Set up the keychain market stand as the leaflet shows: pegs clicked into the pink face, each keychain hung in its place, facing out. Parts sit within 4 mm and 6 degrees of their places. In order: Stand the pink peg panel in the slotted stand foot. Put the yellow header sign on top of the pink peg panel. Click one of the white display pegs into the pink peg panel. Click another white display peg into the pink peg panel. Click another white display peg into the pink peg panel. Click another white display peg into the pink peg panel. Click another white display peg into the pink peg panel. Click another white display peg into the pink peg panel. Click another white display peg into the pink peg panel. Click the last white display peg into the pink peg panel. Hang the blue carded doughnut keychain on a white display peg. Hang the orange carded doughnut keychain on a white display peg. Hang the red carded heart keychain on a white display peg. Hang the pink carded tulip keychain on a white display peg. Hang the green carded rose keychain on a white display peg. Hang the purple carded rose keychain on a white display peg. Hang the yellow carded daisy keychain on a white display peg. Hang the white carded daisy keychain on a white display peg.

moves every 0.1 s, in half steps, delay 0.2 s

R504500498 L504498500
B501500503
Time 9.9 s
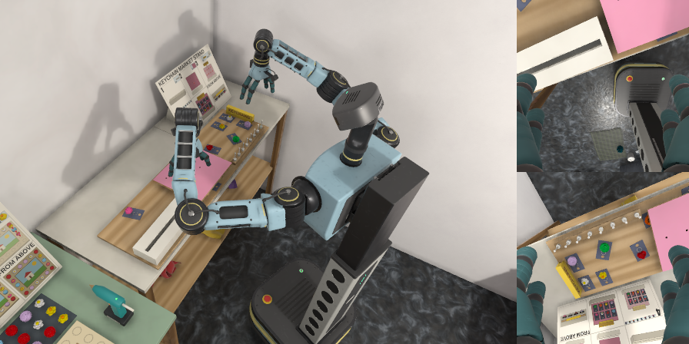C547 R520715554500600500426500433112t519434631i519566631m481566631r481434631e589690539 L464737467500600500575500567112t519566631i519434631m481434631r481566631e475714399

B503501511
B507501521
B510502532
R500500500 B513503543
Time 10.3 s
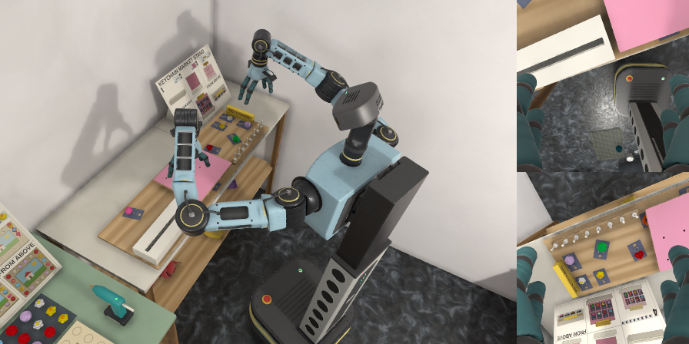C547 R517715553500600500427500432112t519434631i519566631m481566631r481434631e587690539 L463737465500600500573500568112t519566631i519434631m481434631r481566631e476714397

L500500498 B516504552
B519504560
B521505567
B522506572
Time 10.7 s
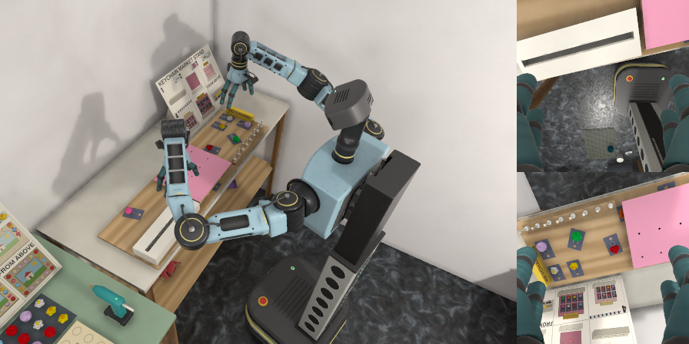C547 R497715545500600500437500422112t519434631i519566631m481566631r481434631e570690540 L455737450500600500563500577112t519566631i519434631m481434631r481566631e477714386

B523506576
B524506579
B525506581
B525507580
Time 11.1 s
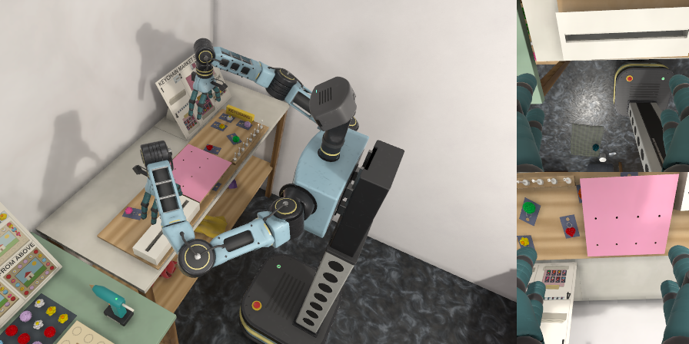C547 R467715525501600500455500411112t519434631i519566631m481566631r481434631e540690536 L446737423500600500545500589112t519566631i519434631m481434631r481566631e482714366

B524506577
B523506574
B521505569
B519505562
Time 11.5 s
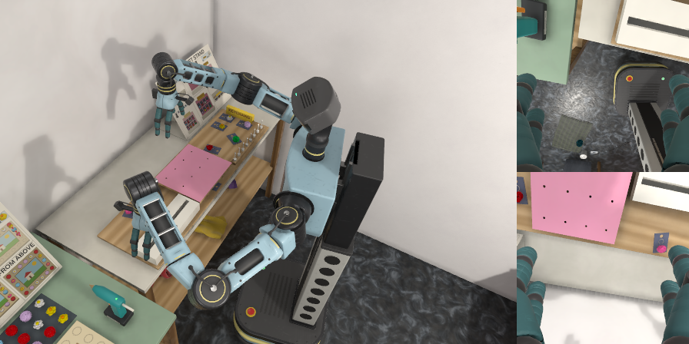C547 R440715497501600500477500403112t519434631i519566631m481566631r481434631e509690525 L444738393500600500523500597112t519566631i519434631m481434631r481566631e492714346

B517504555
B514503546
B511502536
B508502526
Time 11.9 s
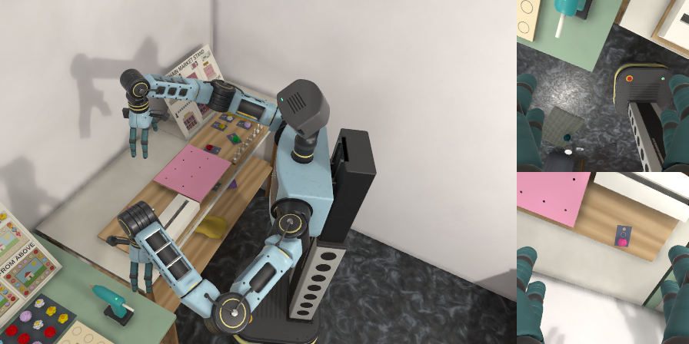C547 R425715472501600500495500400112t519434631i519566631m481566631r481434631e486690511 L448737370500600500505500600112t519566631i519434631m481434631r481566631e504714332

B505501515
hold
hold
hold
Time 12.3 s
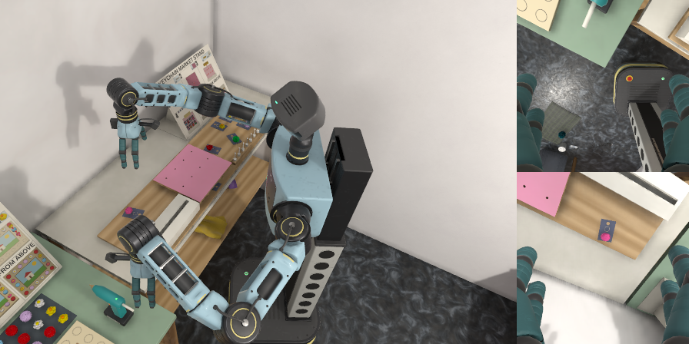C547 R420715462501600500502500400112t519434631i519566631m481566631r481434631e477690504 L450738362500600500498500600112t519566631i519434631m481434631r481566631e510714327

hold
hold
R498514500502480502500t500503500i500497500m500497500r500503500e500500500
R496530502504458502500t500504501i500494502m500494502r500506502e502498508
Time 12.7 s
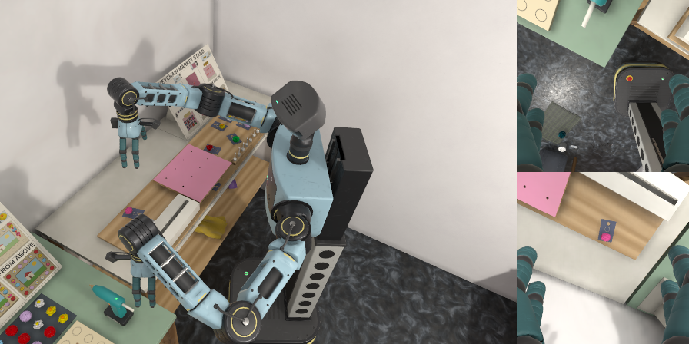C547 R421715462500600500502500400112t519434631i519566631m481566631r481434631e477690504 L450737363500600500498500600112t519566631i519434631m481434631r481566631e510714327

R494542502504442504500t500512504i500481505m500481505r500519505e501496514
R492548502504434504500t500509500i500491500m500491500r500509500e499506514
R490548499504432504500t500509499i500493498m500493498r500507498e498512508
R490550499506432504500i500498497m500498497r500502497e496520508
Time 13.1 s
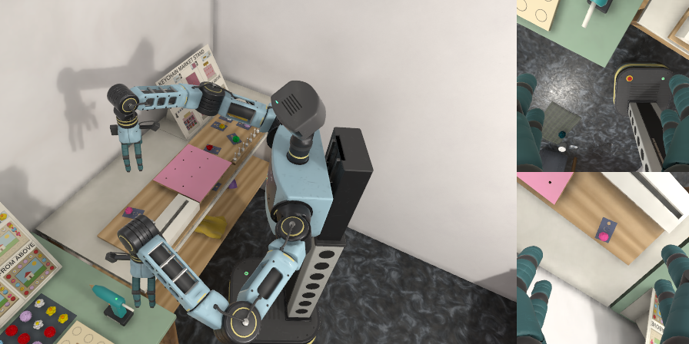C547 R419720462499600502527503404099t519441633i519556634m481556634r481444634e477690506 L450737363500600500498500600112t519566631i519434631m481434631r481566631e510714327

R490548499506432504500t500507499i500494498m500494498r500506498
R492550502506430504500t500503500i500496500m500496500r500504500
R492550502506430506500t500512500i500482500m500482500r500518500
R492550502504432506500t500508500i500492500m500492500r500508500
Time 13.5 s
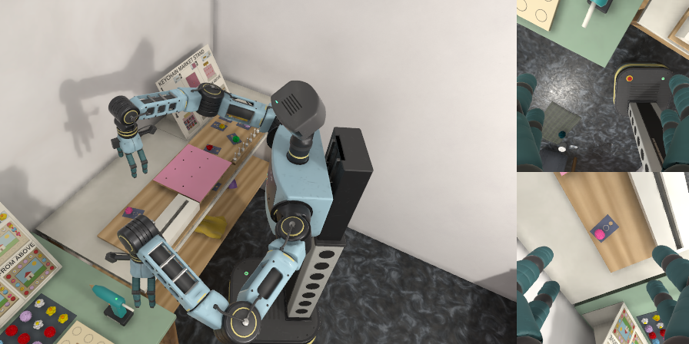C547 R417729462495600504564507423084t519450632i519550631m481550631r481450631e477693508 L450737363500600500498500600112t519566631i519434631m481434631r481566631e510714327

R490550501504432504500t500510499i500490499m500490499r500510499
R490550499506432504500t500502499i500497499m500497499r500503499
R490550499508432504500t500511499i500483498m500483498r500517498
R490548499508432504500t500505500i500495500m500495500r500505500
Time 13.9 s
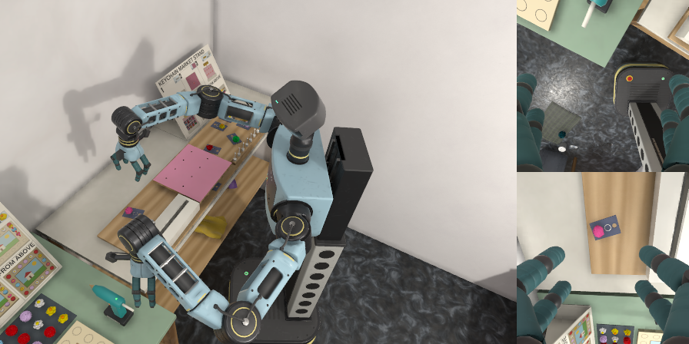C547 R415739461490599504590510457063t519460631i519539631m481539631r481461631e476697510 L450737363500600500498500600112t519566631i519434631m481434631r481566631e510714327

R490548501508432504500t500505500i500495500m500495500r500505500
R490548501510432505500t500502500i500498500m500498500r500502500
R492550500512432503500t500506500i500490499m500490499r500510499
R490550499514432503500t500503500i500499500m500499500r500501500
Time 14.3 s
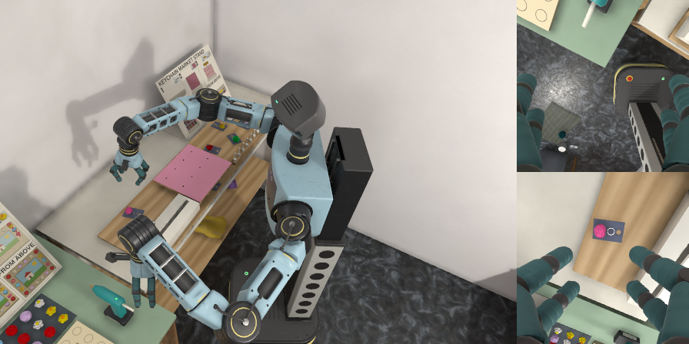C547 R412748461486599504599514499048t519466631i519531631m481531631r481469631e475701511 L450737363500600500498500600112t519566631i519434631m481434631r481566631e510714327

R490550499514432503500t500505499i500494499m500494499r500506499
R490548499514432505500t500499500i500504500m500504500r500496500
R492548500514432505500t500499500
R492550502516432505500
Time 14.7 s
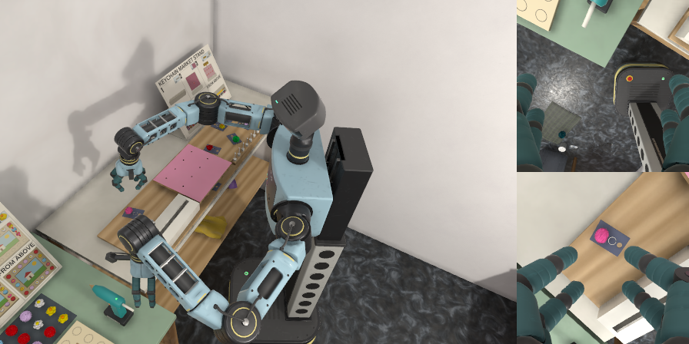C547 R410757461483598506590513541039t519471630i519526630m481526630r481474630e475705511 L450737363500600500498500600112t519566631i519434631m481434631r481566631e510714327

R490550501516432503500i500503501m500503501r500497501
R490550499516432503500
R490550499514434503500
R490548501514434505500
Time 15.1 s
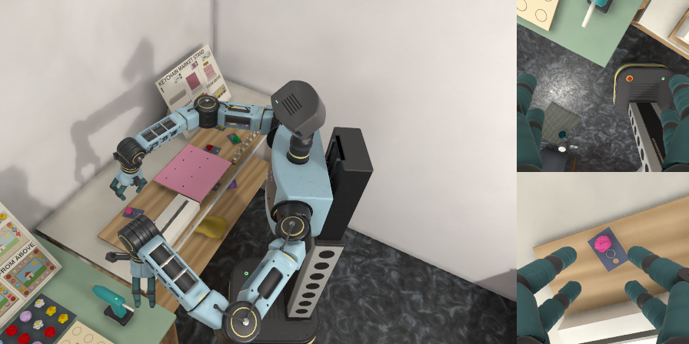C547 R408766460479597507565509575044t519470631i519530631m481530631r481470631e475708510 L450737363500600500498500600112t519566631i519434631m481434631r481566631e510714327

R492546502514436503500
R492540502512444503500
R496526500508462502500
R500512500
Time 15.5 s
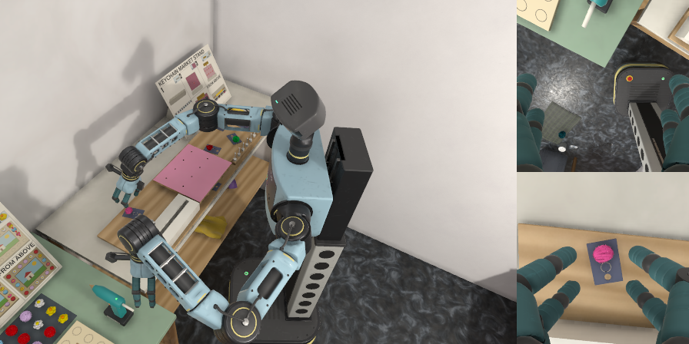C547 R406775460474596506530502595045t519470631i519531631m481531631r481469631e475712510 L450737363500600500498500600112t519566631i519434631m481434631r481566631e510714327

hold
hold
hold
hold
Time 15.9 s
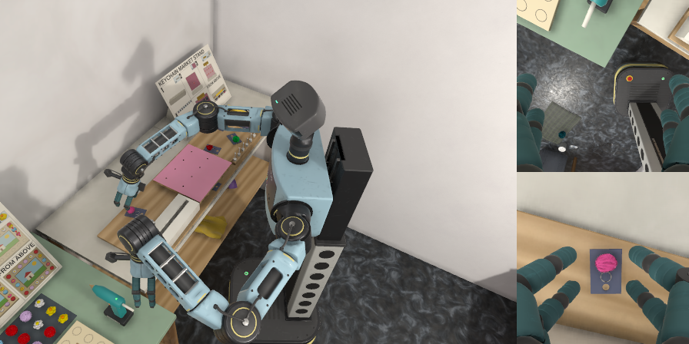C547 R405777460473596505518500598045t519470631i519531631m481531631r481469631e475713510 L450737363500600500498500600112t519566631i519434631m481434631r481566631e510714327

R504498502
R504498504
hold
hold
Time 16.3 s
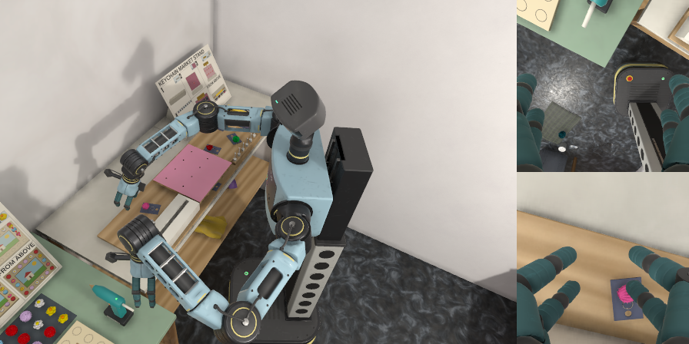C547 R405777460473596505518500598045t519470631i519531631m481531631r481469631e475713510 L450737363500600500498500600112t519566631i519434631m481434631r481566631e510714327

hold
R533482518498492492500
R564472534497486484500
R585488545497482480500
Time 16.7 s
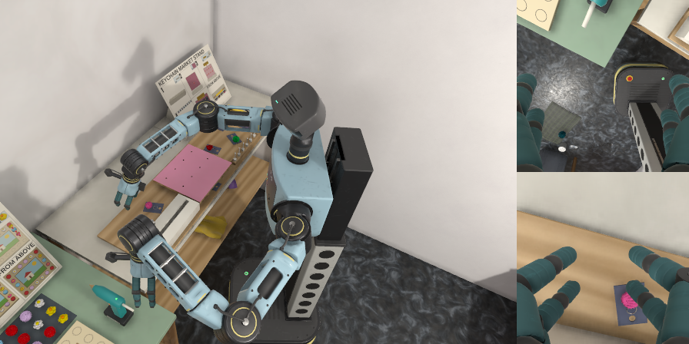C547 R406777460473596505518500598045t519470631i519531631m481531631r481469631e475713511 L450737363500600500498500600112t519566631i519434631m481434631r481566631e510714327

R585516545497482478500
R560524532
R531516516499494490500
hold
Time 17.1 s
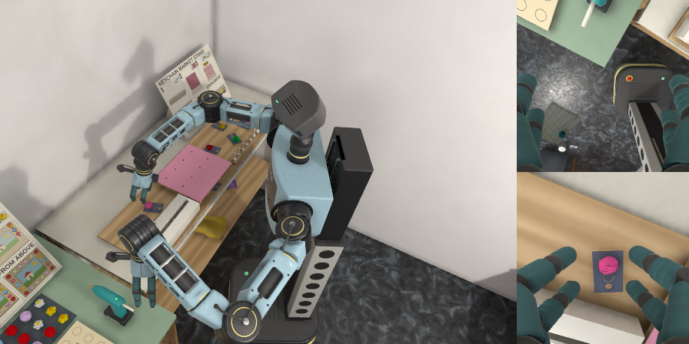C547 R419776467483599501508500600045t519470631i519531631m481531631r481469631e477712523 L450737363500600500498500600112t519566631i519434631m481434631r481566631e510714327

R504500500
hold
R504502502
R500524502
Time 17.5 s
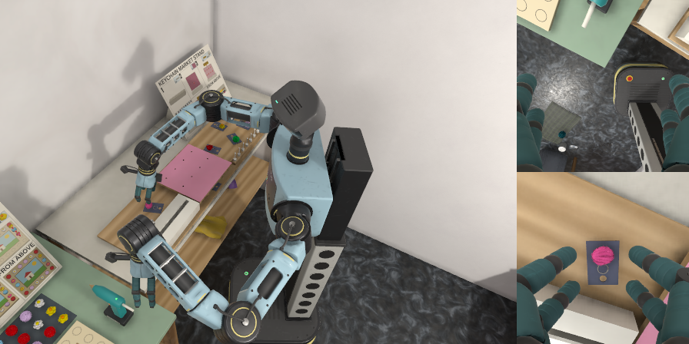C547 R421778468486599501507500600045t519470631i519531631m481531631r481469631e478713526 L450737363500600500498500600112t519566631i519434631m481434631r481566631e510714327

R498548502500498500500
R496562500
R498562500
R498550500500500500500
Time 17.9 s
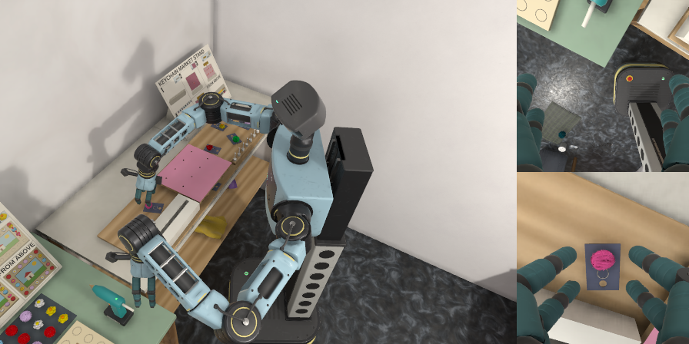C547 R421783468486599501506500600045t519470631i519531631m481531631r481469631e478715525 L450737363500600500498500600112t519566631i519434631m481434631r481566631e510714327

R500538502t500505501i500494500m500494500r500506500
R502522502t500511501i500488500m500488500r500512500
Rt500512500i500488500m500488500r500512500
R502502502t500504498i500493498m500493498r500507498
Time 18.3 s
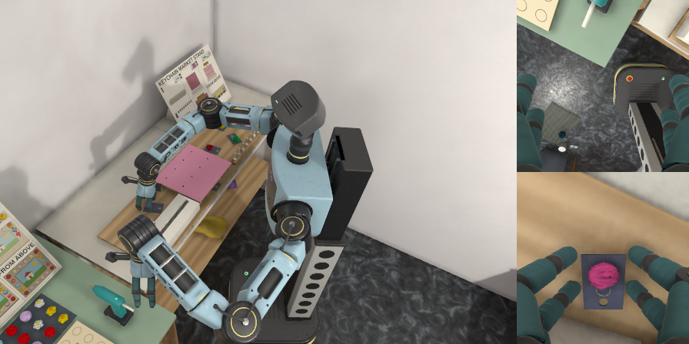C547 R420792468487599501506500600040t519472631i519528631m481528631r481472631e478719523 L450737363500600500498500600112t519566631i519434631m481434631r481566631e510714327

Rt500504500i500496500m500496500r500504500
Rt500505499i500493498m500493498r500507498
Rt500502501i500499501m500499501r500501501
Rt500504499i500493498m500493498r500507498
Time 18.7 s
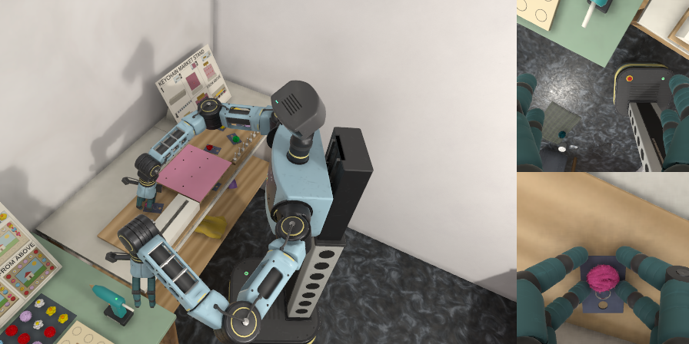C547 R420792468487599501506500600022t519480631i519519631m481519631r481481631e478720523 L450737363500600500498500600112t519566631i519434631m481434631r481566631e510714327

Rt500499501i500502501m500502501r500498501
Rt500499500
hold
hold
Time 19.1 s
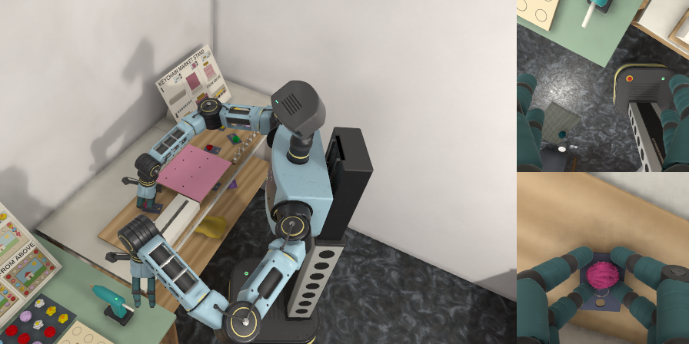C547 R420792468487599501506500600015t519483631i519515630m481515630r481485630e478720523 L450737363500600500498500600112t519566631i519434631m481434631r481566631e510714327

R502496502
R504490502
R504478500
R504464500
R506450500
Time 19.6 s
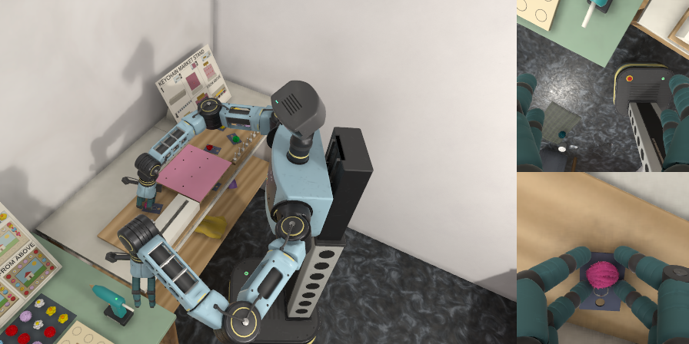C547 R420792468486599501506500600019t519482631i519518631m481518631r481482631e478720523 L450737363500600500498500600112t519566631i519434631m481434631r481566631e510714327

R508436502
R508428502
R506448502
R504472502
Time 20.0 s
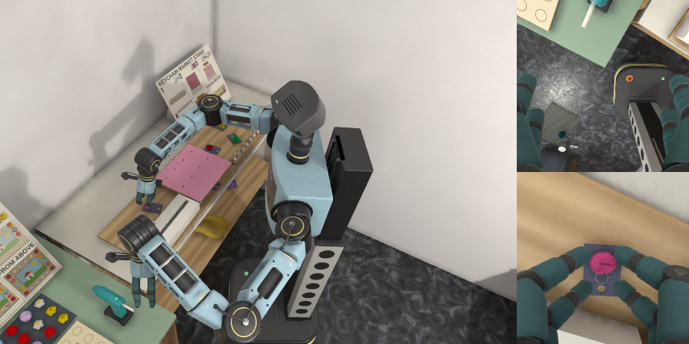C547 R421784468486599501506500600019t519482631i519518631m481518631r481482631e478716525 L450737363500600500498500600112t519566631i519434631m481434631r481566631e510714327

hold
hold
hold
R502500500t500494500i500506500m500506500r500494500
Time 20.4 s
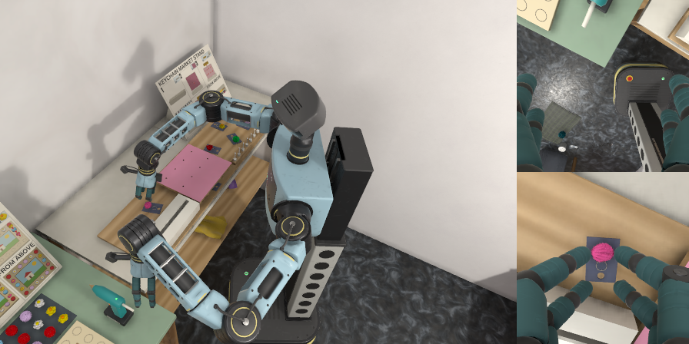C547 R421777468486599501506500600019t519482631i519518631m481518631r481482631e478713526 L450737363500600500498500600112t519566631i519434631m481434631r481566631e510714327

Rt500488500i500512500m500512500r500488500
hold
hold
hold
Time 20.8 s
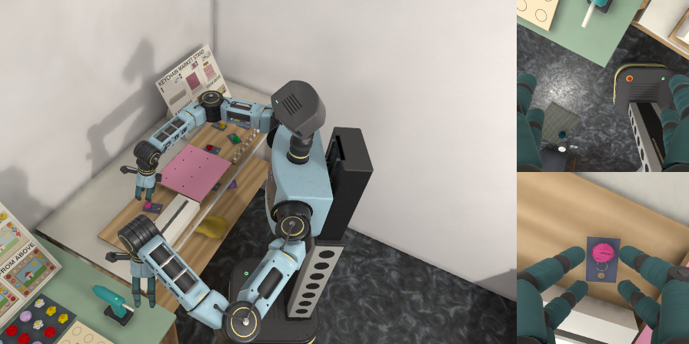C547 R421777468487599501506500600033t519475631i519524631m481525632r481475632e478713525 L450737363500600500498500600112t519566631i519434631m481434631r481566631e510714327

hold
hold
R498524504500506502500
R494548504500510502500
R492564504500512502500
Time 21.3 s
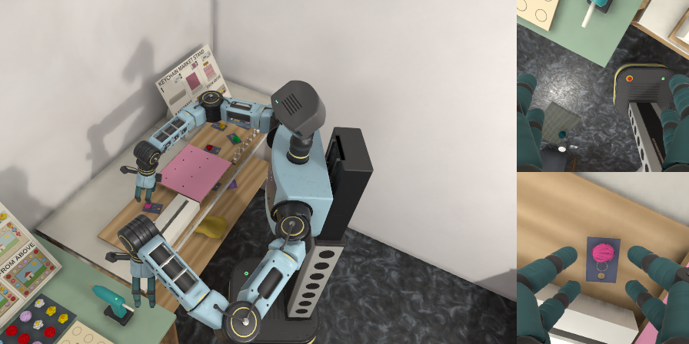C547 R421778468486599501506500600043t519470631i519530631m481530631r481470631e478713525 L450737363500600500498500600112t519566631i519434631m481434631r481566631e510714327

R492564502500510500500
R496552502
R500540502t500506500i500494500m500493500r500507500
R502524502t500502500i500497499m500497499r500503499
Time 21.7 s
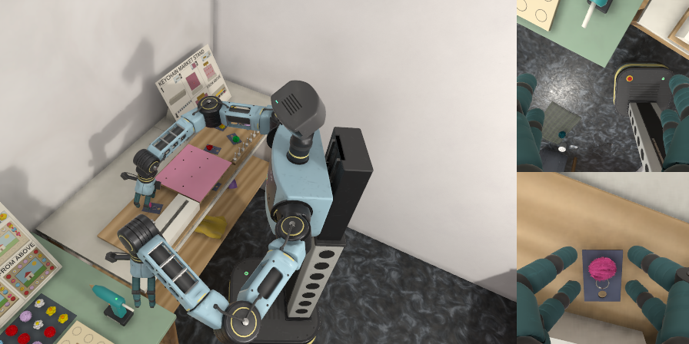C547 R419788468486599502513500599043t519470631i519530631m481530631r481470631e478718523 L450737363500600500498500600112t519566631i519434631m481434631r481566631e510714327

Rt500506499i500490498m500489498r500511498
Rt500505500i500495500m500494500r500506500
hold
Rt500504501i500497501m500497501r500503501
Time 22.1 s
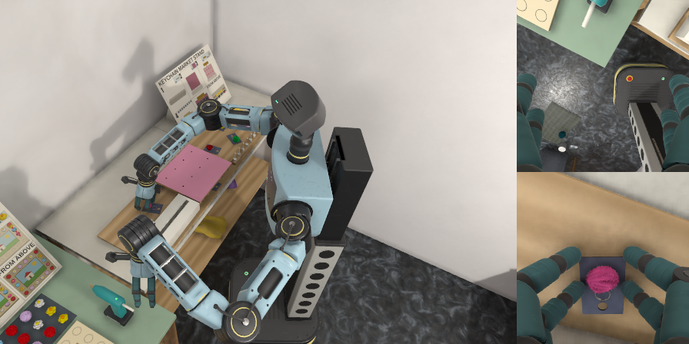C547 R419793468486599502513500599033t519475631i519524630m481524630r481476630e478720522 L450737363500600500498500600112t519566631i519434631m481434631r481566631e510714327

Rt500504500i500496500m500497500r500503500
Rt500504499i500494498m500494498r500506498
Rt500509497i500485495m500485495r500515495
Rt500502499i500496499m500496499r500504499
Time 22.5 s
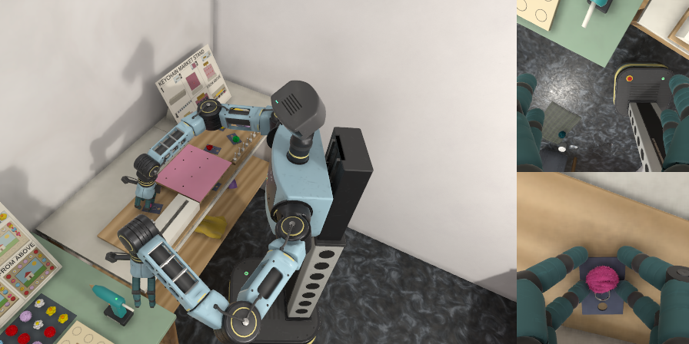C547 R419793468486599502513500599023t519480631i519520631m481519631r481481631e478720522 L450737363500600500498500600112t519566631i519434631m481434631r481566631e510714327

Rt500505499i500492498m500491497r500509497
Rt500497502i500507503m500503501r500497501
Rm500503501r500497501
Rm500505502r500495502
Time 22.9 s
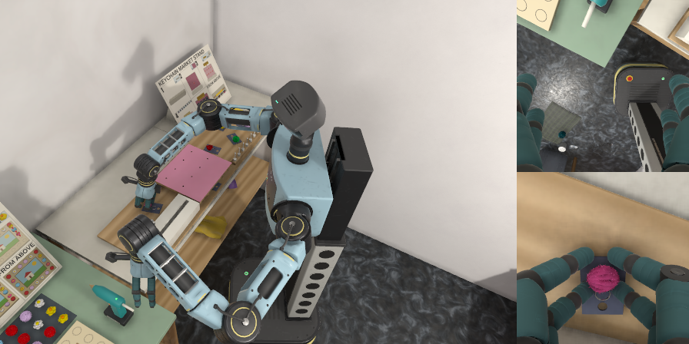C547 R419793468486599502513500599009t519485629i519511629m481514630r481486630e478720522 L450737363500600500498500600112t519566631i519434631m481434631r481566631e510714327

hold
R502490500t500499500i500501500
R504478500
R504462502
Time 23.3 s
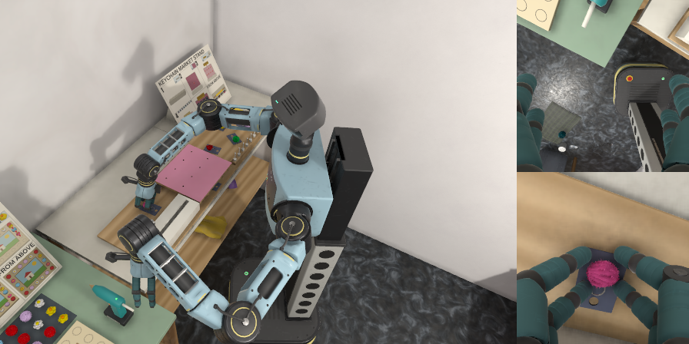C547 R419793468486599502513500599019t519483631i519518631m481518631r481482631e478720522 L450737363500600500498500600112t519566631i519434631m481434631r481566631e510714327

R506450502
R506436500
R508430500
R506446500
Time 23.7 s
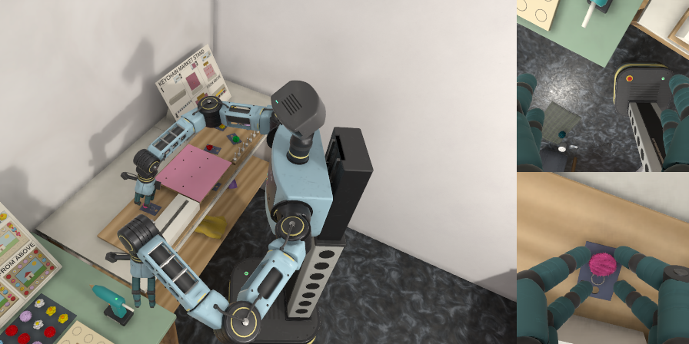C547 R420786468486599502513500599019t519482631i519518631m481518631r481482631e478718523 L450737363500600500498500600112t519566631i519434631m481434631r481566631e510714327

hold
hold
hold
hold
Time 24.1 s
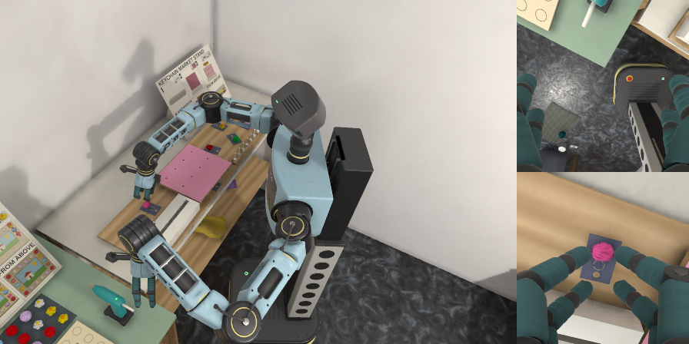C547 R420778468486599502513500599019t519482631i519518631m481518631r481482631e478714525 L450737363500600500498500600112t519566631i519434631m481434631r481566631e510714327

Rt500488500i500512500m500512500r500488500
hold
Ri500511500
hold
hold
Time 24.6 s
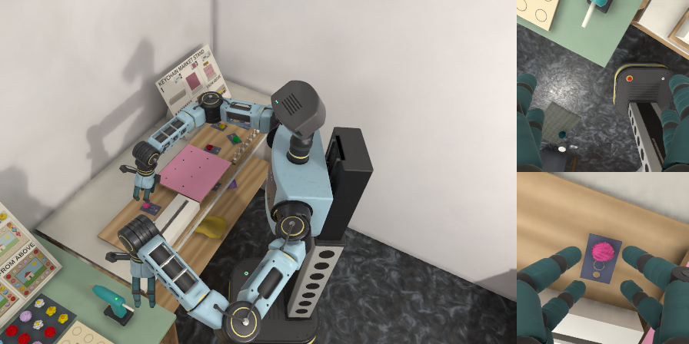C547 R420778468486599502513500599038t519472631i519527631m481527631r481473631e478714524 L450737363500600500498500600112t519566631i519434631m481434631r481566631e510714327

hold
hold
R498506502498518500500
R494514504498536500500
R492528504500542500500
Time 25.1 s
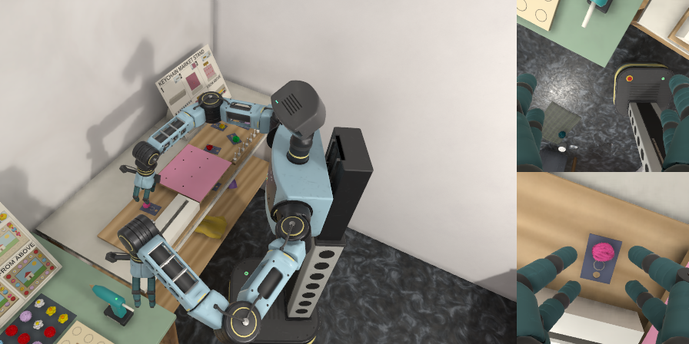C547 R420778468486599502514500599044t519470631i519530631m481530631r481470631e478714524 L450737363500600500498500600112t519566631i519434631m481434631r481566631e510714327

R494540504500536500500
R496552504
R498556504500510502500
R498550504
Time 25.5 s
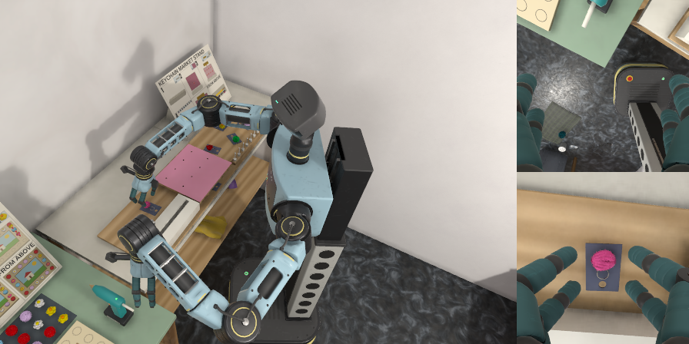C547 R419783468488599505536500593044t519470631i519530631m481530631r481470631e477716522 L450737363500600500498500600112t519566631i519434631m481434631r481566631e510714327

R500538502t500506500i500494500m500494500r500506500
R500522502t500502500i500498500m500497500r500503500
Rt500506499i500490498m500490498r500510498
Rt500505500i500495500m500495500r500505500
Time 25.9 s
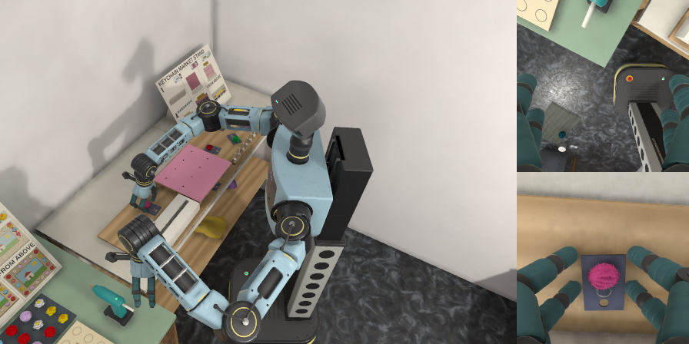C547 R418792469487599505538500592039t519472631i519528631m481528631r481472631e477720520 L450737363500600500498500600112t519566631i519434631m481434631r481566631e510714327

Rm500495500r500505500
Rt500504501i500497501m500496501r500504501
Rt500504500i500496500m500496500r500504500
Rt500502499m500497499r500503499
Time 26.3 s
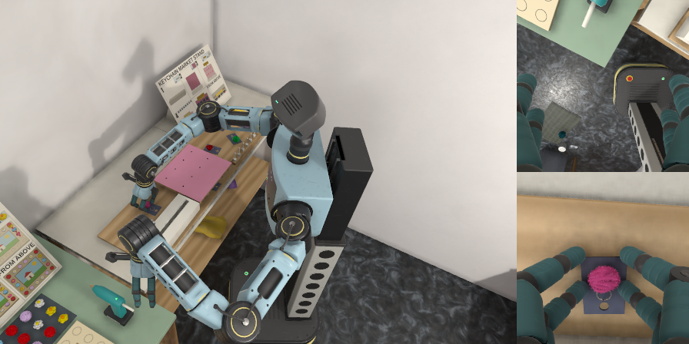C547 R418793469487599505538500593028t519478631i519522631m481522631r481478631e477721519 L450737363500600500498500600112t519566631i519434631m481434631r481566631e510714327

Rt500509497i500488496m500488496r500512496
Rt500503499i500497499m500496499r500504499
Rt500506498i500491497m500491497r500509497
Rt500497502i500504502m500504502r500496502
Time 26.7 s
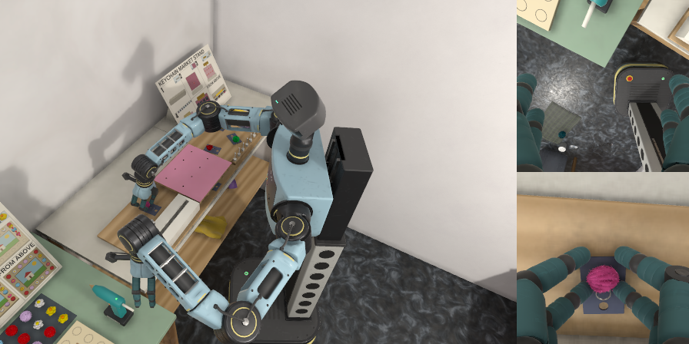C547 R418793469487599505538500593016t519484630i519516630m481515630r481485630e477721520 L450737363500600500498500600112t519566631i519434631m481434631r481566631e510714327

Rm500505502
hold
hold
hold
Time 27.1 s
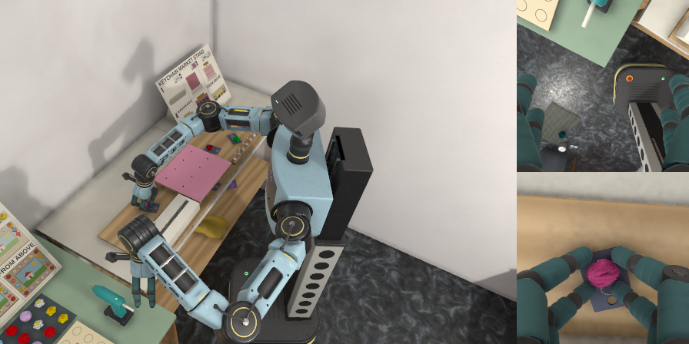C547 R418793469487599505538500593017t519483631i519516630m481516630r481484630e477721520 L450737363500600500498500600112t519566631i519434631m481434631r481566631e510714327

Rr500499500
R504490502
R504480502
R504464500
R504450500
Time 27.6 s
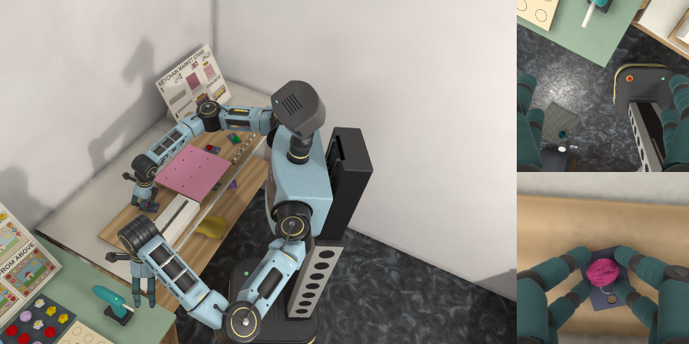C547 R418792469487599505538500593019t519482631i519518631m481518631r481482631e477720520 L450737363500600500498500600112t519566631i519434631m481434631r481566631e510714327

R506434500
R508428500
R506446500e498470502
R504472500
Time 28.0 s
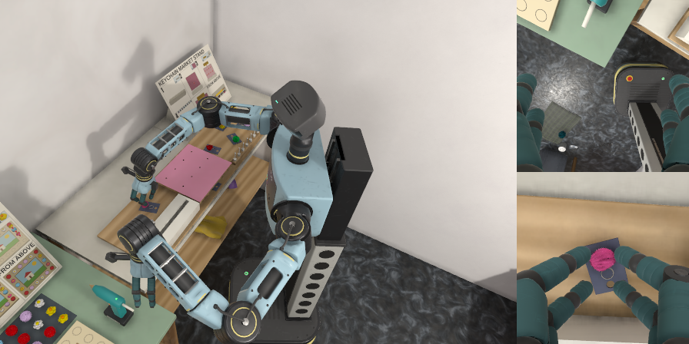C547 R418783468486599505538501593020t519482631i519518631m481518631r481482631e477717521 L450737363500600500498500600112t519566631i519434631m481434631r481566631e510714327

hold
hold
hold
Rt500488500i500512500m500512500r500488500
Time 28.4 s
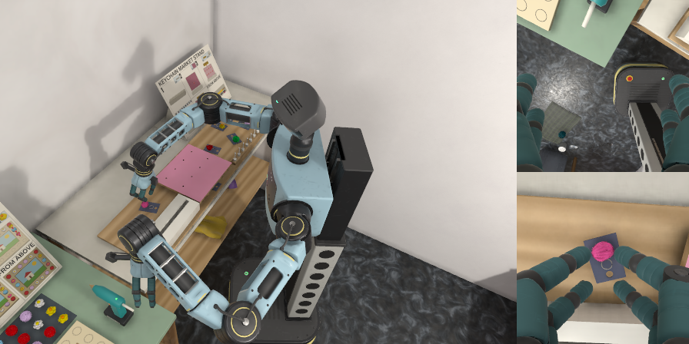C547 R419778468487599505538500593020t519482631i519518631m481518631r481482631e477713522 L450737363500600500498500600112t519566631i519434631m481434631r481566631e510714327

R502500502
hold
hold
hold
hold
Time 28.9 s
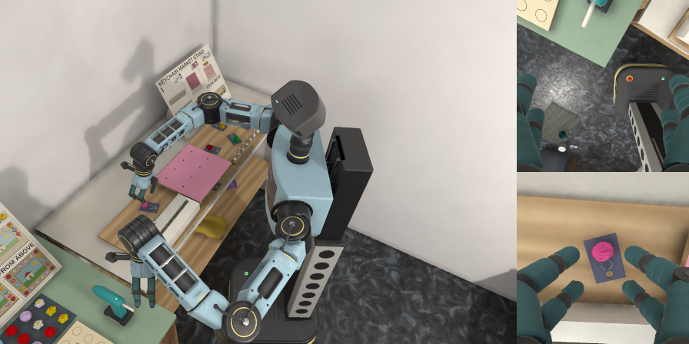C547 R419778468487599505538500593040t519471631i519528631m481528631r481472631e477713522 L450737363500600500498500600112t519566631i519434631m481434631r481566631e510714327

hold
R498506504500480500500
R494516504500464500500
R492532505500460500500
R492546505500466500500
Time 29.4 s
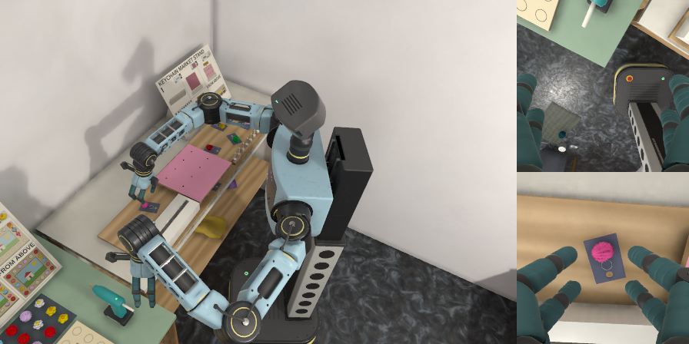C547 R419778468487599505535500594043t519470631i519530631m481530631r481470631e477713522 L450737363500600500498500600112t519566631i519434631m481434631r481566631e510714327

R494554504
R496556502500490500500
R500550502
R500538502
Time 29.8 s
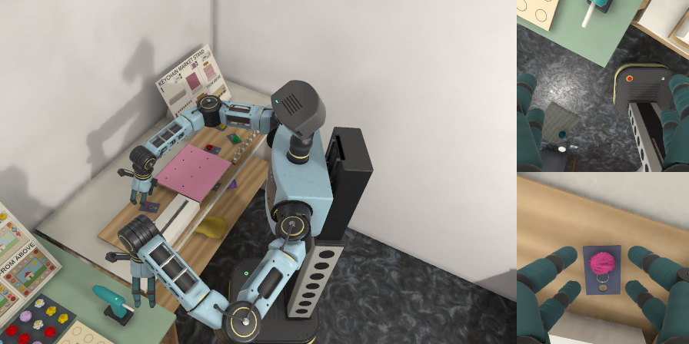C547 R417785469487599502515500599043t519470631i519530631m481530631r481470631e477717521 L450737363500600500498500600112t519566631i519434631m481434631r481566631e510714327

R502522502
hold
R502502502
hold
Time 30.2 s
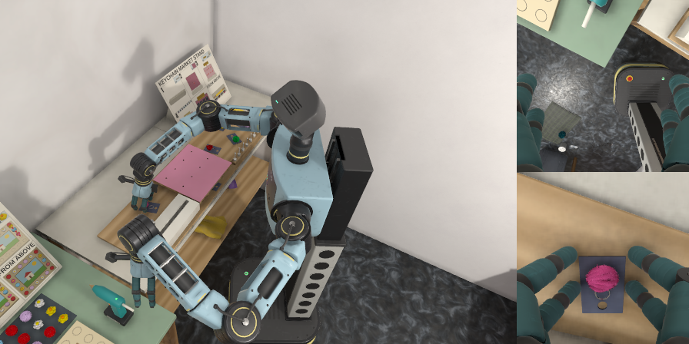C547 R416793469487599502513500599043t519470631i519530631m481530631r481470631e477720520 L450737363500600500498500600112t519566631i519434631m481434631r481566631e510714327

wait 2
Rt500506500i500494500m500494500r500506500
Rt500502500i500498500m500498500r500502500
Rt500507498i500490498m500490498r500510498
Rt500506500i500495500m500495500r500505500
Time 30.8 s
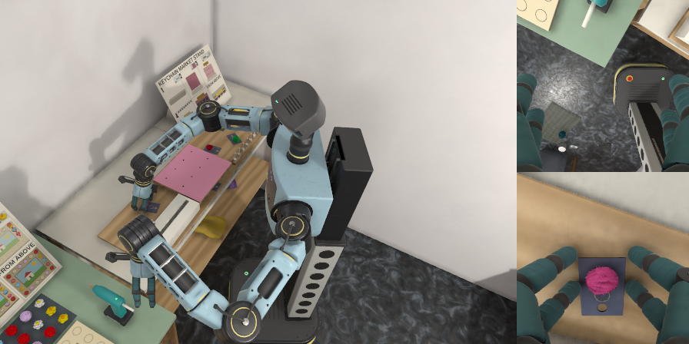C547 R416793469487599502513500599042t519471631i519529631m481529631r481471631e477720520 L450737363500600500498500600112t519566631i519434631m481434631r481566631e510714327

Rt500505500m500495500
Rt500503501i500497501m500497501r500498501
Rt500504500i500496500m500496500
Rt500504499i500494499m500495499r500506499
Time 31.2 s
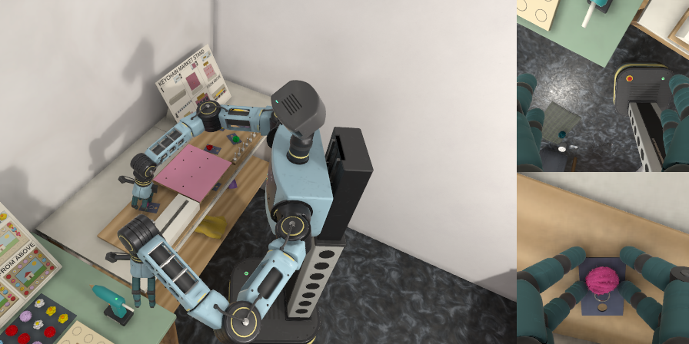C547 R416793469487599502513500599028t519478631i519522631m481522631r481478631e477720520 L450737363500600500498500600112t519566631i519434631m481434631r481566631e510714327

Rt500505499i500493498m500492498r500509498
Rt500503499i500494498
R502500500t500505499i500493498m500492498r500509498
Rt500498501i500503502m500502502r500499502
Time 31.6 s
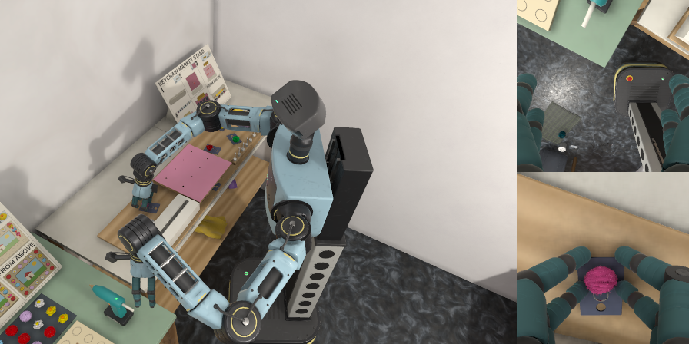C547 R416793469487599502513500599019t519482630i519517630m481518630r481480630e477720520 L450737363500600500498500600112t519566631i519434631m481434631r481566631e510714327

Ri500504502m500504502r500497502
hold
R502498502m500504501r500497501
R502490502r500497501
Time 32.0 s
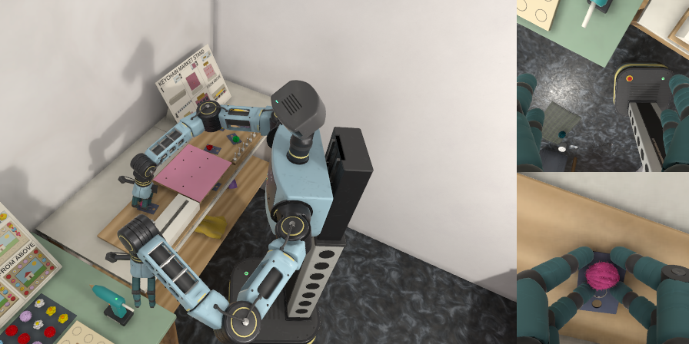C547 R416793469487599502513500599016t519483631i519516630m481515630r481485630e477720520 L450737363500600500498500600112t519566631i519434631m481434631r481566631e510714327

R504480502m500503501
R504464502m500501500
R506450502r500500499
R508434500
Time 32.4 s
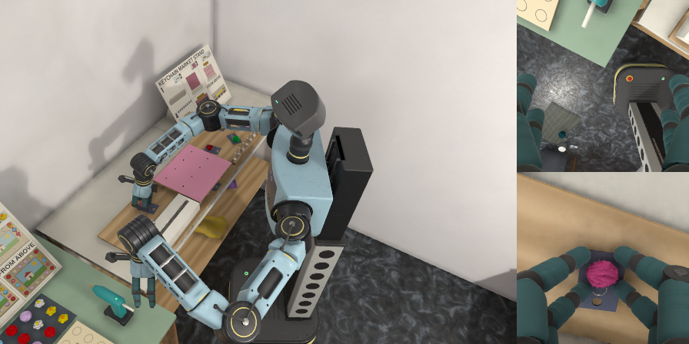C547 R416792469487599502513500599019t519482631i519518631m481518631r481482631e477720520 L450737363500600500498500600112t519566631i519434631m481434631r481566631e510714327

R508426500
R506444500
R504470502r500500501
hold
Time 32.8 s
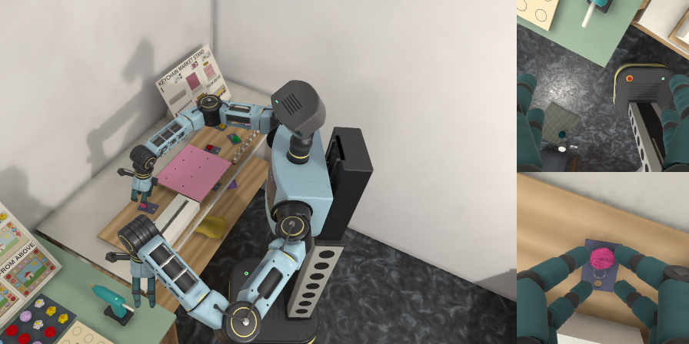C547 R417782469486599502513500599020t519482631i519518631m481518631r481482631e477715523 L450737363500600500498500600112t519566631i519434631m481434631r481566631e510714327

hold
hold
R512504497497510486500t500494500i500506500m500506500r500494500
R520508493494518470500
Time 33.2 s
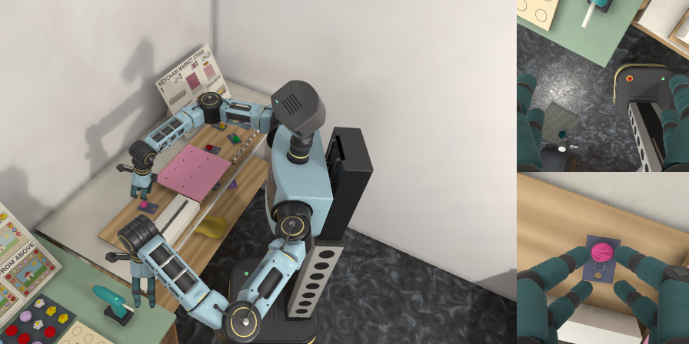C547 R417778469487599502513500599020t519482631i519518631m481518631r481482631e477713523 L450737363500600500498500600112t519566631i519434631m481434631r481566631e510714327

R527512490490524459500t500489500i500512500m500511500r500489500
R527514492490524459500i500509500
R520508495494516472500
R512508499
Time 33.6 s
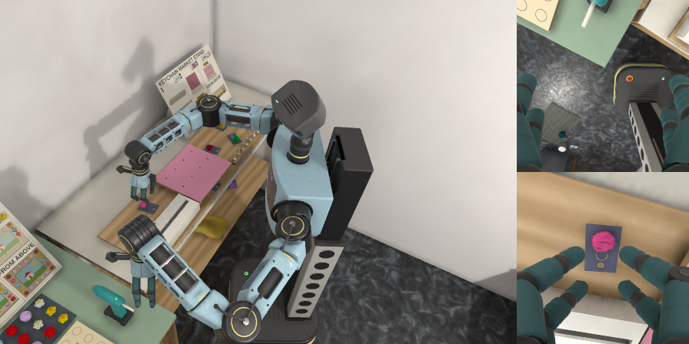C547 R420779468501600500522500598032t519475631i519523631m481524631r481476632e477715519 L450737363500600500498500600112t519566631i519434631m481434631r481566631e510714327

R508522500
R506542500
R506550500
R504548500
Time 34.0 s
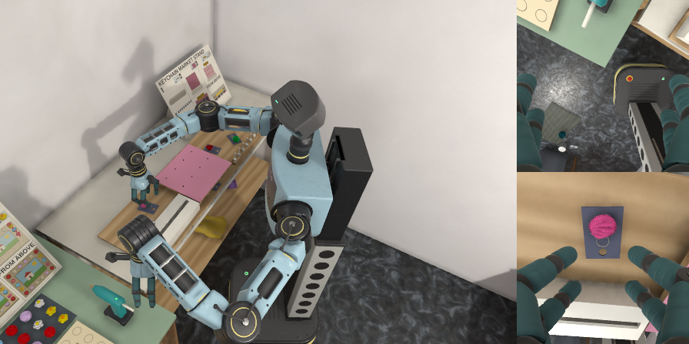C547 R423782467514599496529500596043t519470631i519530631m481530631r481471632e476717515 L450737363500600500498500600112t519566631i519434631m481434631r481566631e510714327

R504540500
R504532500
R504518502
R504508502
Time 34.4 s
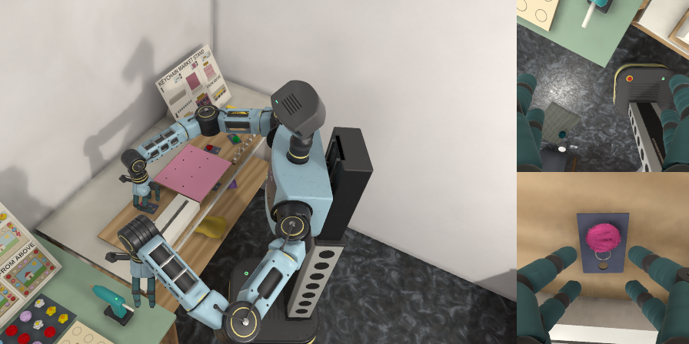C547 R423790466514599497529499596044t519470631i519530631m481530631r481470632e476721514 L450737363500600500498500600112t519566631i519434631m481434631r481566631e510714327

hold
hold
hold
hold
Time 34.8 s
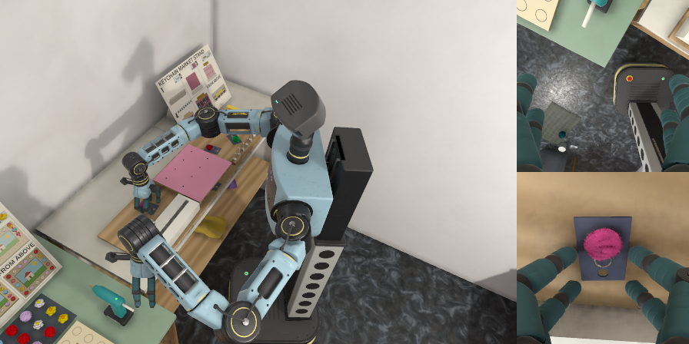C547 R424793467513599497529500596044t519470631i519530631m481530631r481470632e476722514 L450737363500600500498500600112t519566631i519434631m481434631r481566631e510714327

Rt500506500i500494500m500494500r500507500
Rt500503500i500498500m500497500r500503500
Rt500507499i500490498m500490498r500511498
Rt500505500i500495500m500495500r500506500
Rt500505500i500495500m500495500r500506500
Rt500504500i500497500m500496500r500504500
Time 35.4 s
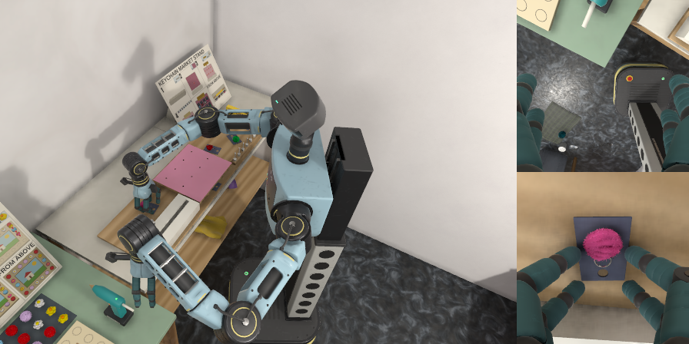C547 R424793467513599497529500596036t519474631i519526631m481526631r481475631e476722514 L450737363500600500498500600112t519566631i519434631m481434631r481566631e510714327

Rt500504500i500496500m500496500
Rt500505499i500494499m500494499r500507498
Rt500510496i500485495m500486495r500515494
Rt500502499i500497499m500497499r500503499
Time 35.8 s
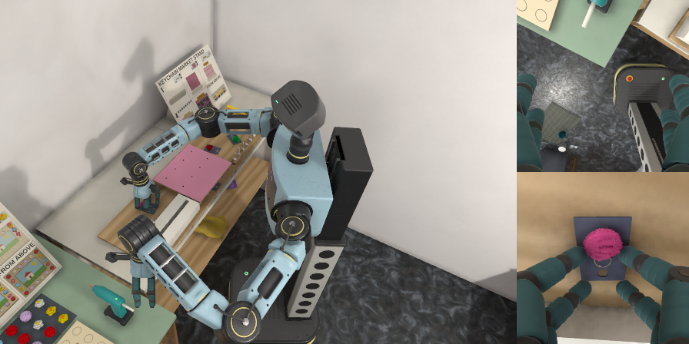C547 R424793467513599497529500596025t519480631i519521631m481520631r481481631e476722514 L450737363500600500498500600112t519566631i519434631m481434631r481566631e510714327

Rt500498501i500502501m500502501r500496501
hold
Ri500504502r500494502
R502490502
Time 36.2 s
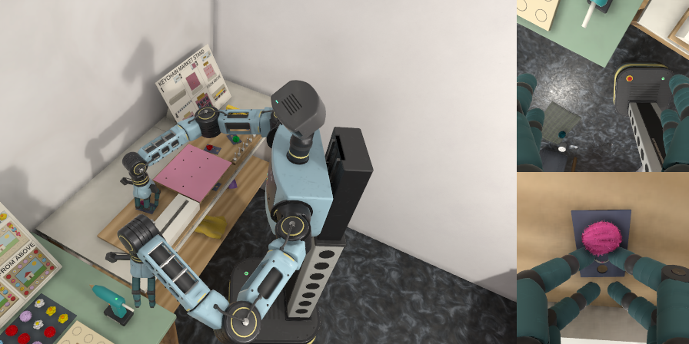C547 R424793467513599497529500596013t519485629i519514629m481513629r481488629e476722514 L450737363500600500498500600112t519566631i519434631m481434631r481566631e510714327

R502478502
R500462502
R500450502
R498434504
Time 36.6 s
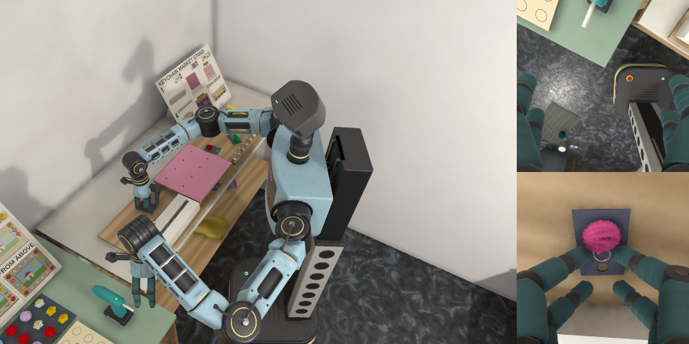C547 R424792467513599497529499596020t519482631i519518631m481517631r481482631e476722514 L450737363500600500498500600112t519566631i519434631m481434631r481566631e510714327

R498426504
R498442504
hold
hold
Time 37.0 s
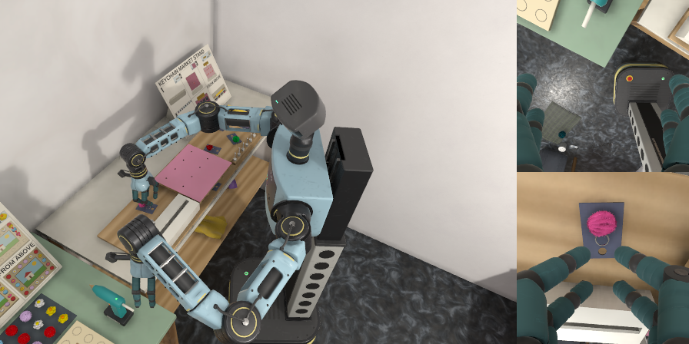C547 R423781467513599496529500596020t519482631i519518631m481517631r481482631e476717516 L450737363500600500498500600112t519566631i519434631m481434631r481566631e510714327

hold
hold
R500514502498500500500t500488500i500512500m500513500r500488500
R496528502
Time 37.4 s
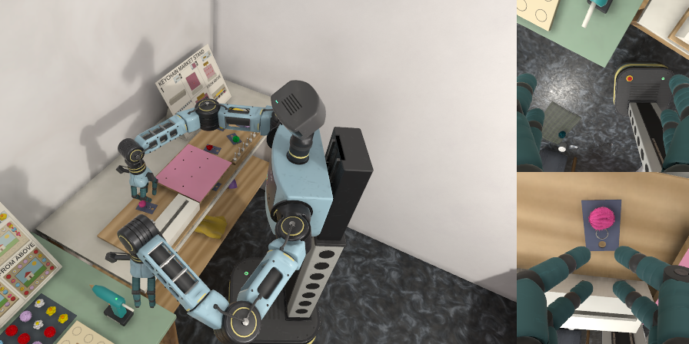C547 R422778467513599496529500596020t519482631i519518631m481517631r481482631e476716516 L450737363500600500498500600112t519566631i519434631m481434631r481566631e510714327

R496528502
Rm500505500
hold
R504502502
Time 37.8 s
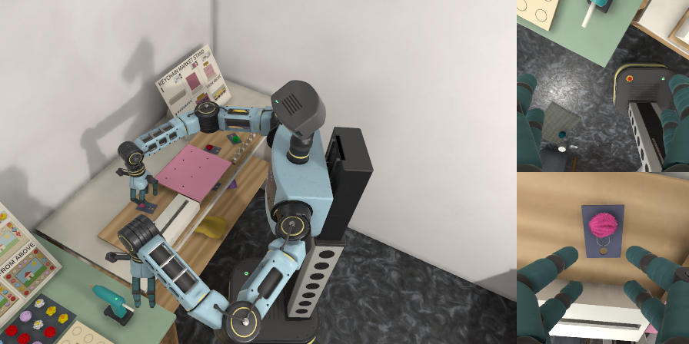C547 R422782467514599496529500596042t519470631i519529631m481529631r481472631e476717514 L450737363500600500498500600112t519566631i519434631m481434631r481566631e510714327

R504520502
R506540500
R506552500
R506548500
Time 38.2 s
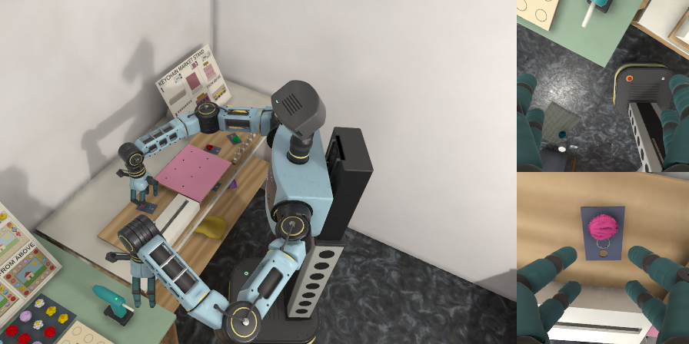C547 R422784467513599496529500596044t519470631i519530631m481530631r481470631e476718514 L450737363500600500498500600112t519566631i519434631m481434631r481566631e510714327

R504540500
R504532502
R504520502
hold
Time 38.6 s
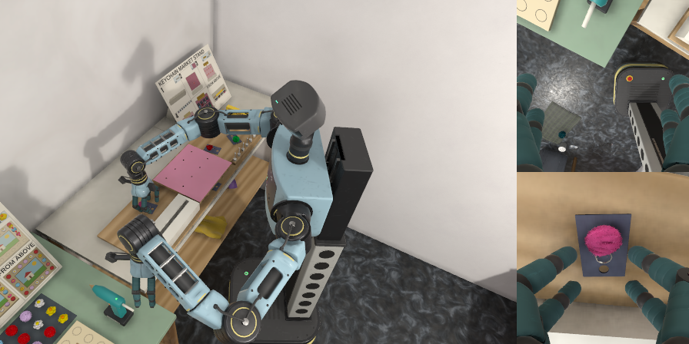C547 R422792467514599496529500596044t519470631i519530631m481530631r481470631e476722513 L450737363500600500498500600112t519566631i519434631m481434631r481566631e510714327

hold
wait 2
R502500502t500506500i500494500m500494500r500505500
Rt500512500i500488500m500488500r500512500
hold
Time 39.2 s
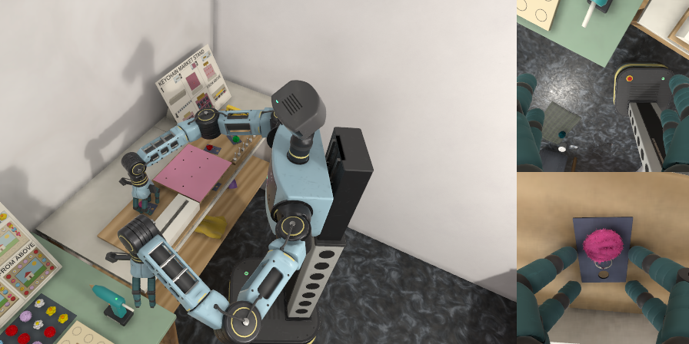C547 R422794467513599496529500596044t519470631i519530631m481530631r481470631e476723512 L450737363500600500498500600112t519566631i519434631m481434631r481566631e510714327

Rt500503499i500494499m500495499r500505499
R504500500t500507497i500485496m500487496r500512496
R504492500t500512495i500478492m500481492r500518492
R502480502t500514495i500477491m500481492r500519492
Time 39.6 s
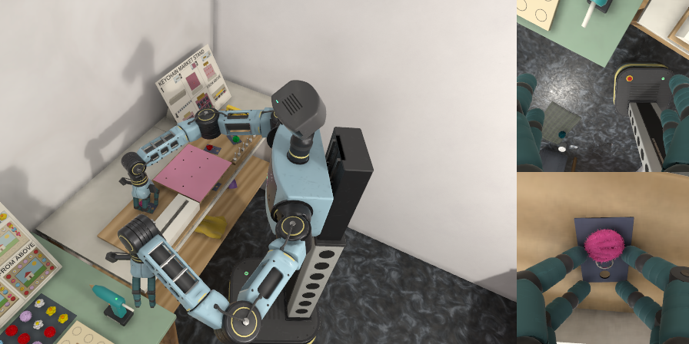C547 R422794467513599496529500596029t519479631i519524631m481520631r481480631e476723512 L450737363500600500498500600112t519566631i519434631m481434631r481566631e510714327

R500462502r500512495
R500448504t500509497i500484495m500501501r500499501
R498434504t500505499i500490497m500507503r500493503
R498428504
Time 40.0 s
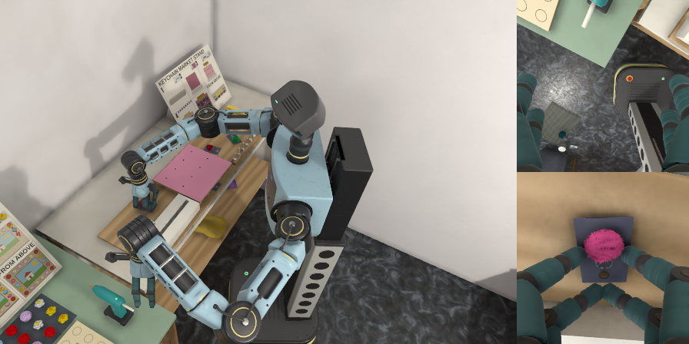C547 R422791467513599496529500596028t519479630i519523631m481506625r481494625e476722513 L450737363500600500498500600112t519566631i519434631m481434631r481566631e510714327

R500446502t500506499i500488497m500504502r500496502
R502472502m500501500
Ri500490497m500501500
Rt500506498
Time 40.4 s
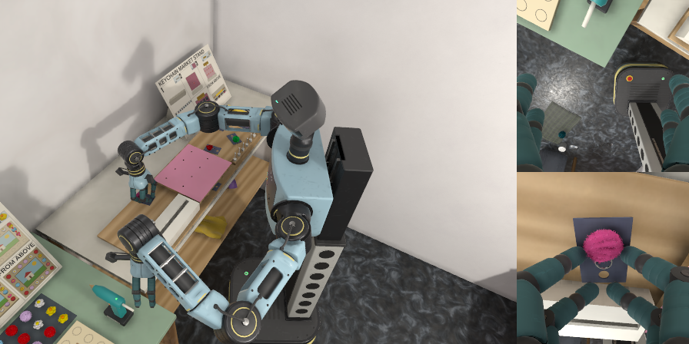C547 R421780467513599496529500596029t519478631i519523631m481511628r481488628e476717515 L450737363500600500498500600112t519566631i519434631m481434631r481566631e510714327

hold
R504498506500504500500
R514500535502522500500
R528500568502542502500
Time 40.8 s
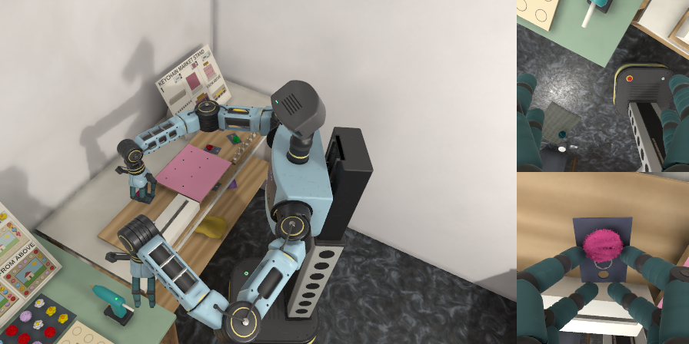C547 R421779467513599496529500596029t519478631i519523631m481512628r481488628e476716515 L450737363500600500498500600112t519566631i519434631m481434631r481566631e510714327

R540502595504560502500
R546502607504568502500t500508498i500488496m500498499r500502499
R547502611504572502500t500509497i500485495m500495498r500504498
R547502611504572502500t500511496i500483494m500493497r500506497
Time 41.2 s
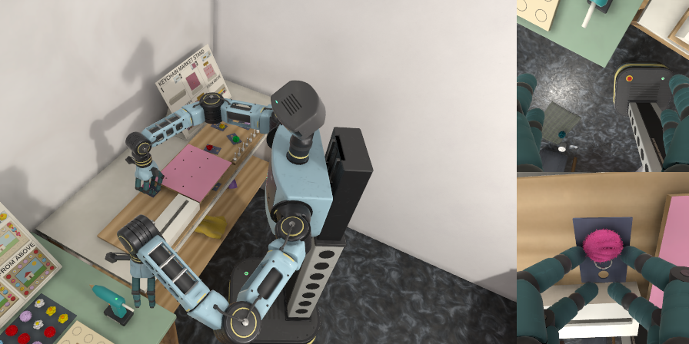C547 R426779478510599494553499585029t519478631i519523631m481512628r481488628e479716527 L450737363500600500498500600112t519566631i519434631m481434631r481566631e510714327

R545502611504572502500t500512496i500481493m500492497r500507497e564490592
R545502611504574502500t500514496i500478492m500493497r500508497
R545502611504574500500t500514495m500494497
R547502611504574500500
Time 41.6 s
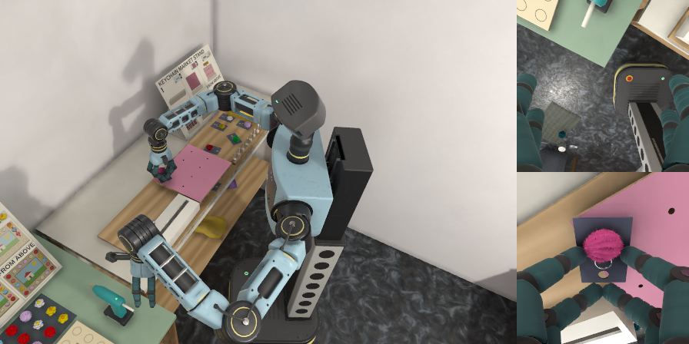C547 R433779498505600493584500554028t519478630i519523631m481506626r481493626e490715546 L450737363500600500498500600112t519566631i519434631m481434631r481566631e510714327

R547502611504572500500
R547504611502572500500
R545504611500572502500
R545504611498572502500
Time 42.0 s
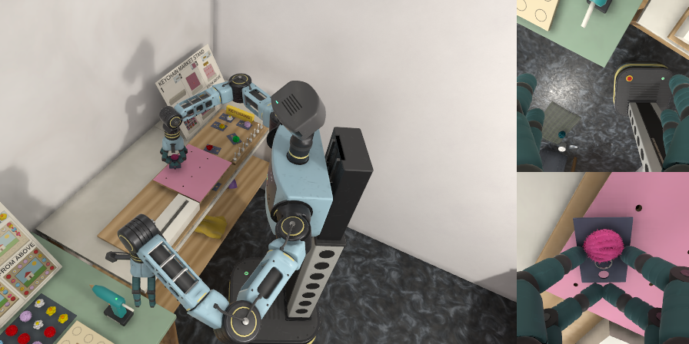C547 R441780517501600494599500512028t519478630i519523631m481506626r481494626e504714559 L450737363500600500498500600112t519566631i519434631m481434631r481566631e509714327

R545502611496572502500
R545500609496572502500
R545502609496572502500
R545502609496572502500
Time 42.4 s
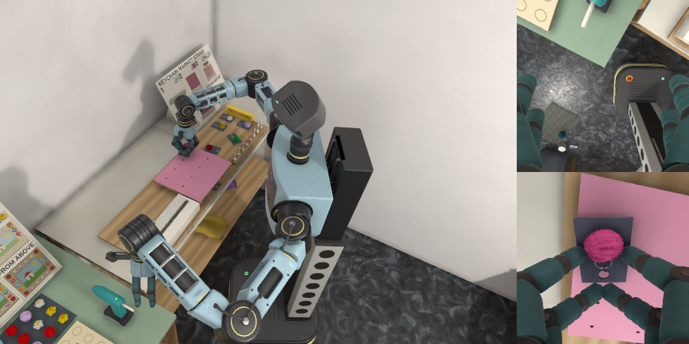C547 R449781537496600492595501468028t519478630i519523631m481506626r481494626e520713568 L450737363500600500498500600112t519566631i519434631m481434631r481566631e509714327

R545502609496572502500
R545502609496572502500
R546508607496572502500
R542516601496568502500
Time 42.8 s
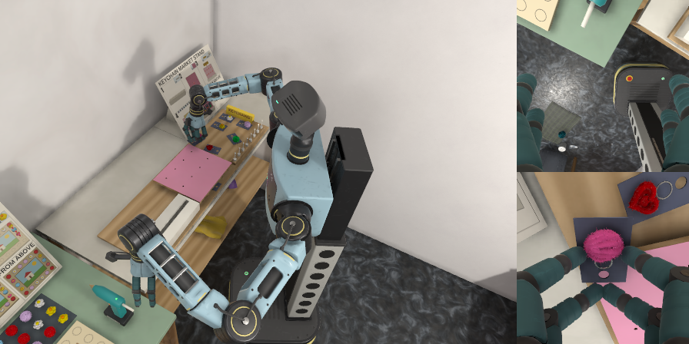C547 R457781556491599492571501430028t519478630i519523631m481506626r481494626e535712571 L450737363500600500498500600112t519566631i519434631m481434631r481566631e509714327

R528538570498548502500
R514558537500526500500
R503560510
R500546500m500495498
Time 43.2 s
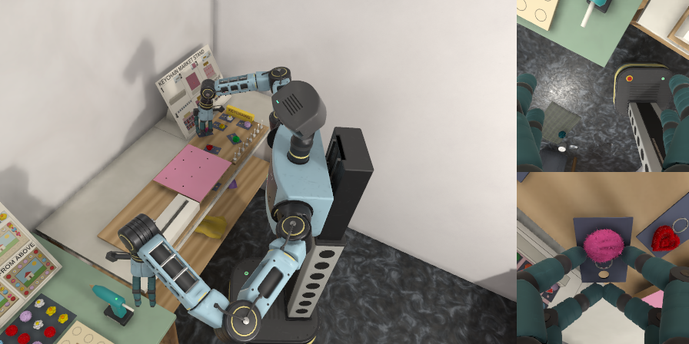C547 R463786572487599494541499409028t519478630i519523631m481506626r481494626e543710572 L450737363500600500498500600112t519566631i519434631m481434631r481566631e509714327

R500524498t500509497i500484494m500502500r500499500
R502508498t500499500i500497499m500514504r500486504
Rt500492501i500506500m500523505r500478505
Rt500491501i500508500m500521505r500478504
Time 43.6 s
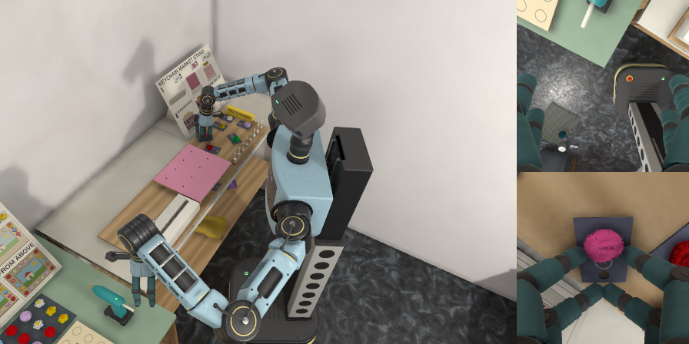C547 R463793573488599494539499408028t519478630i519523631m481507626r481493626e541711572 L450737363500600500498500600112t519566631i519434631m481434631r481566631e509714327

hold
Rt500497500m500507501
Ri500502500r500497500
R502494498
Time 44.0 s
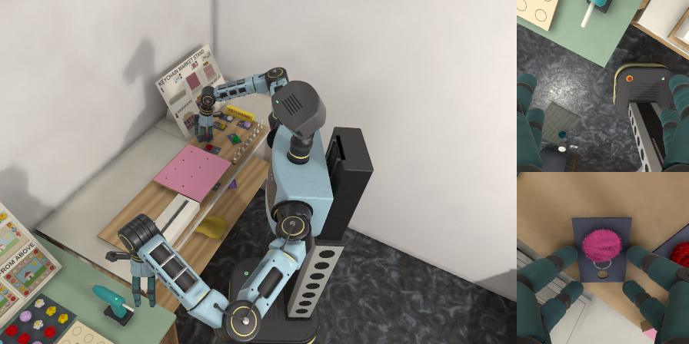C547 R463794573488599494539500408043t519470631i519529631m481528631r481472631e541711572 L450737363500600500498500600112t519566631i519434631m481434631r481566631e509714327

R502470500
R504440500
R506416500
R506408500
R504410500e518500499 Le498500504
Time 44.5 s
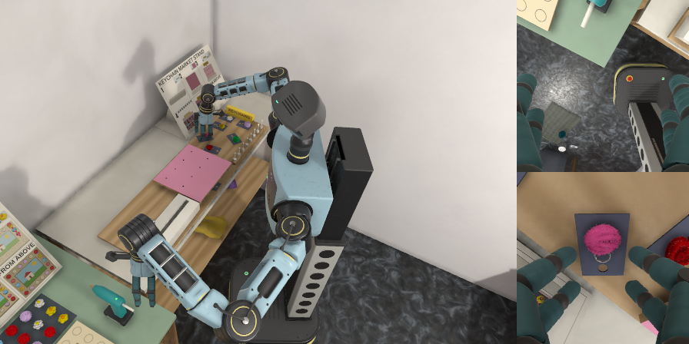C547 R463789573488599494539500408044t519470631i519530631m481530631r481470631e542710572 L450737363500600500498500600112t519566631i519434631m481434631r481566631e509714327

R502420500
R502446500
hold
hold
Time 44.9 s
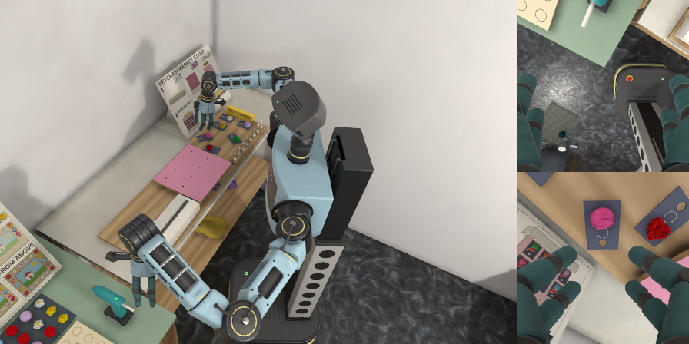C547 R463774573487599495539500408044t519470631i519530631m481530631r481470631e546710572 L450737363500600500498500600112t519566631i519434631m481434631r481566631e509715327

hold
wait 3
R500498496
hold
hold
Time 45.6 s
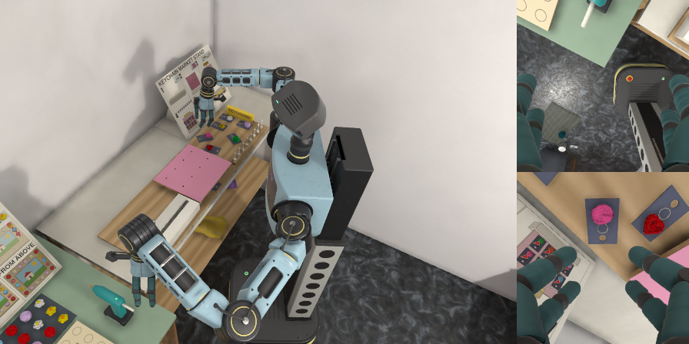C547 R463771573488599494539500408044t519470631i519530631m481530631r481470631e547710572 L450737363500600500498500600112t519566631i519434631m481434631r481566631e509715327

hold
B500499499
B498494489
B495486472
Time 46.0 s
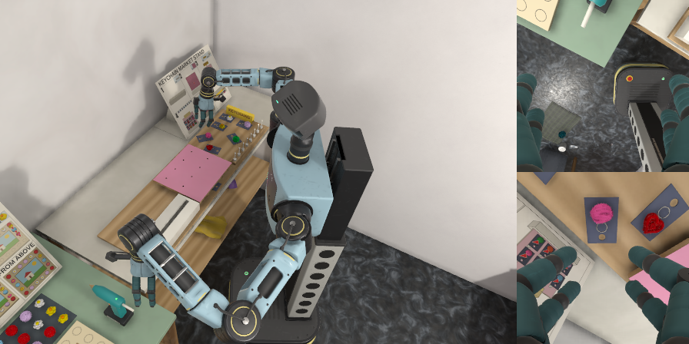C547 R463770573488599494539500408044t519470631i519530631m481530631r481470631e546710572 L450737363500600500498500600112t519566631i519434631m481434631r481566631e509715327

B493479458
B493477455
B494482465
B497492483
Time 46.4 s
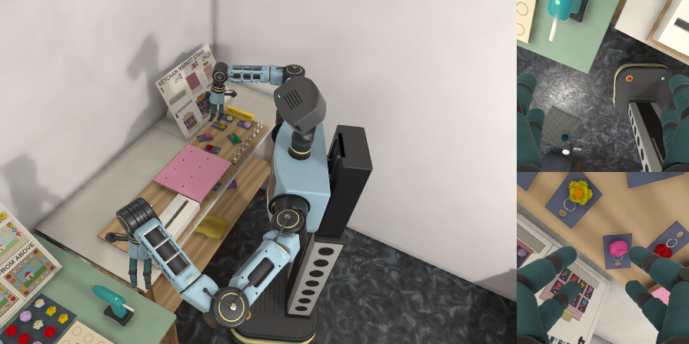C547 R477770587487599496531500405044t519470631i519530631m481530631r481470631e557710578 L445737379500600500507500600112t519566631i519434631m481434631r481566631e503715336

hold
hold
hold
hold
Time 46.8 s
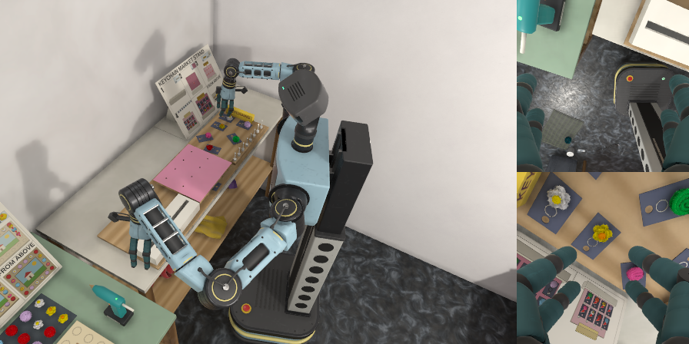C547 R485770595487599496527500404044t519470631i519530631m481530631r481470631e567710583 L443737388500600500512500599112t519566631i519434631m481434631r481566631e497715345

hold
hold
hold
hold
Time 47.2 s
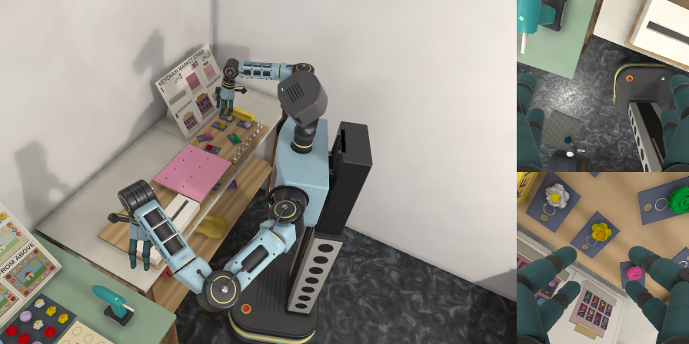C547 R485771595487599496527500404044t519470631i519530631m481530631r481470631e567710582 L443737389500600500512500599112t519566631i519434631m481434631r481566631e497715345

hold
hold
hold
hold
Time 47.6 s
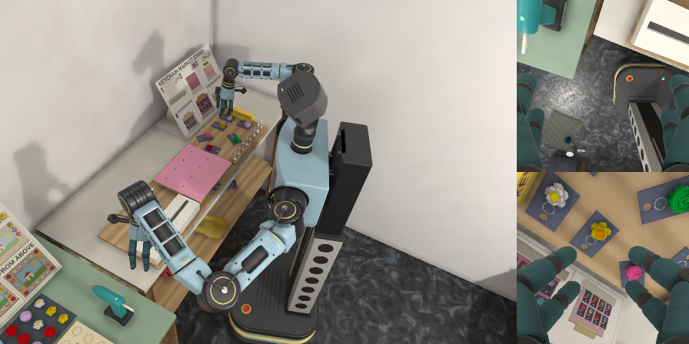C547 R485770595487599496527500404044t519470631i519530631m481530631r481470631e567710582 L443737388500600500512500599112t519566631i519434631m481434631r481566631e497715345

hold
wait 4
R499494488490508495500 L516514533506490504500t500498501i500504501m500504501r500496501e506496494
R495488476481516491500t500499500i500501500m500501500r500499500 L530530568512478507500t500492503i500512504m500512504r500488504e508488493
R494484466471522486500 L542544597515470509500t500495500i500505500m500505500r500495500e508494493
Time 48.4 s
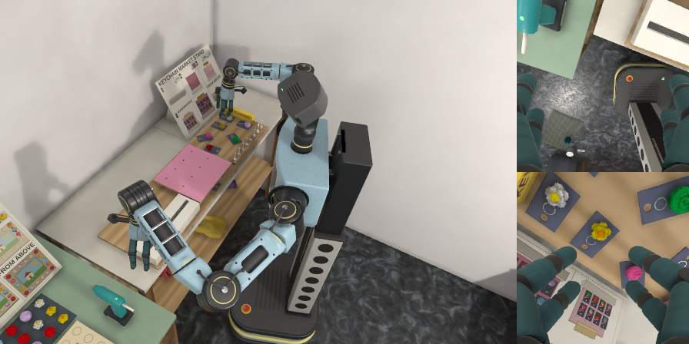C547 R485770595487599496526499404044t519470631i519530631m481530631r481470631e567710582 L443737389500600500511500599112t519566631i519434631m481434631r481566631e497715345

R492482461467524484500i500502500m500502500r500498500 L546550607519466509500i500503499m500503499r500497499e504506496
R492482461465524482500t500499500 L547552613521464509500t500500498
R490482461465524482500t500499500m500502500 L549552613521464509500t500498499i500502499m500502499r500498499
R492482459467526482500 L549550613521464509500t500496500i500504500m500504500r500496500
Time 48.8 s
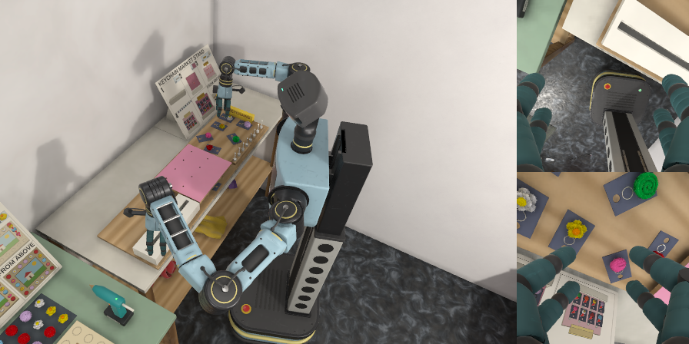C547 R484768589494598480513481403046t519469631i519531631m481531631r481469631e563710583 L450745406493599508494492599103t519560632i519441632m481441632r481559632e498714344

R492482459467526484500t500498500i500501500r500498500 L549552613521466509500t500490500i500505500m500505500r500495500
R492482459467526484500m500501500 L549552613523466509500t500495500i500504500r500496500
R492482461465526484500i500502500m500502500 L549552613523466509500t500491500i500509500m500509500r500491500
R492484461465524482500 L549552613521464509500t500496500i500504500m500504500r500496500
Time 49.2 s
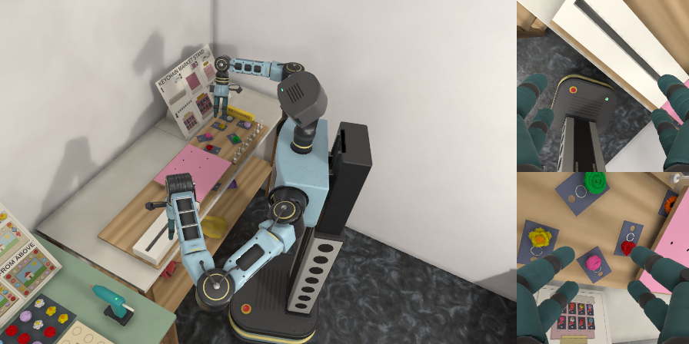C547 R482765581499592461494461408048t519468631i519532631m481532631r481468631e557711583 L457754426485597517473480594093t519554631i519444631m481444631r481556631e495718347

R492484459465524484500t500499500r500499500 L549552615521464509500t500496500i500509500m500509500r500491500
R494484460467524484500 L549550615521464511500t500496500i500504500m500504500r500496500
R494482460467526484500t500498500i500502500m500501500r500498500 L551550615521464511500t500496500i500508496m500508496r500492496
R494482460465526482500 L551550613521464511500t500496499i500504499m500504499r500496499
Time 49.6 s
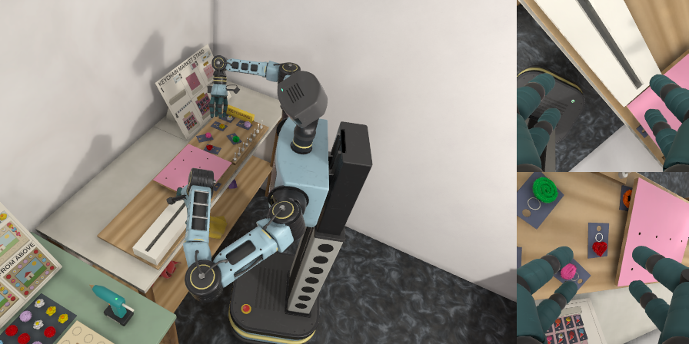C547 R480762574501582442476444421051t519466631i519534631m481534631r481467631e553711583 L465764446475594524455467583081t519549631i519451632m481451631r481549632e488725357

R494484460465526482500m500502500 L551552613521466511500t500496496i500505495m500505495r500495495
R494484460465526484500 L549552613521466511500t500495493i500506491m500506491r500494491
R494484460465526484500t500499500i500501500m500502500r500498500 L549552613521464511500t500495491i500505491m500505491r500495491
R494482460465526484500 L551550615521464511500t500495492i500505492m500505492r500495492e502542630
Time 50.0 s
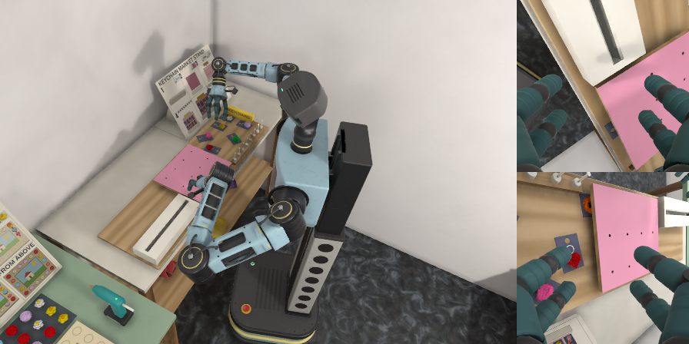C547 R479759567499568427457433439054t519465631i519535631m481535631r481465631e552712583 L473773467463589528441455567069t519543629i519458629m481458629r481542629e481736374

R495482458465526484500t500498500i500502500 L551550615521464511500t500494492i500506493m500506493r500494493e500512634
R495482458465526484500t500499500m500501500 L547548609519468511500t500494494i500506494m500506494r500494494e498484634
R495484458467526484500t500499500m500502500r500499500 L542544597517470509500t500493494i500507494m500507494r500493494e500472624
R495484458467524484500t500499500 L530528564514480507500t500494495i500506495m500506495r500494495e505478586
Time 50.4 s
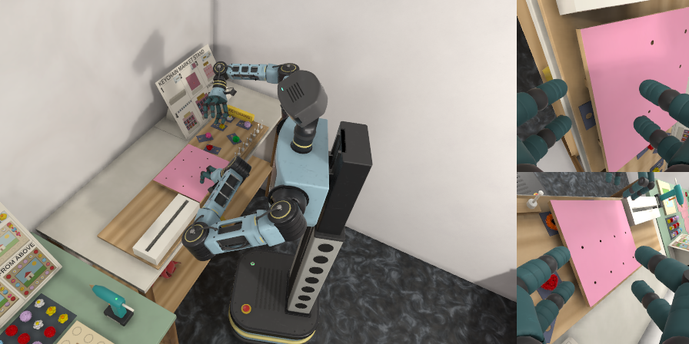C547 R477756560492552415442428462056t519464631i519536631m481536631r481464631e553712583 L481782487451583528432444547055t519536619i519465619m481465619r481535619e481743397

R497484458467524484500i500501500r500498500 Lt500496499i500505499m500505499r500495499
R496484460467524484500t500499500 Lt500498498i500502498m500502498r500498498
R496486462471522486500 Lt500496499i500505498m500505498r500495498
R497490476481514491500 Lt500500499i500499500m500499500r500501500
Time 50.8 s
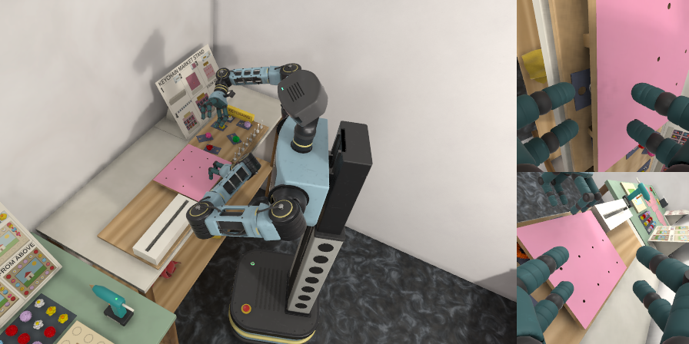C547 R476753552483535408431429486058t519463631i519537631m481538631r481463631e556712583 L485787498445579527430438535041t519529614i519472614m481471614r481528614e481740414

Lt500498499i500504498m500504498r500496498
Lt500501500i500499500m500499500r500501500
Lt500498499i500503498m500503498r500497498
Lt500501500i500498500m500498500r500502500
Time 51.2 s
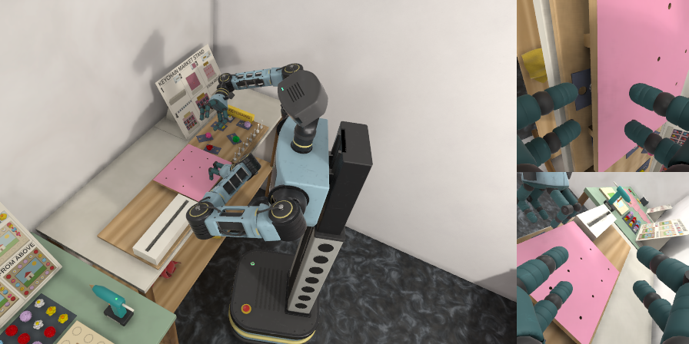C547 R475751549477526406426433500059t519462631i519537631m481538631r481462631e558712583 L485787498445579528430438535037t519527613i519474613m481474613r481526613e481740414

hold
R502498498500502500500
Lt500501500
L502498496
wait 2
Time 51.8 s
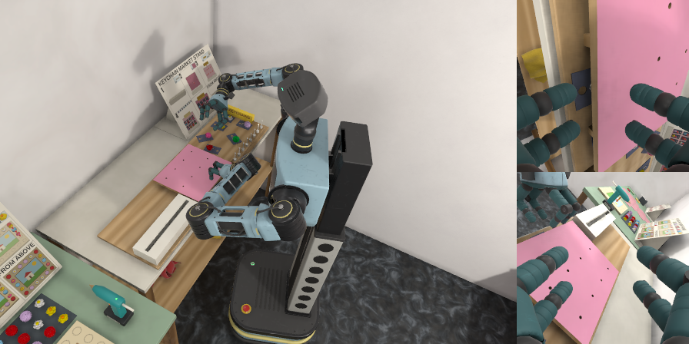C547 R475751549476525406426433500059t519462631i519537631m481538631r481462631e559712583 L485787498445579528430438535039t519528613i519473612m481472612r481527612e481740414

hold
L494516504e498490508
L485530509e495482514
L477538513e493474518
L473534514500500500500e493472520
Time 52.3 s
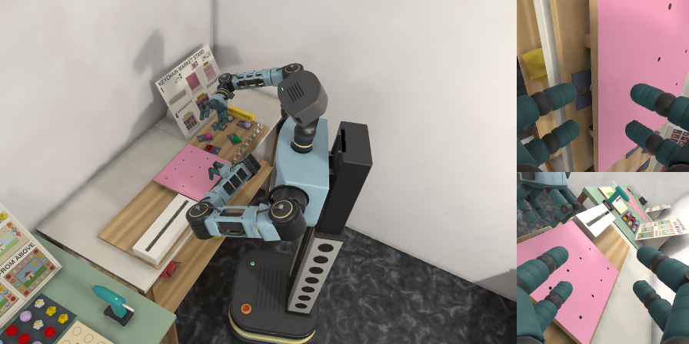C547 R475751549476525406426433500059t519462631i519537631m481538631r481462631e559712583 L485787498445579528430438535040t519528613i519472612m481472612r481528612e481739414

R502498496 L471522514e495478516
L469510514
L471500512i500499500
L473494510
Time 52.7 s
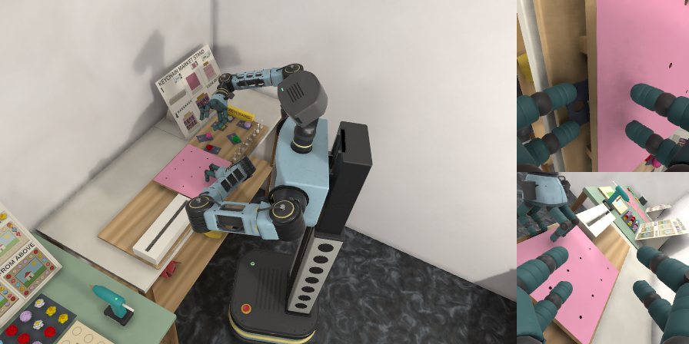C547 R475751549476525406426433500059t519462631i519537631m481538631r481462631e559712583 L480794501445579528430438535039t519528613i519473612m481473612r481528612e480735417

L479482509m500498501
L488468505
L496458502
L498458500
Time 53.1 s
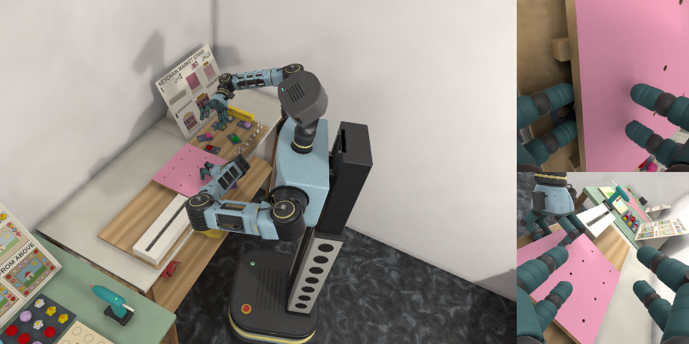C547 R475751549476525406426433500059t519462631i519537631m481538631r481462631e559712583 L475793503445579527429439535040t519528613i519472612m481472613r481528612e480733418

L500472498m500501500
hold
hold
Lt500497497i500503497m500503497r500498497
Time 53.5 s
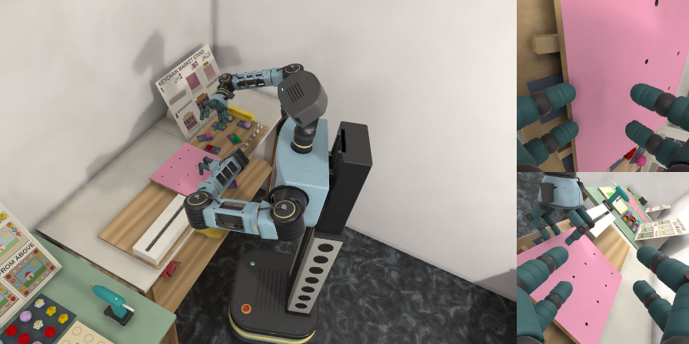C547 R475751549476525406426433500059t519462631i519537631m481538631r481462631e559712583 L475786504445579528429438535040t519528613i519472612m481471613r481528612e479731417

Lm500502497
Lm500502497
Lt500497499i500504499m500502498r500497499
Lt500496499i500504499m500504499r500496499
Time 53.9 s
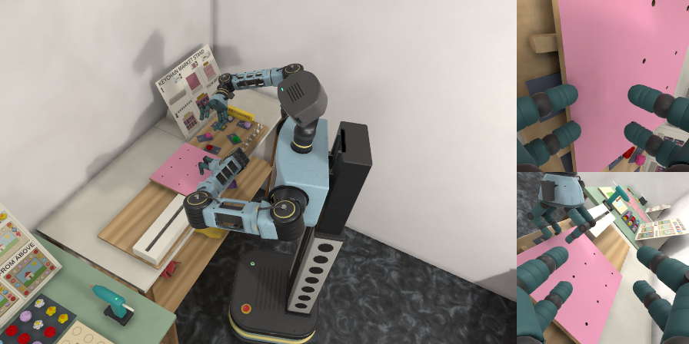C547 R475751549476525406426433500059t519462631i519537631m481538631r481462631e559712583 L475786504445579528429438535035t519526610i519474610m481474610r481526610e478731417

Li500504499m500504499r500496499
Lt500494499i500505499m500504499r500496499
Lt500495500i500505500m500505500r500495500
Lt500495500i500505500m500505500r500495500
Lt500495500i500505500m500505500r500495500
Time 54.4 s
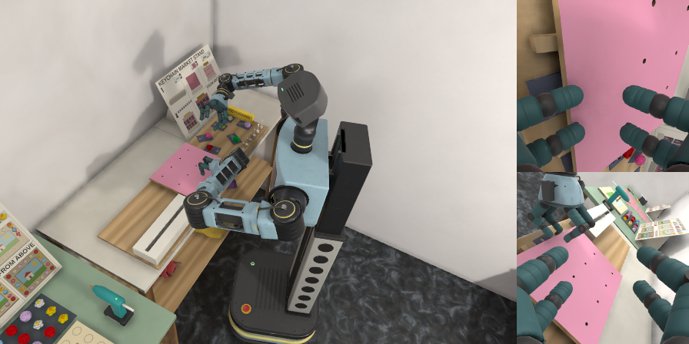C547 R475751549476525406426433500059t519462631i519537631m481538631r481462631e559712583 L475786504445579528429438535026t519521609i519478609m481478609r481522609e478731417

Lt500495500i500505500m500505500r500495500
Lt500495500i500505500m500505500r500495500
Lt500495500i500505500m500505500r500495500
Lt500495500i500505500m500505500r500495500
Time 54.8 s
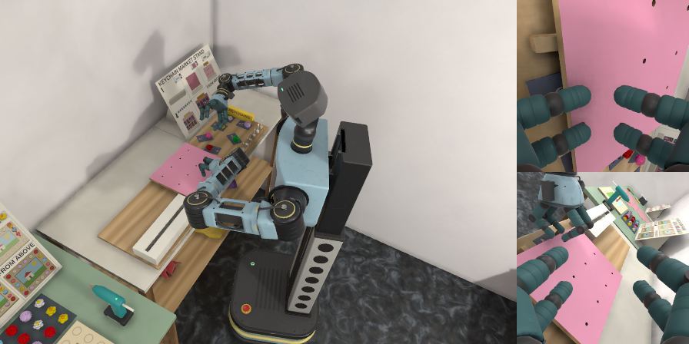C547 R475751549476525406426433500059t519462631i519537631m481538631r481462631e559712583 L475786504445579528429438535014t519515609i519484609m481483609r481516609e478731417

Lt500495500i500505500m500505500r500495500
Lt500495500i500505500m500505500r500495500
Lt500495500i500505500m500505500r500495500
Li500505500m500505500r500495500
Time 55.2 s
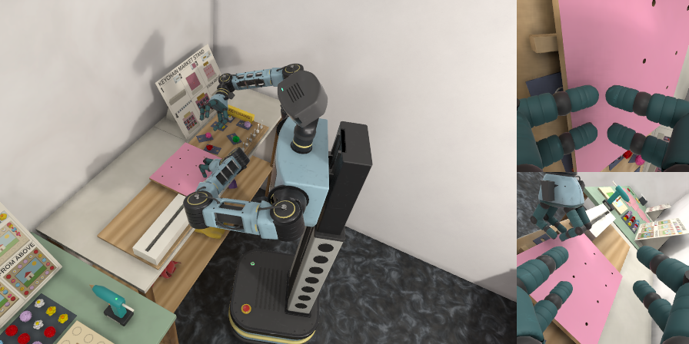C547 R475751549476525406426433500059t519462631i519537631m481538631r481462631e559712583 L475786504445579528429438535003t519509609i519490609m481489609r481511609e478731417

R502502498498500500500t500501500i500499500m500499500r500501500 L500494498t500499500i500501500m500501500r500499500
R498516500492506496500t500504500i500493500m500493500r500507500 L500466500t500497498i500504497m500503498r500497498
R494532502483512491500i500496500m500496500r500504500 L498436500t500495496i500508494m500507495r500494495
R492544504477518489500t500504500i500494500m500494500r500506500 L494414502498500498500t500493495i500511492m500510493r500491493
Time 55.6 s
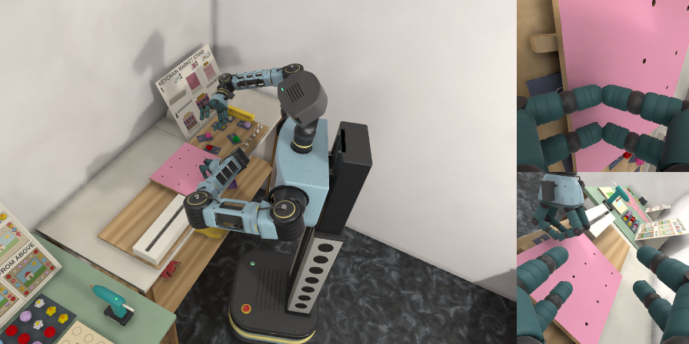C547 R475751549476525406426433501059t519462631i519537631m481538631r481462631e559712583 L475786504445579528429438535000t519506610i519493610m481493610r481507609e478730417

R490550505473520486500t500504500i500497500m500497500 L488406503498500496500t500493495m500509493
R490554505473522486500t500504500i500494500m500494500r500506500 L479406509496498492500
R490554505471522484500t500504500i500497500m500497500r500503500 L471408512493498488500r500492494
R492552505473522486500t500504499i500494499m500494499r500506499 L461414518491500481500
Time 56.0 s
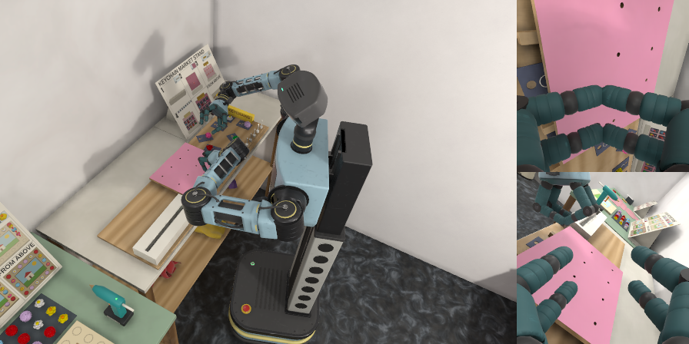C547 R473758550469515406423438516049t519467631i519532631m481532631r481468631e556714583 L473773504446580527429439536000t519505609i519494609m481495608r481506608e477725417

R492546504477520489500t500501500i500500501m500499500r500500501 L453418521487500477500
R496530502r500500501 L446428527488500473500
R498514500494506496500i500502501r500499501 L446438527488500473500
R502502498m500501500 L463462518491500479500
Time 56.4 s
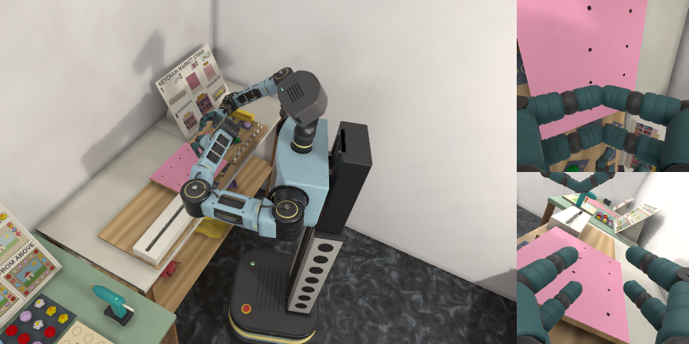C547 R471767551458502409421450535040t519471630i519527630m481527631r481472630e551718583 L467758507455586522423449538000t519504609i519494609m481495608r481505608e477718420

L484482507
hold
hold
hold
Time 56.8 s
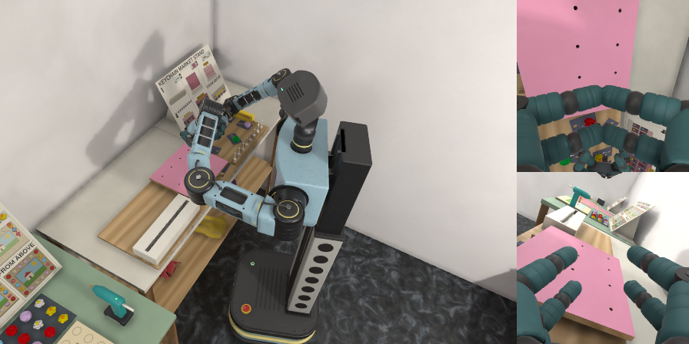C547 R471769551456500410421452539042t519470631i519529631m481528631r481471631e551719583 L460750511467593516417463541000t519504609i519494609m481495608r481505608e479713426

L521534487504500508500t500494495i500509493
L542568477507502514500t500497497i500506495m500505496r500495496
L558596468509502519500t500508500i500494499m500493500r500507500
L566606464511502521500t500506500i500495500m500495501r500505501
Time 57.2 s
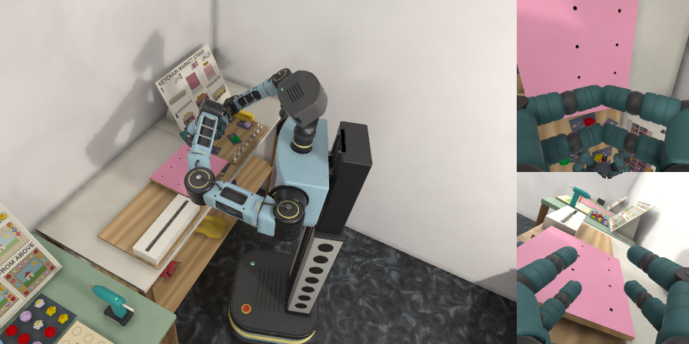C547 R471769551456500410421452539042t519470631i519529631m481529631r481471631e551718583 L461751511466592517417462541000t519504609i519494609m481495608r481505608e478714425

L568610464511500521500t500517500i500484500m500484501r500516501
L568612466511500521500t500505500i500494501m500494501r500506501
L564606468509502519500t500513501i500486501m500486501r500514501
L558596470509502517500t500511503i500488503m500488503r500512503
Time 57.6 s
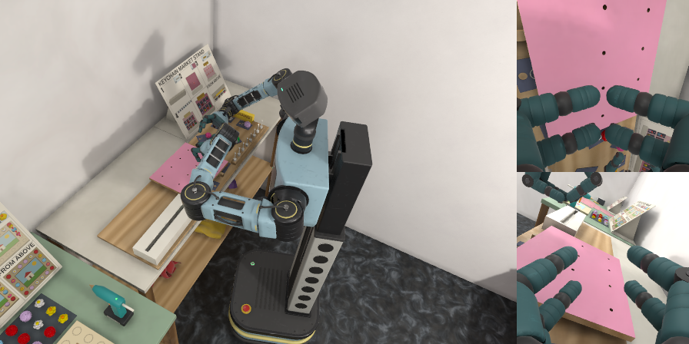C547 R471769551456500410421452539042t519470631i519529631m481529631r481471631e551718583 L471769505454586523423449538008t519512609i519488609m481489609r481511609e477723418

L539562478
L521530487
hold
L502502500
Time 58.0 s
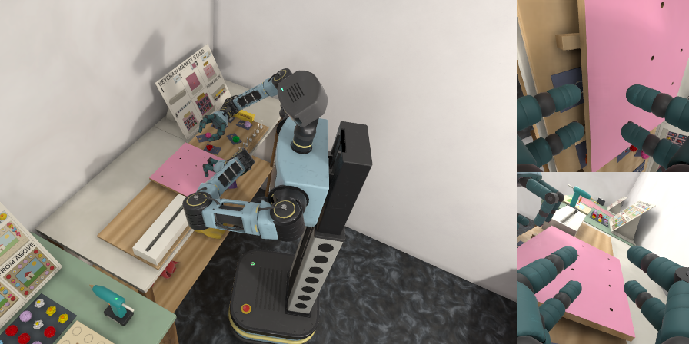C547 R471769551456500410421452539042t519470631i519529631m481529631r481471631e551719583 L480786500446579528430439536036t519526611i519474611m481475611r481525611e478731416

L494514504
L486528507
L477534509
L473532512
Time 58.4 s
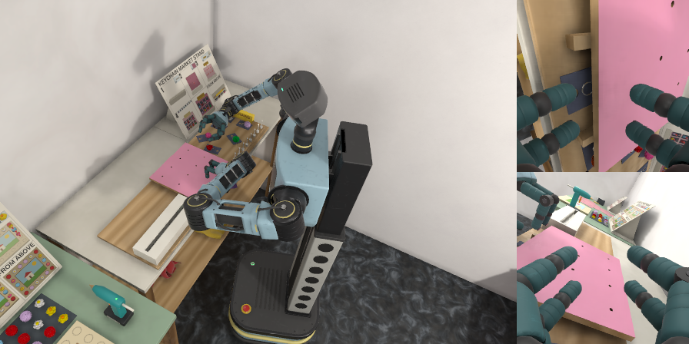C547 R471769551456500410421452539042t519470631i519529631m481529631r481471631e551719583 L481788500446579528430439536039t519528612i519472612m481472612r481528612e479732416

L469522512
L469512512
L471500512
L473492512i500499501
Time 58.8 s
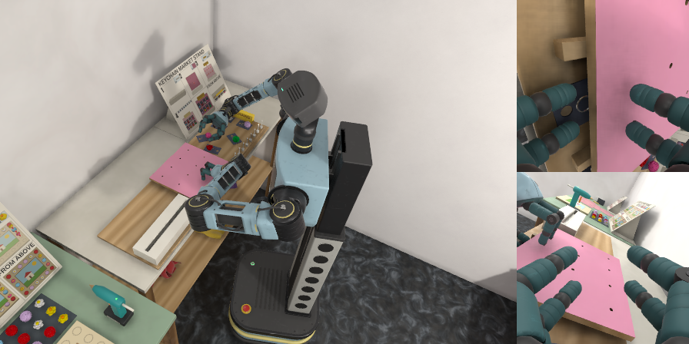C547 R471769551456500410421452539042t519470631i519529631m481529631r481471631e551719583 L476794503446579528429439536039t519528612i519472612m481472612r481528612e480734417

L479480509
L488468505502500502500i500499501m500499501
L498460500
L500460500
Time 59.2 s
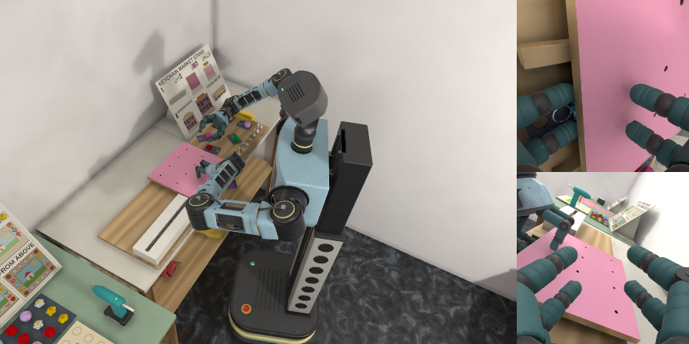C547 R471769551456500410421452539042t519470631i519529631m481529631r481471631e551719583 L471793505446579528429439536040t519528612i519472612m481472612r481528612e480733418

L500470500
hold
Lm500501499
Lt500497497i500503497m500503497r500497497
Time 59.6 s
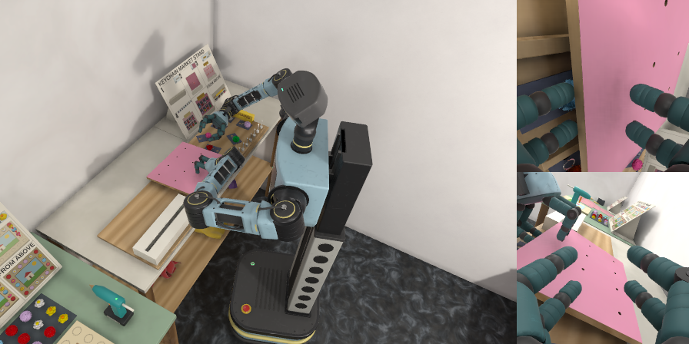C547 R471769551456500410421452539042t519470631i519529631m481529631r481471631e551718583 L470787506445579528430438536040t519528612i519471613m481471613r481528612e478730418

hold
hold
Lt500496499i500503498m500503498r500496499
Lt500495500i500504499m500504499r500496500
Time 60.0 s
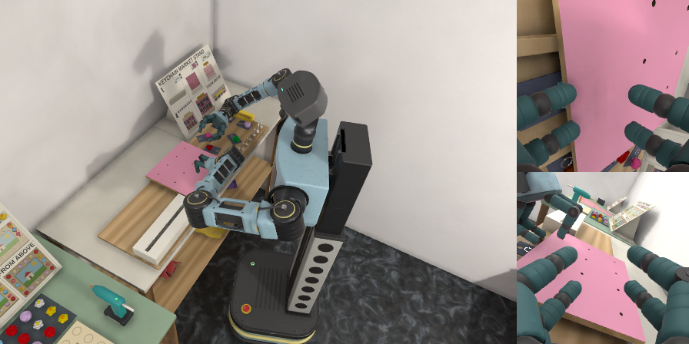C547 R471769551456500410421452539042t519470631i519529631m481529631r481471631e551719583 L470786506445579528430438536036t519526610i519473611m481473611r481526610e478730418

Lt500495500i500504499m500504499r500495500
Lt500495500i500504499m500504499r500495500
Lt500495500i500505500m500505500r500495500
Lt500495500i500505500m500505500r500495500
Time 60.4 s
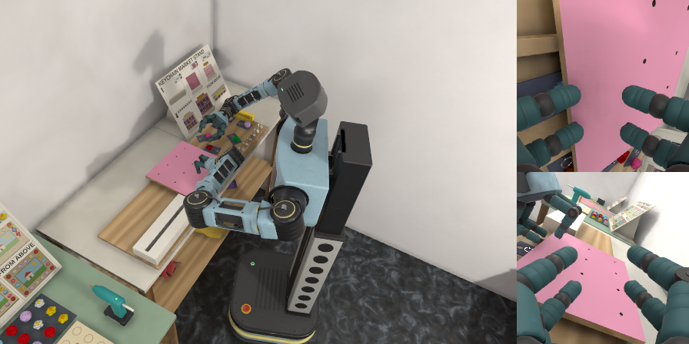C547 R471769551456500410421452539042t519470631i519529631m481529631r481471631e551719583 L470786506445579528430438536028t519521609i519477610m481477610r481522609e478730418

Lt500495500i500505500m500505500r500495500
Lt500495500i500505500m500505500r500495500
Lt500495500i500505500m500505500r500495500
Lt500495500i500505500m500505500r500495500
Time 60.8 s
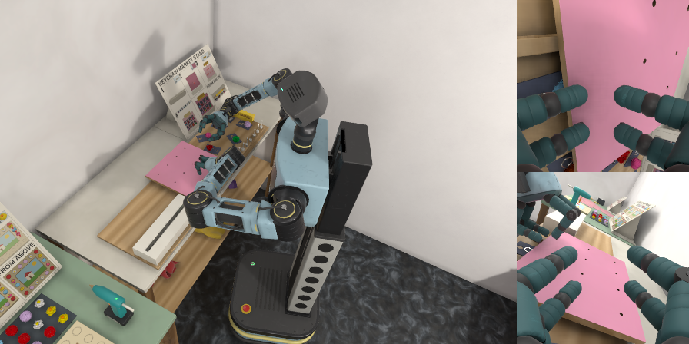C547 R471769551456500410421452539042t519470631i519529631m481529631r481471631e551719583 L470786506445579528430438536017t519515609i519482609m481482609r481516609e478730418

Lt500495500i500505500m500505500r500495500
Lt500495500i500505500m500505500r500495500
Lt500495500i500505500m500505500r500495500
L502494496i500505500m500505500r500495500
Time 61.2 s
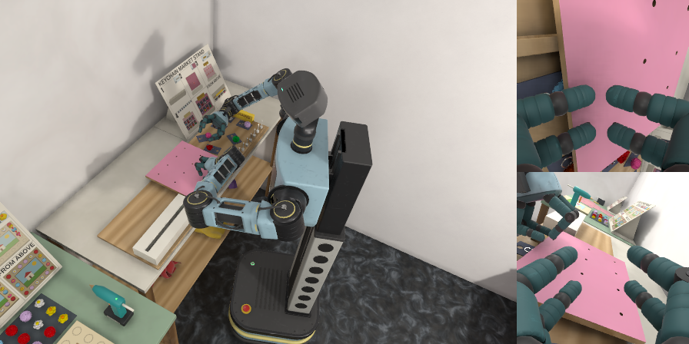C547 R471769551456500410421452539042t519470631i519529631m481529631r481471631e551719583 L470786506445579528430438536005t519509609i519487609m481487609r481511609e478730418

R502498498500502500500 L508466495i500505500m500505500r500496500
L515436491i500501499m500501499r500499499
L515414491498500498500t500497498i500504497m500503497r500497497
L506406494496500496500t500495496i500507494m500506494r500493494
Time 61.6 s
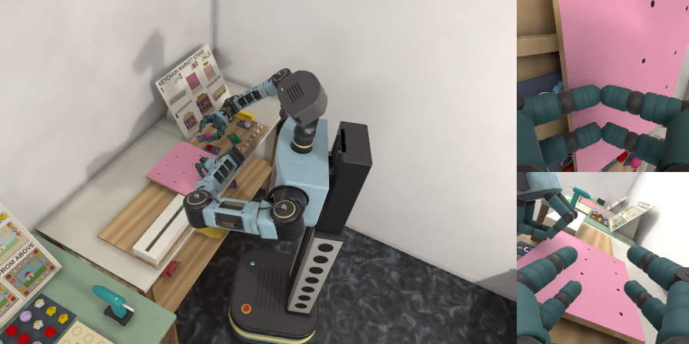C547 R471769551456500410421452539042t519470631i519529631m481529631r481471631e551718583 L471785505445579528430438536000t519505610i519492610m481492609r481506610e478730417

L492406502495500492500t500493495i500510493m500509493r500490493
L479408509493500488500i500510493m500509494
L465412518491500483500i500509493r500492494
L454418523489498477500
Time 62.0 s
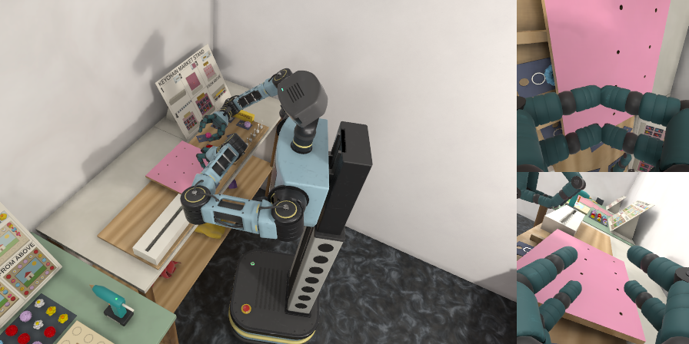C547 R471769551455500411421452539042t519470631i519529631m481529631r481471631e551718583 L472769505447581527428441537000t519504609i519493609m481493608r481505608e476723417

L446428527486500473500
L444438527486500471500
L461460518491500479500
hold
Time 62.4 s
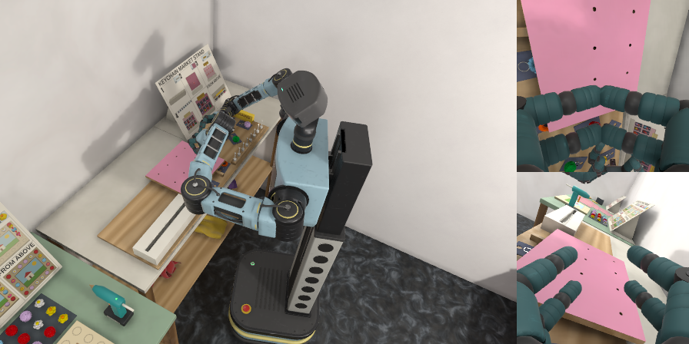C547 R471769551455500411421452539042t519470631i519529631m481529631r481471631e551718583 L464755509459589521421454540000t519503608i519493609m481494608r481504608e477716422

R502496496
hold
hold
L519532489504500508500t500495496m500508494
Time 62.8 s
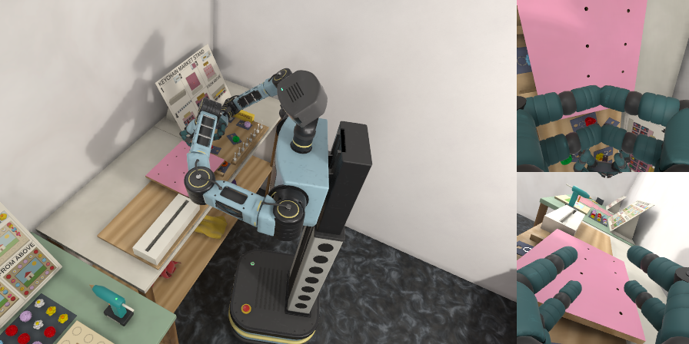C547 R471769551455500411421452539042t519470631i519529631m481529631r481471631e551718583 L460750511467593517417463542000t519503608i519493609m481494608r481504608e479713426

L533568482507500514500t500498497i500506495m500505496r500496496
L548598473509500519500t500509500i500495499m500494500r500508500
L552606471511502521500t500507501i500496501m500496501r500506501
L556610469511502521500t500515501i500484501m500484501r500518501
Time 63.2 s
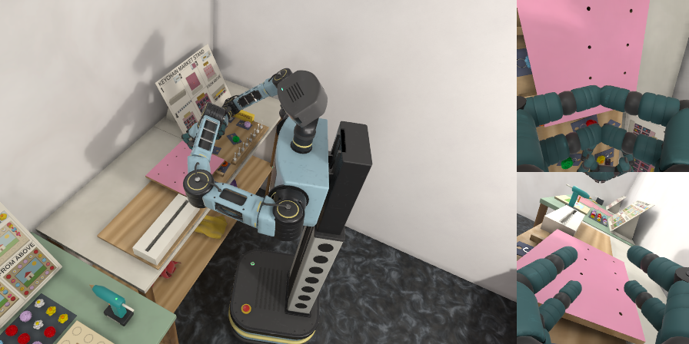C547 R471769551455500411421452539042t519470631i519529631m481529631r481471631e551718583 L462755510463591519419459541000t519504608i519493609m481493608r481504608e478715423

L556610471511502521500t500506501i500494501m500494501r500506501
L554606473511500519500t500514501i500486501m500486501r500514501
L548596475509500517500t500512503i500489503m500489503r500511503
L533564482505500510500
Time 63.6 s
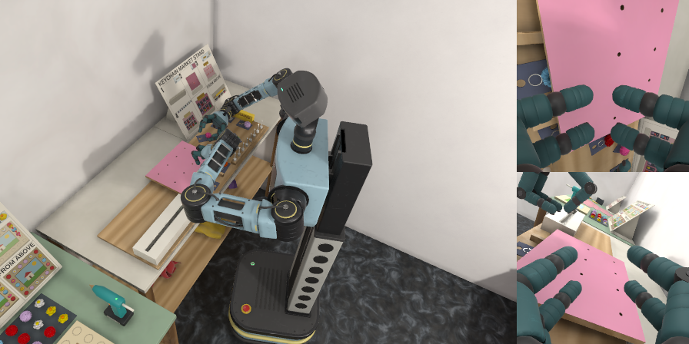C547 R471769551455500411421452539042t519470631i519529631m481529631r481471631e551718583 L470774505452584525425446539017t519516609i519483609m481483609r481517609e477725417

hold
Lm500497501r500503501
L500502498
L492514502
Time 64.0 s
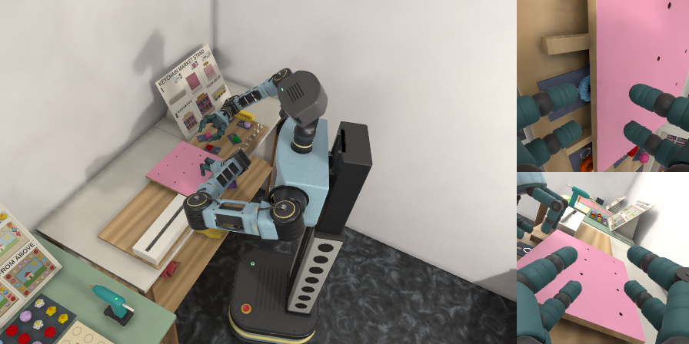C547 R471769551455500411421452539042t519470631i519529631m481529631r481471631e551718583 L477787502445579528430438536038t519528612i519473612m481473612r481527612e478731416

L486528505
L477534511
L473532512
L471522514
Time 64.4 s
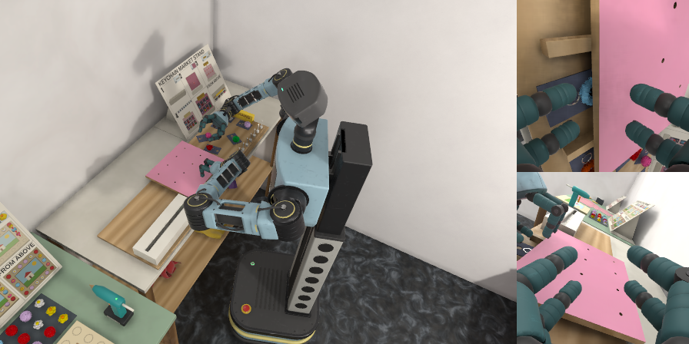C547 R471769551455500411421452539042t519470631i519529631m481529631r481471631e551718583 L475789503446579528430439536039t519528612i519472612m481472612r481528612e479732417

L471510514
L471498512
L473492510m500499501
L480480507i500499501
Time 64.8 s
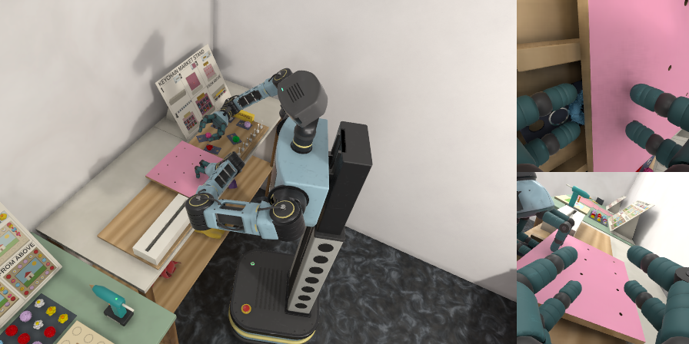C547 R471769551455500411421452539042t519470631i519529631m481529631r481471631e551718583 L470794506446579528430439536039t519528612i519473612m481473612r481528612e480733418

L490468505
L496460502
L498460500
L498472498
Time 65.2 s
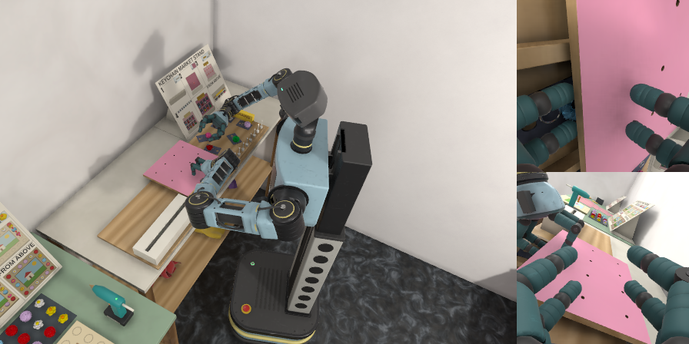C547 R471769551455500411421452539042t519470631i519529631m481529631r481471631e551718583 L466791507446579528430439536040t519528612i519471613m481471613r481528612e479732419

hold
hold
Lt500497497i500503497r500498497
Li500500499
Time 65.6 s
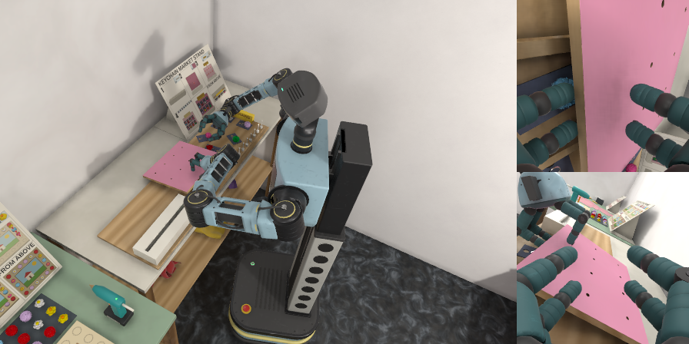C547 R471769551455500411421452539042t519470631i519529631m481529631r481471631e551718583 L466786508446579528430439536040t519528612i519471613m481471613r481528612e479730418

Li500499500r500497498
Lt500496499i500499501r500496499
Lt500495499r500496499
Lt500495500r500496499
Lt500495500r500494500
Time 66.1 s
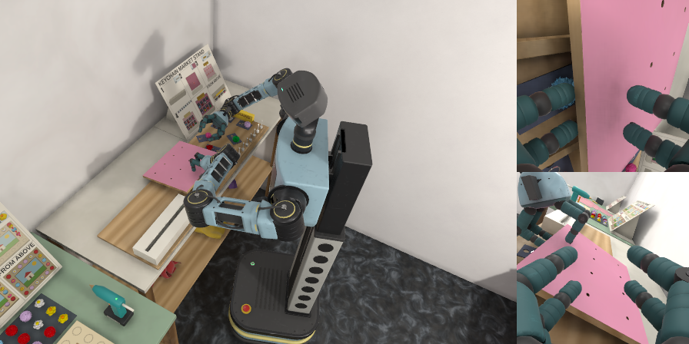C547 R471769551455500411421452539042t519470631i519529631m481529631r481471631e551718583 L466786508446579528430439536037t519525609i519472613m481471613r481525610e479730418

Lt500495500r500495500
Lt500495500r500495500
Lt500495500r500495500
Lt500495500r500495500
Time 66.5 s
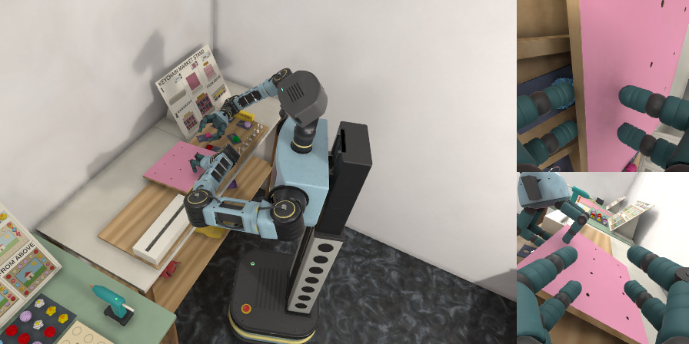C547 R471769551455500411421452539042t519470631i519529631m481529631r481471631e551718583 L466786508446579528430439536031t519518609i519471613m481471613r481519609e479730418

Lt500495500r500495500
Lt500495500r500495500
Lt500495500r500495500
Lt500495500r500495500
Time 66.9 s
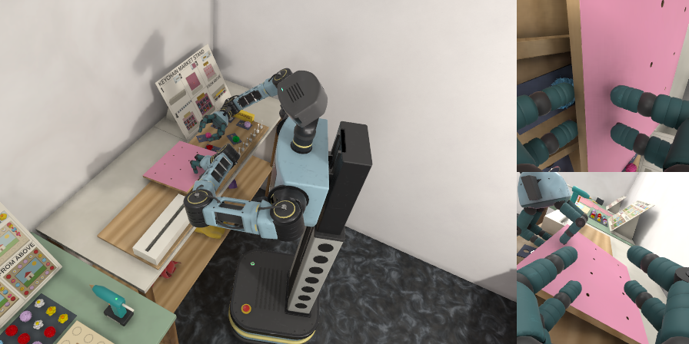C547 R471769551455500411421452539042t519470631i519529631m481529631r481471631e551718583 L466786508446579528430439536025t519512609i519471613m481471613r481514609e479730418

Lt500495500r500495500
Lr500495500
Lt500500499i500502499m500502499r500499499
Lt500499498i500506498m500506498r500498497
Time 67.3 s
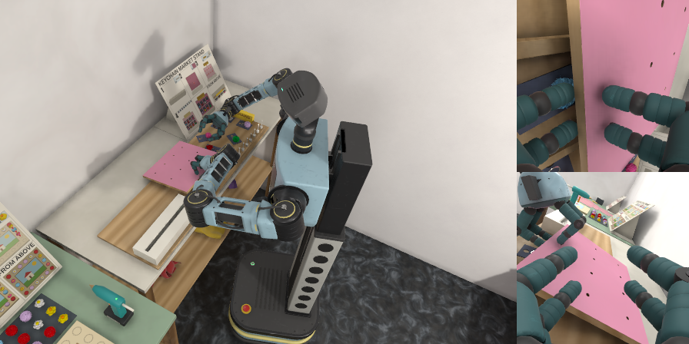C547 R471769551455500411421452539042t519470631i519529631m481529631r481471631e551718583 L466786508446579528430439536019t519506609i519471613m481471613r481508609e479730418

Lt500497497i500511496m500511496r500495495
Lt500496496i500512495m500512495r500493494
hold
L504494496t500495497r500496498
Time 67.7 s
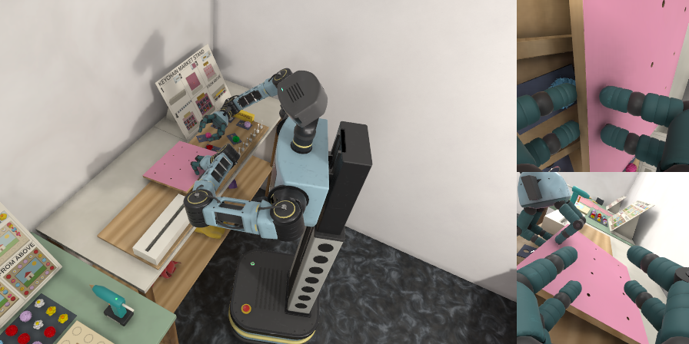C547 R471769551455500411421452539042t519470631i519529631m481529631r481471631e551718583 L466786508446579528430439536015t519505608i519474612m481474612r481505607e479730418

R504498498500502500500 L517468491i500509495m500509495
L529440484e490472493
L533416480t500496499i500508494m500508494r500494498e488462493
L529408484498500496500i500504496m500504496e488458493
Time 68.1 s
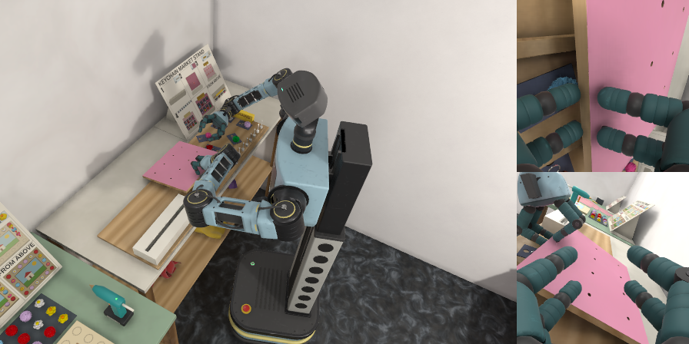C547 R471769551455500411422452540042t519470631i519529631m481529631r481471631e551718583 L467785507445579528430439536008t519502606i519479611m481478611r481502605e478729418

L510406493496500492500
L490406503493500488500r500498500
L471410514489498481500
L457414521487498477500
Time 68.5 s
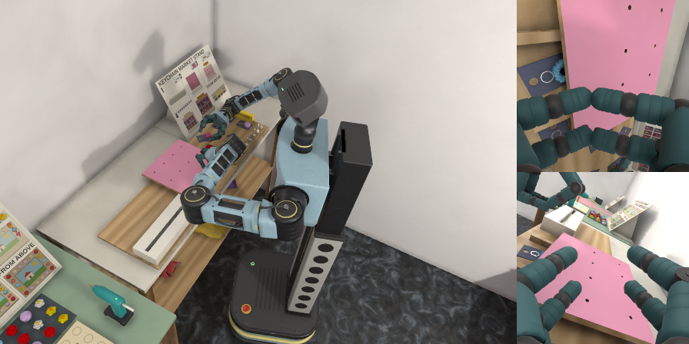C547 R471769551454500411422452540042t519470631i519529631m481529631r481471631e552718583 L471770505447580528429440537000t519499605i519485606m481485606r481497603e476722417

L446424527486500473500m500502498
L444436527486500471500
L461458520491500479500
L481480509497500490500
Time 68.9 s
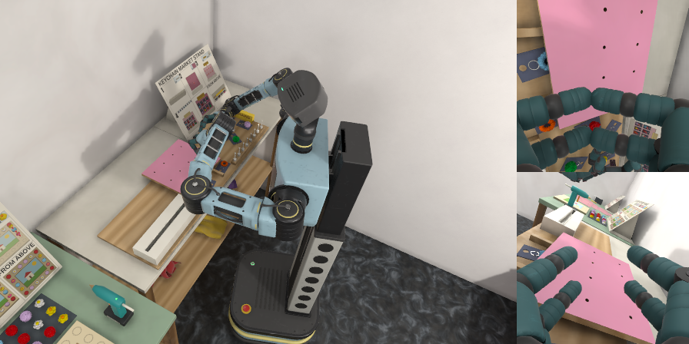C547 R471769551454500411422452540042t519470631i519529631m481529631r481471631e552718583 L464755508458588521421453540000t519499605i519485605m481484606r481497604e477715421

hold
L502498496
hold
hold
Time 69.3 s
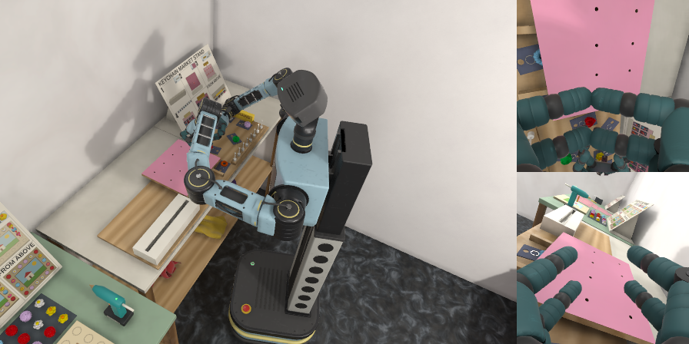C547 R471769551454500411422452540042t519470631i519529631m481529631r481471631e552718583 L459750511467593517417463542000t519499605i519485605m481484606r481497604e478712426

hold
L509534481504500506500t500501501m500502499r500500501
L516568465507500514500t500507503i500501501m500502501r500507503
L521598449509500519500t500516504i500496503m500497503r500518505
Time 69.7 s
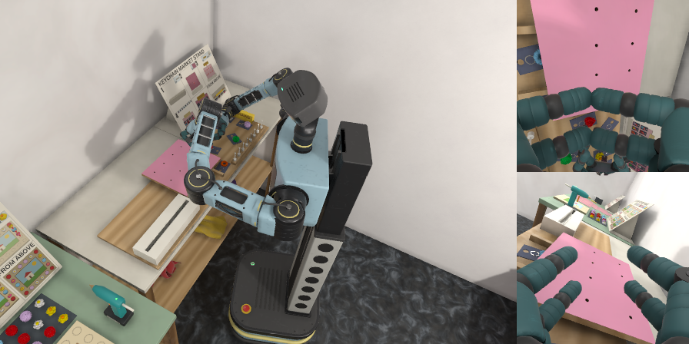C547 R471769551454500411422452540042t519470631i519529631m481529631r481471631e552718583 L460750511467593517417463542000t519499605i519485605m481484606r481497604e478712426

L523606445511502521500t500512503i500501504m500502503r500516505
L525610445511502521500t500516502i500490503m500490503r500520503
L527610446511500521500t500507500i500498501m500498501r500509501
L525606447509500519500t500514503i500489503m500489503r500514503
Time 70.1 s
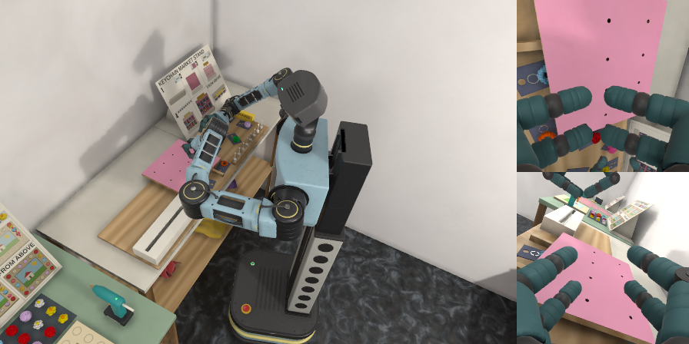C547 R471769551454500411422452540042t519470631i519529631m481529631r481471631e552718583 L462764504457588522422452540011t519511608i519484608m481484608r481509608e476719416

L523596453509500517500t500510503i500492503m500492503r500510503
L516564467t500509503r500509503
hold
hold
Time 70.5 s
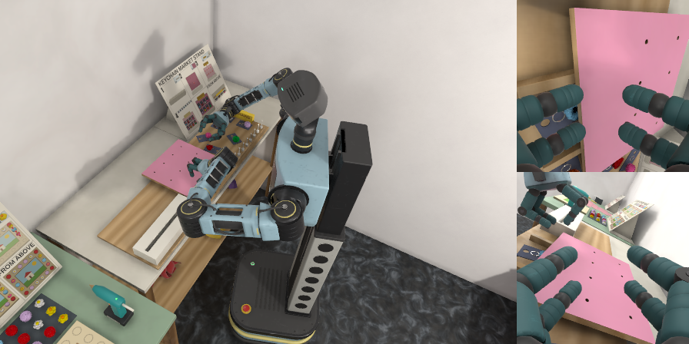C547 R471769551454500411422452540042t519470631i519529631m481529631r481471631e552718583 L466783495447580528429440537032t519524611i519476611m481476611r481523611e476729407

hold
hold
hold
hold
L494516504500500502500
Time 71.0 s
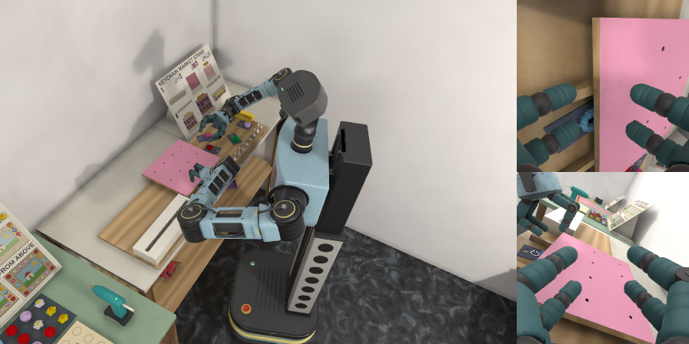C547 R471769551454500411422452540042t519470631i519529631m481529631r481471631e552718583 L467787493446579528430439536039t519528612i519472612m481472612r481528612e476731405

L484532507
L477540511
L473534512
L473522512
L473510512
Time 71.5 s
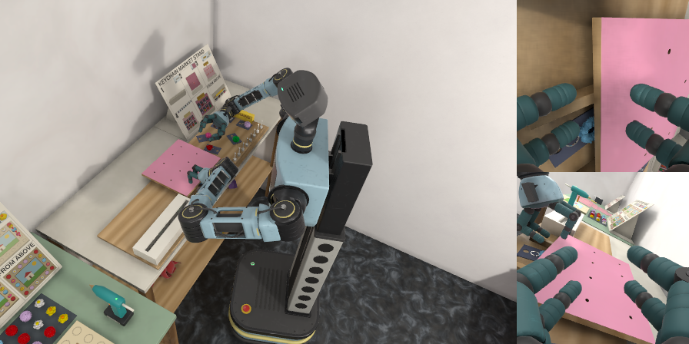C547 R471769551454500411422452540042t519470631i519529631m481529631r481471631e552718583 L464791495445579528430438537039t519528612i519472612m481472612r481528612e477732406

L473502512
L473502512
L479500509i500499501
L490500503
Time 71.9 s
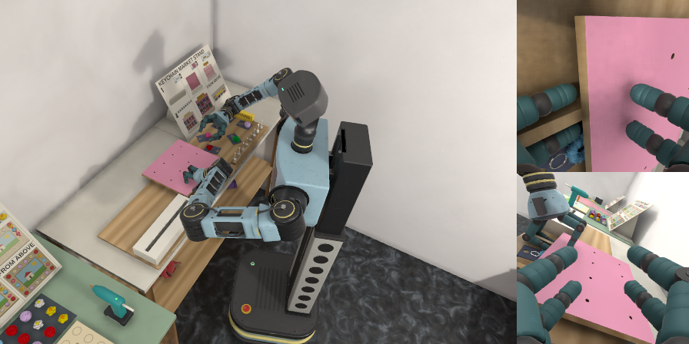C547 R471768551454500411422452540042t519470631i519529631m481529631r481471631e552718583 L460794497445579528430439537039t519528612i519473612m481473612r481528612e477733408

Li500498501m500498501
hold
hold
L498490498i500498502m500498502
L496480500
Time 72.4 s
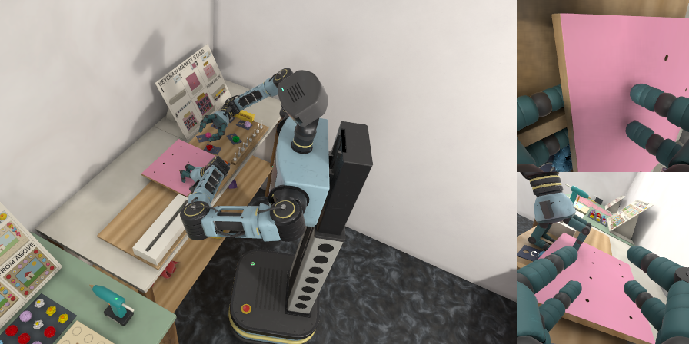C547 R471769551454500411422452540042t519470631i519529631m481529631r481471631e551718583 L457794499446579528430439537039t519528612i519473612m481473612r481528612e477733409

L496470502
L496466502
L498464500
L496466500i500501499m500501499
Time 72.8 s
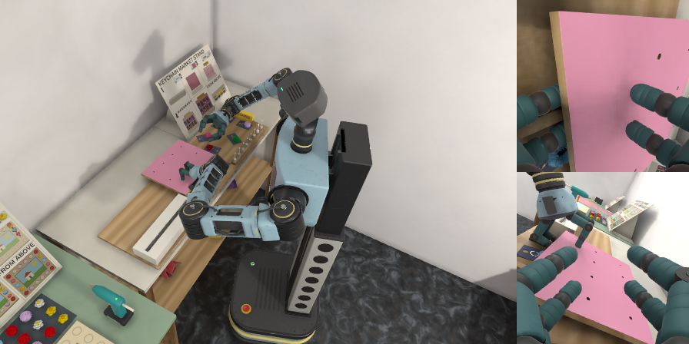C547 R471769551454500411422452540042t519470631i519529631m481529631r481471631e552718583 L456791499445579528430438536041t519528612i519470614m481470614r481528612e477732409

L498476500
hold
Li500501499m500501499
Lt500497497r500497497
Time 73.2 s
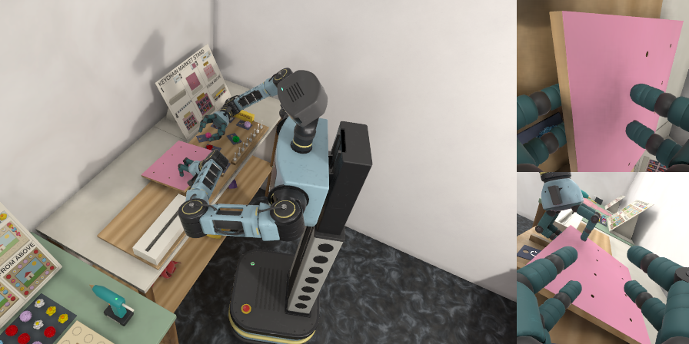C547 R471769551454500411422452540042t519470631i519529631m481529631r481471631e552718583 L455786499445579528430438536041t519528612i519471613m481471613r481528612e476730409

Li500499500m500499500
Li500499500m500499500
Lt500496499r500497499
Lt500495499r500496499
Lr500496499
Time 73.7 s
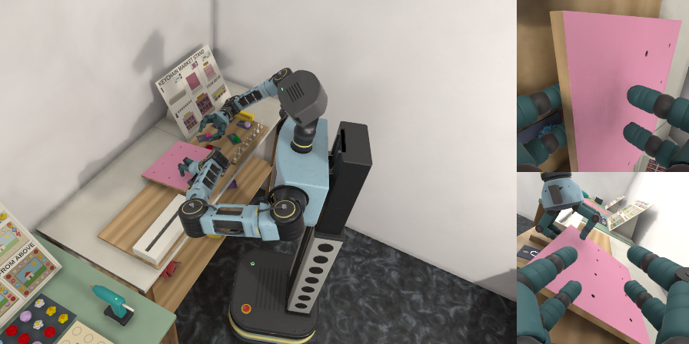C547 R471769551454500411422452540042t519470631i519529631m481529631r481471631e552718583 L455786499445579528430438536038t519525609i519471613m481471613r481525610e476729409

Lt500495500r500495500
Lt500495500r500495500
Lt500495500r500495500
Lt500495500r500495500
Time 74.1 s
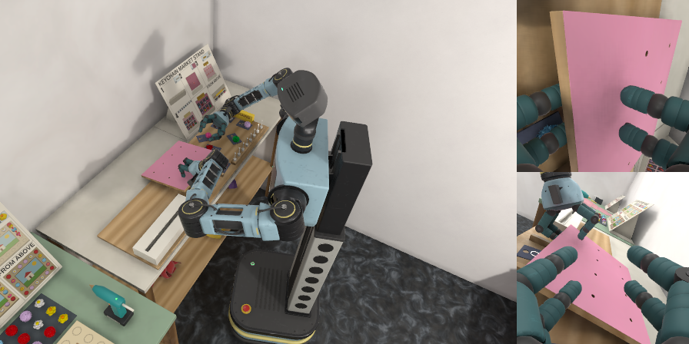C547 R471769551454500411422452540042t519470631i519529631m481529631r481471631e552718583 L455786499445579528430438536032t519519609i519471613m481471613r481521609e476729409

Lt500495500r500495500
Lt500495500r500495500
Lt500495500r500495500
Lt500495500r500495500
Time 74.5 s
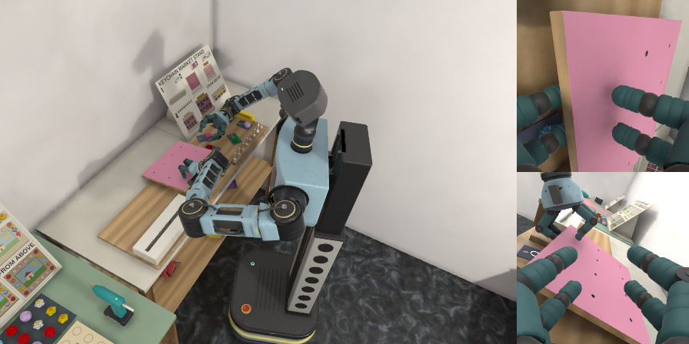C547 R471769551454500411422452540042t519470631i519529631m481529631r481471631e552718583 L455786499445579528430438536026t519513609i519471613m481471613r481515609e476729409

Lt500495500r500495500
Lt500495500r500495500
Lt500496500r500495500
Lt500499500i500501500m500501500r500497500
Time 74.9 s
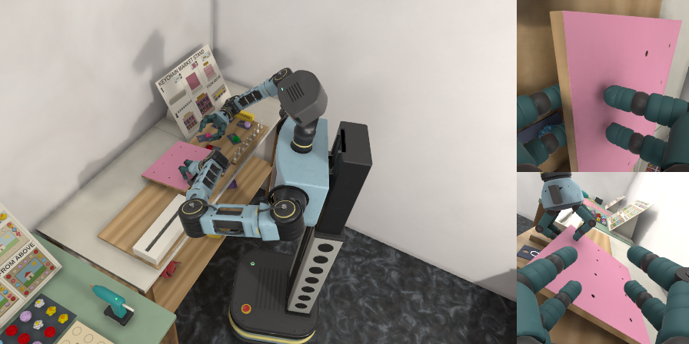C547 R471769551454500411422452540042t519470631i519529631m481529631r481471631e552718583 L455786499445579528430438536020t519507609i519471613m481471613r481510609e476729409

Lt500500499i500504499m500504499r500498498
Lt500498498i500509497m500509497r500496496
Lt500496496i500513495m500513495r500494494
Li500511495m500511495r500494495
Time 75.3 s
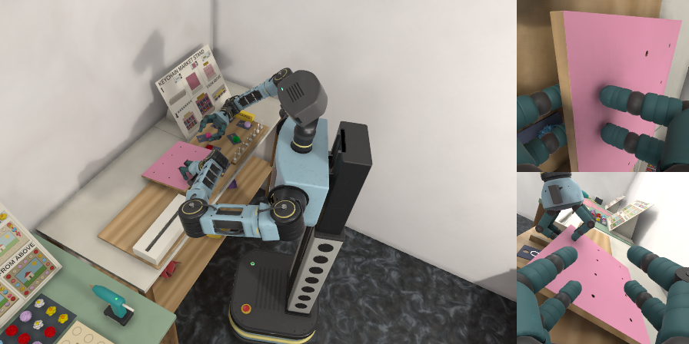C547 R471769551454500411422452540042t519470631i519529631m481529631r481471631e552718583 L456786499445579528430438536017t519505608i519472613m481472613r481506608e476729409

L504496496t500495497i500510495
L519478487t500495497m500509495
L535456478r500496498
L548440473
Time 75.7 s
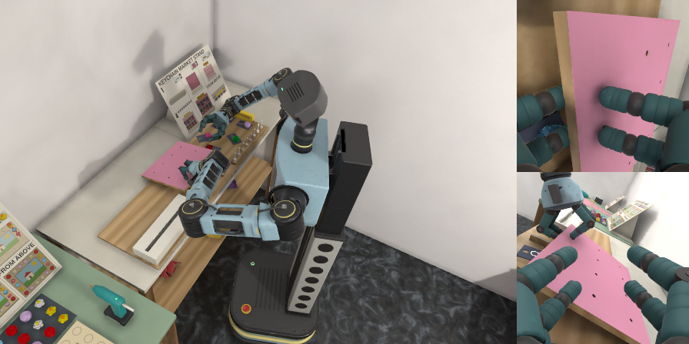C547 R471769551454500411422452540042t519470631i519529631m481529631r481471631e552718583 L456786499445578528430438536013t519505607i519475612m481476612r481504605e476729409

L552432473500500498500
L541426479498500496500e491464491
L529420486496500492500
L506418496495500488500
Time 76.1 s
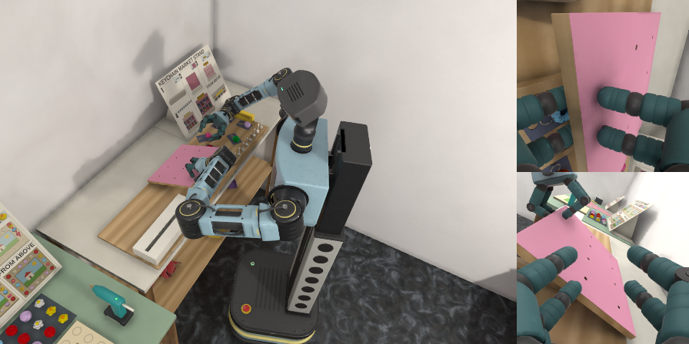C547 R471769551454500411422452540042t519470631i519529631m481529631r481471631e552718583 L463775495445579529430438536010t519503607i519477611m481477612r481503606e475726406

L488416505491500485500
L469420516489500481500i500506497m500506496r500496497
L459426521487502477500
L450434525488500473500m500504497
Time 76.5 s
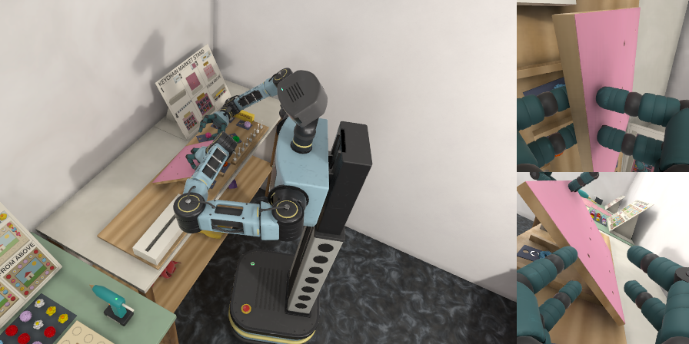C547 R471769551454500411422452540042t519470631i519529631m481529631r481471631e552718583 L464762495451583525426444538008t519503607i519478611m481479611r481503606e473719406

L450444525488500473500i500505498
L467462516491500481500
L486480507
L498492500
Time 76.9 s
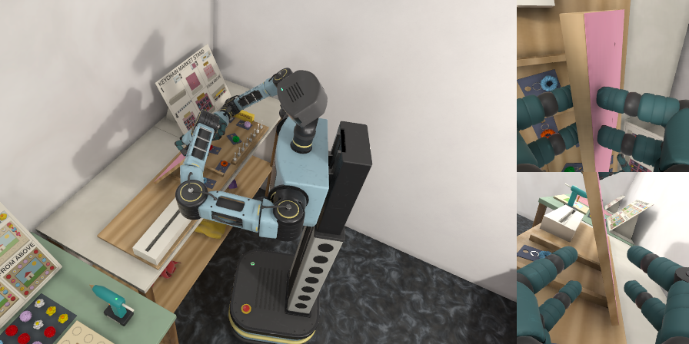C547 R471769551454500411422452540042t519470631i519529631m481529631r481471631e552718583 L455751499465592518418461542007t519502607i519479610m481479610r481503606e474713413

hold
hold
R511482519
R524462540
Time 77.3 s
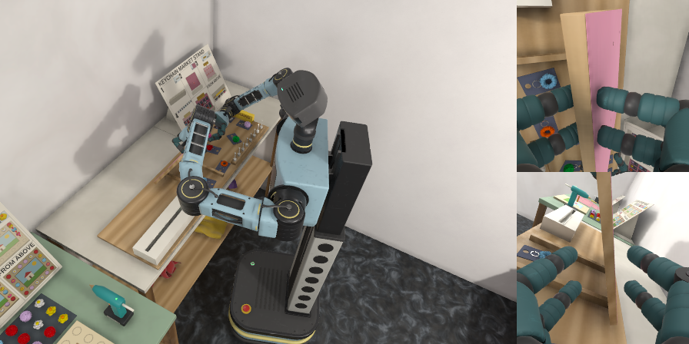C547 R471769551454500411422452540042t519470631i519529631m481529631r481471631e552718583 L454750500467593517418463543007t519502607i519479610m481479610r481502606e475711415

R545436551 Li500504499
R561418548500500502500 Lr500496497
R574406543
R576402541e585464489
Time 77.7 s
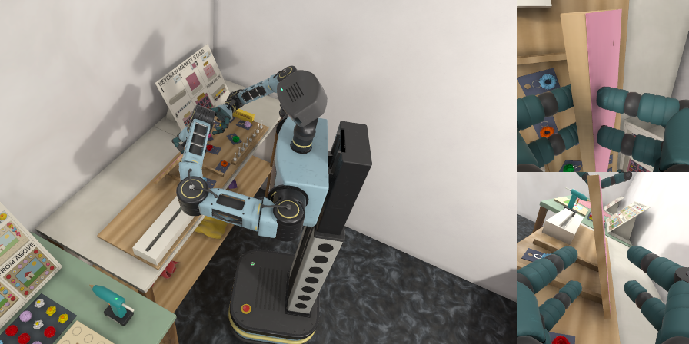C547 R476761558454501411422452540042t519470631i519529631m481529631r481471631e556715583 L454750500467593517418462543007t519502606i519478610m481479610r481502606e475712415

R574406539e575472485
R566416534e563480484 Lr500496496
R545444523
R523470509 Lm500505498
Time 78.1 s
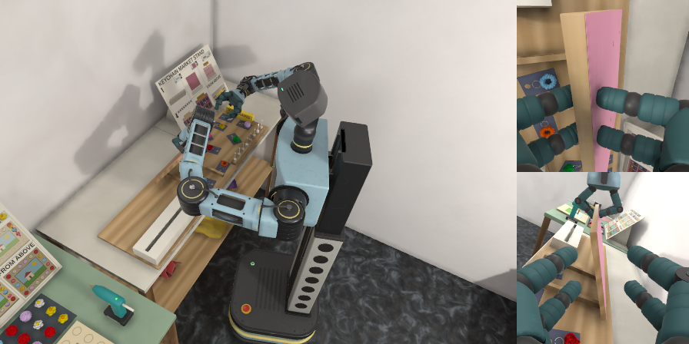C547 R489745566453501411422452540042t519470631i519529631m481529631r481471631e571708581 L454750500467593517418462543007t519502606i519478611m481478610r481502606e475712415

hold
hold
hold
hold
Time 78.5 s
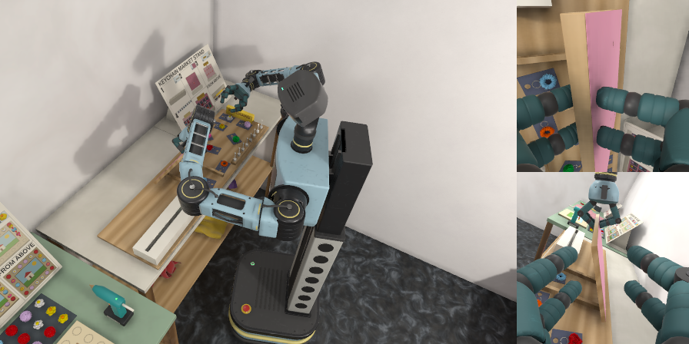C547 R493740568454500411422452540042t519470631i519529631m481529631r481471631e577706580 L454750500467593517418462543007t519502606i519478611m481478611r481502605e475711415

R500498496
R496496492502496500500
R491494485504492498500
R483490479506488498500e474492506
R478488471508484498500e463490510
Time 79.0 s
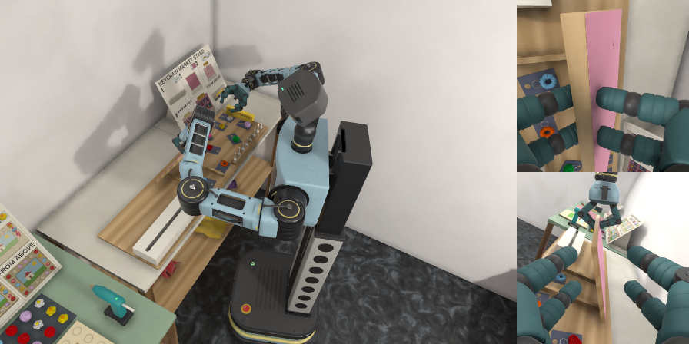C547 R492740567455500411422452539042t519470631i519529631m481529631r481471631e576706580 L454750500466593517418462543007t519502606i519478611m481478611r481502605e475711415

R472488462508480498500e455494511
R469488454508476500500e451502511
R467490446506472500500e445508511
R466490438506470502500e443514511 Le498498502
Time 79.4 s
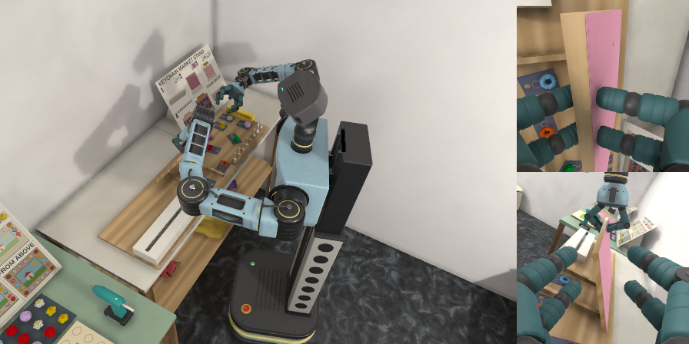C547 R488738562465505406417451528042t519470631i519529631m481529631r481471631e571705581 L454750500466593517418462543007t519502606i519478611m481478611r481502605e475711415

R466492434504470502500
R468494432500472504500
R472494436496476506500
R477496443494480506500e458540499
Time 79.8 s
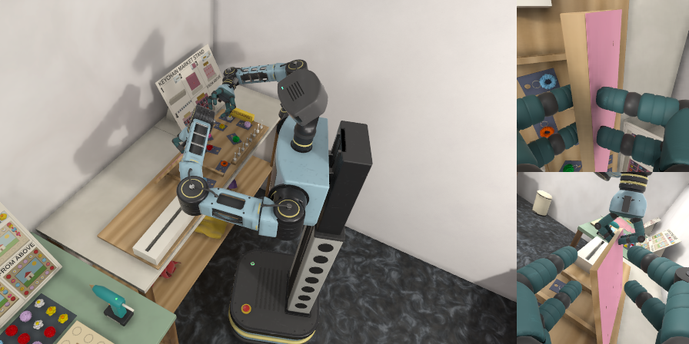C547 R482737551483508402414450511042t519470631i519529631m481529631r481471631e562707583 L454750500466593517418462543007t519502606i519478611m481478611r481502605e475711415

R485496453492484507500e466538498
R490496465490490507500
R497498482488498507500
R504500500488506507500
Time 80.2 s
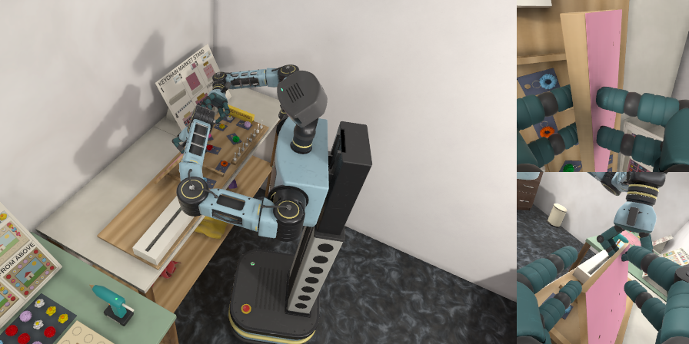C547 R478736542495503400415447502042t519470631i519529631m481529631r481471631e554714583 L454750500467593517418462543007t519502606i519478611m481478611r481502605e475712415

R511504519488512507500e512494499
R518504537490518505500e522482501 Lr500496496
R525508550494522502500
R532510560496526500500
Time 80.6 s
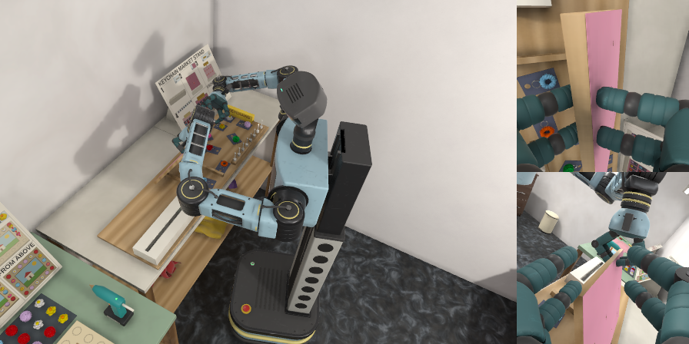C547 R478737543492495400418444510042t519470631i519529631m481529631r481471631e554715583 L454750500467593517418462543007t519502606i519478611m481478611r481502605e475712415

R538510564500528498500
R542508567502528498500
R544506565504528496500
R542506559504524494500
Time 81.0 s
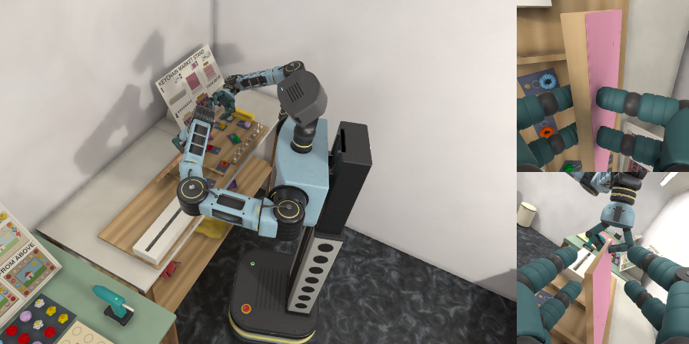C547 R483738554475493403421444524042t519470631i519529631m481529631r481471631e560709583 L454750500467593517418462543007t519502606i519478611m481478611r481502605e475712415

R539504550506522494500
R534502540506516496500
R526500528504512496500
R517498515502508498500
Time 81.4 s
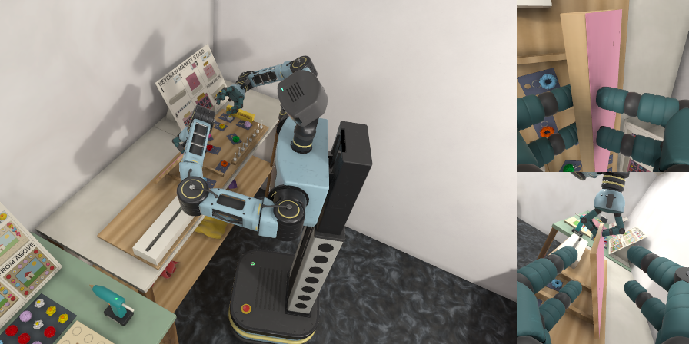C547 R490740565461497408423446534042t519470631i519529631m481529631r481471631e567702582 L454750500467593517418462543007t519502606i519478611m481478611r481502605e475712415

hold
hold
R502498498
hold
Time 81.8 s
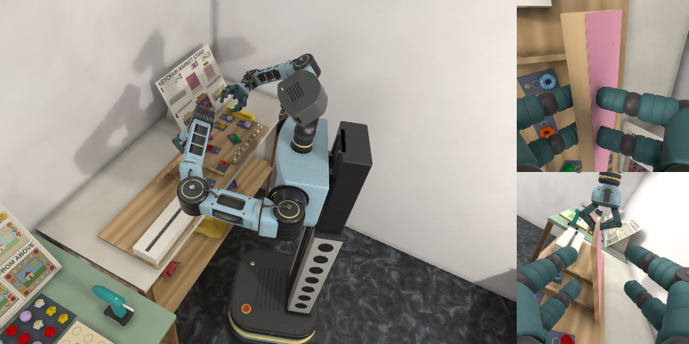C547 R492740568456499410425446537042t519470631i519529631m481529631r481471631e570699581 L454750500467593517418462543007t519502606i519478611m481478611r481502605e475712415

hold
hold
hold
R502498496
hold
R502498496
R502498496
hold
Li500504499
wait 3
R500502496
R487518487
R471536476
R460548467
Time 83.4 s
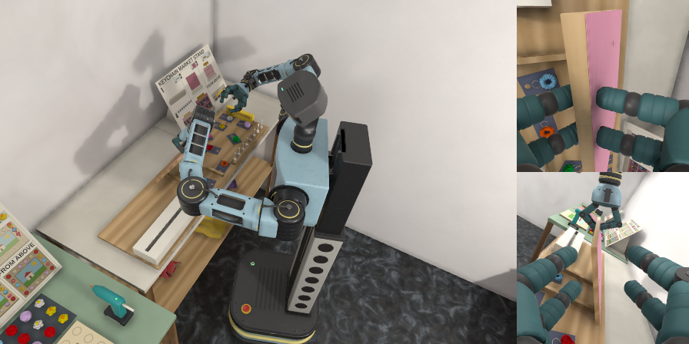C547 R492740568456499410425446537042t519470631i519529631m481529631r481471631e570699581 L454750500466593517418462543008t519502606i519478611m481478611r481502605e475712415

R456552465 Lr500497497
R456554465502500500500
R456554465
R456554467
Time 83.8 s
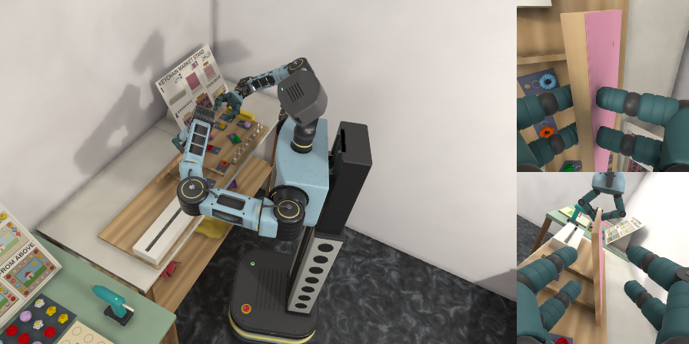C547 R485749563457498410424446537042t519470631i519529631m481529631r481471631e565704582 L454750500466593517418462543007t519502606i519478611m481478611r481502605e475712415

R456554465
R458552467
R456552465
R456552465
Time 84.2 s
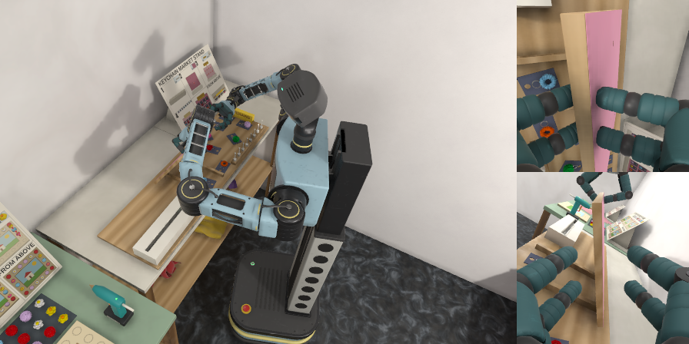C547 R477759557457499410424446537042t519470631i519529631m481529631r481471631e558713583 L454750500466593517418462543007t519502606i519478611m481478611r481502605e475712415

R458550467502500500500
R473534478
R489516487
hold
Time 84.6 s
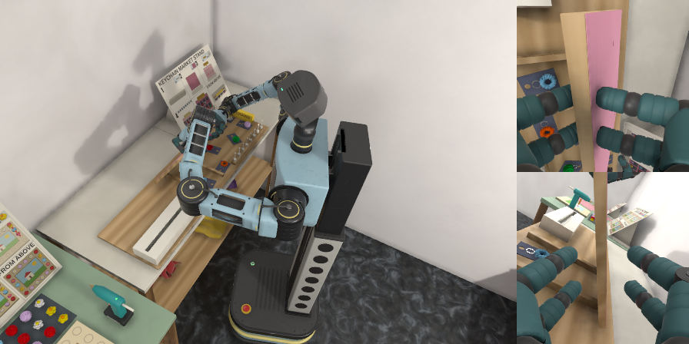C547 R469768552458498409424446536042t519470631i519529631m481529631r481471631e551721582 L454750500466593517418462543007t519502606i519478611m481478611r481502605e475712415

hold
R502498498
R498498494i500498500m500499500r500502500
R489498477t500504499i500493498m500494499r500507498
R481498457t500504500i500497500m500497500r500503500
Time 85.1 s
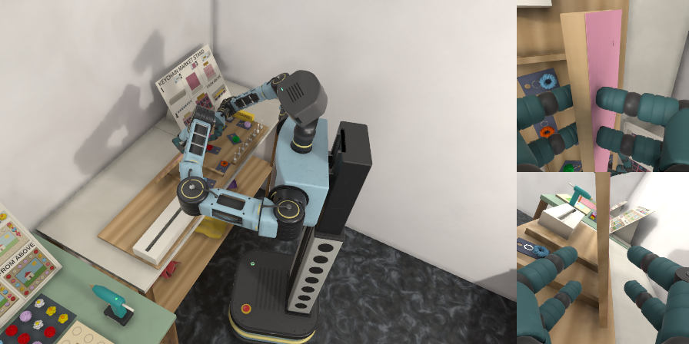C547 R468770551457499410424445536042t519470631i519529631m481529631r481471631e550723582 L454750500466593517418462543007t519502606i519478611m481478611r481502605e475712415

R473498442498500502500t500505499i500492498m500493498r500507498
R472498438t500503501i500499501m500499501r500501501 Lt500497497
R472498438t500503500i500494499m500494499r500506499
R474496436t500502501i500500501m500500501r500500501 Lr500497498
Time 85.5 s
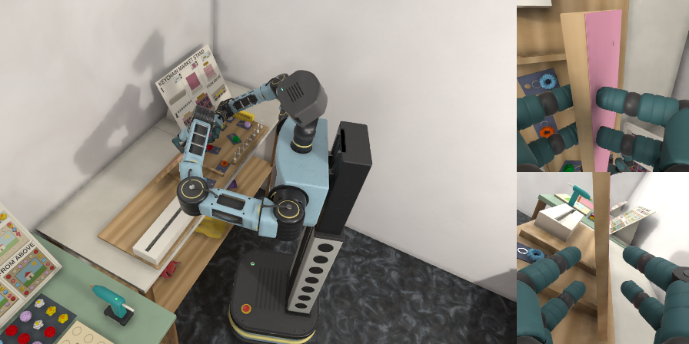C547 R465770545457499410425445536034t519474631i519525631m481525631r481475631e549724582 L454750500466593517418462543007t519502606i519478611m481478611r481502605e475712415

R474496436t500503499i500494499m500495499r500505499 Lt500498498
R476496440t500500501i500502501m500501501r500498501
R482496459t500499500
Rt500499501 Li500505498
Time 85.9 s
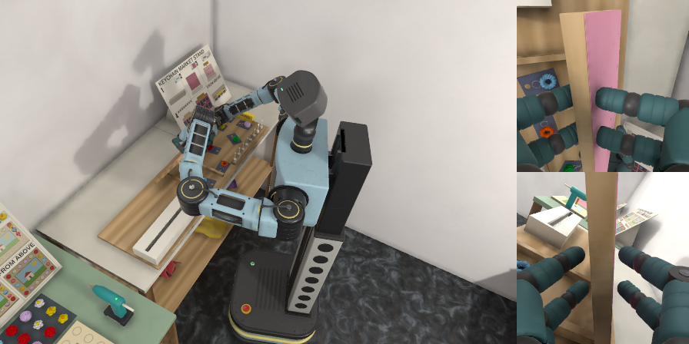C547 R460769534457498410425445537028t519477631i519521631m481522630r481479631e546727581 L454750500467593517418462543007t519502606i519478611m481478611r481502605e475712415

Ri500502500
Rt500505500i500495500m500495500r500505500
Rt500506500
Rt500506500m500495500r500506500 Lt500498499
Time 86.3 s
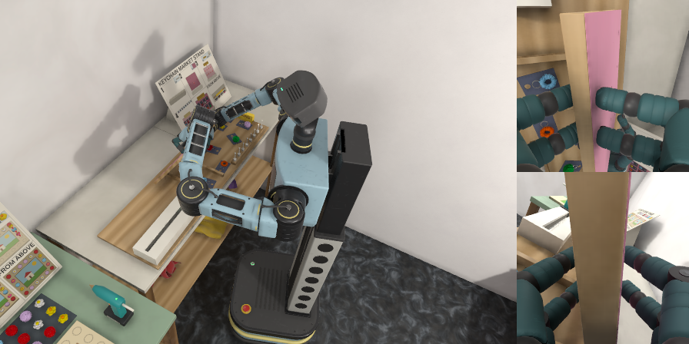C547 R457769529457498410425445537030t519477631i519523631m481522631r481477631e545728580 L454750500467593517418462543007t519502606i519478611m481478611r481502605e475712415

Rt500506500i500495500m500495500r500506500
Rt500506500i500495500m500495500r500505500
Rt500506500i500495500m500495500r500506500
Rt500506500i500495500m500495500r500506500
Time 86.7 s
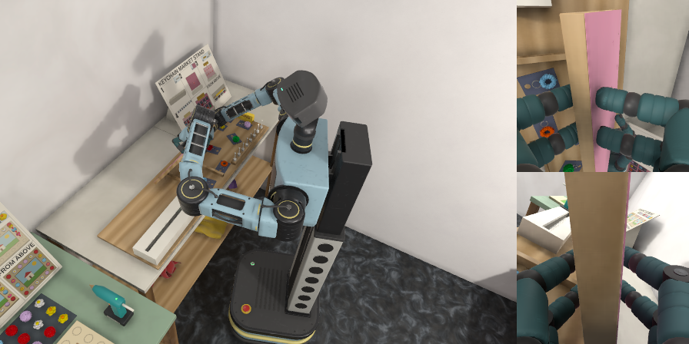C547 R457769529457498410425445537018t519483632i519518631m481517631r481483631e545728580 L454750500467593517418462543007t519502606i519478611m481478611r481502605e475712415

Ri500495500m500495500r500506500
Rt500505498i500493498m500494498r500506498
Rt500514493i500480490m500480490r500519490
Rt500522487i500469480m500469480r500531480
Rt500524486i500465477m500466477r500534477 Lr500496497
Rt500523487i500466478m500467478r500533478
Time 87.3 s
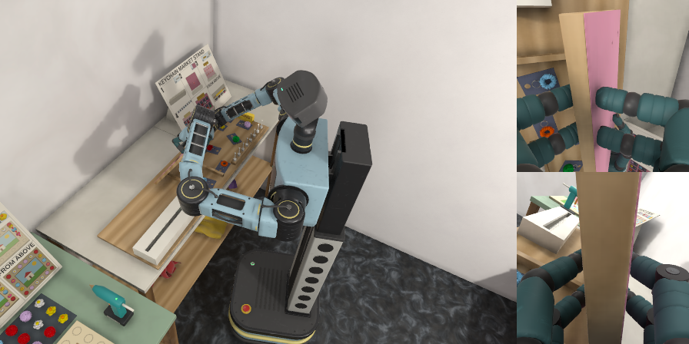C547 R457769529457498410425445537006t519490631i519512631m481511631r481489631e545728580 L454750500467593517418462543007t519502606i519478611m481479611r481502605e475712415

Rt500522487
hold
hold
hold
R502498500
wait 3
L502498496t500500502i500503500m500503500r500498500
Lt500512515i500493511m500493511r500510515
Lt500535526i500475520m500475520r500536527
R502498498500500500500 Lt500554523i500462518m500463519r500554525
Lt500550511i500464511m500463511r500553514
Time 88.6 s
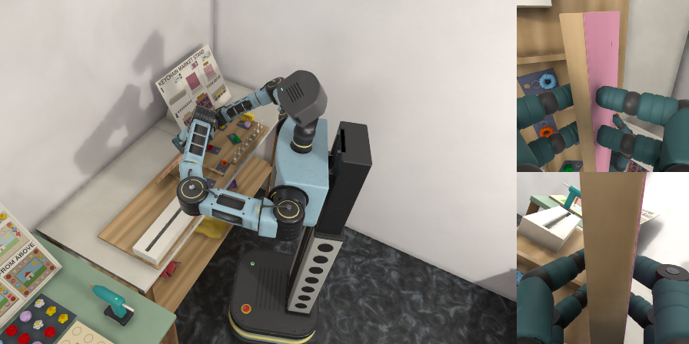C547 R457769529457498410425445537005t519490631i519512631m481511631r481490631e545728580 L454750500466593517418462542010t519503610i519477614m481478613r481503608e475712415

Li500478503m500477503
Lt500514498m500490500
Lt500507498i500495499m500494499r500510498
hold
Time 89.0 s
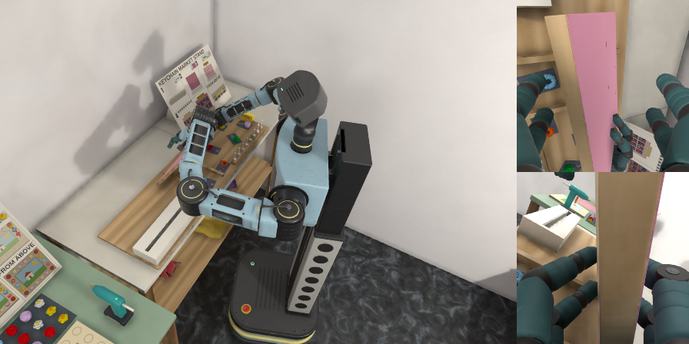C547 R457770529457499410425445537005t519490630i519512631m481511631r481490631e545728580 L454750500467593517418462543103t519559633i519439632m481440632r481556633e475712415

L508478493
L523444485m500499500
R504490496502500508500 L536422462
R508480495509500521500 L548426433
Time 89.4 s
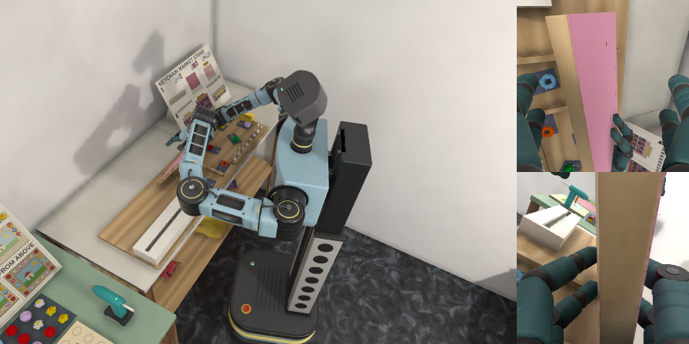C547 R457770529457499410425445537005t519490630i519512631m481511631r481490631e545728580 L454749500467593517418462543112t519566631i519435631m481434631r481565631e475711415

R510468493514500531500 L552446405
R513460491518500539500 L551470385e492480403
R513456491518500541500 L550488377e497484390
R513456491517500543500 L548496373498500498500e505488386
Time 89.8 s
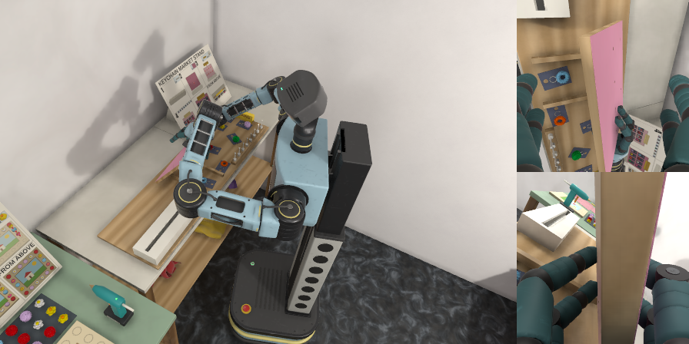C547 R458767529457499410430437534005t519490630i519512631m481511631r481490631e546726581 L461737490466592518418462543112t519566631i519434631m481434631r481566631e473707407

R511460489517500543500 L548498373e515484383
R509466485517500543500t500521489i500466477 L548498371e526486377
R507470476517498543500 L544498370498496496500
R506476466517498543500 L540500370498490494500
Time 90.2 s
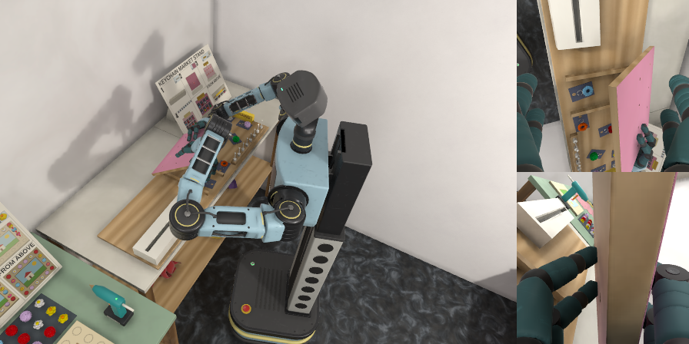C547 R460760528457498410449418525005t519491630i519512631m481511631r481490631e549722582 L470735469466592519418461543112t519566631i519434631m481434631r481566631e474704386

R504480460517500543500 L532504372497482490500
R503484456517500543500 L520508373497474486500
R503486454517500543500 L507510386497466482500
R503486454517500543500 L494510405497460482500
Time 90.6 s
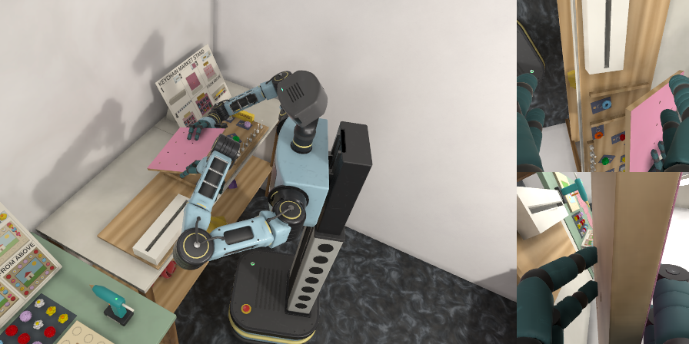C547 R460756523458498409473405515005t519490630i519512631m481511631r481490631e550721582 L476735446467593517416463538112t519566631i519434631m481434631r481566631e481705364

R503486454517500543500 L483510425497458480500
R503488454517500543500 L478512439497456480500
R503488454517500543500 L475512442499456480500
R503486454519500543500 L475510444499456482500
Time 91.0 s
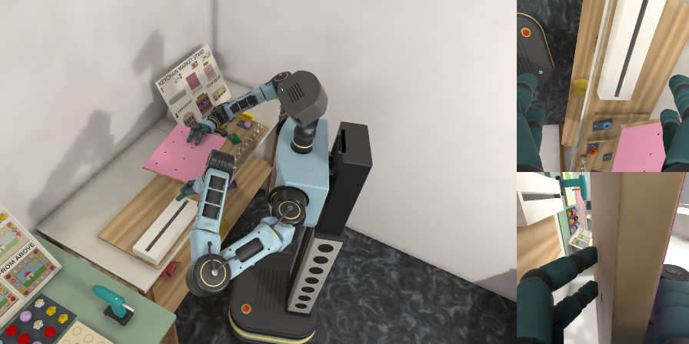C547 R460754515459497409499400503005t519491630i519512631m481512631r481490631e550722582 L476737429474596510406472519112t519566631i519434631m481434631r481566631e491707350

R503486452519500543500 L475510444499456482500
R503486452519498543500i500466476m500466477r500532479 L475512446499458484500
R501488452517498543500 L475512446499458484500
R499488450517500543500 L473512446499458482500
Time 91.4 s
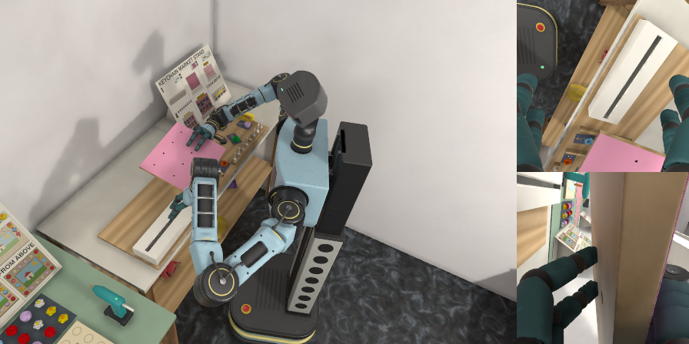C547 R460752507460498408525404491005t519491630i519512631m481512631r481490631e549723582 L471739419484599504402484492112t519566631i519434631m481434631r481566631e496708345

R499490448517500543500e480514495 L475510448499458482500
R497490444517500543500 L477510450499460484500
R496492442517500543500 L482506461499470488500
R494494438517500543500 L491504477498482494500
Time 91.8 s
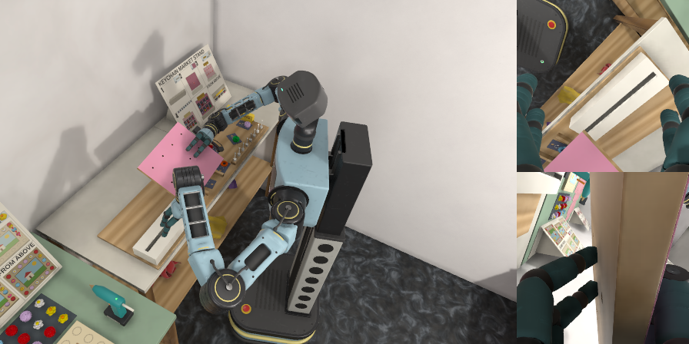C547 R460750498461498408549415481005t519491630i519512631m481511631r481490631e546726581 L467741409495600501406496467112t519566631i519434631m481434631r481566631e500710342

R492494437517500543500
R492496435517500543500 L502500498
R492496435517500543500
R490496433519502543500
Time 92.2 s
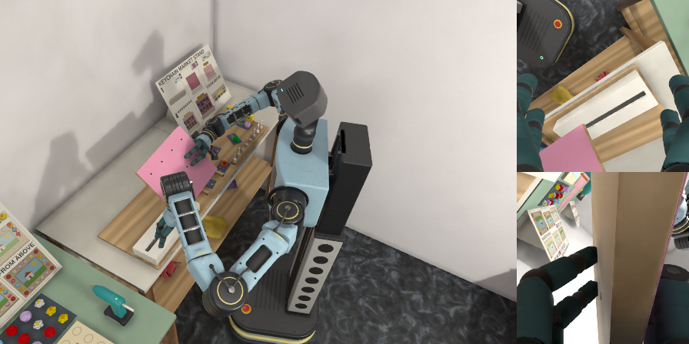C547 R458749487462498408570434472005t519491630i519512631m481512631r481490631e541731579 L464743404500600500411500454112t519566631i519434631m481434631r481566631e502710341

R490496433519502543500
R490498433517502543500
R490498433517500543500
R488500433518500541500
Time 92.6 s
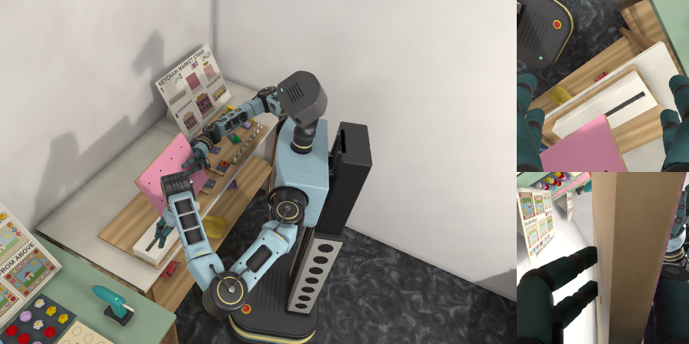C547 R456749475462499408584458466005t519491630i519512631m481511631r481490631e535737575 L464743404500600500411500454112t519566631i519434631m481434631r481566631e502710341

R484506431518500541500t500520490
R478514433518500539500
R479516445512502529500
R488510469507502516500
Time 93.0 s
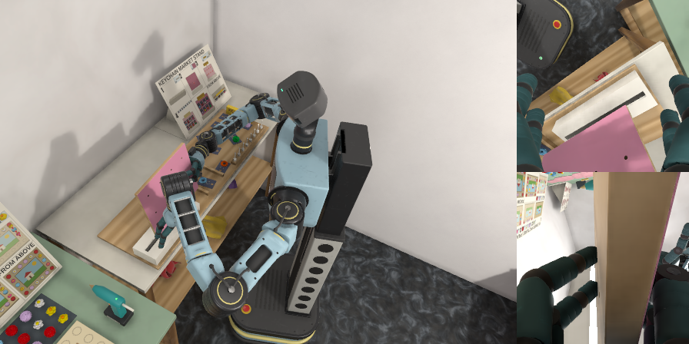C547 R454750463462500407592486463005t519491630i519512631m481511631r481490631e527742569 L464743404500600500411500454112t519566631i519434631m481434631r481566631e502710341

R497504488
hold
hold
hold
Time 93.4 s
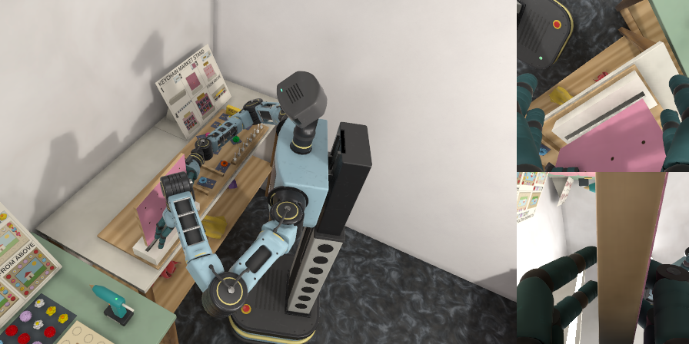C547 R451752455462500408592500462005t519490630i519512631m481511631r481490631e522745564 L464743404500600500411500454112t519566631i519434631m481434631r481566631e502710341

hold
hold
R502498504 L504498504
hold
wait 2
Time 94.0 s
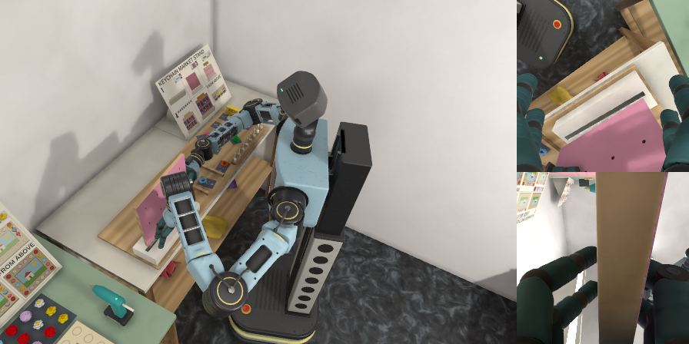C547 R451752456462501408592500462005t519490630i519512631m481511631r481490631e522745564 L464743404500600500411500454112t519566631i519434631m481434631r481566631e501710341

hold
R504512498492500505500
R506528496487500509500
R506538496485500509500
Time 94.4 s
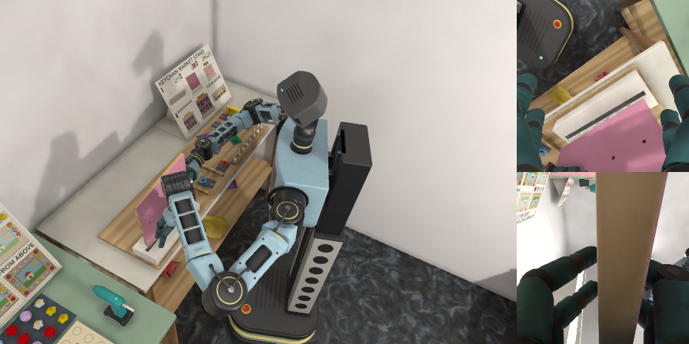C547 R451752456462500408592500462005t519490630i519512631m481511631r481490631e522745564 L464742405500600500411500454112t519566631i519434631m481434631r481566631e501710341

R504536498
R504528502494500504500
R506518506m500466476
R506510504500502500500
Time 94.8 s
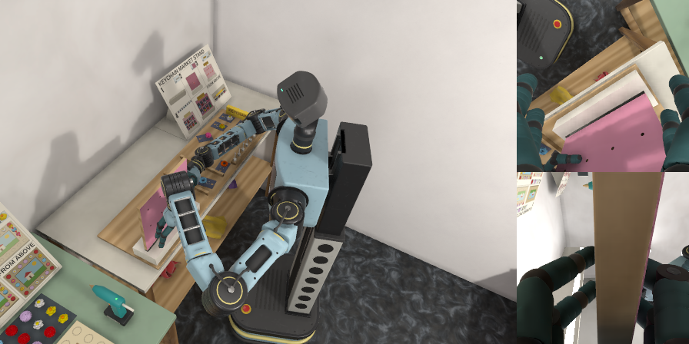C547 R451759455462493408592501462005t519490630i519512631m481511631r481490631e527754559 L464742405500600500411500454112t519566631i519434631m481434631r481566631e501710341

R502508500502502498500
R500510496504500498500
R500514494
R500518496
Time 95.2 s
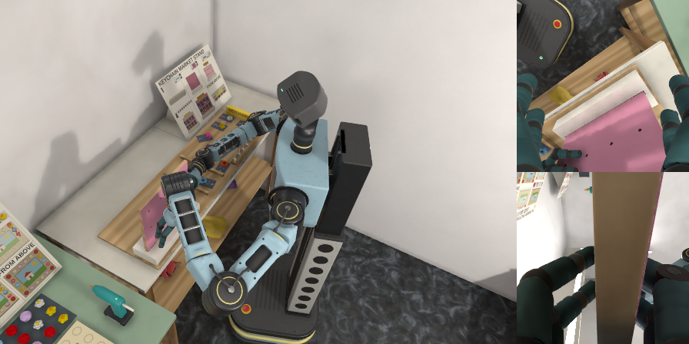C547 R451761456461493408592501461005t519490630i519512631m481511631r481490631e528756559 L464742405500600500411500454112t519566631i519434631m481434631r481566631e501710341

R502520498500500500500
hold
hold
hold
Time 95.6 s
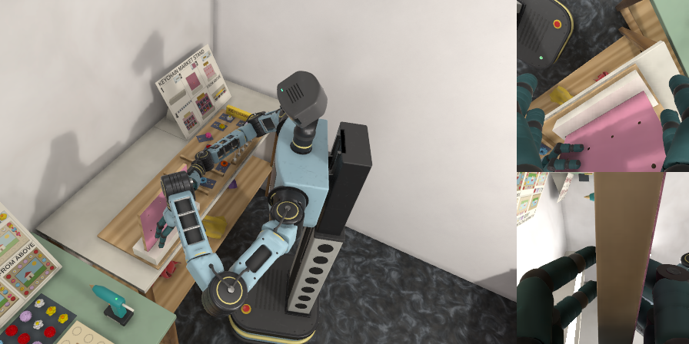C547 R451765455462495408592501462005t519490630i519512631m481511631r481490631e528757558 L464743405500600500411500454112t519566631i519434631m481434631r481566631e501710341

R502502502500500500500t500515493i500473484m500472483r500525485
Rt500505498i500490496m500490496r500509496
Rt500499500i500501500m500501500r500499500
Rt500497500i500503500m500503500r500497500
R502502500t500495500i500505500m500505500r500495500
Rt500485500i500515500m500514500r500485500
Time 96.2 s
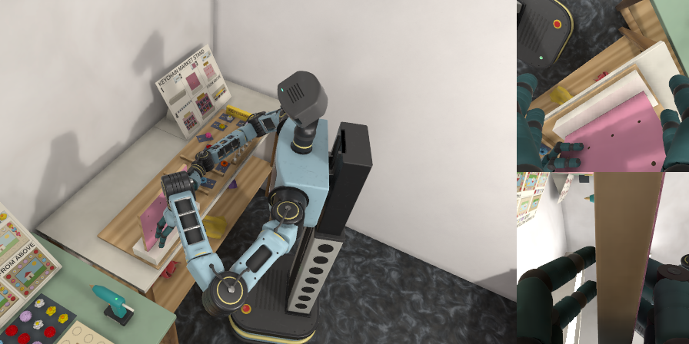C547 R451765455461495408592501461008t519489631i519513631m481513631r481488631e528757558 L464742405500600500411500454112t519566631i519434631m481434631r481566631e501710341

Rt500486500i500513500m500513500
Rt500490500i500509500m500509500r500490500
Rt500497500i500502500
hold
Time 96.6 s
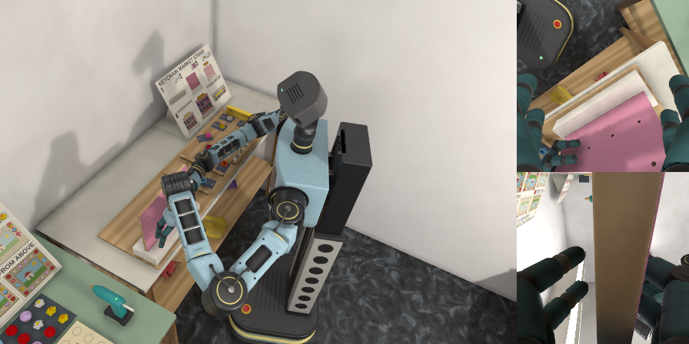C547 R451765455462495408592501461034t519475631i519525631m481525631r481476631e528757557 L464743405500600500411500454112t519566631i519434631m481434631r481566631e501710341

R504498506
R516492537
R530484572
R542480599502498500500
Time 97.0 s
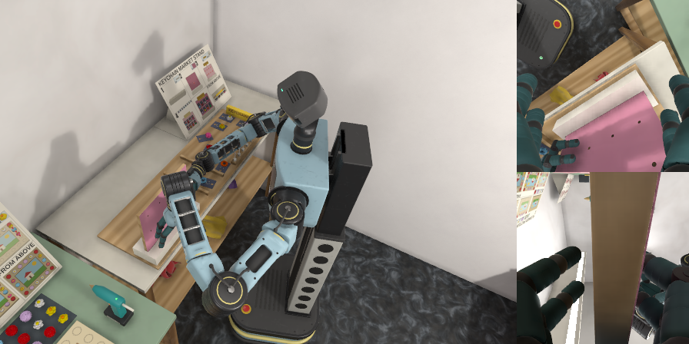C547 R451765456462495408592501461036t519474631i519526631m481526631r481474631e528757557 L464743405500600500411500454112t519566631i519434631m481434631r481566631e501710341

R547478611506494502500
R545482615518486507500
R543488617527478512500
R539492619537472514500
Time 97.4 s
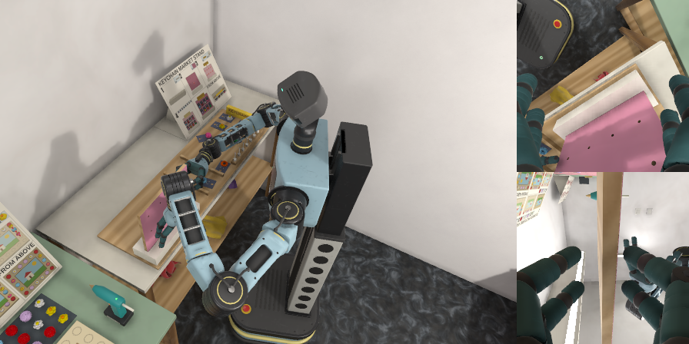C547 R458762473463498407593503463035t519474631i519526631m481526631r481474631e537751568 L464742405500600500411500454112t519566631i519434631m481434631r481566631e501710341

R537494618543468517500
R537496618545468517500
R537496618547466517500
R537496616547466517500
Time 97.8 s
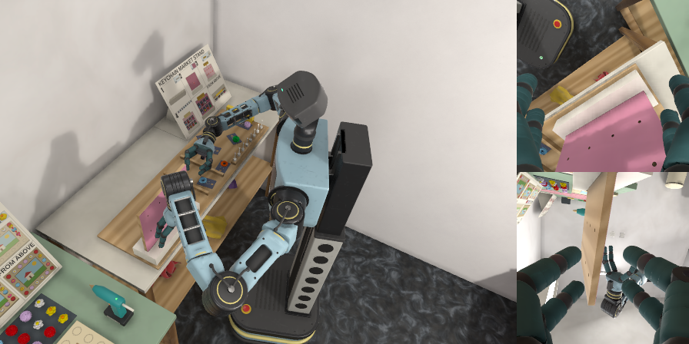C547 R465761493477517404596518480035t519474631i519526631m481526631r481474631e544735578 L464742405500600500411500454112t519566631i519434631m481434631r481566631e501710341

R537496616547466517500
R537496616547466517500
R537496618547466517500
R537498618547468517500
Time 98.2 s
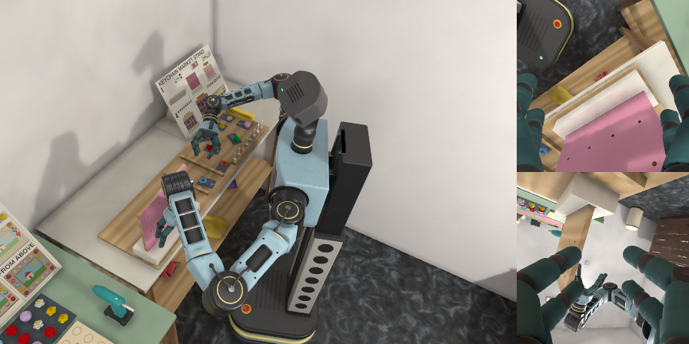C547 R472761514492542409595530506035t519474631i519526631m481526631r481474631e548723582 L464742405500600500411500454112t519566631i519434631m481434631r481566631e501710341

R539500619545468515500i500501500
R539502619545470515500
R541504619545470515500t500499500
R541506619543470515500
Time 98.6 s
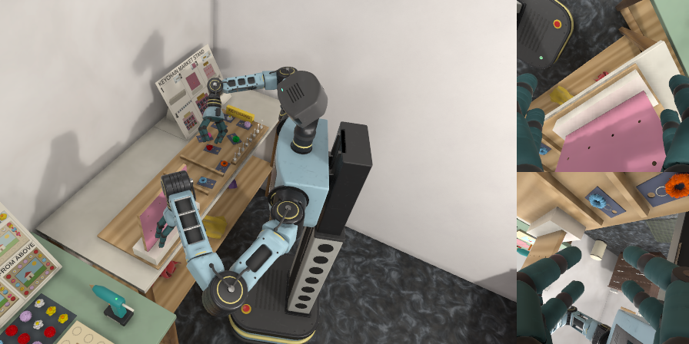C547 R478762536503565424588534532036t519474631i519526631m481526631r481474631e552716583 L464742405500600500411500454112t519566631i519434631m481434631r481566631e501710341

R539506619541470513500i500501500m500501500r500499500
R539508619539472512500
R539510617539474512500i500501500
R541512617537474512500
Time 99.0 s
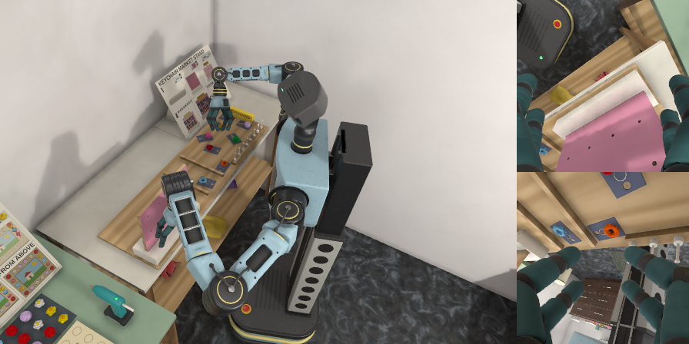C547 R485763557508582443578531555037t519473631i519527631m481527631r481473631e556710583 L464742405500600500411500454112t519566631i519434631m481434631r481566631e501710341

R541514617537476512500t500499500i500501500m500501500r500499500
R539514619537476512500
R539514619537476512500i500501500m500501500r500499500
R541516619537476512500t500499500i500501500e526478494
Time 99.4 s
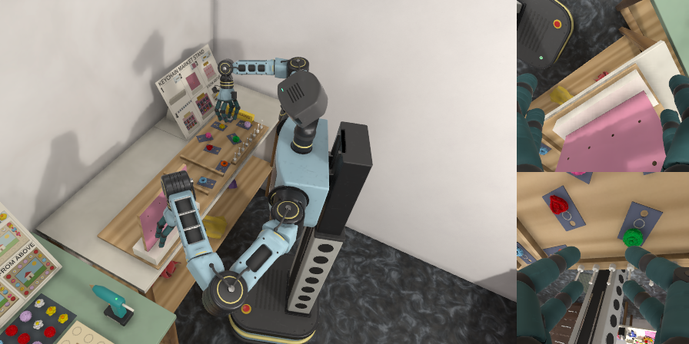C547 R492766578508593464566523572038t519473631i519527631m481527631r481473631e561704583 L464742405500600500411500454112t519566631i519434631m481434631r481566631e501710341

R541516617535476512500t500499500i500501500m500501500r500499500
R541518617535476512500i500501500
R541522613533478510500
R538536601526484508500
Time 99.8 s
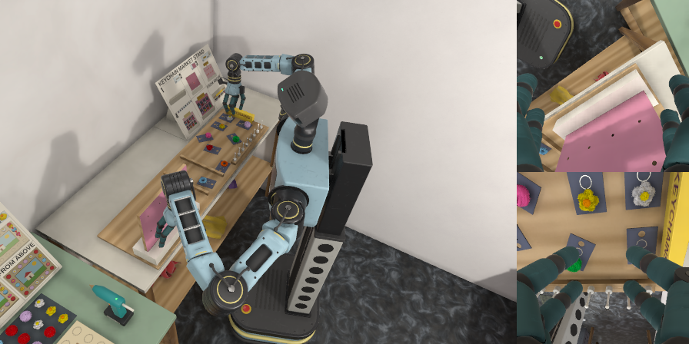C547 R498769600504599485553511584040t519472631i519528631m481528631r481472631e566699582 L464742405500600500411500454112t519566631i519434631m481434631r481566631e501710341

R533546582518490505500
R523538550
R513520523
hold
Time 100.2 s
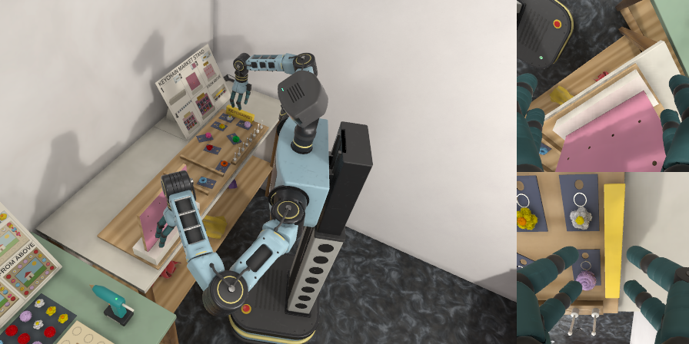C547 R504776617500600498545502589041t519471631i519529631m481528631r481471631e568698581 L464742405500600500411500454112t519566631i519434631m481434631r481566631e501710341

hold
hold
hold
hold
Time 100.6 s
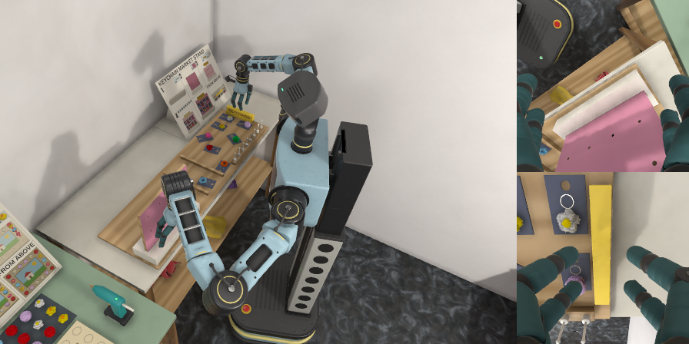C547 R505777619500600500545500589041t519471631i519529631m481528631r481471631e567698581 L464742405500600500411500454112t519566631i519434631m481434631r481566631e501710341

hold
R500498496
hold
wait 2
R502514498t500501500i500498500m500498500r500502500
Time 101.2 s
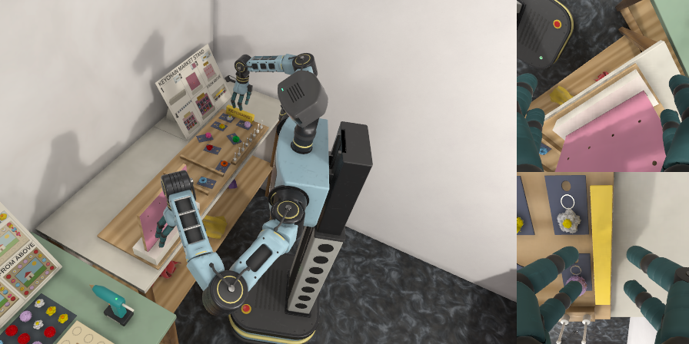C547 R505777619500600500545500589041t519471631i519529631m481528631r481471631e567698581 L464742405500600500411500454112t519566631i519434631m481434631r481566631e501710341

R502528498i500499500r500501500
R502538498t500504500i500493499m500493499r500506499
R504540498t499500500i500499500m500499500r500501500
R504542496t500503500i500494499m500494499r500506499
R502538496t500500501i500501500m500502500r500499500
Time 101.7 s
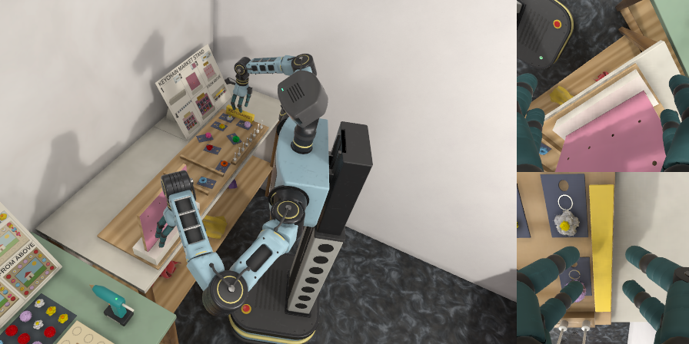C547 R505781619500600500545500589038t519473631i519527631m481526631r481473631e566699582 L464742405500600500411500454112t519566631i519434631m481434631r481566631e501710341

R502526498t500501500
hold
R502502498
Rt500506500i500495500m500494500r500505500
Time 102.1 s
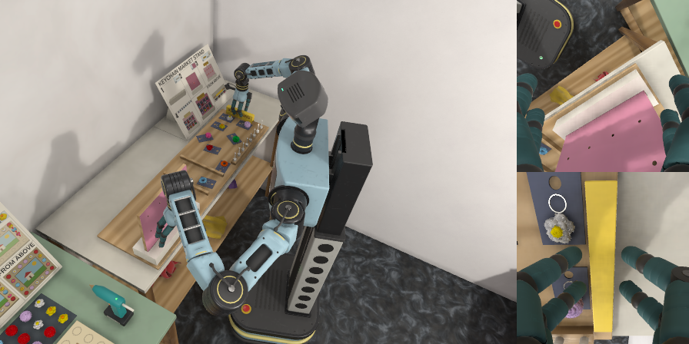C547 R505788618500600499545500589034t519474631i519524631m481525631r481475631e565702582 L464742405500600500411500454112t519566631i519434631m481434631r481566631e501710341

Rt500512500i500489500m500488500r500511500
Rt500512500i500489500
Rt500505500i500490500m500493500r500510500
Rt501500500i500501500m500501500r500504500
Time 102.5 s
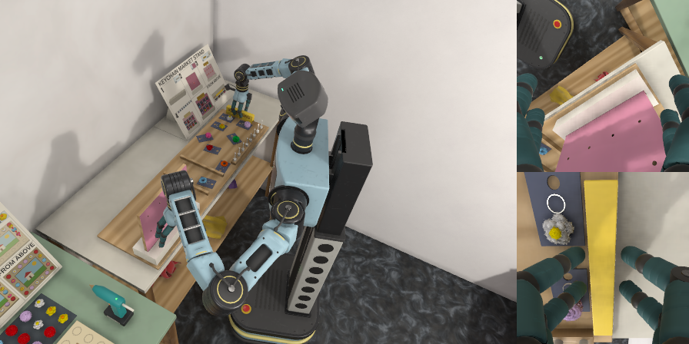C547 R505789618500600500545500589026t518479631i519522631m481522631r481478631e565702582 L464742405500600500411500454112t519566631i519434631m481434631r481566631e501710341

Rt500509496i500488495m500487495r500511496
Rt500518492i500475488m500475488r500523489
Rt500523489i500467482m500467482r500530483
R502492498i500468482m500468482r500530483
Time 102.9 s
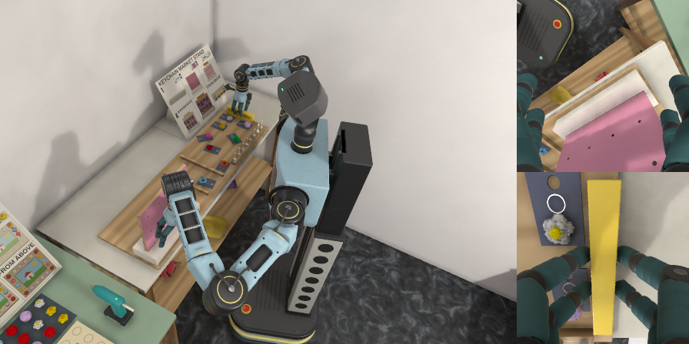C547 R505789618500600500545500589018t519484631i519518631m481518631r481484631e565702582 L464742405500600500411500454112t519566631i519434631m481434631r481566631e501710341

R502464498m500468481
R502432496i500468482
R499410490m500468482
R491408477
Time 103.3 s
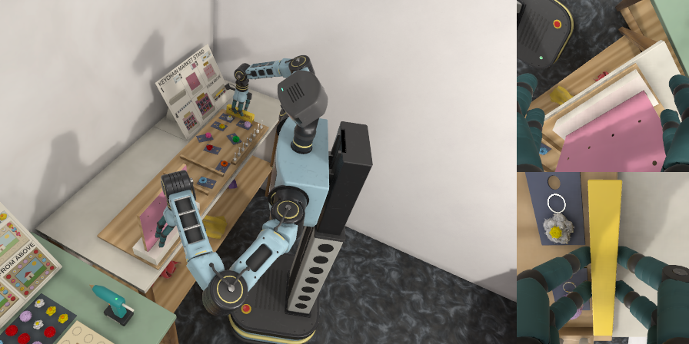C547 R505787618500600500545500589014t519486630i519516631m481516631r481485630e565701582 L464742405500600500411500454112t519566631i519434631m481434631r481566631e501710341

R477434448
R461466417
R452488397
R449496391
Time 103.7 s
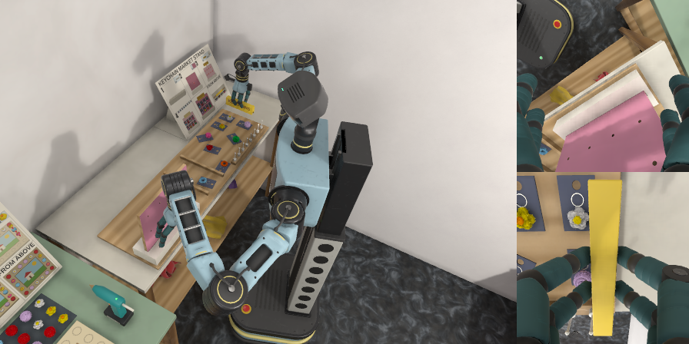C547 R503772615500600500545500589014t519486630i519516631m481516631r481485630e569696580 L464742405500600500411500454112t519566631i519434631m481434631r481566631e501710342

R449496391
R449496391
R450496397
R456498407
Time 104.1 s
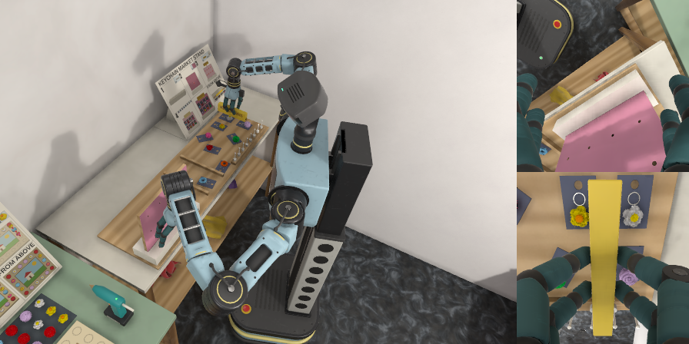C547 R494771596500600500545499589014t519486630i519516631m481516631r481485630e567697581 L464742405500600500411500454112t519566631i519434631m481434631r481566631e501710342

R472498438
R488498469
R499498490
hold
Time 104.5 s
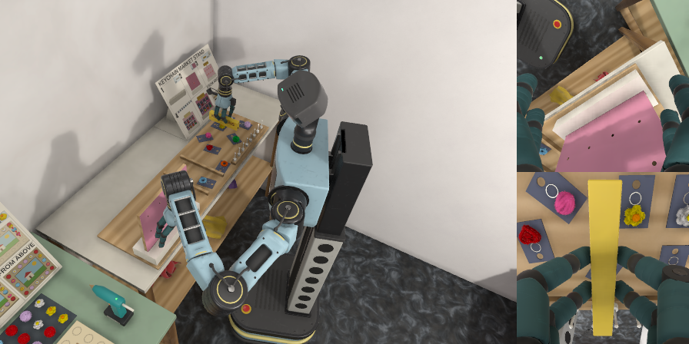C547 R486771580500600500545500589014t519486630i519516631m481516631r481485630e562703583 L464742405500600500411500454112t519566631i519434631m481434631r481566631e501710341

hold
hold
Re502516502
hold
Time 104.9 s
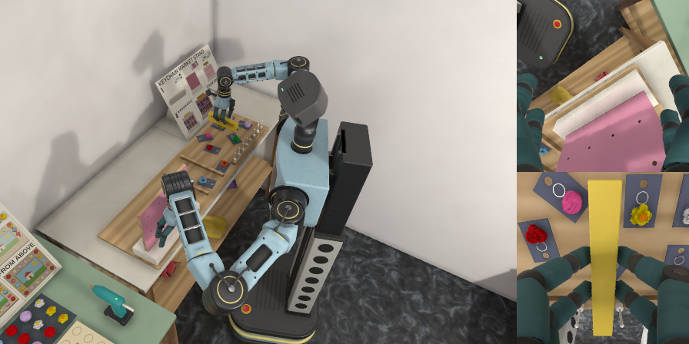C547 R486771579500600500545500589014t519486630i519516631m481516631r481485630e561703583 L464742405500600500411500454112t519566631i519434631m481434631r481566631e501710341

Re502524502 Le496502502
Le500494500
hold
hold
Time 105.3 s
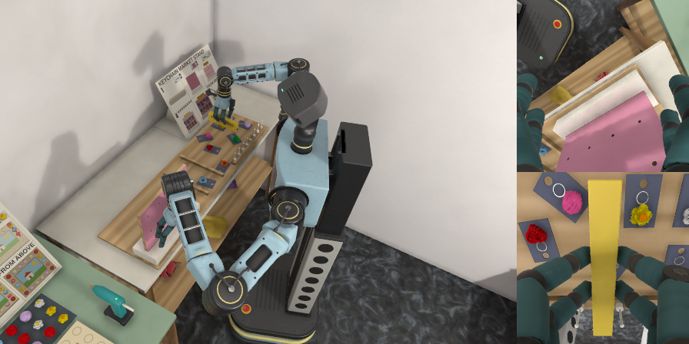C547 R486771579500600500545500589014t519486630i519516631m481516631r481485630e562705583 L464742405500600500411500454112t519566631i519434631m481434631r481566631e501710342

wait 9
R502498500t499520490m501469482r501530482
hold
hold
Ri501467481m501468481r501530482
hold
hold
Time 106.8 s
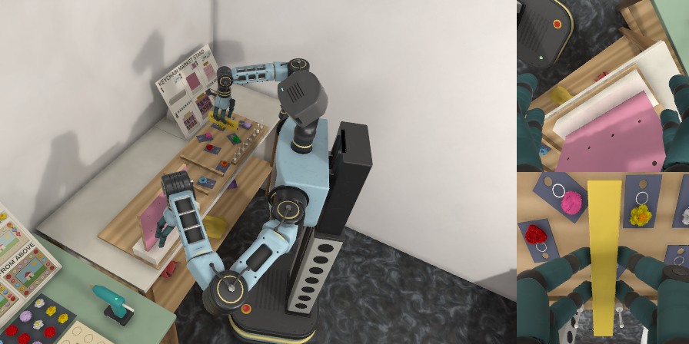C547 R486771579500600500545500589014t518486630i519516631m481516631r481485630e562705583 L464742405500600500411500454112t519566631i519434631m481434631r481566631e501709341

hold
L500498500
L500498504 B499502500
L500500508 B498505500
L499500512 B497506499
L497500512 B497507499
L495500518 B496509500
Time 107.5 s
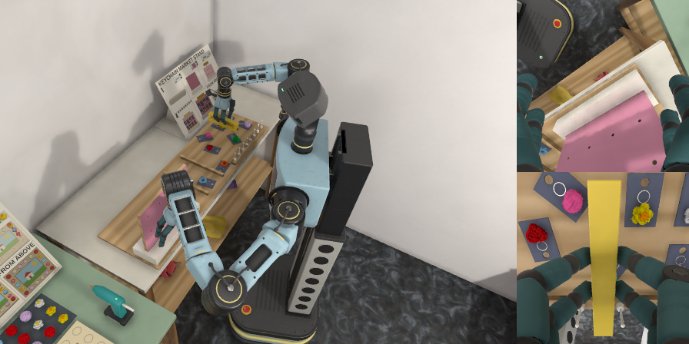C547 R486771578500600500545500589014t518486630i519516631m481516631r481485630e562705582 L464742405500600500411500454112t519566631i519434631m481434631r481566631e501709341

L495500524 B495510500
L495500524 B495511499
L494498528 B495512499
L492500530 B494513499
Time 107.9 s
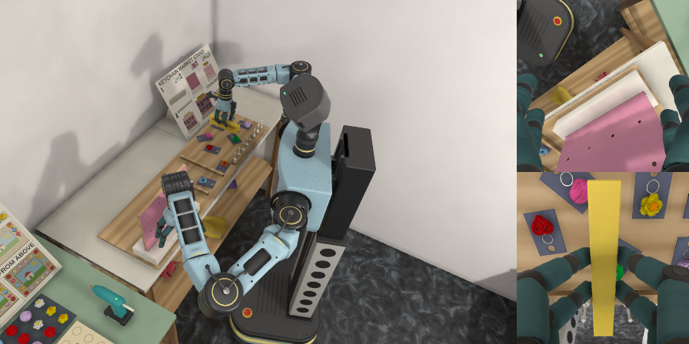C547 R488771574500600500545500589014t518486630i519516631m481516631r481485630e564705578 L464742405500600500411500454112t519566631i519434631m481434631r481566631e499710340

L490500531 B494514500
L492500534 B494515500
L490500533 B493515499
L490500535 B493515499
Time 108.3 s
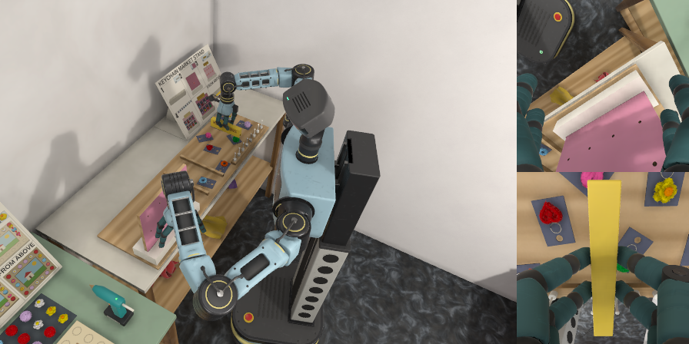C547 R490771568500600500545500589014t518486630i519516631m481516631r481485630e566705572 L464742405500600500411500455112t519566631i519434631m481434631r481566631e496710338

L492498536 B493515499
L492498536 B493515499
L490500535 B493515499
L492500534 B494514499
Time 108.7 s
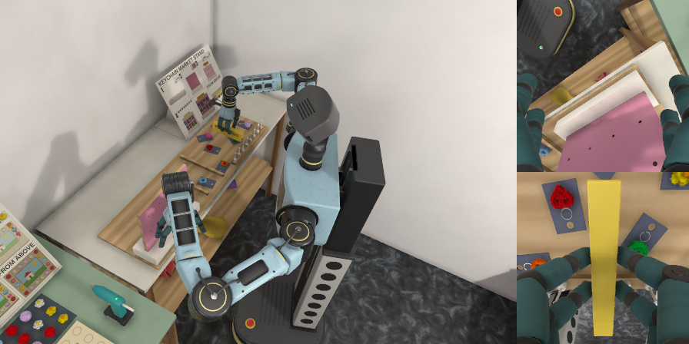C547 R493771562500600500545500589014t518486630i519516631m481516631r481485630e568705566 L464742405500600500411500455112t519566631i519434631m481434631r481566631e493710337

L492500532 B494513499
L492498530 B494513500
Rt500520491i500467480m500467481r500531482 L492498528 B495512500
L495498524502498500500 B496510499
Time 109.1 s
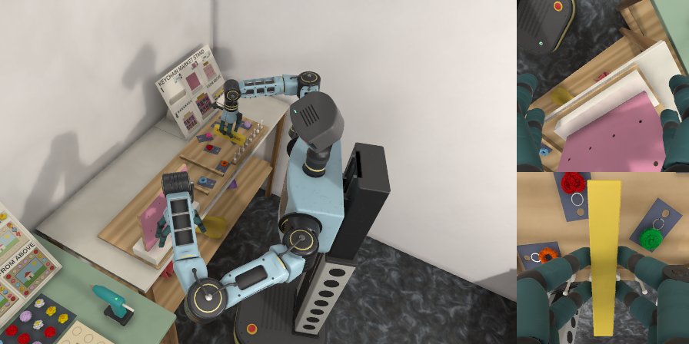C547 R495771556500600500546500589014t518486630i519516631m481516631r481485630e571705559 L464743405500600500411500455112t519566631i519434631m481434631r481566631e490710336

L495500522 B496509499
L495500520 B496508500
L497500516500500502500 B497506500
L499498510 B498505500
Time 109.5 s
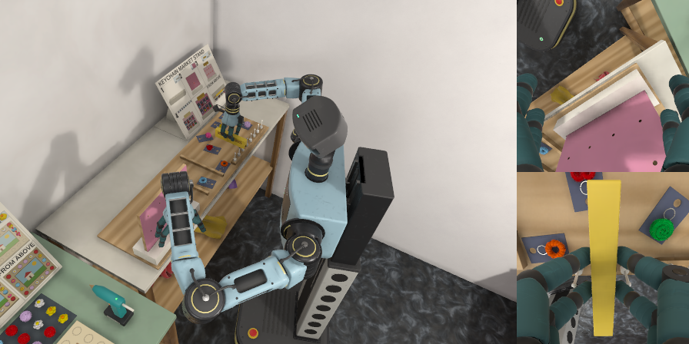C547 R496771551500600500546500589014t518486630i519516630m481516631r481485630e572705554 L464742405501600500411501454112t519566631i519434631m481434631r481566631e489709336

L500500508
B499502500
hold
hold
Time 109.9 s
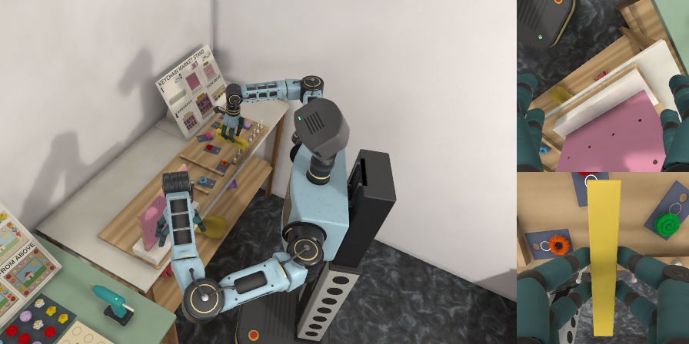C547 R497771549500600500546500589014t518486630i519516630m481516631r481485630e573705552 L464742405500600500411500454112t519566631i519434631m481434631r481566631e489709336

hold
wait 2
R502502498 L502498498
R502508498e498514500 Le498506504
R502516498e498522500 Le498512504
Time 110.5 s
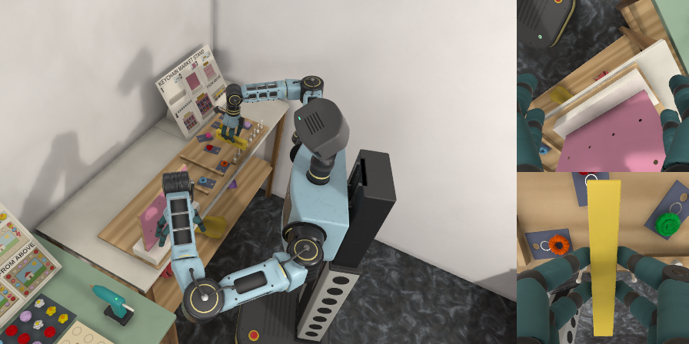C547 R497771549500600500546500589014t518486630i519516630m481516631r481485630e573705552 L464742406500600500411500454112t519566631i519434631m481434631r481566631e489709336

R502518498e498522500 L502500498
R502512498e498518502
Re498508500
hold
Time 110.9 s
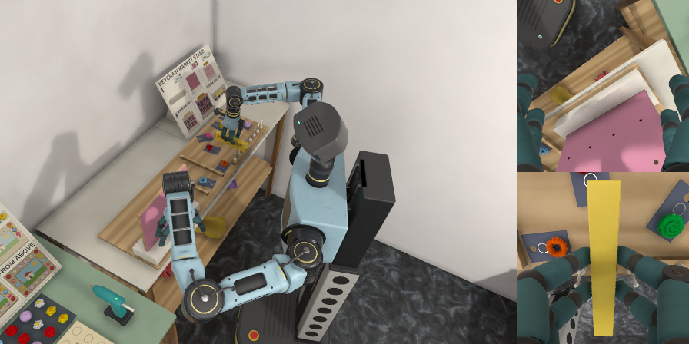C547 R497774549500600500546500589014t518486630i519516630m481516631r481485630e573708552 L464743406500600500411500454112t519566631i519434631m481434631r481566631e489711336

hold
hold
hold
hold
R494494462500514500500
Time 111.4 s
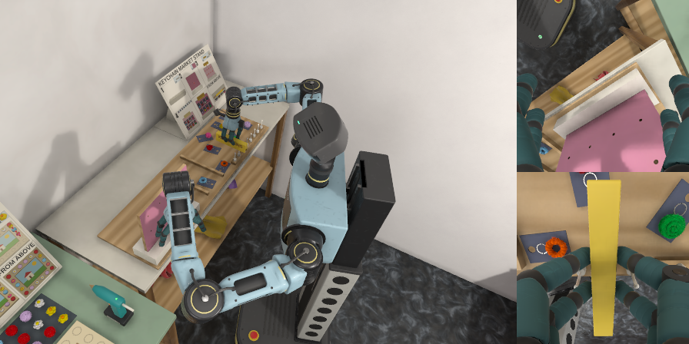C547 R497774549500600500546500589014t518486630i519516630m481516631r481485630e573709552 L464742406500600500411500454112t519566631i519434631m481434631r481566631e489711336

R487488423500528500500
R481484393500538500500
R479486381500544500500 L500500496
R478484376500546500500
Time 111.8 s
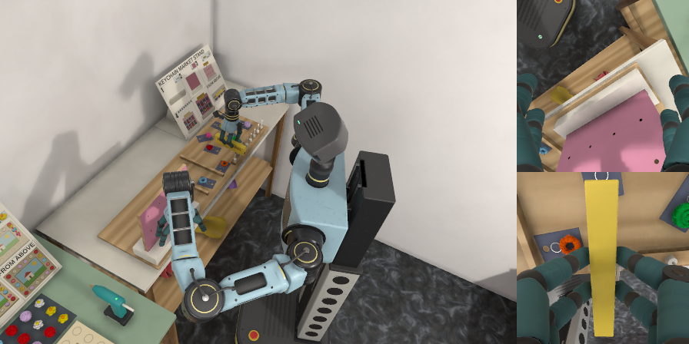C547 R496773542500600500554500584014t518485631i519516630m481516631r481485630e572710552 L464742406500600500411500454112t519566631i519434631m481434631r481566631e488711336

R479482381500546500500
R481472389498546502500
R482462403498546502500
R485446421498546500500
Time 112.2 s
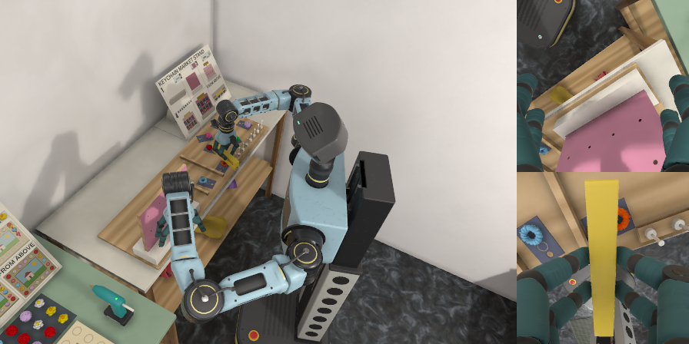C547 R491770521500600500575500566014t518485631i519516630m481516631r481485630e562717552 L464742406500600500411500454112t519566631i519434631m481434631r481566631e488711336

R486432439500546500500
R489418455500546500500
R490410467500546500500
R491404475498546500500e449482487
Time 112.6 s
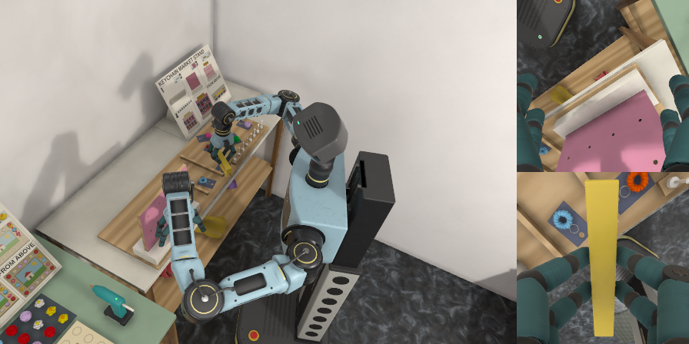C547 R488760507499600500591500542014t518485631i519516630m481516631r481485630e551722550 L464742405500600500411500454112t519566631i519434631m481434631r481566631e488711336

R491400477498546500500e451462487
R491400477500546500500e453450487
R491400477500546500500
R490402473500546500500
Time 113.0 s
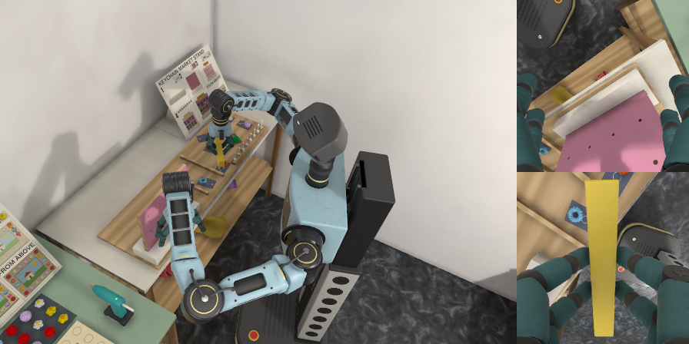C547 R486744503499600500599501515014t518485631i519516630m481516631r481485630e541720548 L464742406500600500411500454112t519566631i519434631m481434631r481566631e489711336

R484406465500544500500e465412478
R472424440500542500500e456406465
R457444417500538500500e445410451
R444468398498532500500i500468482r500530482e438420438
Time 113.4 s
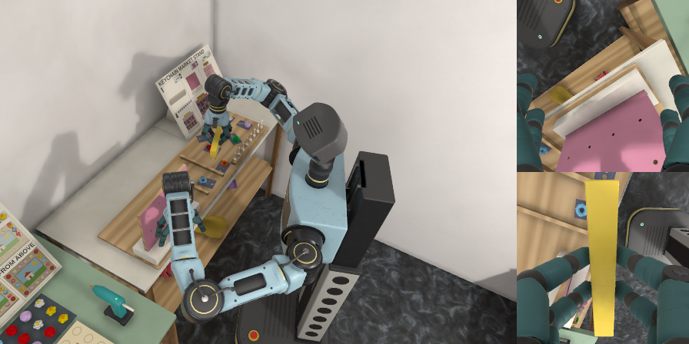C547 R483727497499600501599501487014t518485631i519516630m481516631r481485630e534708545 L464742406500600500411500454112t519566631i519434631m481434631r481566631e488711336

R437486390498526502500e436424426
R437498386500522502500e435442418
R437502386500518502500e433460412
R437502386498516502500
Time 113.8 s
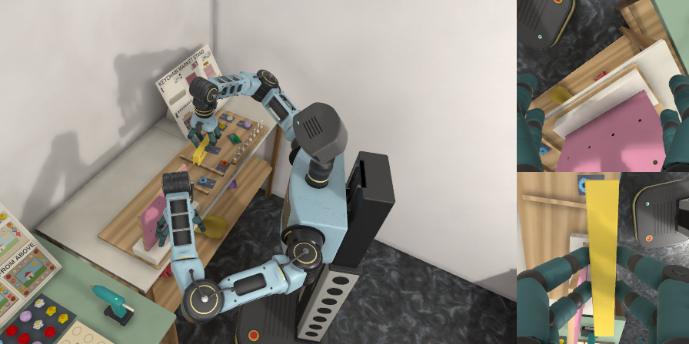C547 R473721480501600501595500467014t518485631i519516630m481516631r481485630e523693535 L464743405500600500411500454112t519566631i519434631m481434631r481566631e488711336

R435502386498512504500
R435502386498508504500
R437502386
R441502392498502502500
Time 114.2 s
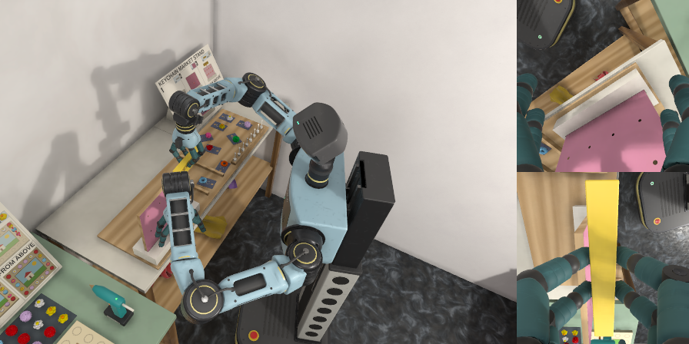C547 R461721460501600501591500458014t518485631i519516630m481516631r481485630e511686517 L464743405500600500411500454112t519566631i519434631m481434631r481566631e488711336

R446502402
R464502434
hold
hold
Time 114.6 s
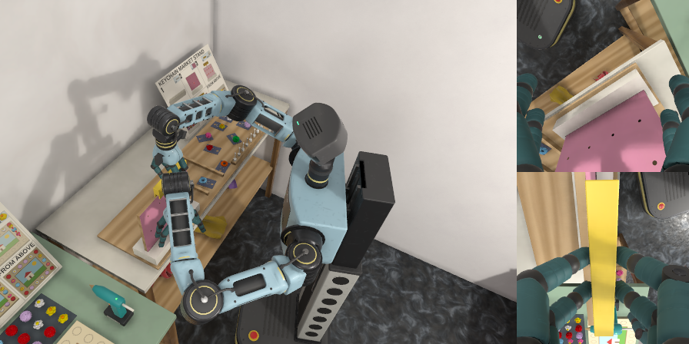C547 R451721442501600501590500456014t518485631i519516630m481516631r481485630e503686496 L464743405500600500411500454112t519566631i519434631m481434631r481566631e488711336

hold
hold
hold
hold
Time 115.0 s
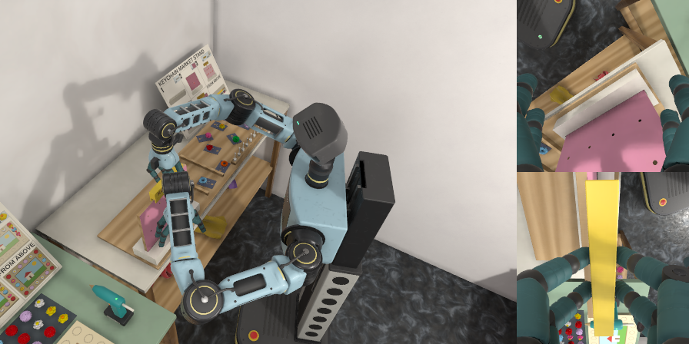C547 R449722440500600500590500457014t518485631i519516630m481516631r481485630e502686491 L464742405500600500411500454112t519566631i519434631m481434631r481566631e489711336

R487504509
R473510518
R473514518
R485516511
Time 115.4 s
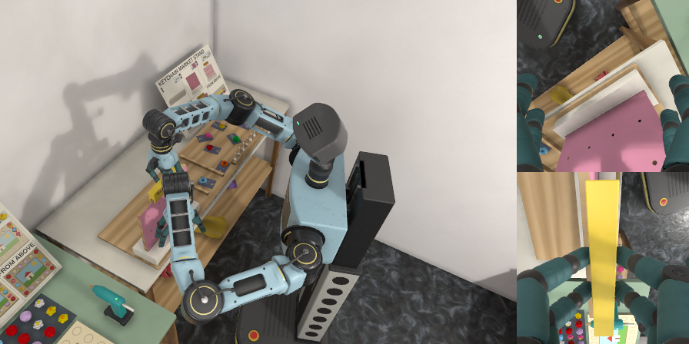C547 R448722440500600500590500457014t518485631i519516630m481516631r481485630e502686491 L464742405500600500411500454112t519566631i519434631m481434631r481566631e489711336

R496518506
R502518502
R504520502
R504522502
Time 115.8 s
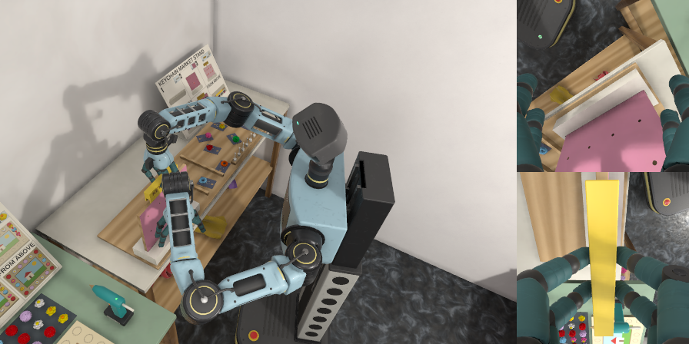C547 R445725442500600500590500457014t518485631i519516630m481516631r481485630e501688490 L464743405500600500411500454112t519566631i519434631m481434631r481566631e489711336

R502526502
R502528502
R504520500
hold
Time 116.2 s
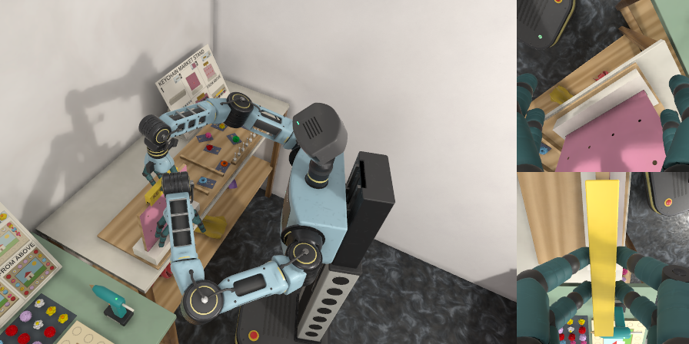C547 R445730442500600500590500457014t518485631i519516630m481516631r481485630e501690492 L464743405500600500411500454112t519566631i519434631m481434631r481566631e489711336

hold
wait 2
Rt500510496i500483492m500482492r500517492
Rt500499500i500501500m500501500r500500501
Rt500498500i500502500m500502500r500498500
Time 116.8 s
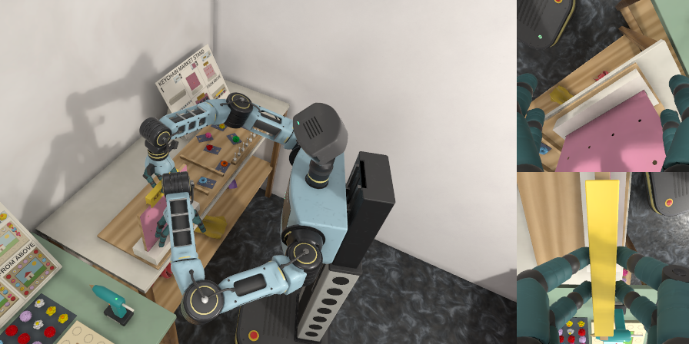C547 R445731442500600500590501457014t518485631i519516630m481516631r481485630e501691493 L464743405500600500411500454112t519566631i519434631m481434631r481566631e489711336

Rt500496500i500504500m500504500r500496500
R502502502t500491500i500509500m500508500r500491500
Rt500490500i500510500m500509500r500490500
Rt500493500i500506500m500506500r500493500
Rt500498500r500497500
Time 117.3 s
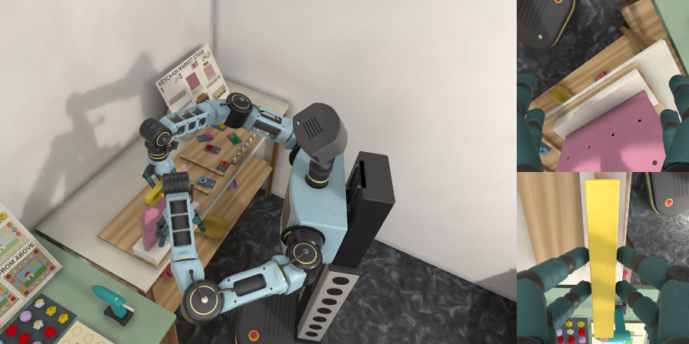C547 R445732442500600500590500457024t518480631i519520630m481520631r481481631e501691493 L464743405500600500411500454112t519566631i519434631m481434631r481566631e489711336

R504478504500498500500
R507442508498496498500
R520428527496488498500t500501500i500498500m500497500r500503500
R537446554492474496500t500505499i500492499m500491498r500509498
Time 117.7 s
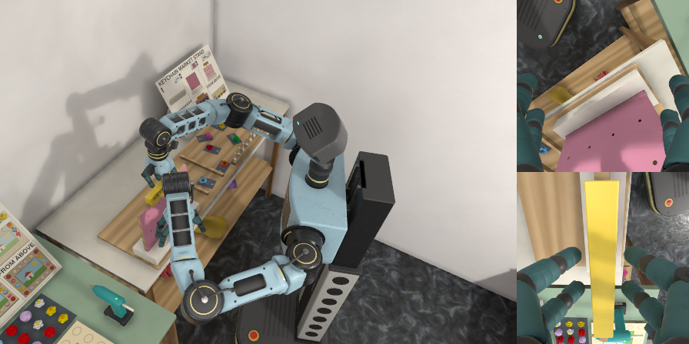C547 R445731442500600500590500457036t518474631i519526631m481526631r481474631e501690493 L464743405500600500411500454112t519566631i519434631m481434631r481566631e489711336

R549476577488464495500t500502500i500498500m500497500r500503500
R555496590486458493500t500507498i500490497m500490497r500510497
R556506592484456493500t500501500i500499500m500499500r500501500
R556508592487456491500t500504500i500493499m500493499r500507499
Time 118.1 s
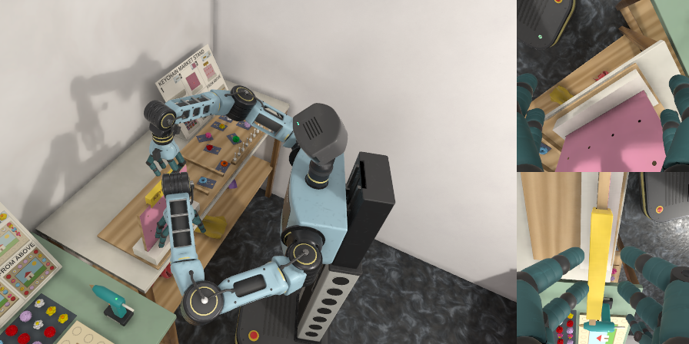C547 R450721449502600496595497469029t518477630i519522630m481521630r481479630e504687501 L464743405500600500411500454112t519566631i519434631m481434631r481566631e489711336

R557510590487456491500t500499501i500502501m500501501r500499501 L500488504500508500500
R557512588487454491500t500504499i500495499m500494499r500505499 L495470512500520500500e495472514
R555514588486454493500t501500500i500501501m500501501r500499501e550522573 L489452521500532500500e493450524
R555520588486456493500t500503499i500496499m500496499r500504499e554514567 L486442527500540502500e494436530
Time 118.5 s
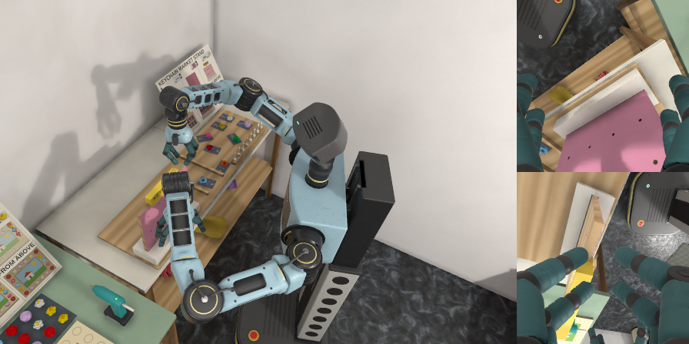C547 R459722465507599488600492496021t518480630i519518629m481517629r481484629e510692519 L464742405500600500411500455112t519566631i519434631m481434631r481566631e488711337

R553528587487456491500t500499501i500501501m500501501r500499501e554518561 L484436529500542502500e498432534
R551536585487456491500t500503500i500496499m500496499r500504499 L484434529500544502500e502430534
R547544583487454491500t500499501i500501501m500501501r500499501 L480438529500544500500t500497501i500503501m500503501r500497501e504434538
R545552581486456493500i500503502m500504502r500496502 L476444531500544500500t500492503i500512504m500511504r500489504e503442544
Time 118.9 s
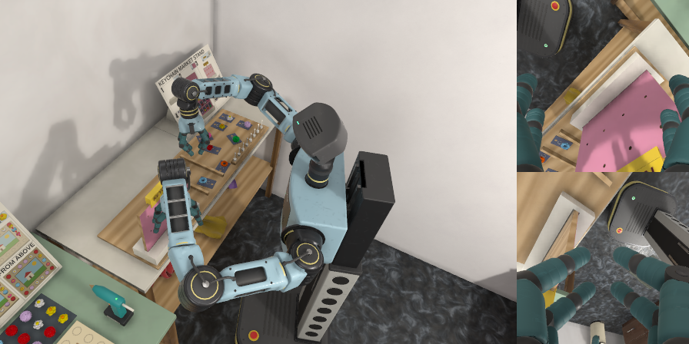C547 R469726480515597483597490523018t518482630i519516629m481515630r481485629e520695532 L462733410500600500403500476112t519566631i519434631m481434631r481566631e488701341

R543560581486456493500m500505502r500495502 L468456536500544502500t500489500i500511500m500511500r500490500e501450554
R543566579486456493500m500504501r500496501 L459468542500542502500t500490499i500509499m500510499r500491499e500458560
R541570577486456493500i500501500 L449482547502542502500t500493499i500506498m500506498r500494498e496474570
R541572577486456493500 L439496552502544502500t500490499i500508498m500508498r500493498
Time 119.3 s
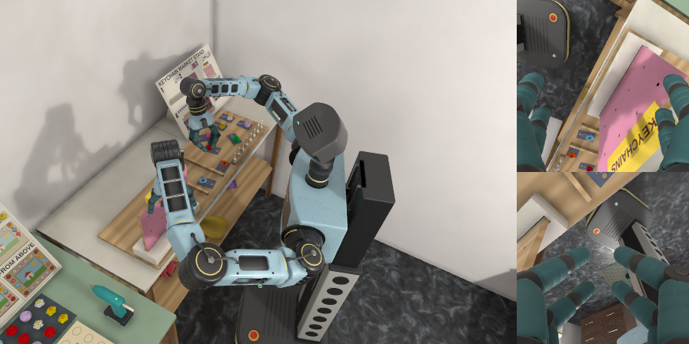C547 R477735495524595479586489550021t518481631i519518631m481517631r481483631e529702541 L457723416501600500400501503101t519559633i519442633m481441633r481559634e488690349

R539572577486456493500 L435506554502542502500t500489499i500510499m500510499r500491499
R539572577488456493500 L435510552500540504500t500489500i500511500m500511500r500490500
R539572575488456493500 L450510539500530504500t500488500i500512500m500512500r500489500
R541572575488456493500 L473506522502518504500t500487500i500513500m500512500r500488500
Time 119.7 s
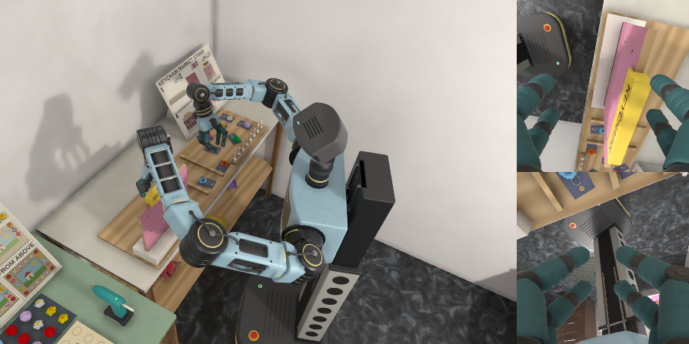C547 R484747509533592479569492572022t518481631i519519631m481519631r481481631e537708546 L447721425501600500405501530079t519547631i519451631m481451631r481550631e487687363

R541572575486456495500 Lt500488500i500512500m500512500r500489500
R541574577488458495500 Lt500495500i500506500m500510500r500488500
R541576577490466495500t500502500i500497499m500496499r500504499 Lt500496500i500505500m500505500r500495500
R541578575494478498500t500505498i500491497m500491497r500509497 Li500504500m500504500r500495500
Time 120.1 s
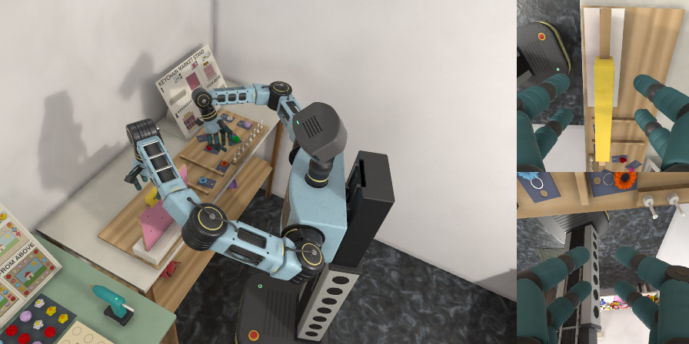C547 R491761523543588481547496588022t518481631i519519631m481519631r481481631e543713549 L440722431500600500410500543052t519533631i519465631m481464631r481538631e487688373

R532564558498488500500t500501500i500497499m500497499r500503499 Lt500496499i500505499m500504499r500496499
R520536533i500501501m500502501r500498501 Lt500493499i500510498m500510498r500490498
R507512510502498500500 Lt500501500i500501500m500501500r500498500
R502500500 Lt500502501
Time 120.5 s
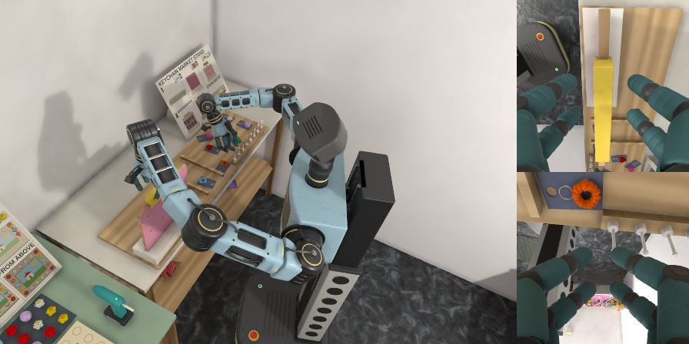C547 R498774537547586483532501595013t518484630i519514629m481514630r481486629e548716550 L440722431499600501410499543042t519529631i519470631m481470631r481531631e487688372

hold
Ri500501500m500501500
hold
hold
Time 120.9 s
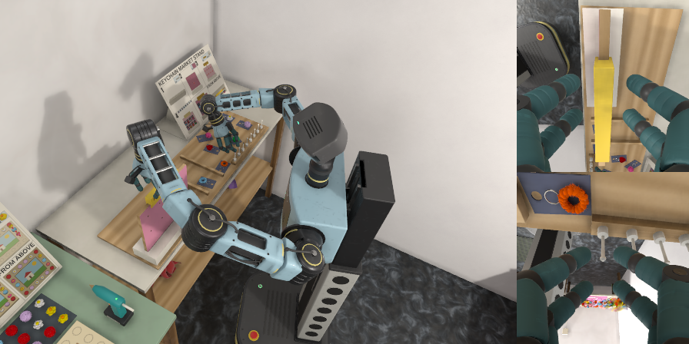C547 R499776538548586484532500595018t518482631i519517631m481518631r481482631e548716550 L440722430499600501410499543040t519529631i519472631m481472631r481528631e487688372

L502498494
hold
hold
hold
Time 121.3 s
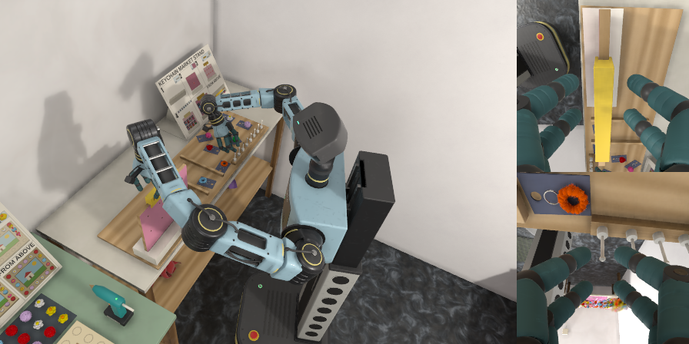C547 R499776538548587484532500595019t518482631i519518631m481518631r481482631e548716550 L440722430499600501410499543041t519529631i519471631m481471631r481529631e487688372

hold
R510514495
R519532491
R527544490
R527546490
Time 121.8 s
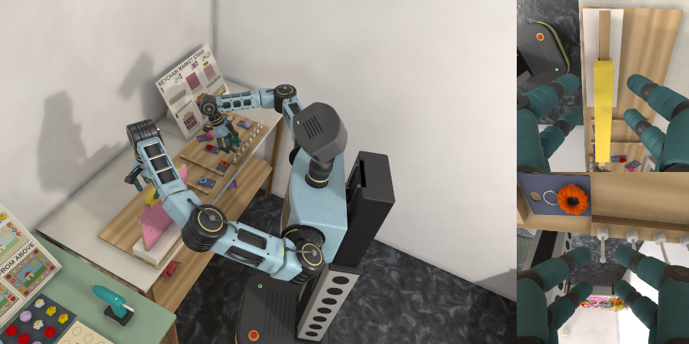C547 R499777538548587484532500595019t518482631i519518631m481518631r481482631e548717550 L440722430499600501410499543041t519529631i519471631m481471631r481529631e487688372

R527544490
R527542492
R518528493
R510514495
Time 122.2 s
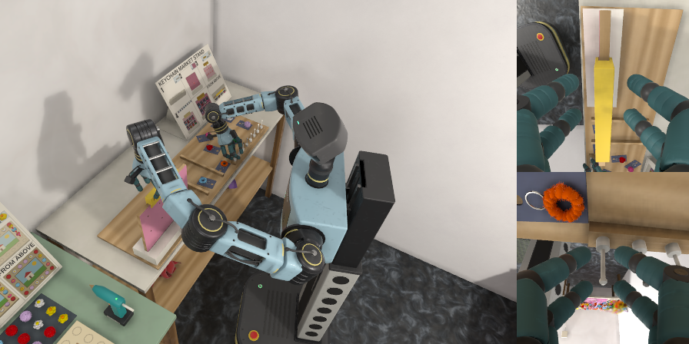C547 R504786537548587484532500595019t518482631i519518631m481518631r481482631e551718551 L440722430499600501410499543041t519529631i519471631m481471631r481529631e487688372

hold
Rt500504500i500496500m500495500r500505500
hold
Rt500504500m500495500
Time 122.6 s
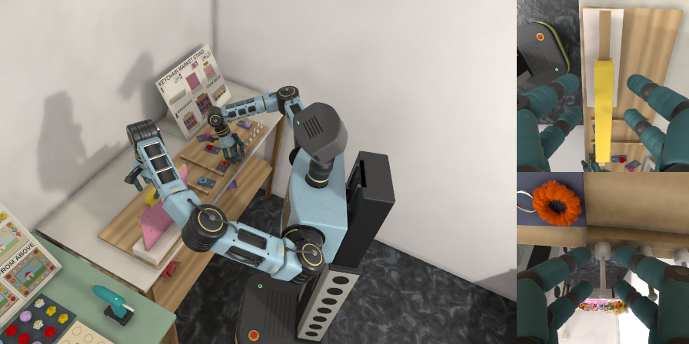C547 R505788536548587484532500595019t518482631i519518631m481518631r481482631e552719551 L440722430499600501410499543041t519529631i519471631m481471631r481529631e487688372

R502500498t500499500i500499500m500499500r500502500
Rt500503499i500494498m500494498r500506498
Rt500504499i500493498r500506498
Rm500494498r500506498
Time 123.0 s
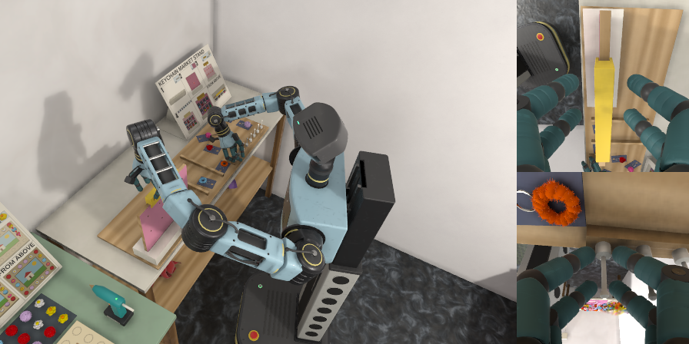C547 R505788536547587485532500595014t518485631i519516631m481514631r481487631e552719551 L440722430499600501410499543041t519529631i519471631m481471631r481529631e486688372

hold
Rr500502499
hold
R502498498
R502486498500500500500
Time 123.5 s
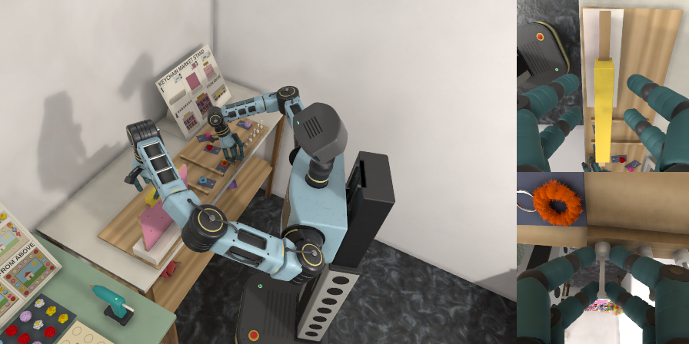C547 R505788536547587484532500595010t518486631i519513630m481508629r481493629e552719551 L440722430499600501410499543041t519529631i519471631m481471631r481529631e487688372

R500472500
R496448502
R490430503
R486416505 L502500496
R484416505e488480501
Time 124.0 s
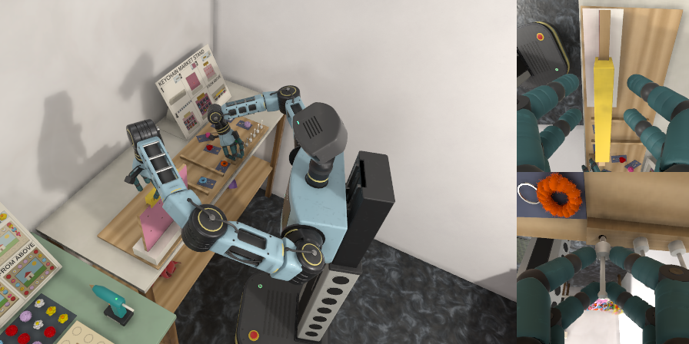C547 R505784536547587484532500595010t518487631i519513630m481508629r481493629e553718551 L440722430499600501410499543041t519529631i519471631m481471631r481529631e487688372

R490440503
hold
R500490500t500504499i500495499
Rt500503499i500496499
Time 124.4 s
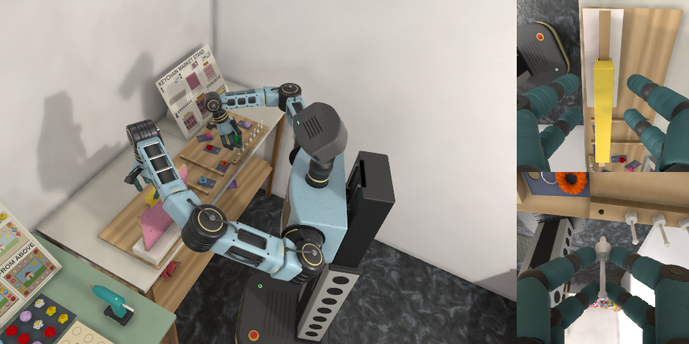C547 R502771538547587484532500595010t518487631i519513630m481508629r481493629e553715551 L440722430499600501410499543041t519529631i519471631m481471631r481529631e486688372

hold
R500498492500500502500 L502502498t500499500i500501500m500501500r500499500
R494496462503502510500 L502514498
R485492425507502520500 L502530498
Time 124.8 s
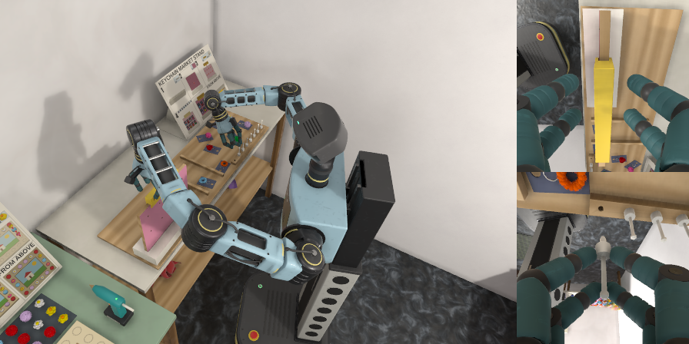C547 R502770538547587484532500595010t518487631i519514631m481508629r481493629e552714551 L440722430499600501410499543041t519529631i519471631m481471631r481529631e486688372

R478488394508504529500 L502542498498500500500t500499500i500501500m500501500r500499500
R475486380510506535500 L502546498r500499500
R476486376510506537500 L502546500t500495499i500506499m500506499r500493499
R476486376510506537500 L502542502t500499500i500501500m500501500r500499500
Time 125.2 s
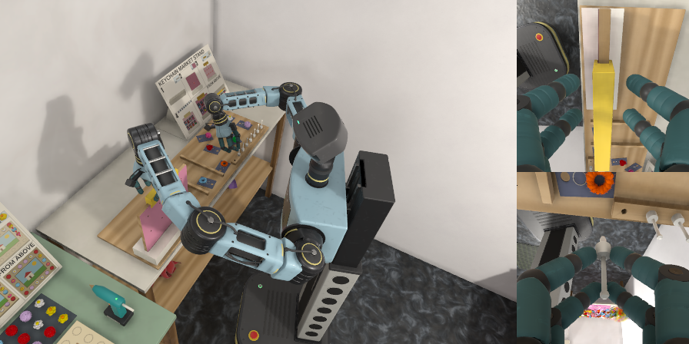C547 R499769528538591487532500595010t518487631i519514631m481508629r481493629e553714551 L440727430499600500410499543040t519528631i519472631m481472631r481528631e486690371

R476486376508506535500 L502530500t500496499i500505499m500506499r500494499
R476486374508506535500 L502514498t500495500i500504500m500504500r500495500
R474488374508506537500e439490482 Lt500495500
R474488374508506537500e426486471 Lt500496501i500503501m500504501r500496501
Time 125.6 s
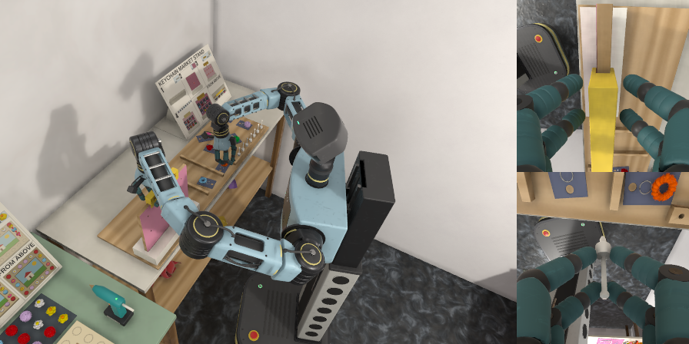C547 R494767507518598493536500593010t518487631i519514631m481508629r481493629e549714551 L440734431500600499410500543034t519525631i519475631m481475631r481525631e485693370

R470490376508506539500 Lt500496500i500503500m500504500r500496500
R466494376510506539500 Lt500495500i500504500m500504500r500495500
R461498377510506539500 Lt500494500i500504500m500505500r500495500
R457502379510506541500 Lt500495500i500504500m500505500r500495500
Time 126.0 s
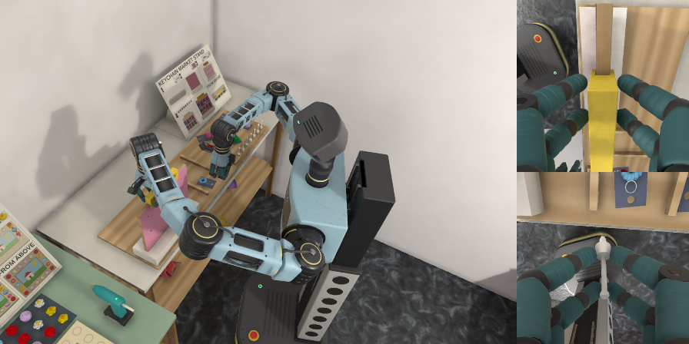C547 R488765485496600499539503592010t518487631i519514631m481508629r481493629e537712546 L440735431500600500410500543024t519520631i519479631m481480631r481519631e484693370

R453506383509506543500 Lt500500499i500501500m500499500r500500499
R449508385511504543500 Lt500491496i500513495m500514494r500487494
R445510384511504543500 Lt500483492i500526488m500527487r500474487
R445512384511506543500 Lt500476488i500534480m500536479r500466479
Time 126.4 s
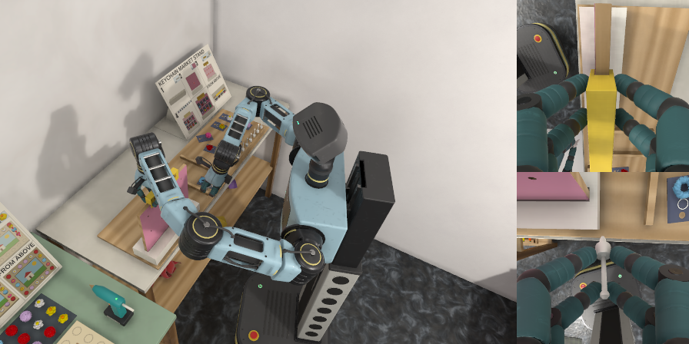C547 R480766465473596507541505591010t518487631i519514631m481508629r481493629e518711534 L440735431500600500410500543018t519516632i519481631m481482632r481516632e485693370

R445512386511506545500 Li500533481m500534480r500467480
R445512386511506545500
R445512386511504545500 Lt500478489r500468481
R445512388511504545500
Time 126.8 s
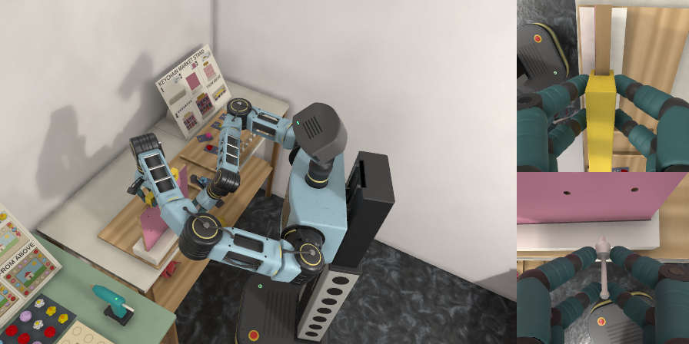C547 R469768445451586516543508590010t518487631i519514631m481508629r481493629e502712512 L439735431500600500410500543014t519514630i519484630m481483631r481514630e485693370

R442512394511504545500
R440510402511506545500
R437508424509504543500
R439504446508504537500
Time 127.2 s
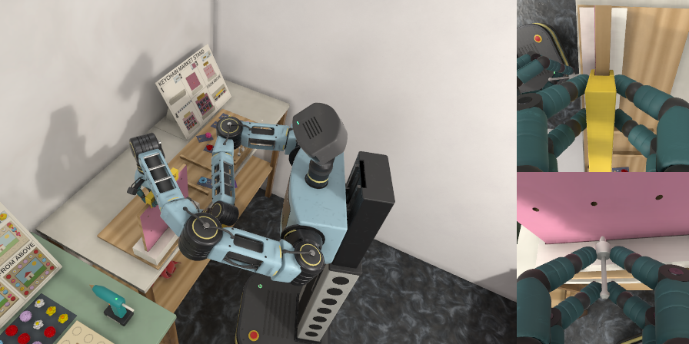C547 R458770426431569524543513589010t518487631i519514631m481508629r481493629e496714487 L440735430500600500410500543014t519514630i519484630m481483630r481514630e485693370

R458500471505500524500
R481498489503500514500
hold
hold
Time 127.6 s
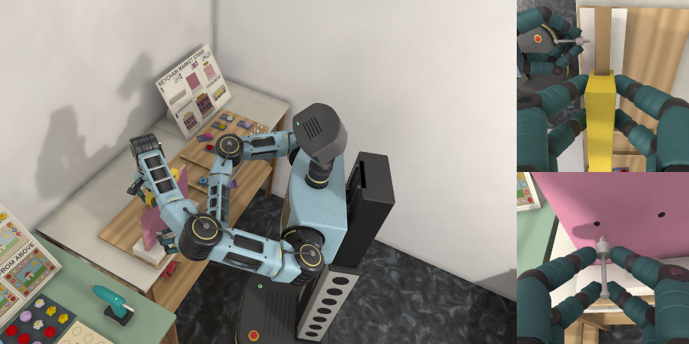C547 R447771415420551530543516589010t518487631i519514631m481508629r481493629e498717471 L439735430500600500410500543014t519514630i519484630m481483631r481514630e484693370

Rt500502500i500495498
hold
hold
Rt500502499m500501500r500499500 L504498502
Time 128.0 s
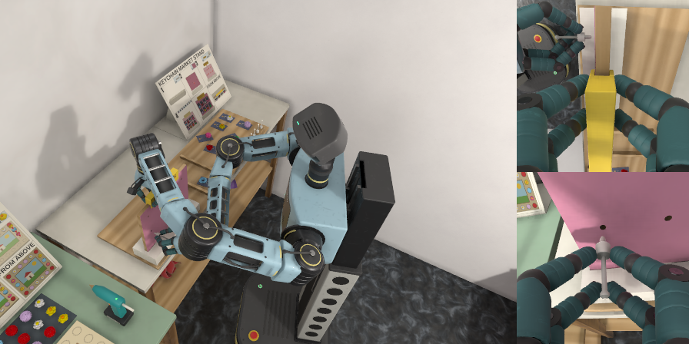C547 R447771415418549530543517589010t518487631i519514631m481508629r481493629e498717470 L440735430500600500410500543014t519514630i519484630m481483631r481514630e485693370

R502500502i500497499r500498501
Rt500501499i500498499m500502501
L502498502
Rt500503499i500496498m500499500r500501500
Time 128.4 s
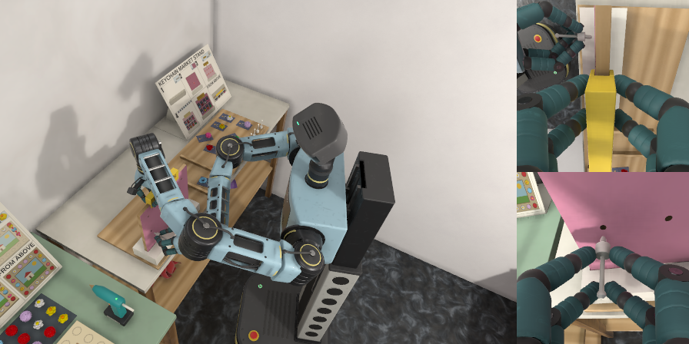C547 R447771415418549530542517589010t518487631i519513631m481508629r481492629e498717470 L440735430500600500410500543014t519514630i519484630m481483631r481514630e485693370

hold
hold
R496496506498498498500
R487494509
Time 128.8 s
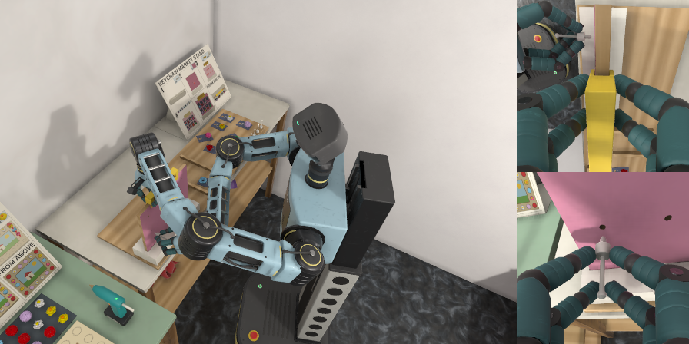C547 R447771415418549530542517589010t518487631i519513630m481509630r481492630e498717470 L439735431500600500410500543014t519514630i519484630m481483631r481514630e485693370

R483494513
R485496511500498500500
R492496507
hold
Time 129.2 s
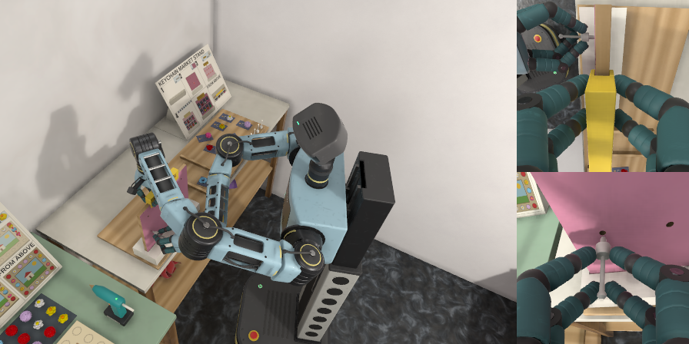C547 R445770416418550529542517589010t518487631i519513630m481508630r481492630e497717471 L439735431500600500410500543014t519514630i519484630m481483631r481514630e485693370

R500498502
hold
hold
Rt500504499i500494498m500498499r500502499 L504508500
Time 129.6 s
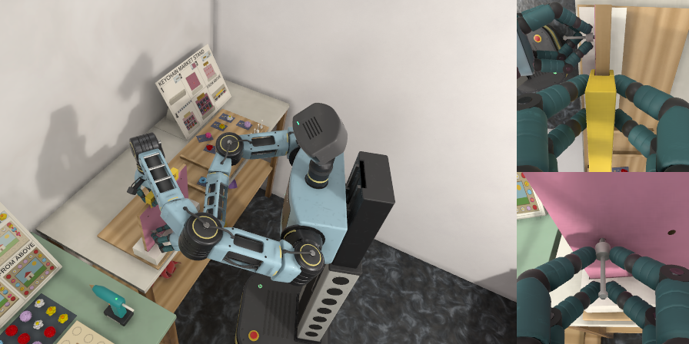C547 R443770417418550528541517590010t518487631i519513630m481508630r481492630e497716472 L439735431500600500410500543014t519514630i519484630m481483630r481514630e485693370

Rt500506498i500491497m500495498r500505498 L504516500
R496498504i500490497m500494498r500506498 L504516500
R492500505t500506498r500505498 L502514502500500498500
R487500509
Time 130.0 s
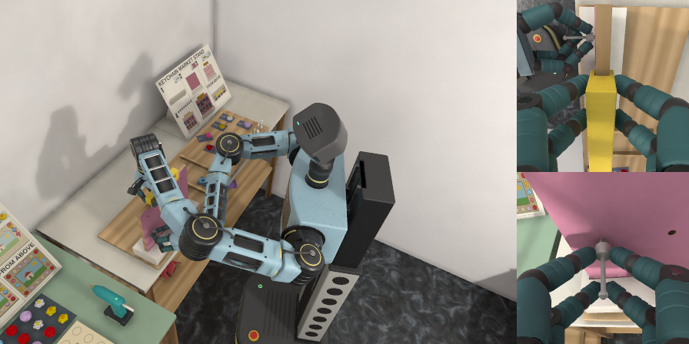C547 R443770417418550528541517590009t518487631i519513630m481507629r481493629e497716472 L440735431499600500410499543014t519514630i519484630m481484630r481514630e484694370

R485500509t500505498i500492497m500496498
R488500507t500502499i500497499m500499499r500501499
Rt500499500i500501500m500501500r500499500
Rt500496500i500503500m500503500r500497500
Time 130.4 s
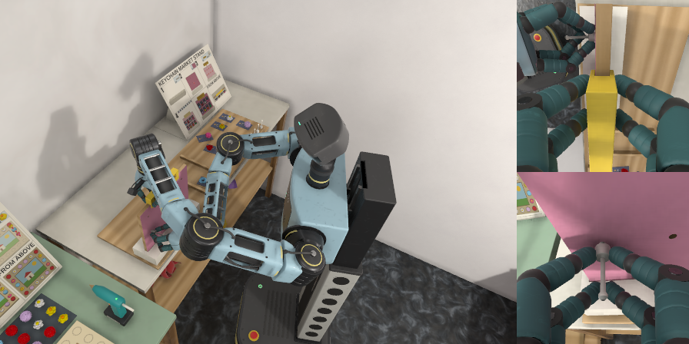C547 R442770417418550528541517590009t518488631i519513630m481507629r481494629e497716473 L440735431500600500410500543014t519514630i519484630m481484630r481514630e484694370

R496500504i500503500m500503500r500497500
hold
hold
R506500498i500503501
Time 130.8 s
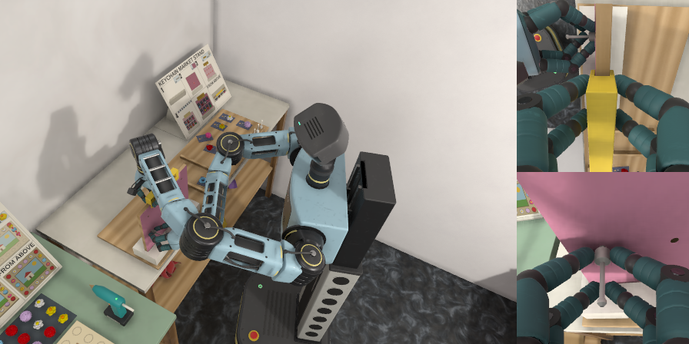C547 R441770418418550528541517590013t518484630i519514629m481509629r481491629e497716473 L440735431500600500410500543014t519514630i519484630m481484630r481514630e484694370

R516500495i500504501
R525500491m500502500r500498500
R527500490i500500501m500504501r500495501
R518500493m500505502r500494502
Rt500500501
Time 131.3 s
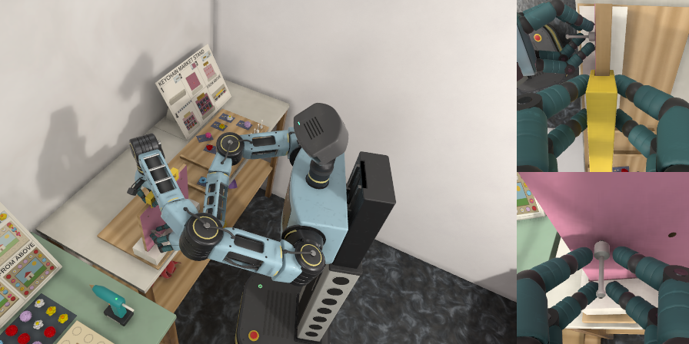C547 R443770417418550528541517589017t518484630i519517630m481510629r481490629e497716472 L440735431500600500410500543014t519514630i519484630m481484630r481514630e484694370

Rm500503501
Rt501504500i500495500m500496500r500504500
Rt501505500
Rt500505500i500495500
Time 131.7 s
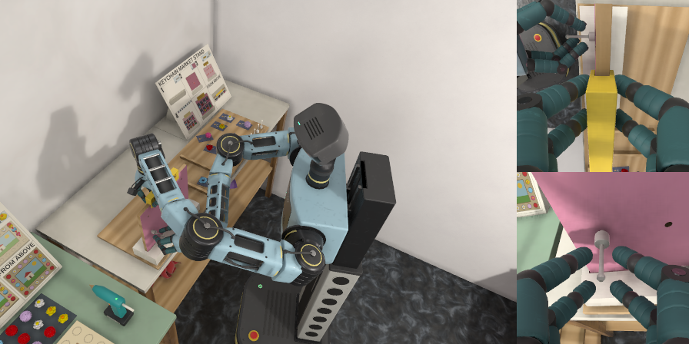C547 R446770416418550528541517590016t518484631i519516631m481515631r481485631e497717472 L440735431500600500410500543014t519514630i519484630m481484630r481514630e484694370

Rt500502499i500496499m500496499r500504499
Rt500507497i500489495m500489495r500511495
Rt500502499i500496499m500497499r500503499
R500500502t500506498i500492497m500493497r500507497
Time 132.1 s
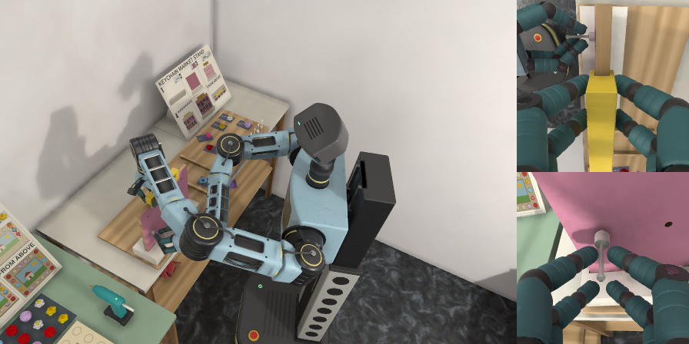C547 R446770416418550528541517590006t519489631i519511631m481510631r481489631e497717472 L440735431500600500410500543014t519514630i519484630m481484630r481514630e484694370

R494500506t500507498i500489496m500490496r500510496
R485500509t500507497i500490495m500490496r500509496
R477500513t500506498i500491496m500492497
R475498514t500505498i500493497m500494497r500506497
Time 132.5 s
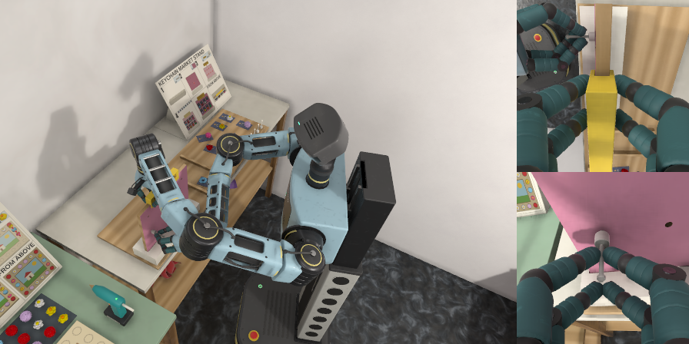C547 R445770416418550528541517590000t519491630i519507629m481506629r481494629e497717472 L440735431500600500410500543014t519514630i519484630m481484630r481514630e484694370

R479500513t500504499i500495498m500495498r500505498
Rm500496498r500504498
R496500504t500503499i500496499
R502500500 L504512500
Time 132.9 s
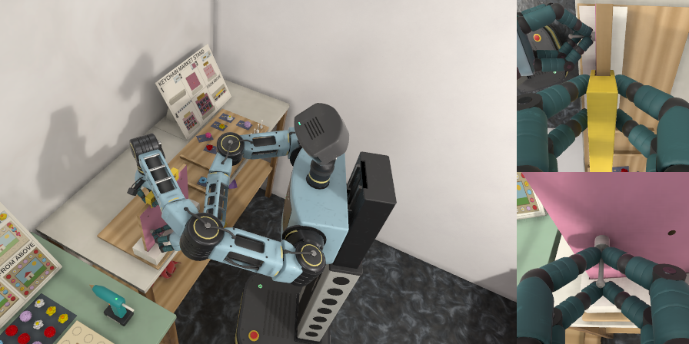C547 R443770417418550528541517590000t518492630i519507629m481506629r481494629e497716473 L440735431500600500410500543014t519515630i519484630m481484630r481514630e484694370

R510500499 L504504500
R514500495m500496498 L502496500
Rr500503498
R510498497m500497499r500503499
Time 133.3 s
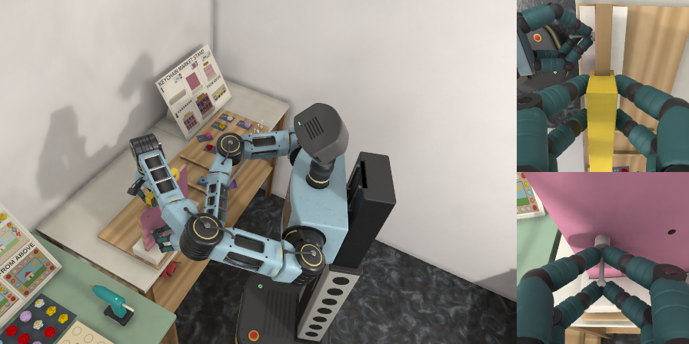C547 R444770417418550528541517590000t518491630i519508629m481506629r481493629e497716472 L440735431500600500410500543014t519514630i519484630m481484630r481514630e484694370

Rt500503499i500496498
Rm500498499
Rr500503499
Rt500502499i500497499m500498499r500502499
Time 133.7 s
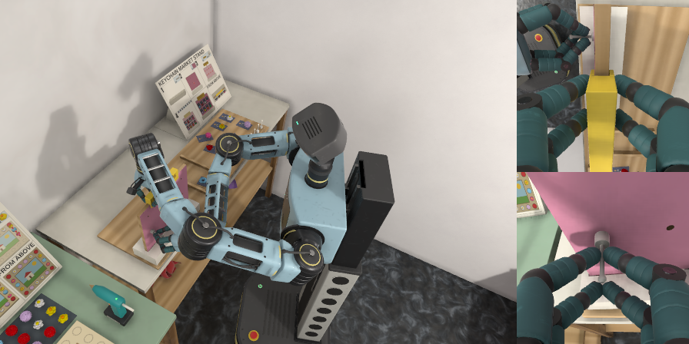C547 R445770416418550528541517589001t518491630i519508630m481506629r481493629e497716472 L439735431500600500410500543014t519514630i519484630m481484630r481514630e484694370

Rt500501500i500499500m500499500r500501500
Rt500499500i500501500m500501500r500499500
Rt500497500i500503500m500503500r500497500
Rt500496500i500503500m500503500r500496500
Rt500497500m500503500r500497500
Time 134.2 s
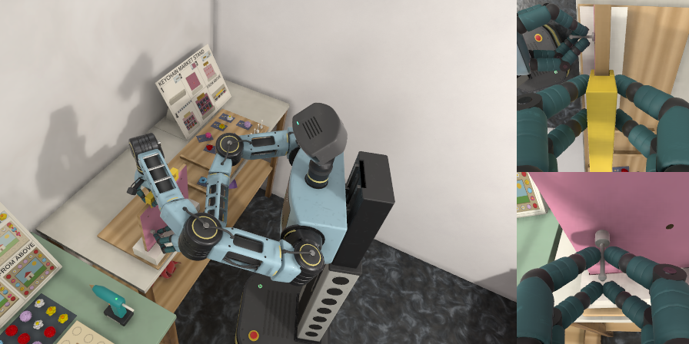C547 R445770416418550528541517589002t518490630i519509630m481507630r481492630e497716472 L440735431500600500410500543014t519514630i519484630m481484630r481514630e484694370

Rt500498500i500503500m500504500r500497500
Rt500498500i500503500m500504501r500497501
R508500498m500504501r500496501 L504498502
R539498484t500498501i500502501
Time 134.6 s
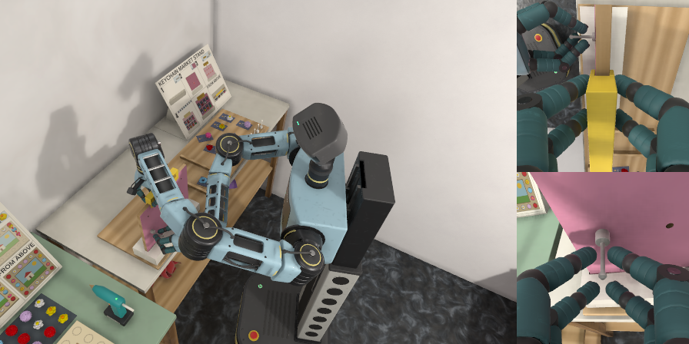C547 R445770416418550528541517590009t518487630i519512630m481511630r481489629e497716472 L440735431500600500410500543014t519514630i519484630m481484630r481514630e484694370

R572498476498500498500i500502501m500503501r500497501
R588494503495498486500e495480514
R583490549492496473500t500499500e490460564 Le500504502
R569486590490496463500i500501500e491454610
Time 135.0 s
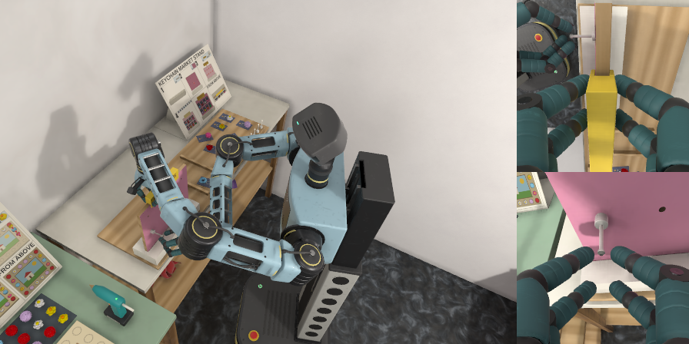C547 R453770413418551527541518590014t518485631i519515631m481514631r481485631e498717470 L440735431500600500410500543014t519514630i519484630m481484630r481514630e484694370

R557484610489496457500i500501500m500501500r500499500e500466638 Le500498502
R553486615489496453500m500501500 L502500502
R551484617489496453500t500499500i500501500m500502500r500498500
R553486615489494455500i500501500m500501500r500499500
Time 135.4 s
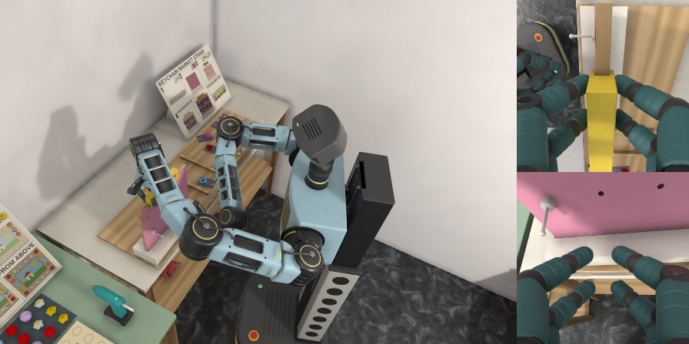C547 R465768428430569521541515590015t518484631i519516631m481515631r481485631e496710486 L440735431500600500410500543014t519514630i519484630m481484630r481514630e485694370

R551486615487494455500t500499500i500501500m500501500r500499500
R551486615487494455500i500501500r500499500
R551486617487496453500t500499500i500501500m500501500
R549488617489494453500
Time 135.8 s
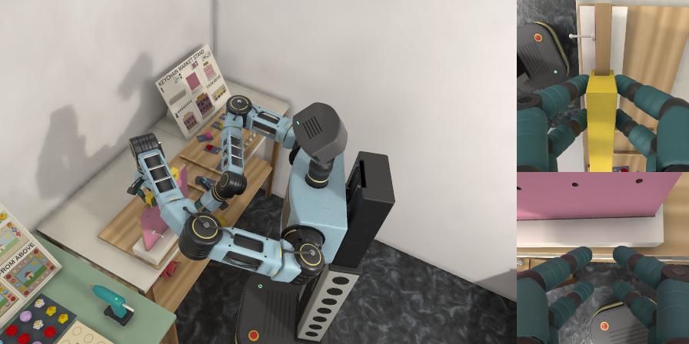C547 R474767448451586512541511591017t518483631i519517631m481517631r481483631e503708513 L440735431500600500410500543014t519514630i519484630m481484630r481514630e484693370

R549490619489494453500
R545492623489494455500
R540496625489494455500
R534500628489494457500
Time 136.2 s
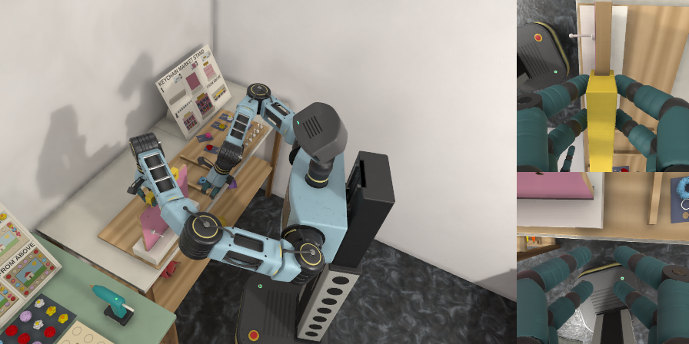C547 R483765469476597503539507592019t518482631i519517631m481518631r481483631e520708536 L440735431500600500410500543014t519514630i519484630m481484630r481514630e484693370

R530504628488494459500
R526508630488496461500
R526510630490496461500
R524510630490494461500
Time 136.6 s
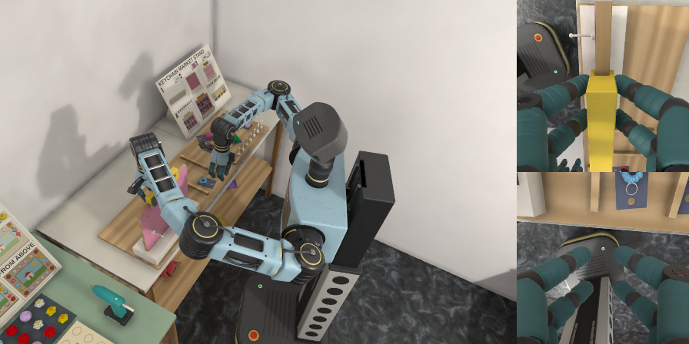C547 R489765491501600495537504593019t518482631i519517631m481518631r481483631e540711548 L440735431500600500410500543014t519514630i519484630m481484630r481514630e484693370

R524510630490494461500
R524510630490494461500
R524512630492494461500e500500500 Le500502504
R526516628492494463500
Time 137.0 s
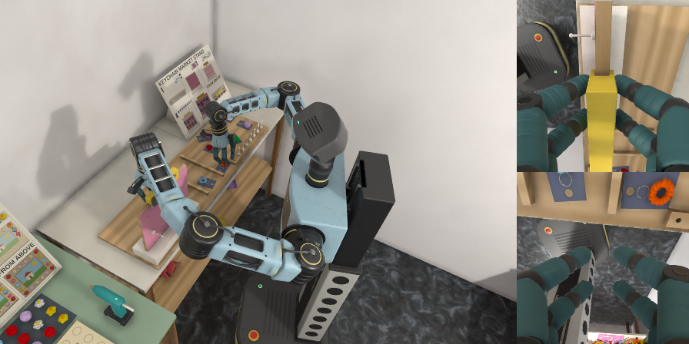C547 R494767514524596488535502594019t518482631i519517631m481518631r481483631e550713551 L440735431500600500410500543014t519514630i519484630m481484630r481514630e484693370

R528522626494494470500
R535534614495496478500
R538542597
R530532562
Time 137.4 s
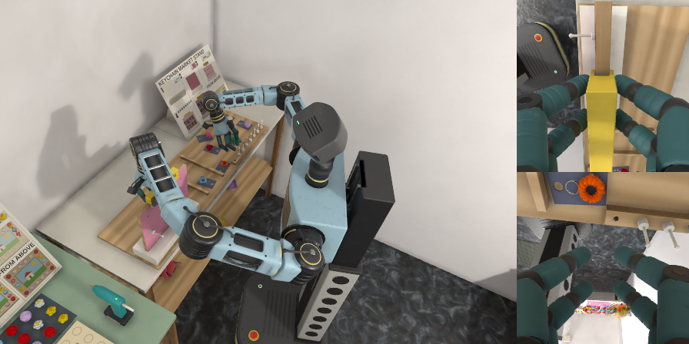C547 R499771537544588484532501595019t518482631i519517631m481518631r481483631e551713551 L440735431500600500410500543014t519514630i519484630m481484630r481514630e484694370

R516516529
hold
hold
hold
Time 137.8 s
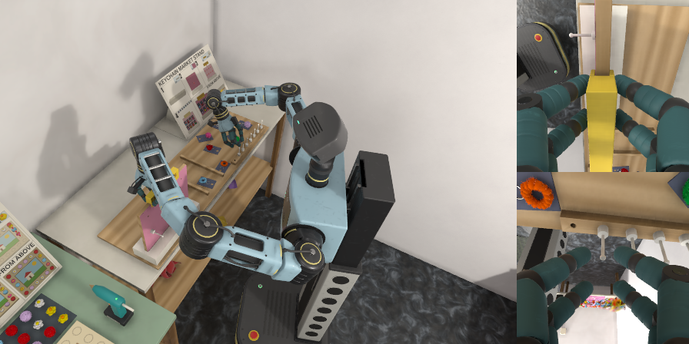C547 R503776547547587483532501595019t518482631i519517631m481518631r481483631e553715551 L440735431500600500410500543014t519514630i519484630m481484630r481514630e484694370

hold
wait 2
R502496496
Li500532482m500533481r500467480
R502498496
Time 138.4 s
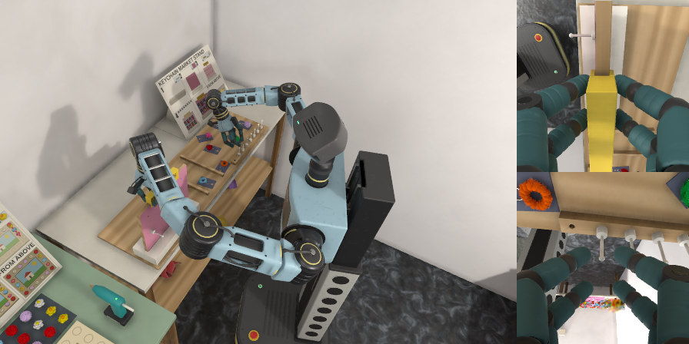C547 R503776547547587484532500595019t518482631i519517631m481518631r481483631e553715551 L440735431500600500410500543014t519514630i519484630m481484630r481514630e484694370

hold
hold
R510514495
R521532491
R527544490500500498500
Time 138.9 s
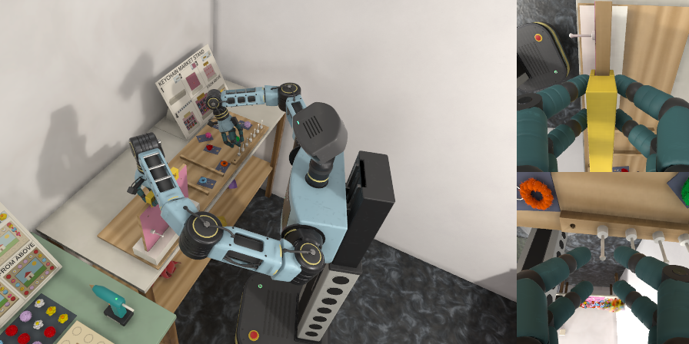C547 R503776547547587484532500595019t518482631i519517631m481518631r481483631e553715551 L440735431500600500410500543014t519514630i519484630m481484630r481514630e484694370

R527546490
R527546490
R527544490
R518530493
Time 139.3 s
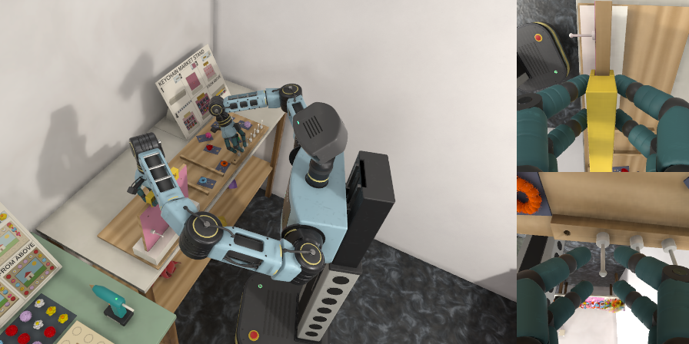C547 R507783545548586484532500595019t518482631i519517631m481518631r481483631e555716552 L440735431500600500410500543014t519514630i519484630m481484630r481514630e484694370

R510514495
hold
Rt500505500i500495500m500495500r500505500
hold
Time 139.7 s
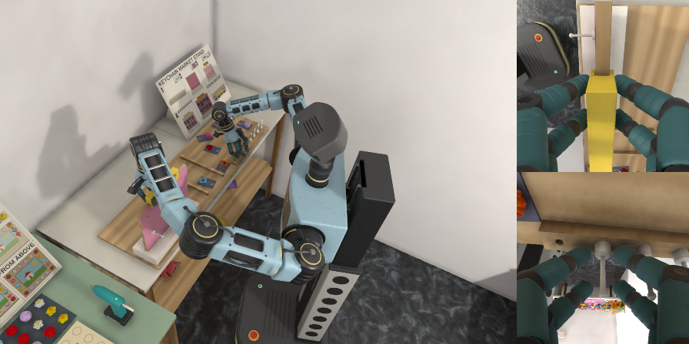C547 R510788545548586484532500595019t518482631i519517631m481518631r481483631e556717552 L440735431500600500410500543014t519514630i519484630m481484630r481514630e484694370

Rt500501500i500499500m500499500r500501500
Rt500504499i500493498m500494498r500506498
R502498498t500504498i500491497m500493497r500507497
R502488498m500493498r500507498
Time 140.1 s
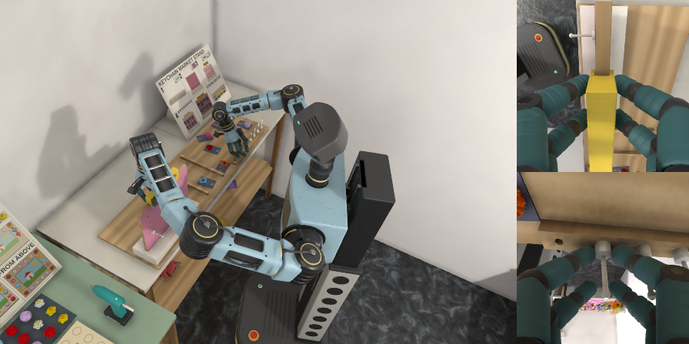C547 R510788545548586484532500595014t518486631i519515631m481514631r481486631e557717552 L440735431500600500410500543014t519514630i519484630m481484630r481514630e484694370

R500472498t500503499i500495498m500497499r500503499
R496448500i500496499
R490428503r500499501
R486416505
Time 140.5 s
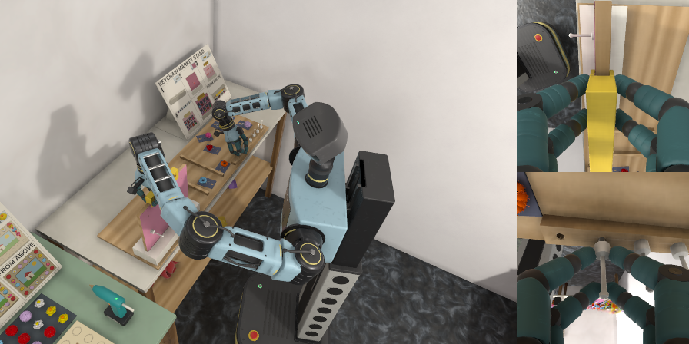C547 R510786545548586484532500595010t518487630i519513630m481508629r481492629e557717552 L440735431500600500410500543014t519514630i519484630m481484630r481514630e484694370

R484416507
R488440503
hold
Rt500503499i500494498m500499500r500501499
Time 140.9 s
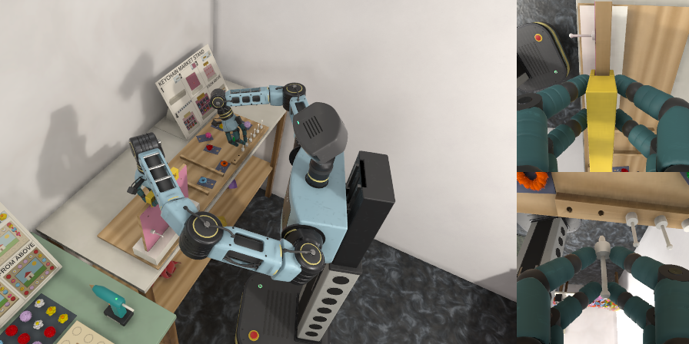C547 R507772546547587484532500595010t518487630i519513631m481508629r481491630e557715552 L440735431500600500410500543014t519514630i519484630m481484630r481514630e484694370

Ri500495498m500500501
R502498498
R500496492
R492488459503500510500
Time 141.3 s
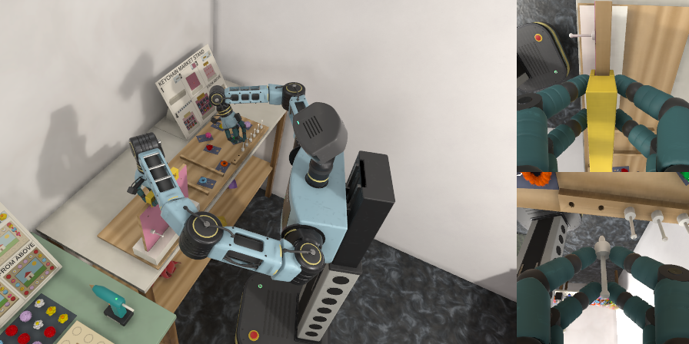C547 R506770546548586484532500595010t518487630i519513631m481508629r481492629e557714552 L440735431500600500410500543014t519514630i519484630m481484630r481514630e484694370

R481480423507502520500
R475472390508504529500
R472468376508506531500
R470468370508506533500
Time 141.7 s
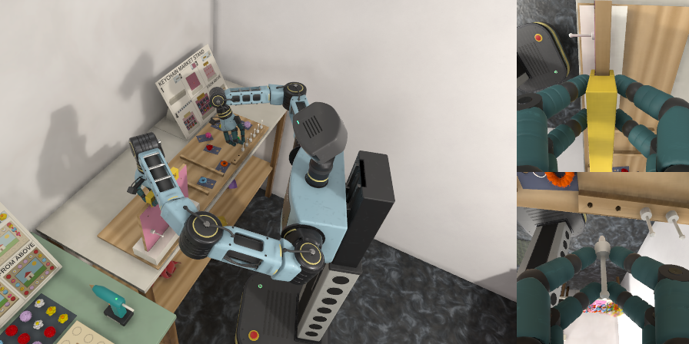C547 R504768538541590486532500595010t518487630i519513631m481508630r481492629e558714552 L440735431500600500410500543014t519514630i519484630m481484630r481514630e484694370

R470468370508506533500e476484497 Le500500504
R468468370508506533500i500495498m500499499
R470468370508506533500i500494498r500501500
R470470370506506532500t500504499
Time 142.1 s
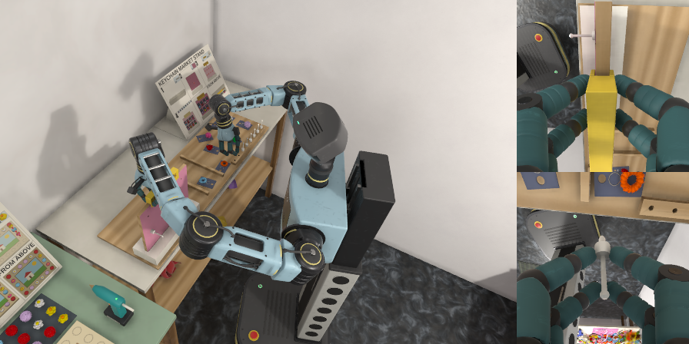C547 R498763516523597492535500594010t518487630i519513631m481508630r481492629e556713552 L440735431500600500410500543014t519514630i519484630m481484630r481514630e484694370

R470470370506506532500
R468470370508506535500
R466472370508506535500e404472460
R462474369508506539500e397468446
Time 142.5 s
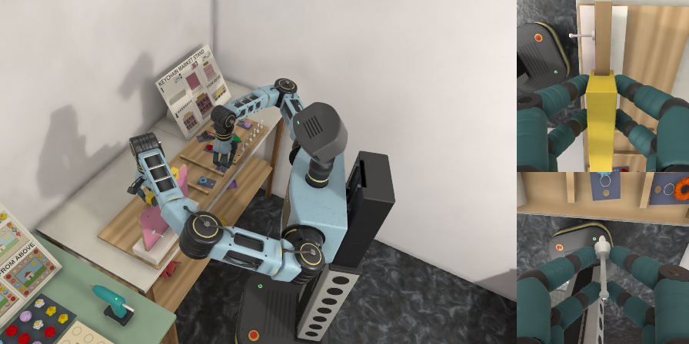C547 R492758494503600497538502593010t518487631i519513631m481508629r481493629e546709550 L440735431500600500410500543014t519514630i519484630m481484630r481514630e484693370

R458478371510506539500e392468433
R452482373510506541500e391468417
R446486374511506543500
R443488376511506545500
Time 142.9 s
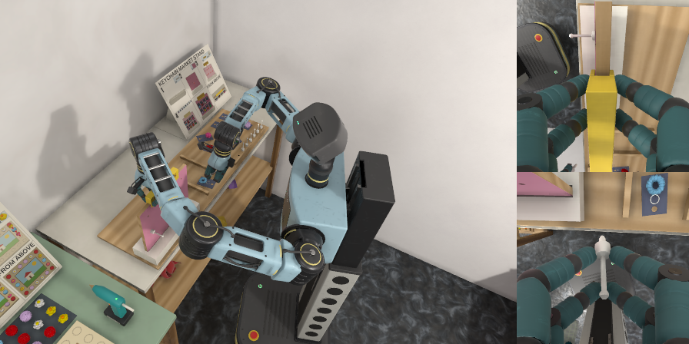C547 R484754472481598504541504591010t518487631i519513631m481508629r481493629e528704541 L440735431500600500410500543014t519514630i519484630m481484630r481514630e485694370

R442490376511506547500
R442490376511506549500t500503499r500499500
R439492378511506549500
R439492378513506549500
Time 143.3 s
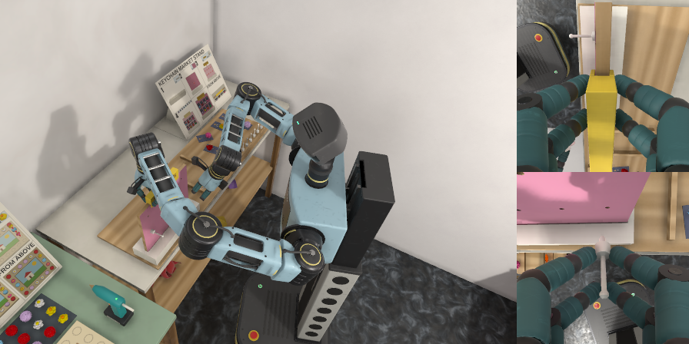C547 R473752451457589513543507590010t518487631i519513631m481508629r481493629e510699522 L440735431500600500410500543014t519514630i519484630m481484630r481514630e485693370

R439492380513504549500
R439492384513504549500r500501500
R437494392511504547500
R433496414511506545500
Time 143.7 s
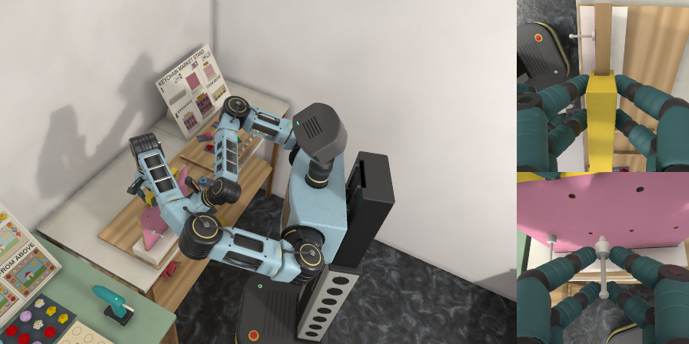C547 R461750430435573522544512589010t518487631i519513631m481508629r481492629e499696496 L440735431500600500410500543014t519514630i519484630m481484630r481514630e485693370

R434498438510504541500
R454498467506502528500
hold
hold
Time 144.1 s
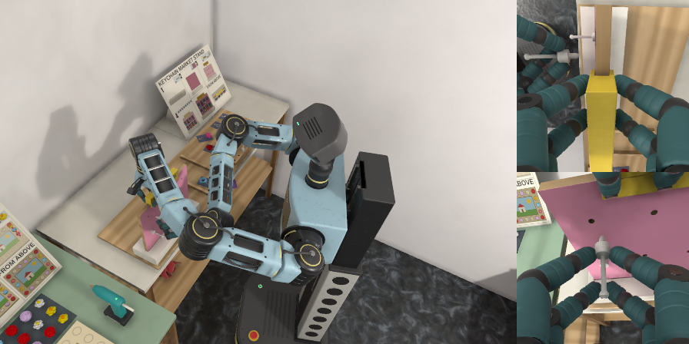C547 R449750415420553530544516589010t518487631i519513631m481508629r481492629e499698473 L440735431500600500410500543014t519514630i519484630m481484630r481514630e485693370

Ri500495498m500501500r500499500
R502498500
hold
R500498500
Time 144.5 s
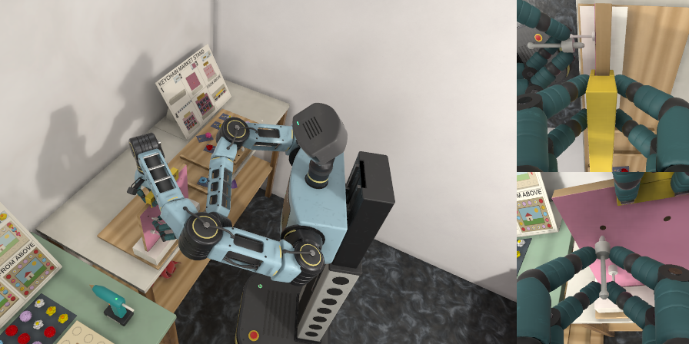C547 R447749415418550530543517589010t518487631i519513631m481508629r481492629e499698471 L440735431500600500410500543014t519514630i519484630m481484630r481514630e485693370

R494500506500502500500
R485500509500504500500
R481502511
R481500511
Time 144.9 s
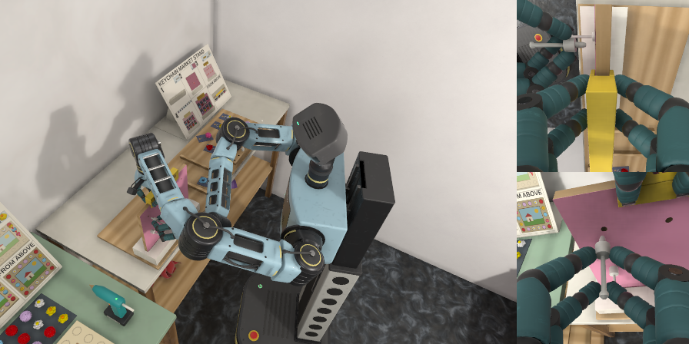C547 R446750415418550530543517589010t518487631i519513631m481508629r481491629e499699470 L440735431500600500410500543014t519514630i519484630m481484630r481514630e485693370

hold
R496498504
hold
hold
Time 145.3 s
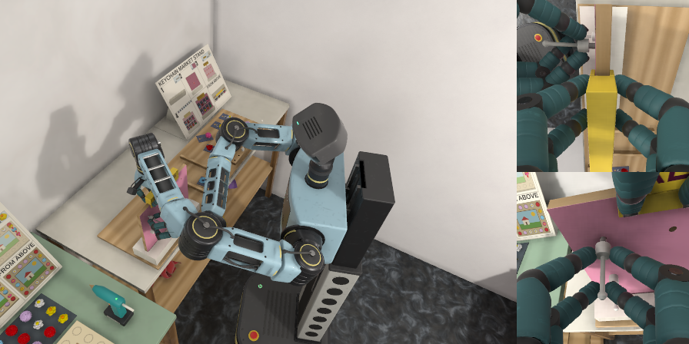C547 R443750416419550531544517588010t518487631i519513630m481508629r481491629e499699471 L439735431500600500410500543014t519514630i519484630m481484630r481514630e485693370

Ri500493498m500498499r500502499 L504508500
Rt500508497i500488496m500492497r500508497 L504516500
R496500504t500512494i500481491m500486493r500514493 L504516500
R492500505t500515493i500477489m500483491r500517491
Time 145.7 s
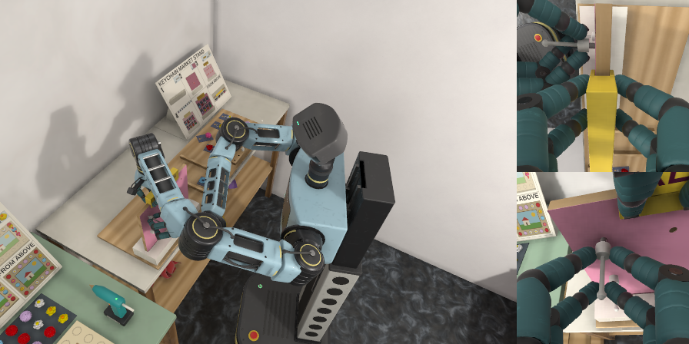C547 R443750416419550531544517588009t518487631i519513630m481508629r481492629e499699471 L440735431500600500410500543014t519514630i519484630m481484630r481514630e484694370

R485500509t500513494i500480490m500487493r500513493
R483500509t500509496i500484493m500490495r500510495
Rt500503499i500494498m500497499r500503499
R492500505500502500500t500499500i500501500m500501500r500499500
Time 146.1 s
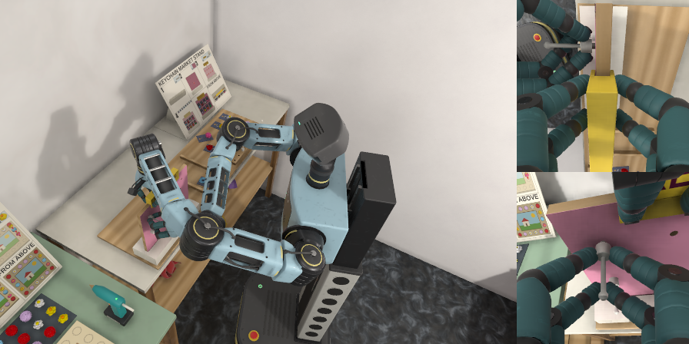C547 R442750417419549531544517588007t518489630i519512630m481505628r481494628e499699471 L440735431500600500410500543014t519514630i519484630m481484630r481514630e484694370

Rt500497500i500503500m500503500r500497500
hold
hold
hold
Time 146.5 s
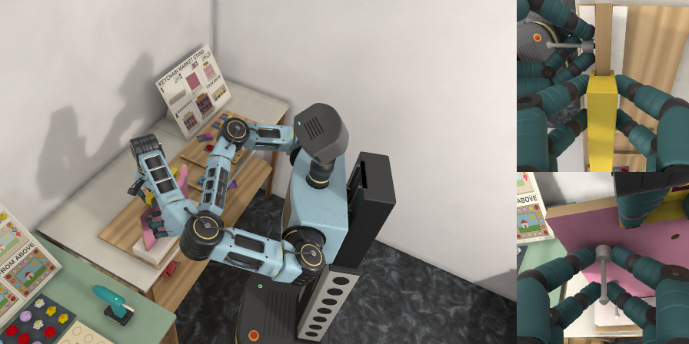C547 R441750417419549532545517588011t518487629i519514630m481508628r481492628e499699471 L440735431500600500410500543014t519514630i519484630m481484630r481514630e484694370

R506500500
R514498495t500498501
R523498491
R527498490m500502500r500498500
Rm500505502r500496502
R510500497i500501501m500506502r500494502
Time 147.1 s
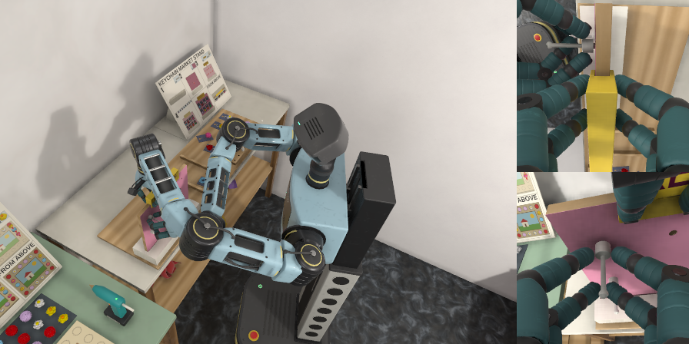C547 R443750416419549532545517588014t518485630i519515630m481509628r481491628e499699471 L440735431500600500410500543014t519514630i519484630m481484630r481514630e484694370

Rt501499501m500506502
Rt501503501i500497501m500499502r500501502 L500514502
R500500502i500496500r500502501
Rt500505500i500495500r500503501
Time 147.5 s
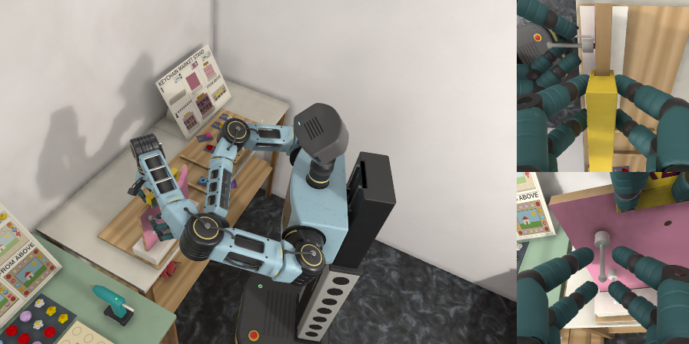C547 R445750415419549532545517588015t518484630i519516631m481514630r481487630e499699470 L440735431500600500410500543014t519514630i519484630m481484630r481514630e484694370

Rt500503499i500495499m500496499r500503499
Rt500508497i500489496m500489496r500511496
Rt500502499i500497499m500496498r500504499
R500500502t500505498i500493497m500492497r500507497
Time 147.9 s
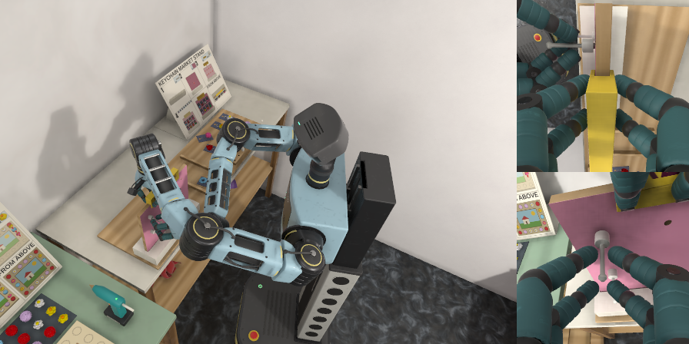C547 R445750415419549532545517588007t519489631i519512631m481511631r481489631e499699470 L440735431500600500410500543014t519514630i519484630m481484630r481514630e484694370

R494500506t500503499i500495498m500495498r500504498
R485500509i500495498m500495498r500504498
R479500513i500496499m500496499r500503499
R477500513i500497499m500497499
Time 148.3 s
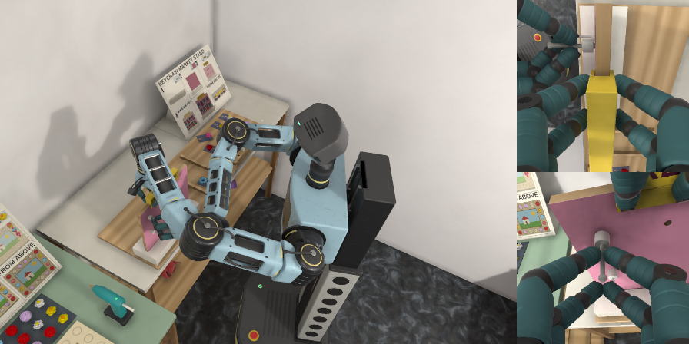C547 R445750415419549532545517588000t519492630i519508630m481506629r481493629e499699470 L440735431500600500410500543014t519514630i519484630m481484630r481514630e484694370

R479500511t500502500
R487500509
R496500504t500501500r500503499
R504500500i500497499
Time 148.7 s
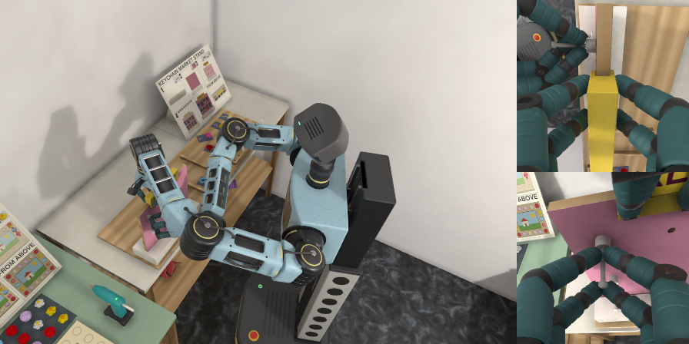C547 R443750416419549532545517588000t518492629i519508629m481506630r481493629e499699471 L439735431500600500410500543014t519515630i519484630m481484630r481515630e484694370

R510500497m500498499r500502499 L504506500
R514500495t501500500i500498499 L504498500
R514500497t500501500i500498500 L502496500
Rt500501500m500499500r500501500
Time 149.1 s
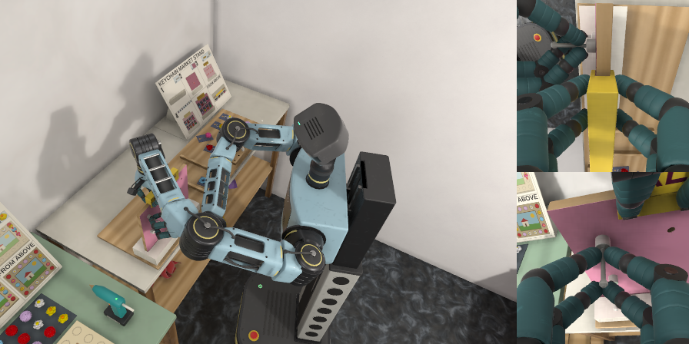C547 R443750416419549532545517588001t518492630i519509630m481506630r481493630e499699471 L440735431500600500410500543014t519515630i519484630m481484630r481514630e484694370

hold
L504498500
Ri500499500m500499500r500501500
Rt500501500m500499500r500500501
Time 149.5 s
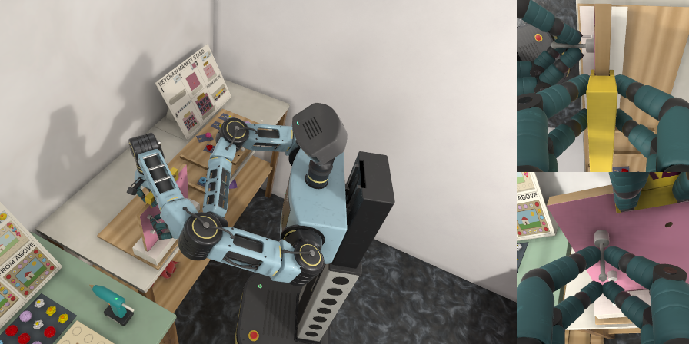C547 R445750416419550532545517588002t519491631i519509630m481507630r481492630e499699470 L440735431500600500410500543014t519515630i519484630m481484630r481514630e484694370

Ri499500500m500501500
Rr500499500
R504500502
Rt500500499
Rt500500499
Rt499500500i500501500
hold
Rt500502500i500498500m500498500r500502500
Rt500501500i500499500m500499500r500501500
Rt501499500i500501500m500503500r500498500
Rt500495500i500505500m500507500r500494500
Rt500495500i500506500m500508501r500493501
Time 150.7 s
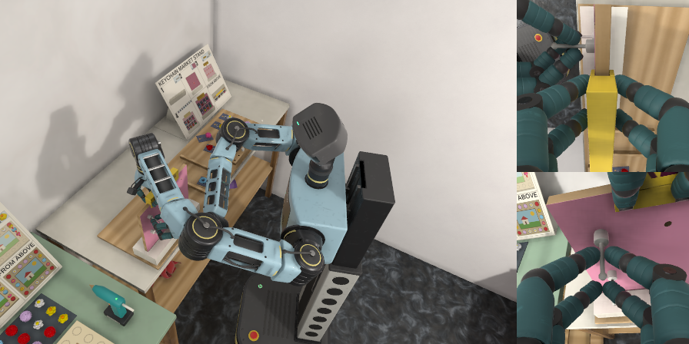C547 R445750416419550532545517588002t518490631i519509631m481507630r481492630e499699470 L440735431500600500410500543014t519515630i519484630m481484630r481514630e485694370

Rt500496500
hold
R523498491
R558500475
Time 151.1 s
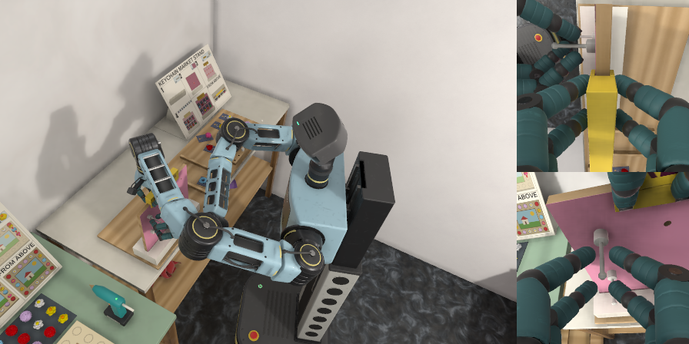C547 R445750416419550532545517588012t518486631i519514631m481514631r481486631e499699470 L440735431500600500410500543014t519515630i519484630m481484630r481514630e485694370

R583500487496498492500
R587500525493496480500
R574500571490494467500t500499500i500501500m500501500r500499500
R560502602486494459500
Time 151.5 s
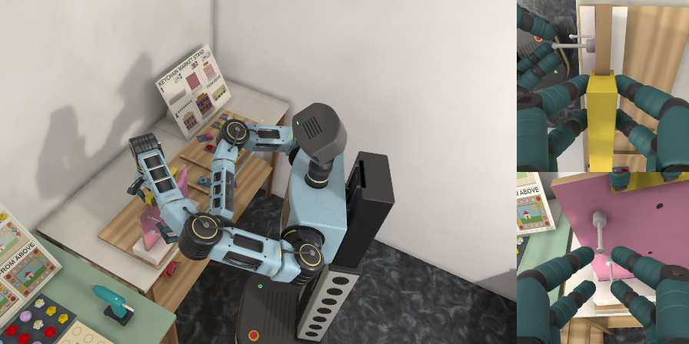C547 R453750413420551531545517588014t519485631i519515631m481515631r481485631e500699469 L440735431500600500410500543014t519515630i519484630m481484630r481514630e485694370

R553502615487494457500
R551504617487496455500t500499500i500501500
R553504615487494455500m500501500r500499500
R551504615487494455500
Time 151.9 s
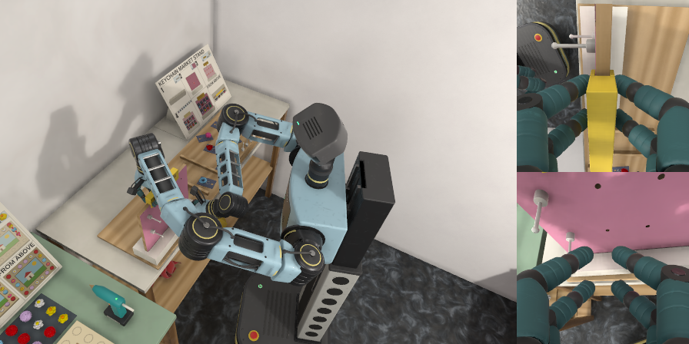C547 R464751428431569523544514589015t519484631i519516631m481516631r481484631e499697489 L440735431500600500410500543014t519515630i519484630m481484630r481514630e484694370

R551504615487494455500t500499500i500501500m500501500r500499500
R549504615489494455500
R551506617489494453500t500499500i500501500m500501500r500499500
R549506617489494453500
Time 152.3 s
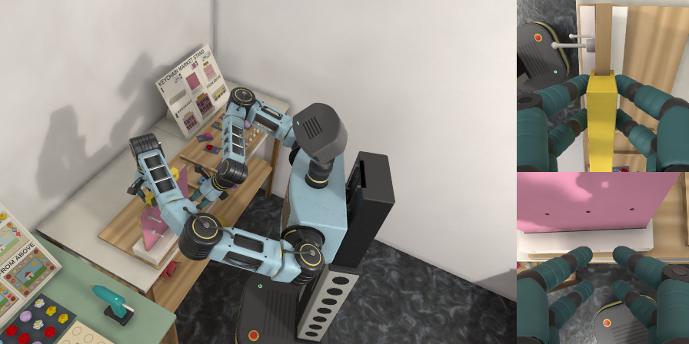C547 R474752448451586514543510590017t519483631i519516631m481517631r481484631e506699516 L440735431500600500410500543014t519515630i519484630m481484630r481514630e485694370

R547508621487494455500
R545512623487494457500e611526587
R540518625488494459500e608526571
R536520624490496461500e601520554
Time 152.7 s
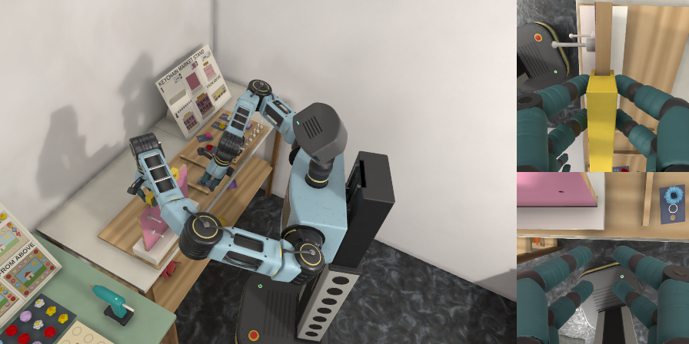C547 R483753468476597505541506591018t519482631i519517631m481517631r481483631e522704537 L440735431500600500410500543014t519515630i519484630m481484630r481514630e484694370

R532524626490496465500
R530526626490496465500
R528526626490494467500
R528526626492494467500
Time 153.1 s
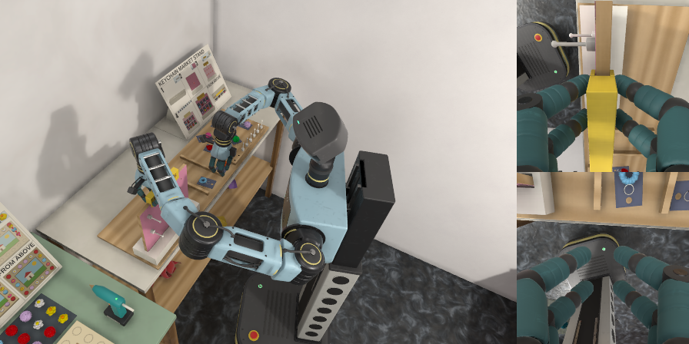C547 R490757490499600497539503592019t519482631i519517631m481518631r481483631e542709548 L440735431500600500410500543014t519515630i519484630m481484630r481514630e484693370

R528528626492494467500
R528528626492494467500
R528528626492494467500
R528528626492496467500
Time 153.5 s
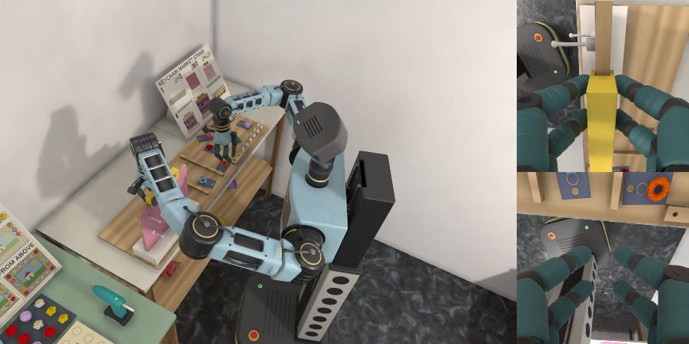C547 R495762512519598490536502593019t519482631i519517631m481518631r481483631e553712552 L440735431500600500410500543014t519515630i519484630m481484630r481514630e484693370

R530530626494496470500
R532534624494494472500
R537540616495494478500
R540548605499496486500
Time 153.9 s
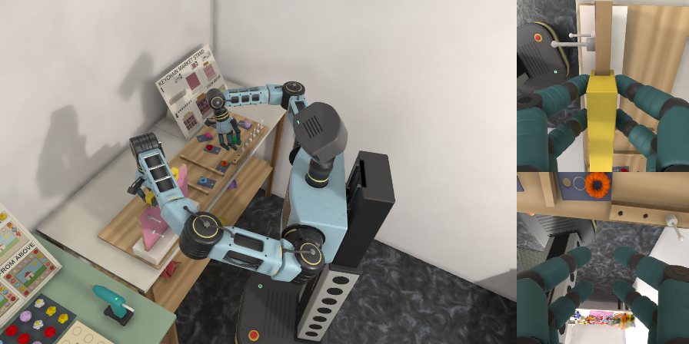C547 R500767535538591485534502594019t519482631i519517631m481518631r481483631e555714552 L440735431500600500410500543014t519515630i519484630m481484630r481514630e484693370

R535542580
R523526546
R511508517502500500500
hold
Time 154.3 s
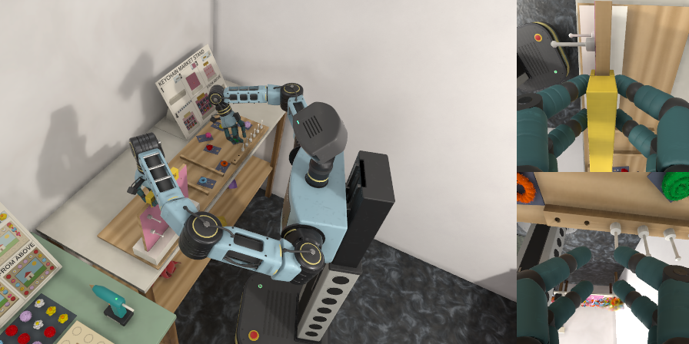C547 R506775553547586483532501595019t519482631i519517631m481518631r481483631e555715552 L440735431500600500410500543014t519515630i519484630m481484630r481514630e484693370

hold
hold
hold
hold
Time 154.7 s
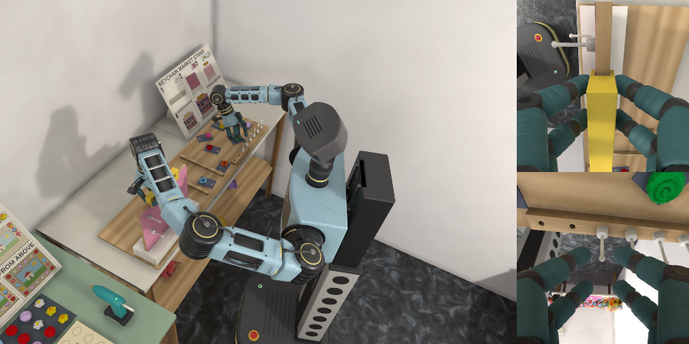C547 R507776556547586484532500595019t519482631i519517631m481518631r481483631e556715552 L440735431500600500410500543014t519515630i519484630m481484630r481514630e484693370

R502498496
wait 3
R510514495
R519530491
R525542489
R527544490502500500500
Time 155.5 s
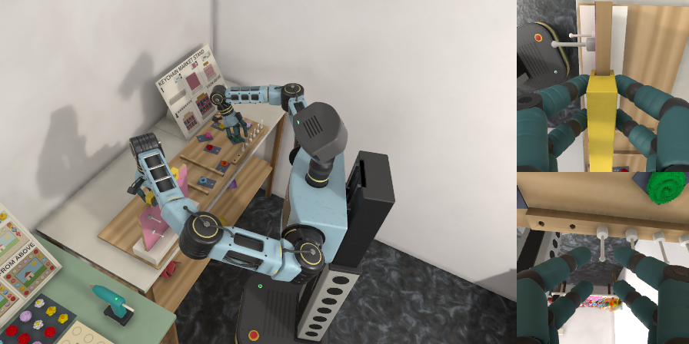C547 R507777555547587484532500595019t519482631i519517631m481518631r481483631e556715552 L440735431500600500410500543014t519515630i519484630m481484630r481514630e484693370

R527546490
R525542489
R518528493
Li500532481r500467481
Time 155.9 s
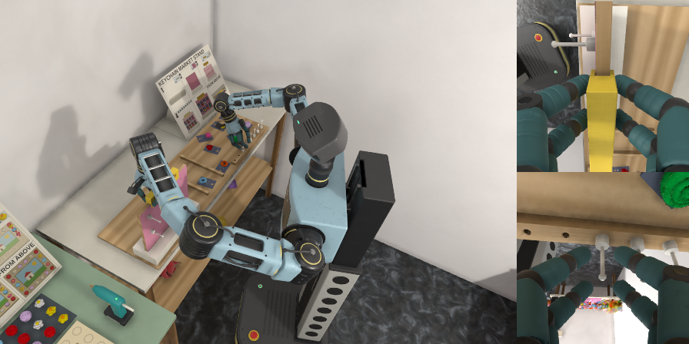C547 R512785554548586485532499595019t519482631i519517631m481518631r481483631e559716552 L440735431500600500410500543014t519515630i519484630m481484630r481514630e484693370

R504502498
Rt500505500i500495500m500495500r500505500
Rt500503499i500496499m500495498r500506498
Rt500504499i500494498m500493498r500507498
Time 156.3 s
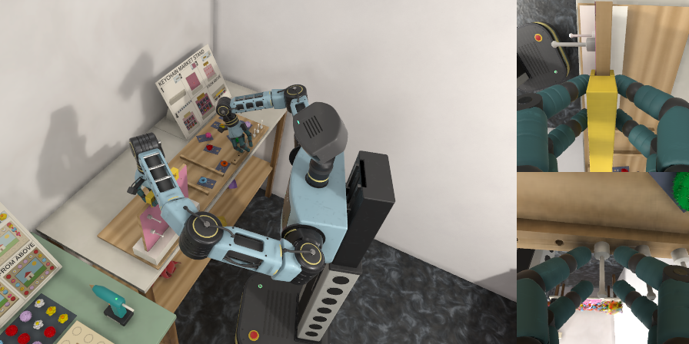C547 R514788553548587485532500595019t519482631i519517631m481518631r481483631e560717552 L440735431500600500410500543014t519515630i519484630m481484630r481514630e484693370

R500500498t500504499i500494498m500493498r500507498
R500496498i500496499m500496499r500504499
R500486498t500502500
R500470498t500502499m500499500
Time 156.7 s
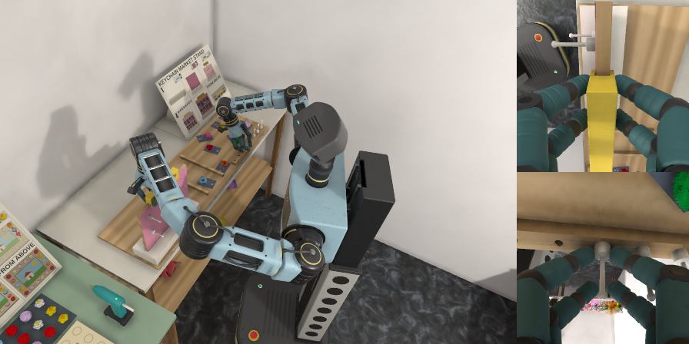C547 R514788553548587484532500595011t518486630i519513630m481511630r481489630e560717552 L440735431500600500410500543014t519515630i519484630m481484630r481515630e484693370

R496448500i500496499r500501500
R492430504t500503499
R486418505
R484418507
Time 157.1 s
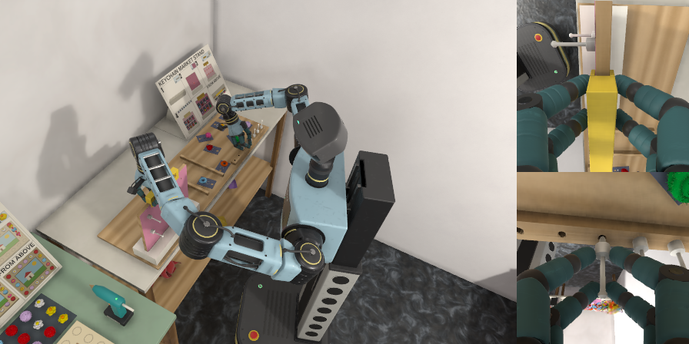C547 R513784553547587485532500595010t518486630i519513630m481509629r481491629e561716552 L440735431500600500410500543014t519515630i519484630m481484630r481515630e484693370

R490440503
R496468502
Ri500494498m500498499r500501499
Ri500495499m500499500
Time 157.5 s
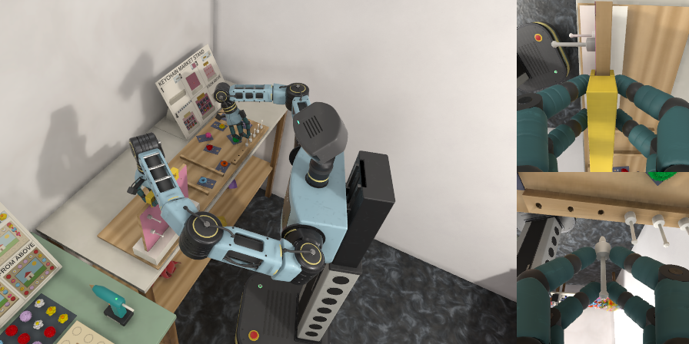C547 R511771555547587484532500595010t518487630i519513631m481509629r481492629e560715552 L440735431500600500410500543014t519515630i519484630m481484630r481515630e484693370

hold
R500498492
R490496459504500508500r500500501
R481492423507500516500
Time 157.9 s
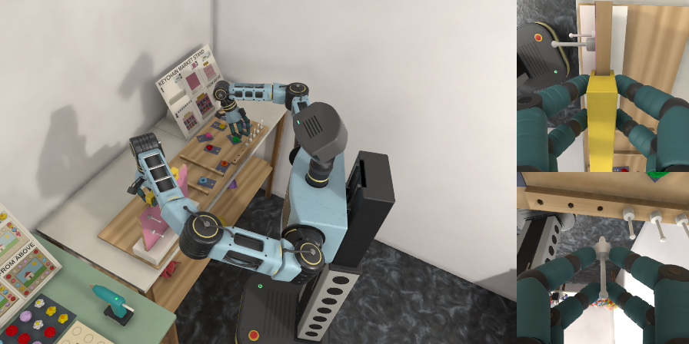C547 R510770555548587484532500595010t518487631i519513631m481508629r481493629e560715552 L440735431500600500410500543014t519515630i519484630m481484630r481515630e484693370

R472490394509500523500
R469488380510502527500
R468488374508504527500
R468488374508504529500
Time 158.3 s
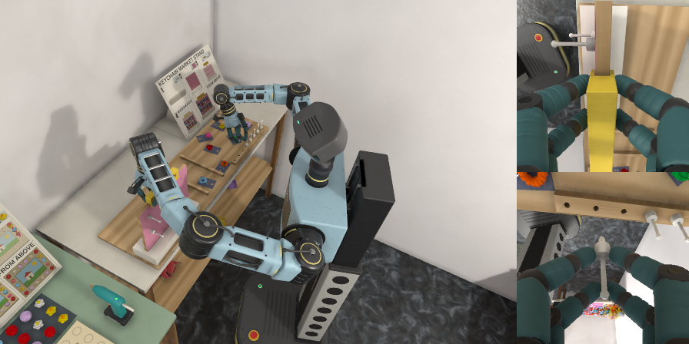C547 R507769545541590488531498595010t518487631i519513631m481508629r481492630e561714552 L440735431500600500410500543014t519515630i519484630m481484630r481515630e484693370

R468488374508502529500
R468488374508502529500
R468488372508502527500i500495498
R468490372508502527500e433496488 Le500500504
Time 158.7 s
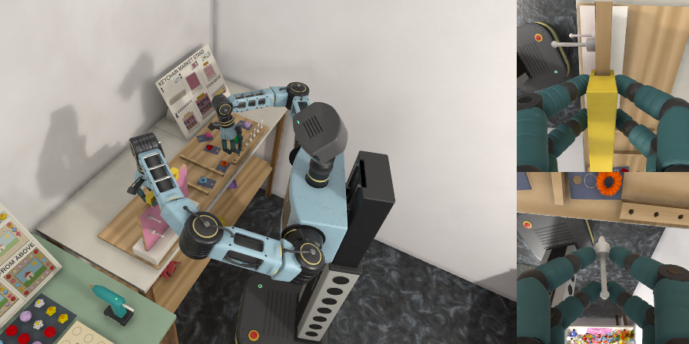C547 R501767523525597494533497594010t518487631i519513631m481508629r481492630e559714552 L440735431500600500410500543014t519515630i519484630m481484630r481515630e484693370

R468490372508502529500
R468490374508502529500
R466490374508502531500
R464492374510502531500
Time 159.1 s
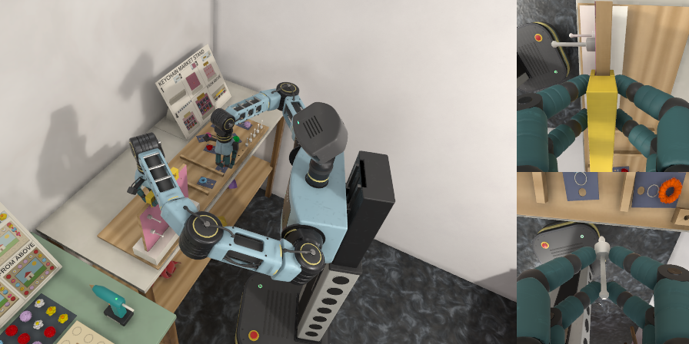C547 R494766501509600501534496594010t518487631i519513631m481508629r481492630e547714550 L440735431500600500410500543014t519515630i519484630m481484630r481514630e484693370

R462496375512502535500
R459500377514502539500
R457504387513502543500e395496413
R456508395513502543500e405494410
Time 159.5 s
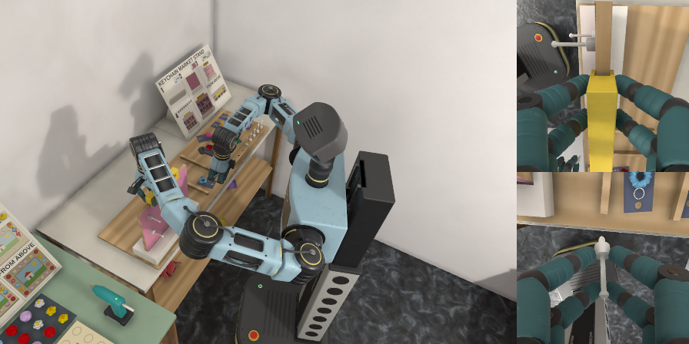C547 R487765480491599508536496593010t518487631i519513631m481508629r481492630e529714542 L440735431500600500410500543014t519515630i519484630m481484630r481515630e485693370

R456510403513502543500
R456512409515502543500
R455514411515502545500
R455514411515502545500
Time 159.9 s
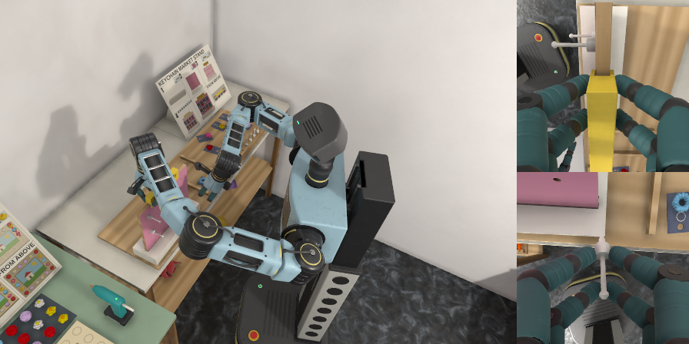C547 R478766461467593517538496592010t518487631i519513631m481508629r481492630e511713527 L440735431500600500410500543014t519515630i519484630m481484630r481515630e485693370

R455514411515502545500e451488379
R455514413515502545500e460468367
R451512417517502545500e472464364
R447510421515502543500e484468367
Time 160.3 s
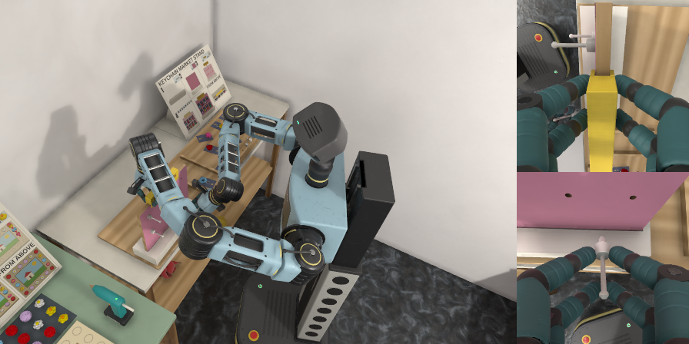C547 R469768446445579527541497591010t518487631i519513631m481508629r481492630e500713507 L440735431500600500410500543014t519515630i519484630m481484630r481515630e485693370

R442510434516502541500e497478382
R439502452512500537500
R458500473509500525500
R479496489
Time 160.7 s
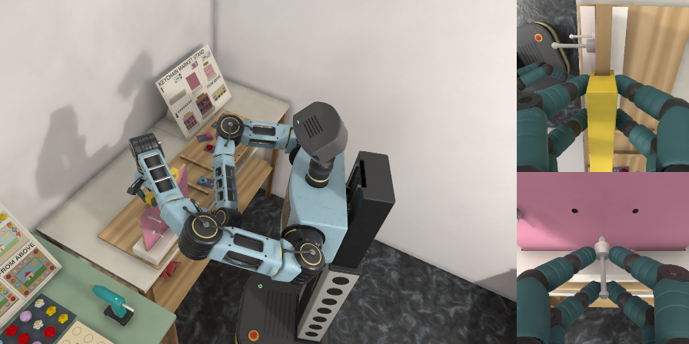C547 R459770432428560536543498590010t518487631i519513631m481508629r481492630e496707483 L440735431500600500410500543014t519515630i519484630m481484630r481515630e484693370

hold
R500498502500498502500
hold
hold
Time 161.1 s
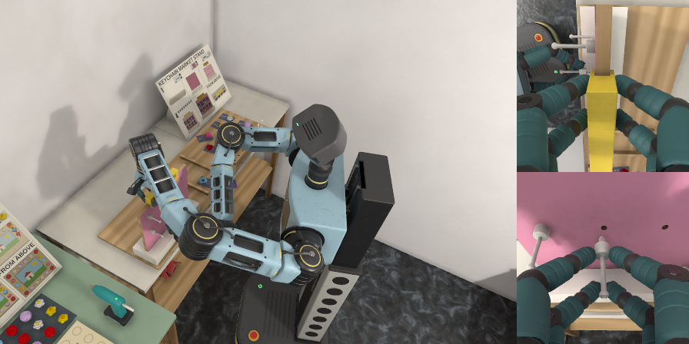C547 R454770429422550538544500590010t518487631i519513631m481508629r481492630e497708476 L440735431500600500410500543014t519515630i519484630m481484630r481515630e485694370

hold
hold
R502500502
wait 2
R496500506498504500500
R487500509498508500500
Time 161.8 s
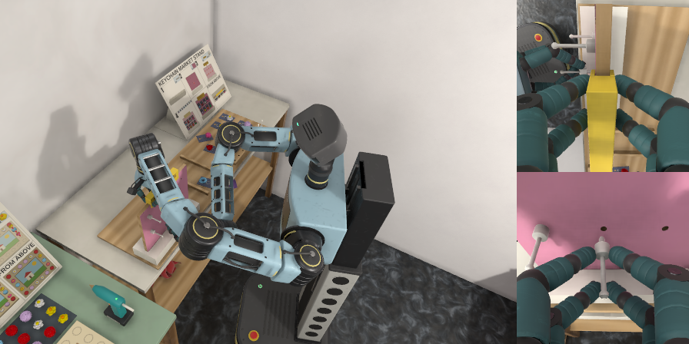C547 R453770429422550537543500590010t518487631i519513631m481508629r481492630e497707476 L440735431500600500410500543014t519515630i519484630m481484630r481515630e485694370

R483498513
R485498511500504500500
R492498507
hold
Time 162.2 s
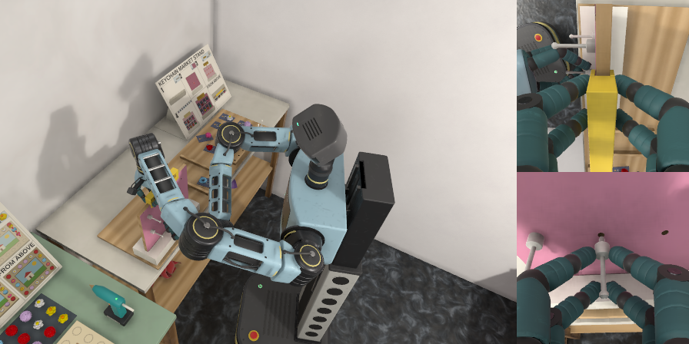C547 R451770431423550540546500589010t518487631i519513631m481508629r481492630e497708477 L440735431500600500410500543014t519515630i519484630m481484630r481515630e485694370

R500498502
hold
hold
Rt500505498i500491496m500496498r500504497 L502508500
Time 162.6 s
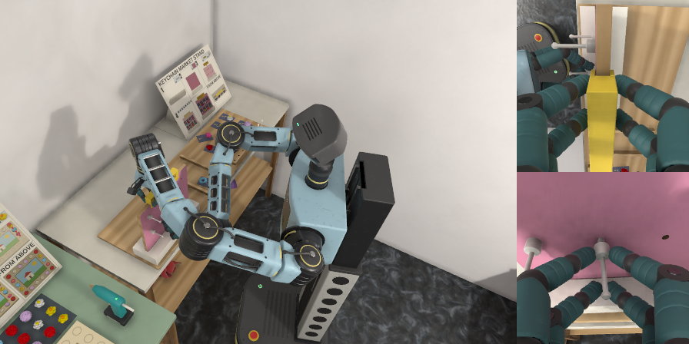C547 R450770431423550540546500589010t518487631i519513631m481508629r481492630e497708477 L440735431500600500410500543014t519515630i519484630m481484630r481515630e485694370

Rt500509497i500484493m500489495r500511495 L504516500
R496500504t500514494i500478489m500483491r500517491 L504516500
R492500505t500510496i499484492m500490495r500510495
R486500507t500508497i499487494m500493496r500507496
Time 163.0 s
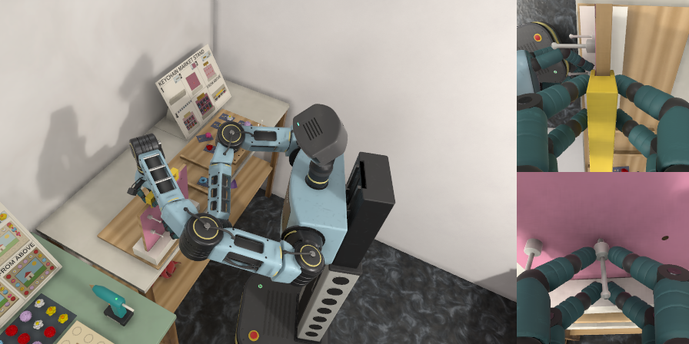C547 R450770431423550540546500589008t518487630i519512630m481506629r481494629e497708477 L440735431500600500410500543014t519515630i519484630m481484630r481514630e485694370

R485500509t500506498i500489495m500494497r500506497
R488500507t500502499i500496499m500498499r500502499
Rt500499500i500501500m500501500r500499500
Rt500497500i500503500m500503500r500497500
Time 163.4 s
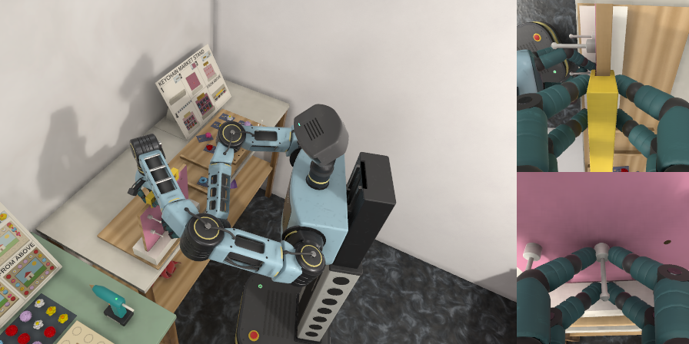C547 R449770432423550540546500589008t518487630i519512630m481506629r481494628e497708477 L440735431500600501410500543014t519515630i519484630m481484630r481515630e485694370

Rr500498500
hold
R498500504
R506500500
R514500495t501497501
R523502489
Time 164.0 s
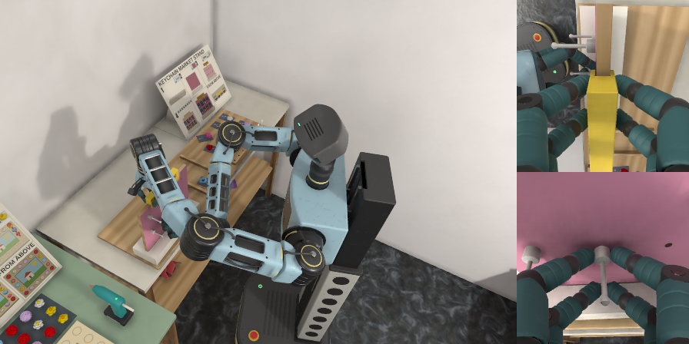C547 R448770432423550540546500589012t518486629i519514630m481509629r481492629e497708478 L440735431500600500410500543014t519515630i519484630m481484630r481515630e485694370

R525502488t500499500
R518502493t500501500m500504501r500495501
Ri500501501m500506502r500493502
Rt500500501i500502501m500506502r500493502
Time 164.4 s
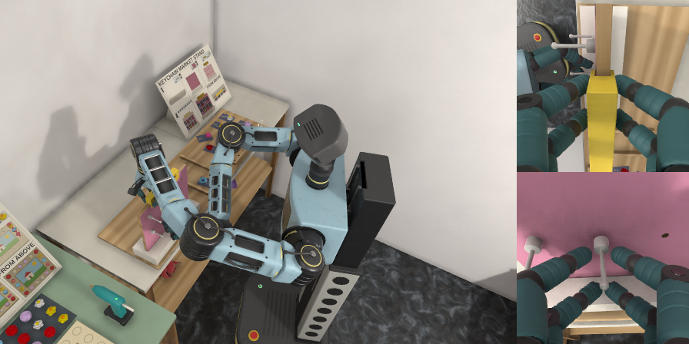C547 R451770431423550540546500589015t519483630i519515630m481509629r481492629e497708477 L440735431500600500410500543014t519515630i519484630m481484630r481514630e485694370

Rt500503501i500497501m500499502r500501502
Rr500503501
Rt500505500i500495500
Rt500503499i500496499m500497499r500503499
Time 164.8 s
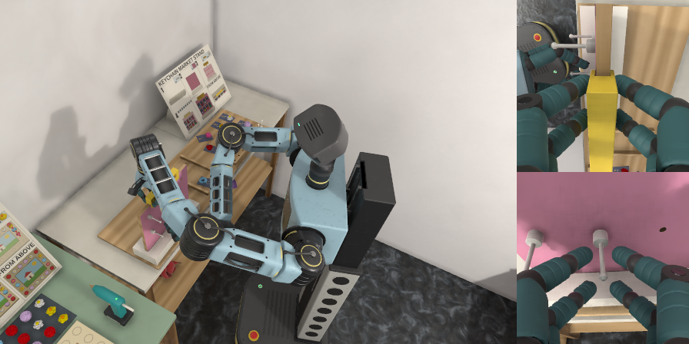C547 R452771430423550540546500589015t518484631i519516631m481514631r481486631e497708476 L440735431500600500410500543014t519515630i519484630m481484630r481514630e485694370

Rt500508497i500489496m500490496r500511496
Rt500502499i500496499m500496499r500504499
Rt500505498i500492497m500492497r500508497
R492498504m500493497r500506497
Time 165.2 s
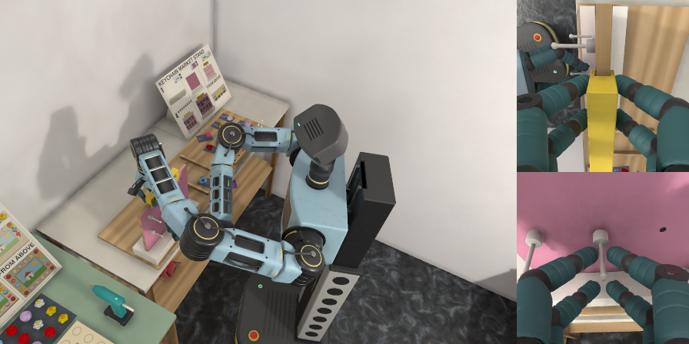C547 R452771430423550540546500589004t518489630i519510630m481509630r481491630e497708476 L440735431500600500410500543014t519515630i519484630m481484630r481514630e485694370

R486498507r500506497
R479498511t500503499i500495498m500495498r500505498
R475500514i500496498r500504498
hold
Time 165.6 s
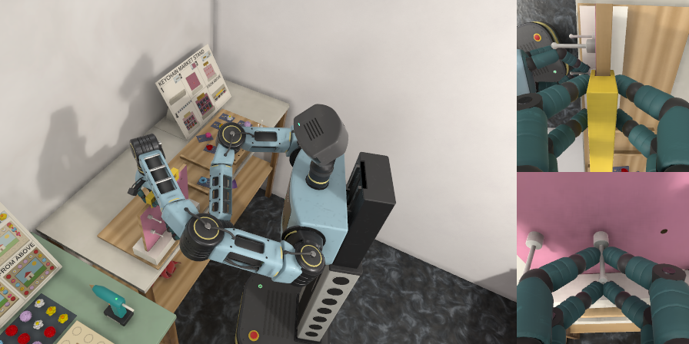C547 R452771430423550540546500589000t518491629i519507630m481506629r481494629e497708476 L440735431500600500410500543014t519515630i519484630m481484630r481515630e485694370

hold
R494500506i500494498m500494498r500505498
R502500502t501503500i500493498m500493497r500507497 L502514500
R508500498 L502506500
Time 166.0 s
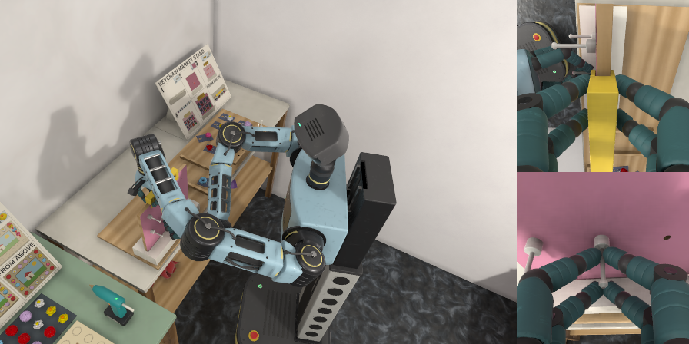C547 R450771431423550540546500589000t518492629i519508629m481506629r481494629e497708477 L440735431500600501410499543014t519515630i519484630m481484630r481515630e485694370

R514500497t501504499 L502500500
R512500497t500503499i500494498m500495498r500506498 L502498500
Rt500502499i500496499m500497499r500503499
Rt500501499i500498499m500498499r500502499 L504498500
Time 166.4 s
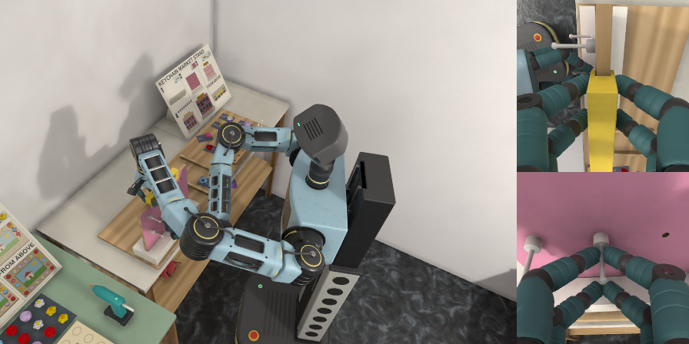C547 R451771431423550540546500589000t518491630i519507630m481506630r481494629e497708477 L440735431500600500410500543014t519515630i519484630m481484630r481515630e485694370

Ri500499500m500499500r500501500
Rt500501500i500500499m500501500r500499500
R504498498t500500501i500500499
Rt500500501i500499500
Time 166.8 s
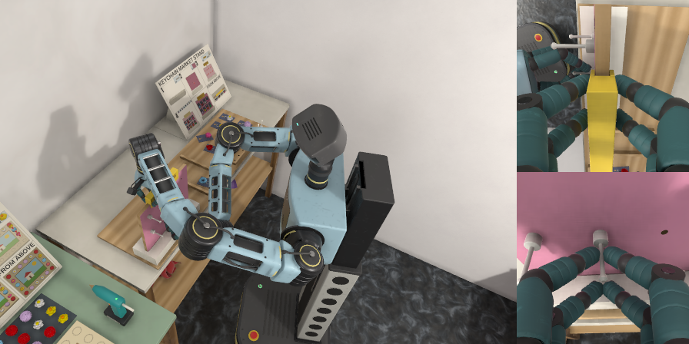C547 R451771431423550540546500589001t519490630i519508630m481507630r481493630e497708477 L440735431500600500410500543014t519515630i519484630m481484630r481515630e485694370

Rt500499500i500501500
Rt500497499i500502500m500502500r500497500
Rt500496499i500503500m500503500
Rt500498500m500503500r500497500
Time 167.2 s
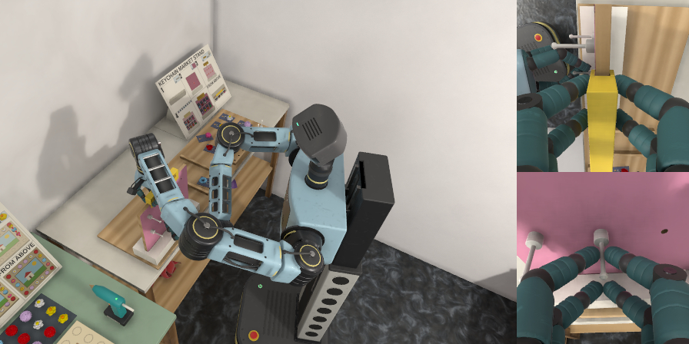C547 R452771430423550540546500589003t519490631i519509631m481508630r481492630e497708476 L440735431500600500410500543014t519515630i519484630m481484630r481515630e485694370

Rt500498500i500504500m500505500r500496500
Rt500499501m500504501r500496501
R508500498m500504501r500496501
R537500484t500499501i500502501
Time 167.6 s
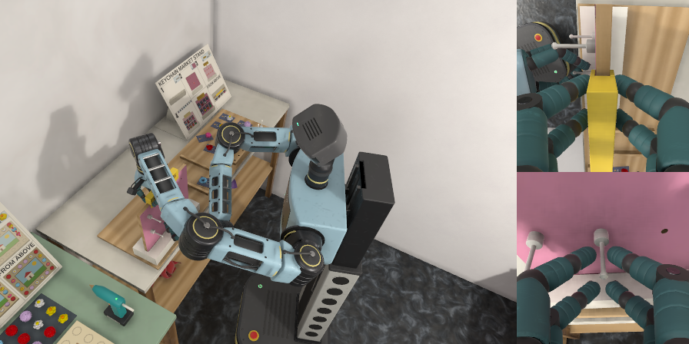C547 R452771430423550540546500589009t519487630i519512631m481511630r481489630e497708476 L440735431500600500410500543014t519515630i519484630m481484630r481515630e485694370

R570498474498500498500t500499500
R582494495495500488500m500502500
R574490529489498475500t500499500i500501500r500498500e499468546
R558488564486498465500t500499500e500456590
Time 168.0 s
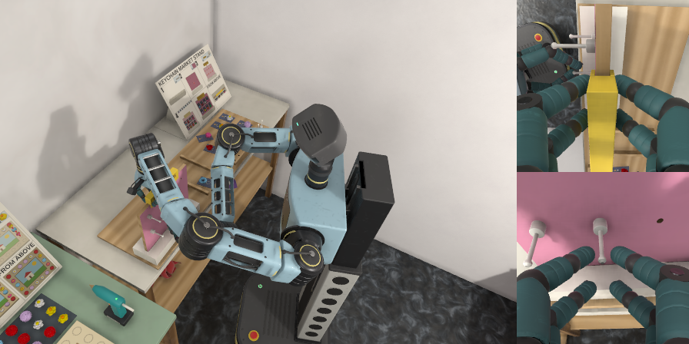C547 R457771428424551540546500589013t519485631i519515631m481514631r481486631e497708474 L439735431500600500410500543014t519515630i519484630m481484630r481515630e485694370

R547486581484498459500t500499500i500501500m500501500e507460615
R541486589485498457500e516472631
R539484589482498459500t500499500i500501500m500501500r500499500
R539484589482498459500
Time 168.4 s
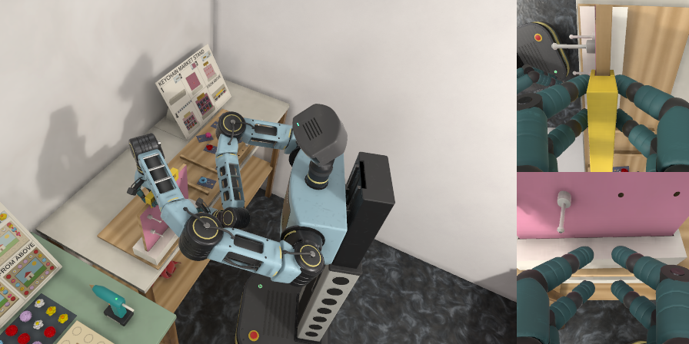C547 R468769436433566534544499590015t519484631i519516631m481516631r481484631e497703487 L440735431500600500410500543014t519515630i519484630m481484630r481515630e485694370

R539486589483498457500t500499500i500501500m500501500r500499500
R539486587485498457500i500501500
R539486589485498457500t500499500i500501500m500501500r500499500
R539486591482498459500
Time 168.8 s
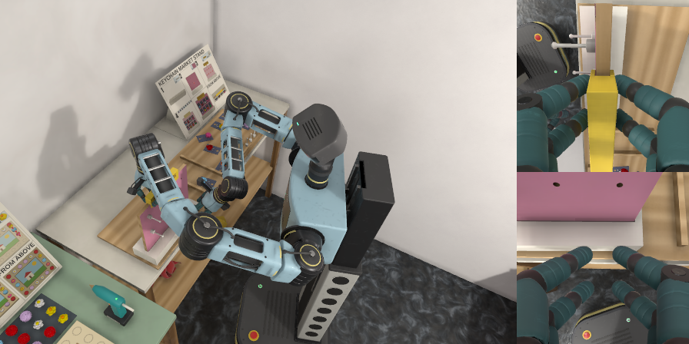C547 R475767451452584524542498591017t519483631i519516631m481517631r481483631e503700511 L440735431500600500410500543014t519515630i519484630m481484630r481515630e485694370

R538488595482496459500t500499500i500501500m500501500
R538492601482496459500
R539494611484496459500
R537498616484498463500
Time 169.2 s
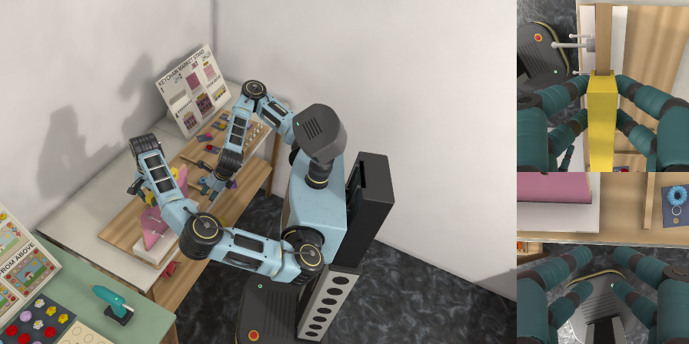C547 R482765467474596514540497592018t519482631i519517631m481517631r481482631e517702532 L440735431500600500410500543014t519515630i519484630m481484630r481515630e485694370

R537502620486498465500
R535506622488498469500
R532506624490498469500
R530508624490498471500
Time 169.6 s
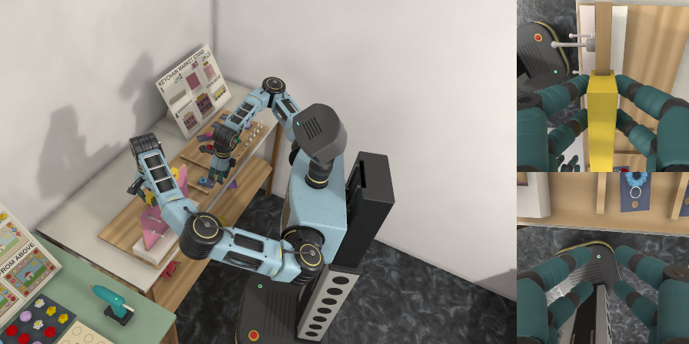C547 R489765487496600504537498593019t519482631i519518631m481518631r481482631e537707546 L440735431500600500410500543014t519515630i519484630m481484630r481515630e485694370

R531508622490498471500
R533508622492498473500
R533508622492498473500
R532508624492496473500
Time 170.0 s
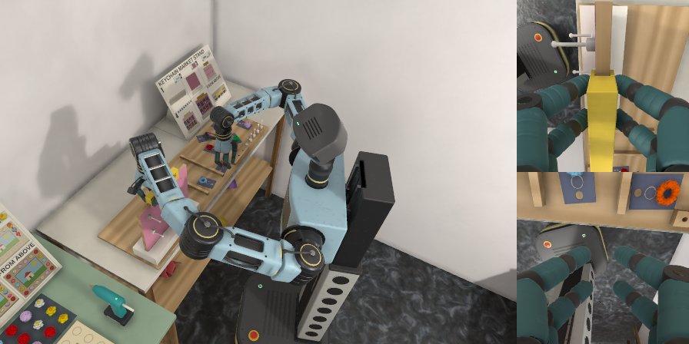C547 R495767509514599496535499594019t519482631i519518631m481518631r481482631e552711551 L440735431500600500410500543014t519515630i519484630m481484630r481515630e485694370

R530508624490496471500
R531508622490496471500
R533508622492498473500
R535512620493498476500
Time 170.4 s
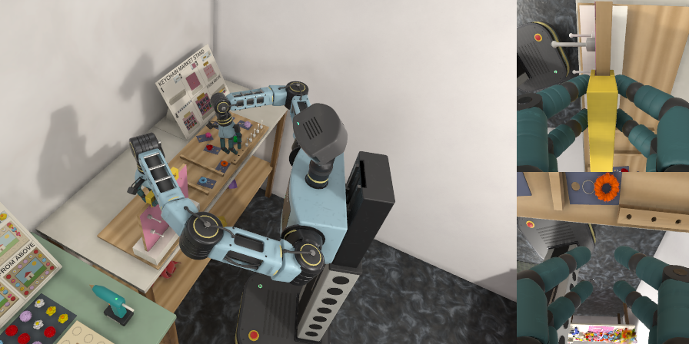C547 R500768530530595490533500594020t519482631i519518631m481518631r481482631e559713552 L440735431500600500410500543014t519515630i519484630m481484630r481515630e485694370

R537520618493498478500
R540532607
R538540593498498492500
R530530560
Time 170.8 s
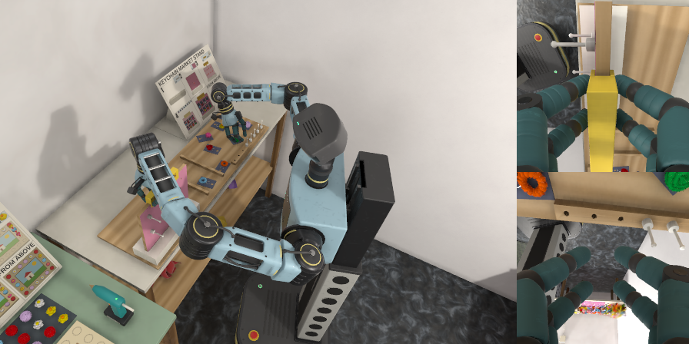C547 R506770552544588484533501595020t519482631i519518631m481518631r481482631e558714552 L440735431500600500410500543014t519515630i519484630m481484630r481515630e485694370

hold
R506504506
hold
hold
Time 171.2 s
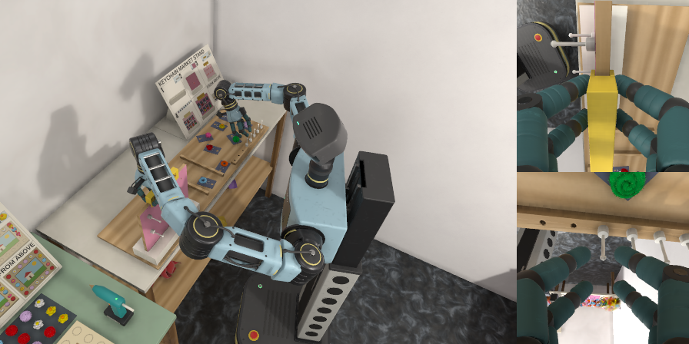C547 R511776564547586483532501595020t519482631i519518631m481518631r481482631e558715552 L440735431500600500410500543014t519515630i519484630m481484630r481515630e485694370

hold
hold
R502498496
hold
R502496496
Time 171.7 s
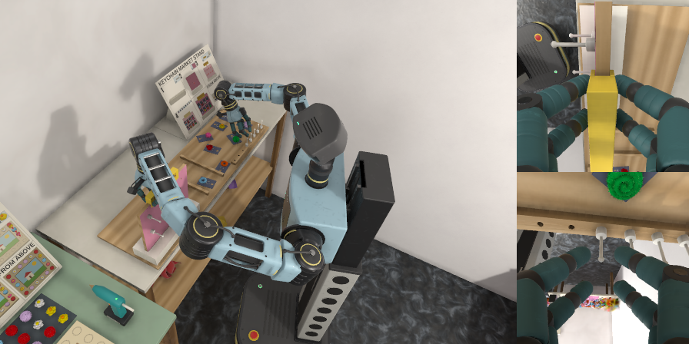C547 R511776564547587484532500595020t519482631i519518631m481518631r481482631e558715552 L440735431500600500410500543014t519515630i519484630m481484630r481515630e485694370

hold
hold
hold
R510516495
R519532491
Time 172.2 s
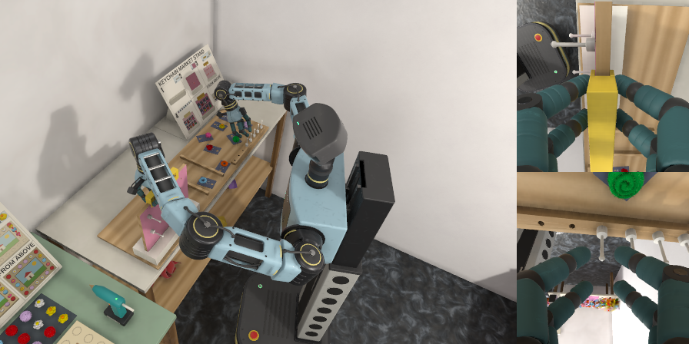C547 R511776564547587484532500595020t519482631i519518631m481518631r481482631e558715552 L440735431500600500410500543014t519515630i519484630m481484630r481515630e485694370

R527544490
R527546488
R527546488502500500500
R525542489
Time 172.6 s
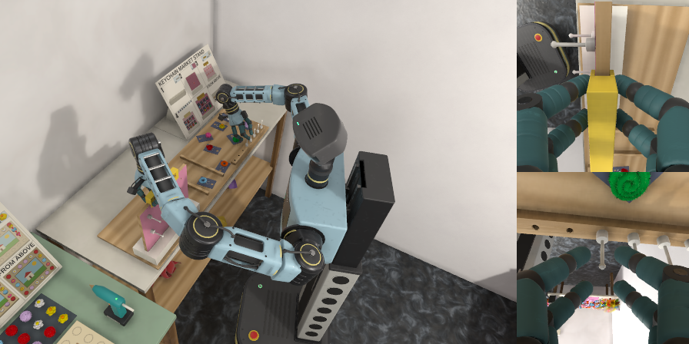C547 R514781563548586484532500595020t519482631i519518631m481518631r481482631e560716552 L440735431500600500410500543014t519515630i519484630m481484630r481515630e485694370

R518528493
hold
hold
Rt500505500i500495500m500495500r500505500
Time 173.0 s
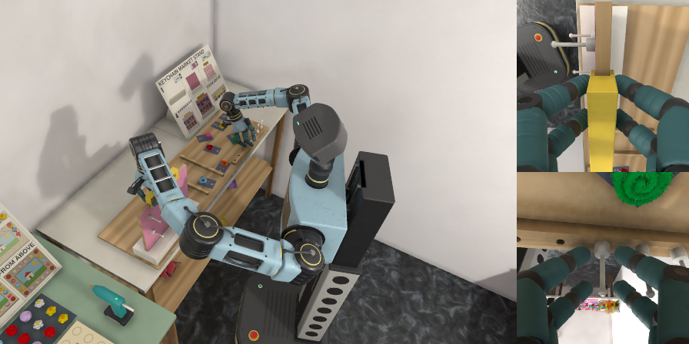C547 R518788562548586485532499595020t519482631i519518631m481518631r481482631e562717552 L440735431500600500410500543014t519515630i519484630m481484630r481515630e485694370

hold
hold
Rt500503499i500494498m500495498r500504498
Rt500504499i500492498m500493498r500506498
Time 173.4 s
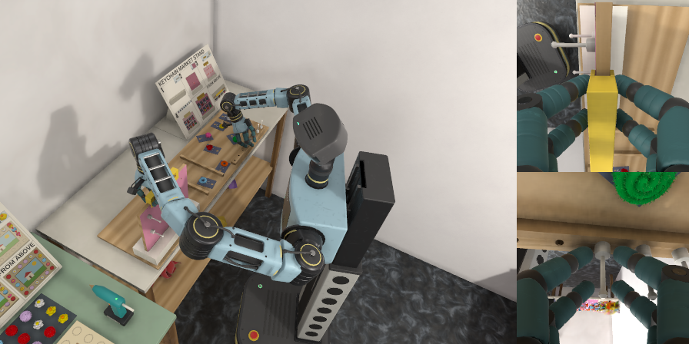C547 R518788562548587485532499595015t518485631i519516631m481515631r481485631e563717552 L440735431500600500410500543014t519515630i519484630m481484630r481515630e485694370

R502488498m500494498r500506498
R500472498t500504499i500493498
R496448500i500495499m500499500r500502500
R490428503t500503499i500496498m500501500r500499500
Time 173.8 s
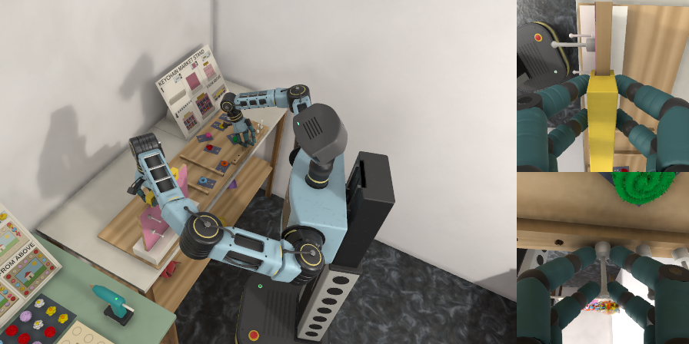C547 R518788562548587485532499595010t518487631i519513631m481509629r481491629e563717552 L440735431500600500410500543014t519515630i519484630m481484630r481515630e485694370

R486416505r500499500
R484416507t500502499
R488440503i500496499m500501501r500499501
Ri500495499
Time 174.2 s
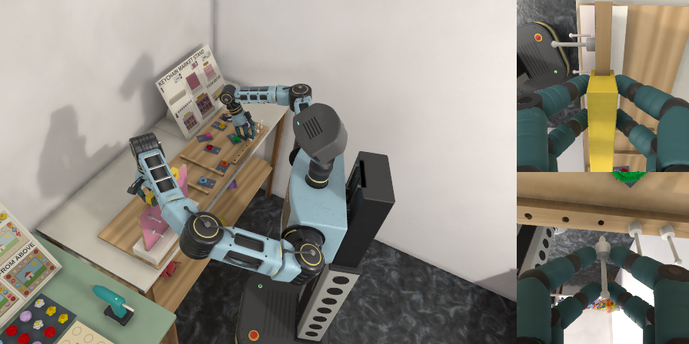C547 R516777563547587485532499595010t518487631i519513631m481508629r481492629e564716553 L440735431500600500410500543014t519515630i519484630m481484630r481515630e485694370

Rt500504499m500499500r500501500
Rt500503499
Rm500499499r500501499
R500496492t500502499i500495498
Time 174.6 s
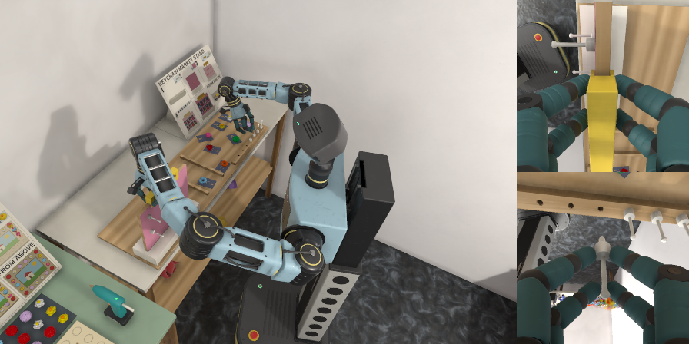C547 R515770563548587485532499595010t518487631i519513631m481509630r481491630e563715553 L440735431500600500410500543014t519515630i519484630m481484630r481515630e485694370

R490490461504500508500i500496498m500501500r500499500
R480484427505500514500
R472478396509500521500t500503499i500495498
R467476384509502523500
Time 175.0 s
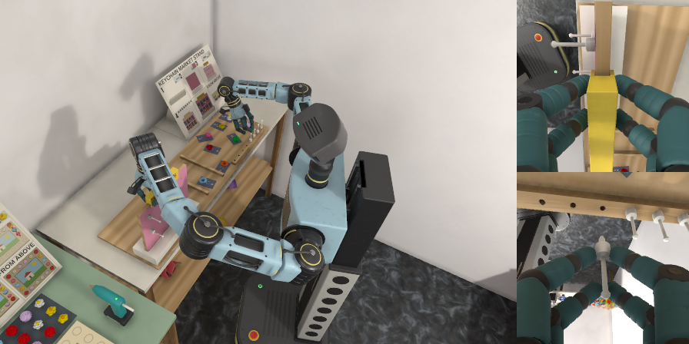C547 R514770561547587485532499595010t518487631i519513631m481508629r481492629e563715553 L440735431500600500410500543014t519515630i519484630m481484630r481515630e485694370

R465476378509502525500
R465476378507502524500
R468476376507502524500m500499500r500501500
R468474376507504524500t500504499i500494498m500498500r500502500
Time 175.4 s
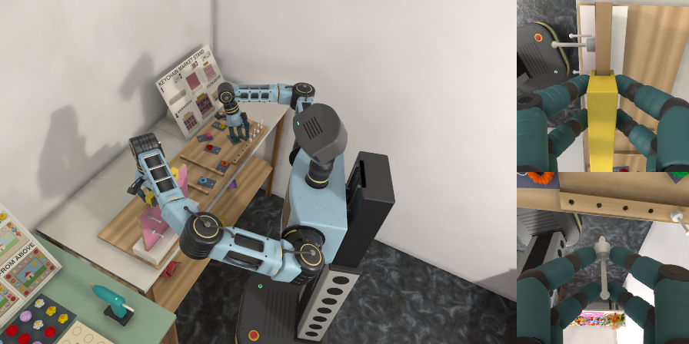C547 R508766543535593491532497595010t518487631i519513631m481509629r481491629e565714553 L440735431500600500410500543014t519515630i519484630m481484630r481515630e485694370

R466474376507504524500
R466476376507502524500i500493498e444484495 Le500500504
R466476376507502524500i500494498
R465476378509502525500t500503499i500495498m500501500r500499500
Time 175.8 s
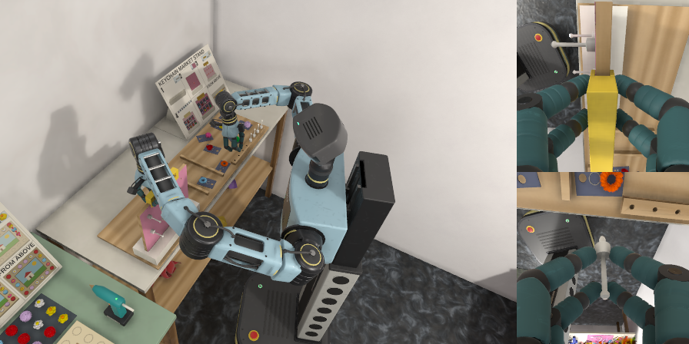C547 R501762521521598496533497594010t518487631i519513631m481508629r481492629e561713552 L440735431500600500410500543014t519515630i519484630m481484630r481515630e485694370

R465476378509502525500t500502499
R466476376509502525500i500497499m500502500r500498500
R464476376506502526500t500501500r500498501
R464478376508502529500t500503499i500496499r500499500e395466447
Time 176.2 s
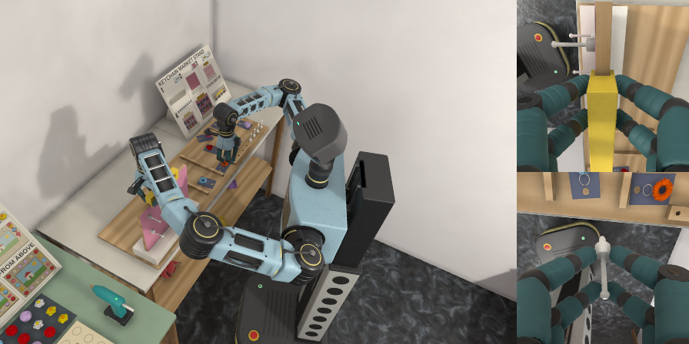C547 R495758500506600502535496594010t518487631i519513631m481508629r481492629e548710550 L440735431500600500410500543014t519515630i519484630m481484630r481515630e485694370

R459480377510502533500t500504499i500494498m500498499r500502499e394464435
R457482381512502537500
R455486389514502541500
R454488397513502543500m500499500r500501500
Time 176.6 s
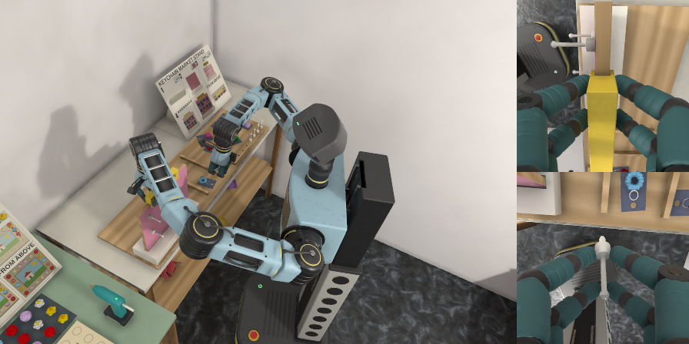C547 R487754479490599508536496593010t518487631i519513631m481509629r481491630e529704542 L440735431500600500410500543014t519515630i519484630m481484630r481515630e485694370

R456490405515502543500
R456492409515502543500t500503499
R455492411515502543500i500495498m500501500r500499500
R455492411515502545500t500502499
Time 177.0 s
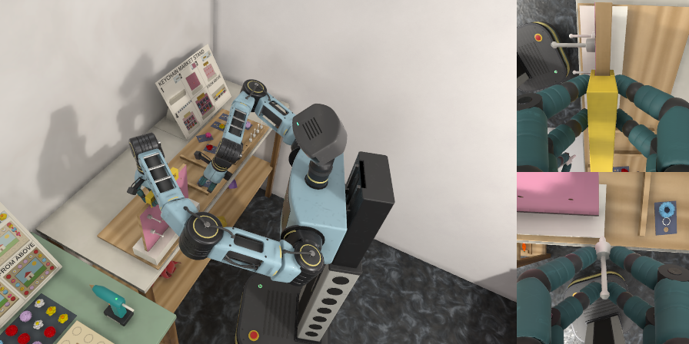C547 R478752461467593518539496592010t518487631i519513631m481508629r481492629e513699526 L440735431500600500410500543014t519515630i519484630m481484630r481515630e485694370

R455492411515502545500i500496499m500501501r500499501
R455494413515502545500e470470376
R451494415515502543500t500504499i500495498m500499500r500501500e482464375
R447494423515500543500i500494498e491474379
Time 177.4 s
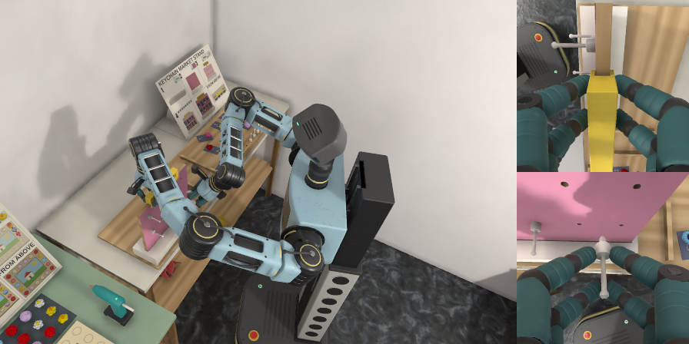C547 R469751446445579527541497591010t518487631i519513631m481509629r481492629e503696506 L440735431500600500410500543014t519515630i519484630m481484630r481515630e485694370

R442496436516500541500
R441498452514500537500t500503499i500495498
R458498473508500527500t500502499m500501500r500499500
R479498489i500497499m500502501r500498501
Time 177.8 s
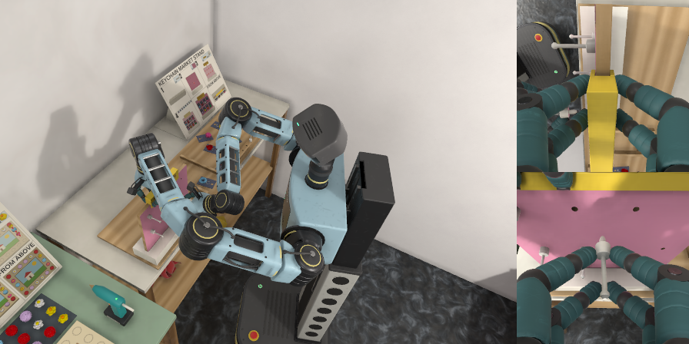C547 R460750433428560535543498590010t518487631i519513631m481508629r481492629e500691485 L440735431500600500410500543014t519515630i519484630m481484630r481515630e485694370

hold
hold
Rt500503499i500495499m500499500r500501500
Rm500499500
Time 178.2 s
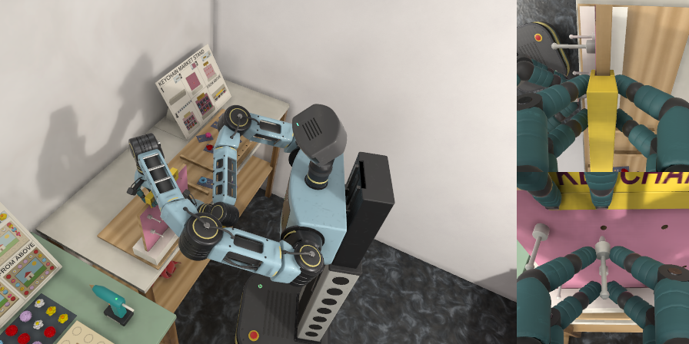C547 R454750429422550538543500590010t518487631i519514631m481509630r481491630e500692479 L440735431500600500410500543014t519515630i519484630m481484630r481515630e485694370

Rr500501500
Rt500502500i500496499
R502500502i500497499m500501500r500499500
Rt500501500m500502500r500498500
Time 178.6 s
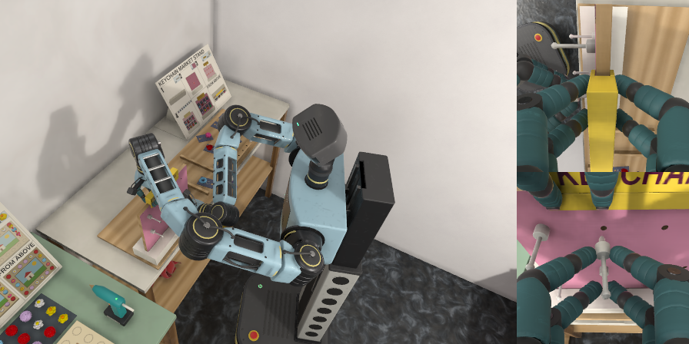C547 R454750429422550537543500590010t518487631i519513631m481509630r481492630e500692479 L440735431500600500410500543014t519515630i519484630m481484630r481515630e485694370

Ri500498499
Rm500502500r500498500
hold
Rm500501501
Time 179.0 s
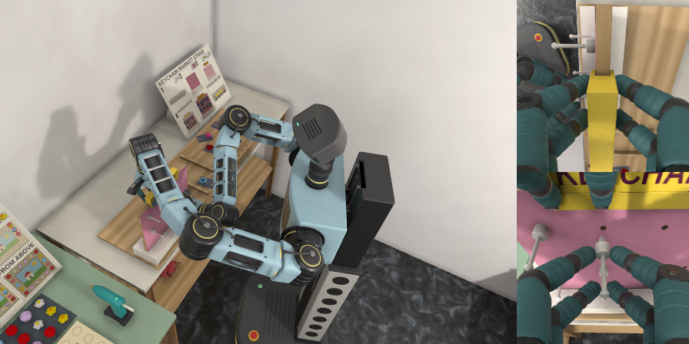C547 R454750429422550537543500590011t518487631i519514631m481510630r481490630e500692479 L440735431500600500410500543014t519515630i519484630m481484630r481515630e485694370

R498498504500502500500
R492498507500504498500t500502499i500497499m500499500r500501500
R485498509498506498500
R483498509
R488498507
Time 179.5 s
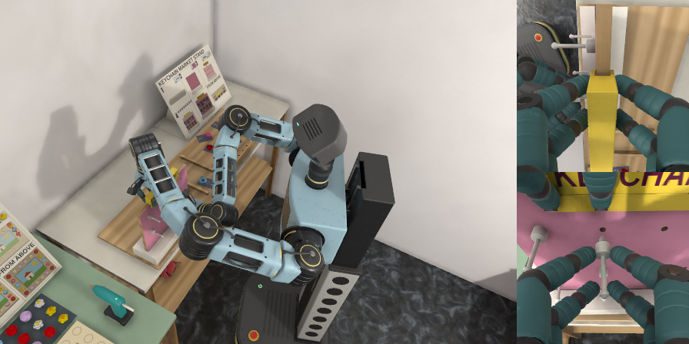C547 R453750430422550538544500590011t518487631i519514631m481511631r481489630e500692479 L440735431500600500410500543014t519515630i519484630m481484630r481515630e485694370

R494498506500500500500i500496499
hold
hold
hold
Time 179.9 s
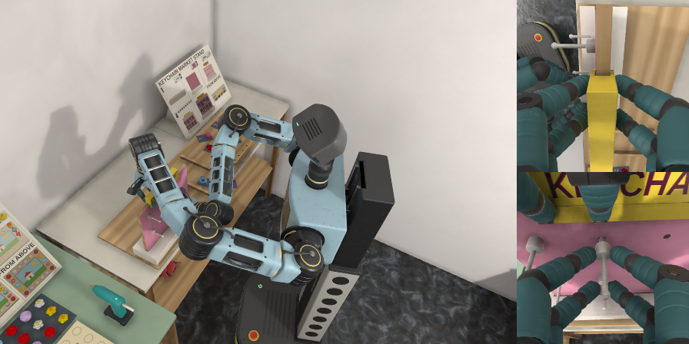C547 R450750431423551539546500589010t518487631i519514631m481510630r481490630e500693480 L439735431500600500410500543014t519515630i519484630m481484630r481515630e485694370

Rt500505498i500492497m500495498r500505498 L504508500
R500500502t500506497i500490496m500493497r500506497 L504516500
R496500504 L504516500
R492500505t500506498r500504498
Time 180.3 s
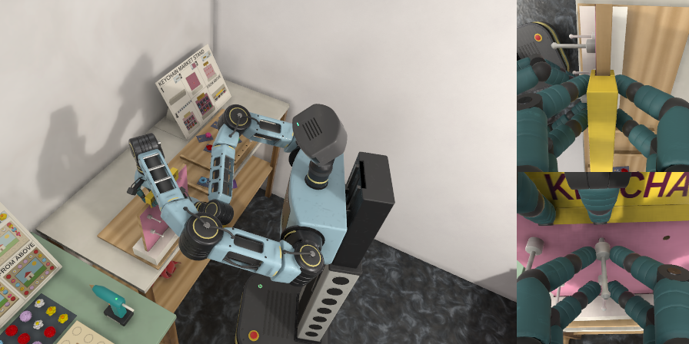C547 R450749431423551539546500589010t518487631i519513631m481510630r481491630e500693480 L440735431500600500410500543014t519515630i519484630m481484630r481515630e485694370

R486500507i500489496m500496498
R485500509i500491496r500504498
R488500507t500502499i500497499m500499499r500501499
Rt500499500i500501500m500501500r500499500
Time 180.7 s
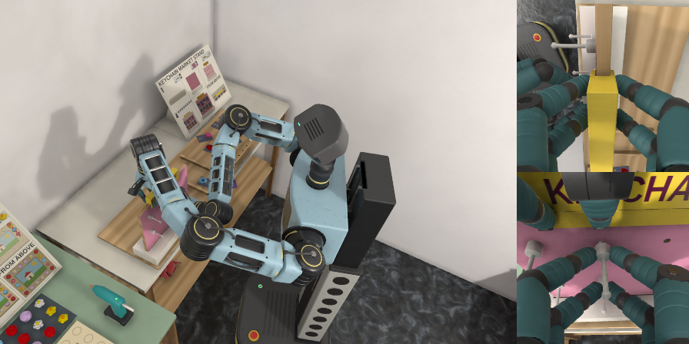C547 R449749431423551539546500589009t518488630i519513631m481507629r481493628e500693480 L440735431500600501410499543014t519515630i519484630m481484630r481515630e485694370

Rt500497500i500503500m500503500r500497500
hold
L502516500
R500500502
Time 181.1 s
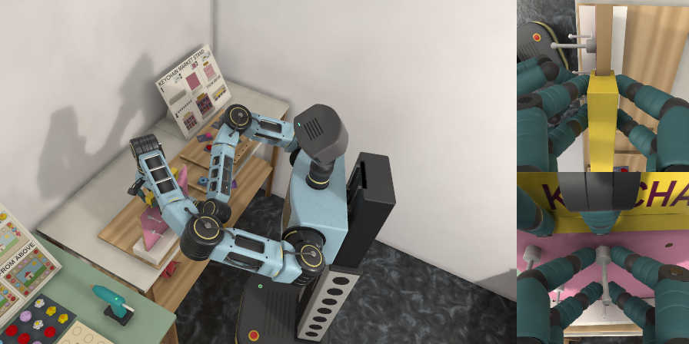C547 R448749432423551539546500589011t518487630i519514631m481508629r481492628e500693481 L440735431500600501410500543014t519515630i519484630m481484630r481515630e485694370

R506500498i500502501
R516500495t501498500
R523500489t501498500
R525500489t500500501m500503501r500497501
R516500493t500500501m500505502r500495502
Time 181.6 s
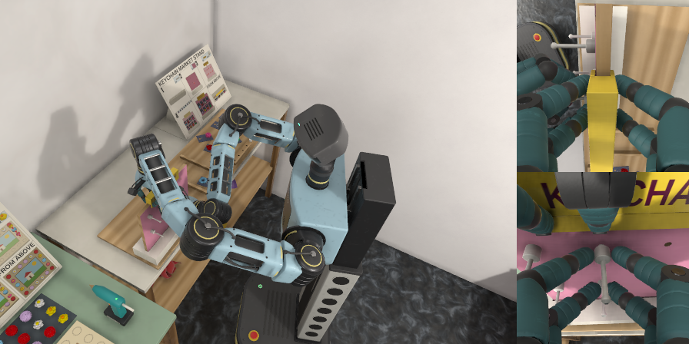C547 R449749432423551539546500589014t518485630i519516631m481509629r481491628e500693480 L440735431500600500410500543014t519515630i519484630m481484630r481515630e485694370

Rm500506502r500494502
hold
Rt500504500i500495500m500498501r500502501
Rr500503501
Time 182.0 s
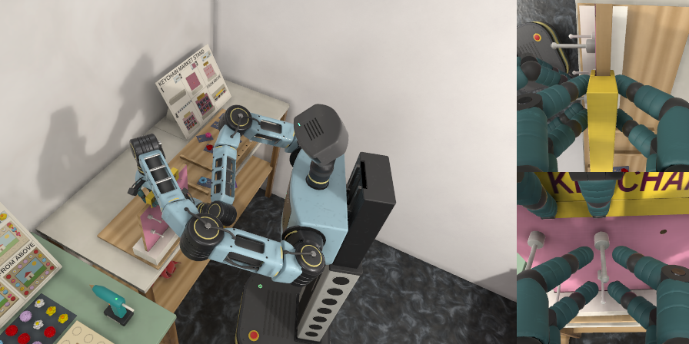C547 R452749430423551539546500589015t519484631i519516631m481513630r481487630e500693479 L440735431500600500410500543014t519515630i519484630m481484630r481515630e485694370

Rt500504501i500495500
Rt500501499i500497498m500497499r500502499
Rt500507498i500489496m500490496r500510496
Rt500503499i500496499m500496499r500504499
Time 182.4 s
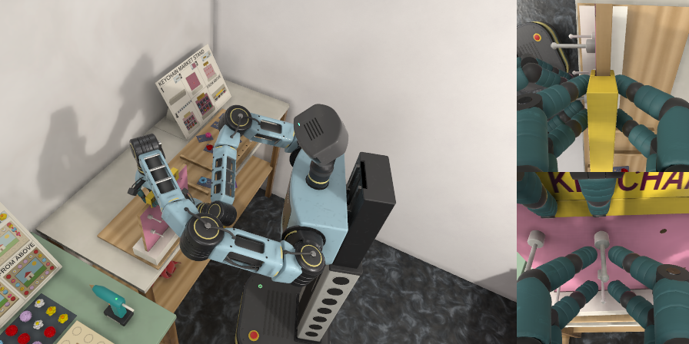C547 R452749430423551539546500589008t519488631i519512631m481512631r481488631e500693479 L440735431500600500410500543014t519515630i519484630m481484630r481515630e485694370

Rt500506498i500491497m500492497r500509497
Rt500508497i500489495m500490496r500510496
Rt500506498i500491496m500492497r500508497
R494500504t500505498i500493497m500494498r500505498
R485500509t500503499i500495498m500497499r500503499
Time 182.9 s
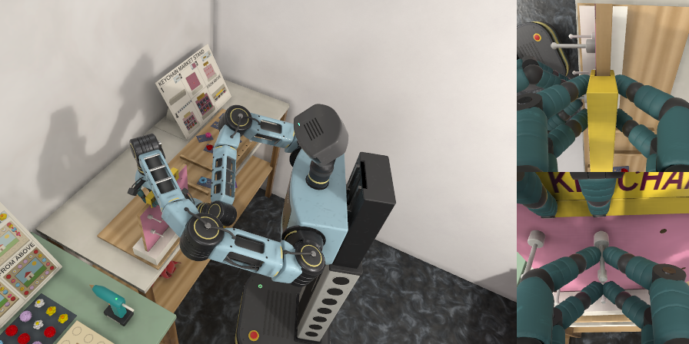C547 R452749430423551539546500589000t519492630i519507630m481506629r481494629e500693479 L440735431500600500410500543014t519515630i519484630m481484630r481515630e485694370

R479500513t500502499i500497499m500499499r500501499
R475500514t500501500i500498500m500500499r500499500
R479500513t500500501i500499500m500501500
R485500509m500499500
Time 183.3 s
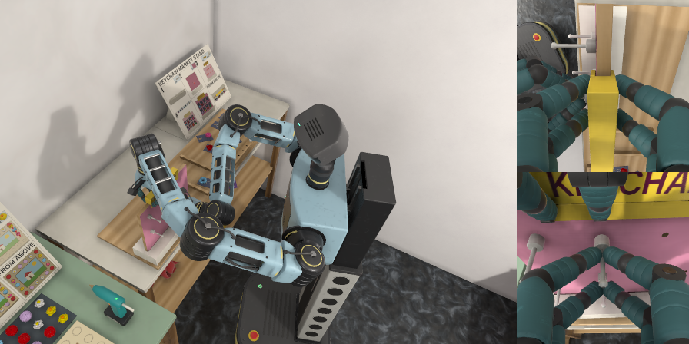C547 R451749431423551539545500589000t518492630i519508630m481507630r481493629e500693480 L440735431500600501410499543014t519515630i519485630m481484630r481515630e485694370

R496500504t501501500i500497499r500502500
R504500500t501500500 L504514498
R510500499i500498499m500499500r500501500 L504506500
R514500495t500499500m500501500r500499500 L502500500
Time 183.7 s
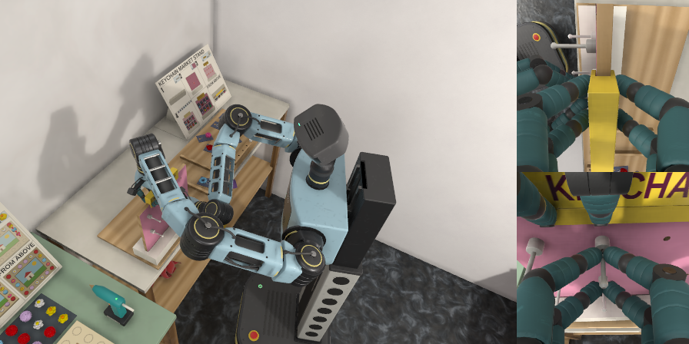C547 R450749431423551539545500589000t518492630i519508630m481507630r481493630e500693480 L440735431500600501410499543014t519515630i519485629m481485630r481515630e485694370

Ri500499500 L502498500
R510500497m500501500r500498500
Rt500501500r500499500
Rt500502500i500497499m500498500r500502500
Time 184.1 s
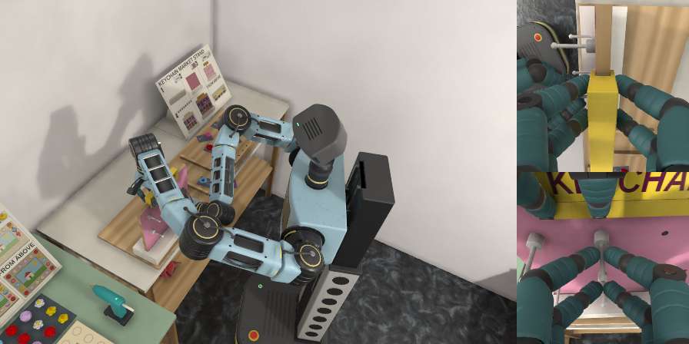C547 R451750431423551539546500589002t518490630i519509630m481508630r481492630e500693479 L439735431500600500410500543014t519515630i519484630m481484630r481515630e485694370

Ri500496498m500498499r500503499
hold
Ri500497499m500499500
Ri500499500r500501500 Lt500488495i500517493m500518492r500482492
Rt500500499i500501500m500500501r500499500 Lt500501500i500501500m500501500r500501500
Rt500498500i500502500m500502500r500497500 Lt500502500i500498500m500498500r500502500
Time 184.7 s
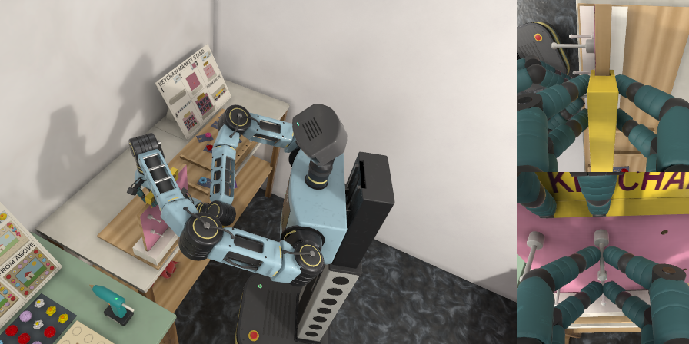C547 R452750430423551539546500589001t518491631i519508630m481507630r481493630e500693479 L440735431500600500410500543014t519515630i519484630m481484630r481515630e485694370

Rt500495500i500504500m500505500r500495500 Lt500504500i500496500m500496500r500504500
Ri500504500 Lt500508500i500492500m500492500r500509500
Ri500504500m500504500r500496500 Lt500510500i500490500m500491500r500510500
Rt500498500i500503500m500503500r500497501 Lt500507501i500494501m500494501r500507501
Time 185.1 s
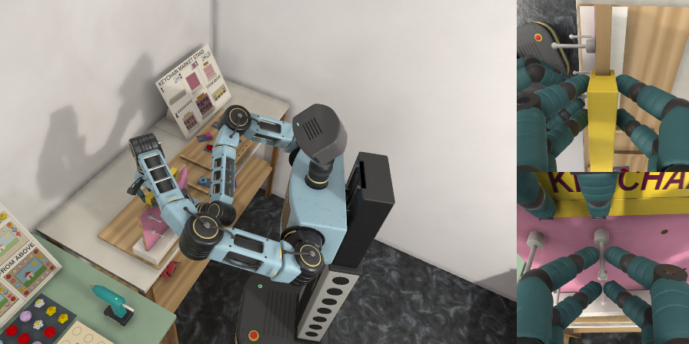C547 R452750430423551539546500589005t518489631i519510630m481509630r481491630e500693479 L440735431500600500410500543020t519518630i519482630m481482630r481518631e485694370

Rm500503500r500497501 Lt500503501
R523498491m500502501 L507496508r500501500
R558498475i500501501m500502501e508486468 L513492521504500498500
R581500483496500492500i500501501e511472481 L520490535508500496500
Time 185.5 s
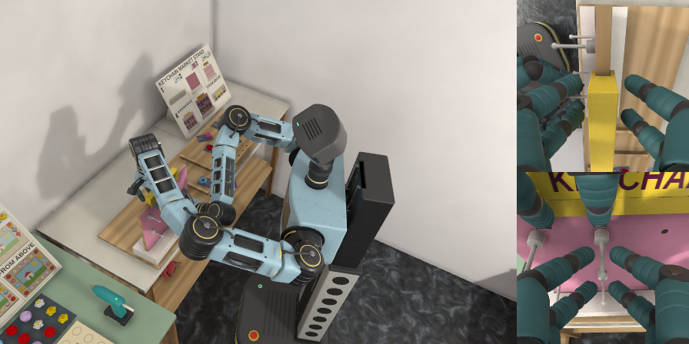C547 R452750430423551539546500589012t518485631i519514631m481513630r481487630e500693479 L440735431500600500410500543036t519526631i519474631m481474631r481526631e485694370

R581500517491498479500e515458523 L525492546510500497500
R567502556486498467500t500499500i500501500m500501500r500499500e513458575 L529494550510500497500
R553504581482498459500e515470613 L529498554510500497500
R544504593483498455500i500501500m500502500r500498500 L527498556510500495500
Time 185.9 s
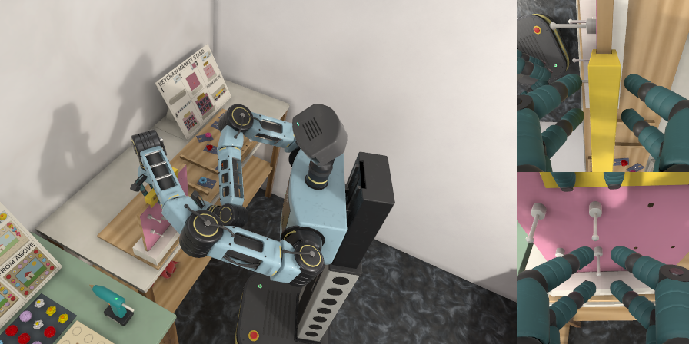C547 R463750428425555538545500589014t518485631i519515631m481515631r481485631e502688477 L442734436502600504410500543036t519526631i519474631m481474631r481526631e485694373

R542504595483498455500i500501500m500501500 L527498554510500495500
R540504593483498455500t500499500i500501500m500501500 L527498552510500495500
R540504593483498455500i500501500 L529500550512500495500
R540504593483498455500t500499500i500501500m500501500r500499500 L523500542510500497500
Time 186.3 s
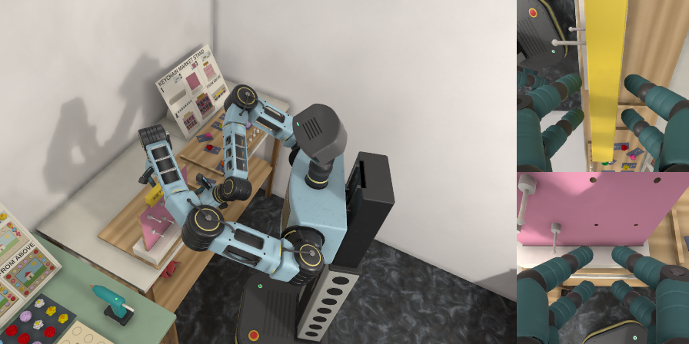C547 R472751443441575529543498590015t518484631i519516631m481516631r481484631e505685499 L447733446505599510410500543036t519526631i519474631m481474631r481526631e485694377

R540504593483498455500i500501500 L514498525
R540506597483498455500t500499500i500501500m500501500 L507498508
R540508603483496455500r500499500
R541512611483496457500
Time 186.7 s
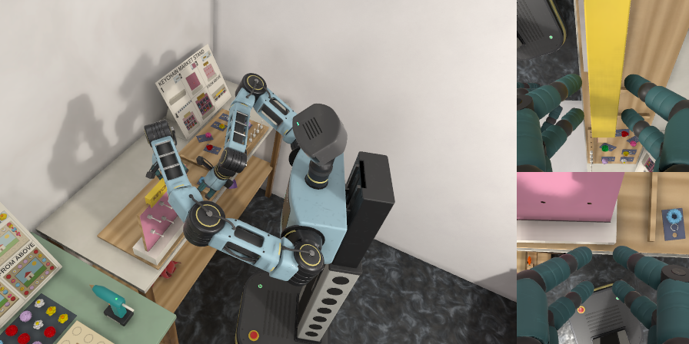C547 R479752459463591519540497592017t518483631i519517631m481517631r481483631e514689522 L451733453507599515410500543036t519526631i519474631m481474631r481526631e486695381

R541514619484498459500
R542518625486498463500e606546573
R540520627488498467500
R538522627490498471500
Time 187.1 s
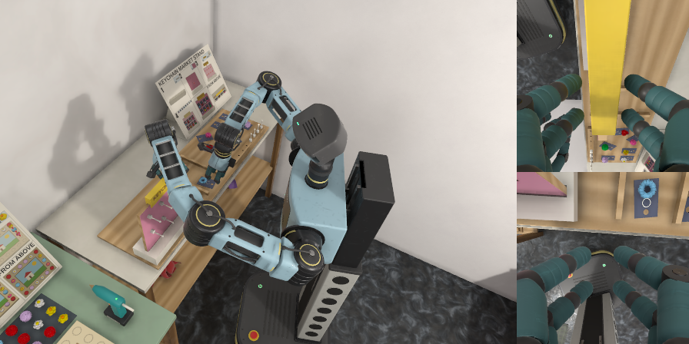C547 R487754478487599508537497593019t518482631i519517631m481517631r481482631e530698541 L451733454507599515410500543036t519526631i519474631m481474631r481526631e486695380

R536522626490498473500
R536524628492498473500
R536524628492498473500
R536524628492498473500
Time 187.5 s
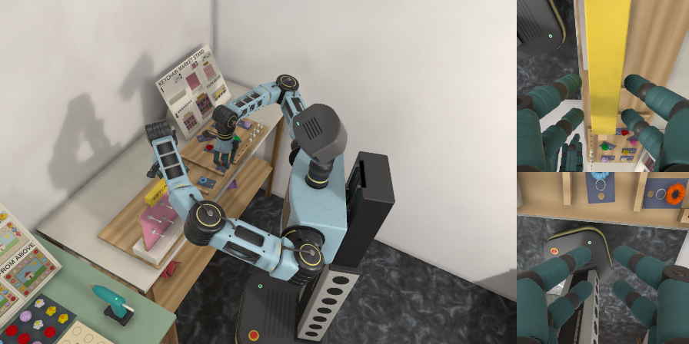C547 R494758500506600499535499593019t518482631i519517631m481518631r481482631e549706550 L451733454507599515410500543036t519526631i519474631m481474631r481526631e486695380

R536522628492498473500
R536522628492498473500
R536524626494498474500
R536524626493498476500
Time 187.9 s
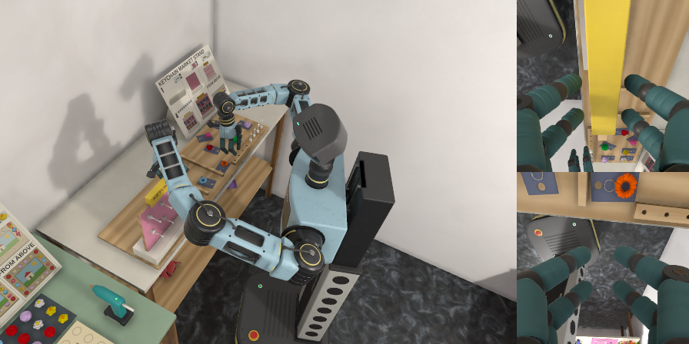C547 R500762523521597493534500594019t518482631i519517631m481518631r481482631e560712552 L451733454507599515410500543036t519526631i519474631m481474631r481526631e486695380

R538524627493498476500
R538524627491498475500
R540528627493498476500
R541536619495496482500
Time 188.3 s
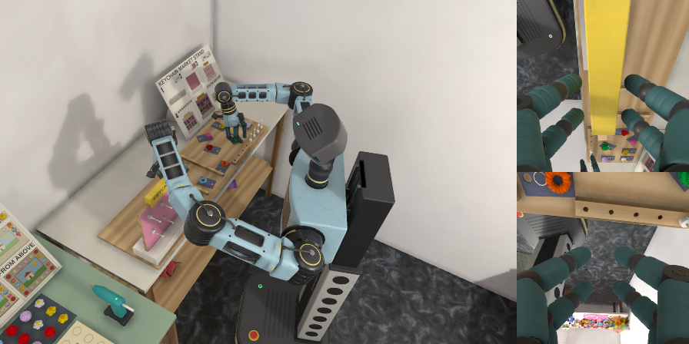C547 R506766546536593487533500594019t518482631i519517631m481518631r481482631e563714553 L451733454507599515410500543036t519526631i519474631m481474631r481526631e486695380

R544546607499498488500e482500499
R539542581e492500500
R525526546e496500500
Re500502500
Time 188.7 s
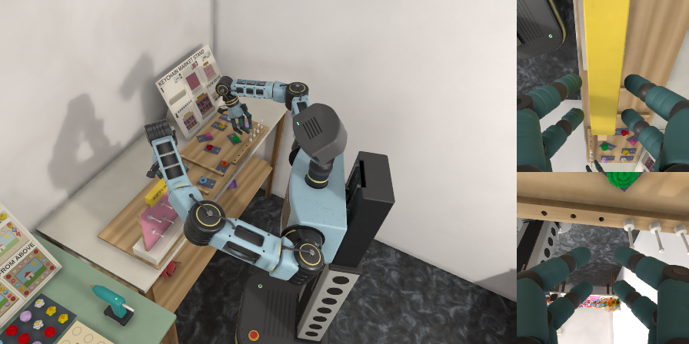C547 R513772567547587483532502595019t518482631i519517631m481518631r481482631e560714552 L451733454507599515410500543036t519526631i519474631m481474631r481526631e486695380

hold
R504498500
hold
hold
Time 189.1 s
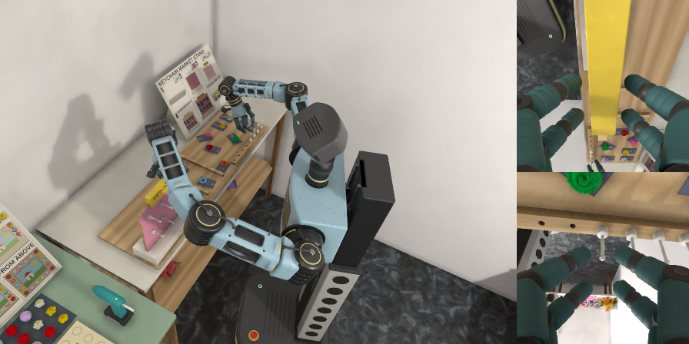C547 R516776573547586484532500595019t518482631i519517631m481518631r481482631e559714552 L451733454507599515410500543036t519526631i519474631m481474631r481526631e485695380

R502498498
R502498496 L502498494
hold
hold
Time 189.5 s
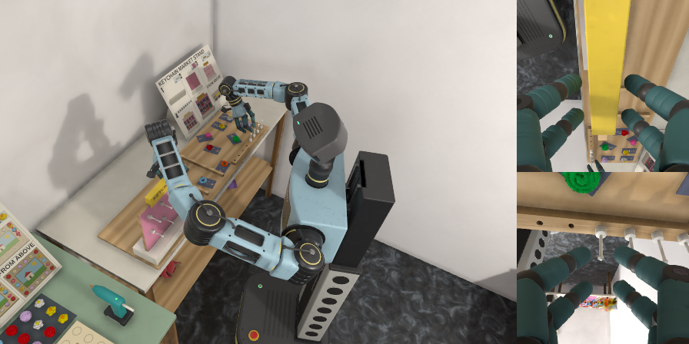C547 R516776573547587484532500595019t518482631i519517631m481518631r481482631e560714552 L451733454507599515410500543036t519526631i519474631m481474631r481526631e486695380

hold
hold
R510514495
R519530491500498500500
R525544488
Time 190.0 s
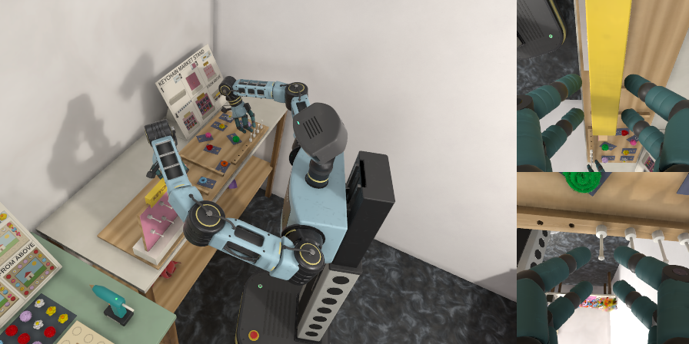C547 R516776573547587484532500595019t518482631i519517631m481518631r481482631e560714552 L451733453507599515410500543036t519526631i519474631m481474631r481526631e485695380

R525546488
R525546489
R523542489
R518528493
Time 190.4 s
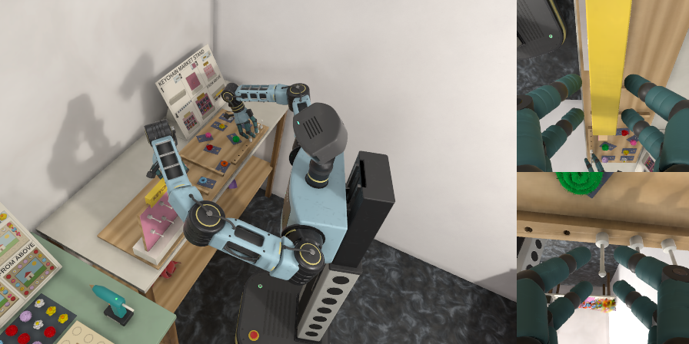C547 R520784571548586484531500595019t518482631i519517631m481518631r481482631e562715552 L451733453507599515410500543036t519526631i519474631m481474631r481526631e485695380

R510512495
hold
Rt500505500i500495500m500495500r500504500
hold
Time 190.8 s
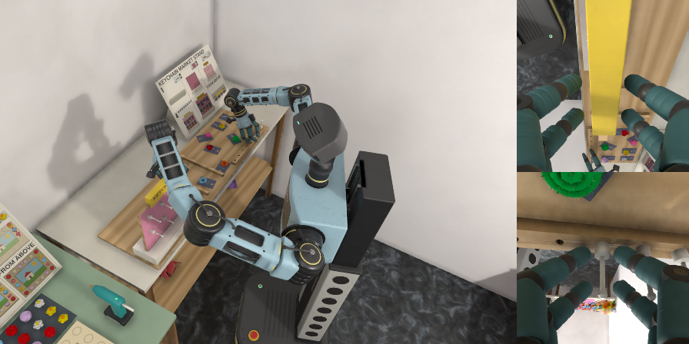C547 R522788570548586484531500595019t518482631i519517631m481518631r481482631e564716553 L451733453507599515410500543036t519526631i519474631m481474631r481526631e485695380

Rr500504500
Ri500496499m500497499
Rt500504498i500492497m500494497r500506498
hold
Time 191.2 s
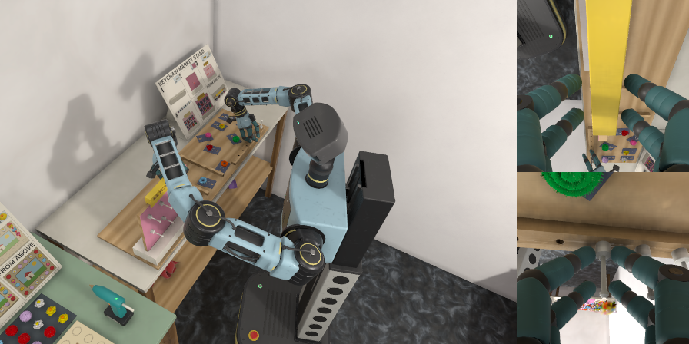C547 R522788570548587484531500595012t518486631i519515632m481513631r481486631e564716553 L451733453507599515410500543036t519526631i519474631m481474631r481526631e485695380

Rt500504499i500494498m500495499
Rt500503500m500498500r500501500
hold
R502486498t500503499
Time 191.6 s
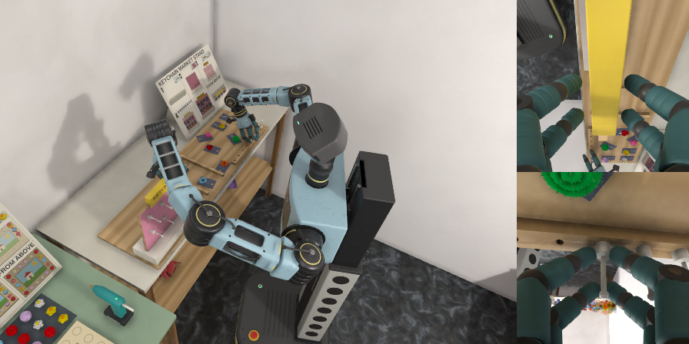C547 R522788570548587484531500595010t518487631i519513631m481508629r481491629e564716553 L451733453507599515410500543036t519526631i519474631m481474631r481526631e485695380

R500472498
R496448502
R490430503t500502499i500495499m500501501
R486416505
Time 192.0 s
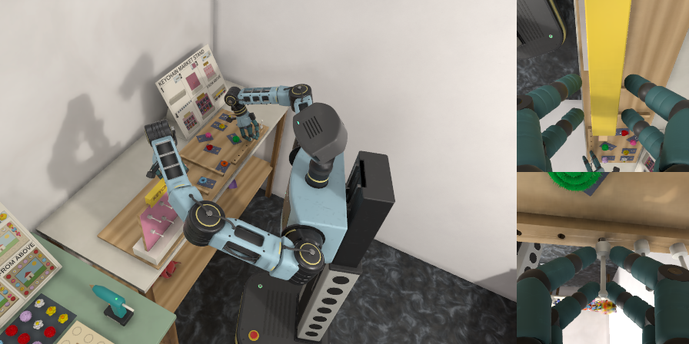C547 R522786570548587484531500595010t518487631i519513631m481508629r481490630e565716553 L451733453507599515410500543036t519526631i519474631m481474631r481526631e485695380

R484416505m500501500
R490440503
hold
R500490500
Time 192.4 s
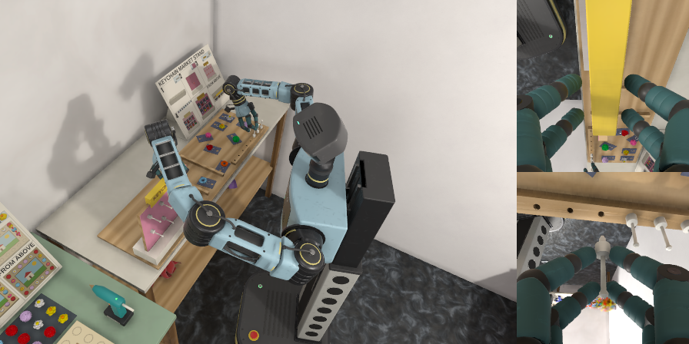C547 R519772571547587484531500595010t518487631i519513631m481509630r481490630e565715553 L451733453507599515410500543036t519526631i519474631m481474631r481526631e485695380

hold
Rt500503499i500495498m500499500
R502498496
hold
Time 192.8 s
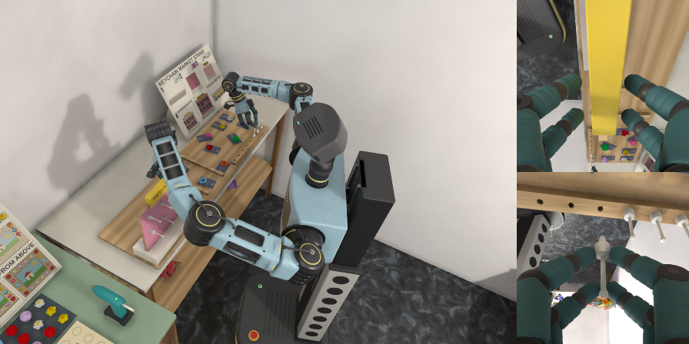C547 R519770572548587484531500595010t518487631i519513631m481509629r481490630e564714553 L451733453507599515410500543036t519526631i519474631m481474631r481526631e485695380

R495496476502500504500 L502502498
R484494441505500510500 L502506500
R472492406509500517500 L500508500
R465490384509500521500
R462490373509500521500 L502502496t500494500i500505500m500506500r500495500
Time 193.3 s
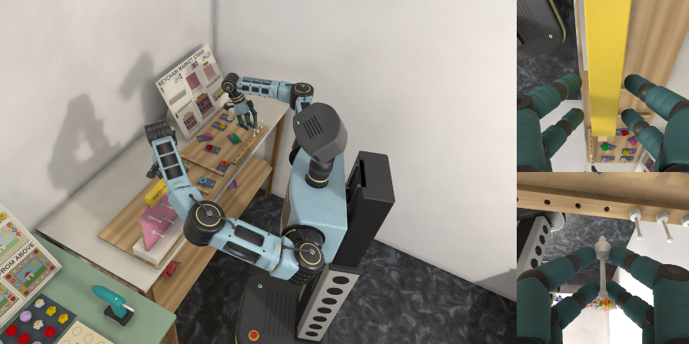C547 R518770568546588486531499595010t518487631i519513631m481508629r481490630e565714553 L451734454507599515410500543036t519526631i519474631m481474631r481526631e485695380

R462490371509500523500
R462490369509500523500 Li500505500
R462490369509500523500 Lt500494500i500505500m500506500r500495500
R462490369509500523500 Lt500494500i500505500m500506500r500495500
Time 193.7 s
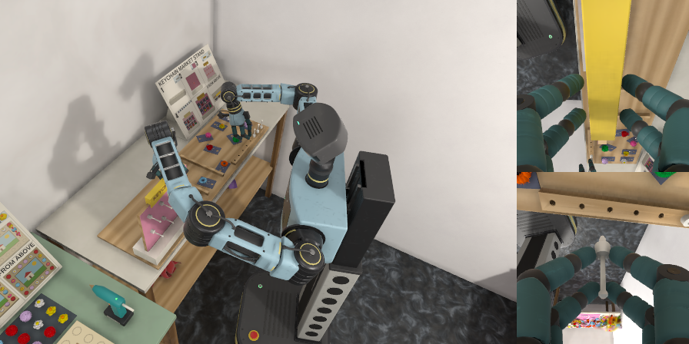C547 R511768548535593492531496595010t518487631i519513631m481508629r481490630e568714552 L450735453507599515410500543029t519522631i519477631m481477631r481523631e485696380

R462490371509500523500 Lt500494500i500505500m500506500
R462490371509500523500 Lt500497500i500505500m500506500r500495500
R462490369509500523500e428484492 Lt500500499i500502500m500501499r500495500
R462490369509500523500e415480487 Lt500498499m500503499r500499500
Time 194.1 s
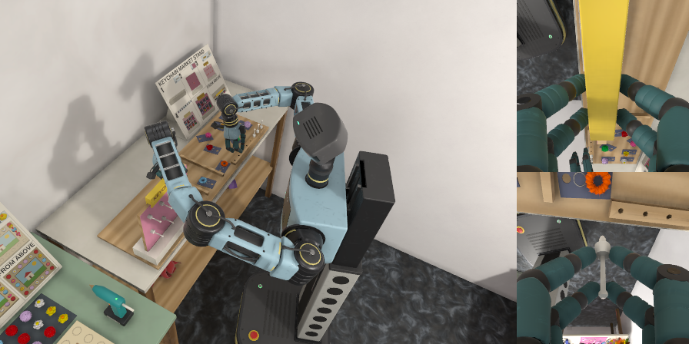C547 R503767525522598499531494595010t518487631i519513631m481508629r481490630e563713553 L450735454507599515410500543019t519517632i519482631m481482632r481518631e485696380

R462490369509500523500i500496498m500501500e405476480 Lt500488496i500514495m500516494r500487495
R462492371509500525500e396474468 Lt500480491i500527486m500529485r500475487
R460492371509500525500e387476455 Lt500474487i500535479m500537478r500466480
R460494371510500529500
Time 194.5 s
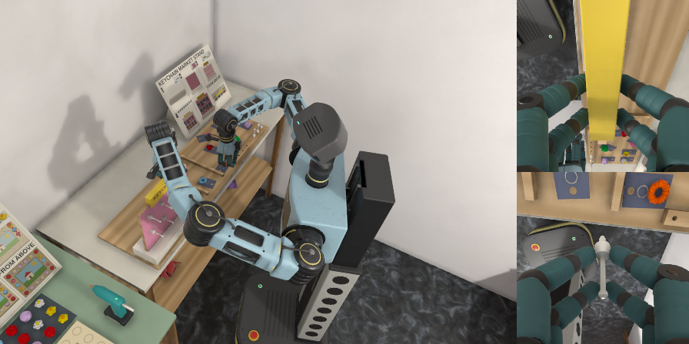C547 R496766503509599506531492595010t518487631i519513631m481508629r481490630e548710550 L450735454507599515410500543017t519516631i519483631m481483632r481517631e485696380

R458496373514500533500t500504498i500494498m500498499r500502499 Lt500476488
R459502383516498537500i500493498 L502498498500500498500
R460506399518498541500
R463510416517498543500t500504499
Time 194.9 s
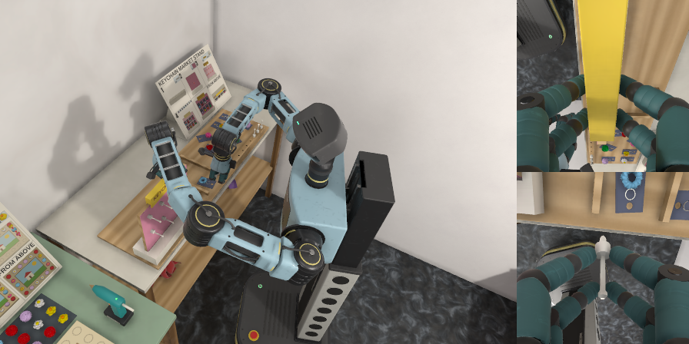C547 R488765481492599514533489594010t518487631i519513631m481508629r481490630e527706541 L450735454507599515410500543014t519515631i519484631m481484631r481515630e485696380

R466510428519498543500
R468512434519498543500e435490410
R468512438519498543500
R466514438519498543500
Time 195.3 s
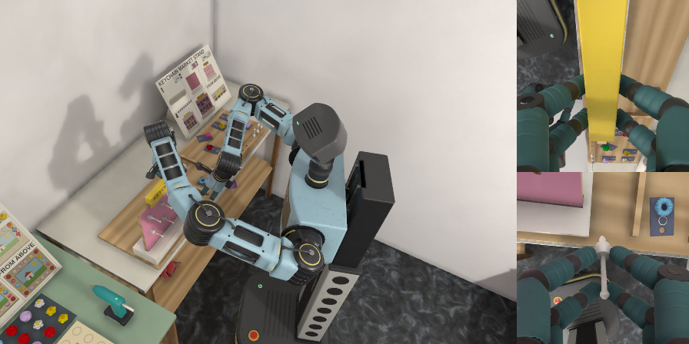C547 R480766466469592525535486593009t518487630i519513631m481507629r481491629e511704526 L450735454508598515410501543014t519515631i519484631m481484631r481515630e485696381

R466514438519498543500
R466514438521498543500e461488383
R462514440521498543500e472480376
R453510445519498543500e484472377
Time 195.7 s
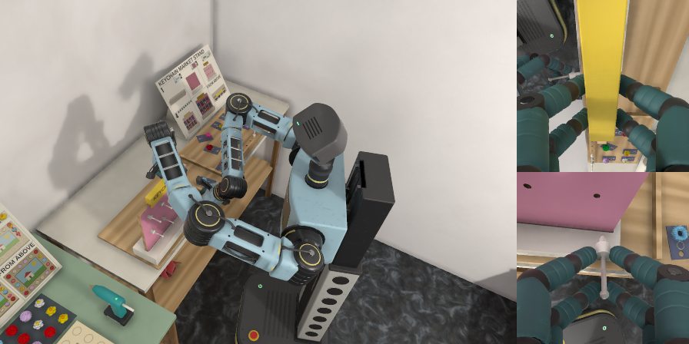C547 R474769455447577536538484591009t518487631i519513631m481507629r481491629e502704509 L450735454508598515410501543014t519515631i519484631m481484631r481515630e485696381

R443506454518498539500e490488395
R448502467514498531500e497496424 L502500498
R467500482e498504460
L502500500
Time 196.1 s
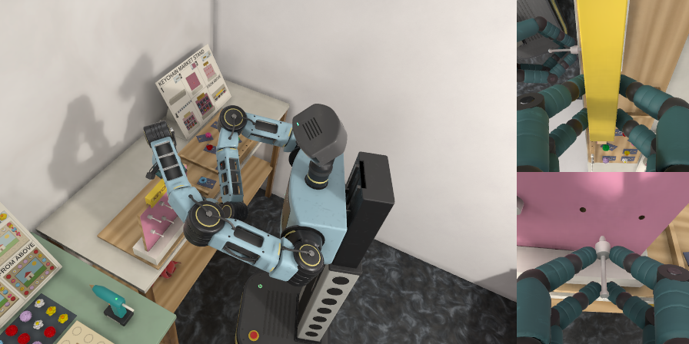C547 R465771446430557544542482589009t518487631i519513631m481507629r481491629e498700487 L450734453508598515410501543014t519515631i519484631m481484631r481515630e486696381

Rt500503499i500494498m500500501r500499500
R502498500500498502500i500495498
hold
Rm500501500
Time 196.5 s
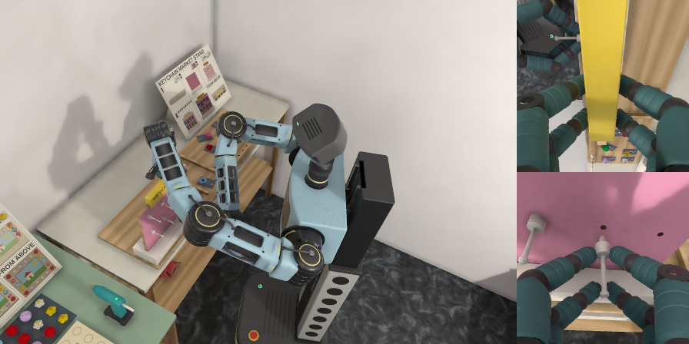C547 R460770444426550545542482589009t518487631i519513631m481507629r481491629e498701482 L450735453508599515410501543014t519515631i519484631m481484631r481515630e485696381

hold
hold
R502500502
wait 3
R494500504502504502500
R486500507504506506500
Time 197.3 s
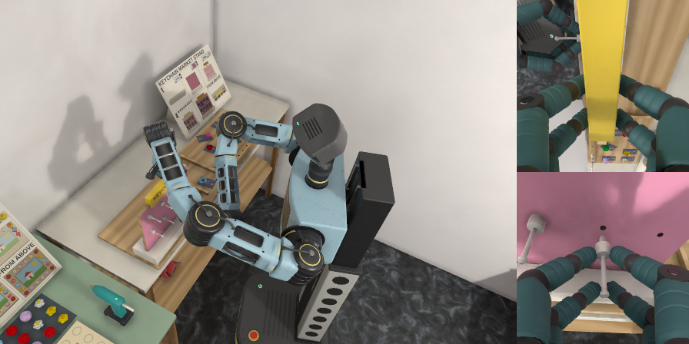C547 R460771444425549545542483589010t518487631i519513631m481508629r481491629e498701482 L450735453508598515410501543014t519515631i519484631m481484631r481515630e485696381

R481500509
R483500509502502504500
R490498505
hold
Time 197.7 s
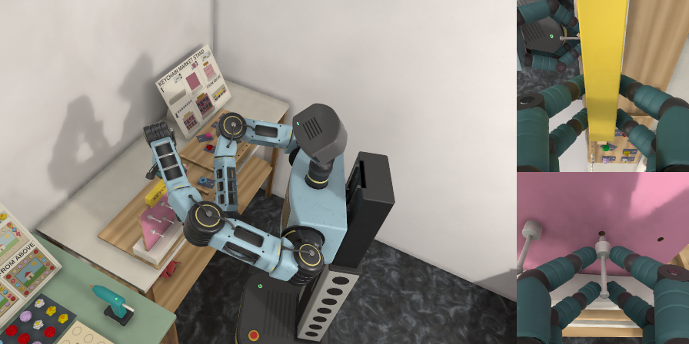C547 R458771445425547547545482588010t518487631i519513631m481508629r481491629e497701482 L450735453508598515410501543014t519515631i519484631m481484631r481515630e485696381

hold
hold
Rt500504499i500493498m500498500r500502500 L502508502
Rt500508497i500487495m500492497r500508497 L504516502
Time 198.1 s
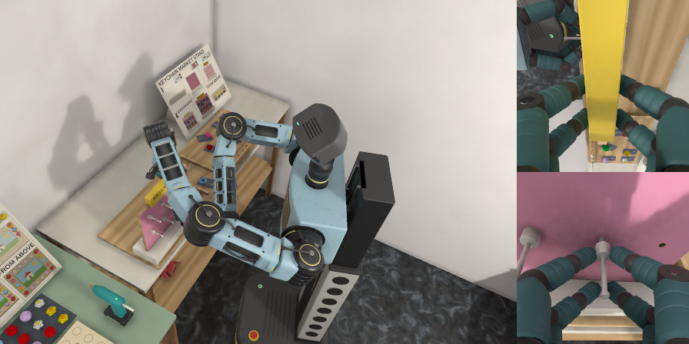C547 R457771446425546548545482588010t518487631i519513631m481508629r481491629e497701482 L450735453508598515410501543014t519515631i519484631m481484631r481515630e485696381

R496500504t500513494i500479490m500485492r500515493 L504516500
R492500505t500509497i500485494m500492496r500508497
R486500507t500506498i500489496m500497498r500503499 L500514502500500500500
R483500509t500504499i500491497m500497499
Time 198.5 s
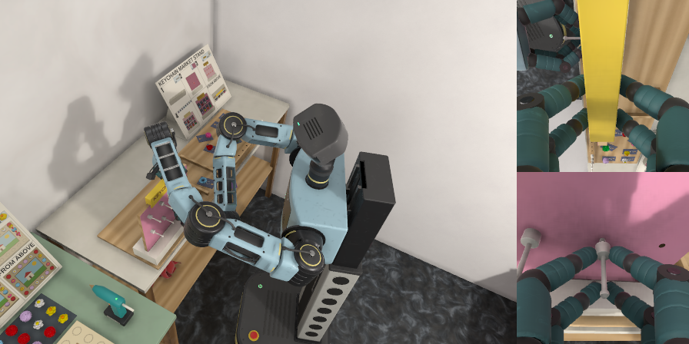C547 R457770446425546548545482588008t518488630i519513631m481505629r481493628e497701482 L451735453508598516410500543014t519515631i519484631m481484631r481515630e485696381

Rt500502499i500497499m500499499r500501499
Rt500499500i500501500m500501500r500499500
Rt500497500i500503500m500502500r500497500
Rm500502500
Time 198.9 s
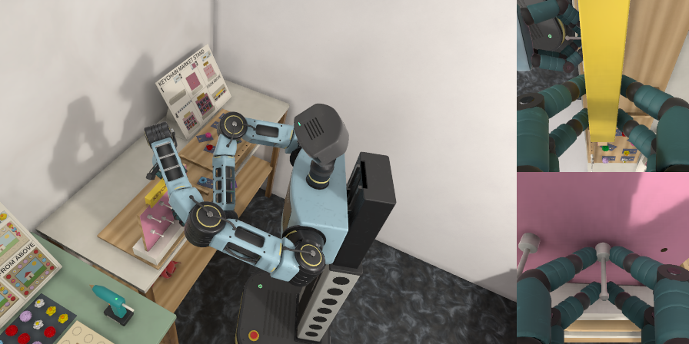C547 R455770446425546547545482588009t518488630i519513631m481506629r481493629e497701483 L450735453507598516410499543014t519515631i519485630m481485631r481515630e485696381

hold
R498500502
R506500498
R516500495i500502501
R525500491
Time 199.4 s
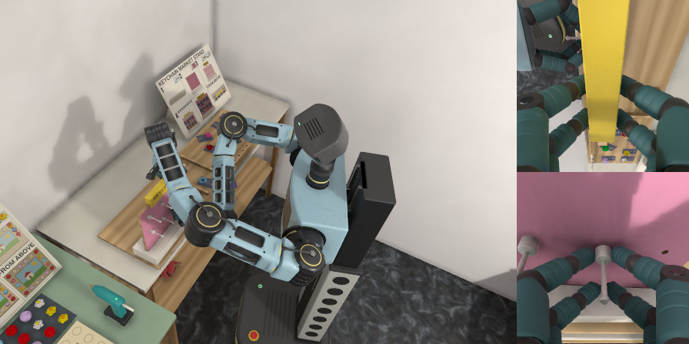C547 R455770446425546548545482588012t518486630i519515630m481508629r481490629e497701483 L450735453507598516410500543014t519515631i519485630m481485631r481515630e485696381

R527500490i500501500m500505501r500497501
Rt500499501m500506502r500495502
R508500496m500507502r500495502
Rr500496502
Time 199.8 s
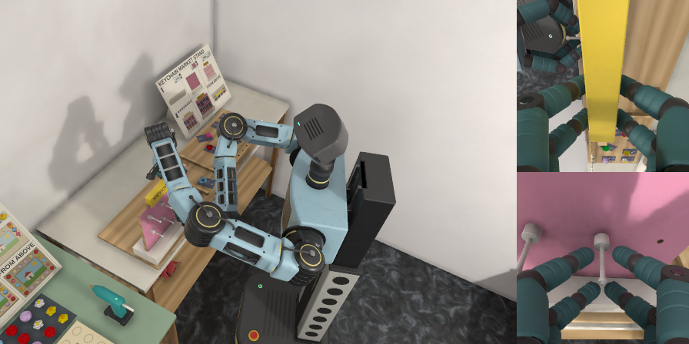C547 R459771445425546547545482588015t518485630i519516631m481510629r481489629e497701482 L450735453507598516410500543014t519515631i519485630m481485631r481515630e485696381

Rt501505500i500495500m500497501r500503501
Rm500496501
hold
Rt500502499i500497499m500498499r500503499
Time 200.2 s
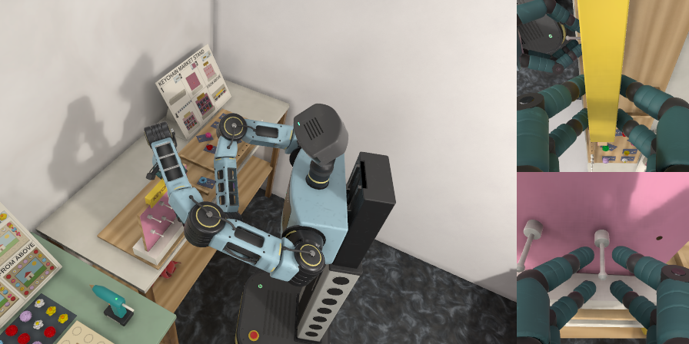C547 R459771445425546548545482588012t518486631i519515631m481514631r481486631e497702481 L450735453507598516410500543014t519515631i519485630m481485631r481515630e485696381

R500500502t500506498i500492497m500492497r500508497
R492500505t500501500i500499500m500499500r500501500
R485500509i500500501r500499501
R479498511t500499500i500499500m500499500r500501500
R479498511t500503499i500494498m500495498r500505498
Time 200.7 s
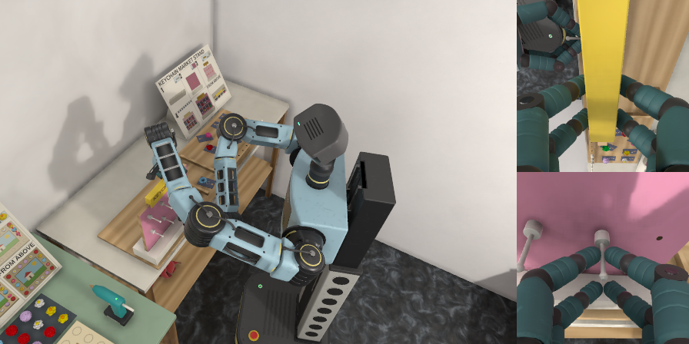C547 R459771445425546548545482588001t519491630i519509630m481508630r481493630e497702481 L450735453507598516410500543014t519515631i519485630m481485631r481515630e485696381

R481500511i500495498r500505498
R487500509i500496499m500497499
R498500504t500502500r500502499
R504500500i500497499
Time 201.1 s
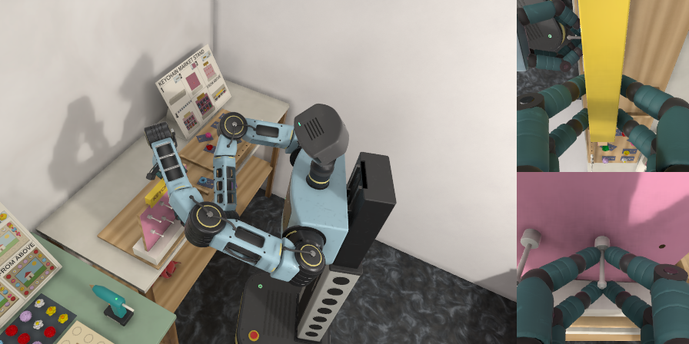C547 R456770446425546547545482588002t518491630i519509630m481507630r481493630e497701482 L450735453507598516410499543014t519515631i519485630m481485631r481515630e485696381

R510500497t500501500m500499500r500501500 L502506500
R516500495i500498500 L502498500
R514500495i500499500m500499500r500500501
Rt500501500m500501500 L504498500
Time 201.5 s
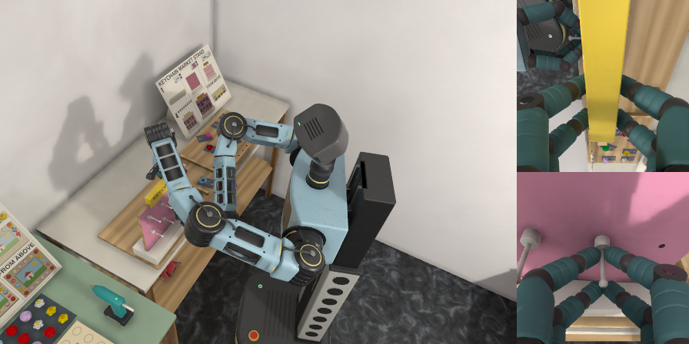C547 R457770446425546548545482588002t518491631i519509630m481507630r481493630e497701482 L450735453507598516410500543014t519515631i519485630m481485631r481515630e485696381

Ri500500499
Ri500500499r500499500 L504498500
Rt501500500i500500499
Ri500500501
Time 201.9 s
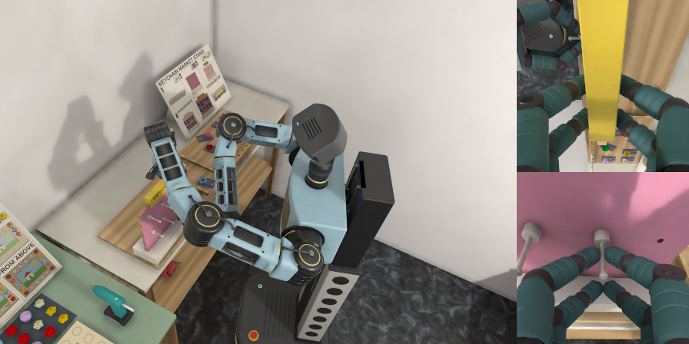C547 R458771445425546548545482588002t518491631i519509631m481508631r481493631e497701481 L450735453508598516410500543014t519515631i519485630m481485631r481515630e485696381

Rt500499500i500501501m500502500r500498500
Rt500496500i500504501m500505501r500495500
Rt500495500i500505500m500507501r500494500
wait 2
R508500496t500499500r500498500
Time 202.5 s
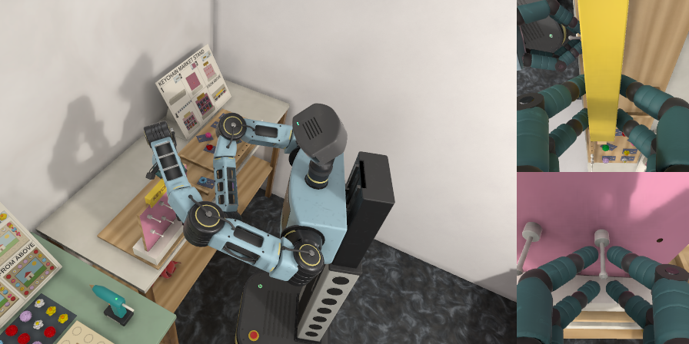C547 R458771445425546548545482588008t519488631i519512631m481512631r481488631e497701481 L450735454508598516410500543014t519515631i519485630m481485631r481515630e485696381

R539500482
R572498470498500498500t500499500i500501500e504490462
R579494487493500488500e509464481
R567490516488502475500m500501500r500499500e513442521
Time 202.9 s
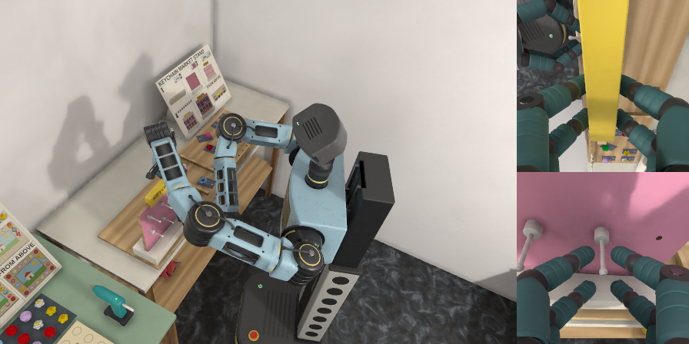C547 R460771444425546548545482588013t519485631i519515631m481515631r481485631e497702480 L450735454508598516410500543014t519515631i519485630m481485631r481515630e485696381

R547488545482502463500
R536486558479502459500t500499500i500501500r500499500
R530486564479502459500
R528484564479502459500t500499500i500501500m500501500r500499500
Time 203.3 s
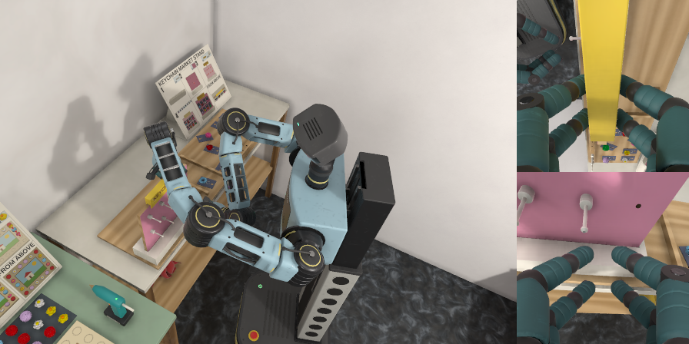C547 R473770445431558544542483589015t519485631i519515631m481516631r481484631e499694482 L450735453508598516410500543014t519515631i519485630m481485631r481515630e485696381

R528484562479502459500
R526484564479502459500t500499500i500501500r500499500
R526486564479502459500
R526488564479502457500t500499500i500501500m500501500r500499500
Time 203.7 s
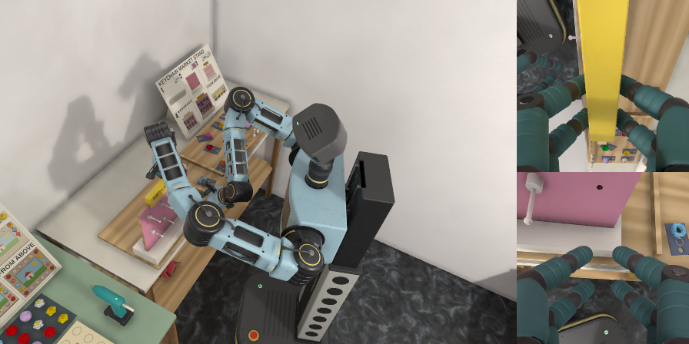C547 R478768456449578535539485591016t519484631i519516631m481517631r481484631e504690504 L450735454508598516410500543014t519515631i519485630m481485631r481515630e485696381

R528488568479502457500
R529488576479502459500
R533490590480500461500
R536494606480500461500e602536594
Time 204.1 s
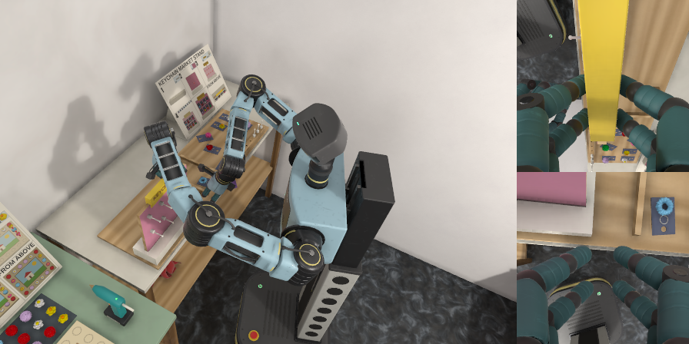C547 R483766467471593524536487592018t519483631i519517631m481517632r481483631e514692525 L450735454508598516410500543014t519515631i519485630m481485631r481515630e485696381

R537498618482500465500e611536583
R538502625486502469500
R538504625488502473500
R538506625489502475500
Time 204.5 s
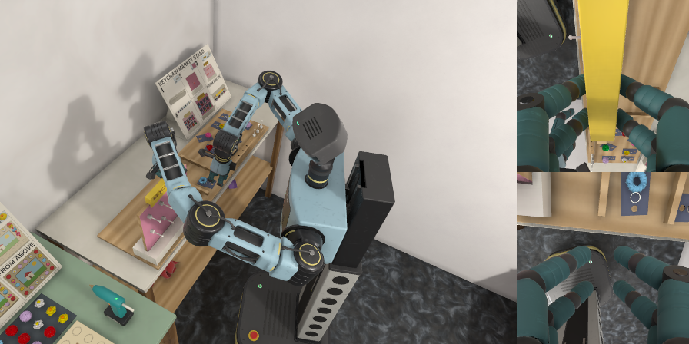C547 R489765485494599512533491594019t519482631i519517631m481518632r481483631e532698542 L450735454508598516410500543014t519515631i519485630m481485631r481515630e485696381

R538508627489500477500
R538508627491500477500
R540508627491500477500
R538508627491500475500
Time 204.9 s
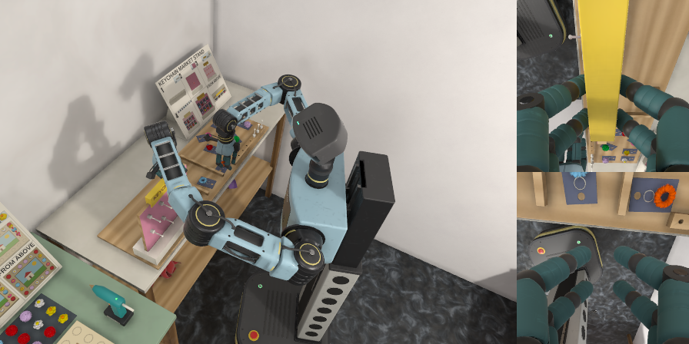C547 R496766507509600503533494594019t519482631i519517631m481518632r481482631e552707551 L450735454508598516410500543014t519515631i519485630m481485631r481515630e485696381

R538508627491500475500
R538506627491500475500
R538506627491500477500
R538506627491500477500
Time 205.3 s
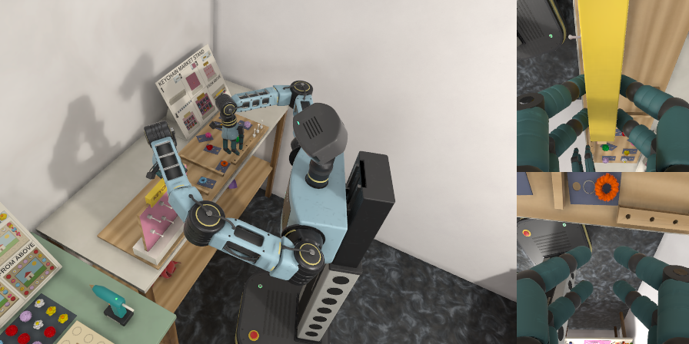C547 R502767529522597496532497595019t519482631i519517631m481518632r481482631e564713553 L450735454508598516410500543014t519515631i519485630m481485631r481515630e485696381

R538508627491500477500
R540508627491500475500
R540512625493500478500
R543518621493500480500
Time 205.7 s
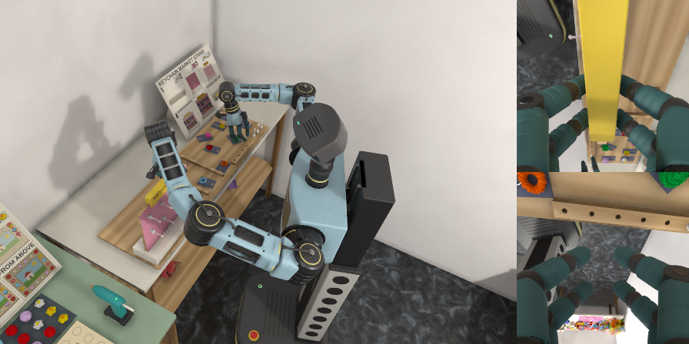C547 R509768552535593489532499595019t519482631i519517631m481518632r481482631e566714553 L450735454508598516410500543014t519515631i519485630m481485631r481515630e485696381

R543530611e466492498
R542538595500498492500e472496498
R532530562e482498499
R518516529e490502499
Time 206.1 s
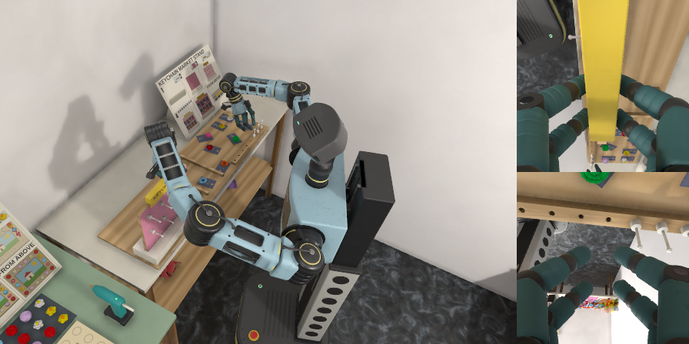C547 R516772573546587483532502595019t519482631i519517631m481518632r481482631e561713552 L450735454508598516410500543014t519515631i519485630m481485631r481515630e485696380

Re496500500
hold
hold
hold
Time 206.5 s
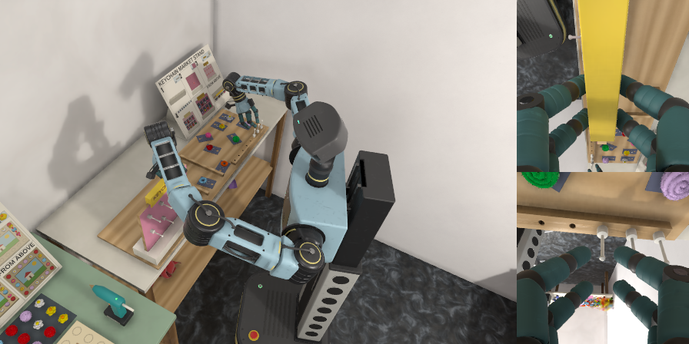C547 R520776581548586484532500595019t519482631i519517631m481518632r481482631e559713552 L450735454508598516410500543014t519515631i519485630m481485631r481515630e485695380

hold
R502498496
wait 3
R510514495
R519530491
R525542489500502500500
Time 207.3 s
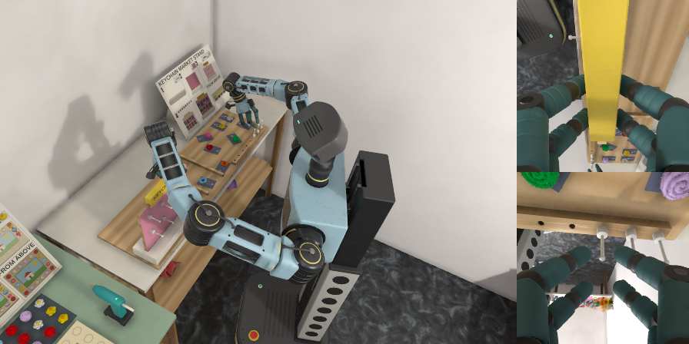C547 R520776581548587484531500595019t519482631i519517631m481518632r481482631e560713552 L450735454508598516410500543014t519515631i519485630m481485631r481515630e485695380

R525544489
R527544490
R525542489
R519528491
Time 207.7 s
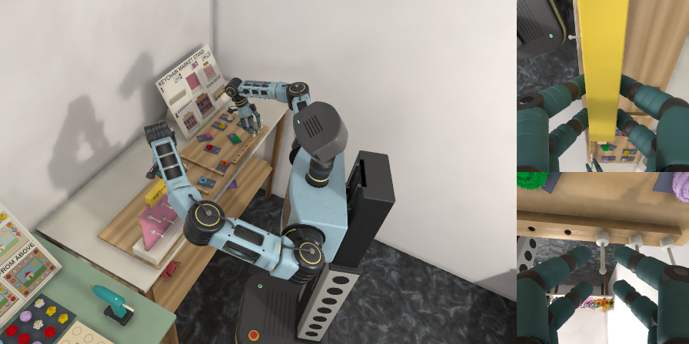C547 R523783580548586484532500595019t519482631i519517631m481518632r481482631e562714552 L450735454508598516410500543014t519515631i519485630m481485631r481515630e485695380

hold
hold
Rt500505500i500495500m500495499r500505500
hold
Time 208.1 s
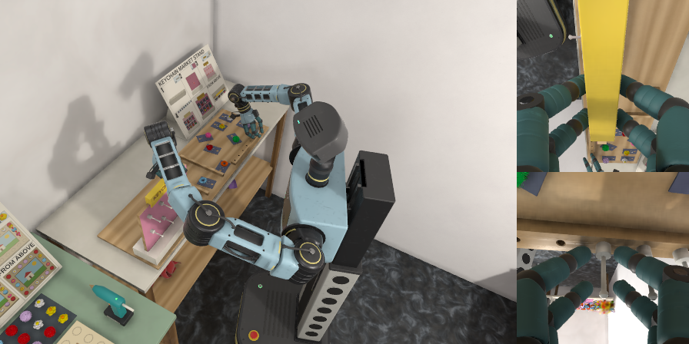C547 R526788578548586484532500595018t519483631i519517631m481518632r481482631e564715553 L450735454508598516410500543014t519515631i519485630m481485631r481515630e485695380

Rt500501500i500499500m500497499r500501500
Rt500504499i500494498m500492498r500506498
Ri500495498m500495498r500504498
Rt500503499m500495499
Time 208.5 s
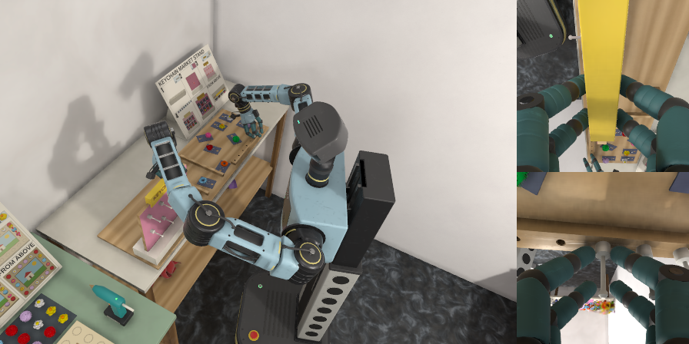C547 R526788578547587484532500595012t519486631i519514631m481514631r481486631e564715553 L450735454508598516410500543014t519515631i519485630m481485631r481515630e485695380

R500496498t500503499
R500486498r500501500
R500470500r500501500
R496448502
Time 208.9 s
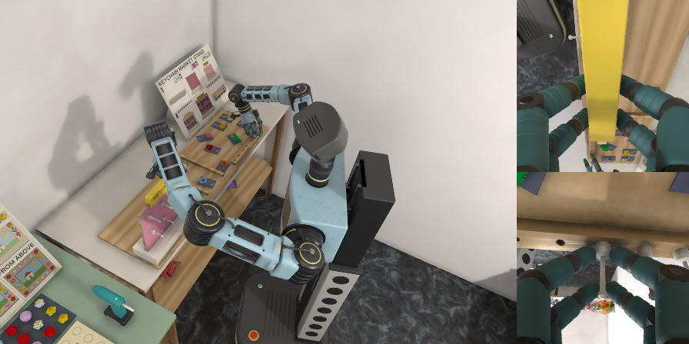C547 R526788578548586484532500595010t519487631i519513631m481509629r481490629e564715553 L450735454508598516410500543014t519515631i519485630m481485631r481515630e485695380

R490430503
R486418505
R486416505
R490440503
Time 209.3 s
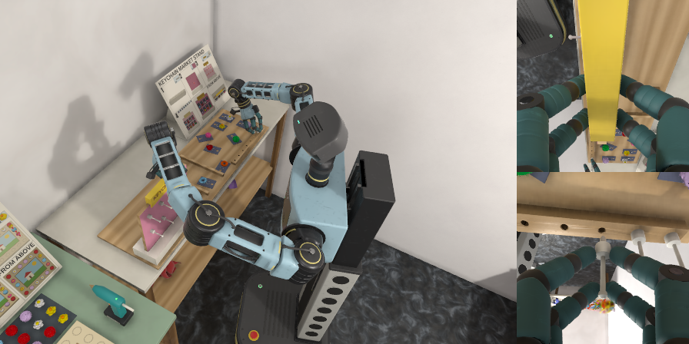C547 R525781579547587484532500595010t519487631i519513631m481508629r481490629e565715553 L450735454508598515410500543014t519515631i519485630m481485631r481515630e485695380

Rt500503499i500495499m500499500r500501500
R500490498t500504499i500494498m500498499r500502500
Rt500503499i500495499m500499500r500501500
hold
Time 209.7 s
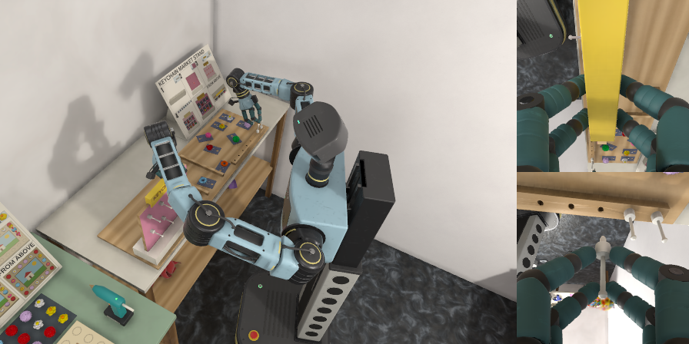C547 R523770580547587484532500595010t519487631i519513631m481508629r481491629e564713553 L450735454508598516410500543014t519515631i519485630m481485631r481515630e485695380

R498496492
R488492461504500506500
R477486424505500512500
R468482394509500517500t500502499i500496498m500501500r500499500
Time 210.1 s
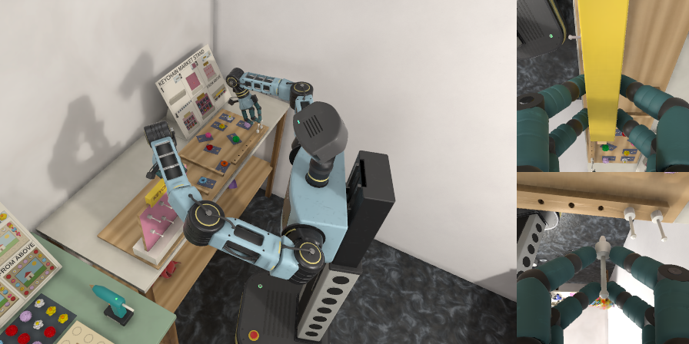C547 R523770580548587484532500595010t519487631i519513631m481507629r481492629e564713553 L450735454508598515410500543014t519515631i519485630m481485631r481515630e485695380

R463478380509500519500
R462478373509500521500
R462478373507500520500i500495498
R462478373507500520500t500503499m500499499r500501500
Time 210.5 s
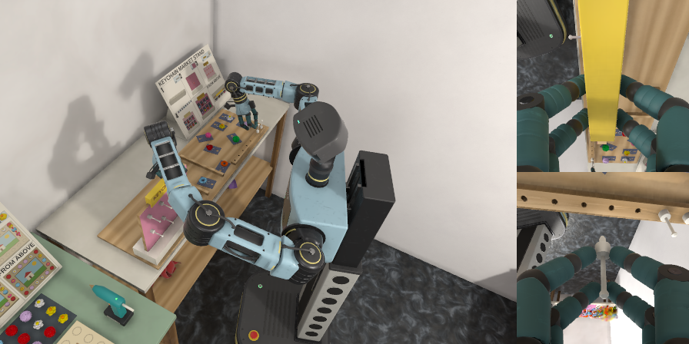C547 R517767565540591489532497595010t519487631i519513631m481508629r481491629e570714552 L450735454508598515410500543014t519515631i519485630m481485631r481515630e485695380

R462480373507500520500i500494498m500498499
R462480371507500520500t500504499r500502499
R462480371507500520500
R462478373507500520500
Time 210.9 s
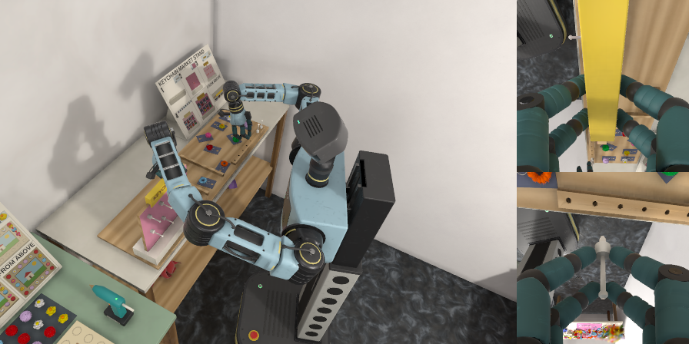C547 R510764543528596495531495595010t519487631i519513631m481508629r481491629e571714552 L450735454508598515410500543014t519515631i519485630m481485631r481515630e485695380

R462478373507500520500r500501500e438474498 Le500500506
R462480373507500520500e428464494
R460480373509500521500e413458487
R462480373509500521500e403458478
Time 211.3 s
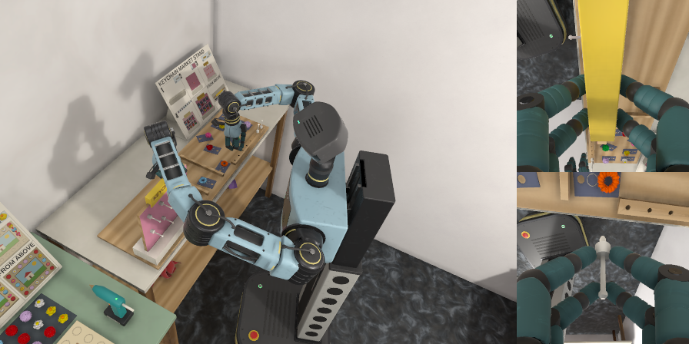C547 R502760521517599501531494595010t519487631i519513631m481507629r481492629e563711552 L450735454508599515410500543014t519515631i519485630m481485631r481515630e485695381

R462480371507500520500e396456468
R462480371507500520500e392452457
R460480373509500523500t500503499r500499500e389448443
R458480375512500529500i500495498
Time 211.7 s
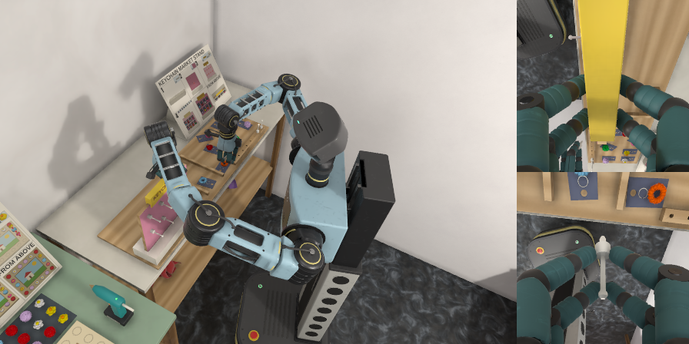C547 R495757499505600508532491594010t519487631i519513631m481507629r481492629e546703549 L450735454508598515410500543014t519515631i519485630m481485631r481515630e485695381

R457482379514500535500
R458484393516498539500
R461486409518498541500
R465490424519498541500i500494498r500502500
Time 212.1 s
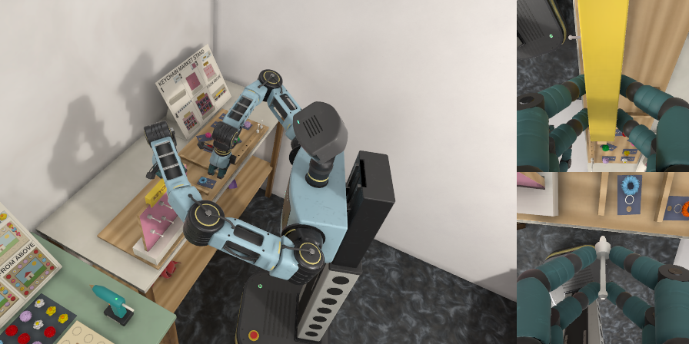C547 R487754478489598516534489593010t519487631i519513631m481507629r481491629e526694538 L450735454508599515410500543014t519515631i519485630m481485631r481515630e485695381

R466492432519498543500e445464412
R468492438519498543500
R468492438519498543500
R468492440519498543500
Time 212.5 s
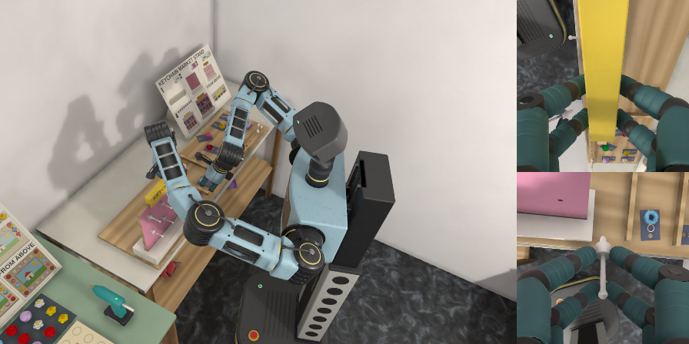C547 R479752464466590527536486592010t519487631i519513631m481507629r481492629e514688522 L450735454508599515410500543014t519515631i519485630m481485631r481515630e485695381

R466494440521498543500i500495498r500500499
R464494440521498543500m500500501r500499500
R460494441521496541500
R449496449520496539500
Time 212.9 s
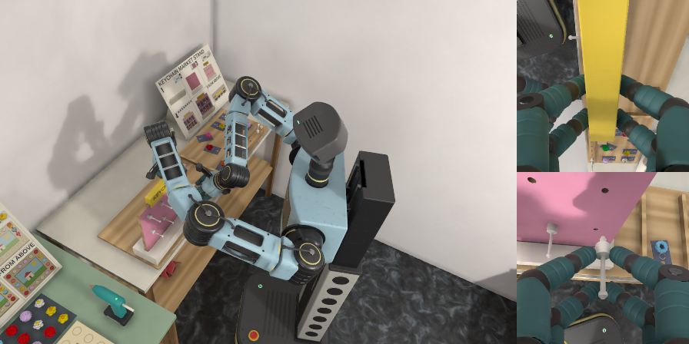C547 R473750454444574537539484591010t519487631i519513631m481507629r481492629e507684505 L450735454508598515410500543014t519515631i519485630m481485631r481515630e485695381

R442498458516498535500
R457500475511498525500i500495499
R479500489t500502499i500496499m500501500
Rr500499500
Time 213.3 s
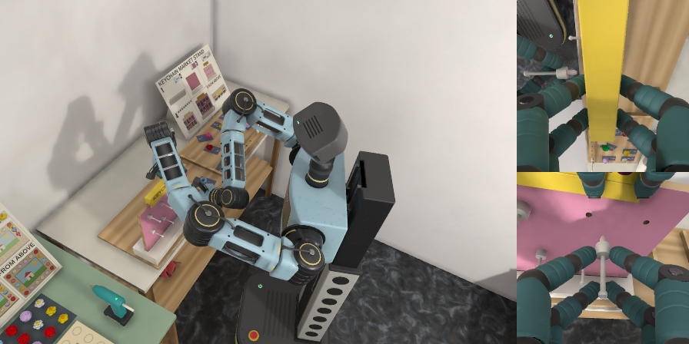C547 R463749445429554545542482589010t519487631i519513631m481507630r481491629e503684488 L450735453508598516410500543014t519515631i519485630m481485631r481515630e485695381

hold
hold
Ri500495498
Rr500501500
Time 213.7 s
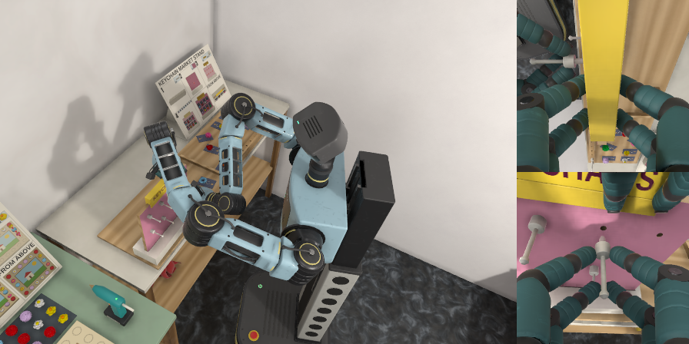C547 R461749444426549545543482589010t519487631i519513631m481508630r481491629e502684485 L450735454508598516410500543014t519515631i519485630m481485631r481515630e485695381

hold
R502500502
hold
hold
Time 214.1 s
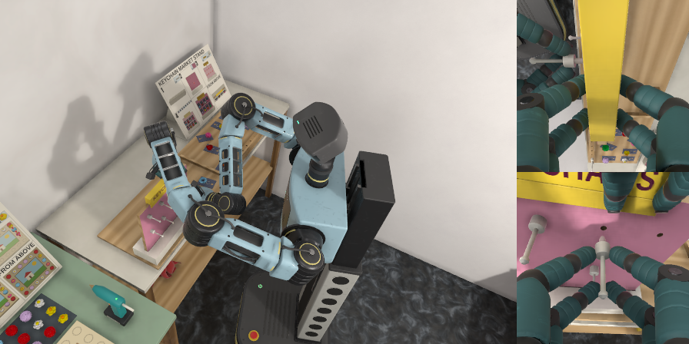C547 R460749444426549545542482589010t519487631i519513631m481508630r481491629e502684485 L450735454508598516410500543014t519515631i519485630m481485631r481515630e485695381

hold
R494498504500502500500
R486498507
R481500509
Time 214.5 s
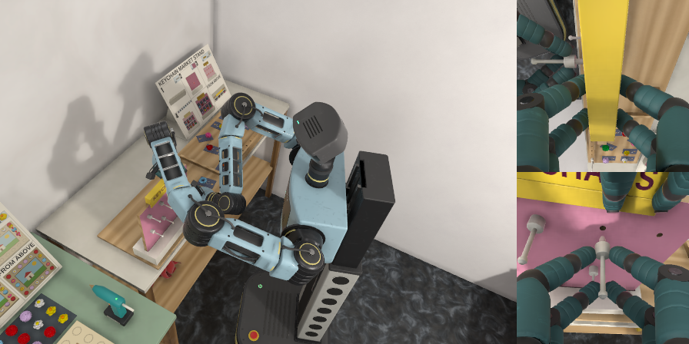C547 R460750444426549545542482589010t519487631i519513631m481508630r481491629e502684485 L450735454508598516410500543014t519515631i519485630m481485631r481515630e485695381

R483500509
hold
R498498504
hold
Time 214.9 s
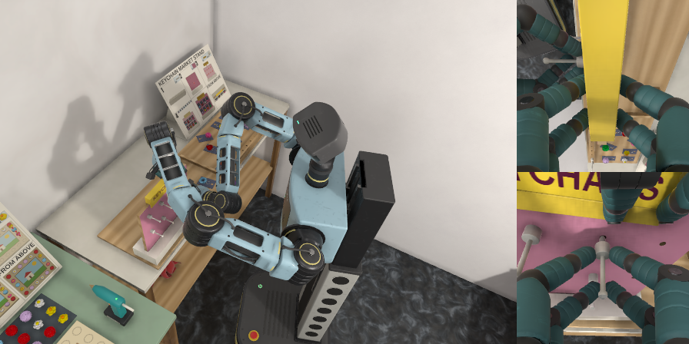C547 R457750446426549546543482588010t519487631i519513631m481508630r481491629e502685486 L450735454508598516410500543014t519515631i519485630m481485631r481515630e485695381

hold
hold
Rt500506498i500492497m500495498r500504498 L502508500
R500500500t500507498i500490496m500494497r500506498 L502516500
R496500502i500489496m500494497 L504516498
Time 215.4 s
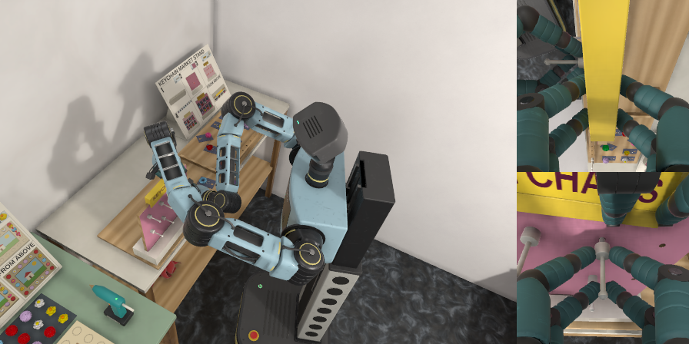C547 R457750446426549546543482589010t519487631i519513631m481508630r481491629e502684487 L450735454508598516410500543014t519515631i519485630m481485631r481515630e485695381

R492500505r500505498 L502516500
R486500507r500504498
R483500509t500505498i500491497m500496498
Rt500502499i500497499m500499499r500501499
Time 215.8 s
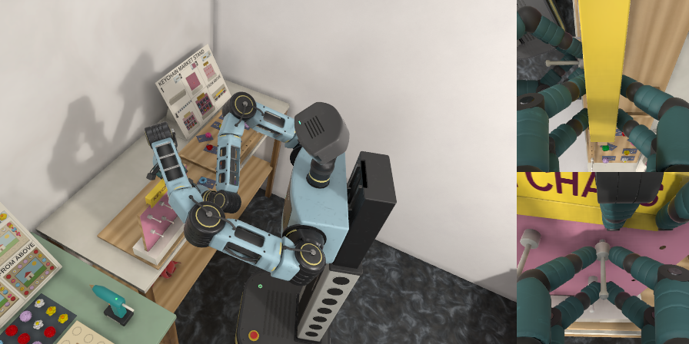C547 R457749446426549546543482589009t519488631i519513630m481506629r481493629e502685487 L451735453507598516410499543014t519515631i519485630m481485631r481515630e485695380

Rt500499500i500501500m500501500r500499500
Rt500497500i500504500m500503500r500497500
Rt500497500i500503500
Rr500498500
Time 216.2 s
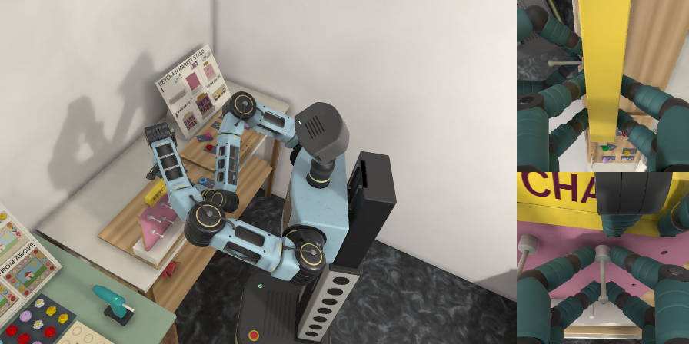C547 R455749447426549546543482589010t519487630i519513631m481507629r481492629e502685487 L450735454507598516410499543014t519515631i519485630m481485631r481515630e485696381

hold
R506500498i500503501
R516500493t500498501
R523500489i500502501
R525500488i500500501m500505501r500496501
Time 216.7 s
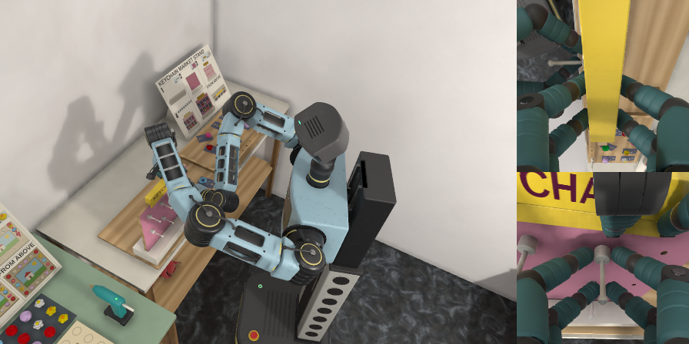C547 R455749447426549546543482588015t518484630i519516630m481509629r481490629e502685487 L450735454507598516410500543014t519515631i519485630m481485631r481515630e485696381

R516500493m500506502r500495502
R508500496m500506502r500494502
hold
Rt500504501i500494500m500497501r500503501
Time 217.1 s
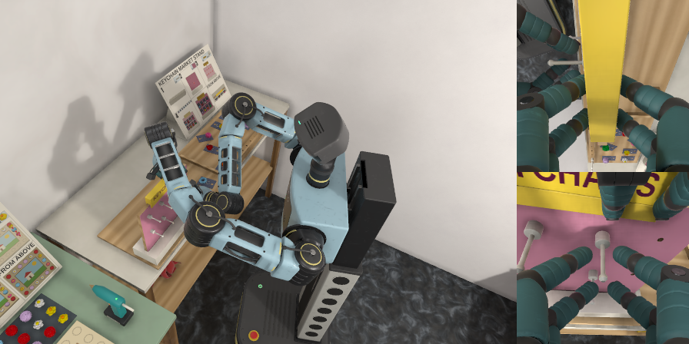C547 R459750445426549546543482589017t518483631i519516631m481513630r481487630e502685486 L451735453507598516410500543014t519515631i519485630m481485631r481515630e485696380

Rt500504500
Rt500505500
Rt500503499i500495498m500496499r500504499
Rt500507497i500490495m500490496r500509496
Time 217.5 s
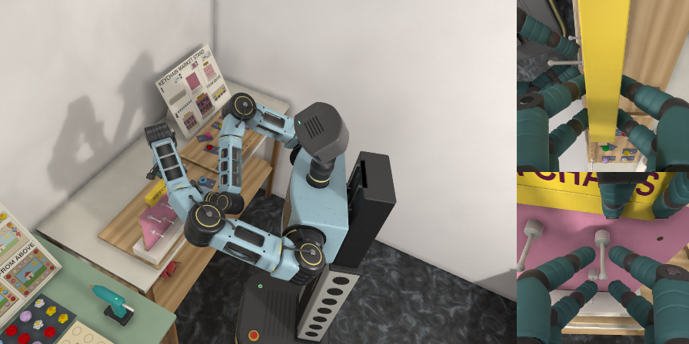C547 R459750445426549546543482589009t518487631i519512632m481512631r481488631e502685486 L450735454507598516410500543014t519515631i519485630m481485631r481515630e485696380

R494500504t500502500i500496499m500497499r500503499
R485500509t500504499i500493498m500494498r500506498
R479500511t500504499i500492498m500494498r500506498
R477500513i500493497m500494498
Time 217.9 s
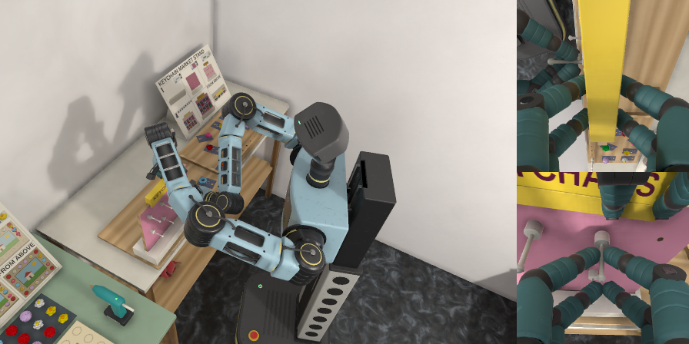C547 R459750445426549546543482589001t518490630i519508630m481507630r481493630e502685486 L450735454507598516410500543014t519515631i519485630m481485631r481515630e485696380

R479500509t500503499i500496499m500497499r500503499
R486500507t500502499i500497499m500499499r500502499
R496500502t500501500i500498500m500499500r500501500
R504500498t501500500i500499500m500500501r500500501 L504514498
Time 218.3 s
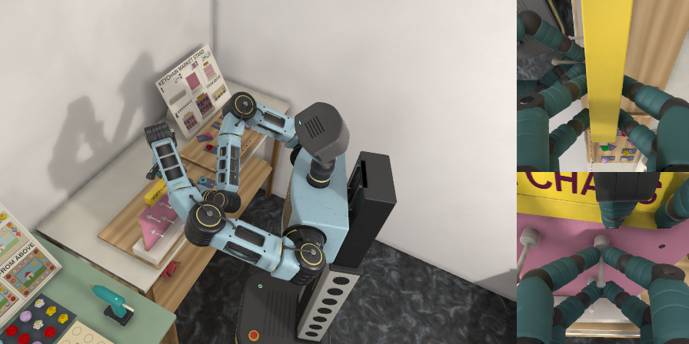C547 R456749446426549546543482589000t518491630i519507630m481506630r481493630e502685487 L450735454507598516410499543014t519516631i519485630m481485631r481516630e485696381

R512500495m500499500 L504506498
R516500493 L504500498
Rm500500499 L502498500
R508500496i500499500m500501500r500500499
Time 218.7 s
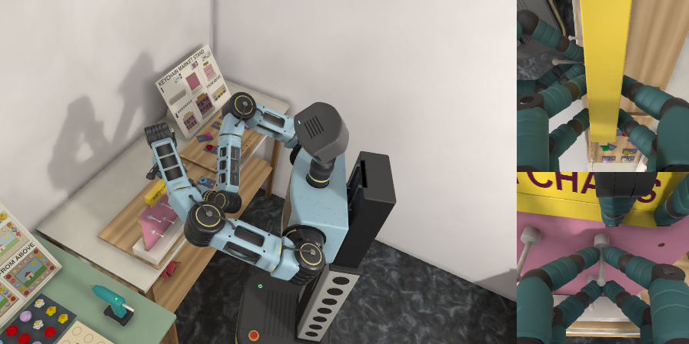C547 R458749446426549546543483588002t519490630i519508630m481507631r481492631e502685487 L450735454507598516410500543014t519515631i519485630m481485631r481516630e485696381

Rt499500500r500499500
Ri500499500
Rm500501500
Ri500499500r500499500
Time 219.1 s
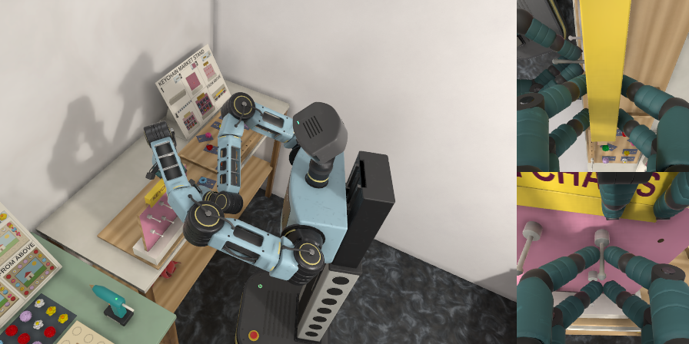C547 R458750445426549546543482589002t519490630i519509631m481508630r481492631e502685486 L450735454508598516410500543014t519515631i519485630m481485631r481516630e485695381

Rt500498500i500501500m500502500r500498500
Rt500497501i500504500m500505501r500495501
Rt500496501i500506500m500506501r500494501
Rt500496500r500495500
hold
Rm500502500
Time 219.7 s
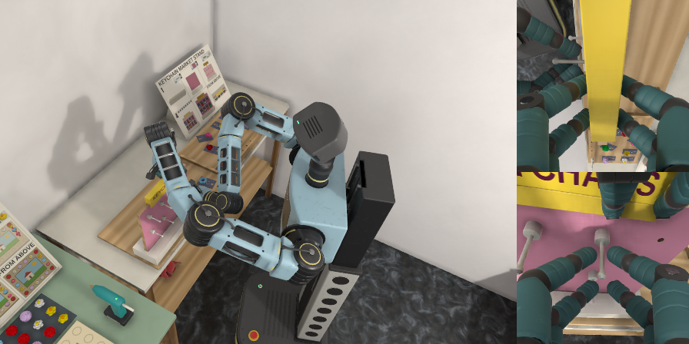C547 R459750445426549546543482589009t518487631i519512631m481513631r481487631e502685486 L450735454508598516410500543014t519515631i519485630m481485631r481516630e485695381

hold
R508498496
R539498482e508486472
R570500470498500498500i500501500r500499500e517468453
R579502487493502488500e519464481
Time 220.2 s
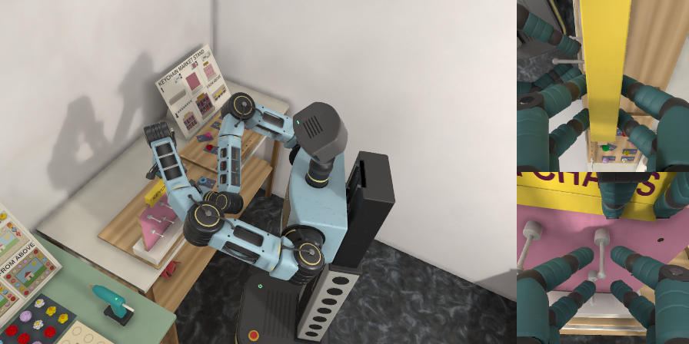C547 R459750445426549546543482589014t518485631i519515631m481515631r481485631e502685486 L450735454508598516410500543014t519515631i519485630m481485631r481516630e485695381

R569502516488502475500m500501500
R549502545482502465500
R536504558480502461500t500499500i500501500r500499500
R528504564479502459500
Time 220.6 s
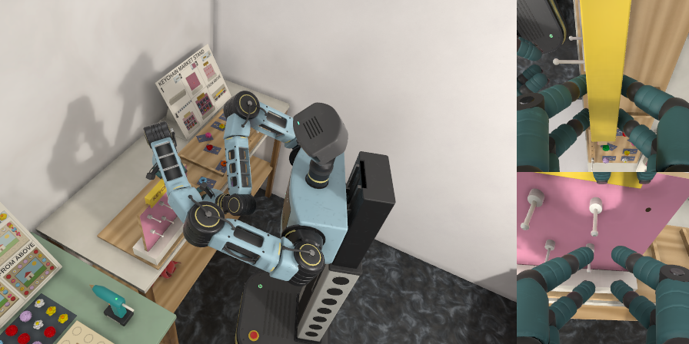C547 R471750443429555544542483589015t518485631i519515631m481515631r481484631e505679483 L450735453508598516410500543014t519515631i519485630m481485631r481516630e485695381

R528504564479502459500i500501500m500501500r500499500
R528504564479502459500
R528504564481502459500t500499500i500501500m500501500r500499500
R526504564481502459500
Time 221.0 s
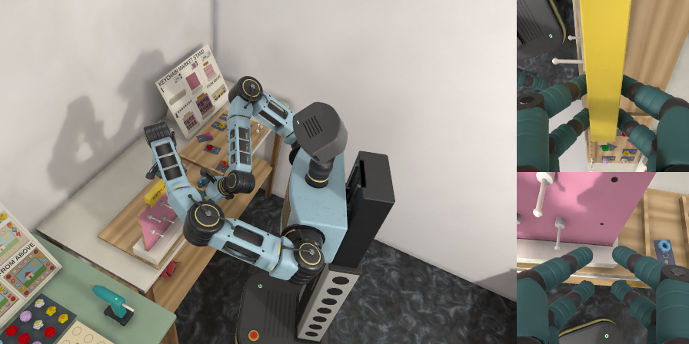C547 R476751453445576536539485591016t518484631i519516631m481516631r481484631e508679503 L450735454508598516410500543014t519515631i519485630m481485631r481516630e485695381

R526504564481502459500i500501500m500501500r500499500
R528506568479502459500
R531506576479502459500
R534510592480500461500
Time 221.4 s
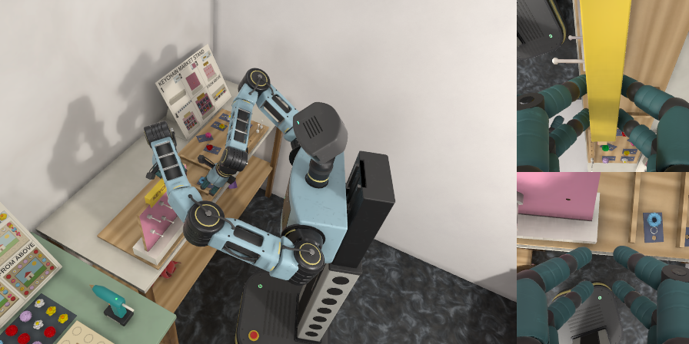C547 R481752464466591526536487592018t518483631i519517631m481517631r481483631e516684522 L450735454508598516410500543014t519515631i519485630m481485631r481516630e485695381

R538512607482500463500
R539516617486500467500e598550576
R539516621488502473500
R539518621489502477500
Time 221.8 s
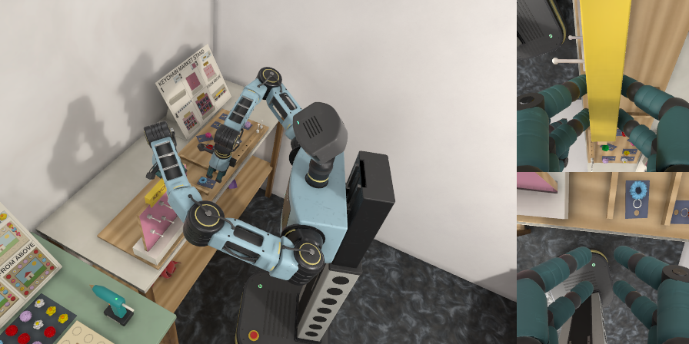C547 R488754480490599513533491594018t518483631i519517631m481518631r481482631e530693539 L450735454508598516410500543014t519515631i519485630m481485631r481516630e485695381

R541518621491502477500
R541518623493500480500
R539518623493500480500
R539518623493500480500
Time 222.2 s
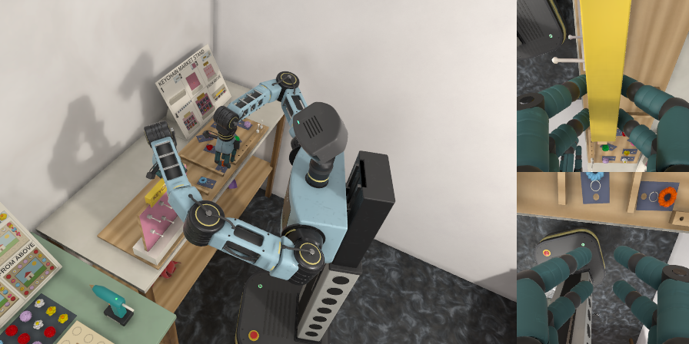C547 R495757501505600504533494594018t518483631i519517631m481518631r481482631e549703550 L450735454508598516410500543014t519515631i519485630m481485631r481516630e485695381

R539518623493500480500
R539518623495500480500
R539518623495500480500
R539518623493500480500
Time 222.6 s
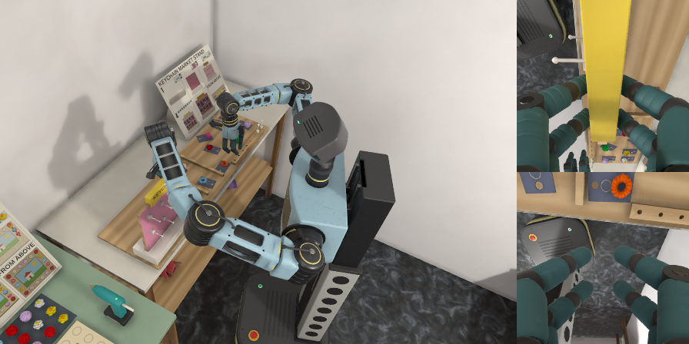C547 R501761523517599498532496595018t518483631i519517631m481518631r481482631e563711552 L450735454508598516410500543014t519515631i519485630m481485631r481516630e485695381

R539516623493500480500
R539516623493500480500
R539516623493500480500
R539518623493500480500
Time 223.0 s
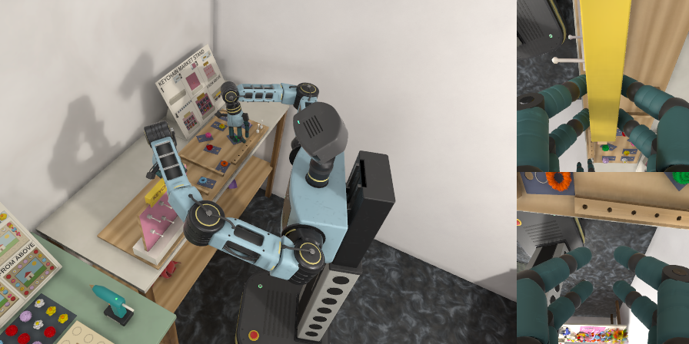C547 R508764545528596492532498595018t518483631i519517631m481518631r481482631e569714552 L450735454508598516410500543014t519515631i519485630m481485631r481516630e485695380

R539518623495500480500
R541522621495498480500
R541526617497498482500e450488499
R542536607499498488500e450488497 Le502498504
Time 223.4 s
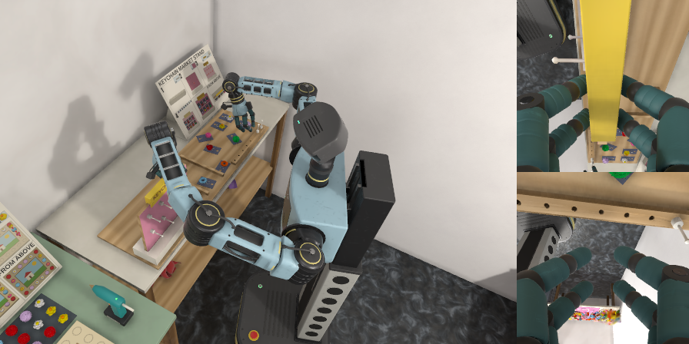C547 R515767566540591486532501595018t518483631i519517631m481518631r481482631e567714553 L450735454508598516410500543014t519515631i519485630m481485631r481516630e485695380

R540542593
R530530562
hold
hold
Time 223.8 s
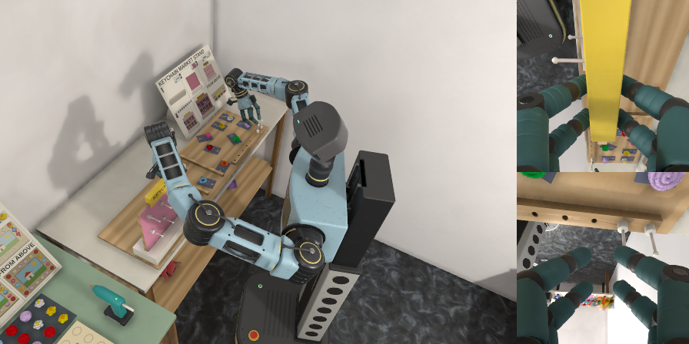C547 R522774586547586482532502595018t518483631i519517631m481518631r481482631e559712552 L450735454508598516410500543014t519515631i519485630m481485631r481516630e485695380

hold
hold
hold
hold
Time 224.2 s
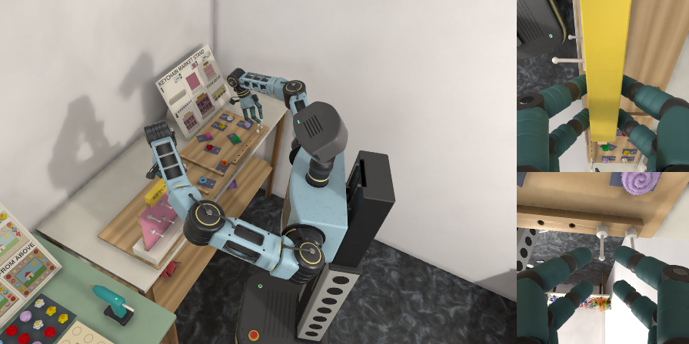C547 R524776590547587484532501595018t518483631i519517631m481518631r481482631e558712552 L450735454508598516410500543014t519515631i519485630m481485631r481516630e485695380

R500496496
hold
hold
R502498496
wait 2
R510514495
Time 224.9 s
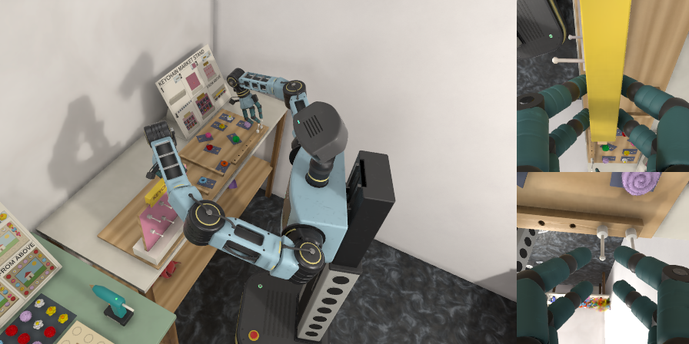C547 R524776589547587484532500595018t518483631i519517631m481518631r481482631e558712552 L450735454508598516410500543014t519515631i519485630m481485631r481516630e485695380

R519532491
R525544489
R527546490500502500500
R527546488
R527542490
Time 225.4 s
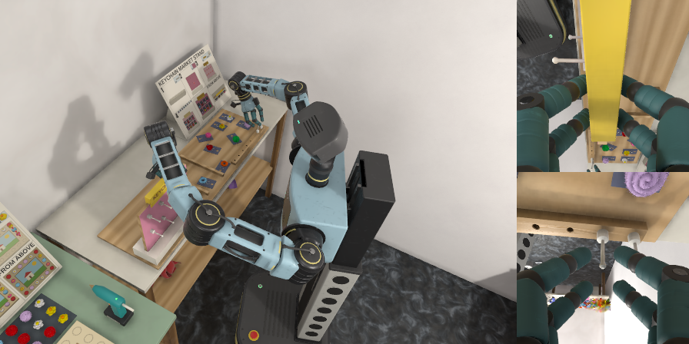C547 R526780589547587484531500595018t518483631i519517631m481518631r481482631e560713552 L450735454508598516410500543014t519515631i519485630m481485631r481516630e485695380

R519528491
R510512495
hold
R502500498t500504500i500495500m500495500r500505500
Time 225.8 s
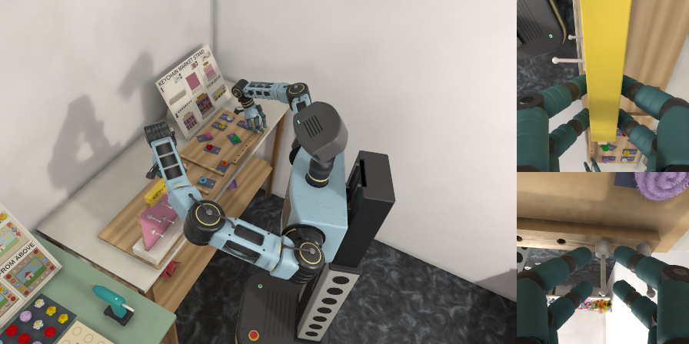C547 R531788587548586484532500595018t518483631i519517631m481518631r481482631e562715552 L450735454508598516410500543014t519515631i519485630m481485631r481516630e485695380

hold
Rt500504500
Ri500494498m500495498r500504498
Rt500504499i500492497m500493497r500506498
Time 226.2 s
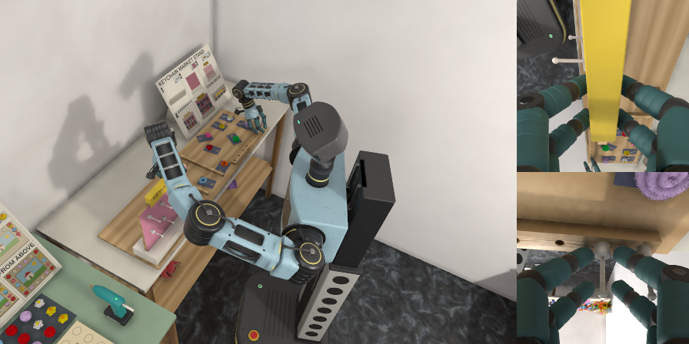C547 R531788587547587484532500595015t518485631i519516631m481515631r481485631e563715552 L450735454508598516410500543014t519515631i519485630m481485631r481516630e485695380

Ri500492498r500506498
R502498496i500493498
R502486498
R500472498t501504499m500498500
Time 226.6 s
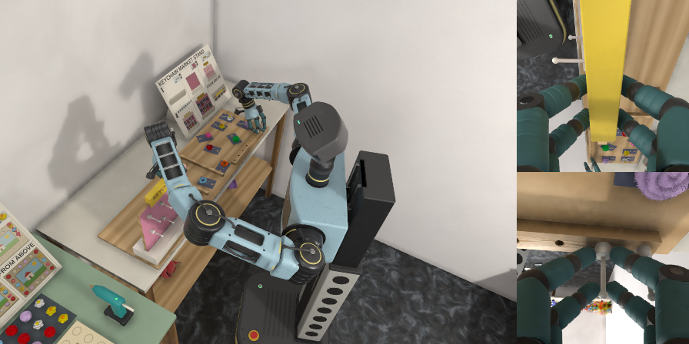C547 R531788587547587484532500595010t518487631i519513630m481509629r481491629e563715552 L450735454508598516410500543014t519515631i519485630m481485631r481516630e485695380

R496448500i500495499m500499501
R490428501t500503499i500496499m500500501r500499500
R486416505
R484416507
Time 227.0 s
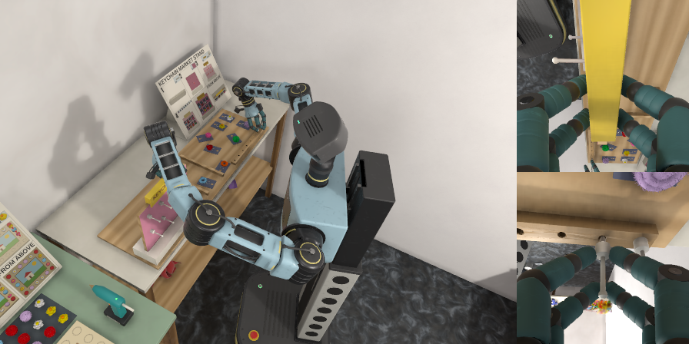C547 R530784587547587484532500595010t519487631i519513631m481507629r481492629e564715553 L450735454508598515410500543014t519515631i519485630m481485631r481516630e485695380

R490440503t500502499i500496499m500501500r500499501
R496468500t500501499i500497499m500502500r500498501
R500488498500500498500
hold
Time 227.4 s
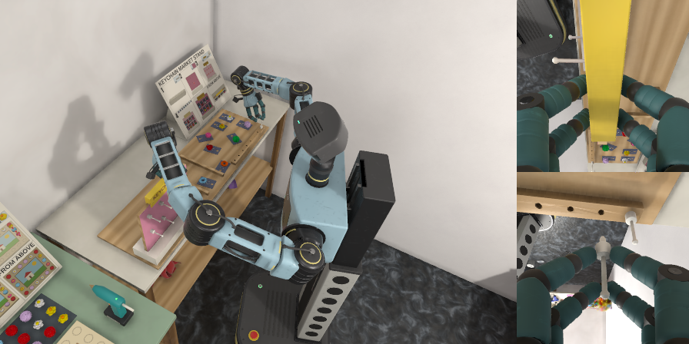C547 R528771589547587484532500595010t518487631i519514631m481507630r481491629e564713553 L450735454508598516410500543014t519515631i519485630m481485631r481516630e485695380

Rt500503499i500495498m500499499r500502499
R500498492
R488496459504498504500
R477494422507498510500m500499500r500501500
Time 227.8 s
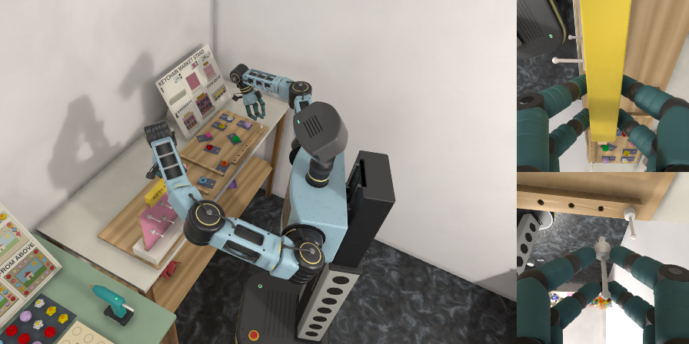C547 R527770589548586484532500595010t518487630i519514631m481509630r481490630e563713553 L450735454508598516410500543014t519515631i519485630m481485631r481516630e485695380

R467490392511498517500
R463490380511498519500
R462490373511498519500
R462490373511498519500
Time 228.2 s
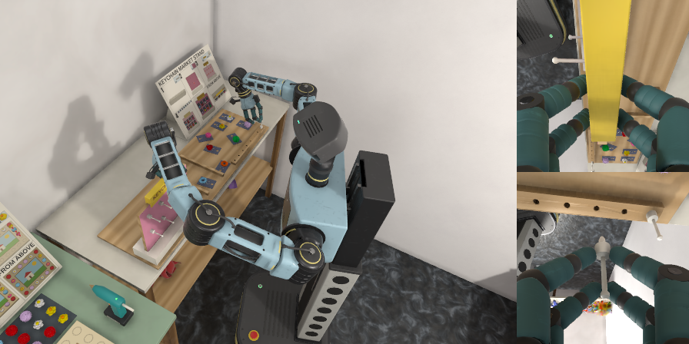C547 R524769578543589488531497595010t518487630i519513631m481508629r481492629e569715552 L450735454508598515410500543014t519515631i519485630m481485631r481516630e485695380

R460490371509498519500i500495498m500499500
R460490373509498521500t500504499i501494498r500501499
R460490371509498521500m500498499r500502499
R460492371509498521500
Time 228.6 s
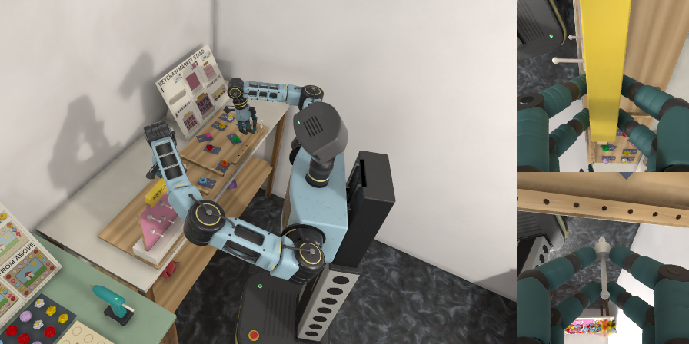C547 R516768557533594497529493595010t518487630i519513631m481508629r481492629e574716552 L450735454508598515410500543014t519515631i519485630m481485631r481516630e485695381

R462492371509498519500
R460492371509498519500
R462492371509498519500
R460492371509498519500e418468495
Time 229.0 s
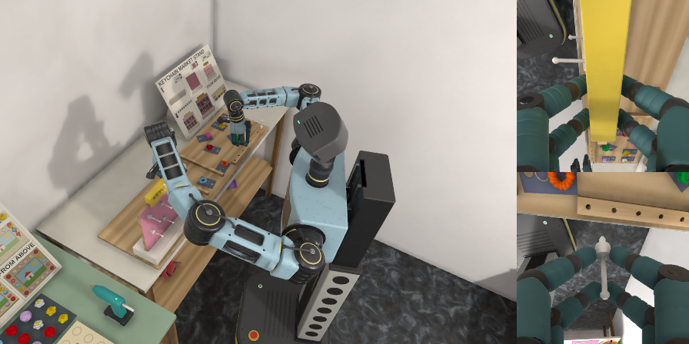C547 R508767535522598504529490595010t518487630i519513631m481507629r481492629e570714552 L450735454508598515410500543014t519515631i519485630m481485631r481516630e485695381

R460490371509498521500t500503499i501494498m500500501r500501500e405458488
R460490373511498521500
R462492373511498521500
R460494373513496523500i501495498r500499500
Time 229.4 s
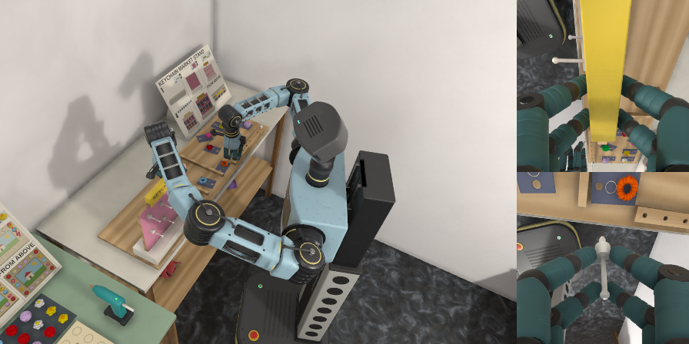C547 R501765513510599511528486595010t518487631i519513631m481507629r481492629e556709552 L450735454508599515410500543014t519515631i519485630m481485631r481516630e485695381

R459498377514494529500t500502499i501495498m500500499e378456438
R459500383518494533500t500502500i501496499m500501500
R464504402520494537500i501496499
R467508422522494539500t500503499i501495498m500500499
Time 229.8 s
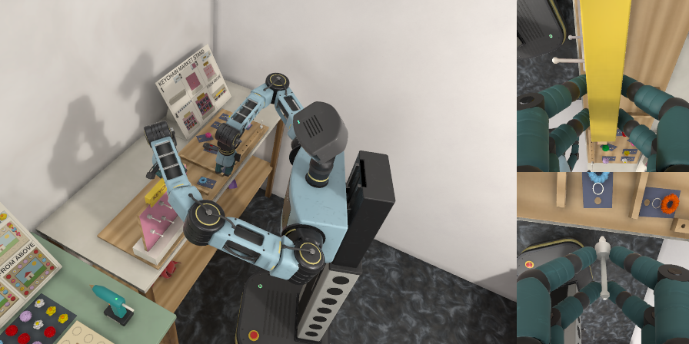C547 R493764491497598521529481594010t518487631i519513631m481507630r481492629e535701544 L450735454508599515410500543014t519515631i519485630m481485631r481516630e485695381

R470512438524494540500i501495498
R473512446524494540500t500502499i501496498m500501500
R473514450524492540500i501496499
R473514450524492540500t500503499i501495498m500499500r500501500
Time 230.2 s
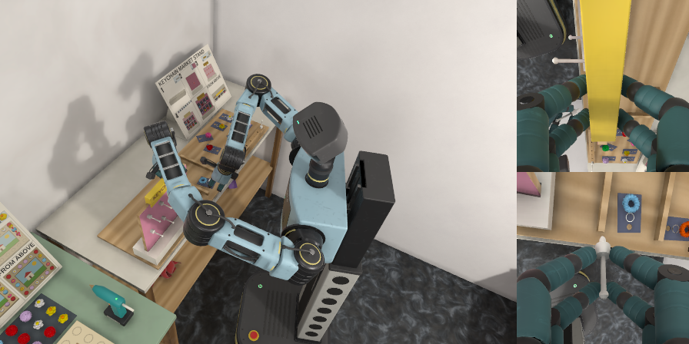C547 R486766477475591534530475592010t518487631i519513631m481508629r481492629e517696530 L450735454508599515410500543014t519515631i519485630m481485631r481516630e485695381

R473514452524492540500t500504499i501494498r500502500
R475514452524492540500i501493498e450504395
R471514452524494540500i501494498m500498500e459490383
R465512454524494540500t500503499i501494498m500499500e467492380
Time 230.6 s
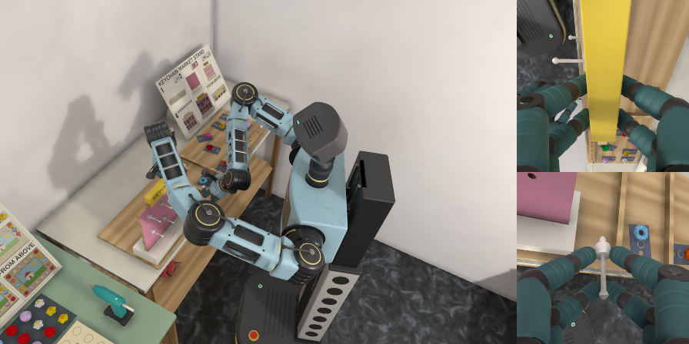C547 R480768469453576545533468589010t518487631i519513631m481508629r481492629e506696514 L450735454508598515410500543014t519515631i519485630m481485631r481516630e485695381

R453508457522494537500i501496498m500500501r500499500
R446504465520494531500t500502499i501497499m500502500r500498500
R459502477513496521500t500501500i501497500m500502501r500497501
Ri501498500m500502501
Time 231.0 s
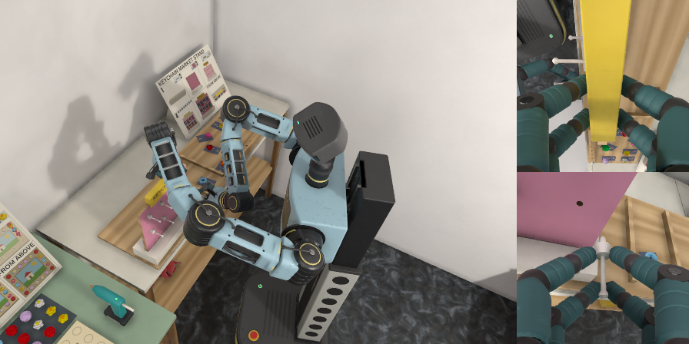C547 R473770461436556553538464585010t518487631i519513631m481507629r481492630e499695494 L450735454508598516410500543014t519515631i519485630m481485631r481516630e485695381

R496498498502498504500i501497499m500501500
Rt500502499i501497499
Ri501498499m500501500
Rt500501499i501498499r500499500
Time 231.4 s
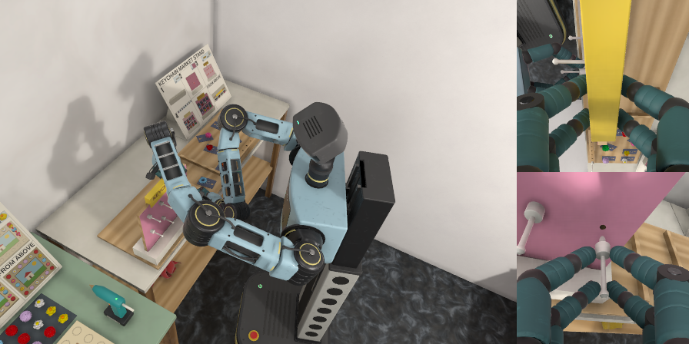C547 R468770458430546555540463583011t518487631i519514632m481509630r481490630e498697487 L450735454508598516410500543014t519515631i519485630m481485631r481516630e485695381

Ri501498499
R502500500t500502500i501496499r500500499
R502500502t500504499i501495498m500497499r500503499
Ri501495498
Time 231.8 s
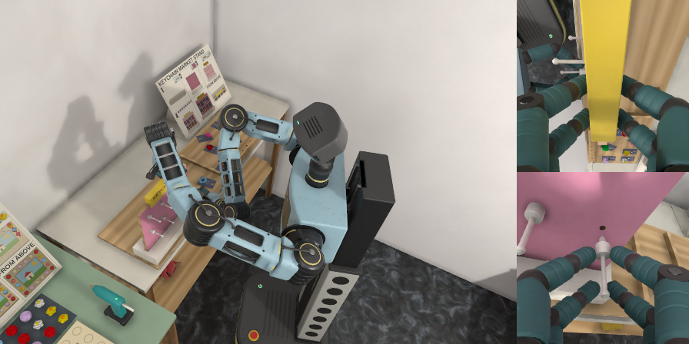C547 R468770458430546554540463584011t518486631i519514631m481510630r481489630e498697487 L450735454508598516410500543014t519515631i519485630m481485631r481516630e485695381

R502500502i501495498
Ri501495499
Rt500502499i501496499m500501500
Ri501496499r500499500
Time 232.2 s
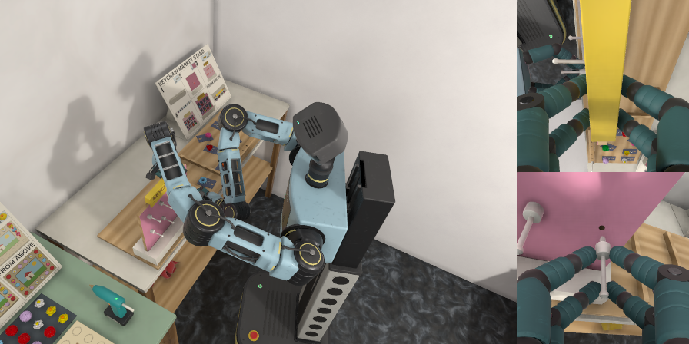C547 R467770459430546554540463584010t518487631i519513631m481508629r481492629e498697488 L450735454508598516410500543014t519515631i519485630m481485631r481516630e485695381

R498498500t500501500i501497499m500502501r500498501
R490498503500502498500i501497499
R484498507t500502499i501496498r500499500
R481498509t500502499i501497499
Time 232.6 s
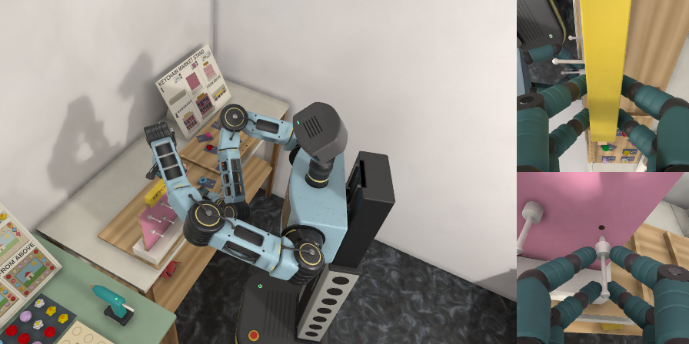C547 R467770459430546554540462584010t518487631i519514631m481508630r481491630e498697488 L450735454508598516410500543014t519515631i519485630m481485631r481516630e485695381

R486498507i501497499r500499500
Ri501497499
Rt500503499i501496499m500498499r500501500
R500500500i501495498r500502499
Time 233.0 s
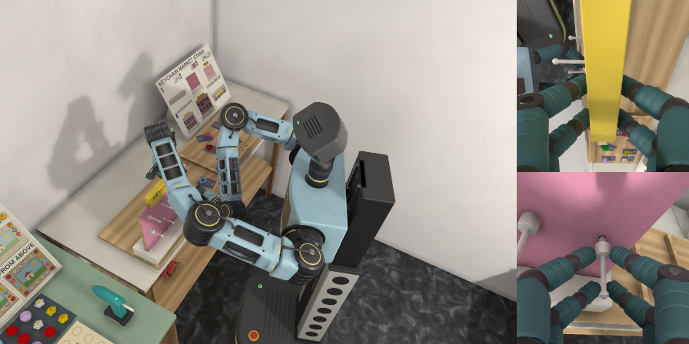C547 R464770460431547555541462583010t518487631i519513631m481509630r481490630e499696489 L450735454508598516410500543014t519515631i519485630m481485631r481516630e485695381

Ri501495498
Rt500503499i501495498
Rt500506498i501492497m500496498r500504498 L502504498
Rt500507498i501490497m500494498r500506498 L502512498
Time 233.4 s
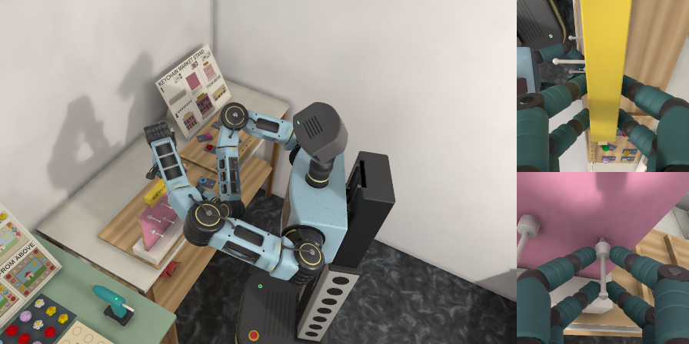C547 R464770460431547555541462583010t518487631i519513631m481508630r481491629e499696489 L450735454508598516410500543014t519515631i519485630m481485631r481516630e485695381

R498500500i501489496 L502516498
R494500504i501489496m500495498 L502518500
R490500505i501490496m500496498
R486500507i501489496
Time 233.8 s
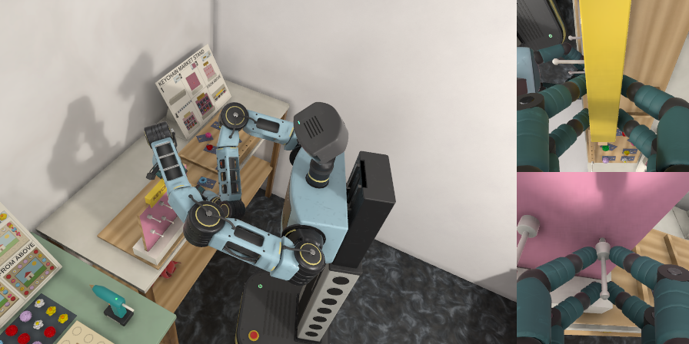C547 R464770460431547555541462583009t518488631i519513631m481506629r481493629e499696489 L451735453507598516410500543014t519515631i519485630m481485631r481516630e485695380

R486500507t500503499i501495498m500498499r500502499
Rt501500500i500501500m500500501r500500499
Rt500498500i500502500m500502500r500498500
Rt500496500i500503500m500504500r500496500
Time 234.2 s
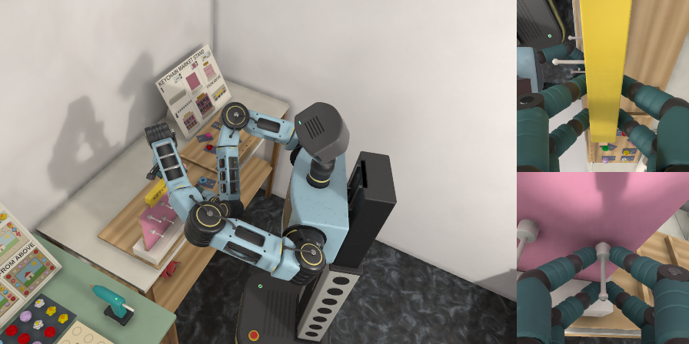C547 R463770461431547555541462583009t518488631i519513631m481506629r481493629e499696489 L450735453507598516410499543014t519515631i519485630m481485631r481516630e485695380

Ri500503500 L502516500
hold
Ri500503501m500501500
Rt500497501i500503501
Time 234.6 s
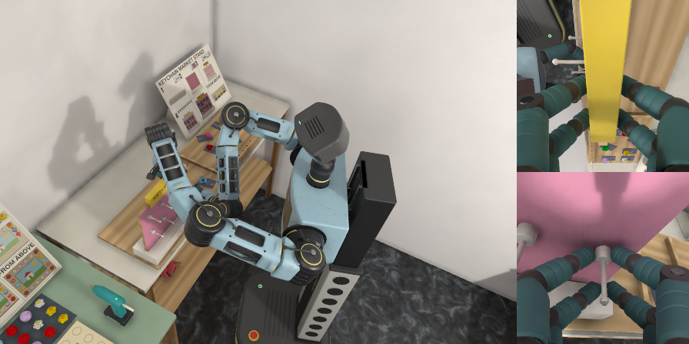C547 R462770461431547555541462583013t518486630i519515630m481509629r481490629e499696490 L451735453507598516410499543014t519515631i519485630m481485631r481516630e485695380

R502500500i500504501
R510500497
R521500491t500497501i500504501
R527500490t501500500i500500501m500503501r500498501
R523500491t500501500i500499500m500505501r500496501
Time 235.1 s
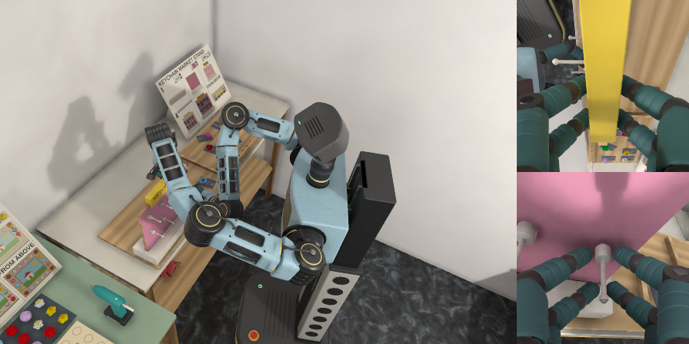C547 R463770461431547555541462583018t518483631i519518631m481510629r481489629e499696490 L451735453507598516410499543014t519515631i519485630m481485631r481516630e485695380

R512500495i500498500r500496502
Rm500504501r500496501
Rr500497501
Rt500505500i500494500m500497501r500503501
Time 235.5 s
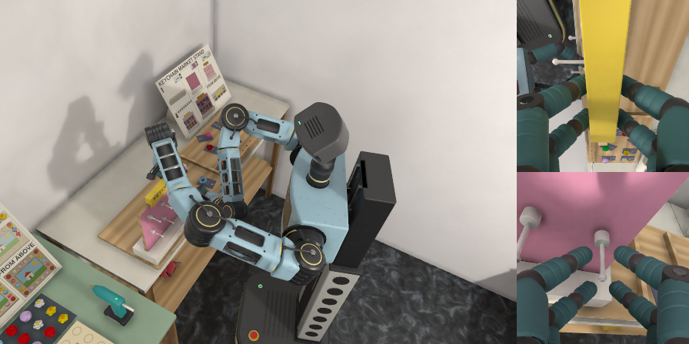C547 R466770459431547555540462583017t518484631i519517631m481514630r481486630e498697488 L451735453507598516410499543014t519515631i519485630m481485631r481516630e485695380

hold
Rt500505500i500494500
Rt500502499i500496499m500497499r500503499
Rt500507497i500490496m500490496r500510496
Rt500502500i500496499m500496499r500504499
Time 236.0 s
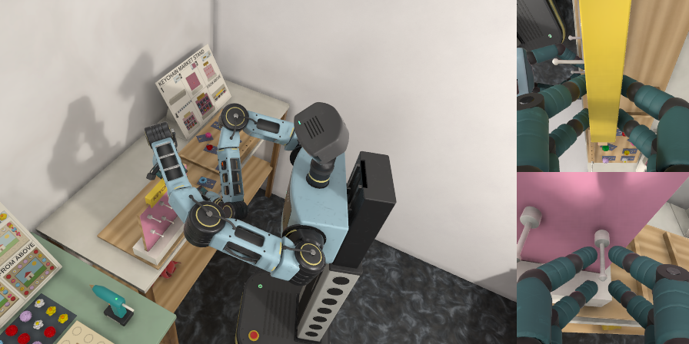C547 R466770459431547555541462583008t518488631i519512631m481512631r481488631e498697488 L451735453507598516410499543014t519515631i519485630m481485631r481516630e485695380

R496500502t500504498i500493497m500493497r500507497
R490500505t500505498i500491496m500493497r500507497
R481500509t500504498i500493497m500495498r500505498
R477500513i500494498m500496499
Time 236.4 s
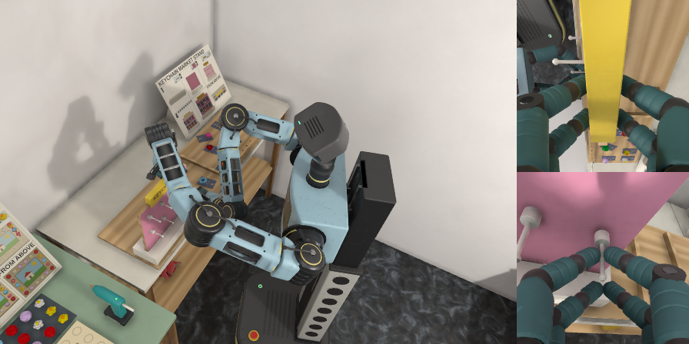C547 R466770459431547555541462583001t518491630i519508630m481507629r481493630e498697488 L451735453507598516410499543014t519515631i519485630m481485631r481516630e485695380

R477500511i500495498m500497499
R481500509
R492500505
R500500502
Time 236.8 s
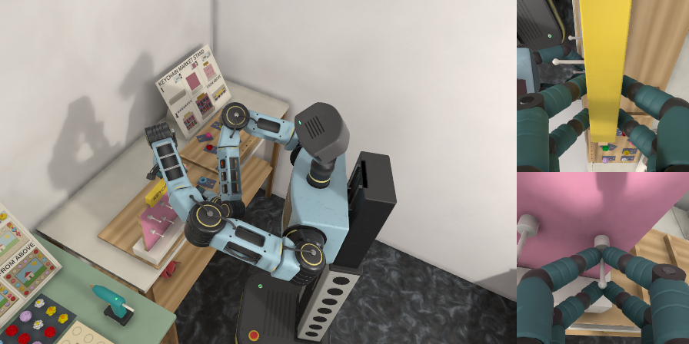C547 R464770460431547555540462583000t518492629i519507629m481507629r481494629e499696489 L451735453507598516410499543014t519515631i519485630m481485631r481516630e485695380

R506502498 L502512500
R512502495 L502504500
R514500495i500494498m500496498 L502500500
Rt501502500i500497499m500499499r500502499 L502498500
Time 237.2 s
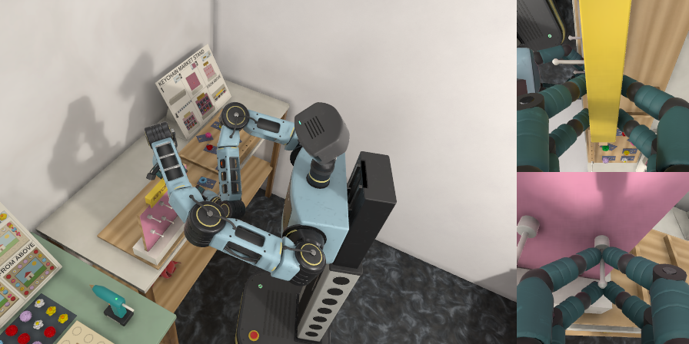C547 R464770460431547555540462583000t518492629i519508629m481507629r481494629e499696489 L451735453507598516410499543014t519515631i519485630m481485631r481516630e485695380

R508498496t500501500i500497499m500499500r500501500
Rt500502500
hold
hold
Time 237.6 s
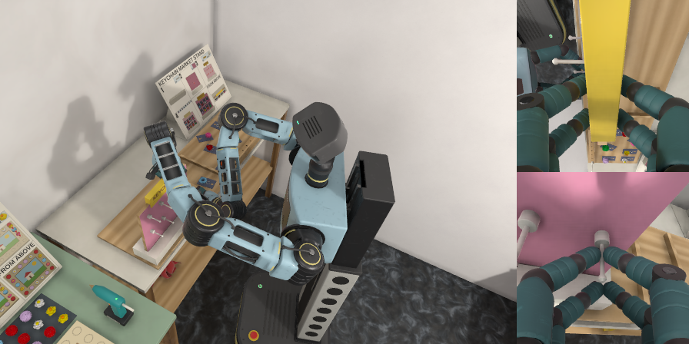C547 R465770460431547555541462583001t519491630i519508630m481507629r481493629e498696489 L450735454508598516410500543014t519515631i519485630m481485631r481516630e485695380

Rt500501500i500498500m500499500r500501500
Rt500500499i500499500m500500499r500500499
Rt500498500i500502500m500502500r500498500
Rt500496500i500504500m500504500r500496500
Rt500496500m500504500
Ri500504500m500504500r500496500
Rt500498500i500503500m500504501r500496501
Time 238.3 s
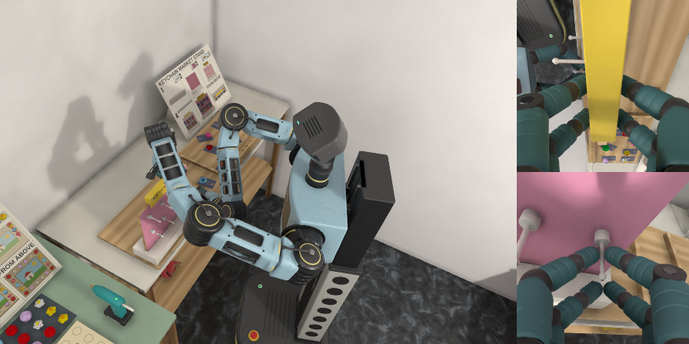C547 R466770460431547555540462583004t519489631i519510631m481509630r481491630e498696488 L450735454508598516410500543014t519515631i519485630m481485631r481516630e485695380

hold
R521500491i500502500m500503501r500497501
R556500473e503486454
R576498475494502494500t500499500e509466450
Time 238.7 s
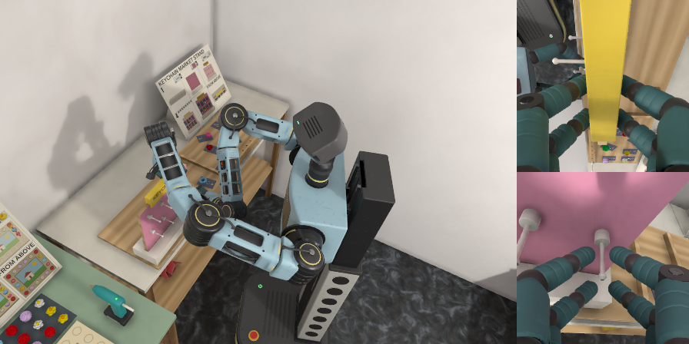C547 R466770459431547555541462583012t519486631i519514631m481513630r481487630e498696488 L450735454508598516410500543014t519515631i519485630m481485631r481516630e485695380

R572492494489504483500r500499500e515448487
R555488523482506471500t500499500i500501500m500501500r500498500e519446543
R537488542478506465500
R527486552474508462500t500499500i500502500m500502500
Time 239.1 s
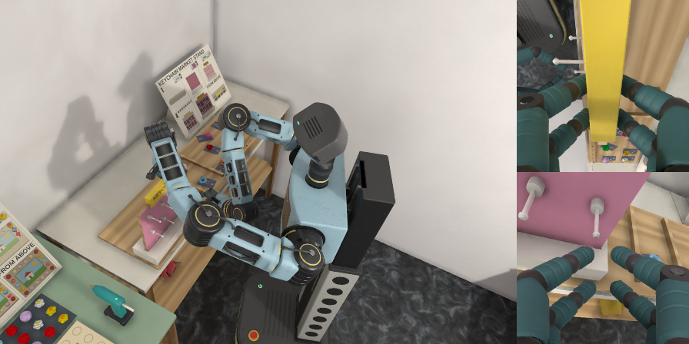C547 R477769457434553553539463584014t519485631i519515631m481515631r481485631e500692483 L451735453508598516410500543014t519515631i519485630m481485631r481516630e485695381

R523486553474508460500
R523486552474506460500t500499500r500499500
R523486552474506462500
R521486551476506462500t500499500m500501500
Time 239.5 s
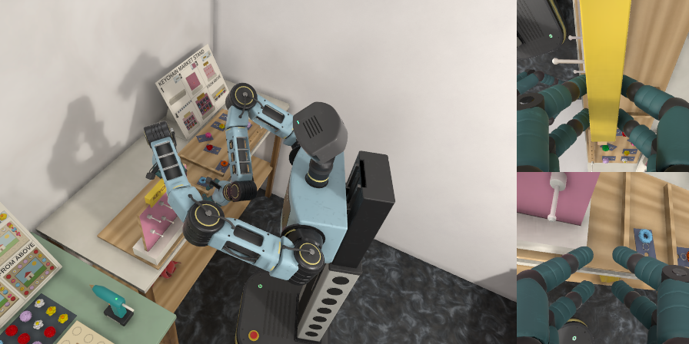C547 R482768465451574546534468588016t519484631i519516631m481516631r481484631e504685500 L450735454508598516410500543014t519515631i519485630m481485631r481516630e485695380

R521486551476506462500
R523486553476506462500t500499500i500501500r500499500
R524488560476506462500 L502500498
R528490574476506462500
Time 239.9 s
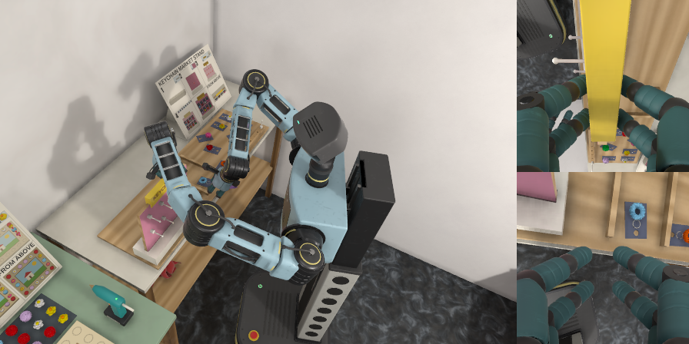C547 R486766474471589535530474592017t519483631i519517631m481517631r481483631e515685521 L450735454508598516410500543014t519515631i519485630m481485631r481516630e485695380

R531494590476506464500
R536496606480506469500
R537500616484506473500
R539504621488504475500
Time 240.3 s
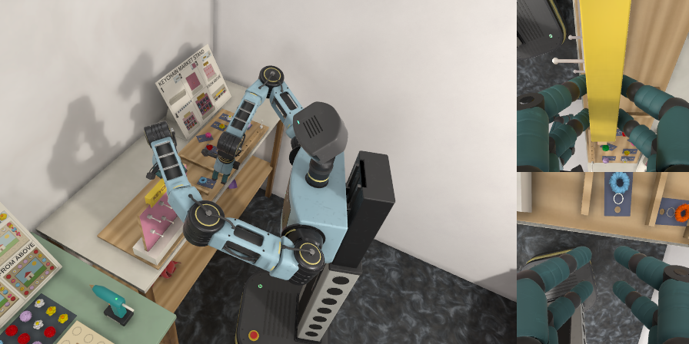C547 R492764488493598521528482594019t519483631i519518631m481517631r481482631e530691539 L450735454508598516410500543014t519515631i519485630m481485631r481516630e485695380

R541506621489504477500
R541506623491504479500
R541506623491504481500
R540506625491502481500
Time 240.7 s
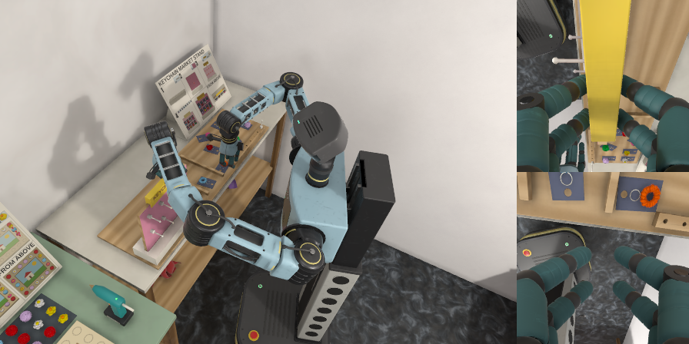C547 R499765509508599510529488595019t519483631i519518631m481517631r481482631e551703550 L450735454508598516410500543014t519515631i519485630m481485631r481516630e485695380

R539506623491502479500
R538506625493502480500
R539506623493502480500
R538506625493502480500
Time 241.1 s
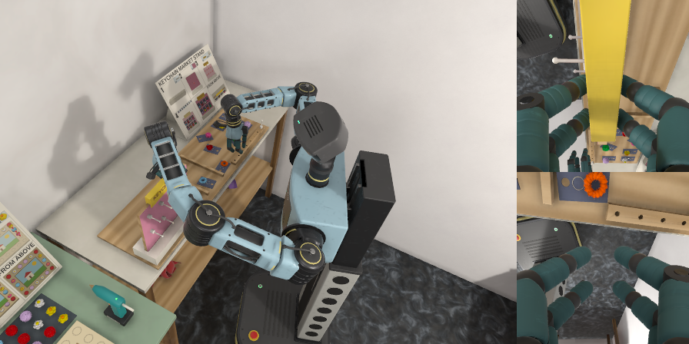C547 R506766531519598502529492595019t519483631i519518631m481517631r481482631e567713553 L450735454508598516410500543014t519515631i519485630m481485631r481516630e485695380

R541506623491504479500
R540504625491504479500
R539504623493502482500
R539504623493502482500
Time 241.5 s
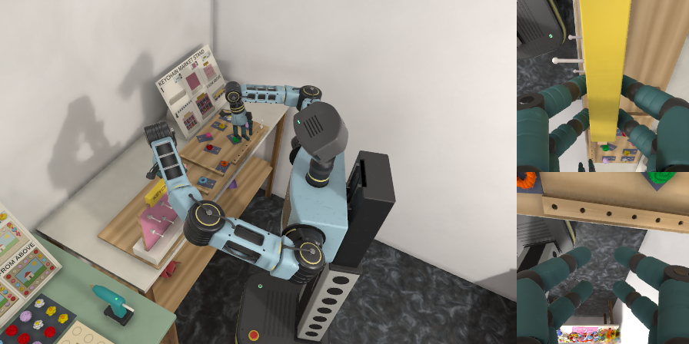C547 R513768553530595494530496595019t519483631i519518631m481517631r481482631e572716552 L450735454508598516410500543014t519515631i519485630m481485631r481516630e485695380

R539504623493502480500
R539506623493502480500
R539512621495500482500
R541522615497500486500
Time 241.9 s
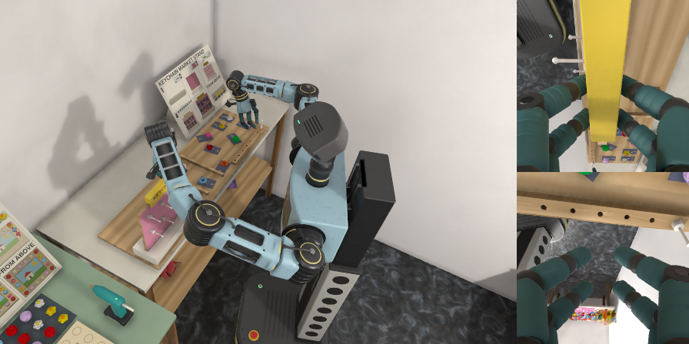C547 R520769575540590487532500595019t519483631i519518631m481517631r481482631e569715552 L450735454508598516410500543014t519515631i519485630m481485631r481516630e485695380

R542534603
R533534578
R519520543
R507506516
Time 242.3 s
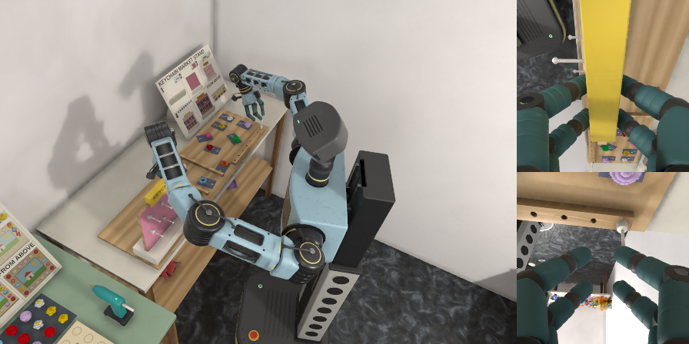C547 R527774594547586482533502595019t519483631i519518631m481517631r481482631e558712552 L450735454507598516410500543014t519515631i519485630m481485631r481516630e485695380

hold
hold
hold
hold
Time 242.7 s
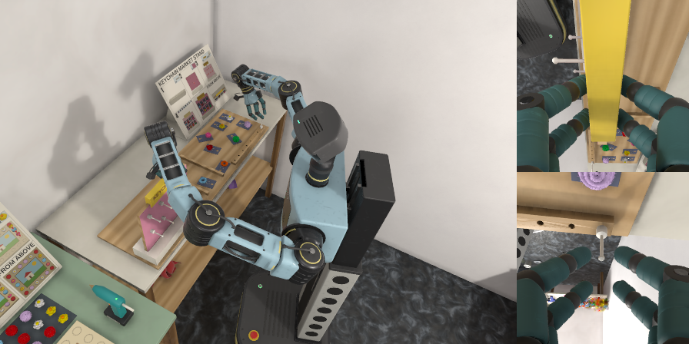C547 R529776598547587484532500595019t519483631i519518631m481517631r481482631e554712552 L450735454508598516410500543014t519515631i519485630m481485631r481516630e485695380

hold
R500496494
R500496492
hold
hold
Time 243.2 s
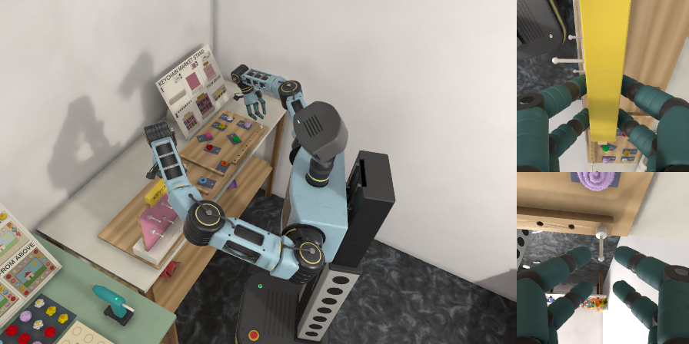C547 R528776598547587484532500595019t519483631i519518631m481517631r481482631e554712552 L450735454508598516410500543014t519515631i519485630m481485631r481516630e485695380

hold
R510514495
R521532491
R527544490
R529546490
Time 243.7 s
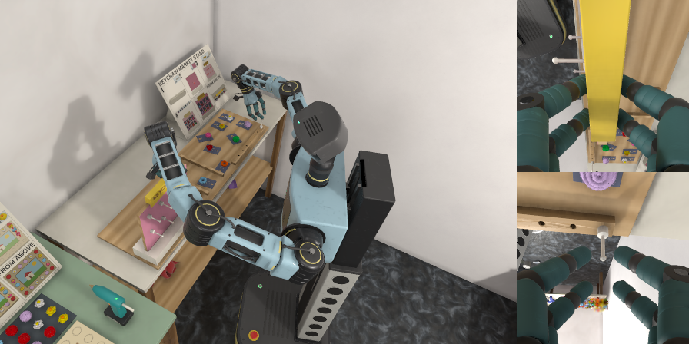C547 R529776598547587484532500595019t519483631i519518631m481517631r481482631e555713552 L450735454508598516410500543014t519515631i519485630m481485631r481516630e485695380

R527544490498500500500
R527542490
R518528493
R510512495
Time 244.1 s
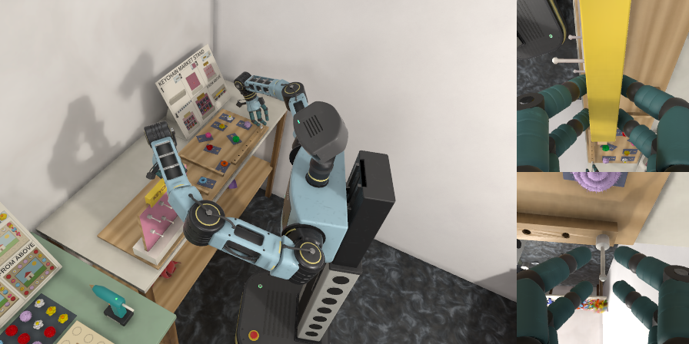C547 R533785596548586484532500595019t519483631i519518631m481517631r481482631e558714552 L450735454508598516410500543014t519515631i519485630m481485631r481516630e485695380

hold
Rt500504500i500496500m500496500r500505500
hold
Ri500496500m500496500
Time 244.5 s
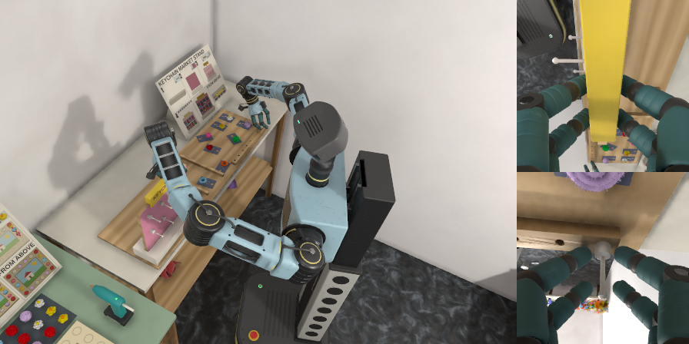C547 R535788596548586484532501595018t519483631i519518631m481517631r481482631e559715552 L450735454508598516410500543014t519515631i519485630m481485631r481516630e485695380

Rt500501500i500497499m500497499r500503499
Rt500504499i500494498m500494498r500506498
Ri500494498
hold
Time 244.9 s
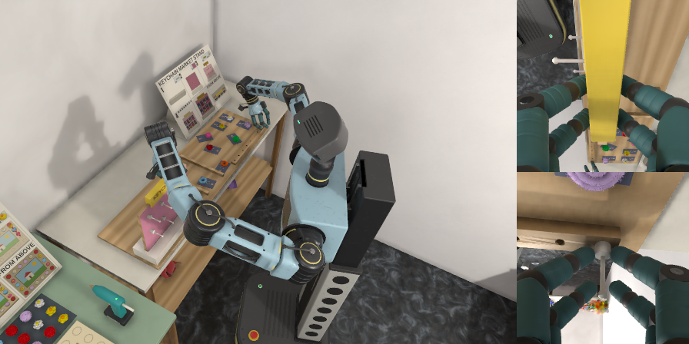C547 R535788595547586483532501595012t518486631i519514631m481513631r481487631e559715552 L450735454508598516410500543014t519515631i519485630m481485631r481516630e485695380

Rt500502499i500496499m500499500r500501500
hold
R500486498
R500470498
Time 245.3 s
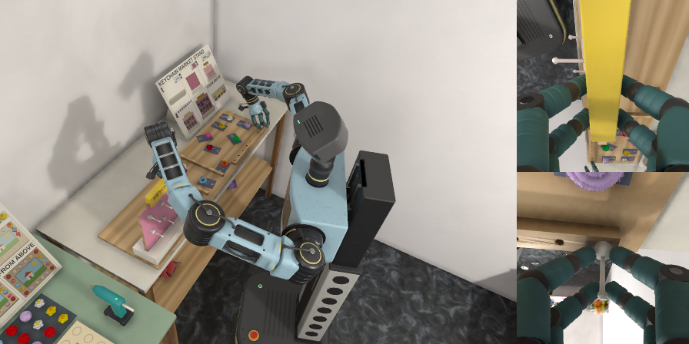C547 R535788596548586484532501595010t518487630i519513630m481509629r481492629e559715552 L450735454508598516410500543014t519515631i519485630m481485631r481516630e485695380

R496448500
R492430502
R486416505
R484416505
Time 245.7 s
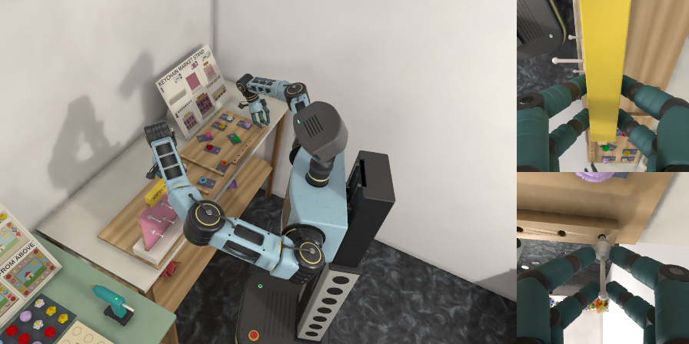C547 R535784596547587484532501595010t518487630i519513631m481509629r481491630e561715552 L450735454508598516410500543014t519515631i519485630m481485631r481516630e485695380

R488440503
R496468500500500498500t500503499i500495498m500499499r500501499
Ri500494498m500498499r500502499
Rt500502500i500496499m500499500r500500499
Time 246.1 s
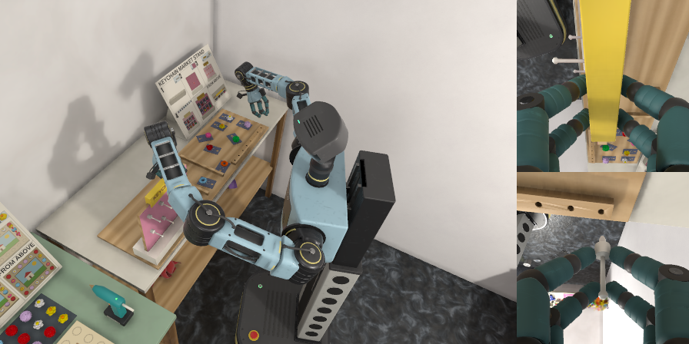C547 R532771597547587484532501595010t518487630i519513631m481509629r481491630e560713552 L450735454508598516410500543014t519515631i519485630m481485631r481516630e485695380

Rr500499501
R498498492m500501501r500499501
R488494461504500504500t500503499
R475488424507498510500
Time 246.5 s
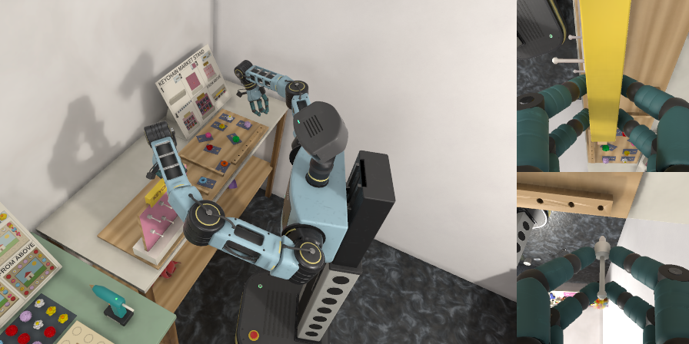C547 R532770597548586484532500595010t518486631i519513631m481508629r481492629e560712552 L450735454508598516410500543014t519515631i519485630m481485631r481516630e485695380

R466482394509498515500
R463478380511498517500
R462478375509498517500
R460480373509498519500t500503499i500495498m500499499r500501499e532516494
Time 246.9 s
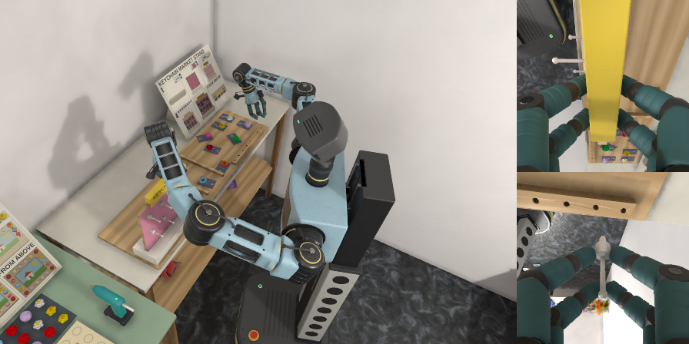C547 R528769587544589488531498595010t518487631i519513631m481509630r481491630e568714552 L450735454508598515410500543014t519515631i519485630m481485631r481516630e485695380

R460480375507500518500t500504499i500494498m500498499r500502499e522516495
R460480373507500518500i500493498r500503499
R460480375507500516500
R460482373509498517500
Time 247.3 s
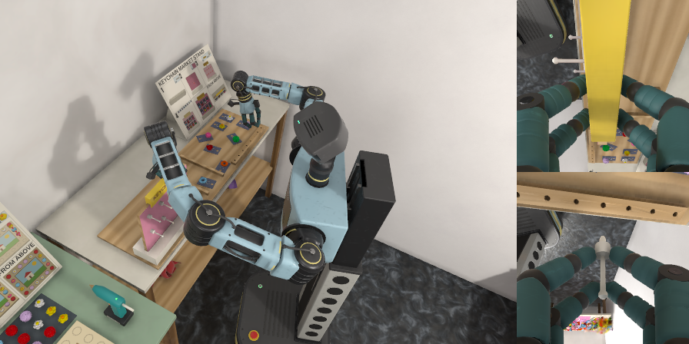C547 R520765566534594496529494595010t518487631i519513631m481508629r481492629e576717552 L450735454508598515410500543014t519515631i519485630m481485631r481516630e485695380

R460482375509498517500i500494498r500501500
R460482373507498516500t500503499i500495498r500499500
R460480375507498516500m500501500
R460482373507498518500t500502499i500496498r500498500
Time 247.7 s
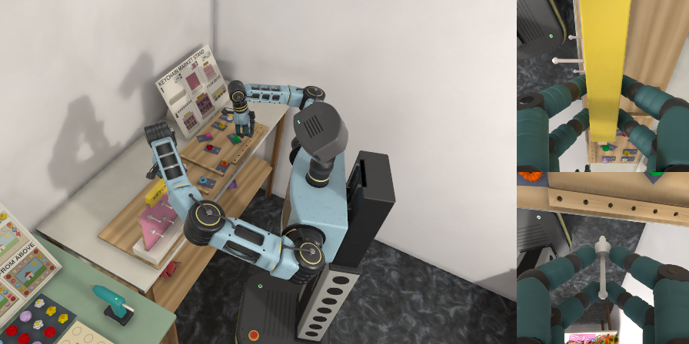C547 R512762544524597503529490595010t518487631i519513631m481508629r481493629e575716552 L450735454508598515410500543014t519515631i519485630m481485631r481516630e485695380

R460482373509498519500m500501501
R460482373509498519500
R460482373509498517500t500504499i500494498m500499500r500502500e403448488
R460482373507498516500m500498499e395442478
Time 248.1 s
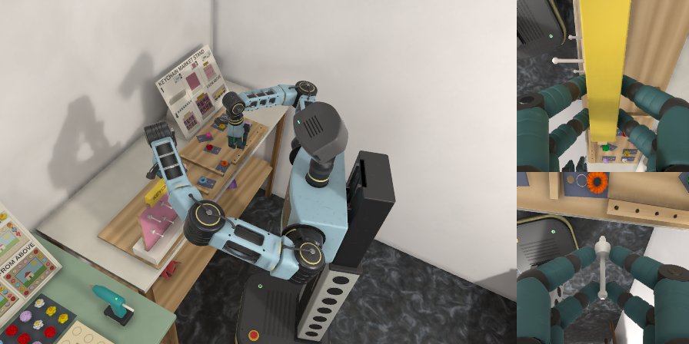C547 R505759523514599509529487595010t518487631i519513631m481508629r481492629e565711553 L450735454508598515410500543014t519515631i519485630m481485631r481516630e485695380

R460482375509496519500e390438465
R460482375511496523500e387440451
R459482379514496527500
R461484387518494531500t500503499i500495498m500501500r500499500
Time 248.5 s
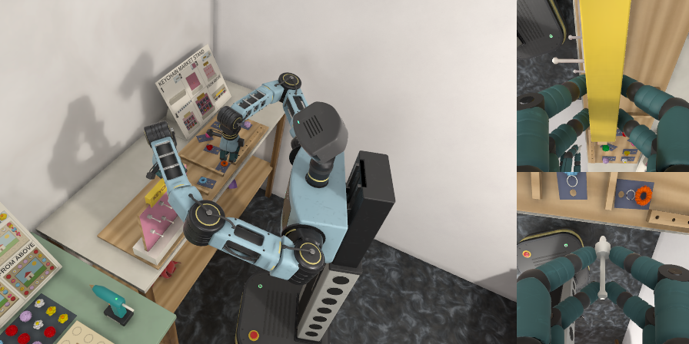C547 R497756501503599516529484594010t518487631i519513631m481508629r481493629e546702549 L450735454508598515410500543014t519515631i519485630m481485631r481516630e485695380

R464486406520494535500t500502499
R467488424522494537500i500496499m500501501
R470490438522494539500
R473492446524492540500t500503499i500495498m500499500r500501500
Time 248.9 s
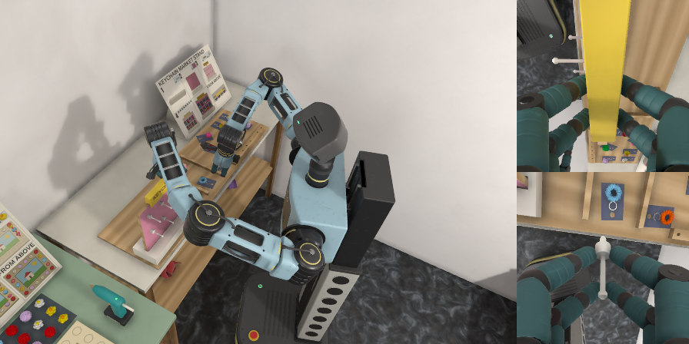C547 R489753482486595527529478593010t518487631i519513631m481508629r481492629e527692537 L450735454508598516410500543014t519515631i519485630m481485631r481516630e485695381

R475492450524492540500t500504499i500494498m500498499
R475494452524492540500e453470417
R475494452524494540500e458466407
R473494452524494538500t500503499i500495498m500500501e466456396
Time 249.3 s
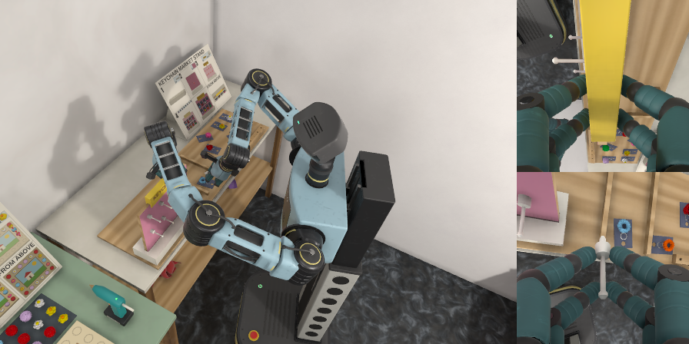C547 R483751473463584540531471591010t518487631i519513631m481508629r481492629e516686524 L450735454508598515410500543014t519515631i519485630m481485631r481516630e485695381

R471494452524494538500m500501500r500499500e475456388
R465494454524492538500t500502499e485458383
R452496459522494535500i500496499m500501500r500498500e487476393
R446498465520494531500i500497499
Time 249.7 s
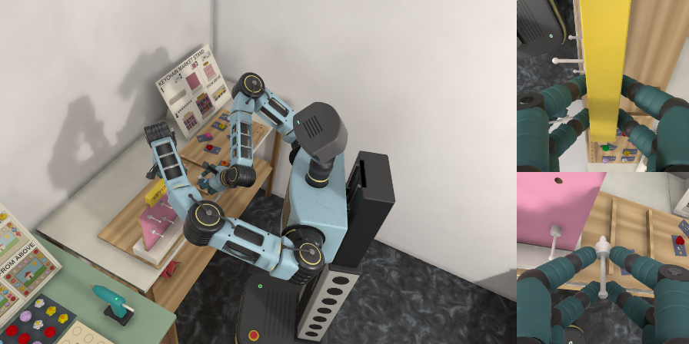C547 R477750465444566549536466587010t518487631i519513631m481508630r481492629e509679506 L450735454508598516410500543014t519515631i519485630m481485631r481516630e485695381

R459500477513496521500t500503499i500495499m500499500r500501500
R481500489t500504499i500493498m500498500r500502500
Rm500498499r500503499
Rt500503499i500495498m500499500r500501500
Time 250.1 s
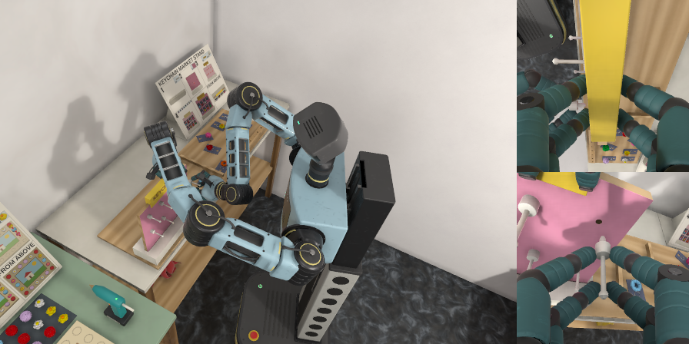C547 R468750459431548555540462583010t518487631i519513631m481509629r481491629e507677489 L450735454508598516410500543014t519515631i519485630m481485631r481516630e485695381

hold
Rm500501500r500499500
Rt500502499i500496498m500502500
R502500502t500502500i500497499m500502501r500498501
R502500504
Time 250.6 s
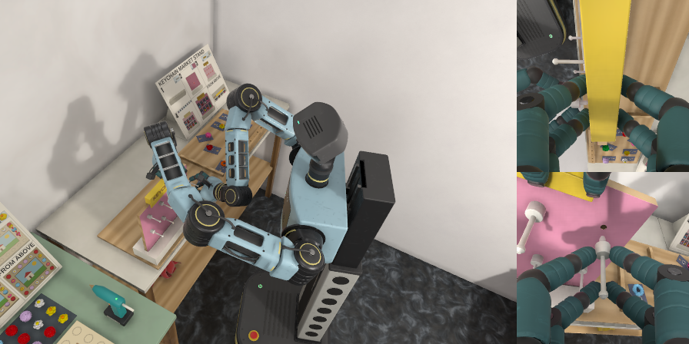C547 R468749458430547554540462584010t518487631i519513631m481508629r481492630e507677488 L450735454508598516410500543014t519515631i519485630m481485631r481516630e485695380

Rt500503499i500495498m500499500r500501500
hold
Rt500502499i500496499m500500499r500500499
Ri500497499m500501500r500499500
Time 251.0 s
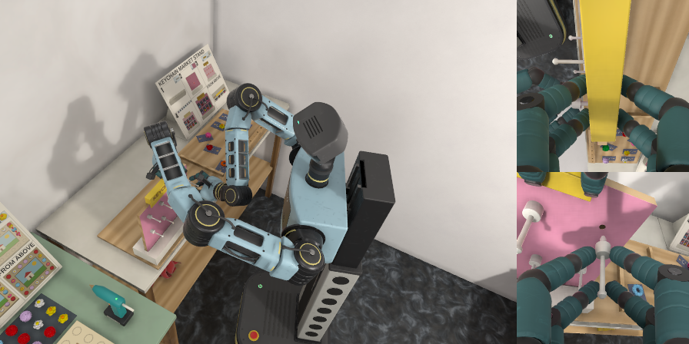C547 R468750459430547554540462584010t518487631i519513631m481509630r481491630e507677489 L450735454508598516410500543014t519515631i519485630m481485631r481516630e485695380

hold
R498500502i500496498
R490500505t500503499i500495498m500499500r500501500
R484500507498500498500
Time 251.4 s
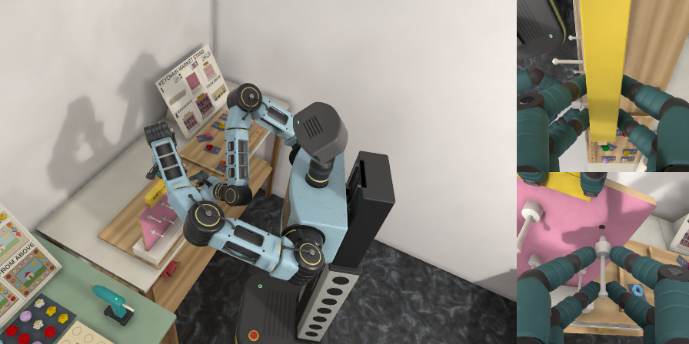C547 R468750459430547554540462584010t518487631i519513631m481509630r481491630e507677489 L450735454508598516410500543014t519515631i519485630m481485631r481516630e485695380

R481500509
R486500507
hold
hold
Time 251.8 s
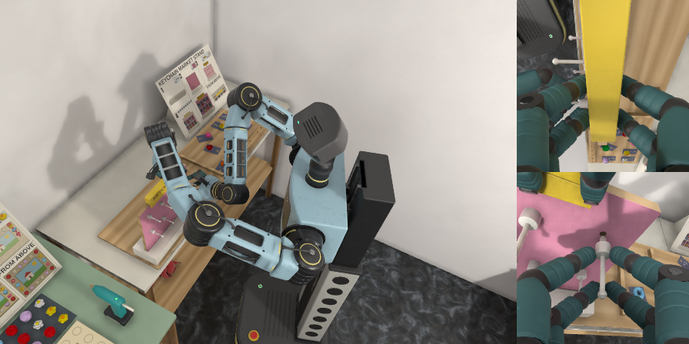C547 R465750460431548554540463584010t518487631i519513631m481508630r481492630e507677490 L450735454508598516410500543014t519515631i519485630m481485631r481516630e485695380

hold
Rt500504499i500494498m500499499r500501499 L502508500
R500498500t500506498i500491497m500496498r500504498 L502516500
R496498502i500490497m500495498r500505498 L502518498
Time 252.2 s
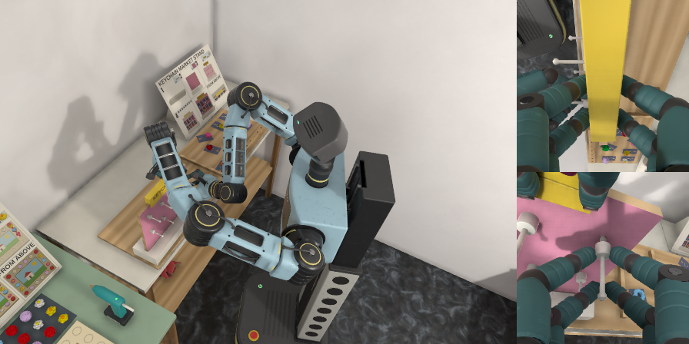C547 R464750460431548554539463584010t518487631i519513631m481508630r481492630e507677491 L450735454508598516410500543014t519515631i519485630m481485631r481516630e485695380

R492500505
R486500507 L500516500
R484500507t500505498i500492497
R488500505t500502499i500497499m500499499r500501499
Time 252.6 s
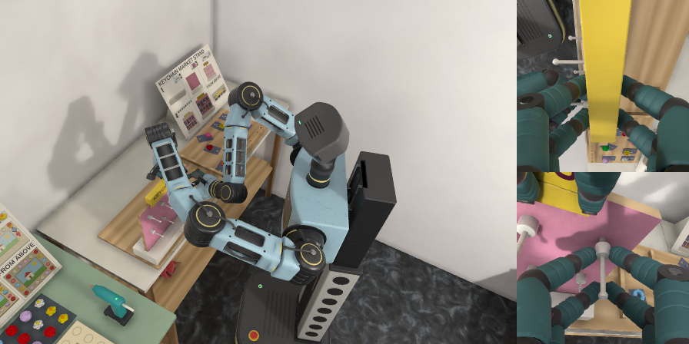C547 R464750460430548554539463584009t518488631i519513631m481507629r481494629e507677491 L451735453507598516410499543014t519515631i519485630m481485631r481516630e485695380

Rt500499500i500501500m500501500r500499500
Rt500496500i500503500m500504500r500496500
Ri500503500m500503500r500497500
hold
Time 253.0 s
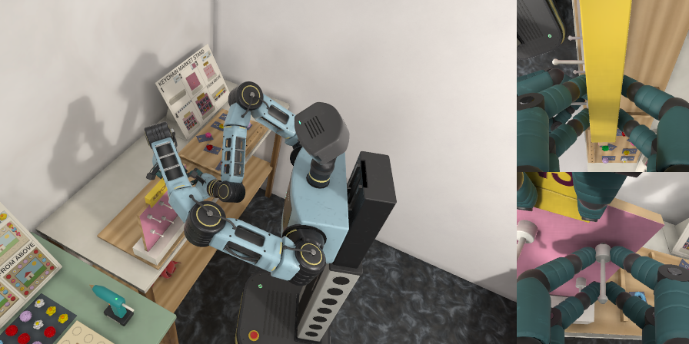C547 R462750461430548554539463584010t518487630i519513631m481507629r481493629e507677492 L450735454507598516410499543014t519515631i519485630m481485631r481516630e485695380

hold
R506500498i500503501
R516500495t500499501i500504501
R525500491
R525500489i500501500m500504501r500496501
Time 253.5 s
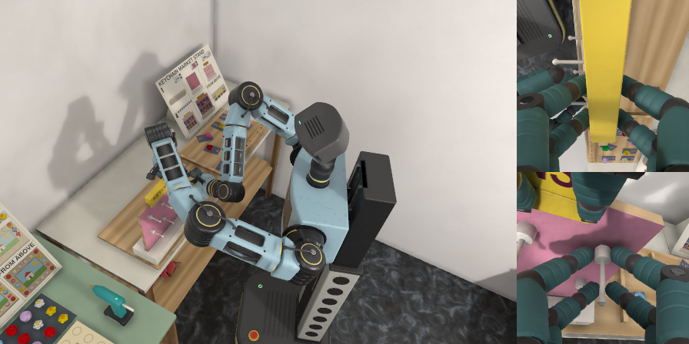C547 R462750461430548554540463584014t518484630i519514630m481510629r481490629e507677492 L451735453507598516410500543014t519515631i519485630m481485631r481516630e485695380

R517500491m500505502r500495502
Rm500505502r500495502
Rm500504501r500496501
Rt500505500i500496501m500497501r500503501
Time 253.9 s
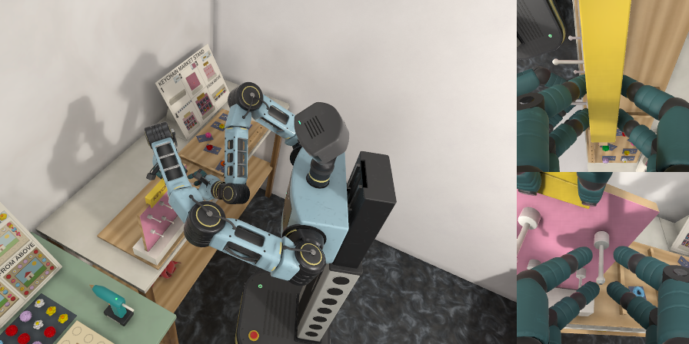C547 R466750460430548554539463584017t518483631i519517631m481512629r481488630e507677490 L451735453507598516410500543014t519515631i519485630m481485631r481516630e485695380

hold
Rt500505500i500496500
Rt500501499m500499499r500502499
Rt500505498i500493497m500494497r500507497
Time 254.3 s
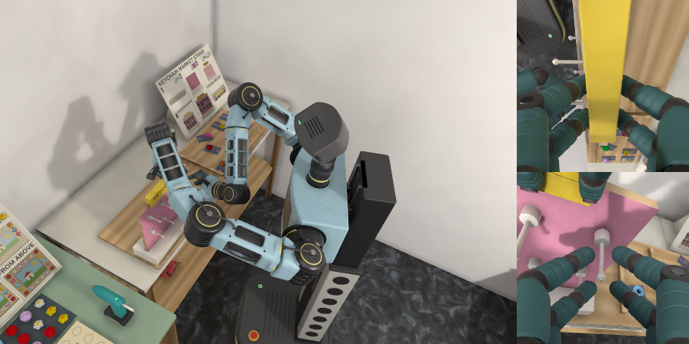C547 R466750459431548554539463584012t518487631i519515631m481513631r481487631e507677490 L451735453507598516410500543014t519515631i519485630m481485631r481516630e485695380

R492500504t501500500i500499500m500499500r500501500
R486498507t500503499i500495498m500495498r500505498
R479500511t500505498i500492497m500491497r500508497
R479500511t500508496i500488494m500488494r500512494
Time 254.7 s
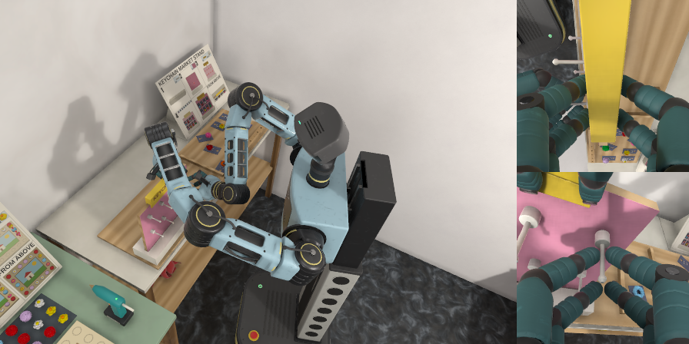C547 R466750460431548554539463584004t518490630i519510630m481509630r481492630e507677490 L451735453507598516410500543014t519515631i519485630m481485631r481516630e485695380

R483500509t500504499i500494498m500494498r500506498
Rt501505498i500493497m500494497r500506497
R498500500i500494498m500493497r500507497
R506500496
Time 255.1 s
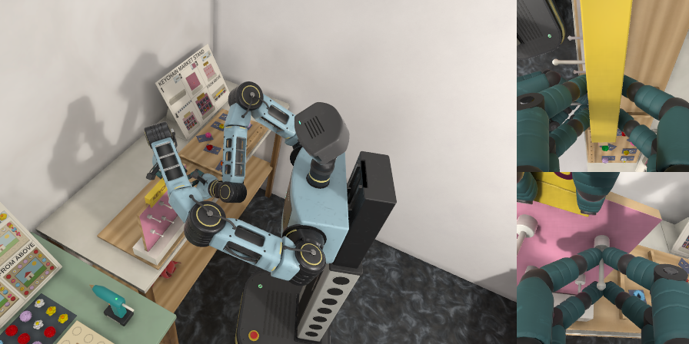C547 R463750461430548554539463584000t518493629i519506628m481506629r481494629e507677492 L450735454507598516410499543014t519516631i519485630m481486631r481516630e485695380

R512500493 L504508498
R516500493 L502500500
R514500493t500502500i500497499m500497499r500503499 L500498500
hold
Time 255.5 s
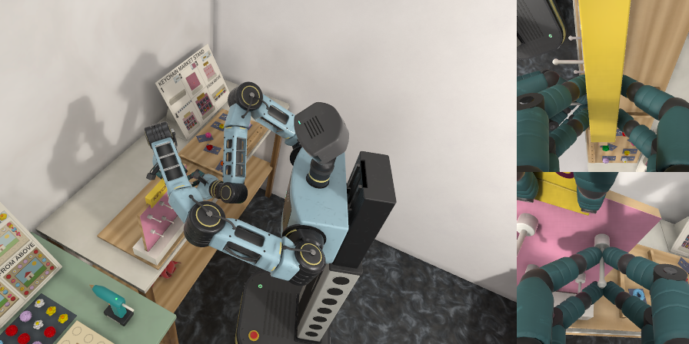C547 R464750460431548554539463584000t519492629i519508629m481506629r481494629e507677491 L451735453507598516410500543014t519515631i519485630m481485631r481516630e485695380

Rt500503499i500495497m500496498r500505498
Rt500504499i500494497m500495498
Rt500503499i500496498m500496499r500504499
Rt500502499i500497499m500498499r500502499
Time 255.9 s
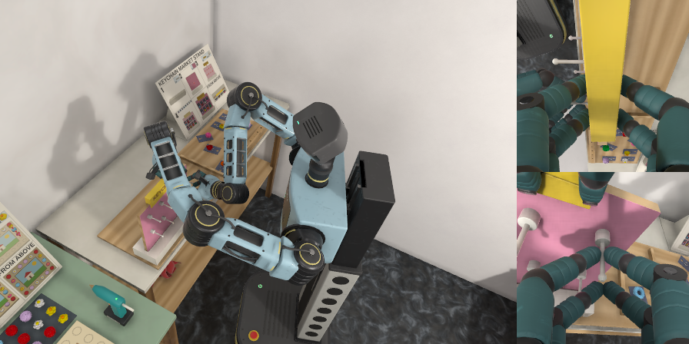C547 R465750460431548554539463584001t519491630i519508630m481507629r481494629e507677491 L450735454508598516410500543014t519515631i519485630m481485631r481516630e485695380

Rt500501500i500499500m500499500r500501500 L496500502500500498500
R510498497t500499500i500501500m500501500r500499500 L492500504498500496500
R541498482t500497500i500503500m500503500r500497500e501494480 L490500505496498494500
R576500473496500496500t500500499i500500499m500500499r500500499e512478463 L490500507496500494500
R599500484487500483500t500498500i500502500m500502500r500498500e518472495
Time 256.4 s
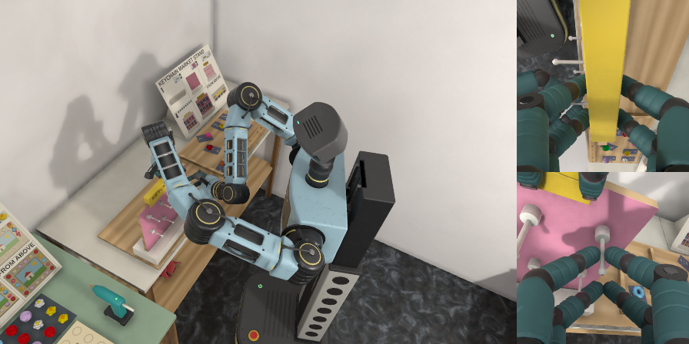C547 R466750459431548554539463584002t519490631i519509630m481508630r481493630e507677491 L449735454510598515410502544014t519515631i519485630m481485631r481516630e486695382

R604502510478500469500t500494500i500506500m500506500r500493500 L500500500500500500500
R580506543467502456500t500481501i500519501m500520501r500480501 L506500498502498504500
R550512569461504452500i500518501m500520501r500480501 L510500499
R520518593457512455500i500514501m500516501 L514500497502500506500
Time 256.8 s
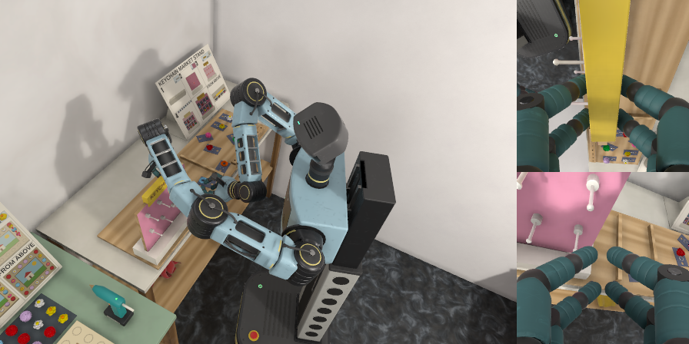C547 R483750458436560549535466587010t519486630i519513630m481511630r481489630e509673490 L448735454512598514410504543014t519515631i519485630m481485631r481516630e487696387

R505526609458520463500t500495500 L516500495504500506500
R497532620462530474500r500496500
R493534622467536484500i500502500 L508500496t500481492i500526487m500527486r500474487
R489534622469542490500 Lt500493498i500509497m500510497r500491497
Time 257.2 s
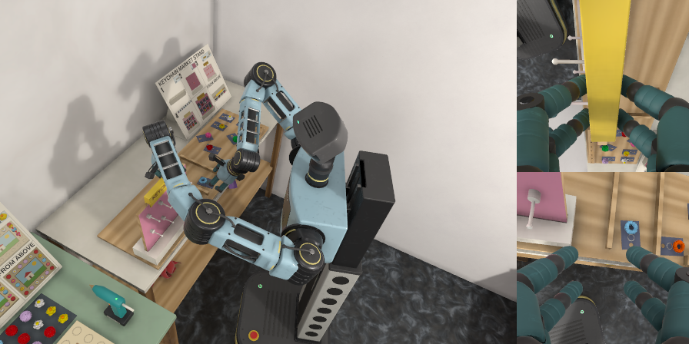C547 R487754474458585534535480592041t519471631i519529631m481529631r481472631e520678521 L450735454508598516410500543014t519515631i519485630m481485631r481516630e486695382

R487532619470546494500 Lt500501500i500499500m500499500r500501500
R487530609470554498500 Lt500503500i500497500m500497500r500503500
R488526595472560502500 Lt500505500i500496500m500496500r500505500
R491518574476564507500 Lt500512500i500488500m500488499r500512500
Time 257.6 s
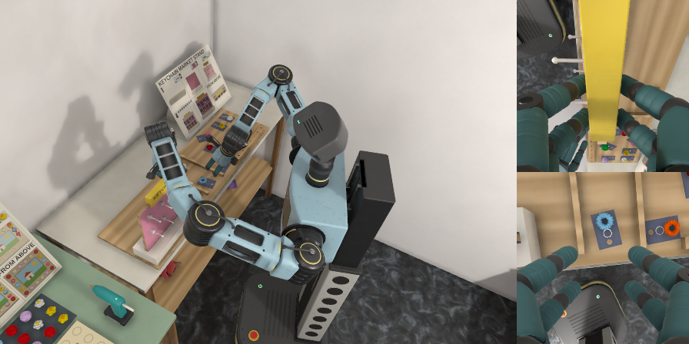C547 R485761495472593524556496583043t519470631i519530631m481529631r481470631e538692544 L450735454507598516410500543018t519517631i519483631m481483631r481517631e485695380

R493512554479566509500 Lr500510500
R496506536483568511500 Lt500507500i500492500m500492500r500507500
R497504524485568511500 L502494496i500497500
R499502516485568513500 L502470496
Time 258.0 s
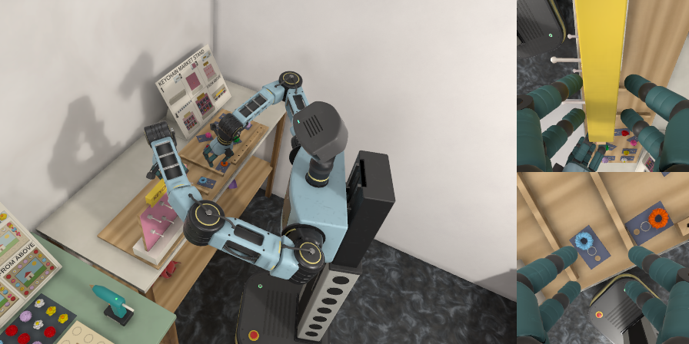C547 R483764508477596518583510555043t519470631i519530631m481529631r481470631e550702550 L450735454508598516410500543038t519528631i519473631m481473631r481527631e485695380

R499502512485566513500 L502444494
R501500512485566513500 L503428486
R501500512485566513500 L504428470
R499500512485568513500 L504444434
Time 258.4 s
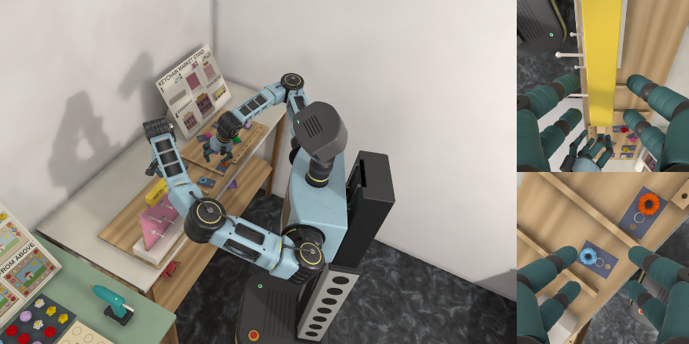C547 R483765512477596519597520515043t519470631i519530631m481530631r481470631e553704551 L450729454508598516410500543040t519528631i519472631m481472631r481528631e486693381

R499500512485568511500 L508462400
R499500510485566511500 L523484381
R499500510485566513500 L540500376t500502500i500498500m500498500r500502500
R499500512485566513500 L550516379504496498500
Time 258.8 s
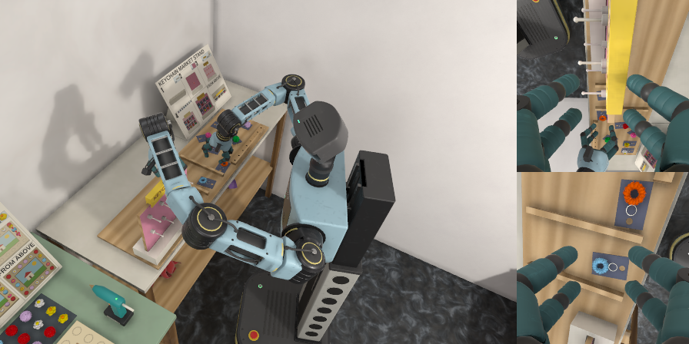C547 R482765514478596519592526472043t519470631i519530631m481530631r481470631e554705551 L451720442507598516410499543040t519528631i519472631m481472631r481528631e486689373

R501502514485566513500 L545526383510492497500t500506500i500494500m500494500r500506500
R501502514485566513500 L523532391518486493500t500506500i500493500m500493500r500507500
R499502512485566513500 L498534400527480492500
R499500512485568511500 L479532411533476492500t500508500i500491500m500491500r500509500
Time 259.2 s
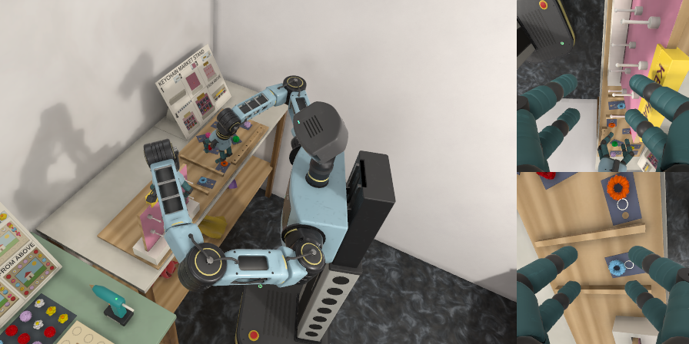C547 R482766517478596519571529436043t519470631i519530631m481530631r481470631e555707552 L458723421506598521408497540047t519532631i519469631m481469631r481531631e488692348

R499500512483568511500 L471532418535472492500t500505500i500494500m500495500r500506500
R501500512483566513500e506496498 L467530422535472492500t500511500i500489500m500489500r500511500
R501502514485566513500e504500500 L467530424535472492500t500505500i500495500m500495500r500505500
R499500514485566513500e504500500 L467530424534474494500t500512500i500488500m500487500r500512500
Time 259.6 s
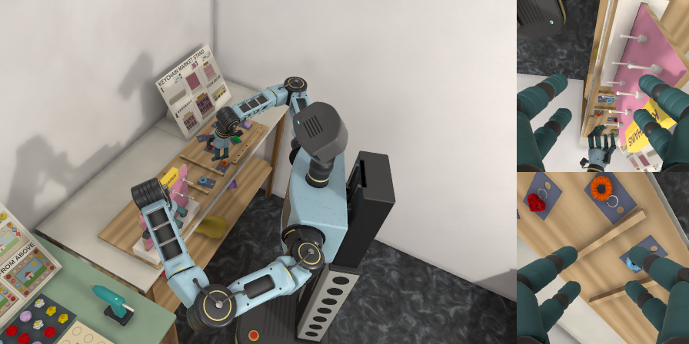C547 R482766519479596518536525410043t519470631i519530631m481530631r481470631e556708552 L454728406506591541403495525063t519540631i519461631m481461631r481539631e495701328

R499502514485566511500e502500500 L467530424536472494500t500505500i500494500m500494500r500506500
R499502514485566513500 L467530424536472494500t500513500i500486500m500486500r500514500
R501502514485568513500 L466530426534472494500t500505500i500494500m500494500r500506500
R501500514485568513500 L468528430532474494500t500512500i500487500m500487500r500513500
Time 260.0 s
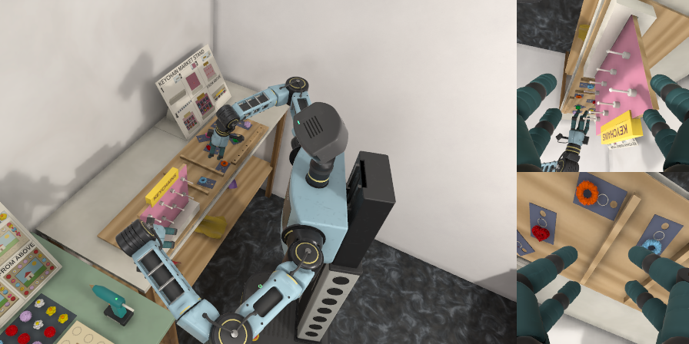C547 R481766522479596518495517402043t519470631i519530631m481530631r481470631e558708552 L448733393501580560400496507082t519550631i519451631m481451632r481549631e504709316

R501500514483566513500 L474524438528478496500
R499502514485562511500 L482516459520484497500
R501502512487556509500
R502502508492536507500
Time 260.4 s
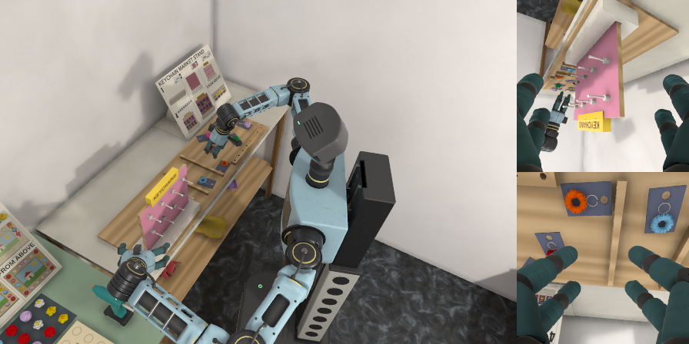C547 R481767524479596517455506411043t519470631i519530631m481530631r481470631e559709552 L442738382494566574400500492107t519562631i519438631m481438632r481561631e513713309

R502500504496518504500 L502500500
hold
hold
hold
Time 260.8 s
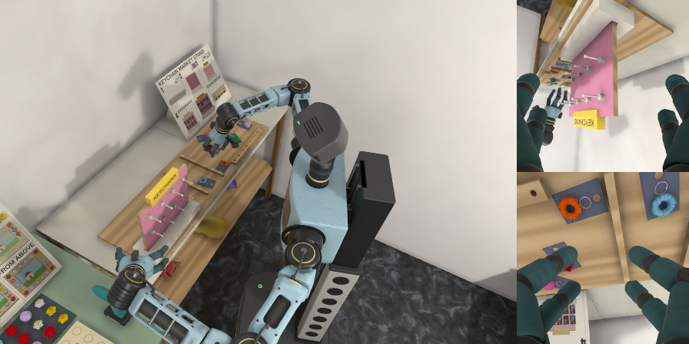C547 R481767525479596517437500422043t519470631i519530631m481530631r481470631e560710552 L441739381492564576401500489110t519563631i519437631m481436632r481563631e515714308

B498499504
B492495516
B484489533
B477483549
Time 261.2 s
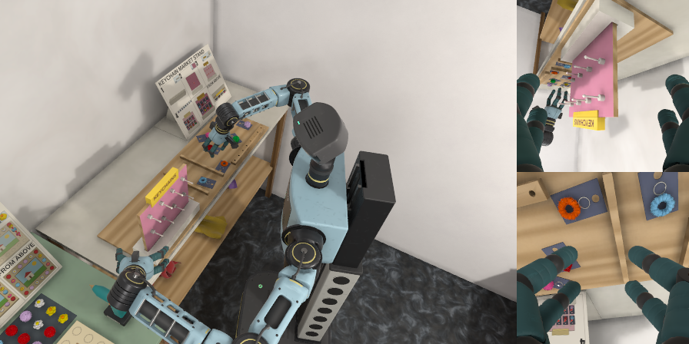C547 R480767525479596517437500422043t519470631i519530631m481530631r481470631e560710552 L442739379491565576401500489110t519563631i519437631m481436632r481563631e516714307

B472479560
B469476566
B468476567
B471478562
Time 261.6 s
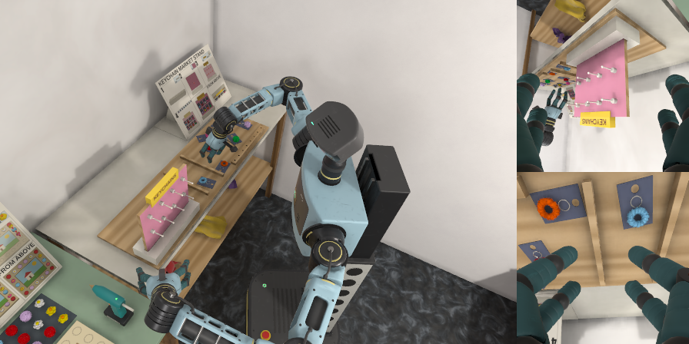C547 R478767516476596514450500413043t519470631i519530631m481530631r481470631e553710555 L462738366480564574404500474110t519563631i519437631m481436632r481563631e542714306

B476482552
B482487538
B490493521
hold
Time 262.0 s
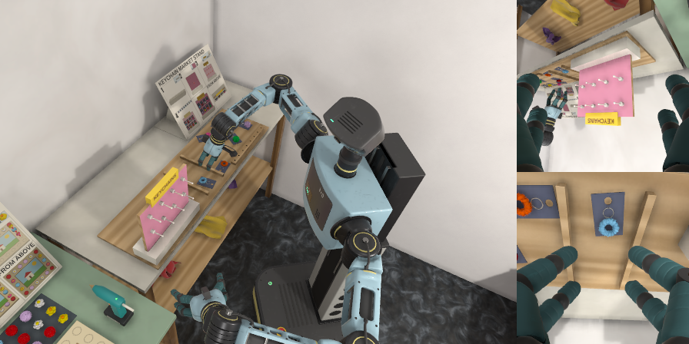C547 R476767506474596509466500406043t519470631i519530631m481530631r481470631e542709556 L486738356467565569410500457110t519563631i519437631m481436632r481563631e576714310

hold
hold
hold
hold
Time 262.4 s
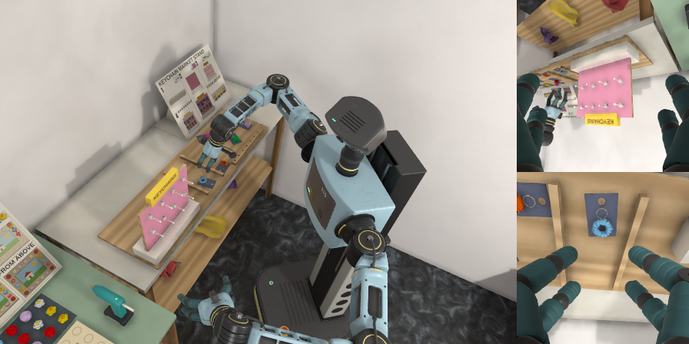C547 R475767504474596509468500405043t519470631i519530631m481530631r481470631e539709557 L488739354466565568411500455110t519563631i519437631m481436632r481563631e583714312

hold
hold
hold
R502504500 L502504500
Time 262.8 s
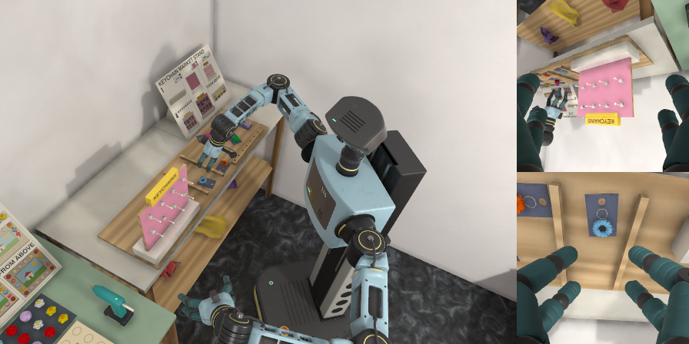C547 R475767504474596509468500405043t519470631i519530631m481530631r481470631e540710557 L489738354466565568410500455110t519563631i519437631m481436632r481563631e583714312

R502516500e498518500 L504516500e498518500
R502534500e498536500 L504534500e498536500
R502550500e498550500 L502550500e498550500
R502556500e498550500 L500556500e498552500
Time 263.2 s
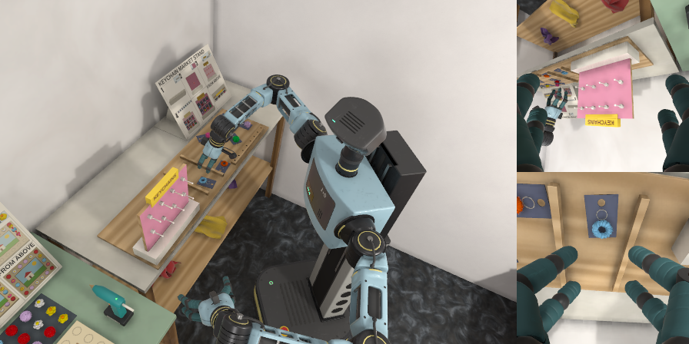C547 R475769504474596509468500405043t519470631i519530631m481530631r481470631e540710557 L489740354466565568410500455110t519563631i519437631m481436632r481563631e583715312

R502552500e498546500 L500552502e498550500
R502540502e500542500 L502540502e498544500
R502522502e500532500 Le498532500
hold
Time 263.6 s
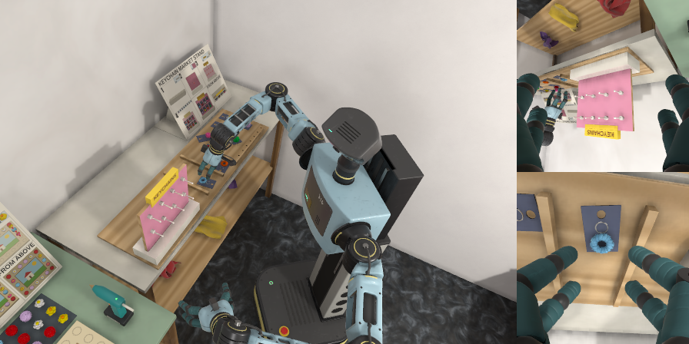C547 R475779504474596509468500405043t519470631i519530631m481530631r481470631e539719557 L488750354466565568410500455110t519563631i519437631m481436632r481563631e583724312

L502500500
hold
R502500500
hold
R500502500
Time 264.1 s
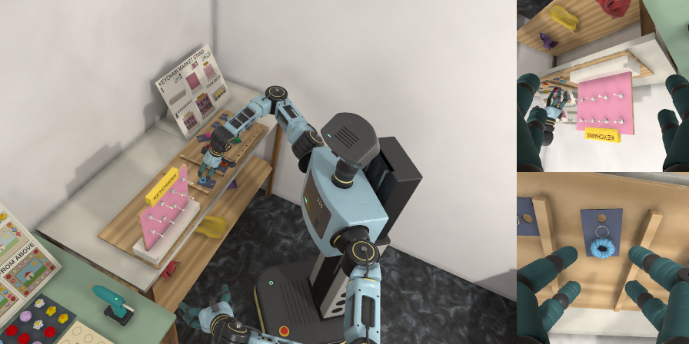C547 R475780504474596509468500405043t519470631i519530631m481530631r481470631e540723557 L488752354466565568410500455110t519563631i519437631m481436632r481563631e583728312

R488516505
R473534510500498500500
R469548512
R475552511
R486550507
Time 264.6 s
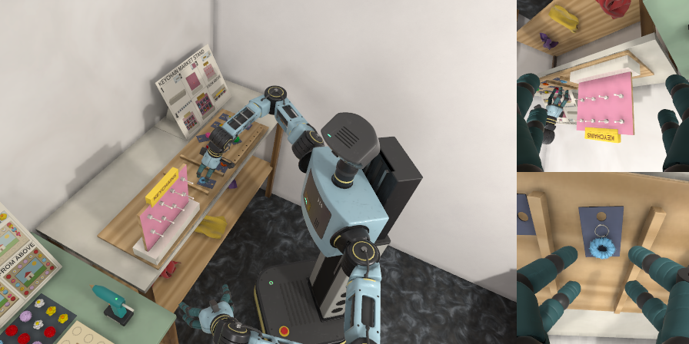C547 R473783505474596509468500405043t519470631i519530631m481530631r481470631e538723556 L488752354466565568410500455110t519563631i519437631m481436632r481563631e583728312

R496542504
R500526502
R502512500
hold
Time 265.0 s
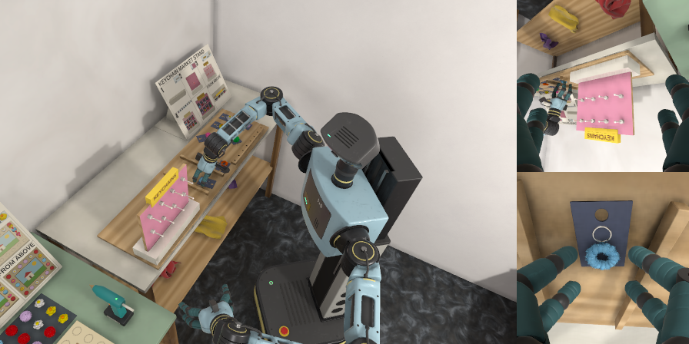C547 R469792506475596509469500405043t519470631i519530631m481530631r481470631e536723555 L488752354466565568410500455110t519563631i519437631m481436632r481563631e583728312

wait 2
R502502500
R502500500t500506500i500495500m500495500r500505500
Rt500512500i500489500m500489500r500511500
Rm500489500r500511500
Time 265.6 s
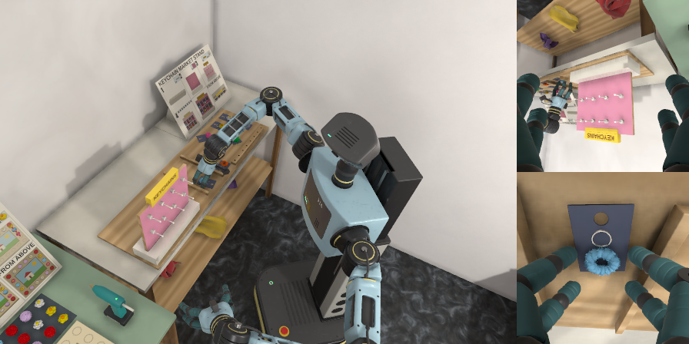C547 R469793506474596509469500405043t519470631i519530631m481530631r481470631e536723555 L488752354466565568410500455110t519563631i519437631m481436632r481563631e583728312

Rt500506498i500492498m500492498r500508498
R502500500t500512496i500483495m500483495r500517495
R502490500t500516494i500477491m500479491r500521491
R502476500t500511497i500484495m500489496r500511496
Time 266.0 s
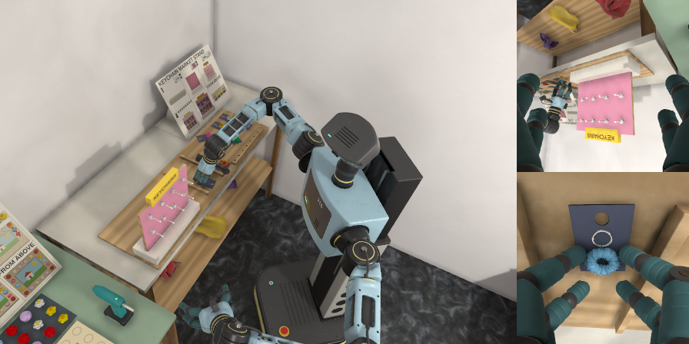C547 R469793506474596509469501405028t519477631i519522631m481520631r481480630e536724555 L488752354466565568410500455110t519563631i519437631m481436632r481563631e583728312

R502458500t500509498i500486496m500499500r500501500
R502446500t500507499i500489497m500506503r500494503
R502436502t500507498
R502434500t500508498i500487496m500502501r500498501
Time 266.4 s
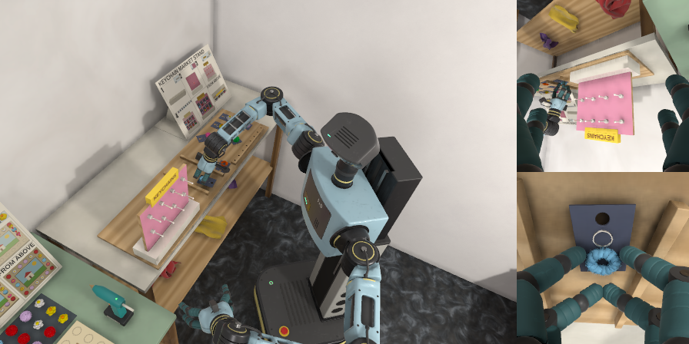C547 R469790506474596509469500405028t519478631i519523631m481507626r481493626e536723555 L488752354466565568410500455110t519563631i519437631m481436632r481563631e583728312

R502452500t500510497i500485495m500497499r500503499
Rt500511496i500482494m500494497r500506497
Rt500510497i500484495m500497499r500503499
Rt500506498i500489497m500504501r500496501
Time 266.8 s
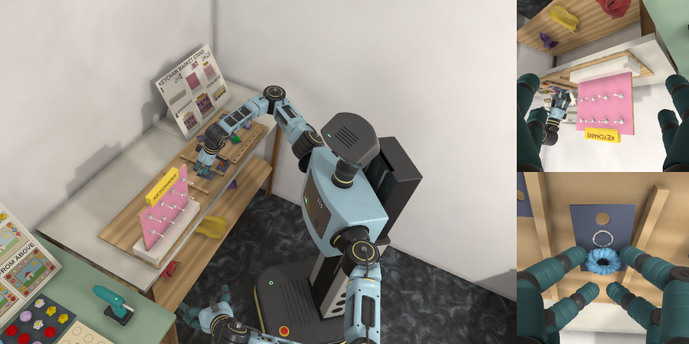C547 R469779506474596509469500405028t519478631i519523631m481510628r481489628e538722556 L488752354466565568410500455110t519563631i519437631m481436632r481563631e583728312

hold
R502498500502496500500i500490497r500495502
R506494492508480496500i500489497r500498501
R511490481518462493500
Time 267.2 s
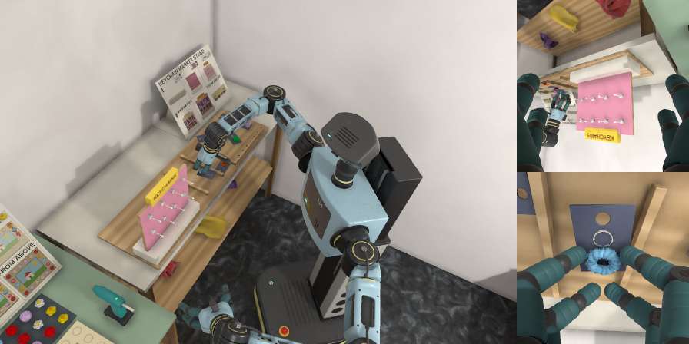C547 R469778506474596509469500405028t519478631i519523631m481510628r481489627e537722556 L488752354466565568410500455110t519563631i519437631m481436632r481563631e583728312

R514486473525448491500
R516486469529440490500
R516484467531438490500t500507498i500488496m500498499r500502499
R518484467531438488500t500509498i500485496m500496499r500504499
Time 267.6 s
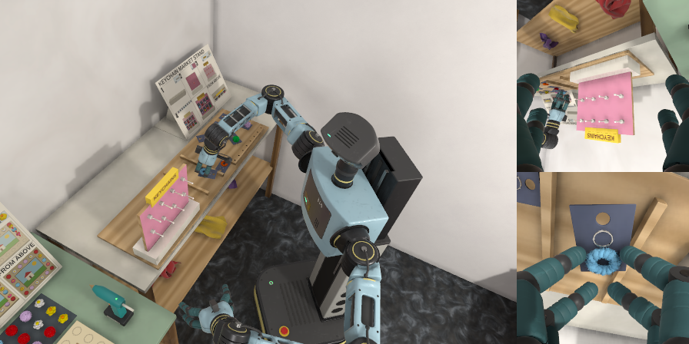C547 R471777503475596512487509401028t519478631i519523631m481512628r481487628e535721554 L488752354466565568410500455110t519563631i519437631m481436632r481563631e583728312

R516484467531438488500t500511497i500483495m500494498r500506498
R518486469531436488500t500512496i500481493m500493497r500507497e470476474
R518486469531436488500t500514496i500478492m500493497r500507497e472474474
R518484469531436490500t500514495i500477491m500493497r500507497e474472472
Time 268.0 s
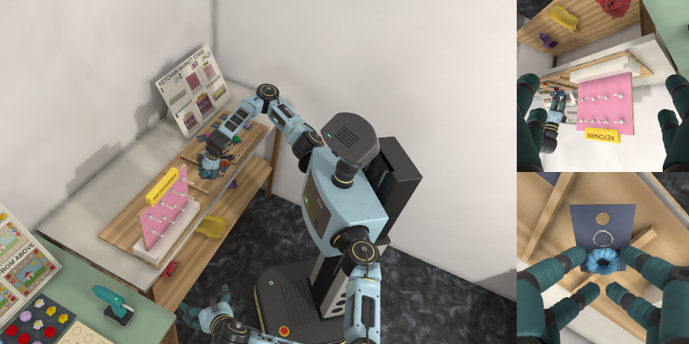C547 R473774498476595521526527407028t519478631i519523631m481509627r481490628e529717550 L488752354466565568410500455110t519563631i519437631m481436632r481563631e583728312

R518484469531438490500m500495498r500505498
R516484469531438490500i500478492m500496498r500504498
R518486469531438488500t500513495i500479492m500497498r500503498
R518486469531438488500
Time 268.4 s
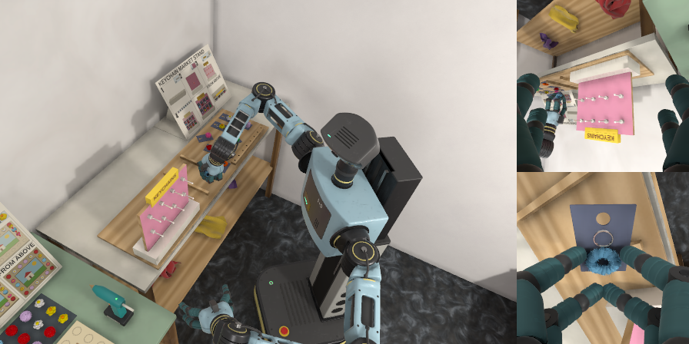C547 R476771492472592528561540432028t519478631i519523631m481506626r481494626e524713545 L488752354466565568410500455110t519563631i519437631m481436632r481563631e583728312

R518484469529438488500
R518484469529436488500
R518484469531436488500t500514496i500476491m500495498r500505498e484474471
R518486469531436490500
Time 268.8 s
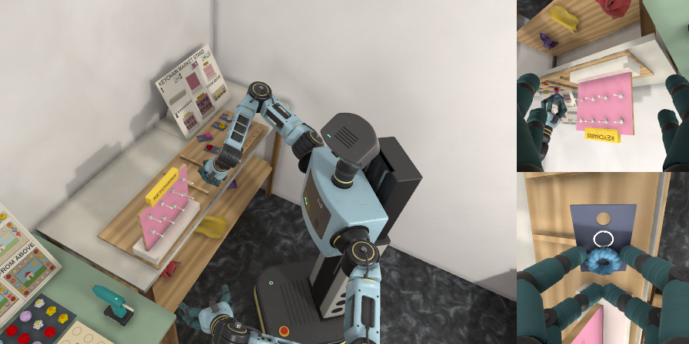C547 R479769487466588534584544468028t519478630i519523631m481506626r481493626e520709540 L488752354466565568410500455110t519563631i519437631m481436632r481563631e583728312

R518486469531438490500
R518486469529438490500
R518484471529438488500
R518484471531438488500
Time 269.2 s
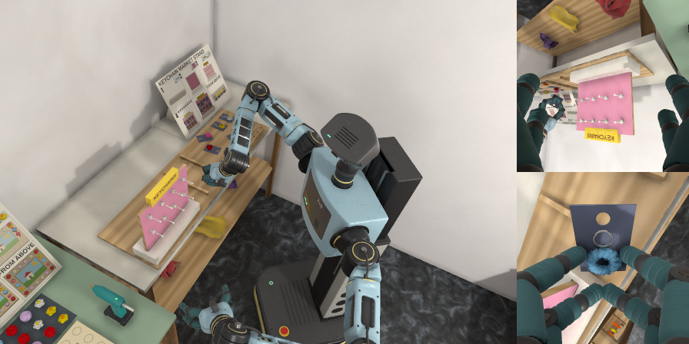C547 R481766481459584535591540512028t519478631i519523631m481506626r481493626e517705535 L488752354466565568410500455110t519563631i519437631m481436632r481563631e583728312

R518484471531436488500i500478491m500496498e495474478
R518486471531436490500e497476480
R518486471529436490500
R516486467531438490500
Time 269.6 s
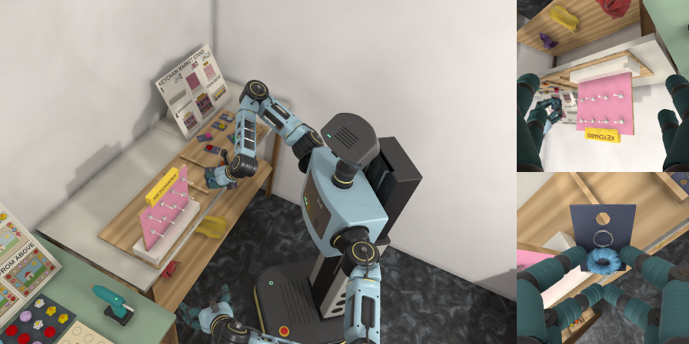C547 R484763475451581533581527552028t519478631i519523631m481506626r481493626e516702531 L488752354466565568410500455110t519563631i519437631m481436632r481563631e583728312

R511484453534442498500t500513496i500478492m500497499r500503499
R504486432537450510500
R490490407536468526500
R477494388532486538500e469460314
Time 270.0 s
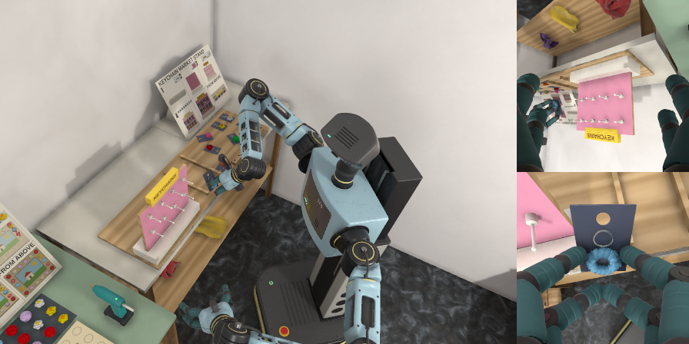C547 R486761469443577528555510583028t519478631i519523631m481506626r481493626e515698527 L488752354466565568410500455110t519563631i519437631m481436632r481563631e583728312

R461496381525496542500e486468305
R453496385518500539500e501488328
R452498403512500529500
R453498421507500522500
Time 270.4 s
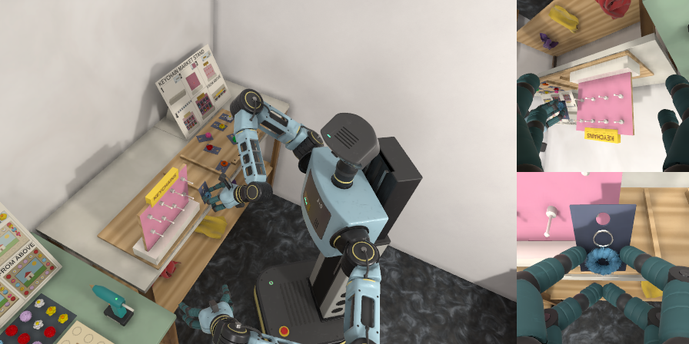C547 R482759451427558535543500590028t519478631i519523631m481506626r481493626e509691498 L488752354466565568410500455110t519563631i519437631m481436632r481563631e583728312

R454498433505498516500
R454498435503498514500i500479493
R456498433503498514500
R456498433505500514500
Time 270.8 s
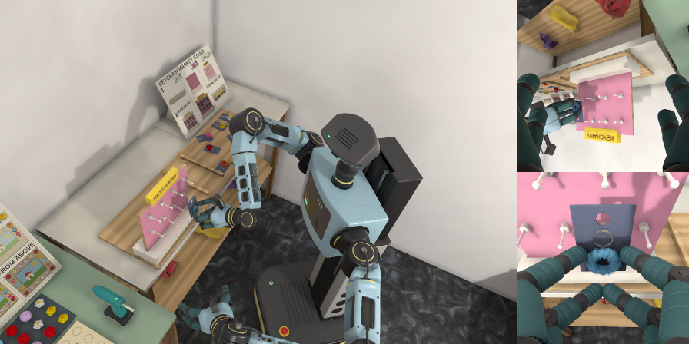C547 R473759435419544539543499590028t519478631i519523631m481506626r481493626e510694478 L488752354466565568410500455110t519563631i519437631m481436632r481563631e583728312

R456496435505500514500
R454496435505500514500e510546440
R454498437503498514500m500498499
R458498441503498514500t500512496i500480493r500503499
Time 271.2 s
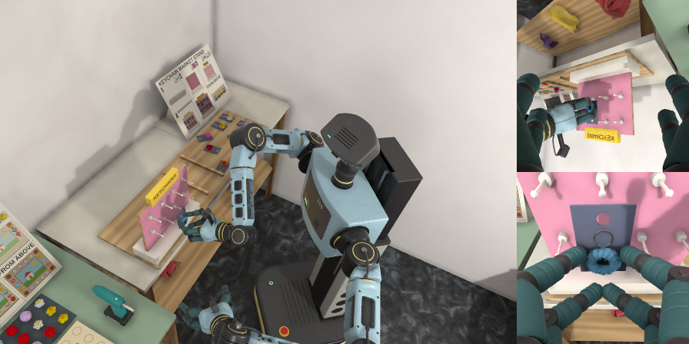C547 R465758422416536541543499590028t519478631i519523631m481506626r481493626e512699466 L488752354466565568410500455110t519563631i519437631m481436632r481563631e583728312

R470498460
Rr500502499
hold
Rt500510497i500483494m500501500r500500499
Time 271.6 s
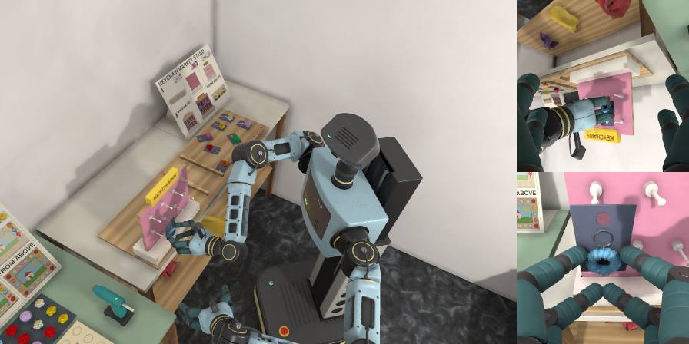C547 R458758411414529542544499590028t519478631i519523631m481506626r481493627e515707456 L488752354466565568410500455110t519563631i519437631m481436632r481563631e583728312

R500498504500500502500t500506498i500489496m500505502r500494502
Rt500505499i500491497m500507503r500493503
Ri500490497r500494502
R498498504
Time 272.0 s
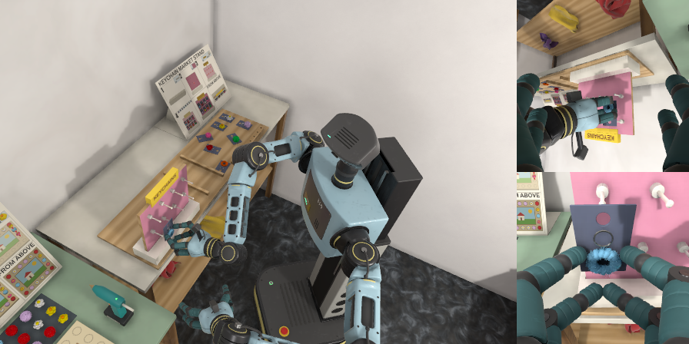C547 R457758411413528541543500590028t519478631i519523631m481508627r481492627e515707456 L488752354466565568410500455110t519563631i519437631m481436632r481563631e583728312

R485498511500500502500t500505499i500492498m500503501r500497501e490514505
R469498518502502502500t500504499i500494498m500503501r500497501e485520511
R463500520502502504500t500503499m500504500r500496501e485522511
R467500520i500495499m500503501
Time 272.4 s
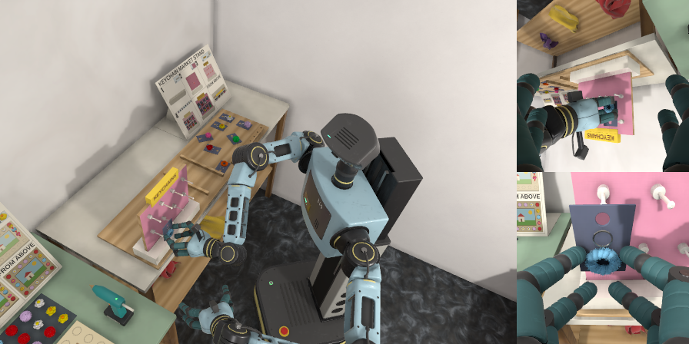C547 R456758411413527542543500590028t519478631i519523631m481513629r481486629e514708456 L488752354466564568410500455110t519563631i519437631m481436632r481563631e583728312

R473500518502500504500
R475500516
R475502514502500504500
R477504513e492518505
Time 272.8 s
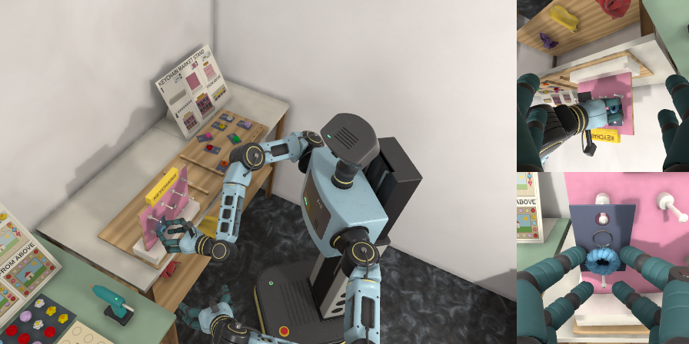C547 R450758414413525543544500590029t519478631i519523631m481517630r481483630e512710458 L488752354466565568410500455110t519563631i519437631m481436632r481563631e583728312

R485502509
hold
Rt500501500i500497499m500502500r500498501
Rt500498500i500501499m500507500r500493501
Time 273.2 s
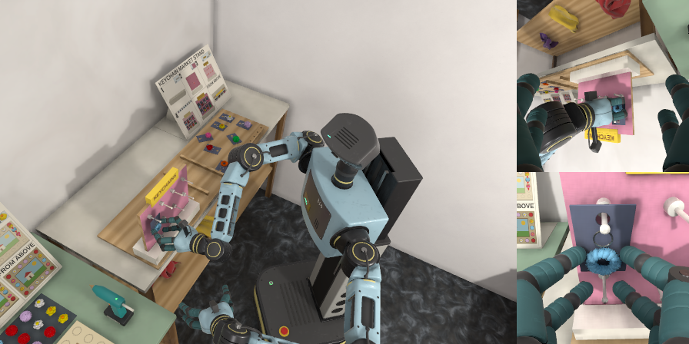C547 R446759416413523543544500590029t519478631i519523631m481517630r481483630e511712459 L488752354466564568410500455110t519563631i519437631m481436632r481563631e583728312

Rt500495500i500504500m500509501r500491501
Ri500505500m500508501r500492501
R502500504
R506500502i500502500
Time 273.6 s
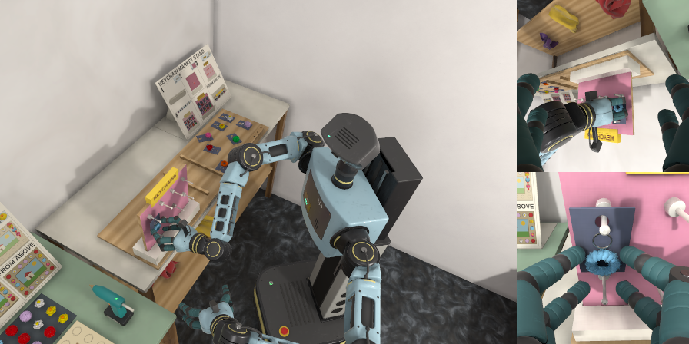C547 R446758416413523543544500590031t519476631i519523631m481522630r481478631e511712459 L488752354466564568410500455110t519563631i519437631m481436632r481563631e583728312

R527496492
R551494485i500501500m500501500r500499500
R574492505498502494500m500501500
R584494535495506486500t500499500i500501500m500502500r500498500
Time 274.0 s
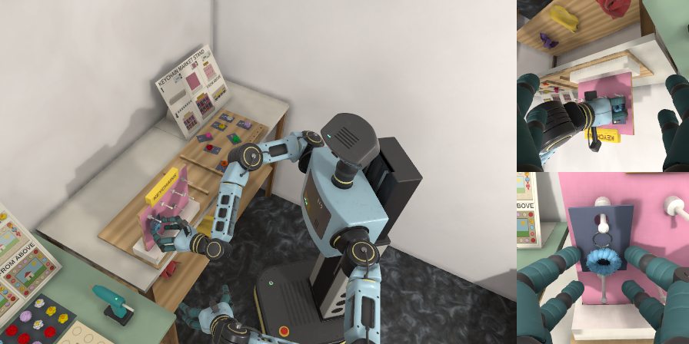C547 R447759416413523543544500590038t519473631i519527631m481526631r481473631e511712459 L488752354466565568410500455110t519563631i519437631m481436632r481563631e583728312

R582496571491508477500i500501500e484450557
R578498593490510473500t500498500i500502500m500502500e494430566
R578500603490512471500r500499500e504420568
R580500607490514471500m500502500r500499500e512422571
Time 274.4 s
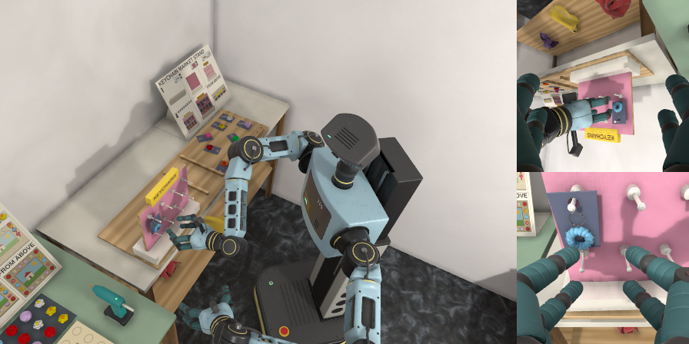C547 R460758419415530543545499589039t519472631i519528631m481528631r481472631e510706464 L488752354466564569410500455110t519563631i519437631m481436632r481563631e583728312

R578500607490516469500m500501500r500499500e505440584
R575500609490516467500t500499500i500501500m500501500r500499500e506450593
R565500612486520459500r500499500e503464612
R555500616485522451500
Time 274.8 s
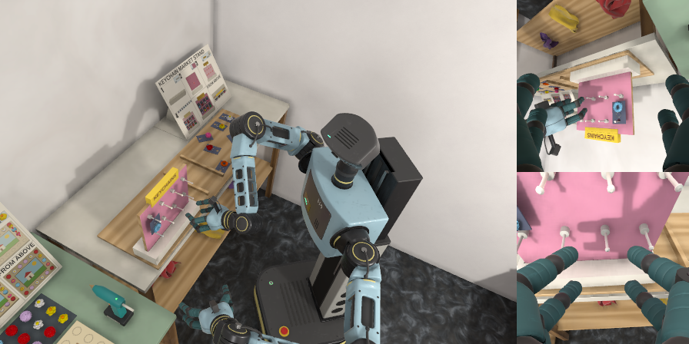C547 R474758437424546545550497587042t519471631i519529631m481529631r481471631e511693478 L488752354466564569410500456110t519563631i519437631m481436632r481563631e583728312

R541504619482524441500
R529506620484520437500
R516514623486512435500
R506522627490500435500
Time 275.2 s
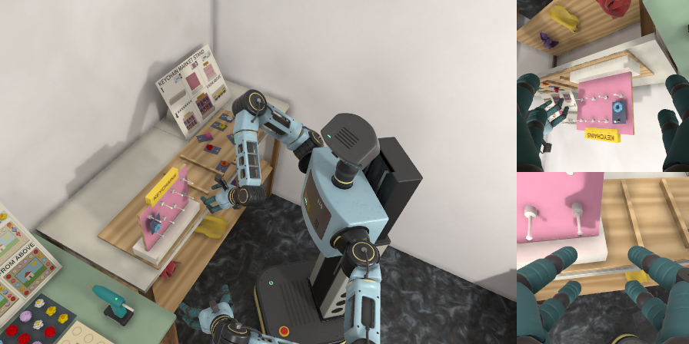C547 R485759457445569547557490582043t519470631i519530631m481530631r481470631e511688500 L488752354466564569410500455110t519563631i519437631m481436632r481563631e583728312

R498530628492488437500
R492534628494480439500
R490536626493472443500e550560601
R491536622495466444500e549554583
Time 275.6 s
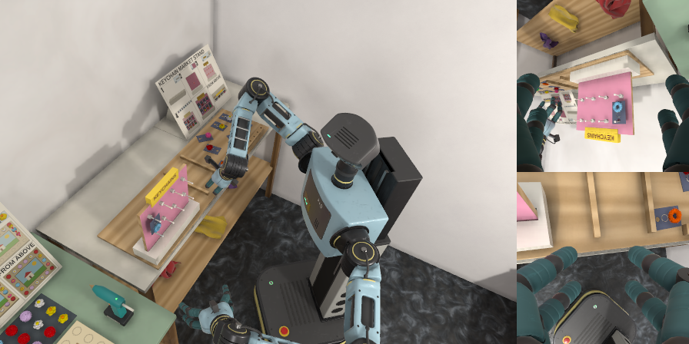C547 R487763478476588542551474582043t519470631i519530631m481530631r481470631e516696528 L488752354466564569410500455110t519563631i519437631m481436632r481563631e583728312

R495534610495458448500e542550563
R498530598495450452500e537542548
R501526580495444458500
R502524568494440464500
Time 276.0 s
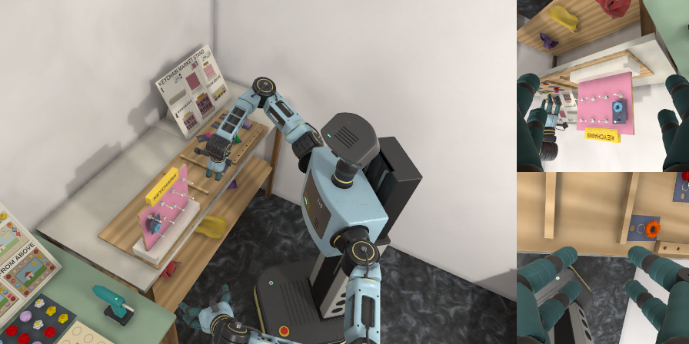C547 R486769499500593536523465591043t519470631i519530631m481530631r481470631e525707544 L488752354466564568410500455110t519563631i519437631m481436632r481563631e583728312

R505522554494438468500
R507518547494438472500e521534521
R510516541494436474500
R510516539493436476500
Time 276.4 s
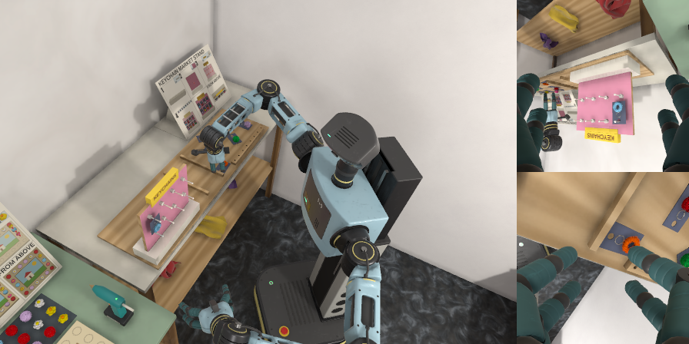C547 R486774512511593534481468593043t519470631i519530631m481530631r481470631e530713550 L488752354466565568410500455110t519563631i519437631m481436632r481563631e583728312

R510516539491436475500
R508516537491436475500
R508514537492436473500
R508514537494436474500
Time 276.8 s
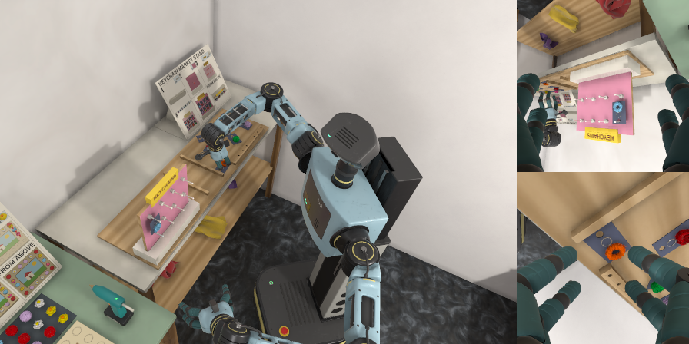C547 R487777519512593534443478579043t519470631i519530631m481530631r481470631e535718554 L488752354466565568410500455110t519563631i519437631m481436632r481563631e583728312

R508514535493438476500
R508512531493446480500
R507508520495464486500
hold
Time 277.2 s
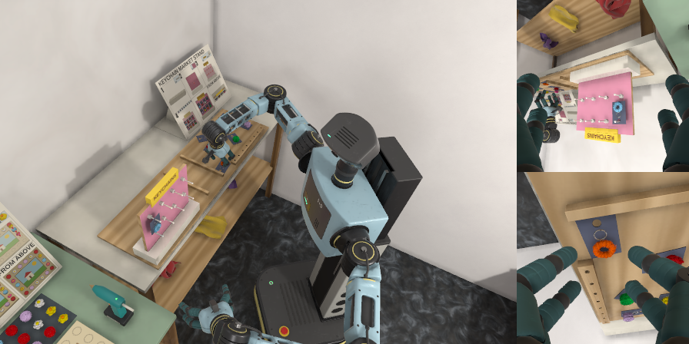C547 R488780525513593534414493551043t519470631i519530631m481530631r481470631e539722556 L488752354466565568410500455110t519563631i519437631m481436632r481563631e583728312

R502500502500494498500
hold
hold
R509514515
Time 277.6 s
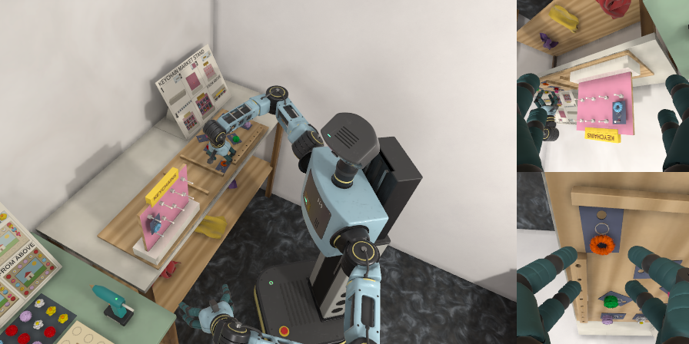C547 R489781528514593534407500537043t519470631i519530631m481530631r481470631e541723557 L488752354466565568410500455110t519563631i519437631m481436632r481563631e583728312

R514530529
R516544533
R514546527
R509544517
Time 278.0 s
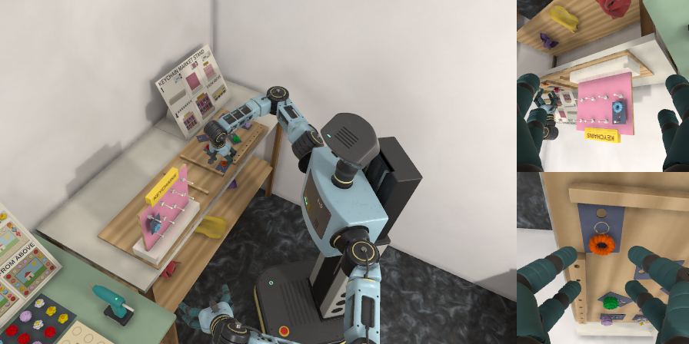C547 R490783530514593535407500536043t519470631i519530631m481530631r481470631e542725558 L488752354466565568410500455110t519563631i519437631m481436632r481563631e583728312

R504538506t500505500i500494500m500494500r500506500
R502524502t500511500i500488500m500488500r500512500
Rt500506500i500494500m500494500r500506500
Rt500504499i500493498m500492498r500507498
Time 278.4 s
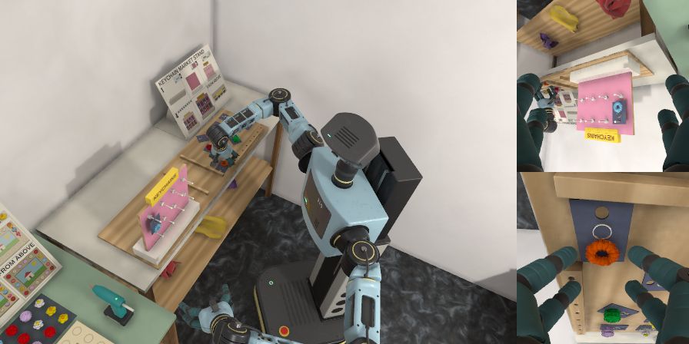C547 R491791534514593535407500537042t519471631i519529631m481529631r481471631e545727559 L488752354466565568410500455110t519563631i519437631m481436632r481563631e583728312

R502502500t500509497i500485495m500485495r500515495
Rt500511497i500483494m500483494r500517494
Rt500507498i500489497m500493498r500508498
Rt500509498i500487496m500497499r500503499
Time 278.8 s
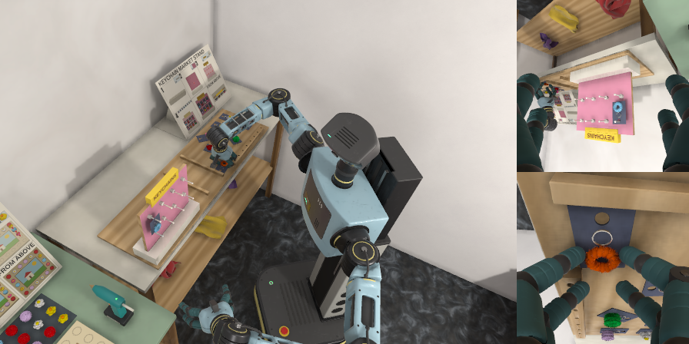C547 R491792534514593535407500537029t519477630i519522630m481518630r481481630e545727559 L488752354466565568410500455110t519563631i519437631m481436632r481563631e583728312

R502498500t500510498i500485496m500499500r500502500
R502490500t500512497i500482495m500496499r500504499
R502478500t500510497i500484495m500498499r500502499
R502460500t500507499i500489497m500504502r500496502
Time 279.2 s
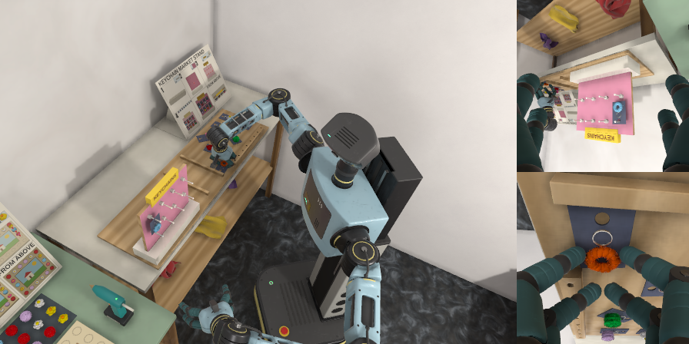C547 R491792534514593535407500537028t519478631i519522631m481508627r481491627e545727559 L488752354466565568410500455110t519563631i519437631m481436632r481563631e583728312

R502444500
R502434500t500507498i500488496m500503501r500497501
R502434500t500508497i500486495m500499499r500501499
R502452500t500509497i500485495m500497498r500503498
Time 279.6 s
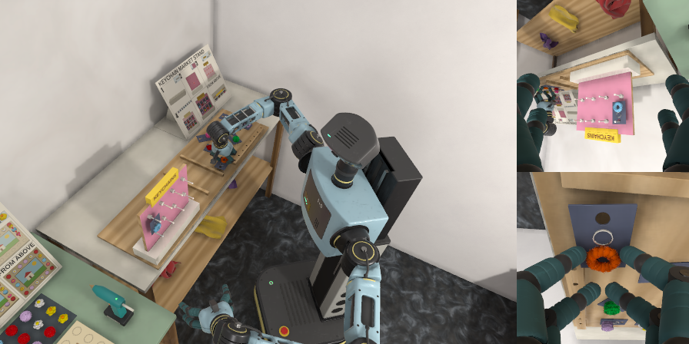C547 R491785533513593534407500536028t519478631i519523631m481510628r481490628e546727559 L488752354466565568410500455110t519563631i519437631m481436632r481563631e583728312

Rt500511496i500483494m500495498r500505498
Rt500513496i500479493m500493497r500507497
Rt500509497i500486495m500500501r500500501
Rt500506498i500489497m500505502r500495502
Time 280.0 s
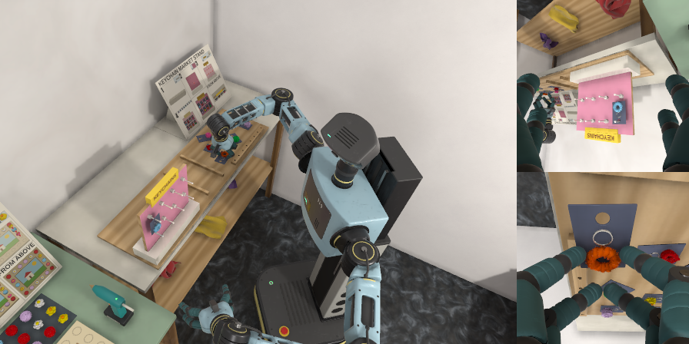C547 R491778533513593534407500536028t519478631i519523631m481508627r481492626e546727559 L488752354466565568410500455110t519563631i519437631m481436632r481563631e583728312

R502500498502504502500
R499498486504520508500
R494498472505540516500
R490496459507554522500
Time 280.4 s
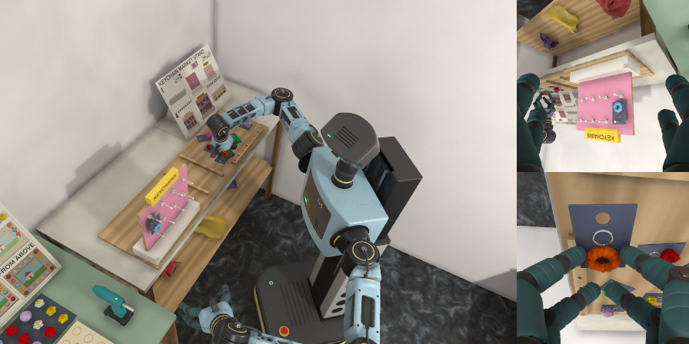C547 R491778533513593535407499538028t519478631i519523631m481511628r481489628e546727559 L488752354466565568410500455110t519563631i519437631m481436632r481563631e583728312

R491496455509562525500t500508498i500487496m500498499r500502499
R491496453508566527500t500510497i500484495m500495498r500505498
R491498451508566527500t500511497i500482494m500493497r500507497
R491498451508566529500t500513496i500480493m500492497r500508497
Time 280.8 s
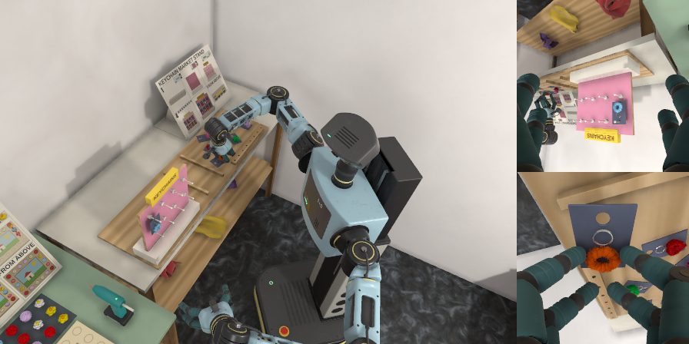C547 R489777526513593535426485565028t519478631i519523631m481511628r481489628e541724557 L488752354466565568410500455110t519563631i519437631m481436632r481563631e583728312

R491496451508566529500t500514495i500477491m500493497r500507497
R491496451506566528500t500515495i500476491m500493497r500507497
R491496449506566528500m500494497r500506497
R494498441506564530500
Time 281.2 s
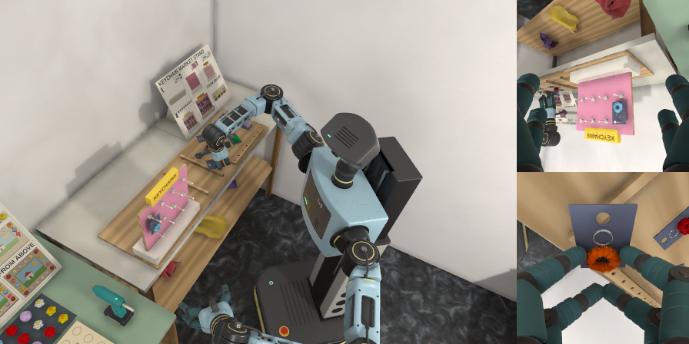C547 R487777518511593536461471587028t519478630i519523631m481506626r481494626e535720554 L488752354466565568410500455110t519563631i519437631m481436632r481563631e583728312

R494500432506562534500
R499500416506558540500
R504500402503556546500
R509502388503548552500
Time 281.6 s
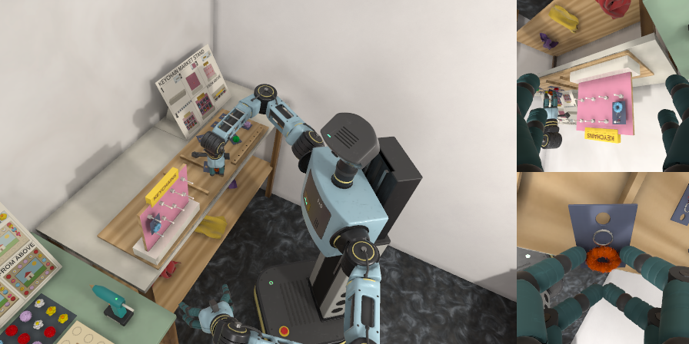C547 R486777507507593536504463593028t519478630i519523631m481506626r481494626e528717549 L488752354466565568410500455110t519563631i519437631m481436632r481563631e583728312

R512504376503542554500
R514506371503532556500
R512506366502526558500
R508506368504516560500
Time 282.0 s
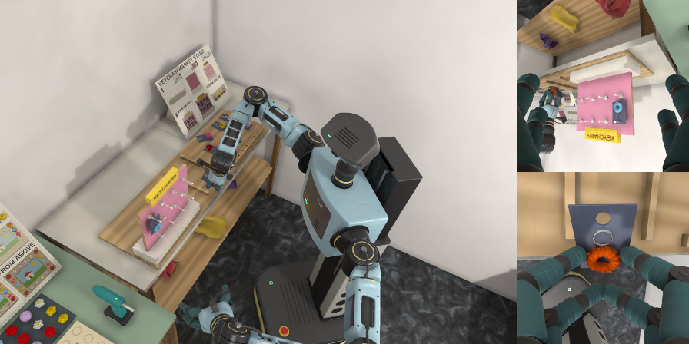C547 R486777487489591540541468585028t519478630i519523631m481506626r481494626e517714539 L488752354466565568410500455110t519563631i519437631m481436632r481563631e583728312

R500508368506504564500t500514496i500477492m500495498r500505498e442476334
R488508375510490565500e463470323
R475508382514480565500e481478326
R458504397514476565500
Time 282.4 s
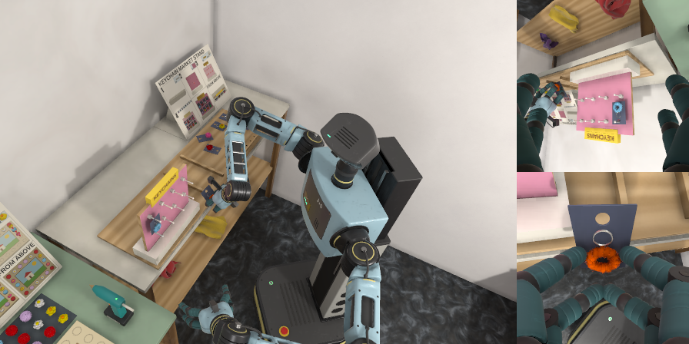C547 R486778463460580545558483580028t519478631i519523631m481506626r481494626e505710514 L488752354466565568410500455110t519563631i519437631m481436632r481563631e583728312

R445502410514474563500t500513496i500479492m500496498r500504498
R438498426515474557500
R444496440513476549500t500512496i500480493m500497499r500503499
R462496464508484533500
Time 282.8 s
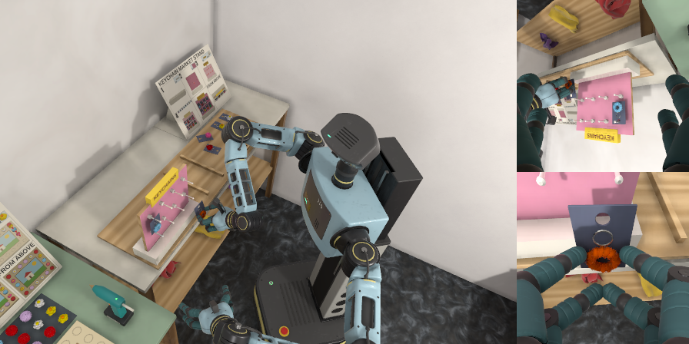C547 R478779445428553545551496586028t519478631i519522631m481506626r481494626e502708486 L488752354466565568410500455110t519563631i519437631m481436632r481563631e583728312

R481496485m500498499r500502499
Ri500481493
Rt500508498i500486496m500503501r500497501
Rt500505499i500491497m500507502r500493502
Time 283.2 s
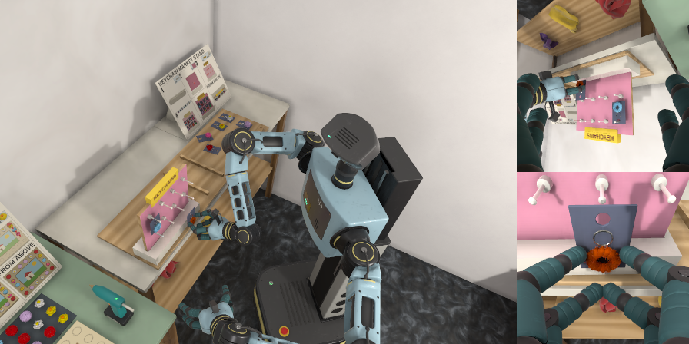C547 R471778438417538540544500590028t519478631i519522631m481507627r481493627e504710475 L488752354466565568410500455110t519563631i519437631m481436632r481563631e583728312

hold
hold
R500498504i500490497m500501501r500499501
Rt500507498i500489497m500499500r500501500
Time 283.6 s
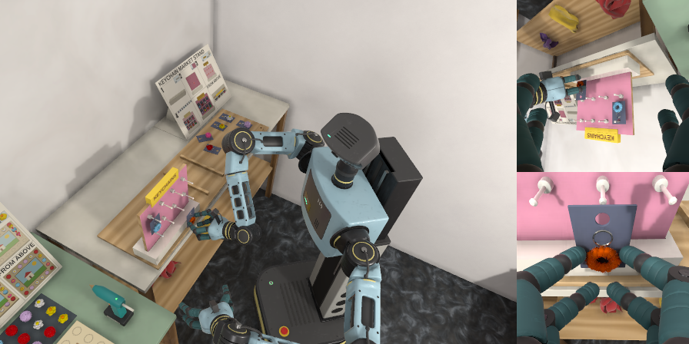C547 R471778438416537540543500590028t519478631i519522631m481512628r481488628e504710475 L488752354466564568410500455110t519563631i519437631m481436632r481563631e583728312

hold
hold
R485500511t500506498i500490497m500501500r500499500
R471500518502500502500t500505499i500492498m500502501r500498501
R463500522t500504499i500494498m500504501r500496501
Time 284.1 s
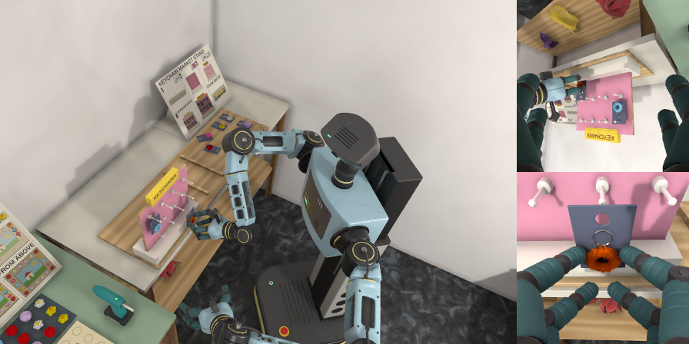C547 R471778439416537540543500590028t519478631i519522631m481512628r481488628e504710475 L488752354466564568410500455110t519563631i519437631m481436632r481563631e583728312

R467500520502500504500t500503499m500504501r500496501
R471500518502500504500i500495499
R475502514
R477504515502500504500
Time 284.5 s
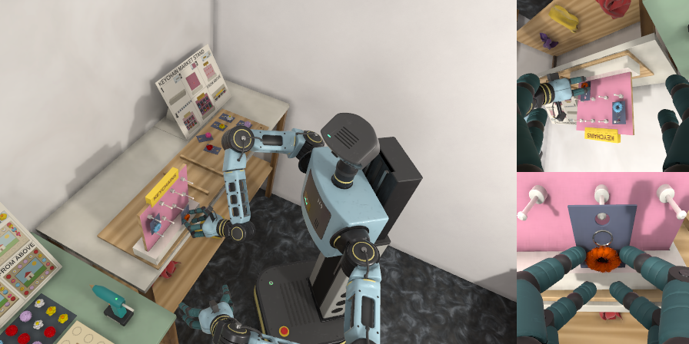C547 R465778442416536540543500590028t519478631i519522631m481515629r481485629e504710478 L488752354466565568410500455110t519563631i519437631m481436632r481563631e583728312

R479504513
R485502509
R494500506
Rt500501500i500497499m500503501r500497501
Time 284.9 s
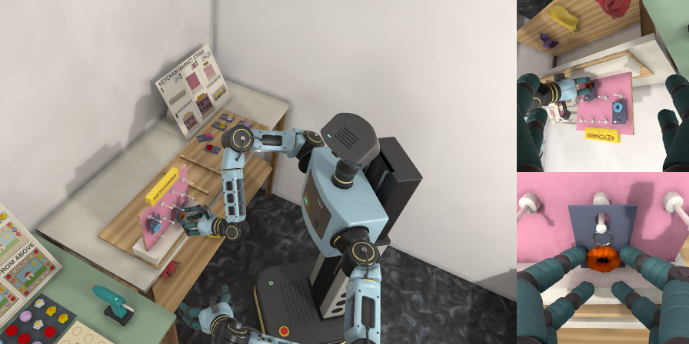C547 R461779444415534541543500590028t519478631i519523631m481516629r481484629e503710479 L488752354466564568410500455110t519563631i519437631m481436632r481563631e583728312

Rt500498500i500501499m500508501r500492501
Rt500495501i500504500m500510502r500490502
Ri500505500m500509501r500491501
Rt500497500
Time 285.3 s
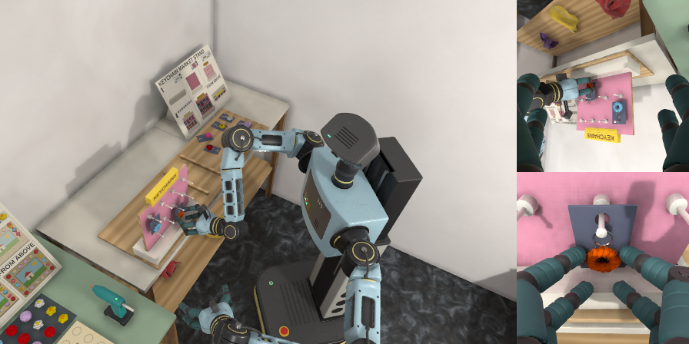C547 R460779444415533541543500590029t519477631i519522631m481518630r481482630e503710479 L488752354466564568410500455110t519563631i519437631m481436632r481563631e583728312

hold
Ri500501500r500499500
R506498500
R527496490
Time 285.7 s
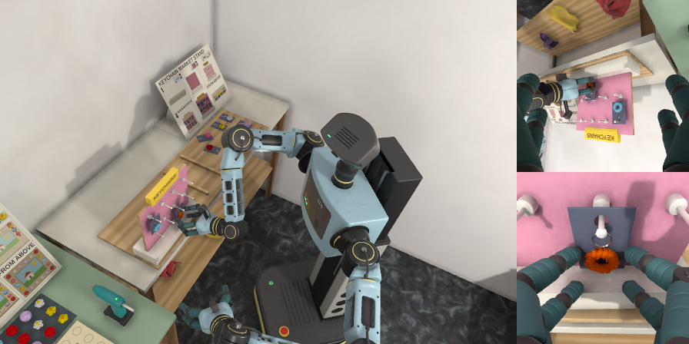C547 R460779444415533541543500590037t519473631i519527631m481527631r481473631e503710479 L488752354466564568410500455110t519563631i519437631m481436632r481563631e583728312

R553494483498498498500t500498500i500502500m500502500r500498500
R582496497493498486500
R599496524484498469500t500497500i500503500m500503500r500497500
R596498560477500454500m500502500
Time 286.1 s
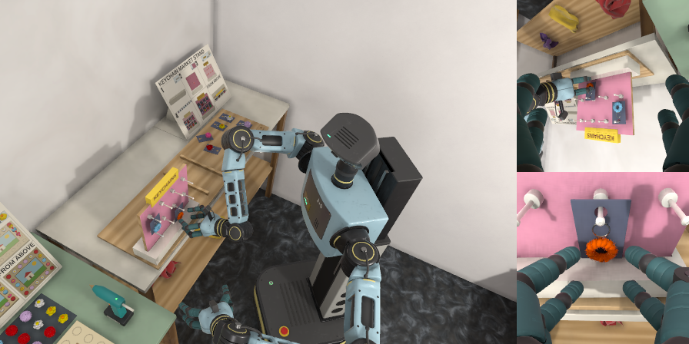C547 R465779442415535540543500590039t519472631i519528631m481528631r481472631e503710478 L488752354466564568410500455110t519563631i519437631m481436632r481563631e583728312

R587496589473500444500
R565494612471502444500
R546490625471504446500
R524490632471510454500
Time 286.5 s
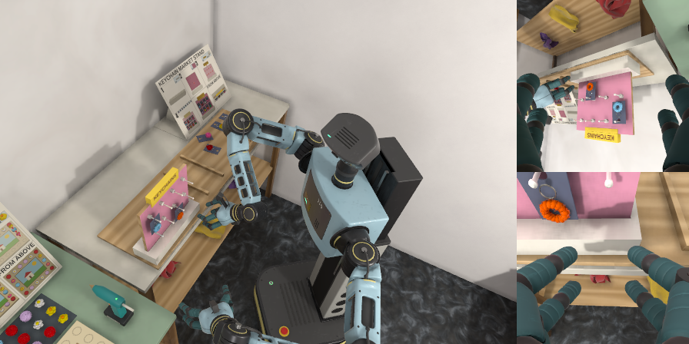C547 R482779452428561532541501591043t519470631i519530631m481530631r481470631e503705493 L488752354466564569410500456110t519563631i519437631m481436632r481563631e583728312

R508490633470518462500
R492492632468526470500e615566685
R482494633467532476500
R478496635469538480500
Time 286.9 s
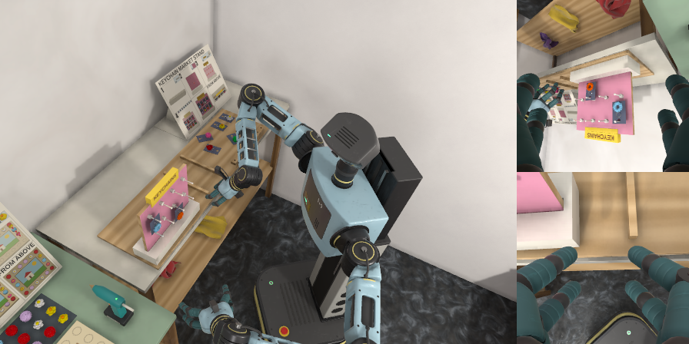C547 R486778475449583523548505588043t519470631i519530631m481530631r481470631e514705530 L488752354466564569410500455110t519563631i519437631m481436632r481563631e583728312

R478496635469544482500
R478496627469552488500
R483498615468560492500
R486500597472566496500
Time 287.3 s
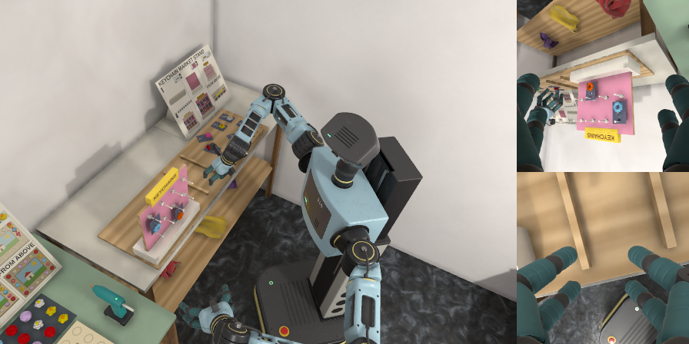C547 R482777498465592515568515572043t519470631i519530631m481530631r481470631e537720555 L488752354466564568410500455110t519563631i519437631m481436632r481563631e583728312

R489500581474568500500
R494502566478570503500
R497502556480570505500
R499502548482570507500
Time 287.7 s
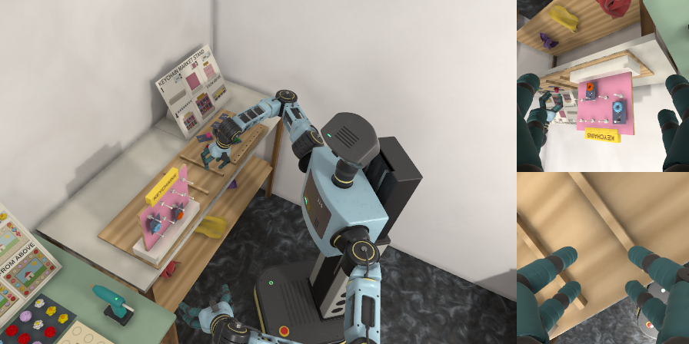C547 R480777515472595510590523537043t519470631i519530631m481530631r481470631e551729561 L488752354466565568410500455110t519563631i519437631m481436632r481563631e583728312

R499502546482570507500
R499502546482570507500
R499504546482570507500
R497504546482570507500e518516501
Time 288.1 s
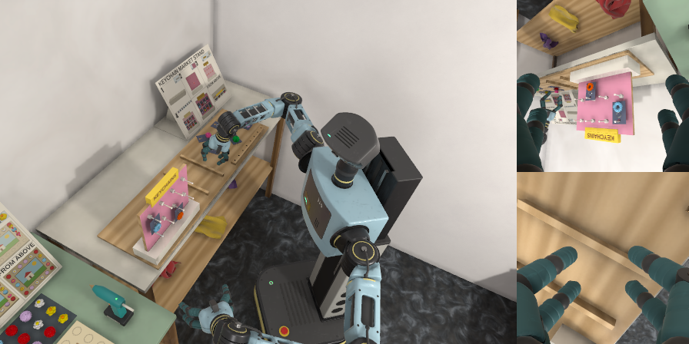C547 R479778523473596510596528492043t519470631i519530631m481530631r481470631e556732562 L488752354466565568410500455110t519563631i519437631m481436632r481563631e583728312

R497504544480570507500e518518501
R499502544480568507500e514516499
R499502544482568507500e516512501
R499502546482568507500e512512499
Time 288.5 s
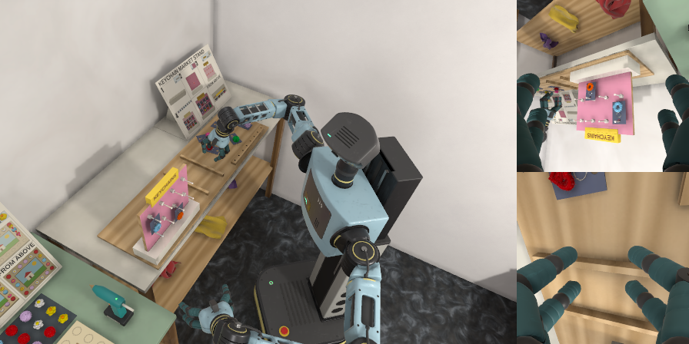C547 R478779532473596510582528449043t519470631i519530631m481530631r481470631e560735562 L488752354466565568410500455110t519563631i519437631m481436632r481563631e583728312

R499504546482570507500
R499504546480570507500
R499502546480570507500
R499502544480568507500
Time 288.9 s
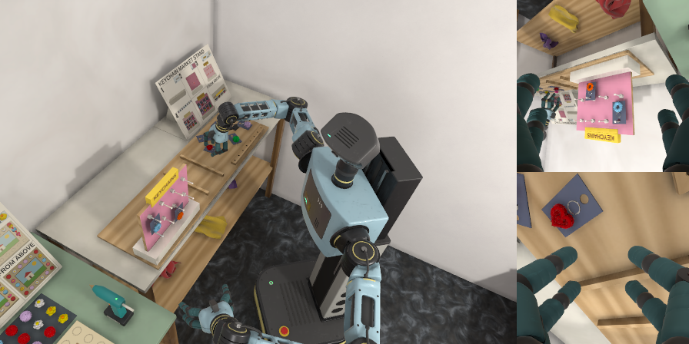C547 R478779540473596510551523417043t519470631i519530631m481530631r481470631e563738562 L488752354466565568410500455110t519563631i519437631m481436632r481563631e583728312

R499502544482568507500e508512498
R499504544482568507500e506510498
R499502544482568507500e506510498
R499502542482566505500e502508498
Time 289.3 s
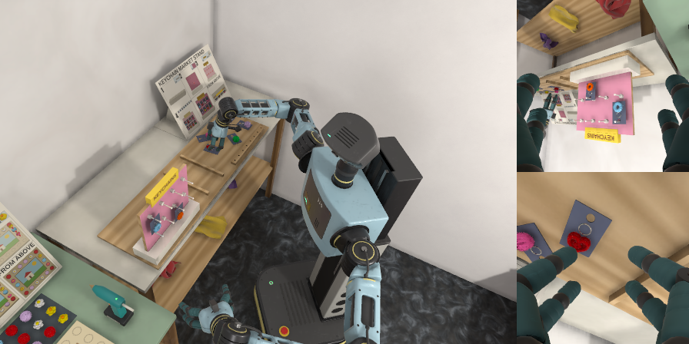C547 R477780548474596509511512401043t519470631i519530631m481530631r481470631e565739562 L488752354466565568410500455110t519563631i519437631m481436632r481563631e583728312

R500502538484558505500
R500502526490538503500
hold
R502498502500506502500
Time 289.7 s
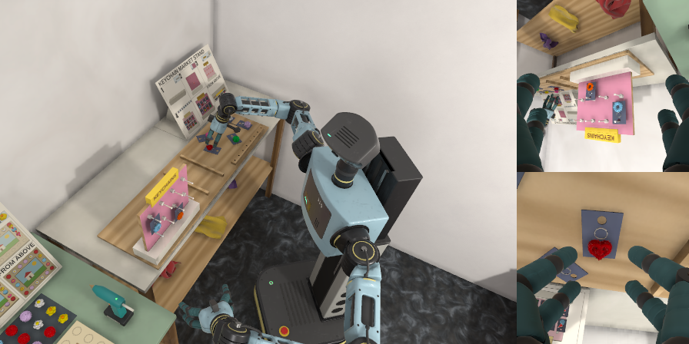C547 R477781555474596508473501404043t519470631i519530631m481530631r481470631e566741561 L488752354466565568410500455110t519563631i519437631m481436632r481563631e583728312

hold
hold
R486514505500500500500
R471532508
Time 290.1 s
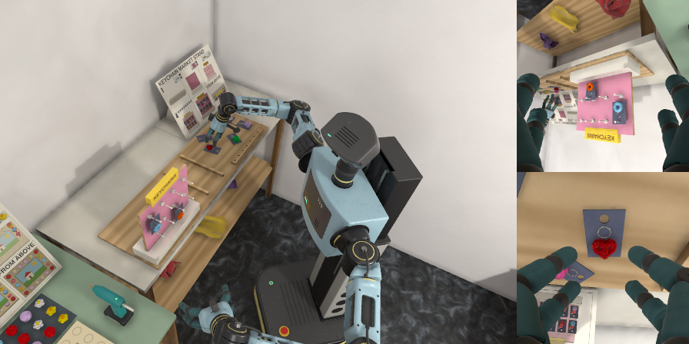C547 R477781556474596509468500405043t519470631i519530631m481530631r481470631e566741561 L488752354466565568410500455110t519563631i519437631m481436632r481563631e583728312

R465546508
R472550506500500500500
R484546503
R494540502t500506500i500494500m500494500r500506500
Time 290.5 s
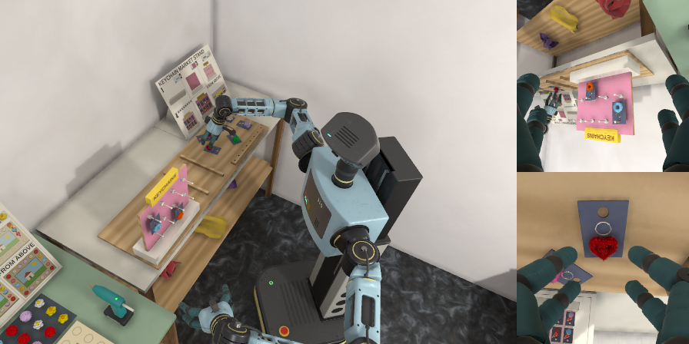C547 R472786557474596509468500405043t519470631i519530631m481530631r481470631e563739562 L488752354466565568410500455110t519563631i519437631m481436632r481563631e583728312

R500526500t500504500i500496500m500497500r500504500
Rt500505500i500492499m500492499r500508499
Rt500504500i500496500m500496500r500504500
Rt500505500i500495500m500495500r500505500
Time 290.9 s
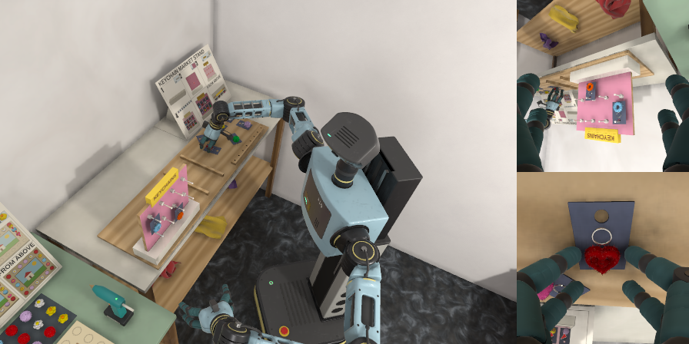C547 R470793557474596509468500405036t519474631i519526631m481527631r481474631e561737562 L488752354466565568410500455110t519563631i519437631m481436632r481563631e583728312

Ri500496500m500496500r500504500
Rt500505500i500496500m500496500r500504500
Rt500503500i500498500m500498500r500501500
R502498500t500506498i500491497m500492497r500508497
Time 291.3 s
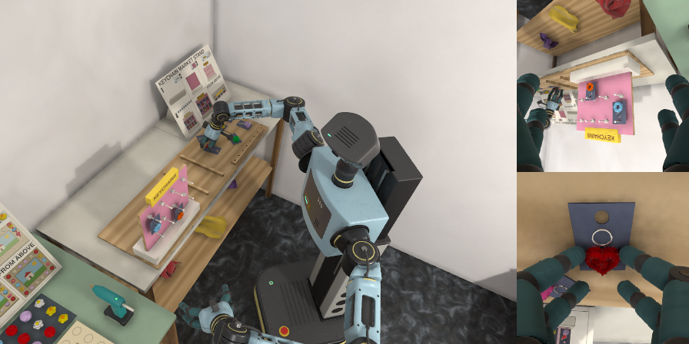C547 R471793557474596509468500405029t519477631i519522631m481521631r481479631e561737562 L488752354466565568410500455110t519563631i519437631m481436632r481563631e583728312

R502490500t500512496i500482494m500484494r500516494
R502476500t500516494i500476490m500480491r500521491
R502458498t500511496i500483494m500491497r500509497
R502444498t500507498i500489497m500504502r500496502
R502434500t500506498m500506503
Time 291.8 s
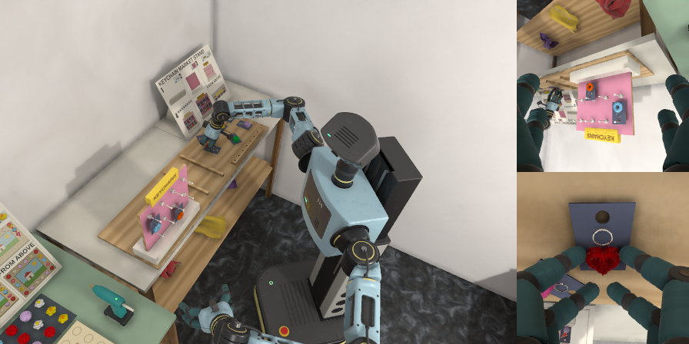C547 R471792557474596509468500405028t519478631i519522631m481508626r481492626e561737562 L488752354466565568410500455110t519563631i519437631m481436632r481563631e583728312

R500434500t500508498i500487496m500503501r500497501
R500452500t500509497i500485495m500499499r500501499
Rt500511497i500482494m500495498r500505498
Rt500510497i500484495m500497499r500503499
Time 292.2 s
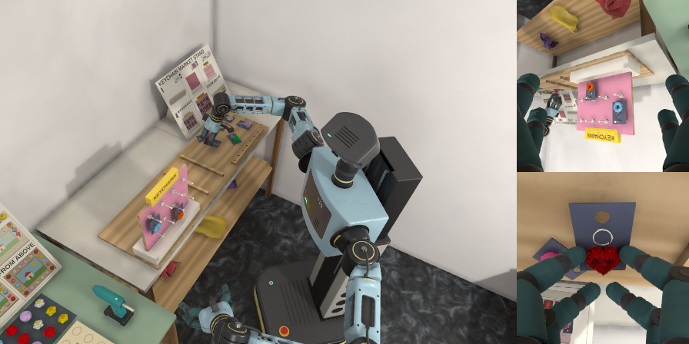C547 R471781557474596509468500405028t519478631i519522631m481511628r481489628e561736562 L488752354466565568410500455110t519563631i519437631m481436632r481563631e583728312

Rt500507498i500489496m500503501r500497501
Ri500489497
hold
Rr500498501
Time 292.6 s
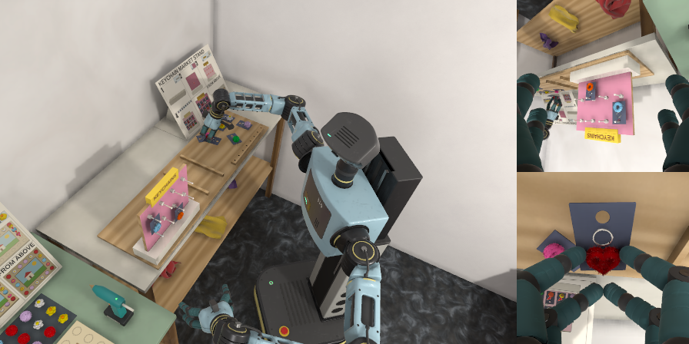C547 R471778557474596509468500405028t519478631i519523631m481508627r481492627e560736562 L488752354466565568410500455110t519563631i519437631m481436632r481563631e583728312

R502498498
R504498496
hold
hold
hold
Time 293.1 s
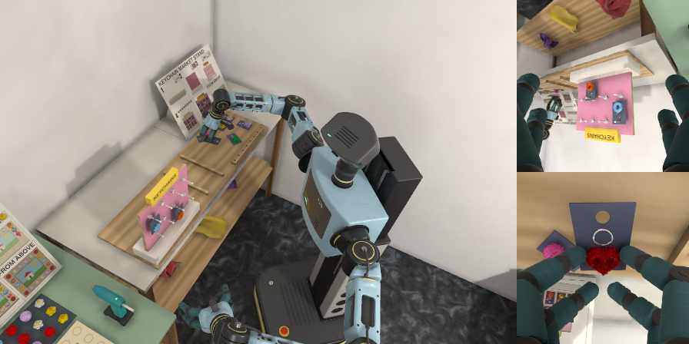C547 R471778557474596509468500405028t519478631i519523631m481512628r481488628e560736562 L488752354466565568410500455110t519563631i519437631m481436632r481563631e583728312

R503498486506480498500
R506496470512458497500
R509492458516440495500
R511492455518432493500i500487496m500499500r500502500
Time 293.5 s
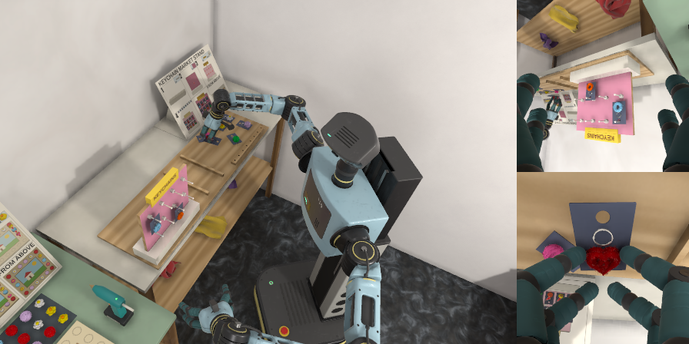C547 R471778557474596509470501404028t519478631i519523631m481512628r481488628e560736562 L488752354466565568410500455110t519563631i519437631m481436632r481563631e583728312

R511492453518430493500t500509497i500485495m500496499r500504498
R511492453520430493500t500511497i500483494m500494498r500506498e494500500
R511492453520430493500t500512496i500480493m500493497r500507497
R511492453520430493500t500513496i500478492m500493497r500507497
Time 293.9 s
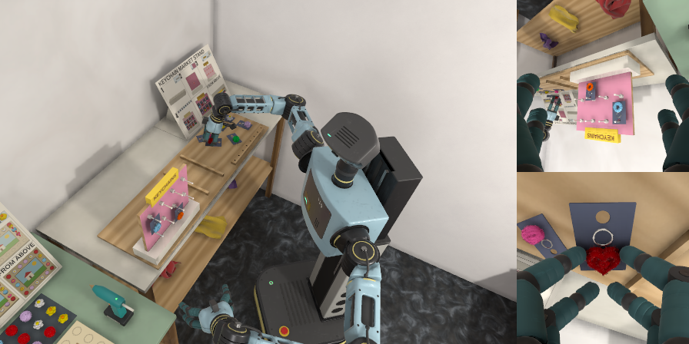C547 R472777549474596509509512401028t519478631i519523631m481511628r481489628e560735562 L488752354466565568410500455110t519563631i519437631m481436632r481563631e583728312

R511492453518430493500t500515495i500476491m500493497r500507497
R511492453518430493500t500514495i500477491r500505497
R511492453518430493500m500495498r500504498
R511494453520430493500i500478491m500496498
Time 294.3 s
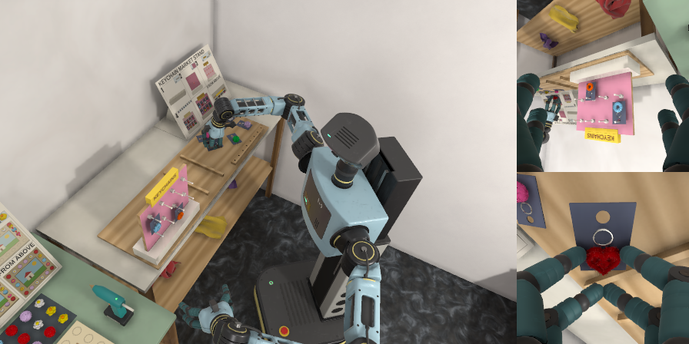C547 R474776540474596510551523417028t519478631i519523631m481506626r481494626e559734562 L488752354466565568410500455110t519563631i519437631m481436632r481563631e583728312

R511492453520430493500
R511492453520432493500
R513492455518432493500
R511492455518430493500
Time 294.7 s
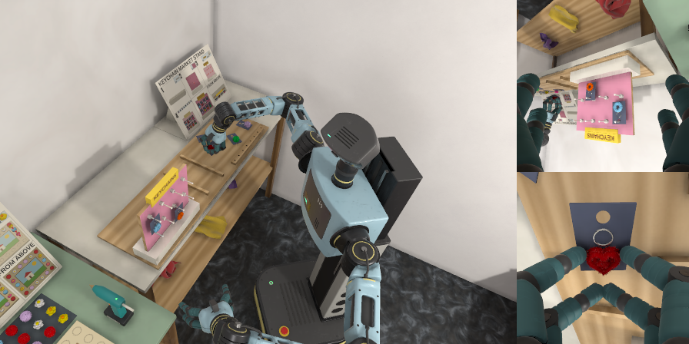C547 R475775532473596511581528449028t519478631i519523631m481506626r481494626e557732562 L488752354466565568410500455110t519563631i519437631m481436632r481563631e583728312

R511492453518430493500
R511494453520430493500t500513496i500479492r500503498
R511492453520430493500
R511492451520430493500
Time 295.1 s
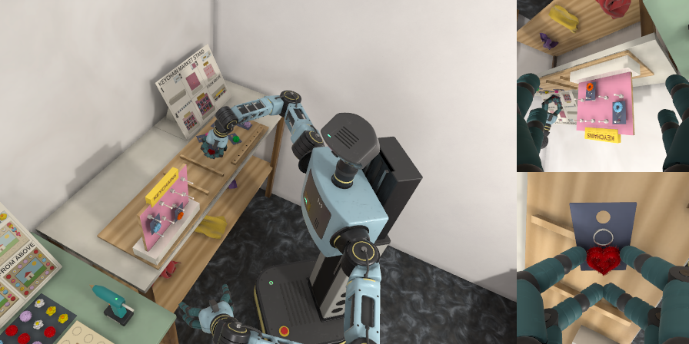C547 R477773524473596511596528492028t519478631i519523631m481506626r481494626e554730561 L488752354466565568410500455110t519563631i519437631m481436632r481563631e583728312

R514490443520432495500
R516486433522432497500
R519480417528434502500
R522476401532436506500i500478491r500505498e434458472
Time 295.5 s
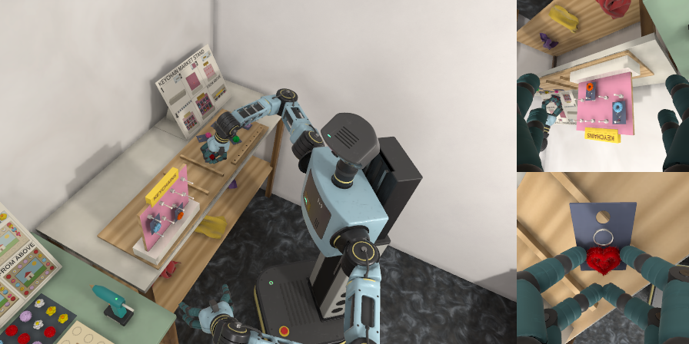C547 R479772515472595511591522536028t519478631i519523631m481506626r481493626e550728560 L488752354466565568410500455110t519563631i519437631m481436632r481563631e583728312

R525472385533444510500e413438457
R527468379533452516500
R530466376531460518500
R530466372531464522500
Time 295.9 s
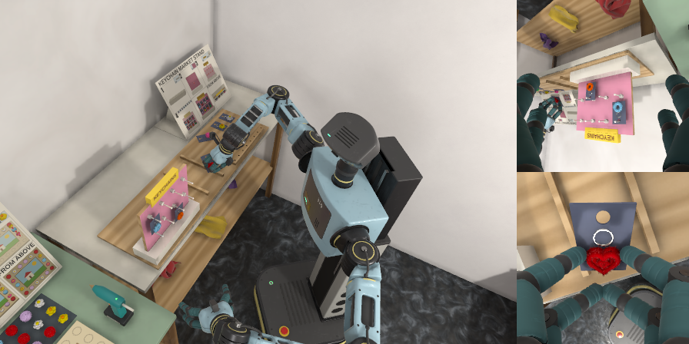C547 R482768498464592516569514571028t519478631i519523631m481506626r481493626e538721556 L488752354466565568410500455110t519563631i519437631m481436632r481563631e583728312

R522470369530470526500e392416361
R514474369530476532500e402422334
R498482368530484540500e422424305
R484488367527492546500e453424283
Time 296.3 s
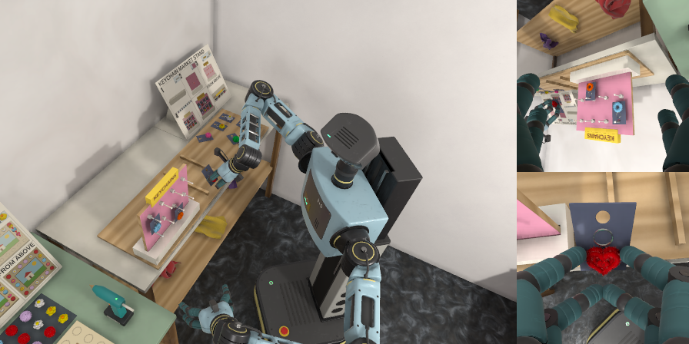C547 R486762476448582525549505587028t519478631i519523631m481506626r481494626e519706538 L488752354466565568410500455110t519563631i519437631m481436632r481563631e583728312

R466494372525496550500e485438283
R453494381521500547500e512456298
R446496400516500539500e520484341
R445494416510500531500
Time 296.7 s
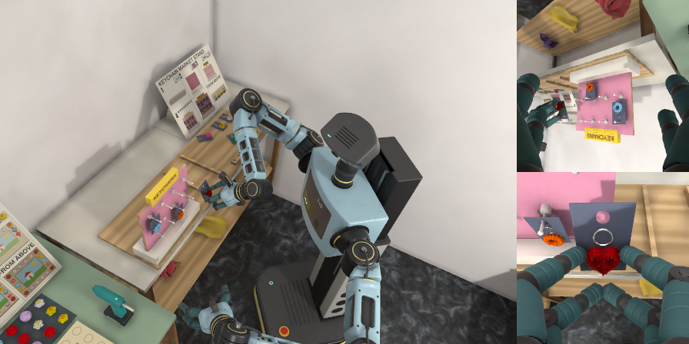C547 R483759452428560534542499591028t519478631i519523631m481506626r481494626e509693501 L488752354466565568410500455110t519563631i519437631m481436632r481563631e583728312

R446496431509500525500
R448498435507498522500
R448498437509498521500
R452498439507498520500
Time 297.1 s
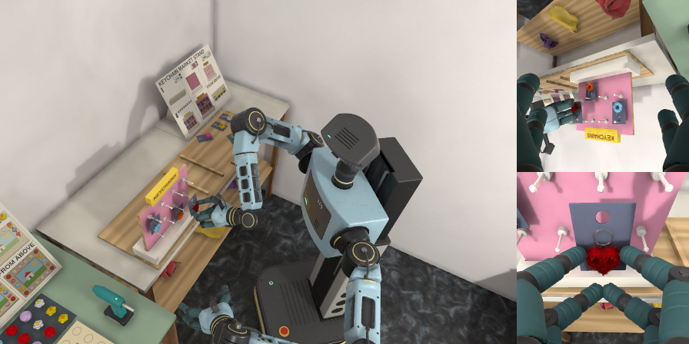C547 R473758436418540540543499590028t519478631i519523631m481506626r481494626e511692476 L488752354466565568410500455110t519563631i519437631m481436632r481563631e583728312

R466496460505500514500
hold
R494498500
Rt500509497i500485495m500502501r500498501
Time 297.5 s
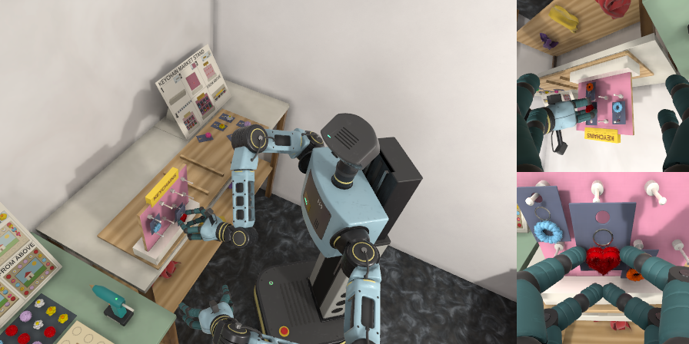C547 R465758425414528542543499590028t519478631i519523631m481506626r481494626e513698465 L488752354466565568410500455110t519563631i519437631m481436632r481563631e583728312

Rt500506499i500490497m500507503r500493503
hold
R502498502r500495502
R502498504t500506498m500502500r500499500
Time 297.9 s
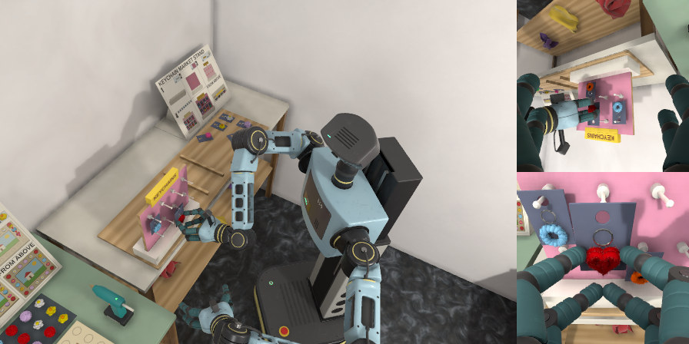C547 R464758424413527542543500590028t519478631i519523631m481508627r481492627e513698464 L488752354466565568410500455110t519563631i519437631m481436632r481563631e583728312

hold
hold
hold
R485500511500500502500r500499500
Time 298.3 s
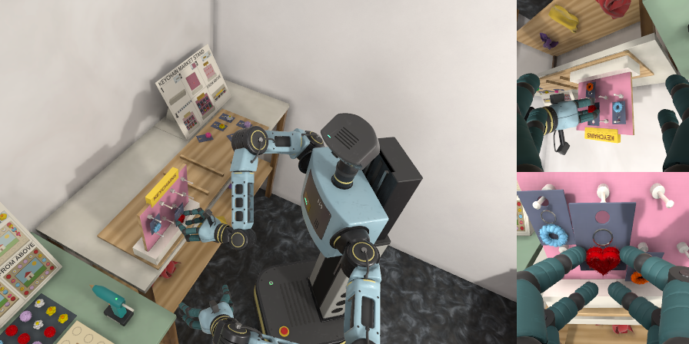C547 R464758424413528541543500590028t519478631i519523631m481512628r481488628e513698464 L488752354466564568410500455110t519563631i519437631m481436632r481563631e583728312

R469502518t500505499i500492498m500502501r500497501
R462502524502502504500t500504499i500493498m500503501r500496501
R465500522t500503500i500494499m500504502r500496502
R471500518502500504500r500497501
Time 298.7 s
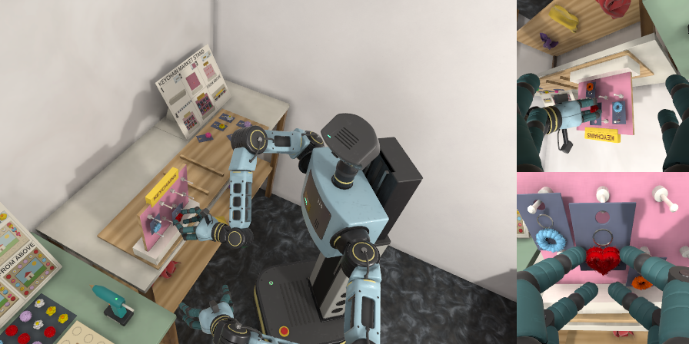C547 R460758426413527542543500590028t519478631i519523631m481513628r481487628e513698465 L488752354466564568410500455110t519563631i519437631m481436632r481563631e583728312

R475500514
R477502515502500504500t500503499
R479502513
R485502511
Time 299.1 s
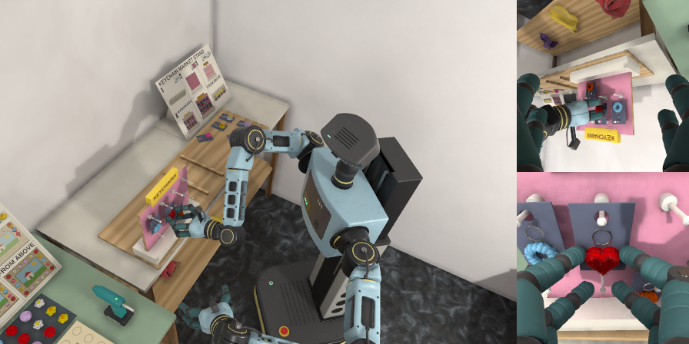C547 R455758429413525542544500590028t519478631i519522631m481516630r481484630e512699467 L488752354466564568410500455110t519563631i519437631m481436632r481563631e583728312

R494502506i500495498m500501500
Rt500501499i500497498m500503500r500497500
Rt500498500i500502499m500507501r500493501
Rt500496500i500505500m500510501r500490501
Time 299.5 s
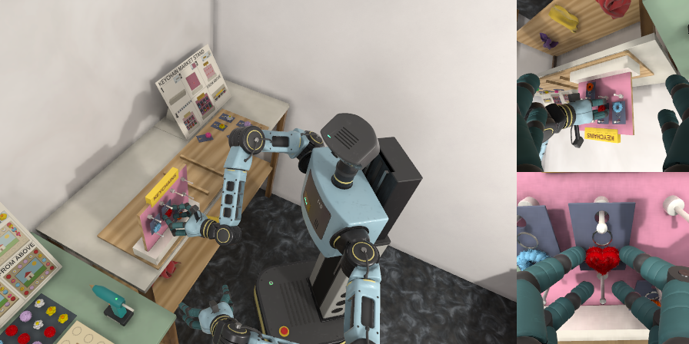C547 R452759430413523543544500590028t519477631i519522631m481517630r481483630e511700467 L488752354466564568410500455110t519563631i519437631m481436632r481563631e583728312

Rt500496500
hold
R506498500
R527496492
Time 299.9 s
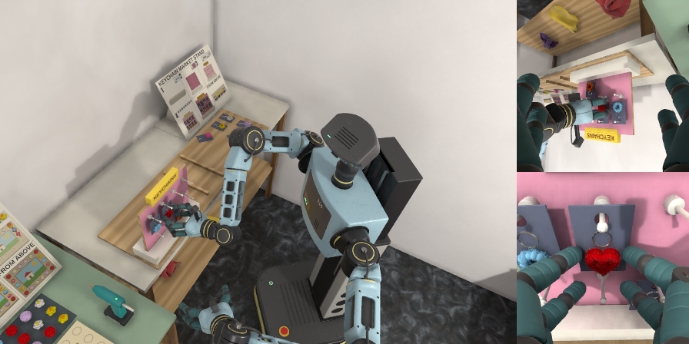C547 R452759430413523543544500590036t519474631i519526631m481525631r481475631e511700467 L488752354466564568410500455110t519563631i519437631m481436632r481563631e583728312

R551494485t500499500i500501500m500501500r500498500
R574492503495502490500m500501500
R584494529489504475500t500498500i500502500m500502500
R588494564484508463500
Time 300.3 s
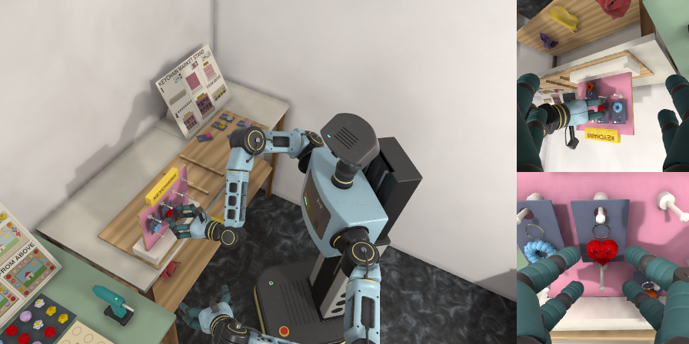C547 R458759428413524543544500590038t519473631i519527631m481527631r481473631e512699466 L488752354466564568410500455110t519563631i519437631m481436632r481563631e583728312

R587498584483510457500t500498500i500502500m500503500r500498500
R582498595479510451500m500502500
R578498601479512447500
R564498602477514443500i500501500
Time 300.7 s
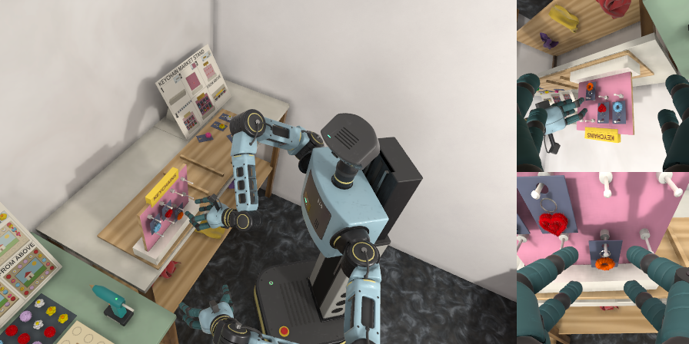C547 R473758439421546542546499589041t519471631i519529631m481529631r481471631e511693478 L488752354466564569410500456110t519563631i519437631m481436632r481563631e583728312

R550500601476516438500
R534502602476514434500
R520506605476510432500e530536658
R507512613478500435500
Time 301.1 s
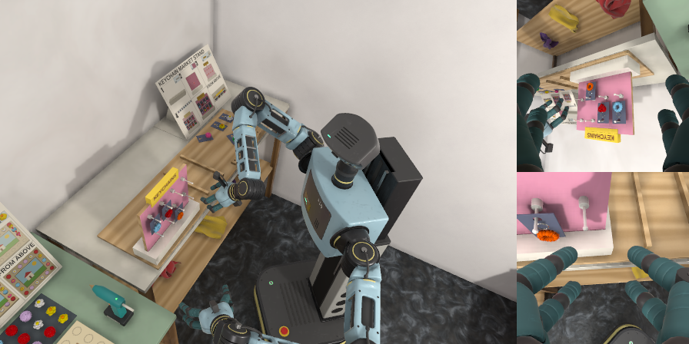C547 R484759456445575538551494586043t519470631i519529631m481530631r481470631e510691503 L488752354466564569410500455110t519563631i519437631m481436632r481563631e583728312

R497518620480490437500
R486526625484480441500
R478532627485472447500
R476534625487468451500
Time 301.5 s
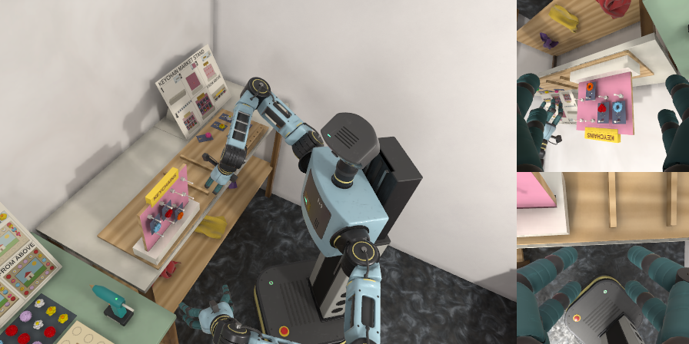C547 R486762475479594526545486588043t519470631i519530631m481530631r481470631e517699531 L488752354466564569410500455110t519563631i519437631m481436632r481563631e583728312

R474532625489468455500
R474530625490468461500
R474528625490470465500
R474526625492470471500e525522522
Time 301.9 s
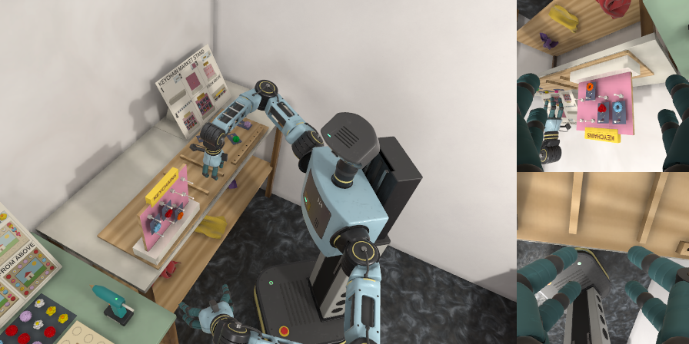C547 R482768497505599516523484596043t519470631i519530631m481530631r481470631e527711547 L488752354466565568410500455110t519563631i519437631m481436632r481563631e583728312

R472524627493470478500
R472522627493470484500
R472520625495472488500
R472518625495472492500
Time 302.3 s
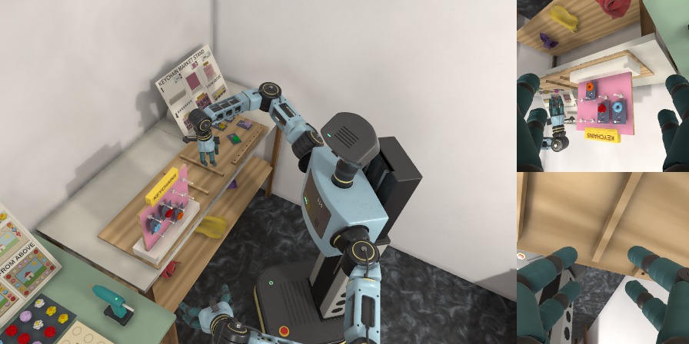C547 R477772519519597512502488599043t519470631i519530631m481530631r481470631e532717552 L488752354466565568410500455110t519563631i519437631m481436632r481563631e583728312

R472518625496472494500
R472516627496472496500
R472516625496472496500
R472516625496472496500e477494485
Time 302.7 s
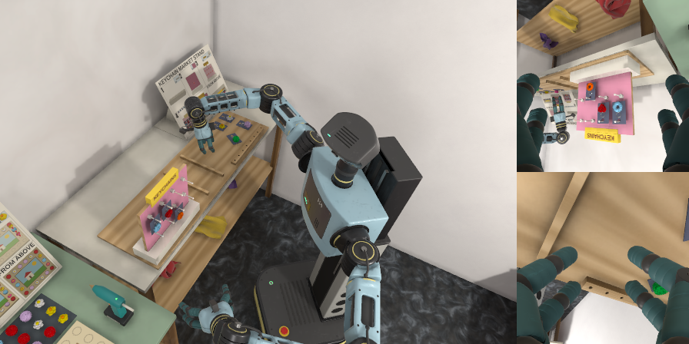C547 R472776541524597510485493599043t519470631i519530631m481530631r481470631e534719553 L488752354466565568410500455110t519563631i519437631m481436632r481563631e583728312

R472516623496472496500e465492476
R473514619496474498500
R475512607496476498500
R484506571
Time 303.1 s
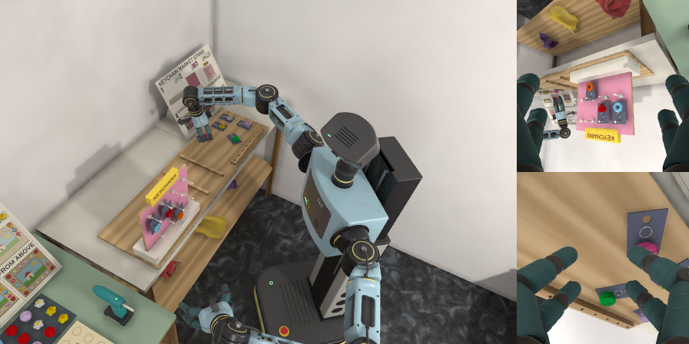C547 R467779562525596510469499595043t519470631i519530631m481530631r481470631e530719551 L488752354466565568411500455110t519563631i519437631m481436632r481563631e583728312

R492502536
hold
hold
hold
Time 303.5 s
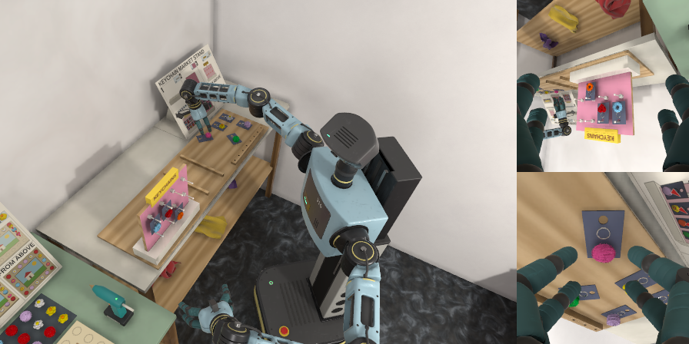C547 R464781574526596510461501592043t519470631i519530631m481530631r481470631e523720546 L488752355466565568410500455110t519563631i519437631m481436632r481563631e583728312

hold
R502498498
R512506501
R526522508
R535538512500498500500
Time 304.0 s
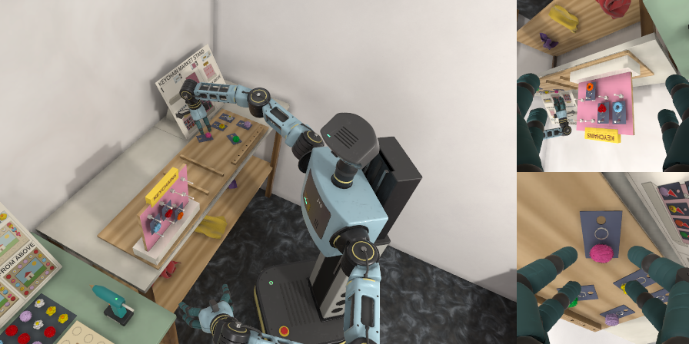C547 R464781574525596511461500592043t519470631i519530631m481530631r481470631e523720546 L488752354466565568410500455110t519563631i519437631m481436632r481563631e583728312

R535548512
R526548508
R514544503
R506532500t500511500i500488500m500488500r500511500
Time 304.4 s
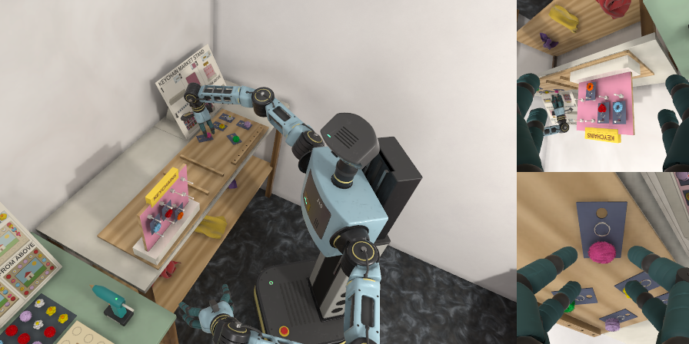C547 R469786576525596511460500592043t519470631i519530631m481530631r481470631e528722550 L488752355466565568410500455110t519563631i519437631m481436632r481563631e583728312

hold
R502504500t500501500i500498500m500498500r500502500
Rt500506499i500490498m500490498r500510498
Rt500512496i500481493m500483494r500517494
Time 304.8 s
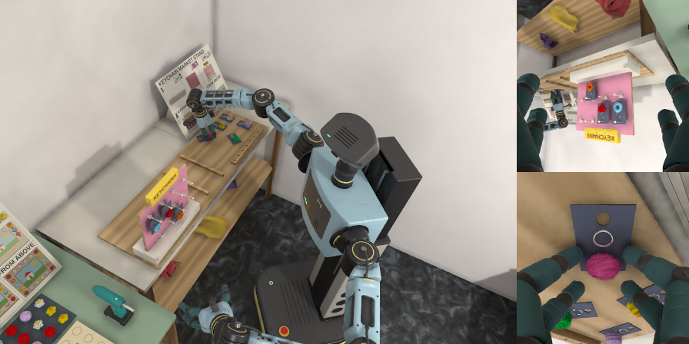C547 R470793576525596511460500592029t519478631i519523631m481523631r481477631e529724550 L488752354466565568410500455110t519563631i519437631m481436632r481563631e583728312

Rt500517494i500475490m500476490r500524491
Rm500482492
Rt500514496i500479493m500494498r500506498
Rt500509498i500486496m500504502r500496502
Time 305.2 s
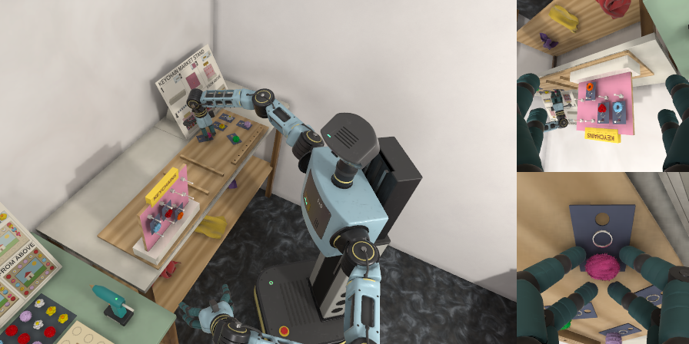C547 R470793576525596511460500592028t518478631i519522631m481508627r481491627e529724550 L488752354466565568410500455110t519563631i519437631m481436632r481563631e583728312

Rt500508498i500488497m500506503r500494503
R502494500t500507498i500489497
R502484500
R502468500
R504450498
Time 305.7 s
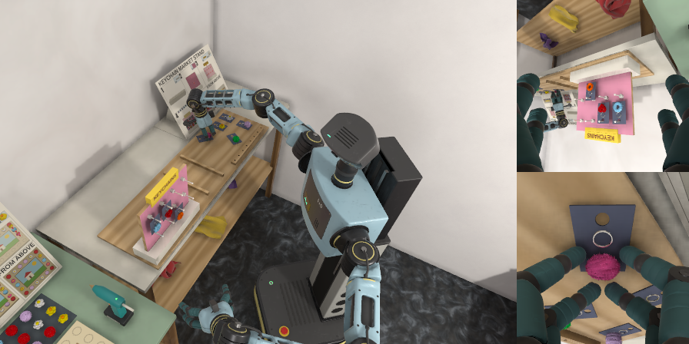C547 R470793576525596511460500592028t518478631i519522631m481510628r481490628e529724550 L488752354466565568410500455110t519563631i519437631m481436632r481563631e583728312

R502438498
R502430498t500508498i500488496m500499499r500501499
R502440498t500509498i500485496m500497499r500503499
Rt500511497i500483495m500495498r500505498
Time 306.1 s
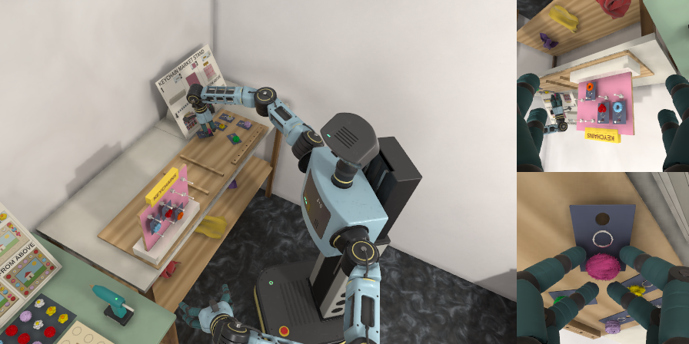C547 R470785577525596511460500592028t518478631i519523631m481512629r481488628e530722551 L488752355466565568410500455110t519563631i519437631m481436632r481563631e583728312

R502486500502500498500t500512496i500481493m500493497r500507497
R502496500t500511497i500483495m500497499r500503499
Rt500506498i500489497m500505502r500495502
Ri500490497m500506502r500494502
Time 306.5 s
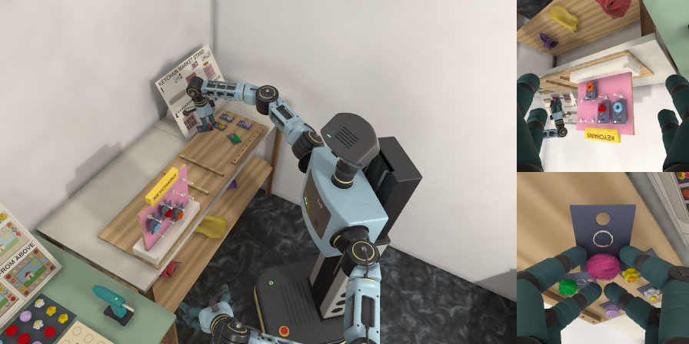C547 R470778576525596511460500592028t518478631i519523631m481508627r481492627e531720551 L488752354466565568410500455110t519563631i519437631m481436632r481563631e583728312

Rm500506502r500494502
hold
R502498496i500489497m500501500r500499500
Rt500507498i500488496m500499499r500501499
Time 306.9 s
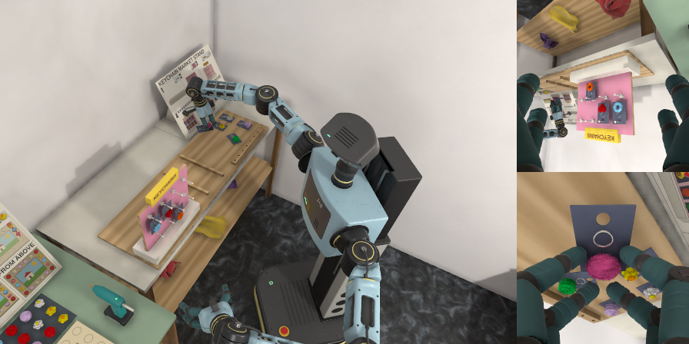C547 R470778577526596512460500592028t518478631i519523631m481512628r481488628e530720551 L488752355466565568410500455110t519563631i519437631m481436632r481563631e583728312

Rm500498499
hold
Rr500501500
hold
R504498492500502500500
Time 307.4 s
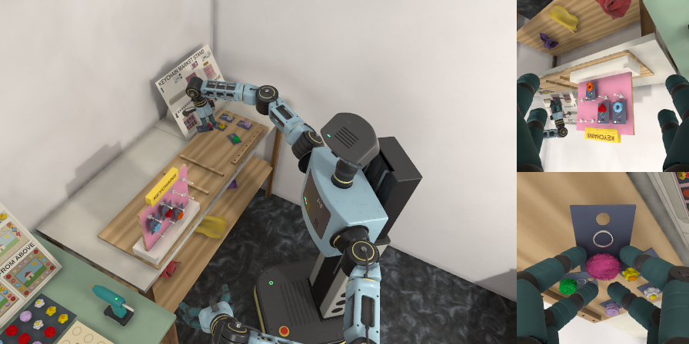C547 R470778576526596512460500592028t518478631i519523631m481511628r481488628e531720551 L488752354466565568410500455110t519563631i519437631m481436632r481563631e583728312

R508494460502510502500
R515490423504516504500
R519488391506522506500
R522486377506526504500t500509497i500485495m500498499r500502499
R522486371506528504500t500511497i500483494m500495498r500505498
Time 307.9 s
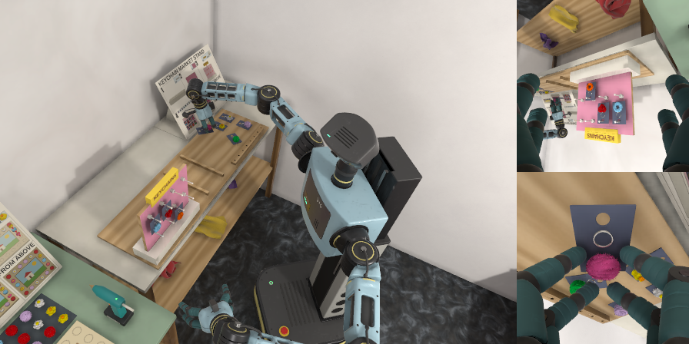C547 R471777570525596512464498593028t518478631i519523631m481511628r481489628e533721553 L488752355466565568410500455110t519563631i519437631m481436632r481563631e583728312

R522486371506528504500t500512496i500481493m500493497r500507497
R520486371506528506500t500514496i500478492m500493497r500507497
R522486371506528506500t500515495i500476491m500493497r500507497
R522484369506528506500
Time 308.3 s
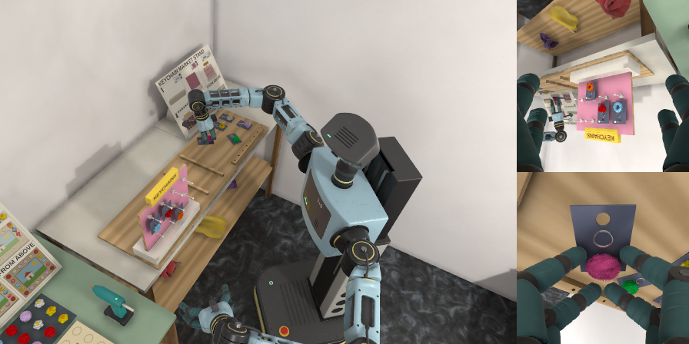C547 R474775548523596513479492598028t518478631i519523631m481508626r481492627e537722555 L488752354466565568410500455110t519563631i519437631m481436632r481563631e583728312

R522484369505530508500i500477491m500495498r500505498e473478482
R524482371505530512500t500514495m500496498r500504498e475474482
R526480371507530518500
R526478373507530524500i500478492m500497499r500503499
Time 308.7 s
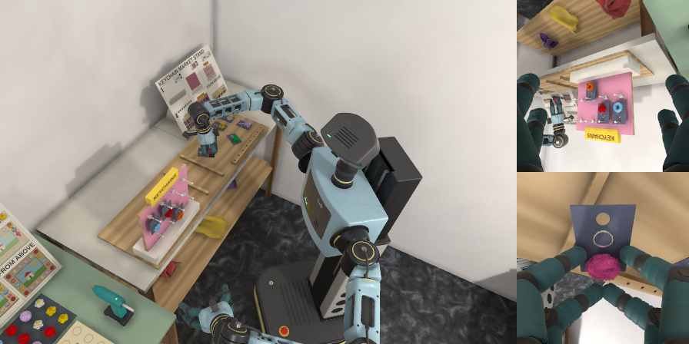C547 R477773526521597514497487599028t518478631i519523631m481506626r481494626e534720553 L488752354466565568410500455110t519563631i519437631m481436632r481563631e583728312

R526474371508532531500t500513496
R528472373508532537500i500479492
R530470374509534543500
R530468374511534547500e448444435
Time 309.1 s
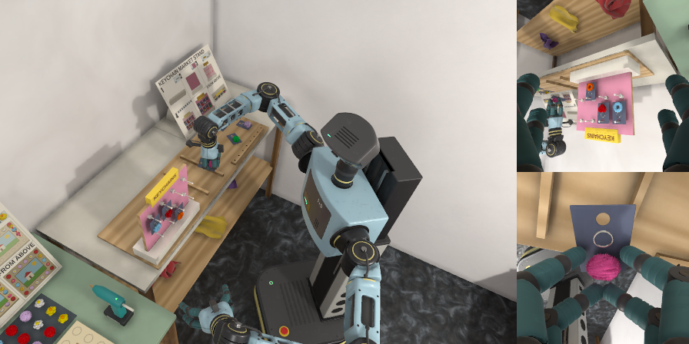C547 R481769503509598517517482597028t518478631i519523631m481506626r481493626e529715549 L488752354466565568410500455110t519563631i519437631m481436632r481563631e583728312

R530468376513532551500e441432412
R527470379515526555500
R523474389516520561500
R516480411518510565500
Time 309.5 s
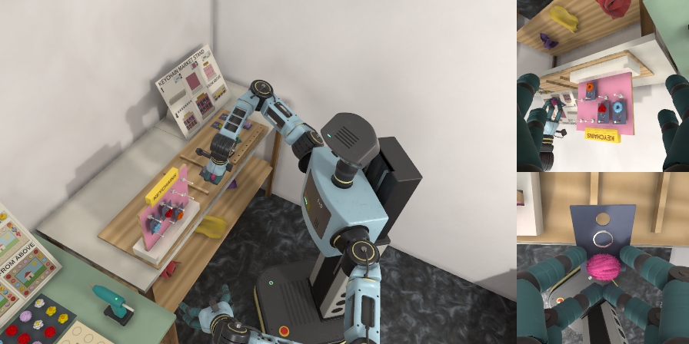C547 R485763481486596525541483590028t518478631i519523631m481506626r481493626e520706539 L488752354466565568410500455110t519563631i519437631m481436632r481563631e583728312

R508488432520498565500
R503494448522490563500e485450381
R497498458524486564500t500509497i500485495m500503501r500497501e498448374
R484498461524484564500t500506499i500490498m500507503r500493503e510448364
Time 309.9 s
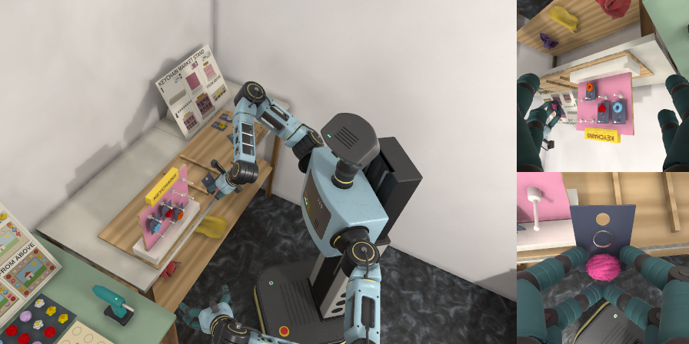C547 R487759464454580538553491584028t518478631i519523631m481506626r481493626e511696517 L488752354466565568410500455110t519563631i519437631m481436632r481563631e583728312

R472498462524484564500i500488497m500505502r500495502e516464363
R458498465524486562500t500508498i500486496m500501501r500499501e514486373
R454500471521488553500t500510497i500484494m500496498r500504498
R465500482514490537500t500511497i500483494m500495498r500505498
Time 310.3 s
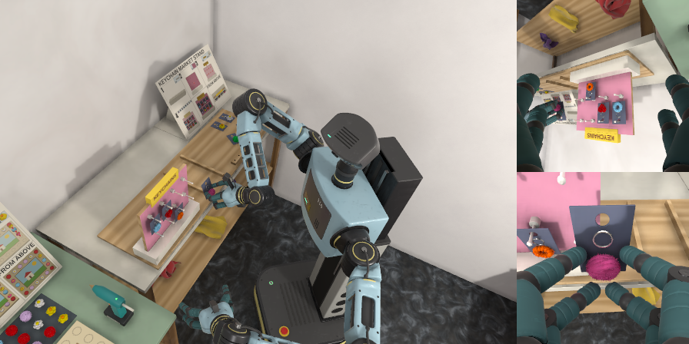C547 R484758457424549543548497588028t518478631i519522631m481511628r481489628e512687494 L488752354466565568410500455110t519563631i519437631m481436632r481563631e583728312

Rt500512496i500481493m500495497r500505497
hold
Rt500508498i500487496m500503501r500497501
Rt500505498i500491497m500508503r500492503
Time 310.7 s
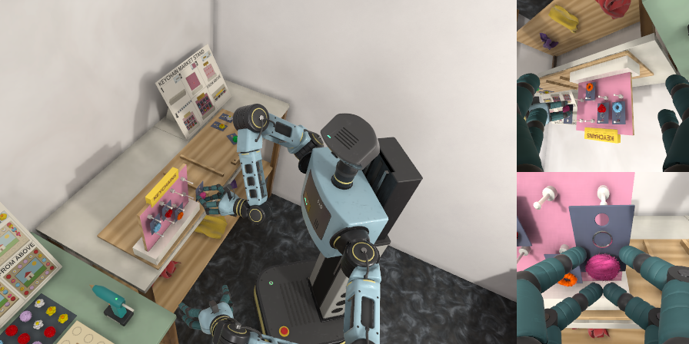C547 R477758452412524542543500590028t518478631i519522631m481507627r481492627e513688480 L488752354466565568410500455110t519563631i519437631m481436632r481563631e583728312

Rm500507503r500493503
Rt500506498
R500500504t500507498i500489497m500500501r500500501
R500502506t500508498i500488496m500498499r500502499
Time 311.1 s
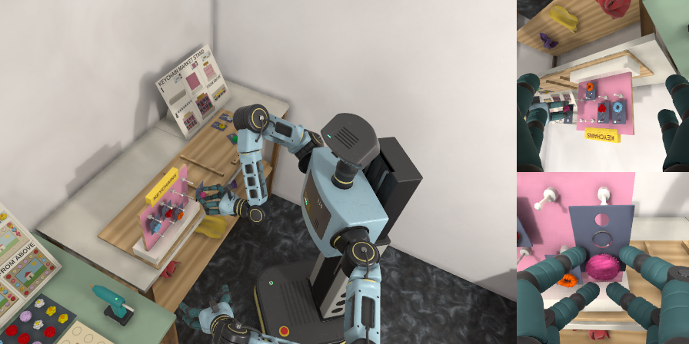C547 R477758452412524541543500590028t518478631i519522631m481512628r481488628e513688480 L488752354466564568410500455110t519563631i519437631m481436632r481563631e583728312

hold
hold
hold
R485498511502502502500
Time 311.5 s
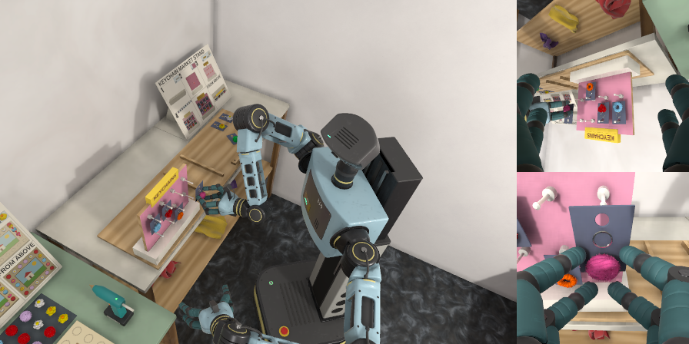C547 R477758453412524541543500590028t518478631i519522631m481512628r481488628e513688480 L488752354466564568410500455110t519563631i519437631m481436632r481563631e583728312

R471496518502504504500t500506499i500490497m500502501r500498501
R465496522t500505499i500492498m500503501r500497501
R467498520500500504500i500493498m500504501r500496501
R473500516t500504499i500494498m500504501r500496501
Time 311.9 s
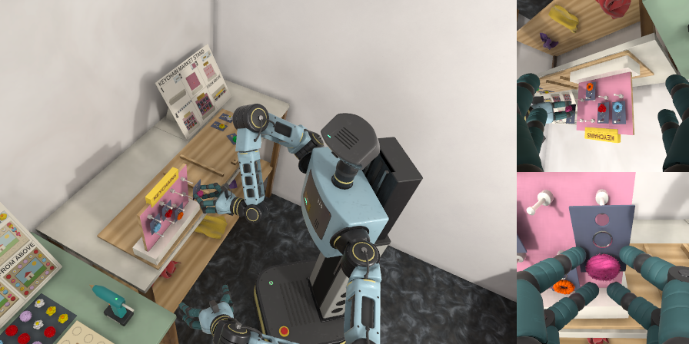C547 R473758454412522543544500590028t518478631i519522631m481512628r481488628e513688481 L488752354466564568410500455110t519563631i519437631m481436632r481563631e583728312

R475500514502500504500
R477502515
R479504513502500504500
R485504509
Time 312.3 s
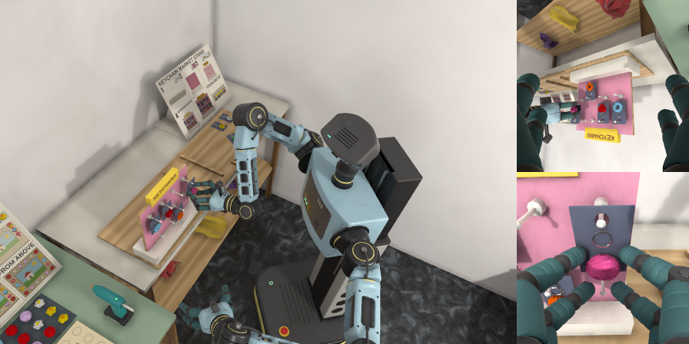C547 R468758457412521543544500590028t518478631i519522631m481516629r481484629e512688483 L488752354466564568410500455110t519563631i519437631m481436632r481563631e583728312

hold
Rt500502500i500496499m500503501r500497501
Rt500498500i500501500m500508502r500493502
Rt500496500i500504500m500510502r500490502
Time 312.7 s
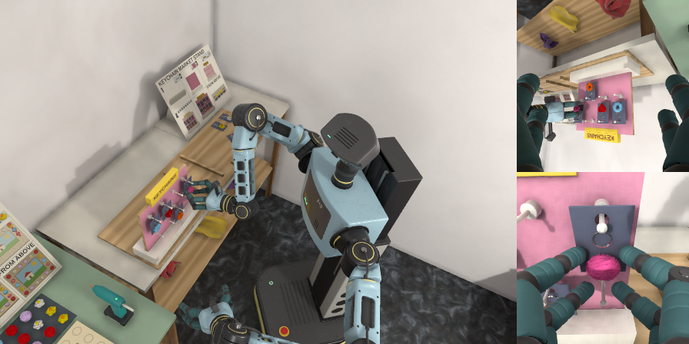C547 R465759458412519543544500590028t518478631i519522631m481516629r481484629e512689483 L488752354466564568410500455110t519563631i519437631m481436632r481563631e583728312

Rt500495500i500505500m500509501r500491501
hold
hold
hold
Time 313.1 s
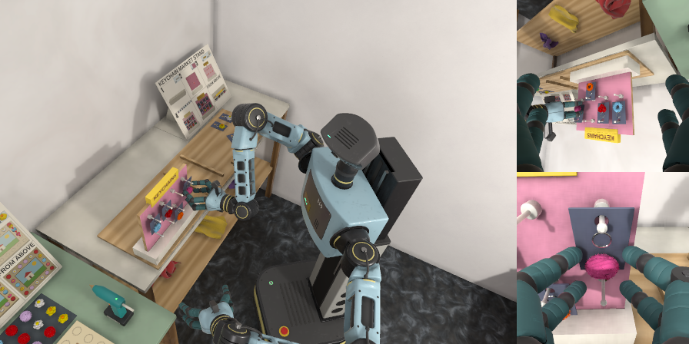C547 R466759458412519543544500590036t518474631i519526631m481525631r481475631e512689483 L488752354466564568410500455110t519563631i519437631m481436632r481563631e583728312

R506498500
R527496492
R551494483498500498500t500499500i500501500m500501500r500499500
R571494484493498486500
R578494495486494469500t500498500i500502500m500503500r500497500
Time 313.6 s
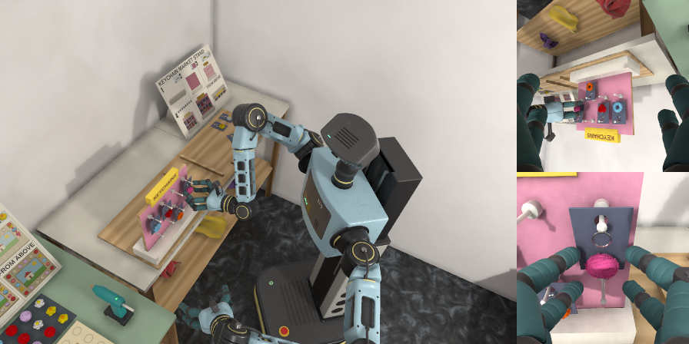C547 R467758458412519543544500590038t518473631i519527631m481527631r481473631e512689483 L488752354466565568410500455110t519563631i519437631m481436632r481563631e583728312

R575498513477492454500i500502500r500498500
R565498526471492444500m500502500
R546500535470492440500
R530500536468490438500
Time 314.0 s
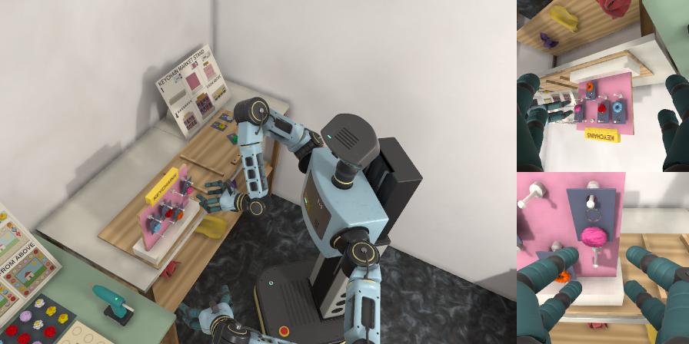C547 R480758456415535538541500591041t518471631i519529631m481529631r481471631e513686489 L488752354466564569410500456110t519563631i519437631m481436632r481563631e583728312

R518500537468490438500
R509500543466490438500
R505502552466494440500
R500508566466498442500
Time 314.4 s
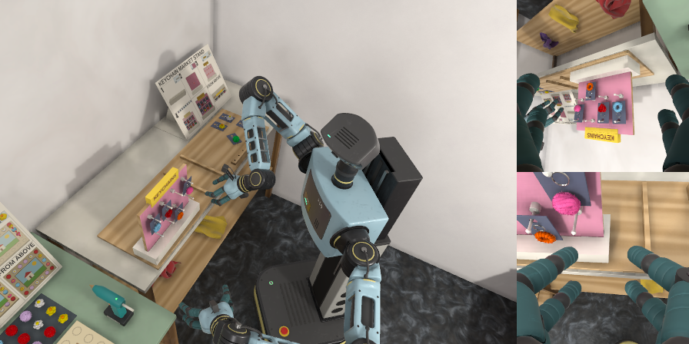C547 R486759461433570524537503593042t518471631i519529631m481530631r481471631e517686516 L488752354466564569410500455110t519563631i519437631m481436632r481563631e583728312

R493516586465506444500
R486524601467512446500
R483530615471518450500
R483534621473522454500
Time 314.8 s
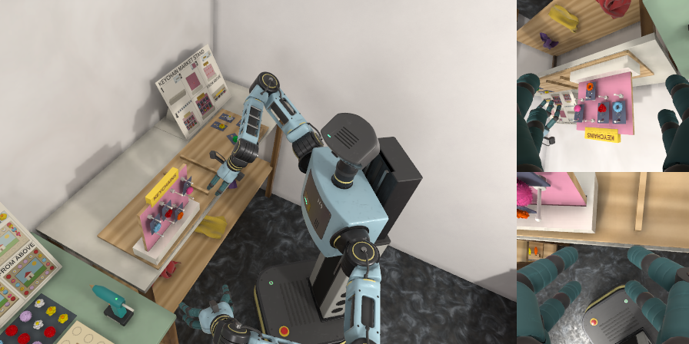C547 R487761472463593505537510592042t518471631i519529631m481530631r481471631e527700542 L488752354466564569410500455110t519563631i519437631m481436632r481563631e583728312

R486534625477522458500
R490532628480522463500
R496530628486522467500
R504526626490522471500
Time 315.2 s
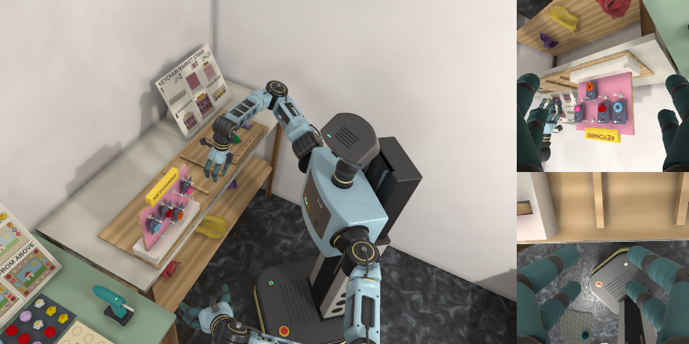C547 R484767492491599490551514585042t518471631i519529631m481530631r481471631e539718556 L488752354466565568410500455110t519563631i519437631m481436632r481563631e583728312

R510524625493522478500
R516522625495520482500
R522520626499518486500
R528518624501518488500
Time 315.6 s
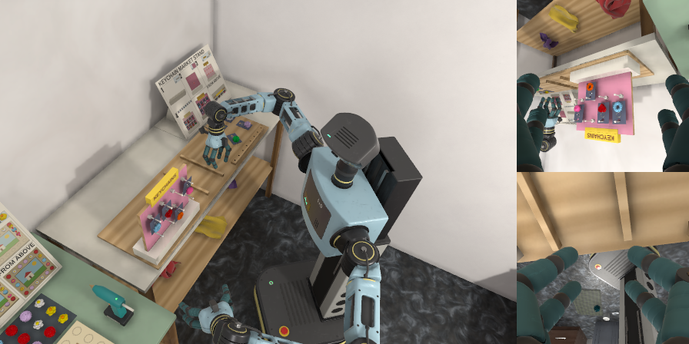C547 R485772514507598480564511576042t518471631i519529631m481530631r481471631e548728560 L488752354466565568410500455110t519563631i519437631m481436632r481563631e583728312

R530516624505518490500e544518507
R533514622504516492500e538514504
R533514622506516492500
R533514622506516492500
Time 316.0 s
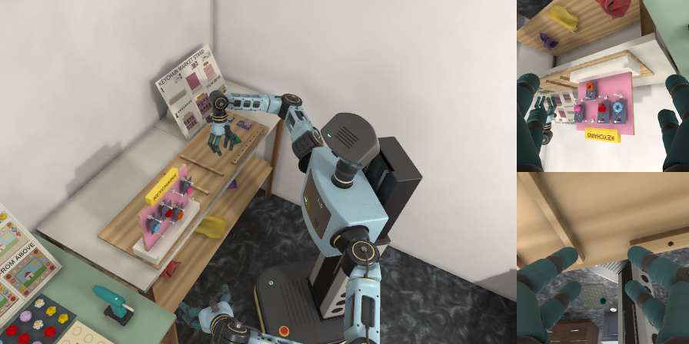C547 R489775536512596476573508568042t518471631i519529631m481530631r481471631e557735562 L488752354466565568410500455110t519563631i519437631m481436632r481563631e583728312

R533514622506516492500
R533514622504516492500e510484503
R531514616504516494500e506480502
R528512604506514494500
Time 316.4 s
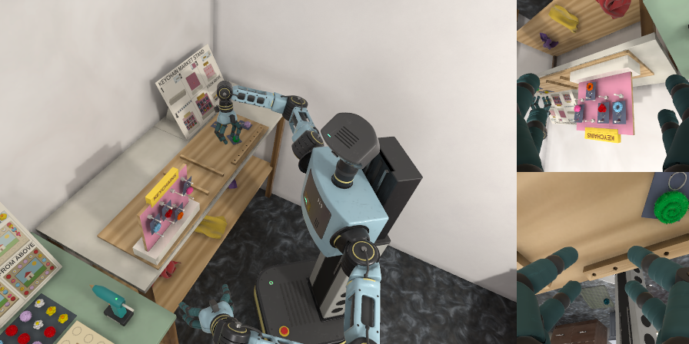C547 R495778558513596476579504561042t518471631i519529631m481530631r481471631e563736562 L488752354466565568410500455110t519563631i519437631m481436632r481563631e583728312

R520506569506510496500
hold
hold
hold
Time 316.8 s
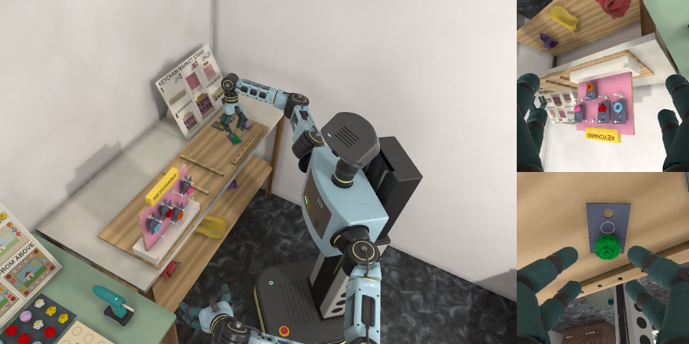C547 R500781576514596475585501553042t518471631i519529631m481530631r481471631e563734562 L488752355466565568410500455110t519563631i519437631m481436632r481563631e583728312

hold
R500498500
hold
R504508492
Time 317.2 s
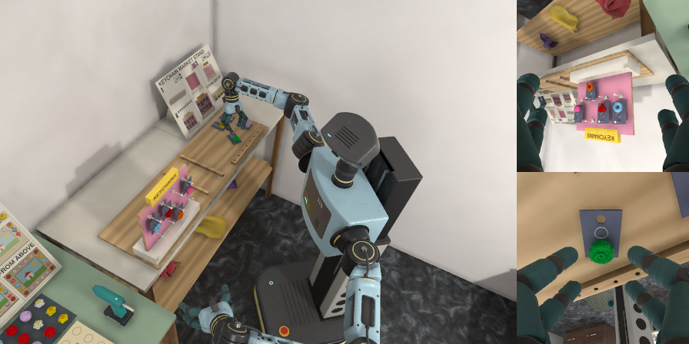C547 R500781577515596476585500553042t518471631i519529631m481530631r481471631e563733562 L488752354466565568410500455110t519563631i519437631m481436632r481563631e583728312

R513522479
R518538469
R518546469
R513548477500500500500
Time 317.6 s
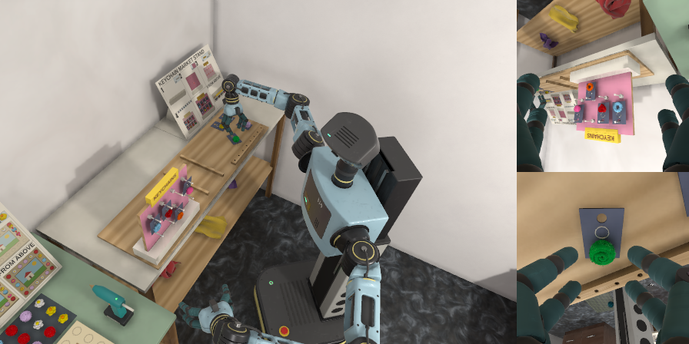C547 R501783575515596477585500553042t518471631i519529631m481530631r481471631e564734562 L488752355466565568410500455110t519563631i519437631m481436632r481563631e583728312

R509544489
R504532494t500511500i500489500m500488500r500511500
Rt500504499i500494499m500494499r500506499
R502506500t500504500i500496500m500496500r500504500
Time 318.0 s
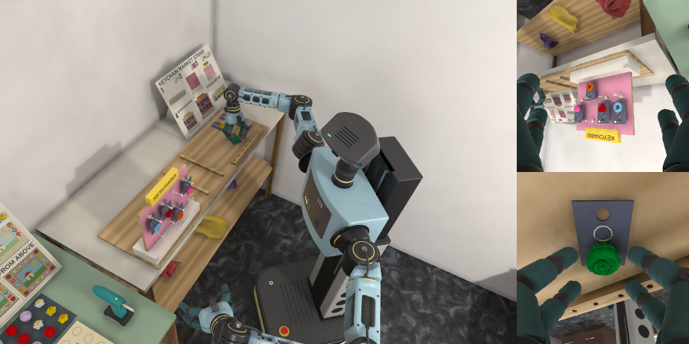C547 R503792572515596477585499553042t518471631i519529631m481530631r481471631e568735562 L488752354466565568410500455110t519563631i519437631m481436632r481563631e583728312

Rt500505500i500495500m500495500r500505500
Rt500504500
R502500500t500505500
Rt500503499i500495499m500496499r500504499
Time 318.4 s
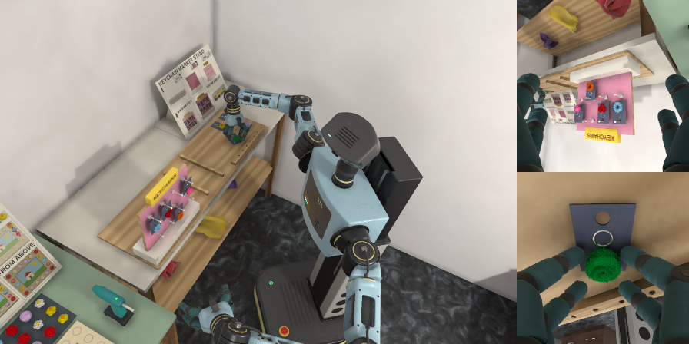C547 R503793572515596477585500553029t518477631i519523631m481522631r481478631e568735562 L488752354466565568410500455110t519563631i519437631m481436632r481563631e583728312

Rt500509497i500486496m500489496r500512496
R502496500t500515495i500478492m500481492r500519492
R502484500t500515494i500477491r500517492e498504500
R502468500t500513496i500481493m500493497r500507497e498506500
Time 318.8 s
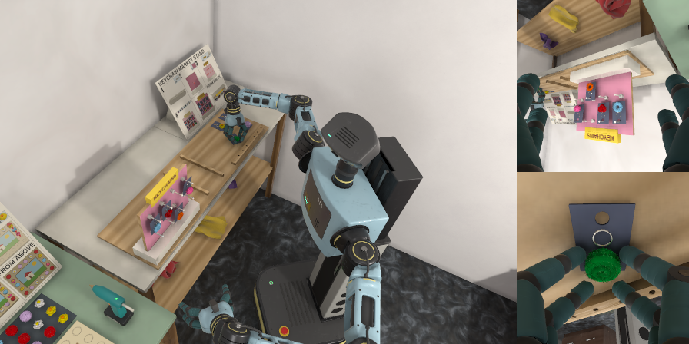C547 R503793572515596477585500553028t518478631i519522631m481514629r481486629e568735562 L488752354466565568410500455110t519563631i519437631m481436632r481563631e583728312

R502450500t500507498i500488496m500505502r500495502
R502438498t500506499i500491497m500507503r500492503
R502432498t500507498i500489497m500505502r500495502e498480502
R502442498t500508498i500487496m500501500r500499500e498478502
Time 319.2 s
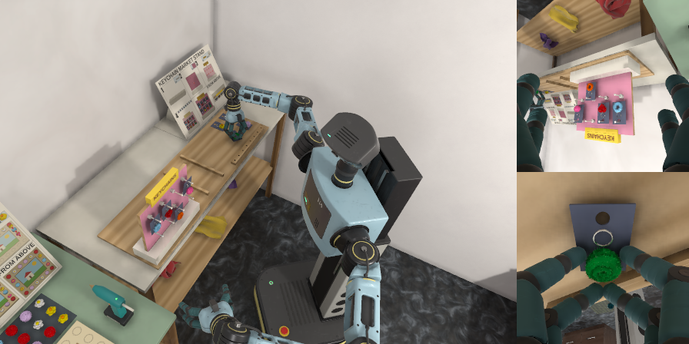C547 R503787572515596477585500553028t518478631i519523631m481508627r481492627e568736562 L488752355466565568410500455110t519563631i519437631m481436632r481563631e583728312

Rt500510497i500485495m500497499r500504499e496482502
R502486500t501511496i500482493m500494497r500506497
Rt501507498i500488496m500501500r500499500
Rt500506498i500490497m500504501r500496501
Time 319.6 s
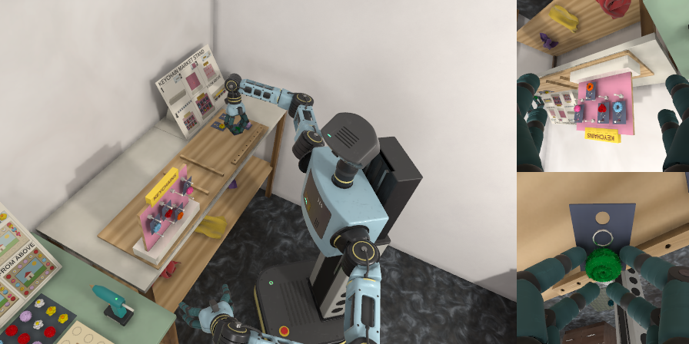C547 R503778572514596477585500553028t518478631i519523631m481510628r481490628e568733563 L488752354466565568410500455110t519563631i519437631m481436632r481563631e583728312

hold
hold
R502498498t500507498i500489496m500500501r500500501
R502498496m500499500r500501500
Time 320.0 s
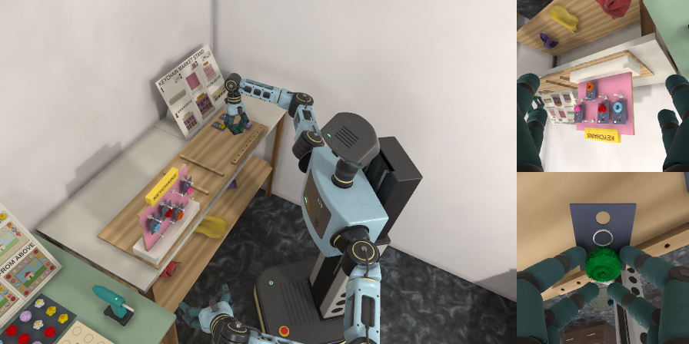C547 R503778572515596477585500553028t518478631i519523631m481512628r481488628e568733563 L488752355466565568410500455110t519563631i519437631m481436632r481563631e583728312

hold
R502498496i500489497
hold
hold
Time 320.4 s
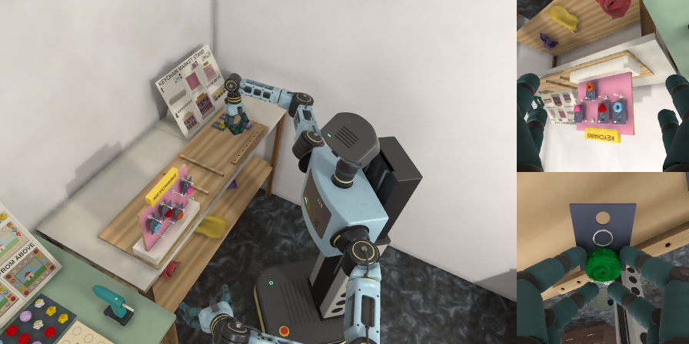C547 R503778571515596477585500553028t518478631i519523631m481512628r481488628e568733563 L488752354466565568410500455110t519563631i519437631m481436632r481563631e583728312

hold
R490498463500494502500e502492500
R479496425500488504500e494486502
R470496394500484506500e488488501
R467494382498484506500t500509498i500486496m500497499r500502499e480496499
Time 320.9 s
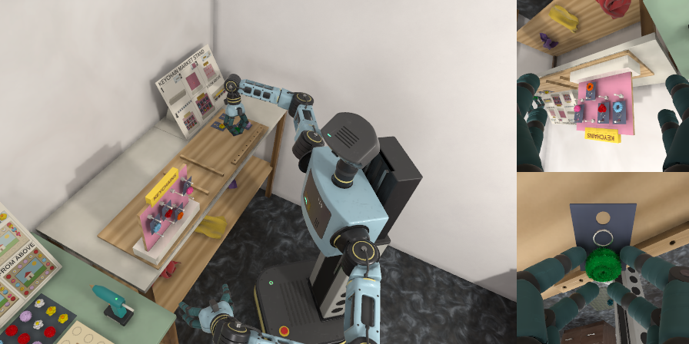C547 R502778568515596477584500554028t518478631i519523631m481512628r481489628e568732563 L488752355466565568410500455110t519563631i519437631m481436632r481563631e583728312

R465494378498482506500t500510497i500484495m500495498r500505498
R463494378498482508500t500512496i500481494m500493497r500507497
R465496378498482508500t500513496i500479493m500493497r500507497
R465496378496482508500t500514495i500478492m500494497r500506497
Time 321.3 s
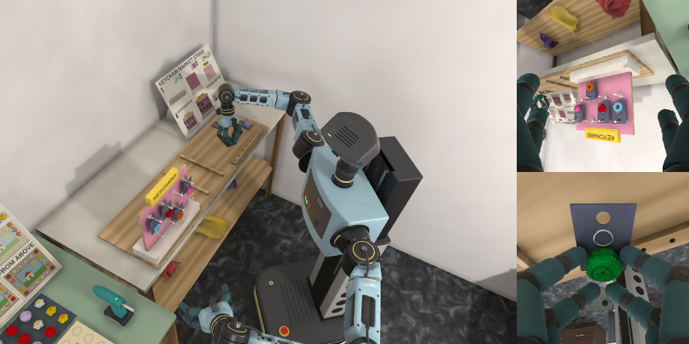C547 R496777548514597479577503563028t518478631i519523631m481509627r481491627e565731563 L488752354466565568410500455110t519563631i519437631m481436632r481563631e583727312

R468496376498482508500i500477491
R470496376499482510500i500478492m500496498r500504498
R476498374503480514500t500513496
R482498373505480520500m500497499r500503499
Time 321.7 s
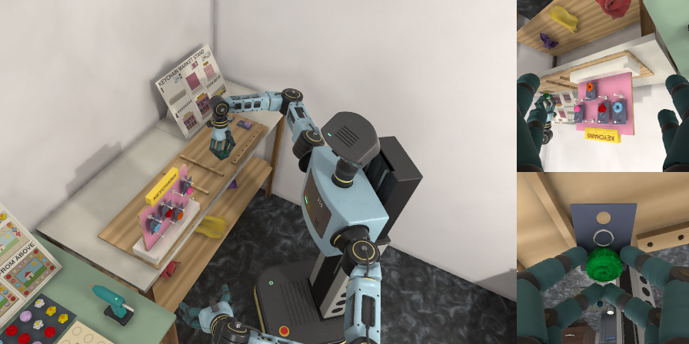C547 R489777526512597480570506571028t518478631i519523631m481506626r481494626e556728562 L488752354466565568410500455110t519563631i519437631m481436632r481563631e583727312

R490498371509478525500i500479493
R496498372512478531500
R502500370518478535500t500512496
R510502370519476541500
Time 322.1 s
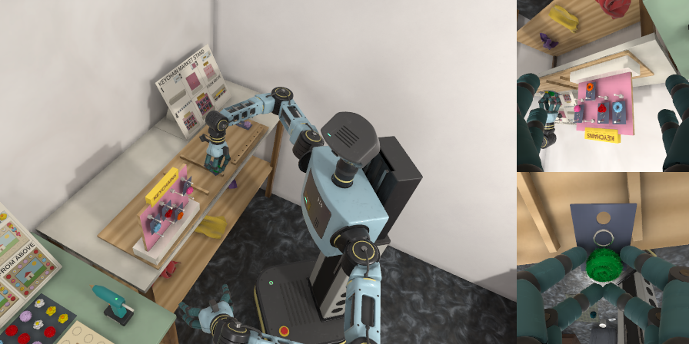C547 R485777504503599486559510580028t518479631i519523631m481507626r481493626e546726559 L488752354466565568410500455110t519563631i519437631m481436632r481563631e583727312

R516504369523476546500
R520504373525476550500e400474428
R517506383529482554500i500481493m500498499r500502499
R512506399532488558500
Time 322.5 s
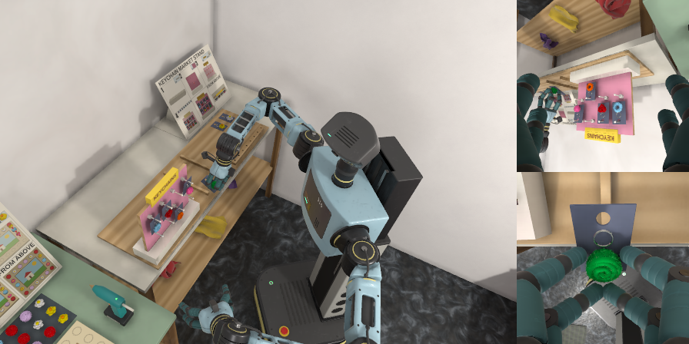C547 R486778481480598499544510589028t518478631i519523631m481507626r481493626e532723553 L488752354466565568410500455110t519563631i519437631m481436632r481563631e583727312

R507504420532496560500e398470371
R502504440530502562500
R499504454530506562500e427478351
R497504458530508562500e442470334
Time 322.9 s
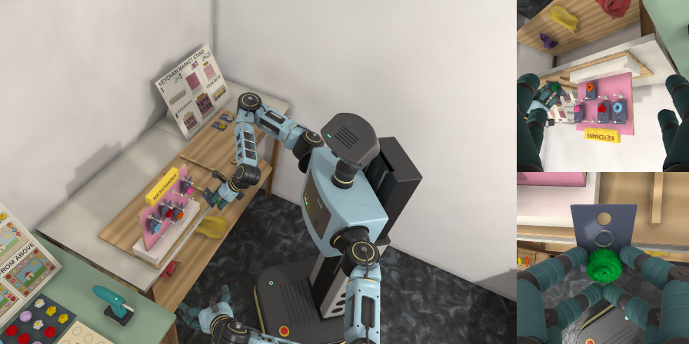C547 R487779465448584516536505593028t518479631i519523631m481507626r481493626e513718534 L488752354466565568410500455110t519563631i519437631m481436632r481563631e583728312

R484504461530508562500e465458316
R470504462530508560500e487460317
R458502465530508558500e507470328
R454500471527508552500e519486349
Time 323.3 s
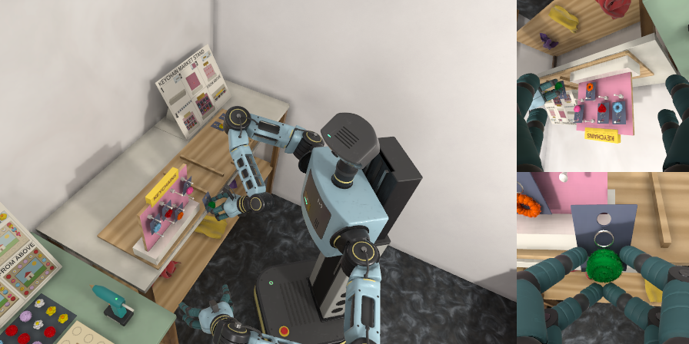C547 R484779457422554532539502592027t518479631i519523631m481507626r481493626e502713505 L488752354466565568410500455110t519563631i519437631m481436632r481563631e583728312

R467498482518506535500e518494403
R484496493
R496498500
Rt501508498i500486496m500503501r500497501
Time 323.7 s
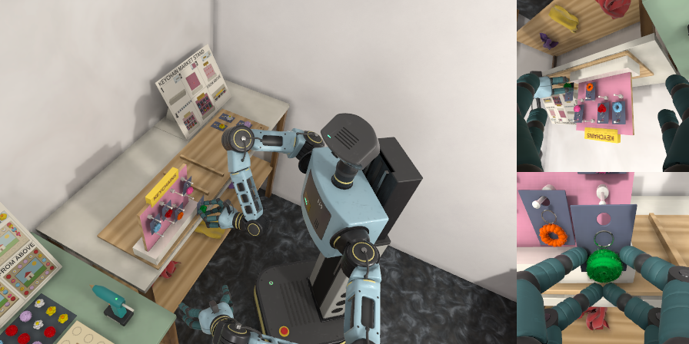C547 R477779453412525542543500590027t518479631i519523631m481507626r481493626e504709478 L488752354466565568410500455110t519563631i519437631m481436632r481563631e583728312

Rt501505499i500491498m500507503r500493503
hold
Rt500505499i500491497m500505502r500495502
R502500504i500490497m500502500r500498500
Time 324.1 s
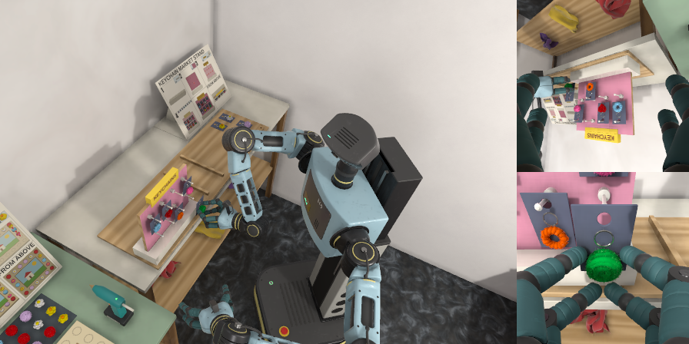C547 R477779452412524542543500590028t519478631i519523631m481510628r481490628e504709477 L488752354466565568410500455110t519563631i519437631m481436632r481563631e583728312

R502500506
Rt500506498m500499499r500501499
Ri500490497
Rt500507498i500489497
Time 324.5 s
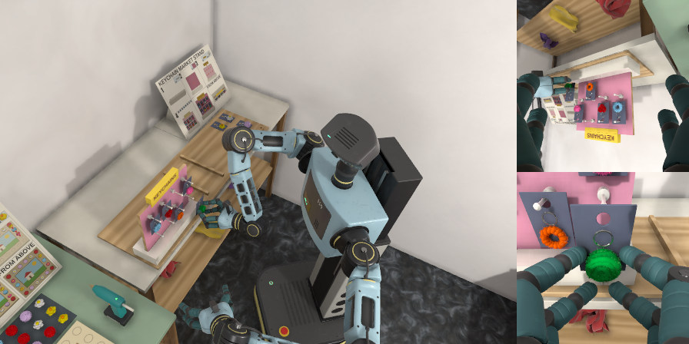C547 R477779453412524542543500590028t519478631i519522631m481513629r481487628e504709477 L488752354466564568410500455110t519563631i519437631m481436632r481563631e583728312

Rm500499500r500501500
hold
R492500505t500505499i500491498m500501501r500499501
R477500515502502500500i500493498m500503501r500497501
R467500520t500504499i500494498m500504501r500496501
R467500520t500503499m500504501r500496501
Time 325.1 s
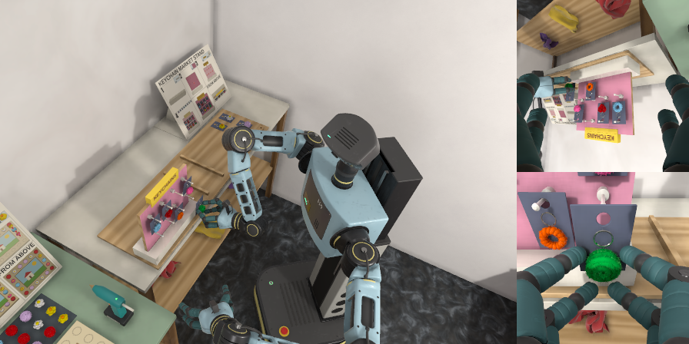C547 R476779453413524542543499590028t519478631i519523631m481512629r481488628e504709478 L488752354466564568410500455110t519563631i519437631m481436632r481563631e583728312

R471500516502500502500
R473500516502500504500
R475502514
R477504513500500504500
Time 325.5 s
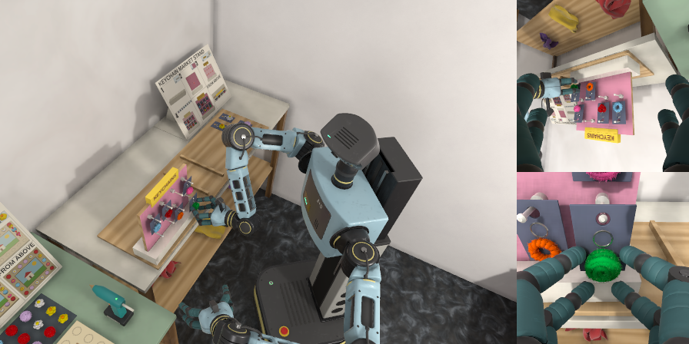C547 R470779456413523543544498590028t519478631i519522631m481516630r481484629e504708480 L488752354466564568410500455110t519563631i519437631m481436632r481563631e583728312

R483504511
hold
R498500504i500496499m500501500r500499500
Rt500500499i500499500m500505501r500495501
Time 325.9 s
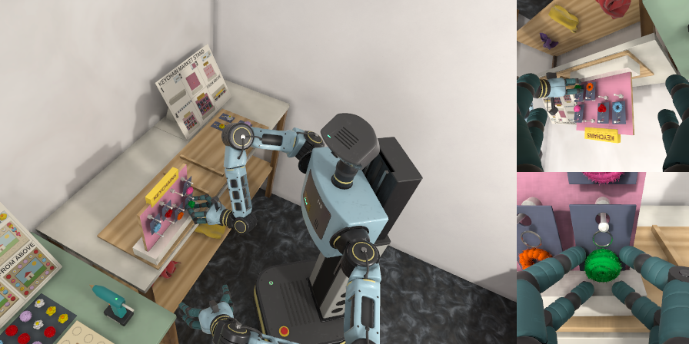C547 R466780458412521543544499590028t519478631i519522631m481516630r481483630e503708481 L488752354466565568410500455110t519563631i519437631m481436632r481563631e583728312

Rt500497500i500503500m500509501r500491501
Rt500495500i500505500m500510501r500490501
Rm500507501r500493501
Ri500503500
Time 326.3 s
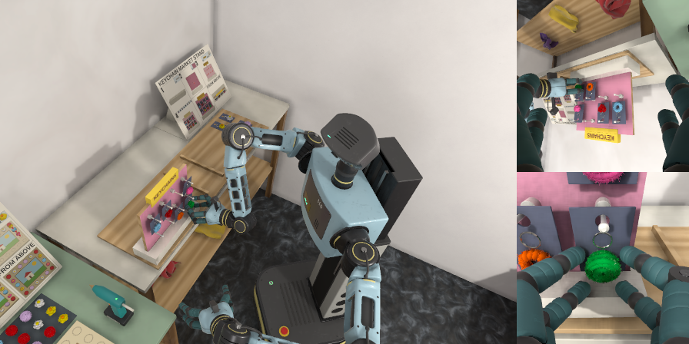C547 R466780458412521543544499590030t519476630i519523631m481522630r481478630e503708481 L488752354466564568410500455110t519563631i519437631m481436632r481563631e583728312

R514498497
R539496484
R563494482496498492500t500499500i500502500m500502500r500498500
R579492489487498477500
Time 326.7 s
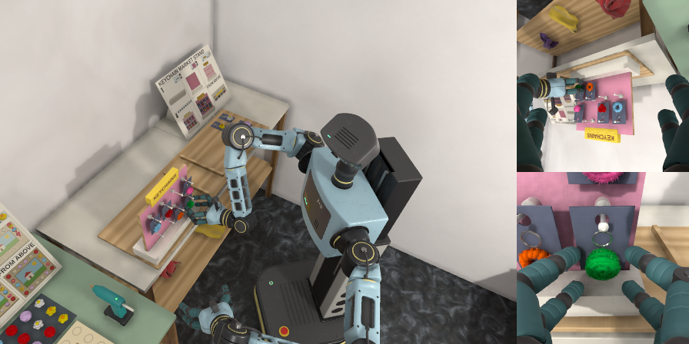C547 R467779458412521543544499590038t519473631i519527631m481526631r481473631e503708481 L488752354466565568410500455110t519563631i519437631m481436632r481563631e583728312

R578494507480500461500t500497500i500503500m500503500r500497500
R571496520473500446500i500502500
R554496531470500440500
R536494536468500436500
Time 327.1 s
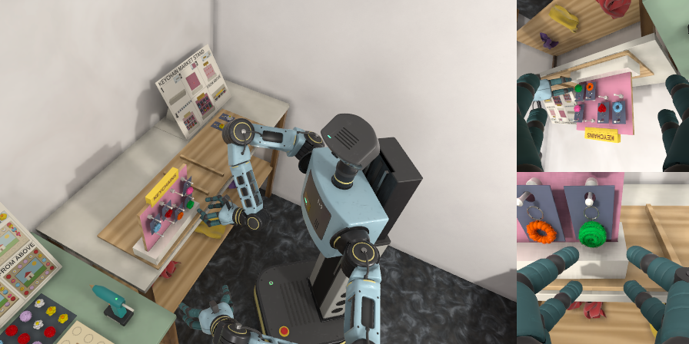C547 R480779456417538540543499590041t519471631i519529631m481529631r481471631e503706483 L488752354466564569410500456110t519563631i519437631m481436632r481563631e583728312

R522492539468500436500
R512492539468500436500
R505492546468500436500
R500492560468500436500
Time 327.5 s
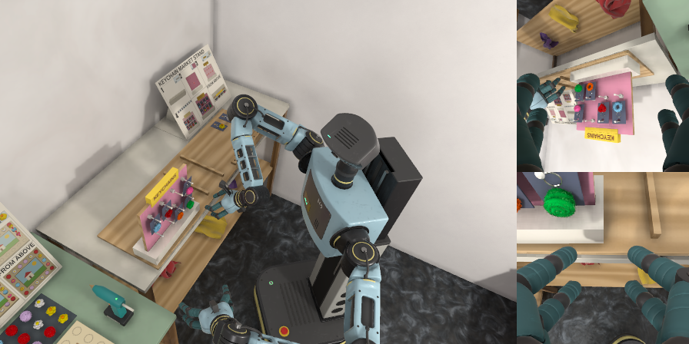C547 R487779462438573529543500590043t519470631i519530631m481529631r481471631e506701507 L488752354466564569410500455110t519563631i519437631m481436632r481563631e583728312

R493490580470500438500
R486492603472500440500
R481492619473500446500
R480494629475500450500
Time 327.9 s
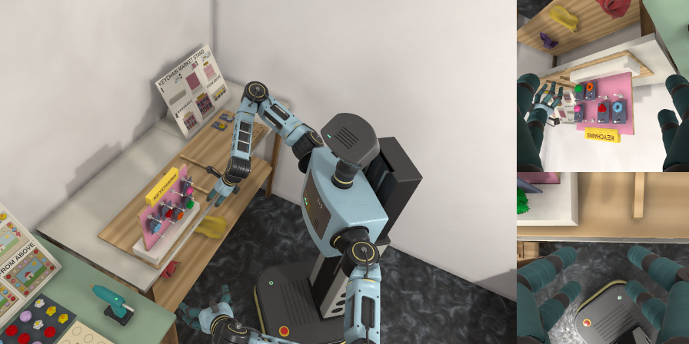C547 R487778473472595513543500590043t519470631i519530631m481529631r481470631e517706535 L488752354466564569410500455110t519563631i519437631m481436632r481563631e583728312

R484494631479502455500
R490496634482502461500
R498498632486500467500
R506500633490500473500
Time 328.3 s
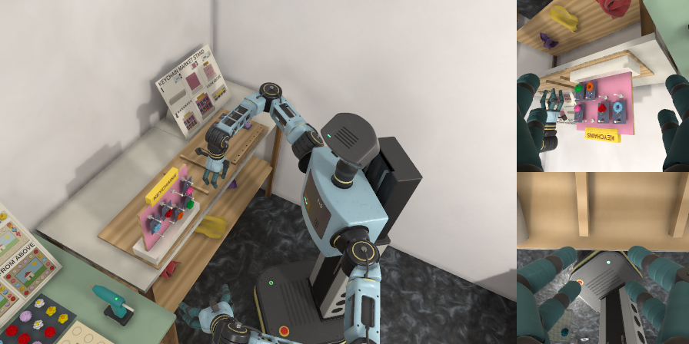C547 R484777495502600497543502590043t519470631i519530631m481530631r481470631e533717552 L488752354466564568410500455110t519563631i519437631m481436632r481563631e583728312

R514502631493500478500
R522502630497500484500
R528502628501500488500
R534502626502500492500
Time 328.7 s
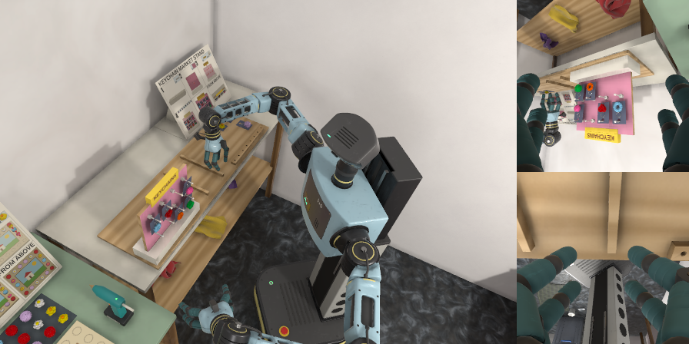C547 R485777518518598489544503590044t519470631i519530631m481530631r481470631e543725558 L488752354466565568410500455110t519563631i519437631m481436632r481563631e583728312

R536504624
R538504625
R540506625504500496500
R540504625
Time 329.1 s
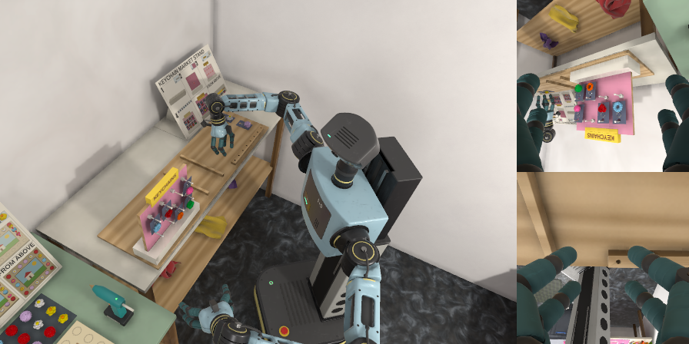C547 R491778540521597487544502590044t519470631i519530631m481530631r481470631e553731561 L488752354466565568410500455110t519563631i519437631m481436632r481563631e583728312

R540504625
R540504625504500496500e522492503
R540504625e514486503
R538502625
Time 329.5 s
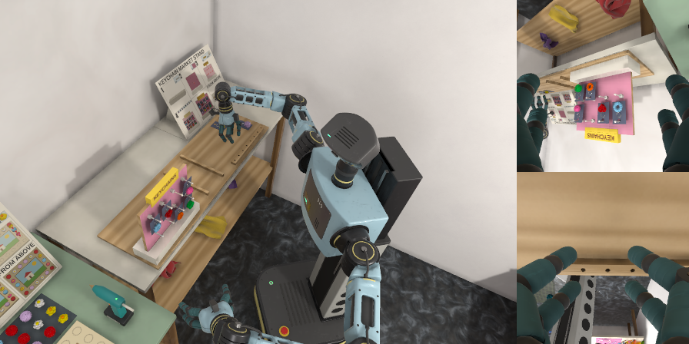C547 R498779562522597487544502590044t519470631i519530631m481530631r481470631e561734562 L488752354466565568410500455110t519563631i519437631m481436632r481563631e583728312

R538502625504500498500
R538502625
R539504621502500496500
R535504614
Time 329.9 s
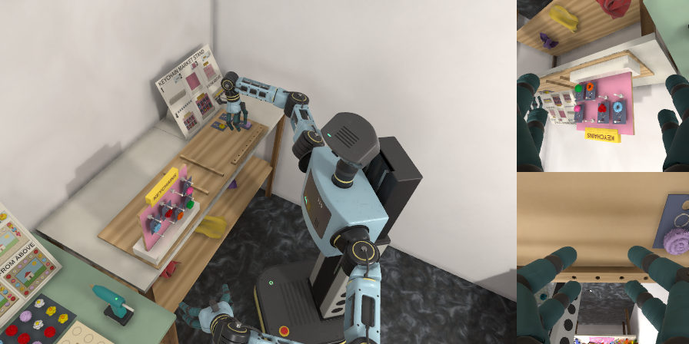C547 R505780584523596486545502589044t519470631i519530631m481530631r481470631e563732563 L488752355466565568410500455110t519563631i519437631m481436632r481563631e583728312

R527500588
R515498551
hold
hold
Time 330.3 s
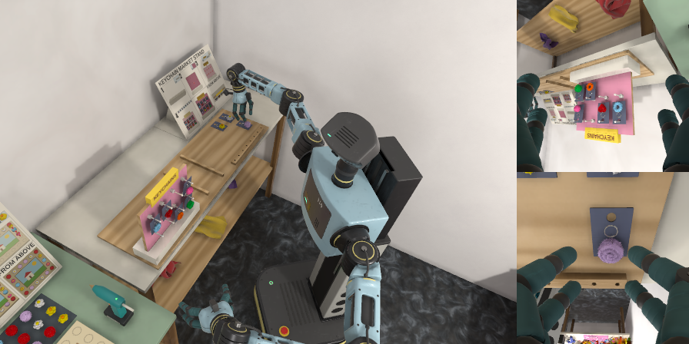C547 R511781603524596485545503589044t519470631i519530631m481530631r481470631e557729562 L488752355466565568410500455110t519563631i519437631m481436632r481563631e583728312

hold
hold
hold
hold
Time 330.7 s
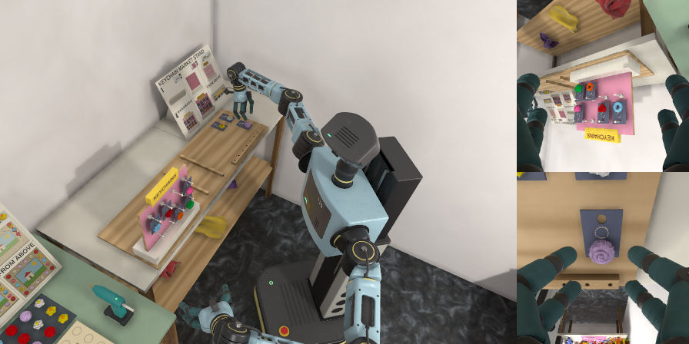C547 R511781604524596487545501589044t519470631i519530631m481530631r481470631e556729562 L488752355466565568410500455110t519563631i519437631m481436632r481563631e583728312

R500498496
hold
hold
hold
R516512493
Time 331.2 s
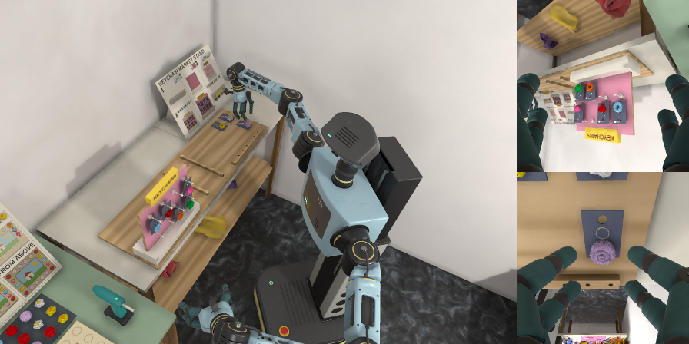C547 R511781604525596487545500590044t519470631i519530631m481530631r481470631e556729562 L488752355466565568410500455110t519563631i519437631m481436632r481563631e583728312

R529530486
R535544484502500500500
R531548486e540518502
R519546491e520514501
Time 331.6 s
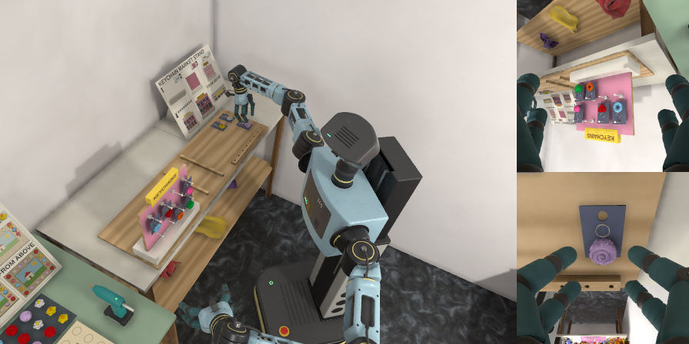C547 R513784602525596488544500590044t519470631i519530631m481530631r481470631e559730562 L488752355466565568410500455110t519563631i519437631m481436632r481563631e583728312

R508538495t500505500i500494500m500494500r500506500e506510500
R502524498t500511500i500488500m500489500r500512500e498506500
Rt500511500i500489500m500489500r500511500
Rt500503500i500494499m500494499r500506499
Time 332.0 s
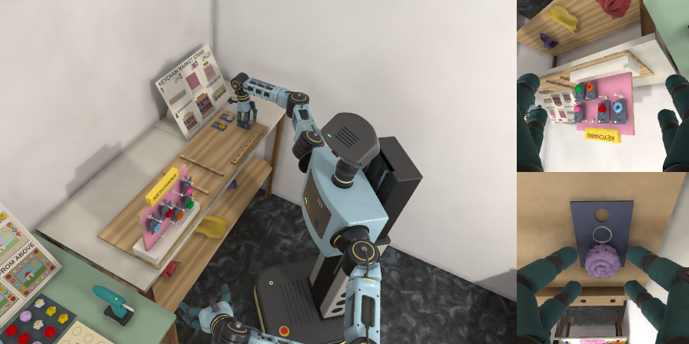C547 R516792601525596488544499590039t519472631i519528631m481527631r481472631e564732563 L488752355466565568410500455110t519563631i519437631m481436632r481563631e583728312

Rt500508498i500486496m500487496r500513496
Rt500512496i500479492m500482493r500518493
Rt500508498i500486496m500491497r500509497
Rt500506498i500489497m500499500r500501500
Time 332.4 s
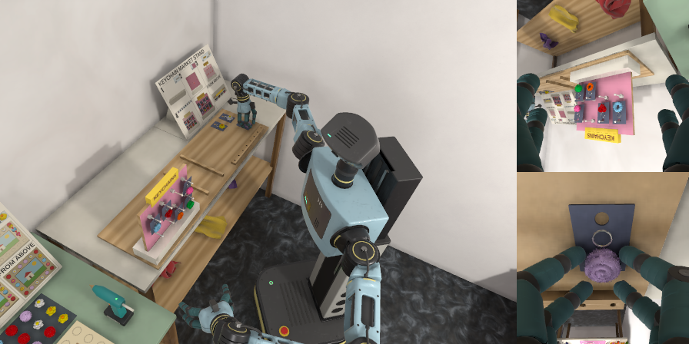C547 R516793601525596488545499590028t519477631i519522631m481515629r481485629e564733563 L488752355466565568410500455110t519563631i519437631m481436632r481563631e583728312

R502498498m500505502r500495502
R502488498i500490497
R502476500r500497501
R502458500
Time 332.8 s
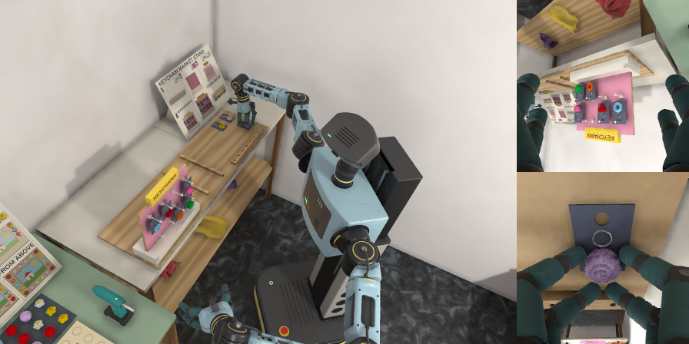C547 R516793601525596488545499590028t519477631i519522631m481511628r481490628e564733563 L488752355466565568410500455110t519563631i519437631m481436632r481563631e583728312

R502446498
R502434498t500507498i500488496m500498499r500501499
R504434498t500509497i500485495m500496498r500504498
R502452498t500510497i500483494m500494497r500506497
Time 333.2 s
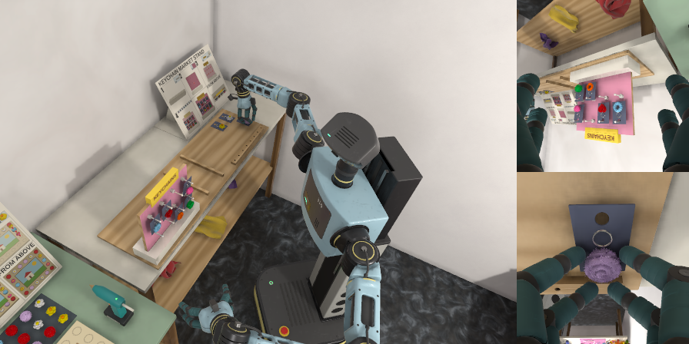C547 R516785601524596488545500590028t519477631i519522631m481512628r481488629e565732563 L488752355466565568410500455110t519563631i519437631m481436632r481563631e583728312

Rt500512496i500481493m500493497r500507497
Rt500513496i500478492m500493497r500507497
R502498500t500509498i500485495m500501501r500499501
Rt500506498i500489496m500505502r500495502
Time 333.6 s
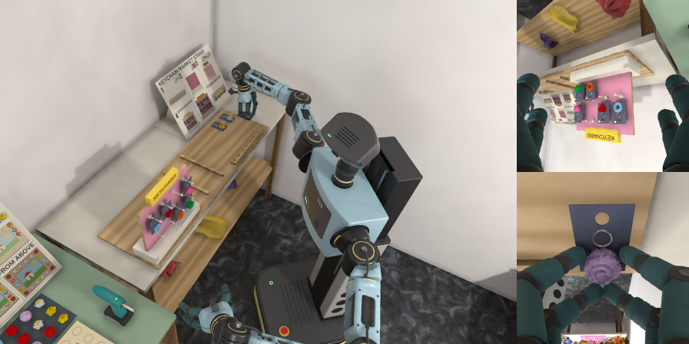C547 R516778601524596488545500590028t519477631i519522631m481507626r481493626e565731563 L488752354466565568410500455110t519563631i519437631m481436632r481563631e583728312

R500498494
R488496461e512484503
R475496424i500489497e522478501
R466496394t500508498i500488496m500499500r500501500e524474501
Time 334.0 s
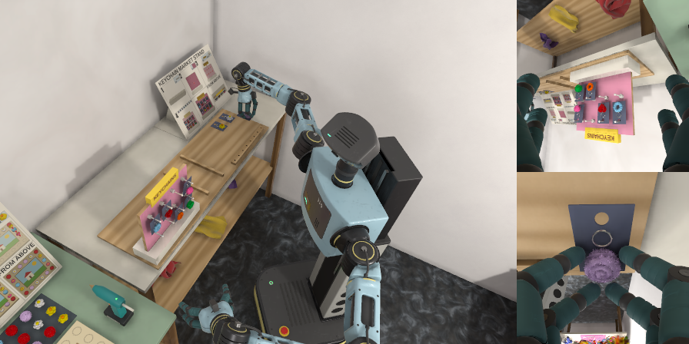C547 R516778600525596488545500590028t519477631i519522631m481510628r481489628e565731563 L488752355466565568410500455110t519563631i519437631m481436632r481563631e583728312

R461496379500500502500t500509498i500486496m500497499r500503499e518482503
R460498375t500511497i500483494m500495498r500505498e506490500
R460498375498500502500t500512496i500481493m500494497r500507497e494498500
R458496375t500514496i500479492m500493497r500507497e484502499
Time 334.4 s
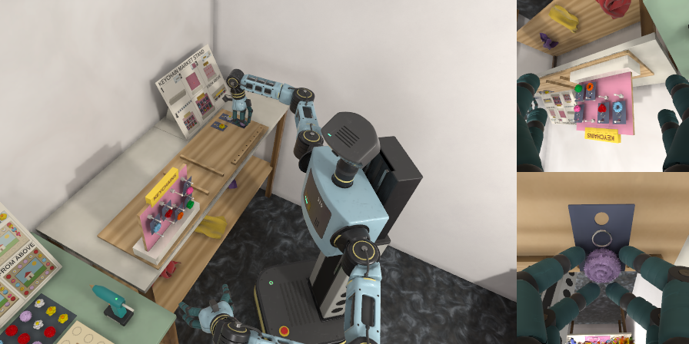C547 R510778582524596490544498590028t519477631i519522631m481510627r481490627e568727563 L488752354466565568410500455110t519563631i519437631m481436632r481563631e583727312

R458496375498500502500t500515495i500476491m500493497r500507497
R458496375498500504500
R458496373
R458496373
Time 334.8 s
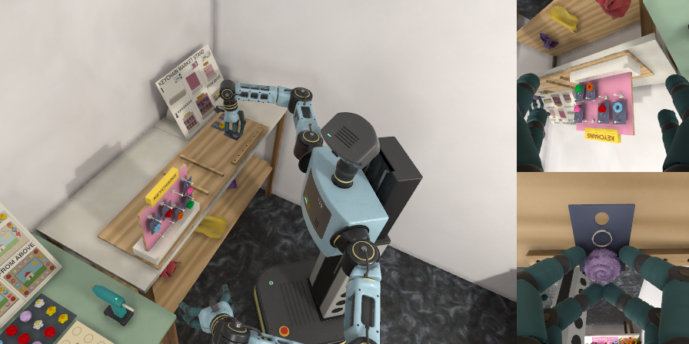C547 R502777561524597490544498590028t519477631i519522631m481506626r481494626e566727563 L488752355466565568410500455110t519563631i519437631m481436632r481563631e583728312

R460496375
R460496375498500502500
R460498375500500504500
R464498372502500508500
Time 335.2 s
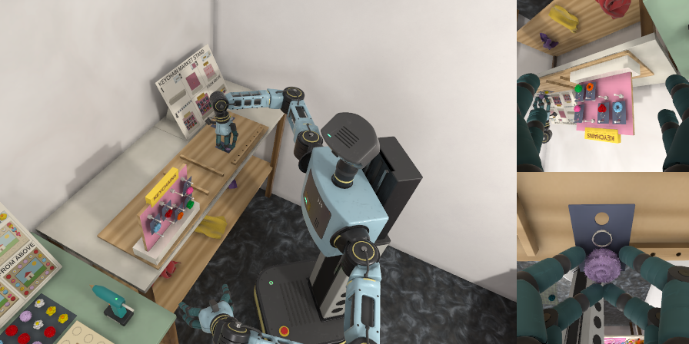C547 R494777539523597490544499590028t519477631i519522631m481506626r481494626e558726562 L488752354466565568410500455110t519563631i519437631m481436632r481563631e583728312

R468498370503500510500
R476498370505500516500
R482498369507500520500
R492500367510500529500
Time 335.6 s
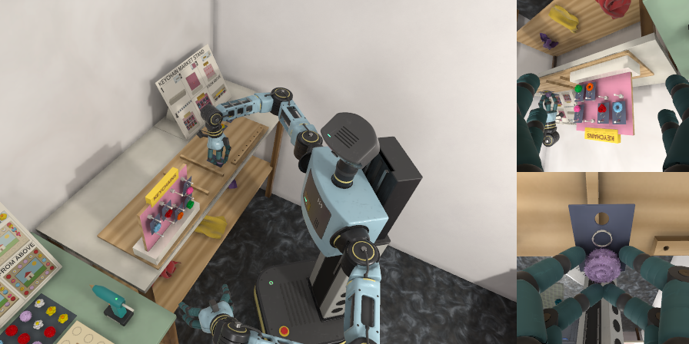C547 R487777516519598492544499590028t519477631i519522631m481506626r481494626e545726559 L488752354466565568410500455110t519563631i519437631m481436632r481563631e583728312

R500502366514500535500e434492464 Le498500498
R510504366516498541500e431488456
R516504367519498547500
R518504367521498551500
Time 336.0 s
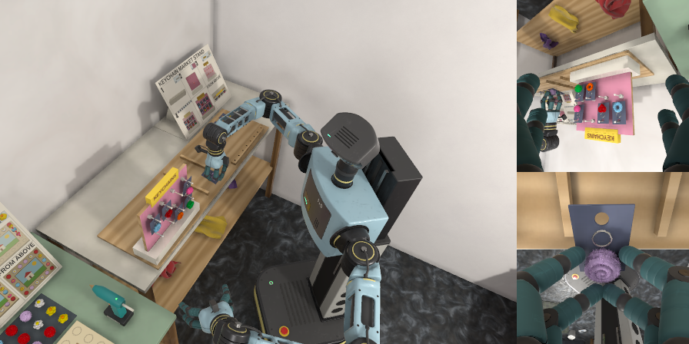C547 R485777493502600501543499590028t519477631i519522631m481506626r481494626e534726554 L488752354466565568410500455110t519563631i519437631m481436632r481563631e583728312

R514506369525500558500e392484393
R506506378526500560500
R497508388528500564500
R490508395528498564500e420474327
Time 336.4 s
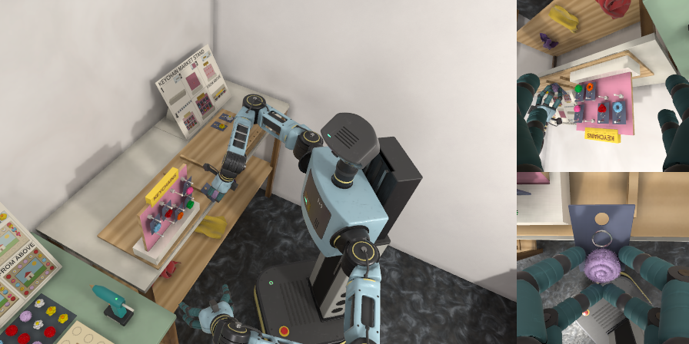C547 R487778470470594515543499590028t519477631i519522631m481506626r481494626e517724540 L488752354466565568410500455110t519563631i519437631m481436632r481563631e583728312

R482508401528498564500e443454312
R466504400524498560500e470446310
R454500399523498553500e491464323
R450498409518500541500
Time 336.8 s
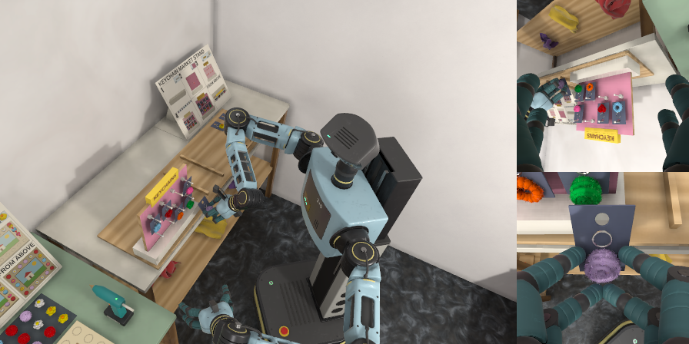C547 R483780452438572531543499590028t519477630i519522631m481506626r481494626e502719511 L488752354466565568410500455110t519563631i519437631m481436632r481563631e583728312

R451498423512500531500
R454500433509500523500 L502498504
R454498437509498521500
R456498435509498521500
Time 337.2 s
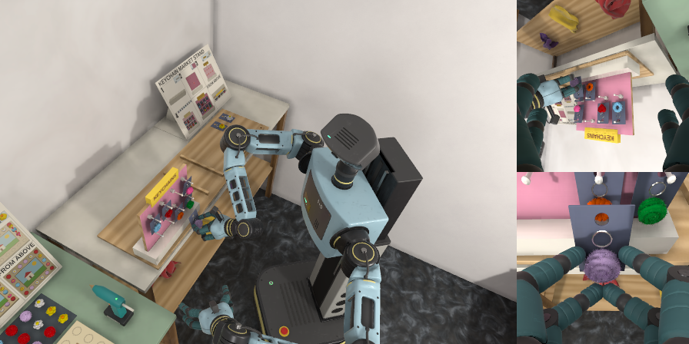C547 R474779436423551538544500590028t519477630i519522631m481506626r481494626e501716483 L488752354466565568410500455110t519563631i519437631m481436632r481563631e583728312

R454498435509498521500
R454498435509498521500
R454500437511498521500
R454500437509498521500
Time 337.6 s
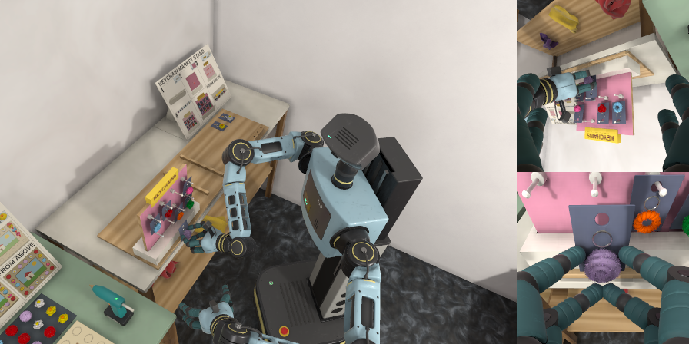C547 R466779423417539540543500590028t519477631i519522631m481506626r481494626e505719470 L488752354466565568410500455110t519563631i519437631m481436632r481563631e583728312

R458500441509498519500
R470498460505498514500
hold
hold
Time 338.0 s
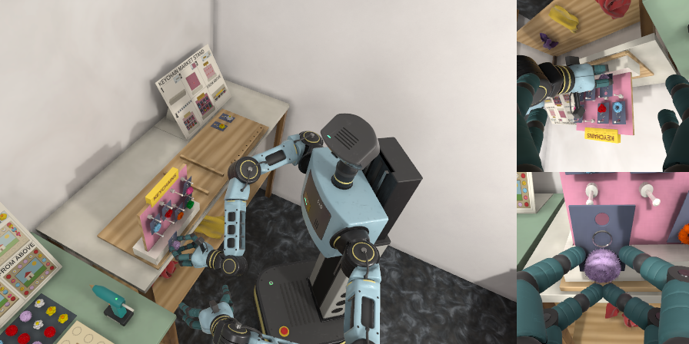C547 R458779412413526542543500590028t519477631i519522631m481506626r481494626e511725457 L488752354466565568410500455110t519563631i519437631m481436632r481563631e583728312

Rt500513496i500480492m500497499r500503499
Rt500508498i500487496m500504502r500496502
Rt500506498i500489496m500506502r500494502
hold
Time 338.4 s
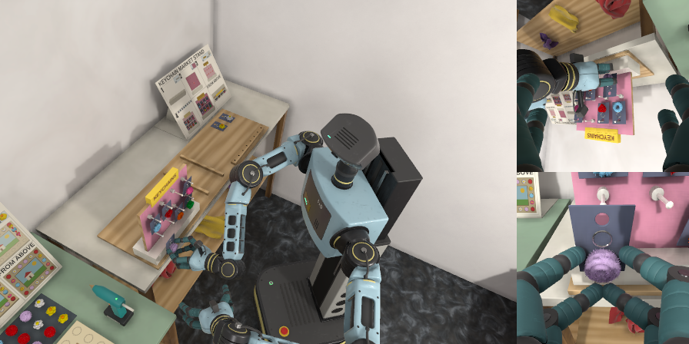C547 R457779411412524541543500590028t519477631i519522631m481506626r481493626e512727454 L488752354466565568410500455110t519563631i519437631m481436632r481563631e583728312

R502498504m500503501r500497501
R502498506
hold
hold
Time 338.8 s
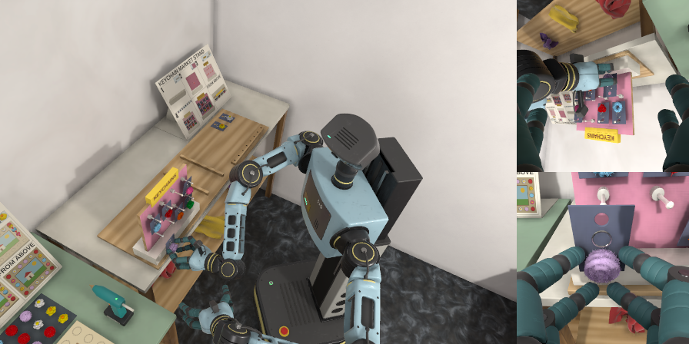C547 R457779411412524541543500591028t519477630i519522631m481511628r481489628e512727454 L488752354466564568410500455110t519563631i519437631m481436632r481563631e583728312

hold
R485500511502502500500t500506499i500491497m500501500r500499500
R471500518504504500500t500505499i500492498m500503501r500497501
R463500522t500504499i500494498m500504501r500496501
R467498520t500503500i500495499m500504502r500496502
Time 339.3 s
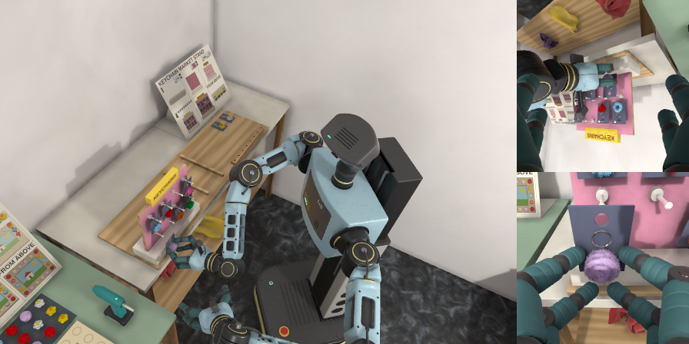C547 R456779411412524542543500590028t519477630i519522631m481512628r481488628e512727455 L488752354466564568410500455110t519563631i519437631m481436632r481563631e583728312

R471498516502500502500m500503501r500497501
R475500514502500504500
R477502515
R479504513500500504500m500501500
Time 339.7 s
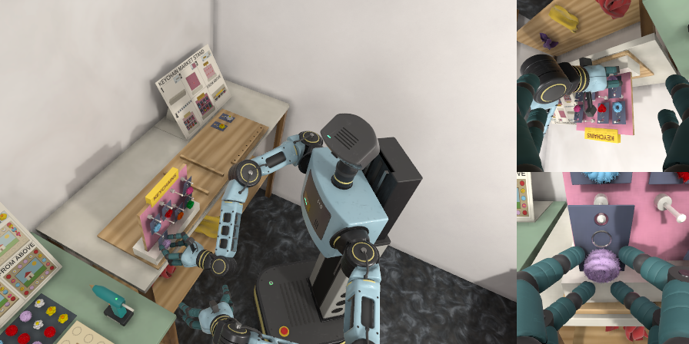C547 R450779414413523543544498590029t519477631i519522631m481515630r481484630e511728456 L488752354466565568410500455110t519563631i519437631m481436632r481563631e583728312

R485502509
Rt500503499r500499500
Rt500501499i500498499m500503500r500497500
Rt500498500i500502500m500507501r500493501
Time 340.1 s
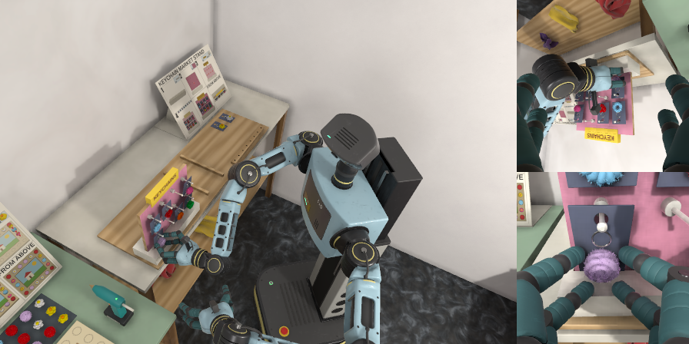C547 R446779416413521544545499590028t519477631i519522631m481517630r481484630e511729456 L488752354466565568410500455110t519563631i519437631m481436632r481563631e583728312

Rt500496500i500505500m500510501r500491501
Ri500506500r500492501
hold
R506498500i500502500
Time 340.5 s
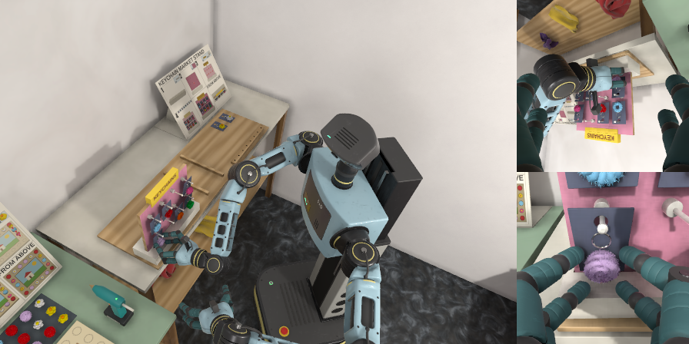C547 R446779416412521544544499590031t519475631i519523631m481522630r481478630e511729456 L488752354466564568410500455110t519563631i519437631m481436632r481563631e583728312

R529496492
R555494485t500499500i500501500m500501500r500498500
R576494507496500494500r500499500
R584496539493500486500t500499500m500502500r500498500
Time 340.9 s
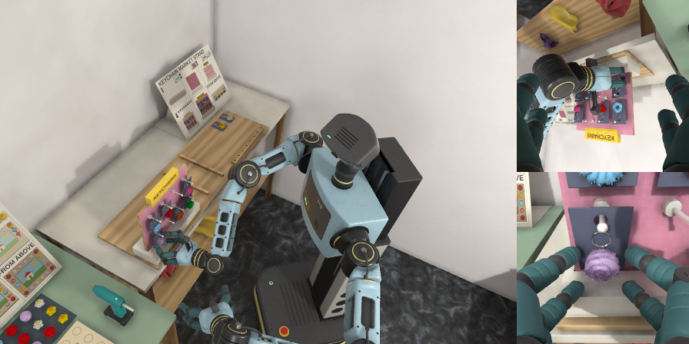C547 R447779416412521544544499590038t519473631i519527631m481527631r481474631e511729456 L488752354466565568410500455110t519563631i519437631m481436632r481563631e583728312

R585496577489500479500i500501500
R582496597488500475500t500499500i500501500r500498500e463438588
R582498607488502473500t500499500i500501500e470436590
R581498609488502471500t500498500i500502500m500502500e483430585
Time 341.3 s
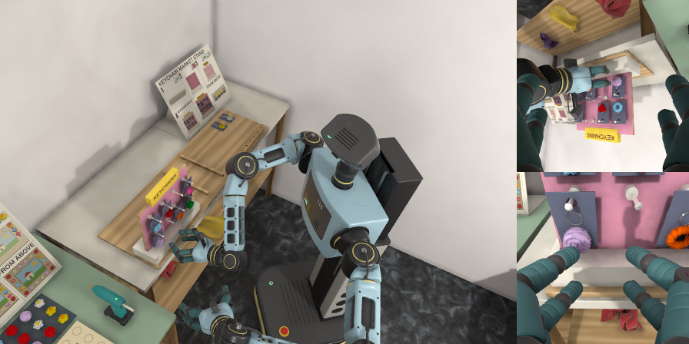C547 R461779420413528541543499590039t519472631i519528631m481528631r481472631e507723463 L489752354466564569410500455110t519563631i519437631m481436632r481563631e583728312

R579500613486504469500r500499500e488438593
R575498615484504465500
R565496620481504457500
R552492625477504448500
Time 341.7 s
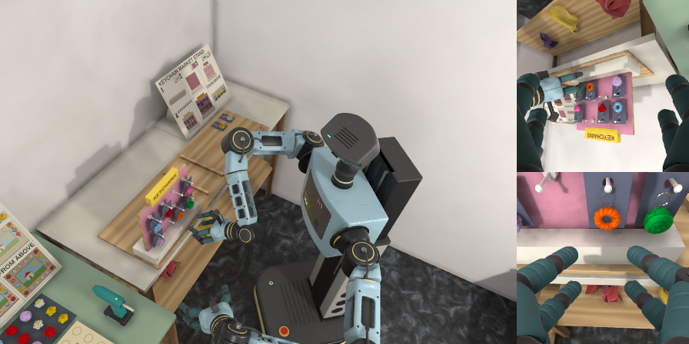C547 R475779439419545537542500591042t519471631i519529631m481529631r481471631e503710479 L488752354466564569410500455110t519563631i519437631m481436632r481563631e583728312

R536490630475504442500
R522488634474504440500
R506488635475502446500
R492488634477502452500
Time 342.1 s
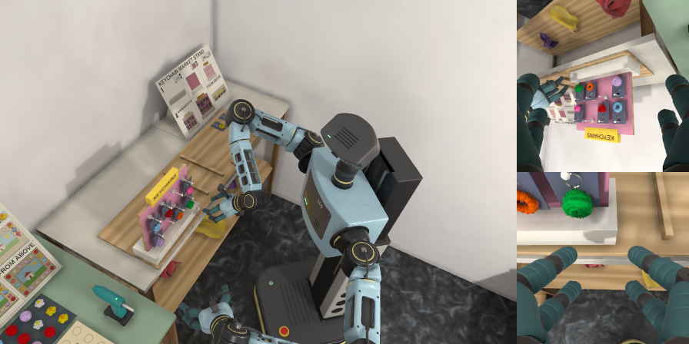C547 R485779460436571530542500591043t519470631i519530631m481530631r481471631e505704510 L488752354466564569410500455110t519563631i519437631m481436632r481563631e583728312

R484490633480502461500
R478490633482502465500
R478492635486502469500
R480494635488502473500
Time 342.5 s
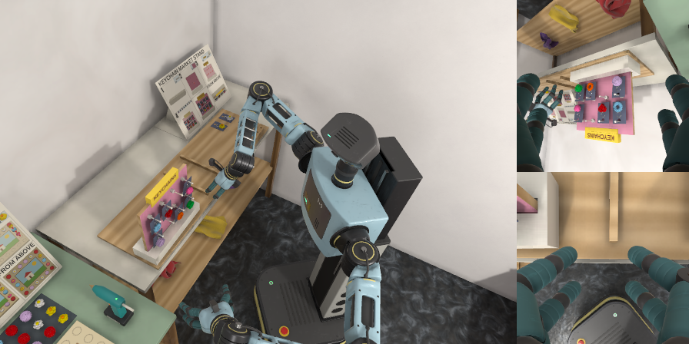C547 R485777483461590518543500590043t519470631i519530631m481530631r481471631e525712545 L488752354466564569410500455110t519563631i519437631m481436632r481563631e583728312

R484496635491500477500
R488498635493500482500
R490500636497502486500
R494502636499502490500
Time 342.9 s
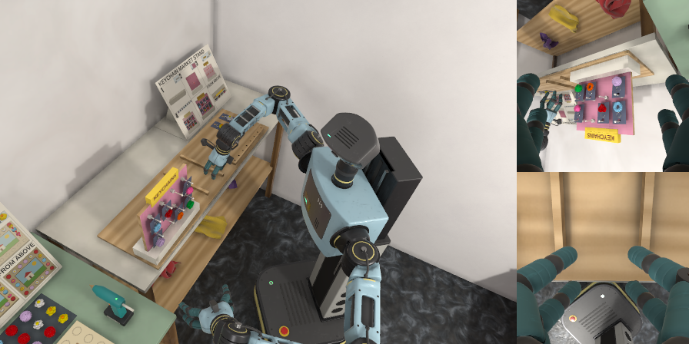C547 R481776506478597510544501590043t519470631i519530631m481530631r481471631e544725559 L488752354466564568410500455110t519563631i519437631m481436632r481563631e583728312

R496502636500502494500
R498502636
R500502636e538528502
R500504636502500498500e526526500
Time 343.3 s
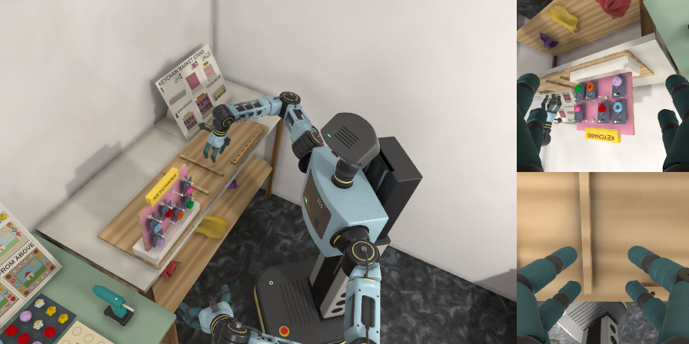C547 R480776530485599506544501590043t519470631i519530631m481530631r481470631e555732562 L488752354466565568410500455110t519563631i519437631m481436632r481563631e583728312

R500504634
R500504634502502498500
R500504634
R500502634502502500500
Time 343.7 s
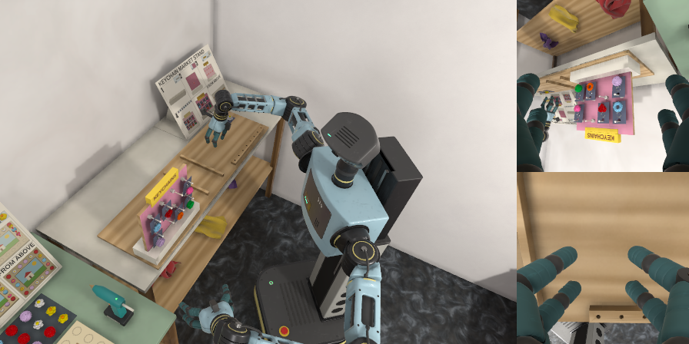C547 R479777554486599506544501590043t519470631i519530631m481530631r481470631e561737562 L488752354466565568410500455110t519563631i519437631m481436632r481563631e583728312

R500502634e482488501
R500502634502500500500e472488498
R500502628
R501502616
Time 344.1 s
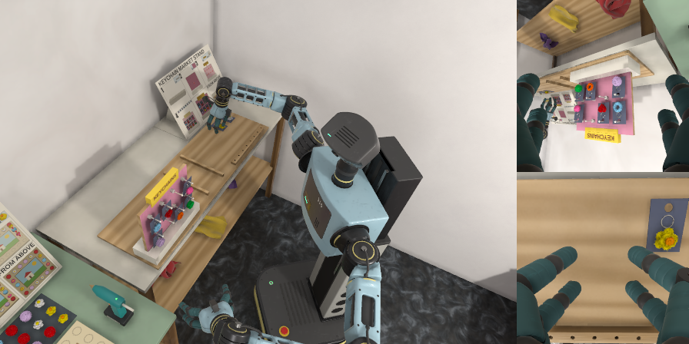C547 R479778577487599505544501590043t519470631i519530631m481530631r481470631e561736562 L488752354466565568410500455110t519563631i519437631m481436632r481563631e583728312

R501500578504502498500
R502498538
hold
hold
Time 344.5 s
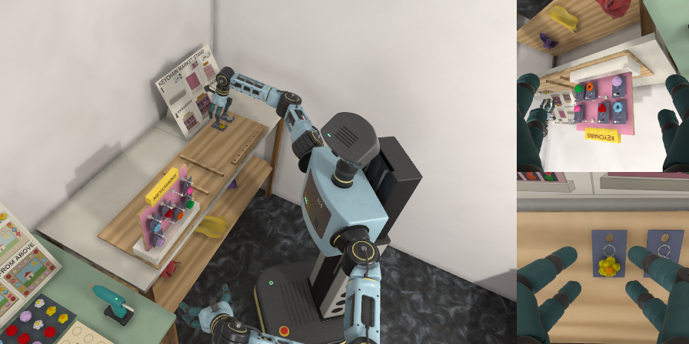C547 R479779598487599504544502590043t519470631i519530631m481530631r481471631e554732561 L488752355466565568410500455110t519563631i519437631m481436632r481563631e583728312

hold
hold
hold
R502498498
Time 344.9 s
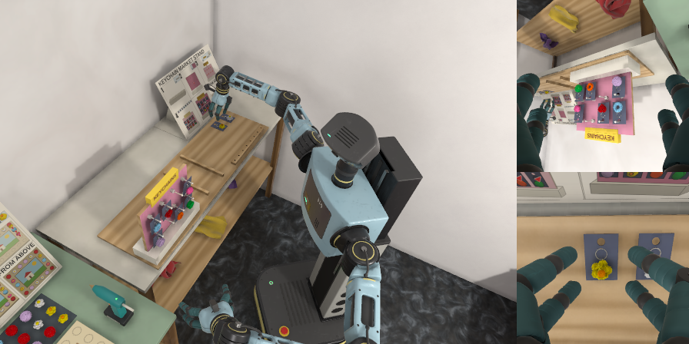C547 R479779599488599506545500589043t519470631i519530631m481530631r481470631e554731561 L488752355466565568410500455110t519563631i519437631m481436632r481563631e583728312

R502498496
hold
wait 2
R500522498
R498546500500498502500
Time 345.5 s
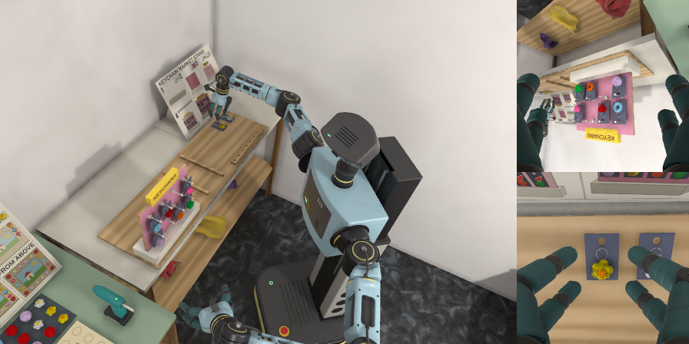C547 R479779599488599506545500589043t519470631i519530631m481530631r481470631e554731561 L488752355466565568410500455110t519563631i519437631m481436632r481563631e583728312

R498562500
R498562500
R498552500
R500538500t500506500i500494500m500495500r500506500
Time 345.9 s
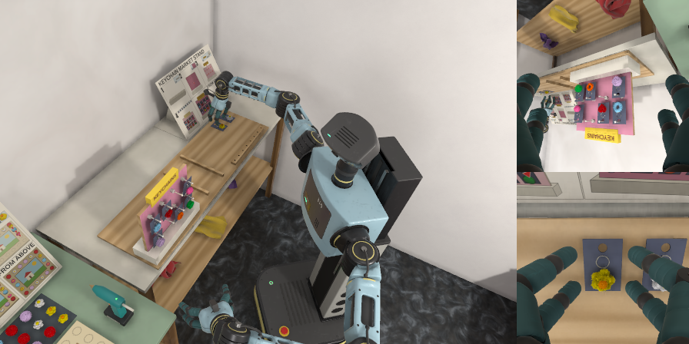C547 R478787599488599506544500590043t519470631i519530631m481530631r481470631e554732561 L488752355466565568410500455110t519563631i519437631m481436632r481563631e583728312

R500522500t500512500i500488500m500489500r500511500
Rm500489500r500511500
Rt500503499i500494499m500494499r500506499
Rt500508498i500487496m500486496r500515496
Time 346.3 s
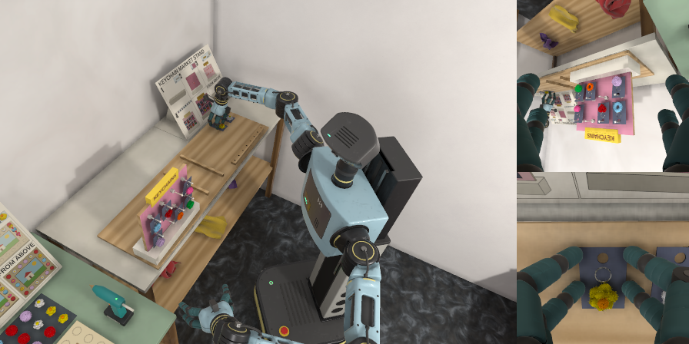C547 R478794599487599506544500590029t519478631i519523631m481524631r481476631e553731561 L488752355466565568410500455110t519563631i519437631m481436632r481563631e583728312

Rt500512495i500481492m500478492r500522491
Rt500513495i500481492m500476491r500524491
Rt500507497i500488495r500523491
Rt500501500i500498500m500479493r500521493
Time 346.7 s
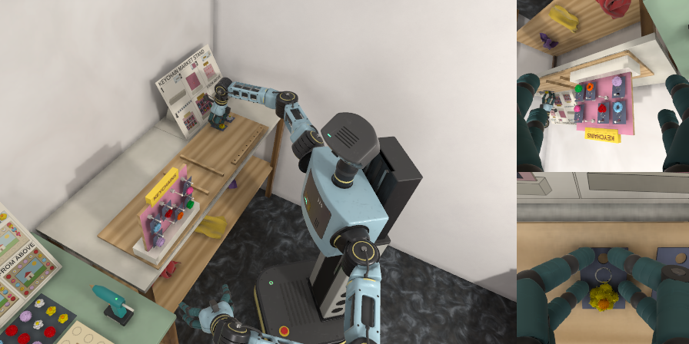C547 R478794599487599506544500590004t519488628i519508627m481523631r481478631e553731561 L488752354466565568410500455110t519563631i519437631m481436632r481563631e583728312

Rt500498501i500502501m500482494r500518494
Rt500497501i500504502m500484495r500516495
Rt500496502i500505502m500486496r500514496
R502498500i500505502m500487496r500513496
R502490500t500497501
R504480498r500512496
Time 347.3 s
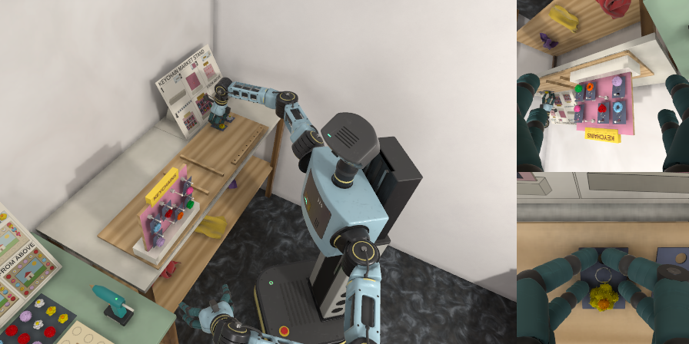C547 R478794599487599506544500590004t519488628i519508627m481523631r481478631e553731561 L488752354466565568410500455110t519563631i519437631m481436632r481563631e583728312

R504464498m500488497
R506448496t500501500i500499500m500486496r500514496
R506434496t500503499i500497499m500483495r500517495
R508428496t500504499i500495498m500482494r500518494
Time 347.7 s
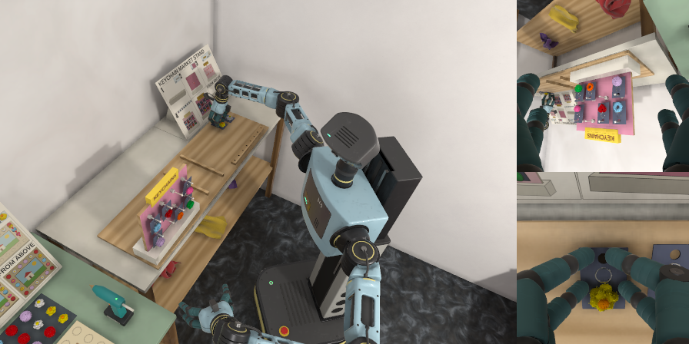C547 R478790599487599506544500590008t519485629i519510628m481523631r481478631e553731561 L488752355466565568410500455110t519563631i519437631m481436632r481563631e583728312

R506446496t500502499i500497498r500517494
R504472498i500500499m500484495r500516495
Rt500498500i500503501m500486495r500514495
Rt500497501i500504502m500487496r500513496
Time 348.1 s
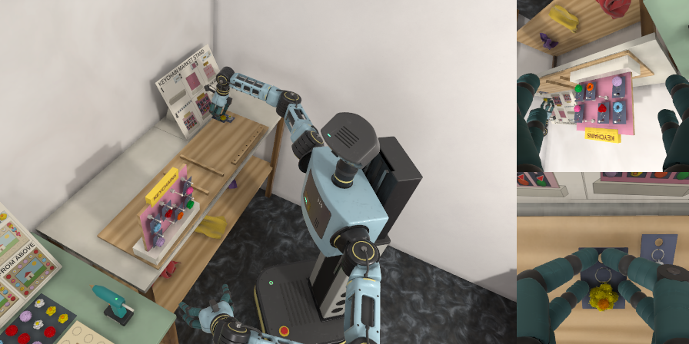C547 R479779598487599506544500590001t519489628i519506626m481523631r481478631e555731561 L488752354466565568410500455110t519563631i519437631m481436632r481563631e583728312

Ri500504502m500488496r500512496
R506500496t500500501i500500501m500485495r500515495
R527516480t500502499i500498499m500484495r500516494
R548536463t500502499i500497499e562546504
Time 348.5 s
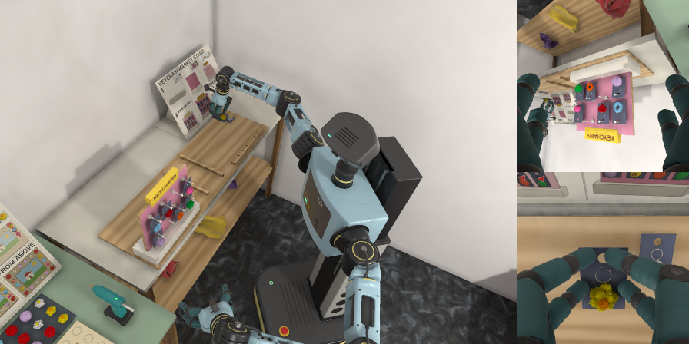C547 R479779598487599506544500590007t519486629i519510628m481523631r481478631e554731561 L488752355466565568410500455110t519563631i519437631m481436632r481563631e583728312

R546556467i500499499r500515495
R525566480t500499500m500485495r500514495
R508562493i500501501m500486496
R500546498t500498501i500502501
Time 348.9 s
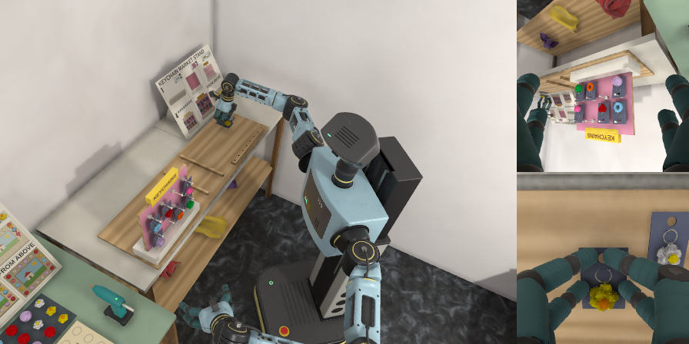C547 R485786594487599507544500590004t519488628i519508627m481523631r481478631e562737562 L489752355466565568410500456110t519563631i519437631m481436632r481563631e583728312

R502524500t500495501i500506502m500491497r500509497
R502508500500500500500t500489502i500514503m500500499r500499499
Rt500485503i500520504m500506500r500492500
Rt500487502m500508500r500491500
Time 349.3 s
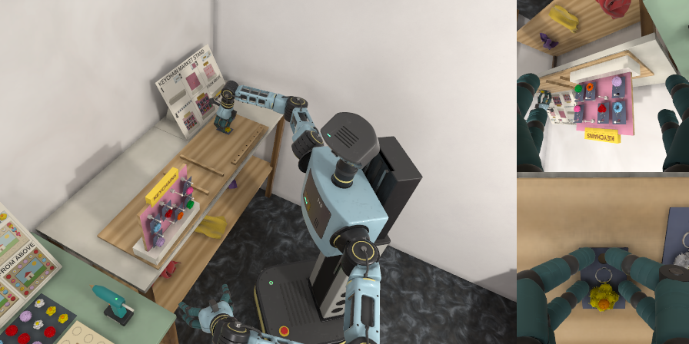C547 R485794593487599506544500590010t519485629i519511628m481523631r481478631e563737562 L488752355466565568410500455110t519563631i519437631m481436632r481563631e583728312

Ri500511501
Rm500504500r500496500
hold
R502492498
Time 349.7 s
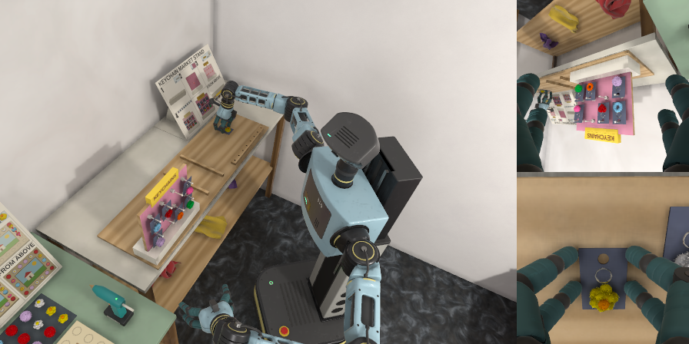C547 R485794593488599506544500590042t519470631i519529631m481529631r481471631e563737562 L488752355466565568410500455110t519563631i519437631m481436632r481563631e583728312

R504458498498500498500
R508424496496500492500
R508424496488500475500
R508448496479500457500
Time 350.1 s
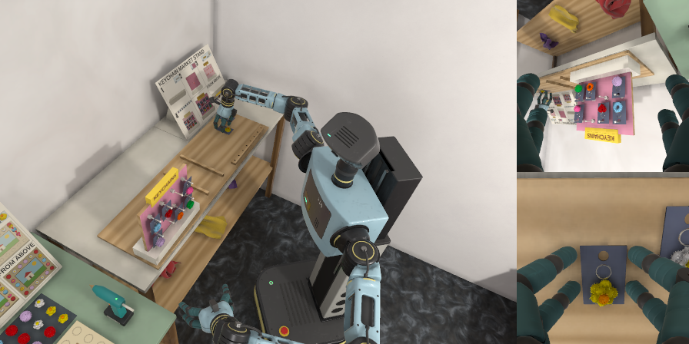C547 R485790593488599506544500590044t519470631i519530631m481530631r481470631e563737562 L488752355466565568410500455110t519563631i519437631m481436632r481563631e583728312

R504474496473500444500
R502484496475500446500
R500488496484500463500
hold
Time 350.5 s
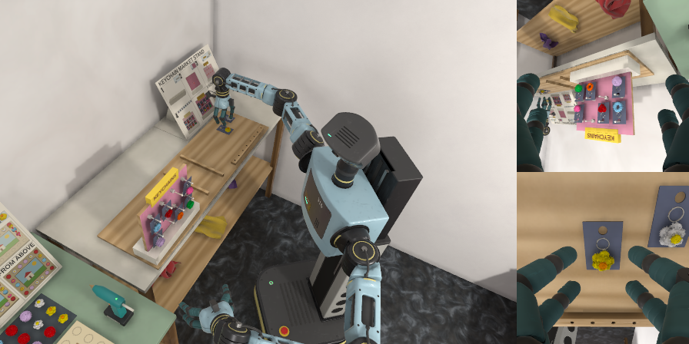C547 R487782592514599493544501590044t519470631i519530631m481530631r481470631e550728561 L488752355466565568411500455110t519563631i519437631m481436632r481563631e583728312

hold
hold
R504498500
R504502498
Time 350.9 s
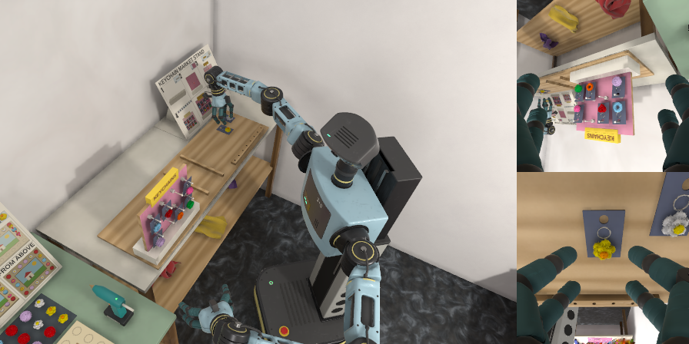C547 R487780592525596488544500590044t519470631i519530631m481530631r481470631e536724555 L488752355466565568410500455110t519563631i519437631m481436632r481563631e583728312

R516516493
R529530488
R535542486
R531548488500502502500
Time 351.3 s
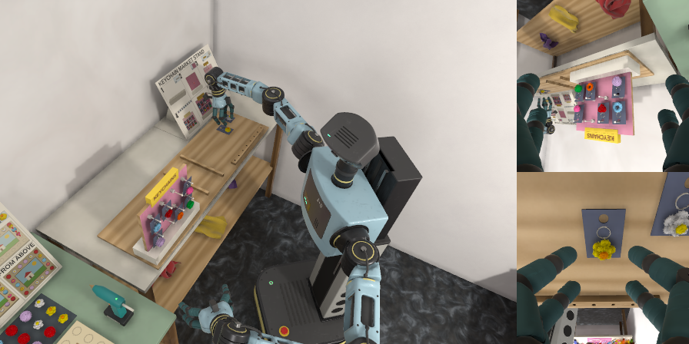C547 R488782592525596488544499590044t519470631i519530631m481530631r481470631e538724556 L488752354466565568410500455110t519563631i519437631m481436632r481563631e583728312

R521546491
R510540495t500506500i500494500m500494500r500506500
R504524498t500512500i500488500m500488500r500512500
hold
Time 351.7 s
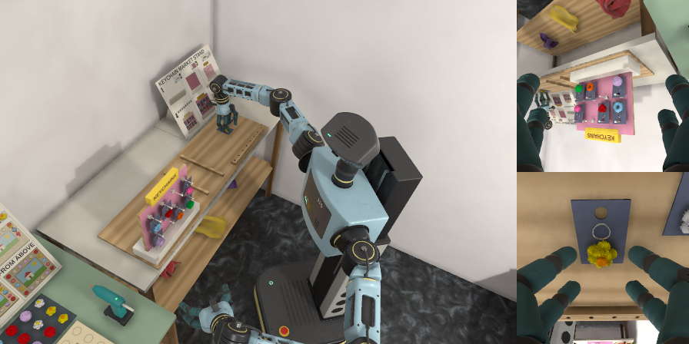C547 R493791590525596488545500589044t519470631i519530631m481530631r481470631e546727559 L488752355466565568410500455110t519563631i519437631m481436632r481563631e583728312

Rt500504499i500494499m500494499r500506499
Rt500509497i500486496m500487496r500513496
Rt500515494i500478491m500481492r500519492
R502500500t500516494i500477491m500481492r500519492
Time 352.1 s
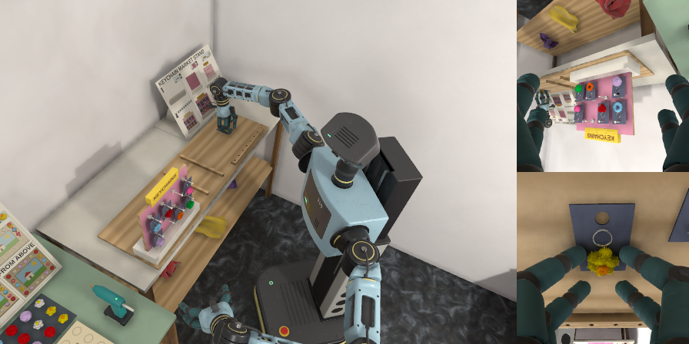C547 R493793590524596488545500589028t519478631i519522631m481520630r481480631e545728559 L488752354466565568410500455110t519563631i519437631m481436632r481563631e583728312

Rm500488495r500512495
R502498500m500495498r500505498
R502490500
R502476500
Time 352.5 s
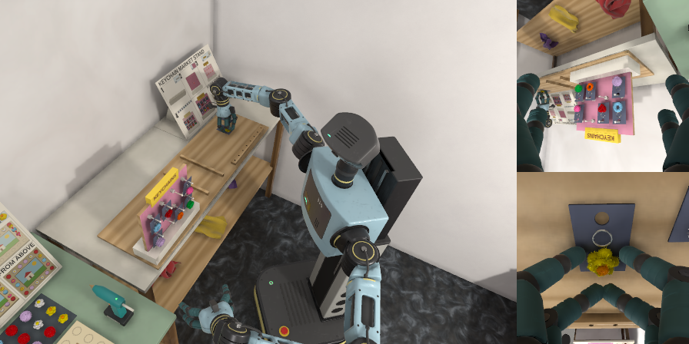C547 R493793590524596488545500589028t519478631i519522631m481506625r481494626e546728559 L488752354466565568410500455110t519563631i519437631m481436632r481563631e583728312

R502458498
R502444498
R502434498
R502434498
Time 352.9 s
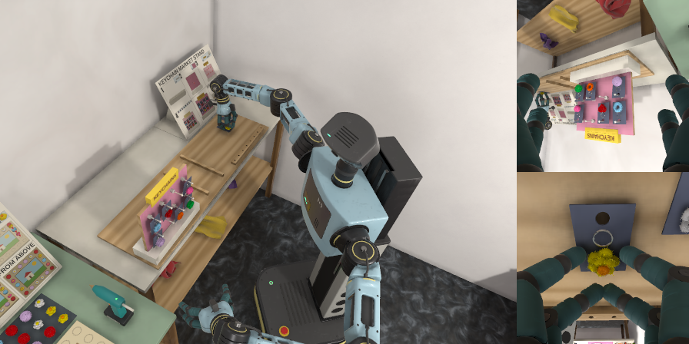C547 R493788590524596488545500589028t519478631i519522631m481506626r481494626e546728559 L488752355466565568410500455110t519563631i519437631m481436632r481563631e583728312

R504452498
hold
R502492498
hold
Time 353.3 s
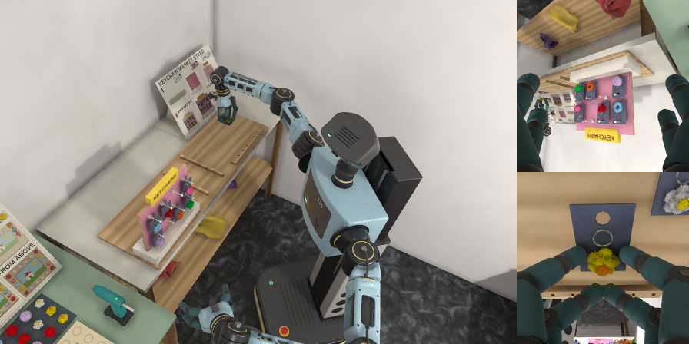C547 R493778590524596488545500589028t519478631i519523631m481506626r481494626e547727560 L488752354466565568410500455110t519563631i519437631m481436632r481563631e583728312

hold
R496498460
R491496421
R485494389
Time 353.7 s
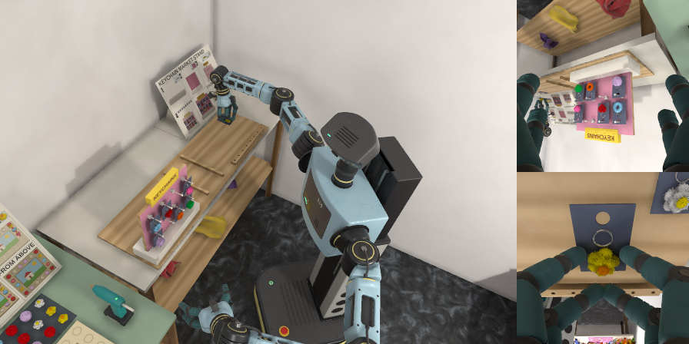C547 R493778589524596488545500589028t519478631i519523631m481506626r481494626e547727560 L488752355466565568410500455110t519563631i519437631m481436632r481563631e583728312

R484494377500500502500
R484496373
R484496371498500502500
R484496371498500502500
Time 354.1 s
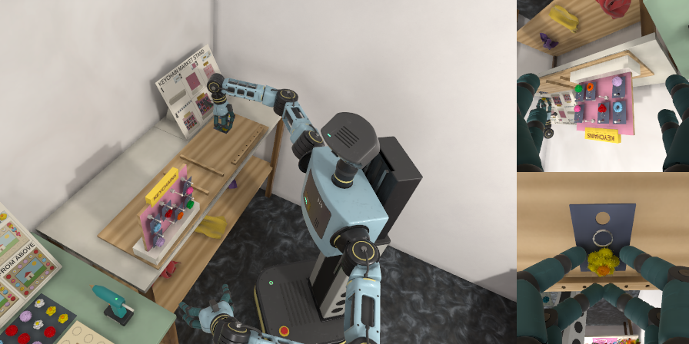C547 R490778571524597489544499590028t519478631i519523631m481506626r481494626e551728561 L488752354466565568410500455110t519563631i519437631m481436632r481563631e583728312

R482496371
R482496371498500502500
R482496371498500504500
R484496371
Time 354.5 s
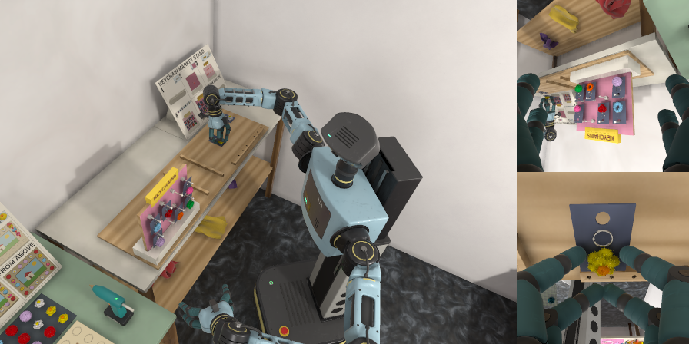C547 R486777548523597490544499590028t519478631i519523631m481506626r481494626e550728561 L488752354466565568410500455110t519563631i519437631m481436632r481563631e583728312

R486496371500500506500
R490496371502500508500e457478483 Le498500498
R494496369503500512500e459476479
R500498370505500518500e461474480
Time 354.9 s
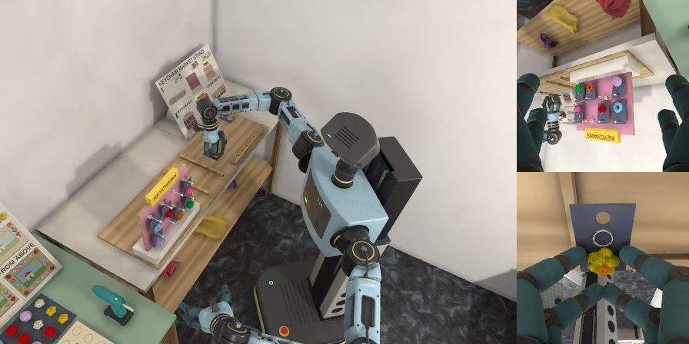C547 R483777526521597491544499590028t519478631i519523631m481506626r481494626e544726559 L488752354466565568410500455110t519563631i519437631m481436632r481563631e583728312

R506500368509500525500e459472477
R512500368512500531500
R518502369514498535500
R524504371516498539500
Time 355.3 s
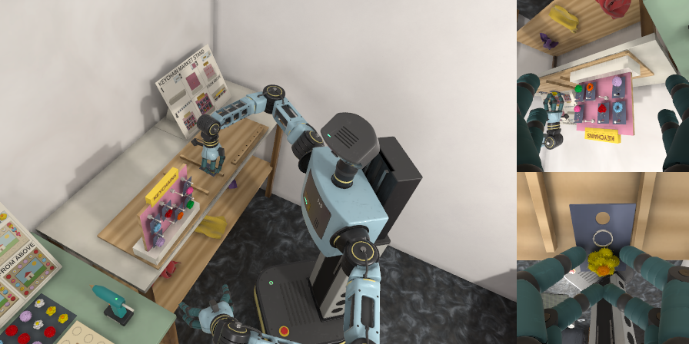C547 R482777503509600497544499590028t519478631i519523631m481506626r481494626e537721555 L488752354466565568410500455110t519563631i519437631m481436632r481563631e583728312

R528504371517498543500
R526504369519500549500
R522506371523500555500e401446378
R511508380524498560500e403448348
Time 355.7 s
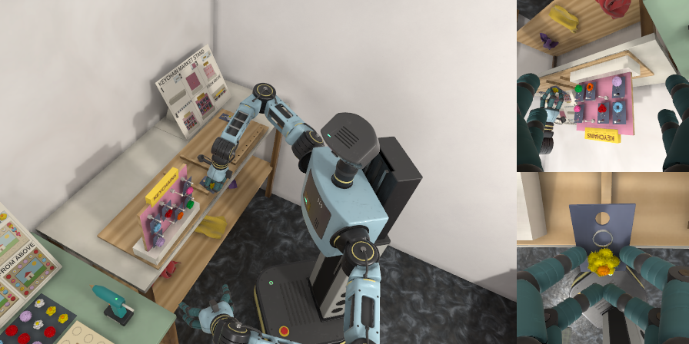C547 R485778481485598509543499590028t519478630i519522631m481506626r481494626e526715547 L488752354466565568410500455110t519563631i519437631m481436632r481563631e583728312

R501508390526498562500e415458326
R490508399526498562500
R480508405528500564500
R466506404526498562500
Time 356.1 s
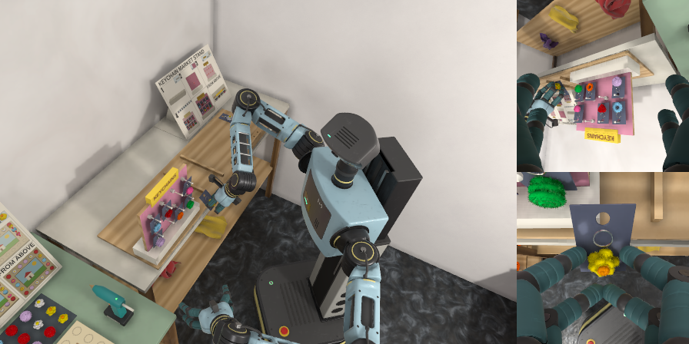C547 R486779460452584524543499590028t519478630i519522631m481506626r481494626e509706523 L488752354466565568410500455110t519563631i519437631m481436632r481563631e583728312

R454504401524498560500
R449502411521498549500
R451500423518498541500
R452498435514498535500
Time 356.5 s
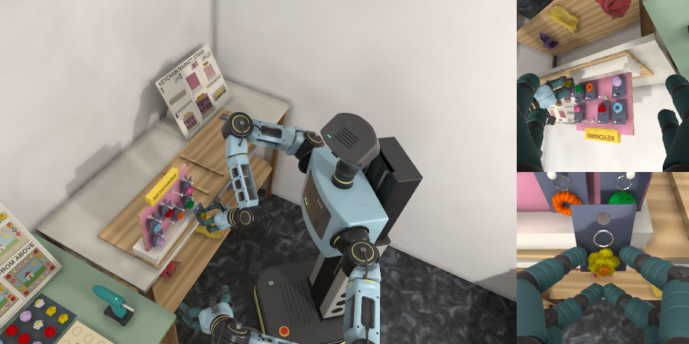C547 R478780443426557536544499590028t519478630i519522631m481506626r481494626e502707490 L488752354466565568410500455110t519563631i519437631m481436632r481563631e583728312

R452498439512498533500
R452498439512498533500
R456498441512498531500
R470498460509498521500
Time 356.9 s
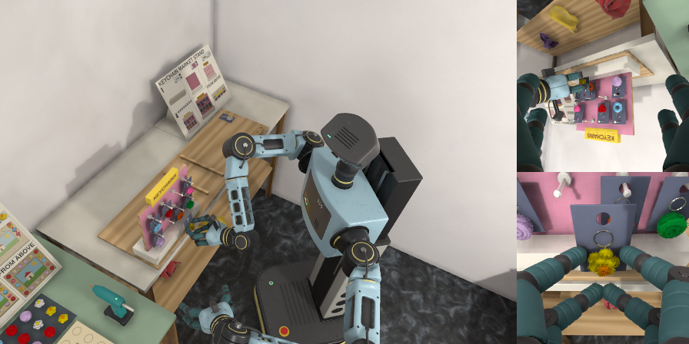C547 R469779431416537541544500590028t518478630i519523631m481506626r481494626e505712471 L488752354466565568410500455110t519563631i519437631m481436632r481563631e583728312

hold
R496498496502498504500
R500498502
hold
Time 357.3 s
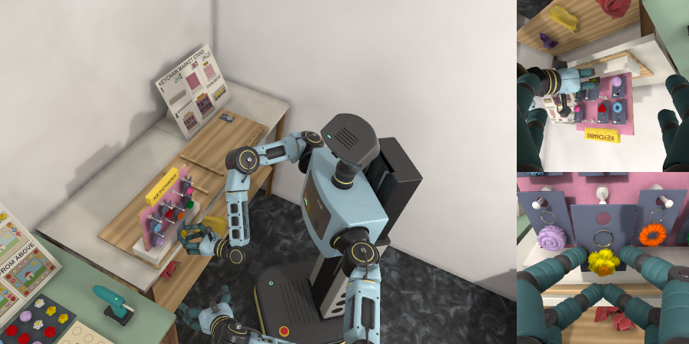C547 R464779425413525542544500590028t518478630i519523631m481506626r481494626e508717462 L488752354466564568410500455110t519563631i519437631m481436632r481563631e583728312

hold
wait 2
R502498504
hold
hold
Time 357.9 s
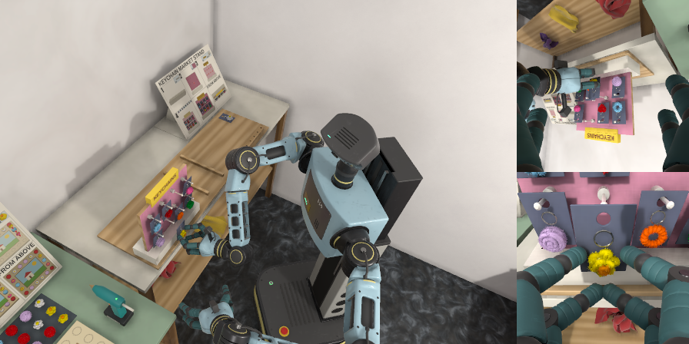C547 R464779425413524542543500590028t518478630i519523631m481506626r481494626e509718461 L488752354466564568410500455110t519563631i519437631m481436632r481563631e583728312

hold
R485500511500502502500t500512497i500481493m500499500r500501500
R469500518502502502500t500510497i500484494m500502501r500498501
R461500522502502502500t500508498i500486496m500504502r500496502
R465500518502502502500t500507498i500488496m500505502r500495502
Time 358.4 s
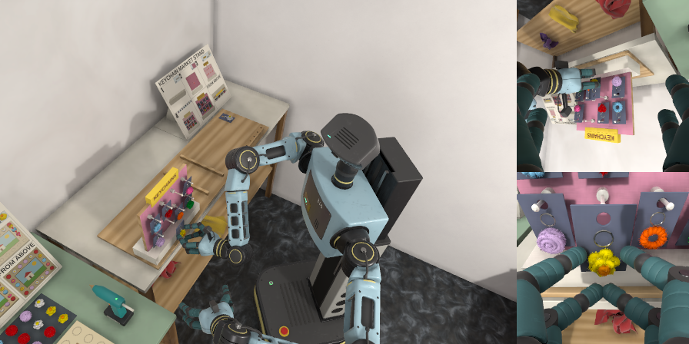C547 R462779425413523543544500590028t518478631i519523631m481507626r481493626e508717462 L489752354466564568410500455110t519563631i519437631m481436632r481563631e583728312

R471500516t500506499i500489497m500505502r500495502
R475500514502500504500i500490497m500505502r500495502
R475502514t500505499i500491497
R479504515502500504500m500503501
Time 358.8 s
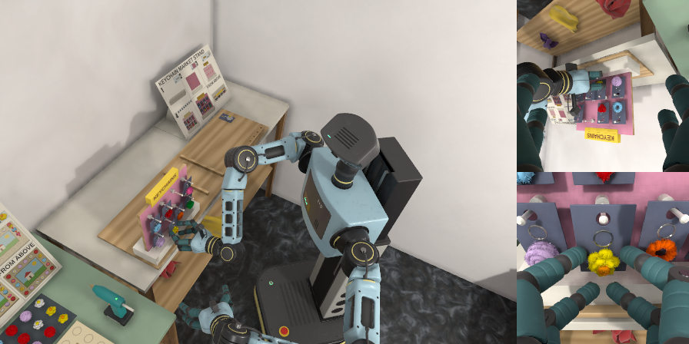C547 R456779428413522544545499589028t518478631i519523631m481511628r481489628e508718463 L488752354466564568410500455110t519563631i519437631m481436632r481563631e583728312

R487504511r500498500
Ri500492498m500502500
Rt500502499i500495498m500504500r500496500
Rt500498500i500500499m500509502r500491502
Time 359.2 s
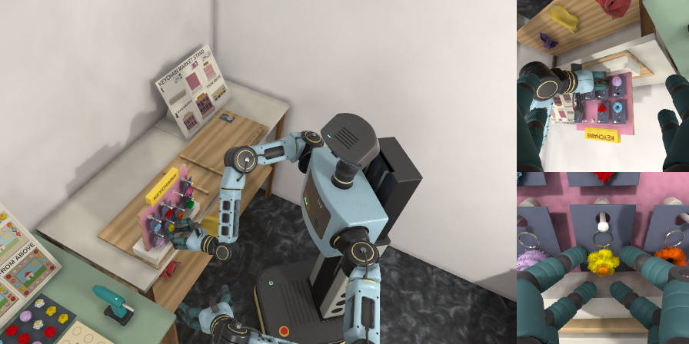C547 R452780430413520544545499589028t518478631i519523631m481514629r481486629e507719464 L488752354466565568410500455110t519563631i519437631m481436632r481563631e583728312

Rt500495500i500504500m500511502r500489502
R500498502i500505500r500490501
Rm500506501r500494501
Rm500503500
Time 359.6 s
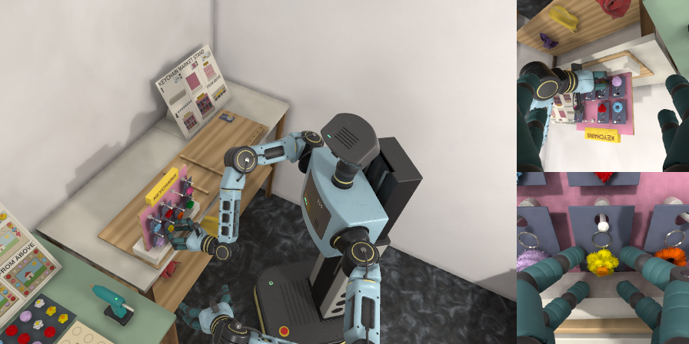C547 R452780430412520544545499589032t518475631i519524631m481523631r481477631e507719464 L488752354466564568410500455110t519563631i519437631m481436632r481563631e583728312

hold
R506498500
R527496490
R551494483498500500500
R574494501495502490500
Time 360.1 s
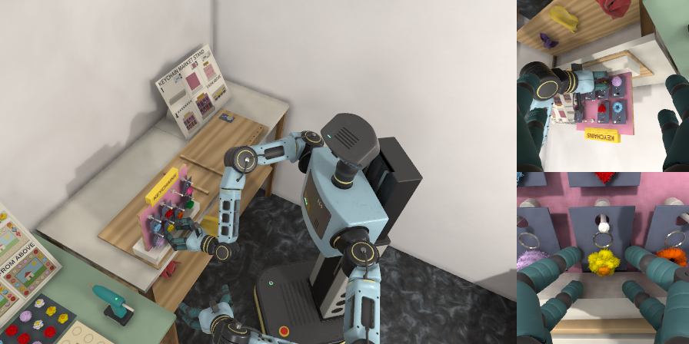C547 R452780430412520544545499589038t518473631i519527631m481527631r481473631e507719464 L488752354466564568410500455110t519563631i519437631m481436632r481563631e583728312

R586496531491506479500t500499500m500501500r500499500
R588496564486510467500
R587498584484514461500i500501500e479454577
R582498595483516457500e487442585
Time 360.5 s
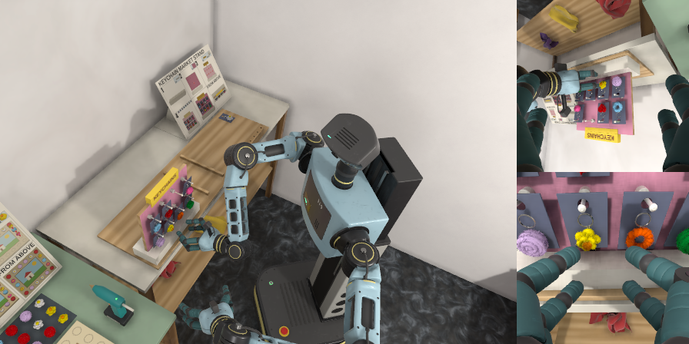C547 R465779431415528544546499589038t518473631i519527631m481527631r481473631e507716465 L489752354466564569410500455110t519563631i519437631m481436632r481563631e583728312

R580498601483518453500e494438592
R568494604481522447500
R551492607480524441500
R533490614478528439500
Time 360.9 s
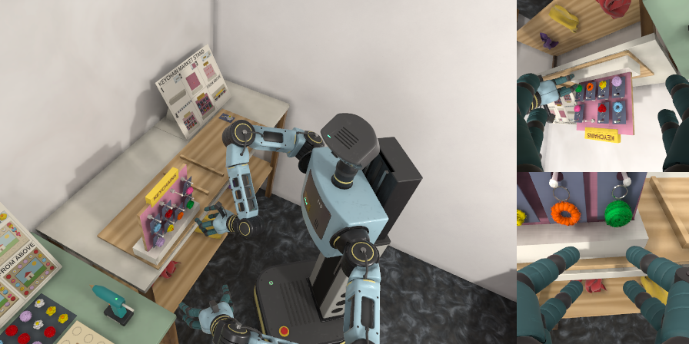C547 R480779447429554546552495585040t518472631i519528631m481528631r481472631e504707480 L488752354466564569410500456110t519563631i519437631m481436632r481563631e583728312

R519488619475532442500
R506486623477536450500
R494486626479540459500
R484486627480544465500
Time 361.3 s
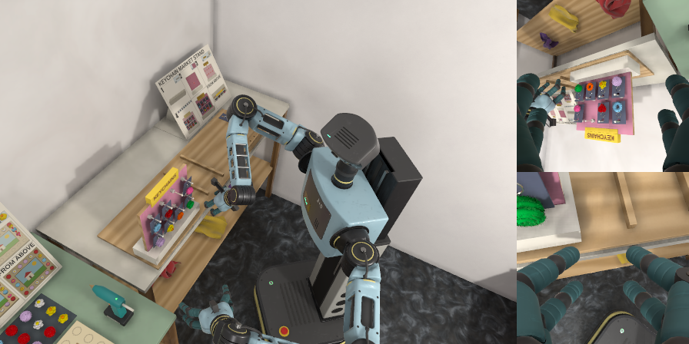C547 R486778467461580545562487577040t518472631i519528631m481528631r481472631e505702508 L488752354466564569410500455110t519563631i519437631m481436632r481563631e583728312

R478486629482544471500
R478486631483544477500
R482488631487542481500
R488490632491542485500
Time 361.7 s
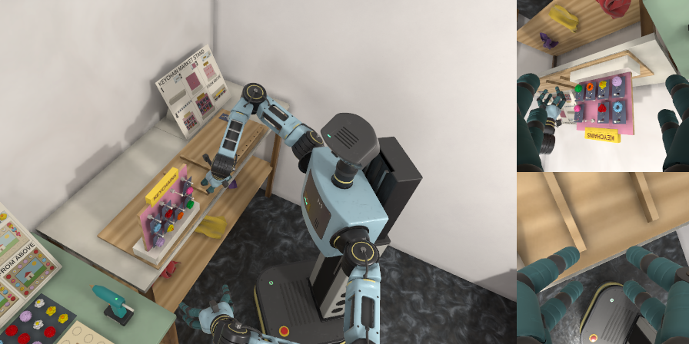C547 R484776489490591541576481562040t518472631i519528631m481528631r481472631e515707533 L488752354466564569410500455110t519563631i519437631m481436632r481563631e583728312

R494494632493540490500
R498496632494538496500
R504498632498536500500
R510500633502534502500
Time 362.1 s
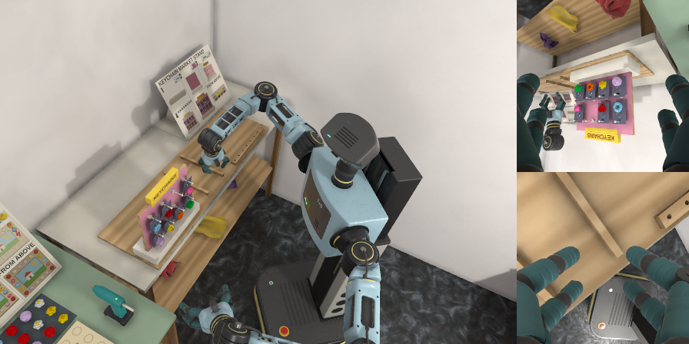C547 R482775512507594534588478542040t518472631i519528631m481528631r481472631e527714548 L488752354466564568410500455110t519563631i519437631m481436632r481563631e583728312

R514500631504534504500
R516502629504534506500
R518502629505534508500
R518504629507532510500
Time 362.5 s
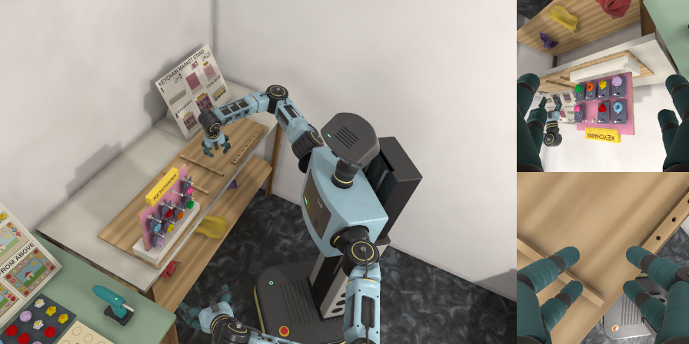C547 R483774534512594531595480523040t518472631i519528631m481528631r481472631e540722557 L488752354466564568410500455110t519563631i519437631m481436632r481563631e583728312

R520504629507532510500
R520504629507532508500
R520504629507532508500
R518502629507532508500
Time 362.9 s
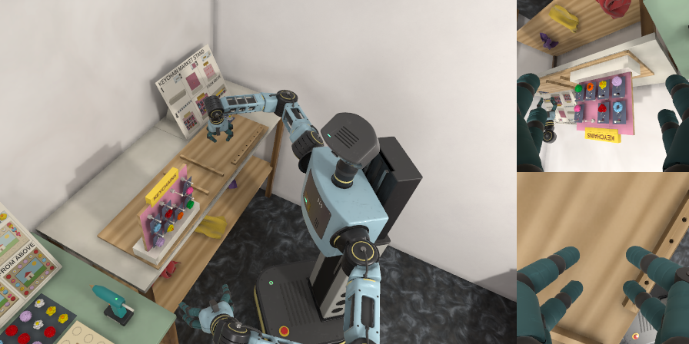C547 R486775557513594531599485503040t518472631i519528631m481528631r481472631e551730561 L488752354466565568410500455110t519563631i519437631m481436632r481563631e583728312

R518502629507532510500
R520502629505532510500
R520504629505532510500
R520504629507532508500
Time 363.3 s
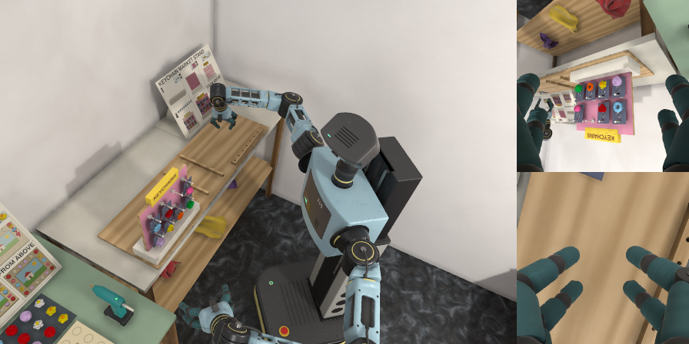C547 R489776580514594530598490483040t518472631i519528631m481528631r481472631e556732562 L488752354466565568410500455110t519563631i519437631m481436632r481563631e583728312

R520504627507530508500
R519502621507530508500
R517500609507526508500
R514498573506518506500
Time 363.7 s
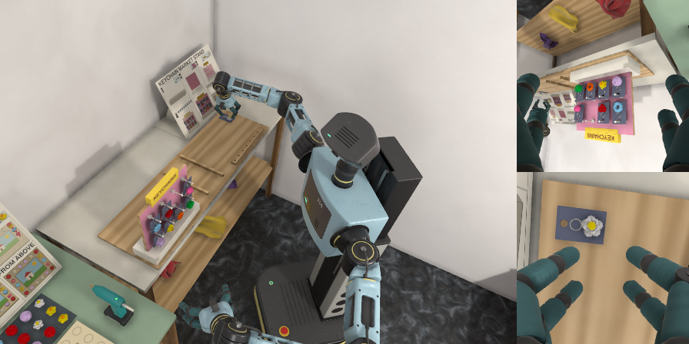C547 R491777602515594529594496465040t518472631i519528631m481528631r481472631e556731562 L488752355466565568410500455110t519563631i519437631m481436632r481563631e583728312

R510498537
hold
hold
hold
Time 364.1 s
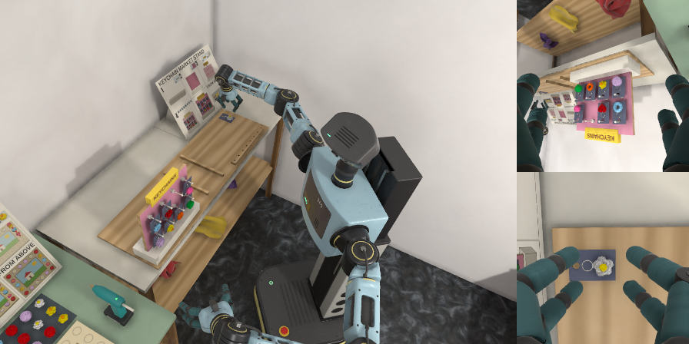C547 R493777614515594529589499455040t518472631i519528631m481528631r481472631e552729561 L488752355466565568410500455110t519563631i519437631m481436632r481563631e583728312

hold
hold
R502500498
R502500496
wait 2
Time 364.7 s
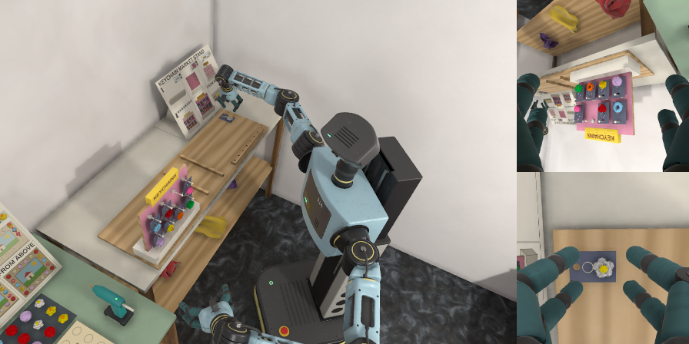C547 R493777614515594530589500455040t518472631i519528631m481528631r481472631e552729561 L488752355466565568410500455110t519563631i519437631m481436632r481563631e583728312

hold
R504522502
R506546504
R507560508502500500500
R507560508
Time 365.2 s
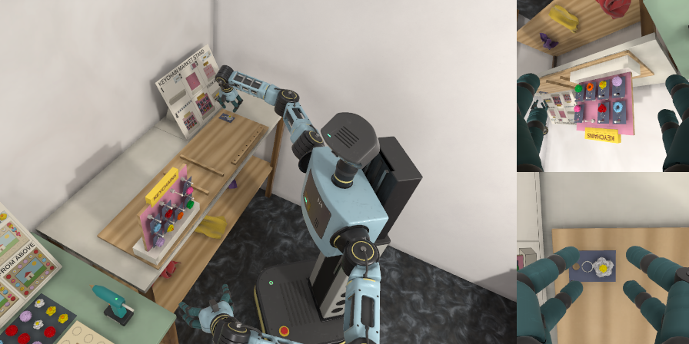C547 R493778614515594530589500455040t518472631i519528631m481528631r481472631e552729561 L488752355466565568410500455110t519563631i519437631m481436632r481563631e583728312

R506548506
R506536504t500506500i500495500m500494500r500507500
R504520502t500501500i500498500m500498500r500503499
Rt500504499i500493499m500493499r500508498
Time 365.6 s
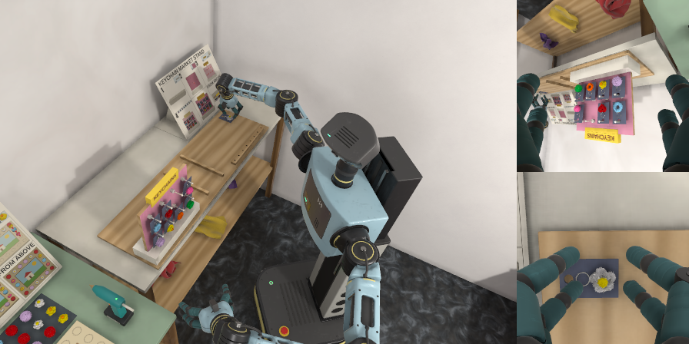C547 R494789616516594531589500455040t518472631i519528631m481528631r481472631e552730561 L488752355466565568410500455110t519563631i519437631m481436632r481563631e583728312

Rt500505500i500496500m500495500r500506500
Rt500504500i500496500r500504500
Rt500504501i500497501m500501501r500498501
Rt500504500i500496500m500501500r500498500
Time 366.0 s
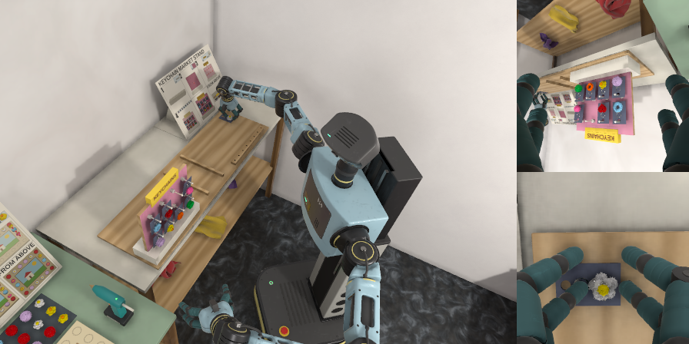C547 R495792616516594531589500455030t518477630i519523630m481523631r481478630e552730561 L488752355466565568410500455110t519563631i519437631m481436632r481563631e583728312

Rt500504500i500496500
Rt500502499i500497499m500494499r500505499
Rt500504498i500493497m500489497r500511497
Rt500501500i500499500m500495500r500504500
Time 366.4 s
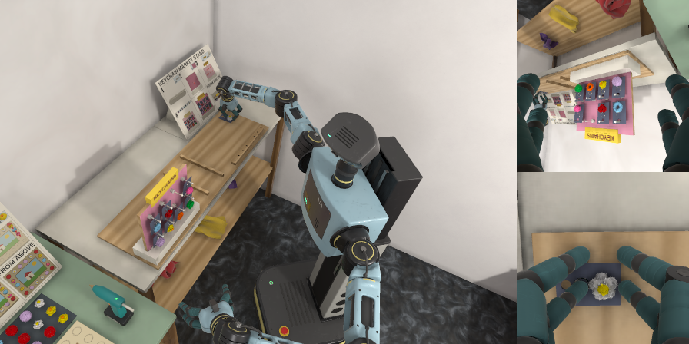C547 R495791616515594531589500455021t518482631i519519631m481523631r481477631e552730561 L488752355466565568410500455110t519563631i519437631m481436632r481563631e583728312

Rt500501500i500498500m500497499r500503499
Rt500503499i500495499m500492497r500508497
Rt500507498i500490497m500487496r500513496
Rm500487496r500513496
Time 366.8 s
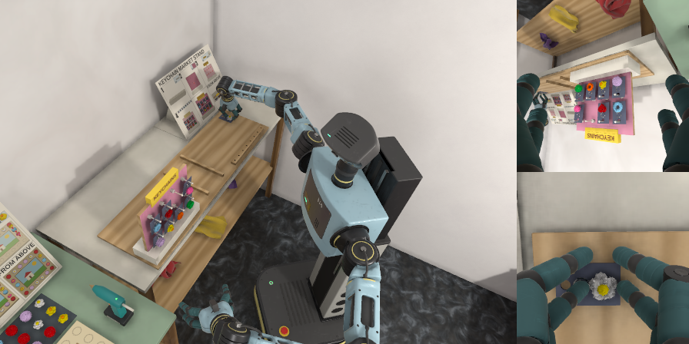C547 R495791616515594531589500455016t518484630i519516630m481521631r481479631e552730561 L488752355466565568410500455110t519563631i519437631m481436632r481563631e583728312

Rt500504499
Rt500494502i500508503m500496500r500504500
hold
Rm500495500r500505500
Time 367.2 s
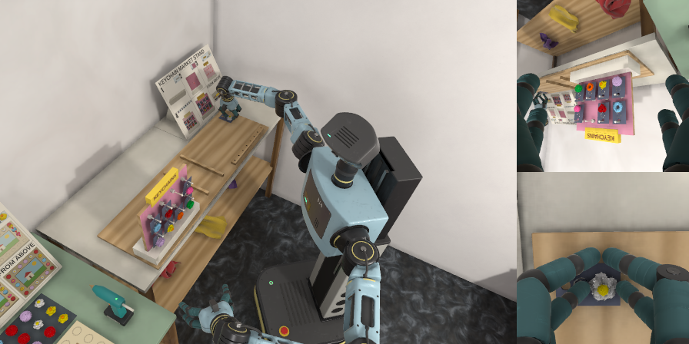C547 R495791616515594531589500455001t518490628i519507627m481520631r481480631e552730561 L488752355466565568410500455110t519563631i519437631m481436632r481563631e583728312

Rt500497501m500493500r500507500
hold
R502492498m500492499r500508499
R500482496m500491498r500509498
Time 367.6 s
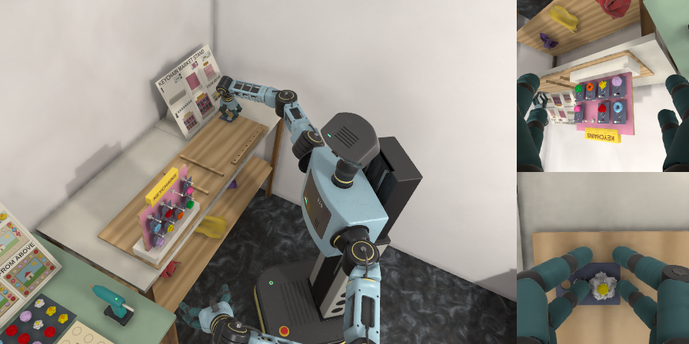C547 R494791616515594531589500455017t518483631i519516631m481521632r481479632e552730561 L488752354466565568410500455110t519563631i519437631m481436632r481563631e583728312

R500466494m500491497
R498450492m500490497r500510497
R499434490m500490496r500511497
R497428488m500489496
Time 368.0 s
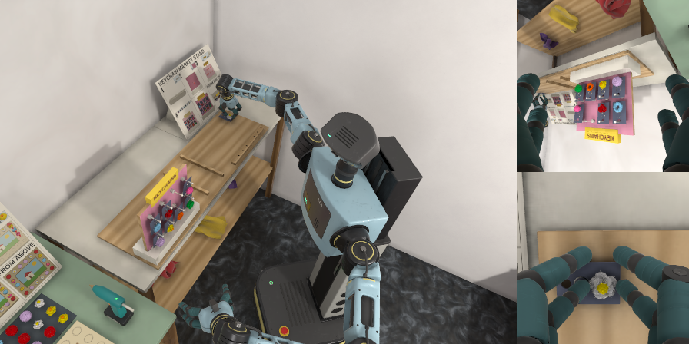C547 R494788615515594531589500455017t518483631i519517631m481520633r481479633e552730561 L488752355466565568410500455110t519563631i519437631m481436632r481563631e583728312

R499446490r500512496
Rm500488496r500513496
Rr500514495
Rm500487495
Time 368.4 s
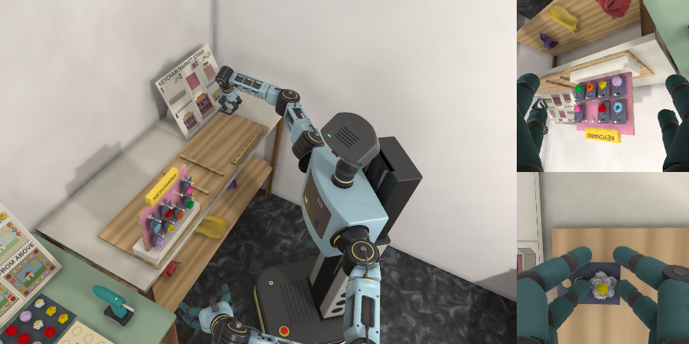C547 R494777614515594531589500455017t518483631i519517631m481520632r481479633e553729561 L488752354466565568410500455110t519563631i519437631m481436632r481563631e583728312

Rr500515494
R502502494m500486495
R507520476r500515494
R513540459m500485494r500516494
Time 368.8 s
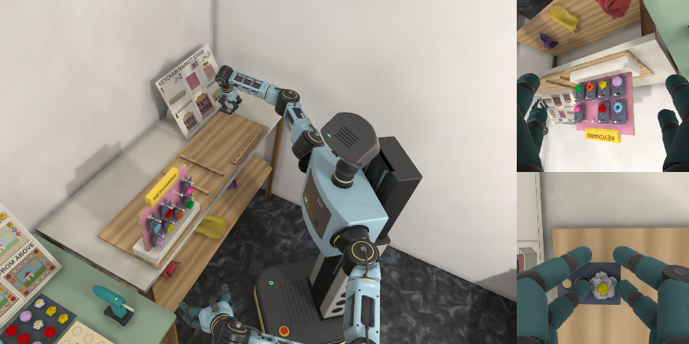C547 R493777614515594531589500455017t518483631i519517631m481520632r481480632e553729561 L488752355466565568410500455110t519563631i519437631m481436632r481563631e583728312

R514558467m500484494e526520504
R511562485r500517494
R508554500m500483494r500517493
R506540504t500493500i500507500m500489495r500511494
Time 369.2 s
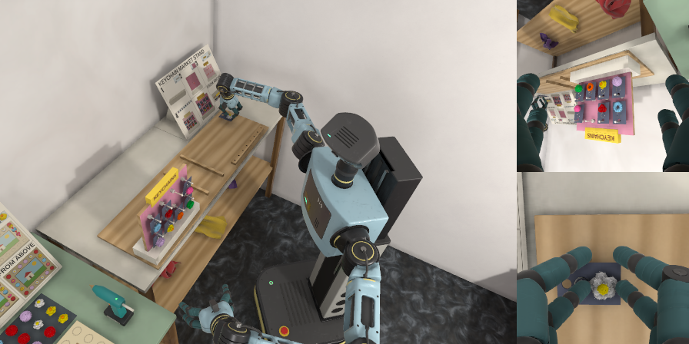C547 R495784609516594532589500455017t518483631i519517631m481520632r481480632e557731562 L488752354466565568410500455110t519563631i519437631m481436632r481563631e583728312

R504522502t500489500i500511500m500495496r500505495
Rm500496496r500504496
Ri500507500m500498497r500503497
R502498500m500498498r500502498
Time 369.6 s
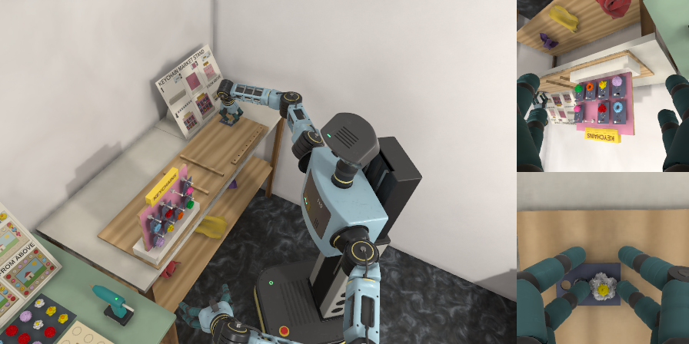C547 R496791609516594531589500455031t518475631i519523631m481521630r481479630e557732562 L488752355466565568410500455110t519563631i519437631m481436632r481563631e583729312

Rm500500499r500500499
R500492498m500500499r500499499
R498460492498498500500m500501500r500498500
R497428488498494500500t500499500m500503501r500497501
R495428490492478498500m500504501r500495502
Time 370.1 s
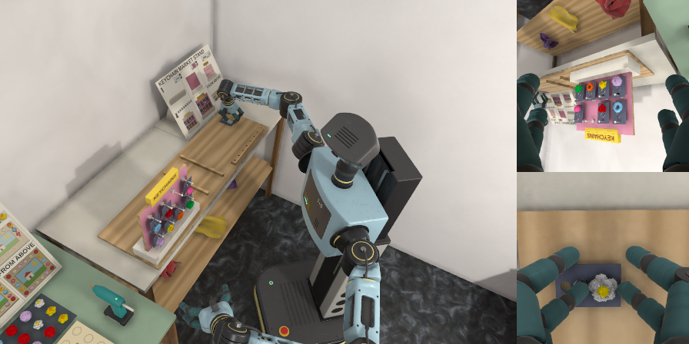C547 R496791609515594531589500455040t518472631i519528631m481522629r481478628e557732562 L488752355466565568410500455110t519563631i519437631m481436632r481563631e583729312

R496452492484460493500i500501500m500506502r500494502
R494476498481444489500r500495502
R494490500479438489500t500499500m500504501
R496496500479438489500i500501500r500498501
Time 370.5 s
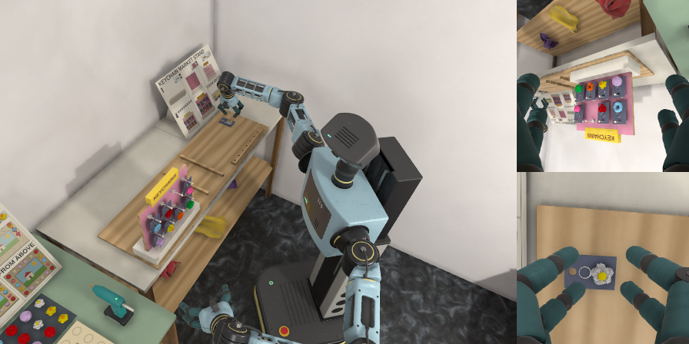C547 R494781607513595528594497466040t518471631i519528631m481525630r481474630e558731562 L488752354466565568410500455110t519563631i519437631m481436632r481563631e583729312

R498498500479438491500i500501500
R498498500481438491500r500499500
R496498500480438493500
R496500500480438495500
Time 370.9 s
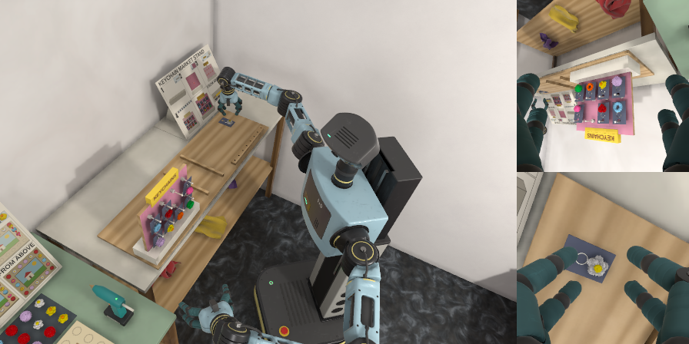C547 R493780607511597520599488505042t518471631i519529631m481529631r481471631e555730562 L488752355466565568410500455110t519563631i519437631m481436632r481563631e583729312

R496500502480438497500
R496498502482436499500
R496498500482436499500
R496498500482436501500
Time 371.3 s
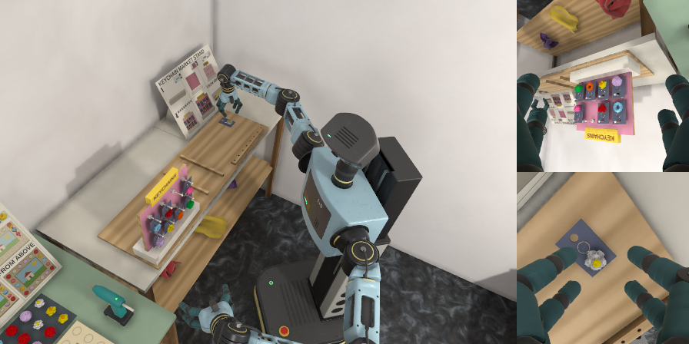C547 R492780607509599511589487543043t518470631i519529631m481529631r481470631e552729561 L488752355466565568410500455110t519563631i519437631m481436632r481563631e583729312

R496498500482438501500
R496498502484440501500
R498498500486446501500
R500498500490464501500
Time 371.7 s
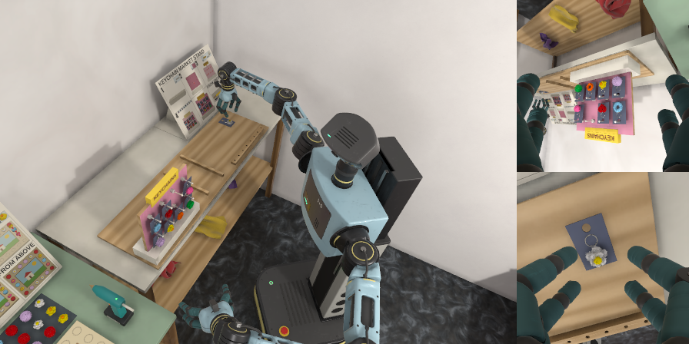C547 R491780607506600502566494575043t518470631i519529631m481529631r481470631e549727560 L488752355466565568410500455110t519563631i519437631m481436632r481563631e583729312

hold
hold
hold
hold
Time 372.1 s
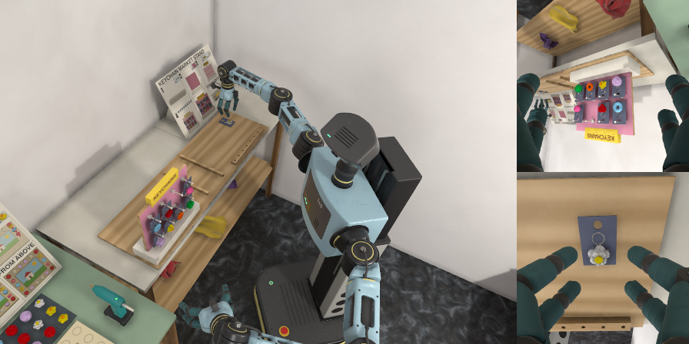C547 R490780607506600497545500589043t518470631i519529631m481529631r481470631e545726559 L488752355466565568410500455110t519563631i519437631m481436632r481563631e583729312

R513518491502498498500
R521538481
R527552478
R525554480500498500500
R517550487
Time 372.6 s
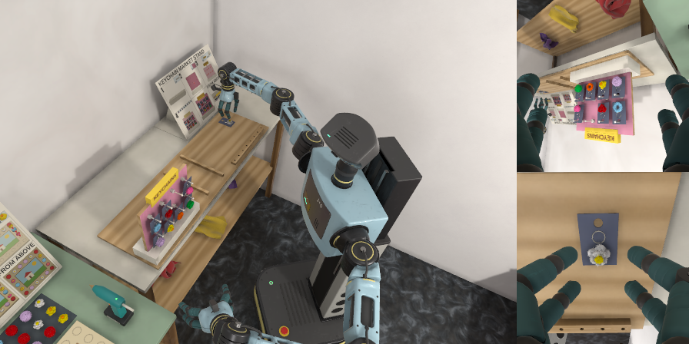C547 R492783606507600498544499590043t518470631i519529631m481529631r481470631e548727560 L488752354466565568410500455110t519563631i519437631m481436632r481563631e583729312

R508542493t500506500i500494500m500495500r500506500
R502526498t500502500i500498500m500499500r500502500
Rt500506499i500490498m500491499r500510498
Rt500505500i500495500m500496500r500505500
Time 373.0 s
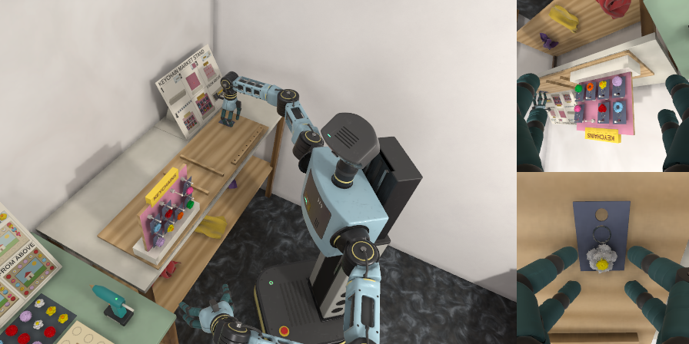C547 R495792604507600498543499590041t518471631i519529631m481529631r481471631e553729561 L488752355466565568410500455110t519563631i519437631m481436632r481563631e583729312

Rt500504500
Rt500504501i500502501m500497501r500503501
Rt500504501m500497501r500504501
Rt500504500m500496500r500504500
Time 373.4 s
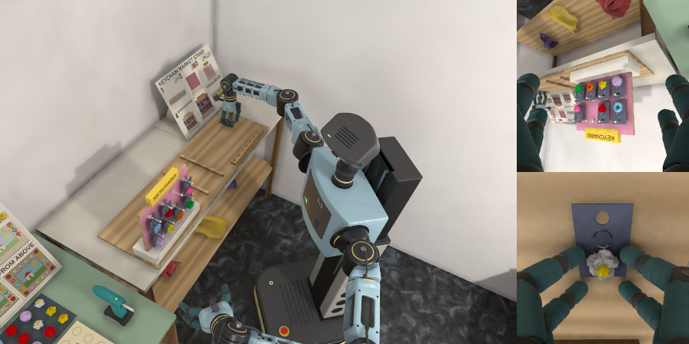C547 R495794604507600498543499590029t518477631i519523631m481523630r481478631e553729561 L488752355466565568410500455110t519563631i519437631m481436632r481563631e583729312

R504498500t500503499i500495499m500497499r500504499
R504490500t500508497i500486496m500489496r500511496
R502478500t500512495i500478493m500482493r500518492
R502460498i500480493
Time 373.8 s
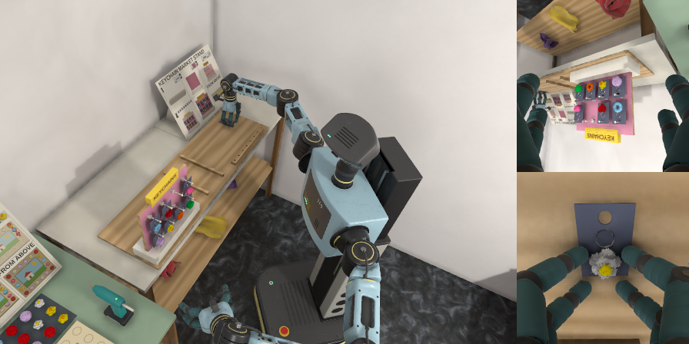C547 R495794604507600498543499590028t518480631i519524631m481520631r481481631e553729561 L488752354466565568410500455110t519563631i519437631m481436632r481563631e583729312

R502444498t500507497i500488496m500497498r500503498
R502434498t500505498i500492497m500505502r500495502
R502432498t500506498i500491497
R502452498t500506499i500492498m500500501r500500501
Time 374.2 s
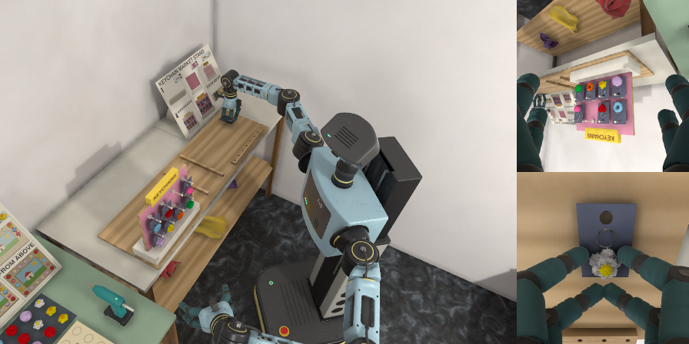C547 R495788604507600498543499590024t518480631i519520630m481507626r481494626e554729562 L488752355466565568410500455110t519563631i519437631m481436632r481563631e583729312

Rm500497500r500503500
Rt500496502i500506503m500507503r500492503
Ri500508504
Rr500491503
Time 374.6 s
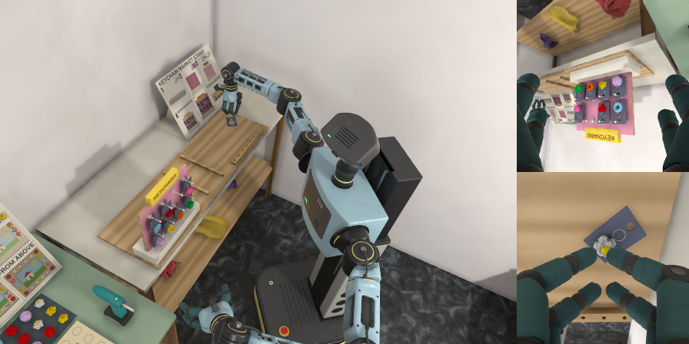C547 R495779604507600498543499590006t518488629i519510627m481510628r481491627e554728562 L488752355466565568410500455110t519563631i519437631m481436632r481563631e583729312

R500498500t500493501i500508502m500508502r500491502
R494498504m500506501
R488500505t500494500i500507500m500507500r500493500
R482502507500500502500t500495500i500506500m500506500r500494500
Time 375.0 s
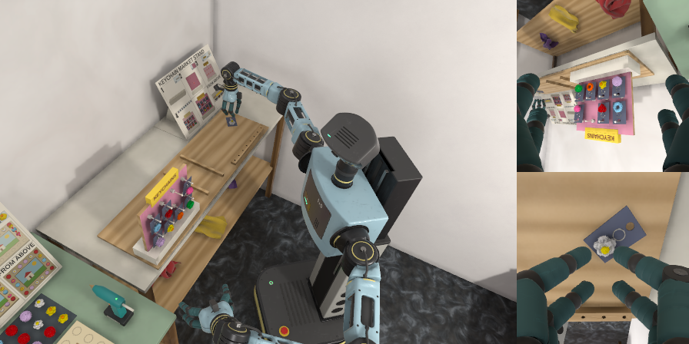C547 R495779604507600498543499590020t518482631i519518631m481518631r481483630e554728562 L488752355466565568410500455110t519563631i519437631m481436632r481563631e583729312

R481502509t500495500i500506500m500506500r500494500
R481502511t500494500i500507500m500507500r500493500
R481502509500500500500t500495500
R488502505
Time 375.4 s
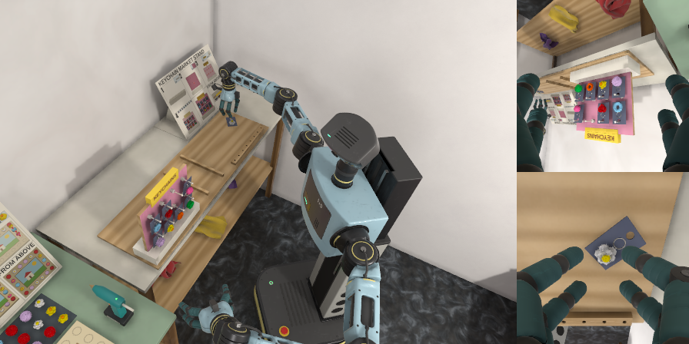C547 R492780605507600497543500590034t518475631i519525631m481525631r481475631e549727560 L488752355466565568410500455110t519563631i519437631m481436632r481563631e583729312

R494500502
hold
hold
hold
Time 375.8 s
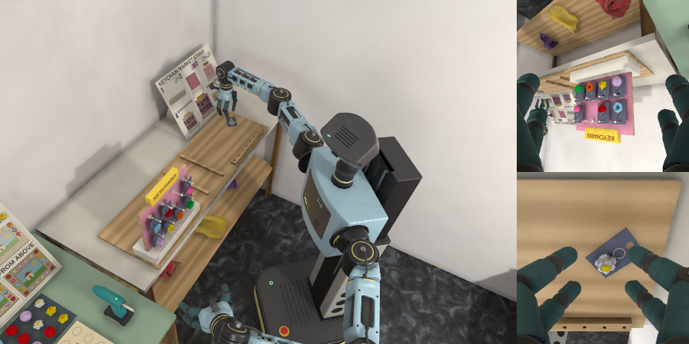C547 R489780606507600497543500590043t518470631i519530631m481530631r481470631e544726559 L488752355466565568410500455110t519563631i519437631m481436632r481563631e583729312

hold
R506498500500518502500
R512498503500538502500
R516498505500554502500
R518498505500560500500
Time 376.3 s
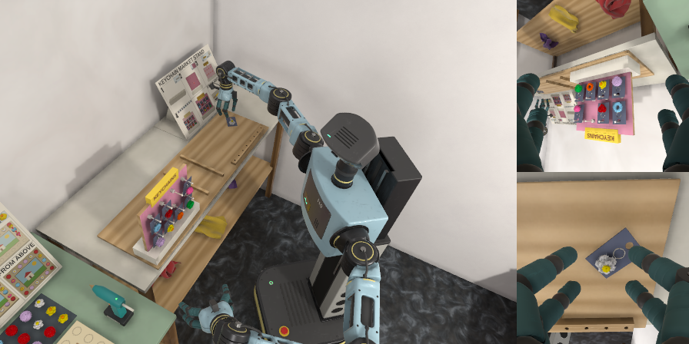C547 R489780606506600497548500587044t518470631i519530631m481530631r481470631e544726559 L488752355466565568410500455110t519563631i519437631m481436632r481563631e583729312

R518498503500560500500
R518498503500562500500
R518498505500562500500
R518498505500562500500
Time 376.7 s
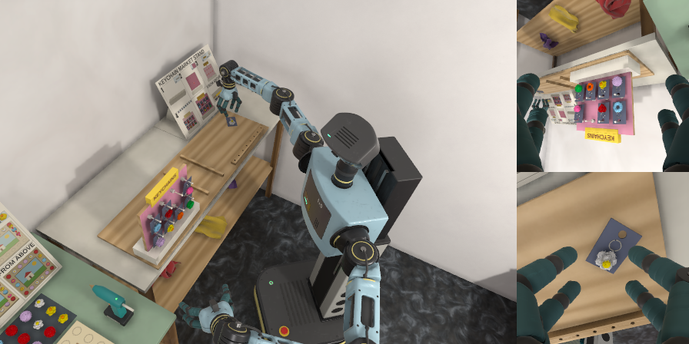C547 R492780607504600495576500565044t518470631i519530631m481530631r481470631e547727560 L488752355466565568410500455110t519563631i519437631m481436632r481563631e583729312

R516498505500558500500
R514498503500552500500
R510498501500534500500
hold
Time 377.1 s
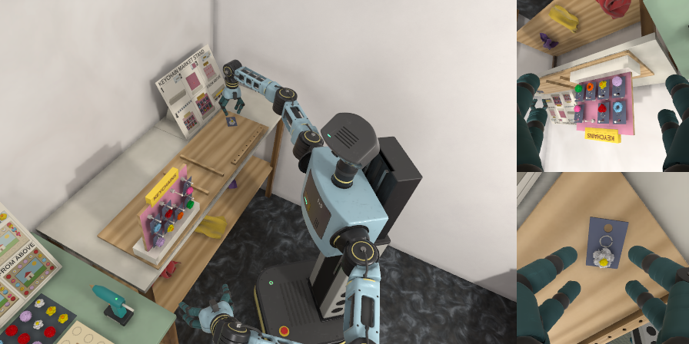C547 R494780608502600494595500532044t518470631i519530631m481530631r481470631e550727561 L488752355466565568410500455110t519563631i519437631m481436632r481563631e583729312

hold
hold
R505518484
R508536468498500500500
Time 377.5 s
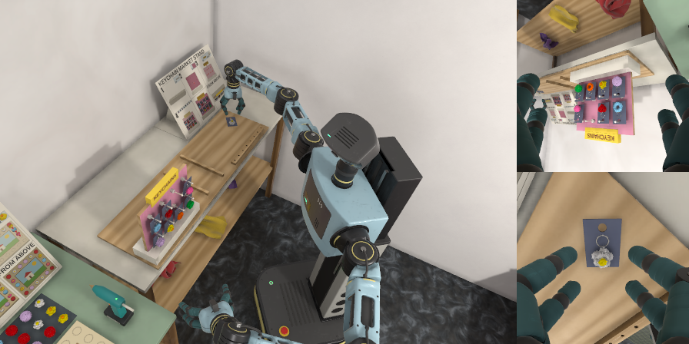C547 R495780609501600494598500521044t518470631i519530631m481530631r481470631e551727561 L488752355466565568410500455110t519563631i519437631m481436632r481563631e583729312

R510552463
R508554466
R507552478
R505544490
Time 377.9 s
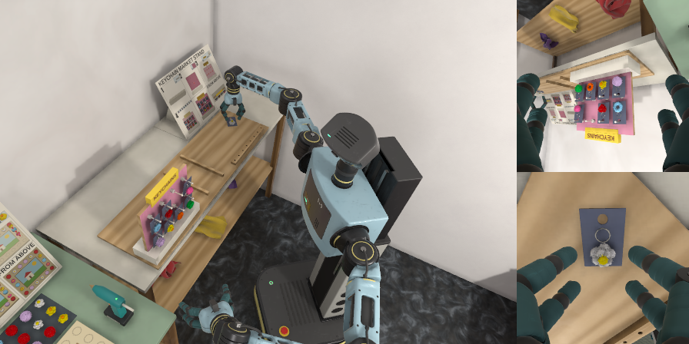C547 R496787604502600493598500521044t518470631i519530631m481530631r481470631e556728562 L488752355466565568410500455110t519563631i519437631m481436632r481563631e583729312

R504528498
R502512500
hold
hold
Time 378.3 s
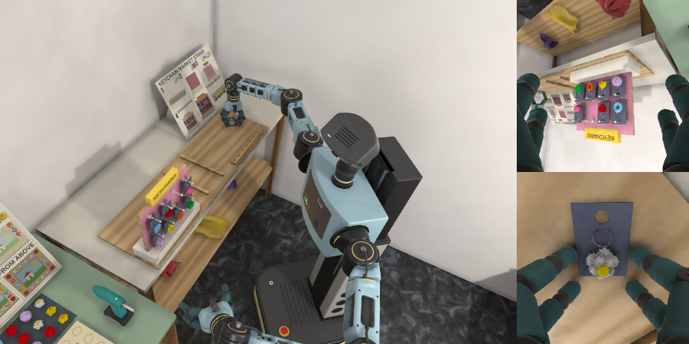C547 R497794602502600493598500521044t518470631i519530631m481530631r481470631e557729562 L488752355466565568410500455110t519563631i519437631m481436632r481563631e583729312

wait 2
R502500500t500506500i500494500m500494500r500506500
Rt500512500i500488500m500488500r500512500
hold
R500500498t500503499i500493499m500495499r500505499
R500498498t500508497i500484495m500487496r500513496
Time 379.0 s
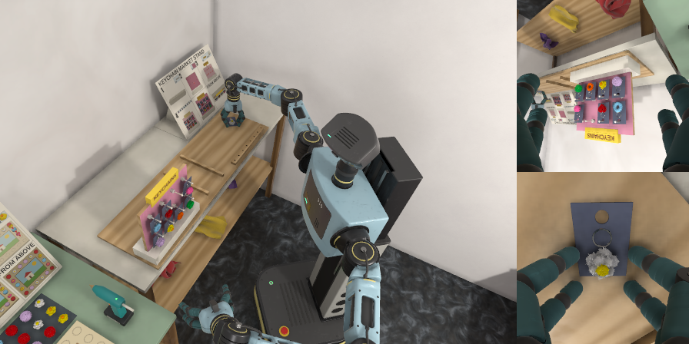C547 R497794602502600493598500521039t518474631i519529631m481526631r481474631e557729562 L488752354466565568410500455110t519563631i519437631m481436632r481563631e583729312

R500490500t500513495i500477492m500481492r500519492
R502476500t500514495i500476491m500480492r500519492
R502458500m500487494
R504444498m500494498r500505498
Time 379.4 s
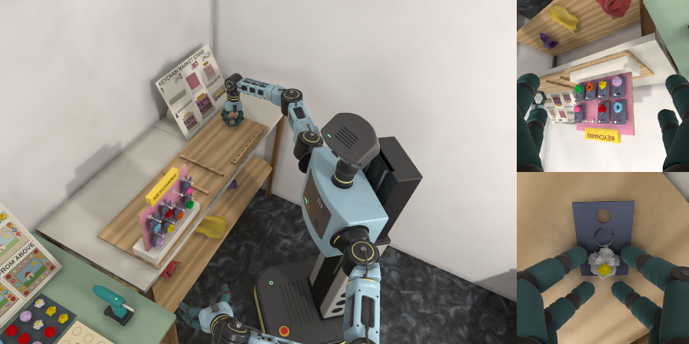C547 R496794602502600493598500521028t518479630i519524631m481512628r481488628e557729562 L488752355466565568410500455110t519563631i519437631m481436632r481563631e583729312

R502434498
R502434498
R502452498
hold
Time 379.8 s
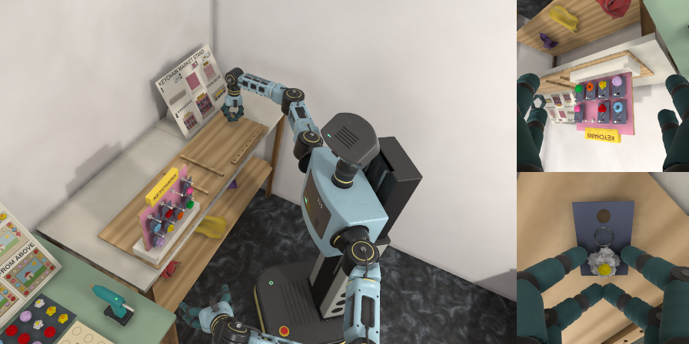C547 R497785602501600493598500522028t518479630i519524631m481506626r481494626e559728562 L488752355466565568410500455110t519563631i519437631m481436632r481563631e583729312

R502492500
Ri500477492m500496498
hold
R500498492
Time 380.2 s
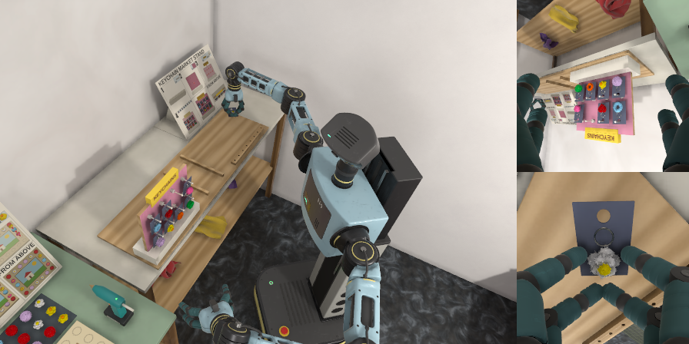C547 R497779602501600493598500521028t518479630i519524631m481506626r481493626e559727562 L488752355466565568410500455110t519563631i519437631m481436632r481563631e583729312

R495494458500494500500
R487492419502488502500e532508502
R483488387502482502500e540512502
R480486373500480504500
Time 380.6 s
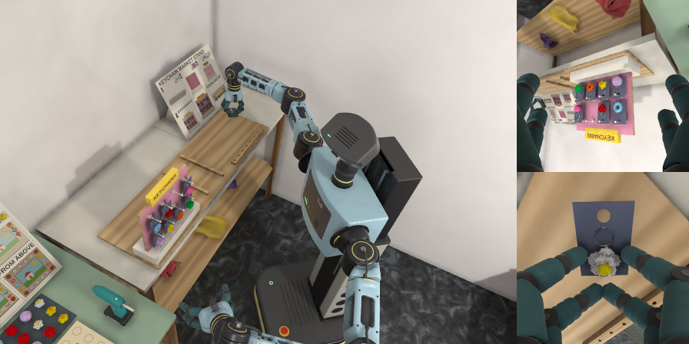C547 R496779600502600493597500522028t518479630i519524631m481506626r481493626e559727562 L488752355466565568410500455110t519563631i519437631m481436632r481563631e583729312

R478486366498480504500
R478488364498480502500
R480488365498480502500
R480488365498480502500
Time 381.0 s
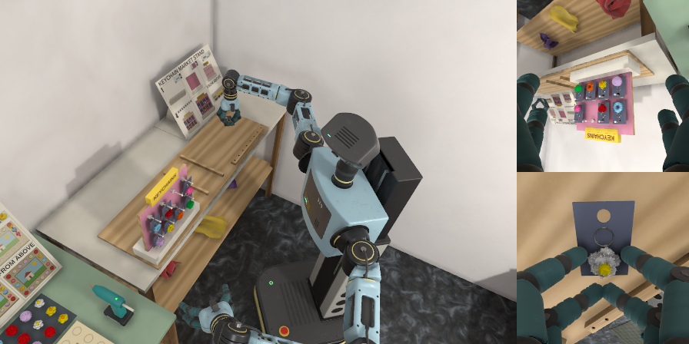C547 R492777580501600495594501533028t518479630i519524631m481506626r481493626e566729563 L488752354466565568410500455110t519563631i519437631m481436632r481563631e583729312

R480488367498478504500e478504497
R478488364498478504500
R478488364498478504500
R478488366498480504500t500513496i500478492m500496498r500504498
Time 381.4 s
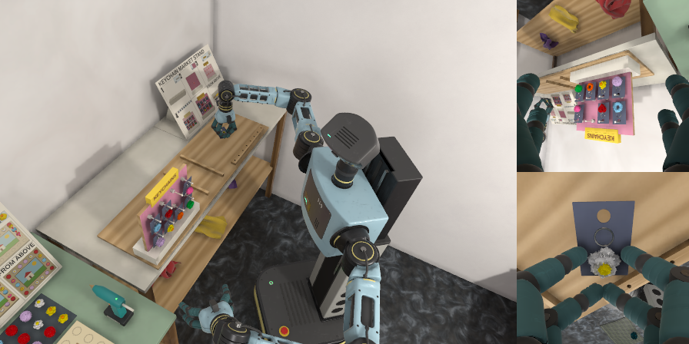C547 R488775556500600495589502545028t518479630i519524631m481506626r481493626e564728563 L488752354466565568410500455110t519563631i519437631m481436632r481563631e583729312

R480486367500480504500
R482484365502478506500
R488484363505476510500
R494482363509474515500
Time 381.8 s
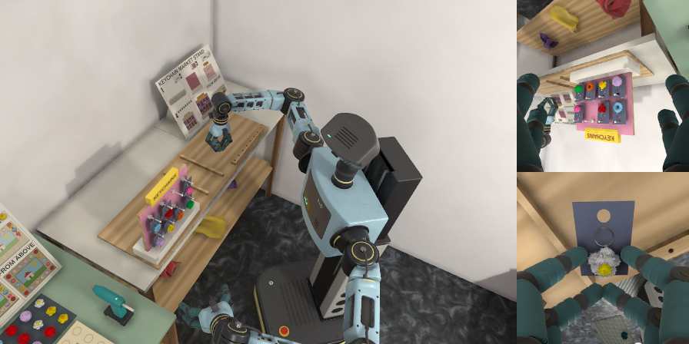C547 R484773532498600496583504556028t518479630i519524631m481506626r481493626e556727562 L488752354466565568410500455110t519563631i519437631m481436632r481563631e583729312

R502478364513472519500
R508474364517470523500
R514470367522466529500e416480459
R520468367526464536500e407472444
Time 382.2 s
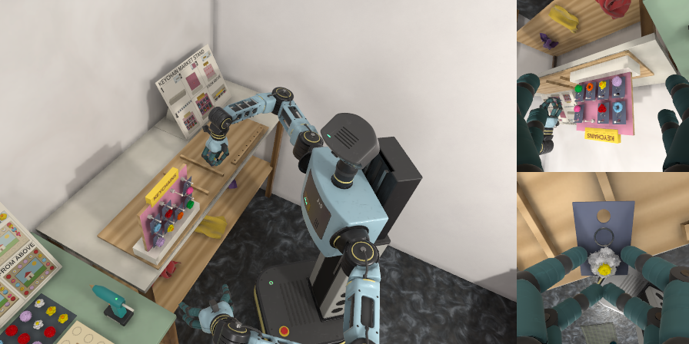C547 R482770509491600501573506568028t519479630i519524631m481506626r481493626e544725558 L488752354466565568410500455110t519563631i519437631m481436632r481563631e583729312

R526468369530464540500e400466430
R528468369531466542500e391462409
R522472373533470546500e387460379
R516478375535476552500e395438353
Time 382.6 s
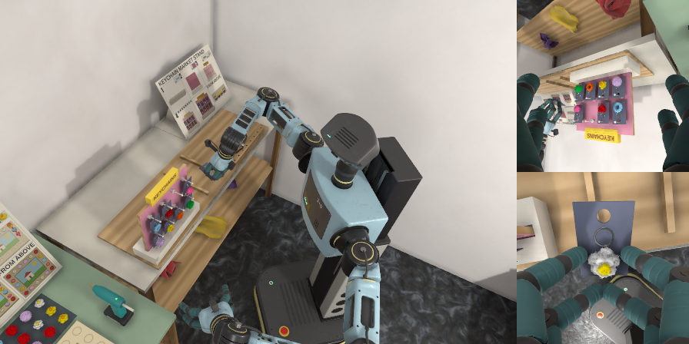C547 R484765485470594513556506583028t519479630i519524631m481506626r481493626e527721549 L488752354466565568410500455110t519563631i519437631m481436632r481563631e583729312

R503486384534486558500e414422328
R492492395532494562500e444408310
R480496409532500566500i500479492m500497498e474410300
R469498418530502566500t500512496e502422300
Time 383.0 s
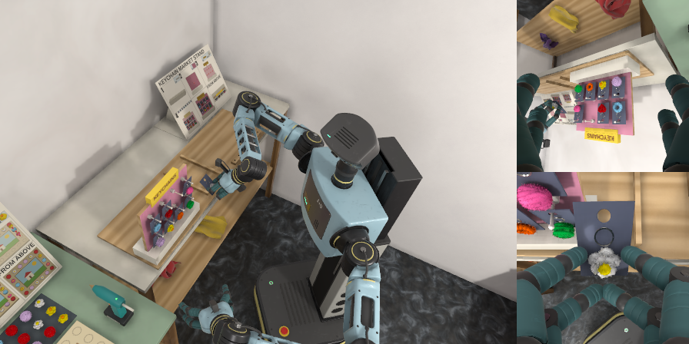C547 R486760463441576525541502591028t518479630i519524631m481506626r481493626e508711524 L488752354466565568410500455110t519563631i519437631m481436632r481563631e583729312

R456500429530502566500e526442307
R446500439528502564500e543462320
R439500448526502560500e550484339
R441498456525502552500e544510368
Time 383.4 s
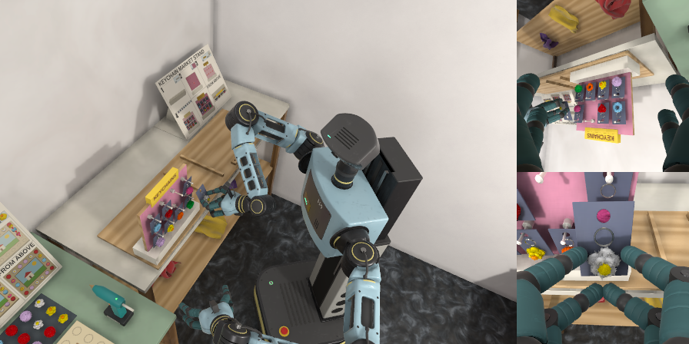C547 R480759448417540538542500591028t518479630i519523631m481506626r481494626e507697489 L488752354466565568410500455110t519563631i519437631m481436632r481563631e583729312

R460498471516500535500e527518420
hold
hold
hold
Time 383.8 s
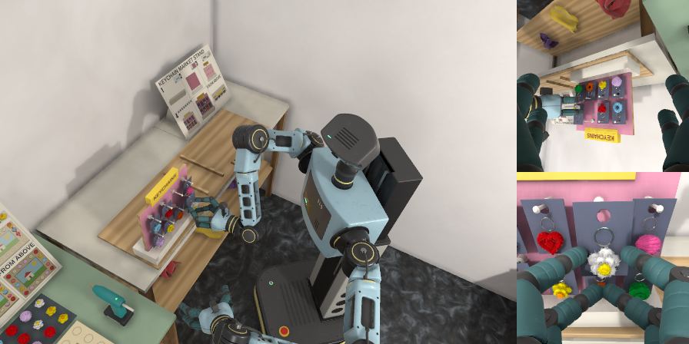C547 R470758439410505543543500590028t518479630i519523631m481506626r481494626e514697464 L488752354466565568410500455110t519563631i519437631m481436632r481563631e583729312

Rt500513496i500478492m500495498
hold
hold
R500500504
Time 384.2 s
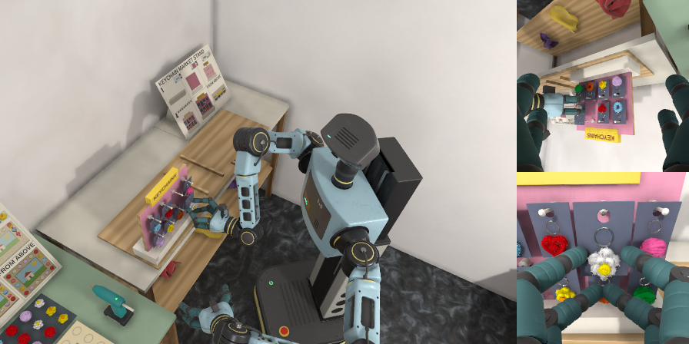C547 R469758439410503543543500590028t518479630i519524631m481506626r481494626e514697464 L488752354466565568410500455110t519563631i519437631m481436632r481563631e583729312

hold
hold
R502500504
hold
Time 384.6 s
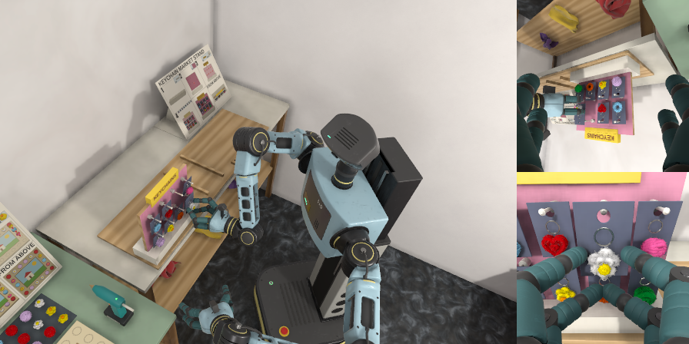C547 R469759439410503543543500590028t518479630i519523631m481506626r481494626e514697464 L488752354466564568410500455110t519563631i519437631m481436632r481563631e583729312

hold
R485500509500502502500t500510497i500482494m500500499r500500501
R469500516502504506500t500508497i500485495m500503501r500497501
R463500520502504506500t500507498i500488496m500505502r500496502
R467500518502502504500t500506499i500489497m500505502r500495502
R473500516502500504500t500505499i500490498m500505502r500495502
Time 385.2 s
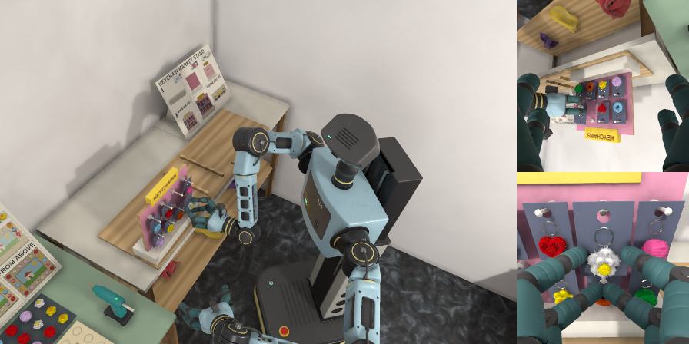C547 R467759440410502544544500590028t518479630i519523631m481507626r481493627e514698464 L489752354466564568410500455110t519563631i519437631m481436632r481563631e583729312

R475502516i500491498m500504501r500496501
R477502515502500504500t500505499i500492498m500503501r500497501
R479504513t500504499
R485502509i500493498m500502501r500498501
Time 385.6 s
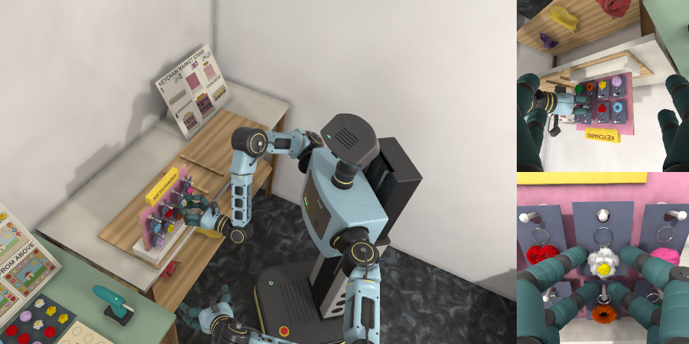C547 R461759443410499544544500590028t518478631i519523631m481512628r481488629e513699465 L488752354466564568410500455110t519563631i519437631m481436632r481563631e583729312

hold
Rt500502499i500496499m500504501r500496501
Rt500498500i500500499m500509502r500491502
Rt500495500i500504500m500512502r500488502
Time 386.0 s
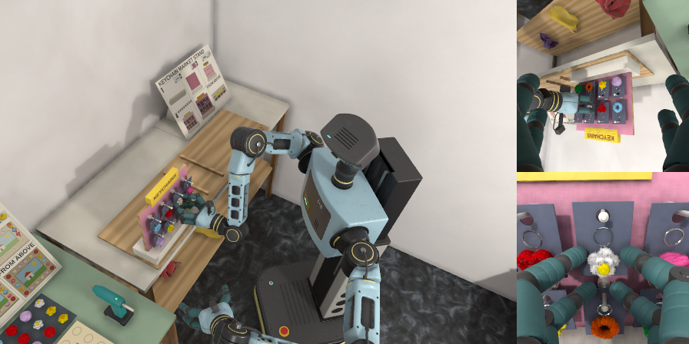C547 R458760444411498545545500589028t518478631i519523631m481514629r481486629e512699466 L488752354466564568410500455110t519563631i519437631m481436632r481563631e583729312

Rt500495500r500490501
hold
hold
hold
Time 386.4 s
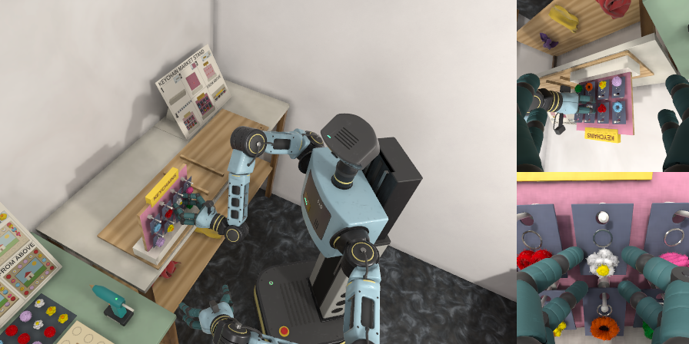C547 R458760444410498545545500590034t518475631i519525631m481524631r481476631e512699466 L488752354466564568410500455110t519563631i519437631m481436632r481563631e583729312

R506500500
R524498493
R545496483
R566492476
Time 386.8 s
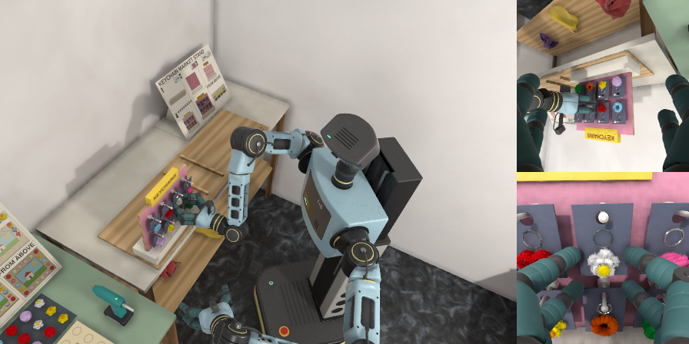C547 R458760444410498545545500590037t518473631i519527631m481526631r481473631e512699466 L488752354466564568410500455110t519563631i519437631m481436632r481563631e583729312

R580490475t500499500i500501500m500501500r500499500
R589488485495500492500
R590486502489500479500t500498500i500502500m500502500r500498500e516464507
R573484525484502465500m500502500e520436535
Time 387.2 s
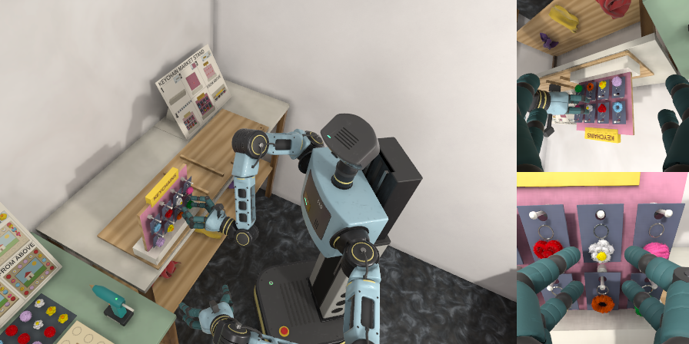C547 R468759440410498544544500590038t518473631i519527631m481527631r481473631e514699463 L488752354466564569410500455110t519563631i519437631m481436632r481563631e583729312

R554486541481502455500t500498500i500503500m500503500r500498500e527418558
R539486548477502452500i500502500r500498500e532414574
R531488544479502457500e523430582
R522492529484502469500e514458561
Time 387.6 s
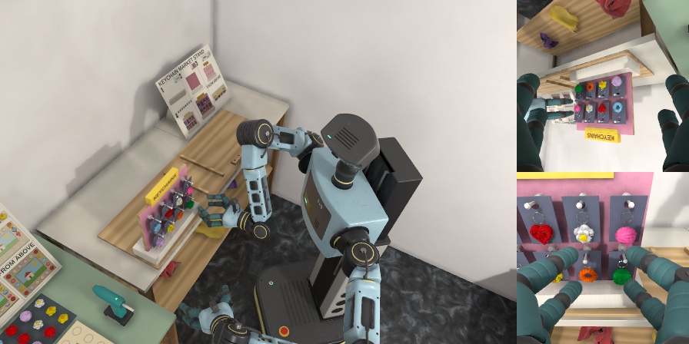C547 R481757443411518543544499590041t518471631i519529631m481529631r481471631e517689467 L488752354466564569410500456110t519563631i519437631m481436632r481563631e583729312

hold
hold
hold
hold
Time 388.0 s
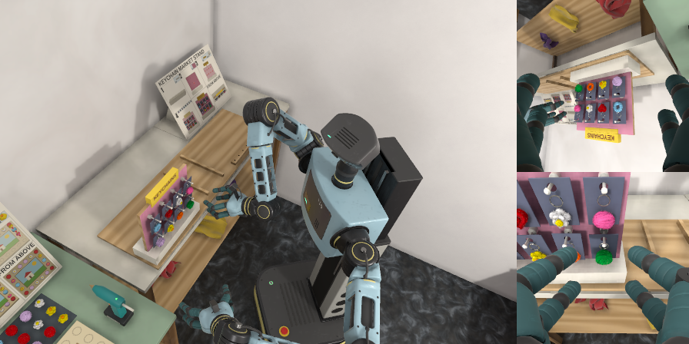C547 R486756448417539540544500590043t518470631i519530631m481530631r481470631e521680479 L489752354466564568410500455110t519563631i519437631m481436632r481563631e583729312

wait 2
R502500504
R500498506
hold
R502498504
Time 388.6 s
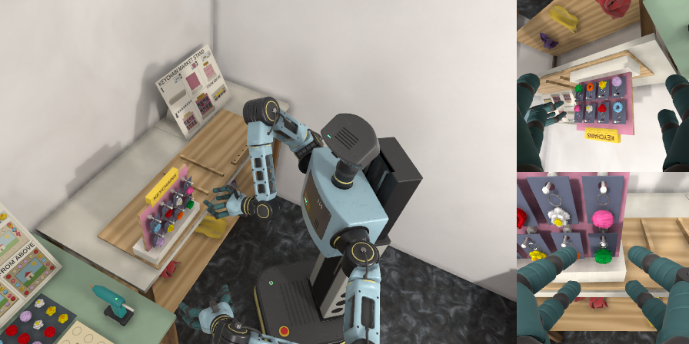C547 R486756448418540541544500590043t518470631i519530631m481530631r481470631e521680479 L488752354466564568410500455110t519563631i519437631m481436632r481563631e583729312

R502500502
hold
hold
hold
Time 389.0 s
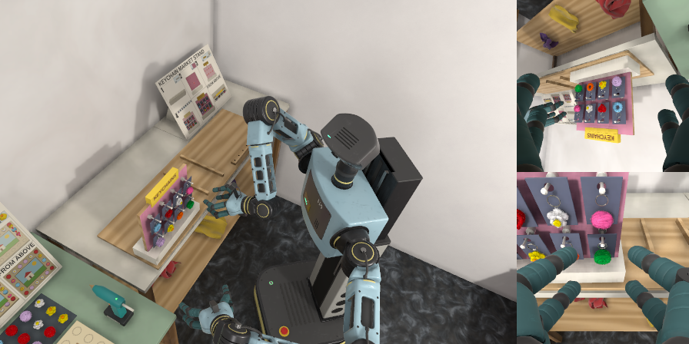C547 R485756448418540541544500590043t518470631i519530631m481530631r481470631e521680479 L488752354466564568410500455110t519563631i519437631m481436632r481563631e583729312

hold
hold
hold
hold
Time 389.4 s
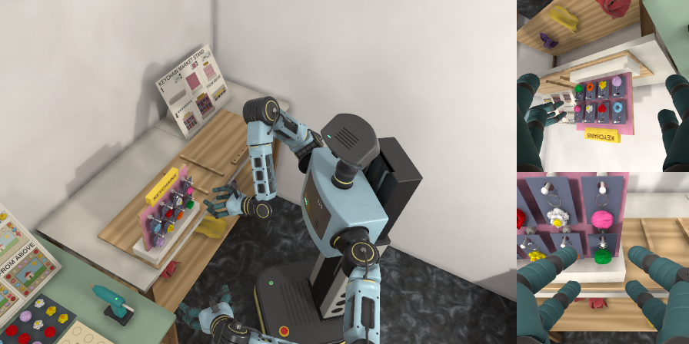C547 R485756448418540541544500590043t518470631i519530631m481530631r481470631e521680479 L488752354466564568410500455110t519563631i519437631m481436632r481563631e583729312

hold
hold
hold
hold
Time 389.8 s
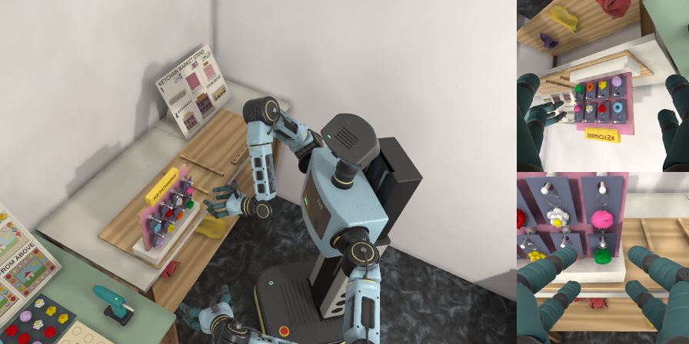C547 R485756448418540541544500590043t518470631i519530631m481530631r481470631e521680479 L488752354466564568410500455110t519563631i519437631m481436632r481563631e583729312

done
